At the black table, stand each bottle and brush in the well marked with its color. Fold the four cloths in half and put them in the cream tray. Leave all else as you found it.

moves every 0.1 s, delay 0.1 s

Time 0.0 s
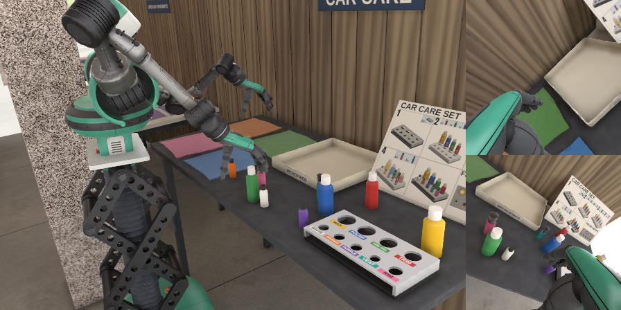C521 R497618514500600499594500535096t515488623i521606624m504606625r487607622l472604602e423508484 L512610628499600500406499465096t515512623i521394624m504394625r487393622l472396602e431601668

hold
B500498501
B501492503
B502482506
R501501498 B503473508
B504465511
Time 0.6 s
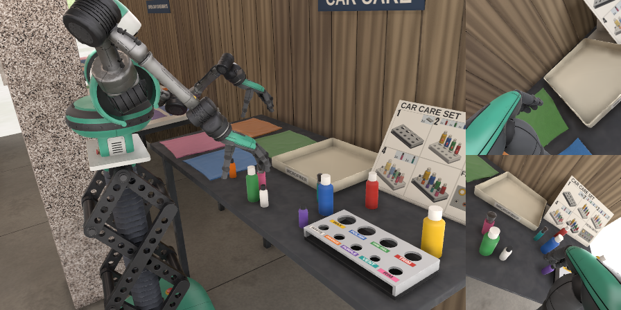C521 R500618511501600499593500537096t515488623i521606624m504606625r487607622l472604602e427508479 L514610625499600500407499463096t515512623i521394624m504394625r487393622l472396602e433601663

B505458514
B505451516
B506447517
B506444518
B507442520
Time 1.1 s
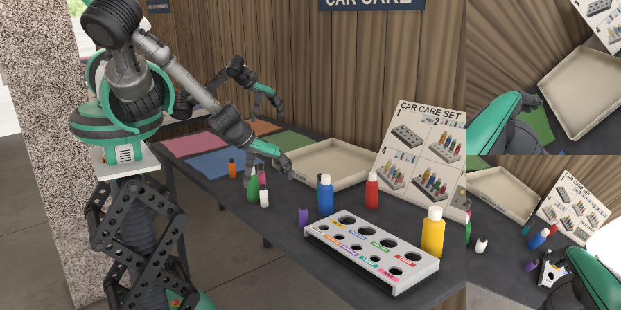C521 R516618495501600499591500542096t515488623i521606624m504606625r487607622l472604602e445508459 L524610609499600500409499458096t515512623i521394624m504394625r487393622l472396602e440601643

B507441520
B507441519
B507444518
B506448517
B505453516
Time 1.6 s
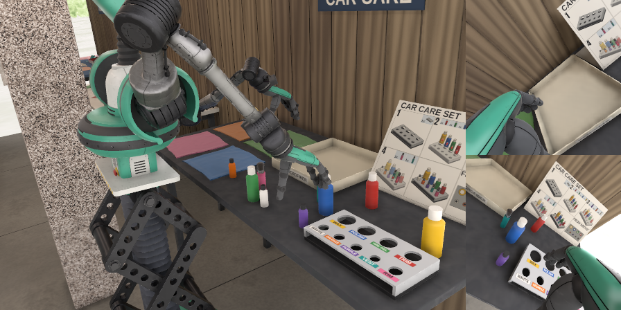C521 R536619477500600500588500548096t515488623i521606624m504606625r487607622l472604602e467508437 L536610592499600500412499452096t515512623i521394624m504394625r487393622l472396602e450601621

B504459514
B504466511
B503475508
B502483505
hold
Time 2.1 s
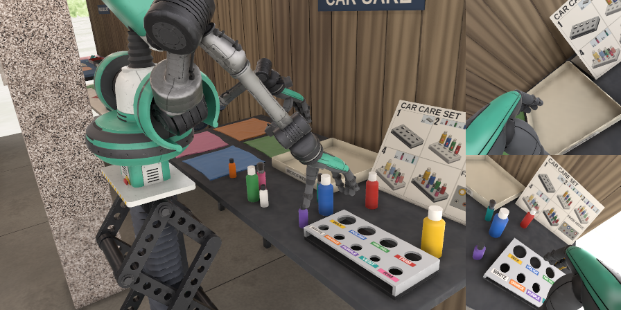C521 R548619468500600500586500551096t515488623i521606624m504606625r487607622l472604602e480508426 L544610583499600500414499449096t515512623i521394624m504394625r487393622l472396602e456601609

hold
hold
hold
hold
hold
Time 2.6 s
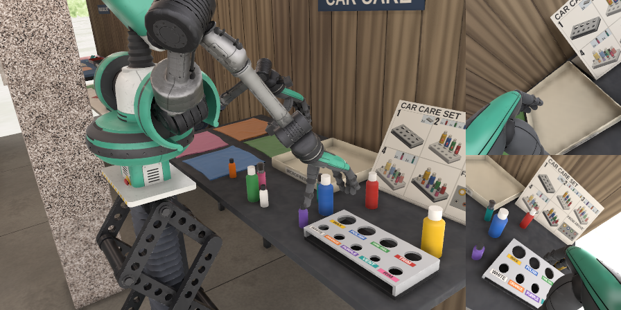C521 R547618469501600499586500551096t515488623i521606624m504606625r487607622l472604602e480508425 L543610584499600500414499449096t515512623i521394624m504394625r487393622l472396602e457601609

hold
hold
hold
hold
Rr500499500
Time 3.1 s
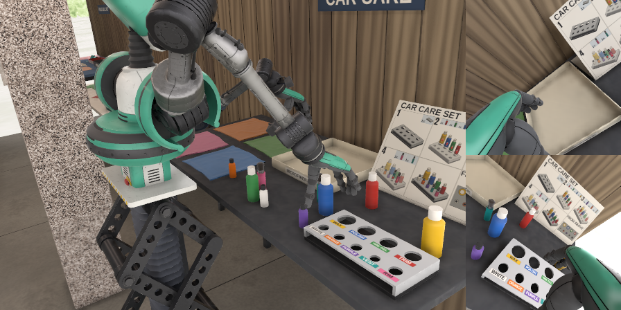C521 R547618468501600499586500551096t515488623i521606624m504606625r487607622l472604602e480508425 L543610583499600500414499449096t515512623i521394624m504394625r487393622l472396602e457601608

Ri501500500m501500500r500482501l500495503
Ri502500500r501452490l503467506
Ri502500500m502500500r502439461l507440489
Rr502459450l507445459
Rr501485464l502473455
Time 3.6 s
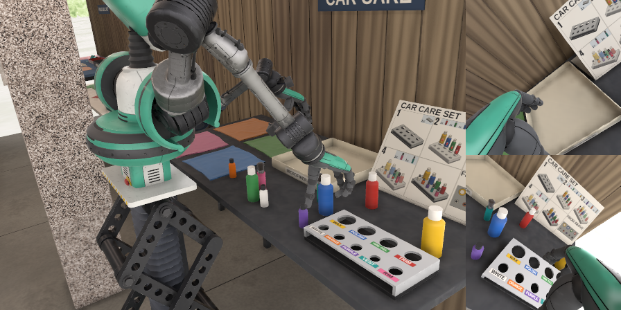C521 R547618468501600499586500551096t515488623i523605624m506606625r489542585l478542589e480508425 L543610583499600500414499449096t515512623i521394624m504394625r487393622l472396602e457601608

Rr501498482l501496471
Rl500501491
Rt500502501i500495501m500498500r500500495l501501497
R503500500t500507501i500492501m500492500 L496499505
R507499500t500511501i500493501m500488500 L491499510
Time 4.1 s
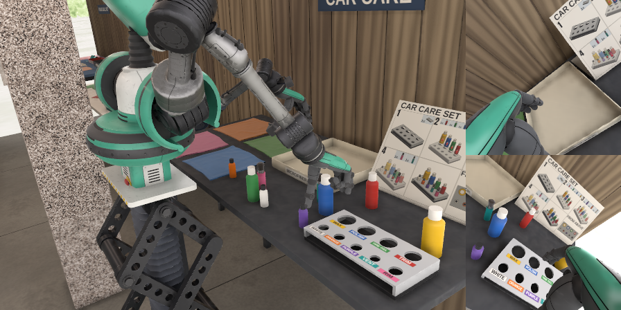C521 R548618468501600499586500551096t515491624i523600625m506603625r490540566l479539560e480508425 L543610584499600500414499449096t515512623i521394624m504394625r487393622l472396602e456601609

R513499500t500507501i501495500m500495500 L485499517500499500500
R517498499500501500500t500505500i501496500m500495500 L480498523500498500500
R522499498t500506501i500497500l500500499 L474497530500498500500
R526498498500501500500t499500500i500499500m500499500 L469496535500498500500
R528498499500501500500t500504500i500498500m500498500 L467497538500498500500
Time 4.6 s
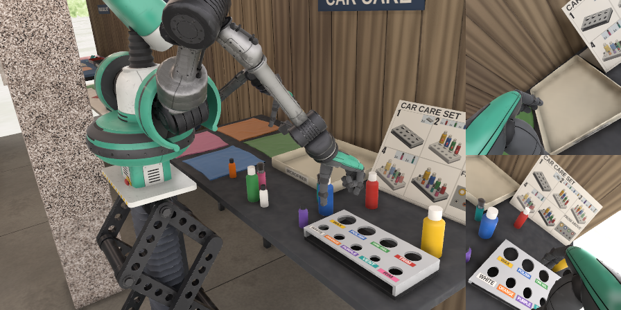C521 R557618468500600500586500550078t515501625i524594626m506594625r490540566l479539559e488506430 L532609596500600500415500447096t515512623i521394624m504394625r487393622l472396602e445604617

R529498498t500512501i500494501m500494500r500501498l500500498 L467497538500497500500
R529498498500502499500t500499500i500499500m500499500r501500500l500500501 L467497538
R529498498t500495499i500502500r500500501 L467496537500498501500e463496520
R528498498500502500500 L467496537500498501500
R528498498 L467496538500497501500
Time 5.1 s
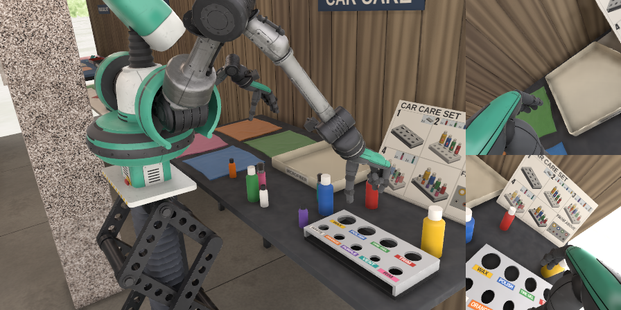C521 R572617467500600499588500548077t515501624i524593626m506593625r490540566l478539560e500505438 L515607615500600500417500444096t515512623i521394624m504394625r487393622l472396602e426604626

R528498498500501500500 L467497538500497500500
R529498498 L467497538
R529498498501501499500 L467496538501498500500
R529498498501502499500e516508510 L467496538501497501500
R528498498e516509508 L467496537
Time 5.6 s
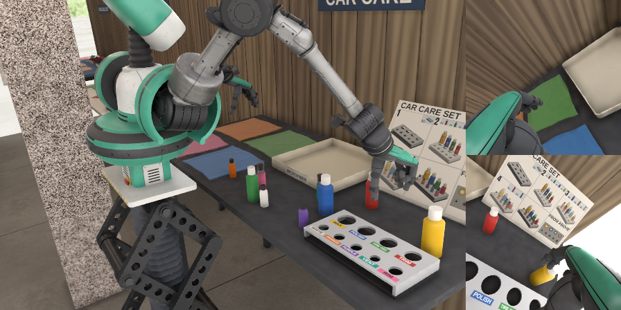C521 R587616467500600500588500547078t515500624i524593626m506593625r490540566l478539560e510507448 L498606634500600500420500440096t515512623i521394624m504394625r487393622l472396602e405600631

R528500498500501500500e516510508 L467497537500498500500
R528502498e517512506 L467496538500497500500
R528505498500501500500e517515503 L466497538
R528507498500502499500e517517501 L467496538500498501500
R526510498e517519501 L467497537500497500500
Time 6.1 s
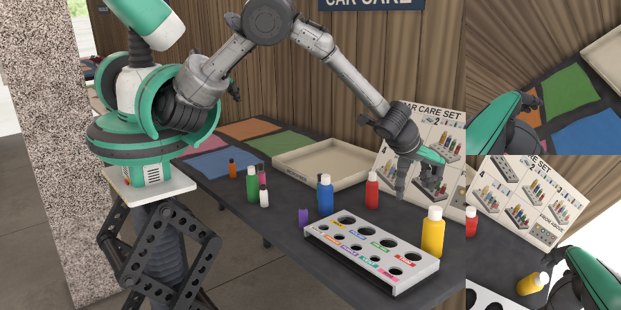C521 R601618466500600500589500545078t515500624i524593626m506593625r490540566l478539560e519514451 L481604653500600500422500437096t515512623i521394624m504394625r487393622l472396602e387595630

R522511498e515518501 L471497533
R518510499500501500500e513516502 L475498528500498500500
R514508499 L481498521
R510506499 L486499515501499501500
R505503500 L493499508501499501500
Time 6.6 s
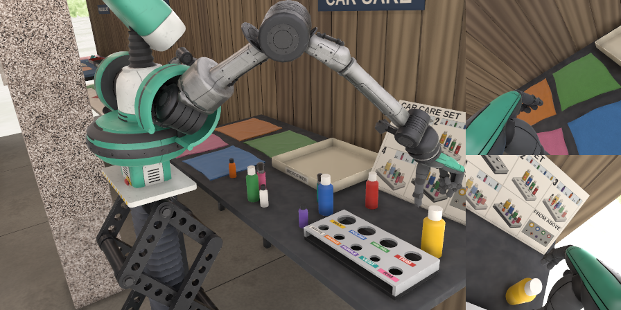C521 R609623465499600500590500544078t515500624i524593626m506593625r490540566l478539560e525521453 L469603666501600500424500435096t515512623i521394624m504394625r487393622l472396602e382597626

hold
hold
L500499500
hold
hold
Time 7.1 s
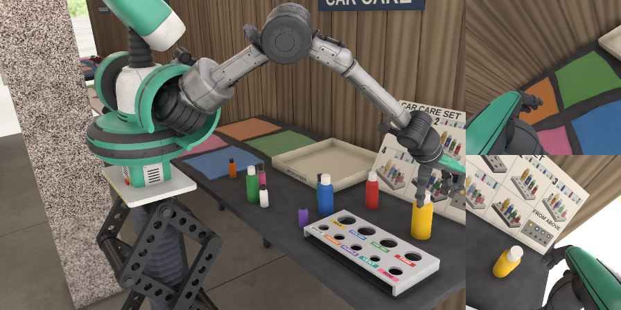C521 R610623466500600500590500544078t515500624i524593626m506593625r490540566l478539560e525521453 L469603667500600500425500434096t515512623i521394624m504394625r487393622l472396602e382597626

R500500504t500502500m500498500
R501500508500501500500t500504501m500499500l501500499
R502500514t500509501i500498500m500496500r500500498l501500498e502500505
R503500519500501500500t500501500i500501500m501500500r501500500l501500500e502500507
R503500525500502500500t500503500i500499500m500498500r500500499l500499500e503499510
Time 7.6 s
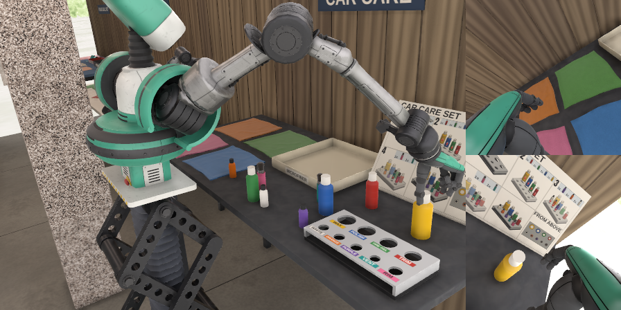C521 R611623471500600500590500543070t515506625i524593626m506590625r490540565l479539559e526521455 L469603667500600500425500434096t515512623i521394624m504394625r487393622l472396602e382597626

R504500529t500496500m500501500r500500501l500500501e504499515
R504501530500502500500t500497500
R504506528499502500500
R503514521500502500500
R502523513500502499500
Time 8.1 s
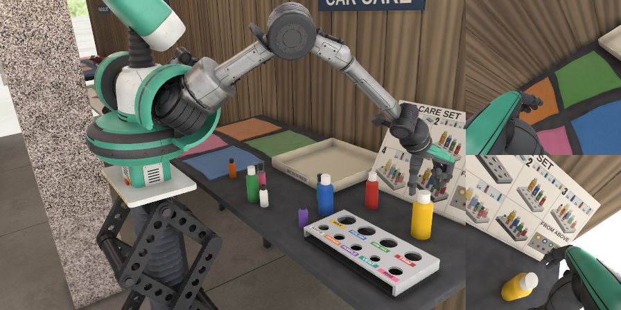C521 R612626485500600500592500540074t515503625i524592626m506591625r490540566l479539560e529522464 L469603667500600500425500434096t515512623i521394624m504394625r487393622l472396602e382597626

R500529505500503499500
R499529501
R499526500500502500500
R500522500
R500516500500501500500
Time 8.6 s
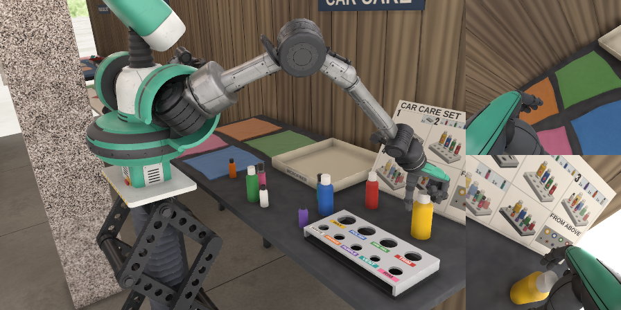C521 R612639486500600499593500536074t515503625i524592626m506591625r490540566l479539560e533532462 L469603667500600500425500434096t515512623i521394624m504394625r487393622l472396602e382597626

R500512499
R500506500
hold
hold
hold
Rt500501500i500499500m500497500
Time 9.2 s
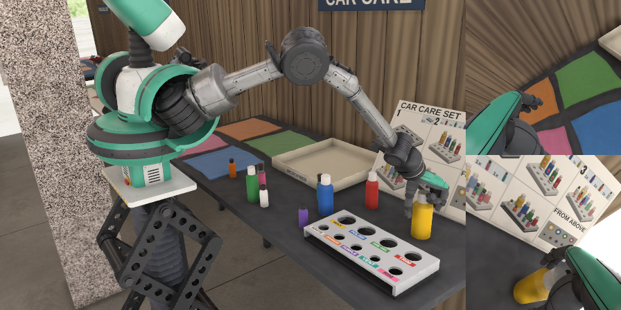C521 R612643486500600499593500536074t515503625i524592626m506591625r490540566l479539560e534534461 L469603667500600500425500434096t515512623i521394624m504394625r487393622l472396602e382597626

Rt500503500i500497500m500495500
Rm500495500
Rt500503500i500497500m500495500
Rt500503500i500497500m500495500
Ri500497500m500495500
Rt500503500i500497500m500495500
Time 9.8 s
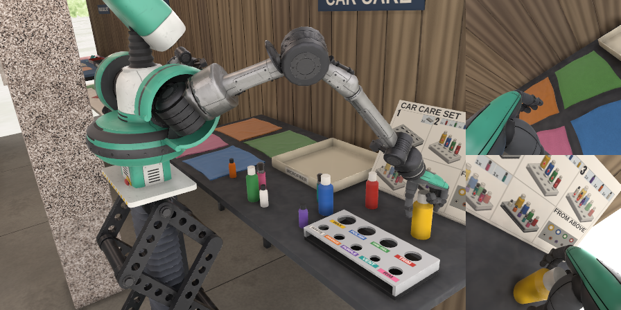C521 R612643486500600499593500536063t515507625i524587626m506583625r490540566l479539560e534534461 L469603667500600500425500434096t515512623i521394624m504394625r487393622l472396602e382597626

Ri500497500m500495500
Rt500503500i500496500m500495500
Rt500503500i500496500m500495500
Rt500503500i500496500m500498500
Rt500503500i500496500m500501500
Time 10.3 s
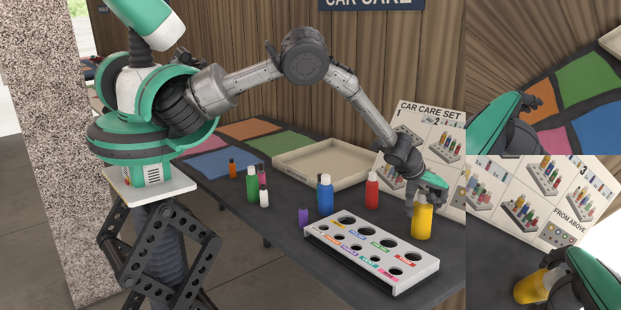C521 R612643486500600499593500536053t515511625i524582626m506576626r490540566l479539560e534534461 L469603667500600500425500434096t515512623i521394624m504394625r487393622l472396602e382597626

Rt500504500i500495500m500501500
Rt500504500i500495500
Rt500504500i500494500
Rt500505500i500494500
Rt500505500i500498500
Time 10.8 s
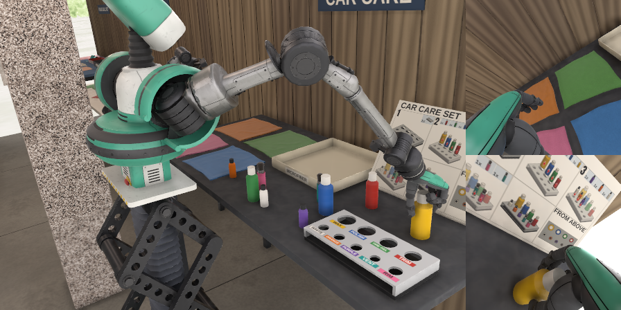C521 R612643486500600499593500536045t515516625i524575626m506577626r490540566l479539560e534534461 L469603667500600500425500434096t515512623i521394624m504394625r487393622l472396602e382597626

Rt500505499i500497499m500497499
Rt501511498i499494498m500494498r500500497l500500498
Rt502517497i499490498m500492498
Rt502517497i499490498m500492498r500500497l501500497
Rt502518496i499489498m500492498r500500497
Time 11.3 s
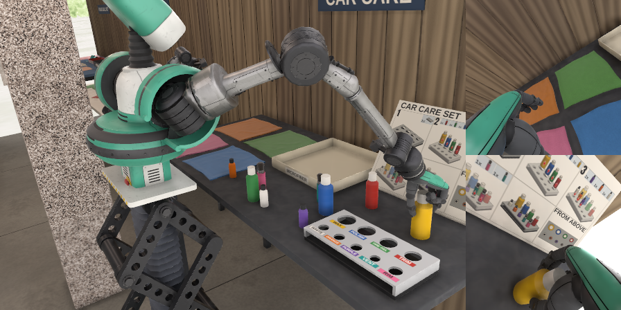C521 R612643486500600499593500536041t515518624i524573625m506574625r490540563l479539557e534534461 L469603667500600500425500434096t515512623i521394624m504394625r487393622l472396602e382597626

Rr500500497l501501497 L499500500
Rr500500497
Rt501517497r500500497l500500498
Rr500501497l500500498
hold
Rt501515498i499491499m500494499r500501498l500501498
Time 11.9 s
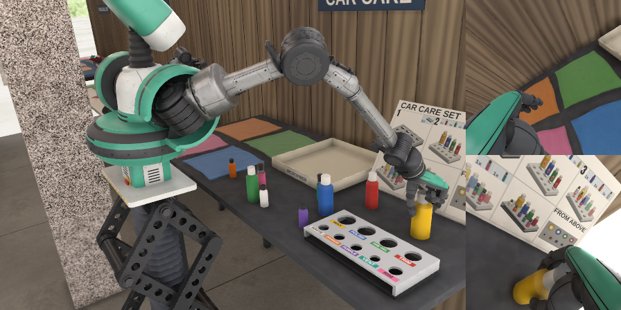C521 R612643486500600499593500536041t515518624i524573625m506574625r490541558l479540553e534534461 L469603667500600500425500434096t515512623i521394624m504394625r487393622l472396602e381597626

Rt501512498i499492499m500495499
Rr499501499
R500499500l500501499
Rr499501499
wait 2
R500494500
R500488500
R500480500
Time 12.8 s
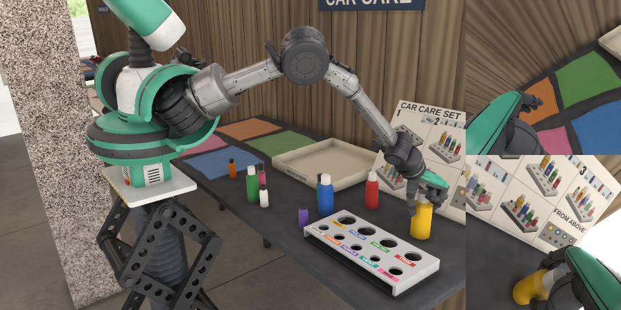C521 R613641486500600499593500536041t515518624i524573626m506574625r490542556l478542551e534533462 L469603667500600500425500434096t515512623i521394624m504394625r487393622l472396602e381597626

R498475500
R494469501t502515498m500494499r500501500
R489468503t502517497i498491498
R479475505t502518496i498490498m500493498
R469486507
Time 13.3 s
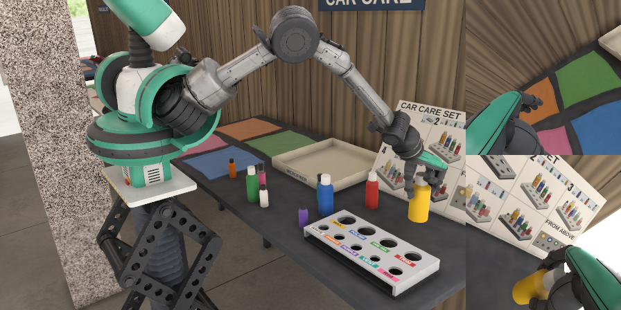C521 R608627487501600500593500536041t515518624i524573626m506574625r490543556l478542551e528521463 L469603667500600500425500434096t515512623i521394624m504394625r487393622l472396602e381597626

R463494508
R462498508
R462499508
R462500508e486490486
R462499508501500500500e487491487
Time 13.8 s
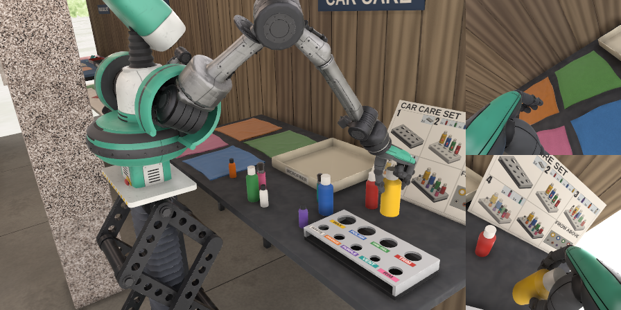C521 R589626491501600499593500536041t516518624i524573626m506574625r490543556l478542551e520513455 L469603667500600500425500434096t515512623i521394624m504394625r487393622l472396602e382597626

R462499508e487493484
R462498509e487497480
R463500508500500501500e488502476
R467502507e491506476
R474504506e495510479
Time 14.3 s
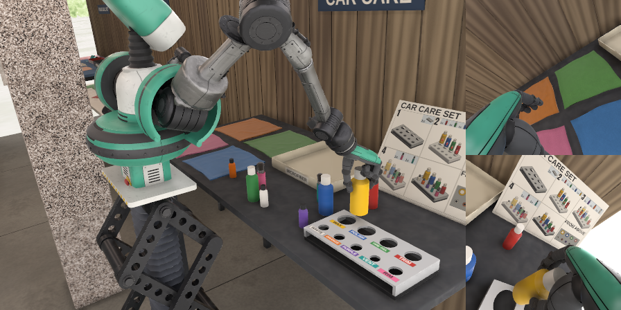C521 R571626494501600500594499535041t516518624i524573626m506574625r490543556l478542551e514513444 L469603667500600500425500434096t515512623i521394624m504394625r487393622l472396602e382597626

R483507504e500513483
R491508502e502513487
R496505501
hold
Rt500517497
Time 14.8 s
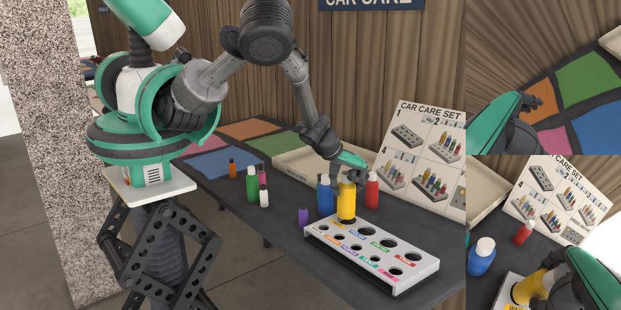C521 R566630495500600500593500536041t516518624i524573626m506574625r490543556l478542551e514518438 L469603667500600500425500434096t515512623i521394624m504394625r487393622l472396602e381597626

hold
hold
R500500500
R501502500
R501503500
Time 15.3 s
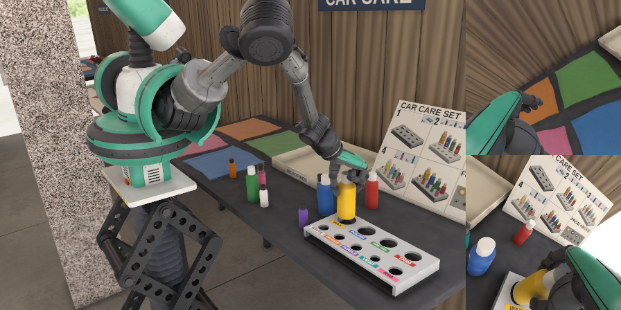C521 R566630496500600500593500535041t515518624i524573626m506574625r490543556l478542551e515518438 L469603667500600500425500434096t515512623i521394624m504394625r487393622l472396602e381597626

R501503500
R501502500
R500502500
R500502500
R500502500
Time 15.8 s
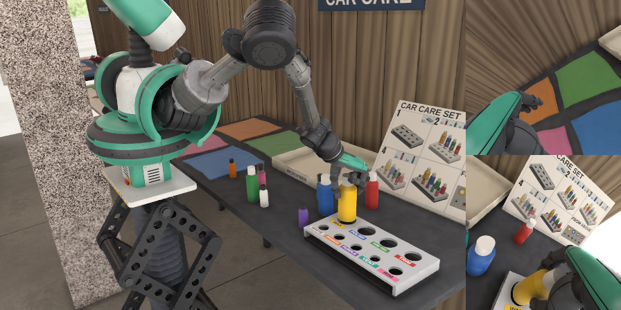C521 R566632496500600500593500535041t515518624i524573626m506574625r490543556l478542551e516520437 L469603667500600500425500434096t515512623i521394624m504394625r487393622l472396602e381597626

R500502500
R500502500
R500502500
R500502500
R499502500
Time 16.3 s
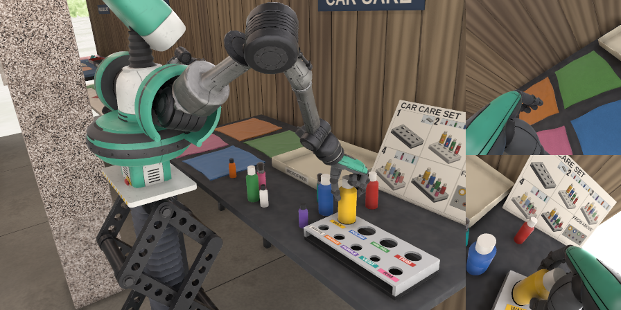C521 R566633496500600500593500536041t515518624i524573626m506574625r490543556l478542551e516522437 L469603667500600500425500434096t515512623i521394624m504394625r487393622l472396602e381597626

R499503500t502518497m499492498
R500503500
R500504500
R500505500
R500505500
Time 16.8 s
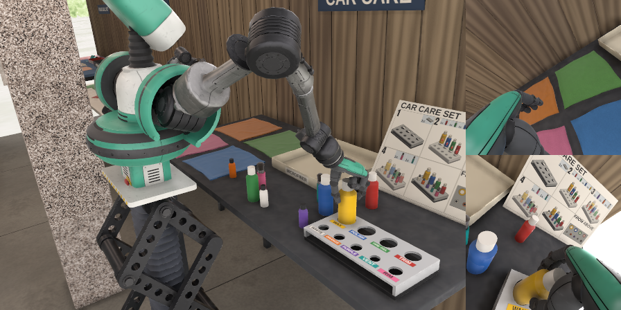C521 R566636496500600500593500536040t515518624i523573626m505574625r490543556l478542551e518524436 L469603667500600500425500434096t515512623i521394624m504394625r487393622l472396602e381597626

R500505500
R499505500
R499505500
R500504500
R500504500
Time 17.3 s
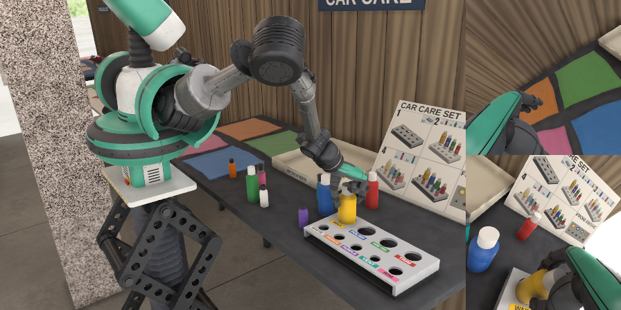C521 R566639496500600500593500536040t515518624i523573626m505574625r490543556l478542551e519528435 L469603667500600500425500434096t515512623i521394624m504394625r487393622l472396602e381597626

R500503500
R500503500
R500502500
R500502500
R500502499
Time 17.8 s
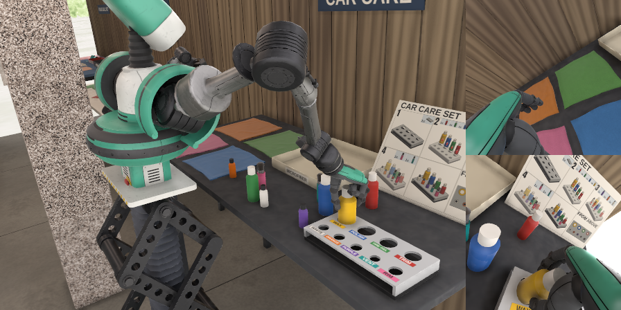C521 R566640496500600500593500536040t515518624i523573626m505574625r490543556l478542551e520529434 L469603667500600500425500434096t515512623i521394624m504394625r487393622l472396602e381597626

R500502499
R500499500
R500499500
hold
hold
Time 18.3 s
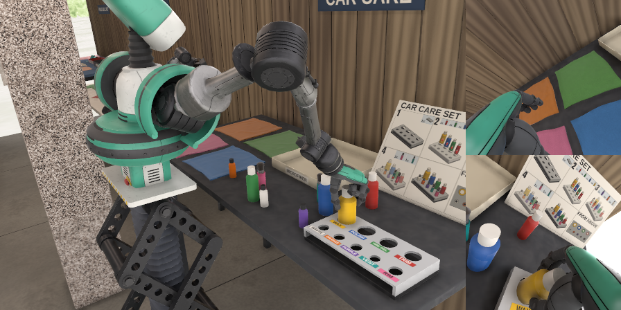C521 R566640496500600500593500536040t515518624i523573626m505574625r490543556l478542551e519529434 L469603667500600500425500434096t515512623i521394624m504394625r487393622l472396602e381597626

Rt500518497m501493498
hold
Rt500510499i500494499m500496499
R500500499t501501500i500499500m499499500
Rt501499500i500501500m499501500
Rt501499500i499502500m500502500
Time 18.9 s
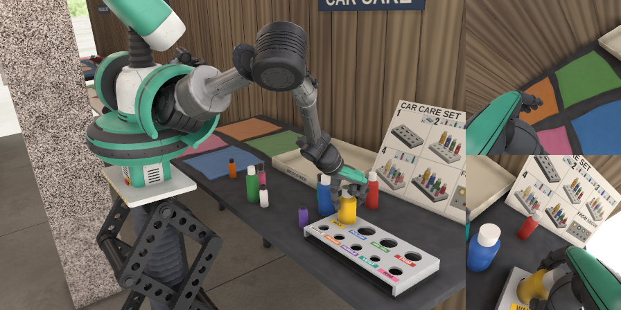C521 R566640495500600500593500536043t515516625i524574626m506574625r490543556l478542551e519529434 L469603667500600500425500434096t515512623i521394624m504394625r487393622l472396602e381597626

Rt500499500i499502500m500502500
Rt500498500i500502500m500502500
Rt500493500i500509500m500507500r500498502l500499501
Rt500489500i500513500m500512500r500499504l501498505
Rr500499503l500499503
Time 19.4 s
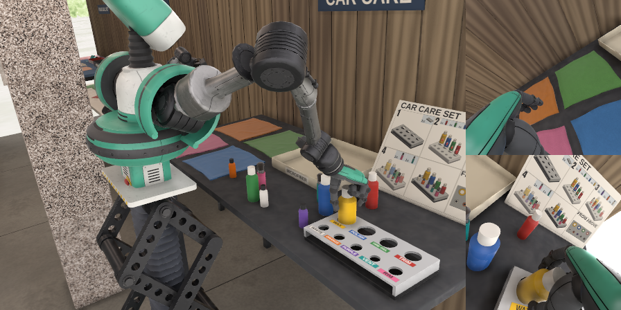C521 R566640495500600500593500536060t515509625i523584626m506583625r490541558l478541553e519529434 L469603667500600500425500434096t515512623i521394624m504394625r487393622l472396602e381597626

Rm501506500r500499506l501498503
Rl501498503
Rr500499504
Rr500500502
Rr500500502l500500501
hold
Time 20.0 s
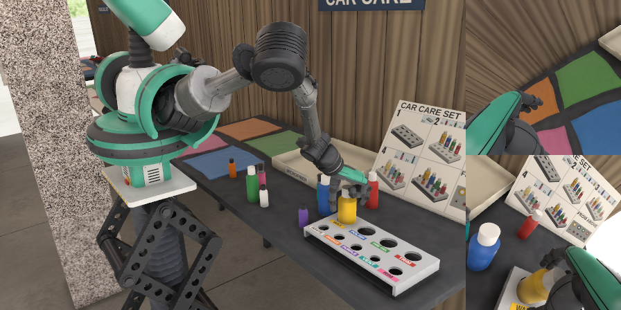C521 R566640495500600500593500536070t515504625i523589626m506589625r490540566l479538558e519529434 L469603667500600500425500434096t515512623i521394624m504394625r487393622l472396602e381597626

Rl500501501
hold
R500499500l500501501
R500494500
R500488500
R500479500
R499472501
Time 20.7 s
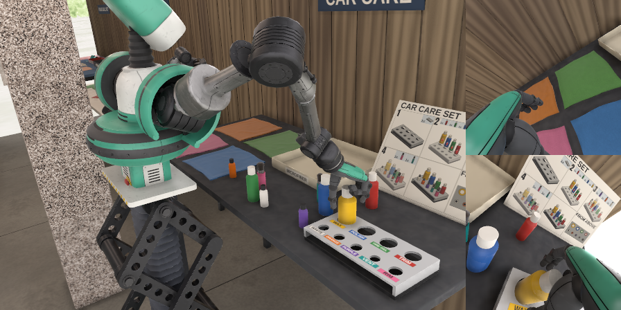C521 R567636495500600500593500536070t515504625i523589626m506589625r490540566l478539559e517525435 L469603667500600500425500434096t515512623i521394624m504394625r487393622l472396602e381597626

R499463501
R499458502e476460515
R496462513e481471512
R492473526e493489506
R488486537e508509498
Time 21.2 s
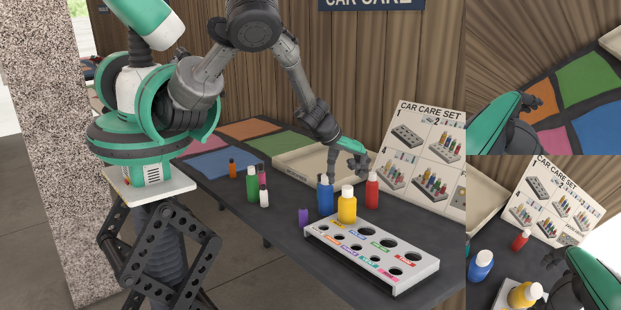C521 R565618501501600500594499535070t515504625i523589626m506589625r490540566l478539559e509511440 L468603667500600500425500434096t515512623i521394624m504394625r487393622l472396602e381597626

R487495542e519519500
R487500544e524516511
R487503543e526516518
R489509535500500500500e525516518
R493518523
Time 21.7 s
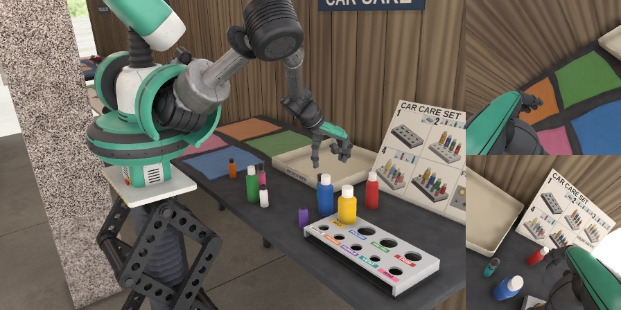C521 R558618521500600500594500535070t515504625i523589626m506589625r490540566l478539559e520519445 L469603667500600500425500434096t515512623i521394624m504394625r487393622l472396602e381597626

R497520511
R499518503
R500510500
hold
hold
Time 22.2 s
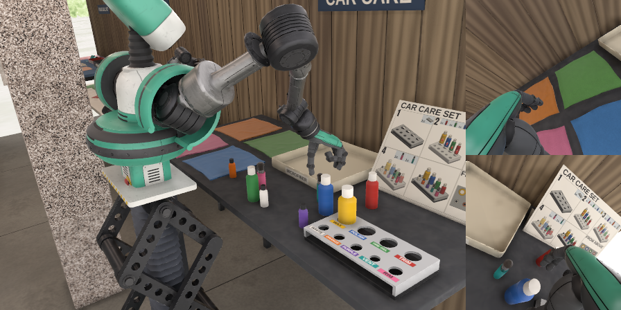C521 R557625524500600500594500535070t515504625i523589626m506589625r490540566l478539559e525523449 L469603667500600500425500434096t515512623i521394624m504394625r487393622l472396602e381597626

hold
R499506500
R500513501
R500521501
R501526501
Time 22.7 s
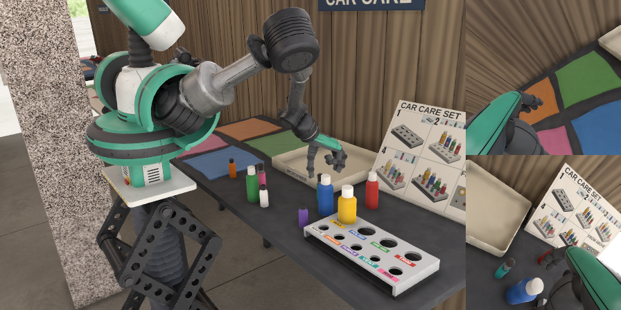C521 R557630525500600500594500535070t515504625i523589626m506589625r490540566l478539559e527526451 L468603667500600500425500434096t515512623i521394624m504394625r487393622l472396602e381597626

R500529500500499500500
R500528500
R500523500
R500517500
R500509500
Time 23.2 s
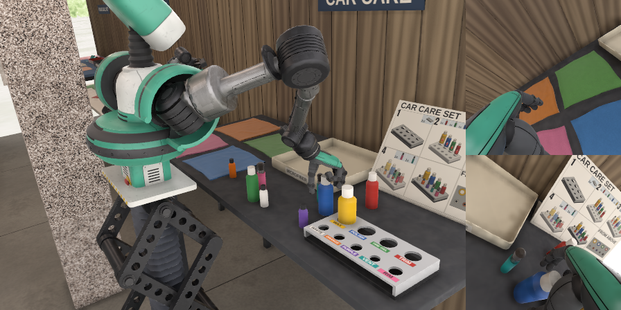C521 R557643525500600500593500536070t515504625i523589626m506589625r490540566l478539559e533535455 L469603667500600500425500434096t515512623i521394624m504394625r487393622l472396602e381597626

hold
hold
hold
Rt500504500i500497500m500495500
hold
Ri500497500m500495500
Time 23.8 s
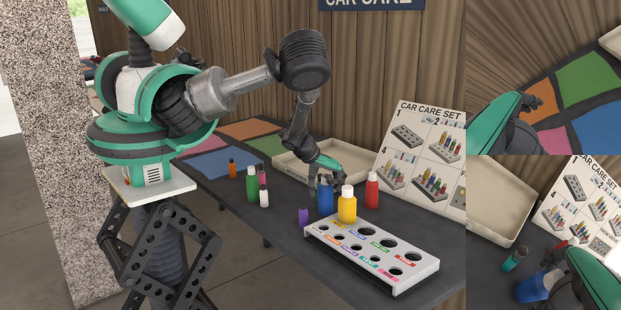C521 R557644525500600500593500536064t515507625i523587626m506585625r490540566l478539559e533536455 L469603667500600500425500434096t515512623i521394624m504394625r487393622l472396602e381597626

Rt500503500i500497500m500495500
Rt500503500i500497500m500495500
Rt500503500i501497500m500495500
Rt500504500i501496500m500495500
Ri500496500m500495500
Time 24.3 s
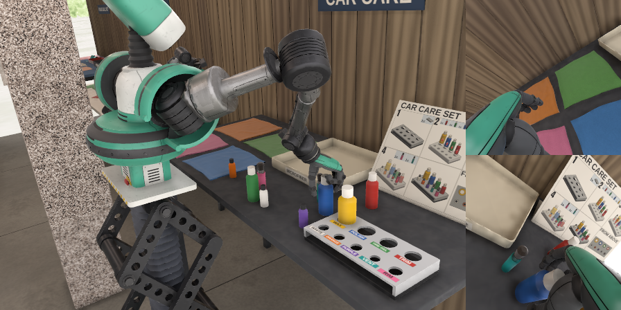C521 R557644525500600500593500536054t515511625i524582626m506578625r490540566l478539559e533536455 L469603667500600500425500434096t515512623i521394624m504394625r487393622l472396602e381597626

Rt500504500i500495500m500495500
Rt500504500i500495500m500495500
Rt500504500i500494500m500500499
Rt500505500i500494500m500501500
Rt499505500i500493500
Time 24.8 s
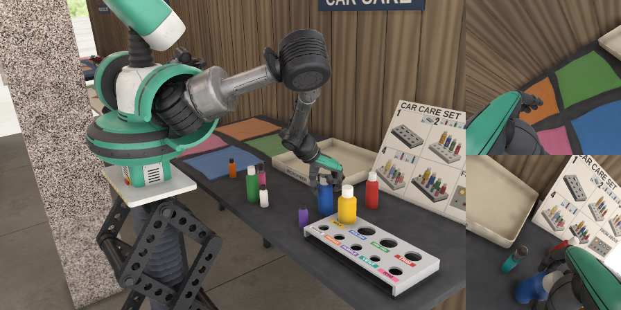C521 R557644525500600500593500536042t516517625i524573626m506575625r490540566l478539559e533536455 L469603667500600500425500434096t515512623i521394624m504394625r487393622l472396602e381597626

Rt499505500i500493500
Rt500502499i500497499m500499499
Rt501508499i499495499m500496499r500500499l501500499
Rt502514497i499493498m500493498r500500497l501500497
Rt502517497i499492498m500493498
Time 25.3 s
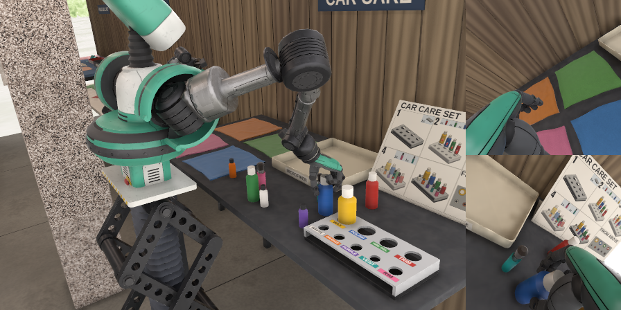C521 R557644525500600500593500536038t515519624i524571626m506573625r490540565l479539558e533536455 L469603667500600500425500434096t515512623i521394624m504394625r487393622l472396602e381597626

Rt502514497m500494499r500500497l501500497
Rt501513498r500500497
Rr500500497l500500498
Rr500500497l500500498
hold
R500499499r500501497l500501498
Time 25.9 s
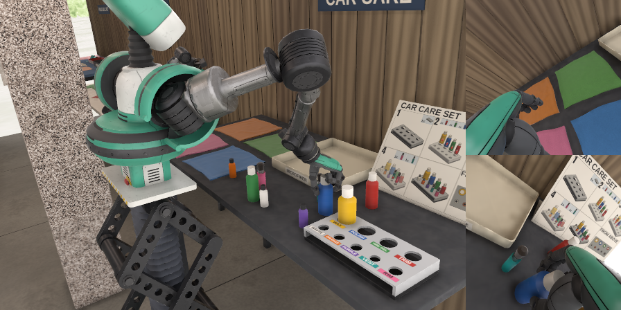C521 R557644525500600500593500536037t515520624i524570626m507573625r490540560l479539554e533536455 L469603667500600500425500434096t515512623i521394624m504394625r487393622l472396602e381597626

R500494499
R500488500e495488499
R499480500t502513498r500501499l500501499e492484498
R499473501
R500464500t502515497i498492498m499494498r500501499l500501499
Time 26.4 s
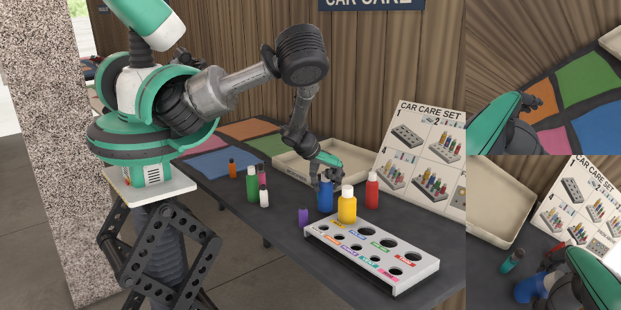C521 R557638525500600500593500536037t516520625i524570625m507573625r490541557l478541552e530530453 L469603667500600500425500434096t515512623i521394624m504394625r487393622l472396602e382597626

R500459500t501517496i498491498m499493498r499501499e483480484
R500457500t501518496i499490498m500492498r499501499e483486479
R500457500i499490498r500502499e483487481
R500457500e482485485
R500457499r500501500e480484487
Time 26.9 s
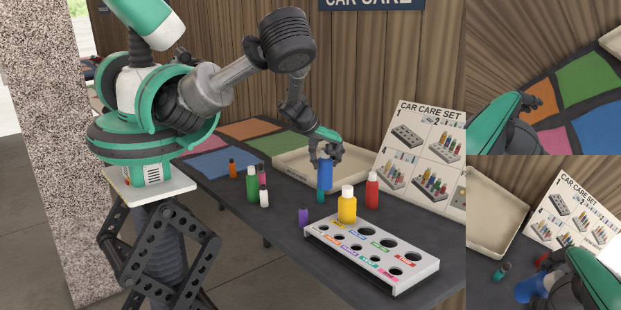C521 R557618525500600500593500536036t516520624i524570626m506573625r490543556l478542551e521522444 L469603667500600500425500434096t515512623i521394624m504394625r487393622l472396602e381597626

R503461493
R507466484
R512478473
R515490465
R516498461
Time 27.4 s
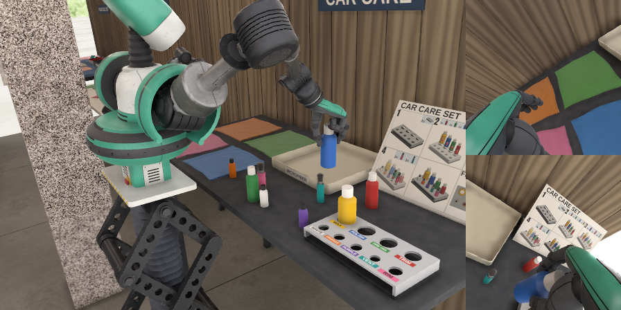C521 R560602517500600500593500536036t516520624i524570626m506572625r490543556l478542551e511522430 L468603667500600500425500434096t515512623i521394624m504394625r487393622l472396602e381597626

R516499461e480515472
R516500461e478507479
R516499461e477499485
R515499461e478495489
R516499461e480493493
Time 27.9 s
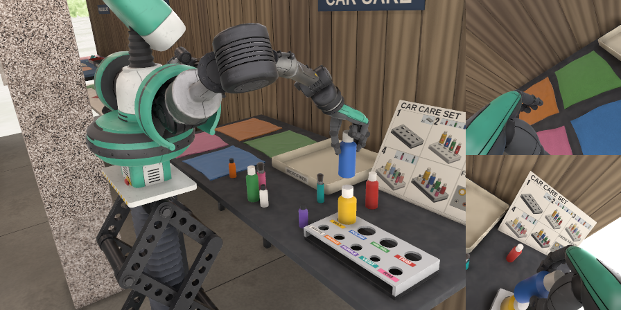C521 R569602497500600500593500536036t516520624i524570626m506572625r490543556l478542551e500526419 L469603667500600500425500434096t515512623i521394624m504394625r487393622l472396602e381597626

R515505462e485495495
R514514466e492499497
R509524477
R504535489
R501541498
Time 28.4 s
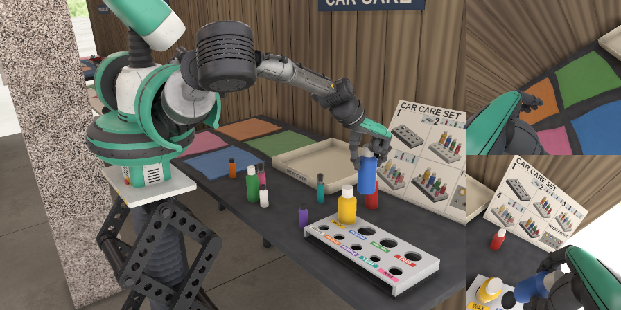C521 R575609481500600500593500536036t516520624i524570626m506572625r490543556l478542551e498527417 L469603667500600500425500434096t515512623i521394624m504394625r487393622l472396602e381597626

R500541500
R500536500t500518496m500492497
R499530500
R499522500
R499516500
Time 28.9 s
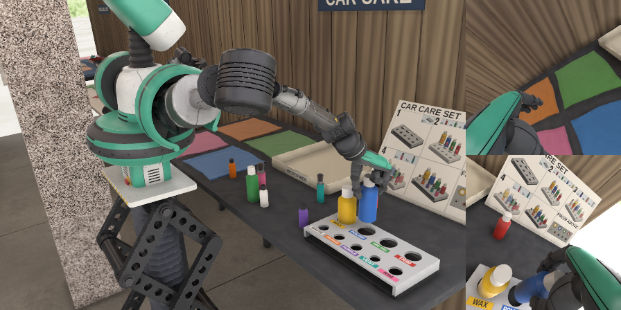C521 R575628481500600500593500536036t515520624i524570626m507573625r490543556l478542551e504538416 L469603667500600500425500434096t515512623i521394624m504394625r487393622l472396602e381597626

R500507500
R500502500
hold
hold
R500500500
R500501500
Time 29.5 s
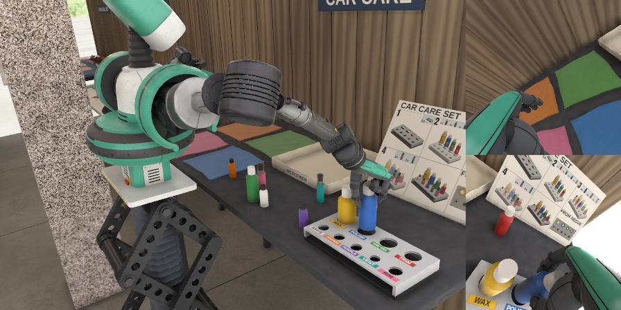C521 R575631481500600500593500536036t515520624i524570626m507573625r490543556l478542551e505540416 L469603667500600500425500434096t515512623i521394624m504394625r487393622l472396602e381597626

R500502500
R499503500
R499503500
R499502500
R500502500
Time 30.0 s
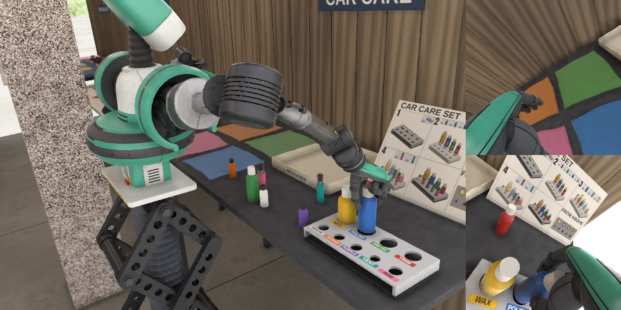C521 R575633481500600500593500536036t515520624i524570626m507573625r490543556l478542551e505542415 L469603667500600500425500434096t515512623i521394624m504394625r487393622l472396602e381597626

R500502500
R500502500
R500502500
R500502500
R500503500
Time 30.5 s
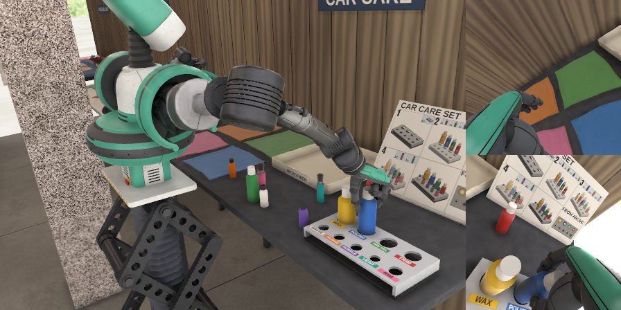C521 R575634481500600500593500536036t515520624i524570626m507573625r490543556l478542551e506543415 L469603667500600500425500434096t515512623i521394624m504394625r487393622l472396602e381597626

R500503500
R500504500
R500505500
R499506500
R499505500
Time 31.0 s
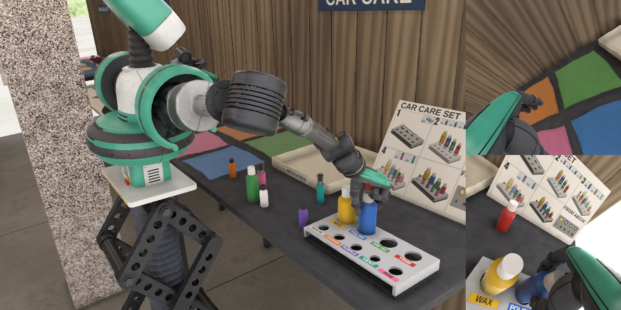C521 R575637481500600500593500536036t515520624i524570626m507573625r490543556l478542551e506545415 L469603667500600500425500434096t515512623i521394624m504394625r487393622l472396602e381597626

R500505500
R500505500
R500504500
R500503500
R500502500
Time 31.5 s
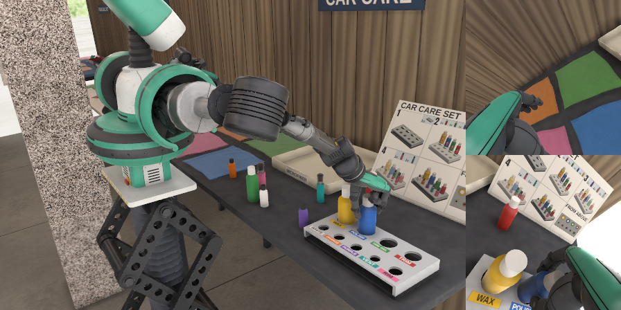C521 R575639481500600500593500536036t515520624i524570626m507573625r490543556l478542551e507547415 L469603667500600500425500434096t515512623i521394624m504394625r487393622l472396602e381597626

R500502500
R500502500
R499502500
R499501500
R500501501
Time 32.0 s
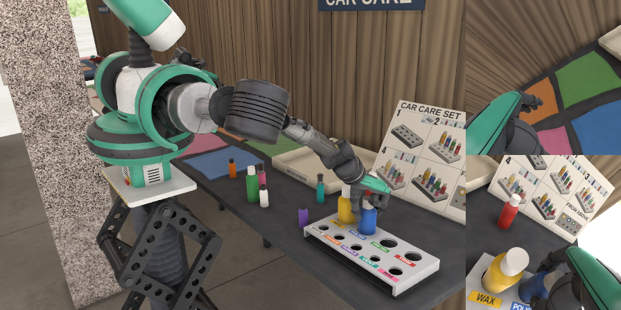C521 R575641481500600500593500536036t515520624i524570626m507573625r490543556l478542551e507548415 L469603667500600500425500434096t515512623i521394624m504394625r487393622l472396602e381597626

R500501500
R500502500
hold
R500499500
hold
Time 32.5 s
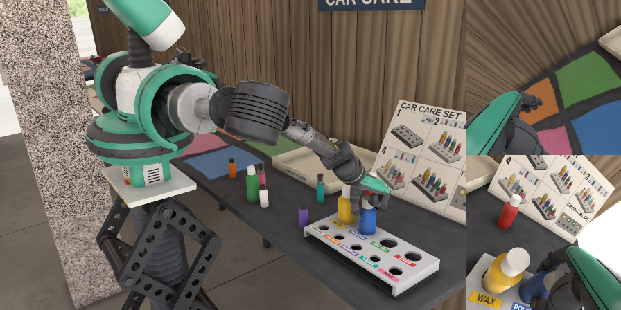C521 R575641481500600500593500536036t515520624i524570626m507573625r490543556l478542551e507548415 L468603667500600500425500434096t515512623i521394624m504394625r487393622l472396602e381597626

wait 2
Rt502518497
hold
R500500500t502516497i499491498
Rt501507498i499496499m500497499
Rt499500500i500501500m500501500
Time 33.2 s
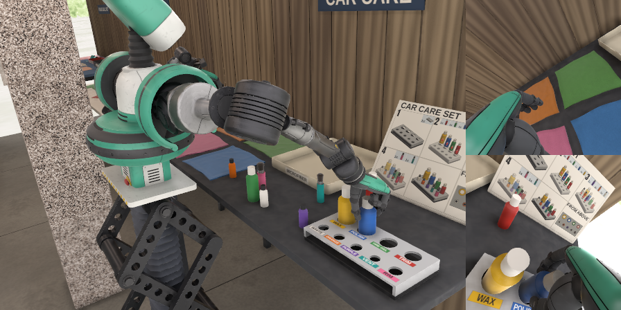C521 R575641481500600500593500536036t516520625i524570626m507572625r490543556l478542551e507548415 L469603667500600500425500434096t515512623i521394624m504394625r487393622l472396602e381597626

Rt499499500
R499500499t500499500i500501500m500502500
Rt500498500i500502500m500502500
Rt500497500i500504500m500504500
Rt500492500i500511500m500509500r500498503l501498502
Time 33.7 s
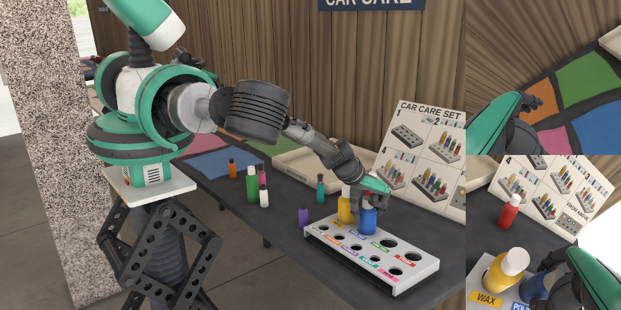C521 R575641481500600500593500536043t515517625i524573626m507576625r490543556l478542551e507548415 L469603667500600500425500434096t515512623i521394624m504394625r487393622l472396602e381597626

Rt500489500i500514500m500512501r500499503l501497503
Rt500492500m500508501r500498506l500499504
Ri500504500m500503500r500499504l500499503
Rr500500502
Rr500500502l500500502
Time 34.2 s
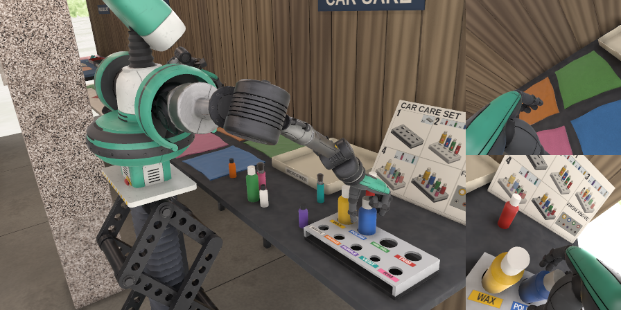C521 R575641481500600500593500536066t515506625i524587626m507587625r490541562l478539556e507548415 L469603667500600500425500434096t515512623i521394624m504394625r487393622l472396602e381597626

Rl501500502
Rr500500502
Rr500500502l501500502
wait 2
R500493500r500499501l500500501
R500486500
R500477500
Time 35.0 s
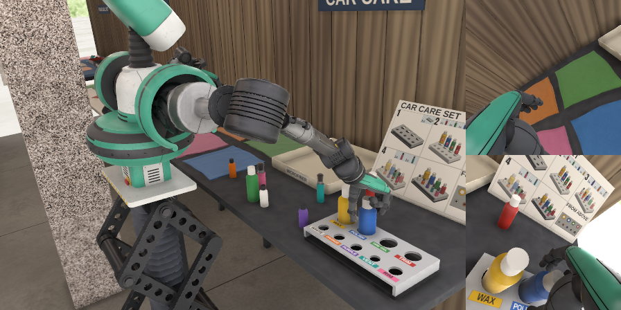C521 R575638481500600500593500536066t515506625i524587626m507587625r490540566l479539559e507546415 L469603667500600500425500434096t515512623i521394624m504394625r487393622l472396602e381597626

R500470500
R500461501
R498457504
R490464515
R482476528
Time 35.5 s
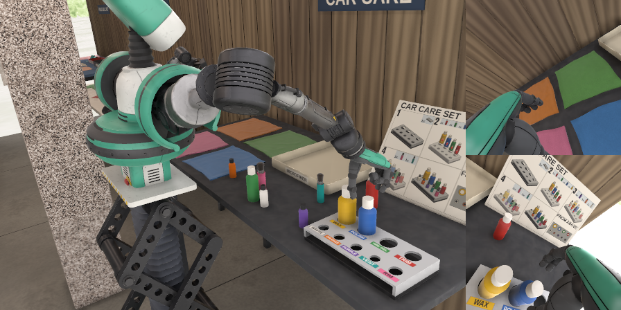C521 R574620483500600500593500536066t515506625i524587626m507587625r490540566l479539560e502534416 L469603667500600500425500434096t515512623i521394624m504394625r487393622l472396602e381597626

R477489537
R475497540
R474501541
R474501542
R476500539
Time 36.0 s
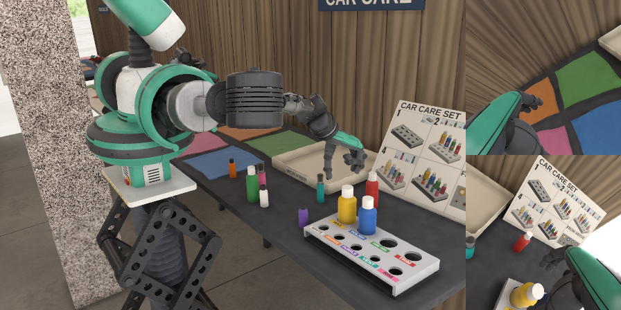C521 R561618503500600500593500536066t515506625i524587626m507587625r490540566l479539560e509550416 L469603667500600500425500434096t515512623i521394624m504394625r487393622l472396602e381597626

R478500536e515595515
R478501536e514586528
R475500541500500500500
R473500543
R473500543
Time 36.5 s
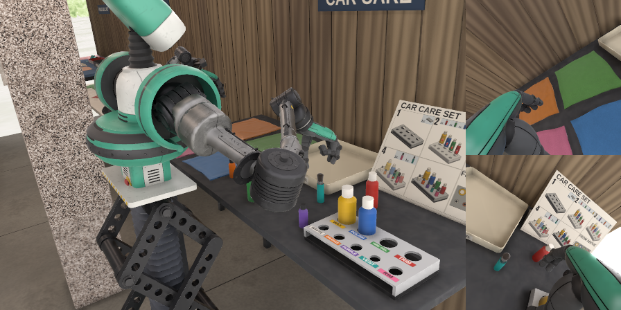C521 R549618522500600500594500535066t515506625i524587626m507587625r490540566l479539560e516590431 L469603667500600500425500434096t515512623i521394624m504394625r487393622l472396602e382597626

R471501539
R467502535
R462504530
R459504526
R457505523
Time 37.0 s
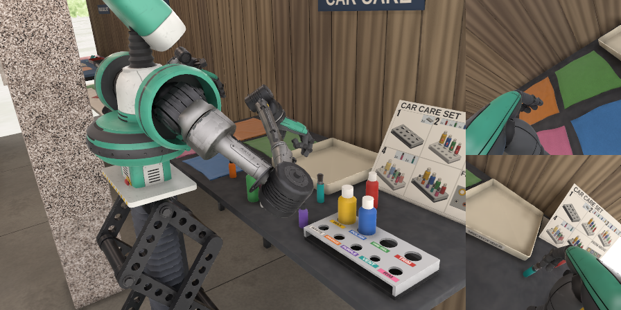C521 R531620540500600500594500535066t515506625i524587626m507587625r490540566l479539560e520605453 L469603667500600500425500434096t515512623i521394624m504394625r487393622l472396602e382597626

R457505522
R457505522e511498535
R458504521e531470533
R463505518e537455533
R469507515500500501500e527461533
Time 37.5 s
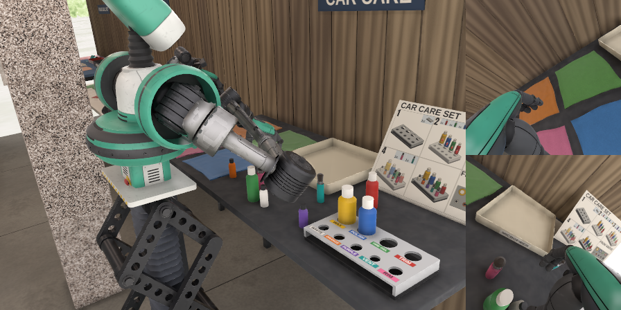C521 R510622550501600500594499535066t515506625i524587626m507587625r490540566l479539560e528599471 L468603667500600500425500434096t515512623i521394624m504394625r487393622l472396602e381597626

R476510511e516473527
R485512507e510482516
R494510503e505489507
R498505501
hold
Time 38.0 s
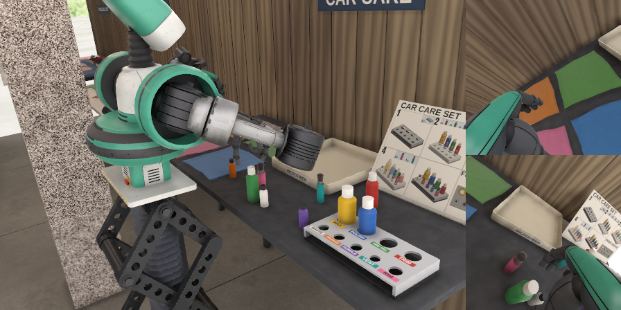C521 R503627554500600500594500535066t515506625i524587626m507587625r490540566l479539560e533590479 L469603667500600500425500434096t515512623i521394624m504394625r487393622l472396602e382597626

R500500500
hold
R500501500
R500505500
R500511501
R500519501
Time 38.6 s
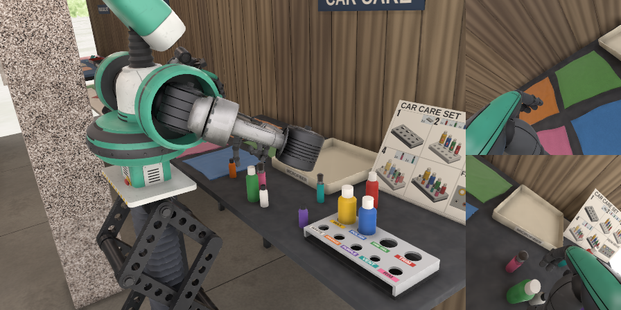C521 R503629554500600500594500535066t515506625i524587626m507587625r490540566l479539560e533591479 L469603667500600500425500434096t515512623i521394624m504394625r487393622l472396602e381597626

R500526501
R500529500
R500528500500499500500e497505496
R500523500
R501516500
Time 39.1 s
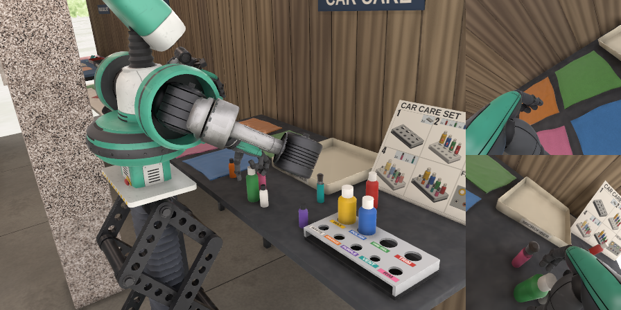C521 R503642554500600500593500536066t515506625i524587626m507587625r490540566l479539560e531595477 L469603667500600500425500434096t515512623i521394624m504394625r487393622l472396602e382597626

R500509500
hold
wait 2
Rt500504500i500497500m500495500
hold
Rt500504500i500497500m500495500
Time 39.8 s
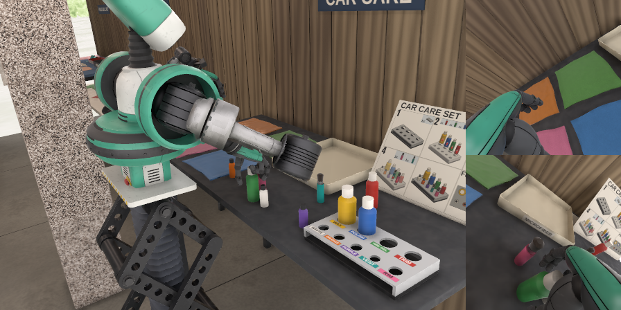C521 R503644554500600500593500536062t515508625i524586626m507584625r490540566l479539560e531596476 L469603667500600500425500434096t515512623i521394624m504394625r487393622l472396602e382597626

Rt500504500i500497500m500495500
Rt500504500i500496500m500495500
Rt500504500i500496500m500495500
Rt500504500i500496500m500495500
Rt500504500i500495500m500495500
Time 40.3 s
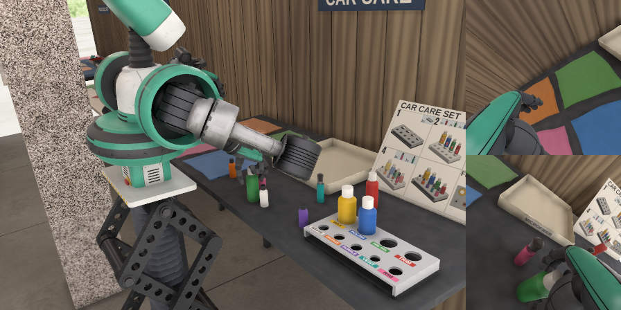C521 R503644554500600500593500536049t515514625i524580626m507576625r490540566l479539560e531596476 L469603667500600500425500434096t515512623i521394624m504394625r487393622l472396602e382597626

Rt500504500i500494500m500495500
Rt500504500i500494500m500495500
Rt500504500i500493500m500495500
Rt500505500i500493500m500499500
Rt500500499i500493500
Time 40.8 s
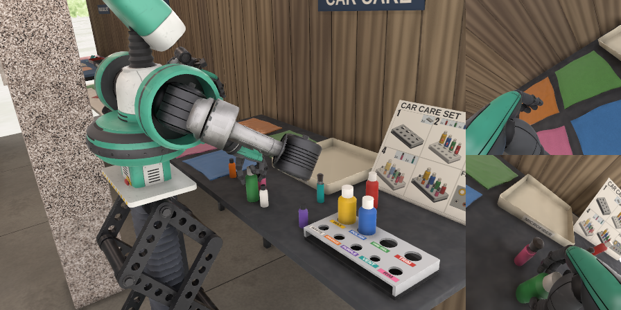C521 R503644554500600500593500536037t515519625i524570626m507570626r490540566l479539560e531596476 L469603667500600500425500434096t515512623i521394624m504394625r487393622l472396602e382597626

Ri500493499
Rt500506499i499497499m500496499
Rt501515498i499496498m499494498r500500498l500500498
Rt501514499i499497499r500500497l501500497
Rt501514498i499495499m500494498r500500497
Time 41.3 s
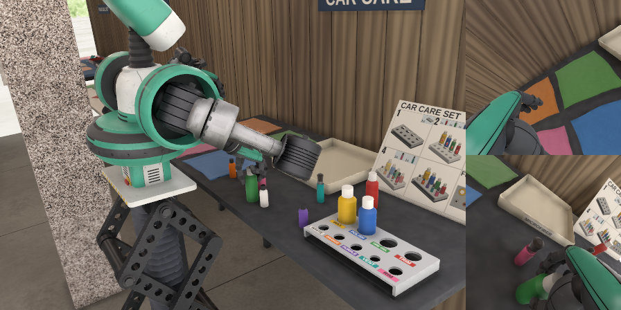C521 R503645554500600500593500536033t515520624i524567625m506570625r490540565l479539558e531596476 L469603667500600500425500434096t515512623i521394624m504394625r487393622l472396602e382597626

Ri499493499m500493498r500500497l501501497
Ri499493498r500500497
Rr500500497l500500498
Rt501514497r500500497l500500498
Rl500500498
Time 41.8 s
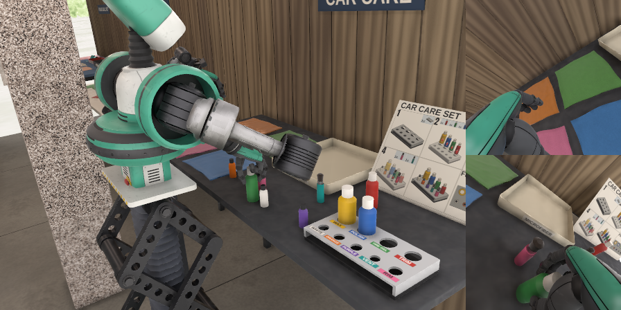C521 R503644554500600500593500536033t515521625i524567625m506570625r490540560l479539554e531596476 L469603667500600500425500434096t515512623i521394624m504394625r487393622l472396602e382597626

R500498499i499493498r500501497l500501498
R500493500t500515497m500492497
R500486500l500501499
R500478500i499492498r499501499l500501499
R500470500
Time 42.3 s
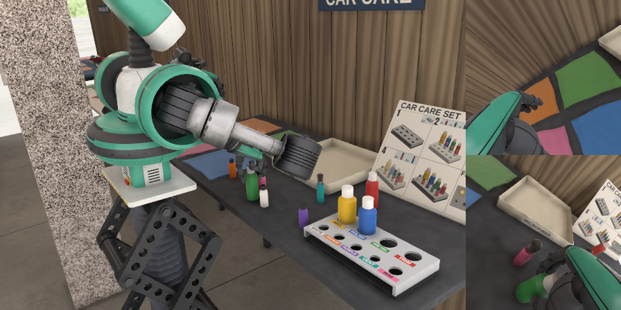C521 R503641554500600500593500536032t515521624i524567625m506569625r490541557l479541552e531594477 L469603667500600500425500434096t515512623i521394624m504394625r487393622l472396602e382597626

R500462500t501518496m500491497r500502499l500501499e506487508
R502457498i498492498e509478509
R511459493e514466498
R521465488e513465483
R531475482e508472466
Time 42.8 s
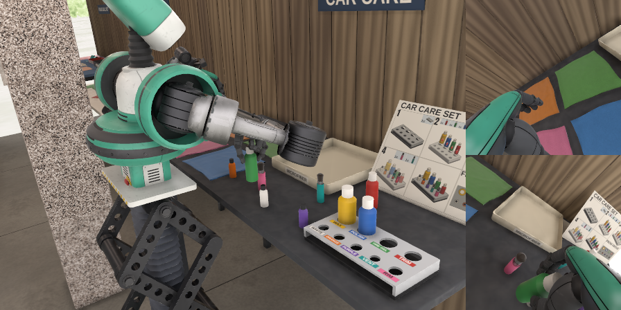C521 R506622553500600500593500536032t515521624i523567625m506569625r490543556l478542551e536582476 L468603667500600500425500434096t515512623i521394624m504394625r487393622l472396602e381597626

R537484478e501480455
R540489476e496484450
R541489477e492484452
R540489477e489484456
R540489477e487484457
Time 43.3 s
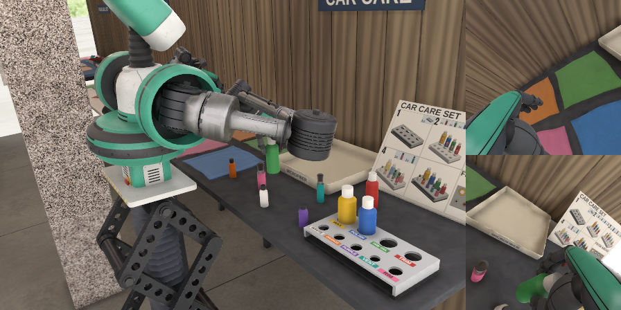C521 R525614542499600500593501536032t515521624i523567625m506569625r490543556l478542551e535573452 L469603667500600500425500434096t515512623i521394624m504394625r487393622l472396602e381597626

R540489477500500499500e485486461
R540489477e484487465
R538489474e482486466
R535489471
R533489469
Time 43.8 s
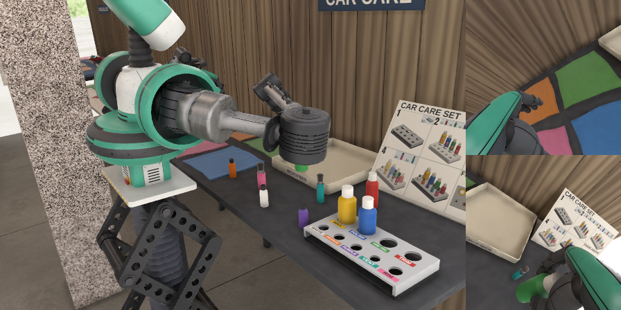C521 R545609530500600500593500536032t515521624i523567625m506569625r490543556l478542551e526566433 L469603667500600500425500434096t515512623i521394624m504394625r487393622l472396602e381597626

R531489467
R529489465500501500500
R528490464
R527492462
R525495461
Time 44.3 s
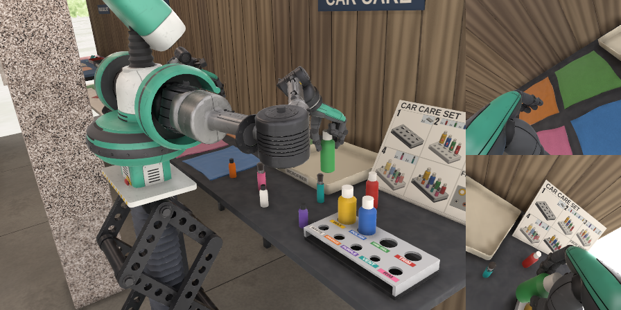C521 R560604512500600500593500536032t515521624i523567625m506569625r490543556l478542551e514560419 L469603667500600500425500434096t515512623i521394624m504394625r487393622l472396602e381597626

R523497459
R522499458
R521500458
R520501458
R521501458e479496489
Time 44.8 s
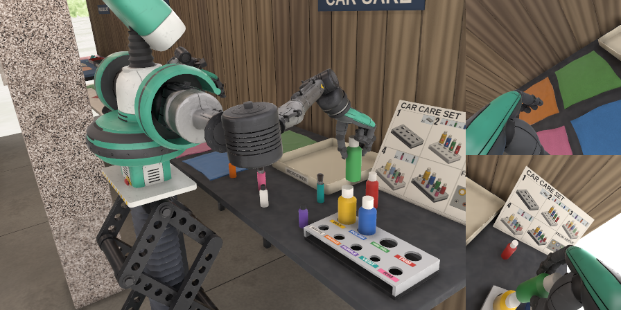C521 R572603491500600500593500536032t515521624i523567625m506569625r490543556l478542551e501555411 L469603667500600500425500434096t515512623i521394624m504394625r487393622l472396602e381597626

R521501458
R521501458
R520505459
R516517467
R511530477
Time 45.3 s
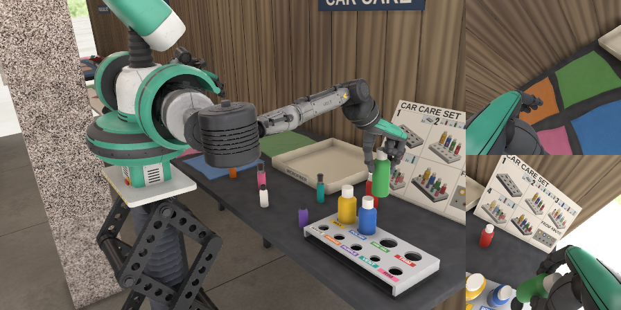C521 R582605470500600500593500536032t515521624i523567625m506569625r490543556l478542551e494554408 L469603667500600500425500434096t515512623i521394624m504394625r487393622l472396602e382597626

R506540488
R502543496
R499540501
R499533501
R499525501
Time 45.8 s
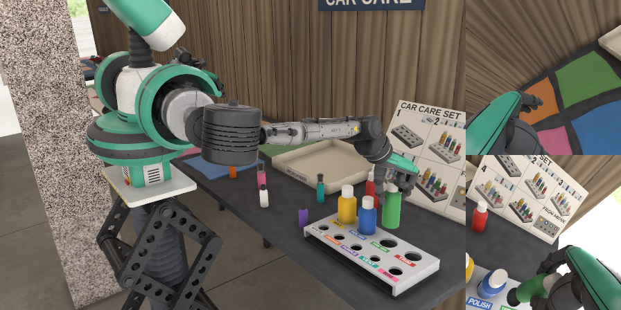C521 R585625466500600500593500536032t515521624i523567625m506569625r490543556l478542551e497554409 L469603667500600500425500434096t515512623i521394624m504394625r487393622l472396602e382597626

R499518500
R500509500
hold
hold
hold
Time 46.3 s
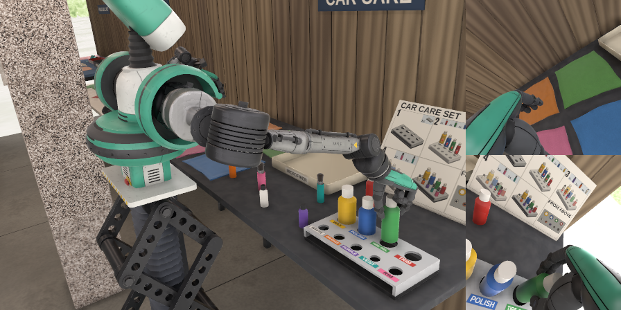C521 R585632466500600500593500536032t515521624i523567625m506569625r490543556l478542551e498555409 L469603667500600500425500434096t515512623i521394624m504394625r487393622l472396602e382597626

R499499500
R499501500
R499503500
R498503500
R499503500
R499502500
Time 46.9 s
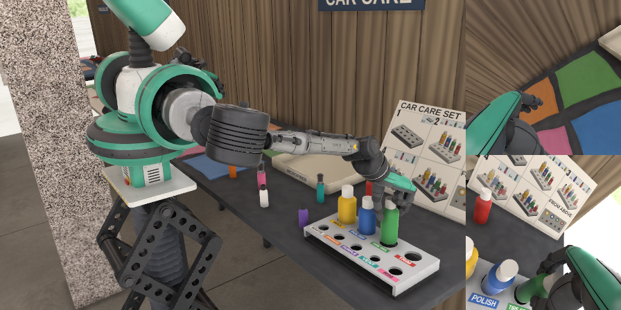C521 R584633466500600500593500536032t515521624i523567625m506569625r490543556l478542551e498555409 L469603667500600500425500434096t515512623i521394624m504394625r487393622l472396602e381597626

R500502500
R500502500
R500503500
hold
R500502500
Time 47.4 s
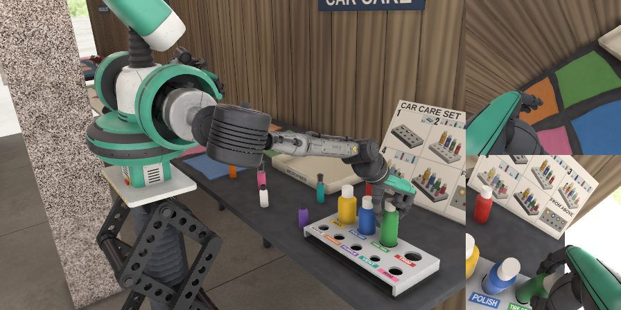C521 R584635466500600500593500536032t515521624i523567625m506569625r490543556l478542551e499555409 L469603667500600500425500434096t515512623i521394624m504394625r487393622l472396602e381597626

R500503500
R499504500
R499504500
R500505500
R500506500
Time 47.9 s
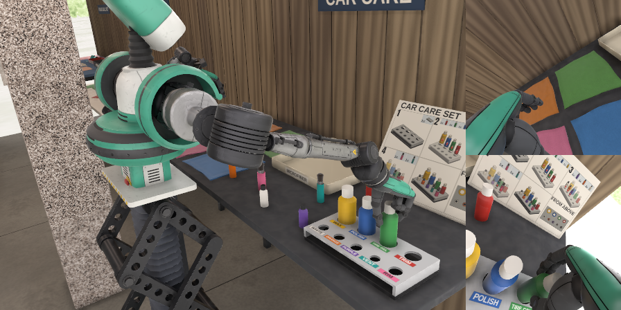C521 R584637466500600500593500536032t515521624i523567625m506569625r490543556l478542551e499556410 L469603667500600500425500434096t515512623i521394624m504394625r487393622l472396602e381597626

R500506500
R500505500
R500504500
R500504500
R500503500
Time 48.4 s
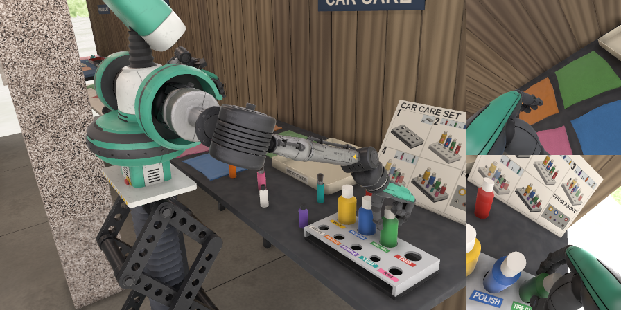C521 R584640466500600500593500536032t515521624i523567625m506569625r490543556l478542551e500556410 L469603667500600500425500434096t515512623i521394624m504394625r487393622l472396602e381597626

R500503500
R499502500
R499502500
R500501500
R500501500t500518496i500493499m499490497
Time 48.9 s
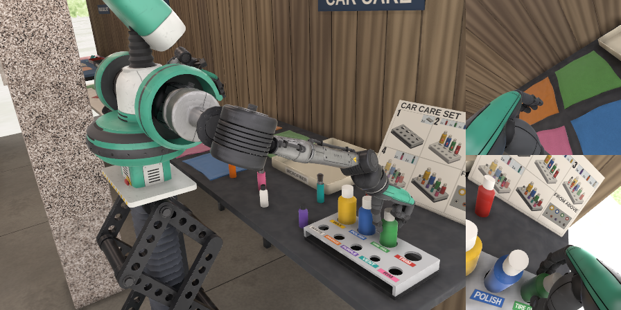C521 R584641466500600500593500536032t515521624i523567625m506569625r490543556l478542551e501557410 L469603667500600500425500434096t515512623i521394624m504394625r487393622l472396602e381597626

R500502500
hold
R500499500
hold
hold
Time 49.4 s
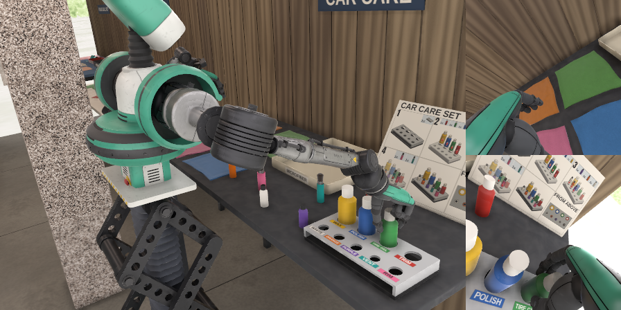C521 R584641466500600500593500536032t514521624i524567626m505570625r490543556l478542551e501557410 L469603667500600500425500434096t515512623i521394624m504394625r487393622l472396602e381597626

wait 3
Rt501517496
R499500500t500508498i499497499m500495498
Rt500499500i500501500m500500501
Rm500501500
R500500499t500499500i500502500m500502500
Rt500499500i500502500m500502499
Rt500497500i500503500m500503500
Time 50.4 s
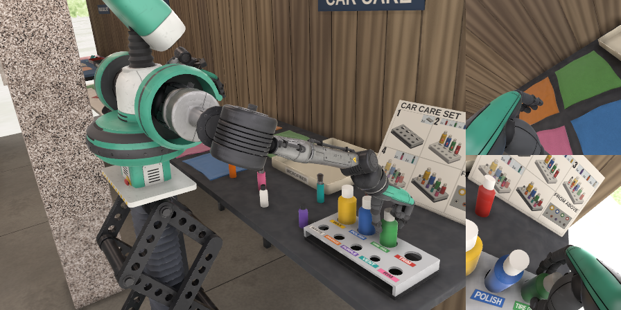C521 R584641466500600500593500536037t514519624i524569626m505572625r490543556l478542551e501557410 L469603667500600500425500434096t515512623i521394624m504394625r487393622l472396602e381597626

R500500500t500492500i500512500m500508500r500498503l500499501
Rt501488500i500516500m500513500r500498506l501498505
Rt501492500m501510500r500498506l500498504
Rt501497500r500500502l501498504
Ri499501500r500500502l500499504
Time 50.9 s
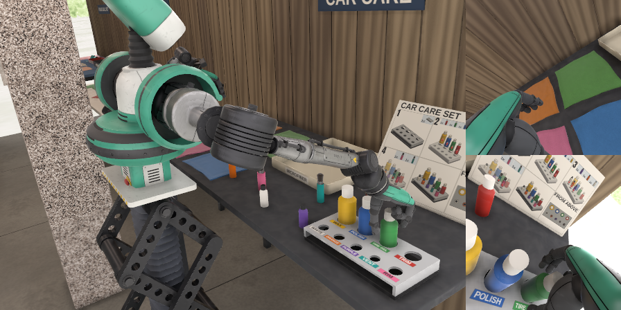C521 R584641466500600500593500536062t515508624i525585626m506585625r491540562l478539555e501557410 L469603667500600500425500434096t515512623i521394624m504394625r487393622l472396602e381597626

Rr500500502
Rr500499503l500500503
Rr500500502
Rr500500502
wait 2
R500494500
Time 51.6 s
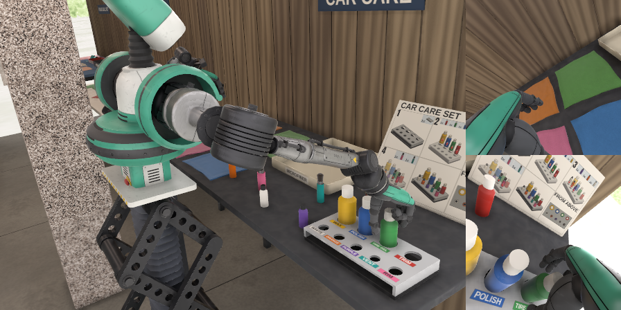C521 R584641466500600500593500536062t515508624i524585626m506585626r491540566l479539560e501557410 L469603667500600500425500434096t515512623i521394624m504394625r487393622l472396602e381597626

R500487500
R500478500
R500472500
R500465500
R500460502
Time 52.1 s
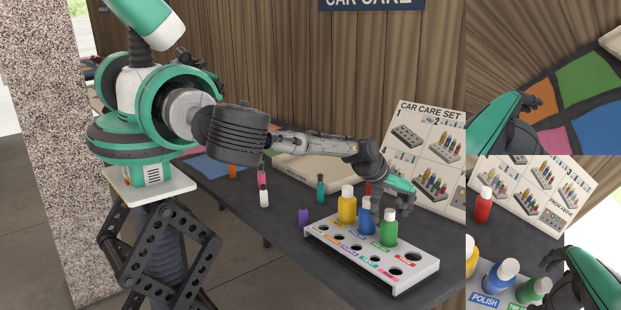C521 R584630466500600500593500536062t515508624i524585626m506585626r491540566l479539560e497554409 L469603667500600500425500434096t515512623i521394624m504394625r487393622l472396602e382597626

R502463512
R504471524
R505484536
R506494541
R506499544
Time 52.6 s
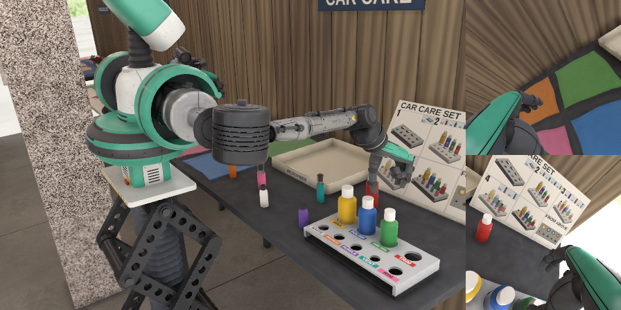C521 R586618479500600500593500536062t515508624i524585626m506585626r491540566l479539560e503556411 L468603667500600500425500434096t515512623i521394624m504394625r487393622l472396602e381597626

R507500544
R506499544
R506499544
R506499544
R506500544
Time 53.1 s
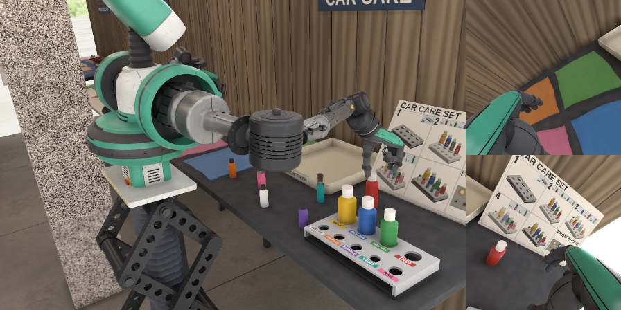C521 R589618501500600500593500536062t515508624i524585626m506585626r491540566l479539560e517564422 L469603667500600500425500434096t515512623i521394624m504394625r487393622l472396602e381597626

R506500544e526511529
R506500544
R506502543
R505507540
R504515529
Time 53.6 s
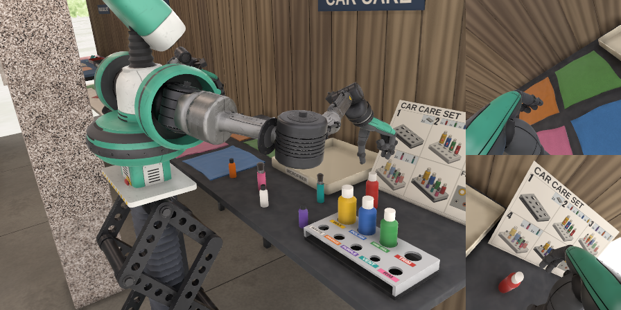C521 R592619523500600500593500536062t515508624i524585626m506585626r491540566l479539560e529570438 L469603667500600500425500434096t515512623i521394624m504394625r487393622l472396602e381597626

R502522516
R501522505
R500516501
R500509499
hold
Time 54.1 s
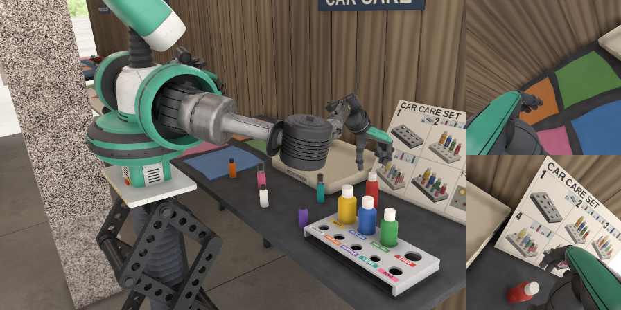C521 R592628527500600500593500536062t515508624i524585626m506585626r491540566l479539560e531574442 L469603667500600500425500434096t515512623i521394624m504394625r487393622l472396602e381597626

hold
hold
R500505500
R500512500
R500520500
R500525500
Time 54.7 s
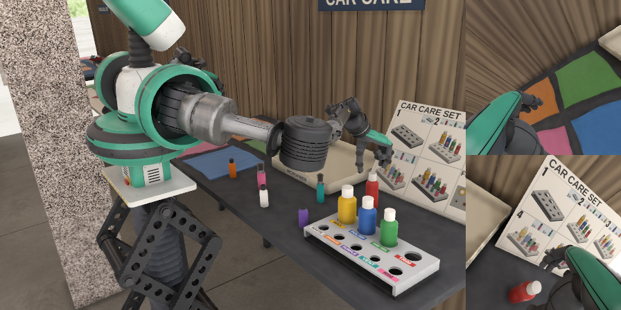C521 R592631527500600500593500536062t515508624i524585626m506585626r491540566l479539560e531575443 L469603667500600500425500434096t515512623i521394624m504394625r487393622l472396602e381597626

R500528500
R500528500e500506503
R500522500
R500516500
R499509500
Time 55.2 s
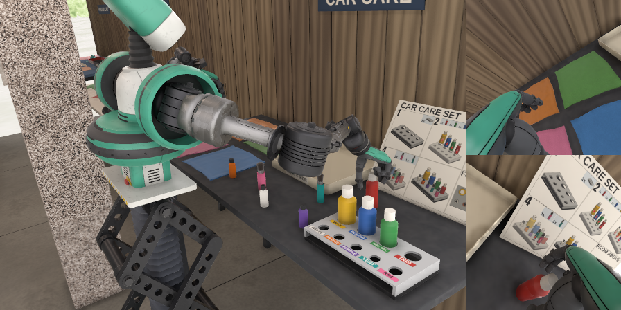C521 R593644527500600500593500536062t515508624i524585626m506585626r491540566l479539560e531578444 L469603667500600500425500434096t515512623i521394624m504394625r487393622l472396602e382597626

hold
hold
hold
Rt500505500i500497500m500495500
hold
Rm500495500
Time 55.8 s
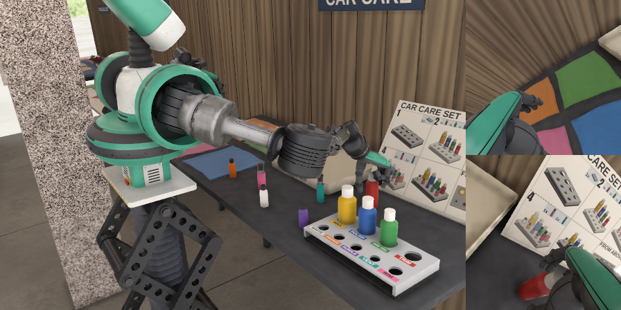C521 R592645527500600500593500536058t515511625i524584626m506582626r491540566l479539560e530579444 L469603667500600500425500434096t515512623i521394624m504394625r487393622l472396602e382597626

Rt500504500i500497500m500495500
Rt500504500i500496500m500495500
Rt500504500i500496500m500494500
Rt500504500i500494500m500494500
Rt499504500i500494500m500494500
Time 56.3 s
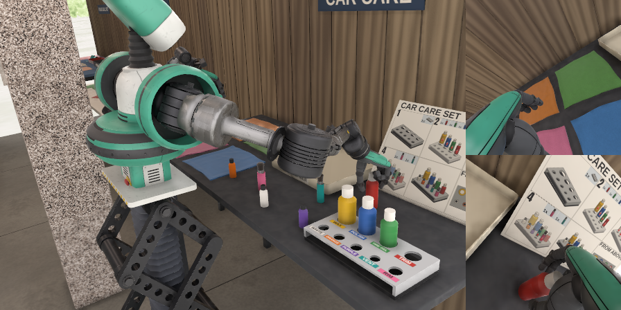C521 R592645527500600500593500536045t516517625i524578626m506574626r491540566l479539560e530579444 L469603667500600500425500434096t515512623i521394624m504394625r487393622l472396602e382597626

Rt499504500i500493500m500494500
Rt500504500i500493500m500494500
Rt500504500i500493500m500494500
Rt500500499i500493500m500499500
Ri500493499m500500499
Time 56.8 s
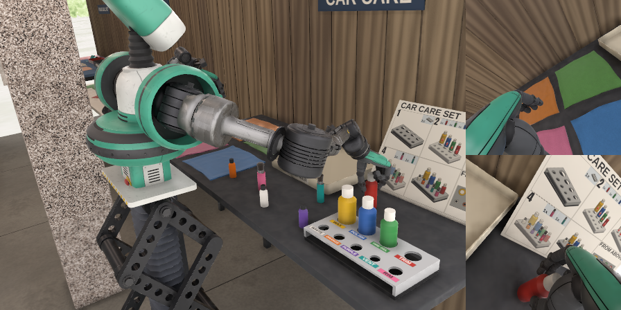C521 R592645527500600500593500536032t515520625i524567626m506567626r491540566l479539560e530579444 L469603667500600500425500434096t515512623i521394624m504394625r487393622l472396602e382597626

Ri500492499
Rt501508499i500497499m500495498l500500499
Rt501515498i499496498m500493498r500500497l501500497
Rt501511499i499498499m500495499
Rt501511499i499496499m500495499r500500497l501501497
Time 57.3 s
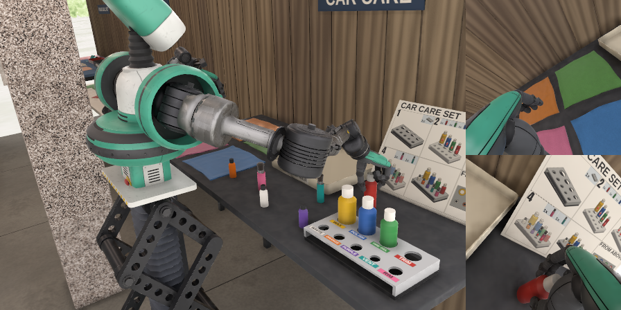C521 R592645527500600500593500536029t515521624i524564625m506566625r491540564l479539558e530579444 L469603667500600500425500434096t515512623i521394624m504394625r487393622l472396602e382597626

Rt501512498i499494498m500493498r499500497l501501497
Rt501513498
Rr500500497l500500498
R500499500r500501497l500500498
R500494500l500500498
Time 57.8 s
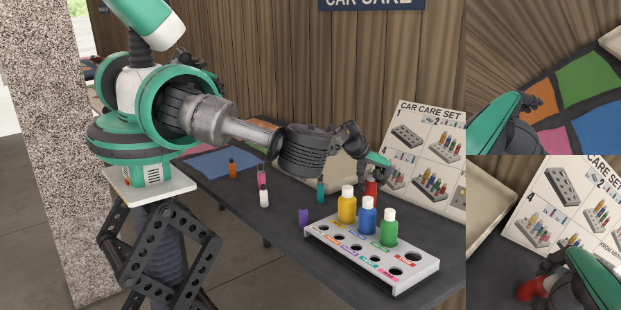C521 R592645527500600500593500536029t515521624i524564625m507566625r490540560l479540554e531579444 L469603667500600500425500434096t515512623i521394624m504394625r487393622l472396602e382597626

R500487500
R501477500r500501498l500501499
R500470499
R502464493t501515497i499493499m499492497l500501499
R503462486500499500500t502517496i499493498m499491497r499501499l500501499
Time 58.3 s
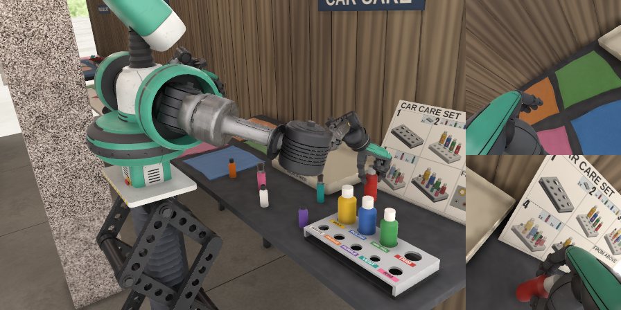C521 R592636527500600500593500536029t515521625i524564625m507566625r490542557l478541552e530575442 L469603667500600500425500434096t515512623i521394624m504394625r487393622l472396602e382597626

R507472473t502518496i499492498
R509485463r500501499
R511495456t501518496
R511497454
R512498454
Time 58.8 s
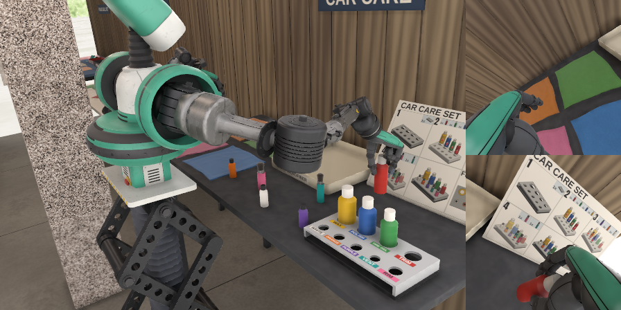C521 R597626511500600500593500536028t516521624i524564626m506566625r490543556l478542551e524570431 L469603667500600500425500434096t515512623i521394624m504394625r487393622l472396602e382597626

R511498455
R511498455
R511498454
R512497455
R512498455m500490496
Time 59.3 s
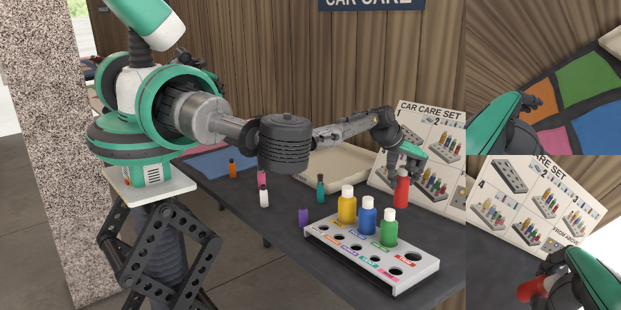C521 R603625488500600500593500536028t515521624i524564626m506566625r490543556l478542551e517565422 L469603667500600500425500434096t515512623i521394624m504394625r487393622l472396602e382597626

R511498455
R509498454
R501498455
R491500457
R479501462
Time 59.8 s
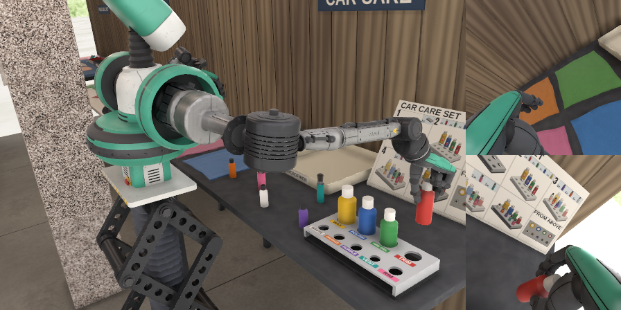C521 R606625465500600500593500536028t515521624i524564626m507566625r490543556l478542551e509560415 L469603667500600500425500434096t515512623i521394624m504394625r487393622l472396602e382597626

R471504467e471484482
R472510476e474488486
R479515483
R488518491
R496515496
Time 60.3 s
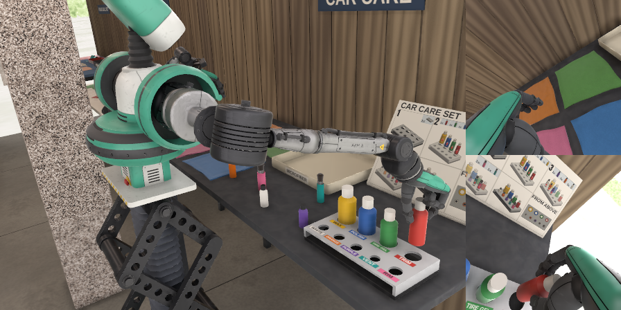C521 R594629451500600500593500536028t515521624i524564626m507566625r490543556l478542551e499555410 L468603667500600500425500434096t515512623i521394624m504394625r487393622l472396602e381597626

R500509499
R500503500
hold
hold
hold
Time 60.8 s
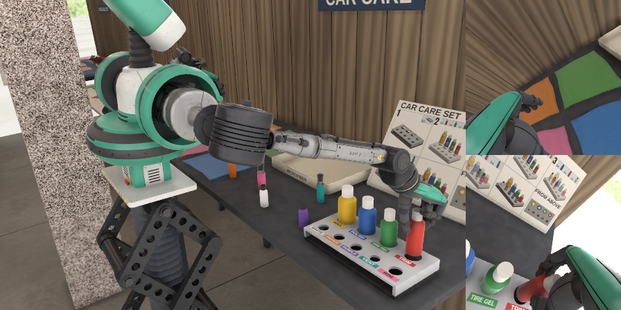C521 R594633451500600500593500536028t515521624i524564626m507566625r490543556l478542551e499555410 L469603667500600500425500434096t515512623i521394624m504394625r487393622l472396602e382597626

hold
R500501500
R500503500
R499504500
R499503500
R499502500
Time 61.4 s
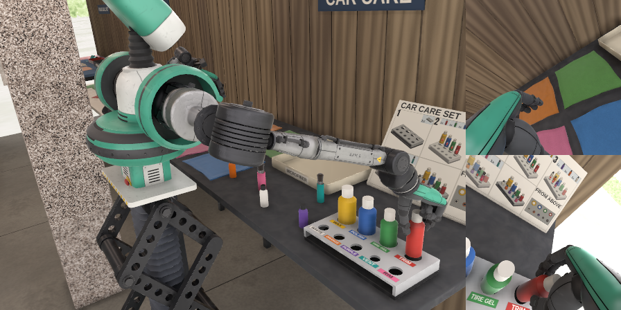C521 R594634451500600500593500536028t515521624i524564626m507566625r490543556l478542551e500555410 L469603667500600500425500434096t515512623i521394624m504394625r487393622l472396602e382597626

R500502500
R500503500
R500503500
R500503500
R500502500
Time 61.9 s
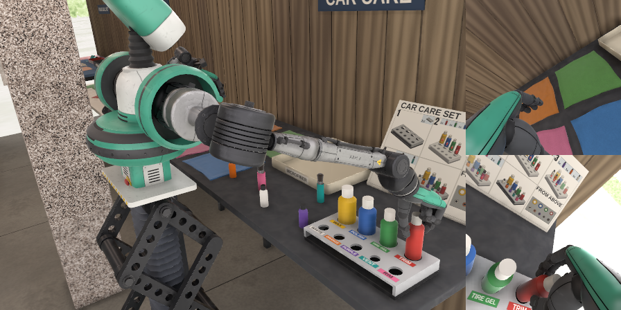C521 R594636451500600500593500536028t515521624i524564626m507566625r490543556l478542551e500555410 L469603667500600500425500434096t515512623i521394624m504394625r487393622l472396602e382597626

R500503500
R500503500
R499505500
R500505500
R500505500
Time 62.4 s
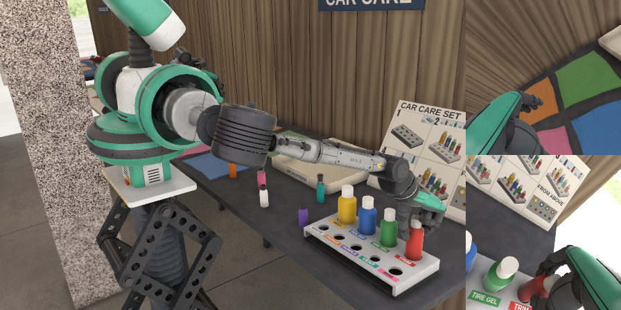C521 R594638451500600500593500536028t515521624i524564626m507566625r490543556l478542551e501556410 L469603667500600500425500434096t515512623i521394624m504394625r487393622l472396602e382597626

R500505500
R500505500
R500505500
R500504500
R499504500
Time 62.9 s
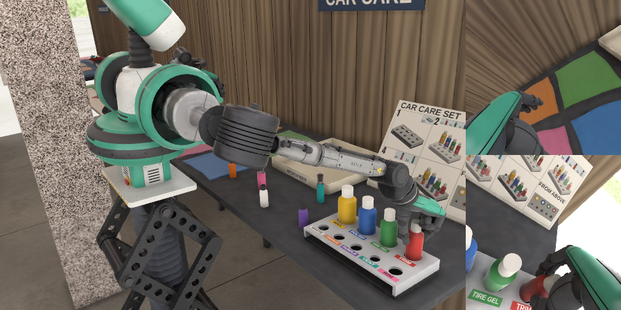C521 R594641451500600500593500536028t515521624i524564626m507566625r490543556l478542551e502557411 L469603667500600500425500434096t515512623i521394624m504394625r487393622l472396602e382597626

R499503500
R500502500
R500502500
R500502501
hold
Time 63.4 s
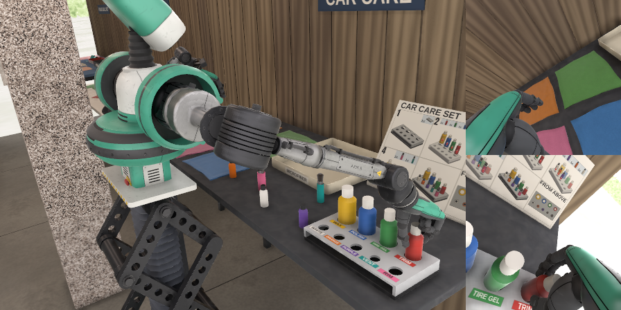C521 R594642451500600500593500536028t516521624i524564626m507565625r490543556l478542551e502557411 L469603667500600500425500434096t515512623i521394624m504394625r487393622l472396602e382597626

R500502500
R500503499
hold
R500500499
hold
hold
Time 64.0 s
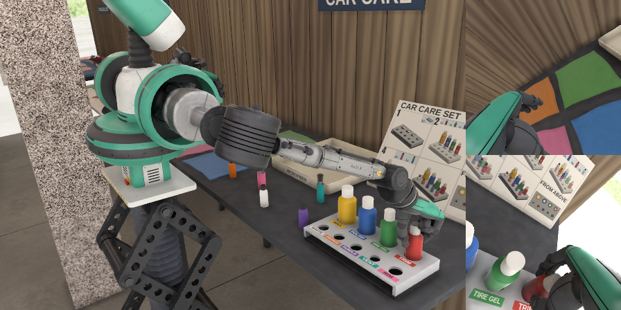C521 R594642451500600500593500536028t516521624i524564626m507565625r490543556l478542551e502557411 L468603667500600500425500434096t515512623i521394624m504394625r487393622l472396602e381597626

R500500500
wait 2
Rt500509498i499497499m500495498
Rt500501500i500499500m500499500
Rt500499500i500501500m500501500
Rt500499500i500502500m500502500
Rt500499500i500502500m500502500
Rt500498500i500503500m500503500
Rt500493500i500512500m500509500r500500503l500499503
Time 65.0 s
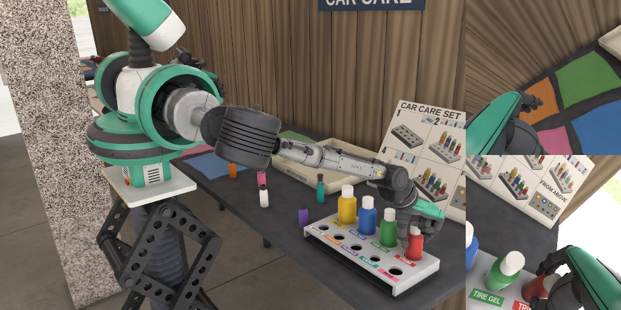C521 R594642451500600500593500536034t515518625i524567626m507569625r490543556l478542551e502557411 L469603667500600500425500434096t515512623i521394624m504394625r487393622l472396602e382597626

Rt500490500i500515500m500513500r500499504
Rt500494500r500498507l501498506
Rt500499500
Rr500500503l500500503
Rr500500502l500500502
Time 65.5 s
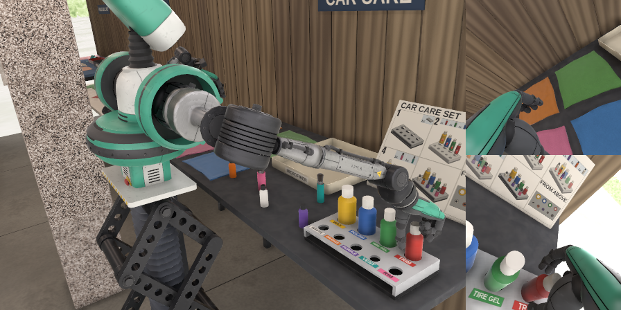C521 R594642451500600500593500536055t515512625i524582626m507582625r490541564l478540558e502557411 L469603667500600500425500434096t515512623i521394624m504394625r487393622l472396602e382597626

Rr500500502l500500502
hold
Rr500500501
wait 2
R499494500t500502500i499499500m499499500
R499486500t500508499i499496499m499496499r500500499l501500499
R500477500t500502500i500499500m500499500r500500501l501500500
R500471500t500507499i500496499m500496499r500500499l500500499
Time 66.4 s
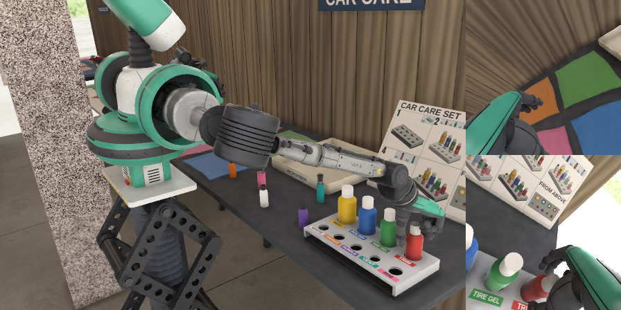C521 R594639451500600500593500536048t515516624i523579625m506579625r490541565l479539559e501556410 L469603667500600500425500434096t515512623i521394624m504394625r487393622l472396602e382597626

R500462499t500498500i501500500m500500501r500500501l500500501
R499457502i500501500
R493461511500502500500m500501500
R486471522500505500500
R480484532500507500500
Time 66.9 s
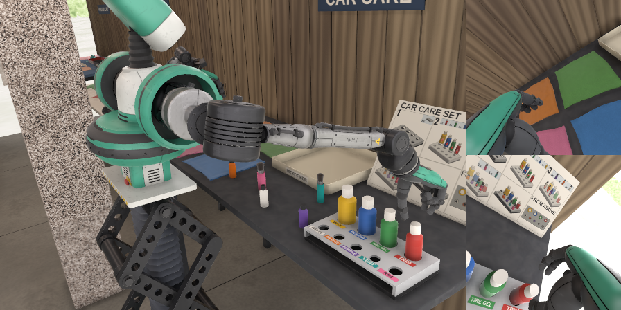C521 R592621454500600500594500535049t515515624i524580625m506579625r490541566l479539560e495552408 L469603667500600500425500434096t515512623i521394624m504394625r487393622l472396602e382597626

R476494537500508500500
R475500540500509500500
R475500540501510500500
R475500541501510501500
R474500540500509501500
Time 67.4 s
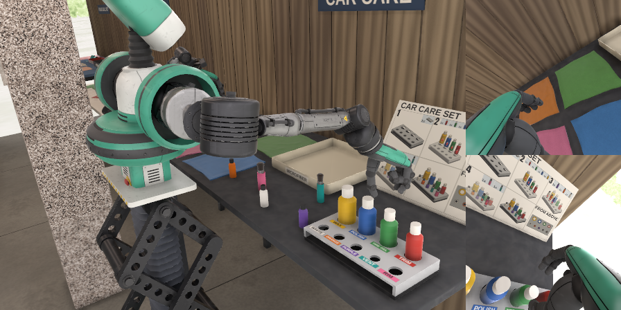C521 R580618472501600500598499520050t515515624i524580625m506579625r490541566l479539560e497552409 L469603667500600500425500434096t515512623i521394624m504394625r487393622l472396602e382597626

R474500540500509500500
R475500540500509500500
R475500540500509501500
R475501540500509501500
R474503539500510500500
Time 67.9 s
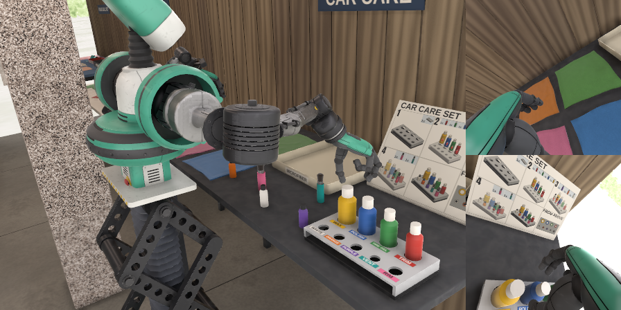C521 R567618493501600500600500504050t515515624i524580625m506579625r490541566l479539560e508559415 L469603667500600500425500434096t515512623i521394624m504394625r487393622l472396602e382597626

R474505539500510500500
R473506538500509500500e533525532
R473508538500509501500e533523537
R473508538500509500500
R473509538500509500500
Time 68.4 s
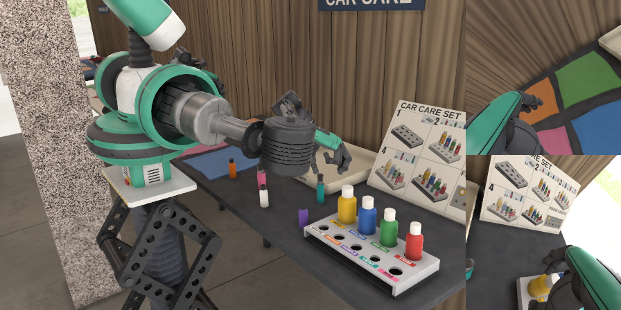C521 R553621512501600500599499487050t515515624i524580625m506579625r490541566l479539560e525572432 L469603667500600500425500434096t515512623i521394624m504394625r487393622l472396602e381597626

R473509537500509501500
R472509536500509501500
R469509533500509501500e518513551
R464510529500509500500e521487551
R461509523500509500500e521468551
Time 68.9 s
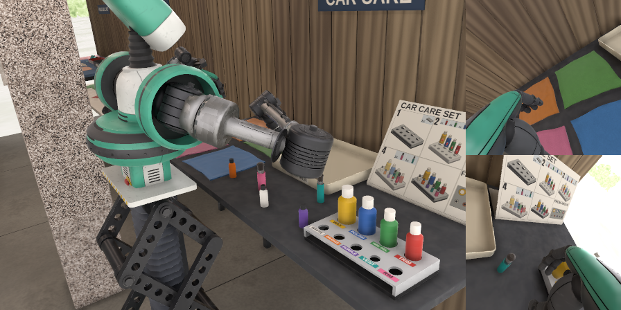C521 R538626530500600500596500471050t515515624i524580625m506579625r490541566l479539560e535579458 L469603667500600500425500434096t515512623i521394624m504394625r487393622l472396602e382597626

R459509518500509500500e516466551
R457510515499508501500e509476552
R458510514499505501500e503485550
R464511512500503501500e499495541
R472513510e497501531
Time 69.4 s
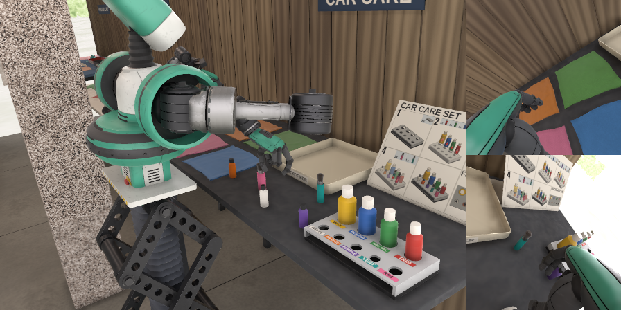C521 R517631539501600500592499460050t515515624i524580625m506579625r490541566l479539560e539568483 L469603667500600500425500434096t515512623i521394624m504394625r487393622l472396602e381597626

R483515506e497500521
R492514503e499495512
R498509500e500494505
hold
R500500500
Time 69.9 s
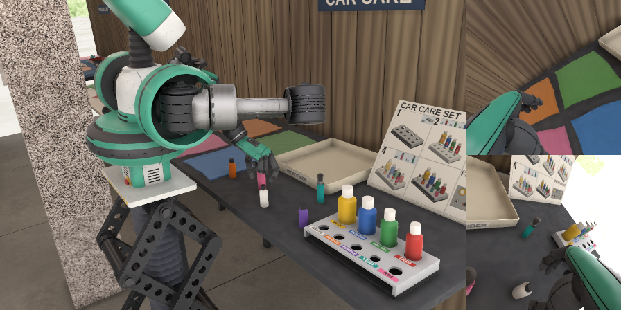C521 R511637541501600500591499459050t515515624i524580625m506579625r490541566l479539560e538567489 L469603667500600500425500434096t515512623i521394624m504394625r487393622l472396602e382597626

hold
hold
R500504502
R501509503e499497506
R502516503e499494509
R502519503500499500500e498498509
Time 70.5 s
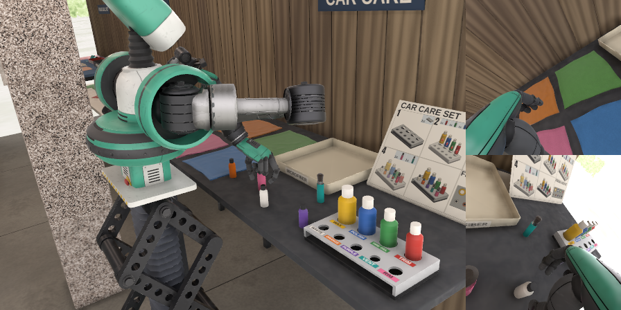C521 R512639542501600500591500459050t515515624i524580625m506579625r490541566l479539560e538566491 L469603667500600500425500434096t515512623i521394624m504394625r487393622l472396602e382597626

R501522502e498507506
R500522501e498510504
R500519500500500501500
R500513499
R500506500
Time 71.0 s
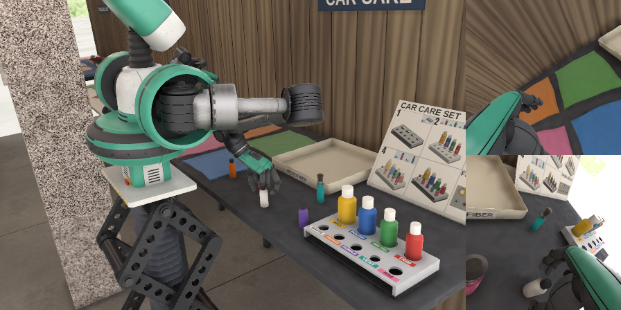C521 R512650543500600500592500460050t515515624i524580625m506579625r490541566l479539560e537570493 L469603667500600500425500434096t515512623i521394624m504394625r487393622l472396602e382597626

R500502500
hold
hold
Rt500505500i500495500m500495500
hold
Rt500505500i500495500m500495500
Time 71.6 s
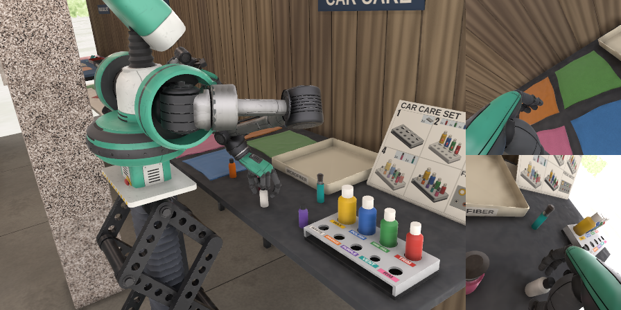C521 R512651543500600500592500460043t515518624i524576625m506575625r490541566l479539560e537570493 L469603667500600500425500434096t515512623i521394624m504394625r487393622l472396602e382597626

Rt500504500i500495500m500496500
Rt500503500i500495500m500496500
Rt500503500i500495500m500496500
Rt500504500i500495500m500496500
Ri500495500m500496500
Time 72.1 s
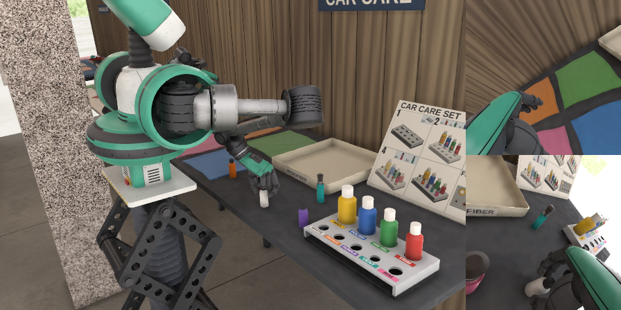C521 R512651543500600500592500460030t516523624i524568625m506569625r490541566l479539560e537570493 L469603667500600500425500434096t515512623i521394624m504394625r487393622l472396602e382597626

Rt499504500i500495500m500496500
Rt499504500i500495500m500496500
Rt500504500i500495500m500496500
Rt500501500i500495500m500495500
Rt500499500i500495500m500501500
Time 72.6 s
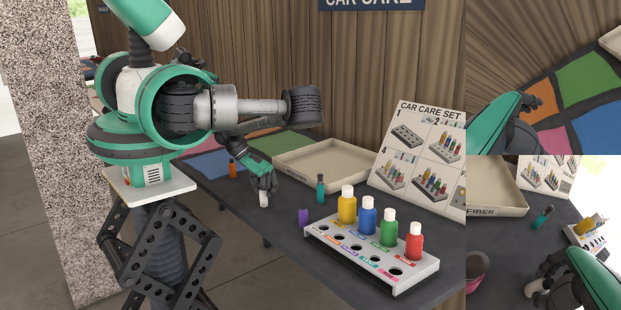C521 R512651543500600500592500460021t515527625i524561626m506564626r490541566l479539560e537570493 L469603667500600500425500434096t515512623i521394624m504394625r487393622l472396602e382597626

Ri500494500
Rt500504499i500499499m500498499
Rt501510498i499499499m500495499r500500498l500500498
Rt501510498i499499499m500495499r500500497
Rt501509498i499497499m500495499l501500497
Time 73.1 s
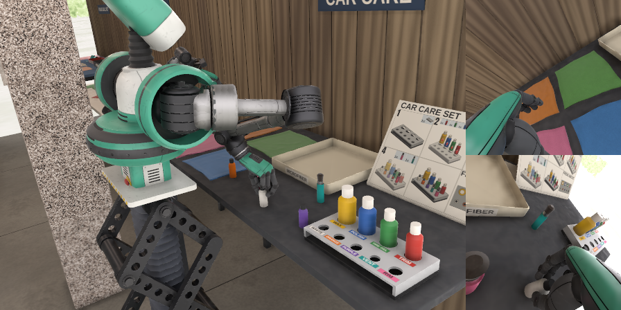C521 R512651543500600500592500460018t515528624i524559625m506564626r490541564l479539558e537570493 L469603667500600500425500434096t515512623i521394624m504394625r487393622l472396602e382597626

Rt501509498i499496499m500494498r500500497
Rr500500497l501500498
Rl500500498
Rt500510498r500500497l500500498
Rl500500498
R499499500i499496498m500494497r500500497l500501498
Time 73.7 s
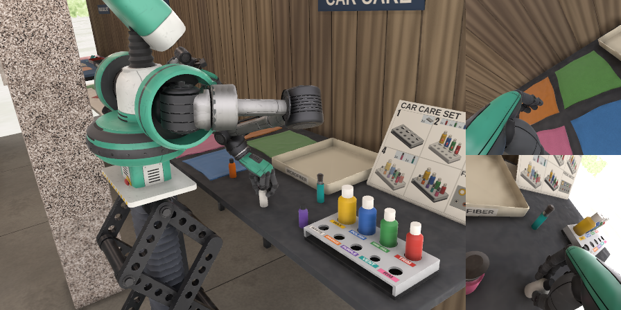C521 R512651543500600500592500460018t515528624i523559625m506563626r491540559l479540554e537570493 L469603667500600500425500434096t515512623i521394624m504394625r487393622l472396602e382597626

R499495500t500511497l500501498
R500489500r499501498l500501498
R501482500t501511497
R501476499499501500500i500495499m499493498l500501499
R504470495499503500500t501511497r500501499e503484492
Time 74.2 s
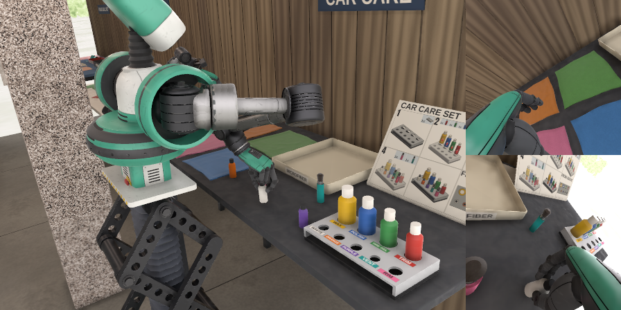C521 R512644543500600500591500459018t515529624i523559625m506564625r490541557l478541552e538568492 L469603667500600500425500434096t515512623i521394624m504394625r487393622l472396602e382597626

R508468490500506500500e504475488
R516473483500509500500t500512497m500492497r500502499e504470482
R521481477500510500500e504476473
R524486474499510500500
R525488473500509500500
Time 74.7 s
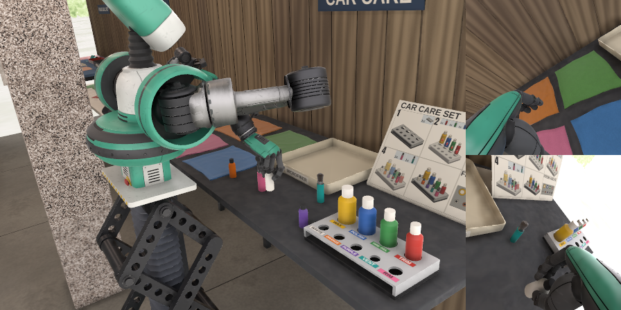C521 R520632534500600500585500447017t515529624i524558625m506564626r490543556l478542551e540556481 L469603667500600500425500434096t515512623i521394624m504394625r487393622l472396602e382597626

R526489472500509500500
R526489472500510500500
R524491471499510500500
R523493470499509499500
R521497468499509499500e492497465
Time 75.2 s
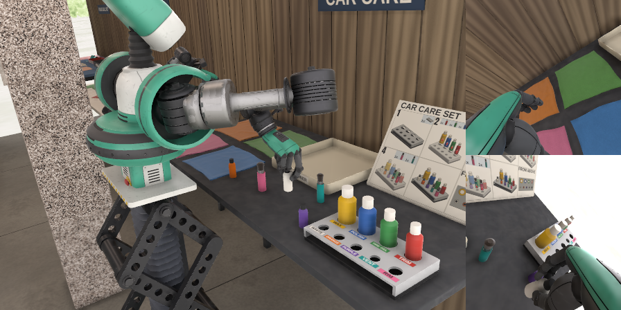C521 R533627520499600500575500434017t515529624i524558625m506564626r490543556l478542551e538554461 L469603667500600500425500434096t515512623i521394624m504394625r487393622l472396602e382597626

R519499466500509500500e489499464
R518500465500509500500e487501464
R518502465500507500500e485503463
R518502466500504499500
R517503466
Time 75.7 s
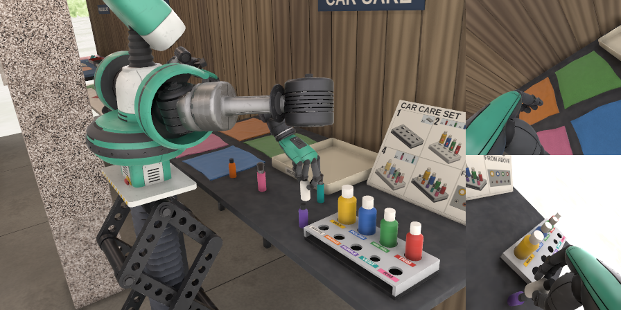C521 R542628502499600500566501425017t515529624i524558625m506564626r490543556l478542551e532555441 L469603667500600500425500434096t515512623i521394624m504394625r487393622l472396602e381597626

R517505466
R516509468
R511515477
R506519487
R503519495
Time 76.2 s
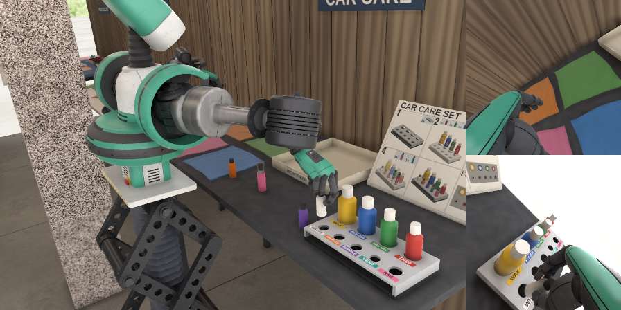C521 R549634489500600500566500425017t515529624i524558625m506564626r490543556l478542551e523559429 L468603667500600500425500434096t515512623i521394624m504394625r487393622l472396602e381597626

R501514499
R500508500
hold
hold
hold
R500500500
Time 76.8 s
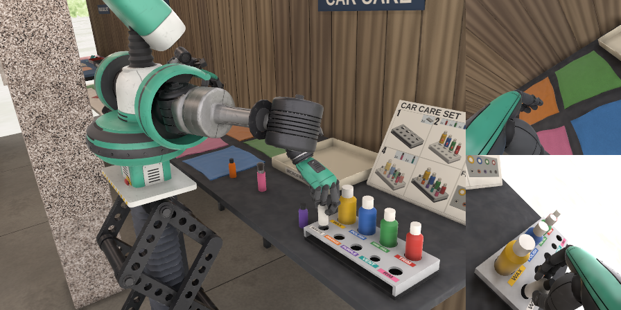C521 R549638488500600500566500425017t515529624i524558625m506564626r490543556l478542551e524560429 L469603667500600500425500434096t515512623i521394624m504394625r487393622l472396602e381597626

R500502500m500491496
R500503500
R500503500
R500503500
R500503500
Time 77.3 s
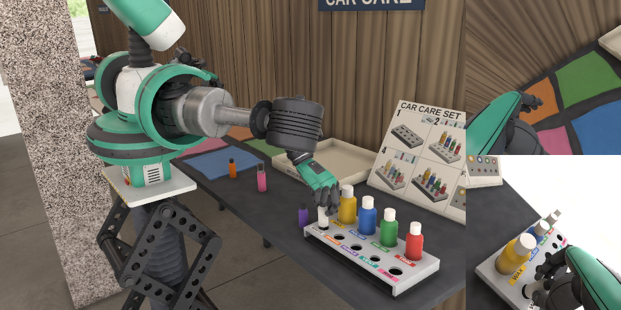C521 R549639488500600500566500425017t515529624i524557625m506563625r490543556l478542551e524560430 L469603667500600500425500434096t515512623i521394624m504394625r487393622l472396602e381597626

R500503500
R500503500
R500503500
R500502500
R500502500
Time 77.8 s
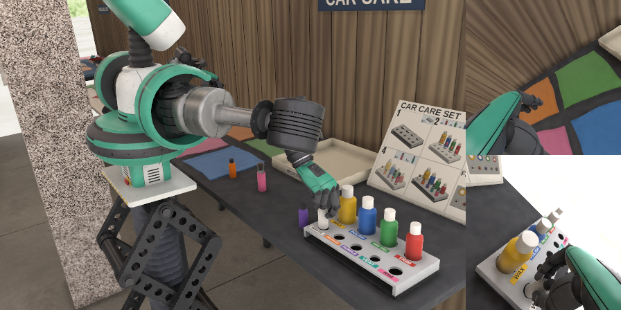C521 R549641489500600500566500425017t515529624i524557625m506563625r490543556l478542551e525560430 L469603667500600500425500434096t515512623i521394624m504394625r487393622l472396602e381597626

R500503500
R500504500
R500505500
R500506500
R500506500
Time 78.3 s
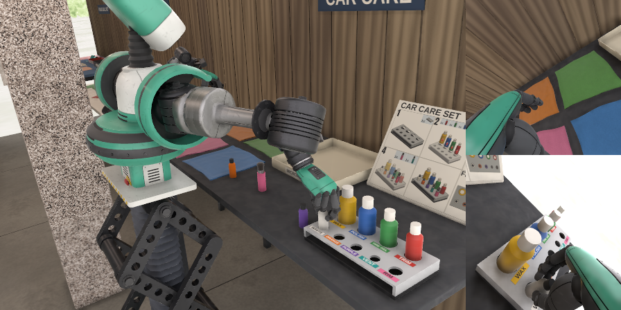C521 R550643489500600500566500425017t515529624i524557625m506563625r490543556l478542551e525561431 L469603667500600500425500434096t515512623i521394624m504394625r487393622l472396602e381597626

R500505500
R499505500
R499505500
R500505500
R500504500
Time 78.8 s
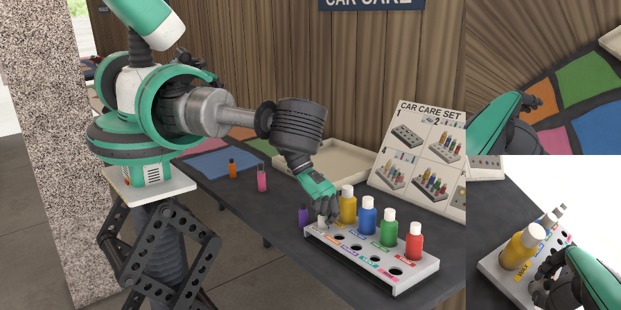C521 R549646489500600500566500425017t515529624i524557625m506563625r490543556l478542551e526562432 L469603667500600500425500434096t515512623i521394624m504394625r487393622l472396602e381597626

R500503500e500504501
R500502500e499505499
R500502500
R500502500
hold
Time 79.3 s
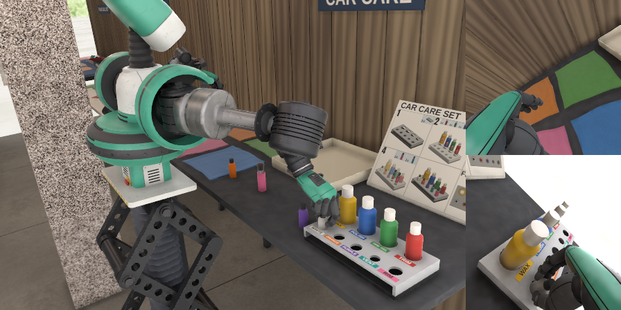C521 R550648489500600500566500425017t515529624i524557625m506563625r490543556l478542551e526563432 L469603667500600500425500434096t515512623i521394624m504394625r487393622l472396602e382597626

R500502500
hold
R499502500
R499502499
R500500500
hold
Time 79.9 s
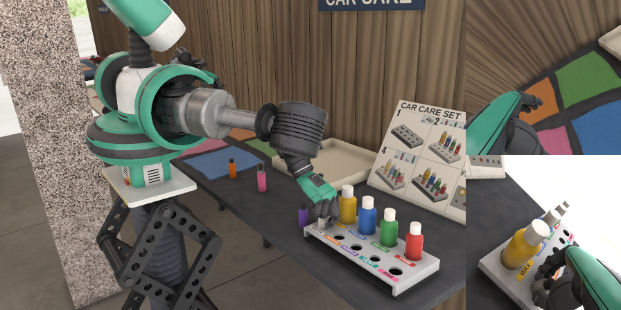C521 R550648489500600500566500425017t515529624i524557625m506563625r490543556l478542551e526563432 L468603667500600500425500434096t515512623i521394624m504394625r487393622l472396602e382597626

R500500500
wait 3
Rt500511497i499497499m500492497
Rt500505499i499499500m500496499
Rt500499500i500501500m500501500
Rt500499500
Rt500499500i500502500m500502500
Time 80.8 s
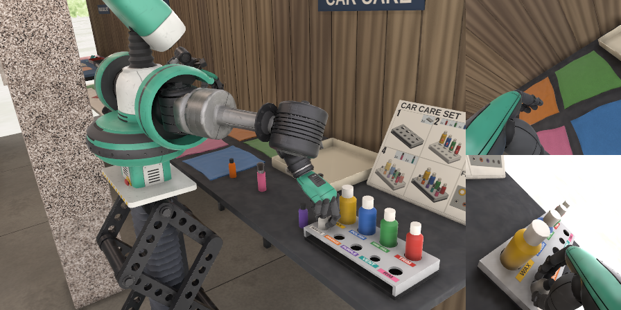C521 R550648489500600500566500425020t515527624i524559625m506565625r490543556l478542551e526563432 L469603667500600500425500434096t515512623i521394624m504394625r487393622l472396602e382597626

Rt500498500i500502500m500502500
Rt500496500i500504500m500504500
Rt500491500i500513500m500509500r500498504l500499501
Ri500514500r500499503l501498505
Rt500496500r500498506l500499504
Rm500502500r500500504l500499503
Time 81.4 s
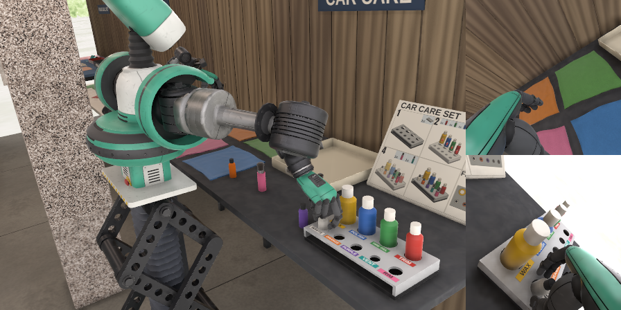C521 R550648489500600500566500425040t515519624i524573625m506574625r490542559l479540554e526563432 L469603667500600500425500434096t515512623i521394624m504394625r487393622l472396602e382597626

Rr500500504l500500502
Rr500500502
Rr500500502l500500502
Rr500500502
Rl500500502
Rr500499501l501500501
Rr500499501l501500501
R499498499t500496500i500504500m500504500
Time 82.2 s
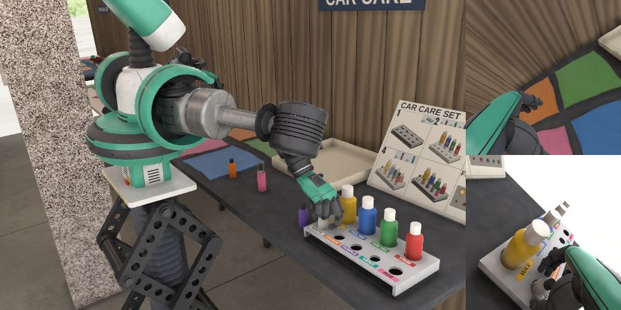C521 R550648489500600500566500425042t515518624i524575625m506575625r490540566l479540559e526563432 L469603667500600500425500434096t515512623i521394624m504394625r487393622l472396602e382597626

R499493499
R500485500
R500477500
R500470501
R498464505
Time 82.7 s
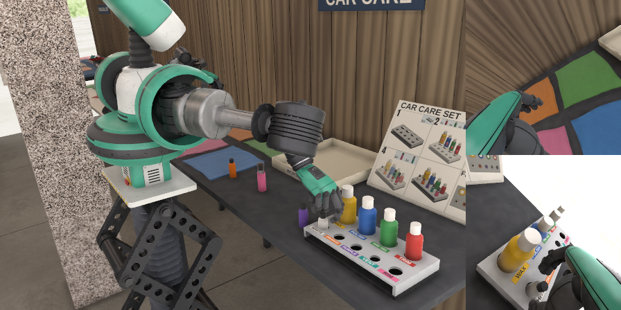C521 R549639489500600500566500425049t515515624i524579625m506579625r490540566l479540559e524562429 L469603667500600500425500434096t515512623i521394624m504394625r487393622l472396602e382597626

R496463513
R491474526
R487486537499499500500e525492534
R485494543499494501500e526493541
R485495544500490501500e522493541
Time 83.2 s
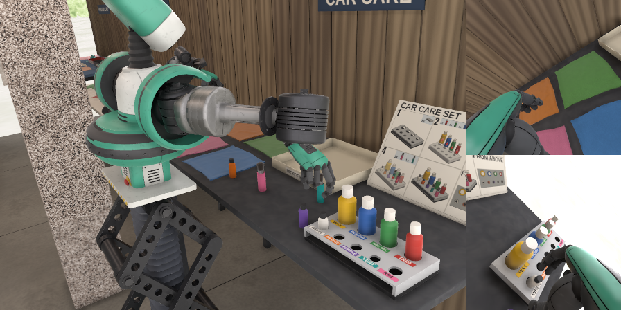C521 R544628502500600499568499427050t515515624i524579625m506579625r490540566l479540559e531558440 L469603667500600500425500434096t515512623i521394624m504394625r487393622l472396602e381597626

R485496543500487500500e518496541
R484497543500485500500e516496539
R485496543501484500500e512495540
R484497543501484500500
R483496543501485500500
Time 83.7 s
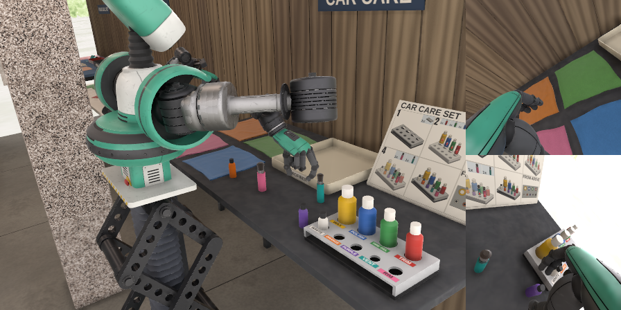C521 R537626524500600499584499446050t515515624i524579625m506579625r490540566l479540559e539556461 L469603667500600500425500434096t515512623i521394624m504394625r487393622l472396602e382597626

R481498542500485501500
R478500540500484501500e503498540
R477500539501484500500
R476500539501484500500
R476500539501485500500
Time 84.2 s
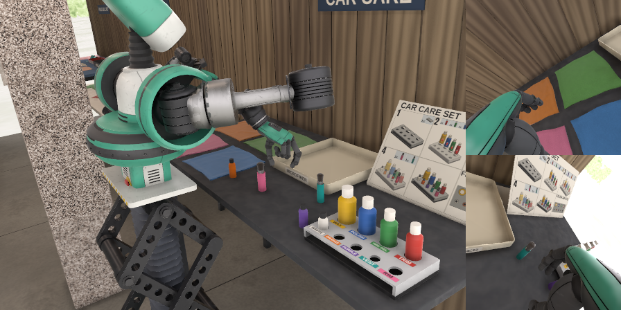C521 R525626545500600499596500471050t515515624i524579625m506579625r490540566l479540559e540556481 L469603667500600500425500434096t515512623i521394624m504394625r487393622l472396602e382597626

R475501539500485500500e495500538
R475501538500485500500e493499537
R475501539501484500500e492499534
R476501539501484500500e490501533
R475501539501485500500e489501532
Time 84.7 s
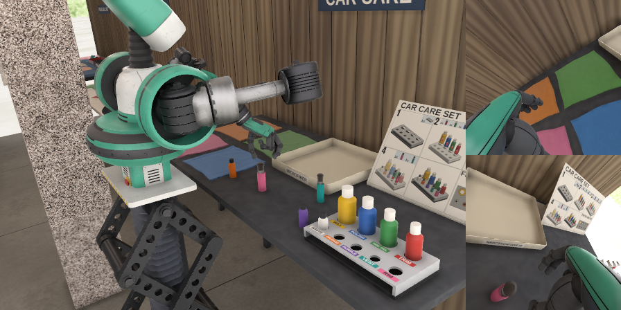C521 R513626565500600499600500498050t515515624i524579625m506579625r490540566l479540559e536556500 L469603667500600500425500434096t515512623i521394624m504394625r487393622l472396602e382597626

R475502538500485500500e487501532
R473504537500485501500e486503530
R473504536501484501500e484503529
R471505535501484500500e484503527
R471507535501486500500e483509526
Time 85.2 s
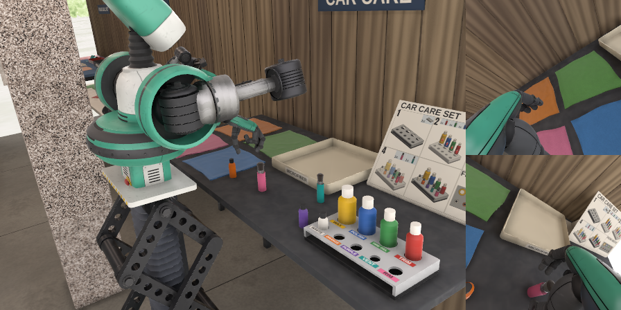C521 R499628584500600499597500525050t515515624i524579625m506579625r490540566l479540559e528557516 L469603667500600500425500434096t515512623i521394624m504394625r487393622l472396602e382597626

R471506535501489500500e482525524
R473507534501493500500e481535522
R477511528e481536518
R483513521501499500500e483530513
R490513511e488521507
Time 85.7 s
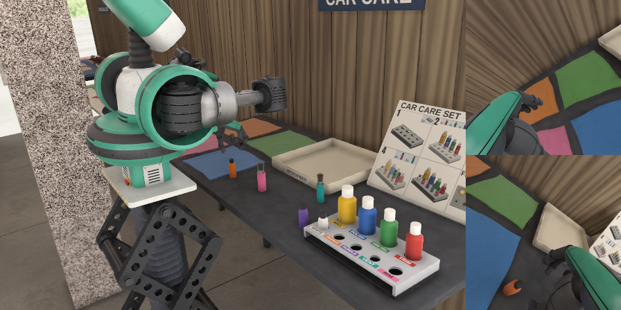C521 R486633599500600499593500535050t515515624i524579625m506579625r490540566l479540559e518571527 L469603667500600500425500434096t515512623i521394624m504394625r487393622l472396602e382597626

R496513504e494515502
R499508501e498508500
hold
hold
hold
R501503502
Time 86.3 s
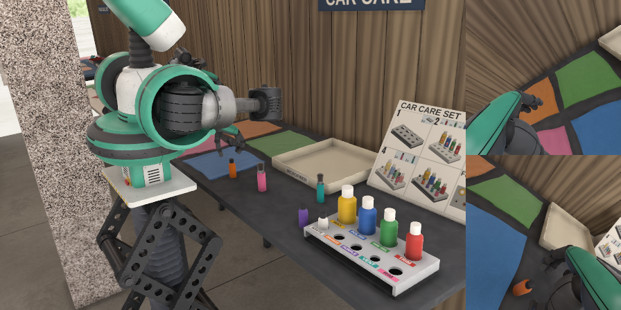C521 R485637601500600500593500536050t515515624i524579625m506579625r490540566l479540559e516575527 L469603667500600500425500434096t515512623i521394624m504394625r487393622l472396602e382597626

R502508504e497511499
R502515505e494520498
R501520505e493524497
R501522504e493525496
R500522501e493525494
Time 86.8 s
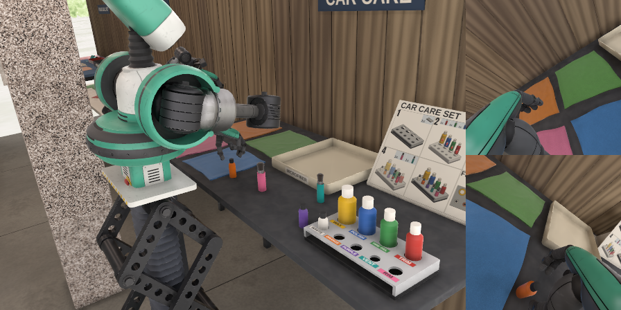C521 R486643603500600500593500536050t515515624i524579625m506579625r490540566l479540559e513584526 L469603667500600500425500434096t515512623i521394624m504394625r487393622l472396602e382597626

R500518500e494520494
R500514500e496514495
R500508500e498508497
hold
hold
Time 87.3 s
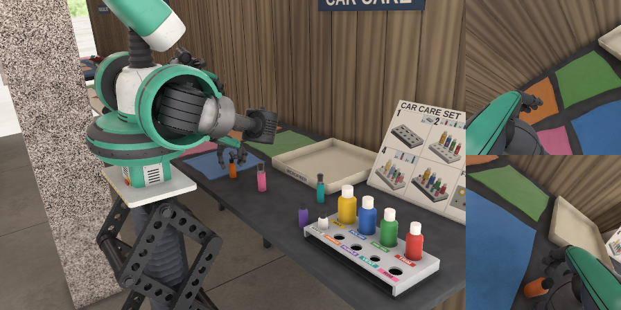C521 R486651603500600500593500536050t515515624i524579625m506579625r490540566l479540559e511591525 L469603667500600500425500434096t515512623i521394624m504394625r487393622l472396602e382597626

hold
Rt500504500i500497500m500497500
Rt500506500i500495500m500495500
Rt500506500i500495500m500495500
Rt500505500i500495500m500495500
Rt500504500i500495500m500495500
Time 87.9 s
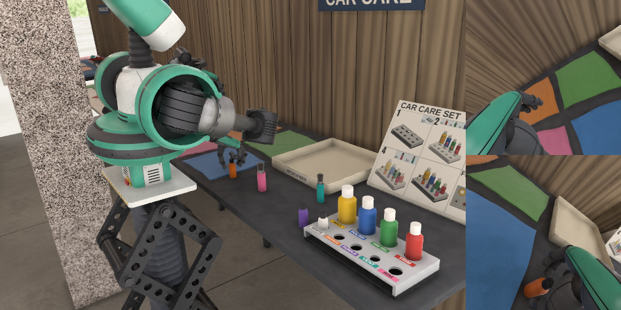C521 R486651603500600500593500536039t515520624i524574625m506574625r490540566l479540559e511591525 L469603667500600500425500434096t515512623i521394624m504394625r487393622l472396602e382597626

Rt500504500i500495500m500495500
Rt500504500i500495500m500495500
Rt500504500i500495500m500495500
Rt500505500i500495500m500495500
Rt500505500i500495500m500495500
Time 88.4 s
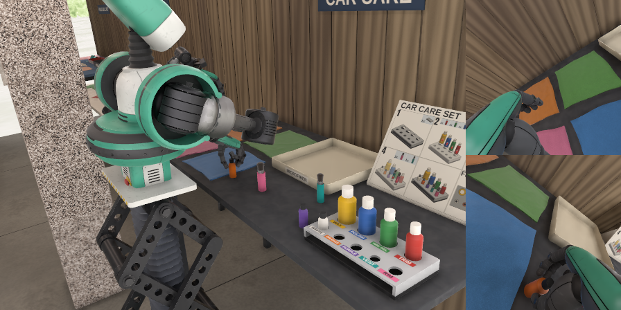C521 R486651603500600500593500536025t515526625i524566625m506566626r490540566l479540559e511591525 L469603667500600500425500434096t515512623i521394624m504394625r487393622l472396602e382597626

Rt500502500i500495500m500497500
Rt500499500i500495500m500500499
Ri500494500
Rt500507498i499499499m500496499
Rt501513497i499498499m500494499r500500497l500500498
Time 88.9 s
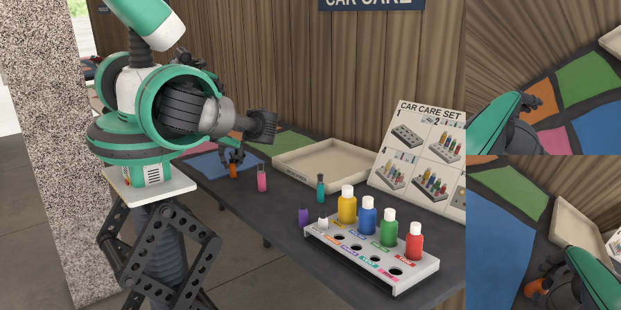C521 R486651603500600500593500536021t515526625i524559626m506565625r490540566l479540559e511591525 L469603667500600500425500434096t515512623i521394624m504394625r487393622l472396602e382597626

Ri499499499m500495499
Ri499497499m500494498r500500497l501500497
Rr500500497
Rr500500497l501501498
Rr500500497l500500498
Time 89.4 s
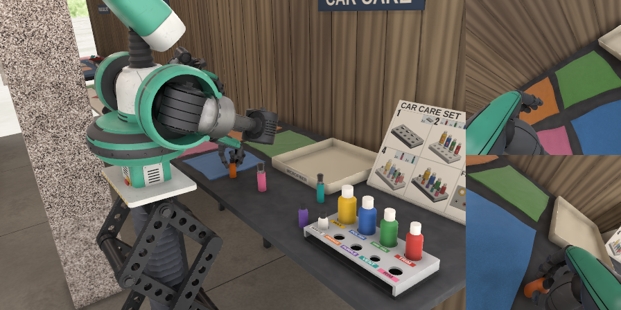C521 R486651603500600500593500536018t515529624i524560625m506564626r490540562l479540556e511591525 L469603667500600500425500434096t515512623i521394624m504394625r487393622l472396602e382597626

hold
Rr500500497l500500498
R500496500
R500490500e499506497
R500482500m500493497r500501498l500501498e500506496
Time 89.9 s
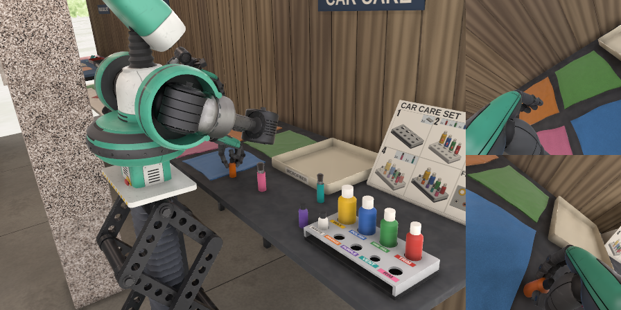C521 R486649603500600500593500536019t515529624i524560625m506564626r490540558l479540553e511591524 L469603667500600500425500434096t515512623i521394624m504394625r487393622l472396602e382597626

R500475499500500501500e503499498
R502466498
R506460494500501500500r499502499l500501499e511482500
R512462486500506500500e515482496
R521469477500511500500t500511497e520481490
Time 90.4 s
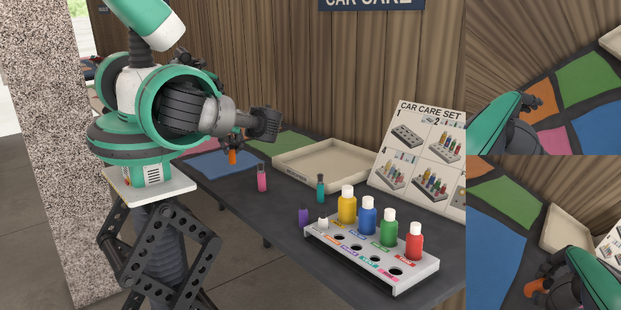C521 R488632600500600500594500533018t516529624i524560625m506564626r490542556l478542551e516586523 L468603667500600500425500434096t515512623i521394624m504394625r487393622l472396602e382597626

R526477470499514500500t500512497i499496498m499492497r500501500e524476485
R530481466499516500500t500514496i499495498e526467483
R530483465499517500500e525463481
R530485465499517500500e523461479
R529487464499516500500t500513497m500491497e521460476
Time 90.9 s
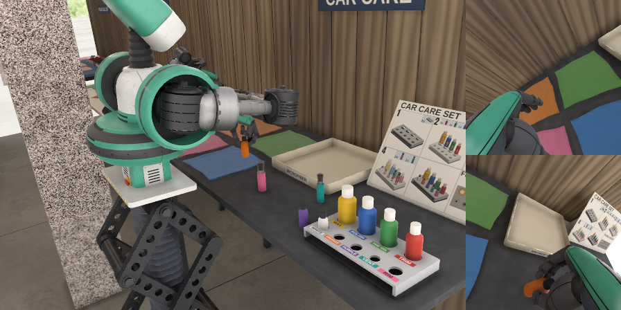C521 R503622584500600501600500507018t515529624i523560625m505564626r490543556l478542551e528571514 L469603667500600500425500434096t515512623i521394624m504394625r487393622l472396602e382597626

R528491462499516500500e517461476
R525495459499517500500e515462473
R523499457499517500500e512463472
R522502456499517500500e508462473
R521504456499516500500e506466472 Le500501500
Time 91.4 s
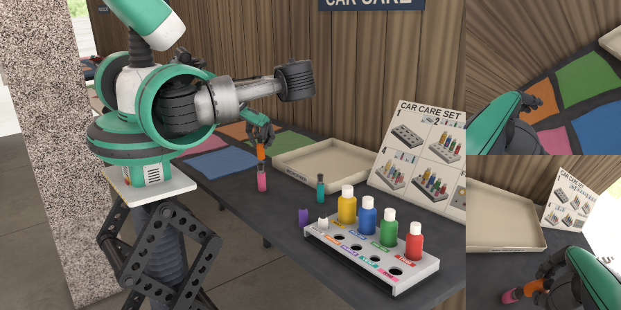C521 R515620564500600501598500479018t515529625i523560625m506564626r490543556l478542551e535552501 L469603667500600500425500434096t515512623i521394624m504394625r487393622l472396602e382597626

R521503456499517500500e507478469
R521503456499517501500e508492465
R522503456500516501500e506499462
R521504456500516500500
R521503456499516500500t500512497i500497499m500491496
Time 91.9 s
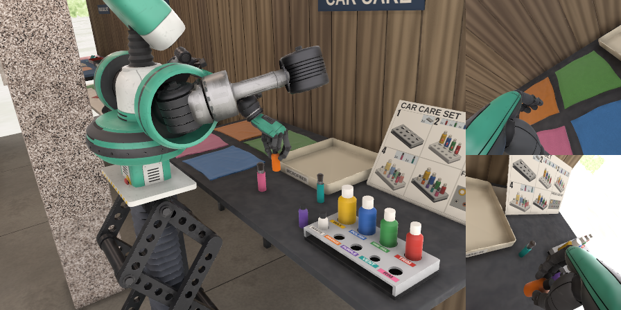C521 R526622542500600501588501452018t515529625i523560625m506564626r490543556l478542551e539547482 L469603667500600500425500434096t515512623i521394624m504394625r487393622l472396602e382597626

R521502457499516500500t500513496i500496499
R520502457499516500500t500511497i500497499
R518502456500516500500e495502459
R518502455500515500500
R517502456499512500500
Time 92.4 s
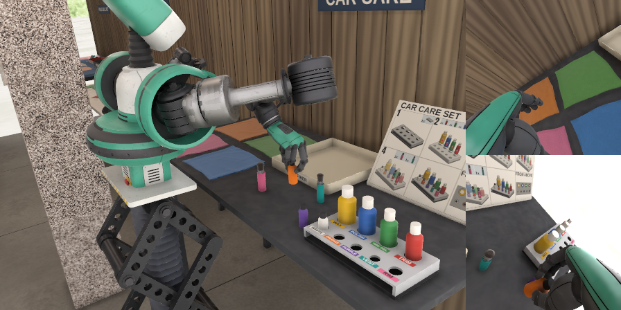C521 R536623520499600501571501430018t515529625i524559625m506564625r490543556l478542551e538548460 L469603667500600500425500434096t515512623i521394624m504394625r487393622l472396602e382597626

R517501456499508500500t500513496
R517501456m500491496
R517501455
R517501455i499497499
R518501456500501499500
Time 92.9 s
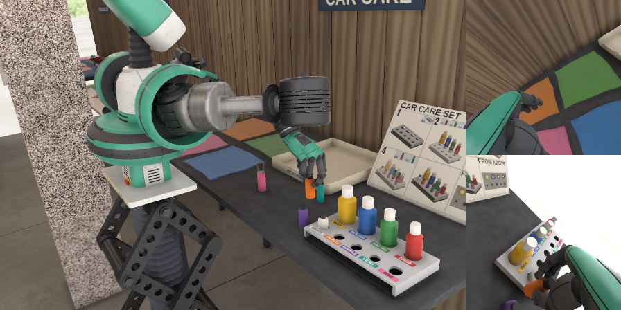C521 R545624497499600501566501425018t515529624i524560625m506564625r490543556l478542551e527554434 L469603667500600500425500434096t515512623i521394624m504394625r487393622l472396602e382597626

R520502457
R522506459
R523511463
R519518471
R512524483
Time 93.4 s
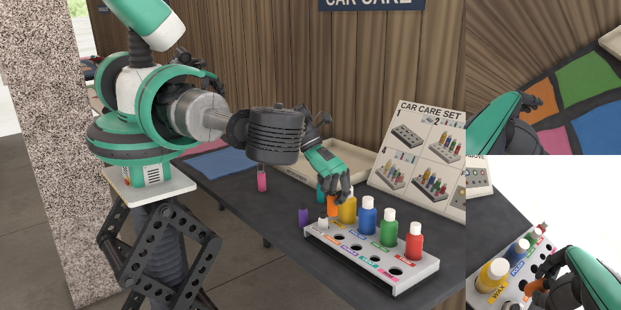C521 R555629477499600501566501425018t515529624i524560625m506564625r490543556l478542551e512561418 L468603667500600500425500434096t515512623i521394624m504394625r487393622l472396602e382597626

R505526493
R502522499
R500514501
hold
hold
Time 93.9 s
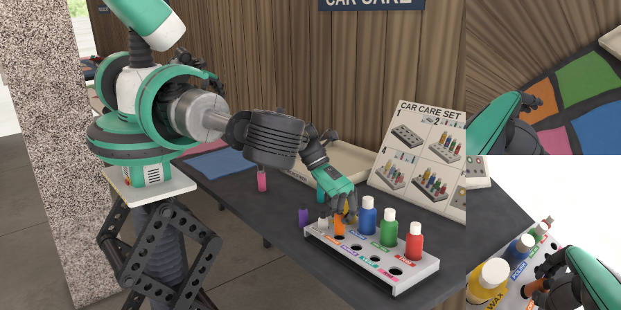C521 R557638476500600501566501425018t515529624i524560625m506564625r490543556l478542551e513562419 L469603667500600500425500434096t515512623i521394624m504394625r487393622l472396602e382597626

R500499500
hold
Rt499512497m500490496
R500501500
R500502500
R500503500
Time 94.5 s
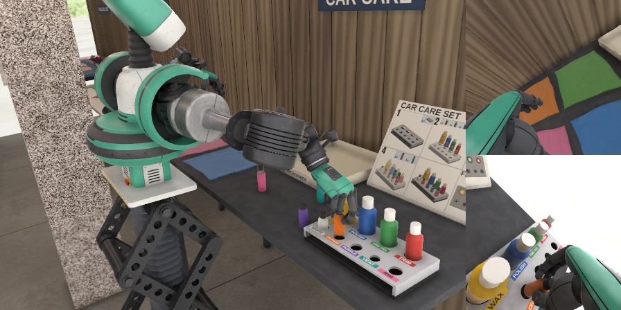C521 R557638476500600501566501425018t515529624i524559625m506564625r490543556l478542551e513562419 L469603667500600500425500434096t515512623i521394624m504394625r487393622l472396602e382597626

R500503500
R500504500
R500503500
R500503500
R500503500
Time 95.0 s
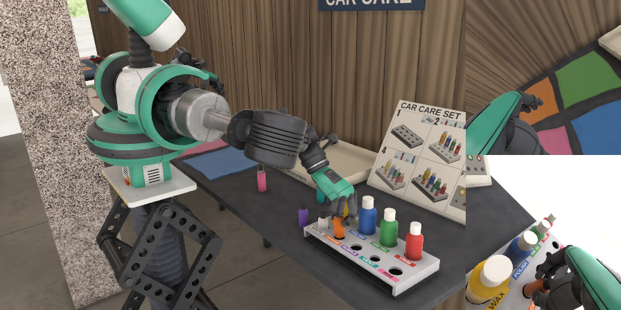C521 R557640476500600501566500425018t515529624i524559625m506564625r490543556l478542551e514562419 L469603667500600500425500434096t515512623i521394624m504394625r487393622l472396602e382597626

R500503500
R500502500
R500502500
R500503500
R500504500
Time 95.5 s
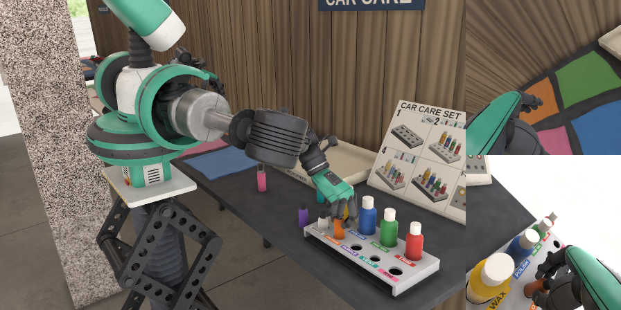C521 R557642476500600501566501425018t515529624i524559625m506564625r490543556l478542551e515562420 L469603667500600500425500434096t515512623i521394624m504394625r487393622l472396602e382597626

R500505500
R500506500
R500506500
R500506500
R500506500
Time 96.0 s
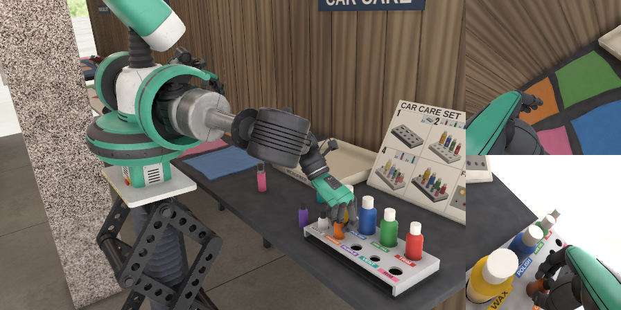C521 R557645476500600501566501425018t515529624i524559625m506564625r490543556l478542551e516562421 L469603667500600500425500434096t515512623i521394624m504394625r487393622l472396602e382597626

R500505500
R499504500
R499503500
R499503500
R500502500
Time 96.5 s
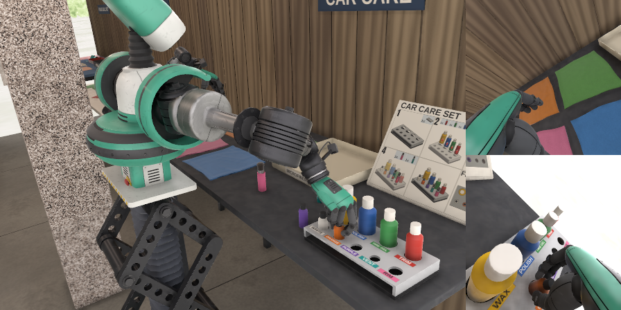C521 R557647476500600501566500425018t515529624i524559625m506564625r490543556l478542551e517562422 L469603667500600500425500434096t515512623i521394624m504394625r487393622l472396602e382597626

R500502500e499503500
Re499504500
R500502500t501513497i500498500
hold
R500502500
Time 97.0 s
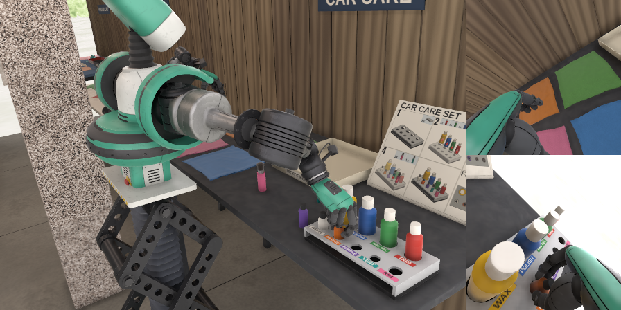C521 R557648476500600501566500425018t515529624i524560625m506564625r490543556l478542551e517563422 L468603667500600500425500434096t515512623i521394624m504394625r487393622l472396602e382597626

R500500500
hold
hold
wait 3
R500500499t500507499i499499500m500494498
Rt500501500i500499500m500499500
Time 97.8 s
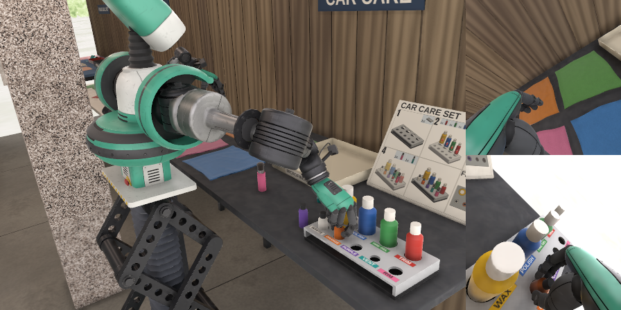C521 R557647476500600501566500425018t516529625i524560625m506564625r490543556l478542551e517563422 L469603667500600500425500434096t515512623i521394624m504394625r487393622l472396602e382597626

Rt500499500i500501500m500501500
Rt500499500i500502500m500502500
Rt500498500i500503500m500502500
Rt500498500i500503500m500503500
Rt500493500i500510500m500507500r500499502l500499501
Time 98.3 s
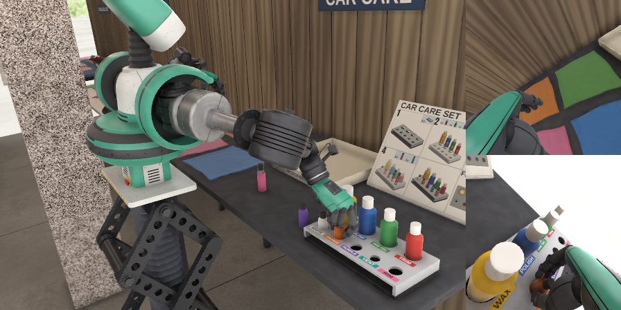C521 R557648476500600501566500425023t516526625i524562625m506566626r490543556l478542551e516563421 L469603667500600500425500434096t515512623i521394624m504394625r487393622l472396602e382597626

Rt500492500i500512500m500509500r500498506l501498505
Rr500499505l500498504
Rl500500504
Rr500500502l500499504
Rr500500502l501499504
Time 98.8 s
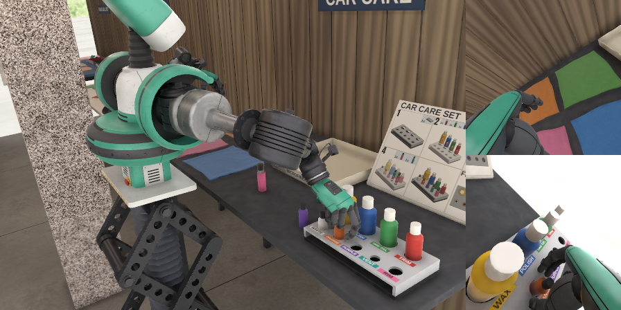C521 R557648476500600501566500425042t515518625i524575626m506576626r490542561l478540556e516563421 L469603667500600500425500434096t515512623i521394624m504394625r487393622l472396602e382597626

Rr500500502
Rr500500502
Rr500500502l500500501
hold
Rr500499501
Rr500499501
hold
R500499500i499502500m500501500
R500494500t500497500i499504500m500503500
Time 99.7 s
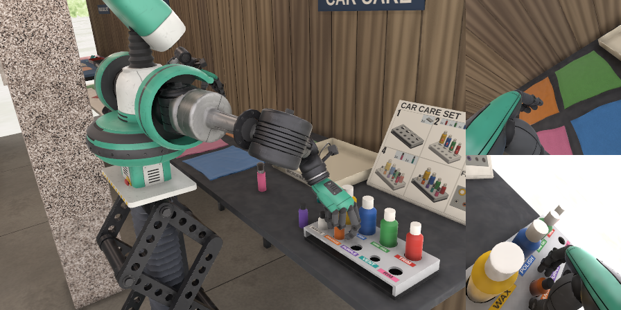C521 R557647476500600501566500425043t515518625i524575626m506576626r490540566l478539560e516563421 L469603667500600500425500434096t515512623i521394624m504394625r487393622l472396602e382597626

R499488500i500503500
R499481500
R499475501
R496470506
R492469513
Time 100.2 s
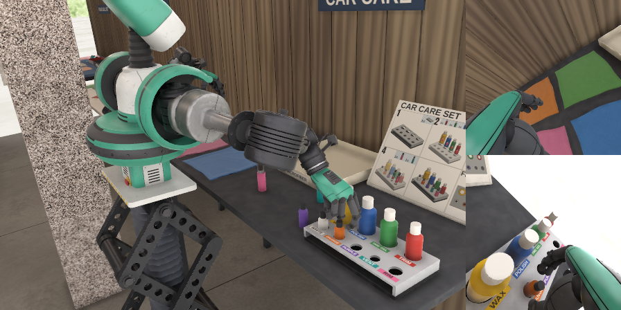C521 R556637477500600501566501424048t515515625i524578626m506579626r490540566l478539560e514562419 L469603667500600500425500434096t515512623i521394624m504394625r487393622l472396602e382597626

R486478524
R481490532
R478498536499500501500
R477500537e531494536
R477500537
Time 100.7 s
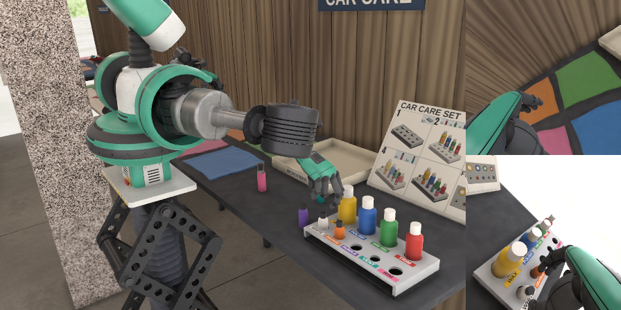C521 R547632492500600500566500424048t515515625i524578626m506579626r490540566l478539560e525560430 L469603667500600500425500434096t515512623i521394624m504394625r487393622l472396602e382597626

R477501536
R480504531
R485508525
R491511515
R495513507
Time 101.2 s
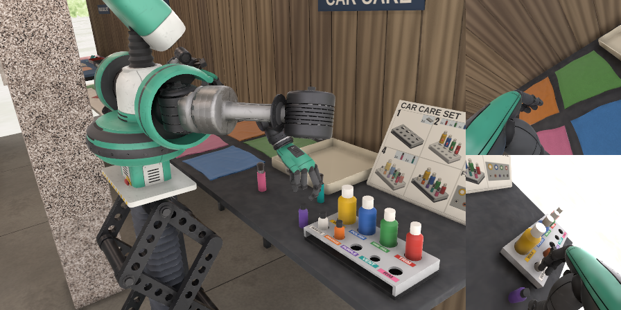C521 R538634506500600500566500424048t515515625i524578626m506579626r490540566l478539560e534561447 L469603667500600500425500434096t515512623i521394624m504394625r487393622l472396602e382597626

R498508502
hold
R500500500
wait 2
R501504500
R502509500
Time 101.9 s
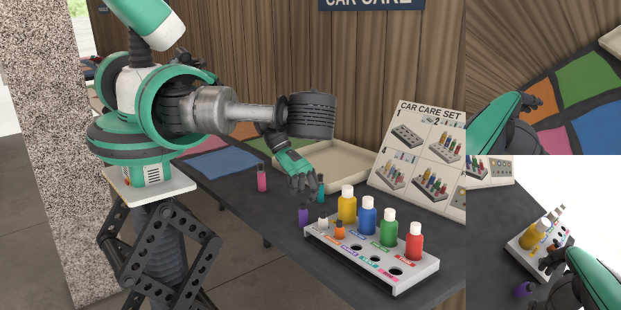C521 R537637507500600500566500425048t515515625i524578626m506579626r490540566l478539560e535562448 L469603667500600500425500434096t515512623i521394624m504394625r487393622l472396602e382597626

R502516501
R502520501e503504508
R501523501
R501522500
R500518500
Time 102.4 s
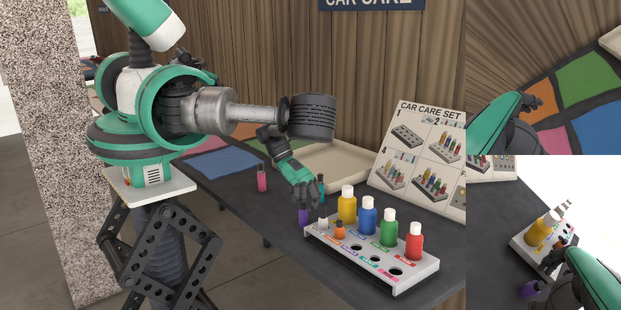C521 R538646507500600500566500424048t515515625i524578626m506579626r490540566l478539560e536565451 L469603667500600500425500434096t515512623i521394624m504394625r487393622l472396602e382598626

R500513500
hold
R500502500
hold
R500500500499500500500
hold
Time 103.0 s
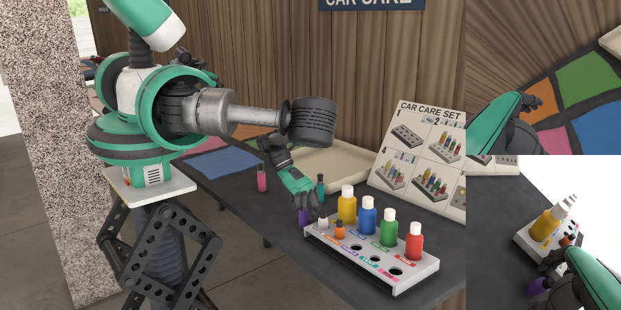C521 R539651507500600500566500425048t515515625i524578626m506579626r490540566l478539560e536567452 L469603667500600500425500434096t515512623i521394624m504394625r487393622l472396602e382598626

hold
Rt500507500i500495500m500494500
hold
Rt500507500i500495500m500494500
Rt500506500i500494500m500494500
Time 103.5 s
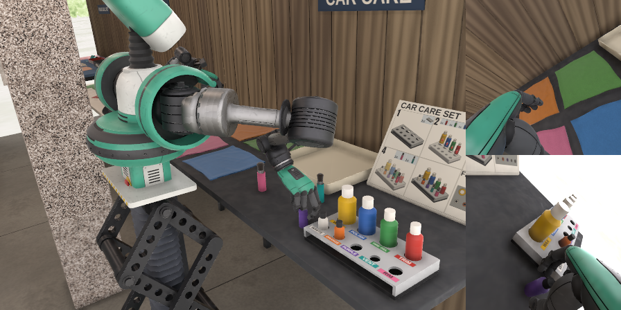C521 R539651507500600499566500425038t515521625i524574626m506573626r490540566l478539560e536567453 L469603667500600500425500434096t515512623i521394624m504394625r487393622l472396602e382598626

Rt500506500i500495500m500494500
Rt499506500i500494500m500494500
Rt499506499i500494500m500494500
Rt500506500i500494500m500494500
Rt500501499i500494499m500499499
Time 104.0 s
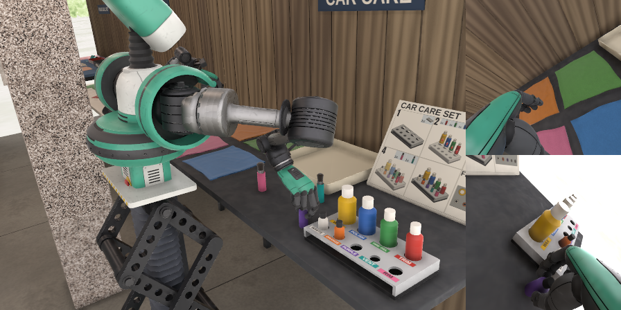C521 R539651507500600499566500425022t515528625i524565626m506565626r490540566l478539560e536567453 L469603667500600500425500434096t515512623i521394624m504394625r487393622l472396602e382598626

Ri500494500
Ri500497500
Rt501509498i499500499m500496499
Rt501514497i499498498m500494498r500500497l501500497
hold
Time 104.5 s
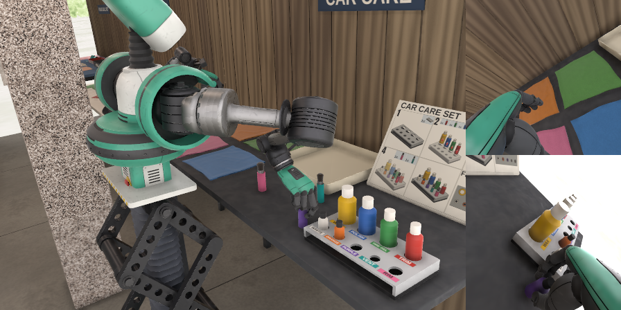C521 R539651507500600499566500425019t515529624i524561625m506565625r490540566l478539560e536567453 L469603667500600500425500434096t515512623i521394624m504394625r487393622l472396602e382598626

Rt501511498i499496499m500493498r500500497
Rr500500497l501501497
Ri499495499
Rt500511497r500500497l500500498
Rr500500497l500500498
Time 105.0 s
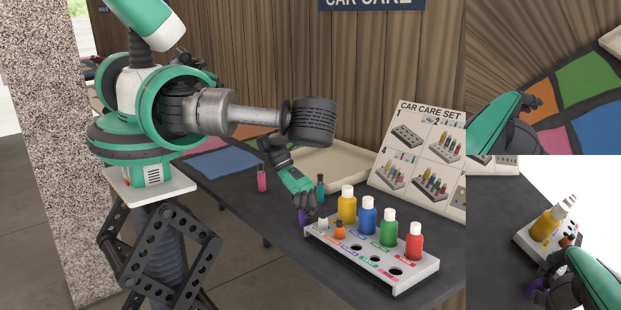C521 R539651507500600499566500425018t516530625i524561625m506565626r490540561l479540555e536567453 L469603667500600500425500434096t515512623i521394624m504394625r487393622l472396602e382598626

R499499500t500512497l500500498
R499495500r500501498l500501498
R500488500m500492497
R501480499r499501499l500501499
R500474499t501513496i499495498r499501499l500501499
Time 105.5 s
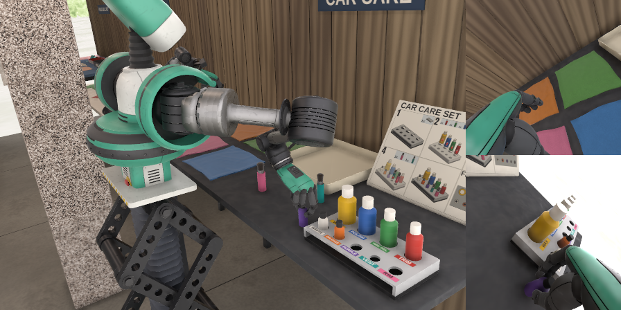C521 R538648507500600499566500425018t515530625i524561625m506565626r490541557l479540552e536566451 L469603667500600500425500434096t515512623i521394624m504394625r487393622l472396602e382598626

R500467500
R500462500e497484491
R502460496t500514496i499494498m500491497r500501499e495483487
R505462491e492485482
R511474481500500500500r500501499e487491473
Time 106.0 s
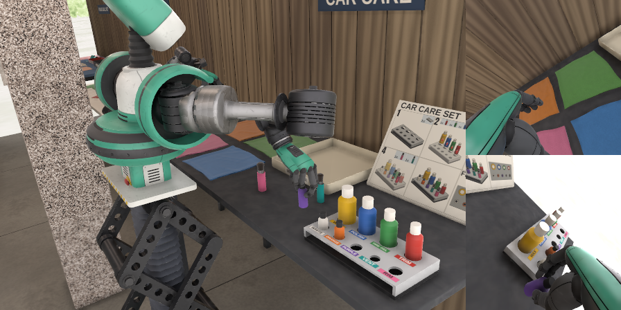C521 R539630506500600500566500425018t515530625i524561625m507565626r490542556l478541551e533559445 L469603667500600500425500434096t515512623i521394624m504394625r487393622l472396602e382597626

R517485471t501514496e480497463
R520495465e476502462
R521497464500500499500e473502462
R521500464
R521499465
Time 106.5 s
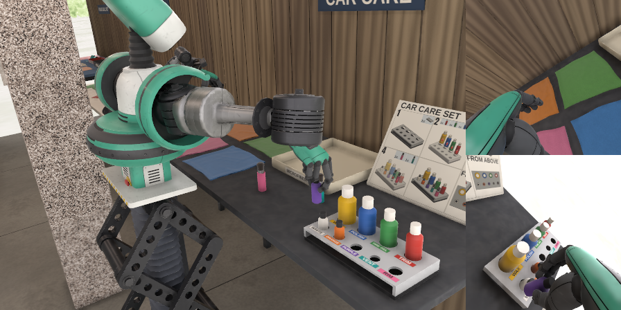C521 R548624491500600500566500425018t515530625i524561625m507565626r490543556l478541551e521559426 L469603667500600500425500434096t515512623i521394624m504394625r487393622l472396602e382598626

R521500465
R521500464
R521500464
R520501465
R518509468
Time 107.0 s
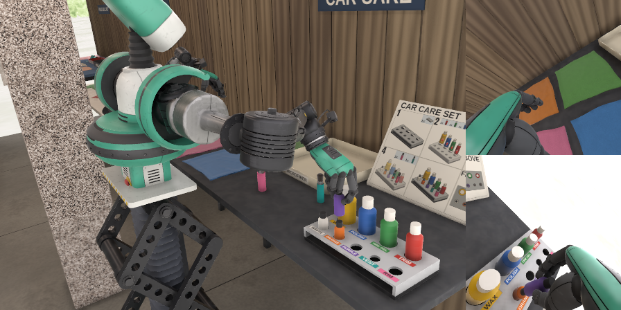C521 R559624473500600500566500425018t515530625i524561625m507565626r490543556l478541551e507562414 L469603667500600500425500434096t515512623i521394624m504394625r487393622l472396602e382598626

R515518473
R509525484
R504526494
R501522500
R500516500
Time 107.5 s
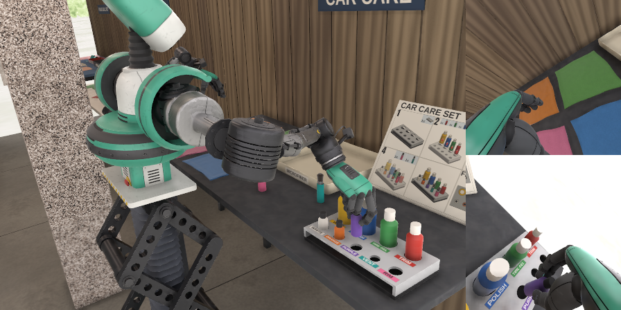C521 R564635464500600500566500425018t515530625i524561625m507565626r490543556l478541551e505563413 L469603667500600500425500434096t515512623i521394624m504394625r487393622l472396602e382598626

R499508500501500500500
hold
hold
hold
hold
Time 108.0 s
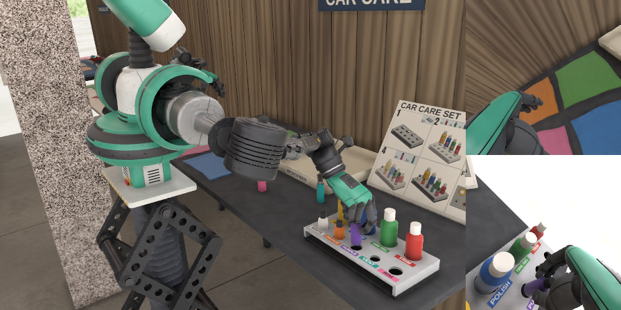C521 R564638464500600500566500425018t515530625i524561625m507565626r490543556l478541551e505563413 L469603667500600500425500434096t515512623i521394624m504394625r487393622l472396602e382598626

R501500500
R501502500
R500503500
R500504499
R500503499
R500503500
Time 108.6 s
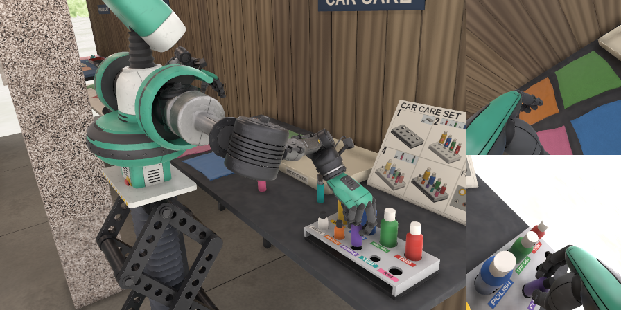C521 R564639463500600500566500425018t515530625i524561625m507565626r490543556l478541551e506563413 L469603667500600500425500434096t515512623i521394624m504394625r487393622l472396602e382598626

R500503500
R500503500
R500502500
R500502500
R499503500
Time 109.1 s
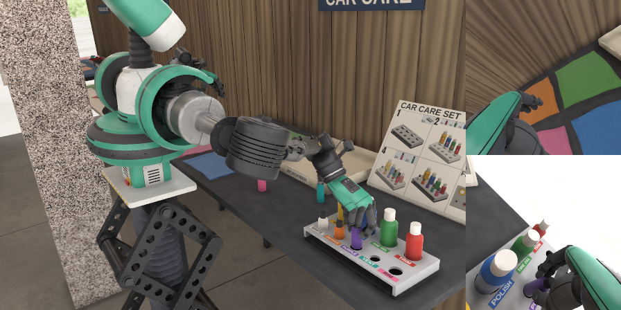C521 R564641463500600500566500425018t515530625i524561625m507565626r490543556l478541551e506563414 L469603667500600500425500434096t515512623i521394624m504394625r487393622l472396602e382598626

R499503500
R500504500
R500505500
R500506500
R500506500
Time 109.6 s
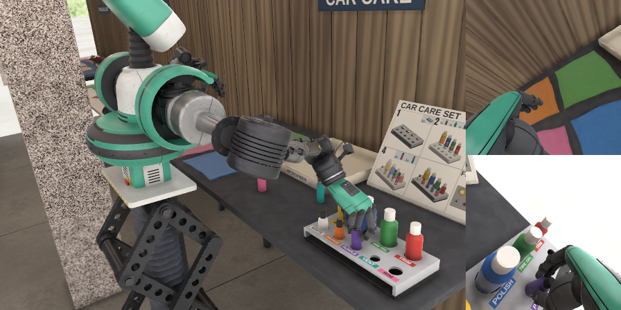C521 R564643463500600500566500425018t515530625i524561625m507565626r490543556l478541551e507563414 L469603667500600500425500434096t515512623i521394624m504394625r487393622l472396602e382598626

R500505500
R500505500
R500505500
R500505500
R500503500
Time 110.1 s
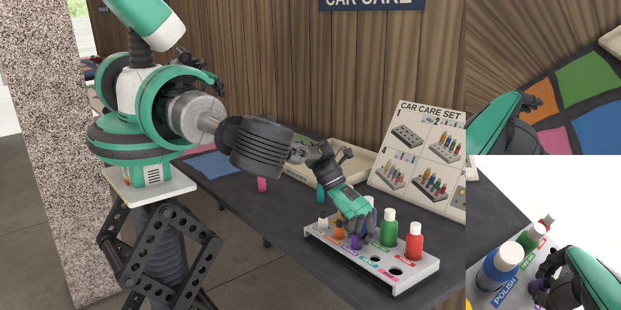C521 R564646463500600500566500425018t515530625i524561625m507565626r490543556l478541551e508563415 L469603667500600500425500434096t515512623i521394624m504394625r487393622l472396602e382598626

R500503500t502514496i499495499m499490496
R500502500
R500502500
R500502500
R500502500
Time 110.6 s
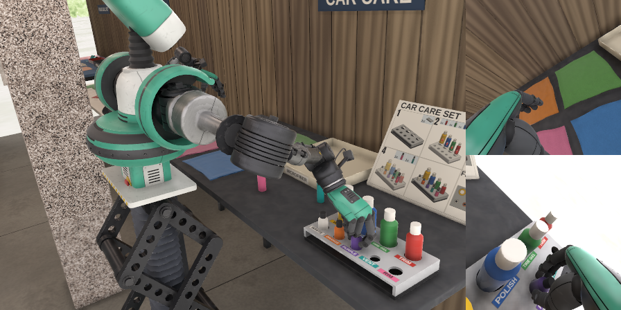C521 R564647463500600500566500425018t516530625i524561625m506564626r490543556l478541551e509564415 L469603667500600500425500434096t515512623i521394624m504394625r487393622l472396602e382598626

R499502500
hold
R499502500t500514496m500492497
R500503500
R500500500
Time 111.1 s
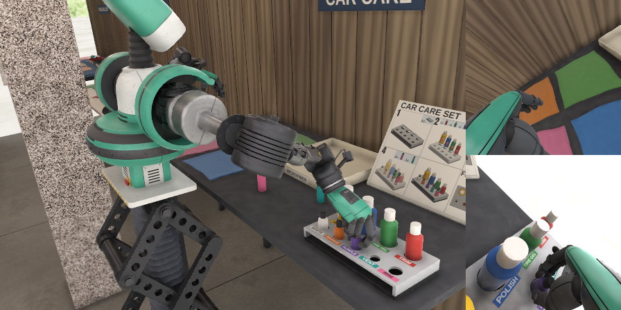C521 R564648464500600500566500425018t516530625i524561625m506564625r490543556l478541551e509564415 L468603667500600500425500434096t515512623i521394624m504394625r487393622l472396602e382598626

hold
hold
hold
hold
Rt499514496
Rt499513496
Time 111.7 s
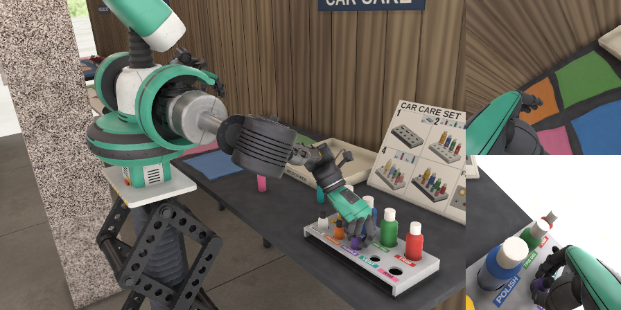C521 R564648464500600500566500425018t516530625i524561625m506564625r490543556l478541551e509564415 L469603667500600500425500434096t515512623i521394624m504394625r487393622l472396602e382598626

Rt500506499i500498500m500496499
Rt501500500i500501500m500499500
Rt501499500m500501500
Rt500499500i500502500m500502500
Rt500499500i500502500m500503500
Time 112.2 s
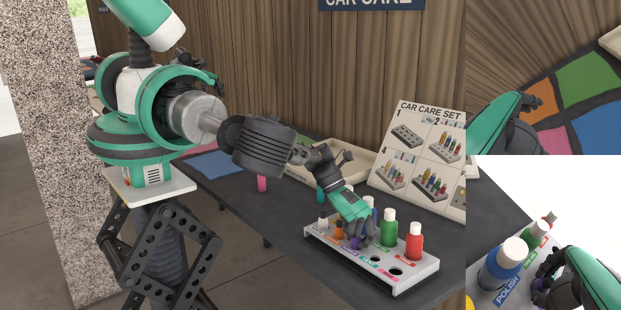C521 R564648464500600500566500425022t516528625i524563625m506566626r490543556l478541551e509564415 L469603667500600500425500434096t515512623i521394624m504394625r487393622l472396602e382598626

Rt500497500i500504500m500503500
Rt499492500i500510500m500508500r500498503l501498502
Rt499491500i500511500m500508500r500498506l501498505
Rr500498506l500498505
Rr500500502
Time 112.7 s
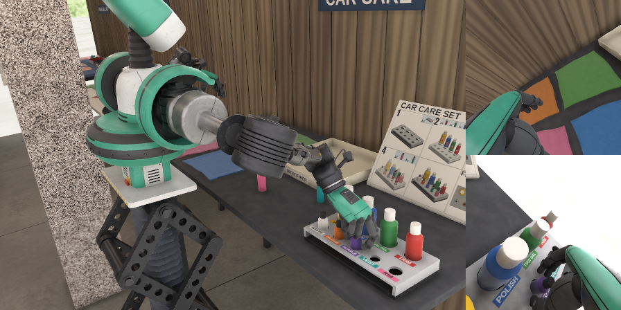C521 R564648464500600500566500425041t515519625i524574626m506575626r490540561l479539555e509564415 L469603667500600500425500434096t515512623i521394624m504394625r487393622l472396602e382598626

Rr500500502l500500502
Rr500500502l501500502
hold
Rr500500502l501500502
Rr500500502
Rr500500502l500500501
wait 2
R500494499t500498500i500502500m500501500
R500487499
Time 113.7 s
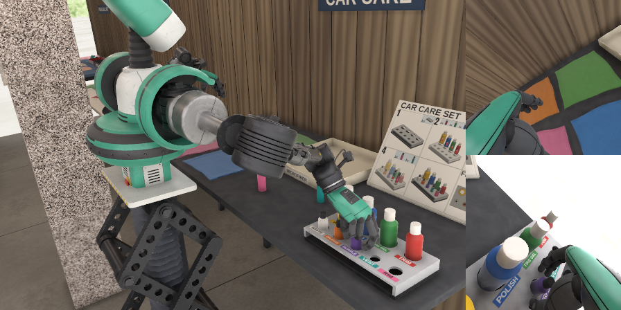C521 R564648464500600500566500425043t515518625i524575625m506576626r490540566l479539559e509564415 L469603667500600500425500434096t515512623i521394624m504394625r487393622l472396602e382598626

R500478500
R499472501
R498465503
R496462509500499500500
R492468521500498500500
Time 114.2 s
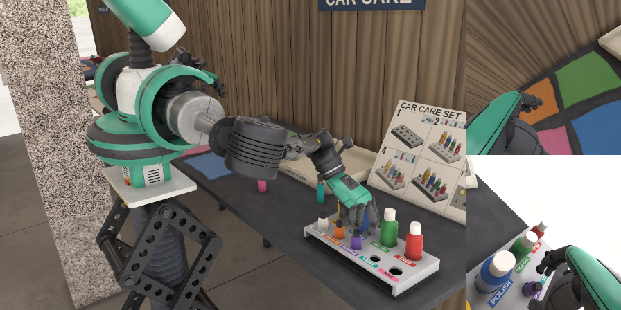C521 R564634464500600501566500425046t515516625i524577625m506577626r490540566l479539559e504563412 L469603667500600500425500434096t515512623i521394624m504394625r487393622l472396602e382598626

R487479532499497500500
R484487539499497500500
R483490541
R484491541500498501500
R485492541500497500500
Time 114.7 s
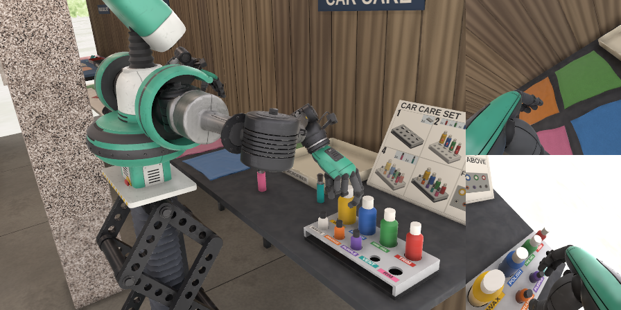C521 R556625481501600500569499427046t515516625i524577625m506577626r490540566l479539559e516561421 L469603667500600500425500434096t515512623i521394624m504394625r487393622l472396602e382598626

R489494542500497500500e532492533
R492497544500497500500
R497498545500497501500
R498500546501497501500
R500501545
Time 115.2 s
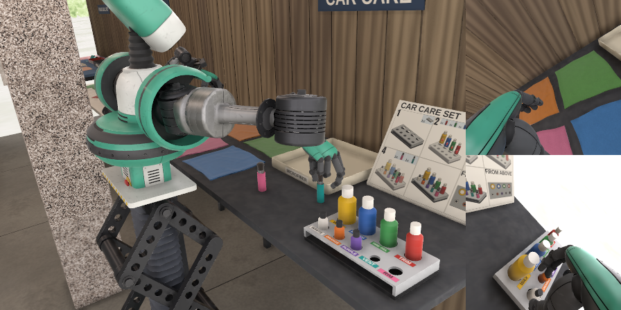C521 R552623504500600500572499431046t515516625i524577625m506577626r490540566l479539559e531558441 L469603667500600500425500434096t515512623i521394624m504394625r487393622l472396602e382598627

R501502544500498500500
R504503544500497500500e516499544
R507504544501497500500e512499543
R508505544501497500500e510500541
R507507542500497500500e507503541
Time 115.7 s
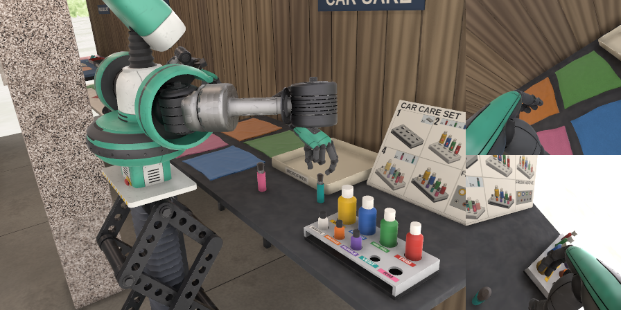C521 R554624526500600500575500434046t515516625i524577625m506577626r490540566l479539559e539558463 L469603667500600500425500434096t515512623i521394624m504394625r487393622l472396602e382597626

R506510536500497500500e505505535
R506509529
R503515516
R502512507501499499500
R500508501
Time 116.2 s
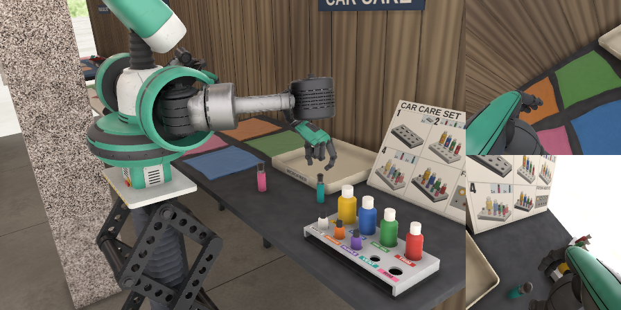C521 R556630541500600499577500436046t515516625i524577625m506577626r490540566l479539559e540561476 L469603667500600500425500434096t515512623i521394624m504394625r487393622l472396602e382598627

R500504500
hold
R500500500
hold
R500502500
R501507501
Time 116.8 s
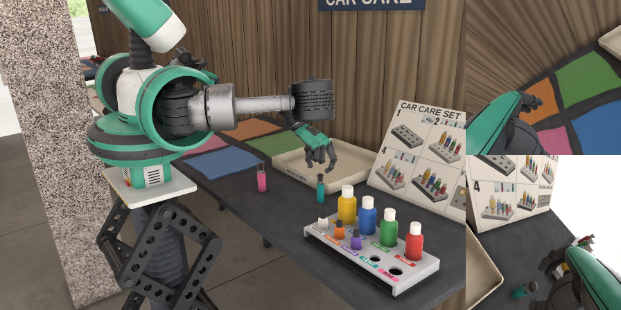C521 R556632541501600500578500437046t515516625i524577625m506577626r490540566l479539559e540562476 L469603667500600500425500434096t515512623i521394624m504394625r487393622l472396602e382598627

R502515501
R502523502
R501528501500499501500
R500529500
R500525500e498509506
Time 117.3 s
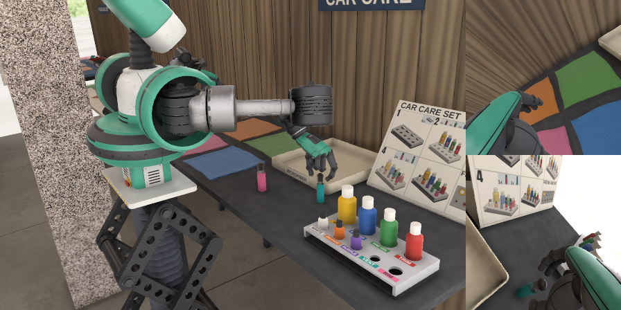C521 R557642542500600500578500438046t515516625i524577625m506577626r490540566l479539559e540567478 L469603667500600500425500434096t515512623i521394624m504394625r487393622l472396602e382598627

R500519500
R500512500
hold
hold
hold
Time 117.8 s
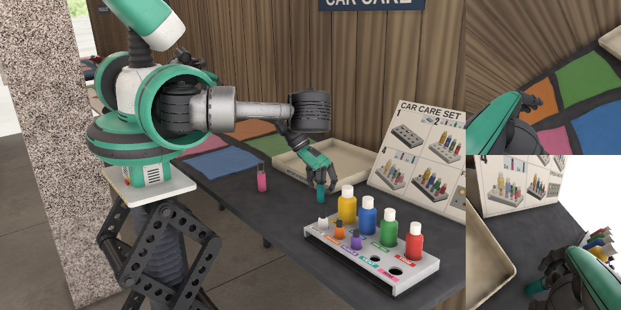C521 R557649542500600500578500438046t515516625i524577625m506577626r490540566l479539559e539569479 L469603667500600500425500434096t515512623i521394624m504394625r487393622l472396602e382597626

hold
Rt500505500i500497500m500496500
Rt500507500i500495500m500494500
Ri500495500m500494500
Rt500506499i500495500m500494499
Rt500506499i500495500m500494499
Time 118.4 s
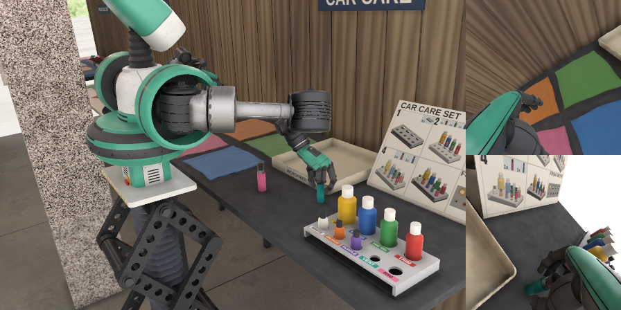C521 R557649542500600500578500438032t515523625i524571625m506570626r490540566l479539559e539569479 L469603667500600500425500434096t515512623i521394624m504394625r487393622l472396602e382597626

Rt500505500i500495500m500494500
Rt500504500i500494500m500495500
Rt500504500i500494500m500495500
Rt500504500i500494500m500495500
Rt500499500i500494500m500499500
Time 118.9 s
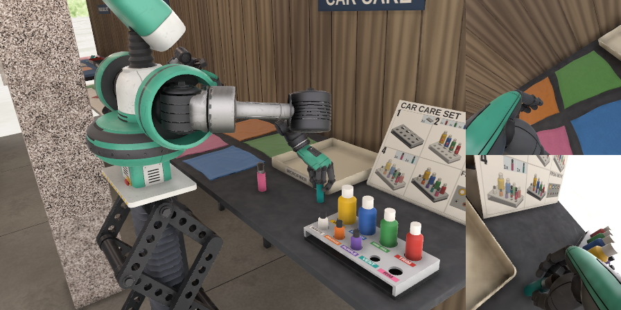C521 R557649542500600500578500438018t515529625i524562626m506562626r490540566l479539559e539569479 L469603667500600500425500434096t515512623i521394624m504394625r487393622l472396602e382597626

Rt500499500i500494500
Ri500494500
Ri500494500
Rt500505499i499498499m500498499
Rt501510498i499498499m500496499r500500498l500501498
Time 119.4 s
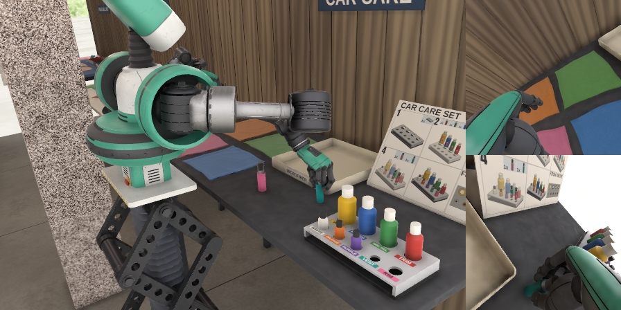C521 R557649542500600500578500438016t515528625i524556626m506562625r490540566l479539559e539569479 L469603667500600500425500434096t515512623i521394624m504394625r487393622l472396602e382597626

Rt501508498i499500499m500498499r500500497l501500497
Rt501507498i499497499m500497499r500500497l501500497
Rt500507498i499496498m500496498r500500497l501500497
Rt500507498i499495498m500495498r500500497
Rr500500497l500500498
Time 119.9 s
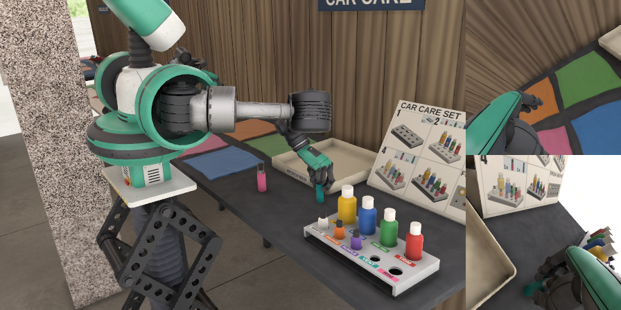C521 R557649542500600500578500438014t515530624i524556625m506562625r490540561l479539555e539569479 L469603667500600500425500434096t515512623i521394624m504394625r487393622l472396602e382597626

Rr500500497l500501498
hold
R500496500
R500491500t501508498i499497499r500501498l500501499
R500483500
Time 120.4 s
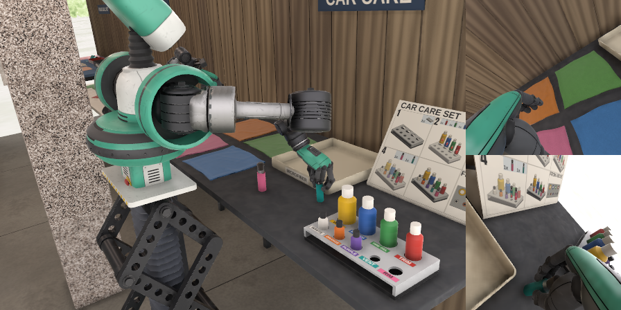C521 R557648542500600500578500438014t515530624i524556625m506562625r490540558l479540553e539569479 L469603667500600500425500434096t515512623i521394624m504394625r487393622l472396602e382597626

R499477500
R499469498r499501499l500501499
R498462494500501500500e502480489
R496463485
R493472474499502500500r500501499
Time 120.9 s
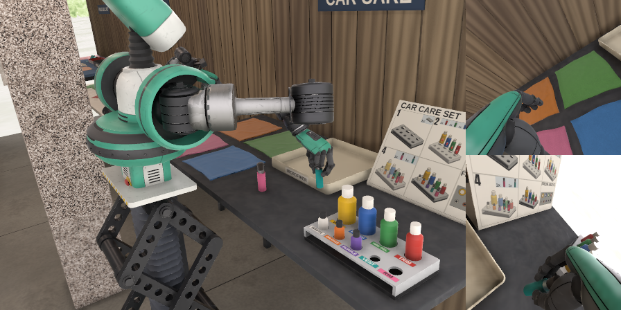C521 R556632539500600500578500437014t515530624i523557625m506562625r490542557l478542551e540561474 L469603667500600500425500434096t515512623i521394624m504394625r487393622l472396602e382598627

R490480465500502500500t500510498i499495498m500495498
R488485460500503500500t500511497m500494498
R488488458r500501500
R488489458499503500500t501511497
R489490458499503500500
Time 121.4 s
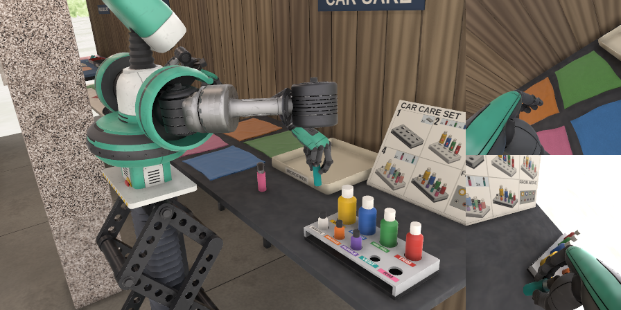C521 R551624520500600500575500434014t515530624i523556625m507562625r490543556l478542551e537559454 L469603667500600500425500434096t515512623i521394624m504394625r487393622l472396602e382598627

R492491458499503501500e484496460
R496494457500502501500e479498458
R501497457500502500500e476499458
R504498456500503500500e472502458
R505501456499503500500
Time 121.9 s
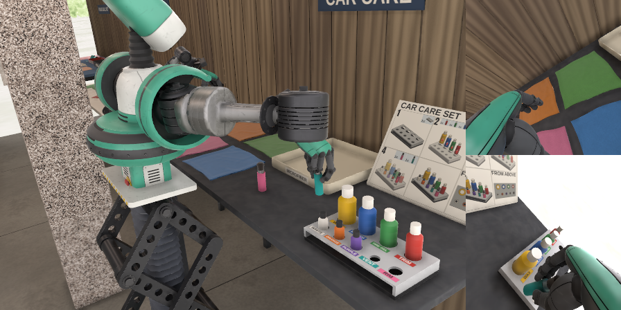C521 R549622498500600501572500431014t515530624i523556625m507562625r490543556l478542551e526558432 L469603667500600500425500434096t515512623i521394624m504394625r487393622l472396602e382597626

R507500457499503500500
R511500458
R515500459500502500500
R519500460500503500500
R522501462
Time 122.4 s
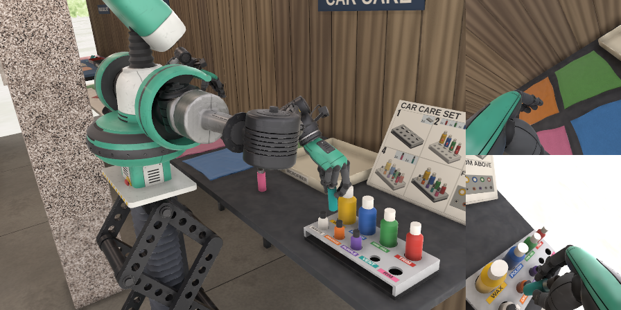C521 R556622477500600500569501428014t515530624i523556625m507562625r490543556l478542551e509561416 L469603667500600500425500434096t515512623i521394624m504394625r487393622l472396602e382598626

R523501463499502499500t501507498i500497499m499495498
R523501462499503499500
R523501462
R522506464500502500500e483505493
R520513468500502500500
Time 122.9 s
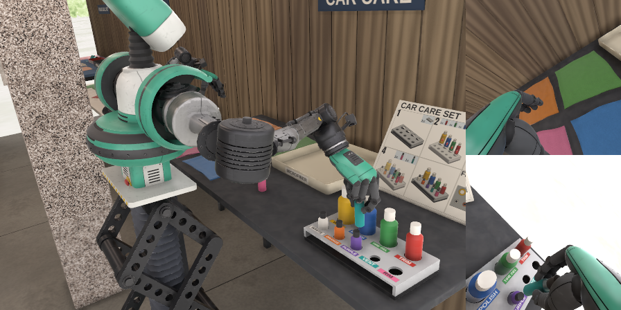C521 R567623457500600500566500425014t515530624i524556625m506561625r490543556l478542551e499563409 L469603667500600500425500434096t515512623i521394624m504394625r487393622l472396602e382598626

R515521476t500509498m500494498
R507526487t500510498i499496499
R502525496t500511497m500493497
R500520500
R500513501t500509498m500494497
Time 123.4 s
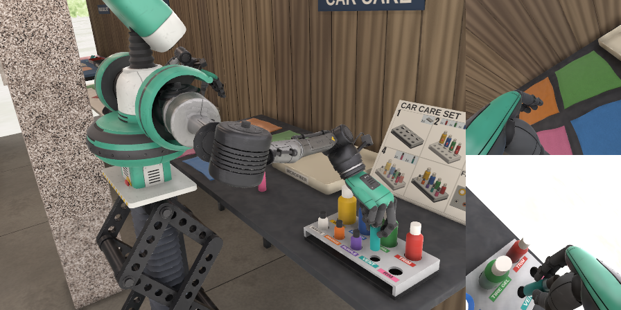C521 R571635451500600500565500424013t515531624i524556625m506561625r490543556l478542551e499563409 L469603667500600500425500434096t515512623i521394624m504394625r487393622l472396602e382598627

Rt500507499i499497499m500495498
Rt500507498
hold
hold
R500500500
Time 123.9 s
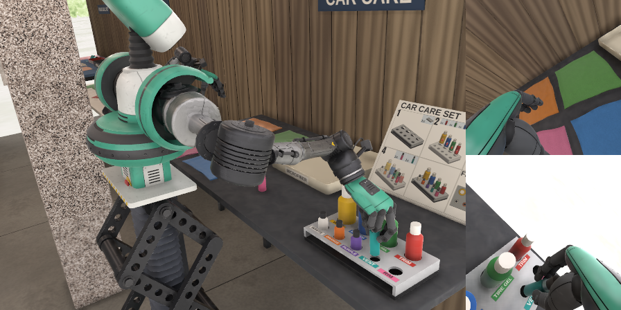C521 R571636451500600500565500424014t515530624i524556625m506561625r490543556l478542551e499563410 L469603667500600500425500434096t515512623i521394624m504394625r487393622l472396602e382598627

R501501500500500501500
R501503500499500502500
R502503501499500503500
R502503501499500503500
R502502501499500503500
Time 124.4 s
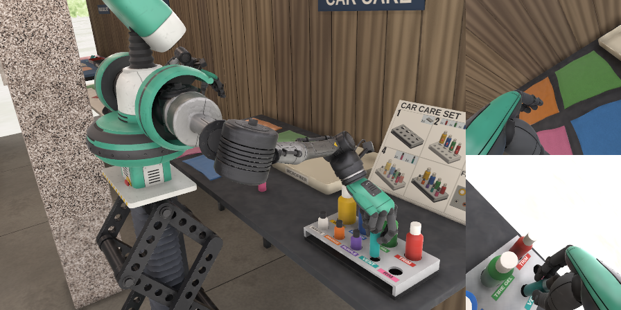C521 R572637451496600499565501424014t515530624i524556625m506561625r490543556l478542551e502563411 L469603667500600500425500434096t515512623i521394624m504394625r487393622l472396602e382598627

R501503500
R500503500
R500503500
R500502500
R500502500
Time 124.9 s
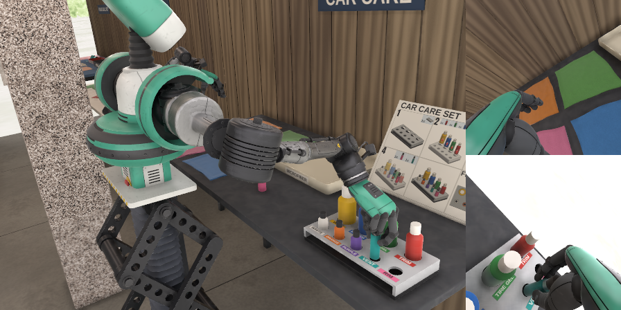C521 R572639451495600498565502424014t515530624i524556625m506561625r490543556l478542551e503563412 L469603667500600500425500434096t515512623i521394624m504394625r487393622l472396602e382598627

R500502500
R500503500
R500503500
R500504500
R500505500
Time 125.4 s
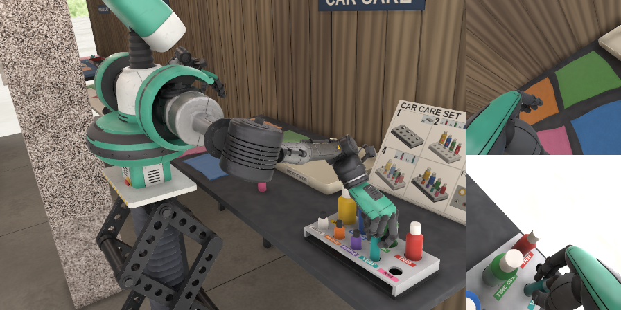C521 R572641451495600498565502424014t515530624i524556625m506561625r490543556l478542551e504563412 L469603667500600500425500434096t515512623i521394624m504394625r487393622l472396602e382598627

R499506500
R499506500
R500505500
R500505500
R500504500
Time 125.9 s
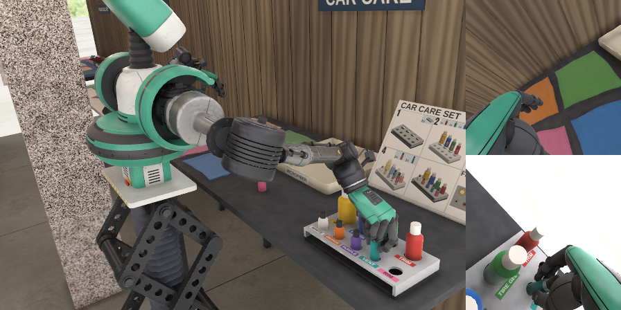C521 R572644451495600498565502424014t515530624i524556625m506561625r490543556l478542551e505563413 L469603667500600500425500434096t515512623i521394624m504394625r487393622l472396602e382598627

R500504500
R500503500
R500502500
R500502500
R500502500
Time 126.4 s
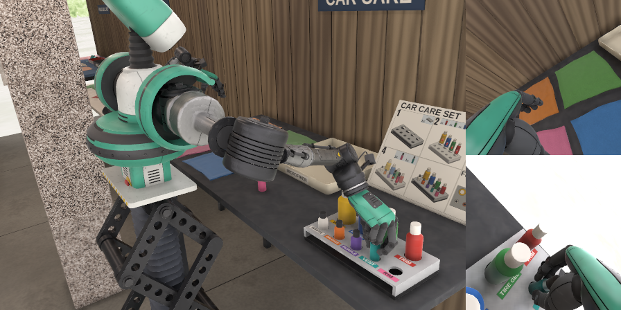C521 R572645451495600498565502424014t515530624i524556625m506561625r490543556l478542551e505563413 L469603667500600500425500434096t515512623i521394624m504394625r487393622l472396602e382598627

Rt499507498i500498499
R500501500
R500502500
hold
R500501500
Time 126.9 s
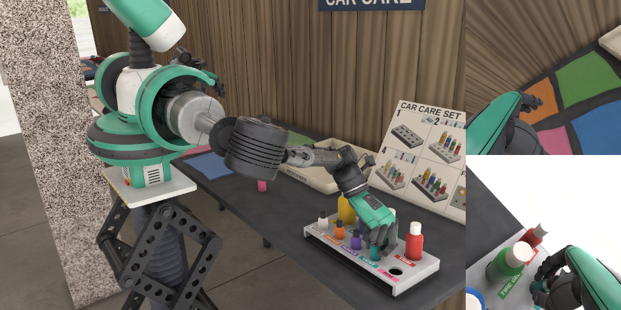C521 R572646451495600498565502424014t515530624i524556625m506561625r490543556l478542551e506563413 L469603667500600500425500434096t515512623i521394624m504394625r487393622l472396602e382598627

R500501500
R499502500
hold
R500500500t500509498m500494497
Rt500510498i499497499
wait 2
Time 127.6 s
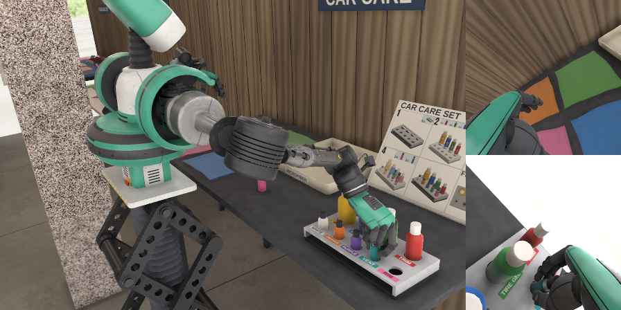C521 R572646451495600498565502424014t515530624i524556625m506561625r490543556l478542551e506563413 L469603667500600500425500434096t515512623i521394624m504394625r487393622l472396602e382598627

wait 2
Rt500508498i500498499m500495498
Rt500503499i500499500m500498499
Rt500499500i500501500m500501500
Rt500499500i500501500m500501500
Rt500498500i500502500m500502500
Rt500498500i500503500m500502500
Rt500495500i500506500m500505500r500500501l500500501
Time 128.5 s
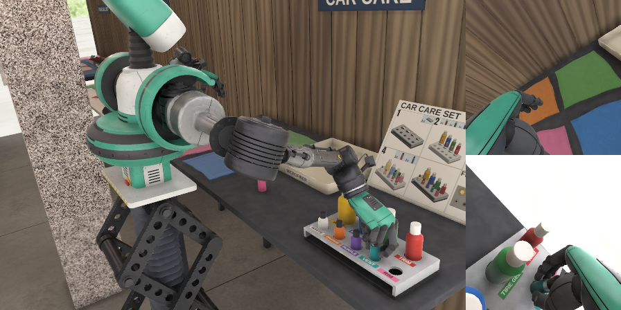C521 R572647451495600498565502424019t515527624i524558625m506564625r490543556l478542551e506563413 L469603667500600500425500434096t515512623i521394624m504394625r487393622l472396602e382598627

Rt500491500i500514500m500510500r500498503l501498503
Rt500491500i500515500m500510500r500499503l501497504
Rt500495500r500498506l500498505
Rr500499505l500500503
Rr500499505l500500503
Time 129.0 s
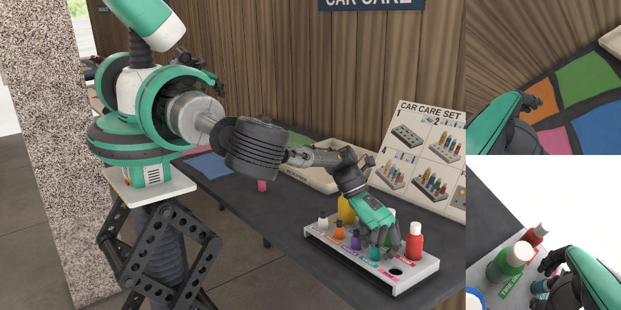C521 R572647451495600498565502424042t514518624i524575625m506575625r490540563l478539557e506563413 L469603667500600500425500434096t515512623i521394624m504394625r487393622l472396602e382598627

Rr500500502
Rr500500502
Rl501500501
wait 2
R500493500t500495500i499505500m500505500
R500486500
R500477500
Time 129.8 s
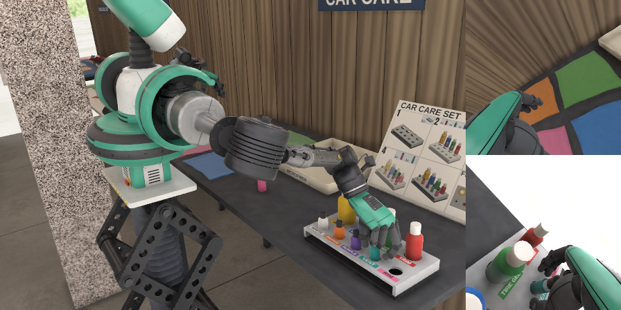C521 R572645451495600498565502424048t514516624i524578625m506578625r490540566l479539559e505563413 L469603667500600500425500434096t515512623i521394624m504394625r487393622l472396602e382598627

R499470499
R499461500
R499457503
R493463515
R487474528
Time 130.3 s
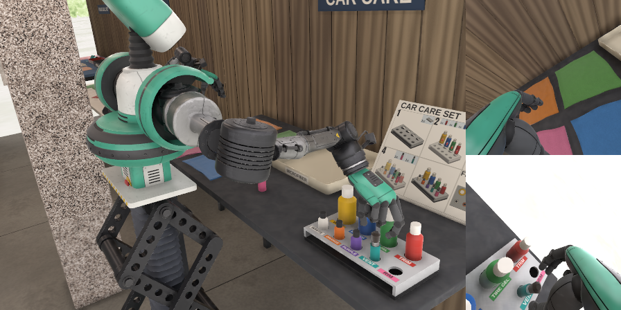C521 R572627452495600498565502424052t514513624i523580625m506580625r490540566l479539559e501562410 L469603667500600500425500434096t515512623i521394624m504394625r487393622l472396602e382598627

R482486538500496501500
R480494542500493500500
R478498543500491500500
R478499543500490500500
R478499543501490500500
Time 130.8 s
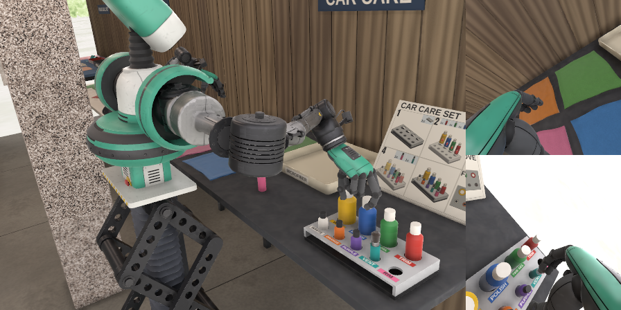C521 R562622472495600497572501431052t514513624i523580625m506580625r490540566l479539559e509561415 L469603667500600500425500434096t515512623i521394624m504394625r487393622l472396602e382598627

R478499544501490500500
R479499544501490500500
R480500544501489500500e528494526
R481501544501489500500e528494531
R482501545501490500500
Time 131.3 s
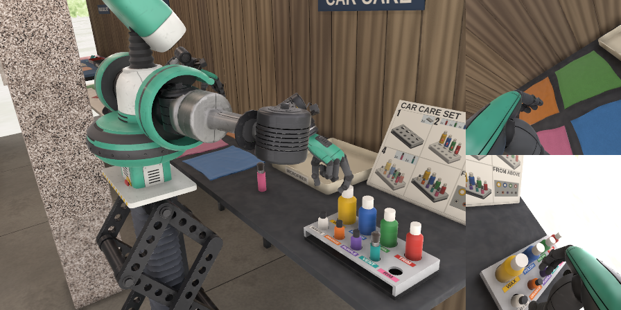C521 R551622494497600498584501445052t514513624i523580625m506580625r490540566l479539559e522560427 L469603667500600500425500434096t515512623i521394624m504394625r487393622l472396602e382598627

R482503545501490500500
R483503545500490500500
R483502545500489500500
R483502545501489500500e520499543
R483502545501490500500e518498542
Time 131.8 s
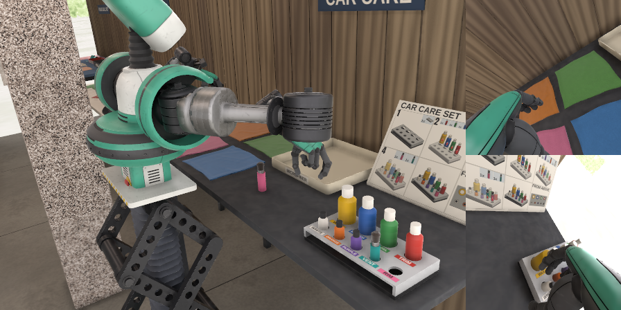C521 R542623517498600497592501461052t514513624i523580625m506580625r490540566l479539559e535560448 L469603667500600500425500434096t515512623i521394624m504394625r487393622l472396602e382598626

R483502544501490500500e514500545
R481502544501490500500e511502545
R479502543502489499500e508500543
R476503542501489499500
R473503540501489500500e502496546
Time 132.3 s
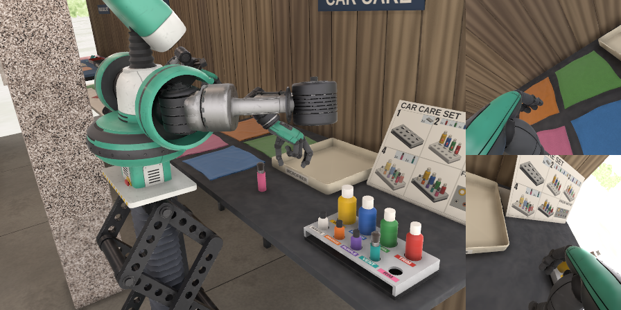C521 R532625539499600498598501479052t514513624i523580625m506580625r490540566l479539559e540560471 L469603667500600500425500434096t515512623i521394624m504394625r487393622l472396602e382598627

R472502539501490500500e499492546
R472502539501490500500e497493544
R472503538501490500500e494500543
R472504538501490500500
R476504533501493500500
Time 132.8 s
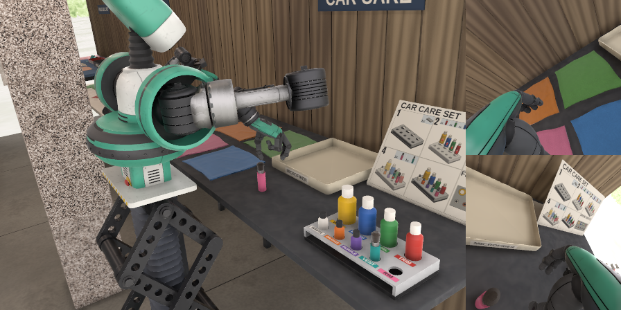C521 R518626560500600499600500496052t514513624i523580625m506580625r490540566l479539559e538559494 L468603667500600500425500434096t515512623i521394624m504394625r487393622l472396602e382598627

R480507527501496500500
R488510517
R494512508
R498508502
R499503500
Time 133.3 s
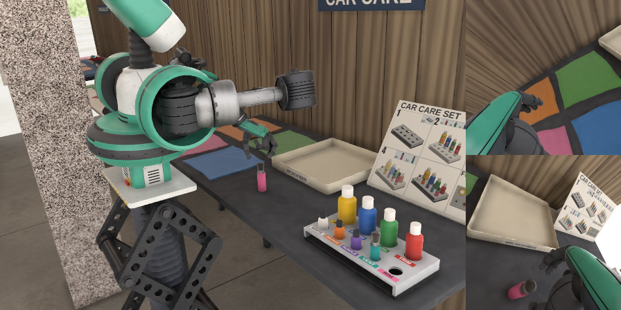C521 R511631570500600499600500502052t514513624i523580625m506580625r490540566l479539559e535563503 L468603667500600500425500434096t515512623i521394624m504394625r487393622l472396602e382598627

hold
hold
hold
R502505501
R503512502
R503520503e498506504
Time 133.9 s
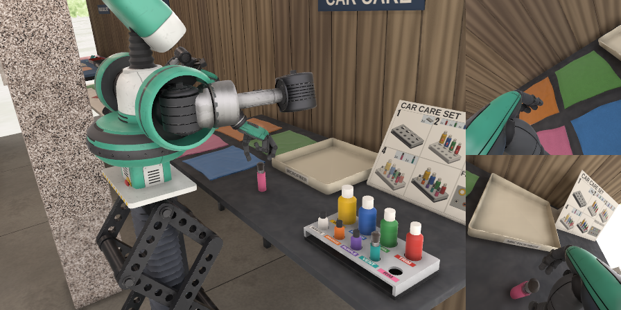C521 R511633570500600500600500502052t514513624i523580625m506580625r490540566l479539559e535564503 L469603667500600500425500434096t515512623i521394624m504394625r487393622l472396602e382598627

R501524502500499500500
R501527501
R500527500
R500523500
R500516500
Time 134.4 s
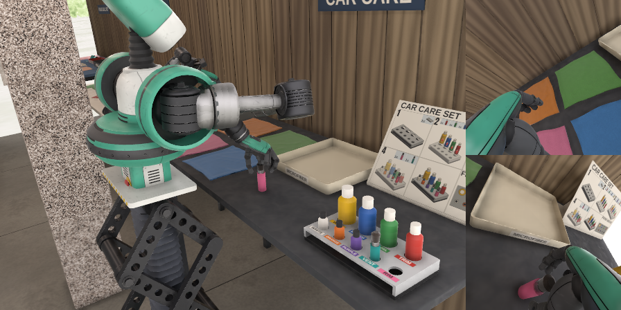C521 R512646571500600499600500502052t514513624i523580625m506580625r490540566l479539559e533570505 L469603667500600500425500434096t515512623i521394624m504394625r487393622l472396602e382598627

R500508500
hold
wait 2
Rt501506500i500495500m500495500
hold
Rt500506500i500495500m500495500
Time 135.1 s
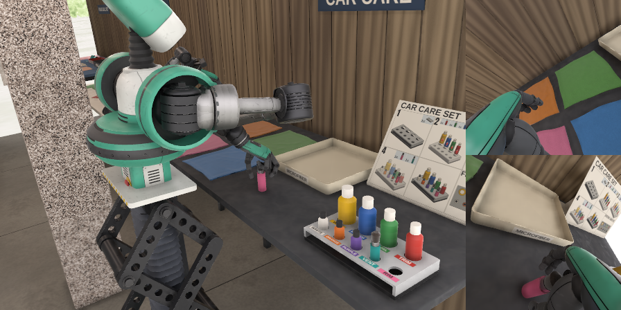C521 R512648571500600500600500502046t515516624i523577625m506578625r490540566l479539559e533571505 L469603667500600500425500434096t515512623i521394624m504394625r487393622l472396602e382598627

Rt500504500i500496500m500496500
Rt500504500i500496500m500496500
Rt500504500i500496500m500496500
Rt500504500i500496500m500496500
Rt500504500i500496500m500496500
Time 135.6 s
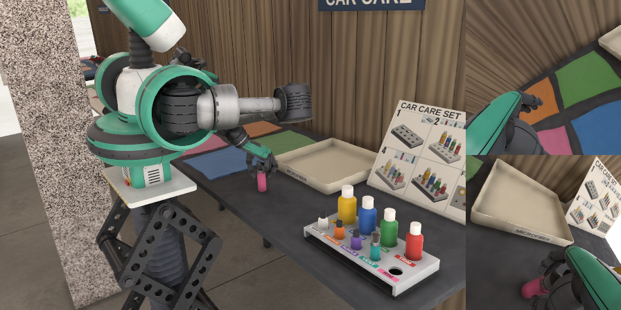C521 R512648571500600500600500502033t515523625i523571625m506571625r490540566l479539559e533571505 L469603667500600500425500434096t515512623i521394624m504394625r487393622l472396602e382598627

Rt500504500i500496500m500496500
Rt500505500i500496500m500496500
Rt500505500i500496500m500496500
Rt499500500i500496500m500501500
Ri500496500m500501500
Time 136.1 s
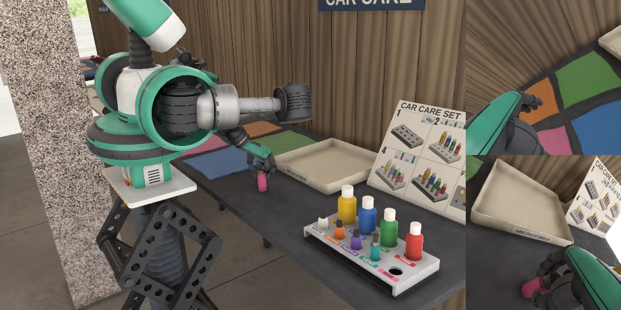C521 R512648571500600500600500502023t515527625i523565625m506566625r490540566l479539559e533571505 L469603667500600500425500434096t515512623i521394624m504394625r487393622l472396602e382598627

Rt500504499i501500500m500498500
Rt501510498i500499499m500495499r500500498l500500499
Rm500496499r500500497l500500497
Rt501509498i499497499m500496498r500500497
Rm500495498r500500497l501501497
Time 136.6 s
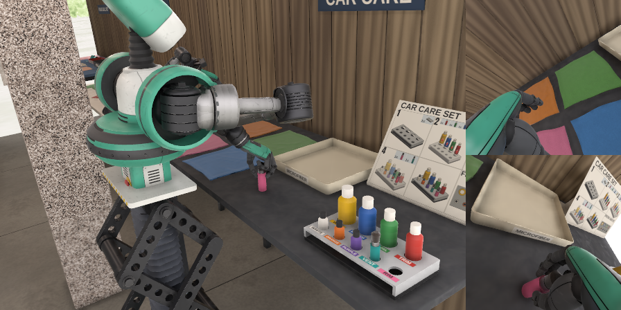C521 R512648571500600500600500502022t515529625i524564625m506566626r490540564l479539557e533571505 L469603667500600500425500434096t515512623i521394624m504394625r487393622l472396602e382598627

Rr500500497
Rt501509498r500500497l501501498
Ri499496499r500500497l500500498
Rl500500498
R500494500r500501497l500500498
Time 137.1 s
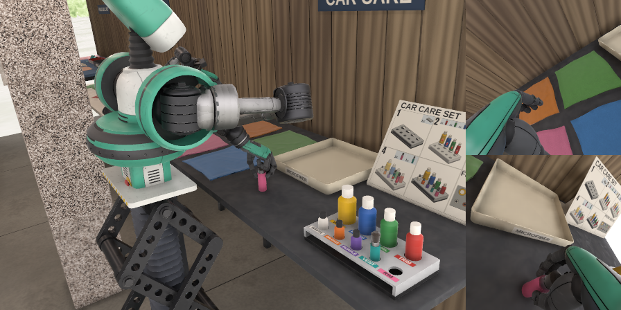C521 R512648571500600500600500502021t515529625i523564625m506566625r490540559l479540553e533571505 L469603667500600500425500434096t515512623i521394624m504394625r487393622l472396602e382598627

R500487500t501510497m500494498l500501498e501491500
R500478500e502486499
R500471499r499501499l500501499
R503465493
R508463486500501500500i500495499r500501499
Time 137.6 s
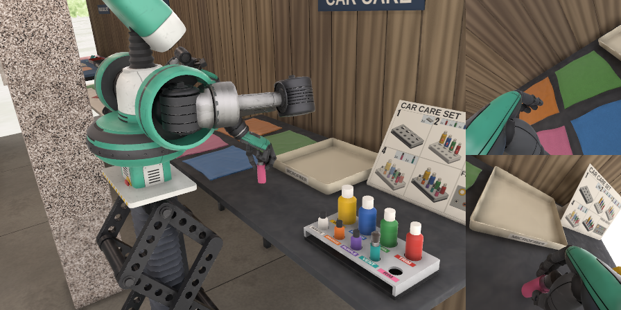C521 R512637570500600500600500502021t515529624i523564625m506566625r490542557l478541551e535565503 L469603667500600500425500434096t515512623i521394624m504394625r487393622l472396602e382598626

R515471475500504500500t501511497m500493498r500502499
R520482465500506500500e510487465
R522489460500508500500e509490460
R523492459499508500500e507492458
R523492460499508499500e505493457
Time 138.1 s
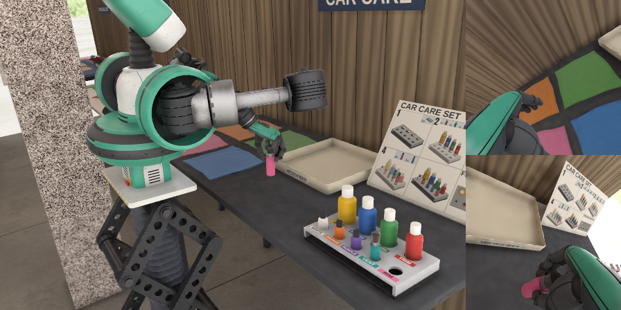C521 R522627553500600500600500492021t516529624i524564625m507566625r490543556l478542551e539558485 L469603667500600500425500434096t515512623i521394624m504394625r487393622l472396602e382597626

R522493459499508500500e502493456
R522492459500508500500
R522492460500508500500
R521492459500508499500
R519493458499508500500
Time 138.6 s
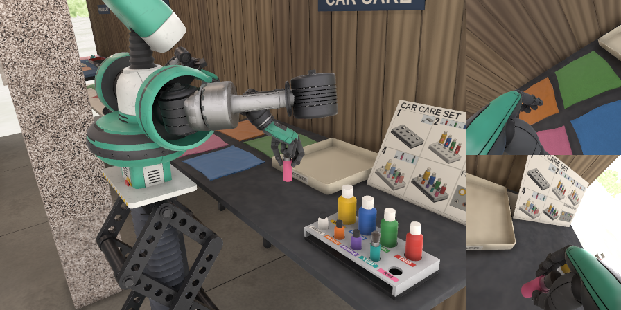C521 R533623533500600501598500478021t516529624i524564625m507566625r490543556l478542551e539556461 L469603667500600500425500434096t515512623i521394624m504394625r487393622l472396602e382598627

R517493457499508500500e486496452
R516494456499508500500e482496452
R515494456500508500500
R515494456500508500500
R515494457499508500500
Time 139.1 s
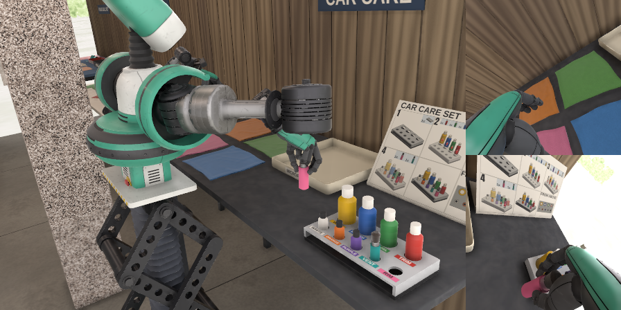C521 R542620510500600501594500465021t516529624i524564625m507566625r490543556l478542551e529556436 L469603667500600500425500434096t515512623i521394624m504394625r487393622l472396602e382598626

R516494457499508499500
R517494457499508499500
R516494457500508500500
R516494457500506500500
R518495457500504500500
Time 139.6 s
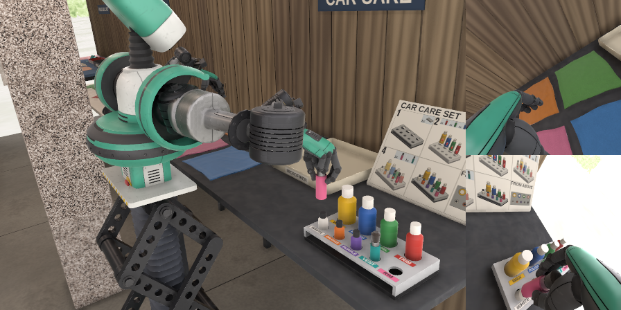C521 R550617488500600500588500453021t516529624i524564625m507566625r490543556l478542551e511561417 L469603667500600500425500434096t515512623i521394624m504394625r487393622l472396602e382598626

R521497458
R523498459e463511481
R524498460
R524498460
R524498460
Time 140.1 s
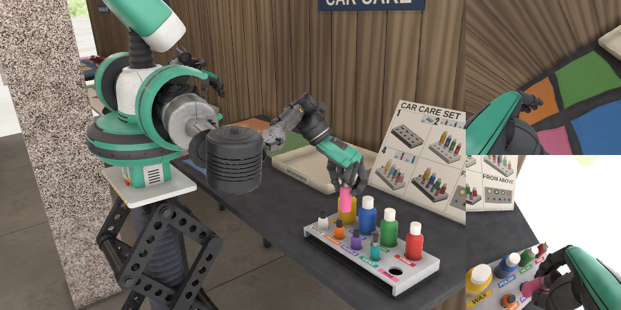C521 R561616468499600500588501452021t516529624i524564625m507566625r490543556l478542551e493566407 L469603667500600500425500434096t515512623i521394624m504394625r487393622l472396602e382598626

R524498460
R524498460e482507495
R524499460
R524501460
R523507462
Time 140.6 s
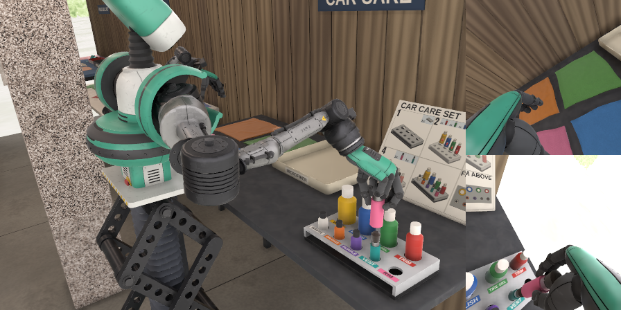C521 R574616447499600500588501452021t516529624i524564625m507566625r490543556l478542551e485568405 L469603667500600500425500434096t515512623i521394624m504394625r487393622l472396602e382598626

R517520472t502511497i499495498m499493497
R510533484
R504537494e503501501
R501533499e504501501
R500525500e503502501
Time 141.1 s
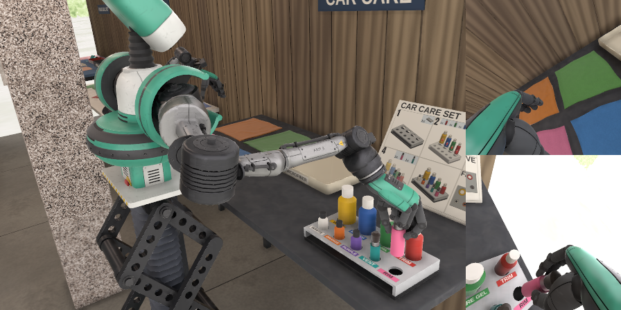C521 R579630439499600500588500452021t517529624i524564625m506565625r490543556l478542551e486567405 L469603667500600500425500434096t515512623i521394624m504394625r487393622l472396602e382598626

R499518501
R500509501500501499500
Rt500511498
hold
hold
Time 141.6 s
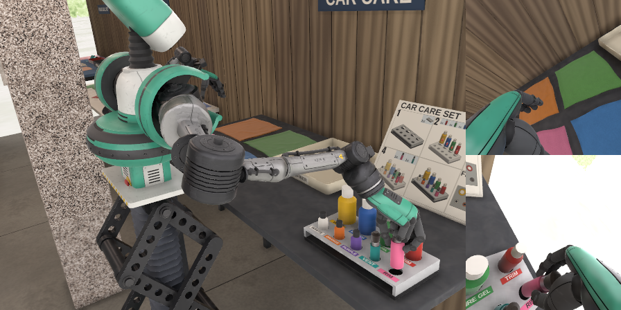C521 R579635439500600500587500451021t517529625i524564625m506565625r490543556l478542551e487568405 L469603667500600500425500434096t515512623i521394624m504394625r487393622l472396602e382598626

hold
R499500499
R499501499
R499502500t499511497i499495499
R499503500
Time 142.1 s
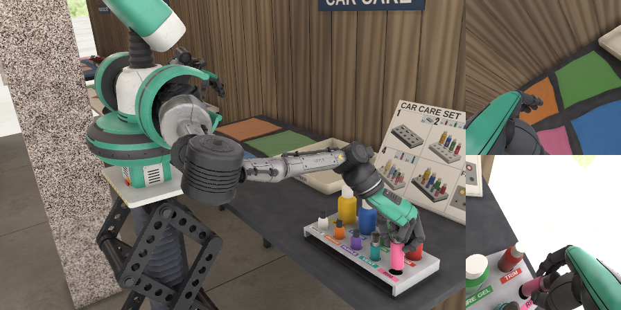C521 R579636439500600500587500451021t516529625i524564625m506565625r490543556l478542551e487568405 L469603667500600500425500434096t515512623i521394624m504394625r487393622l472396602e382598626

R499503500
R499503499
R499502500
R500502500
R500502500
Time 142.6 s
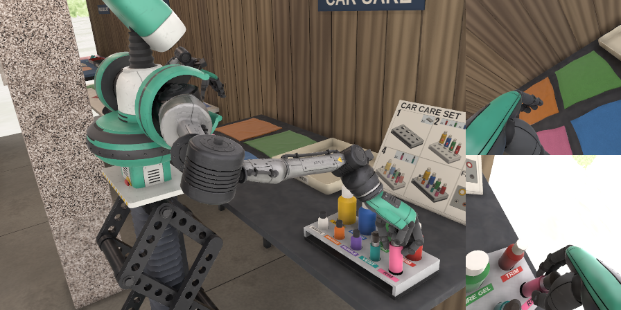C521 R578637439500600500587500451021t516529625i524563625m506565625r490543556l478542551e487567405 L469603667500600500425500434096t515512623i521394624m504394625r487393622l472396602e382598626

R500503500
R500503500
R500503500
R500503500
R500503500
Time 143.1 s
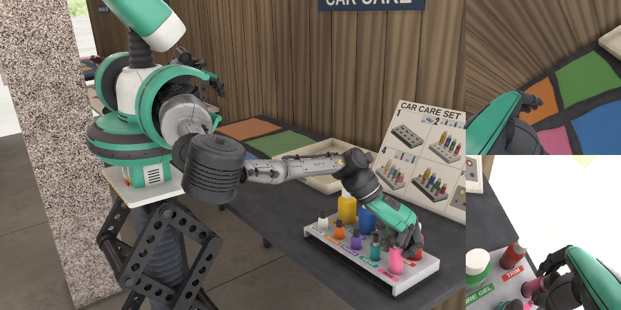C521 R578639439500600500587500451021t516529625i524563625m506565625r490543556l478542551e487567405 L469603667500600500425500434096t515512623i521394624m504394625r487393622l472396602e382598626

R500503500
R500504500
R500505500
R500506500
R500506500
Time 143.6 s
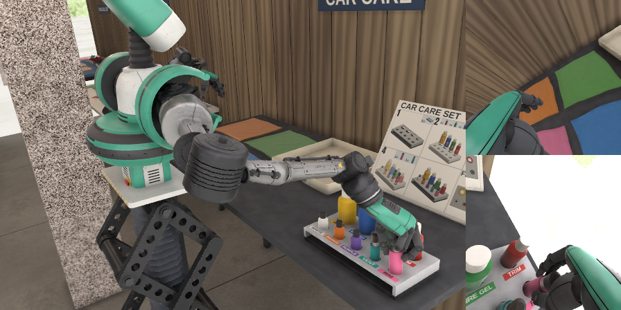C521 R578642439500600500587500451021t516529625i524563625m506565625r490543556l478542551e488567405 L469603667500600500425500434096t515512623i521394624m504394625r487393622l472396602e382598626

R499505500
R499504500
R500504500
R500503500
R500503500t499511497m501494498
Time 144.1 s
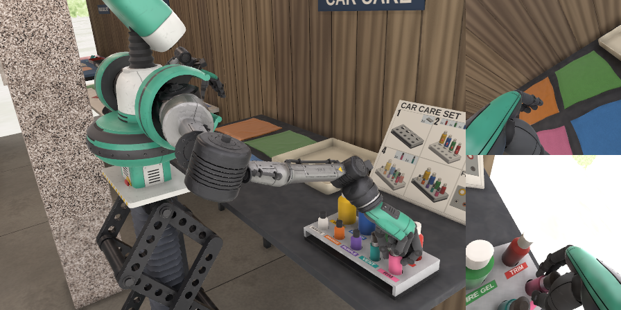C521 R578644439500600500587500451021t516529625i524563625m506565625r490543556l478542551e489567406 L469603667500600500425500434096t515512623i521394624m504394625r487393622l472396602e382598626

hold
R500502500
hold
R500501500
R500501500
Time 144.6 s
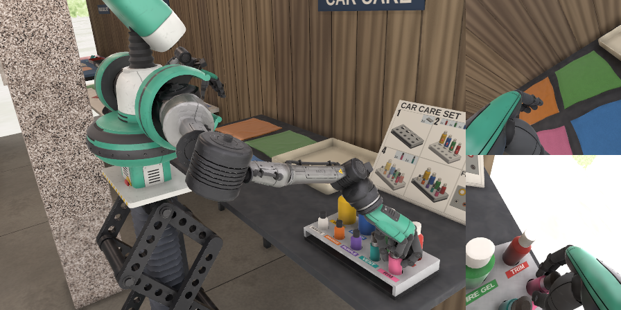C521 R578645439500600500587500451021t515529625i524563625m507566625r490543556l478542551e489567406 L469603667500600500425500434096t515512623i521394624m504394625r487393622l472396602e382598626

R500502500
R500502500
R499502500
R500500500
Rt501512497m499494498
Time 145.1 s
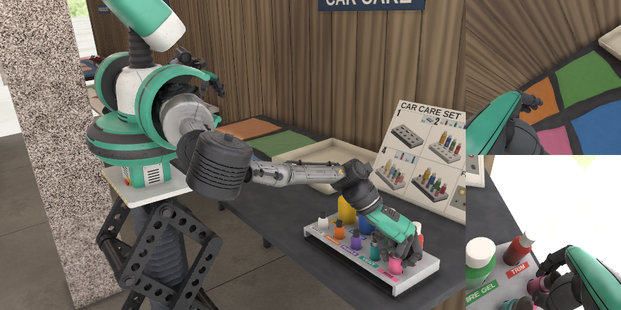C521 R578645439501600500587499451021t515529625i524563625m507566625r490543556l478542551e490567406 L468603667500600500425500434096t515512623i521394624m504394625r487393622l472396602e382598626

R500500500
hold
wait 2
Rt501506498i499498499m500497499
Rt500501500i500499500m500499500
Rt500499500i500501500m500501500
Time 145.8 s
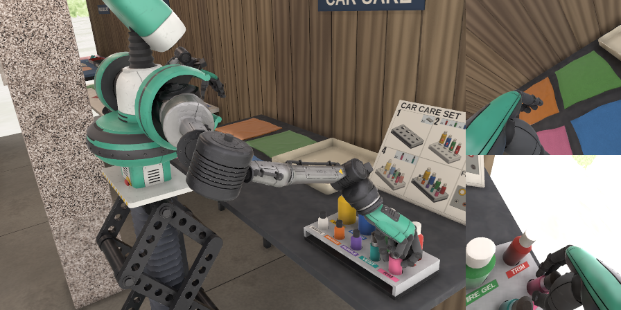C521 R578645439500600500587500451022t515528625i523564625m506566625r490543556l478542551e490567406 L469603667500600500425500434096t515512623i521394624m504394625r487393622l472396602e382598626

Rt500499500i500502500m500502500
Rt500498500i500502500m500502500
Rt500497500i500503500m500503500
Rt500492500i500508500m500507500r500499502l500499502
Rt500491500i500510500m500508500r500498506l500498505
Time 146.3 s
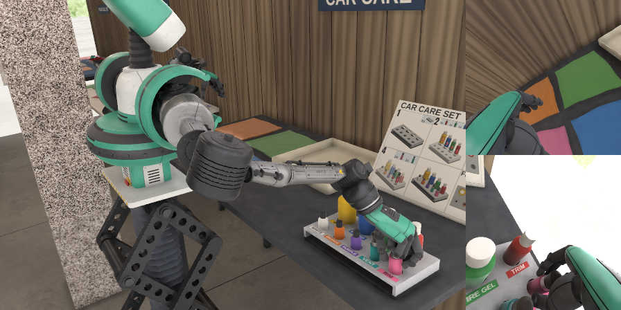C521 R578645439500600500587500451029t515525625i524567625m506570625r490543556l478542551e490567406 L469603667500600500425500434096t515512623i521394624m504394625r487393622l472396602e382598626

Rm500505500r500499504l500499504
Rr500497504
Rr500498504l500500502
hold
hold
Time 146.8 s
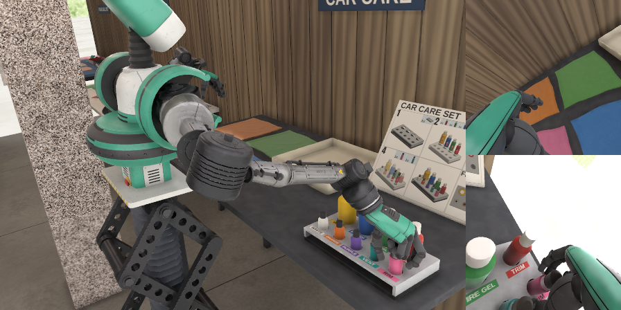C521 R578645439500600500587500451044t515517625i524576625m506576625r490539563l478540556e490567406 L469603667500600500425500434096t515512623i521394624m504394625r487393622l472396602e382598626

Rr500500502l501500502
hold
Rr500501501
Rl500499501
hold
Lr500501500
Li501500500m501500500r500518501l500505503
Li502500500r501547490l503533506
Li502500500m502500500r502561461l507560489
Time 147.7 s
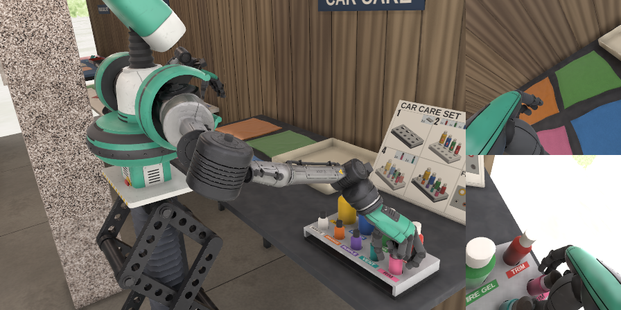C521 R578645439500600500587500451045t515517625i524576625m506576625r490540566l478539559e490567406 L469603667500600500425500434096t515512623i522395624m505394625r488418621l473408608e382598626

Lr502542450l507555459
Lr501515459l502527455
Lr501502482l501504474
Ll500499491
R500499500t500498500i500502501m500502500 Lt500498501i500505501m500502500r500500498l501499496
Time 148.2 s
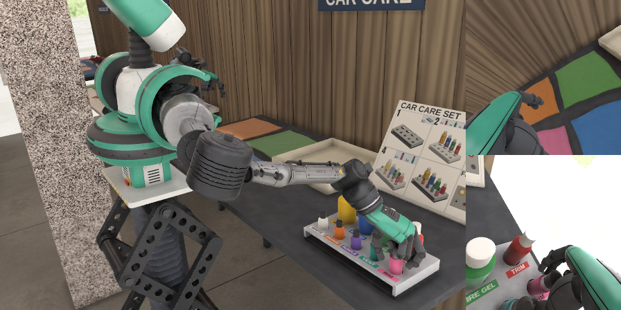C521 R578645439500600500587500451045t515517625i524576625m506576625r490540566l478539559e490567406 L469603667500600500425500434096t515512623i523394624m506394625r490460567l478462563e382598626

R500494500t500493500i500508501m500508500 L501501497t500493501i500511501m500508500r500500499
R499487500t500492500i500508500m500509500 L503502494t500489501i500514501m500512500
R499478500m500506500 L504504490500501500500t500487501i501512500m500512500
R500471499 L506505487499501499500t500488500i501504500m500512500
R501463500 L507508483499501499500t500495500i500504500m500505500
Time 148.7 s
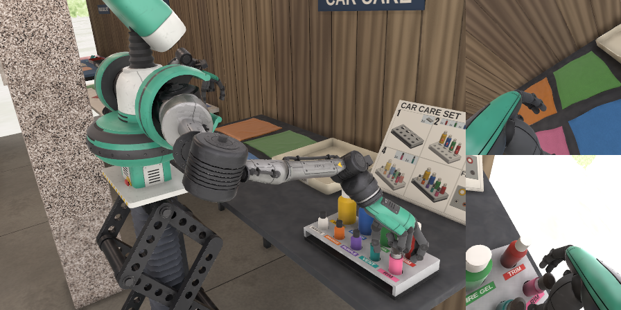C521 R578637439500600500587500451061t514509625i524585625m506585625r490540566l478539559e487567405 L470604663500600500424500435072t515497625i524411626m506409625r490460566l479461560e382599626

R500457500 L509509480499502499500t500495500i500503500m500505500
R498455506e493502498 L510510479t500494500r500500499l500500499
R495457512500499500500e498503500 L510510479499502500500t500499500m500501500r500500499
R490469525500496500500e500503500 L510510478t500497500i500502500m500502500
R485483535501493501500 L510510478499502499500t500501500i500501500m500501500r500500501
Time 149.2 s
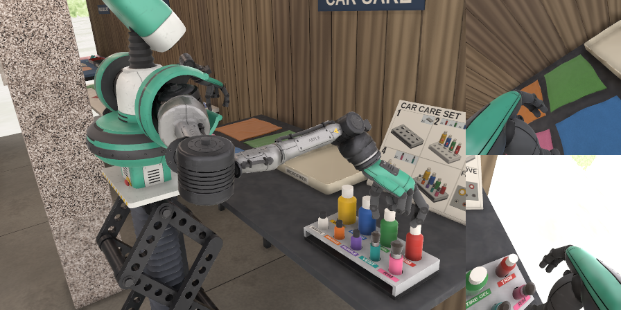C521 R576617444501600500588499453062t515509625i524585625m506585625r490540566l478539559e484567404 L475609653501600499422500437062t515492625i524415626m506414625r490460565l479461559e382601624

R482493542501491501500 L510509478
R481498544501489500500 L510510478498501499500
R481500544501488500500 L510509479499502499500
R481500544502488500500e510499503 L510510479499502499500
R481500544502488501500e513500504 L510510478499502499500
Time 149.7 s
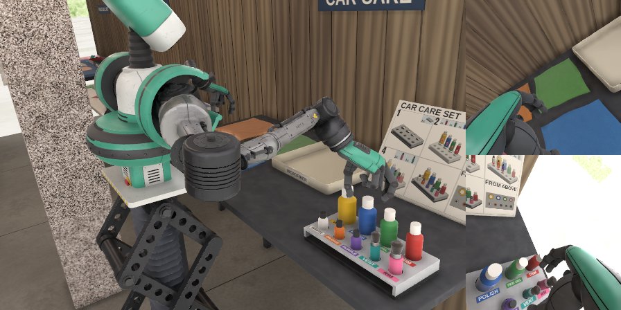C521 R567615465501600502595500470062t515509625i524585625m506585625r490540566l478539559e488566405 L480614642503600497421500439062t515492625i524415626m506415625r490460566l479461559e383603623

R481500544502488501500e516499505 L510510478
R482500544502488500500 L510509479499501499500
R481501543502489500500 L510510478499502499500
R481500543502489501500 L510509478499502499500
R481501544502488501500 L510509478499502500500
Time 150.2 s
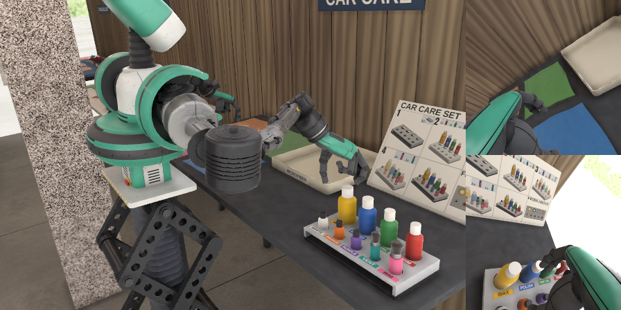C521 R557615488499600505599501490062t515509625i524585625m506585625r490540566l478539559e498564409 L486619631504600495419500441062t515492625i524415626m506415625r490460566l479461559e386606622

R482504544502488500500 L510510479498501500500
R483507543502488500500 L510510479498501499500
R483510542501489501500 L510510479499502499500
R482512542501489501500 L510510478499502499500
R481514541502488500500 L510510478499502499500
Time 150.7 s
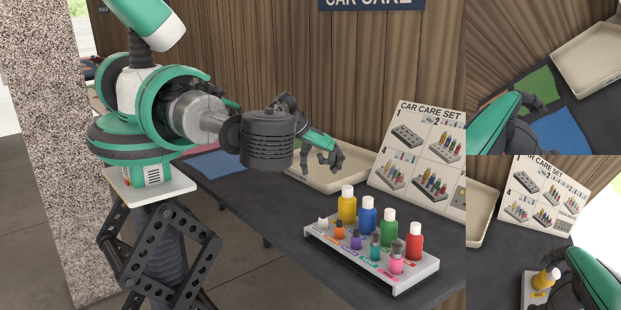C521 R548619510498600506599502510062t515509625i524585625m506585625r490540566l478539559e514561419 L491625620504600493417500444062t515492625i524415626m506415625r490460566l479461559e391610621

R479514540502488500500e529495526 L510509478
R479514540502488500500e529495531 L510509478499502499500
R481514540502489500500e529495535 L510510478
R481515540502489500500 L510510479499501499500
R481514541502489500500 L510510479499501499500
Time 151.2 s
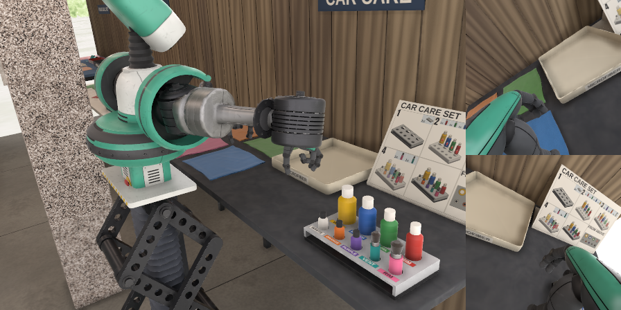C521 R538627530496600508595501530062t515509625i524585625m506585625r490540566l478539559e529559436 L496630608505600492416500446062t515492625i524415626m506415625r490460566l479461559e396614618

R481514541502488500500 L510510479499502499500
R481515540502488500500e518505541 L510509479499502499500
R484513536502490500500e515502536 L508508481
R486510530502492500500 L507507483499501500500
R489508522501494500500 L505506488499501500500
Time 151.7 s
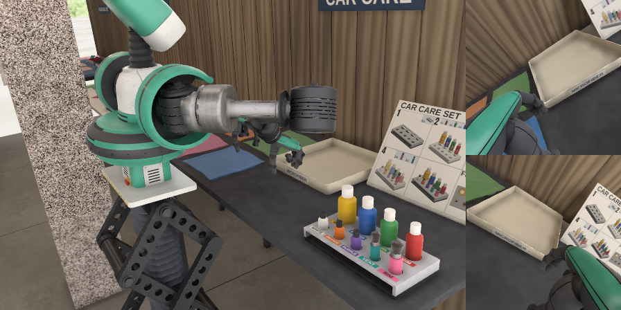C521 R529634549495599510588500547062t515509625i524585625m506585625r490540566l478539559e537561456 L501634598506599490415500448062t515492625i524415626m506415625r490460566l479461559e401619614

R492505516501495500500 L504503491
R496503509 L502502495
hold
hold
hold
B500502500
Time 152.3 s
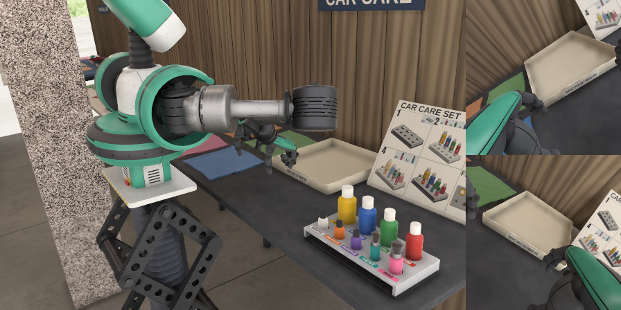C521 R527635554494599510586500551062t515509625i524585625m506585625r490540566l478539559e539562460 L502635596506599490414500448062t515492625i524415626m506415625r490460566l479461559e402620613

B500507500
B500516500
B500526500
B500536500
B500544500
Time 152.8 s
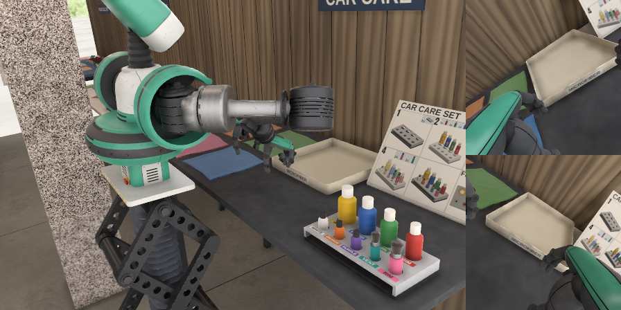C521 R523636559494599511586500551062t515509625i524585625m506585625r490540566l478539559e534562468 L498635602506599490414500448062t515492625i524415626m506415625r490460566l479461559e397620621

B500550500
B500554500
B500557501
B500560501
B500560500
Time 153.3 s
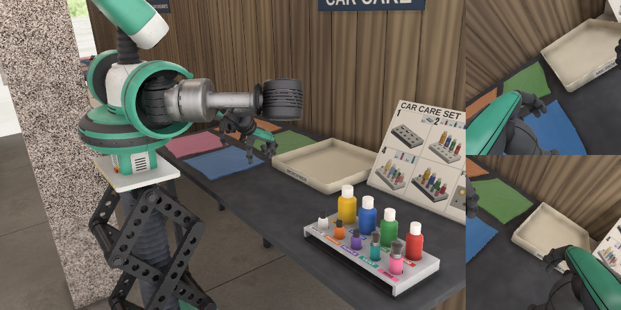C521 R509635583494599511586500551062t515509625i524585625m506585625r490540566l478539559e520562492 L484635625506599490414500448062t515492625i524415626m506415625r490460566l479461559e383620644

B500559500
B500556500
B500552500
B500546500
B500539500
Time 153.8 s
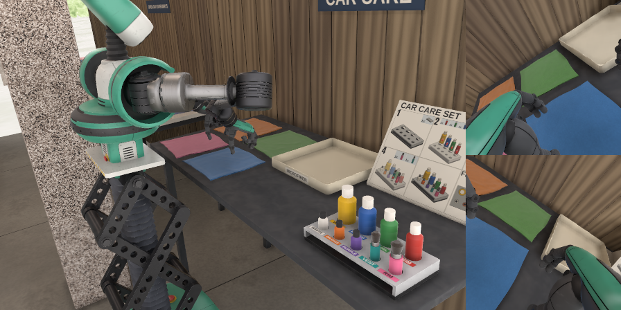C521 R494635608494599510586500551062t515509625i524585625m506585625r490540566l478539559e505562516 L469635650506599490414500448062t515492625i524415626m506415625r490460566l479461559e369620668

B500531500
B500521500
B500512500
hold
hold
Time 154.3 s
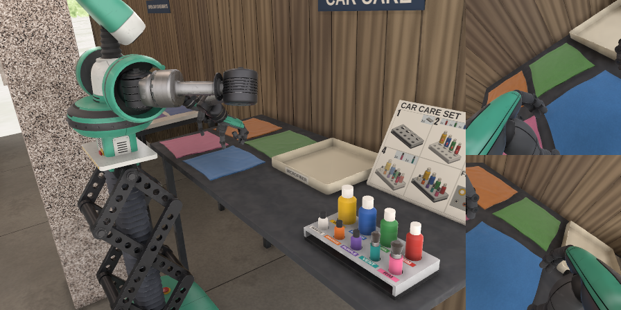C521 R488635619494599510586500551062t515509625i524585625m506585625r490540566l478539559e500562524 L463635661506599489414500448062t515492625i524415626m506415625r490460566l479461559e363620677

hold
hold
hold
hold
hold
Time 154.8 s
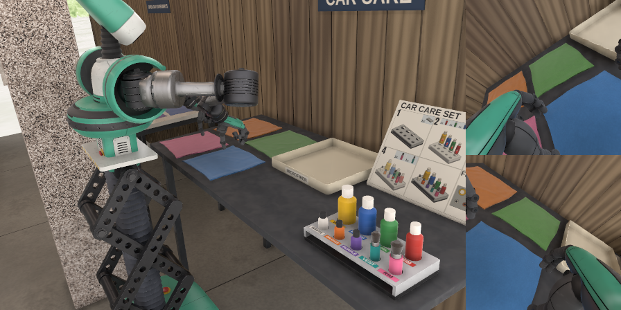C521 R488635618494599510586500551062t515509625i524585625m506585625r490540566l478539559e500562524 L463635660506599490414500448062t515492625i524415626m506415625r490460566l479461559e364620676

hold
R500503499 L500503499
R500507500 L500507500
R500513501 L499513500
R501517501 L499517500
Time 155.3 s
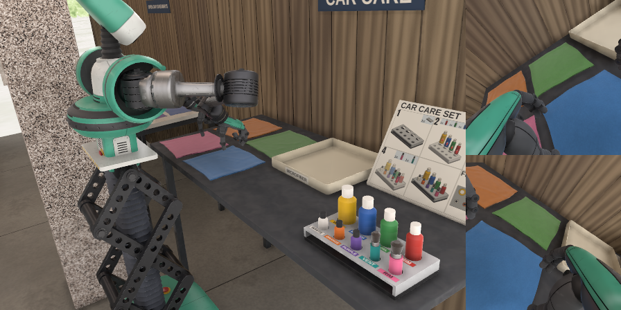C521 R488637618494599510586500551062t515509625i524585625m506585625r490540566l478539559e500564525 L463637660506599490414500448062t515492625i524415626m506415625r490460566l479461559e362620676

R501522500 L499522500
R501525500501500499500 L499525500500500499500
R501526500e500512506 L499527500
R500526500e500511507 L499527499501500499500
R501523501 L499523500
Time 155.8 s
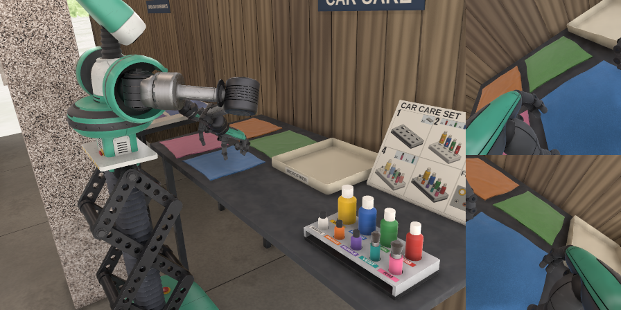C521 R489649618495599511586499551062t515509625i524585625m506585625r490540566l478539559e500570527 L463649660507599490414501448062t515492625i524415626m506415625r490460566l479461559e357620673

R501520500 L499519500
R500514501 L500514500
R500510500 L500510499500500499500
R500505500 L500506499
hold
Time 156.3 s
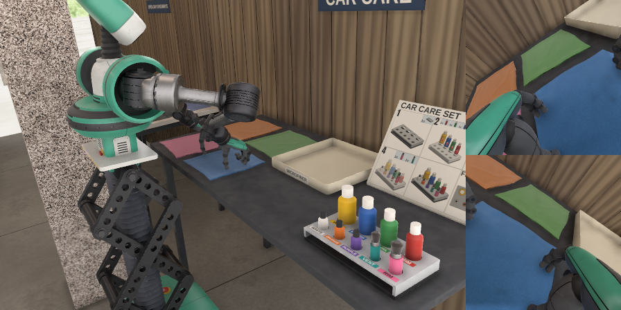C521 R489658618495599511586499551062t515509625i524585625m506585625r490540566l478539559e500574529 L463657659508599490414502448062t515492625i524415626m506415625r490460566l479461559e355621672

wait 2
R500500500 L500500500
R500502500 L500501500
R500503500 L500503500
R500503500 L500504500
R500503501 L500503500
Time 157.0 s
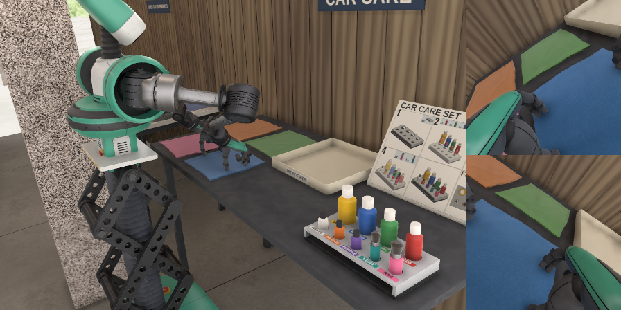C521 R489659618495599511586499551062t515509625i524585625m506585625r490540566l478539559e500574529 L463659659508599490414502448062t515492625i524415626m506415625r490460566l479461559e355621671

R500503501 L500503499
R499502500
R499502500 L500501500
Rt501500499m500501500
hold
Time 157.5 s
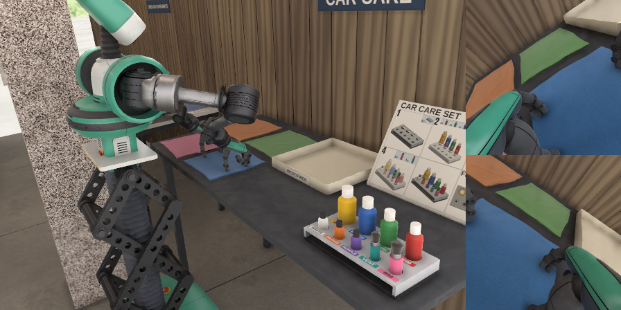C521 R489659618495599511586498551062t514508624i524585625m506585625r490540566l478539559e500575529 L463660659508599490414502448062t515492625i524415626m506415625r490460566l479461559e355621671

hold
hold
Rt502501501m500501501 L501502500
R499502500 L501503500
R499503500 L500503500
L500504500t500499500
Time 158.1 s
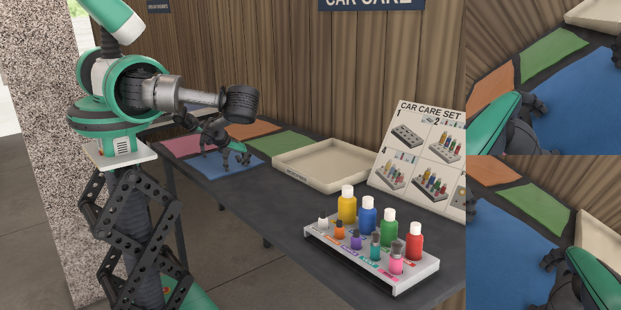C521 R489659618496599511586498551062t514508624i524585625m506585625r490540566l478539559e500575529 L463660659508599491414502448062t515492624i524415626m506415625r490460566l479461559e355621671

hold
hold
Rm500501501 L500503500m501499500
hold
Lt500499500
Rt503500500
Rm500502500 Lt500498500
hold
R500502501
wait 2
Rt501505500i500495500m500496501 Lt500494500i500505500m500505500
R499503500t500505500m500495500 L501503500500500501500
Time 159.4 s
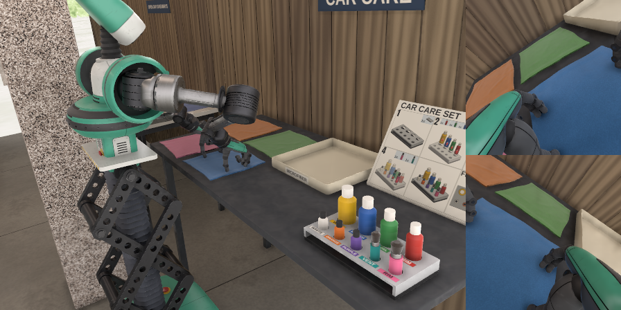C521 R489659618496599511586498551061t515508624i524584625m506585625r490540566l478539559e500575529 L463660659508599490414502448061t515492624i524416626m507415625r490460566l479461559e355621671

Ri500495500 Li500505500
R499503500t500505500i500495500m500495500 Lt500499500i500505500m500505500
Ri500495500m500499500 L500504500499500500500i500505500
Ri500495500 Li500505500m500505500
Ri500495500 L499503499i500506500m500505500
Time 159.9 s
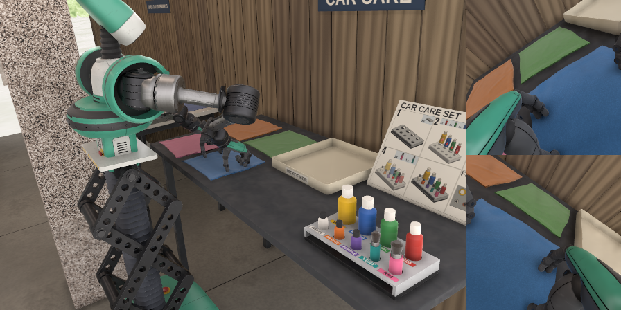C521 R489659619496599511586498551055t515510624i524576625m506584625r490540566l478539559e500575529 L463660659507599490414501448057t515493624i524424626m507418625r490460566l479461559e356621671

Rt500505500i500495500m500500501 L499503499t500498500i500506500
Ri500495500 Li500506500m500505500
Rt500501500i500495500 L499504499i500506500m500501500
Ri500495500 Li500507500
Ri500495500 Li500507500
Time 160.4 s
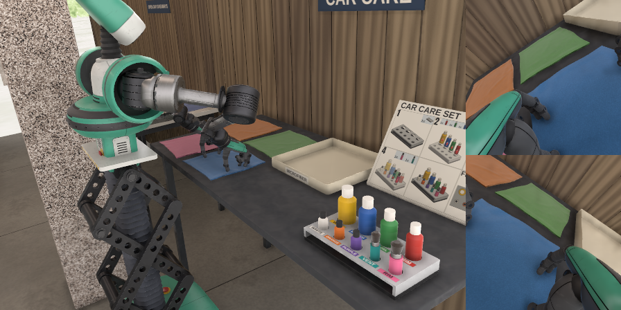C521 R489659619496599511586498551051t515510624i524568626m506584625r490540566l478539559e500575529 L463660659508599490414501448052t515492624i524433626m507419625r490460566l479461559e355621671

Ri500495500 Li500507499
Ri500494500 Li500508499m500501500
Ri500494500 Li499507499
Ri500494500 Li499506500
Ri500494500 Li500505500
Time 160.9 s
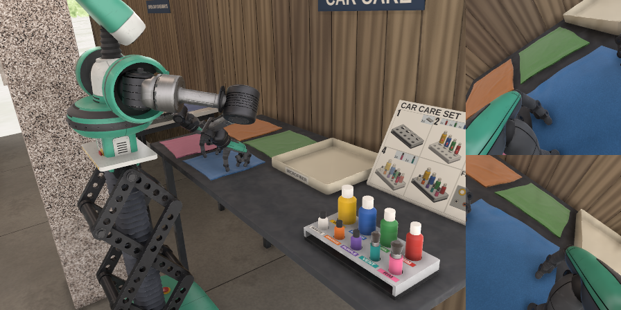C521 R489659619496599511586498551047t515510624i524559626m506584625r490540566l478539559e500575529 L463660659507599490414501448047t515492624i524442626m507418625r490460566l479461559e355621671

Ri500494500 Li500505500m499500500
Ri500493500 Li500506499
Ri500493499 Li500506499
Ri499492498 Li500506499
Rt501514499i498493497m500494499r500500499l501500499
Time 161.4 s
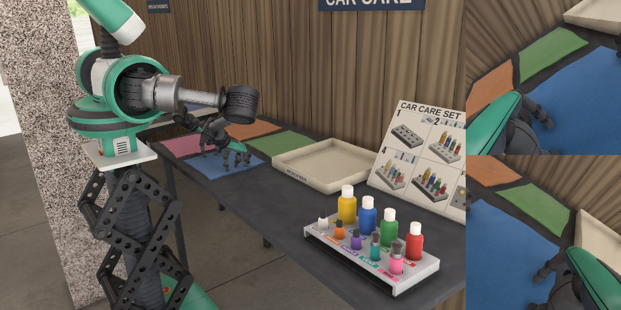C521 R489659619496599511586498551042t515510624i524550625m506584625r490540566l478539559e500575529 L463660659507599490414501448043t514492624i524450625m506418625r490460566l479461559e355621671

Rt502527496i497490496m500488498r500500497l501501498 Lt501491500i499501499m500503500
Rt503536491i496488494m500482496l501501497 Lt502478498i497506497m500509499r500500497l500500498
Rt502529491i496488494m500482496r500500497 Lt503466494i496511495m500515497
Rt502523492m500486497r500500497l500500498 Lt503464492i496513495m500518496r500500497l501500497
Rt502524492m500492499r500500497l500500498 Lt502474492i497510495m500516496r500500497
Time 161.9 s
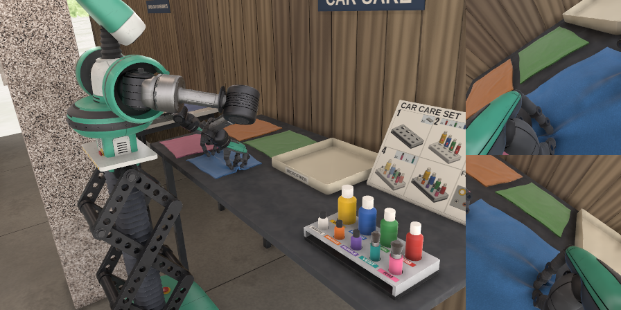C521 R489660619495599511586498551009t516530622i522543623m506565621r490540562l479540556e500575529 L463661659507599490414501448013t516471622i522456623m506430623r490460563l479461557e355621671

Rt502525491m500494499r500500497l500500498 Lt502476492i496512494m500511498r500500497l501499498
Rt502526490i496488494m499494499r500501497l500501498 L500503501t503477492m500508499r500500497l500500498
Rt502526490l500501498 Lt503479492m499506499r500500497l500500498
Rt502526489m500495499r500501498l500501498 Lt504482493m499506499l500500498
Rt503525489m500494498r500501498l500501498 Lt504481492m500506498r500499497l500499498
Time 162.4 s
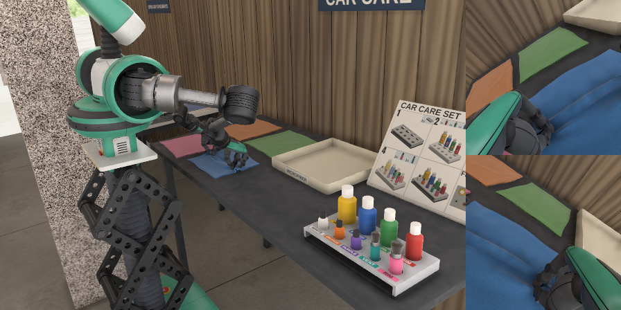C521 R489660619495599511586498551000t515537621i524545624m506560622r490541558l478541552e500575529 L463660659507599489414501448000t514461621i523455624m506442621r490460559l479460553e355622671

Ll500499498
Rt504516493i496491495r499501499 Lt504480491m500506498
Rm500493498r499501499 Lr499499499l500499499
R500500500500500500500 L499502501
R501498500t505516493 L500500501t504480491r500498499
R501496500r500501500 L500498501
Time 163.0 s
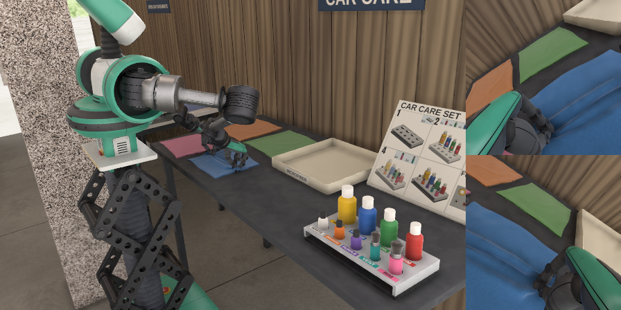C521 R489660619495599511586498551000t513543620i522542623m506560622r490543556l478542551e500575529 L463660659507599489414501448000t514461621i523455624m506443622r490458556l478458551e355622671

R501494500 L500496501
R501492500 L500493501m499506498
R501491501 L501491501
R502489501m499492497 L501489501
R502487501 L501487500
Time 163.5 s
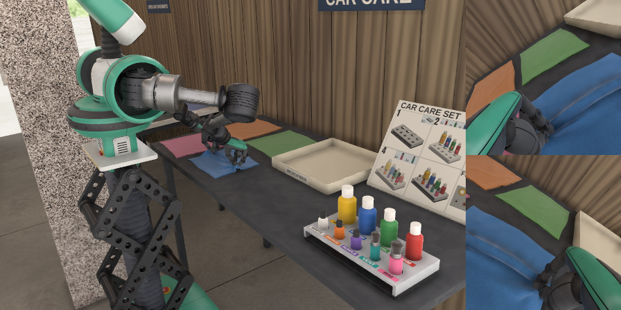C521 R489656619495599511586498551000t512544620i522542623m506560622r490543556l478542551e500573528 L463657659507599489414501448000t512458620i522457623m505443622r490457556l478458551e356621672

R501484501m500492497 L502484501
R501482501 L502481501
R502479501e501487497 L502479501
R503477501t506516492e501485497 L503477501
R503475502e501486497 L503476501
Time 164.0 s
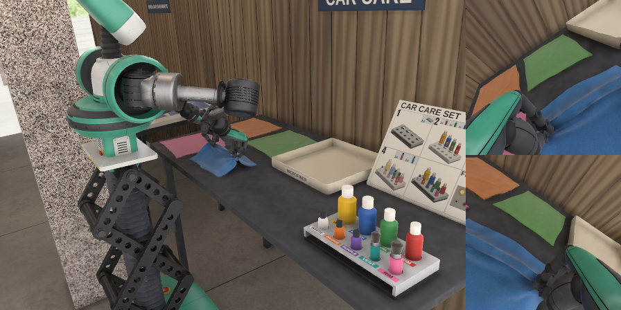C521 R490646620495599511586498551000t512544620i522542623m506560623r490543556l478542551e500568527 L465647660507599490414501448000t512458620i522457623m505443622r490457556l478458551e360621673

R503476502e501487496 L502476501
R502476502 L502475501
R502475502 L503474501
R502475502 L503475501
R503475502 L503475501
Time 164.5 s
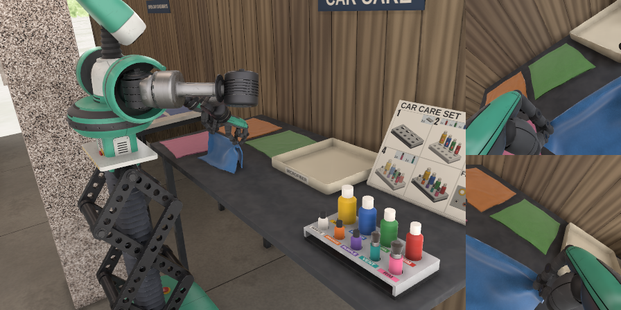C521 R492633621495599511586498551000t513544620i522542623m506560623r490543556l478542551e500562525 L466635661507599490414501448000t512458620i522457623m505443622r490457556l478458551e366620676

R503477502 L503477501
R502479502 L502479502
R501482501e499490500 L502482501
R501485501e499491500 L501485501
R501488501e500493498 L501488500
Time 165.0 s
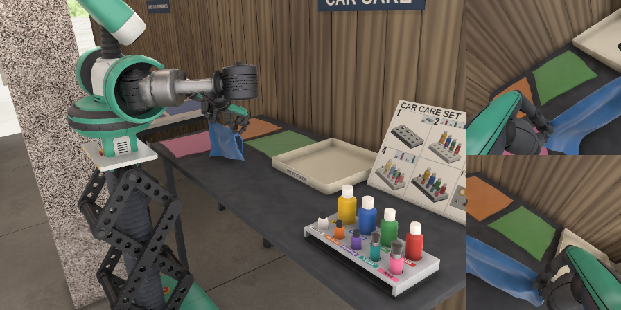C521 R493623621495599511586498551000t513544620i522542623m506560623r490543556l478542551e500557524 L467625661507599490414501448000t512458620i522457623m505443622r490457556l478458551e372619677

R501491500e499495500 L501491500
R501496500 L501496500
R501496501 L501496501
hold
hold
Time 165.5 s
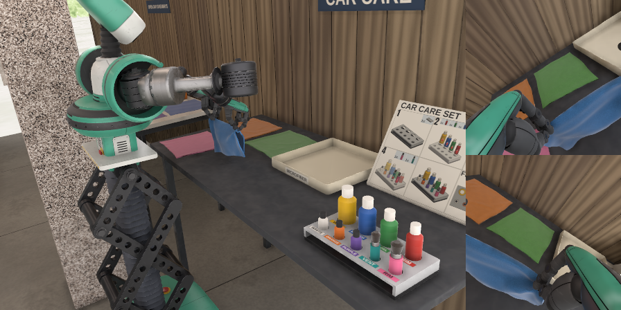C521 R493621622495599511586499551000t512544620i522542623m506560623r490543556l478542551e500556523 L468622661507599490414501448000t512458620i522457623m505443622r490457556l478458551e374619677

hold
hold
hold
hold
hold
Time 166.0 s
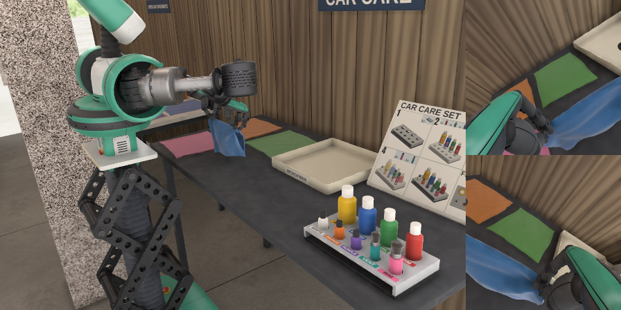C521 R493621622495599511586498551000t513544620i522542623m506560623r490543556l478542551e500556523 L468622661507599490414501448000t512458620i522457623m505443622r490457556l478458551e374619677

hold
hold
B501495500
B502486500
B504474500
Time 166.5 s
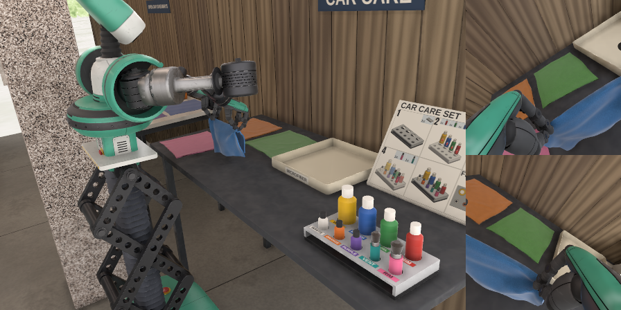C521 R494621621495599511586498551000t513544620i522542623m506560623r490543556l478542551e501556522 L468622661507599489414501448000t512458620i522457623m505443622r490457556l478458551e375619676

B506463500
L503499495 B508454500
B509447500
B510441500
B511436500
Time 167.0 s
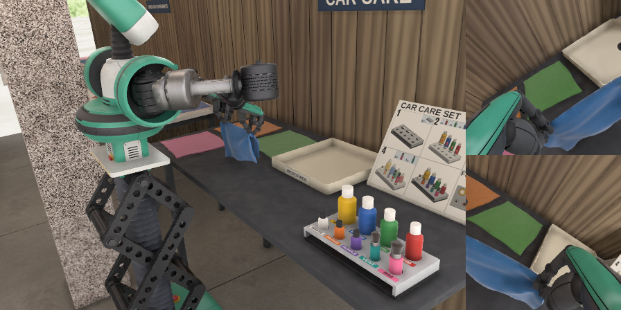C521 R510621602495599511586498551000t512544620i522542623m506560623r490543556l478542551e517556504 L484622642507599490414501448000t512458620i522457623m505443622r490457556l478458551e391619658

B512434501
R501500498 B512434501
B511435500
B510438500
B509443500
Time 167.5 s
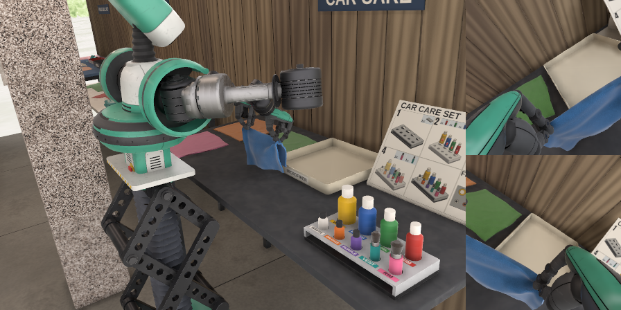C521 R532621576495599512586499551000t513544620i522542623m506560623r490543556l478542551e539556478 L507622616507599490414500448000t512458620i522457623m505443622r490457556l478458551e413619632

B508451500
B507459500
B506468500
B504478500
B502490500
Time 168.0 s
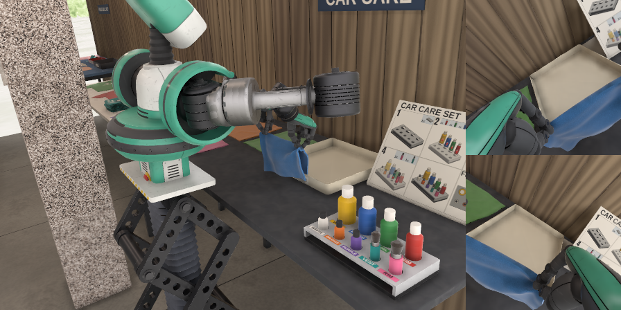C521 R545621561495599512586499551000t513544620i522542623m506560623r490543556l478542551e552556463 L520622601507599490414500448000t512458620i522457623m505443622r490457556l478458551e426619617

hold
hold
hold
hold
hold
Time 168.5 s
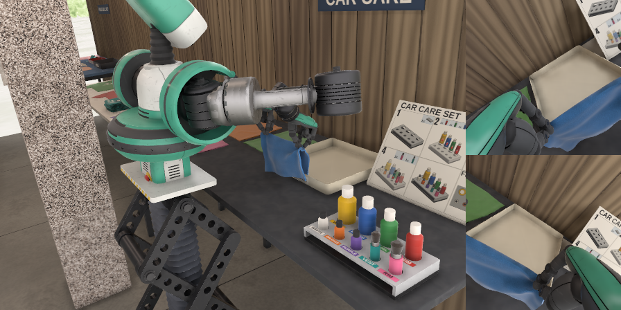C521 R545621562495599511586498551000t513544620i522542623m506560623r490543556l478542551e552556463 L519622601507599490414501448000t512458620i522457623m505443622r490457556l478458551e426619617

hold
hold
hold
hold
hold
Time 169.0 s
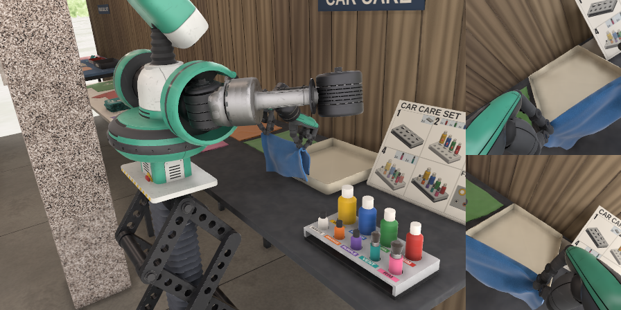C521 R545621561495599511586498551000t513544620i522542623m506560623r490543556l478542551e552556463 L520622601507599490414501448000t512458620i522457623m505443622r490457556l478458551e426619617

hold
hold
hold
hold
hold
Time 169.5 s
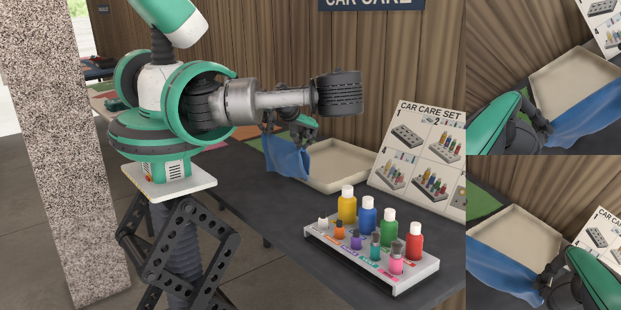C521 R545621561495599511586498551000t513544620i522542623m506560623r490543556l478542551e552556463 L520622601507599490414501448000t512458620i522457623m505443622r490457556l478458551e426619617

hold
hold
hold
hold
hold
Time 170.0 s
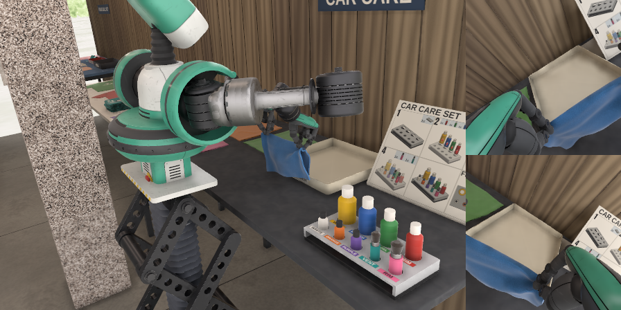C521 R545621561495599511586498551000t513544620i522542623m506560623r490543556l478542551e552556463 L520622601507599490414501448000t512458620i522457623m505443622r490457556l478458551e426619617

hold
hold
hold
hold
hold
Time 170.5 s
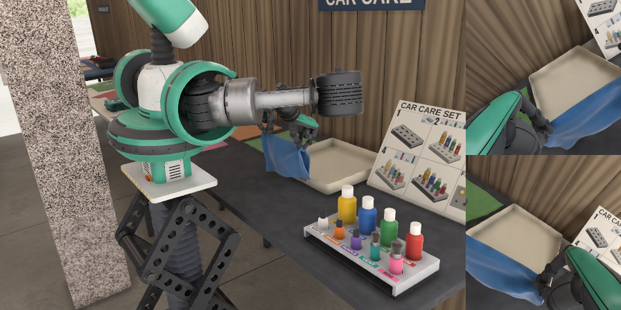C521 R545621561495599511586498551000t513544620i522542623m506560623r490543556l478542551e552556463 L520622601507599490414501448000t512458620i522457623m505443622r490457556l478458551e426619617

hold
hold
R503498501 L503498501
R506495502501500499500 L506496503501500499500
R511493503501500498500 L510493505501500498500
R514493504502500497500 L514493506502500497500
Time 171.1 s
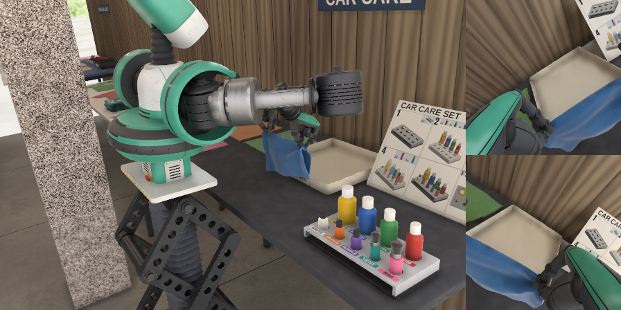C521 R547620562496599512586497552000t513544620i522542623m506560623r490543556l478542551e552555462 L522621602508599491414502448000t512458620i522457623m505443622r490457556l478458551e428618617

R519493507502500496500 L518492509502500496500
R523493510502500496500 L522492511502500496500
R526495514503500495500 L527493514503500495500
R529497516504500495500e501499509 L530496516503500494500
R531499518504500494500 L531499518504500494500
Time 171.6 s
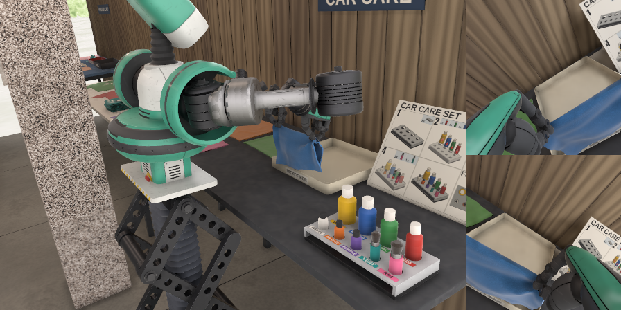C521 R560617568504599517585488551000t513544620i522542623m506560623r490543556l478542551e553555464 L534618608515599495415511449000t512458620i522457623m505443622r490457556l478458551e435617618

R532499518503500494500 L531499519504500494500
R531502518503500494500 L531502519504500494500
R531501518504500494500 L532501519503500493500
R530501518504500494500e502503513 L532501518503500493500
R531501518504500494500e502502515 L532500519504500493500
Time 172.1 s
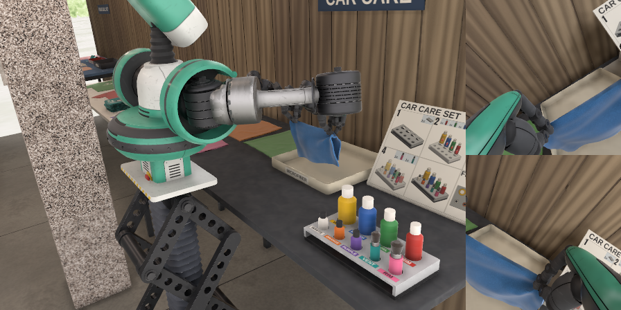C521 R576617577513597522583477550000t513544620i522542623m506560623r490543556l478542551e554557471 L551618618525597501416522450000t512458620i522457623m505443622r490457556l478458551e442614618

R531501519504500494500 L531501519504500494500t506482492
R531501518504500494500 L531501519503500494500
R531502518504500494500 L531502519503500493500
R530504518504501494500 L532503518504500493500
R530504518504501494500e500507520 L531505518504500494500m500507496
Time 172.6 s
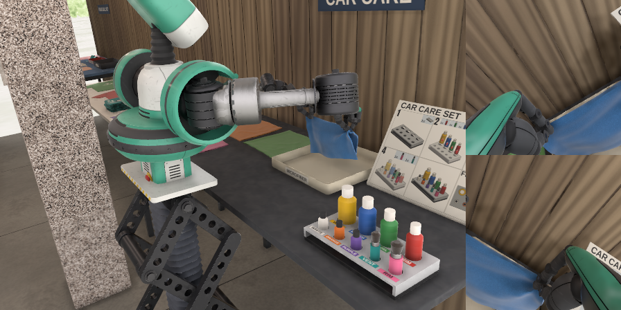C521 R592618587523593528581466549000t513544620i522542623m506560623r490543556l478542551e554561479 L567619628535594506419533452000t512458620i522457623m505443623r490457556l478458551e450612617

R530505518504500494500 L532505518504500494500
R531505519504500494500 L531506519503499493500
R530507518504500494500 L531506518503500493500
R527506516503500495500 L528506517503500494500
R524505514503500495500 L524505515504500495500
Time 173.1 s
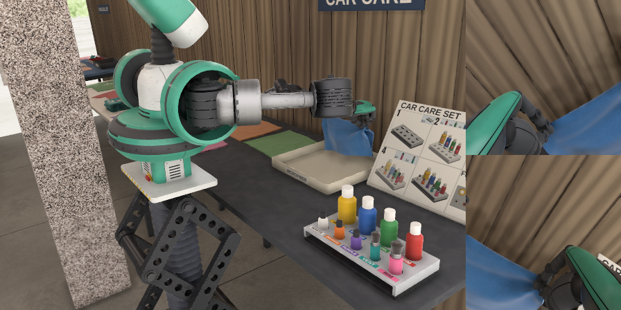C521 R608621596531589533577456546000t513544619i522542623m506560623r490543556l478542551e553566489 L583622638544589511423544454000t512457620i522457623m505442622r490457556l478458551e460608614

R520503512503500496500e497507519 L520504512503500496500
R516504510502500497500 L516503510502500496500
R512502507502501497500 L513502507
R508501505 L509502505501499498500
R504500503501500499500
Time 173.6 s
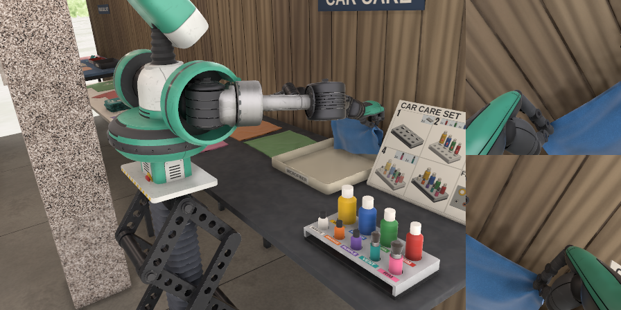C521 R616623601536586536575450544000t513544619i522542623m506560623r490543556l478542551e551569496 L591623642548586515425549455000t512457620i522457623m505442622r490457556l478458551e466605612

hold
L499499500
hold
hold
hold
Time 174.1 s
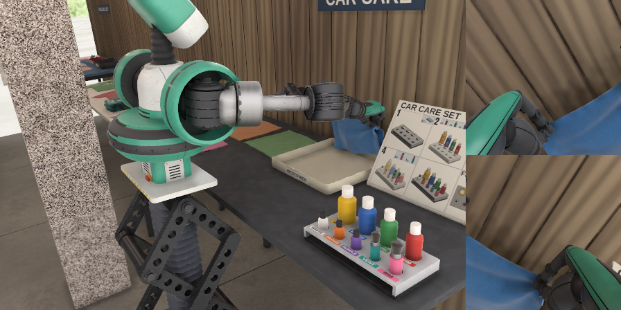C521 R616623602536586536574450545000t513544619i522542623m506560623r490543556l478542551e551569497 L591623643549586515426550455000t512457620i522457623m505442622r490457556l478458551e466605612

hold
hold
hold
hold
hold
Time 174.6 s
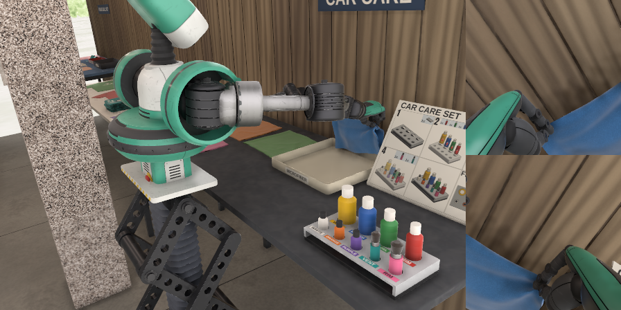C521 R616623602536586536574450545000t513544619i522542623m506560623r490543556l478542551e551569497 L591624643549586515426550455000t512457620i522457623m505442622r490457556l478458551e466605612

hold
hold
hold
hold
hold
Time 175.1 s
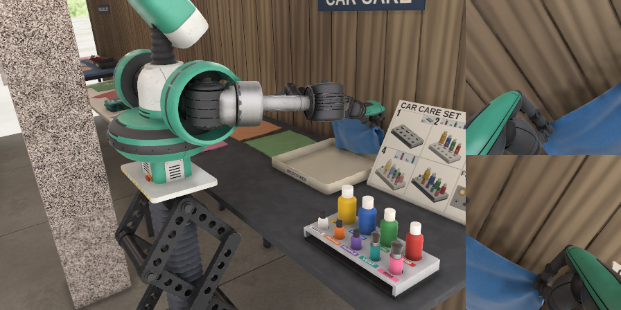C521 R616623601536586536574450545000t513544619i522542623m506560623r490543556l478542551e551569497 L591624643549586515426550455000t512457620i522457623m505442622r490457556l478458551e466605612

hold
hold
hold
hold
hold
hold
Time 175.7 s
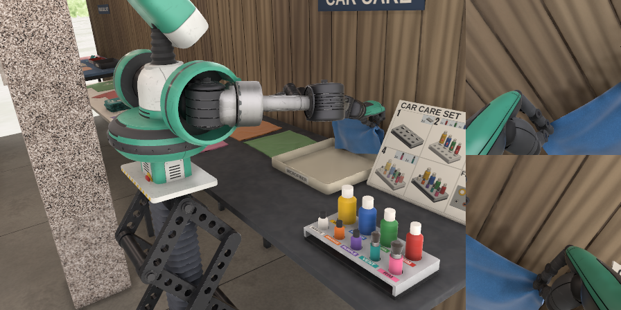C521 R616623602536586536574450545000t513544619i522542623m506560623r490543556l478542551e551569497 L591624643549586515426550455000t512457620i522457623m505442622r490457556l478458551e466605612

hold
hold
R498502498 L498502499
R495505497 L495505498
R492509495 L492509496
R490511494 L490511495
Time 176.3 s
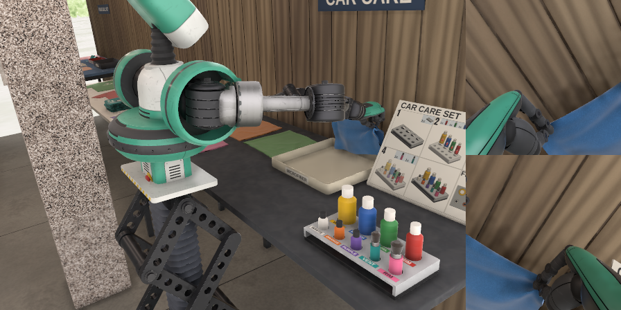C521 R615624601536586536574450545000t513544619i522542623m506560623r490543556l478542551e551570495 L590625642549586515426550455000t512457620i522457623m505442622r490457556l478458551e464607612

R489513493 L489513494
R489513494 L489513494
R489512494 L489513494e487509501
R489513493 L488513494
R488513493 L488512494
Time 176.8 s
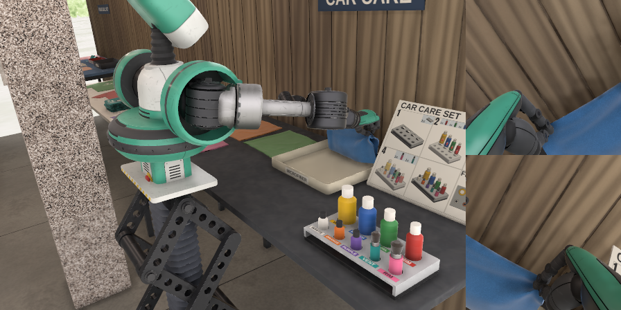C521 R609631598536586536574450545000t513544619i522542623m506560623r490543556l478542551e552574491 L585632639549586515426550455000t512457620i522457623m505442622r490457556l478458551e458612612

R488512493e500504494 L488512493
R488512493e500503494 L489512493
R488511493 L488512493
R489513493 L488513493
R489512493 L489512494
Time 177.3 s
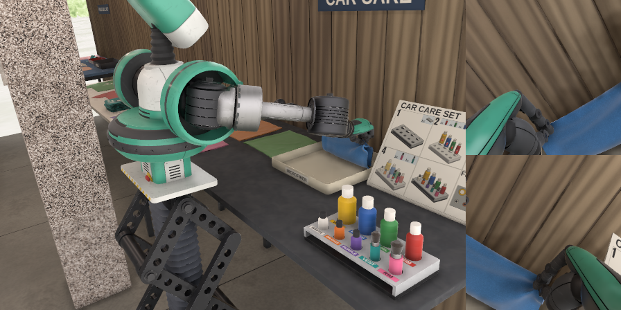C521 R604637594536586536574450545000t513544619i522542623m506560623r490543556l478542551e551577488 L579638635549586515426550455000t512457620i522457623m505442622r490457556l478458551e452617610

R488513493 L489513494
R489512493 L489512493
R489513493 L489514493
R490513494 L490513494
R489514494e499505498 L490514494
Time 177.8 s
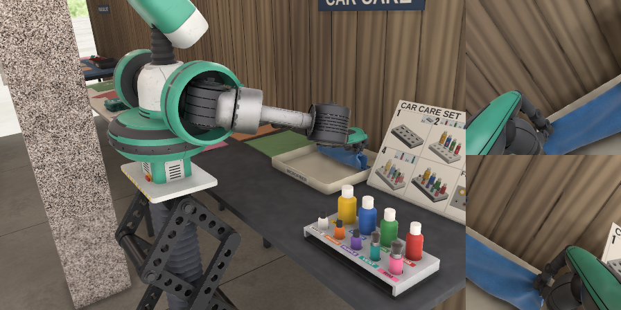C521 R598644590536586536574450545000t513544619i522542623m506560623r490543556l478542551e551581484 L573645632549586515426550455000t512457620i522457623m505442622r490457556l478458551e446620607

R490514494 L489514494
R490513494 L490513494501500499500
R490514494 L490513494
R489514494 L490514494
R490513494 L490514495
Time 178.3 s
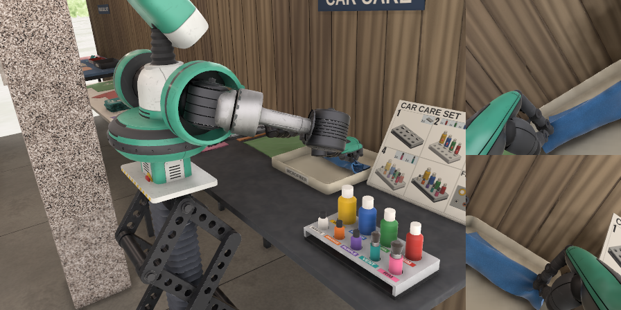C521 R593651588536586536574450545000t513544619i522542623m506560623r490543556l478542551e550584483 L568651629549586516426551456000t512457620i522457623m505442622r490457556l478458551e441624604

R492511495 L492512495
R495508496 L494508496
R497505498 L497503498
hold
L500501500
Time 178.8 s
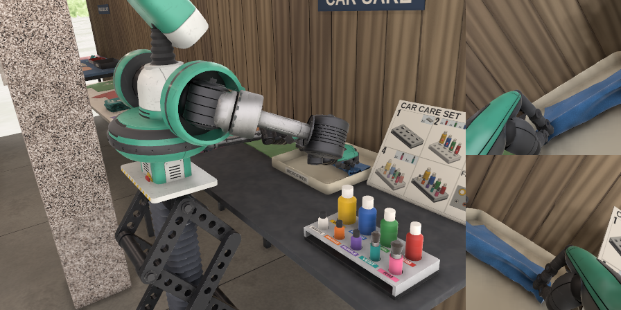C521 R590655586536586536574450545000t513544619i522542623m506560623r490543556l478542551e549587482 L565656627549586515426551456000t512457620i522457623m505442622r490457556l478458551e438625602

hold
hold
Rt505515494 L500499500t505484493
Rt504510497i498496498m500495498r500499501l500500501 Lt505489496i498505497m501504498r500500501l500500501
Rt503494502i502510502m500502500r500498503l500500503 Lt503504502i502490502m501496501r500501504
Rt502481505i502523503m500509502r500497506l501497507 Lt503518504i503477502m501489502r500502508l501502504
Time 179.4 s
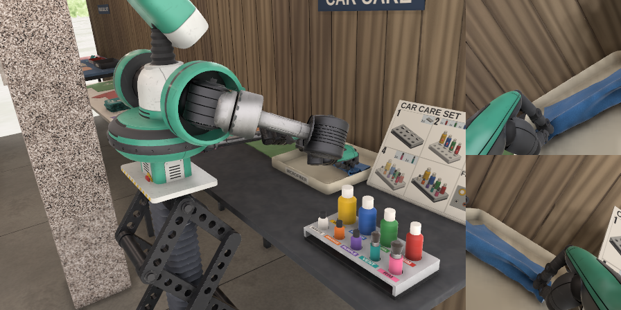C521 R590655586536586536574450545000t513544620i522546624m506561623r490542557l478542552e549587482 L565656627549586515426551456000t513457620i523454624m506441623r490458558l478458552e438625602

Rt503478505i502521502m500510502r500498508l501498504 Lt502521504i502480502m501488502r500501505l501502507
Rt501483503i500517501 Lt501515502i500486500
Rt500493500i499510499r500501503l500500502 Li499490500m500497501r500500502l500501504
Rt500499500i499508500r500500502 Li499492500
Ri500506500r500500501 Li499493500r500500502
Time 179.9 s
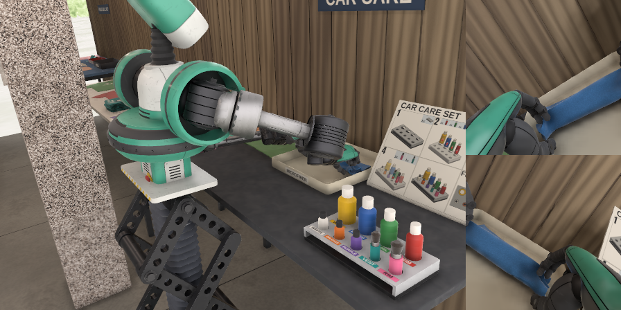C521 R590655586536586536574450545033t515523624i523569625m506572626r490540566l478539558e549587482 L565656627549586515426551456033t515477624i524430625m506428626r490459564l479461559e438625602

Ri500505500m500498499l501500501 Lr500500502
Rm500497499l501500501 Lm500502499
Rm500496499
Ri500502501 Li499499501m500503500
Rm501496499 Lm501503500
Rm501496499 Li500500501
Rm501496499
Rm500496499 Lm500502499
R498497499i500502500m500496499 L498497499i499500500
R496493497i500502501m500495499 L496493497m500502499
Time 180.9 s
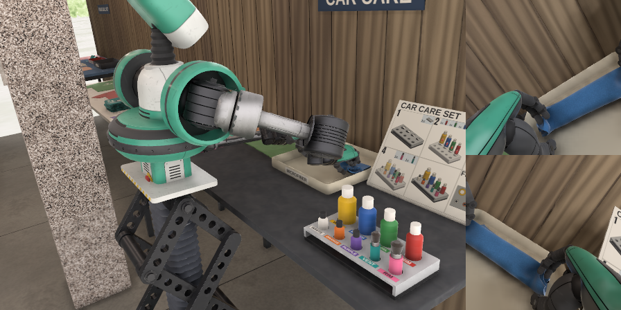C521 R590655586536586536574450545033t515523625i524571625m507571625r490540566l479539559e549587482 L565656627549586515426551456033t515477624i524429626m506430626r490459566l479461560e438626602

R493487496499501501500i500502501 L493487496499500501500
R491481495498501503500i500502501e505485492 L491481495498500503500
R491477495497500505500e507480492 L491477495497500506500
R493475495495500507500e507477493 L493476495495500508500
R494476496494500509500e506477494 L494476496494500509500m501500499e506489519
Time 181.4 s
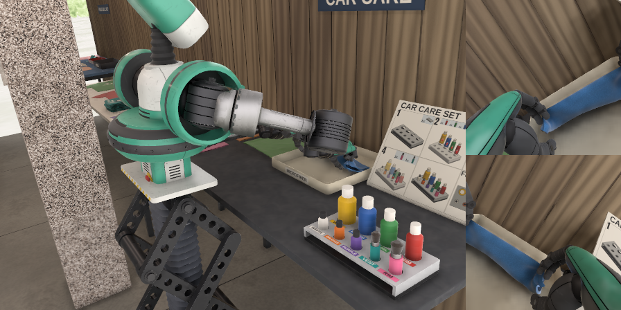C521 R586647583532589533577455546032t515523625i524571626m506569625r490540566l479539559e551579478 L561648625545589513424545454032t515477624i523429626m506430625r490459566l479461560e436624607

R495474497494500510500i499501500m500499500e505476496 L495474497494500510500i500500499e509487517
R495475497494500510500e504478496 L494475498494500511500
R495475497494500510500e504477497 L495474497494500510500
R496478497495500509500m500500499 L495478497495500509500
R497483498496500507500i499500499 L497483498496501507500m500500501
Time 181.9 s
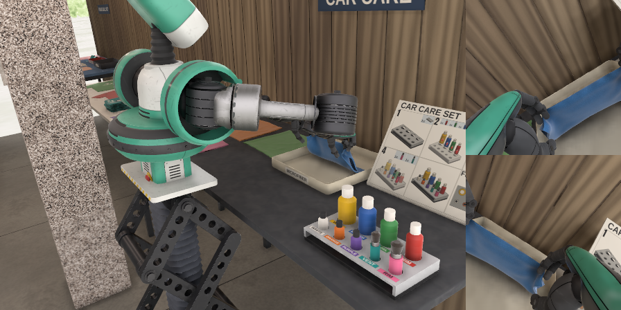C521 R583635581517596524583473549032t515523625i524571626m506569625r490540566l479539559e554568476 L558636623529596503417527450033t515477624i524429625m507430624r490459566l479461560e442619613

R498488499m500501500 L498489499497500504500
R499495499499500502500 Li500501501
Lm500500501
Ri500499500m501501501 L500499500i499501501
R500500500
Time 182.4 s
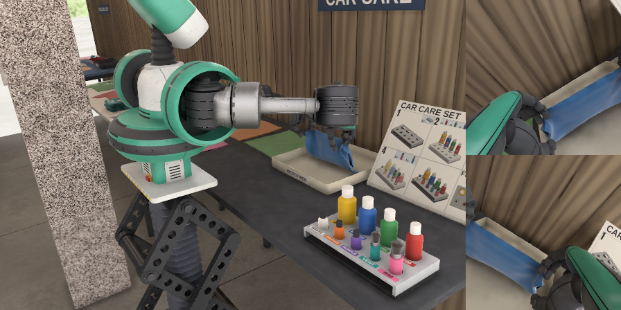C521 R582631581512597521584479550032t515523625i523572625m506569625r490540566l479539559e554566476 L557632622524597500416521450032t515477624i524430626m506430626r490459566l479461560e444617614

Rm501502500 Lm500499500
Ri499498500m500502500
Li499500499
Lm500499499
Ri499497500 Li500501499
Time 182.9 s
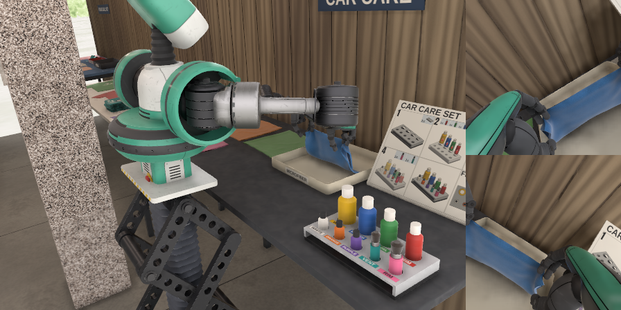C521 R582631581512597521584479550032t515523625i524571626m506570625r490540566l479539559e554566476 L557632622524597500416521450033t515477624i523429626m506430626r490459566l479461560e444617614

R500501500
hold
Rm501502501
hold
Ri500498499 Lm500500501
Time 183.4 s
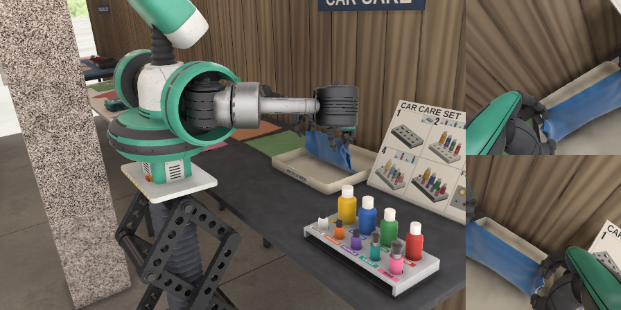C521 R582632581512597521584479550032t515523625i524571626m506570625r490540566l479539559e554566476 L557632622524597500416521449033t515477624i524430625m506429625r490459566l479461560e444617614

hold
Rm500502501
hold
Lm501500500
Ri499499500
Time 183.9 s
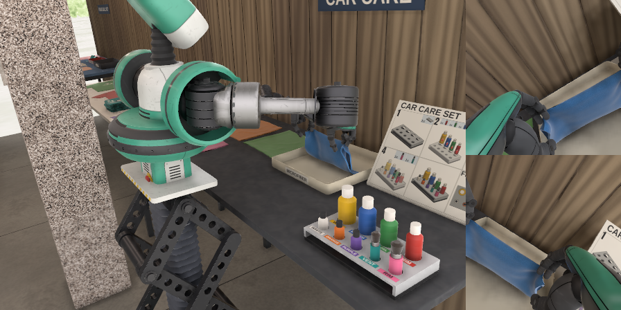C521 R582632581512597521584479550032t515523625i524570625m506571626r490540566l479539559e554566476 L557632622524597500416521449033t515477624i524430625m506429626r490459566l479461560e444617614

Rm500501500
hold
Li499500501
hold
Rm500500499
hold
Lm500500499
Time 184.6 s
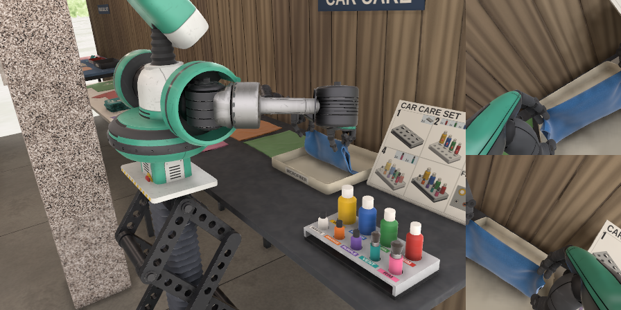C521 R582632581512597521584479550032t515523625i523569625m506571625r490540566l479539559e554566476 L557632622524597500416521449033t515477624i523430626m507429626r490459566l479461560e444617614

Ri500501500 Li500500499
hold
Rm500499500 Li500499499
Li500499500m499500500
hold
R500497500m501499500 L501497500
R502494501 L502494501
R504490502500500499500m501498500 L504490502
R505487503i500501501m500498500 L505488503m501500500
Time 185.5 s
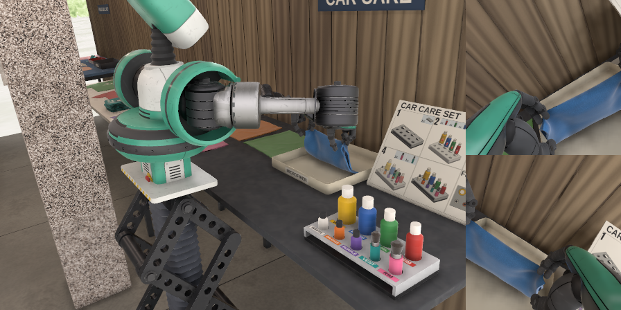C521 R582630581512597521584479550032t515523625i524570625m507571625r490540566l479539559e554566476 L558631623524597500416521449033t515477624i523429625m506429625r490459566l479461560e445617614

R508484505 L508484505
R511482507 L511483506
R514484509e500491507 L515485508501501499500i500501500
R517488510500500499500e500493509 L517489510
R519493511e500496512 L519493511m500501501
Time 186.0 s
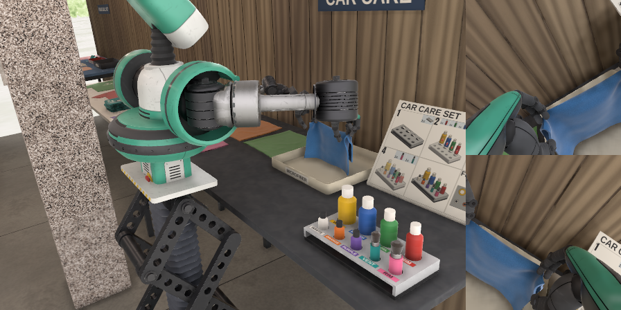C521 R588623584512597521584479550032t515523625i524570626m507570626r490540566l479539559e554562479 L563624626525597500416522450033t515477624i524430625m506429625r490459566l479461560e452612615

R520498512i500502500e500500513 L520497511
R520499512501500499500e500501515 L520498512
R520499512i500502499e499501515 L520499512501499499500
R520499512i500501499 L520499512
R520499512m500499499 L520500511i500499501
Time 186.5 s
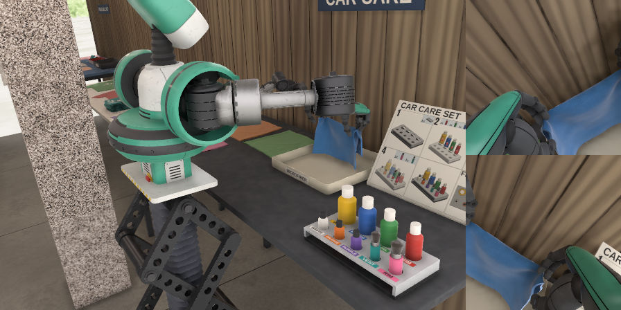C521 R598621591514597522584477550032t515523625i524571625m506570625r490540566l479539559e554562487 L573623632525597501416522450032t515477624i524430625m506430626r490459566l479461560e461607615

R520501511 L520500511500500499500
R520500512501500499500 L520499512
R518500511i500500501 L518499511i500500499
R515500509m500501501 L515500509501500499500e511488502
R511500507i500499500 L511500506e507489505
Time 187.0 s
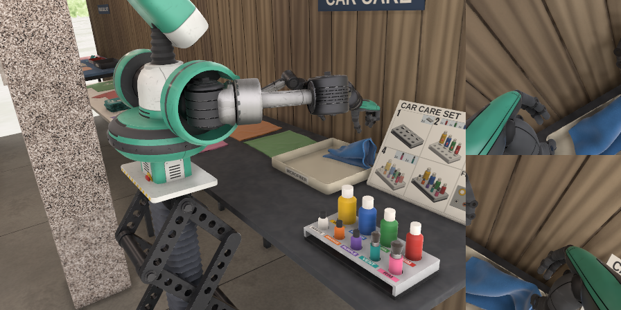C521 R608622596514597522583477550032t515523625i524572625m506569625r490540566l479539559e552564495 L583623638526597501416523450032t515477624i524430625m506430626r490459566l479461560e469600614

R508499505 L507500505e504490505
R504499503 L504499503500500499500e502493503
R502499500 L502499501
hold
hold
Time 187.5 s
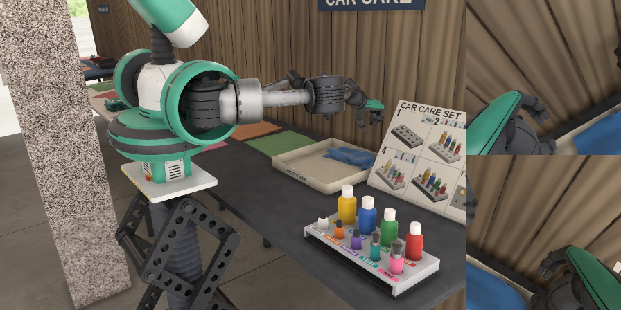C521 R611622598514596522583476550032t515523625i524571625m506570626r490540566l479539559e551565498 L586623640527596502417524450033t515477624i524429625m506430626r490459566l479461560e470597615

hold
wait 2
Lt500502501i500497501m500502498
Lt500511502i498486502m499514489
Lt499524501i496476501m499522473
Lt500526499i493472498m500522458
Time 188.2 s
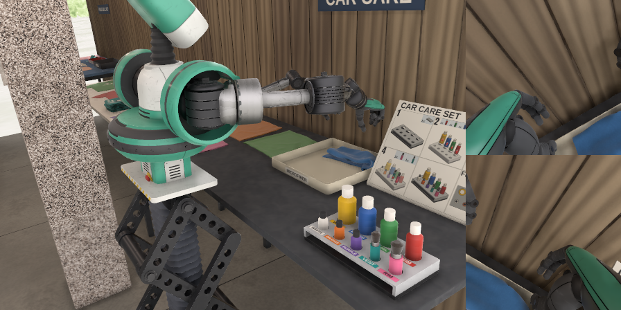C521 R611622598514596522583476550032t515523625i524571625m506570626r490540566l479539559e551565498 L586623640527596502417524450040t515484626i523419627m505441618r490459566l479461560e470598615

Lt500523497i494481497m501511464
Li496490497m501501481
Lm500500493
Lm500500497
hold
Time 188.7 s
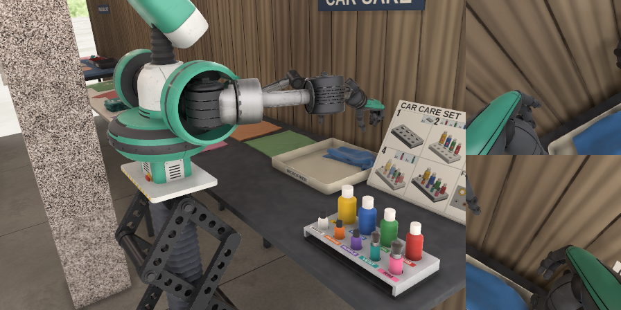C521 R611622598514596522583476550032t515523625i524571625m506570626r490540566l479539559e551565498 L586623640527596502417524450071t515512623i516396624m506456576r490459566l479461560e470598615

Rt500499500i500501501
Rt500494501i499508502m499493495
Rt499482501i496520502m498479480
Rt500473500i496528499m499476465
Rt501473497i495525496m501484460
Rt501482496i495514496m501494475
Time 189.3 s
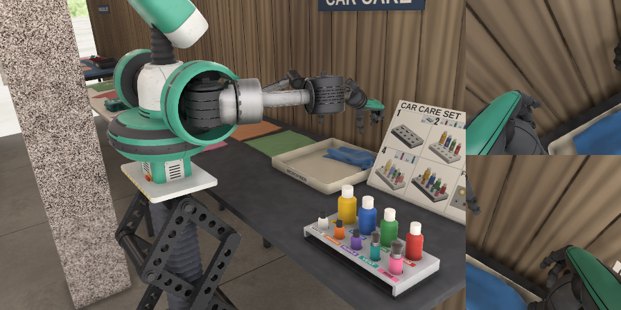C521 R611622598514596522583476550056t515501626i520596627m505546596r490540566l479539559e551565498 L586623640527596502417524450071t515512623i515396624m506456574r490459566l479461560e470598615

Rt500491498m501498489
Rm501500494
hold
hold
hold
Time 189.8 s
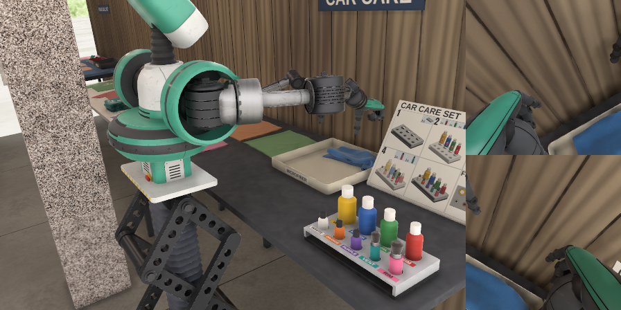C521 R611622598514596522583476550072t515488623i516606623m507544574r490540566l479539559e551565498 L586623640527596502417524450071t515512623i515396624m506456574r490459566l479461560e470598615

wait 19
R499501500t500507502i499491502 L499501499499500500500t500498501i499503501
R498502499499501500500t500513502i499485502 L499502498t500492501i499508501
R497504497498501500500t500515501i500483501 L498504496498501500500t500489501i500512501
R496506496497500501500t500511500i500488500 L498505495497501500500t500487501i500511500
R495508495497500501500t500509499i500489500 L497507494496500501500i500510500
R494509495496500502500t500511500i500488500 L497508493495500501500i500510500
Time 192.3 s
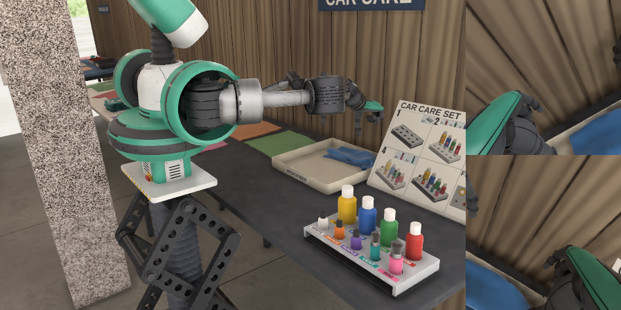C521 R610624597514597519584478550045t515505625i515585625m507544574r490540566l479539559e551565497 L586625638527596498416522450050t515498626i515410626m506456574r490459566l479461560e469599615

R494509494496500502500t500512500i500488500 L497509492495501500500t500496499i500511500
R494509494496501502500t500511500i500490500 L497510492495501500500t500492499i500510499
R493510494496501501500t500509500i500495500e500497500 L497509493495501500500t500490500i500506500
R493510495496500501500t500500499i500497500e500498501 L497509493495501501500t500490500i500505500
R494510495496500501500t501510498i502486497m500500498r500500498l500500499 L497510493495501501500t500490500i500505500
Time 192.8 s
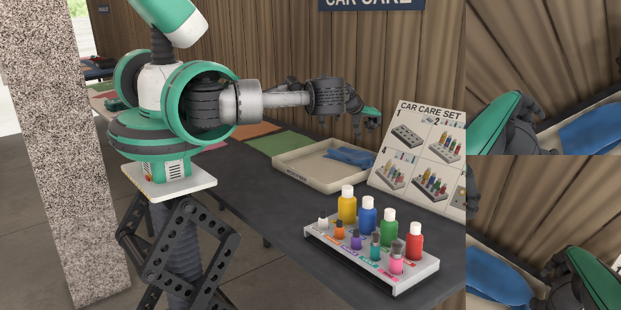C521 R606629594512599513585484551022t515520625i515571625m507544574r490540566l479539559e551565497 L584629634526596490415517450033t515488625i515424625m506456574r490459566l479461560e468601614

R495510495495500502500t500503500i500499500m499500500r500501500l500500501 L497511493495500500500t500501500i500502500
R495510496495501502500t500503501r500500501l500500501 L498511494495500500500t501493499i501511498m500500499r500500499l500500499
R496511496496501502500m500500501r500500501 L498511495495501500500t500498500i500501500m500500501r500501500l501500500
R496512496496500502500 L498511496494501501500t500495500m500500501
R497512496496500501500 L497512496495501501500t500493499i500504499m500500499
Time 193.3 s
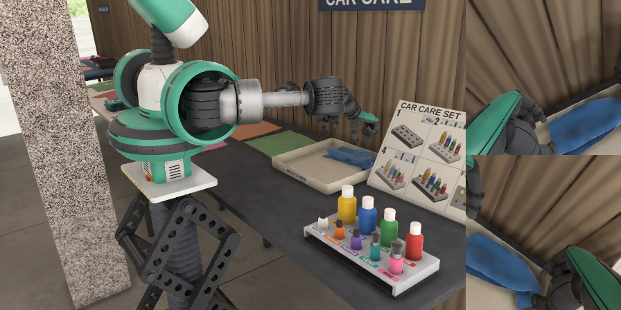C521 R604635591509599505586490551017t515524625i515569625m506544574r490540566l479539560e551566499 L583635630525595481415512449021t515480624i515431625m506457574r490460566l479461559e467603613

R497512497496500501500 L498512496496500500500t500498500i500499500m500500499
R498513497497501501500 L498513497497500500500m500500501
R498512498 L499512498497500500500m500500501
R498513498499500500500 L499512498
R499513498 L500513498
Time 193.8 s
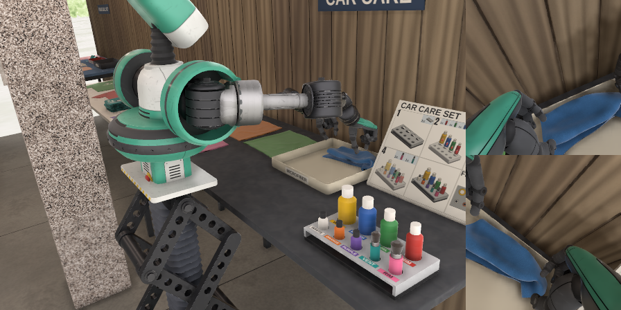C521 R603641590507600500586494551018t515524625i515569625m506544574r490540566l479539560e550569500 L582641629525593474415508449020t515477624i515429625m506456575r491460566l479461560e466605612

R499513499 L500513499
R500511499 L500511500
R500509499 L500509500
R500506500 L500506500
R500504500 L500504499
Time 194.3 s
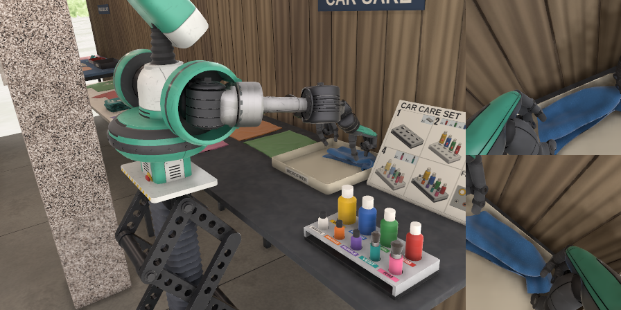C521 R603647589507600500586494551018t515524625i515569625m506544574r490540566l479539560e549572501 L582647628525593474415508449020t515477625i515429625m506456574r491460566l479461560e466606611

L499502500
R500501500 L499501500
hold
hold
hold
R499502500 L500502500
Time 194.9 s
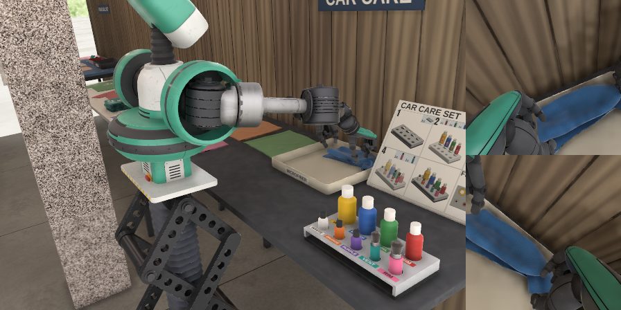C521 R603648589507600500586494551018t515524625i515569625m506544574r490540566l479539560e549573501 L582648628525593474415508449020t515477625i515429625m506456574r491460566l479461560e466606610

R500504500500500501500 L501505499500500501500
R500508500 L501508499
R500510500500500501500e498502504 L501509500499500502500
R500511499 L500511500499500502500
R501510499499500501500 L500511500499500502500
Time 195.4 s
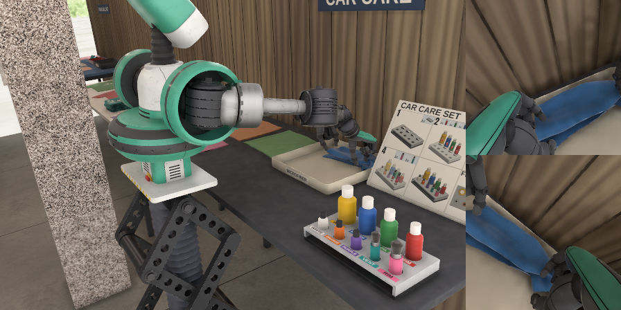C521 R603652589506600500586495551018t515524625i515569625m506544574r490540566l479539560e548574503 L582652628522594474414506449020t515477625i515429625m506456574r491460566l479461560e468605609

R500511499 L500511499499500502500
R500510500500500501500 L501510499
R500509500 L501509500500500501500
R500507500 L500507500500500501500
R500504500 L500503500
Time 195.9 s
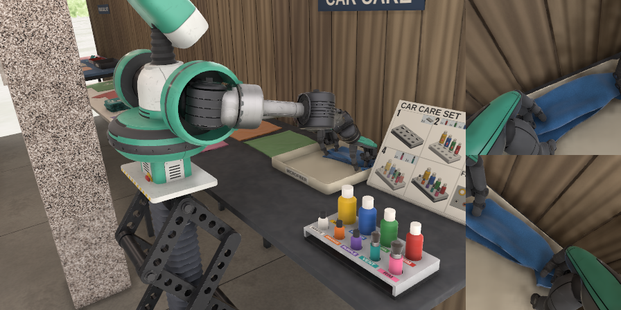C521 R603657589504600499586497551018t515524625i515569625m506544574r490540566l479539560e547577505 L583657628520594473414503449020t515477625i515429625m506456574r491460566l479461560e470604608

hold
R500501500499500501500
Li499499500
hold
R499502499500500500500
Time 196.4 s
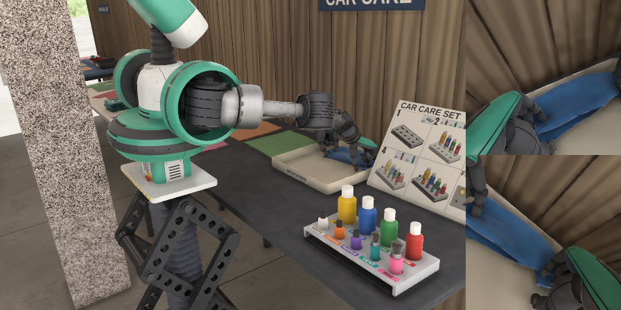C521 R603657589504600499586497551017t515524625i515569625m506544574r490540566l479539560e547577505 L582657628520594473414503449020t515478624i515429625m506456574r491460566l479461560e470604608

hold
hold
R500501500
L500501500
R500502500i499501500 L500502500
L501503499
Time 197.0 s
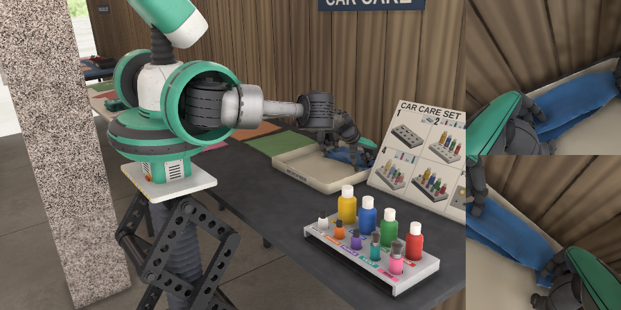C521 R603657589504600499586497551017t515524625i515569625m506544574r490540566l479539560e547577505 L582658628520594473414503449020t515478624i515429625m506456574r491460566l479461560e470604608

Li500499501
L501502499
hold
R500503499 L500503500
hold
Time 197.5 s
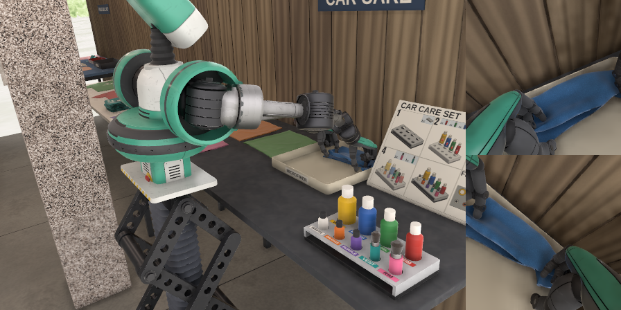C521 R603657589504600499586497551017t515524625i515569625m506544574r490540566l479539560e547577505 L583658628520594473414503449020t515478624i515428626m506457574r491460566l479461560e471604608

R500502499
L501502500i499500500
Ri500501501 Li499500499
R500503500
L500502499
hold
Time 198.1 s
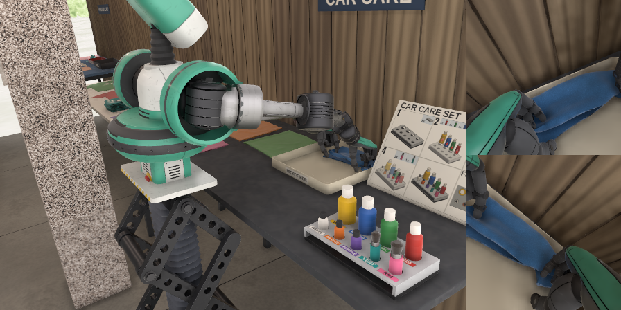C521 R603657589504600499586497551017t515524625i515569626m506544574r490540566l479539560e547577505 L583659628520594473414504449020t515478624i515429625m506457574r491460566l479461560e471604607

L500502500
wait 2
Rt500504500i501496500 L500502500499500501500t500497500i500502501
R500503499501500499500t500506500i501493500 L500501500498500504500t500495500i500504501
R499503499502500497500t500506500i501493500 L501501500497500506500t500495500i500505500
Rt499506500i500492500 Lt500495500i501507500
R499502499500500499500t500505499i501492499 Lt500495500i501507500
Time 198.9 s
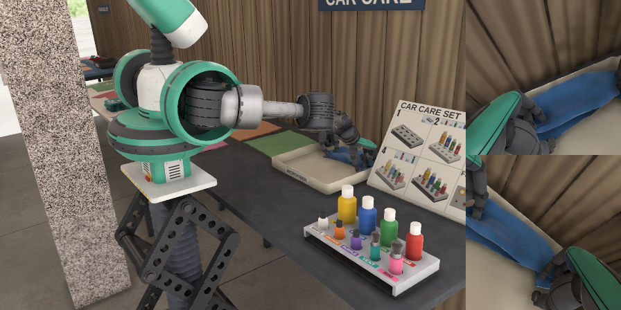C521 R603657589507600501586493551009t515530625i516564626m506544574r490540566l479539560e547577504 L583658628516594470414499449014t515473624i515432626m506457574r491460566l479461560e474601607

Rt500505499i501491499 L499502500499500501500t500496500i501506500
Rt500505500i501492499 L499502500t500496500i500507500
Rt500503500i501494499 Lt500496500i500507500
Rt500503500i501494499 Lt499495500i500507500
Rt500504500i501495499 Lt500495500i501508499
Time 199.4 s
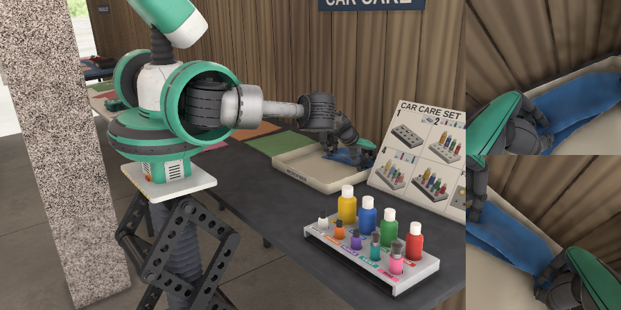C521 R603657589508600501586493551000t515537624i517554626m506544574r490540566l479539560e547577504 L583658628516594470414498449002t515466625i516442626m506457574r491460566l479461560e474601607

Rt500504500 Lt500495500i501508499
Rt500505500i500496499 Lt500494499i501508498
R500502500t500506500 Lt500492499i500503499
Rt500506499i500497499 Lt501491497i502509497
Rt500506499i501496499 Lt502479492i504522491m500500497r500499498l500499498
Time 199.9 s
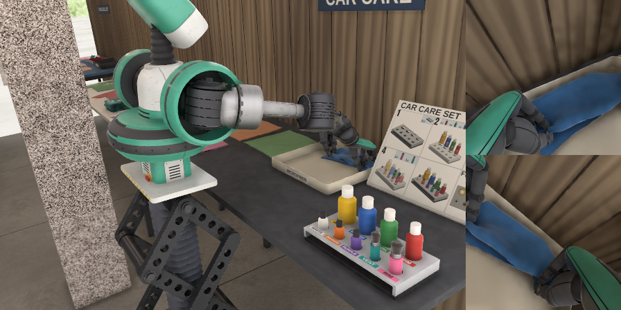C521 R603658589508600501586493551000t515541625i517551625m506544574r490540566l479539560e547578504 L583658627515594470414497449000t514464626i516444627m506457574r491460566l479461560e474601607

Rt500506499 Lt504468485i506533484r500500497l500500497
Ri500497499 L500503500t505466483i507536481m500500497
Rt502515494i502487495m500500499r500500498l500500499 Lm500500497r500500497l500500497
R500502500t503527488i504476488m500500497r500500497l500500497 Lm500500497r500500497
Rt505538482i507467481r500500497l501500497 Lm500500497l501499498
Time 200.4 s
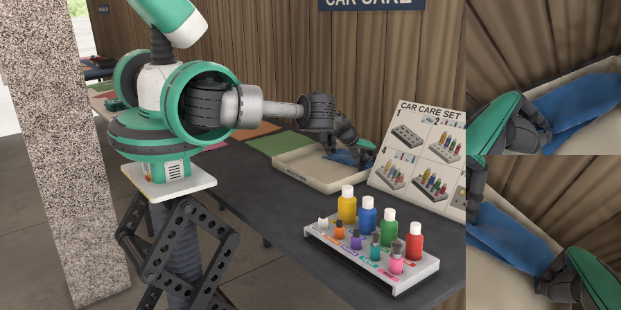C521 R603658589508600501586493551000t514541625i517550625m506544573r490540565l478539559e547578504 L583658628515594470414497449000t514463625i517447626m506456570r491460562l479461556e474601607

R500502500m500500497r500500497l501501497 Lm500500497r499500497l501499498
Rm500500497r500500497 Lm500500497l500499498
Rt509535483m500500497r500500497l500500498 Lm500500497r500499497l500500498
Rt511530485m500500497r500500497l500500498 Lm500500497r500499498l500499498
Ri505480486m500500497r500500497l500500498 Lm500499498
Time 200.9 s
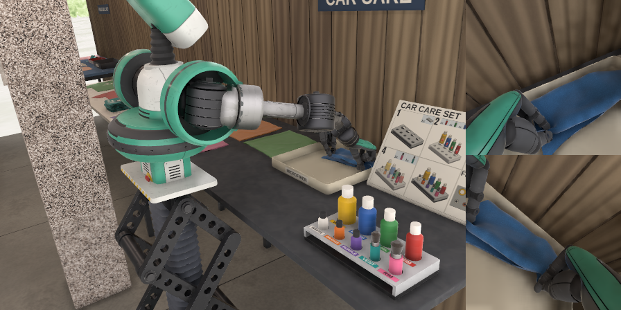C521 R603658589508600501586493551000t508551622i519538621m506545569r490540561l479540555e547578504 L583658628515594470414497449000t514463625i517447626m506456565r490460558l479460552e474601607

Rm500500497r500501497l500501498 Lr500499499l500499499
Rm500500497l500501498 Lm500499499
Rm500500497r500501498l500501498 Lr500499499
Ri504481487m500500497r500501499 Lr499499499
Rl500501499 Lr499499499
Rr499501499 Lr500499499
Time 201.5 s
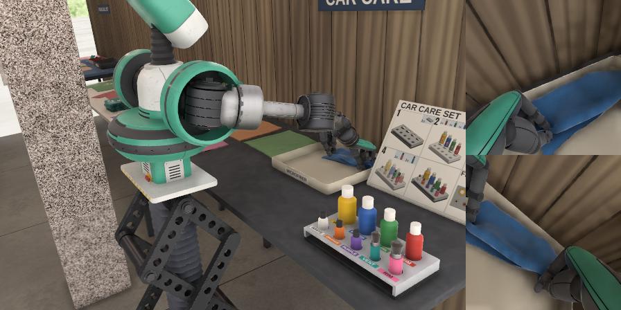C521 R603658589508600501586493551000t508553622i519538620m506548567r490542556l478542551e547578504 L583658628515594470414497449000t514463625i517447626m506455563r490457556l478459551e474601607

Rr499501499
Rr500501499
hold
Rr500501500
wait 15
R500498499 L499501499
R499497499t510521491i503485491 L498499498t504471487i506529485
R498495499t509517493i502489494 L497498498t503475490i504525489
R497494498t509514495i502491495 L496496498t503479492i504522491
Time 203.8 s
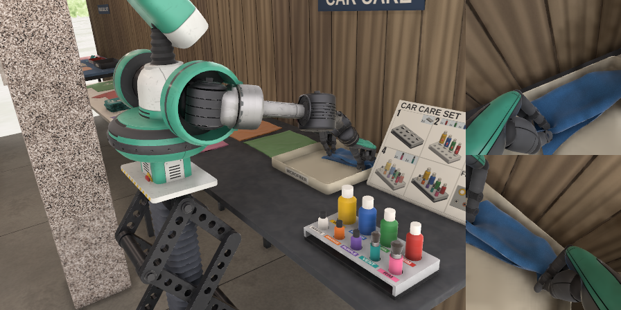C521 R602657589507600501586493551000t508552622i519540621m506548567r490543556l478542551e548577503 L583658627515594470414497449000t514463625i517447626m506455563r490457556l478459551e473602607

R496491497t509513496i502491496 L495493498t502481493i503520492
R495490497t509511496i502493496 L495490497t502482494i502518493
R494489497t509511497i501493497 L494488497t502483494i502516494
R493488496t509510497i501494497 L493488496t501484495i498515494
R493486495i501495498 L492486496t501485495i496512495
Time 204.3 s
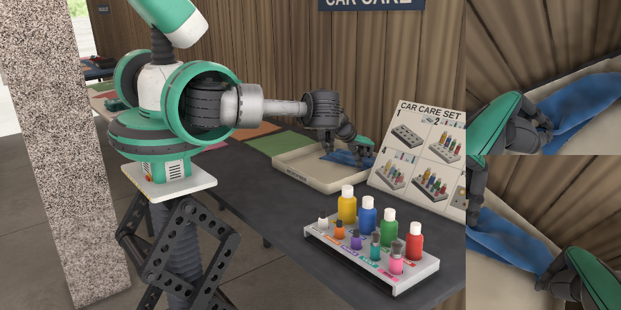C521 R600652587508600501586493551000t508550623i520542622m506548567r490543556l478542551e550574499 L580653626515594470414497449000t512462625i519449626m506455563r490457556l478459551e469605609

R492485496t507493501i497509503m500496500r500499504l501498503 L492485495
R492486495i497509503m500496503r500498506l501498505 L492485495t504486496
R492486495t505493501m500497505r500498507l501498506 L492485496i501513495
R493486495i499507502m500499505r500499505l500499504 L493486496
R493487496t506495501r500499503l500499503e503490493 L494487496t505487496
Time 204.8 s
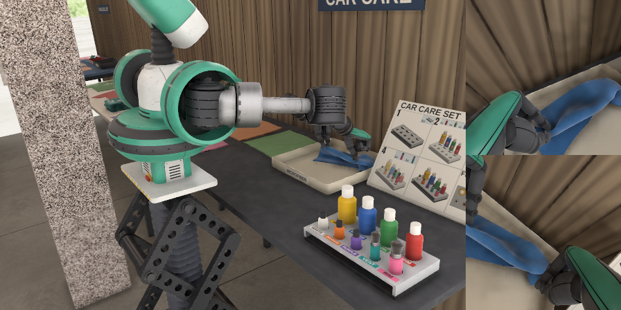C521 R596645585508600501586493551000t508546622i518544623m506544572r490541564l479539557e552570493 L576646623515594470414497449000t511462625i518448626m506455563r490457556l478459551e464608611

R494489497i500508503m500500502r500500502 L494489497
R496492498t505496501i500508503 L495492498
R498496498t505498501i501507502r500500501 L497495499i501513495
R499498499i501506502r500499500
Rt504500501i501504502m500500499r500500499l501500499
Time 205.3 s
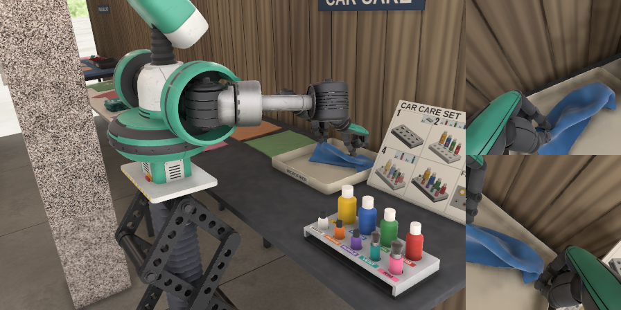C521 R594642584507600501586493551000t509547621i520544623m506544574r490540566l478539559e553568491 L574642622515594469414497449000t511461625i518447626m506455563r490457556l478459551e462608612

Rm500500497r500500497l501501498
Ri501504502
R501500501t503496501i501506502l500500499
R503500503500500501500t502486502i500514504m500500501r500500501l500500501
R507500506499500503500t501476502i499524504m500500503r500500502l500500502
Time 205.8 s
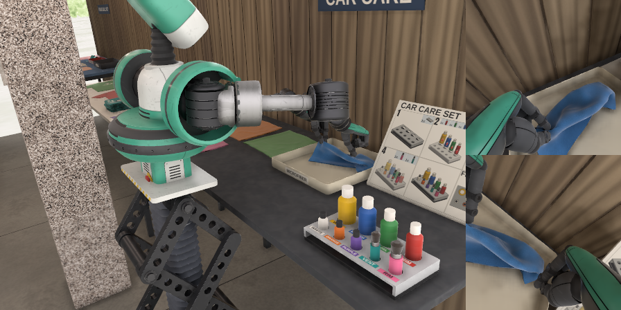C521 R594642584507600501586494551000t509544622i520547624m506544571r490540563l479539557e552568492 L574642622515594469414497449000t511461625i518447626m506455563r490457556l478459551e462608612

R510501509498500505500t501475501i499526503m500500503l500500502
R511501511498500505500t502484500i499520501r500500502
R511502511498500505500t503493500i498512499 L500500500
R512503510498500505500i498503498l500500501
R512504509498500505500t502500501i498499498
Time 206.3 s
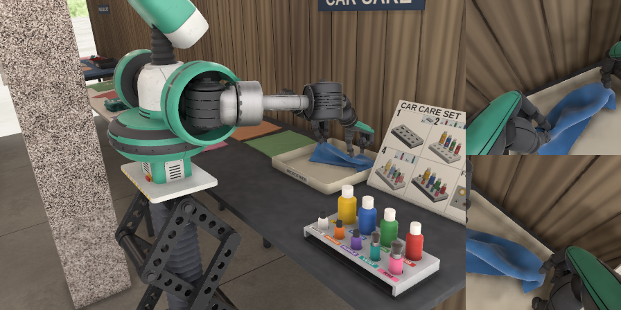C521 R600643589498600497586503551025t513520623i518575627m506544574r490540566l479539559e550570501 L574643622515594469414497449000t511461625i518447626m506455563r490457556l478459551e463608612

R512505508498500505500i498498499
R510508507498500505500
R508511506499500504500t501501500
R506512504
R504513502500500501500t501501500i499499499
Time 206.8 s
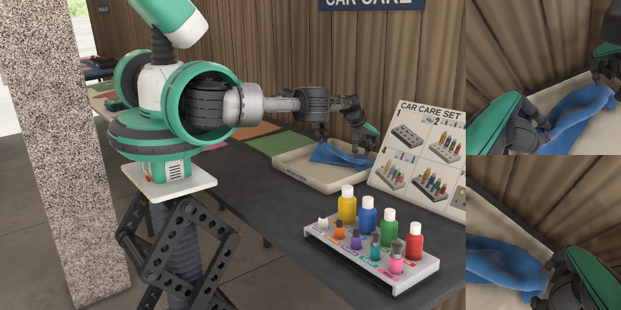C521 R604648592490599494585512551023t514520624i516573626m506544574r490540566l478539560e544575513 L574643622515594469414497449000t511461625i518447626m506455563r490457556l478459551e463608612

R503514501
R501515501
R501514500
R500513500
R501510500
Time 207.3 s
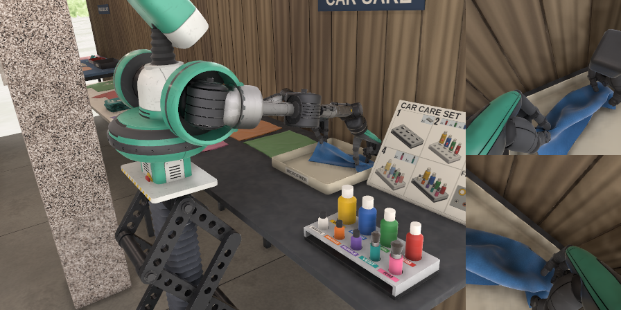C521 R605655592490599494585512551022t515521624i515572625m506544574r490540566l478539560e539579518 L574643622515594469414497449000t511461625i518447626m506455563r490457556l478459551e463608612

R499507500
hold
hold
R500500500
hold
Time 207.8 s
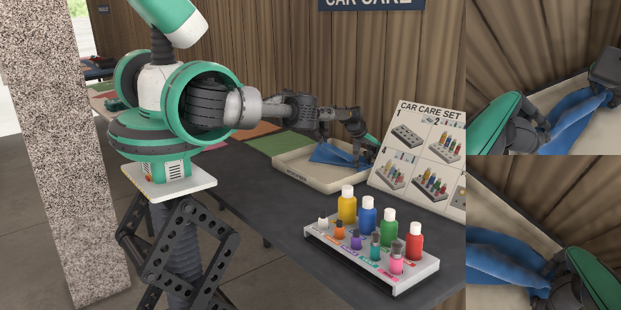C521 R605656592490599494585512551022t515521624i515572625m506544574r490540566l478539560e538580519 L574643622515594469414497449000t511461625i518447626m506455563r490457556l478459551e463608612

hold
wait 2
R500501500
Ri499501500
hold
hold
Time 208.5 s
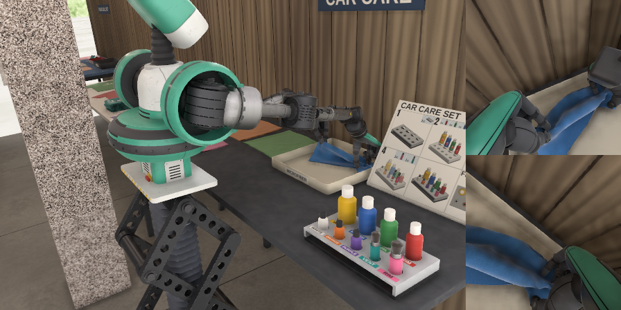C521 R605656593490599494585512551022t515521624i515572625m506544574r490540566l478539560e538581520 L574643622515594469414497449000t511461625i518447626m506455563r490457556l478459551e463608612

R500501499
hold
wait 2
R500501500
hold
Ri500502501
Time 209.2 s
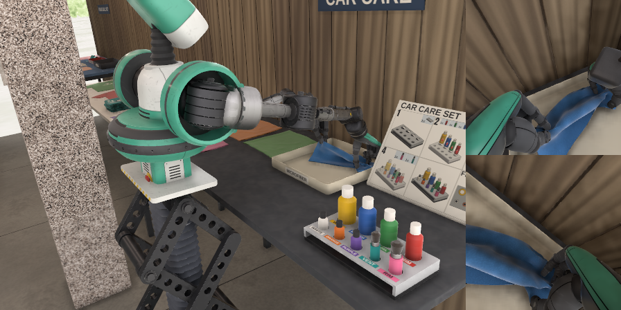C521 R605657593490599494585512551022t515521624i515572625m506544574r490540566l478539560e538581520 L574643622515594469414497449000t511461625i518447626m506455563r490457556l478459551e463608612

R499501499
hold
hold
Rt500501500i500497500
Rt500504500i500493499
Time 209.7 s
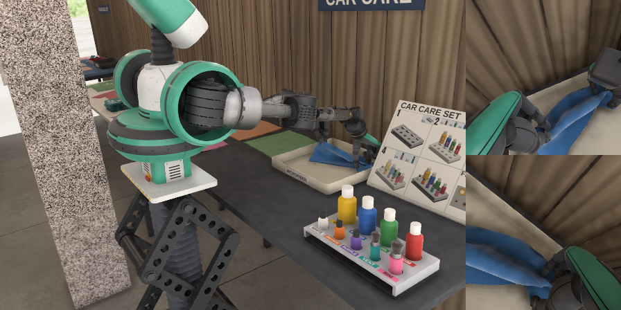C521 R605657593490599494585512551022t515521624i515572626m506544574r490540566l478539560e538581519 L574643622515594469414497449000t511461625i518447626m506455563r490457556l478459551e463608612

hold
Rt500504501i500494500
Rt500503500i500496500
Rt500504500i500496500
R500500500t500505500i500495500
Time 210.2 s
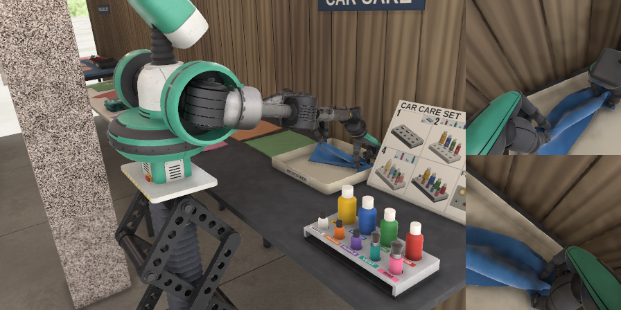C521 R605657593490599494585512551013t515527624i515564625m506544574r490540566l478539560e538581519 L574643622515594469414497449000t511461625i518447626m506455563r490457556l478459551e463608612

Rt500505500i500495500
Rt500505500i501495500
Rt500505500i501494500
R499501500t500505500i501494500
Rt500506500i501494500
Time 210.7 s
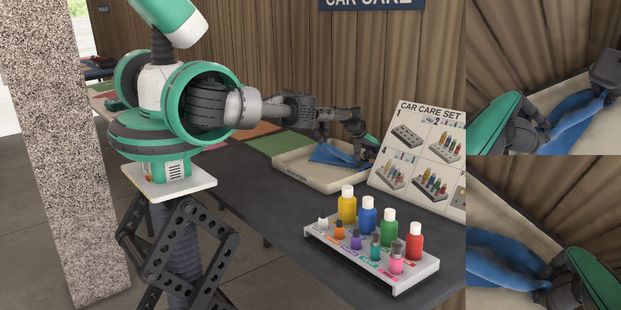C521 R605657593490599494585512551003t515532625i516558626m506544574r490540566l478539560e538581520 L574643622515594469414497449000t511461625i518447626m506455563r490457556l478459551e463608612

Rt500507499i501493499
Rt500508499i501492498
Rt500505499i501495499
Rt500509497i501491497r500500499l500500499
R500500499t501513496i502486496m500500497r500500497l501500497
Rt501515495i502485495
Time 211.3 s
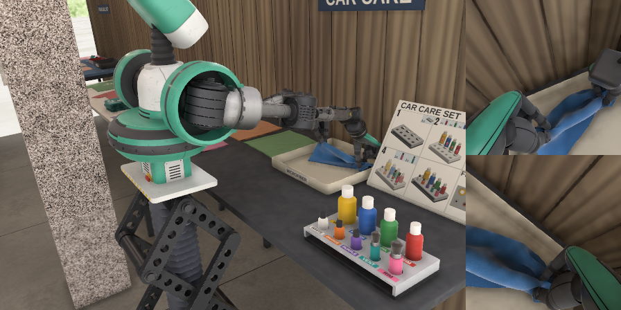C521 R605657593490599494585512551000t515534625i516555626m506544573r490540565l479539558e538581520 L574643622515594469414497449000t511461625i518447626m506455563r490457556l478459551e463608612

Rm500500497r500500497l501501497
R500501500m500500497r500500497
Rm500500497r500500497l500500498
Rm500500497r500500497l500500498
Rm500500497r500500497l500500498
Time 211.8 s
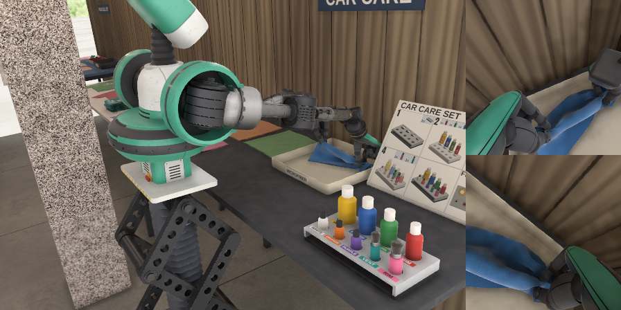C521 R605657593490599494585512551000t515534625i516554626m506544568r490540560l479540555e538581520 L574643622515594469414497449000t511461625i518447626m506455563r490457556l478459551e463608612

R500502500m500500497l500501498
Rm500500497r500501498l500501498
Rm500500497l500501498
Rm500501498r499501499
Rr499501499
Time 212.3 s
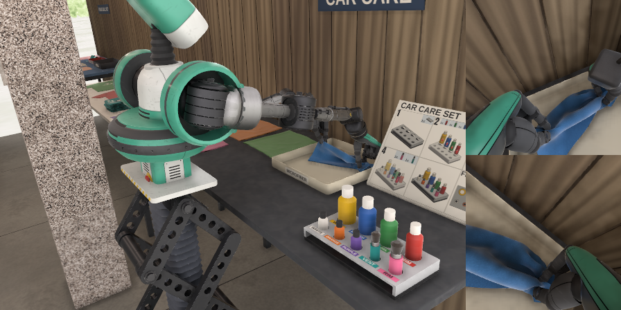C521 R605657593490599494585512551000t515534625i516554626m506545563r490542557l478541551e537581520 L574643622515594469414497449000t511461625i518447626m506455563r490457556l478459551e463608612

hold
Rr500501499
Rr500502499
R500500499
hold
R500501500
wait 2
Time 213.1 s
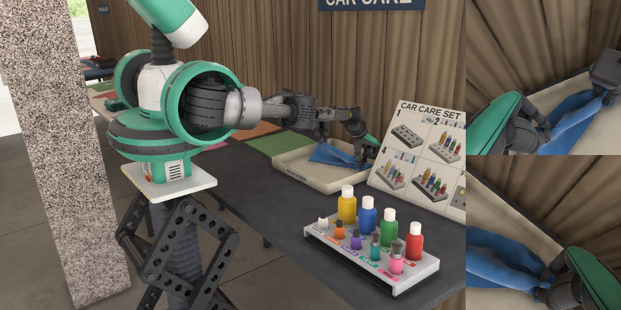C521 R605657593490599494585512551000t515534625i516554626m506545563r490543556l478542551e537581520 L574643622515594469414497449000t511461625i518447626m506455563r490457556l478459551e463608612

hold
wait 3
R499499499 L499498500
R497497498 L498497499501500500500
R495494497501500500500 L497496499
R494491497 L496494498
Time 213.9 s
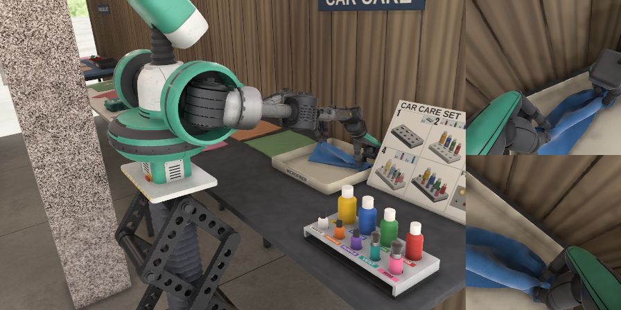C521 R604656592490599494585512551000t515534625i516554626m506545563r490543556l478542551e541580516 L574642622515594470414497449000t511461625i518447626m506455563r490457556l478459551e462609612

R493488495502500500500 L495492499501500501500
R491486495502500500500 L493491499
R489483494503500500500 L492490498502500501500
R487481494503500501500 L491489497
R487480493503500501500 L491488497502500500500
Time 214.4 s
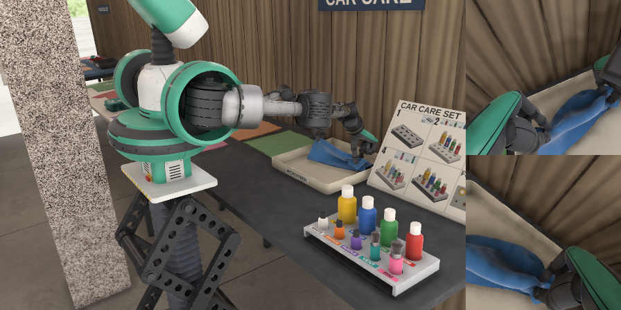C521 R600650590490600498585509551000t515535625i516554626m506545563r490543556l478542551e548575503 L571638621514595472414498449000t511461625i518447626m506455563r490457556l478459551e460609614

R487481494503500500500 L491488498502500501500
R487481494503500500500 L491487498502501501500
R487481494e506487482 L491487498502501501500
R488481493502500501500e505487482 L490488498502500501500
R488481493503500501500e505488483 L491488498
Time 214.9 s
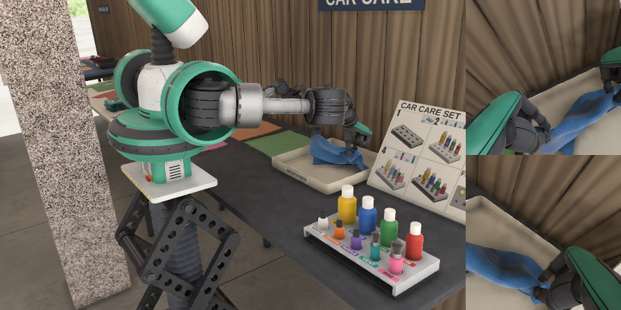C521 R593640587490599503585507552000t515535625i516554626m506545563r490543556l478542551e552569493 L566632620513596475414498449000t511461625i518447626m506455563r490457556l478459551e457609615

R488481493503500500500 L491488498502500501500
R487481494503500500500 L491488498
R487480494503500500500 L491488498502500501500
R488481494503500500500 L491488498502500501500
R487481494502500501500 L491487497
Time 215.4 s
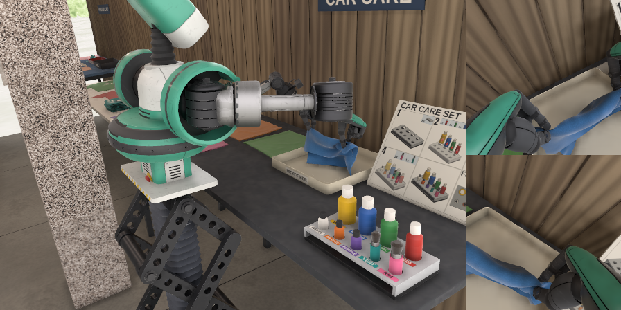C521 R587630584491599508585504552000t515535625i516554626m506545563r490543556l478542551e554565484 L562626620512597479414499449000t511461625i518447626m506455563r490457556l478459551e455609617

R487481494502500501500 L491488497502500501500
R488480493503500500500 L491488498502500501500
R488482494503500500500 L491488498502500501500
R489483494502500500500 L491488498
R490485495502500500500 L493490498501500501500
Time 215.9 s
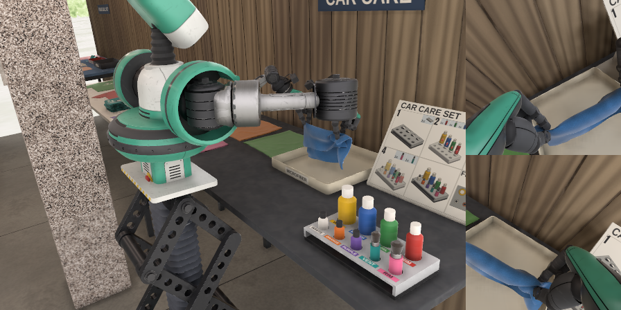C521 R581621581490599513586501552000t515535625i516554626m506545563r490543556l478542551e554562477 L557620618510598482414500449000t511461625i518447626m506455563r490457556l478459551e454609619

R491487496502500500500 L494492499
R493490496 L495494499501500500500
R495492497501500501500 L496495499501500500500
R496495498 L497496499
R498497499
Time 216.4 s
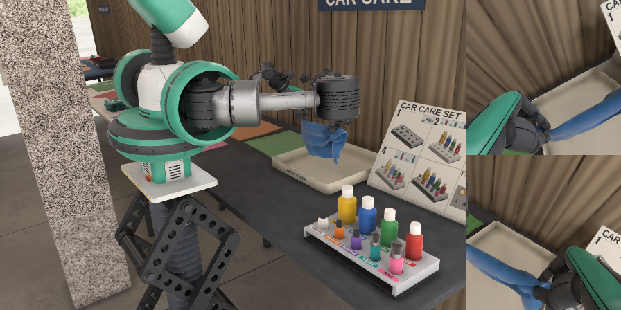C521 R577616579490598516586500551000t515535625i516554626m506545563r490543556l478542551e554561474 L554616618510598483414500449000t511461625i518447626m506455563r490457556l478459551e453608620

Re500496500
hold
hold
L500500500
hold
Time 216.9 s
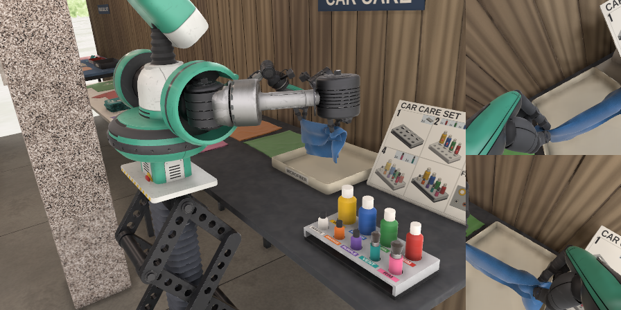C521 R577615579490598516586501552000t515535625i516554626m506545563r490543556l478542551e554560474 L554616618510598483414500449000t511461625i518447626m506455563r490457556l478459551e453608620

hold
hold
hold
hold
hold
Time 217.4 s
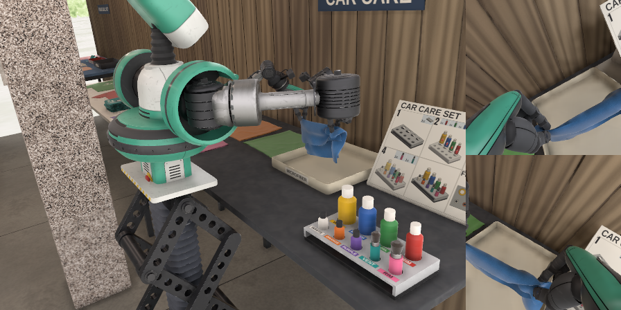C521 R577615579490598516586501552000t515535625i516554626m506545563r490543556l478542551e554560474 L554616618510598483414500449000t511461625i518447626m506455563r490457556l478459551e453608620

hold
hold
hold
hold
hold
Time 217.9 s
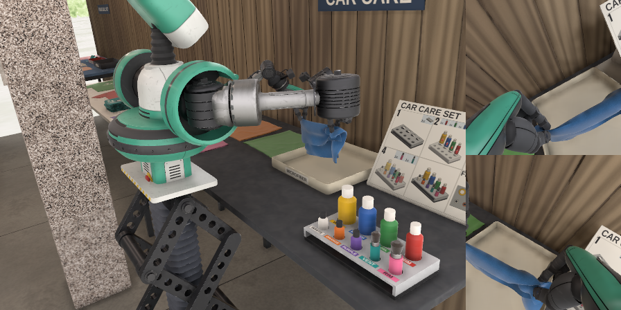C521 R577615579490598516586501552000t515535625i516554626m506545563r490543556l478542551e554560474 L554616618510598483414500449000t511461625i518447626m506455563r490457556l478459551e453608620

hold
hold
hold
hold
hold
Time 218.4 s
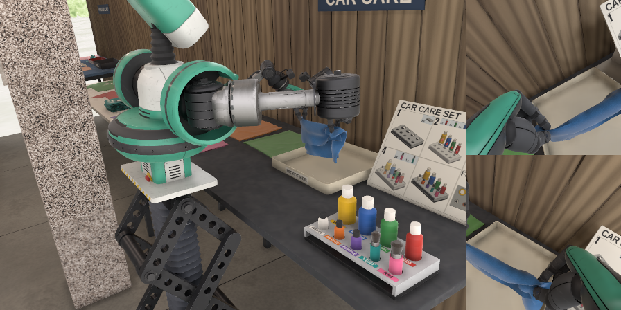C521 R577615579490598516586501552000t515535625i516554626m506545563r490543556l478542551e554560474 L554616618510598483414500449000t511461625i518447626m506455563r490457556l478459551e453608620

hold
hold
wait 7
R502500501501500498500 L502500501501500499500
R505500503502500497500 L505500503502500497500
R508500505503500495500 L508499505503500495500
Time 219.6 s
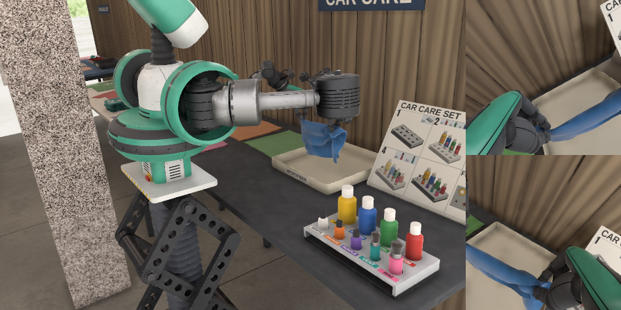C521 R578615580491598517586499552000t515535625i516554626m506545563r490543556l478542551e554560474 L555616618511598484414501449000t511461625i518447626m506455563r490457556l478459551e453608620

R510499507504500494500 L510499507504500494500
R513499509505500492500 L513500509505500493500
R515500510506500491500 L515500510505500491500
R516500510506500490500 L516500510506500490500
R517500510506500490500 L517500510506500490500
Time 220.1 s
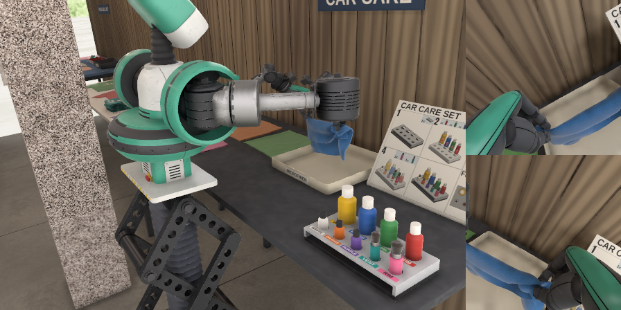C521 R584615584503597524585484551000t516535625i516554626m506545563r490543556l478542551e554562475 L562616623523597491415515449000t511461625i518447626m506455563r490457556l478459551e452609619

R517499511506500490500 L517500510506500490500
R517500511506500490500e500506506 L517500510506500490500
R517500510506500490500e500506506 L517501510506500490500e499501500
R517500510506500490500e499509505 L517500510506500489500
R517500511507500490500e499511507 L517499511506500489500
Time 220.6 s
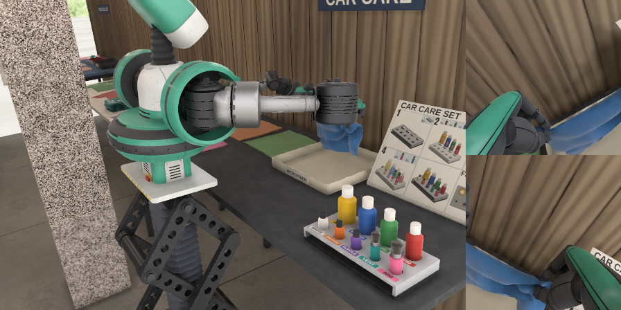C521 R594615590520592534580465549000t516536625i516555626m506545563r490543556l478542551e554566478 L571616628539592502419535452000t511461624i518447626m506455563r490457556l478459551e452610618

R517500511507500490500 L516500510506500490500
R515501509506501491500 L515501509505500491500
R512500508505501493500 L512500508504499493500
R509500505503500495500 L509500506503499494500
R507500503502500496500 L506500504502500496500
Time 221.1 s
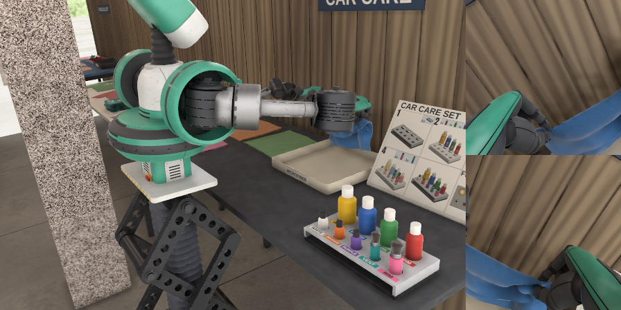C521 R602615595533585542574450544000t516536625i516555626m506545563r490543556l478542551e553571481 L579616633552585509426550456000t511461624i518447626m506455563r490457556l478459551e454611616

L503500502
R501500501501500499500 L501499501501500499500
hold
hold
hold
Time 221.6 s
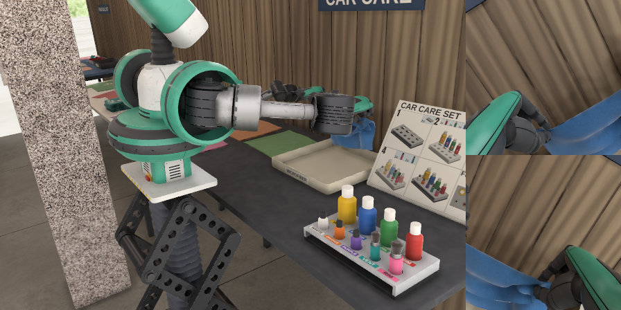C521 R603615596535583543573447544000t516536625i516555626m506545563r490543556l478542551e553572482 L580616634554583511427553457000t511461624i518447626m506455563r490457556l478459551e454611616

hold
hold
hold
hold
hold
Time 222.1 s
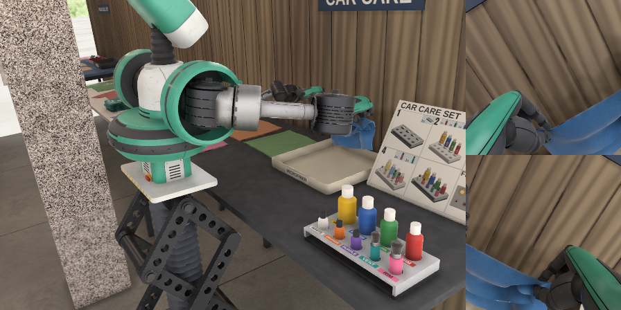C521 R603615596535583543573447544000t516536625i516555626m506545563r490543556l478542551e553572482 L580616634554583511427553457000t511461624i518447626m506455563r490457556l478459551e454611616

hold
hold
hold
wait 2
R499502501 L499503501499500501500
R498506503499500501500 L498506503
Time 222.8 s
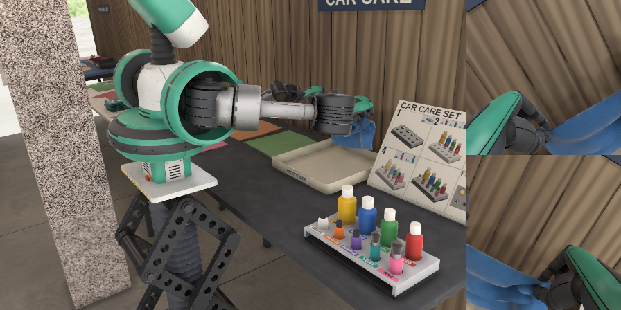C521 R603615596535583543573447543000t516536625i516555626m506545563r490543556l478542551e553572482 L580616634554583511427553457000t511461624i518447626m506455563r490457556l478459551e454611616

R497511505498500503500 L497511505499500502500
R496514506498500503500 L496514506498500503500
R495516506498500503500 L495516506497500504500
R494516505498500504500e499502508 L494516505498500504500
R493515502498500504500e500500506 L493516503498500504500
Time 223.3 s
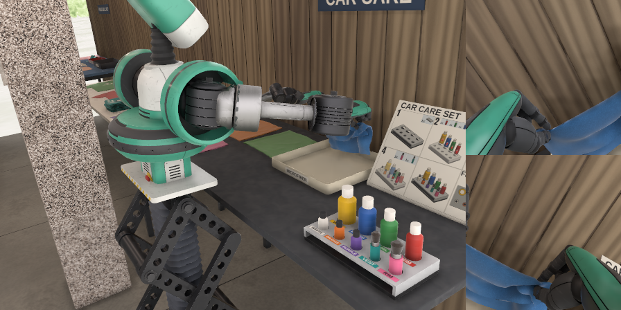C521 R601622598531586541575452545000t516536625i516555626m506545563r490543556l478542551e552574486 L578623637550586508425548455000t511461624i518447626m506455563r490457556l478459551e452611617

R490513500498500503500 L491515500498500504500
R488512497498500503500 L489512497498500504500
R487510495498500504500 L487509495498500503500
R487509493497500504500 L486508493498500503500
R486507492497500504500 L486508493497500504500
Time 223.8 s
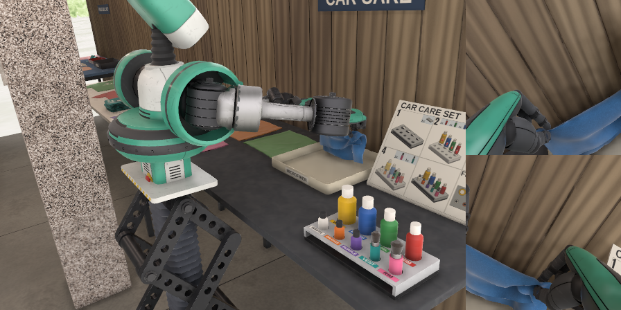C521 R596629597525589538578458546000t516536625i516555626m506545563r490543556l478542551e552575486 L573630636545589505422542453000t511461624i518447626m506455563r490457556l478459551e448613617

R486507492498500504500 L487507492497500504500
R487508492498500504500 L486508492498500504500
R487509492498500504500 L487509492498500504500
R487509492497500504500 L487509493498500504500
R487510492497500504500 L487510493498500504500
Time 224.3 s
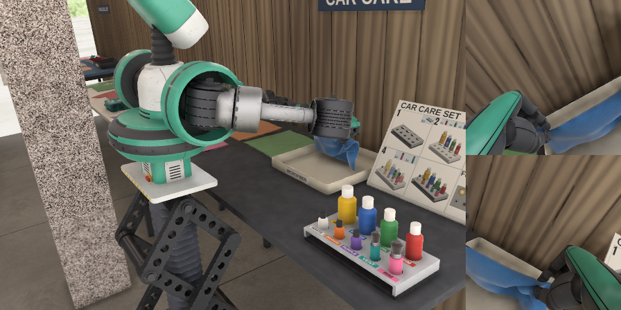C521 R589633593519592534581465548000t515536625i516554626m506545563r490543556l478542551e552576482 L566634632538592501419534452000t511461624i518447626m506455563r490457556l478459551e444615617

R488511493498500504500e500499496 L488510493498500503500
R488512493498500504500 L489512493497500504500
R489511494498499503500 L489512494497500504500
R489513494497499503500 L489513494498500504500
R490513494498500504500 L490513495498500504500
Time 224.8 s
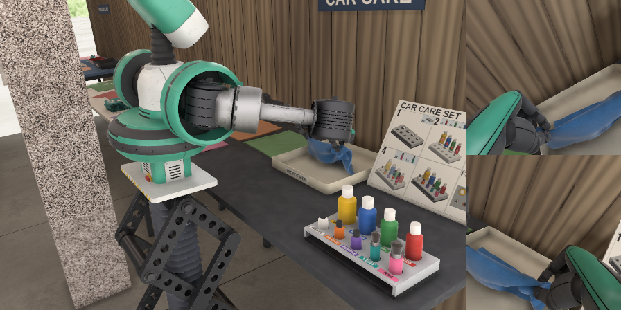C521 R583639590513594530582472550000t515535625i516554626m506545563r490543556l478542551e552576481 L560640628533595497418527450000t511461625i518447626m506455563r490457556l478459551e439617617

R491514494498500504500 L491514495498500504500
R492514495498500504500 L492515495498500504500e495500501
R493515496497500504500 L493515495498500503500
R493515496498500504500 L493515496497500503500
R493516496498500503500 L493517496497500504500
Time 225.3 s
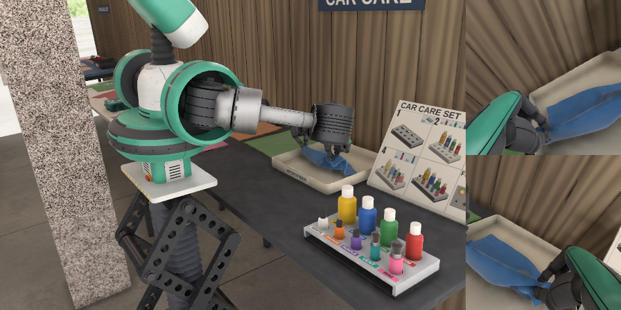C521 R578646587507596526584480550000t515535625i516554626m506545563r490543556l478542551e551579480 L555648625527596494416520449000t511461625i518447626m506455563r490457556l478459551e437617616

R494515496498500503500 L494516496498500504500
R495513497498500503500e500501503 L496513497498500503500
R497510498 L497509498499500502500
R499505500499500501500 L498505499
R499502500
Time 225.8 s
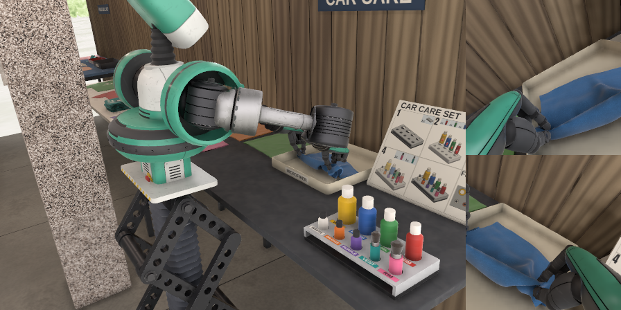C521 R576653585503597524585485551000t515535625i516554626m506545563r490543556l478542551e551580481 L553654624522597491415514449000t511461625i518447626m506455563r490457556l478459551e436618616

hold
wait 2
Lt505488496
Rt500506498i501495498m500499502r500499502l500500501 Lt504496498i500504498m500501502r500501502l500500501
Rt500492500i499513501m500500506r500499503l500499503 Lt504511500i498488500m500501506r500502506l501501503
Rt500483499i499521499m500499510r500498508l501498507 Lt504520500i498478501m500502508r500503506l501502507
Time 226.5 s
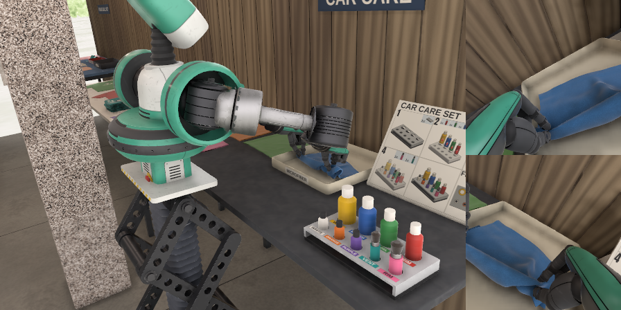C521 R576653585502597523585486551000t515534625i516555626m506544564r490543557l478541552e551580481 L553655624522597491415514449000t511462624i517447626m506456564r490458557l478459552e436618616

Rt500482499i499521499r500498507 Lt503521500i498476499r500501507l500501504
Rm500499504 Lt501513500i499486499m500500502
Rt500496500i500505500m500500502r500500502l500500502 Lt500505500m500500502r500499503l500500502
Rr500500502 Lt500501500i500499500m500499503
Ri500499500
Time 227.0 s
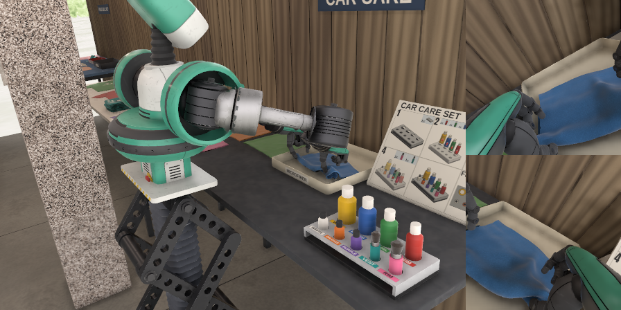C521 R576653585502597523585486551029t515516624i515578626m506543574r490541565l479539559e551580481 L553655624522597491415514449029t515484624i515423625m506457572r490460565l479460558e436618616

Ll500500501
Lm500500501
Ll500501501
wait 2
R500496500t500505500i500494500 L501495500t500495500i500505500
R500493500499501501500 L501490500499500501500
R501488500499502502500t500505500i500494500 L502483501499500502500t500495500i500505500
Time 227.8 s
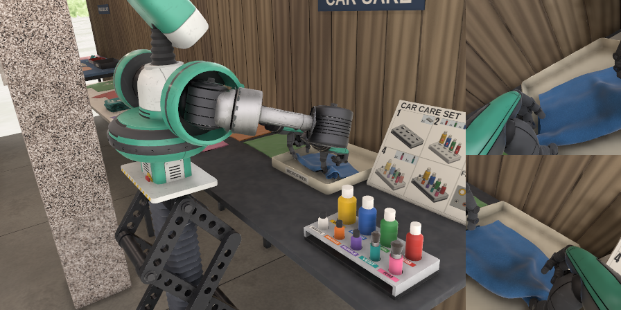C521 R576652585502597523585486551025t515519624i515574626m506544574r490540566l479539559e551579481 L553653624522597491415514449025t515481624i515426625m506457574r490459566l478461560e437618616

R501486500498502502500t500504500i500496500 L503481502500500503500t500496500i500505500
R504485501498502501500t500504500 L508481503500500503500t500496500
R506486501498502501500i500495499r500500499 L513485504500500503500t500499500i500502500
R509489501498502502500t500507499i501491498m500500497r500500497l500500498 L518491506499500503500t500494499i500506499m500500498r500500499l501499499
R512491500498502502500t500501500i499500500m500501500r500499500l500499500 L521497507499500503500t500499500i500501500m499500500r500501500l501500500
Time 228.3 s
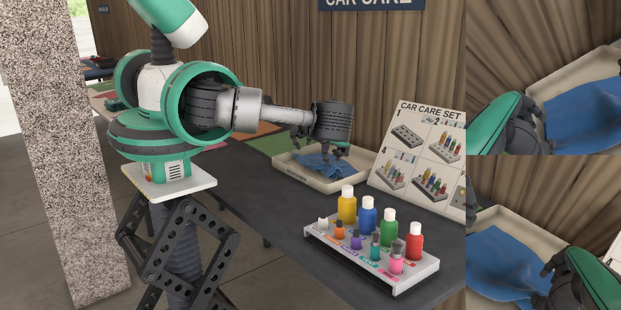C521 R577646586500598520587490548015t516525624i515567625m506543574r490540566l479539559e552576482 L557645625517598490415509449017t516476624i515431625m506457574r490459566l478461560e445615617

R514496500498502502500m500500501r500500501 L522500507t500495499i500504499m500500499r500500499l500500499
R515499500498503502500 L521501507500500502500t499501500i499498500m500500501r500500501l500500501
R515501501498502502500i500502500e500495509 L521502508500500503500
R515501501498502502500i500501500 L521502507500500503500i500498501
R516502500498502501500 L521502507500500502500
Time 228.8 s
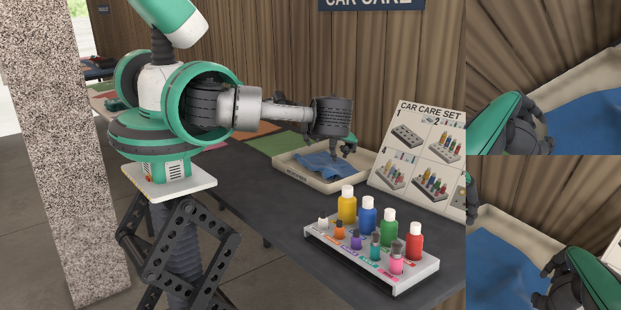C521 R585645586497599517589495545015t515526624i515568625m506544574r490540566l478538559e552574486 L567646629512599489414504449015t515474624i515432625m506457574r490460566l479461560e458609615

R515503500498502501500 L520502507500500502500
R512502500498502501500 L517501506
R509501500 L513500505500500501500
R504500500499501501500 L507500502
hold
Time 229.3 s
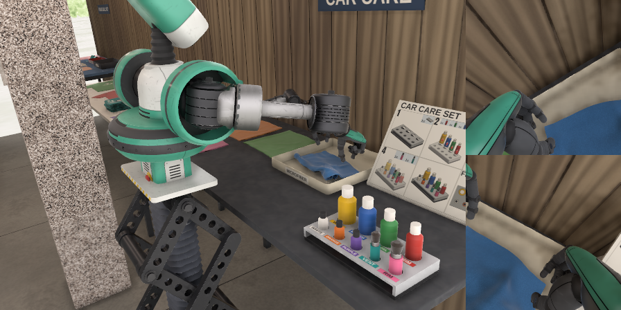C521 R591646586496599514591498542015t515526624i515568625m506544574r490540566l478538559e552574489 L576647632508599488414501449015t515474624i515432626m506457574r490460566l479461560e467603613

hold
hold
R501503500 L499503500
R502508500 L500508500
R503514500 L500513500
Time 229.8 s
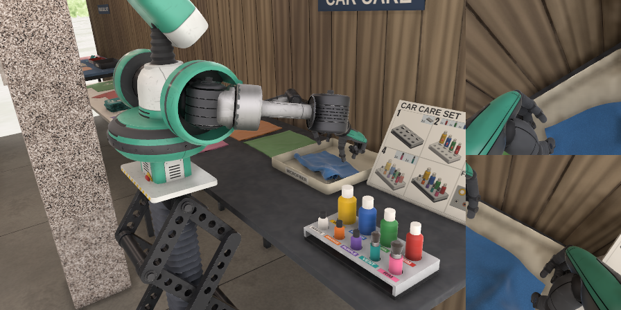C521 R591647586495599513591499542015t515526624i515568625m506544574r490540566l478538559e552575489 L576647632509599488414502449015t515474624i515432626m506457574r490460566l479461560e467604613

R503516500500500499500 L500516500501500500500
R503518500 L499518500
R503518500 L499518499
R504514500 L499515499
R502510500 L499511500
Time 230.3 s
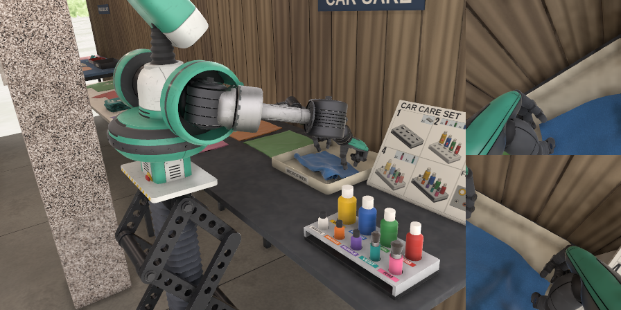C521 R593655586496599513591498542015t515526624i515568625m506544574r490540566l478538559e550579492 L576656632509599489414502449015t515474624i515432626m506457574r490460566l479461560e467605611

R501505500 L500506500
hold
hold
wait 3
R500501500 L500500500
R500502500 L500501500
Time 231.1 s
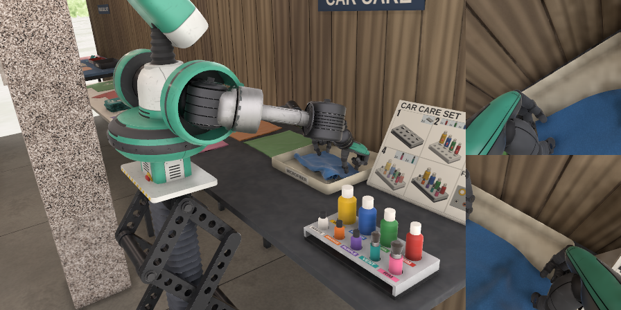C521 R593657586496599513591498542015t515526624i515568625m506544574r490540566l478538559e550580492 L576658632509599489414502449015t515474624i515432626m506457574r490460566l479461560e467605610

R499503500 L500502499
R499502500 L500503499
R499502500 L500503499
R500503500 L500503500
Rt499499500 L500503500
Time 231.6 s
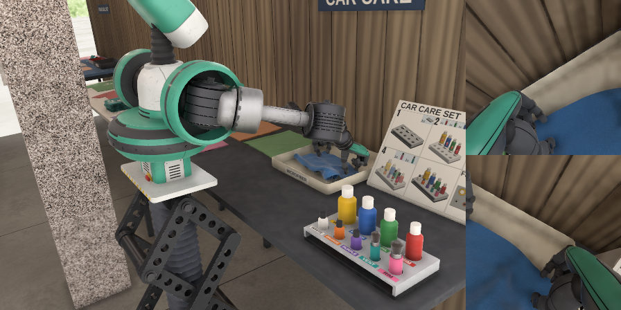C521 R593658586496599513591498542015t515526624i515568625m506544574r490540566l478538559e550581492 L576659632509599489414502449015t515474624i515432626m506457574r490460566l479461560e467606610

hold
R500503500 Lt501501501
hold
L500503500
Li499500499
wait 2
Rt500498501
hold
Li500500501
Rt500505500i500495500 L500504500500499501500t501495500i500503501
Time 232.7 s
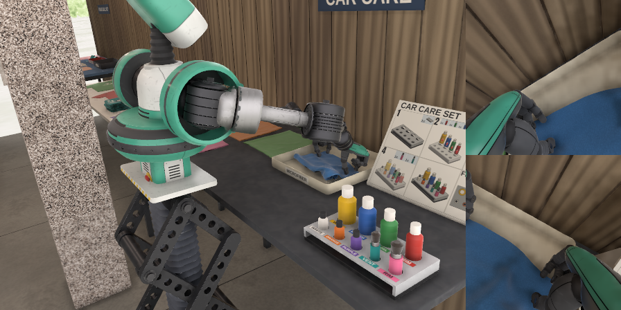C521 R593658586496599513591498542015t515526625i515568625m506544574r490540566l478538559e549581493 L576659632509599489414502449015t515474625i515432625m506457574r490460566l479461560e467605610

R500503500 L500504500499499502500i500504500
Rt500506500i500494500 L500503500499500502500t500494500i500506500
Rt500505500i501494500 Lt500495500i501506500
Rt500505500i501494500 Lt500495500i501506500
Rt500506500i501494500 L500504501t500495500i501507500
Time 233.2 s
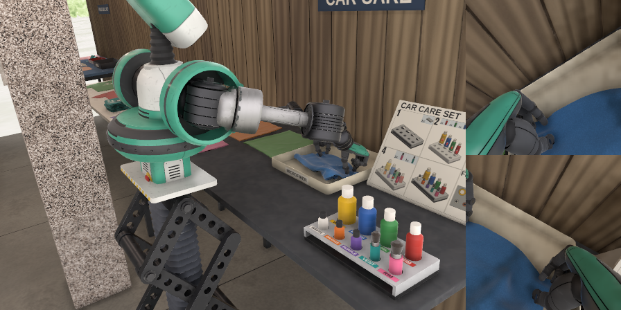C521 R593658586496599513591498542004t515533625i516560626m506544574r490540566l478538559e549581493 L576659632507599488414500449006t515468625i516438626m506457574r490460566l479461560e468605610

Rt500506500i501494500 Lt500494500i501507500
Rt500506500i501494500 Lt500494499i501508499
Rt499506499i500494499 Lt500493499i501509499
Rt499508499i500493498 Lt500494500i501508499
Rt499505499 Li500503499
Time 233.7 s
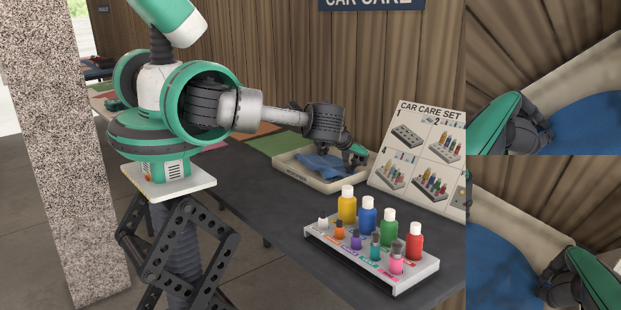C521 R593658586496599514591498542000t515537626i516555626m506544574r490540566l478538559e549581493 L576659632507599489414501449000t516463625i516445627m506457574r490460566l479461560e468605610

Rt500508498i501493498m500500499l501501500 L499504500t500494498i501508498r500500499l500500499
Rt500512496i502488496m500500497r500500497l501501498 Lt500489496i502513496m500500497r500500497l500500497
Rt501514495i503486495 Lt501486495i503515495
Rm500500497r500500497l501500497 L500504501m500500497r500500497l501500497
Ri502486495m500500497r500500497 Lm500500497r500500497
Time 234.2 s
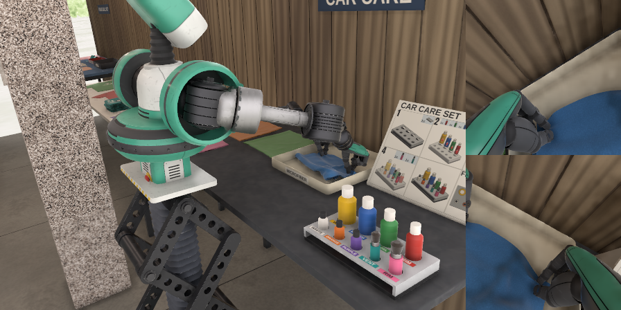C521 R593658586496599514591498542000t516538625i517555626m506544571r490540563l479539557e549581493 L576659632507599489414500449000t517463625i518446626m506457571r491460563l479461557e468605610

Rm500500497r500500497l500500498 Lm500500497l501499498
Rm500500497r500500497l500500498 Lm500500497r499500497l500500498
Rm500500497r500500497l500500498 Lm500500497l500500498
R501503499m500500497l500501498 Lm500500497r500500497l500500498
Rm500500497r500501497l500501498 Lm500500497r500499497l500499498
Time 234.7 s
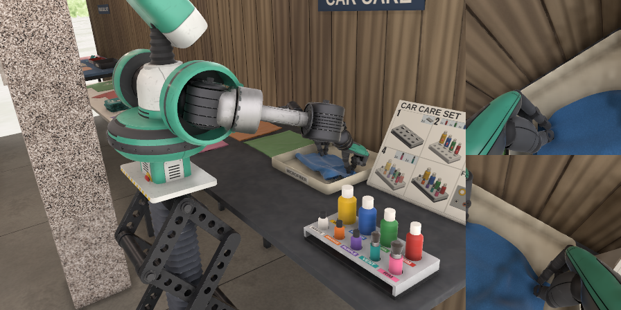C521 R593658586496599514591498542000t516538625i516554626m506544566r490540559l479540553e549581493 L576659632507599489414500449000t517463625i519446626m506456566r490460559l479460554e468605610

Rm500500497l500501498 Lm500500497l500499498
R501501499m500501498 L499502500m500499498
R501500499r499501499l500501499 L499500500r500499499l500499499
R502498500m500501499 L499498500m500499499
R502495500r500502499 L499496500r500498499
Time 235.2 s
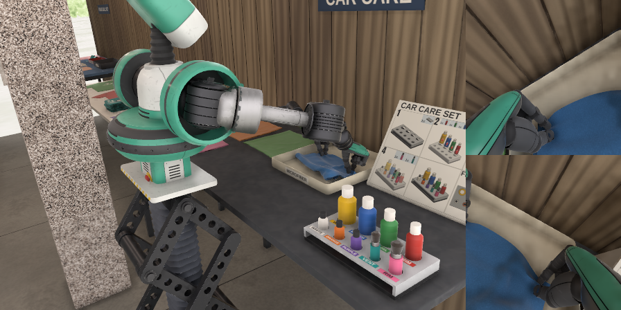C521 R593658586496599513591498542000t516538625i516554626m506545563r490542556l478541551e550581492 L576659632507599488414500449000t517463625i519446626m506455563r490458556l478459551e468605610

R501492500 L498493500
R501490501 L498491499
R501488501 L498488498
R502486501 L498486498
R502484501 L498484499
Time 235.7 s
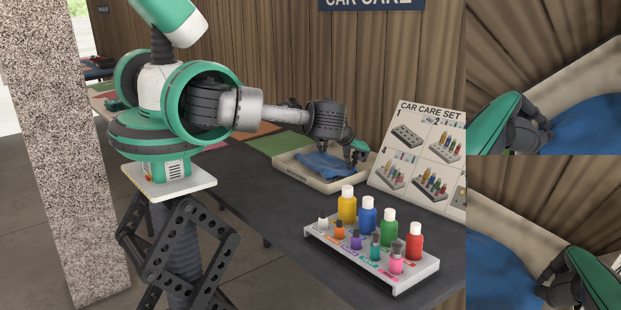C521 R594653586496599513591498542000t516538625i516554626m506545563r490543556l478541551e550578492 L575654631507599488414500449000t517463625i519447626m506455562r490457556l478459551e467605611

R502483502 L498483499
R502483501 L497483499
R502484501 L497484499
R502487501 L498487499
R501490501 L499490499
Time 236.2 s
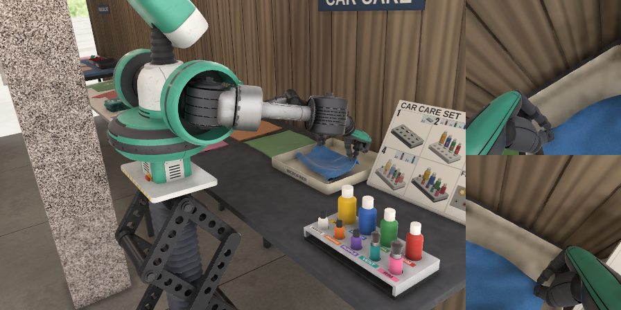C521 R595645587496599513591498542000t516538625i516554626m506545563r490543556l478541551e551575491 L574646631507599488414500449000t517463625i519447626m506455562r490457556l478459551e465605613

R501494500 L499494499
hold
hold
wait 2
R500496501 L500496501
R501492501501500499500 L499492501500500499500
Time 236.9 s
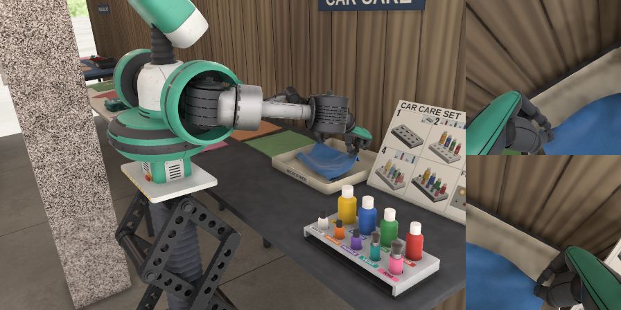C521 R595643587496599513591498542000t516538625i516554626m506545563r490543556l478541551e551575491 L574644631507599488414500449000t517463625i519447626m506455562r490457556l478459551e465605613

R501487502501499498500 L498487501501500497500
R502485502502499497500e502492496 L497485501502500497500
R503480504502498496500e503488498 L498480502503500496500
R504477504502498495500e502491496 L499476502503500495500
R505475505503499495500e502492497 L500474503503500495500
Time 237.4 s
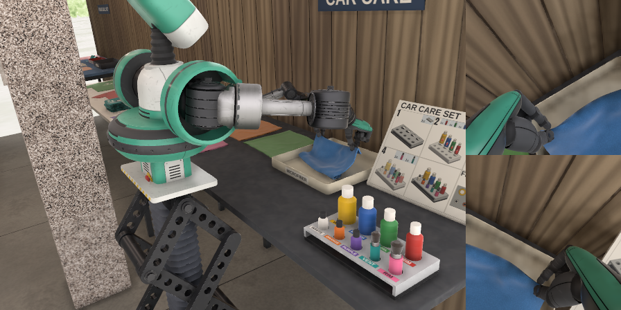C521 R597635589501599516589491544000t516538625i516555626m506545563r490543556l478541551e552571489 L573636632513599492414507449000t517463625i519447626m506455562r490457556l478459551e462605616

R505476505503499495500 L502474504503500495500
R506476505503498495500 L504475504503500495500
R507476505502498495500 L505475504503500495500
R508475505503498495500 L506476504503500495500
R508476505503498495500 L507477505503500495500
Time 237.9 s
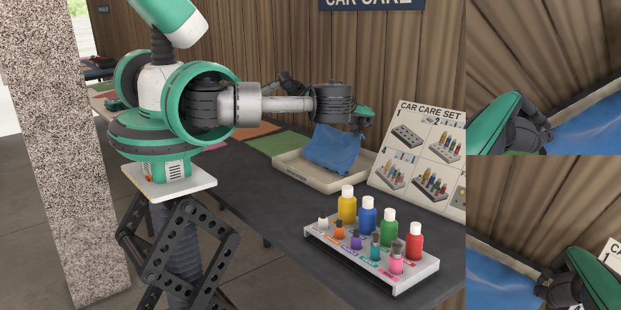C521 R601622592509597521587482546000t516538625i516555626m506545563r490543556l478541551e553567488 L576623634521598497416517449000t517463625i519447626m506455562r490457556l478459551e463603617

R509477505503499495500 L508477505503500494500
R509477505503499495500 L509476505503500494500
R509476505503498495500e501490501 L509477505503500494500
R509477505503498494500 L509477505503500495500
R509477505503498494500 L508477504503500495500
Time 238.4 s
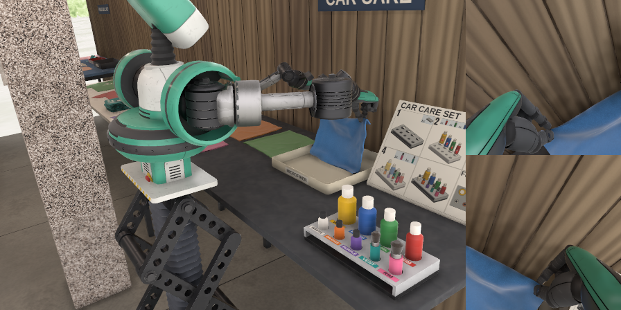C521 R606610595518595527583471547000t516538625i516555626m506545563r490543556l478541551e553563488 L580612637531595502418528450000t517463625i519447626m506455562r490457556l478459551e465600618

R508477505503499495500 L508477504503500495500
R508479504502499496500 L507480504503500495500i500514495
R506483504502499496500 L506483504502500496500
R504487503 L504488503502500497500
R503491502501499498500 L503490502501500497500
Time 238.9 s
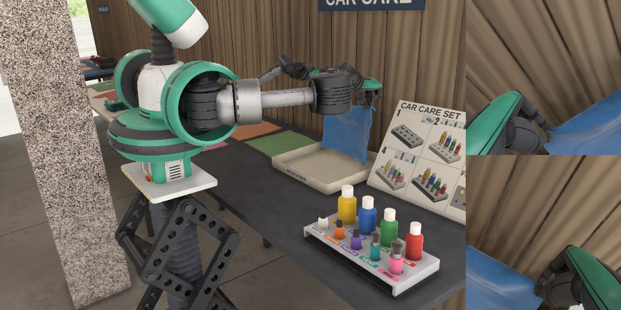C521 R609601597524592530580464547000t516538625i516555626m506545563r490543556l478541551e553561489 L584602639537593506420536452000t515462625i517447626m506455562r490457556l478459551e467597619

R502495501 L502495501
hold
hold
hold
hold
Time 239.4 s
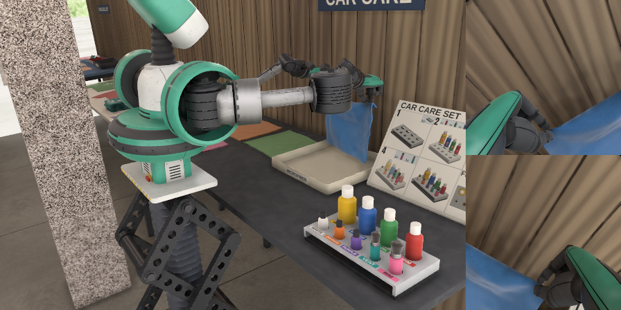C521 R610600597524592531580463548000t516538625i516555626m506545563r490543556l478541551e553561489 L585601639539592507420537452000t515462625i516447626m506455562r490457556l478459551e468597619

hold
hold
hold
hold
hold
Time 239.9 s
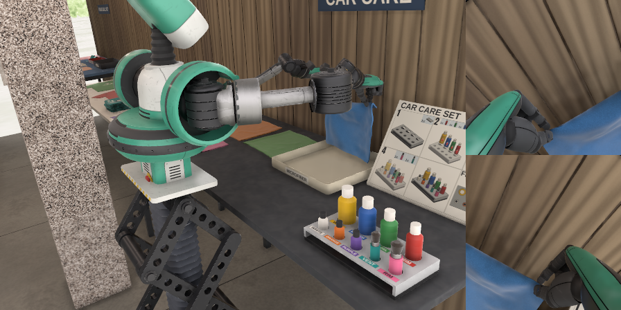C521 R610600597524592531580463548000t516538625i516555626m506545563r490543556l478541551e553561489 L585601639539592507420537452000t515462625i516447626m506455562r490457556l478459551e468597619

hold
hold
hold
hold
hold
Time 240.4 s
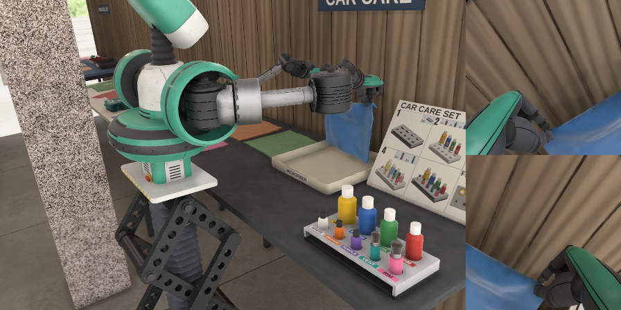C521 R610600597524592531580463548000t516538625i516555626m506545563r490543556l478541551e553561489 L585601640539592507420537452000t515462625i516447626m506455562r490457556l478459551e468597619

hold
hold
hold
hold
hold
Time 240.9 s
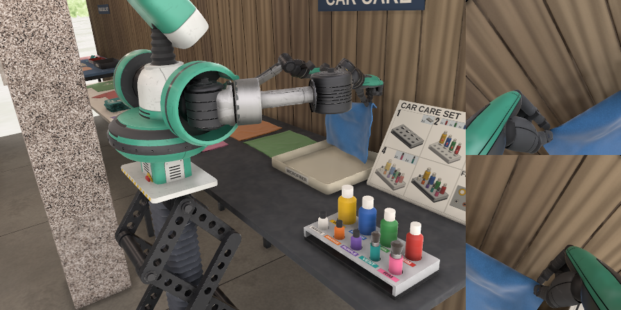C521 R610600597524592531580463548000t516538625i516555626m506545563r490543556l478541551e553561489 L585601640539592507420537452000t515462625i516447626m506455562r490457556l478459551e468597619

hold
hold
hold
hold
hold
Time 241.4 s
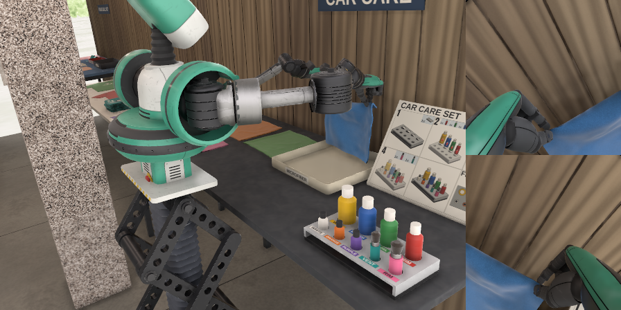C521 R610600597524592531580463548000t516538625i516555626m506545563r490543556l478541551e553561489 L585601639539592507420537452000t515462625i516447626m506455562r490457556l478459551e468597619

hold
hold
hold
hold
hold
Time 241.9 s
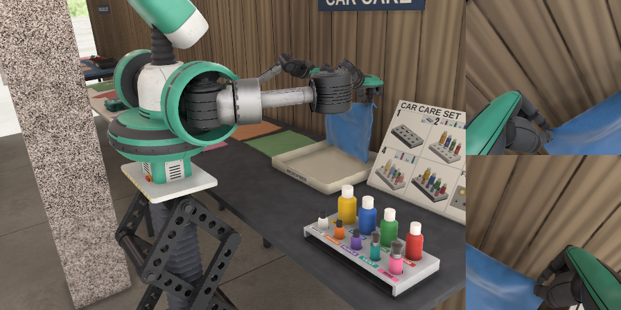C521 R610600597524592531580463548000t516538625i516555626m506545563r490543556l478541551e553561489 L585601639539592507420537452000t515462625i516447626m506455562r490457556l478459551e468597619

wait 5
R502500501 L502500500
R504501502 L504501502
R507503503 L507502503
R509504504 L509504504
R512505505 L512505505
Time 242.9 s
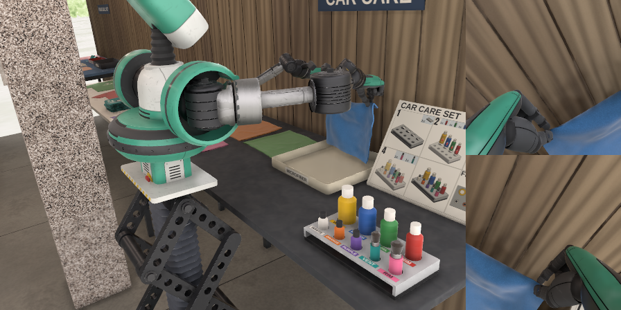C521 R612601598524592531580463548000t516538625i516555626m506545563r490543556l478541551e553562491 L587602640539592507420537452000t515462625i516447626m506455562r490457556l478459551e469596618

R513507507 L513508505
R510511505e497502510 L510511504
R505514503 L505514502
R499514499 L498514499
R493515495 L492514496
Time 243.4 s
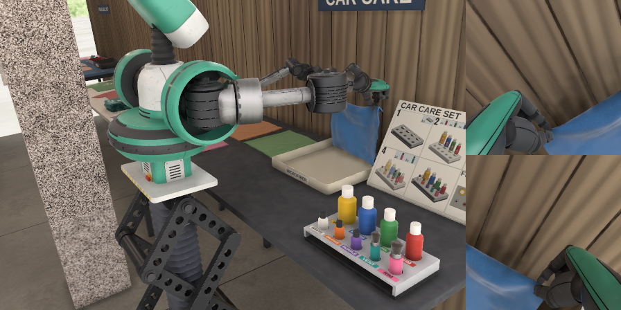C521 R617606601524592531580463548000t516538625i516555626m506545563r490543556l478541551e552564495 L591607642539592506420537452000t515462625i516447626m506455562r490457556l478459551e471595616

R488511493 L488511493e487512505
R486508491 L486508492
R485507491 L485507491500500501500
R486506491 L485506492
R485506492499500501500 L486506492499500501500
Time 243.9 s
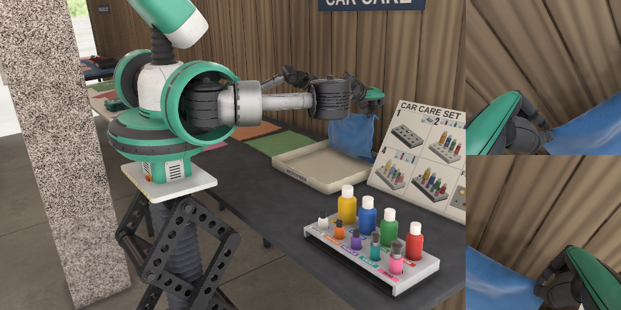C521 R611611597524592531580463548000t516538625i516555626m506545563r490543556l478541551e553566489 L585612639538592507420537452000t515462625i516447626m506455562r490457556l478459551e465601618

R485506491499500502500 L486507492499500502500
R485507491499500502500e501499489 L486507492
R486508491 L486508492
R487509492499500501500 L487509492499500501500
R487511493499500502500 L487511493499500502500
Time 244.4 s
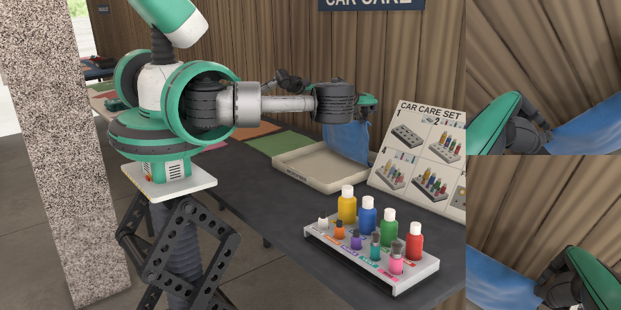C521 R603615592523593530580465548000t516538625i516555626m506545563r490543556l478541551e554567483 L578616634537593506420535452000t515462625i516447626m506455562r490457556l478459551e459606618

R488512494 L488512494499500502500
R489513494499500502500 L490513494
R490513494 L490513493499500501500
R490514494499500501500 L490514493499500502500
R490514493499500501500 L490513494
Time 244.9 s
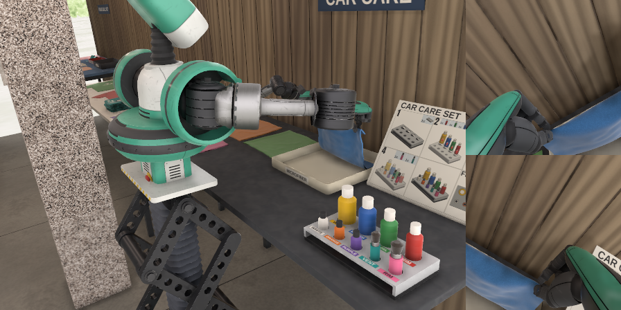C521 R598622589520594528581468549000t516538625i516555626m506545563r490543556l478541551e553570480 L572623631535594504419532451000t515463625i516447626m506455562r490457556l478459551e453610617

R489513494 L490514494499500502500
R489513494499500502500e500502495 L489514494
R489513494e500502496 L489513494
R490513494 L490513494499501501500
R490513494499500501500 L490512494499501502500
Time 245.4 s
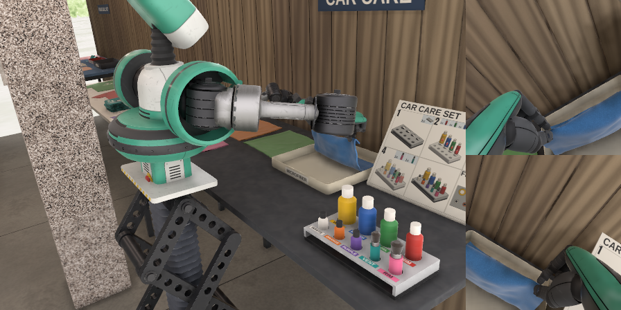C521 R592629586518594527582470549000t516538625i516555626m506545563r490543556l478541551e553572477 L567630628533594503418530451000t515463625i516447626m506455562r490457556l478459551e448614617

R490513494 L490514494
R490514493499500502500 L490514494
R489514494 L490514494499500501500
R490513494 L490513494
R491511495499500501500 L491511495499500502500
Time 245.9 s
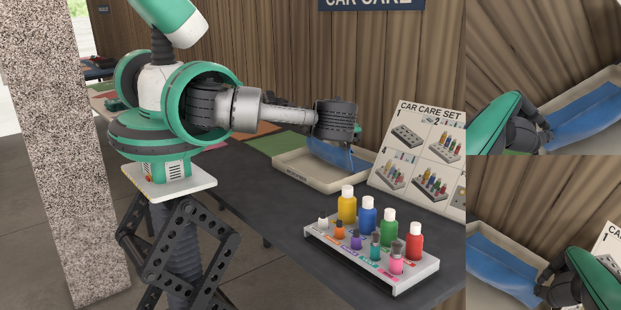C521 R587636583517595526582472549000t516538625i516555626m506545563r490543556l478541551e552575475 L562637625530595502417527451000t515463625i516447626m506455562r490457556l478459551e443617615

R492509495 L492509496
R494507496 L494507497
R496506497500500501500 L496505497
R498503499 L498502499
L499501500
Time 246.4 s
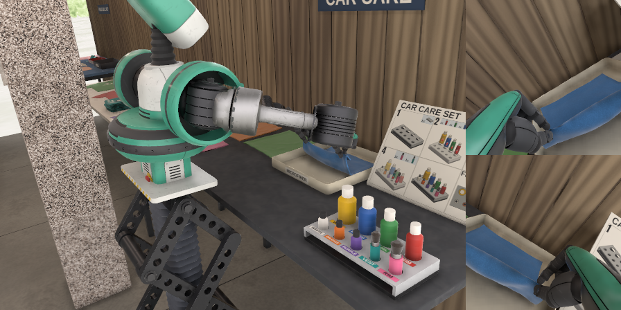C521 R584640581515596525583474549000t516538625i516555626m506545563r490543556l478541551e552577474 L559641623529596501417526451000t515463625i516447626m506455562r490457556l478459551e441618615

hold
hold
hold
R501499501 L502499501
R504499503 L504499503
R507498506500500499500 L507499505
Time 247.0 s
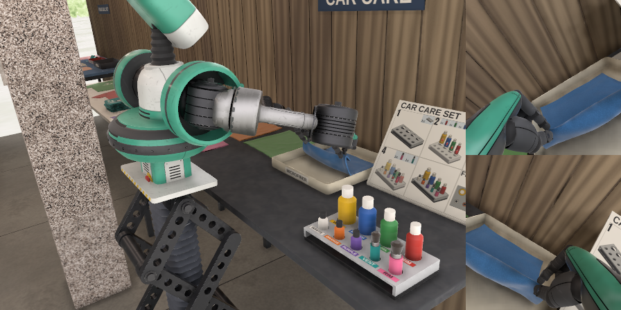C521 R585640581515596525583474549000t516538625i516555626m506545563r490543556l478541551e552577475 L559641623529596501417526451000t515463625i516447626m506455562r490457556l478459551e441618615

R509498507e501497508 L509499507501500499500
R511498509501500499500e501497510 L512498509
R514498511501500499500 L513498510
R515498512 L515497511500500499500
R515498511500500499500 L515498511
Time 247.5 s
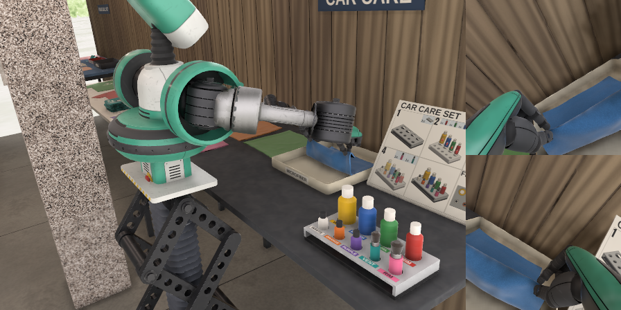C521 R591639586516595526582472549000t516538625i516555626m506545563r490543556l478541551e552576480 L565640628530595502417527451000t515463625i516447626m506455562r490457556l478459551e447615615

R514500510501500499500 L515499511501499498500
R514502510 L514502510
R515505509501500499500 L514504509
R515506509501500498500 L515507509501500499500
R515508509 L515508508
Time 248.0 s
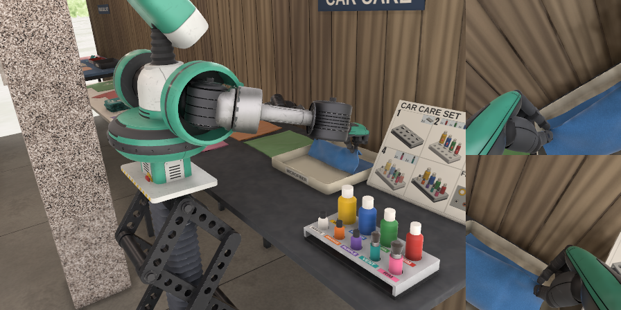C521 R598641591518595527582470549000t516538625i516555626m506545563r490543556l478541551e551578486 L573642633532595503418529451000t515463625i516447626m506455562r490457556l478459551e453613614

R514508509e497502515 L514508509501500498500
R514507509501500499500e497501516 L514507508
R514507508 L514508508
R513509508501500499500 L514509508501500499500
R513510508 L513510508
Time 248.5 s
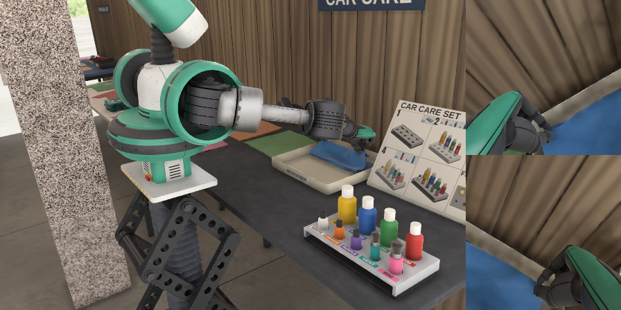C521 R605645596519594528581469549000t516538625i516555626m506545563r490543556l478541551e549580494 L580646638533594504418531451000t515463625i516447626m506455562r490457556l478459551e460609612

R513511507500500498500 L512511507501500499500
R511513507500500498500 L511512506501500498500
R510514506 L510514506
R508514505501500499500 L509514505
R505514503 L505513503
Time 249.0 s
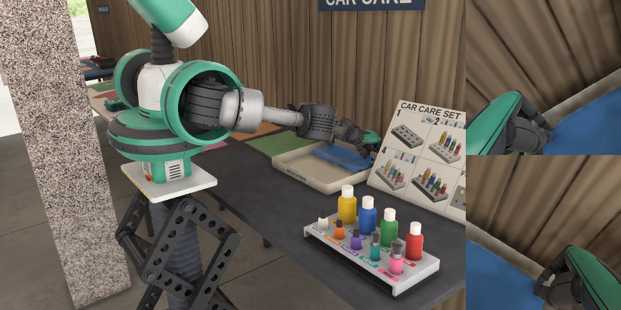C521 R611652599521594529581467549000t516538625i516555626m506545563r490543556l478541551e545584503 L586653641535594505419533451000t515463625i516447626m506455562r490457556l478459551e467606610

R502513501501500499500 L502513501500500499500
R500509500 L499510500
R498507500 L499507499
L499503499
R500501499
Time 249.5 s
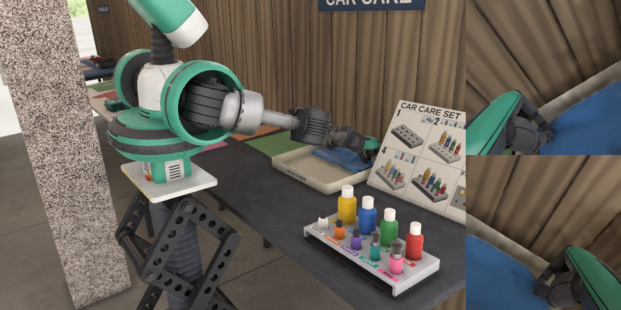C521 R611656600522593529580466549000t516538625i516555626m506545563r490543556l478541551e543587505 L586657641536593505419534452000t515463625i516447626m506455562r490457556l478459551e468606608

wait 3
Rt500511496i502489496m500500501r499500501 Lt501489496i502511496m500500501r499500501
Rt500500499i501499499m500500502r500498503l500499501 Lt500499498i500500499m500501505r500502503l500500502
Rt499488500i499512500m500499506r500498505l501498506 Lt500511499i498484501m500502508r500501505l501502507
Rt499484499i499516499m500499506r500498508l500498505 Lt500514499i498480500m500500506r500501505l500501505
Rt499484499i498515499l500499503 Lt500515500i498480499m500500506l500501503
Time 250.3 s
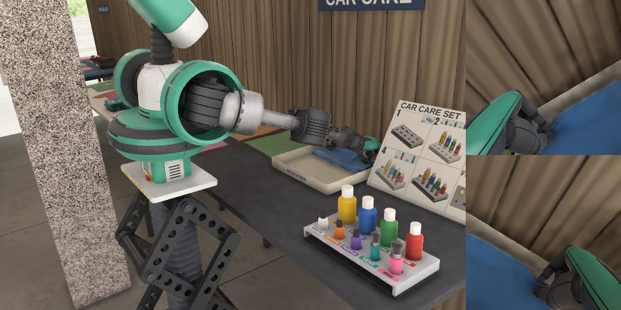C521 R611656600522593529580466549005t515533625i516561626m506544567r490541560l479540555e543587505 L586657641536593505419534451004t515467624i516440627m506457569r490458560l479460556e468606608

Rt499487499i499507499m500500502r500500504l500500502 Lt500512500i500492498m500500502r500500502l500500502
Rt500490500m500500502r500500502 Lt500510500i500499499m500500502r500500502
Rt500492500m500500502l501500502 Lm500500502r500500502
Rt500494501m500500502 Lt499507501r500500502l501500501
R500500500m500500502l500500502 L500500500
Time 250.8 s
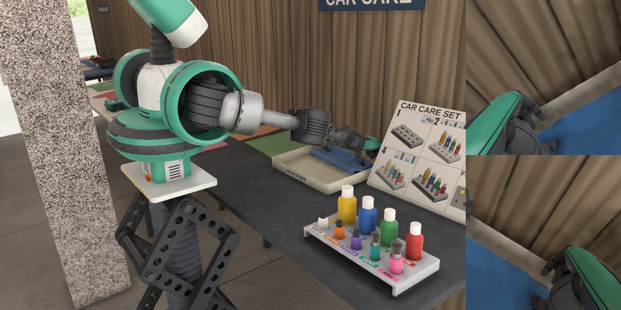C521 R611656599522593529580466549022t515521623i515572625m506544571r490540566l479539558e543587505 L586657641536593505419534451021t516479623i515428625m506457573r490459564l478460558e468606608

Rm500500502l500500501 Lr500501501l500501501
R500499500t499496501m500500502 L499500500t499504501r500501501l500501501
Rt499497501 L499499500t499503501
R500498500t499498501 Lt499502501
Rt499499501 L500498500
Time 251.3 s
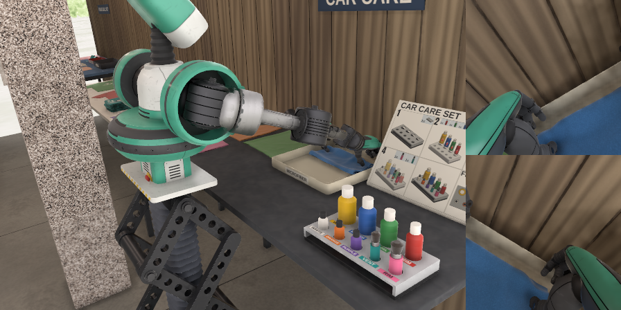C521 R612655599522593529580466549024t515519624i515572625m507544574r490540566l479539559e544587504 L586656641536593505419534451024t515481624i515428625m506457574r490460566l479461560e468606609

R500497500t499500501 L500498500t499501500
R500497501 L500497500t499500500
R500496500t499501500 L500497500t500499500
R499495500 L500495500
R500494500t500502500 L500494500t500498500
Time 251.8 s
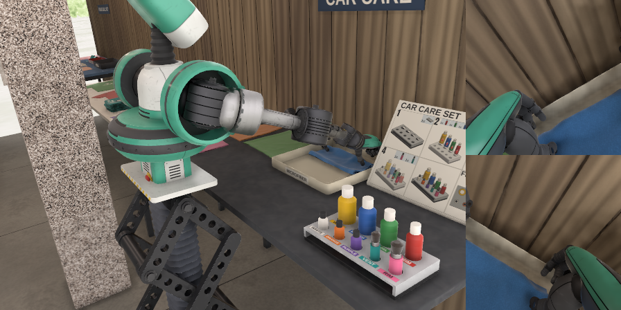C521 R611654599522593529580466549023t514520625i515572625m507544574r490540566l479539559e544586503 L586655641536593505419533451023t515481625i515428625m506457574r490460566l479461560e467606609

R500493500 L500492500t500498500
R500492500t501502499 L500491500t500498500
R500489500 L500489500
R499487500e506491496 L500487500
R500487499 L499487500
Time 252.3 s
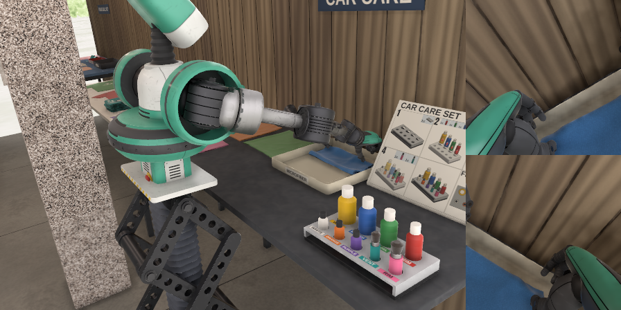C521 R612650600522593529580466549021t515522624i515572625m507544574r490540566l479539559e546583502 L586651641536593505419534451021t515478625i515428625m506457574r490460566l479461560e467606610

R500489500 L499489500e497499506
R500491500 L500491500e498497505
R500492500 L500493500
R500495500 L500495500
hold
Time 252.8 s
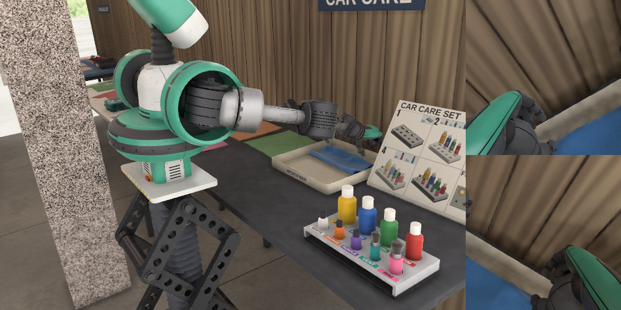C521 R612645599522593529580466549021t515522624i515572625m507544574r490540566l479539559e548581500 L586646641536593505419534451021t515478625i515428625m506457574r490460566l479461560e466606612

hold
hold
R497495498t500501500i500498500 L498494498500500501500t500497500i500502501
R494489497499500502500t500502500 L495488497499500502500t500496499i500502500
R491481494497500504500t500506499i501494499m500500498r500500498l500500498 L491482495498500504500t501491498i501507499m500500498r500500498l500499498
R487477492496500505500t500499500i501500500m500500501r500501500l501500500 L487478492497500505500t500499500i500502500m500500501r500500501l501500500
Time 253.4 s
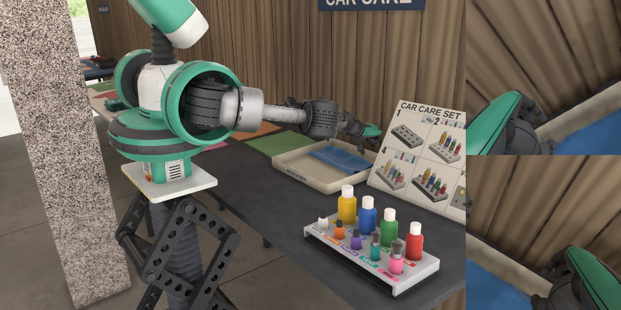C521 R610642599520594529581468549018t515524624i515570625m507544574r490540566l479539559e549578498 L585643641534594504419532451017t515475624i515430625m506457574r490460565l479461560e464606613

R481475488496500507500t500503500i500497500m499500500r500500499 L480474489496500506500t500502500m500500501r500500501
R474474485495500508500t500499501i499501501m500500501r500500501l500500501e509478479 L474473485495500508500l500500501
R469477481495500509500t500502500i500498500e508478476 L469477482495500509500t500502500
R466482479495500509500t500499500i500501500e506482477 L467483480495500509500
R465487479494500509500t500499500 L465487479495500509500
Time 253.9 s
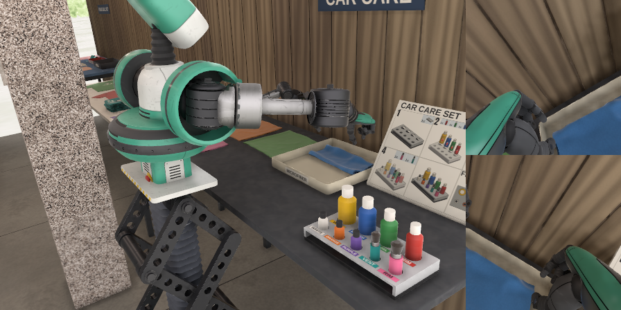C521 R598631591508597521584482550015t515526624i515568625m507543574r490540566l479539559e553568486 L573631633523597498416518449016t515475624i515431626m506457574r490460566l478461560e457607618

R465488480494500509500 L465489480495500509500
R469491482495500508500 L469491482495500508500
R475492484496500507500 L474493485496501507500
R481494488497500505500 L481494489497501506500
R486496492498500504500 L486496492498500504500
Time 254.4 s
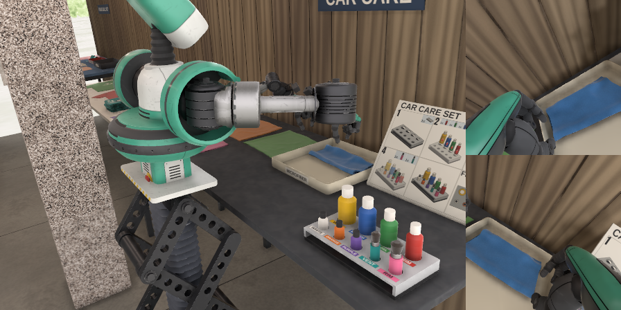C521 R582626582496599514586497551017t515525624i515569625m507544574r490540566l478539559e554565478 L557627624510599490414504449017t515475624i515431626m506457574r490460566l478461560e451609620

R492498496 L493498495498500502500
L497500498499500501500
hold
hold
hold
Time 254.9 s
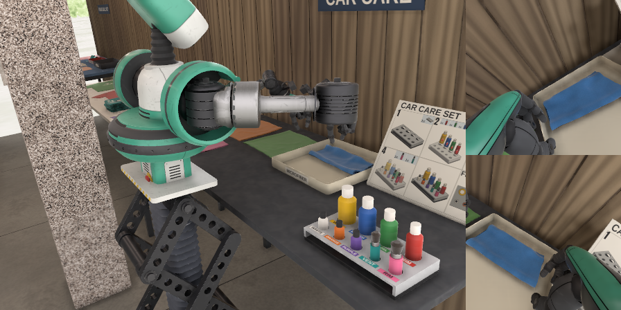C521 R579625580493599512586499551017t515525624i515569625m507544574r490540566l478539559e554564477 L554626622507599489414500448017t515475624i515431626m506457574r490460566l478461560e450609620

B500502500
L500499500 B500508500
B500518500
R499500502499500500500 B500528500
B500537500
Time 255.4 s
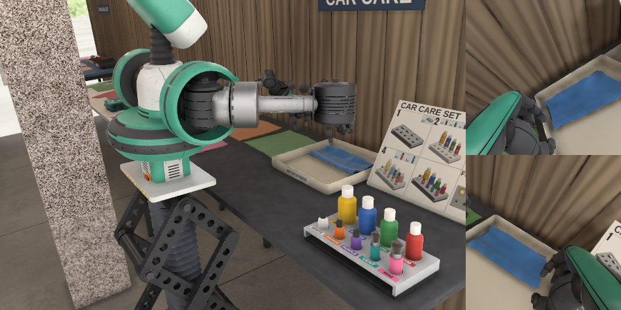C521 R577625585493599513586500551017t515525624i515569625m507544574r490540566l478539559e551564482 L552626627507599489414500448017t515475624i515431626m506457574r490460566l478461560e447609625

B500545500
B500551500
B500556500
B500560500
B500563501
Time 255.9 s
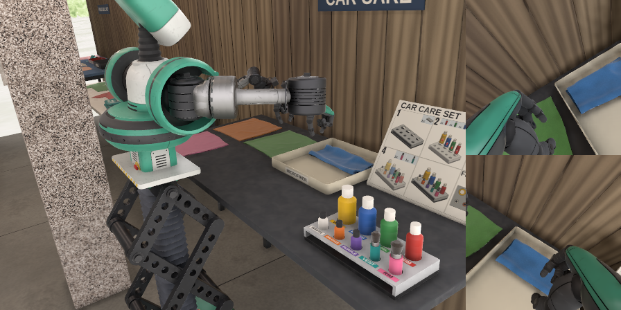C521 R563625608493599512586500551017t515525624i515569625m507544574r490540566l478539559e537564505 L538626650507599489414500448017t515475624i515431626m506457574r490460566l478461560e434609648

B500563501
B500562500
B500559500
B500555500
B500549500
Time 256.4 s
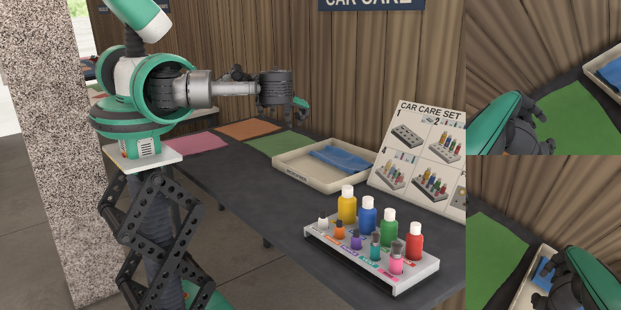C521 R547625635493599512586500551017t515525624i515569625m507544574r490540566l478539559e521564531 L521626677508599488414500448017t515475624i515431626m506457574r490460566l478461560e418609674

B500543500
B499535500
B500526501
B500516500
hold
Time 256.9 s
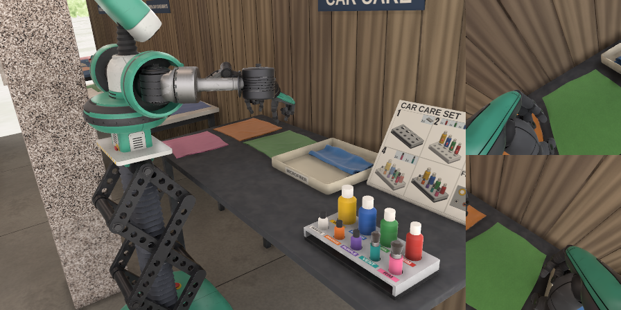C521 R538625649493599511586500551017t515525624i515569625m507544574r490540566l478539559e513564546 L512626691508599488414501448017t515475624i515431626m506457574r490460566l478461560e409609688

R502500497
hold
hold
hold
hold
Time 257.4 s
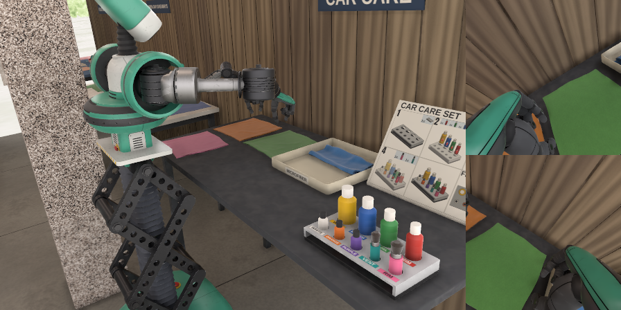C521 R538625648493599512586500551017t515525624i515569625m507544574r490540566l478539559e513564545 L513626690507599489414500448017t515475624i515431626m506457574r490460566l478461560e409609688

hold
hold
hold
hold
R500500500 L500500500
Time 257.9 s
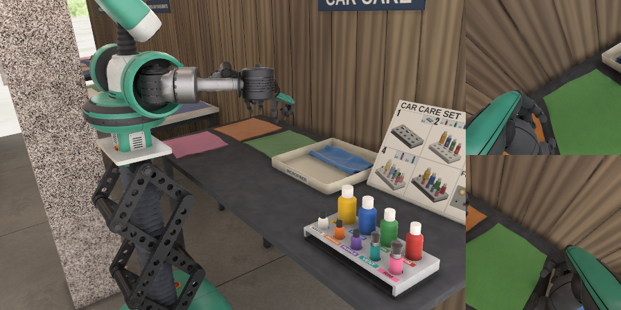C521 R538625648493599512586500551017t515525624i515569625m507544574r490540566l478539559e513564545 L513626690507599489414500448017t515475624i515431626m506457574r490460566l478461560e409609688

R502503501 L502503502
R504507502 L505506503
R507511504500501500500 L508511504500501500500
R509515505 L511515505500502500500
R512520506500502500500 L514519508500502500500
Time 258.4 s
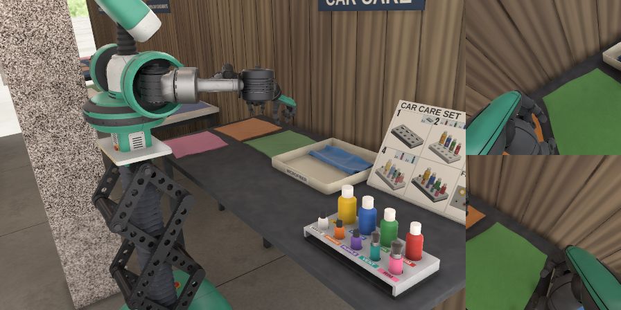C521 R541629650493599512586500550017t515525624i515569625m507544574r490540566l478539559e513566548 L516630692507599488414500449017t515475624i515431626m506457574r490460566l478461560e410609687

R514523507501502499500 L516522510500502500500
R515525508501502499500 L517524510500502500500
R516525508500502499500 L517525509500502500500
R515525507500502500500 L516524509500502499500
R513526506501502500500e497510515 L515525509500502499500
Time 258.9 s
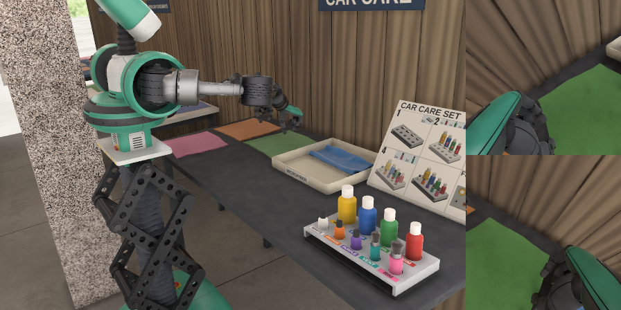C521 R548642654494599512588500548017t515525624i515569625m507544574r490540566l478539559e511573555 L524642697506599488412500453017t515475624i515431626m506457574r490460566l478461560e416608685

R510527505 L512527507
R507528504 L509528505
R503526502500501499500 L504527503500500500500
R501521501 L501522501
R500516500 L500517500
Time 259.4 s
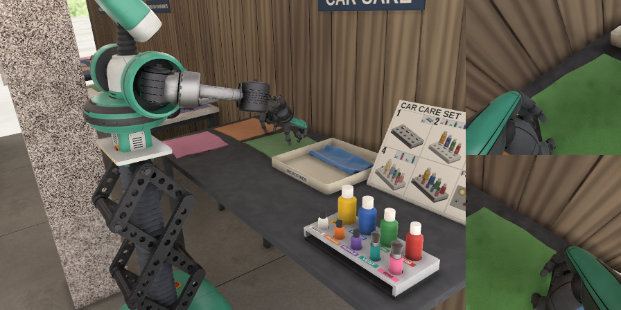C521 R552655655495599513589499546017t515525624i515569625m507544574r490540566l478539559e509579560 L528655699506599487411500454017t515475624i515431626m506457574r490460566l478461560e419609682

R500511500 L500512500
R500506500 L500506500
hold
hold
R500499499
hold
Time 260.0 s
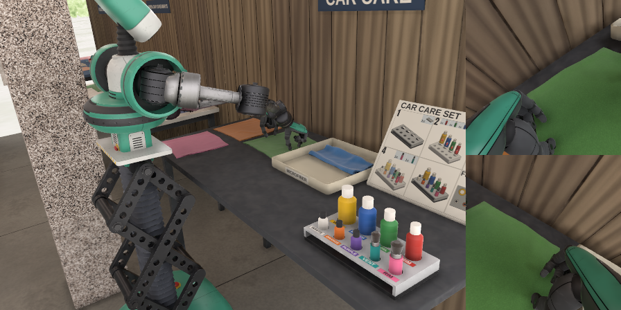C521 R552658655495599513589499546017t515525624i515569625m507544574r490540566l478539559e508581561 L528659699506599487411500454017t515475624i515431626m506457574r490460566l478461560e420609681

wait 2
R500501500 L500501500
R500502500 L500502499
R499503501 L500502499
R499502501 L500502499
R499502500 L500502500
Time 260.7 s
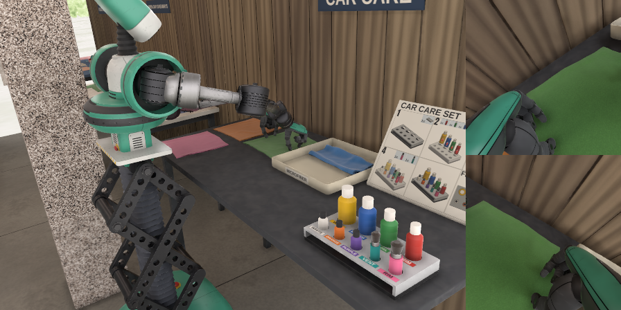C521 R552659656495599513589499546017t515525624i515569625m507544574r490540566l478539559e508581562 L528659699506599488411500454017t515475624i515431626m506457574r490460566l478461560e420609681

R500502500 L500503500
R500503500 L500503500
R500503500 L500503499
R499503500 L500503499
hold
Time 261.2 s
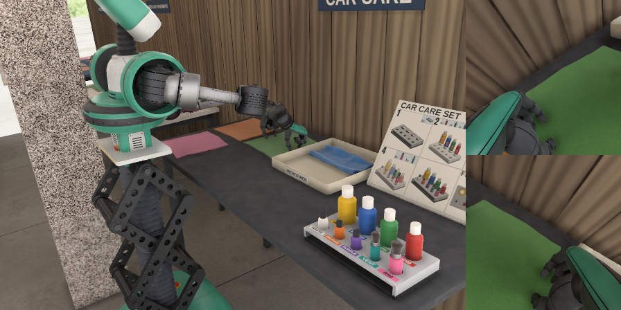C521 R552659656495599513589498546017t515525624i515569625m507544574r490540566l478539559e508582562 L528660699507599488411500454017t515476624i515431626m506457574r490460566l478461560e420609680

Ri499500500 L500503500t500500501
Rt500499501 Li500499500
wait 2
Lt500501500
Rt501498500
Li499500500
R500503500499500501500i500499500
R501503500499500502500t501497501i500499501 L500503500499500502500
R501503501499500503500
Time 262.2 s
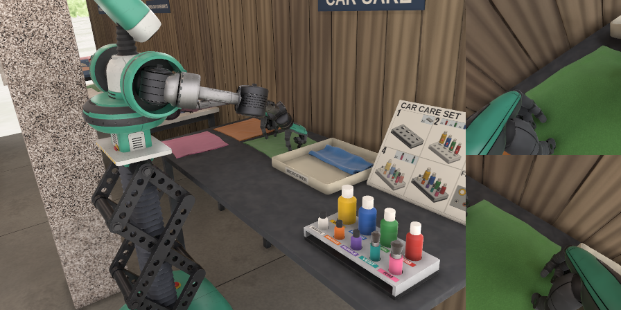C521 R552659656494599512589500546017t515525624i515569626m507544574r490540566l478539559e508582562 L528660699506599487411499454017t515475625i515431625m506457574r490460566l478461560e420609680

R500503500499500502500 L500503500499500502500t501501500
Rt501498500 Li500499500
Ri500501500
Lt501501500
Ri500501499 Li500499500
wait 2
Ri500501500
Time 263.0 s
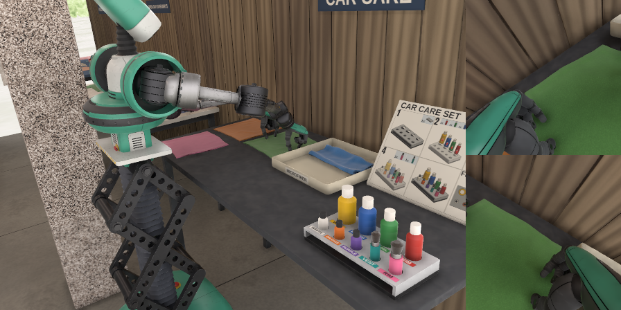C521 R552660656492599512589501546017t515524624i515569625m507544574r490540566l478539559e508581563 L528661699505599487411498454017t515475624i515431625m506457574r490460566l478461560e421609680

Rt500502500i500499500 Lt501498500i500501500
Rt500505500i500497500 Lt500496500i500504500
L500504500500500500500t500495500
Rt500506500i500496500 Lt500495500i500504500
Rt500506500i500496500 L499503500t500495500i500505500
Rt500506500i500495500 Lt500494500i500505500
R499504500t500507499i500494500 L499504500t501494500i501506500
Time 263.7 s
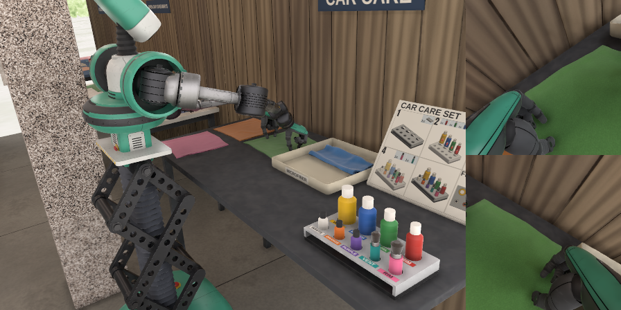C521 R552659656492599512589501546012t515529625i515568626m507544574r490540566l478539559e508581563 L528660699505599487411499454012t515472625i515433626m506457574r490460566l478461560e421609680

Rt500508499i501493500 Lt500493499i501508499
R499504500i500497499 Lt500492499i500504499
Rt500505500
Rt500505500 Lt500493499i500502499
R499503499t500506500 Lt501495499i501506499
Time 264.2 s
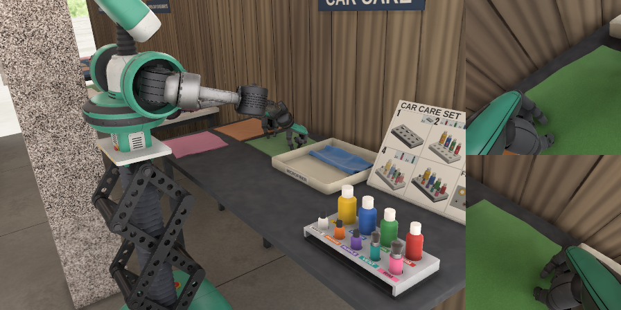C521 R552659656493599512589501546005t515536625i515568626m507544574r490540566l478539559e508582563 L528660699505599487411499454007t515467625i515435626m506457574r490460566l478461560e421609680

Rt500507499i500498500 Lt501491497i502510498m500500498r500500498l501500498
R500504500t500509499 L500503501t501489496i502513497m500500497r500500497l501500497
Rt500507499 Lt501490497m500500497r500500497
R500503500t500508497i501493498m500500499r500500499 Lm500500497r500500497l501500497
Rt501513495i502488497m500500497r500500497l501500497 L500503500m500500497r500500497
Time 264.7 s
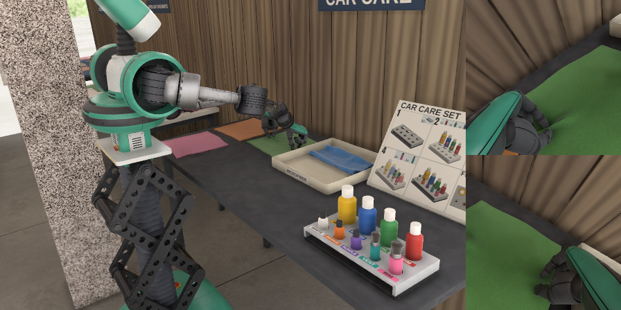C521 R551659656492599512589501546000t515541625i515567626m507544574r490540566l478539559e508581563 L528661699505599487411498454000t515461623i516443624m506457571r490460562l479461557e421609680

Rt501512495i502488497 Lt501494498i501506498m500500497r500500497l500500498
Rm500500497r500500497 Lt501493498i501506498m500500497r500500497l500500498
Rm500500497r500500497l501500498 Lm500500497l500500498
R499502500500500500500m500500497l501501498 Lm500500497r500499497l500499498
Rt500507498m500500497r500500497l500500498 Lm500500497l500499498
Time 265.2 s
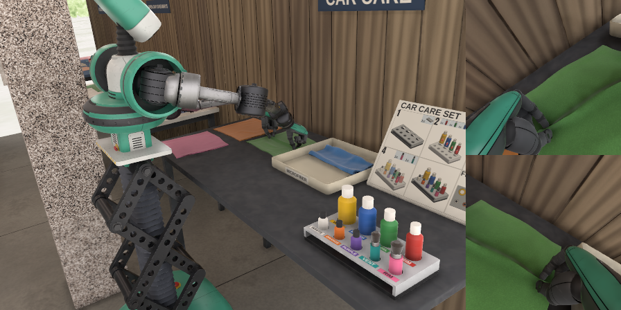C521 R552660656493599512589501546000t516546623i515563625m507544569r490540561l479539555e508582563 L528661699505599487411498454000t515460623i516443624m507456566r490460558l479460553e421609680

Rm500500497l500500498 Lm500500497
Rm500500497r500501497l500500498 L500502500m500499498r499499499l500499499
R500500500m500500497l500501498 L500501500i501507498
R500498500m500500497 L500498500m500499499r500498499l500499499
R500495500m500501498r499501498l500501499 L500496501
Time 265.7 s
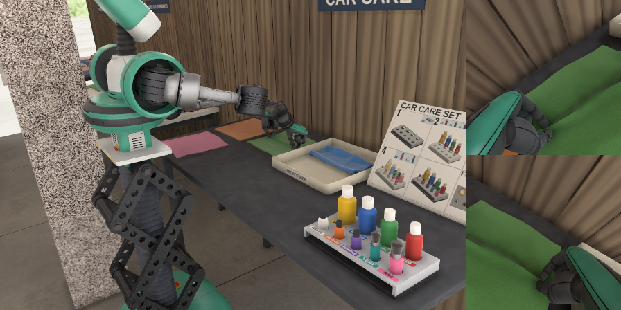C521 R551659656492599512589501546000t516546623i515563625m507544564r490541558l479540552e508581563 L528661699505599487411498454000t515460623i516443625m507455563r490458556l478459551e421609680

R500492500l500501499 L500493501
R500489500r500501499 L500489500t501493498
R499486500r500502499l500501499 L499486499
R500484500 L499484500
R501481500500500499500 L499481500500500499500
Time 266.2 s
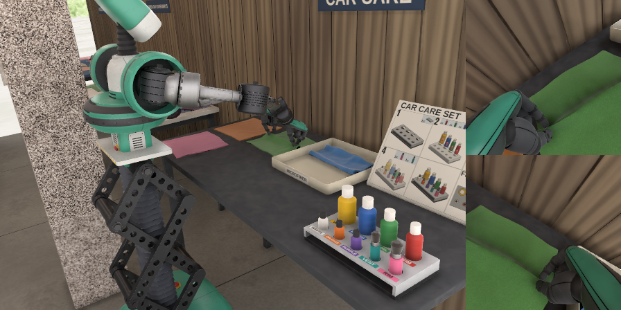C521 R551654656492599512589501546000t516546623i515563625m507545563r490543556l478542551e509579561 L528655699505599487411498454000t515460623i516443625m507455563r490457556l478458551e420608681

R500479500501499498500 L499478499501499498500
R500477500501499497500 L497476499502499497500
R500475499502499497500e504487492 L496476499502499497500
R500475499502499497500 L496475499502499497500
R499476499502498497500 L497475498502499497500
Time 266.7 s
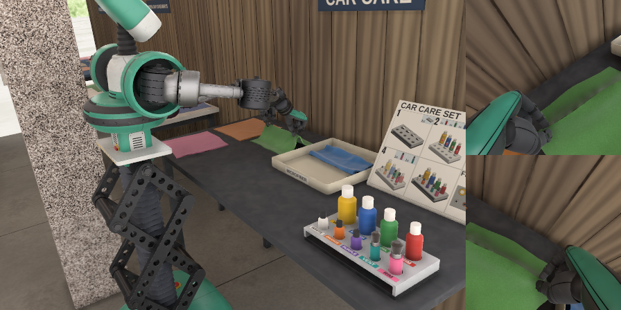C521 R552642656497599514588496547000t516546623i515563625m507545563r490543556l478542551e511574557 L527643699510599490412504452000t515460623i516443625m507455563r490457556l478458551e417608683

R498477499501498497500 L496476498502499497500t501493498
R498476499501499497500 L496476498501499496500
R498475498502499497500 L495476498501499496500
R496476498502499497500 L495477498502499497500i501508497
R495476497502499496500 L495476497502498497500
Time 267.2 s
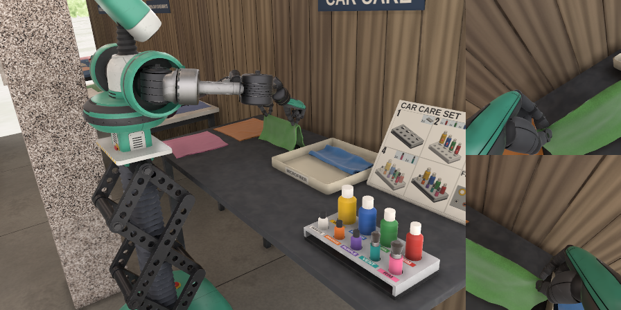C521 R551630655502598517587490549000t516547623i515563625m507545563r490543556l478542551e512570552 L525631698516598493413511451000t515460624i516443625m507455563r490457556l478458551e414609685

R495476497502498496500e502488490 L495476497502498497500
R495476496502498497500 L494476497502499497500
R494476496501499497500 L494476497502499497500
R495482497501499498500 L495481498501499497500
L497490499
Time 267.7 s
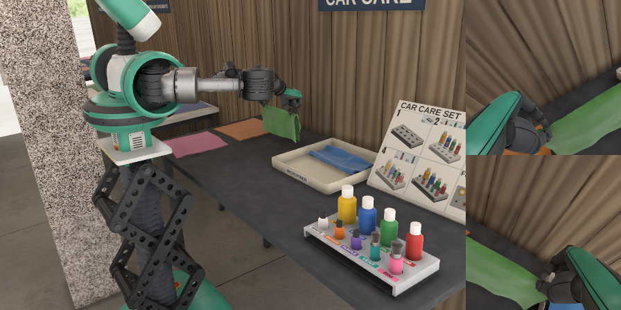C521 R548618654508598520585483551000t516547623i515563625m507545563r490543556l478542551e513565547 L523620696522598497416517449000t515460624i516443625m507455563r490457556l478458551e413608687

R500498500 L499498500500500500500
hold
hold
hold
hold
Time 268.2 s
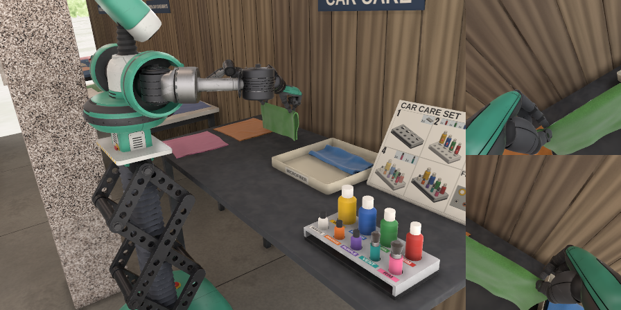C521 R548618654507598520584483551000t516547623i515563625m507545563r490543556l478542551e513565547 L523619696522598497416517449000t515460624i516443625m507455563r490457556l478458551e413608687

hold
hold
hold
hold
hold
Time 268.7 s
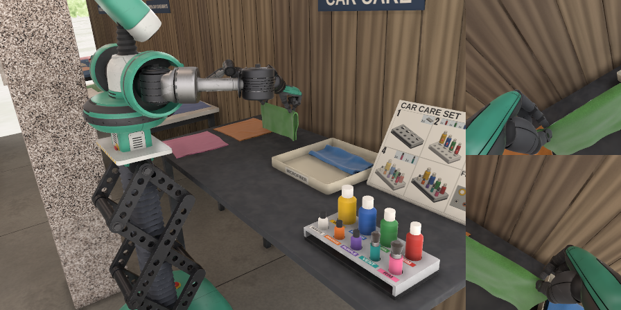C521 R548618654507598520584483551000t516547623i515563625m507545563r490543556l478542551e513565547 L523619696522598497416517449000t515460624i516443625m507455563r490457556l478458551e413608687

hold
hold
hold
hold
hold
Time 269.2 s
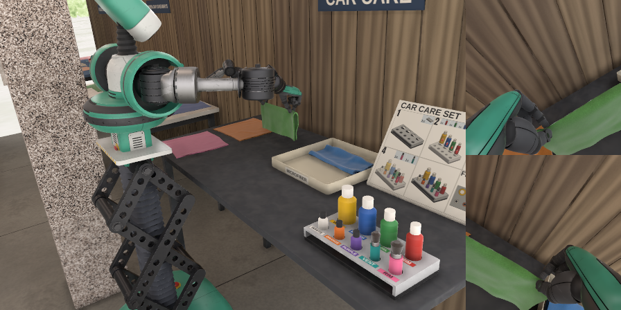C521 R548618654507598520584483551000t516547623i515563625m507545563r490543556l478542551e513565547 L523619696522598497416517449000t515460624i516443625m507455563r490457556l478458551e413608687

hold
hold
hold
hold
B500497500
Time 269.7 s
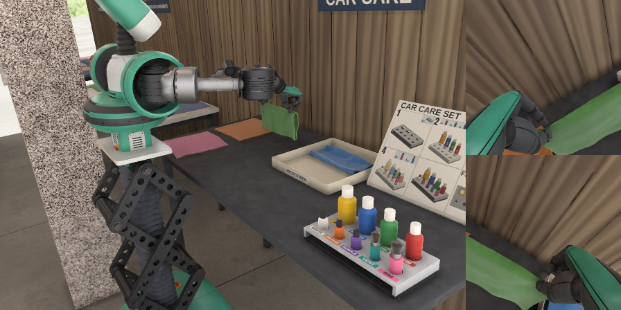C521 R548618654507598520584483551000t516547623i515563625m507545563r490543556l478542551e513565547 L523619696522598497416517449000t515460624i516443625m507455563r490457556l478458551e413608687

B500489500
B500479500
B500469500
B500461500
L502499496 B500453500
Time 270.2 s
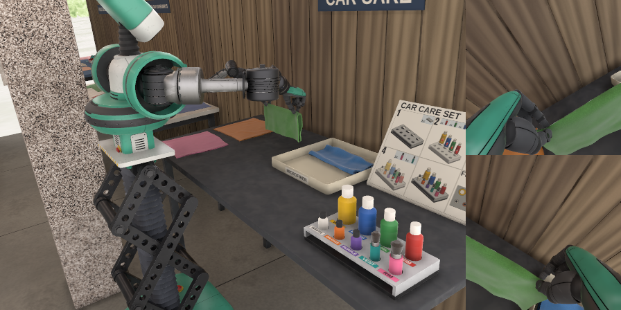C521 R554618644507598520584483551000t516547623i515563625m507545563r490543556l478542551e519565537 L529619687522597496416517449000t515460624i516443625m507455563r490457556l478458551e419608677

B500447500
B500442500
B500439500
B500437499
B500437499
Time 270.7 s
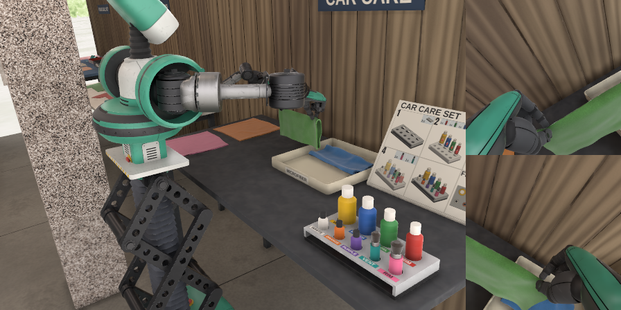C521 R570618619507598520584483551000t516547623i515563625m507545563r490543556l478542551e534565512 L544619661522598496415517449000t515460624i516443625m507455563r490457556l478458551e434608652

B501439500
B501442500
B500447500
B500452500
B500460500
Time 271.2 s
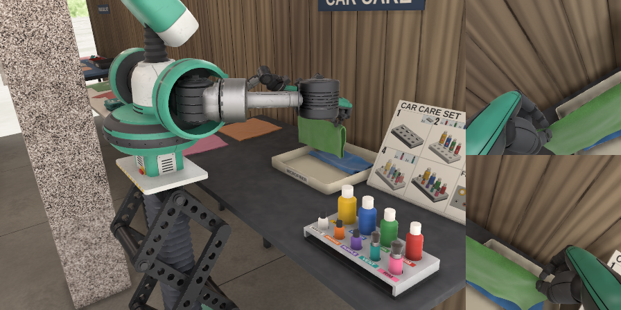C521 R585618594507598521584483551000t516547623i515563625m507545563r490543556l478542551e549565488 L560619637522598497415517449000t515460624i516443625m507455563r490457556l478458551e449608628

R498499501 B500468500
B500477500
B500487500
hold
hold
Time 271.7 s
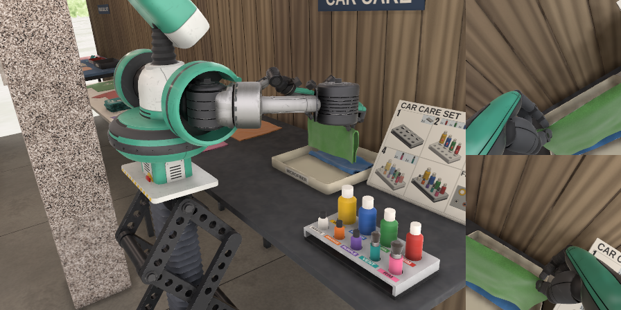C521 R590618585507598521584483551000t516547623i515563625m507545563r490543556l478542551e554565479 L565619627522598497415517449000t515460624i516443625m507455563r490457556l478458551e454608619

hold
hold
hold
hold
hold
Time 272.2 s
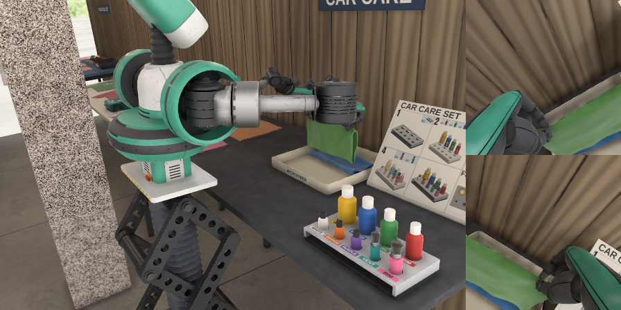C521 R590618585507598520584483551000t516547623i515563625m507545563r490543556l478542551e554565479 L565619628522598497415517449000t515460624i516443625m507455563r490457556l478458551e454608619

hold
hold
hold
hold
hold
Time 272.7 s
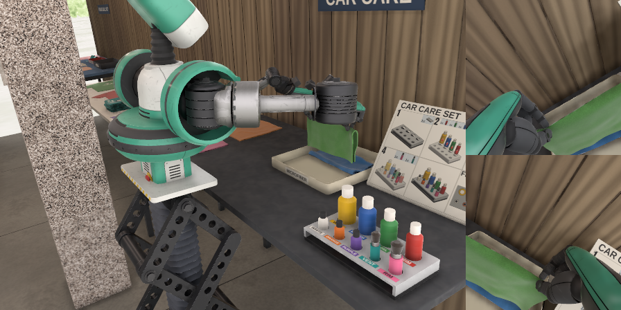C521 R590618586507598520584483551000t516547623i515563625m507545563r490543556l478542551e554565479 L565619628522598496415517449000t515460624i516443625m507455563r490457556l478458551e454608619

hold
hold
hold
hold
hold
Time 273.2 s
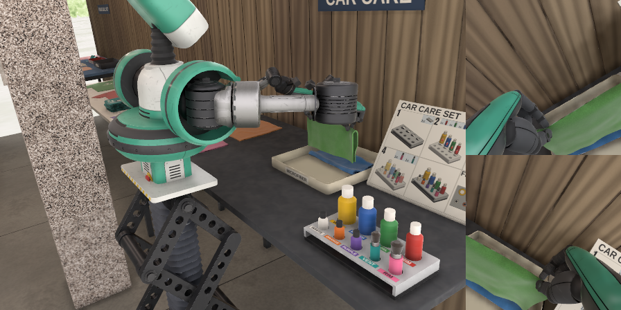C521 R590618586507598520584483551000t516547623i515563625m507545563r490543556l478542551e554565479 L565619628522598496415517449000t515460624i516443625m507455563r490457556l478458551e454608619

hold
hold
R499501500 L499502500
R499504499 L499504499
R498507498 L498507498
R498509498 L497508498
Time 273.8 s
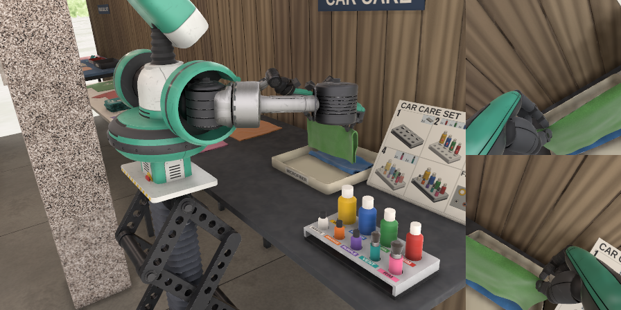C521 R589620585507598520584483551000t516547623i515563625m507545563r490543556l478542551e554565479 L564621628522598497415517449000t515460624i516443625m507455563r490457556l478458551e454609619

R497511498 L496511498
R497513497 L496513497
R496515497 L496515497
R496515497501500499500 L496515497501500499500
R495515497 L496514497
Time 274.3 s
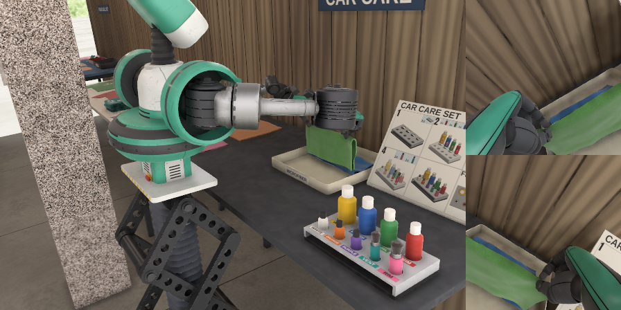C521 R588626584508598521584483551000t516547623i515563625m507545563r490543556l478542551e554569478 L562628627522597497415518450000t515460624i516443625m507455563r490457556l478458551e450612617

R494514496 L494514496
R492512495 L492512496
R491510494 L490510495
R489509493 L489508494
R488507493e500500495 L488508493
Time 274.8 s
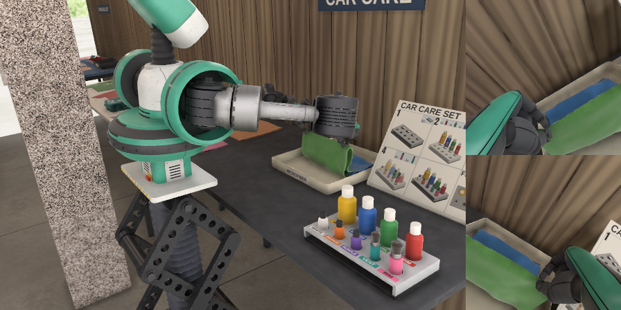C521 R584633582508597521584482551000t516547623i515563625m507545563r490543556l478542551e553572475 L558634624523597497416518450000t515460624i516443625m507455563r490457556l478458551e445615616

R487507493500500499500 L488506493
R488505493 L488506493
R488507493 L488507494
R489508493 L488508493500500499500
R489510493 L489509493
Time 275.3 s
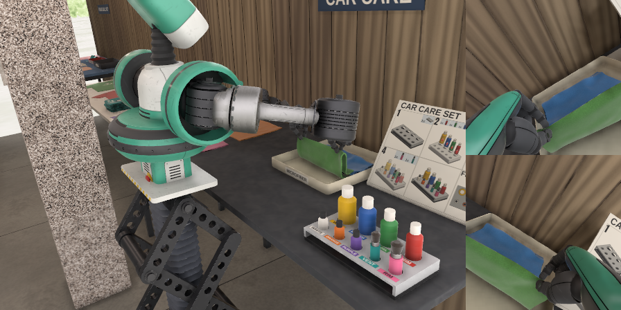C521 R578636578509597521584481551000t516547623i515563625m507545563r490543556l478542551e553573472 L552637620523597497416519450000t515460624i516443625m507455563r490457556l478458551e438618616

R489509494 L490510494
R490510494 L490511495501500500500
R491511494501500500500 L490512495
R491511494 L491511494
R490511494 L491511494
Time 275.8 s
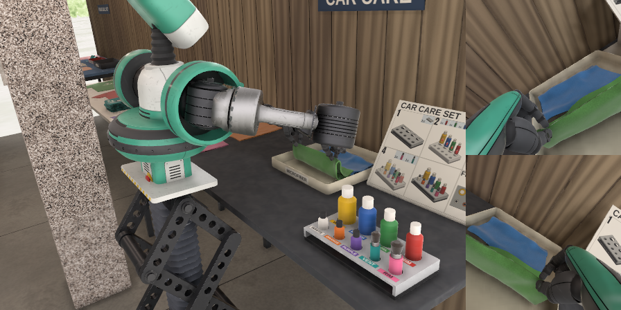C521 R573642575509597522584481551000t516547623i515563625m507545563r490543556l478542551e552577469 L547643617524597498416520450000t515460624i516443625m507455563r490457556l478458551e432620614

R490511495500500499500 L491511495
R491511495 L490511495
R490511494 L490511495500500499500
R491511494e498503497 L491511495
R492510494e499502498 L492510495
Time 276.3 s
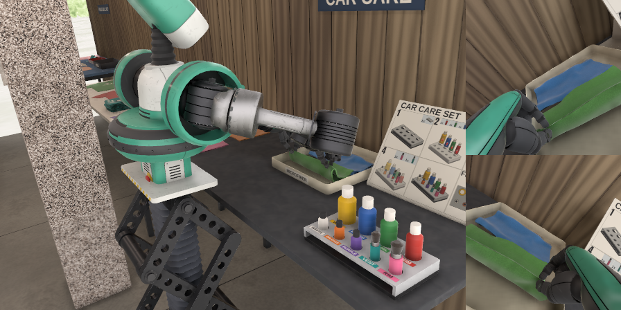C521 R568648572510597522584480551000t516547623i515563625m507545563r490543556l478542551e550580468 L543649615525597498416520450000t515460624i516443625m507455563r490457556l478458551e426622612

R494507496e499502499 L493507495501500500500
R495506497e499504499 L494506497
R496504498e499502499 L497503498
L498503499
hold
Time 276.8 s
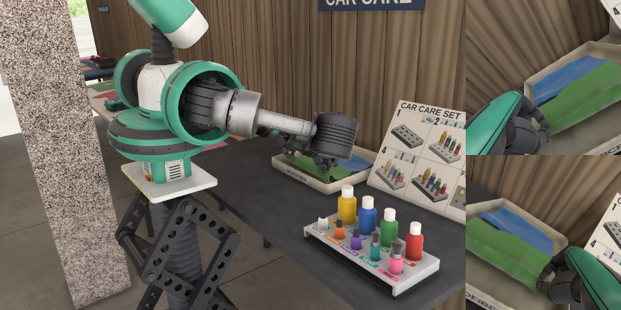C521 R566650571510597522584480551000t516547623i515563625m507545563r490543556l478542551e550581467 L540651613525597499416521450000t515460624i516443625m507455563r490457556l478458551e424622611

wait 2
R499500499 L499500500
R498500499 L498500499
R497501498501501499500 L497501499
R497501498 L496501498
R497502497 L496501498
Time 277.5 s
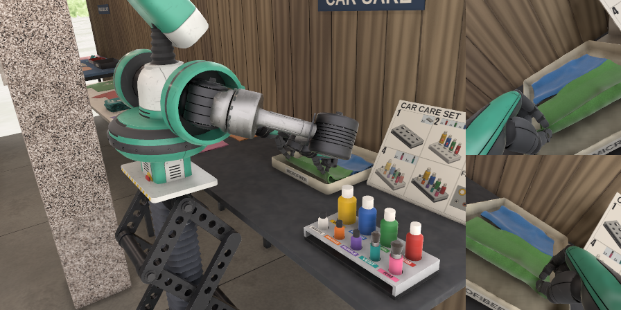C521 R565651570511597523584479550000t516547623i515563625m507545563r490543556l478542551e550581467 L540652613525597499416521450000t515460624i516443625m507455563r490457556l478458551e423622611

R497501498 L496501498
R497501498 L497501499
R497500499 L497501499
hold
hold
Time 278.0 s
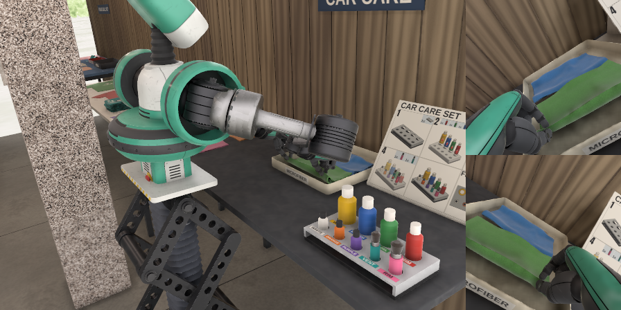C521 R563651570511597523584479550000t516547623i515563625m507545563r490543556l478542551e549582466 L538652612525597499416521450000t515460624i516443625m507455563r490457556l478458551e421623611

hold
Rt500504498i501493498r500500501l500500501 Lt500495498i501506498m500500501r499500501l500500501
Rt499493500i500498499m500498503r500500503l501499504 Lt500503500i500499500m500500502r500502503l501501503
Rt499482501i500504500m499500506r500499506l501498506 Lt500513501i499491501m500501506r500502505l501502507
Rt499479501i500507501m499499507r500498506l501498506 Lt500515501i499488501m499501510r500502508l500501504
Rl500499502 Ll500501502
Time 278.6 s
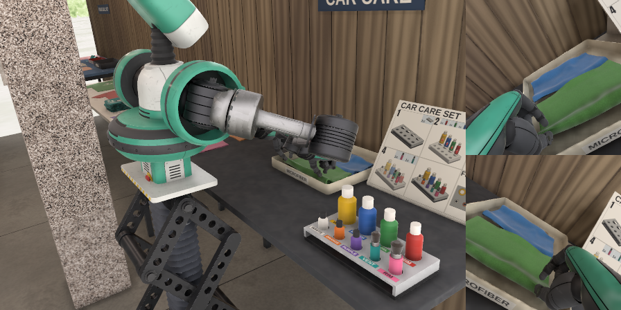C521 R563651570511597523584479550009t515531624i516567625m506544568r490542562l479540556e549582466 L538652612525597499416521450010t515470624i515435626m506456569r490459562l478460556e421623611

Rm500500502r500500502l500500502 Lm500500505r500500504l500500502
Rm500500502r500500502l500500502 Lm500500502r500500502
Rm500500502r500500502
Rm500500502 Ll500500501
Rm500500502r500499501
Rm500500502r500499501 L500499500
hold
R500499500 L500498500l501500501
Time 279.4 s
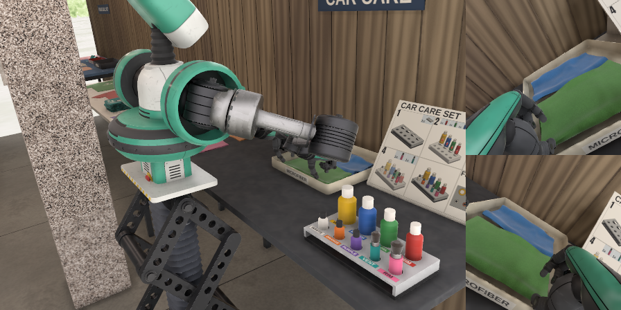C521 R563651570511597523584479550017t515524624i516570626m506543574r490540566l478540559e549582466 L538652612525597499416521450017t515476624i515431626m506456574r490460566l478460559e421623611

R500498500
R500497500 L500497500
R501497500 L500497500
R501495500 L501495500
R501494500 L501494501e501497505
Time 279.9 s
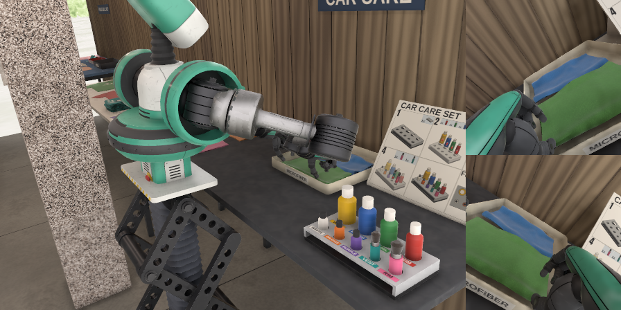C521 R564650570511597523584479550017t515524624i516570626m506543574r490540566l478540559e550581466 L538651612525597499416521450017t515476624i515431626m506456574r490460566l479460560e422622611

R501491500 L501491501
R501489501 L501490500
R501487501 L501487500
R501486501 L501486500
R502487500 L501486501
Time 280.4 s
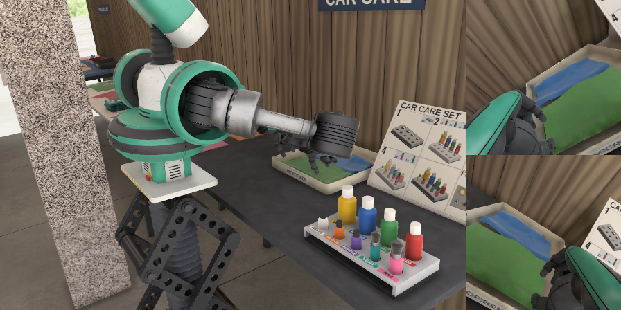C521 R564645570511597523584479550017t515524624i516570626m506543574r490540566l478540559e550579465 L539646612525597499416521450017t515476624i515431626m506456574r490460566l479460560e423621613

R502488500 L501488501
R501491500 L501490501
R500493501e502494501 L501493500
R500495501 L501495500
hold
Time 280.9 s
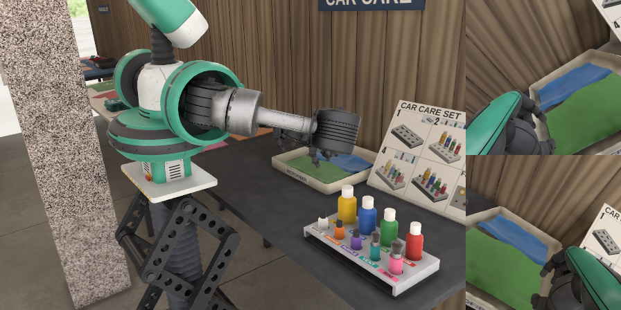C521 R565640570511597523584478550017t515524624i516570626m506543574r490540566l478540559e551576465 L539641613525597499416521450017t515476624i515431626m506456574r490460566l479460560e425621614

hold
hold
R500496500499500502500 L500496500498500501500
R500491500497500504500 L500491500497500503500
R501484500496500506500 L500485500496500506500
R500481500495499508500 L500482500495500508500
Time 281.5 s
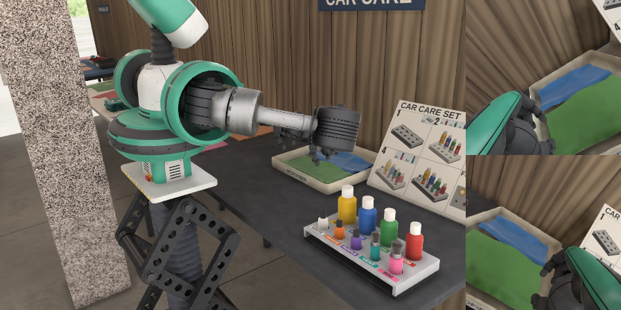C521 R565638570508598521585483550017t515524624i516570626m506543574r490540566l478540559e551574465 L539639613522597496416517449017t515476624i515431626m506456574r490460566l479460560e428620615

R500479500494499509500 L500479500495500509500
R500479500494500509500 L499479499495500509500
R500482500495500507500 L499483499496501508500
R500487500497500506500 L500488500496501506500
L500493500498500503500
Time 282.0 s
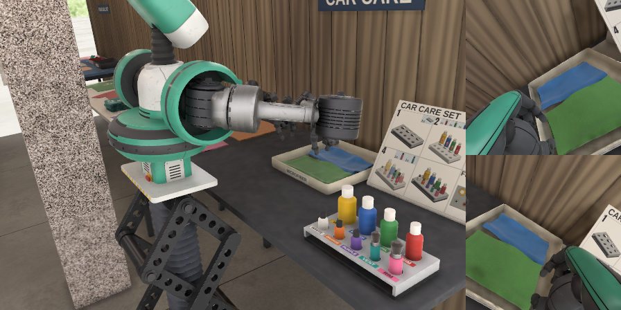C521 R564629570494599512586499551018t515524624i516570626m506543574r490540566l478540559e553568466 L539630612508599488414501449017t515476624i515431626m506456574r490460566l479460560e437617617

R500497500
hold
R499499500
hold
hold
hold
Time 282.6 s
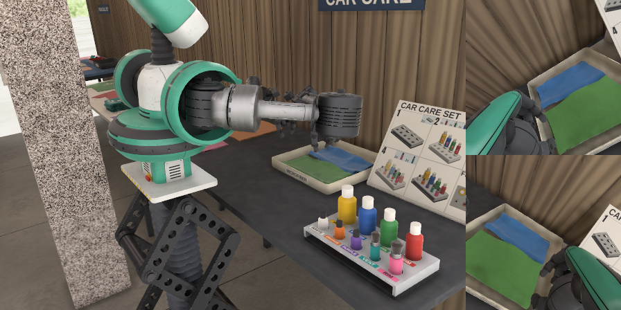C521 R564627570492599511586501551018t515524624i516570626m506543574r490540566l478540559e553568466 L539629612506599487414499449017t515476624i515431626m506456574r490460566l479460560e438616618

B499503500
B498508500
B496514500
B495520500
B493526500
B491531500
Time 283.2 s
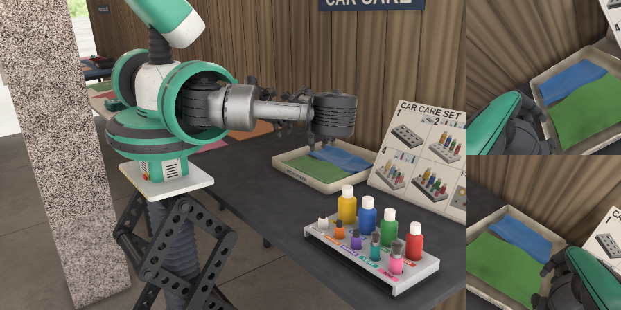C521 R560627574492599512586501551018t515524624i516570626m506543574r490540566l478540559e547568472 L534629616506599487414499449017t515476624i515431626m506456574r490460566l479460560e432616623

B490535500
B489540500
B488544500
B486548500
B486551500
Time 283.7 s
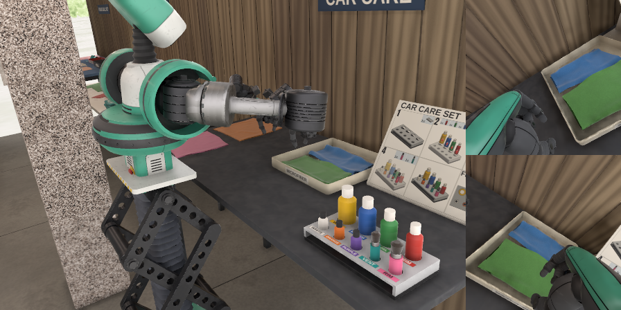C521 R545627588492599512586501551018t515524624i516570626m506543574r490540566l478540559e531568487 L519629630506599487414499449017t515476624i515431626m506456574r490460566l479460560e416616638

B485554500
B485556500
B484557500
B484557500
B484557500
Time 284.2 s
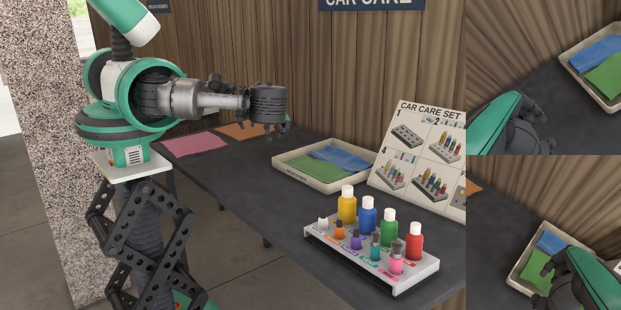C521 R523627608492599511586501551018t515524624i516570626m506543574r490540566l478540559e510568507 L498629650506599487414499449017t515476624i515431626m506456574r490460566l479460560e395616658

B485556500
B485555500
B485553500
B486550500
B487547500
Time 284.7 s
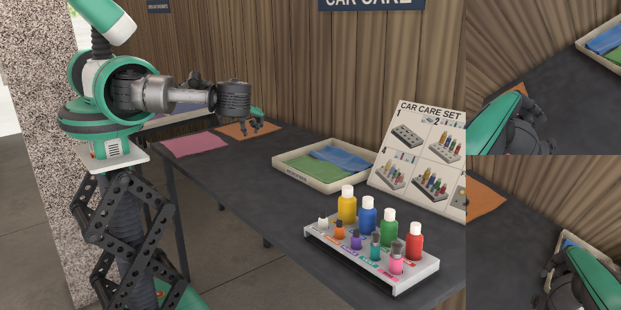C521 R502627628492599511586501551018t515524624i516570626m506543574r490540566l478540559e489568526 L477629670507599487414499449017t515476624i515431626m506456574r490460566l479460560e374617677

B488543500
B489540499
B491535499
B492530500
B493524501
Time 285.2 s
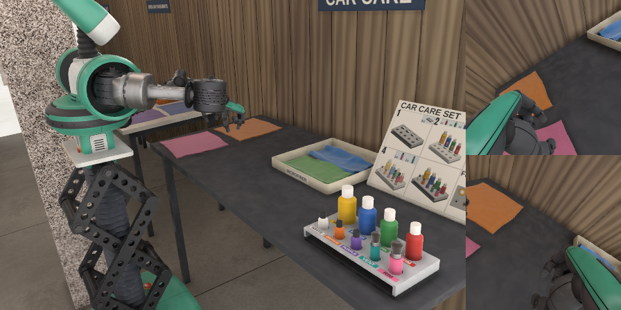C521 R487627643492599511586501551018t515524624i516570626m506543574r490540566l478540559e475568540 L462629685507599487414499449017t515476624i515431626m506456574r490460566l479460560e360617691

B495518500
B497512500
B498506500
hold
B500501500
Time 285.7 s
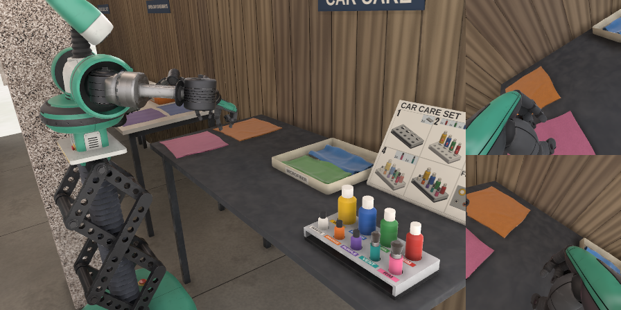C521 R481627648492599511586501551018t515524624i516570626m506543574r490540566l478540559e470568544 L456629690507599487414499449017t515476624i515431626m506456574r490460566l479460560e355617695

B500502500
B499503500
B499504500
B499505500
B498506500
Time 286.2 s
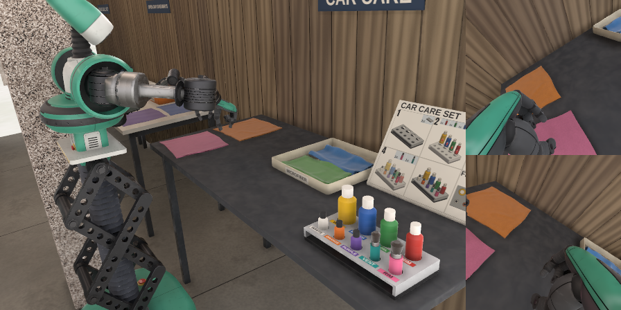C521 R481627648492599511586501551018t515524624i516570626m506543574r490540566l478540559e469568545 L455629691506599487414499449017t515476624i515431626m506456574r490460566l479460560e354616696

B498507500
B498507500
B498508500
B497508500
B498509500
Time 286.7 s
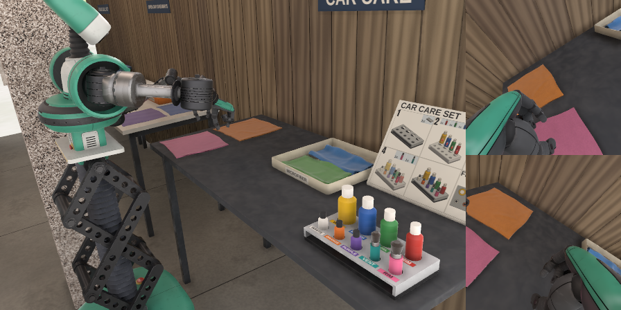C521 R478627651492599511586501551018t515524624i516570626m506543574r490540566l478540559e466568548 L453629693506599487414499449017t515476624i515431626m506456574r490460566l479460560e351616699

B498510500
B497511500
B497511500
B497510500
B497511500
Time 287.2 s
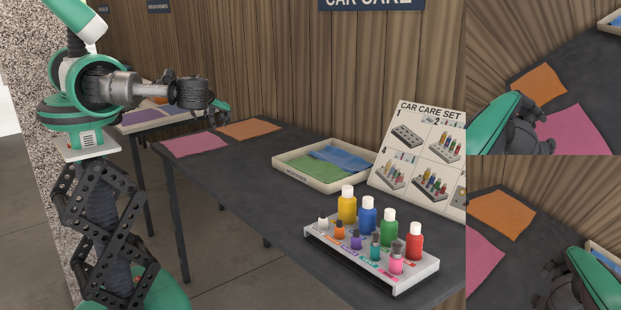C521 R474627655492599511586501551018t515524624i516570626m506543574r490540566l478540559e463568552 L449629697506599487414499449017t515476624i515431626m506456574r490460566l479460560e348616703

B497511500
B497511500
B497511500
B497511500
B497511500
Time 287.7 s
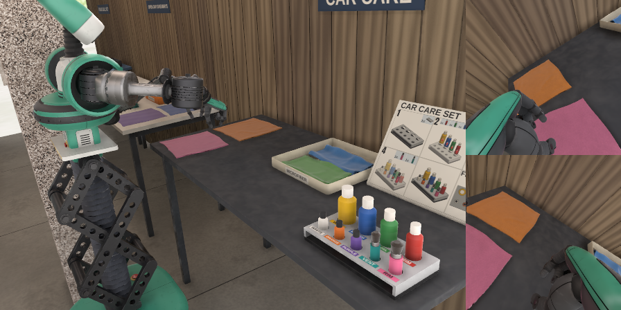C521 R470627659492599511586501551018t515524624i516570626m506543574r490540566l478540559e458568556 L445629701506599487414499449017t515476624i515431626m506456574r490460566l479460560e343616707

B497510500
B497510500
B497510500
B497509500
B498508500
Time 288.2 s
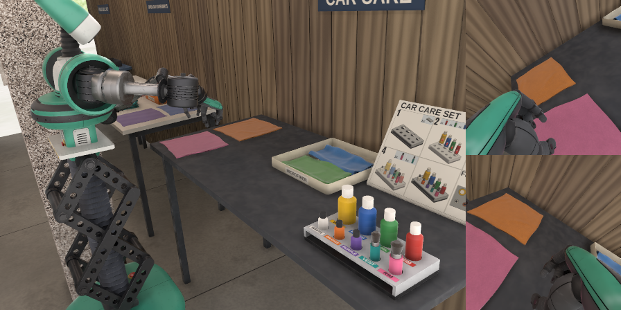C521 R466627662492599511586501551018t515524624i516570626m506543574r490540566l478540559e454568559 L441629705506599487414499449017t515476624i515431626m506456574r490460566l479460560e339616710

B498508500
B498507500
B498506500
B499505500
B499505500
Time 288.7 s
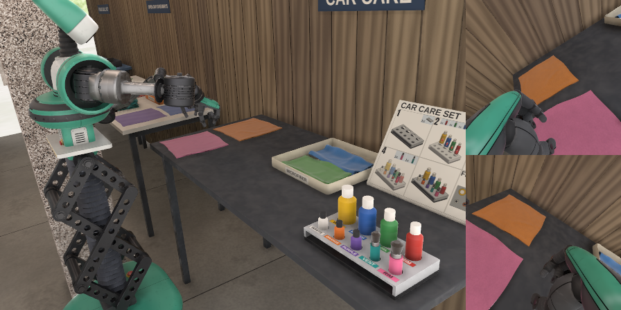C521 R463627665492599511586501551018t515524624i516570626m506543574r490540566l478540559e452568562 L438629707507599487414499449017t515476624i515431626m506456574r490460566l479460560e337616713

B499504500
hold
B500502500
hold
hold
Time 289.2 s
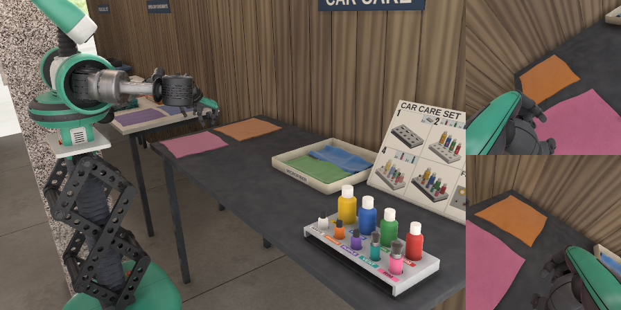C521 R462627666492599511586501551018t515524624i516570626m506543574r490540566l478540559e451568563 L437629708507599487414499449017t515476624i515431626m506456574r490460566l479460560e336616714

hold
hold
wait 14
B500499500
B502492500
B504478500
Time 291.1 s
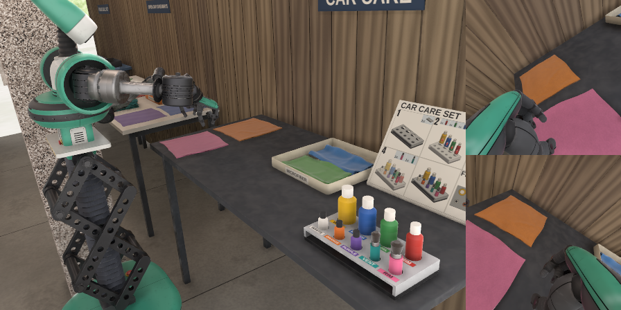C521 R463627666492599511586501551018t515524624i516570626m506543574r490540566l478540559e452568562 L437629708507599487414499449017t515476624i515431626m506456574r490460566l479460560e337616713

B508463500
B510450500
B512443500
B512441500
B511445500
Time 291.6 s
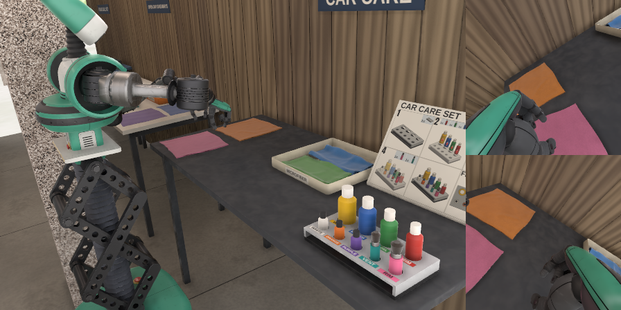C521 R480628647492599512586501551018t515524624i516570626m506543574r490540566l478540559e468568544 L455629689506599487414499449017t515476624i515431626m506456574r490460566l479460560e354617695

B509454500
B507468500
B504484500
hold
hold
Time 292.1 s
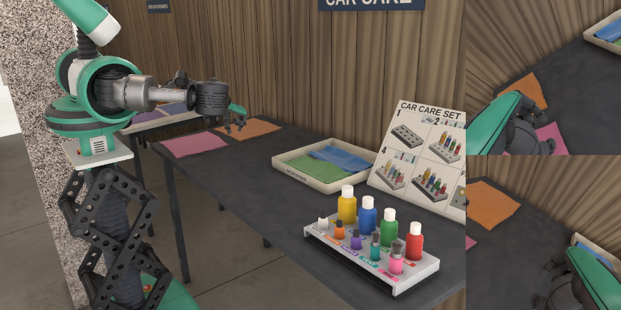C521 R491628636491599512586501551018t515524624i516570626m506543574r490540566l478540559e478568533 L465629678506599487414499449017t515476624i515431626m506456574r490460566l479460560e364616684

hold
hold
hold
hold
hold
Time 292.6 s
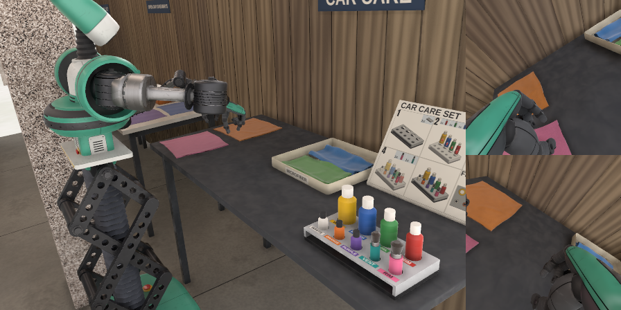C521 R490627636492599512586501551018t515524624i516570626m506543574r490540566l478540559e478568533 L465629679506599487414499449017t515476624i515431626m506456574r490460566l479460560e363617684

hold
hold
hold
R497501503 L497501503
R493503507 L493503508
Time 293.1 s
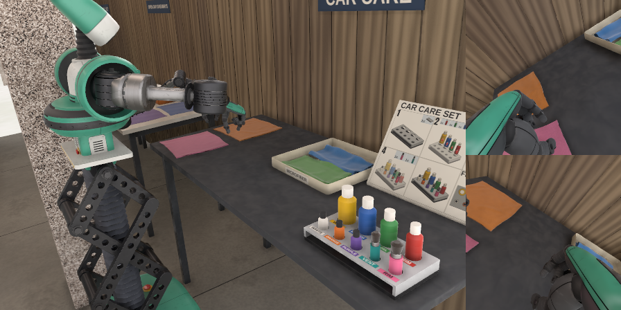C521 R489627637492599511586501551018t515524624i516570626m506543574r490540566l478540559e478568534 L464629679506599487414499449017t515476624i515431626m506456574r490460566l479460560e363617685

R487505513500501500500 L488505514500501500500
R482507518 L484507518
R478509523500502500500 L480509523500502500500
R475511525 L477510527
R473511527500502500500e499507534 L475511530500502500500
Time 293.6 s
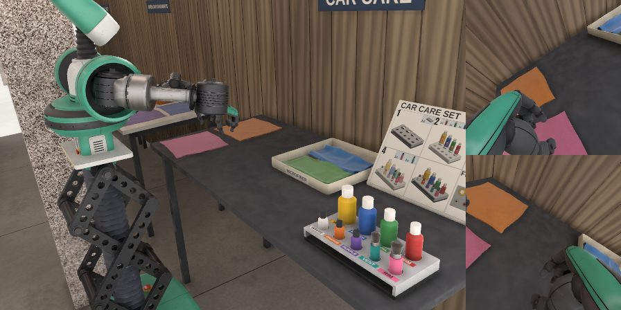C521 R480632646492599512587501549018t515524624i516570626m506543574r490540566l478540559e479572545 L455633689506599487413499451017t515476624i515431626m506456574r490460566l479460560e352616688

R472511528e497507536 L475511529
R473511528500502499500e495508536 L475511529500502501500
R473512527e493511535 L475511529
R473511527500502500500e491510535 L475511529501502500500
R473511528e489510535 L475511529
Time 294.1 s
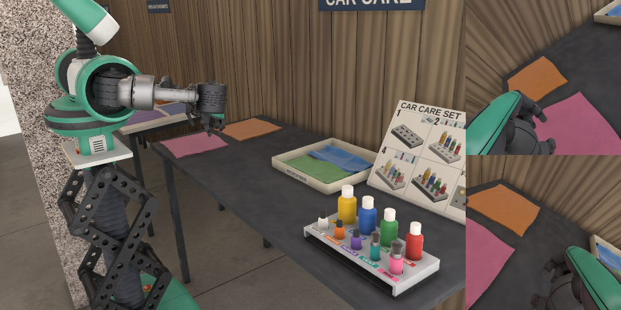C521 R466638660493599512588501547018t515524624i516570626m506543574r490540566l478540559e476577563 L443638704505599487412499453017t515476624i515431626m506456574r490460566l479460560e336611691

R473511528500502500500e487510534 L475511529500501500500
R473513527e485510533 L475513529500501501500
R475516526e483511531 L477516528
R478520524e483512527 L480520526
R484522520e484513522 L485523520
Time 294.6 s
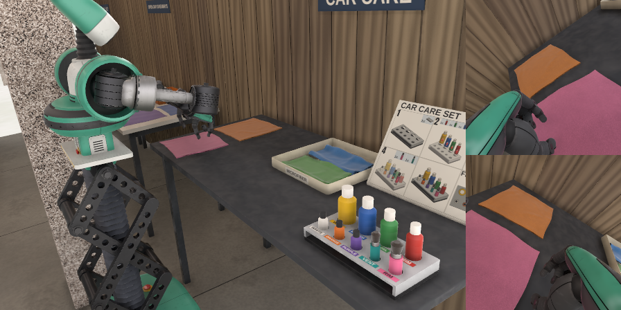C521 R453645674493599511589501545018t515524624i516570626m506543574r490540566l478540559e468582579 L431646718505599487411498454017t515476624i515431626m506456574r490460566l479460560e325607691

R488521515501500500500e486512516 L489522515500500500500
R493517510e490508510 L494517510
R496513506 L496513506
R498507503 L498507502
hold
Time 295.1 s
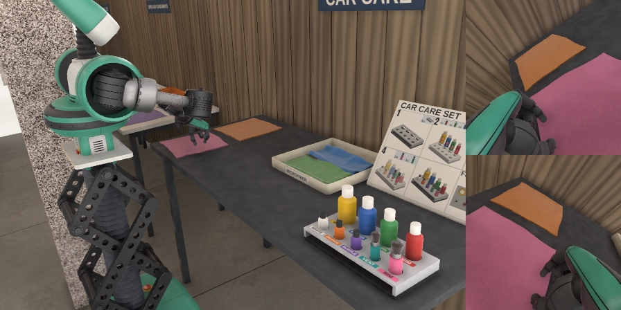C521 R450653679493599512589501545018t515524624i516570626m506543574r490540566l478540559e463586585 L427654723505599487411498454017t515476624i515431626m506456574r490460566l479460560e324607690

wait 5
L501499500
hold
hold
hold
R501505500 L500505500
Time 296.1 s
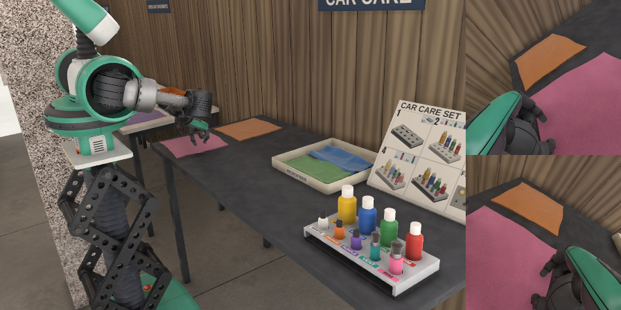C521 R450653679493599512589501545018t515524624i516570626m506543574r490540566l478540559e463586585 L427654723505599487411498454017t515476624i515431626m506456574r490460566l479460560e324608690

R502510500 L500509500
R502512500 L501512500
R502510501 L501511500500501500500
R502507500 L501508500
hold
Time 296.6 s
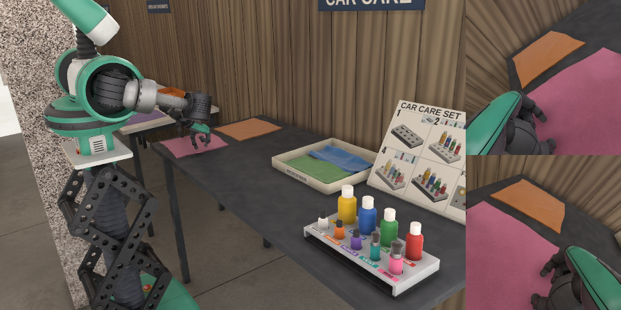C521 R451658679493599512589501545018t515524624i516570626m506543574r490540566l478540559e462588585 L428659723505599487411498455017t515476624i515431626m506456574r490460566l479460560e325609689

hold
hold
R499500500 L499500500
R499501500 L499501500
R500502501 L500502500
R500503501 L500503500
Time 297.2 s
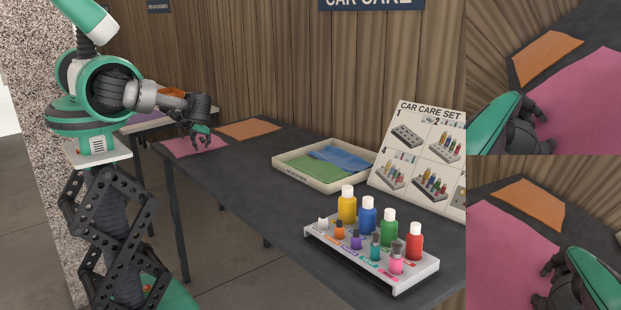C521 R451659679493599512589501545018t515524624i516570626m506543574r490540566l478540559e461589585 L427660723505599487411498455017t515476624i515431626m506456574r490460566l479460560e325609689

L500502499
R499502500 L500502499
R500502500 L500503499
R500503500i499499499
R500502500
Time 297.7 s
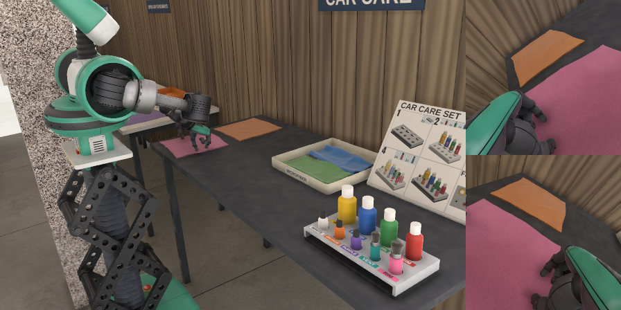C521 R451660679493599512589501545018t515524624i515570625m506543574r490540566l478540559e461589585 L427660723505599487411499455017t515476624i515431626m506456574r490460566l479460560e325609688

hold
Rt501501500 L500503500i500500499
R500502500t501505499i501495499m500500499r500500499
Rt501510498i501491498m500500497r500500497l501500497
Ri501491498
Ri501493499m500500497r500500497 Lt500496499i500501500
Rt500504499i500497500m500500497r500500497l500500498 Lt501492498i501506499m500500497r500500497l500500498
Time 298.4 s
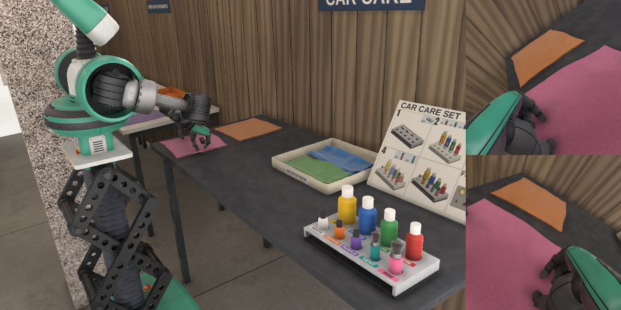C521 R450660679493599512589501546008t515530623i516564624m506543571r490540563l479540557e461589585 L428661723505599487411499455017t515476624i515431625m506456574r490460566l479460560e325609688

Rt500501500i500500501m500500497l500500498 Lt501490498i501508499
Rt500500501i500501501m500500497r500501497l500500498 Lm500500497r500500497l501500497
Rm500501498r500501499l500501499 Lt500495499m500500497r500500497
Rt500505499i500496499 Lt500495499i501506499m500500497r500500497l501500498
R501502500t501508498i501494498m500501498r499501498l500501499 L500502499t500495499m500500497r500500497l500500498
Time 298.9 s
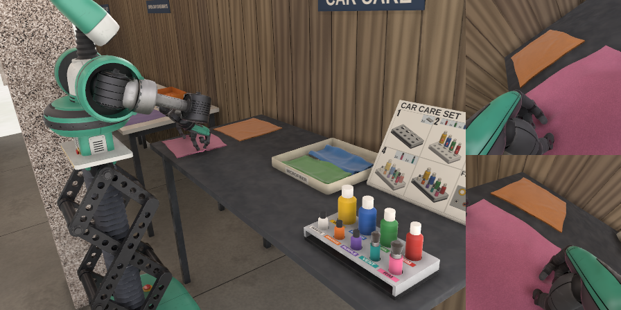C521 R450660679493599512589501545007t515531624i516563624m506544567r490541559l479540554e461589585 L428661723505599487411499455006t516467623i516436624m506456570r490460562l479460556e325609688

Ri501493498m500501498l500501498 L500503500t500495499i500505499m500500497r500500497l500500498
Rm500501498r500501498 Lt500495499i500505499m500500497l500500498
Rm500501498r500501498l500501498 Li500505499m500500497r500499497l500499498
R501502500i500498500 Lt500495499i500505499m500500497l500499498
Rr500501499 Lt500495499m500499498l500499498
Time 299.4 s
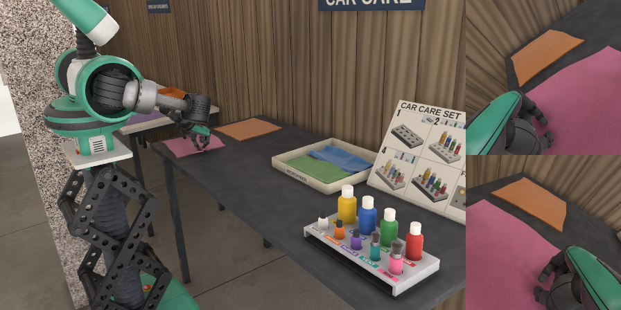C521 R450660679493599512589501545000t516536622i517557623m506545563r490542557l478542551e461589585 L428661723505599487411499455003t516465623i516439624m506456565r490460558l479460553e325610688

R501502500t500504499i500498500 Lt500495499i501505499m500499498r499499499
Lt500495499i501505499l500499499
R501503500t500505499i500497499 L500503500t500495499i501506499r500498499
Lt500495499
R501502500 Lt500495499
Lt500494498i501506498
hold
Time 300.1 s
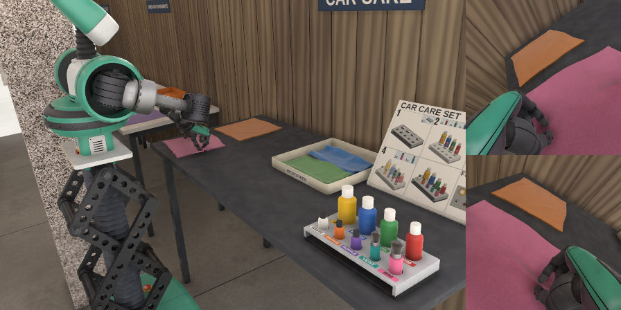C521 R450660680493599512589501546000t515537623i517556623m506545563r490543556l478542551e461589585 L428661723505599487411499455000t516462623i517441624m506455562r490457556l478458551e325610688

hold
L499503500t500498500i500504499
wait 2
Li501505499
Lt500498500
Lt500497499
Li500505498
L499502500i500506498
R501500500 L499501500
R501498500 L499499500
R501496500 L499497500
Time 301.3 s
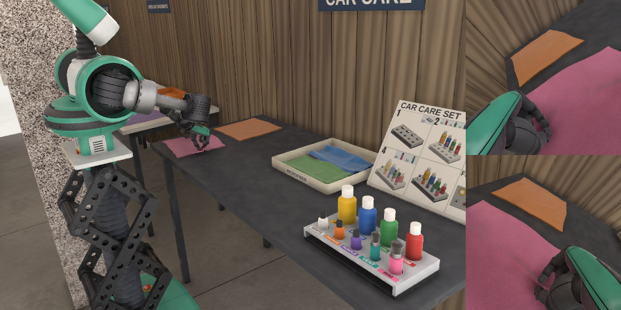C521 R450660680493599512589501546000t515537623i517556623m506545563r490543556l478542551e461589585 L428661723505599487411499455000t516458622i516444624m506455562r490457556l478458551e325610688

R501494499i500497500 L499494500
R501492499t500504499 L500492500
R500490500 L500490500
R500489500t501505499i501496499 L500488500r499499500
R500488500 L500488500t499506502i499494502m500501506r500501505l501502504
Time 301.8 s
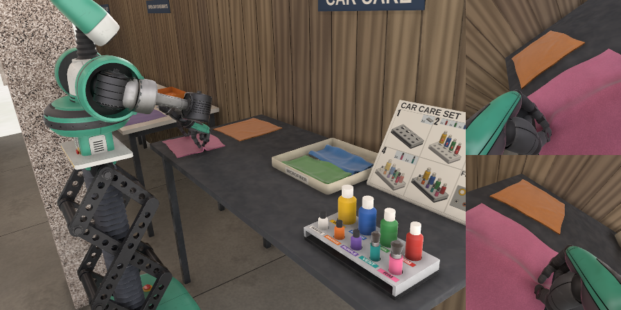C521 R450656680493599512589501545000t515538623i516556624m506545563r490543556l478542551e462588584 L428657723505599487411498455000t516458622i517446623m506455562r490457556l478458551e324608689

R500491500 L500491499t499503502i499498502m500501512r500503510l501503509
Ri500495499 Lt499501502
Li500503501
Rt500506498 Lt500497500i501504500
Ri501495498 Lt500496500i501505500
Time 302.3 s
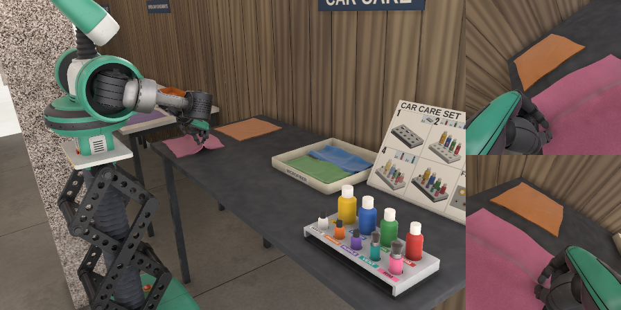C521 R450654680493599512589501545000t516538623i516555624m506545563r490543556l478542551e462587584 L428655723505599487411498455000t515460624i516444626m506456574r490460566l479461560e324608690

Ri501496498 Lt500498500
R500501500t500498500i500503500m500499503r500499502l500499501 Lt500506501i499496501
R500502500t500486501i499514501m500497506r500498506l501498505 Lt500517501i498484501
Rt499480502i498519502m500499509r500496507 Lt500521500i499484499
R500502500i499515501m500500505r500499507 Lt500516499i499482499
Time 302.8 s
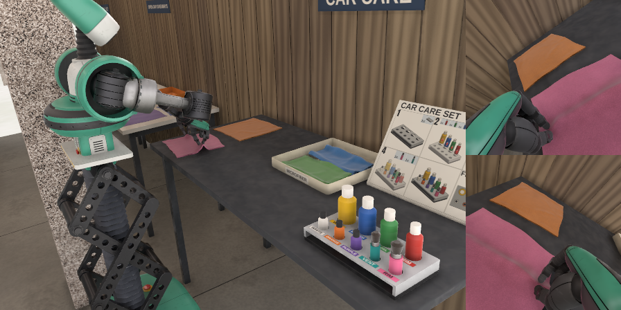C521 R451654680493599512589501545008t515531624i516564625m507543568r490541560l478540554e462587584 L428655723505599487411498455007t515470626i515439628m506456574r490460566l479461560e324608690

Rm500500502l500500502 Li500488498
R499502499t500497500m500500503r500500502 Li500493499
Rr500500501l500500502
hold
R500500500
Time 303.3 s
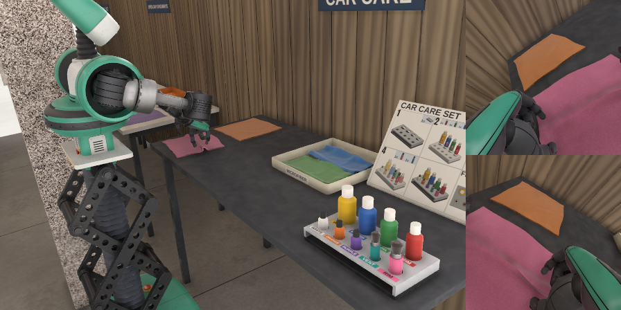C521 R450655679493599512589501545026t515519625i515575625m507543574r490540566l478540558e462588584 L428655723505599487411498455026t515481624i515425626m506456574r490460566l479461560e324608690

Rl500499501
hold
R500500500
Rl501500501
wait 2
R499502499 L501502500
R497505498 L502507500
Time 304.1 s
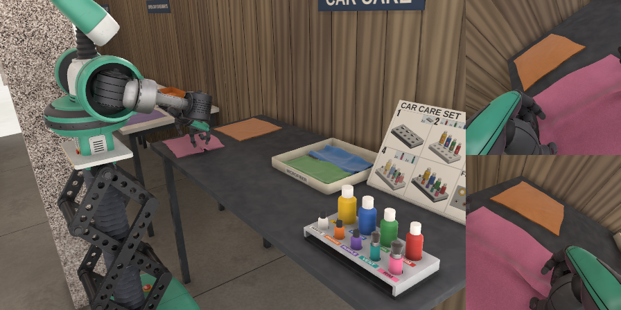C521 R450655679493599512589501545026t515518625i515575625m507543574r490540566l479539560e462588584 L428655723505599487411498455026t515482624i515425626m506456574r490460566l479461560e324608690

R496508497 L502511500
R495509497 L502511500
R496506497 L502508500
hold
hold
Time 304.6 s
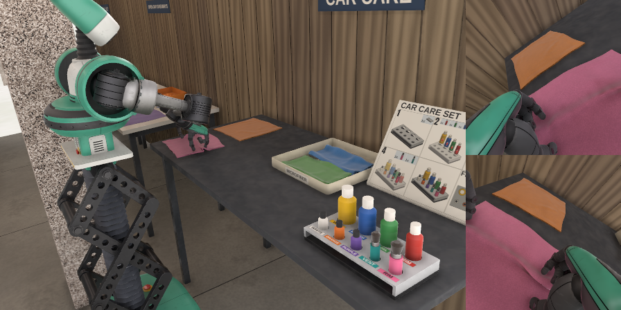C521 R448658678493599512589501545026t515518625i515575625m507543574r490540566l479539560e461590584 L429659723505599487411498455026t515482624i515425626m506456574r490460566l479461560e326609689

hold
R500500500
R500501500 L500501500
R500502501 L500502500
R500503501 L500503499
R500503500 L500502499
L500502499
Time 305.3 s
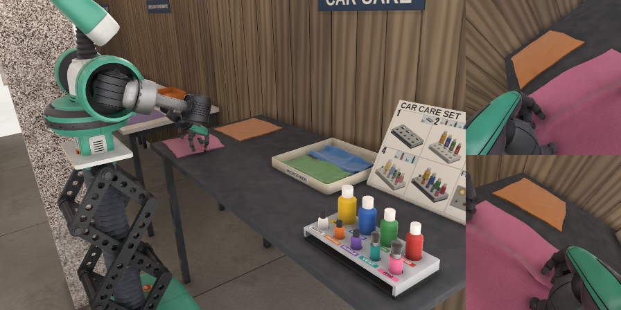C521 R449659679493599512589501545026t515518625i515575625m507543574r490540566l479539560e461590584 L429660723505599487411498455026t515482624i515425626m506456574r490460566l479461560e326610689

R500502500 L500503500
R500503500 L500503500
L500503499
Li499500500
Rt501500499
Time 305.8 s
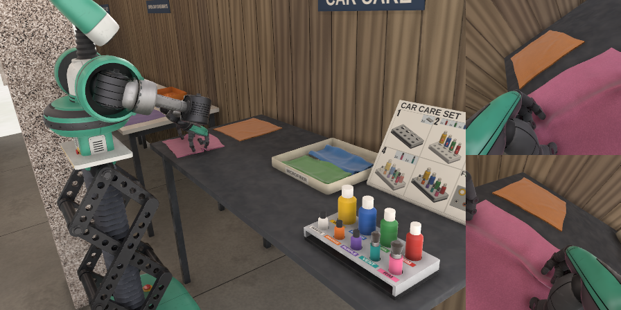C521 R449660678493599512589501545026t515518624i515575625m507543574r490540566l479539560e461590584 L429661723505599487411499455027t514482624i515425625m506456574r490460566l479461560e326610688

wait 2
Rt501500500 Lt501500500
Ri499501501
hold
Rt501500501
Li501500500
R500502500500500499500i500501500 Lt502500500
R500503500501500498500
hold
R500502500i500502499 Lt501500501
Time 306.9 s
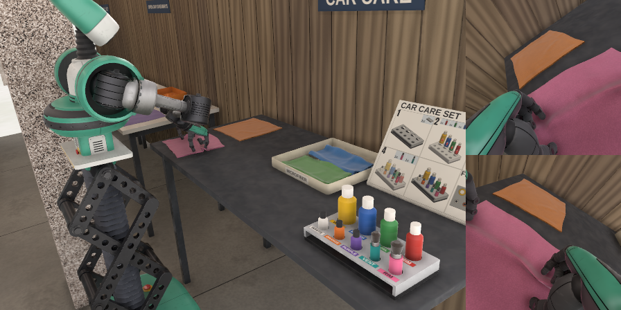C521 R448660679495599514589498546026t515518625i515575626m507543574r490540566l479539560e461591584 L429661723505599487411499455027t515482624i515425625m506456574r490460566l479461560e326610688

hold
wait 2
Rt500501500 Lt501497500i500501500
Rt500505500i500496501 Lt500493499i499504500
Li500504500
R500503500t500505500i500496500 Li500505500
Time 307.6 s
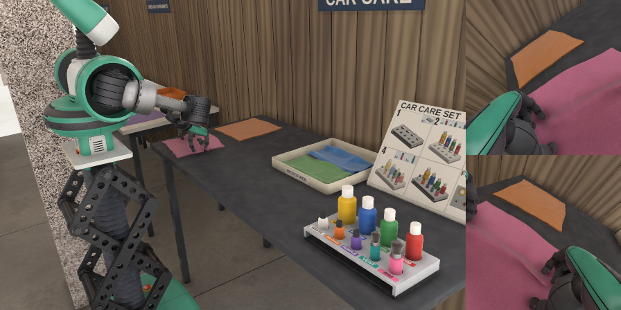C521 R448660678495599513589499546025t515519625i515575626m507543574r490540566l479539560e461591584 L429660723505599487411499455025t515480625i515425625m506456574r490460566l479461560e326610688

Rt500506500i500493500 Lt500495500i500506500
Rt500503500
R501502500t500501500i500493500 Lt500495500i500507500
Rt500501499i500492499 Lt500494500i500502500
Ri500492499 Lt501493499i501502499
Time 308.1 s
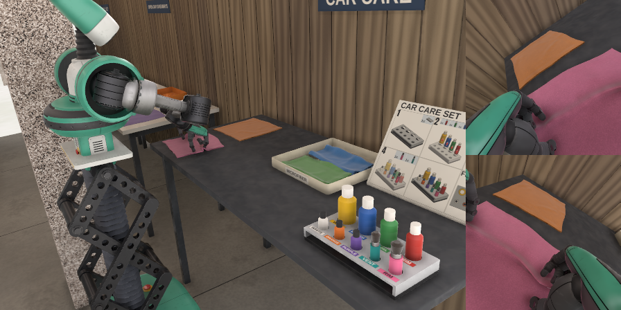C521 R448659678495599514589499546022t515519625i515569626m507543574r490540566l479539560e461591584 L429660723505599487411499455021t515477625i514426626m506456574r490460566l479461560e326610688

R500503500i501492499 Lt501493499
Lt501494499i501508499
Rt500501500i501494500 Lt500491498i501513498m500500498r500499498l500499498
Ri500494500 Lt501488497i502515498m500500497r500500497l501500497
Ri501493500 Lm500500497r500500497l501500497
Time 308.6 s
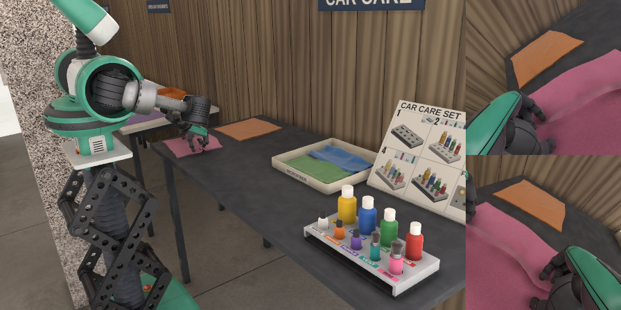C521 R448660679495599514589498545020t515519624i515563626m507543574r490540566l479539560e461591584 L429661723505599487411499455013t515473624i516433625m506456573r490460565l479461559e326610688

R500503500i501492499 Lt501491498m500500497r500500497l501500497
Rt500507500i501492498 Li500504499m500500497r500500497
Rt501513498i502488496m500500497r500500497l500500498 Lt500495499i500504499m500500497r500500497l500500498
Rt501515497i502487495 L500502500i500504499m500500497r500500497l500500498
Rm500500497r500500497l501500497 Lt500495499i500504499m500500497l500500498
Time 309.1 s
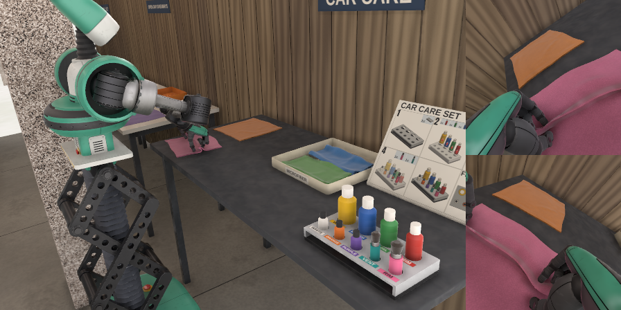C521 R448660679495599514589498546011t515522624i517552624m507544572r490540564l479539558e461591584 L429661723505599487411499455001t516464623i516440624m507456568r490460560l479461555e326610688

Ri501496499m500500497r500500497 L500503500i500504499m500500497r500499498l500499498
Rt500506499m500500497r500500497l501500498 Li500504499m500500497
Rt500506499m500500497r500500497l500500498 Lt500495499r500499498l500499499
Rt500508499i500496499m500500497r500500497l500500498 Li500505499m500499498r499499499l500499499
R501503500i500495499m500500497l500500498 Lr499499499
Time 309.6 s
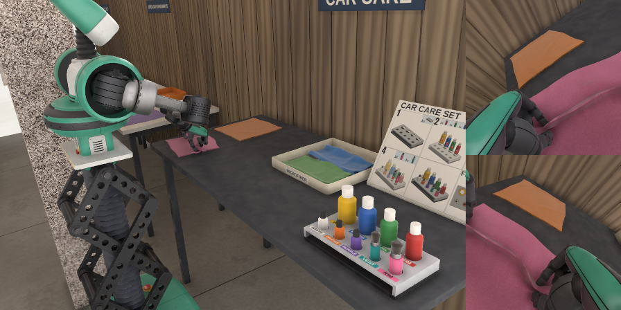C521 R448660678495599514589499546004t516527623i518549623m507544568r490540560l479539555e461591584 L429661722505599487411499455000t516463623i516441624m507456564r490459557l479459552e326610688

Rm500500497r500501498l500501498 Lt500494499i501505499r500499499l500499499
Rt500509498i501494498m500500497l500501498 Lr500498499
Rt500510498i501494498m500501498r499501498 Li501506498
Rl500501499 Lt500493498
Ri501494498m500501499r499501499l500501499
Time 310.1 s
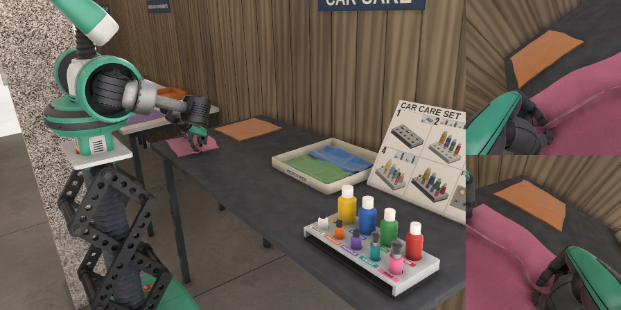C521 R448660678495599514589498546004t516527624i517548624m507545563r490541557l478541552e461591584 L429661722505599487411499455000t516463624i516442624m507455562r490457556l478458551e326610688

Rt500511498i501493498r500502499 L500503501
R502503500
Ri501493497
R501503500t500514497i501491496
hold
Ri502491496
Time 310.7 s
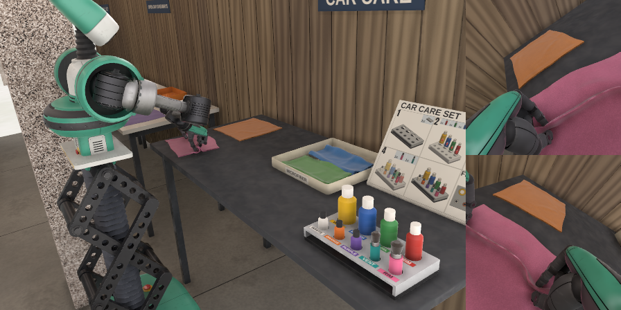C521 R448660678495599514589499546003t516528624i518548624m507545563r490543556l478541551e461591584 L429661722505599487411499455000t516463624i516442624m507455562r490457556l478458551e326610688

hold
hold
R502503500
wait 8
R501501500 L500501501
R501499500 L500499501
R502497500 L500497500
R501495500 L500494500
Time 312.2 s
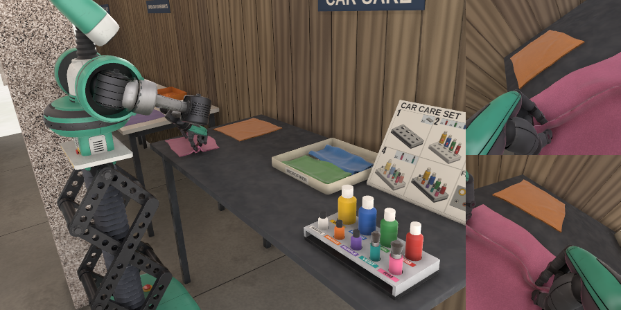C521 R448659678495599513589499546003t516529624i518548625m507545563r490543556l478541551e461591584 L429660723505599487411498455000t516461623i516442624m507455562r490457556l478458551e326610688

R500491500 L500490500
R500488500 L500487500
R500485500 L500485500
R501483500 L500484500
R501482500 L500482500
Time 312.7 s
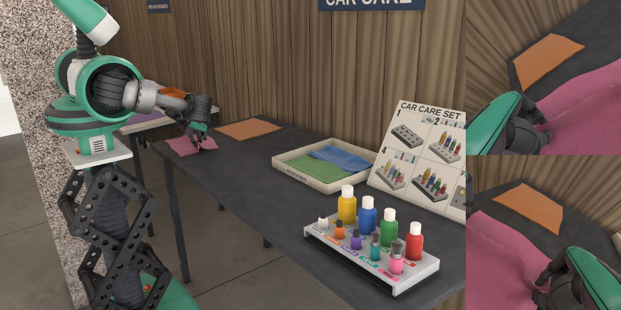C521 R448653679495599514589498546002t516529624i518548625m507545563r490543556l478541551e462588584 L429654723505599487411498455000t516461623i516442624m507455562r490457556l478458551e325608690

R503480501 L499479499
R504473502e506486501 L498473499
R506465503e507482501 L498466499
R508462502500500499500e507481500 L500462499500499499500
R510463502500500498500e507483499 L502461498501499499500
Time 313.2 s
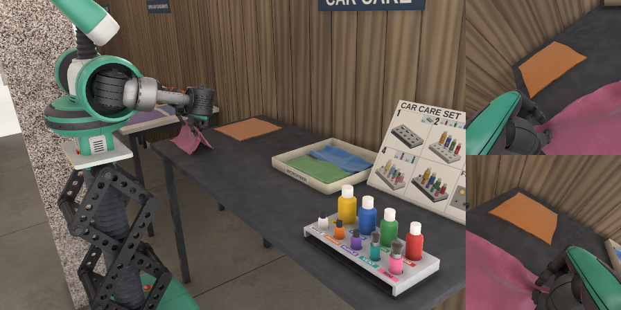C521 R451638680495599514589498546002t516529624i518548625m507545563r490543556l478541551e465582583 L428640723506599487411499455000t516461623i516442624m507455562r490457556l478458551e324604693

R516466500501500497500e508484496 L509465496501499497500
R522471499502499497500e510486491 L518469496502500496500
R530478497503499496500e511488487 L528478495502500495500
R535487495502499496500e510492485 L533487494502499496500
R537493495502499495500e509495483 L537493493502499495500
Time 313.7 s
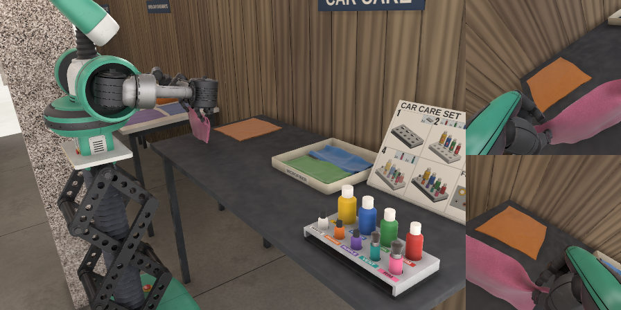C521 R463626679501599517588491546002t516530624i518549625m507545563r490543556l478541551e470575579 L439626721512599490412506454000t516461623i516442624m507455562r490457556l478458551e332604697

R538496495503499495500e509495482 L538495494503499495500
R537498494503499495500 L537498494503499495500
R538498493503500496500 L537498494502499495500
R538498494503500496500 L537497494502499494500
R538498494503499495500 L537497493503499494500
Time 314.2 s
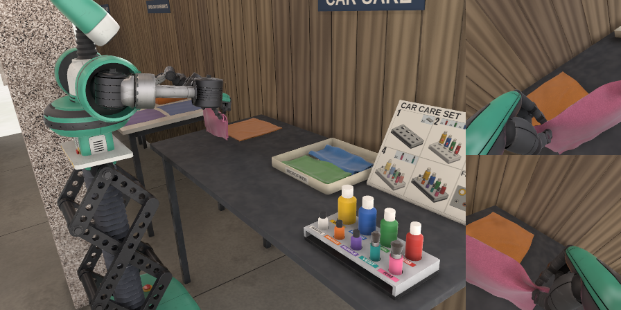C521 R483624676509597521587482546002t516530624i518549625m507545563r490543556l478541551e474574570 L458625718520598495413515453000t516461623i516442624m507455562r490457556l478458551e348608696

R537498494502499495500 L537498493503499495500
R538498493502500495500e504497488 L537498493503499495500
R538498494503500496500e504496489 L537498494503499495500
R538497494503499496500 L537497494503499495500
R538497494503499495500 L537498494502499495500
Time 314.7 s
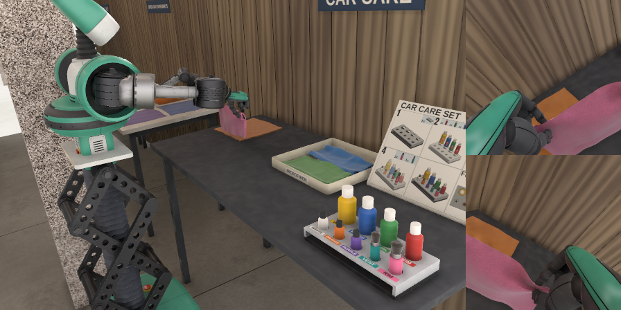C521 R502623674516596525584474547002t516530624i518549625m507545563r490543556l478541551e476573564 L478624715528596500415524453000t516461623i516442624m507455562r490457556l478458551e364610692

R538497494503499495500 L537497494502499494500
R538498494503499495500 L537497494503499494500
R538498494503499496500 L537498494503499495500
R537498494503499495500e501498497 L537498494503499495500
R537498494503500495500 L537498494503499495500
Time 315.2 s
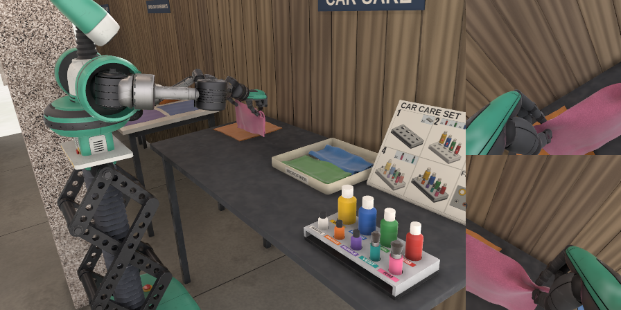C521 R522622671522593530581465547002t516530624i518550625m507545563r490543556l478541551e477573561 L497623712536593504418533453000t516461623i516442624m507455562r490457556l478458551e379608687

R538497494503500495500 L537497494503499495500
R536498494502500496500 L535498494502499495500
R530498495502499496500 L529498495502499495500
R522498497 L521499496502499496500
R511499498501500498500 L511499498
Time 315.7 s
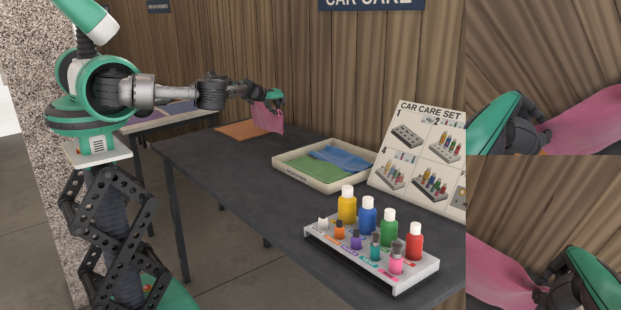C521 R539621669528590533578458546002t516530624i518550625m507545563r490543556l478541551e477573562 L514622710543590508422541453000t516460623i516442624m507455562r490457556l478458551e391604681

hold
R499500500
hold
hold
hold
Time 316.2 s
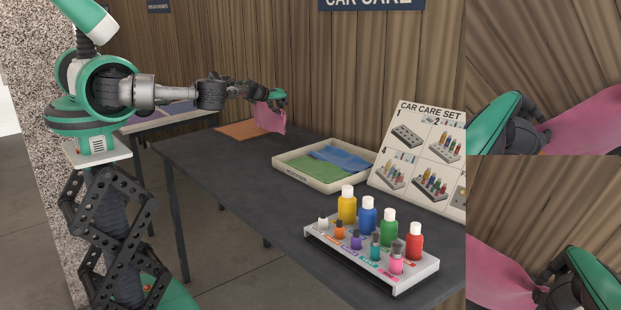C521 R540621668529590534578457546002t516530624i518550625m507545563r490543556l478541551e476573562 L514622710543590509422542453000t516460623i516442624m507455562r490457556l478458551e392604680

hold
hold
L499500501
hold
hold
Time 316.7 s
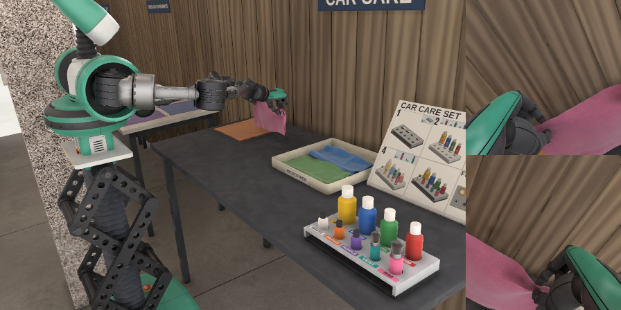C521 R540621668529590534578457546002t516530624i518550625m507545563r490543556l478541551e476573562 L514622710543590509422542453000t516460623i516442624m507455562r490457556l478458551e392604680

hold
hold
hold
hold
hold
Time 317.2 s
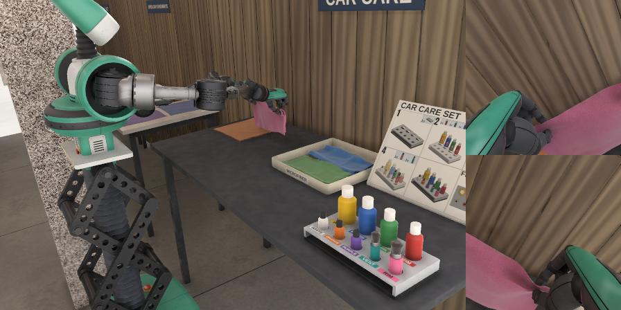C521 R540621668529590534578457546002t516530624i518550625m507545563r490543556l478541551e476573562 L514622710543590509422542453000t516460623i516442624m507455562r490457556l478458551e392604680

hold
hold
hold
hold
hold
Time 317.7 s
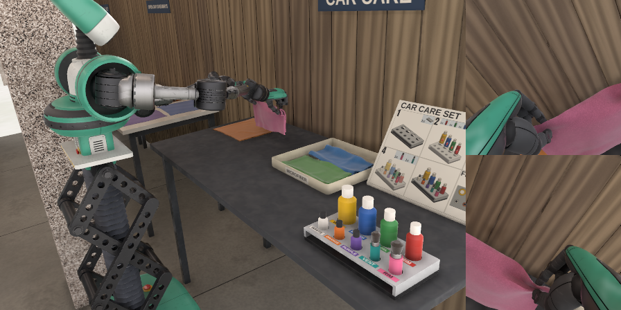C521 R540621668529590534578457546002t516530624i518550625m507545563r490543556l478541551e476573562 L514622710543590509422542453000t516460623i516442624m507455562r490457556l478458551e392604680

hold
hold
hold
B501497500
B503491500
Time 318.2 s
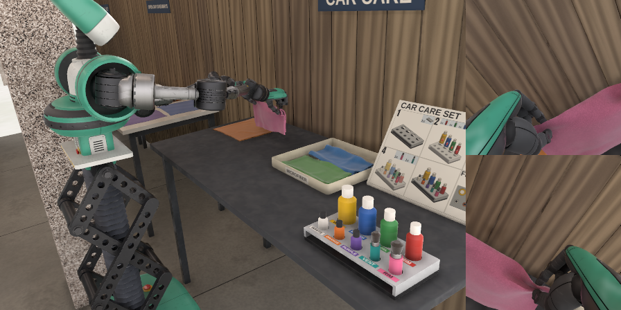C521 R540621668529590534578457546002t516530624i518550625m507545563r490543556l478541551e477573562 L514622710543590509422542453000t516460623i516442624m507455562r490457556l478458551e392604680

B506481500
B509470500
B512460500
B514452500
B517445500
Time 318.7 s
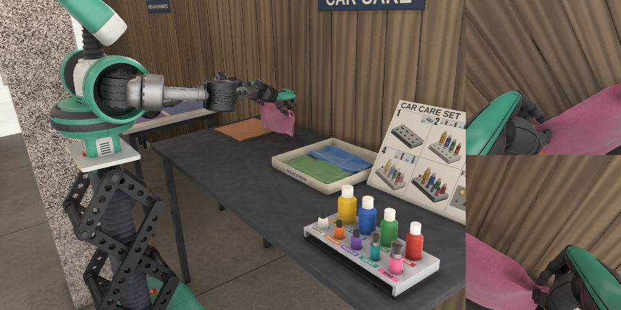C521 R552621657529590533578457546002t516530624i518550625m507545563r490543556l478541551e489573551 L527622699543590509422542453000t516460623i516442624m507455562r490457556l478458551e404604669

B518439500
B520435500
B520432500
B521430500
B521429500
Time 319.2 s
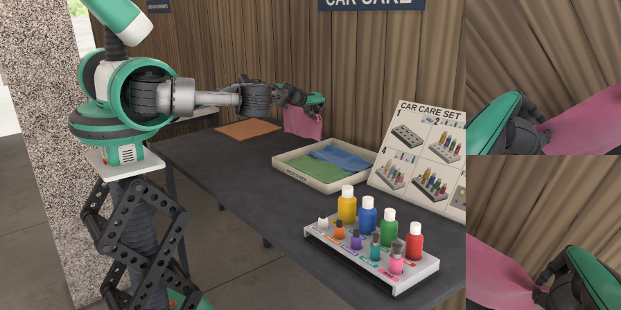C521 R578621634529590534578457546002t516530624i518550625m507545563r490543556l478541551e515573528 L552622676543590509422542453000t516460623i516442624m507455562r490457556l478458551e430604646

L500499499 B521431500
B520435499
B519439499
B517445500
B514452501
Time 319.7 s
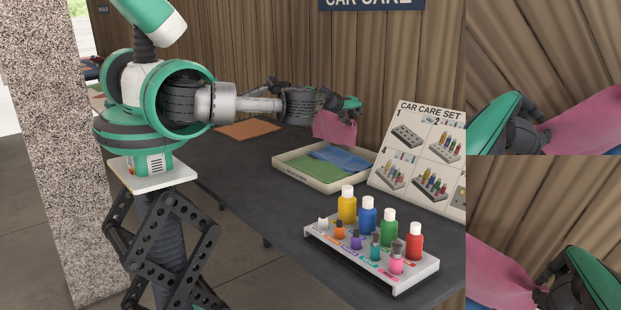C521 R604621611529590534578458546002t516530624i518550625m507545563r490543556l478541551e540573505 L578622652543590509422542453000t516460623i516442624m507455562r490457556l478458551e456604623

B512461500
B509469499
B506479500
B503489500
hold
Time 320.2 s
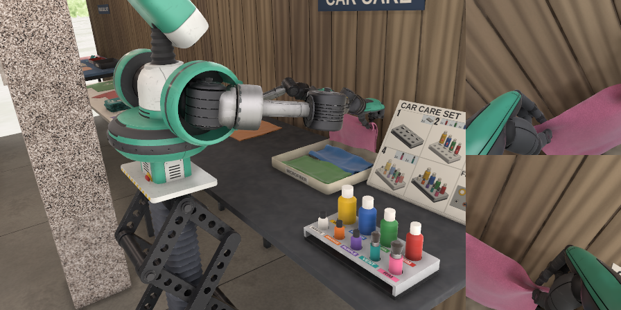C521 R615621601529590534578458546002t516530624i518550625m507545563r490543556l478541551e551573495 L589622642543590509422542453000t516460623i516442624m507455562r490457556l478458551e466604613

hold
hold
hold
hold
hold
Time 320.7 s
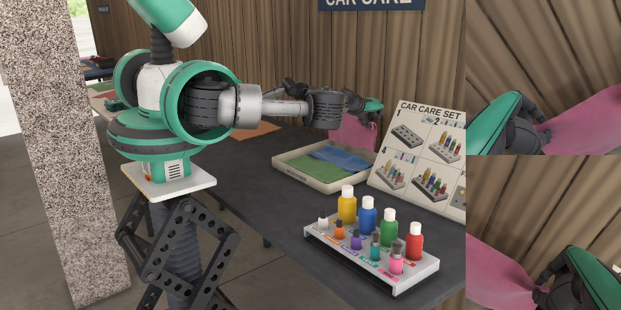C521 R614621601529590534578457546002t516530624i518550625m507545563r490543556l478541551e551573495 L589622643543590509422542453000t516460623i516442624m507455562r490457556l478458551e466604613

hold
hold
hold
hold
hold
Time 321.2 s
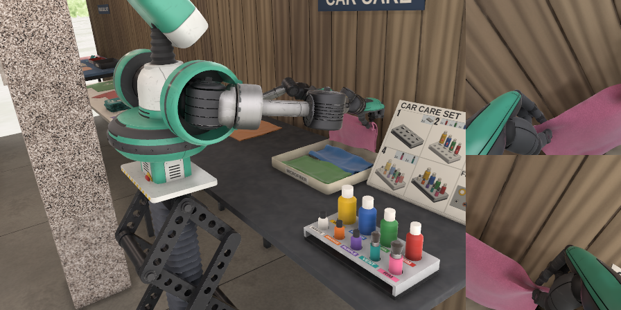C521 R614621601529590534578457546002t516530624i518550625m507545563r490543556l478541551e551573495 L589622643543590509422542453000t516460623i516442624m507455562r490457556l478458551e466604613

hold
hold
hold
hold
hold
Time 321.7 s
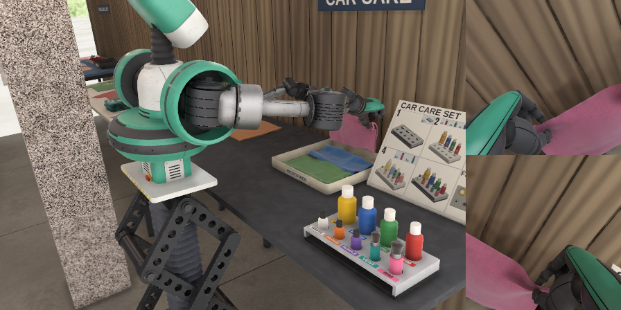C521 R614621601529590534578457546002t516530624i518550625m507545563r490543556l478541551e551573495 L589622643543590509422542453000t516460623i516442624m507455562r490457556l478458551e466604613

hold
hold
hold
R500501500 L500501500
R500503500 L500503500
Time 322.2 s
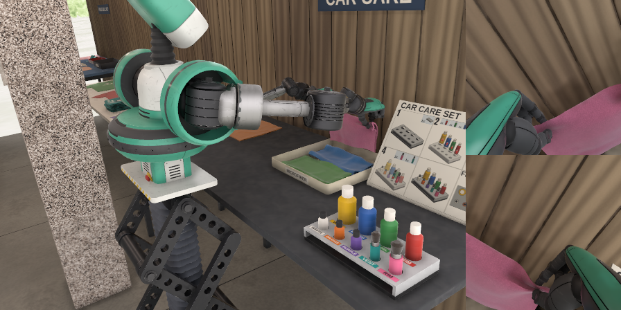C521 R614621601529590534578457546002t516530624i518550625m507545563r490543556l478541551e551573495 L589622643543590509422542453000t516460623i516442624m507455562r490457556l478458551e466604613

R501506501 L499506499
R502508501 L499508499
R502510501 L499510499
R502512501 L498512499
R501513501 L497513498
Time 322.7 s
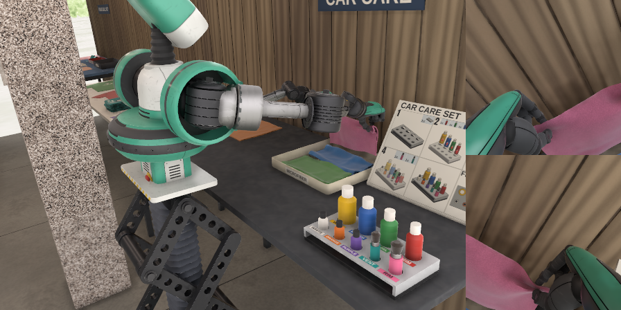C521 R615626602529590533578457546002t516530624i518550625m507545563r490543556l478541551e550576497 L588626642543590509422542453000t516460623i516442624m507455562r490457556l478458551e466605612

R499513500 L496512497
R498512499 L494510497
R496512497 L493510496
R494511496 L493509496
R492510495501500499500 L492510495500500499500
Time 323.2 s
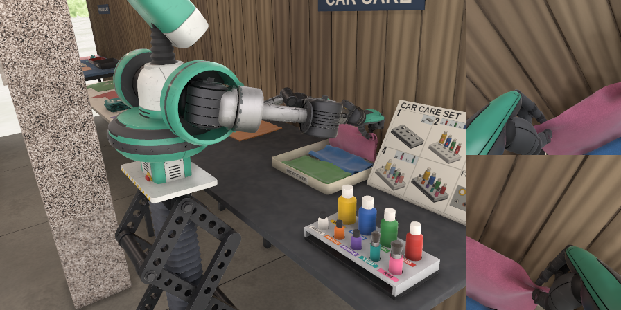C521 R614632601529590534578457546002t516530624i518550625m507545563r490543556l478541551e549580497 L586632641543590509422542453000t516460623i516442624m507455562r490457556l478458551e463609611

R491509494 L491509495
R490508494 L491509495501500499500
R490507494501500499500e501503491 L491507495501500499500
R489508494 L491508495501500499500
R490508494 L491508495501500499500
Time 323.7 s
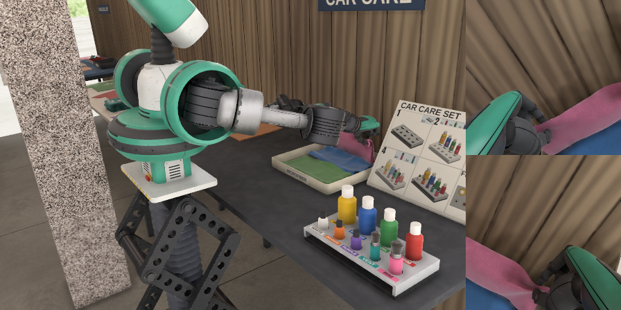C521 R609636598531589535577455545002t516530624i518550625m507545563r490543556l478541551e549582492 L581636638545589510423544454000t516460623i516442624m507455562r490457556l478458551e457613610

R490507494500500499500 L491509495
R490507494501499498500 L491509495500500499500
R490508494 L492509495500500498500
R491509494501500499500 L492509495501500498500
R490509495 L492509495
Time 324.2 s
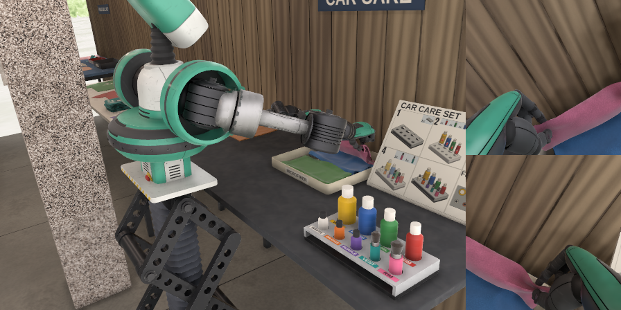C521 R604641595532588536576453545002t516530624i518550625m507545563r490543556l478541551e548586487 L577641635547588511424546454000t516460623i516442624m507455562r490457556l478458551e452617608

R491509494501500499500 L492508495501500499500
R491508495 L491509495
R491509495501500499500 L491510495501500499500
R490508495 L492510495
R491510494500500499500 L492510495500500499500
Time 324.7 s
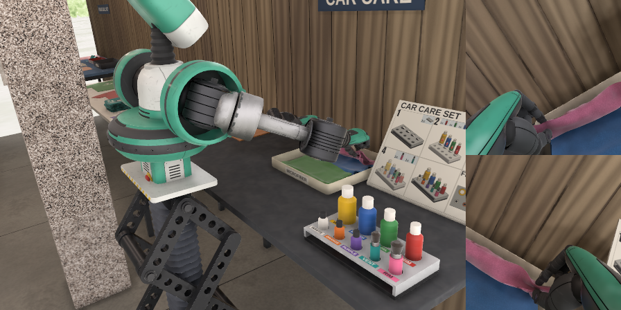C521 R599645592533587537575452545002t516530624i518550625m507545563r490543556l478541551e547590484 L573646633548587512425548455000t516460623i516442624m507455562r490457556l478458551e447621605

R491508494 L492508495500500498500
R492508495501499499500e499503495 L493508496
R493506496 L494506497501500499500
R495505497501500499500 L496505498
R496504498 L497504498
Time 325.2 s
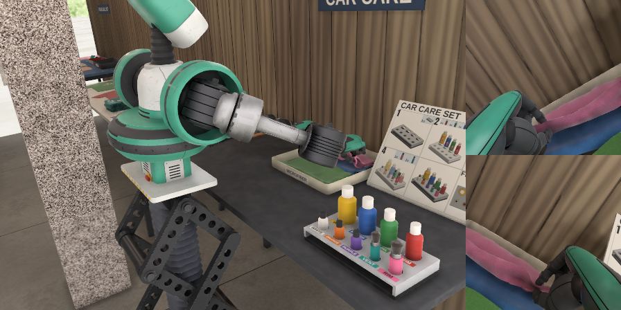C521 R596649590534586538574450544002t516530624i518550625m507545563r490543556l478541551e546592481 L570650631550586513426550455000t516460623i516442624m507455562r490457556l478458551e443623603

hold
hold
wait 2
R499499499 L498500499
R497499498 L497500498
R496500497 L495500498
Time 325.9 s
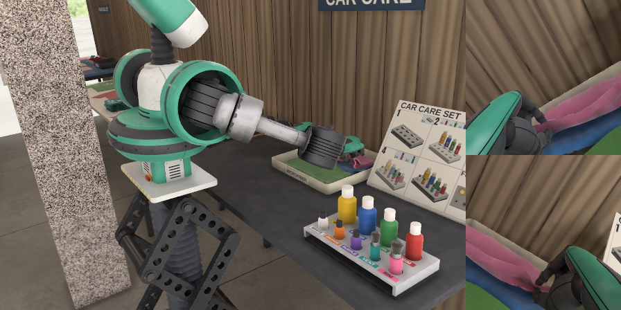C521 R595649590535586538574450544002t516530624i518550625m507545563r490543556l478541551e546592481 L569650630550586513426550455000t516460623i516442624m507455562r490457556l478458551e442624603

R495501497 L495500497
R495501497 L495501497
R496501498 L497501498
L498501499
hold
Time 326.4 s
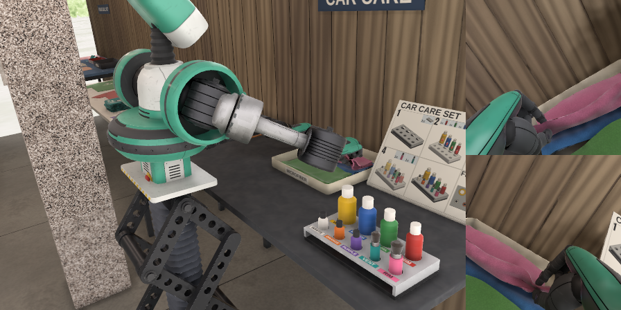C521 R593650588535586538574450544002t516530624i518550625m507545563r490543556l478541551e546593479 L567651629550586513426550455000t516460623i516442624m507455562r490457556l478458551e441625602

hold
L500499500
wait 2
R499499499
Rt500506499i499497499m500499503r500499502l500500501 L499499500t500502500i500501500m500500502r500501502l500501501
R498498499t500496500i498513501m500499506r500499504l500499503 L498498499t499512501i499491501m500501507r500501504l501501503
R498498499t500489500i498520500m500498508r500498508l500499505 L497498498t499519501i499485501m500500507r500503507l501503506
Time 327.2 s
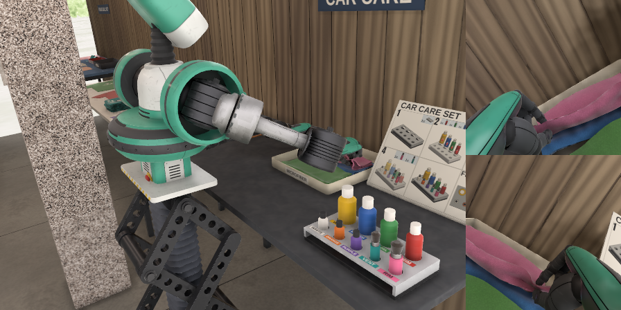C521 R593650588535586538574450544003t515530624i517552626m507544566r490542558l478541552e546593479 L567650629550586513426550455002t515464623i516440624m507456565r490458558l478459552e440625602

R497498498t500488500i498524500m500499508l500499504 L497498498t500516501i499486501m499501508r500502507l501502507
R497499498i499515499 L497498498r500501505
R496499497t500497500i499506500r500500502l500500502 L496499498m500501504
R496498497m500501501r500500502 L496499498m500500502r500500502
R495498497 L495499497t500501500r500500501
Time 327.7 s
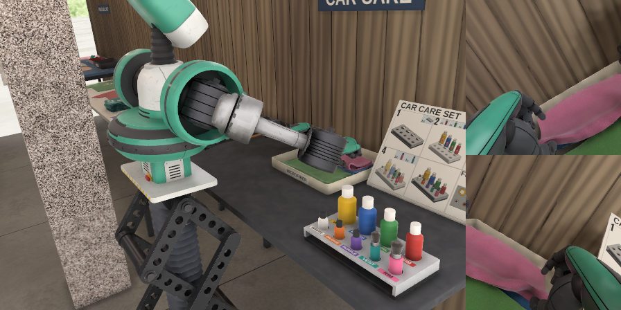C521 R591649587535586538574450544025t515519624i515575625m507543574r490540565l478540558e546593477 L565650628550586513426550455024t515480624i515426625m506457574r490460565l479461559e439625602

R494498497l501500501 L494498496
R492498496l501499502 L492498496e492501502
R492498495l500499501 L492497496
R491497495l500499501 L491496495
R491495494 L491495494
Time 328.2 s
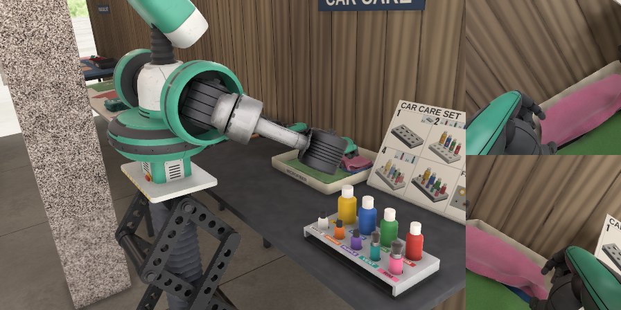C521 R587648585535586538574450544026t515519624i515575626m507544574r490540566l478539559e546593475 L561649626550586513426550455025t515481624i515425625m506457574r490460566l479461559e435626602

R490492494 L490493494
R490491494e503493493 L490492494
R492489495e503492494 L491489495
R493488496 L492489495
R494490496 L494489496
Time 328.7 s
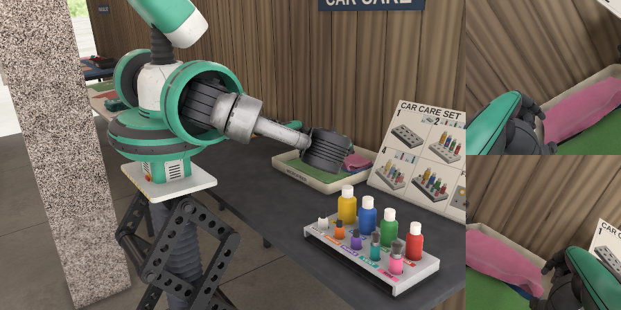C521 R583643582535585538574450544026t515519624i515575626m507544574r490540566l478539560e547590471 L557644623550586513426550455025t515481624i515425625m506457574r490460566l479461559e430627602

R495492497 L496492497
R497495499 L498495499
L499498500
hold
hold
R500495500499500502500t500503500i500496500 L500496500499500502500t500497500i500503500
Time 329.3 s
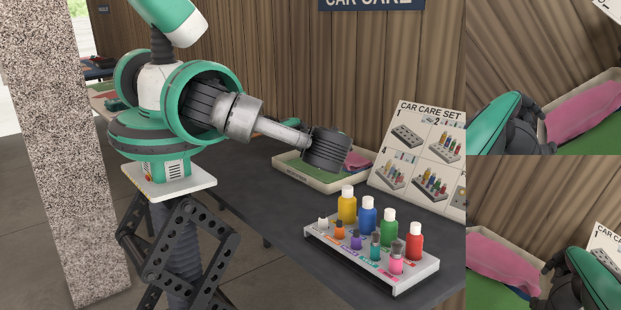C521 R582641582535586538574450544026t515519624i515575626m507544574r490540566l478539560e547590470 L556642623550586513426550455025t515481624i515425625m506457574r490460566l479461559e429627602

R500491500497500503500 L500491500498501504500i500504500
R501485501496501505500t500507499i501492499m500500498r500500498l501501498 L501484501497501506500t500492499i501508499m500500497r500500498l500499498
R500483503495502508500t499500500i500498500m499500500r499500500l501500500 L501481504496501508500t500499500i500502500m500499500r500500501l500500501
R499479508494502511500t500500501i500501500r500500501 L500479510495502510500i500499500m500500501r500500501l500500501
R496479514493502512500m500500501r500500501 L498479517494503513500
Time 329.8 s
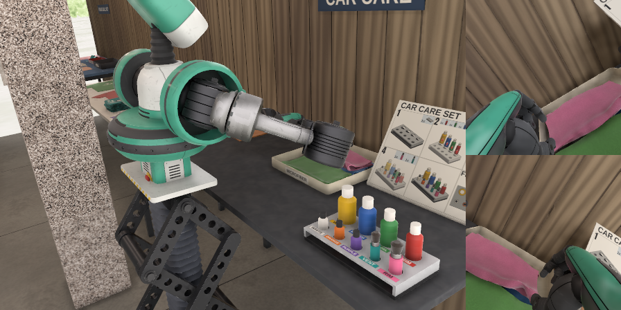C521 R582635582527590533579459545019t515523624i515569625m506544573r490540566l479539559e549584472 L556636624542591508421540454017t515476624i515430625m506456573r490460566l479461559e434623608

R493483520493502513500 L497483523493503514500
R490488524492502513500e505486532 L496488527492502514500
R489492526492502513500t500500499e503487536 L496493529492502514500
R490493526492502513500 L496494529493502513500
R491495523494502512500 L496495526494502511500
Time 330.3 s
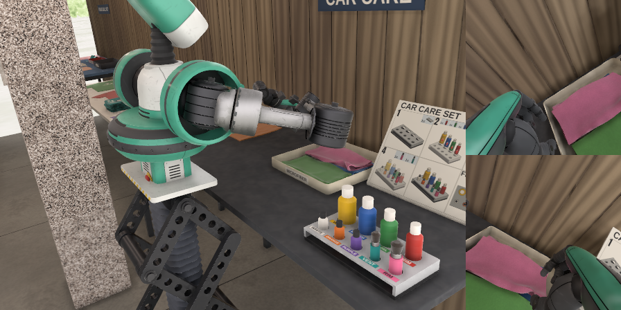C521 R577629593507598520587484546020t515522624i515571625m506544574r490540566l479539560e551578488 L553630635519598494412514454020t515477624i515429625m506457574r490460566l479461560e443613619

R492495518495502509500 L497496522495502510500
R494496513496501507500 L498497516497501508500
R496497510497501505500 L498497511498501505500
R498499505 L499498505
hold
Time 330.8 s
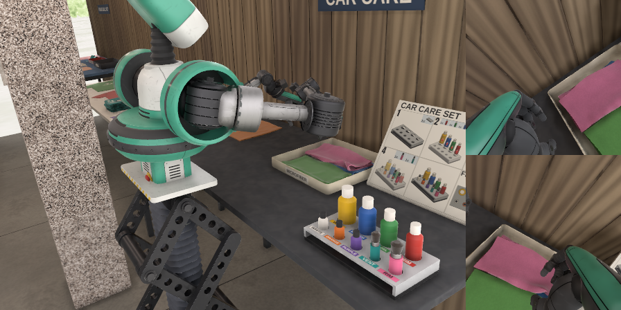C521 R573627600494599512590501544020t515522624i515571625m506544574r490540566l479539560e549577498 L551629644505599487410499456020t515477624i515429625m506457574r490460566l479461560e448607623

R500500499500500500500
hold
L500500500
R500499500 B500501500
B500506501
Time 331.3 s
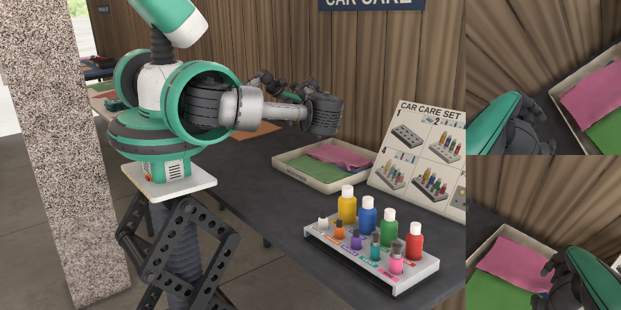C521 R573627600493599512590501544020t515522624i515571625m506544574r490540566l479539560e549577498 L551628644505599487410499456020t515477624i515429625m506457574r490460566l479461560e448607623

B500514502
B501522503
B501529505
B501536506
B501542507
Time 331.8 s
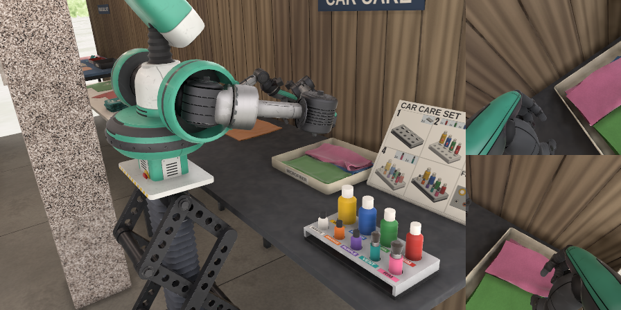C521 R567627610493599512589501545020t515522624i515571625m506544574r490540566l479539560e544577509 L545628654505599487411499455020t515477624i515429625m506457574r490460566l479461560e441607633

B501547507
B501552508
R499500501 B501557509
B501560510
B501563510
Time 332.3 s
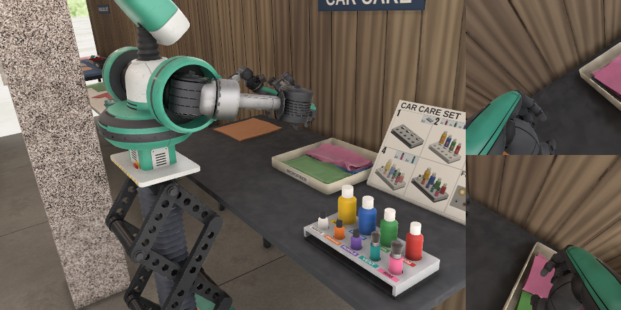C521 R552627635493599512588501548020t515522624i515571625m506544574r490540566l479539560e531577535 L529628679506599488412499453020t515477624i515429625m506457574r490460566l479461560e424607656

B501564510
B501565511
B501565511
B501565510
B501563510
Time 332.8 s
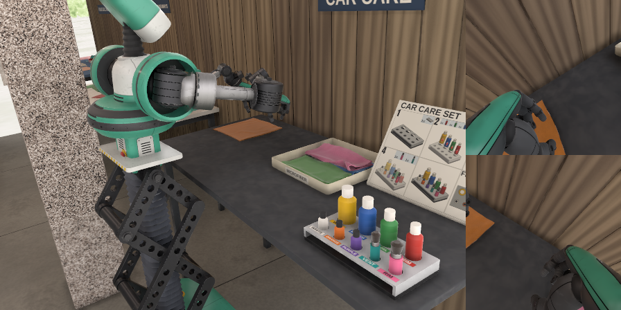C521 R531627668492599511586501551020t515522624i515571625m506544574r490540566l479539560e513577567 L506628710506599488414499449020t515477624i515429625m506457574r490460566l479461560e403607683

B501560510
L500499499500500501500 B501556509
B501551508
B501546508
L501499498500500500500 B501541507
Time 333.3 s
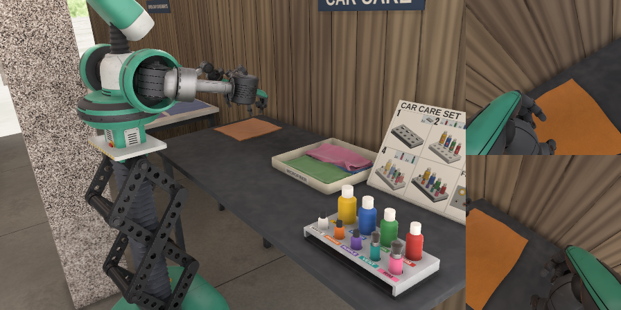C521 R511627695492599511584501554020t515522624i515571625m506544574r490540566l479539560e498577593 L485629737506599488415498447020t515477624i515429625m506457574r490460566l479461560e384607706

B500535505
B500528504
B500520503
B501513502
hold
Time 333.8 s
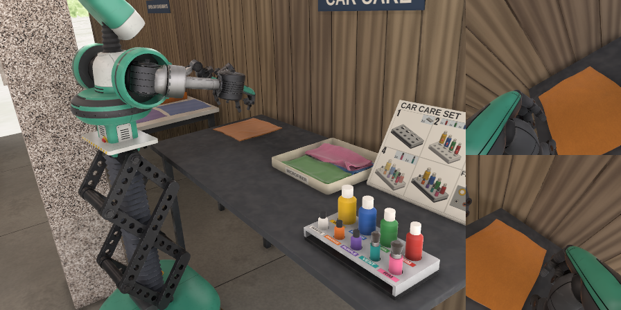C521 R501627709492599511584501555020t515522624i515571625m506544574r490540566l479539560e490577605 L474628751507599487416499445020t515477624i515429625m506457574r490460566l479461560e375607716

L501500498
hold
L500499499
hold
hold
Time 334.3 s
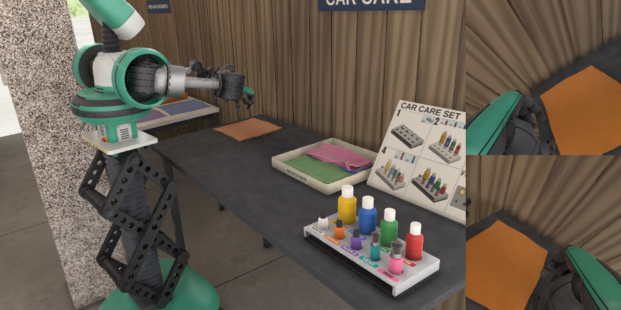C521 R501627709492599511584501555020t515522624i515571625m506544574r490540566l479539560e490577605 L474628751506599488416499445020t515477624i515429625m506457574r490460566l479461560e375607717

hold
hold
hold
R503503501 L503503501
R506507504 L506507504
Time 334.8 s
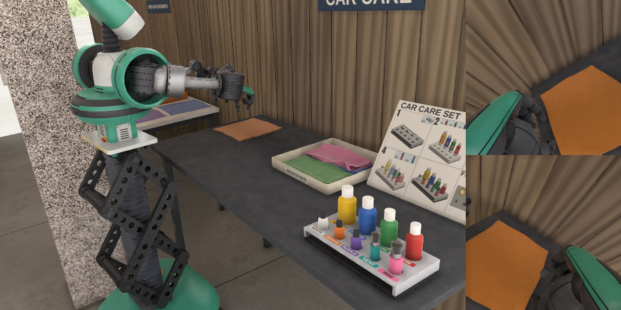C521 R501627710492599511583501555020t515522624i515571625m506544574r490540566l479539560e490577605 L474628751506599488416499445020t515477624i515429625m506457574r490460566l479461560e375607717

R510512506 L510512506
R514516508 L514515508
R518520510 L518520510
R521523512 L520523512
R521526513501501499500 L521526512
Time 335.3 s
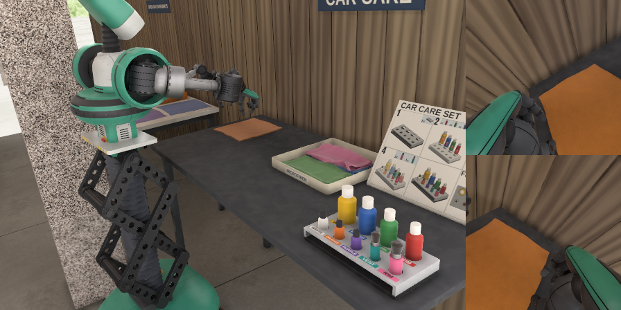C521 R508635714492599511583501555020t515522624i515571625m506544574r490540566l479539560e487580610 L480636755506599487416498445020t515477624i515429625m506457574r490460566l479461560e382605715

R521527513 L521527512
R518529511 L518529510501501499500
R514531508 L513530507
R508529505 L507529504
R504525502 L504525502
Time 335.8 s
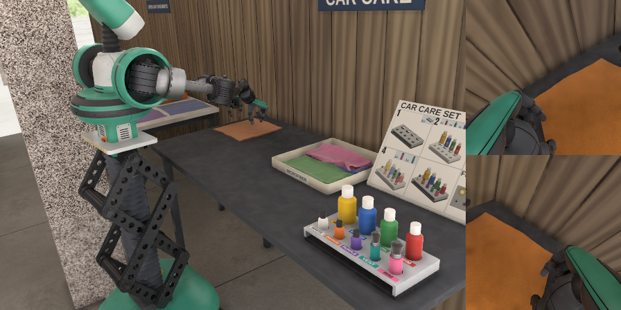C521 R517650719492599511584501555020t515522624i515571625m506544574r490540566l479539560e479585619 L489651760506599487416499446020t515477624i515429625m506457574r490460566l479461560e392602712

R501519501 L501520501
R500514500 L500513500
R499507500 L500507500
hold
hold
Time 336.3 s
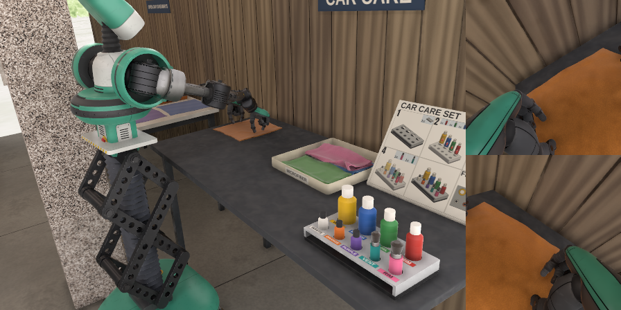C521 R517658719493599511584500554020t515522624i515571625m506544574r490540566l479539560e476588621 L489659760507599488416499446020t515477624i515429625m506457574r490460566l479461560e393602711

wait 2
R500500500
R500501500 L500501500
R500502500 L500502499
R500502500 L500502499
R499503500 L500502499
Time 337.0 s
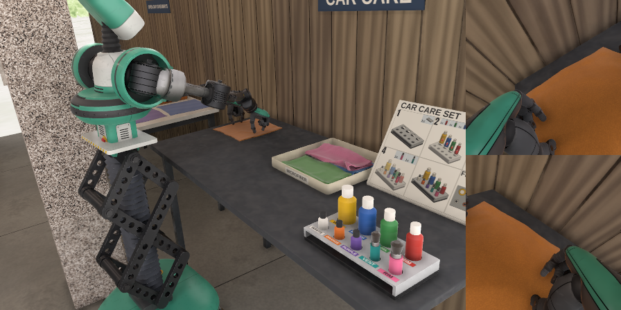C521 R517658719493599511584500554020t515522624i515571625m506544574r490540566l479539560e476588621 L490659760507599488416499446020t515477624i515429625m506457574r490460566l479461560e393602711

R499503500 L500503500
R499503500 L500503499
R500503501 L500503499
R500503501 L500502499
R500503500 L500503500
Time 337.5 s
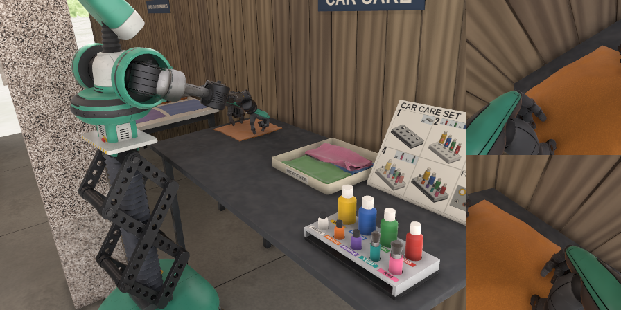C521 R517660719493599511584500554021t515522624i515571625m506544574r490540566l479539560e475588622 L490660760507599488416499446020t515477624i515429625m506457574r490460566l479461560e394602711

hold
Ri500501500 L500503499
Rt501501501 Li499500500
L500503500
Lt500501501
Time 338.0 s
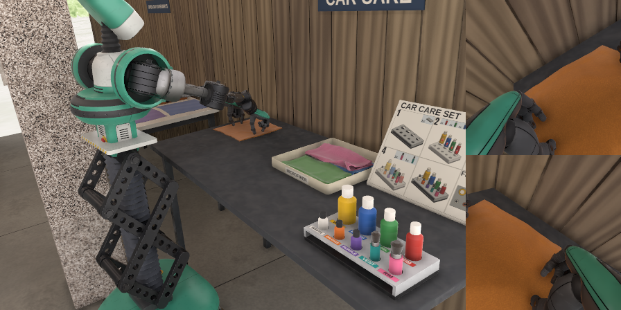C521 R517660719493599512584500554020t515522624i515571625m506544574r490540566l479539560e475588622 L490661760507599488416500446020t515477624i515428625m506457574r490460566l479461560e394602711

L500503500
hold
hold
R500503501500500501500i499501501 L500503500499500501500t501502500
Li500500501
L500504500
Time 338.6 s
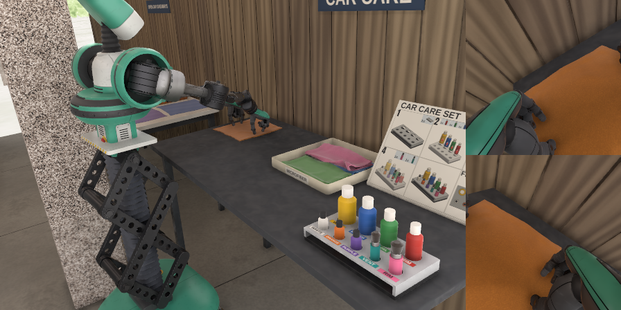C521 R517660719492599512584501554020t515522625i515571626m506544574r490540566l479539560e474588623 L490660760506599488416499446020t515477624i515429625m506457574r490460566l479461560e394601711

hold
Ri500502500
R500504500499500501500 Lt501502500
Rt501500499
Ri500502500 Li500500499
R500503500500500500500
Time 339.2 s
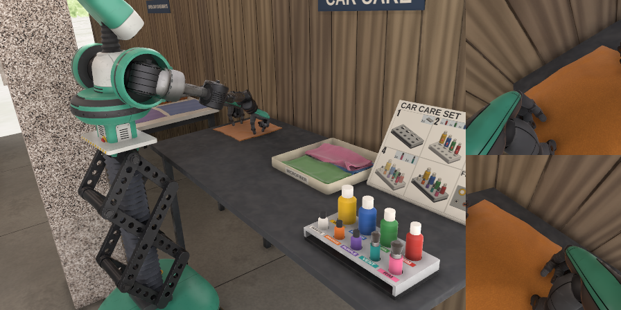C521 R517660719491599511584501554020t515522624i515571625m506544574r490540566l479539560e474588623 L490660760507599488416499446020t515478624i515429626m506457574r490460566l479461560e394601711

Rt501500500
Li500499500
Rt501502500i500498500 Lt501498500i500501500
Rt500504500i500496500 Lt500496500i500503500
Ri500495500 Lt500496500
R499504501t500504500i500495500 Lt500495500i500504500
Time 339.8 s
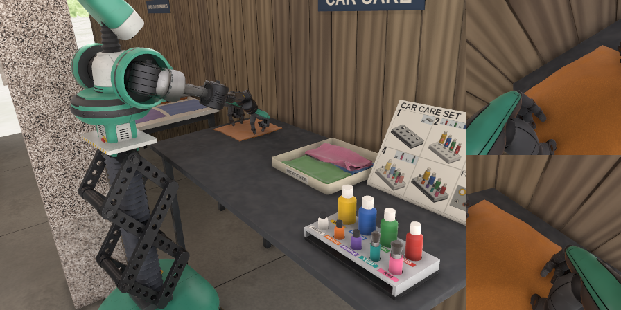C521 R517660719492599512584501554018t515524624i515570626m506544574r490540566l479539560e474588623 L490661760507599488416499446020t515477625i515429625m506457574r490460566l479461560e394601711

R499504500t500504501i500494500 Lt500494500
Rt500504500i500493499 Li500505500
Rt500505500i500497499 Lt500498500i500506500
R499504500t500507499
L500504500t501494499i501504499
Ri501498500 Lt501489498i501509498m500500499r500500499l500500499
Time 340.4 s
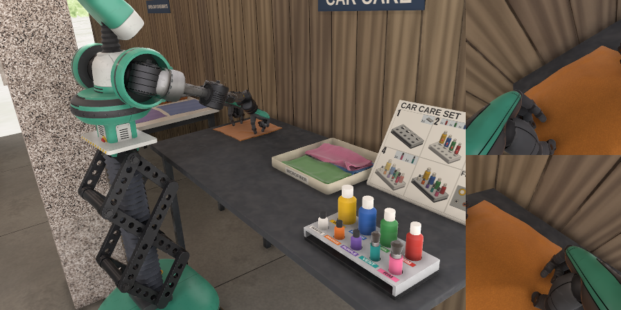C521 R517660720492599512584501554013t515528625i514570626m506544574r490540566l479539560e474588623 L490660760507599488416499446019t514477625i514430626m506457574r490460566l479461560e395601711

Rt500505500 Lt501485497i502513497m500500497r500500497l501500497
Rt500505500 L500503500
Rt500505500 Lm500500497r500500497l501499497
Rt500507499 L500502500t500494498i500505499m500500497r500500497
R500503500t500508499 L500503500i500504499m500500497r500500497l500500498
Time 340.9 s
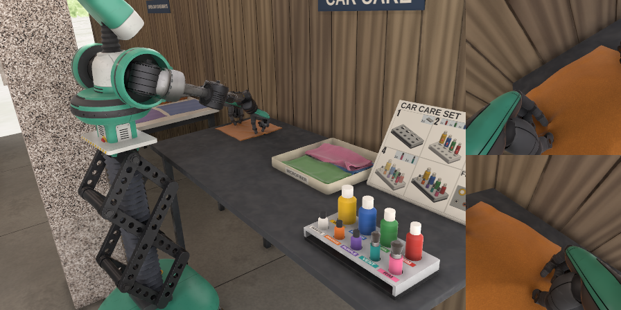C521 R517660719492599512584501554010t515532625i515570626m506544574r490540566l479539560e474588623 L490661760506599488416499446002t515466623i516441624m506457570r490460563l479460556e395601710

Rt500505498i501495499 L500503501t500495499m500500497r500500497l500500498
Rt500508497i501490498m500500498r500500498l500500499 L500503501500500501500m500500497r500500497l500500498
Rt500510497i501487497m500500497r500500497l500500497 Lt500495499i500504499m500500497l500499498
Rm500500497r500500497l501500497 Lm500500497r500499498l500499498
R499503500m500500497r500500497 L499504501t500494498m500499498l500499498
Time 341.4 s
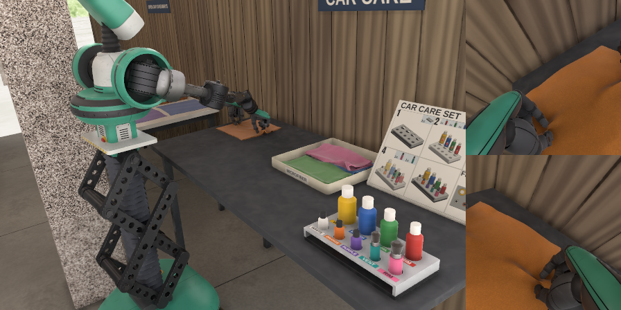C521 R517660720492599512584501554000t515541623i515564625m507544571r490540564l479539557e474588623 L490661760506599487416498446000t516464623i516442623m506457565r490460558l479460553e395601710

R499504500i501492498m500500497r500500497l501501497 Lm500499498r500499498
Rt501505498m500500497r500500497 L499503501r499499499l500499499
Rm500500497r500500497l500500498 Lm500499499r499499499
Rm500500497r500501497l500500498 Lt500495499r499498499
Rm500500497l500500498
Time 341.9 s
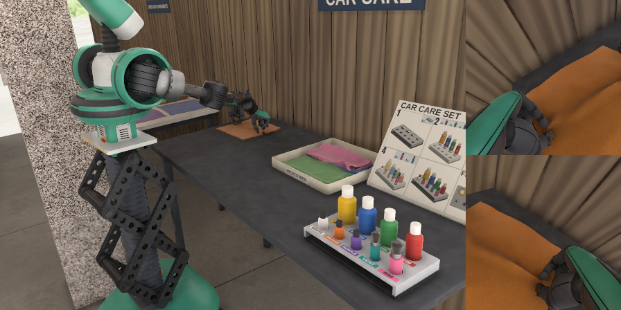C521 R517660720492599512584501554000t515542623i515564625m507544567r490540560l479540554e474588623 L490661760506599488416498446000t516464623i516442624m507455563r490458556l478458551e395601710

Rm500500497r500501498l500501498
Rm500501498 L500504501
Rr499501498l500501499 Lt500494498i500504499
Rm500501499l500501499
Rr500501499
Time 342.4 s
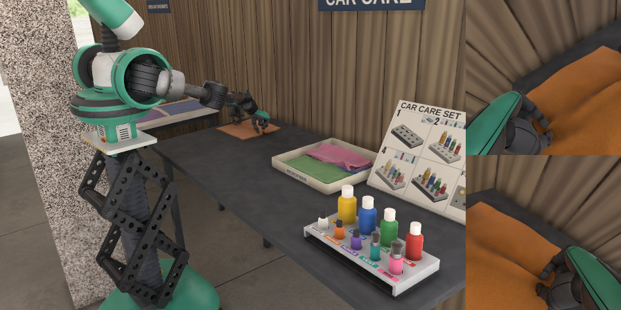C521 R517660720492599512584500554000t515542622i515564625m507545563r490542556l478541551e474588623 L490661760506599488416498446000t516464623i516443624m507455563r490457556l478458551e395601710

R499504500r500502499 L499503501
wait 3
L500504501
hold
hold
R499503500 L499503501
R499502500 L499502501
R499501500 L499501501
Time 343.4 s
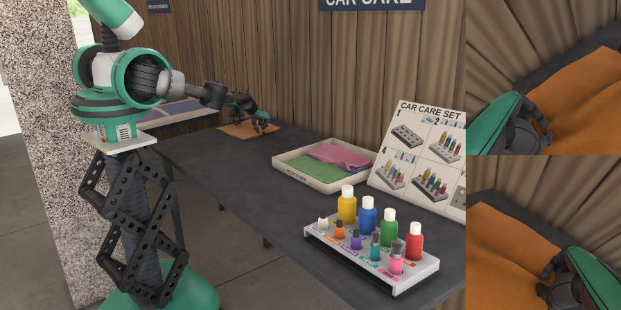C521 R517660720492599512584501554000t515542622i515564625m507545563r490543556l478541551e474588623 L490661760506599488416498446000t516463623i516443624m507455563r489457556l478458551e395601710

R499499500 L499499501
R499497500 L499497501
R499495500i501492498 L500495501i501504499
R500492499 L500492500
R501490499 L500490500
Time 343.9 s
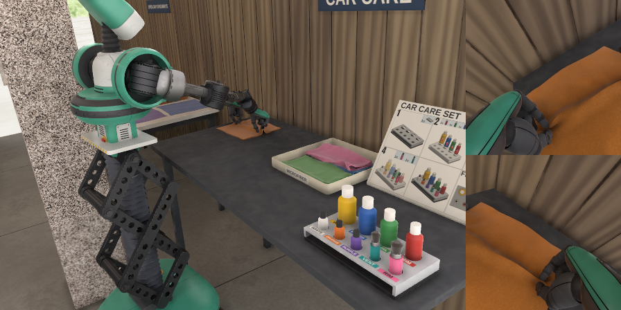C521 R517658720491599511584501555000t515543622i516561624m507545563r490543556l478541551e475588622 L490660760505599487416498446000t516460622i517445623m507455563r490457556l478458551e394601711

R501489499 L500489500t500498500i500502499
R500489500 L500489500
R499490500 L500490500t499506503i498494503m500501512r501503510l501503509
R500494500 L499494500t499503503i499497503
Lt500501502i500499502
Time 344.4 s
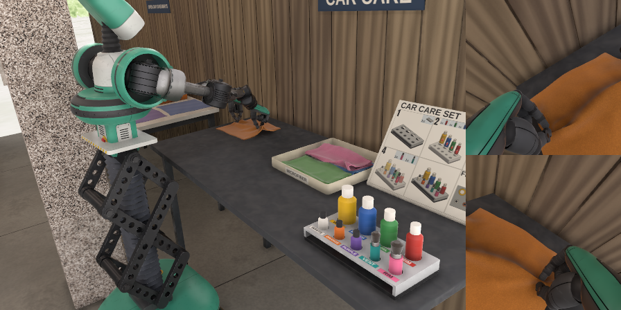C521 R517653720491599511584501554000t516543622i516561624m507545563r490543556l478541551e477586620 L490655760506599488416498446000t515461623i516442625m507457569r490460562l479461556e393601712

Lt500496500i501505500
Lt500495500i501506500
Li501506500
Lt501500500i500503500
Lt500509501i499493501
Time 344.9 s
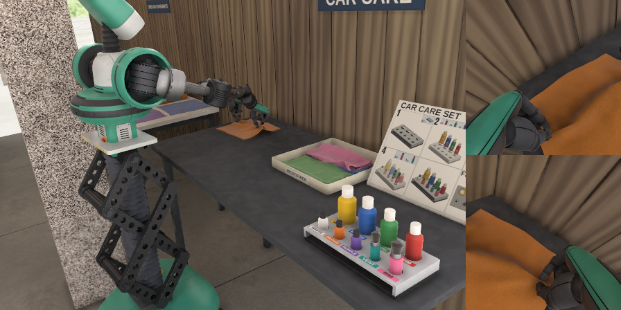C521 R517653720491599511584501554000t516543622i516561624m507545563r490543556l478541551e477586620 L490654760505599487416498446000t515459625i517446626m507456575r491460566l479461560e393601712

L500499500t500517500i498482501
Lt500522499i499481499
Li499483498
hold
hold
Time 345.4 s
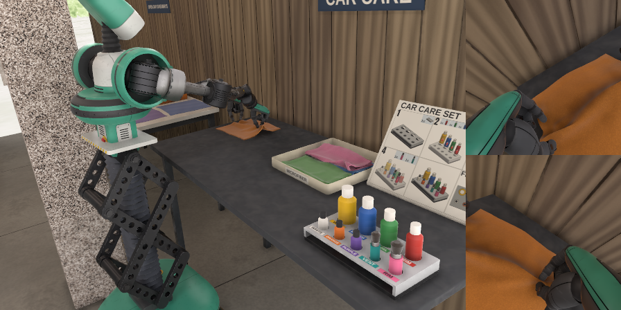C521 R517653720491599511584501554000t516543622i516561624m507545563r490543556l478541551e477586620 L490654760506599487416498446026t515482624i515426626m507456575r491460566l479461560e393601712

hold
hold
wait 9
L500504500
L500509500
L500512500
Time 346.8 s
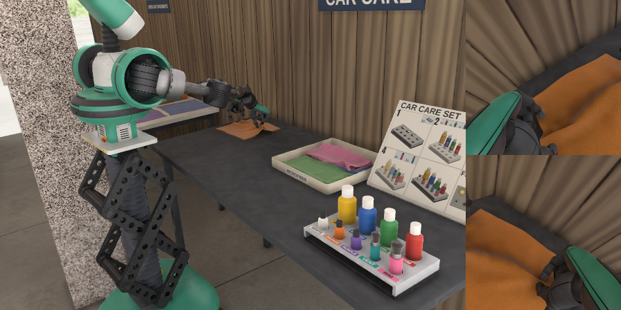C521 R517653720491599511584501554000t516543622i516561624m507545563r490543556l478541551e477586620 L490655760505599487416498446029t515483624i515423626m507456575r491460566l479461560e393601711

L500511500500499499500
L500507500
hold
hold
hold
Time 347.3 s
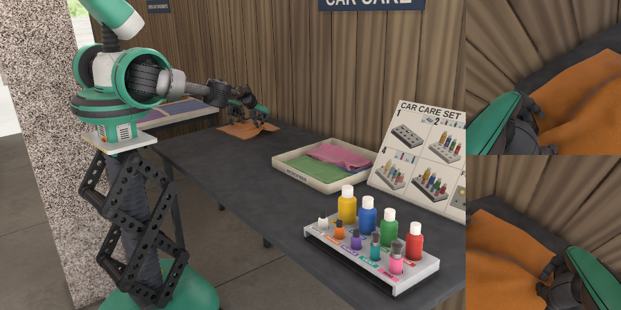C521 R517653720491599511584501554000t516543622i516561624m507545563r490543556l478541551e477586620 L490659760506599487416498445029t515483624i515423626m507456575r491460566l479461560e394602711

hold
L500501499
L500502499
L500503499
L500503500
L500502500
L500502499
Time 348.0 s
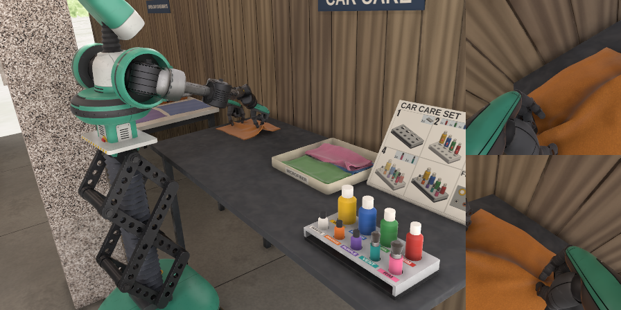C521 R517653720491599511584501554000t516543622i516561624m507545563r490543556l478541551e477586620 L490660760506599487416498445029t515483624i515423626m507456575r491460566l479461560e394602711

L500503499
hold
Li501499500
hold
hold
Lt500500501
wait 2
Lt500495500i500505500
Lt500494499
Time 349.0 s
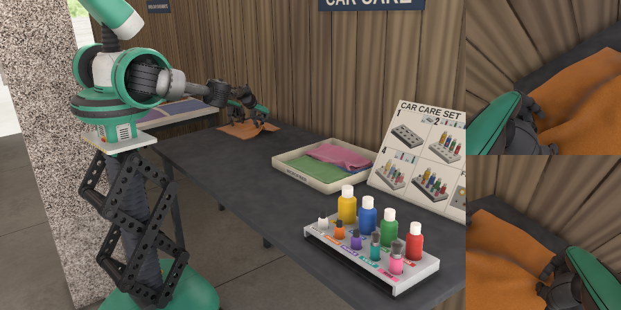C521 R517653720491599511584501554000t516543622i516561624m507545563r490543556l478541551e477586620 L490660760507599488416499445029t515483625i515423625m507456575r491460566l479461560e394602710

hold
Lt500494500i500506500
hold
Lt500496500i501506500
Lt500494500i501507500
Lt500493499i500508499
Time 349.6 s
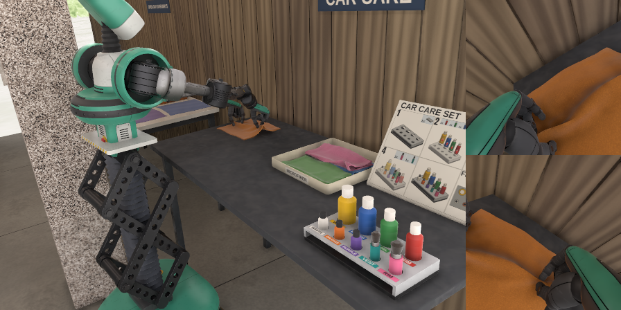C521 R517653720491599511584501554000t516543622i516561624m507545563r490543556l478541551e477586620 L490660760507599488416499445023t515478625i515426626m507456575r491460566l479461560e394602710

Lt500493499i500503499
Lt500493499
L499503500t500495500
Li501501500
Lt500495500i501500500
Lt500494499
Lt500493499
Lt500495499i500503500
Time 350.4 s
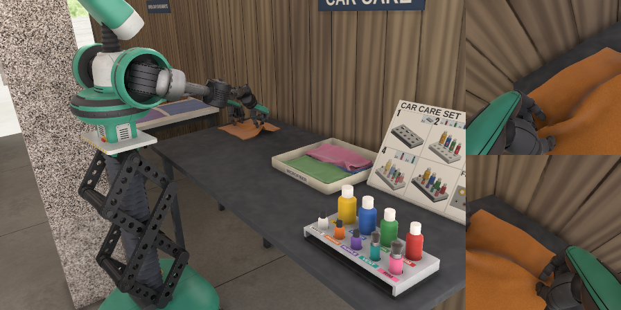C521 R517653719491599511584501554000t516543622i516561624m507545563r490543556l478541551e477586620 L490660760507599487416499445015t516471625i515427625m507456575r491460566l479461560e394601710

Lt500491498i501508499m500501498r500500498l500500498
Lt500488496i501511498m500500497r500500497
Lm500500497l501500497
Lt500493498i500508499m500500497r500500497
R500499500 Lm500500497r500500497l501499497
Li501506499m500500497
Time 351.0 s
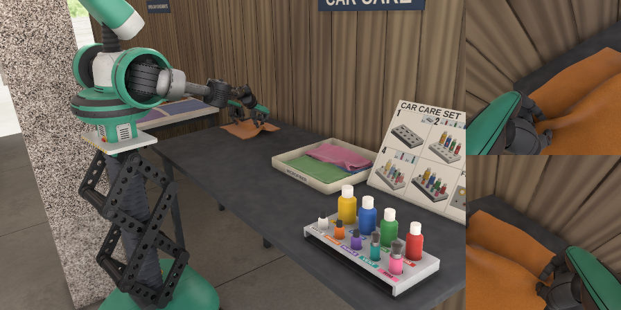C521 R517653720491599511584501554000t516543622i516561624m507545563r490543556l478541551e477586620 L490661760507599488416499445001t516461622i515434625m507456570r491460562l479461556e395601710

Lt500496499i501507498m500500497r499500497l500500498
L499503499m500500497l500500498
Lt500496499m500500497r500499497l500500498
Lm500500497l500499498
hold
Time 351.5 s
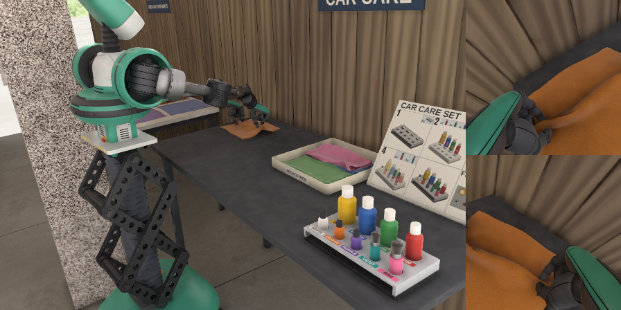C521 R517653720491599511584501554000t516543622i516561624m507545563r490543556l478541551e477586620 L490661760507599488416499445000t516459622i516436624m507456565r490460558l479460553e395602710

Lm500499498r499499499l500499499
L499503499l500499499
Lr500499499
Lr500498499
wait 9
L499502499
R500499500 L499500499
R500498500 L499498500
R500497500 L499495500i501505499
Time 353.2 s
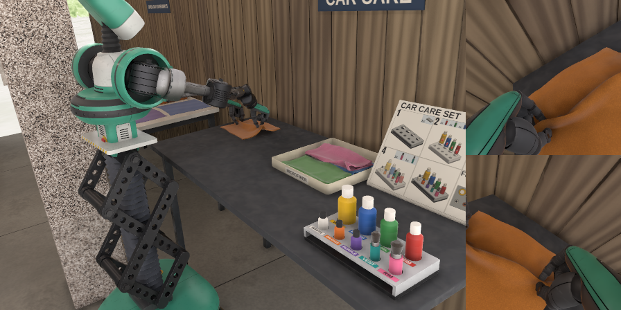C521 R517653720491599511584501554000t516543622i516561624m507545563r490543556l478541551e477586620 L490661760507599488416499445000t516459622i516436624m507455563r490457556l478459551e394602710

R500496499 L499490500t500497499i501505499
R500495499 L499486500
R500493500 L499483500t500496499
R499491500 L500482500
R499489500 L500483500
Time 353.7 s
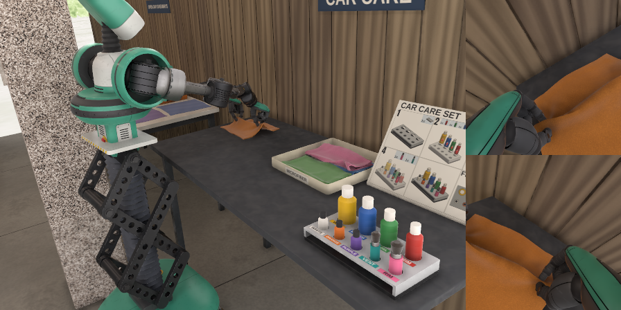C521 R517650720491599511584501554000t516543622i516561624m507545563r490543556l478541551e479585620 L490654760506599488416499445000t516459622i516438624m507455563r490457556l478459551e393602712

R500487500 L499484500
R500483500 L499482499501500499500i501505499
R500479499501499499500 L499478499
R499477499502499497500 L498476499501500498500t500496499i500505499
R499477498502499497500 L498474499502499497500
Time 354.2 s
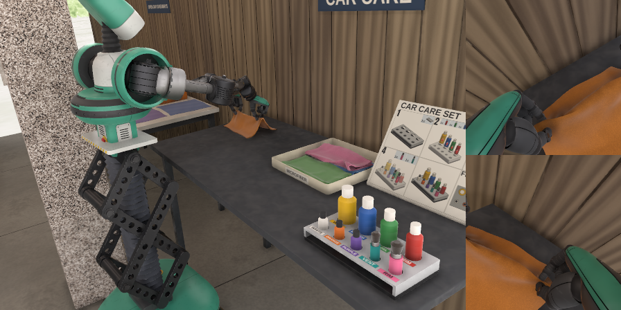C521 R517642719493599512583499555000t516543622i516561624m507545563r490543556l478541551e482583617 L490644760508599489416501445000t516459623i516438624m507455563r490457556l478459551e391602713

R498476497502499497500 L498476497502499497500t500495499
R499476495502498497500 L498475496502499497500i501506499
R498478493503498497500e512492484 L497477492502498497500
R498480490503499497500 L497478489502498496500t500495498
R498481486502499497500 L496481485502499497500t500494498i501507498
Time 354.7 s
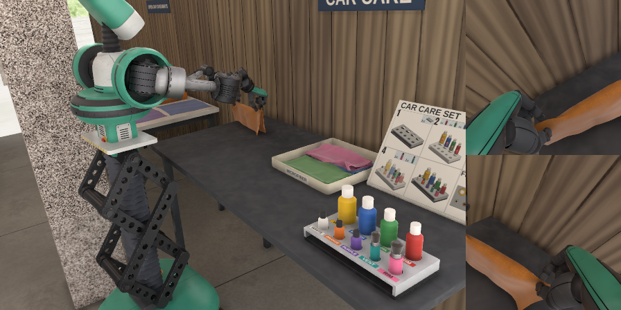C521 R516630717498599517582492557000t516543622i516561624m507545563r490543556l478541551e487579609 L489632757514599493418508443000t516458623i516438625m507455563r490457556l478459551e386605714

R498482484502498497500 L496483483502499497500
R498485482502498497500 L495486480502499497500
R498487480502498497500 L496488478502499497500
R498488479502499497500 L495488478502499497500
R498489479502499497500 L496488478502499497500
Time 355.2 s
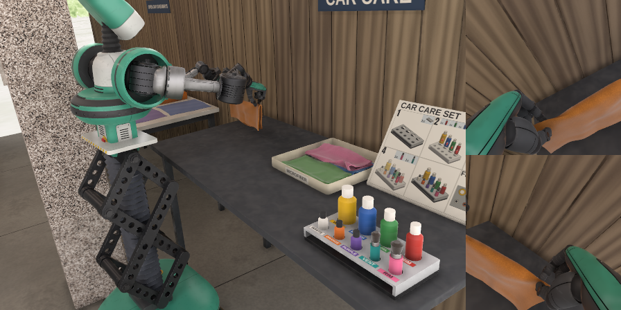C521 R516622708504598521580485558000t516543622i516561624m507545563r490543556l478541551e492578597 L487625747520598497420515442000t516458623i516438625m507455563r490457556l478459551e381609712

R498489480502499497500 L495489478502499497500
R498488480503498497500 L496489478502499497500
R498488479503498497500 L495489478502499496500
R498489480502498497500 L495489478502498497500
R498491483501499498500e503494481 L496491482502499497500
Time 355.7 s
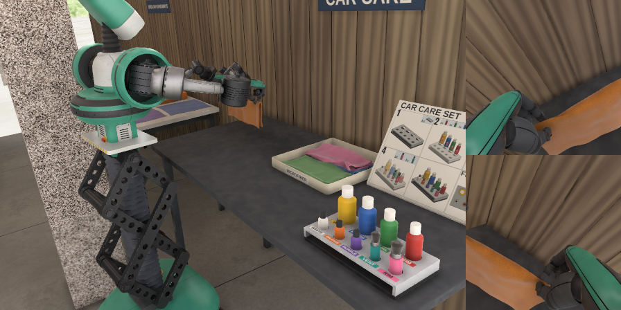C521 R515617698509596525577477560000t516543622i516561624m507545563r490543556l478541551e495578585 L485619736526597502422522441000t516458623i516438625m507455563r490457556l478459551e377614709

R498493488501499499500 L498494487
R499496494 L499497494500500499500
R500499498500500500500
L500500500
hold
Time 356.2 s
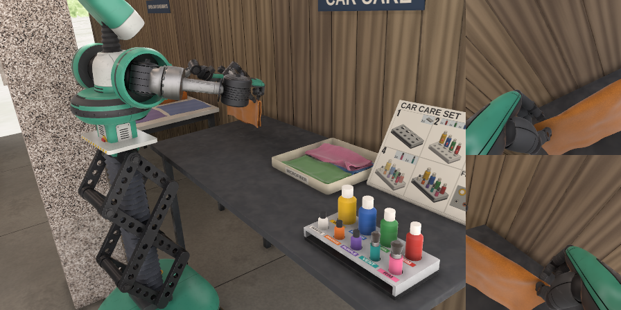C521 R515615694509596526576476560000t516543622i516561624m507545563r490543556l478541551e496576581 L484618733528596503423524441000t516458623i516438625m507455563r490457556l478459551e376615708

hold
hold
hold
hold
hold
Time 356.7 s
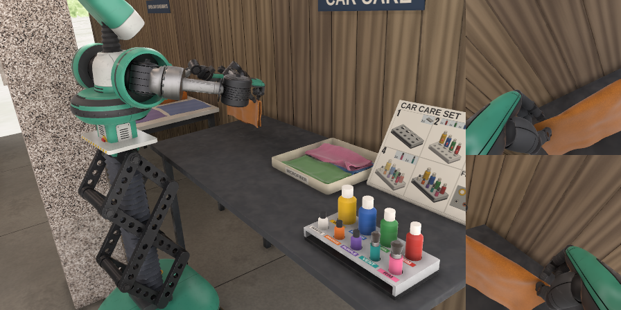C521 R515615694509596526576476560000t516543622i516561624m507545563r490543556l478541551e496576581 L484618733528596503423524441000t516458623i516438625m507455563r490457556l478459551e376615708

hold
hold
hold
hold
hold
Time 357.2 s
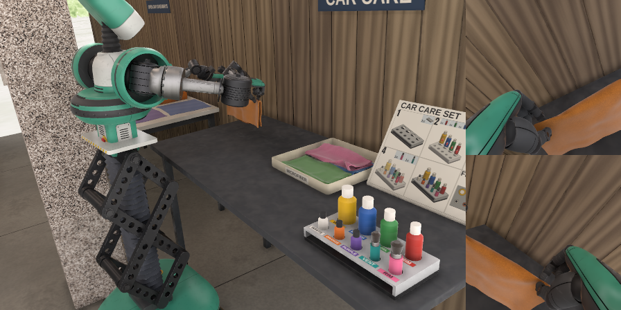C521 R515615694509596526576476560000t516543622i516561624m507545563r490543556l478541551e496576581 L484618733528596503423524441000t516458623i516438625m507455563r490457556l478459551e376615708

hold
hold
hold
hold
hold
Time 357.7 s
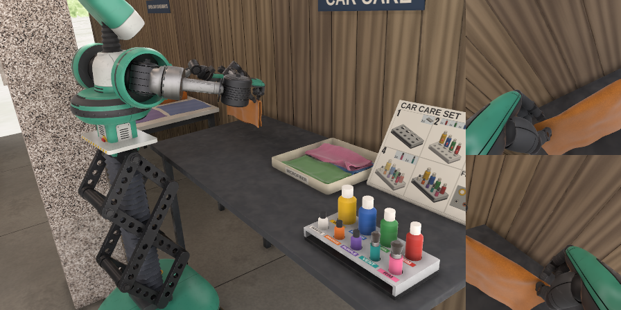C521 R515615694509596526576476560000t516543622i516561624m507545563r490543556l478541551e496576581 L484618733528596503423524441000t516458623i516438625m507455563r490457556l478459551e376615708

hold
hold
hold
hold
hold
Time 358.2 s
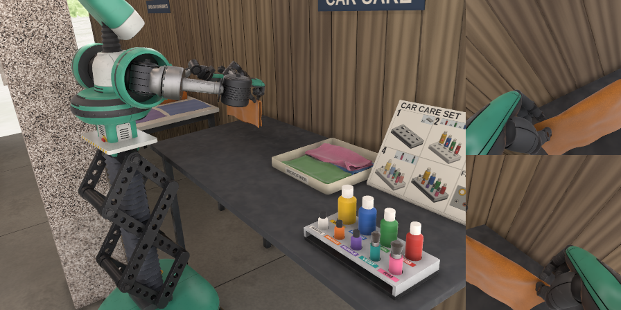C521 R515615694509596526576476560000t516543622i516561624m507545563r490543556l478541551e496576581 L484618733528596503423524441000t516458623i516438625m507455563r490457556l478459551e376615708

hold
hold
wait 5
B500496499
B500489498
B499481497
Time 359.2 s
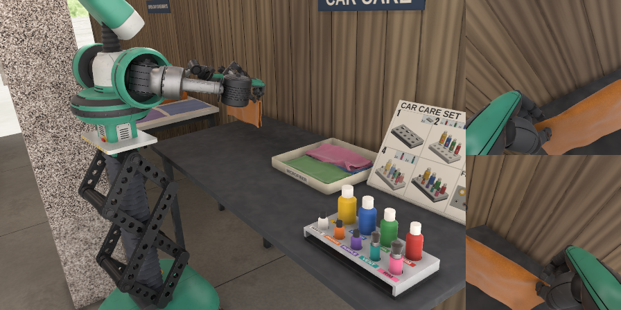C521 R515615694510596526577476560000t516543622i516561624m507545563r490543556l478541551e497576580 L485618732528596502423524441000t516458623i516438625m507455563r490457556l478459551e378615707

B499474496
B499467495
B499460494
B498455493
B498450492
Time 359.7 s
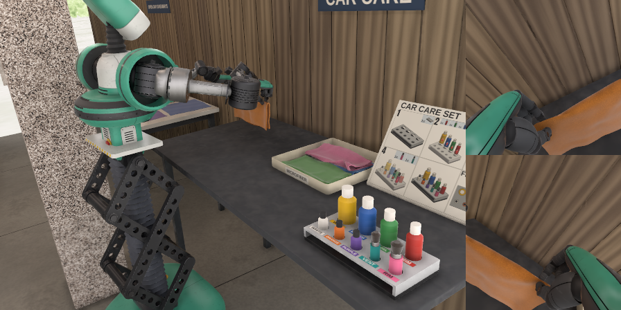C521 R526615679510596526578476559000t516543622i516561624m507545563r490543556l478541551e506576563 L496618718528596502422524442000t516458623i516438625m507455563r490457556l478459551e389615693

B498446491
B498442491
B497439490
B497437490
B498436490
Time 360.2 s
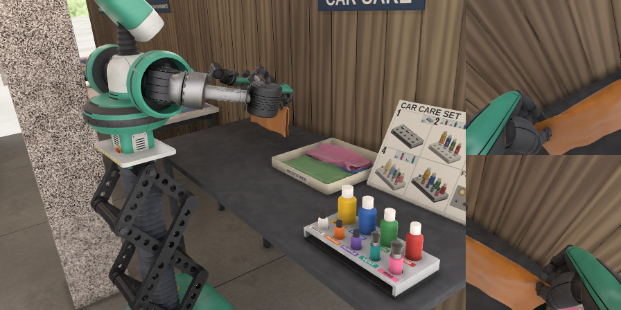C521 R544615651511596526579476556000t516543622i516561624m507545563r490543556l478541551e521576535 L516618690528596501420524445000t516458623i516438625m507455563r490457556l478459551e409615668

B498436490
B498436489
B497437490
R499499500 B498439490
B497443491
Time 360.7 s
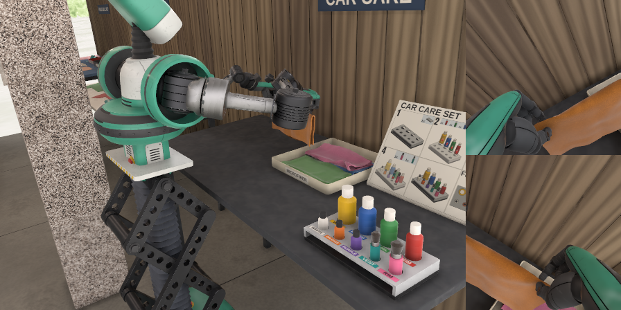C521 R565615619512596525581476553000t516543622i516561624m507545563r490543556l478541551e537576504 L538618659528596500418524447000t516458623i516438625m507455563r490457556l478459551e430615641

B498447491
B498451492
B499456493
B499463494
B499469495
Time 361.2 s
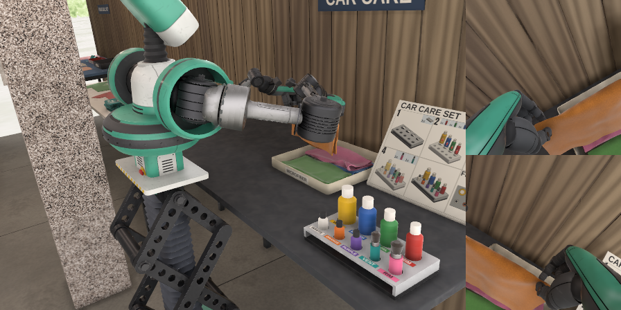C521 R579615593512596525583476551000t516543622i516561624m507545563r490543556l478541551e548576481 L554618634528596500417524450000t516458623i516438625m507455563r490457556l478459551e444615621

B499476496
B499483498
B500491499
hold
hold
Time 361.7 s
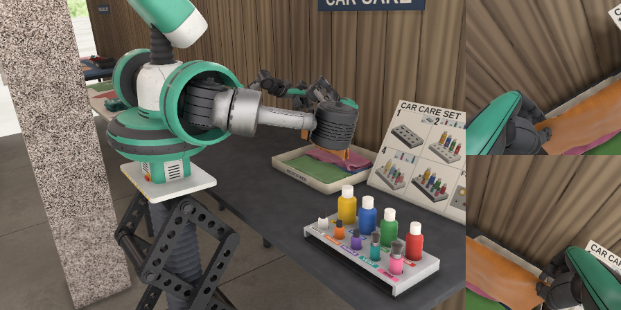C521 R584615583512596525583476550000t515543622i516561624m507545563r490543556l478541551e551576473 L559617624528596499416524451000t516458623i516438625m507455563r490457556l478459551e449615614

hold
hold
hold
hold
hold
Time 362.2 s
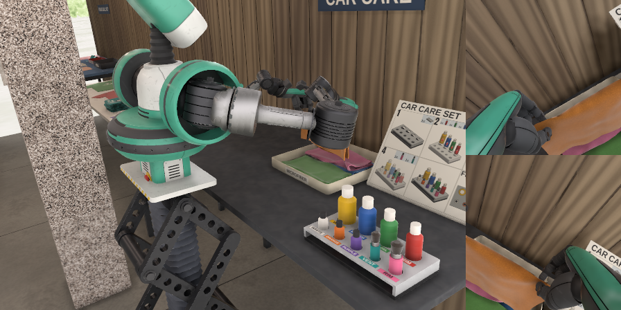C521 R584615583513596525583476550000t515543622i516561624m507545563r490543556l478541551e551576473 L559618625528596499416524451000t516458623i516438625m507455563r490457556l478459551e449615614

hold
hold
hold
hold
hold
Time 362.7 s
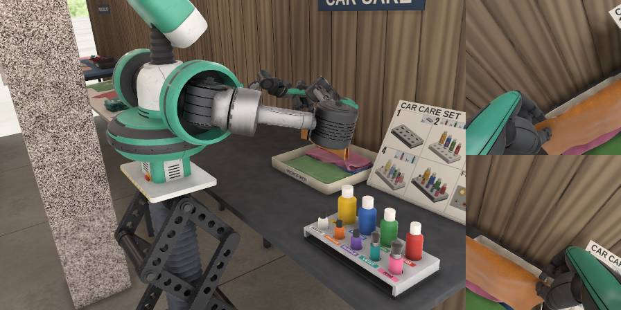C521 R584615584513596525583476550000t515543622i516561624m507545563r490543556l478541551e551576473 L559618625528596499416524451000t516458623i516438625m507455563r490457556l478459551e449615614

hold
hold
hold
hold
R502500500 L501501500
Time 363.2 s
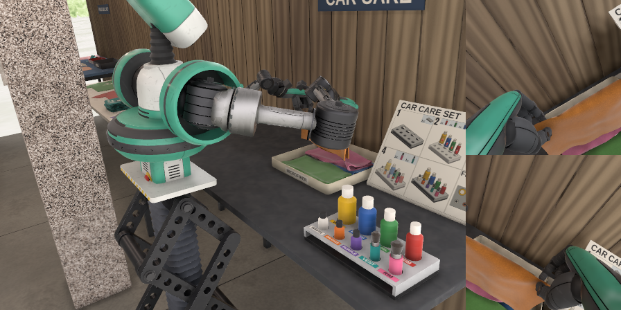C521 R584615584513596525583476550000t515543622i516561624m507545563r490543556l478541551e551576473 L559618625528596499416524451000t516458623i516438625m507455563r490457556l478459551e449615614

R504501501 L503502501
R507502502 L505503501
R509503503 L507504501
R512504504 L509506501
R513504504 L510508502
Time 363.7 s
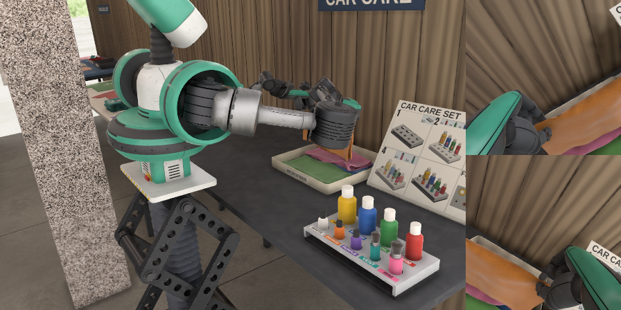C521 R588616585513596525583476550000t515543622i516561624m507545563r490543556l478541551e551577475 L562620626527596499416523451000t516458623i516438625m507455563r490457556l478459551e450614613

R513506504 L510508502
R511508503 L509509502
R506512501 L507511501
R500514498 L504512501
R494513496501500499500 L499512499501500499500
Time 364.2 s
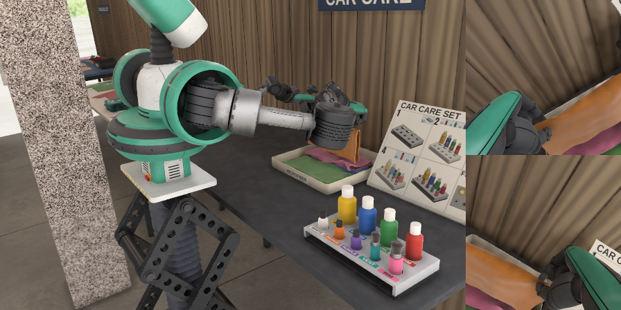C521 R592621586512596525583476550000t515543622i516561624m507545563r490543556l478541551e551579477 L566625626528596499416523451000t516458623i516438625m507455563r490457556l478459551e452614612

R490510494 L495511497
R487508492 L492510495
R487507492 L490507494
R488507492 L489507494
R488508493e499501492 L489506494
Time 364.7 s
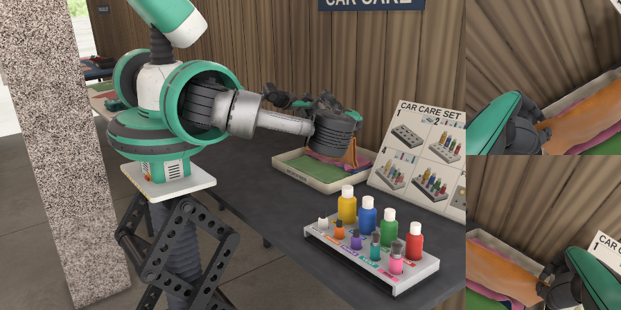C521 R587626582513596526583475550000t515543622i516561624m507545563r490543556l478541551e550581472 L562630624528596500416525451000t516458623i516438625m507455563r490457556l478459551e447617611

R487509493e499501493 L489506494
R488509493 L489506493
R488510493 L489507494
R489510494 L490508494
R489510493 L491508494
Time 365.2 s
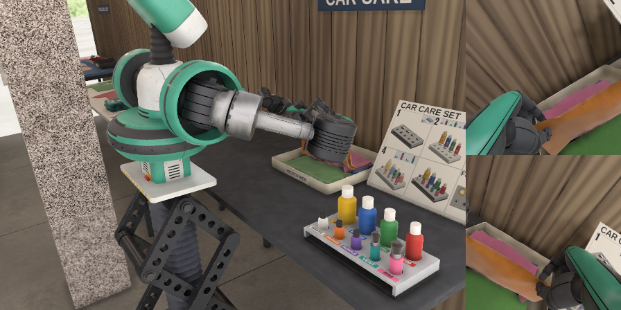C521 R581631579513596525583475550000t515543622i516561624m507545563r490543556l478541551e549583469 L557633621528596500416525451000t516458623i516438625m507455563r490457556l478459551e442620610

R489510493 L491509494
R489510493 L490509494
R488510494 L490509495
R489510494 L490509495
R489510493 L491508495500500499500
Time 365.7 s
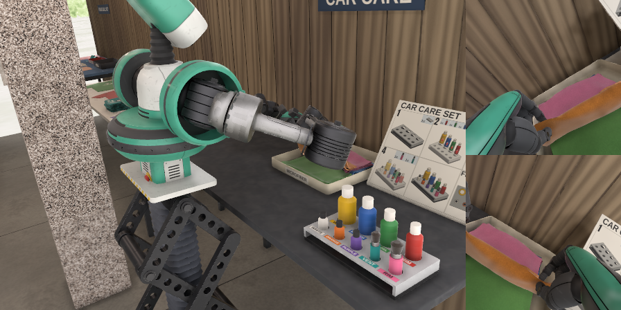C521 R575636576513596525583475550000t515543622i516561624m507545563r490543556l478541551e547586466 L552638618528596500416525451000t516458623i516438625m507455563r490457556l478459551e436622608

R489510493 L490509494
R488510493 L491509494
R489510494 L491509494
R489509494e498502495 L491509495
R489510493e498502495 L490509495
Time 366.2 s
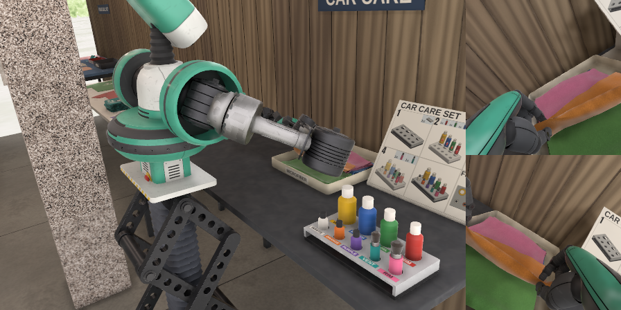C521 R570641572513596525583475550000t515543622i516561624m507545563r490543556l478541551e546588463 L548643615529596500417525451000t516457623i516438625m507455563r490457556l478459551e430624607

R489510493e497503494 L490509495501499500500
R488510493501500500500e496504495 L491509494
R489509494 L491508494
R490508494 L492508495
R491507495 L493507497
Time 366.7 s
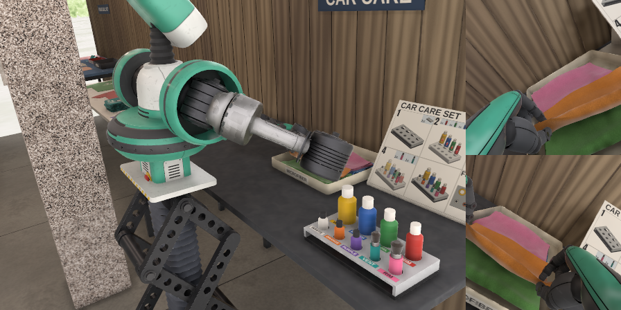C521 R564646569514596526583474550000t515543622i516561624m507545563r490543556l478541551e544590460 L543647613529596501417526450000t516457623i516438625m507455563r490457556l478459551e425625604

R494506496 L495505497
R496504498 L496503498
R498501499
R499500499500500499500
L500500500
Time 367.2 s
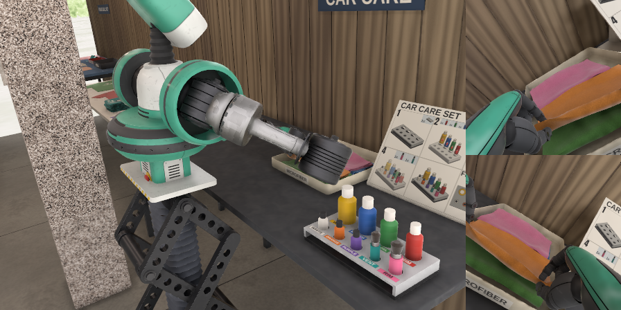C521 R562648568514595526583474550000t515543622i516561624m507545563r490543556l478541551e543591459 L541649612529596501417526450000t516457623i516438625m507455563r490457556l478459551e423626604

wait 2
Rt501501500i501496499m500500501r500500501l500500501 Lt500497499i501506498m500500501r500500501
R500499500t500492501i500503500m500500502r500500503l501498502 L499498499t499507501i500499500m500502503r500502503l500501501
R500498500t499481502i499510501m500499506r500499505l501498505 L498498499t499518502i499491501m499500506r500501505l501502506
R499497500t499479502i499512501m499499510r500498505l501498507 L498498499t499520501i499489501m499501506r500501505l501502507
R499497500 L497498499r500501504
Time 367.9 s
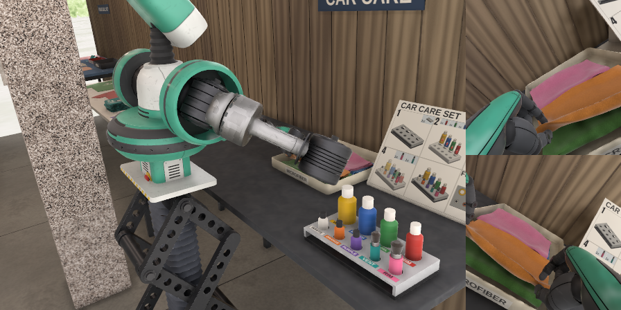C521 R562648568514595526583474550010t515531624i515567625m507544567r490542560l479539555e543591459 L541648611529596501417526450010t515469624i515433625m506456567r490458560l479460555e423626604

R499497500m500500505r500500502 L497498498t500507500m500500502r500500502l500500503
R499497499m500500502r500500502l500500502 L496498498m500500502r500500502l500500502
R498497499r500500502 L496497497m500500502r500500502
R497497498r500500502 L495497497m500500502r500500502
R497496498r500500502 L494497497m500500502
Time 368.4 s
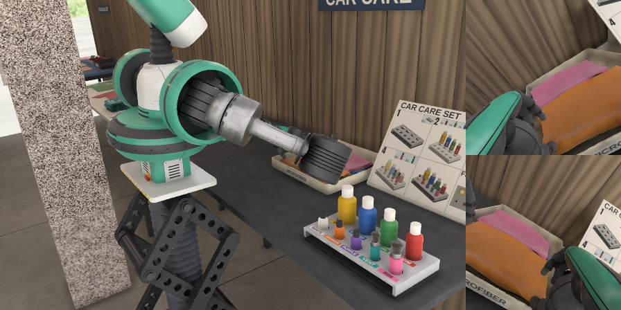C521 R562646567514595526583474550023t515520625i515573625m506544574r490541564l479539560e544590458 L539647610529596501417526450023t515480625i515427626m506457572r490459564l479461560e421626603

R496495498r500499501 L493497496m500500502r500501501
R496495498r500499501 L492496496r500501501
R496494498 L492495496m500499501e493499503
R496493497 L493493496e494498504
R496491497 L493491495e496499503
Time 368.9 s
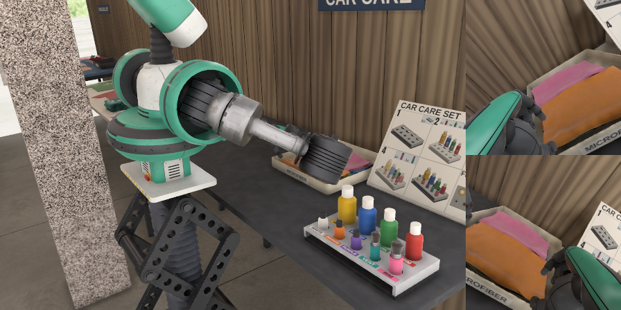C521 R560644566514595526583474550024t515520625i515573625m506544574r490540566l479539560e544589457 L536645608529596501417526450023t515480625i515427626m506457574r490460566l479461560e418626604

R497489498 L493488495
R497488499 L494487496
R497487499 L496486498
R498488499 L497488499
R499490499 L497490499
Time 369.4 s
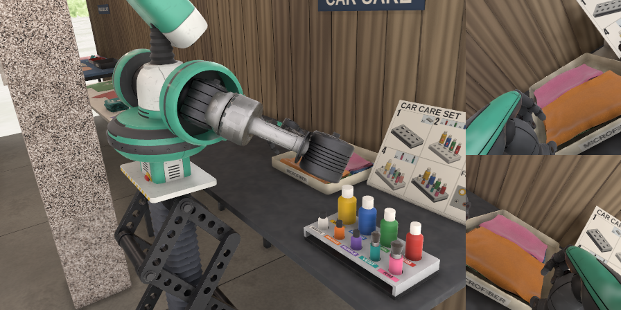C521 R558638565514595526583474550024t515520625i515573625m506544574r490540566l479539560e544588456 L533639607529596501417526450023t515480625i515427626m506456574r490460566l479461560e417625605

hold
hold
hold
R499496500t500498500i500503500 L500495500t500502500i500498500
R499491500499500501500t500492500i500508500 L500491500t500507500i500493500
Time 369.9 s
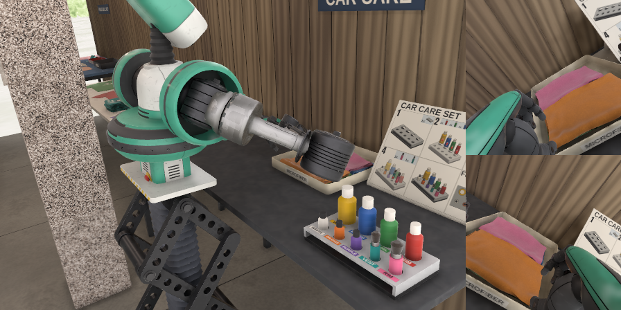C521 R558636565514595526583474550024t515520625i515574625m506544574r490540566l479539560e544587456 L532637606529596501417526450024t515480625i515426626m506456574r490460566l479461560e418625605

R500486500t500487500i500513500e504491501 L500486501499500501500t500513500i500488500
R500482500499500501500t500484500i500516500 L499482501t500516500i500484500
R500477500499500502500t500483500i500517500 L498476501499500502500t500517500i500483500
R499473501499500502500t500484499i500514500 L498473501499500502500t500517499i500484499
R498471500499500502500t500486498i500512498 L496471501498500502500t500515498i500487498
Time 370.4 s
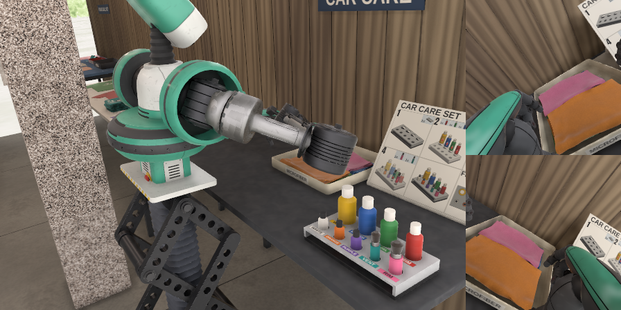C521 R558626565512596525584477550060t514496625i515599625m506544574r490540566l479539560e546582456 L532627607527596499417523450060t515504625i515402626m506456574r490460566l479461560e422624607

R496472498498500502500 L494472501498500502500
R494472497498500502500 L492472501499501502500
R492473496498500502500t501499500e505485500 L490473501499500502500
R489474494499500503500e503486499 L487474500499500502500
R487475492499500503500 L485476499498500502500
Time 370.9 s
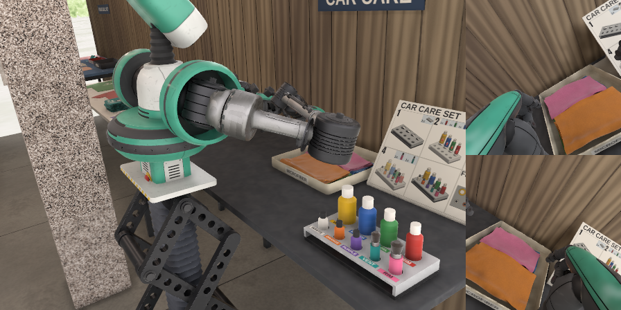C521 R554612563508597522584481550072t515487623i515605624m506544574r490540566l479539560e548576456 L527613607524597497416519449072t515513623i515396624m506456574r490460566l479461560e428622611

R486476491498500502500 L483477499499500503500
R486478491498500502500 L482477499499500503500
R487480493 L484480499499500502500
R489484494499500502500 L487484499499500502500
R492488495 L491488499
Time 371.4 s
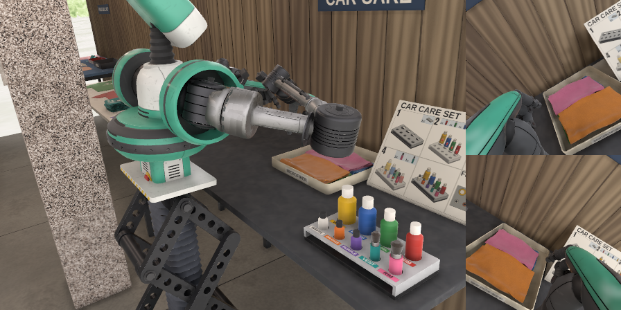C521 R547602559505598520585485551072t515488623i515605624m506544574r490540566l479539560e549573456 L519603607521598495415515449072t515513623i515396624m506456574r490460566l479461560e431620613

R495491496499500501500 L494491499499500501500
R497495498 L497494500
hold
hold
hold
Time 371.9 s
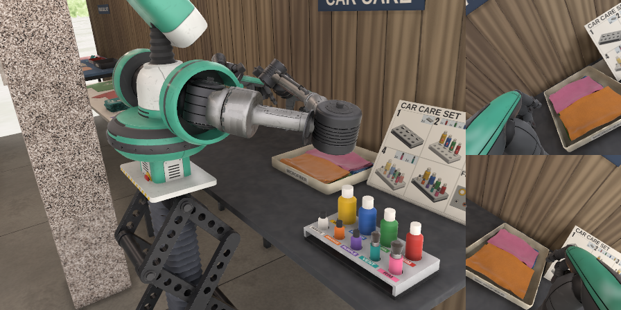C521 R546599558504598519585486551072t515488623i515605624m506544574r490540566l479539560e549572456 L517600606520598494415514449072t515513623i515396624m506456574r490460566l479461560e433619614

hold
hold
hold
hold
hold
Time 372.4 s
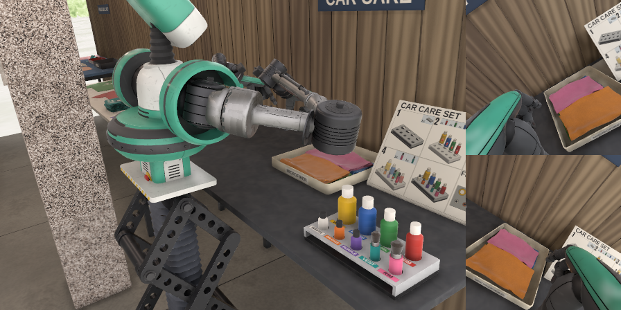C521 R546599558504598520585486551072t515488623i515605624m506544574r490540566l479539560e549572456 L517600606520598494415514449072t515513623i515396624m506456574r490460566l479461560e433619614

hold
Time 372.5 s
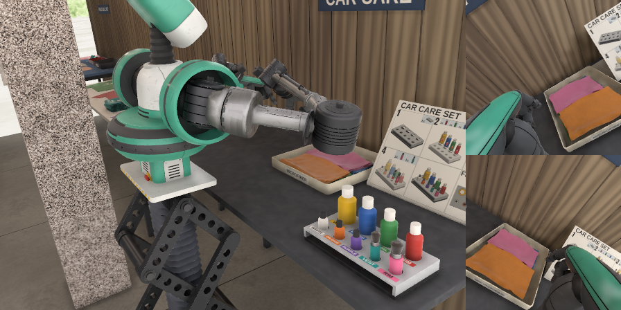C521 R546599558504598520585486551072t515488623i515605624m506544574r490540566l479539560e549572456 L517600606520598494415514449072t515513623i515396624m506456574r490460566l479461560e433619614

hold
hold
hold
hold
hold
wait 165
done
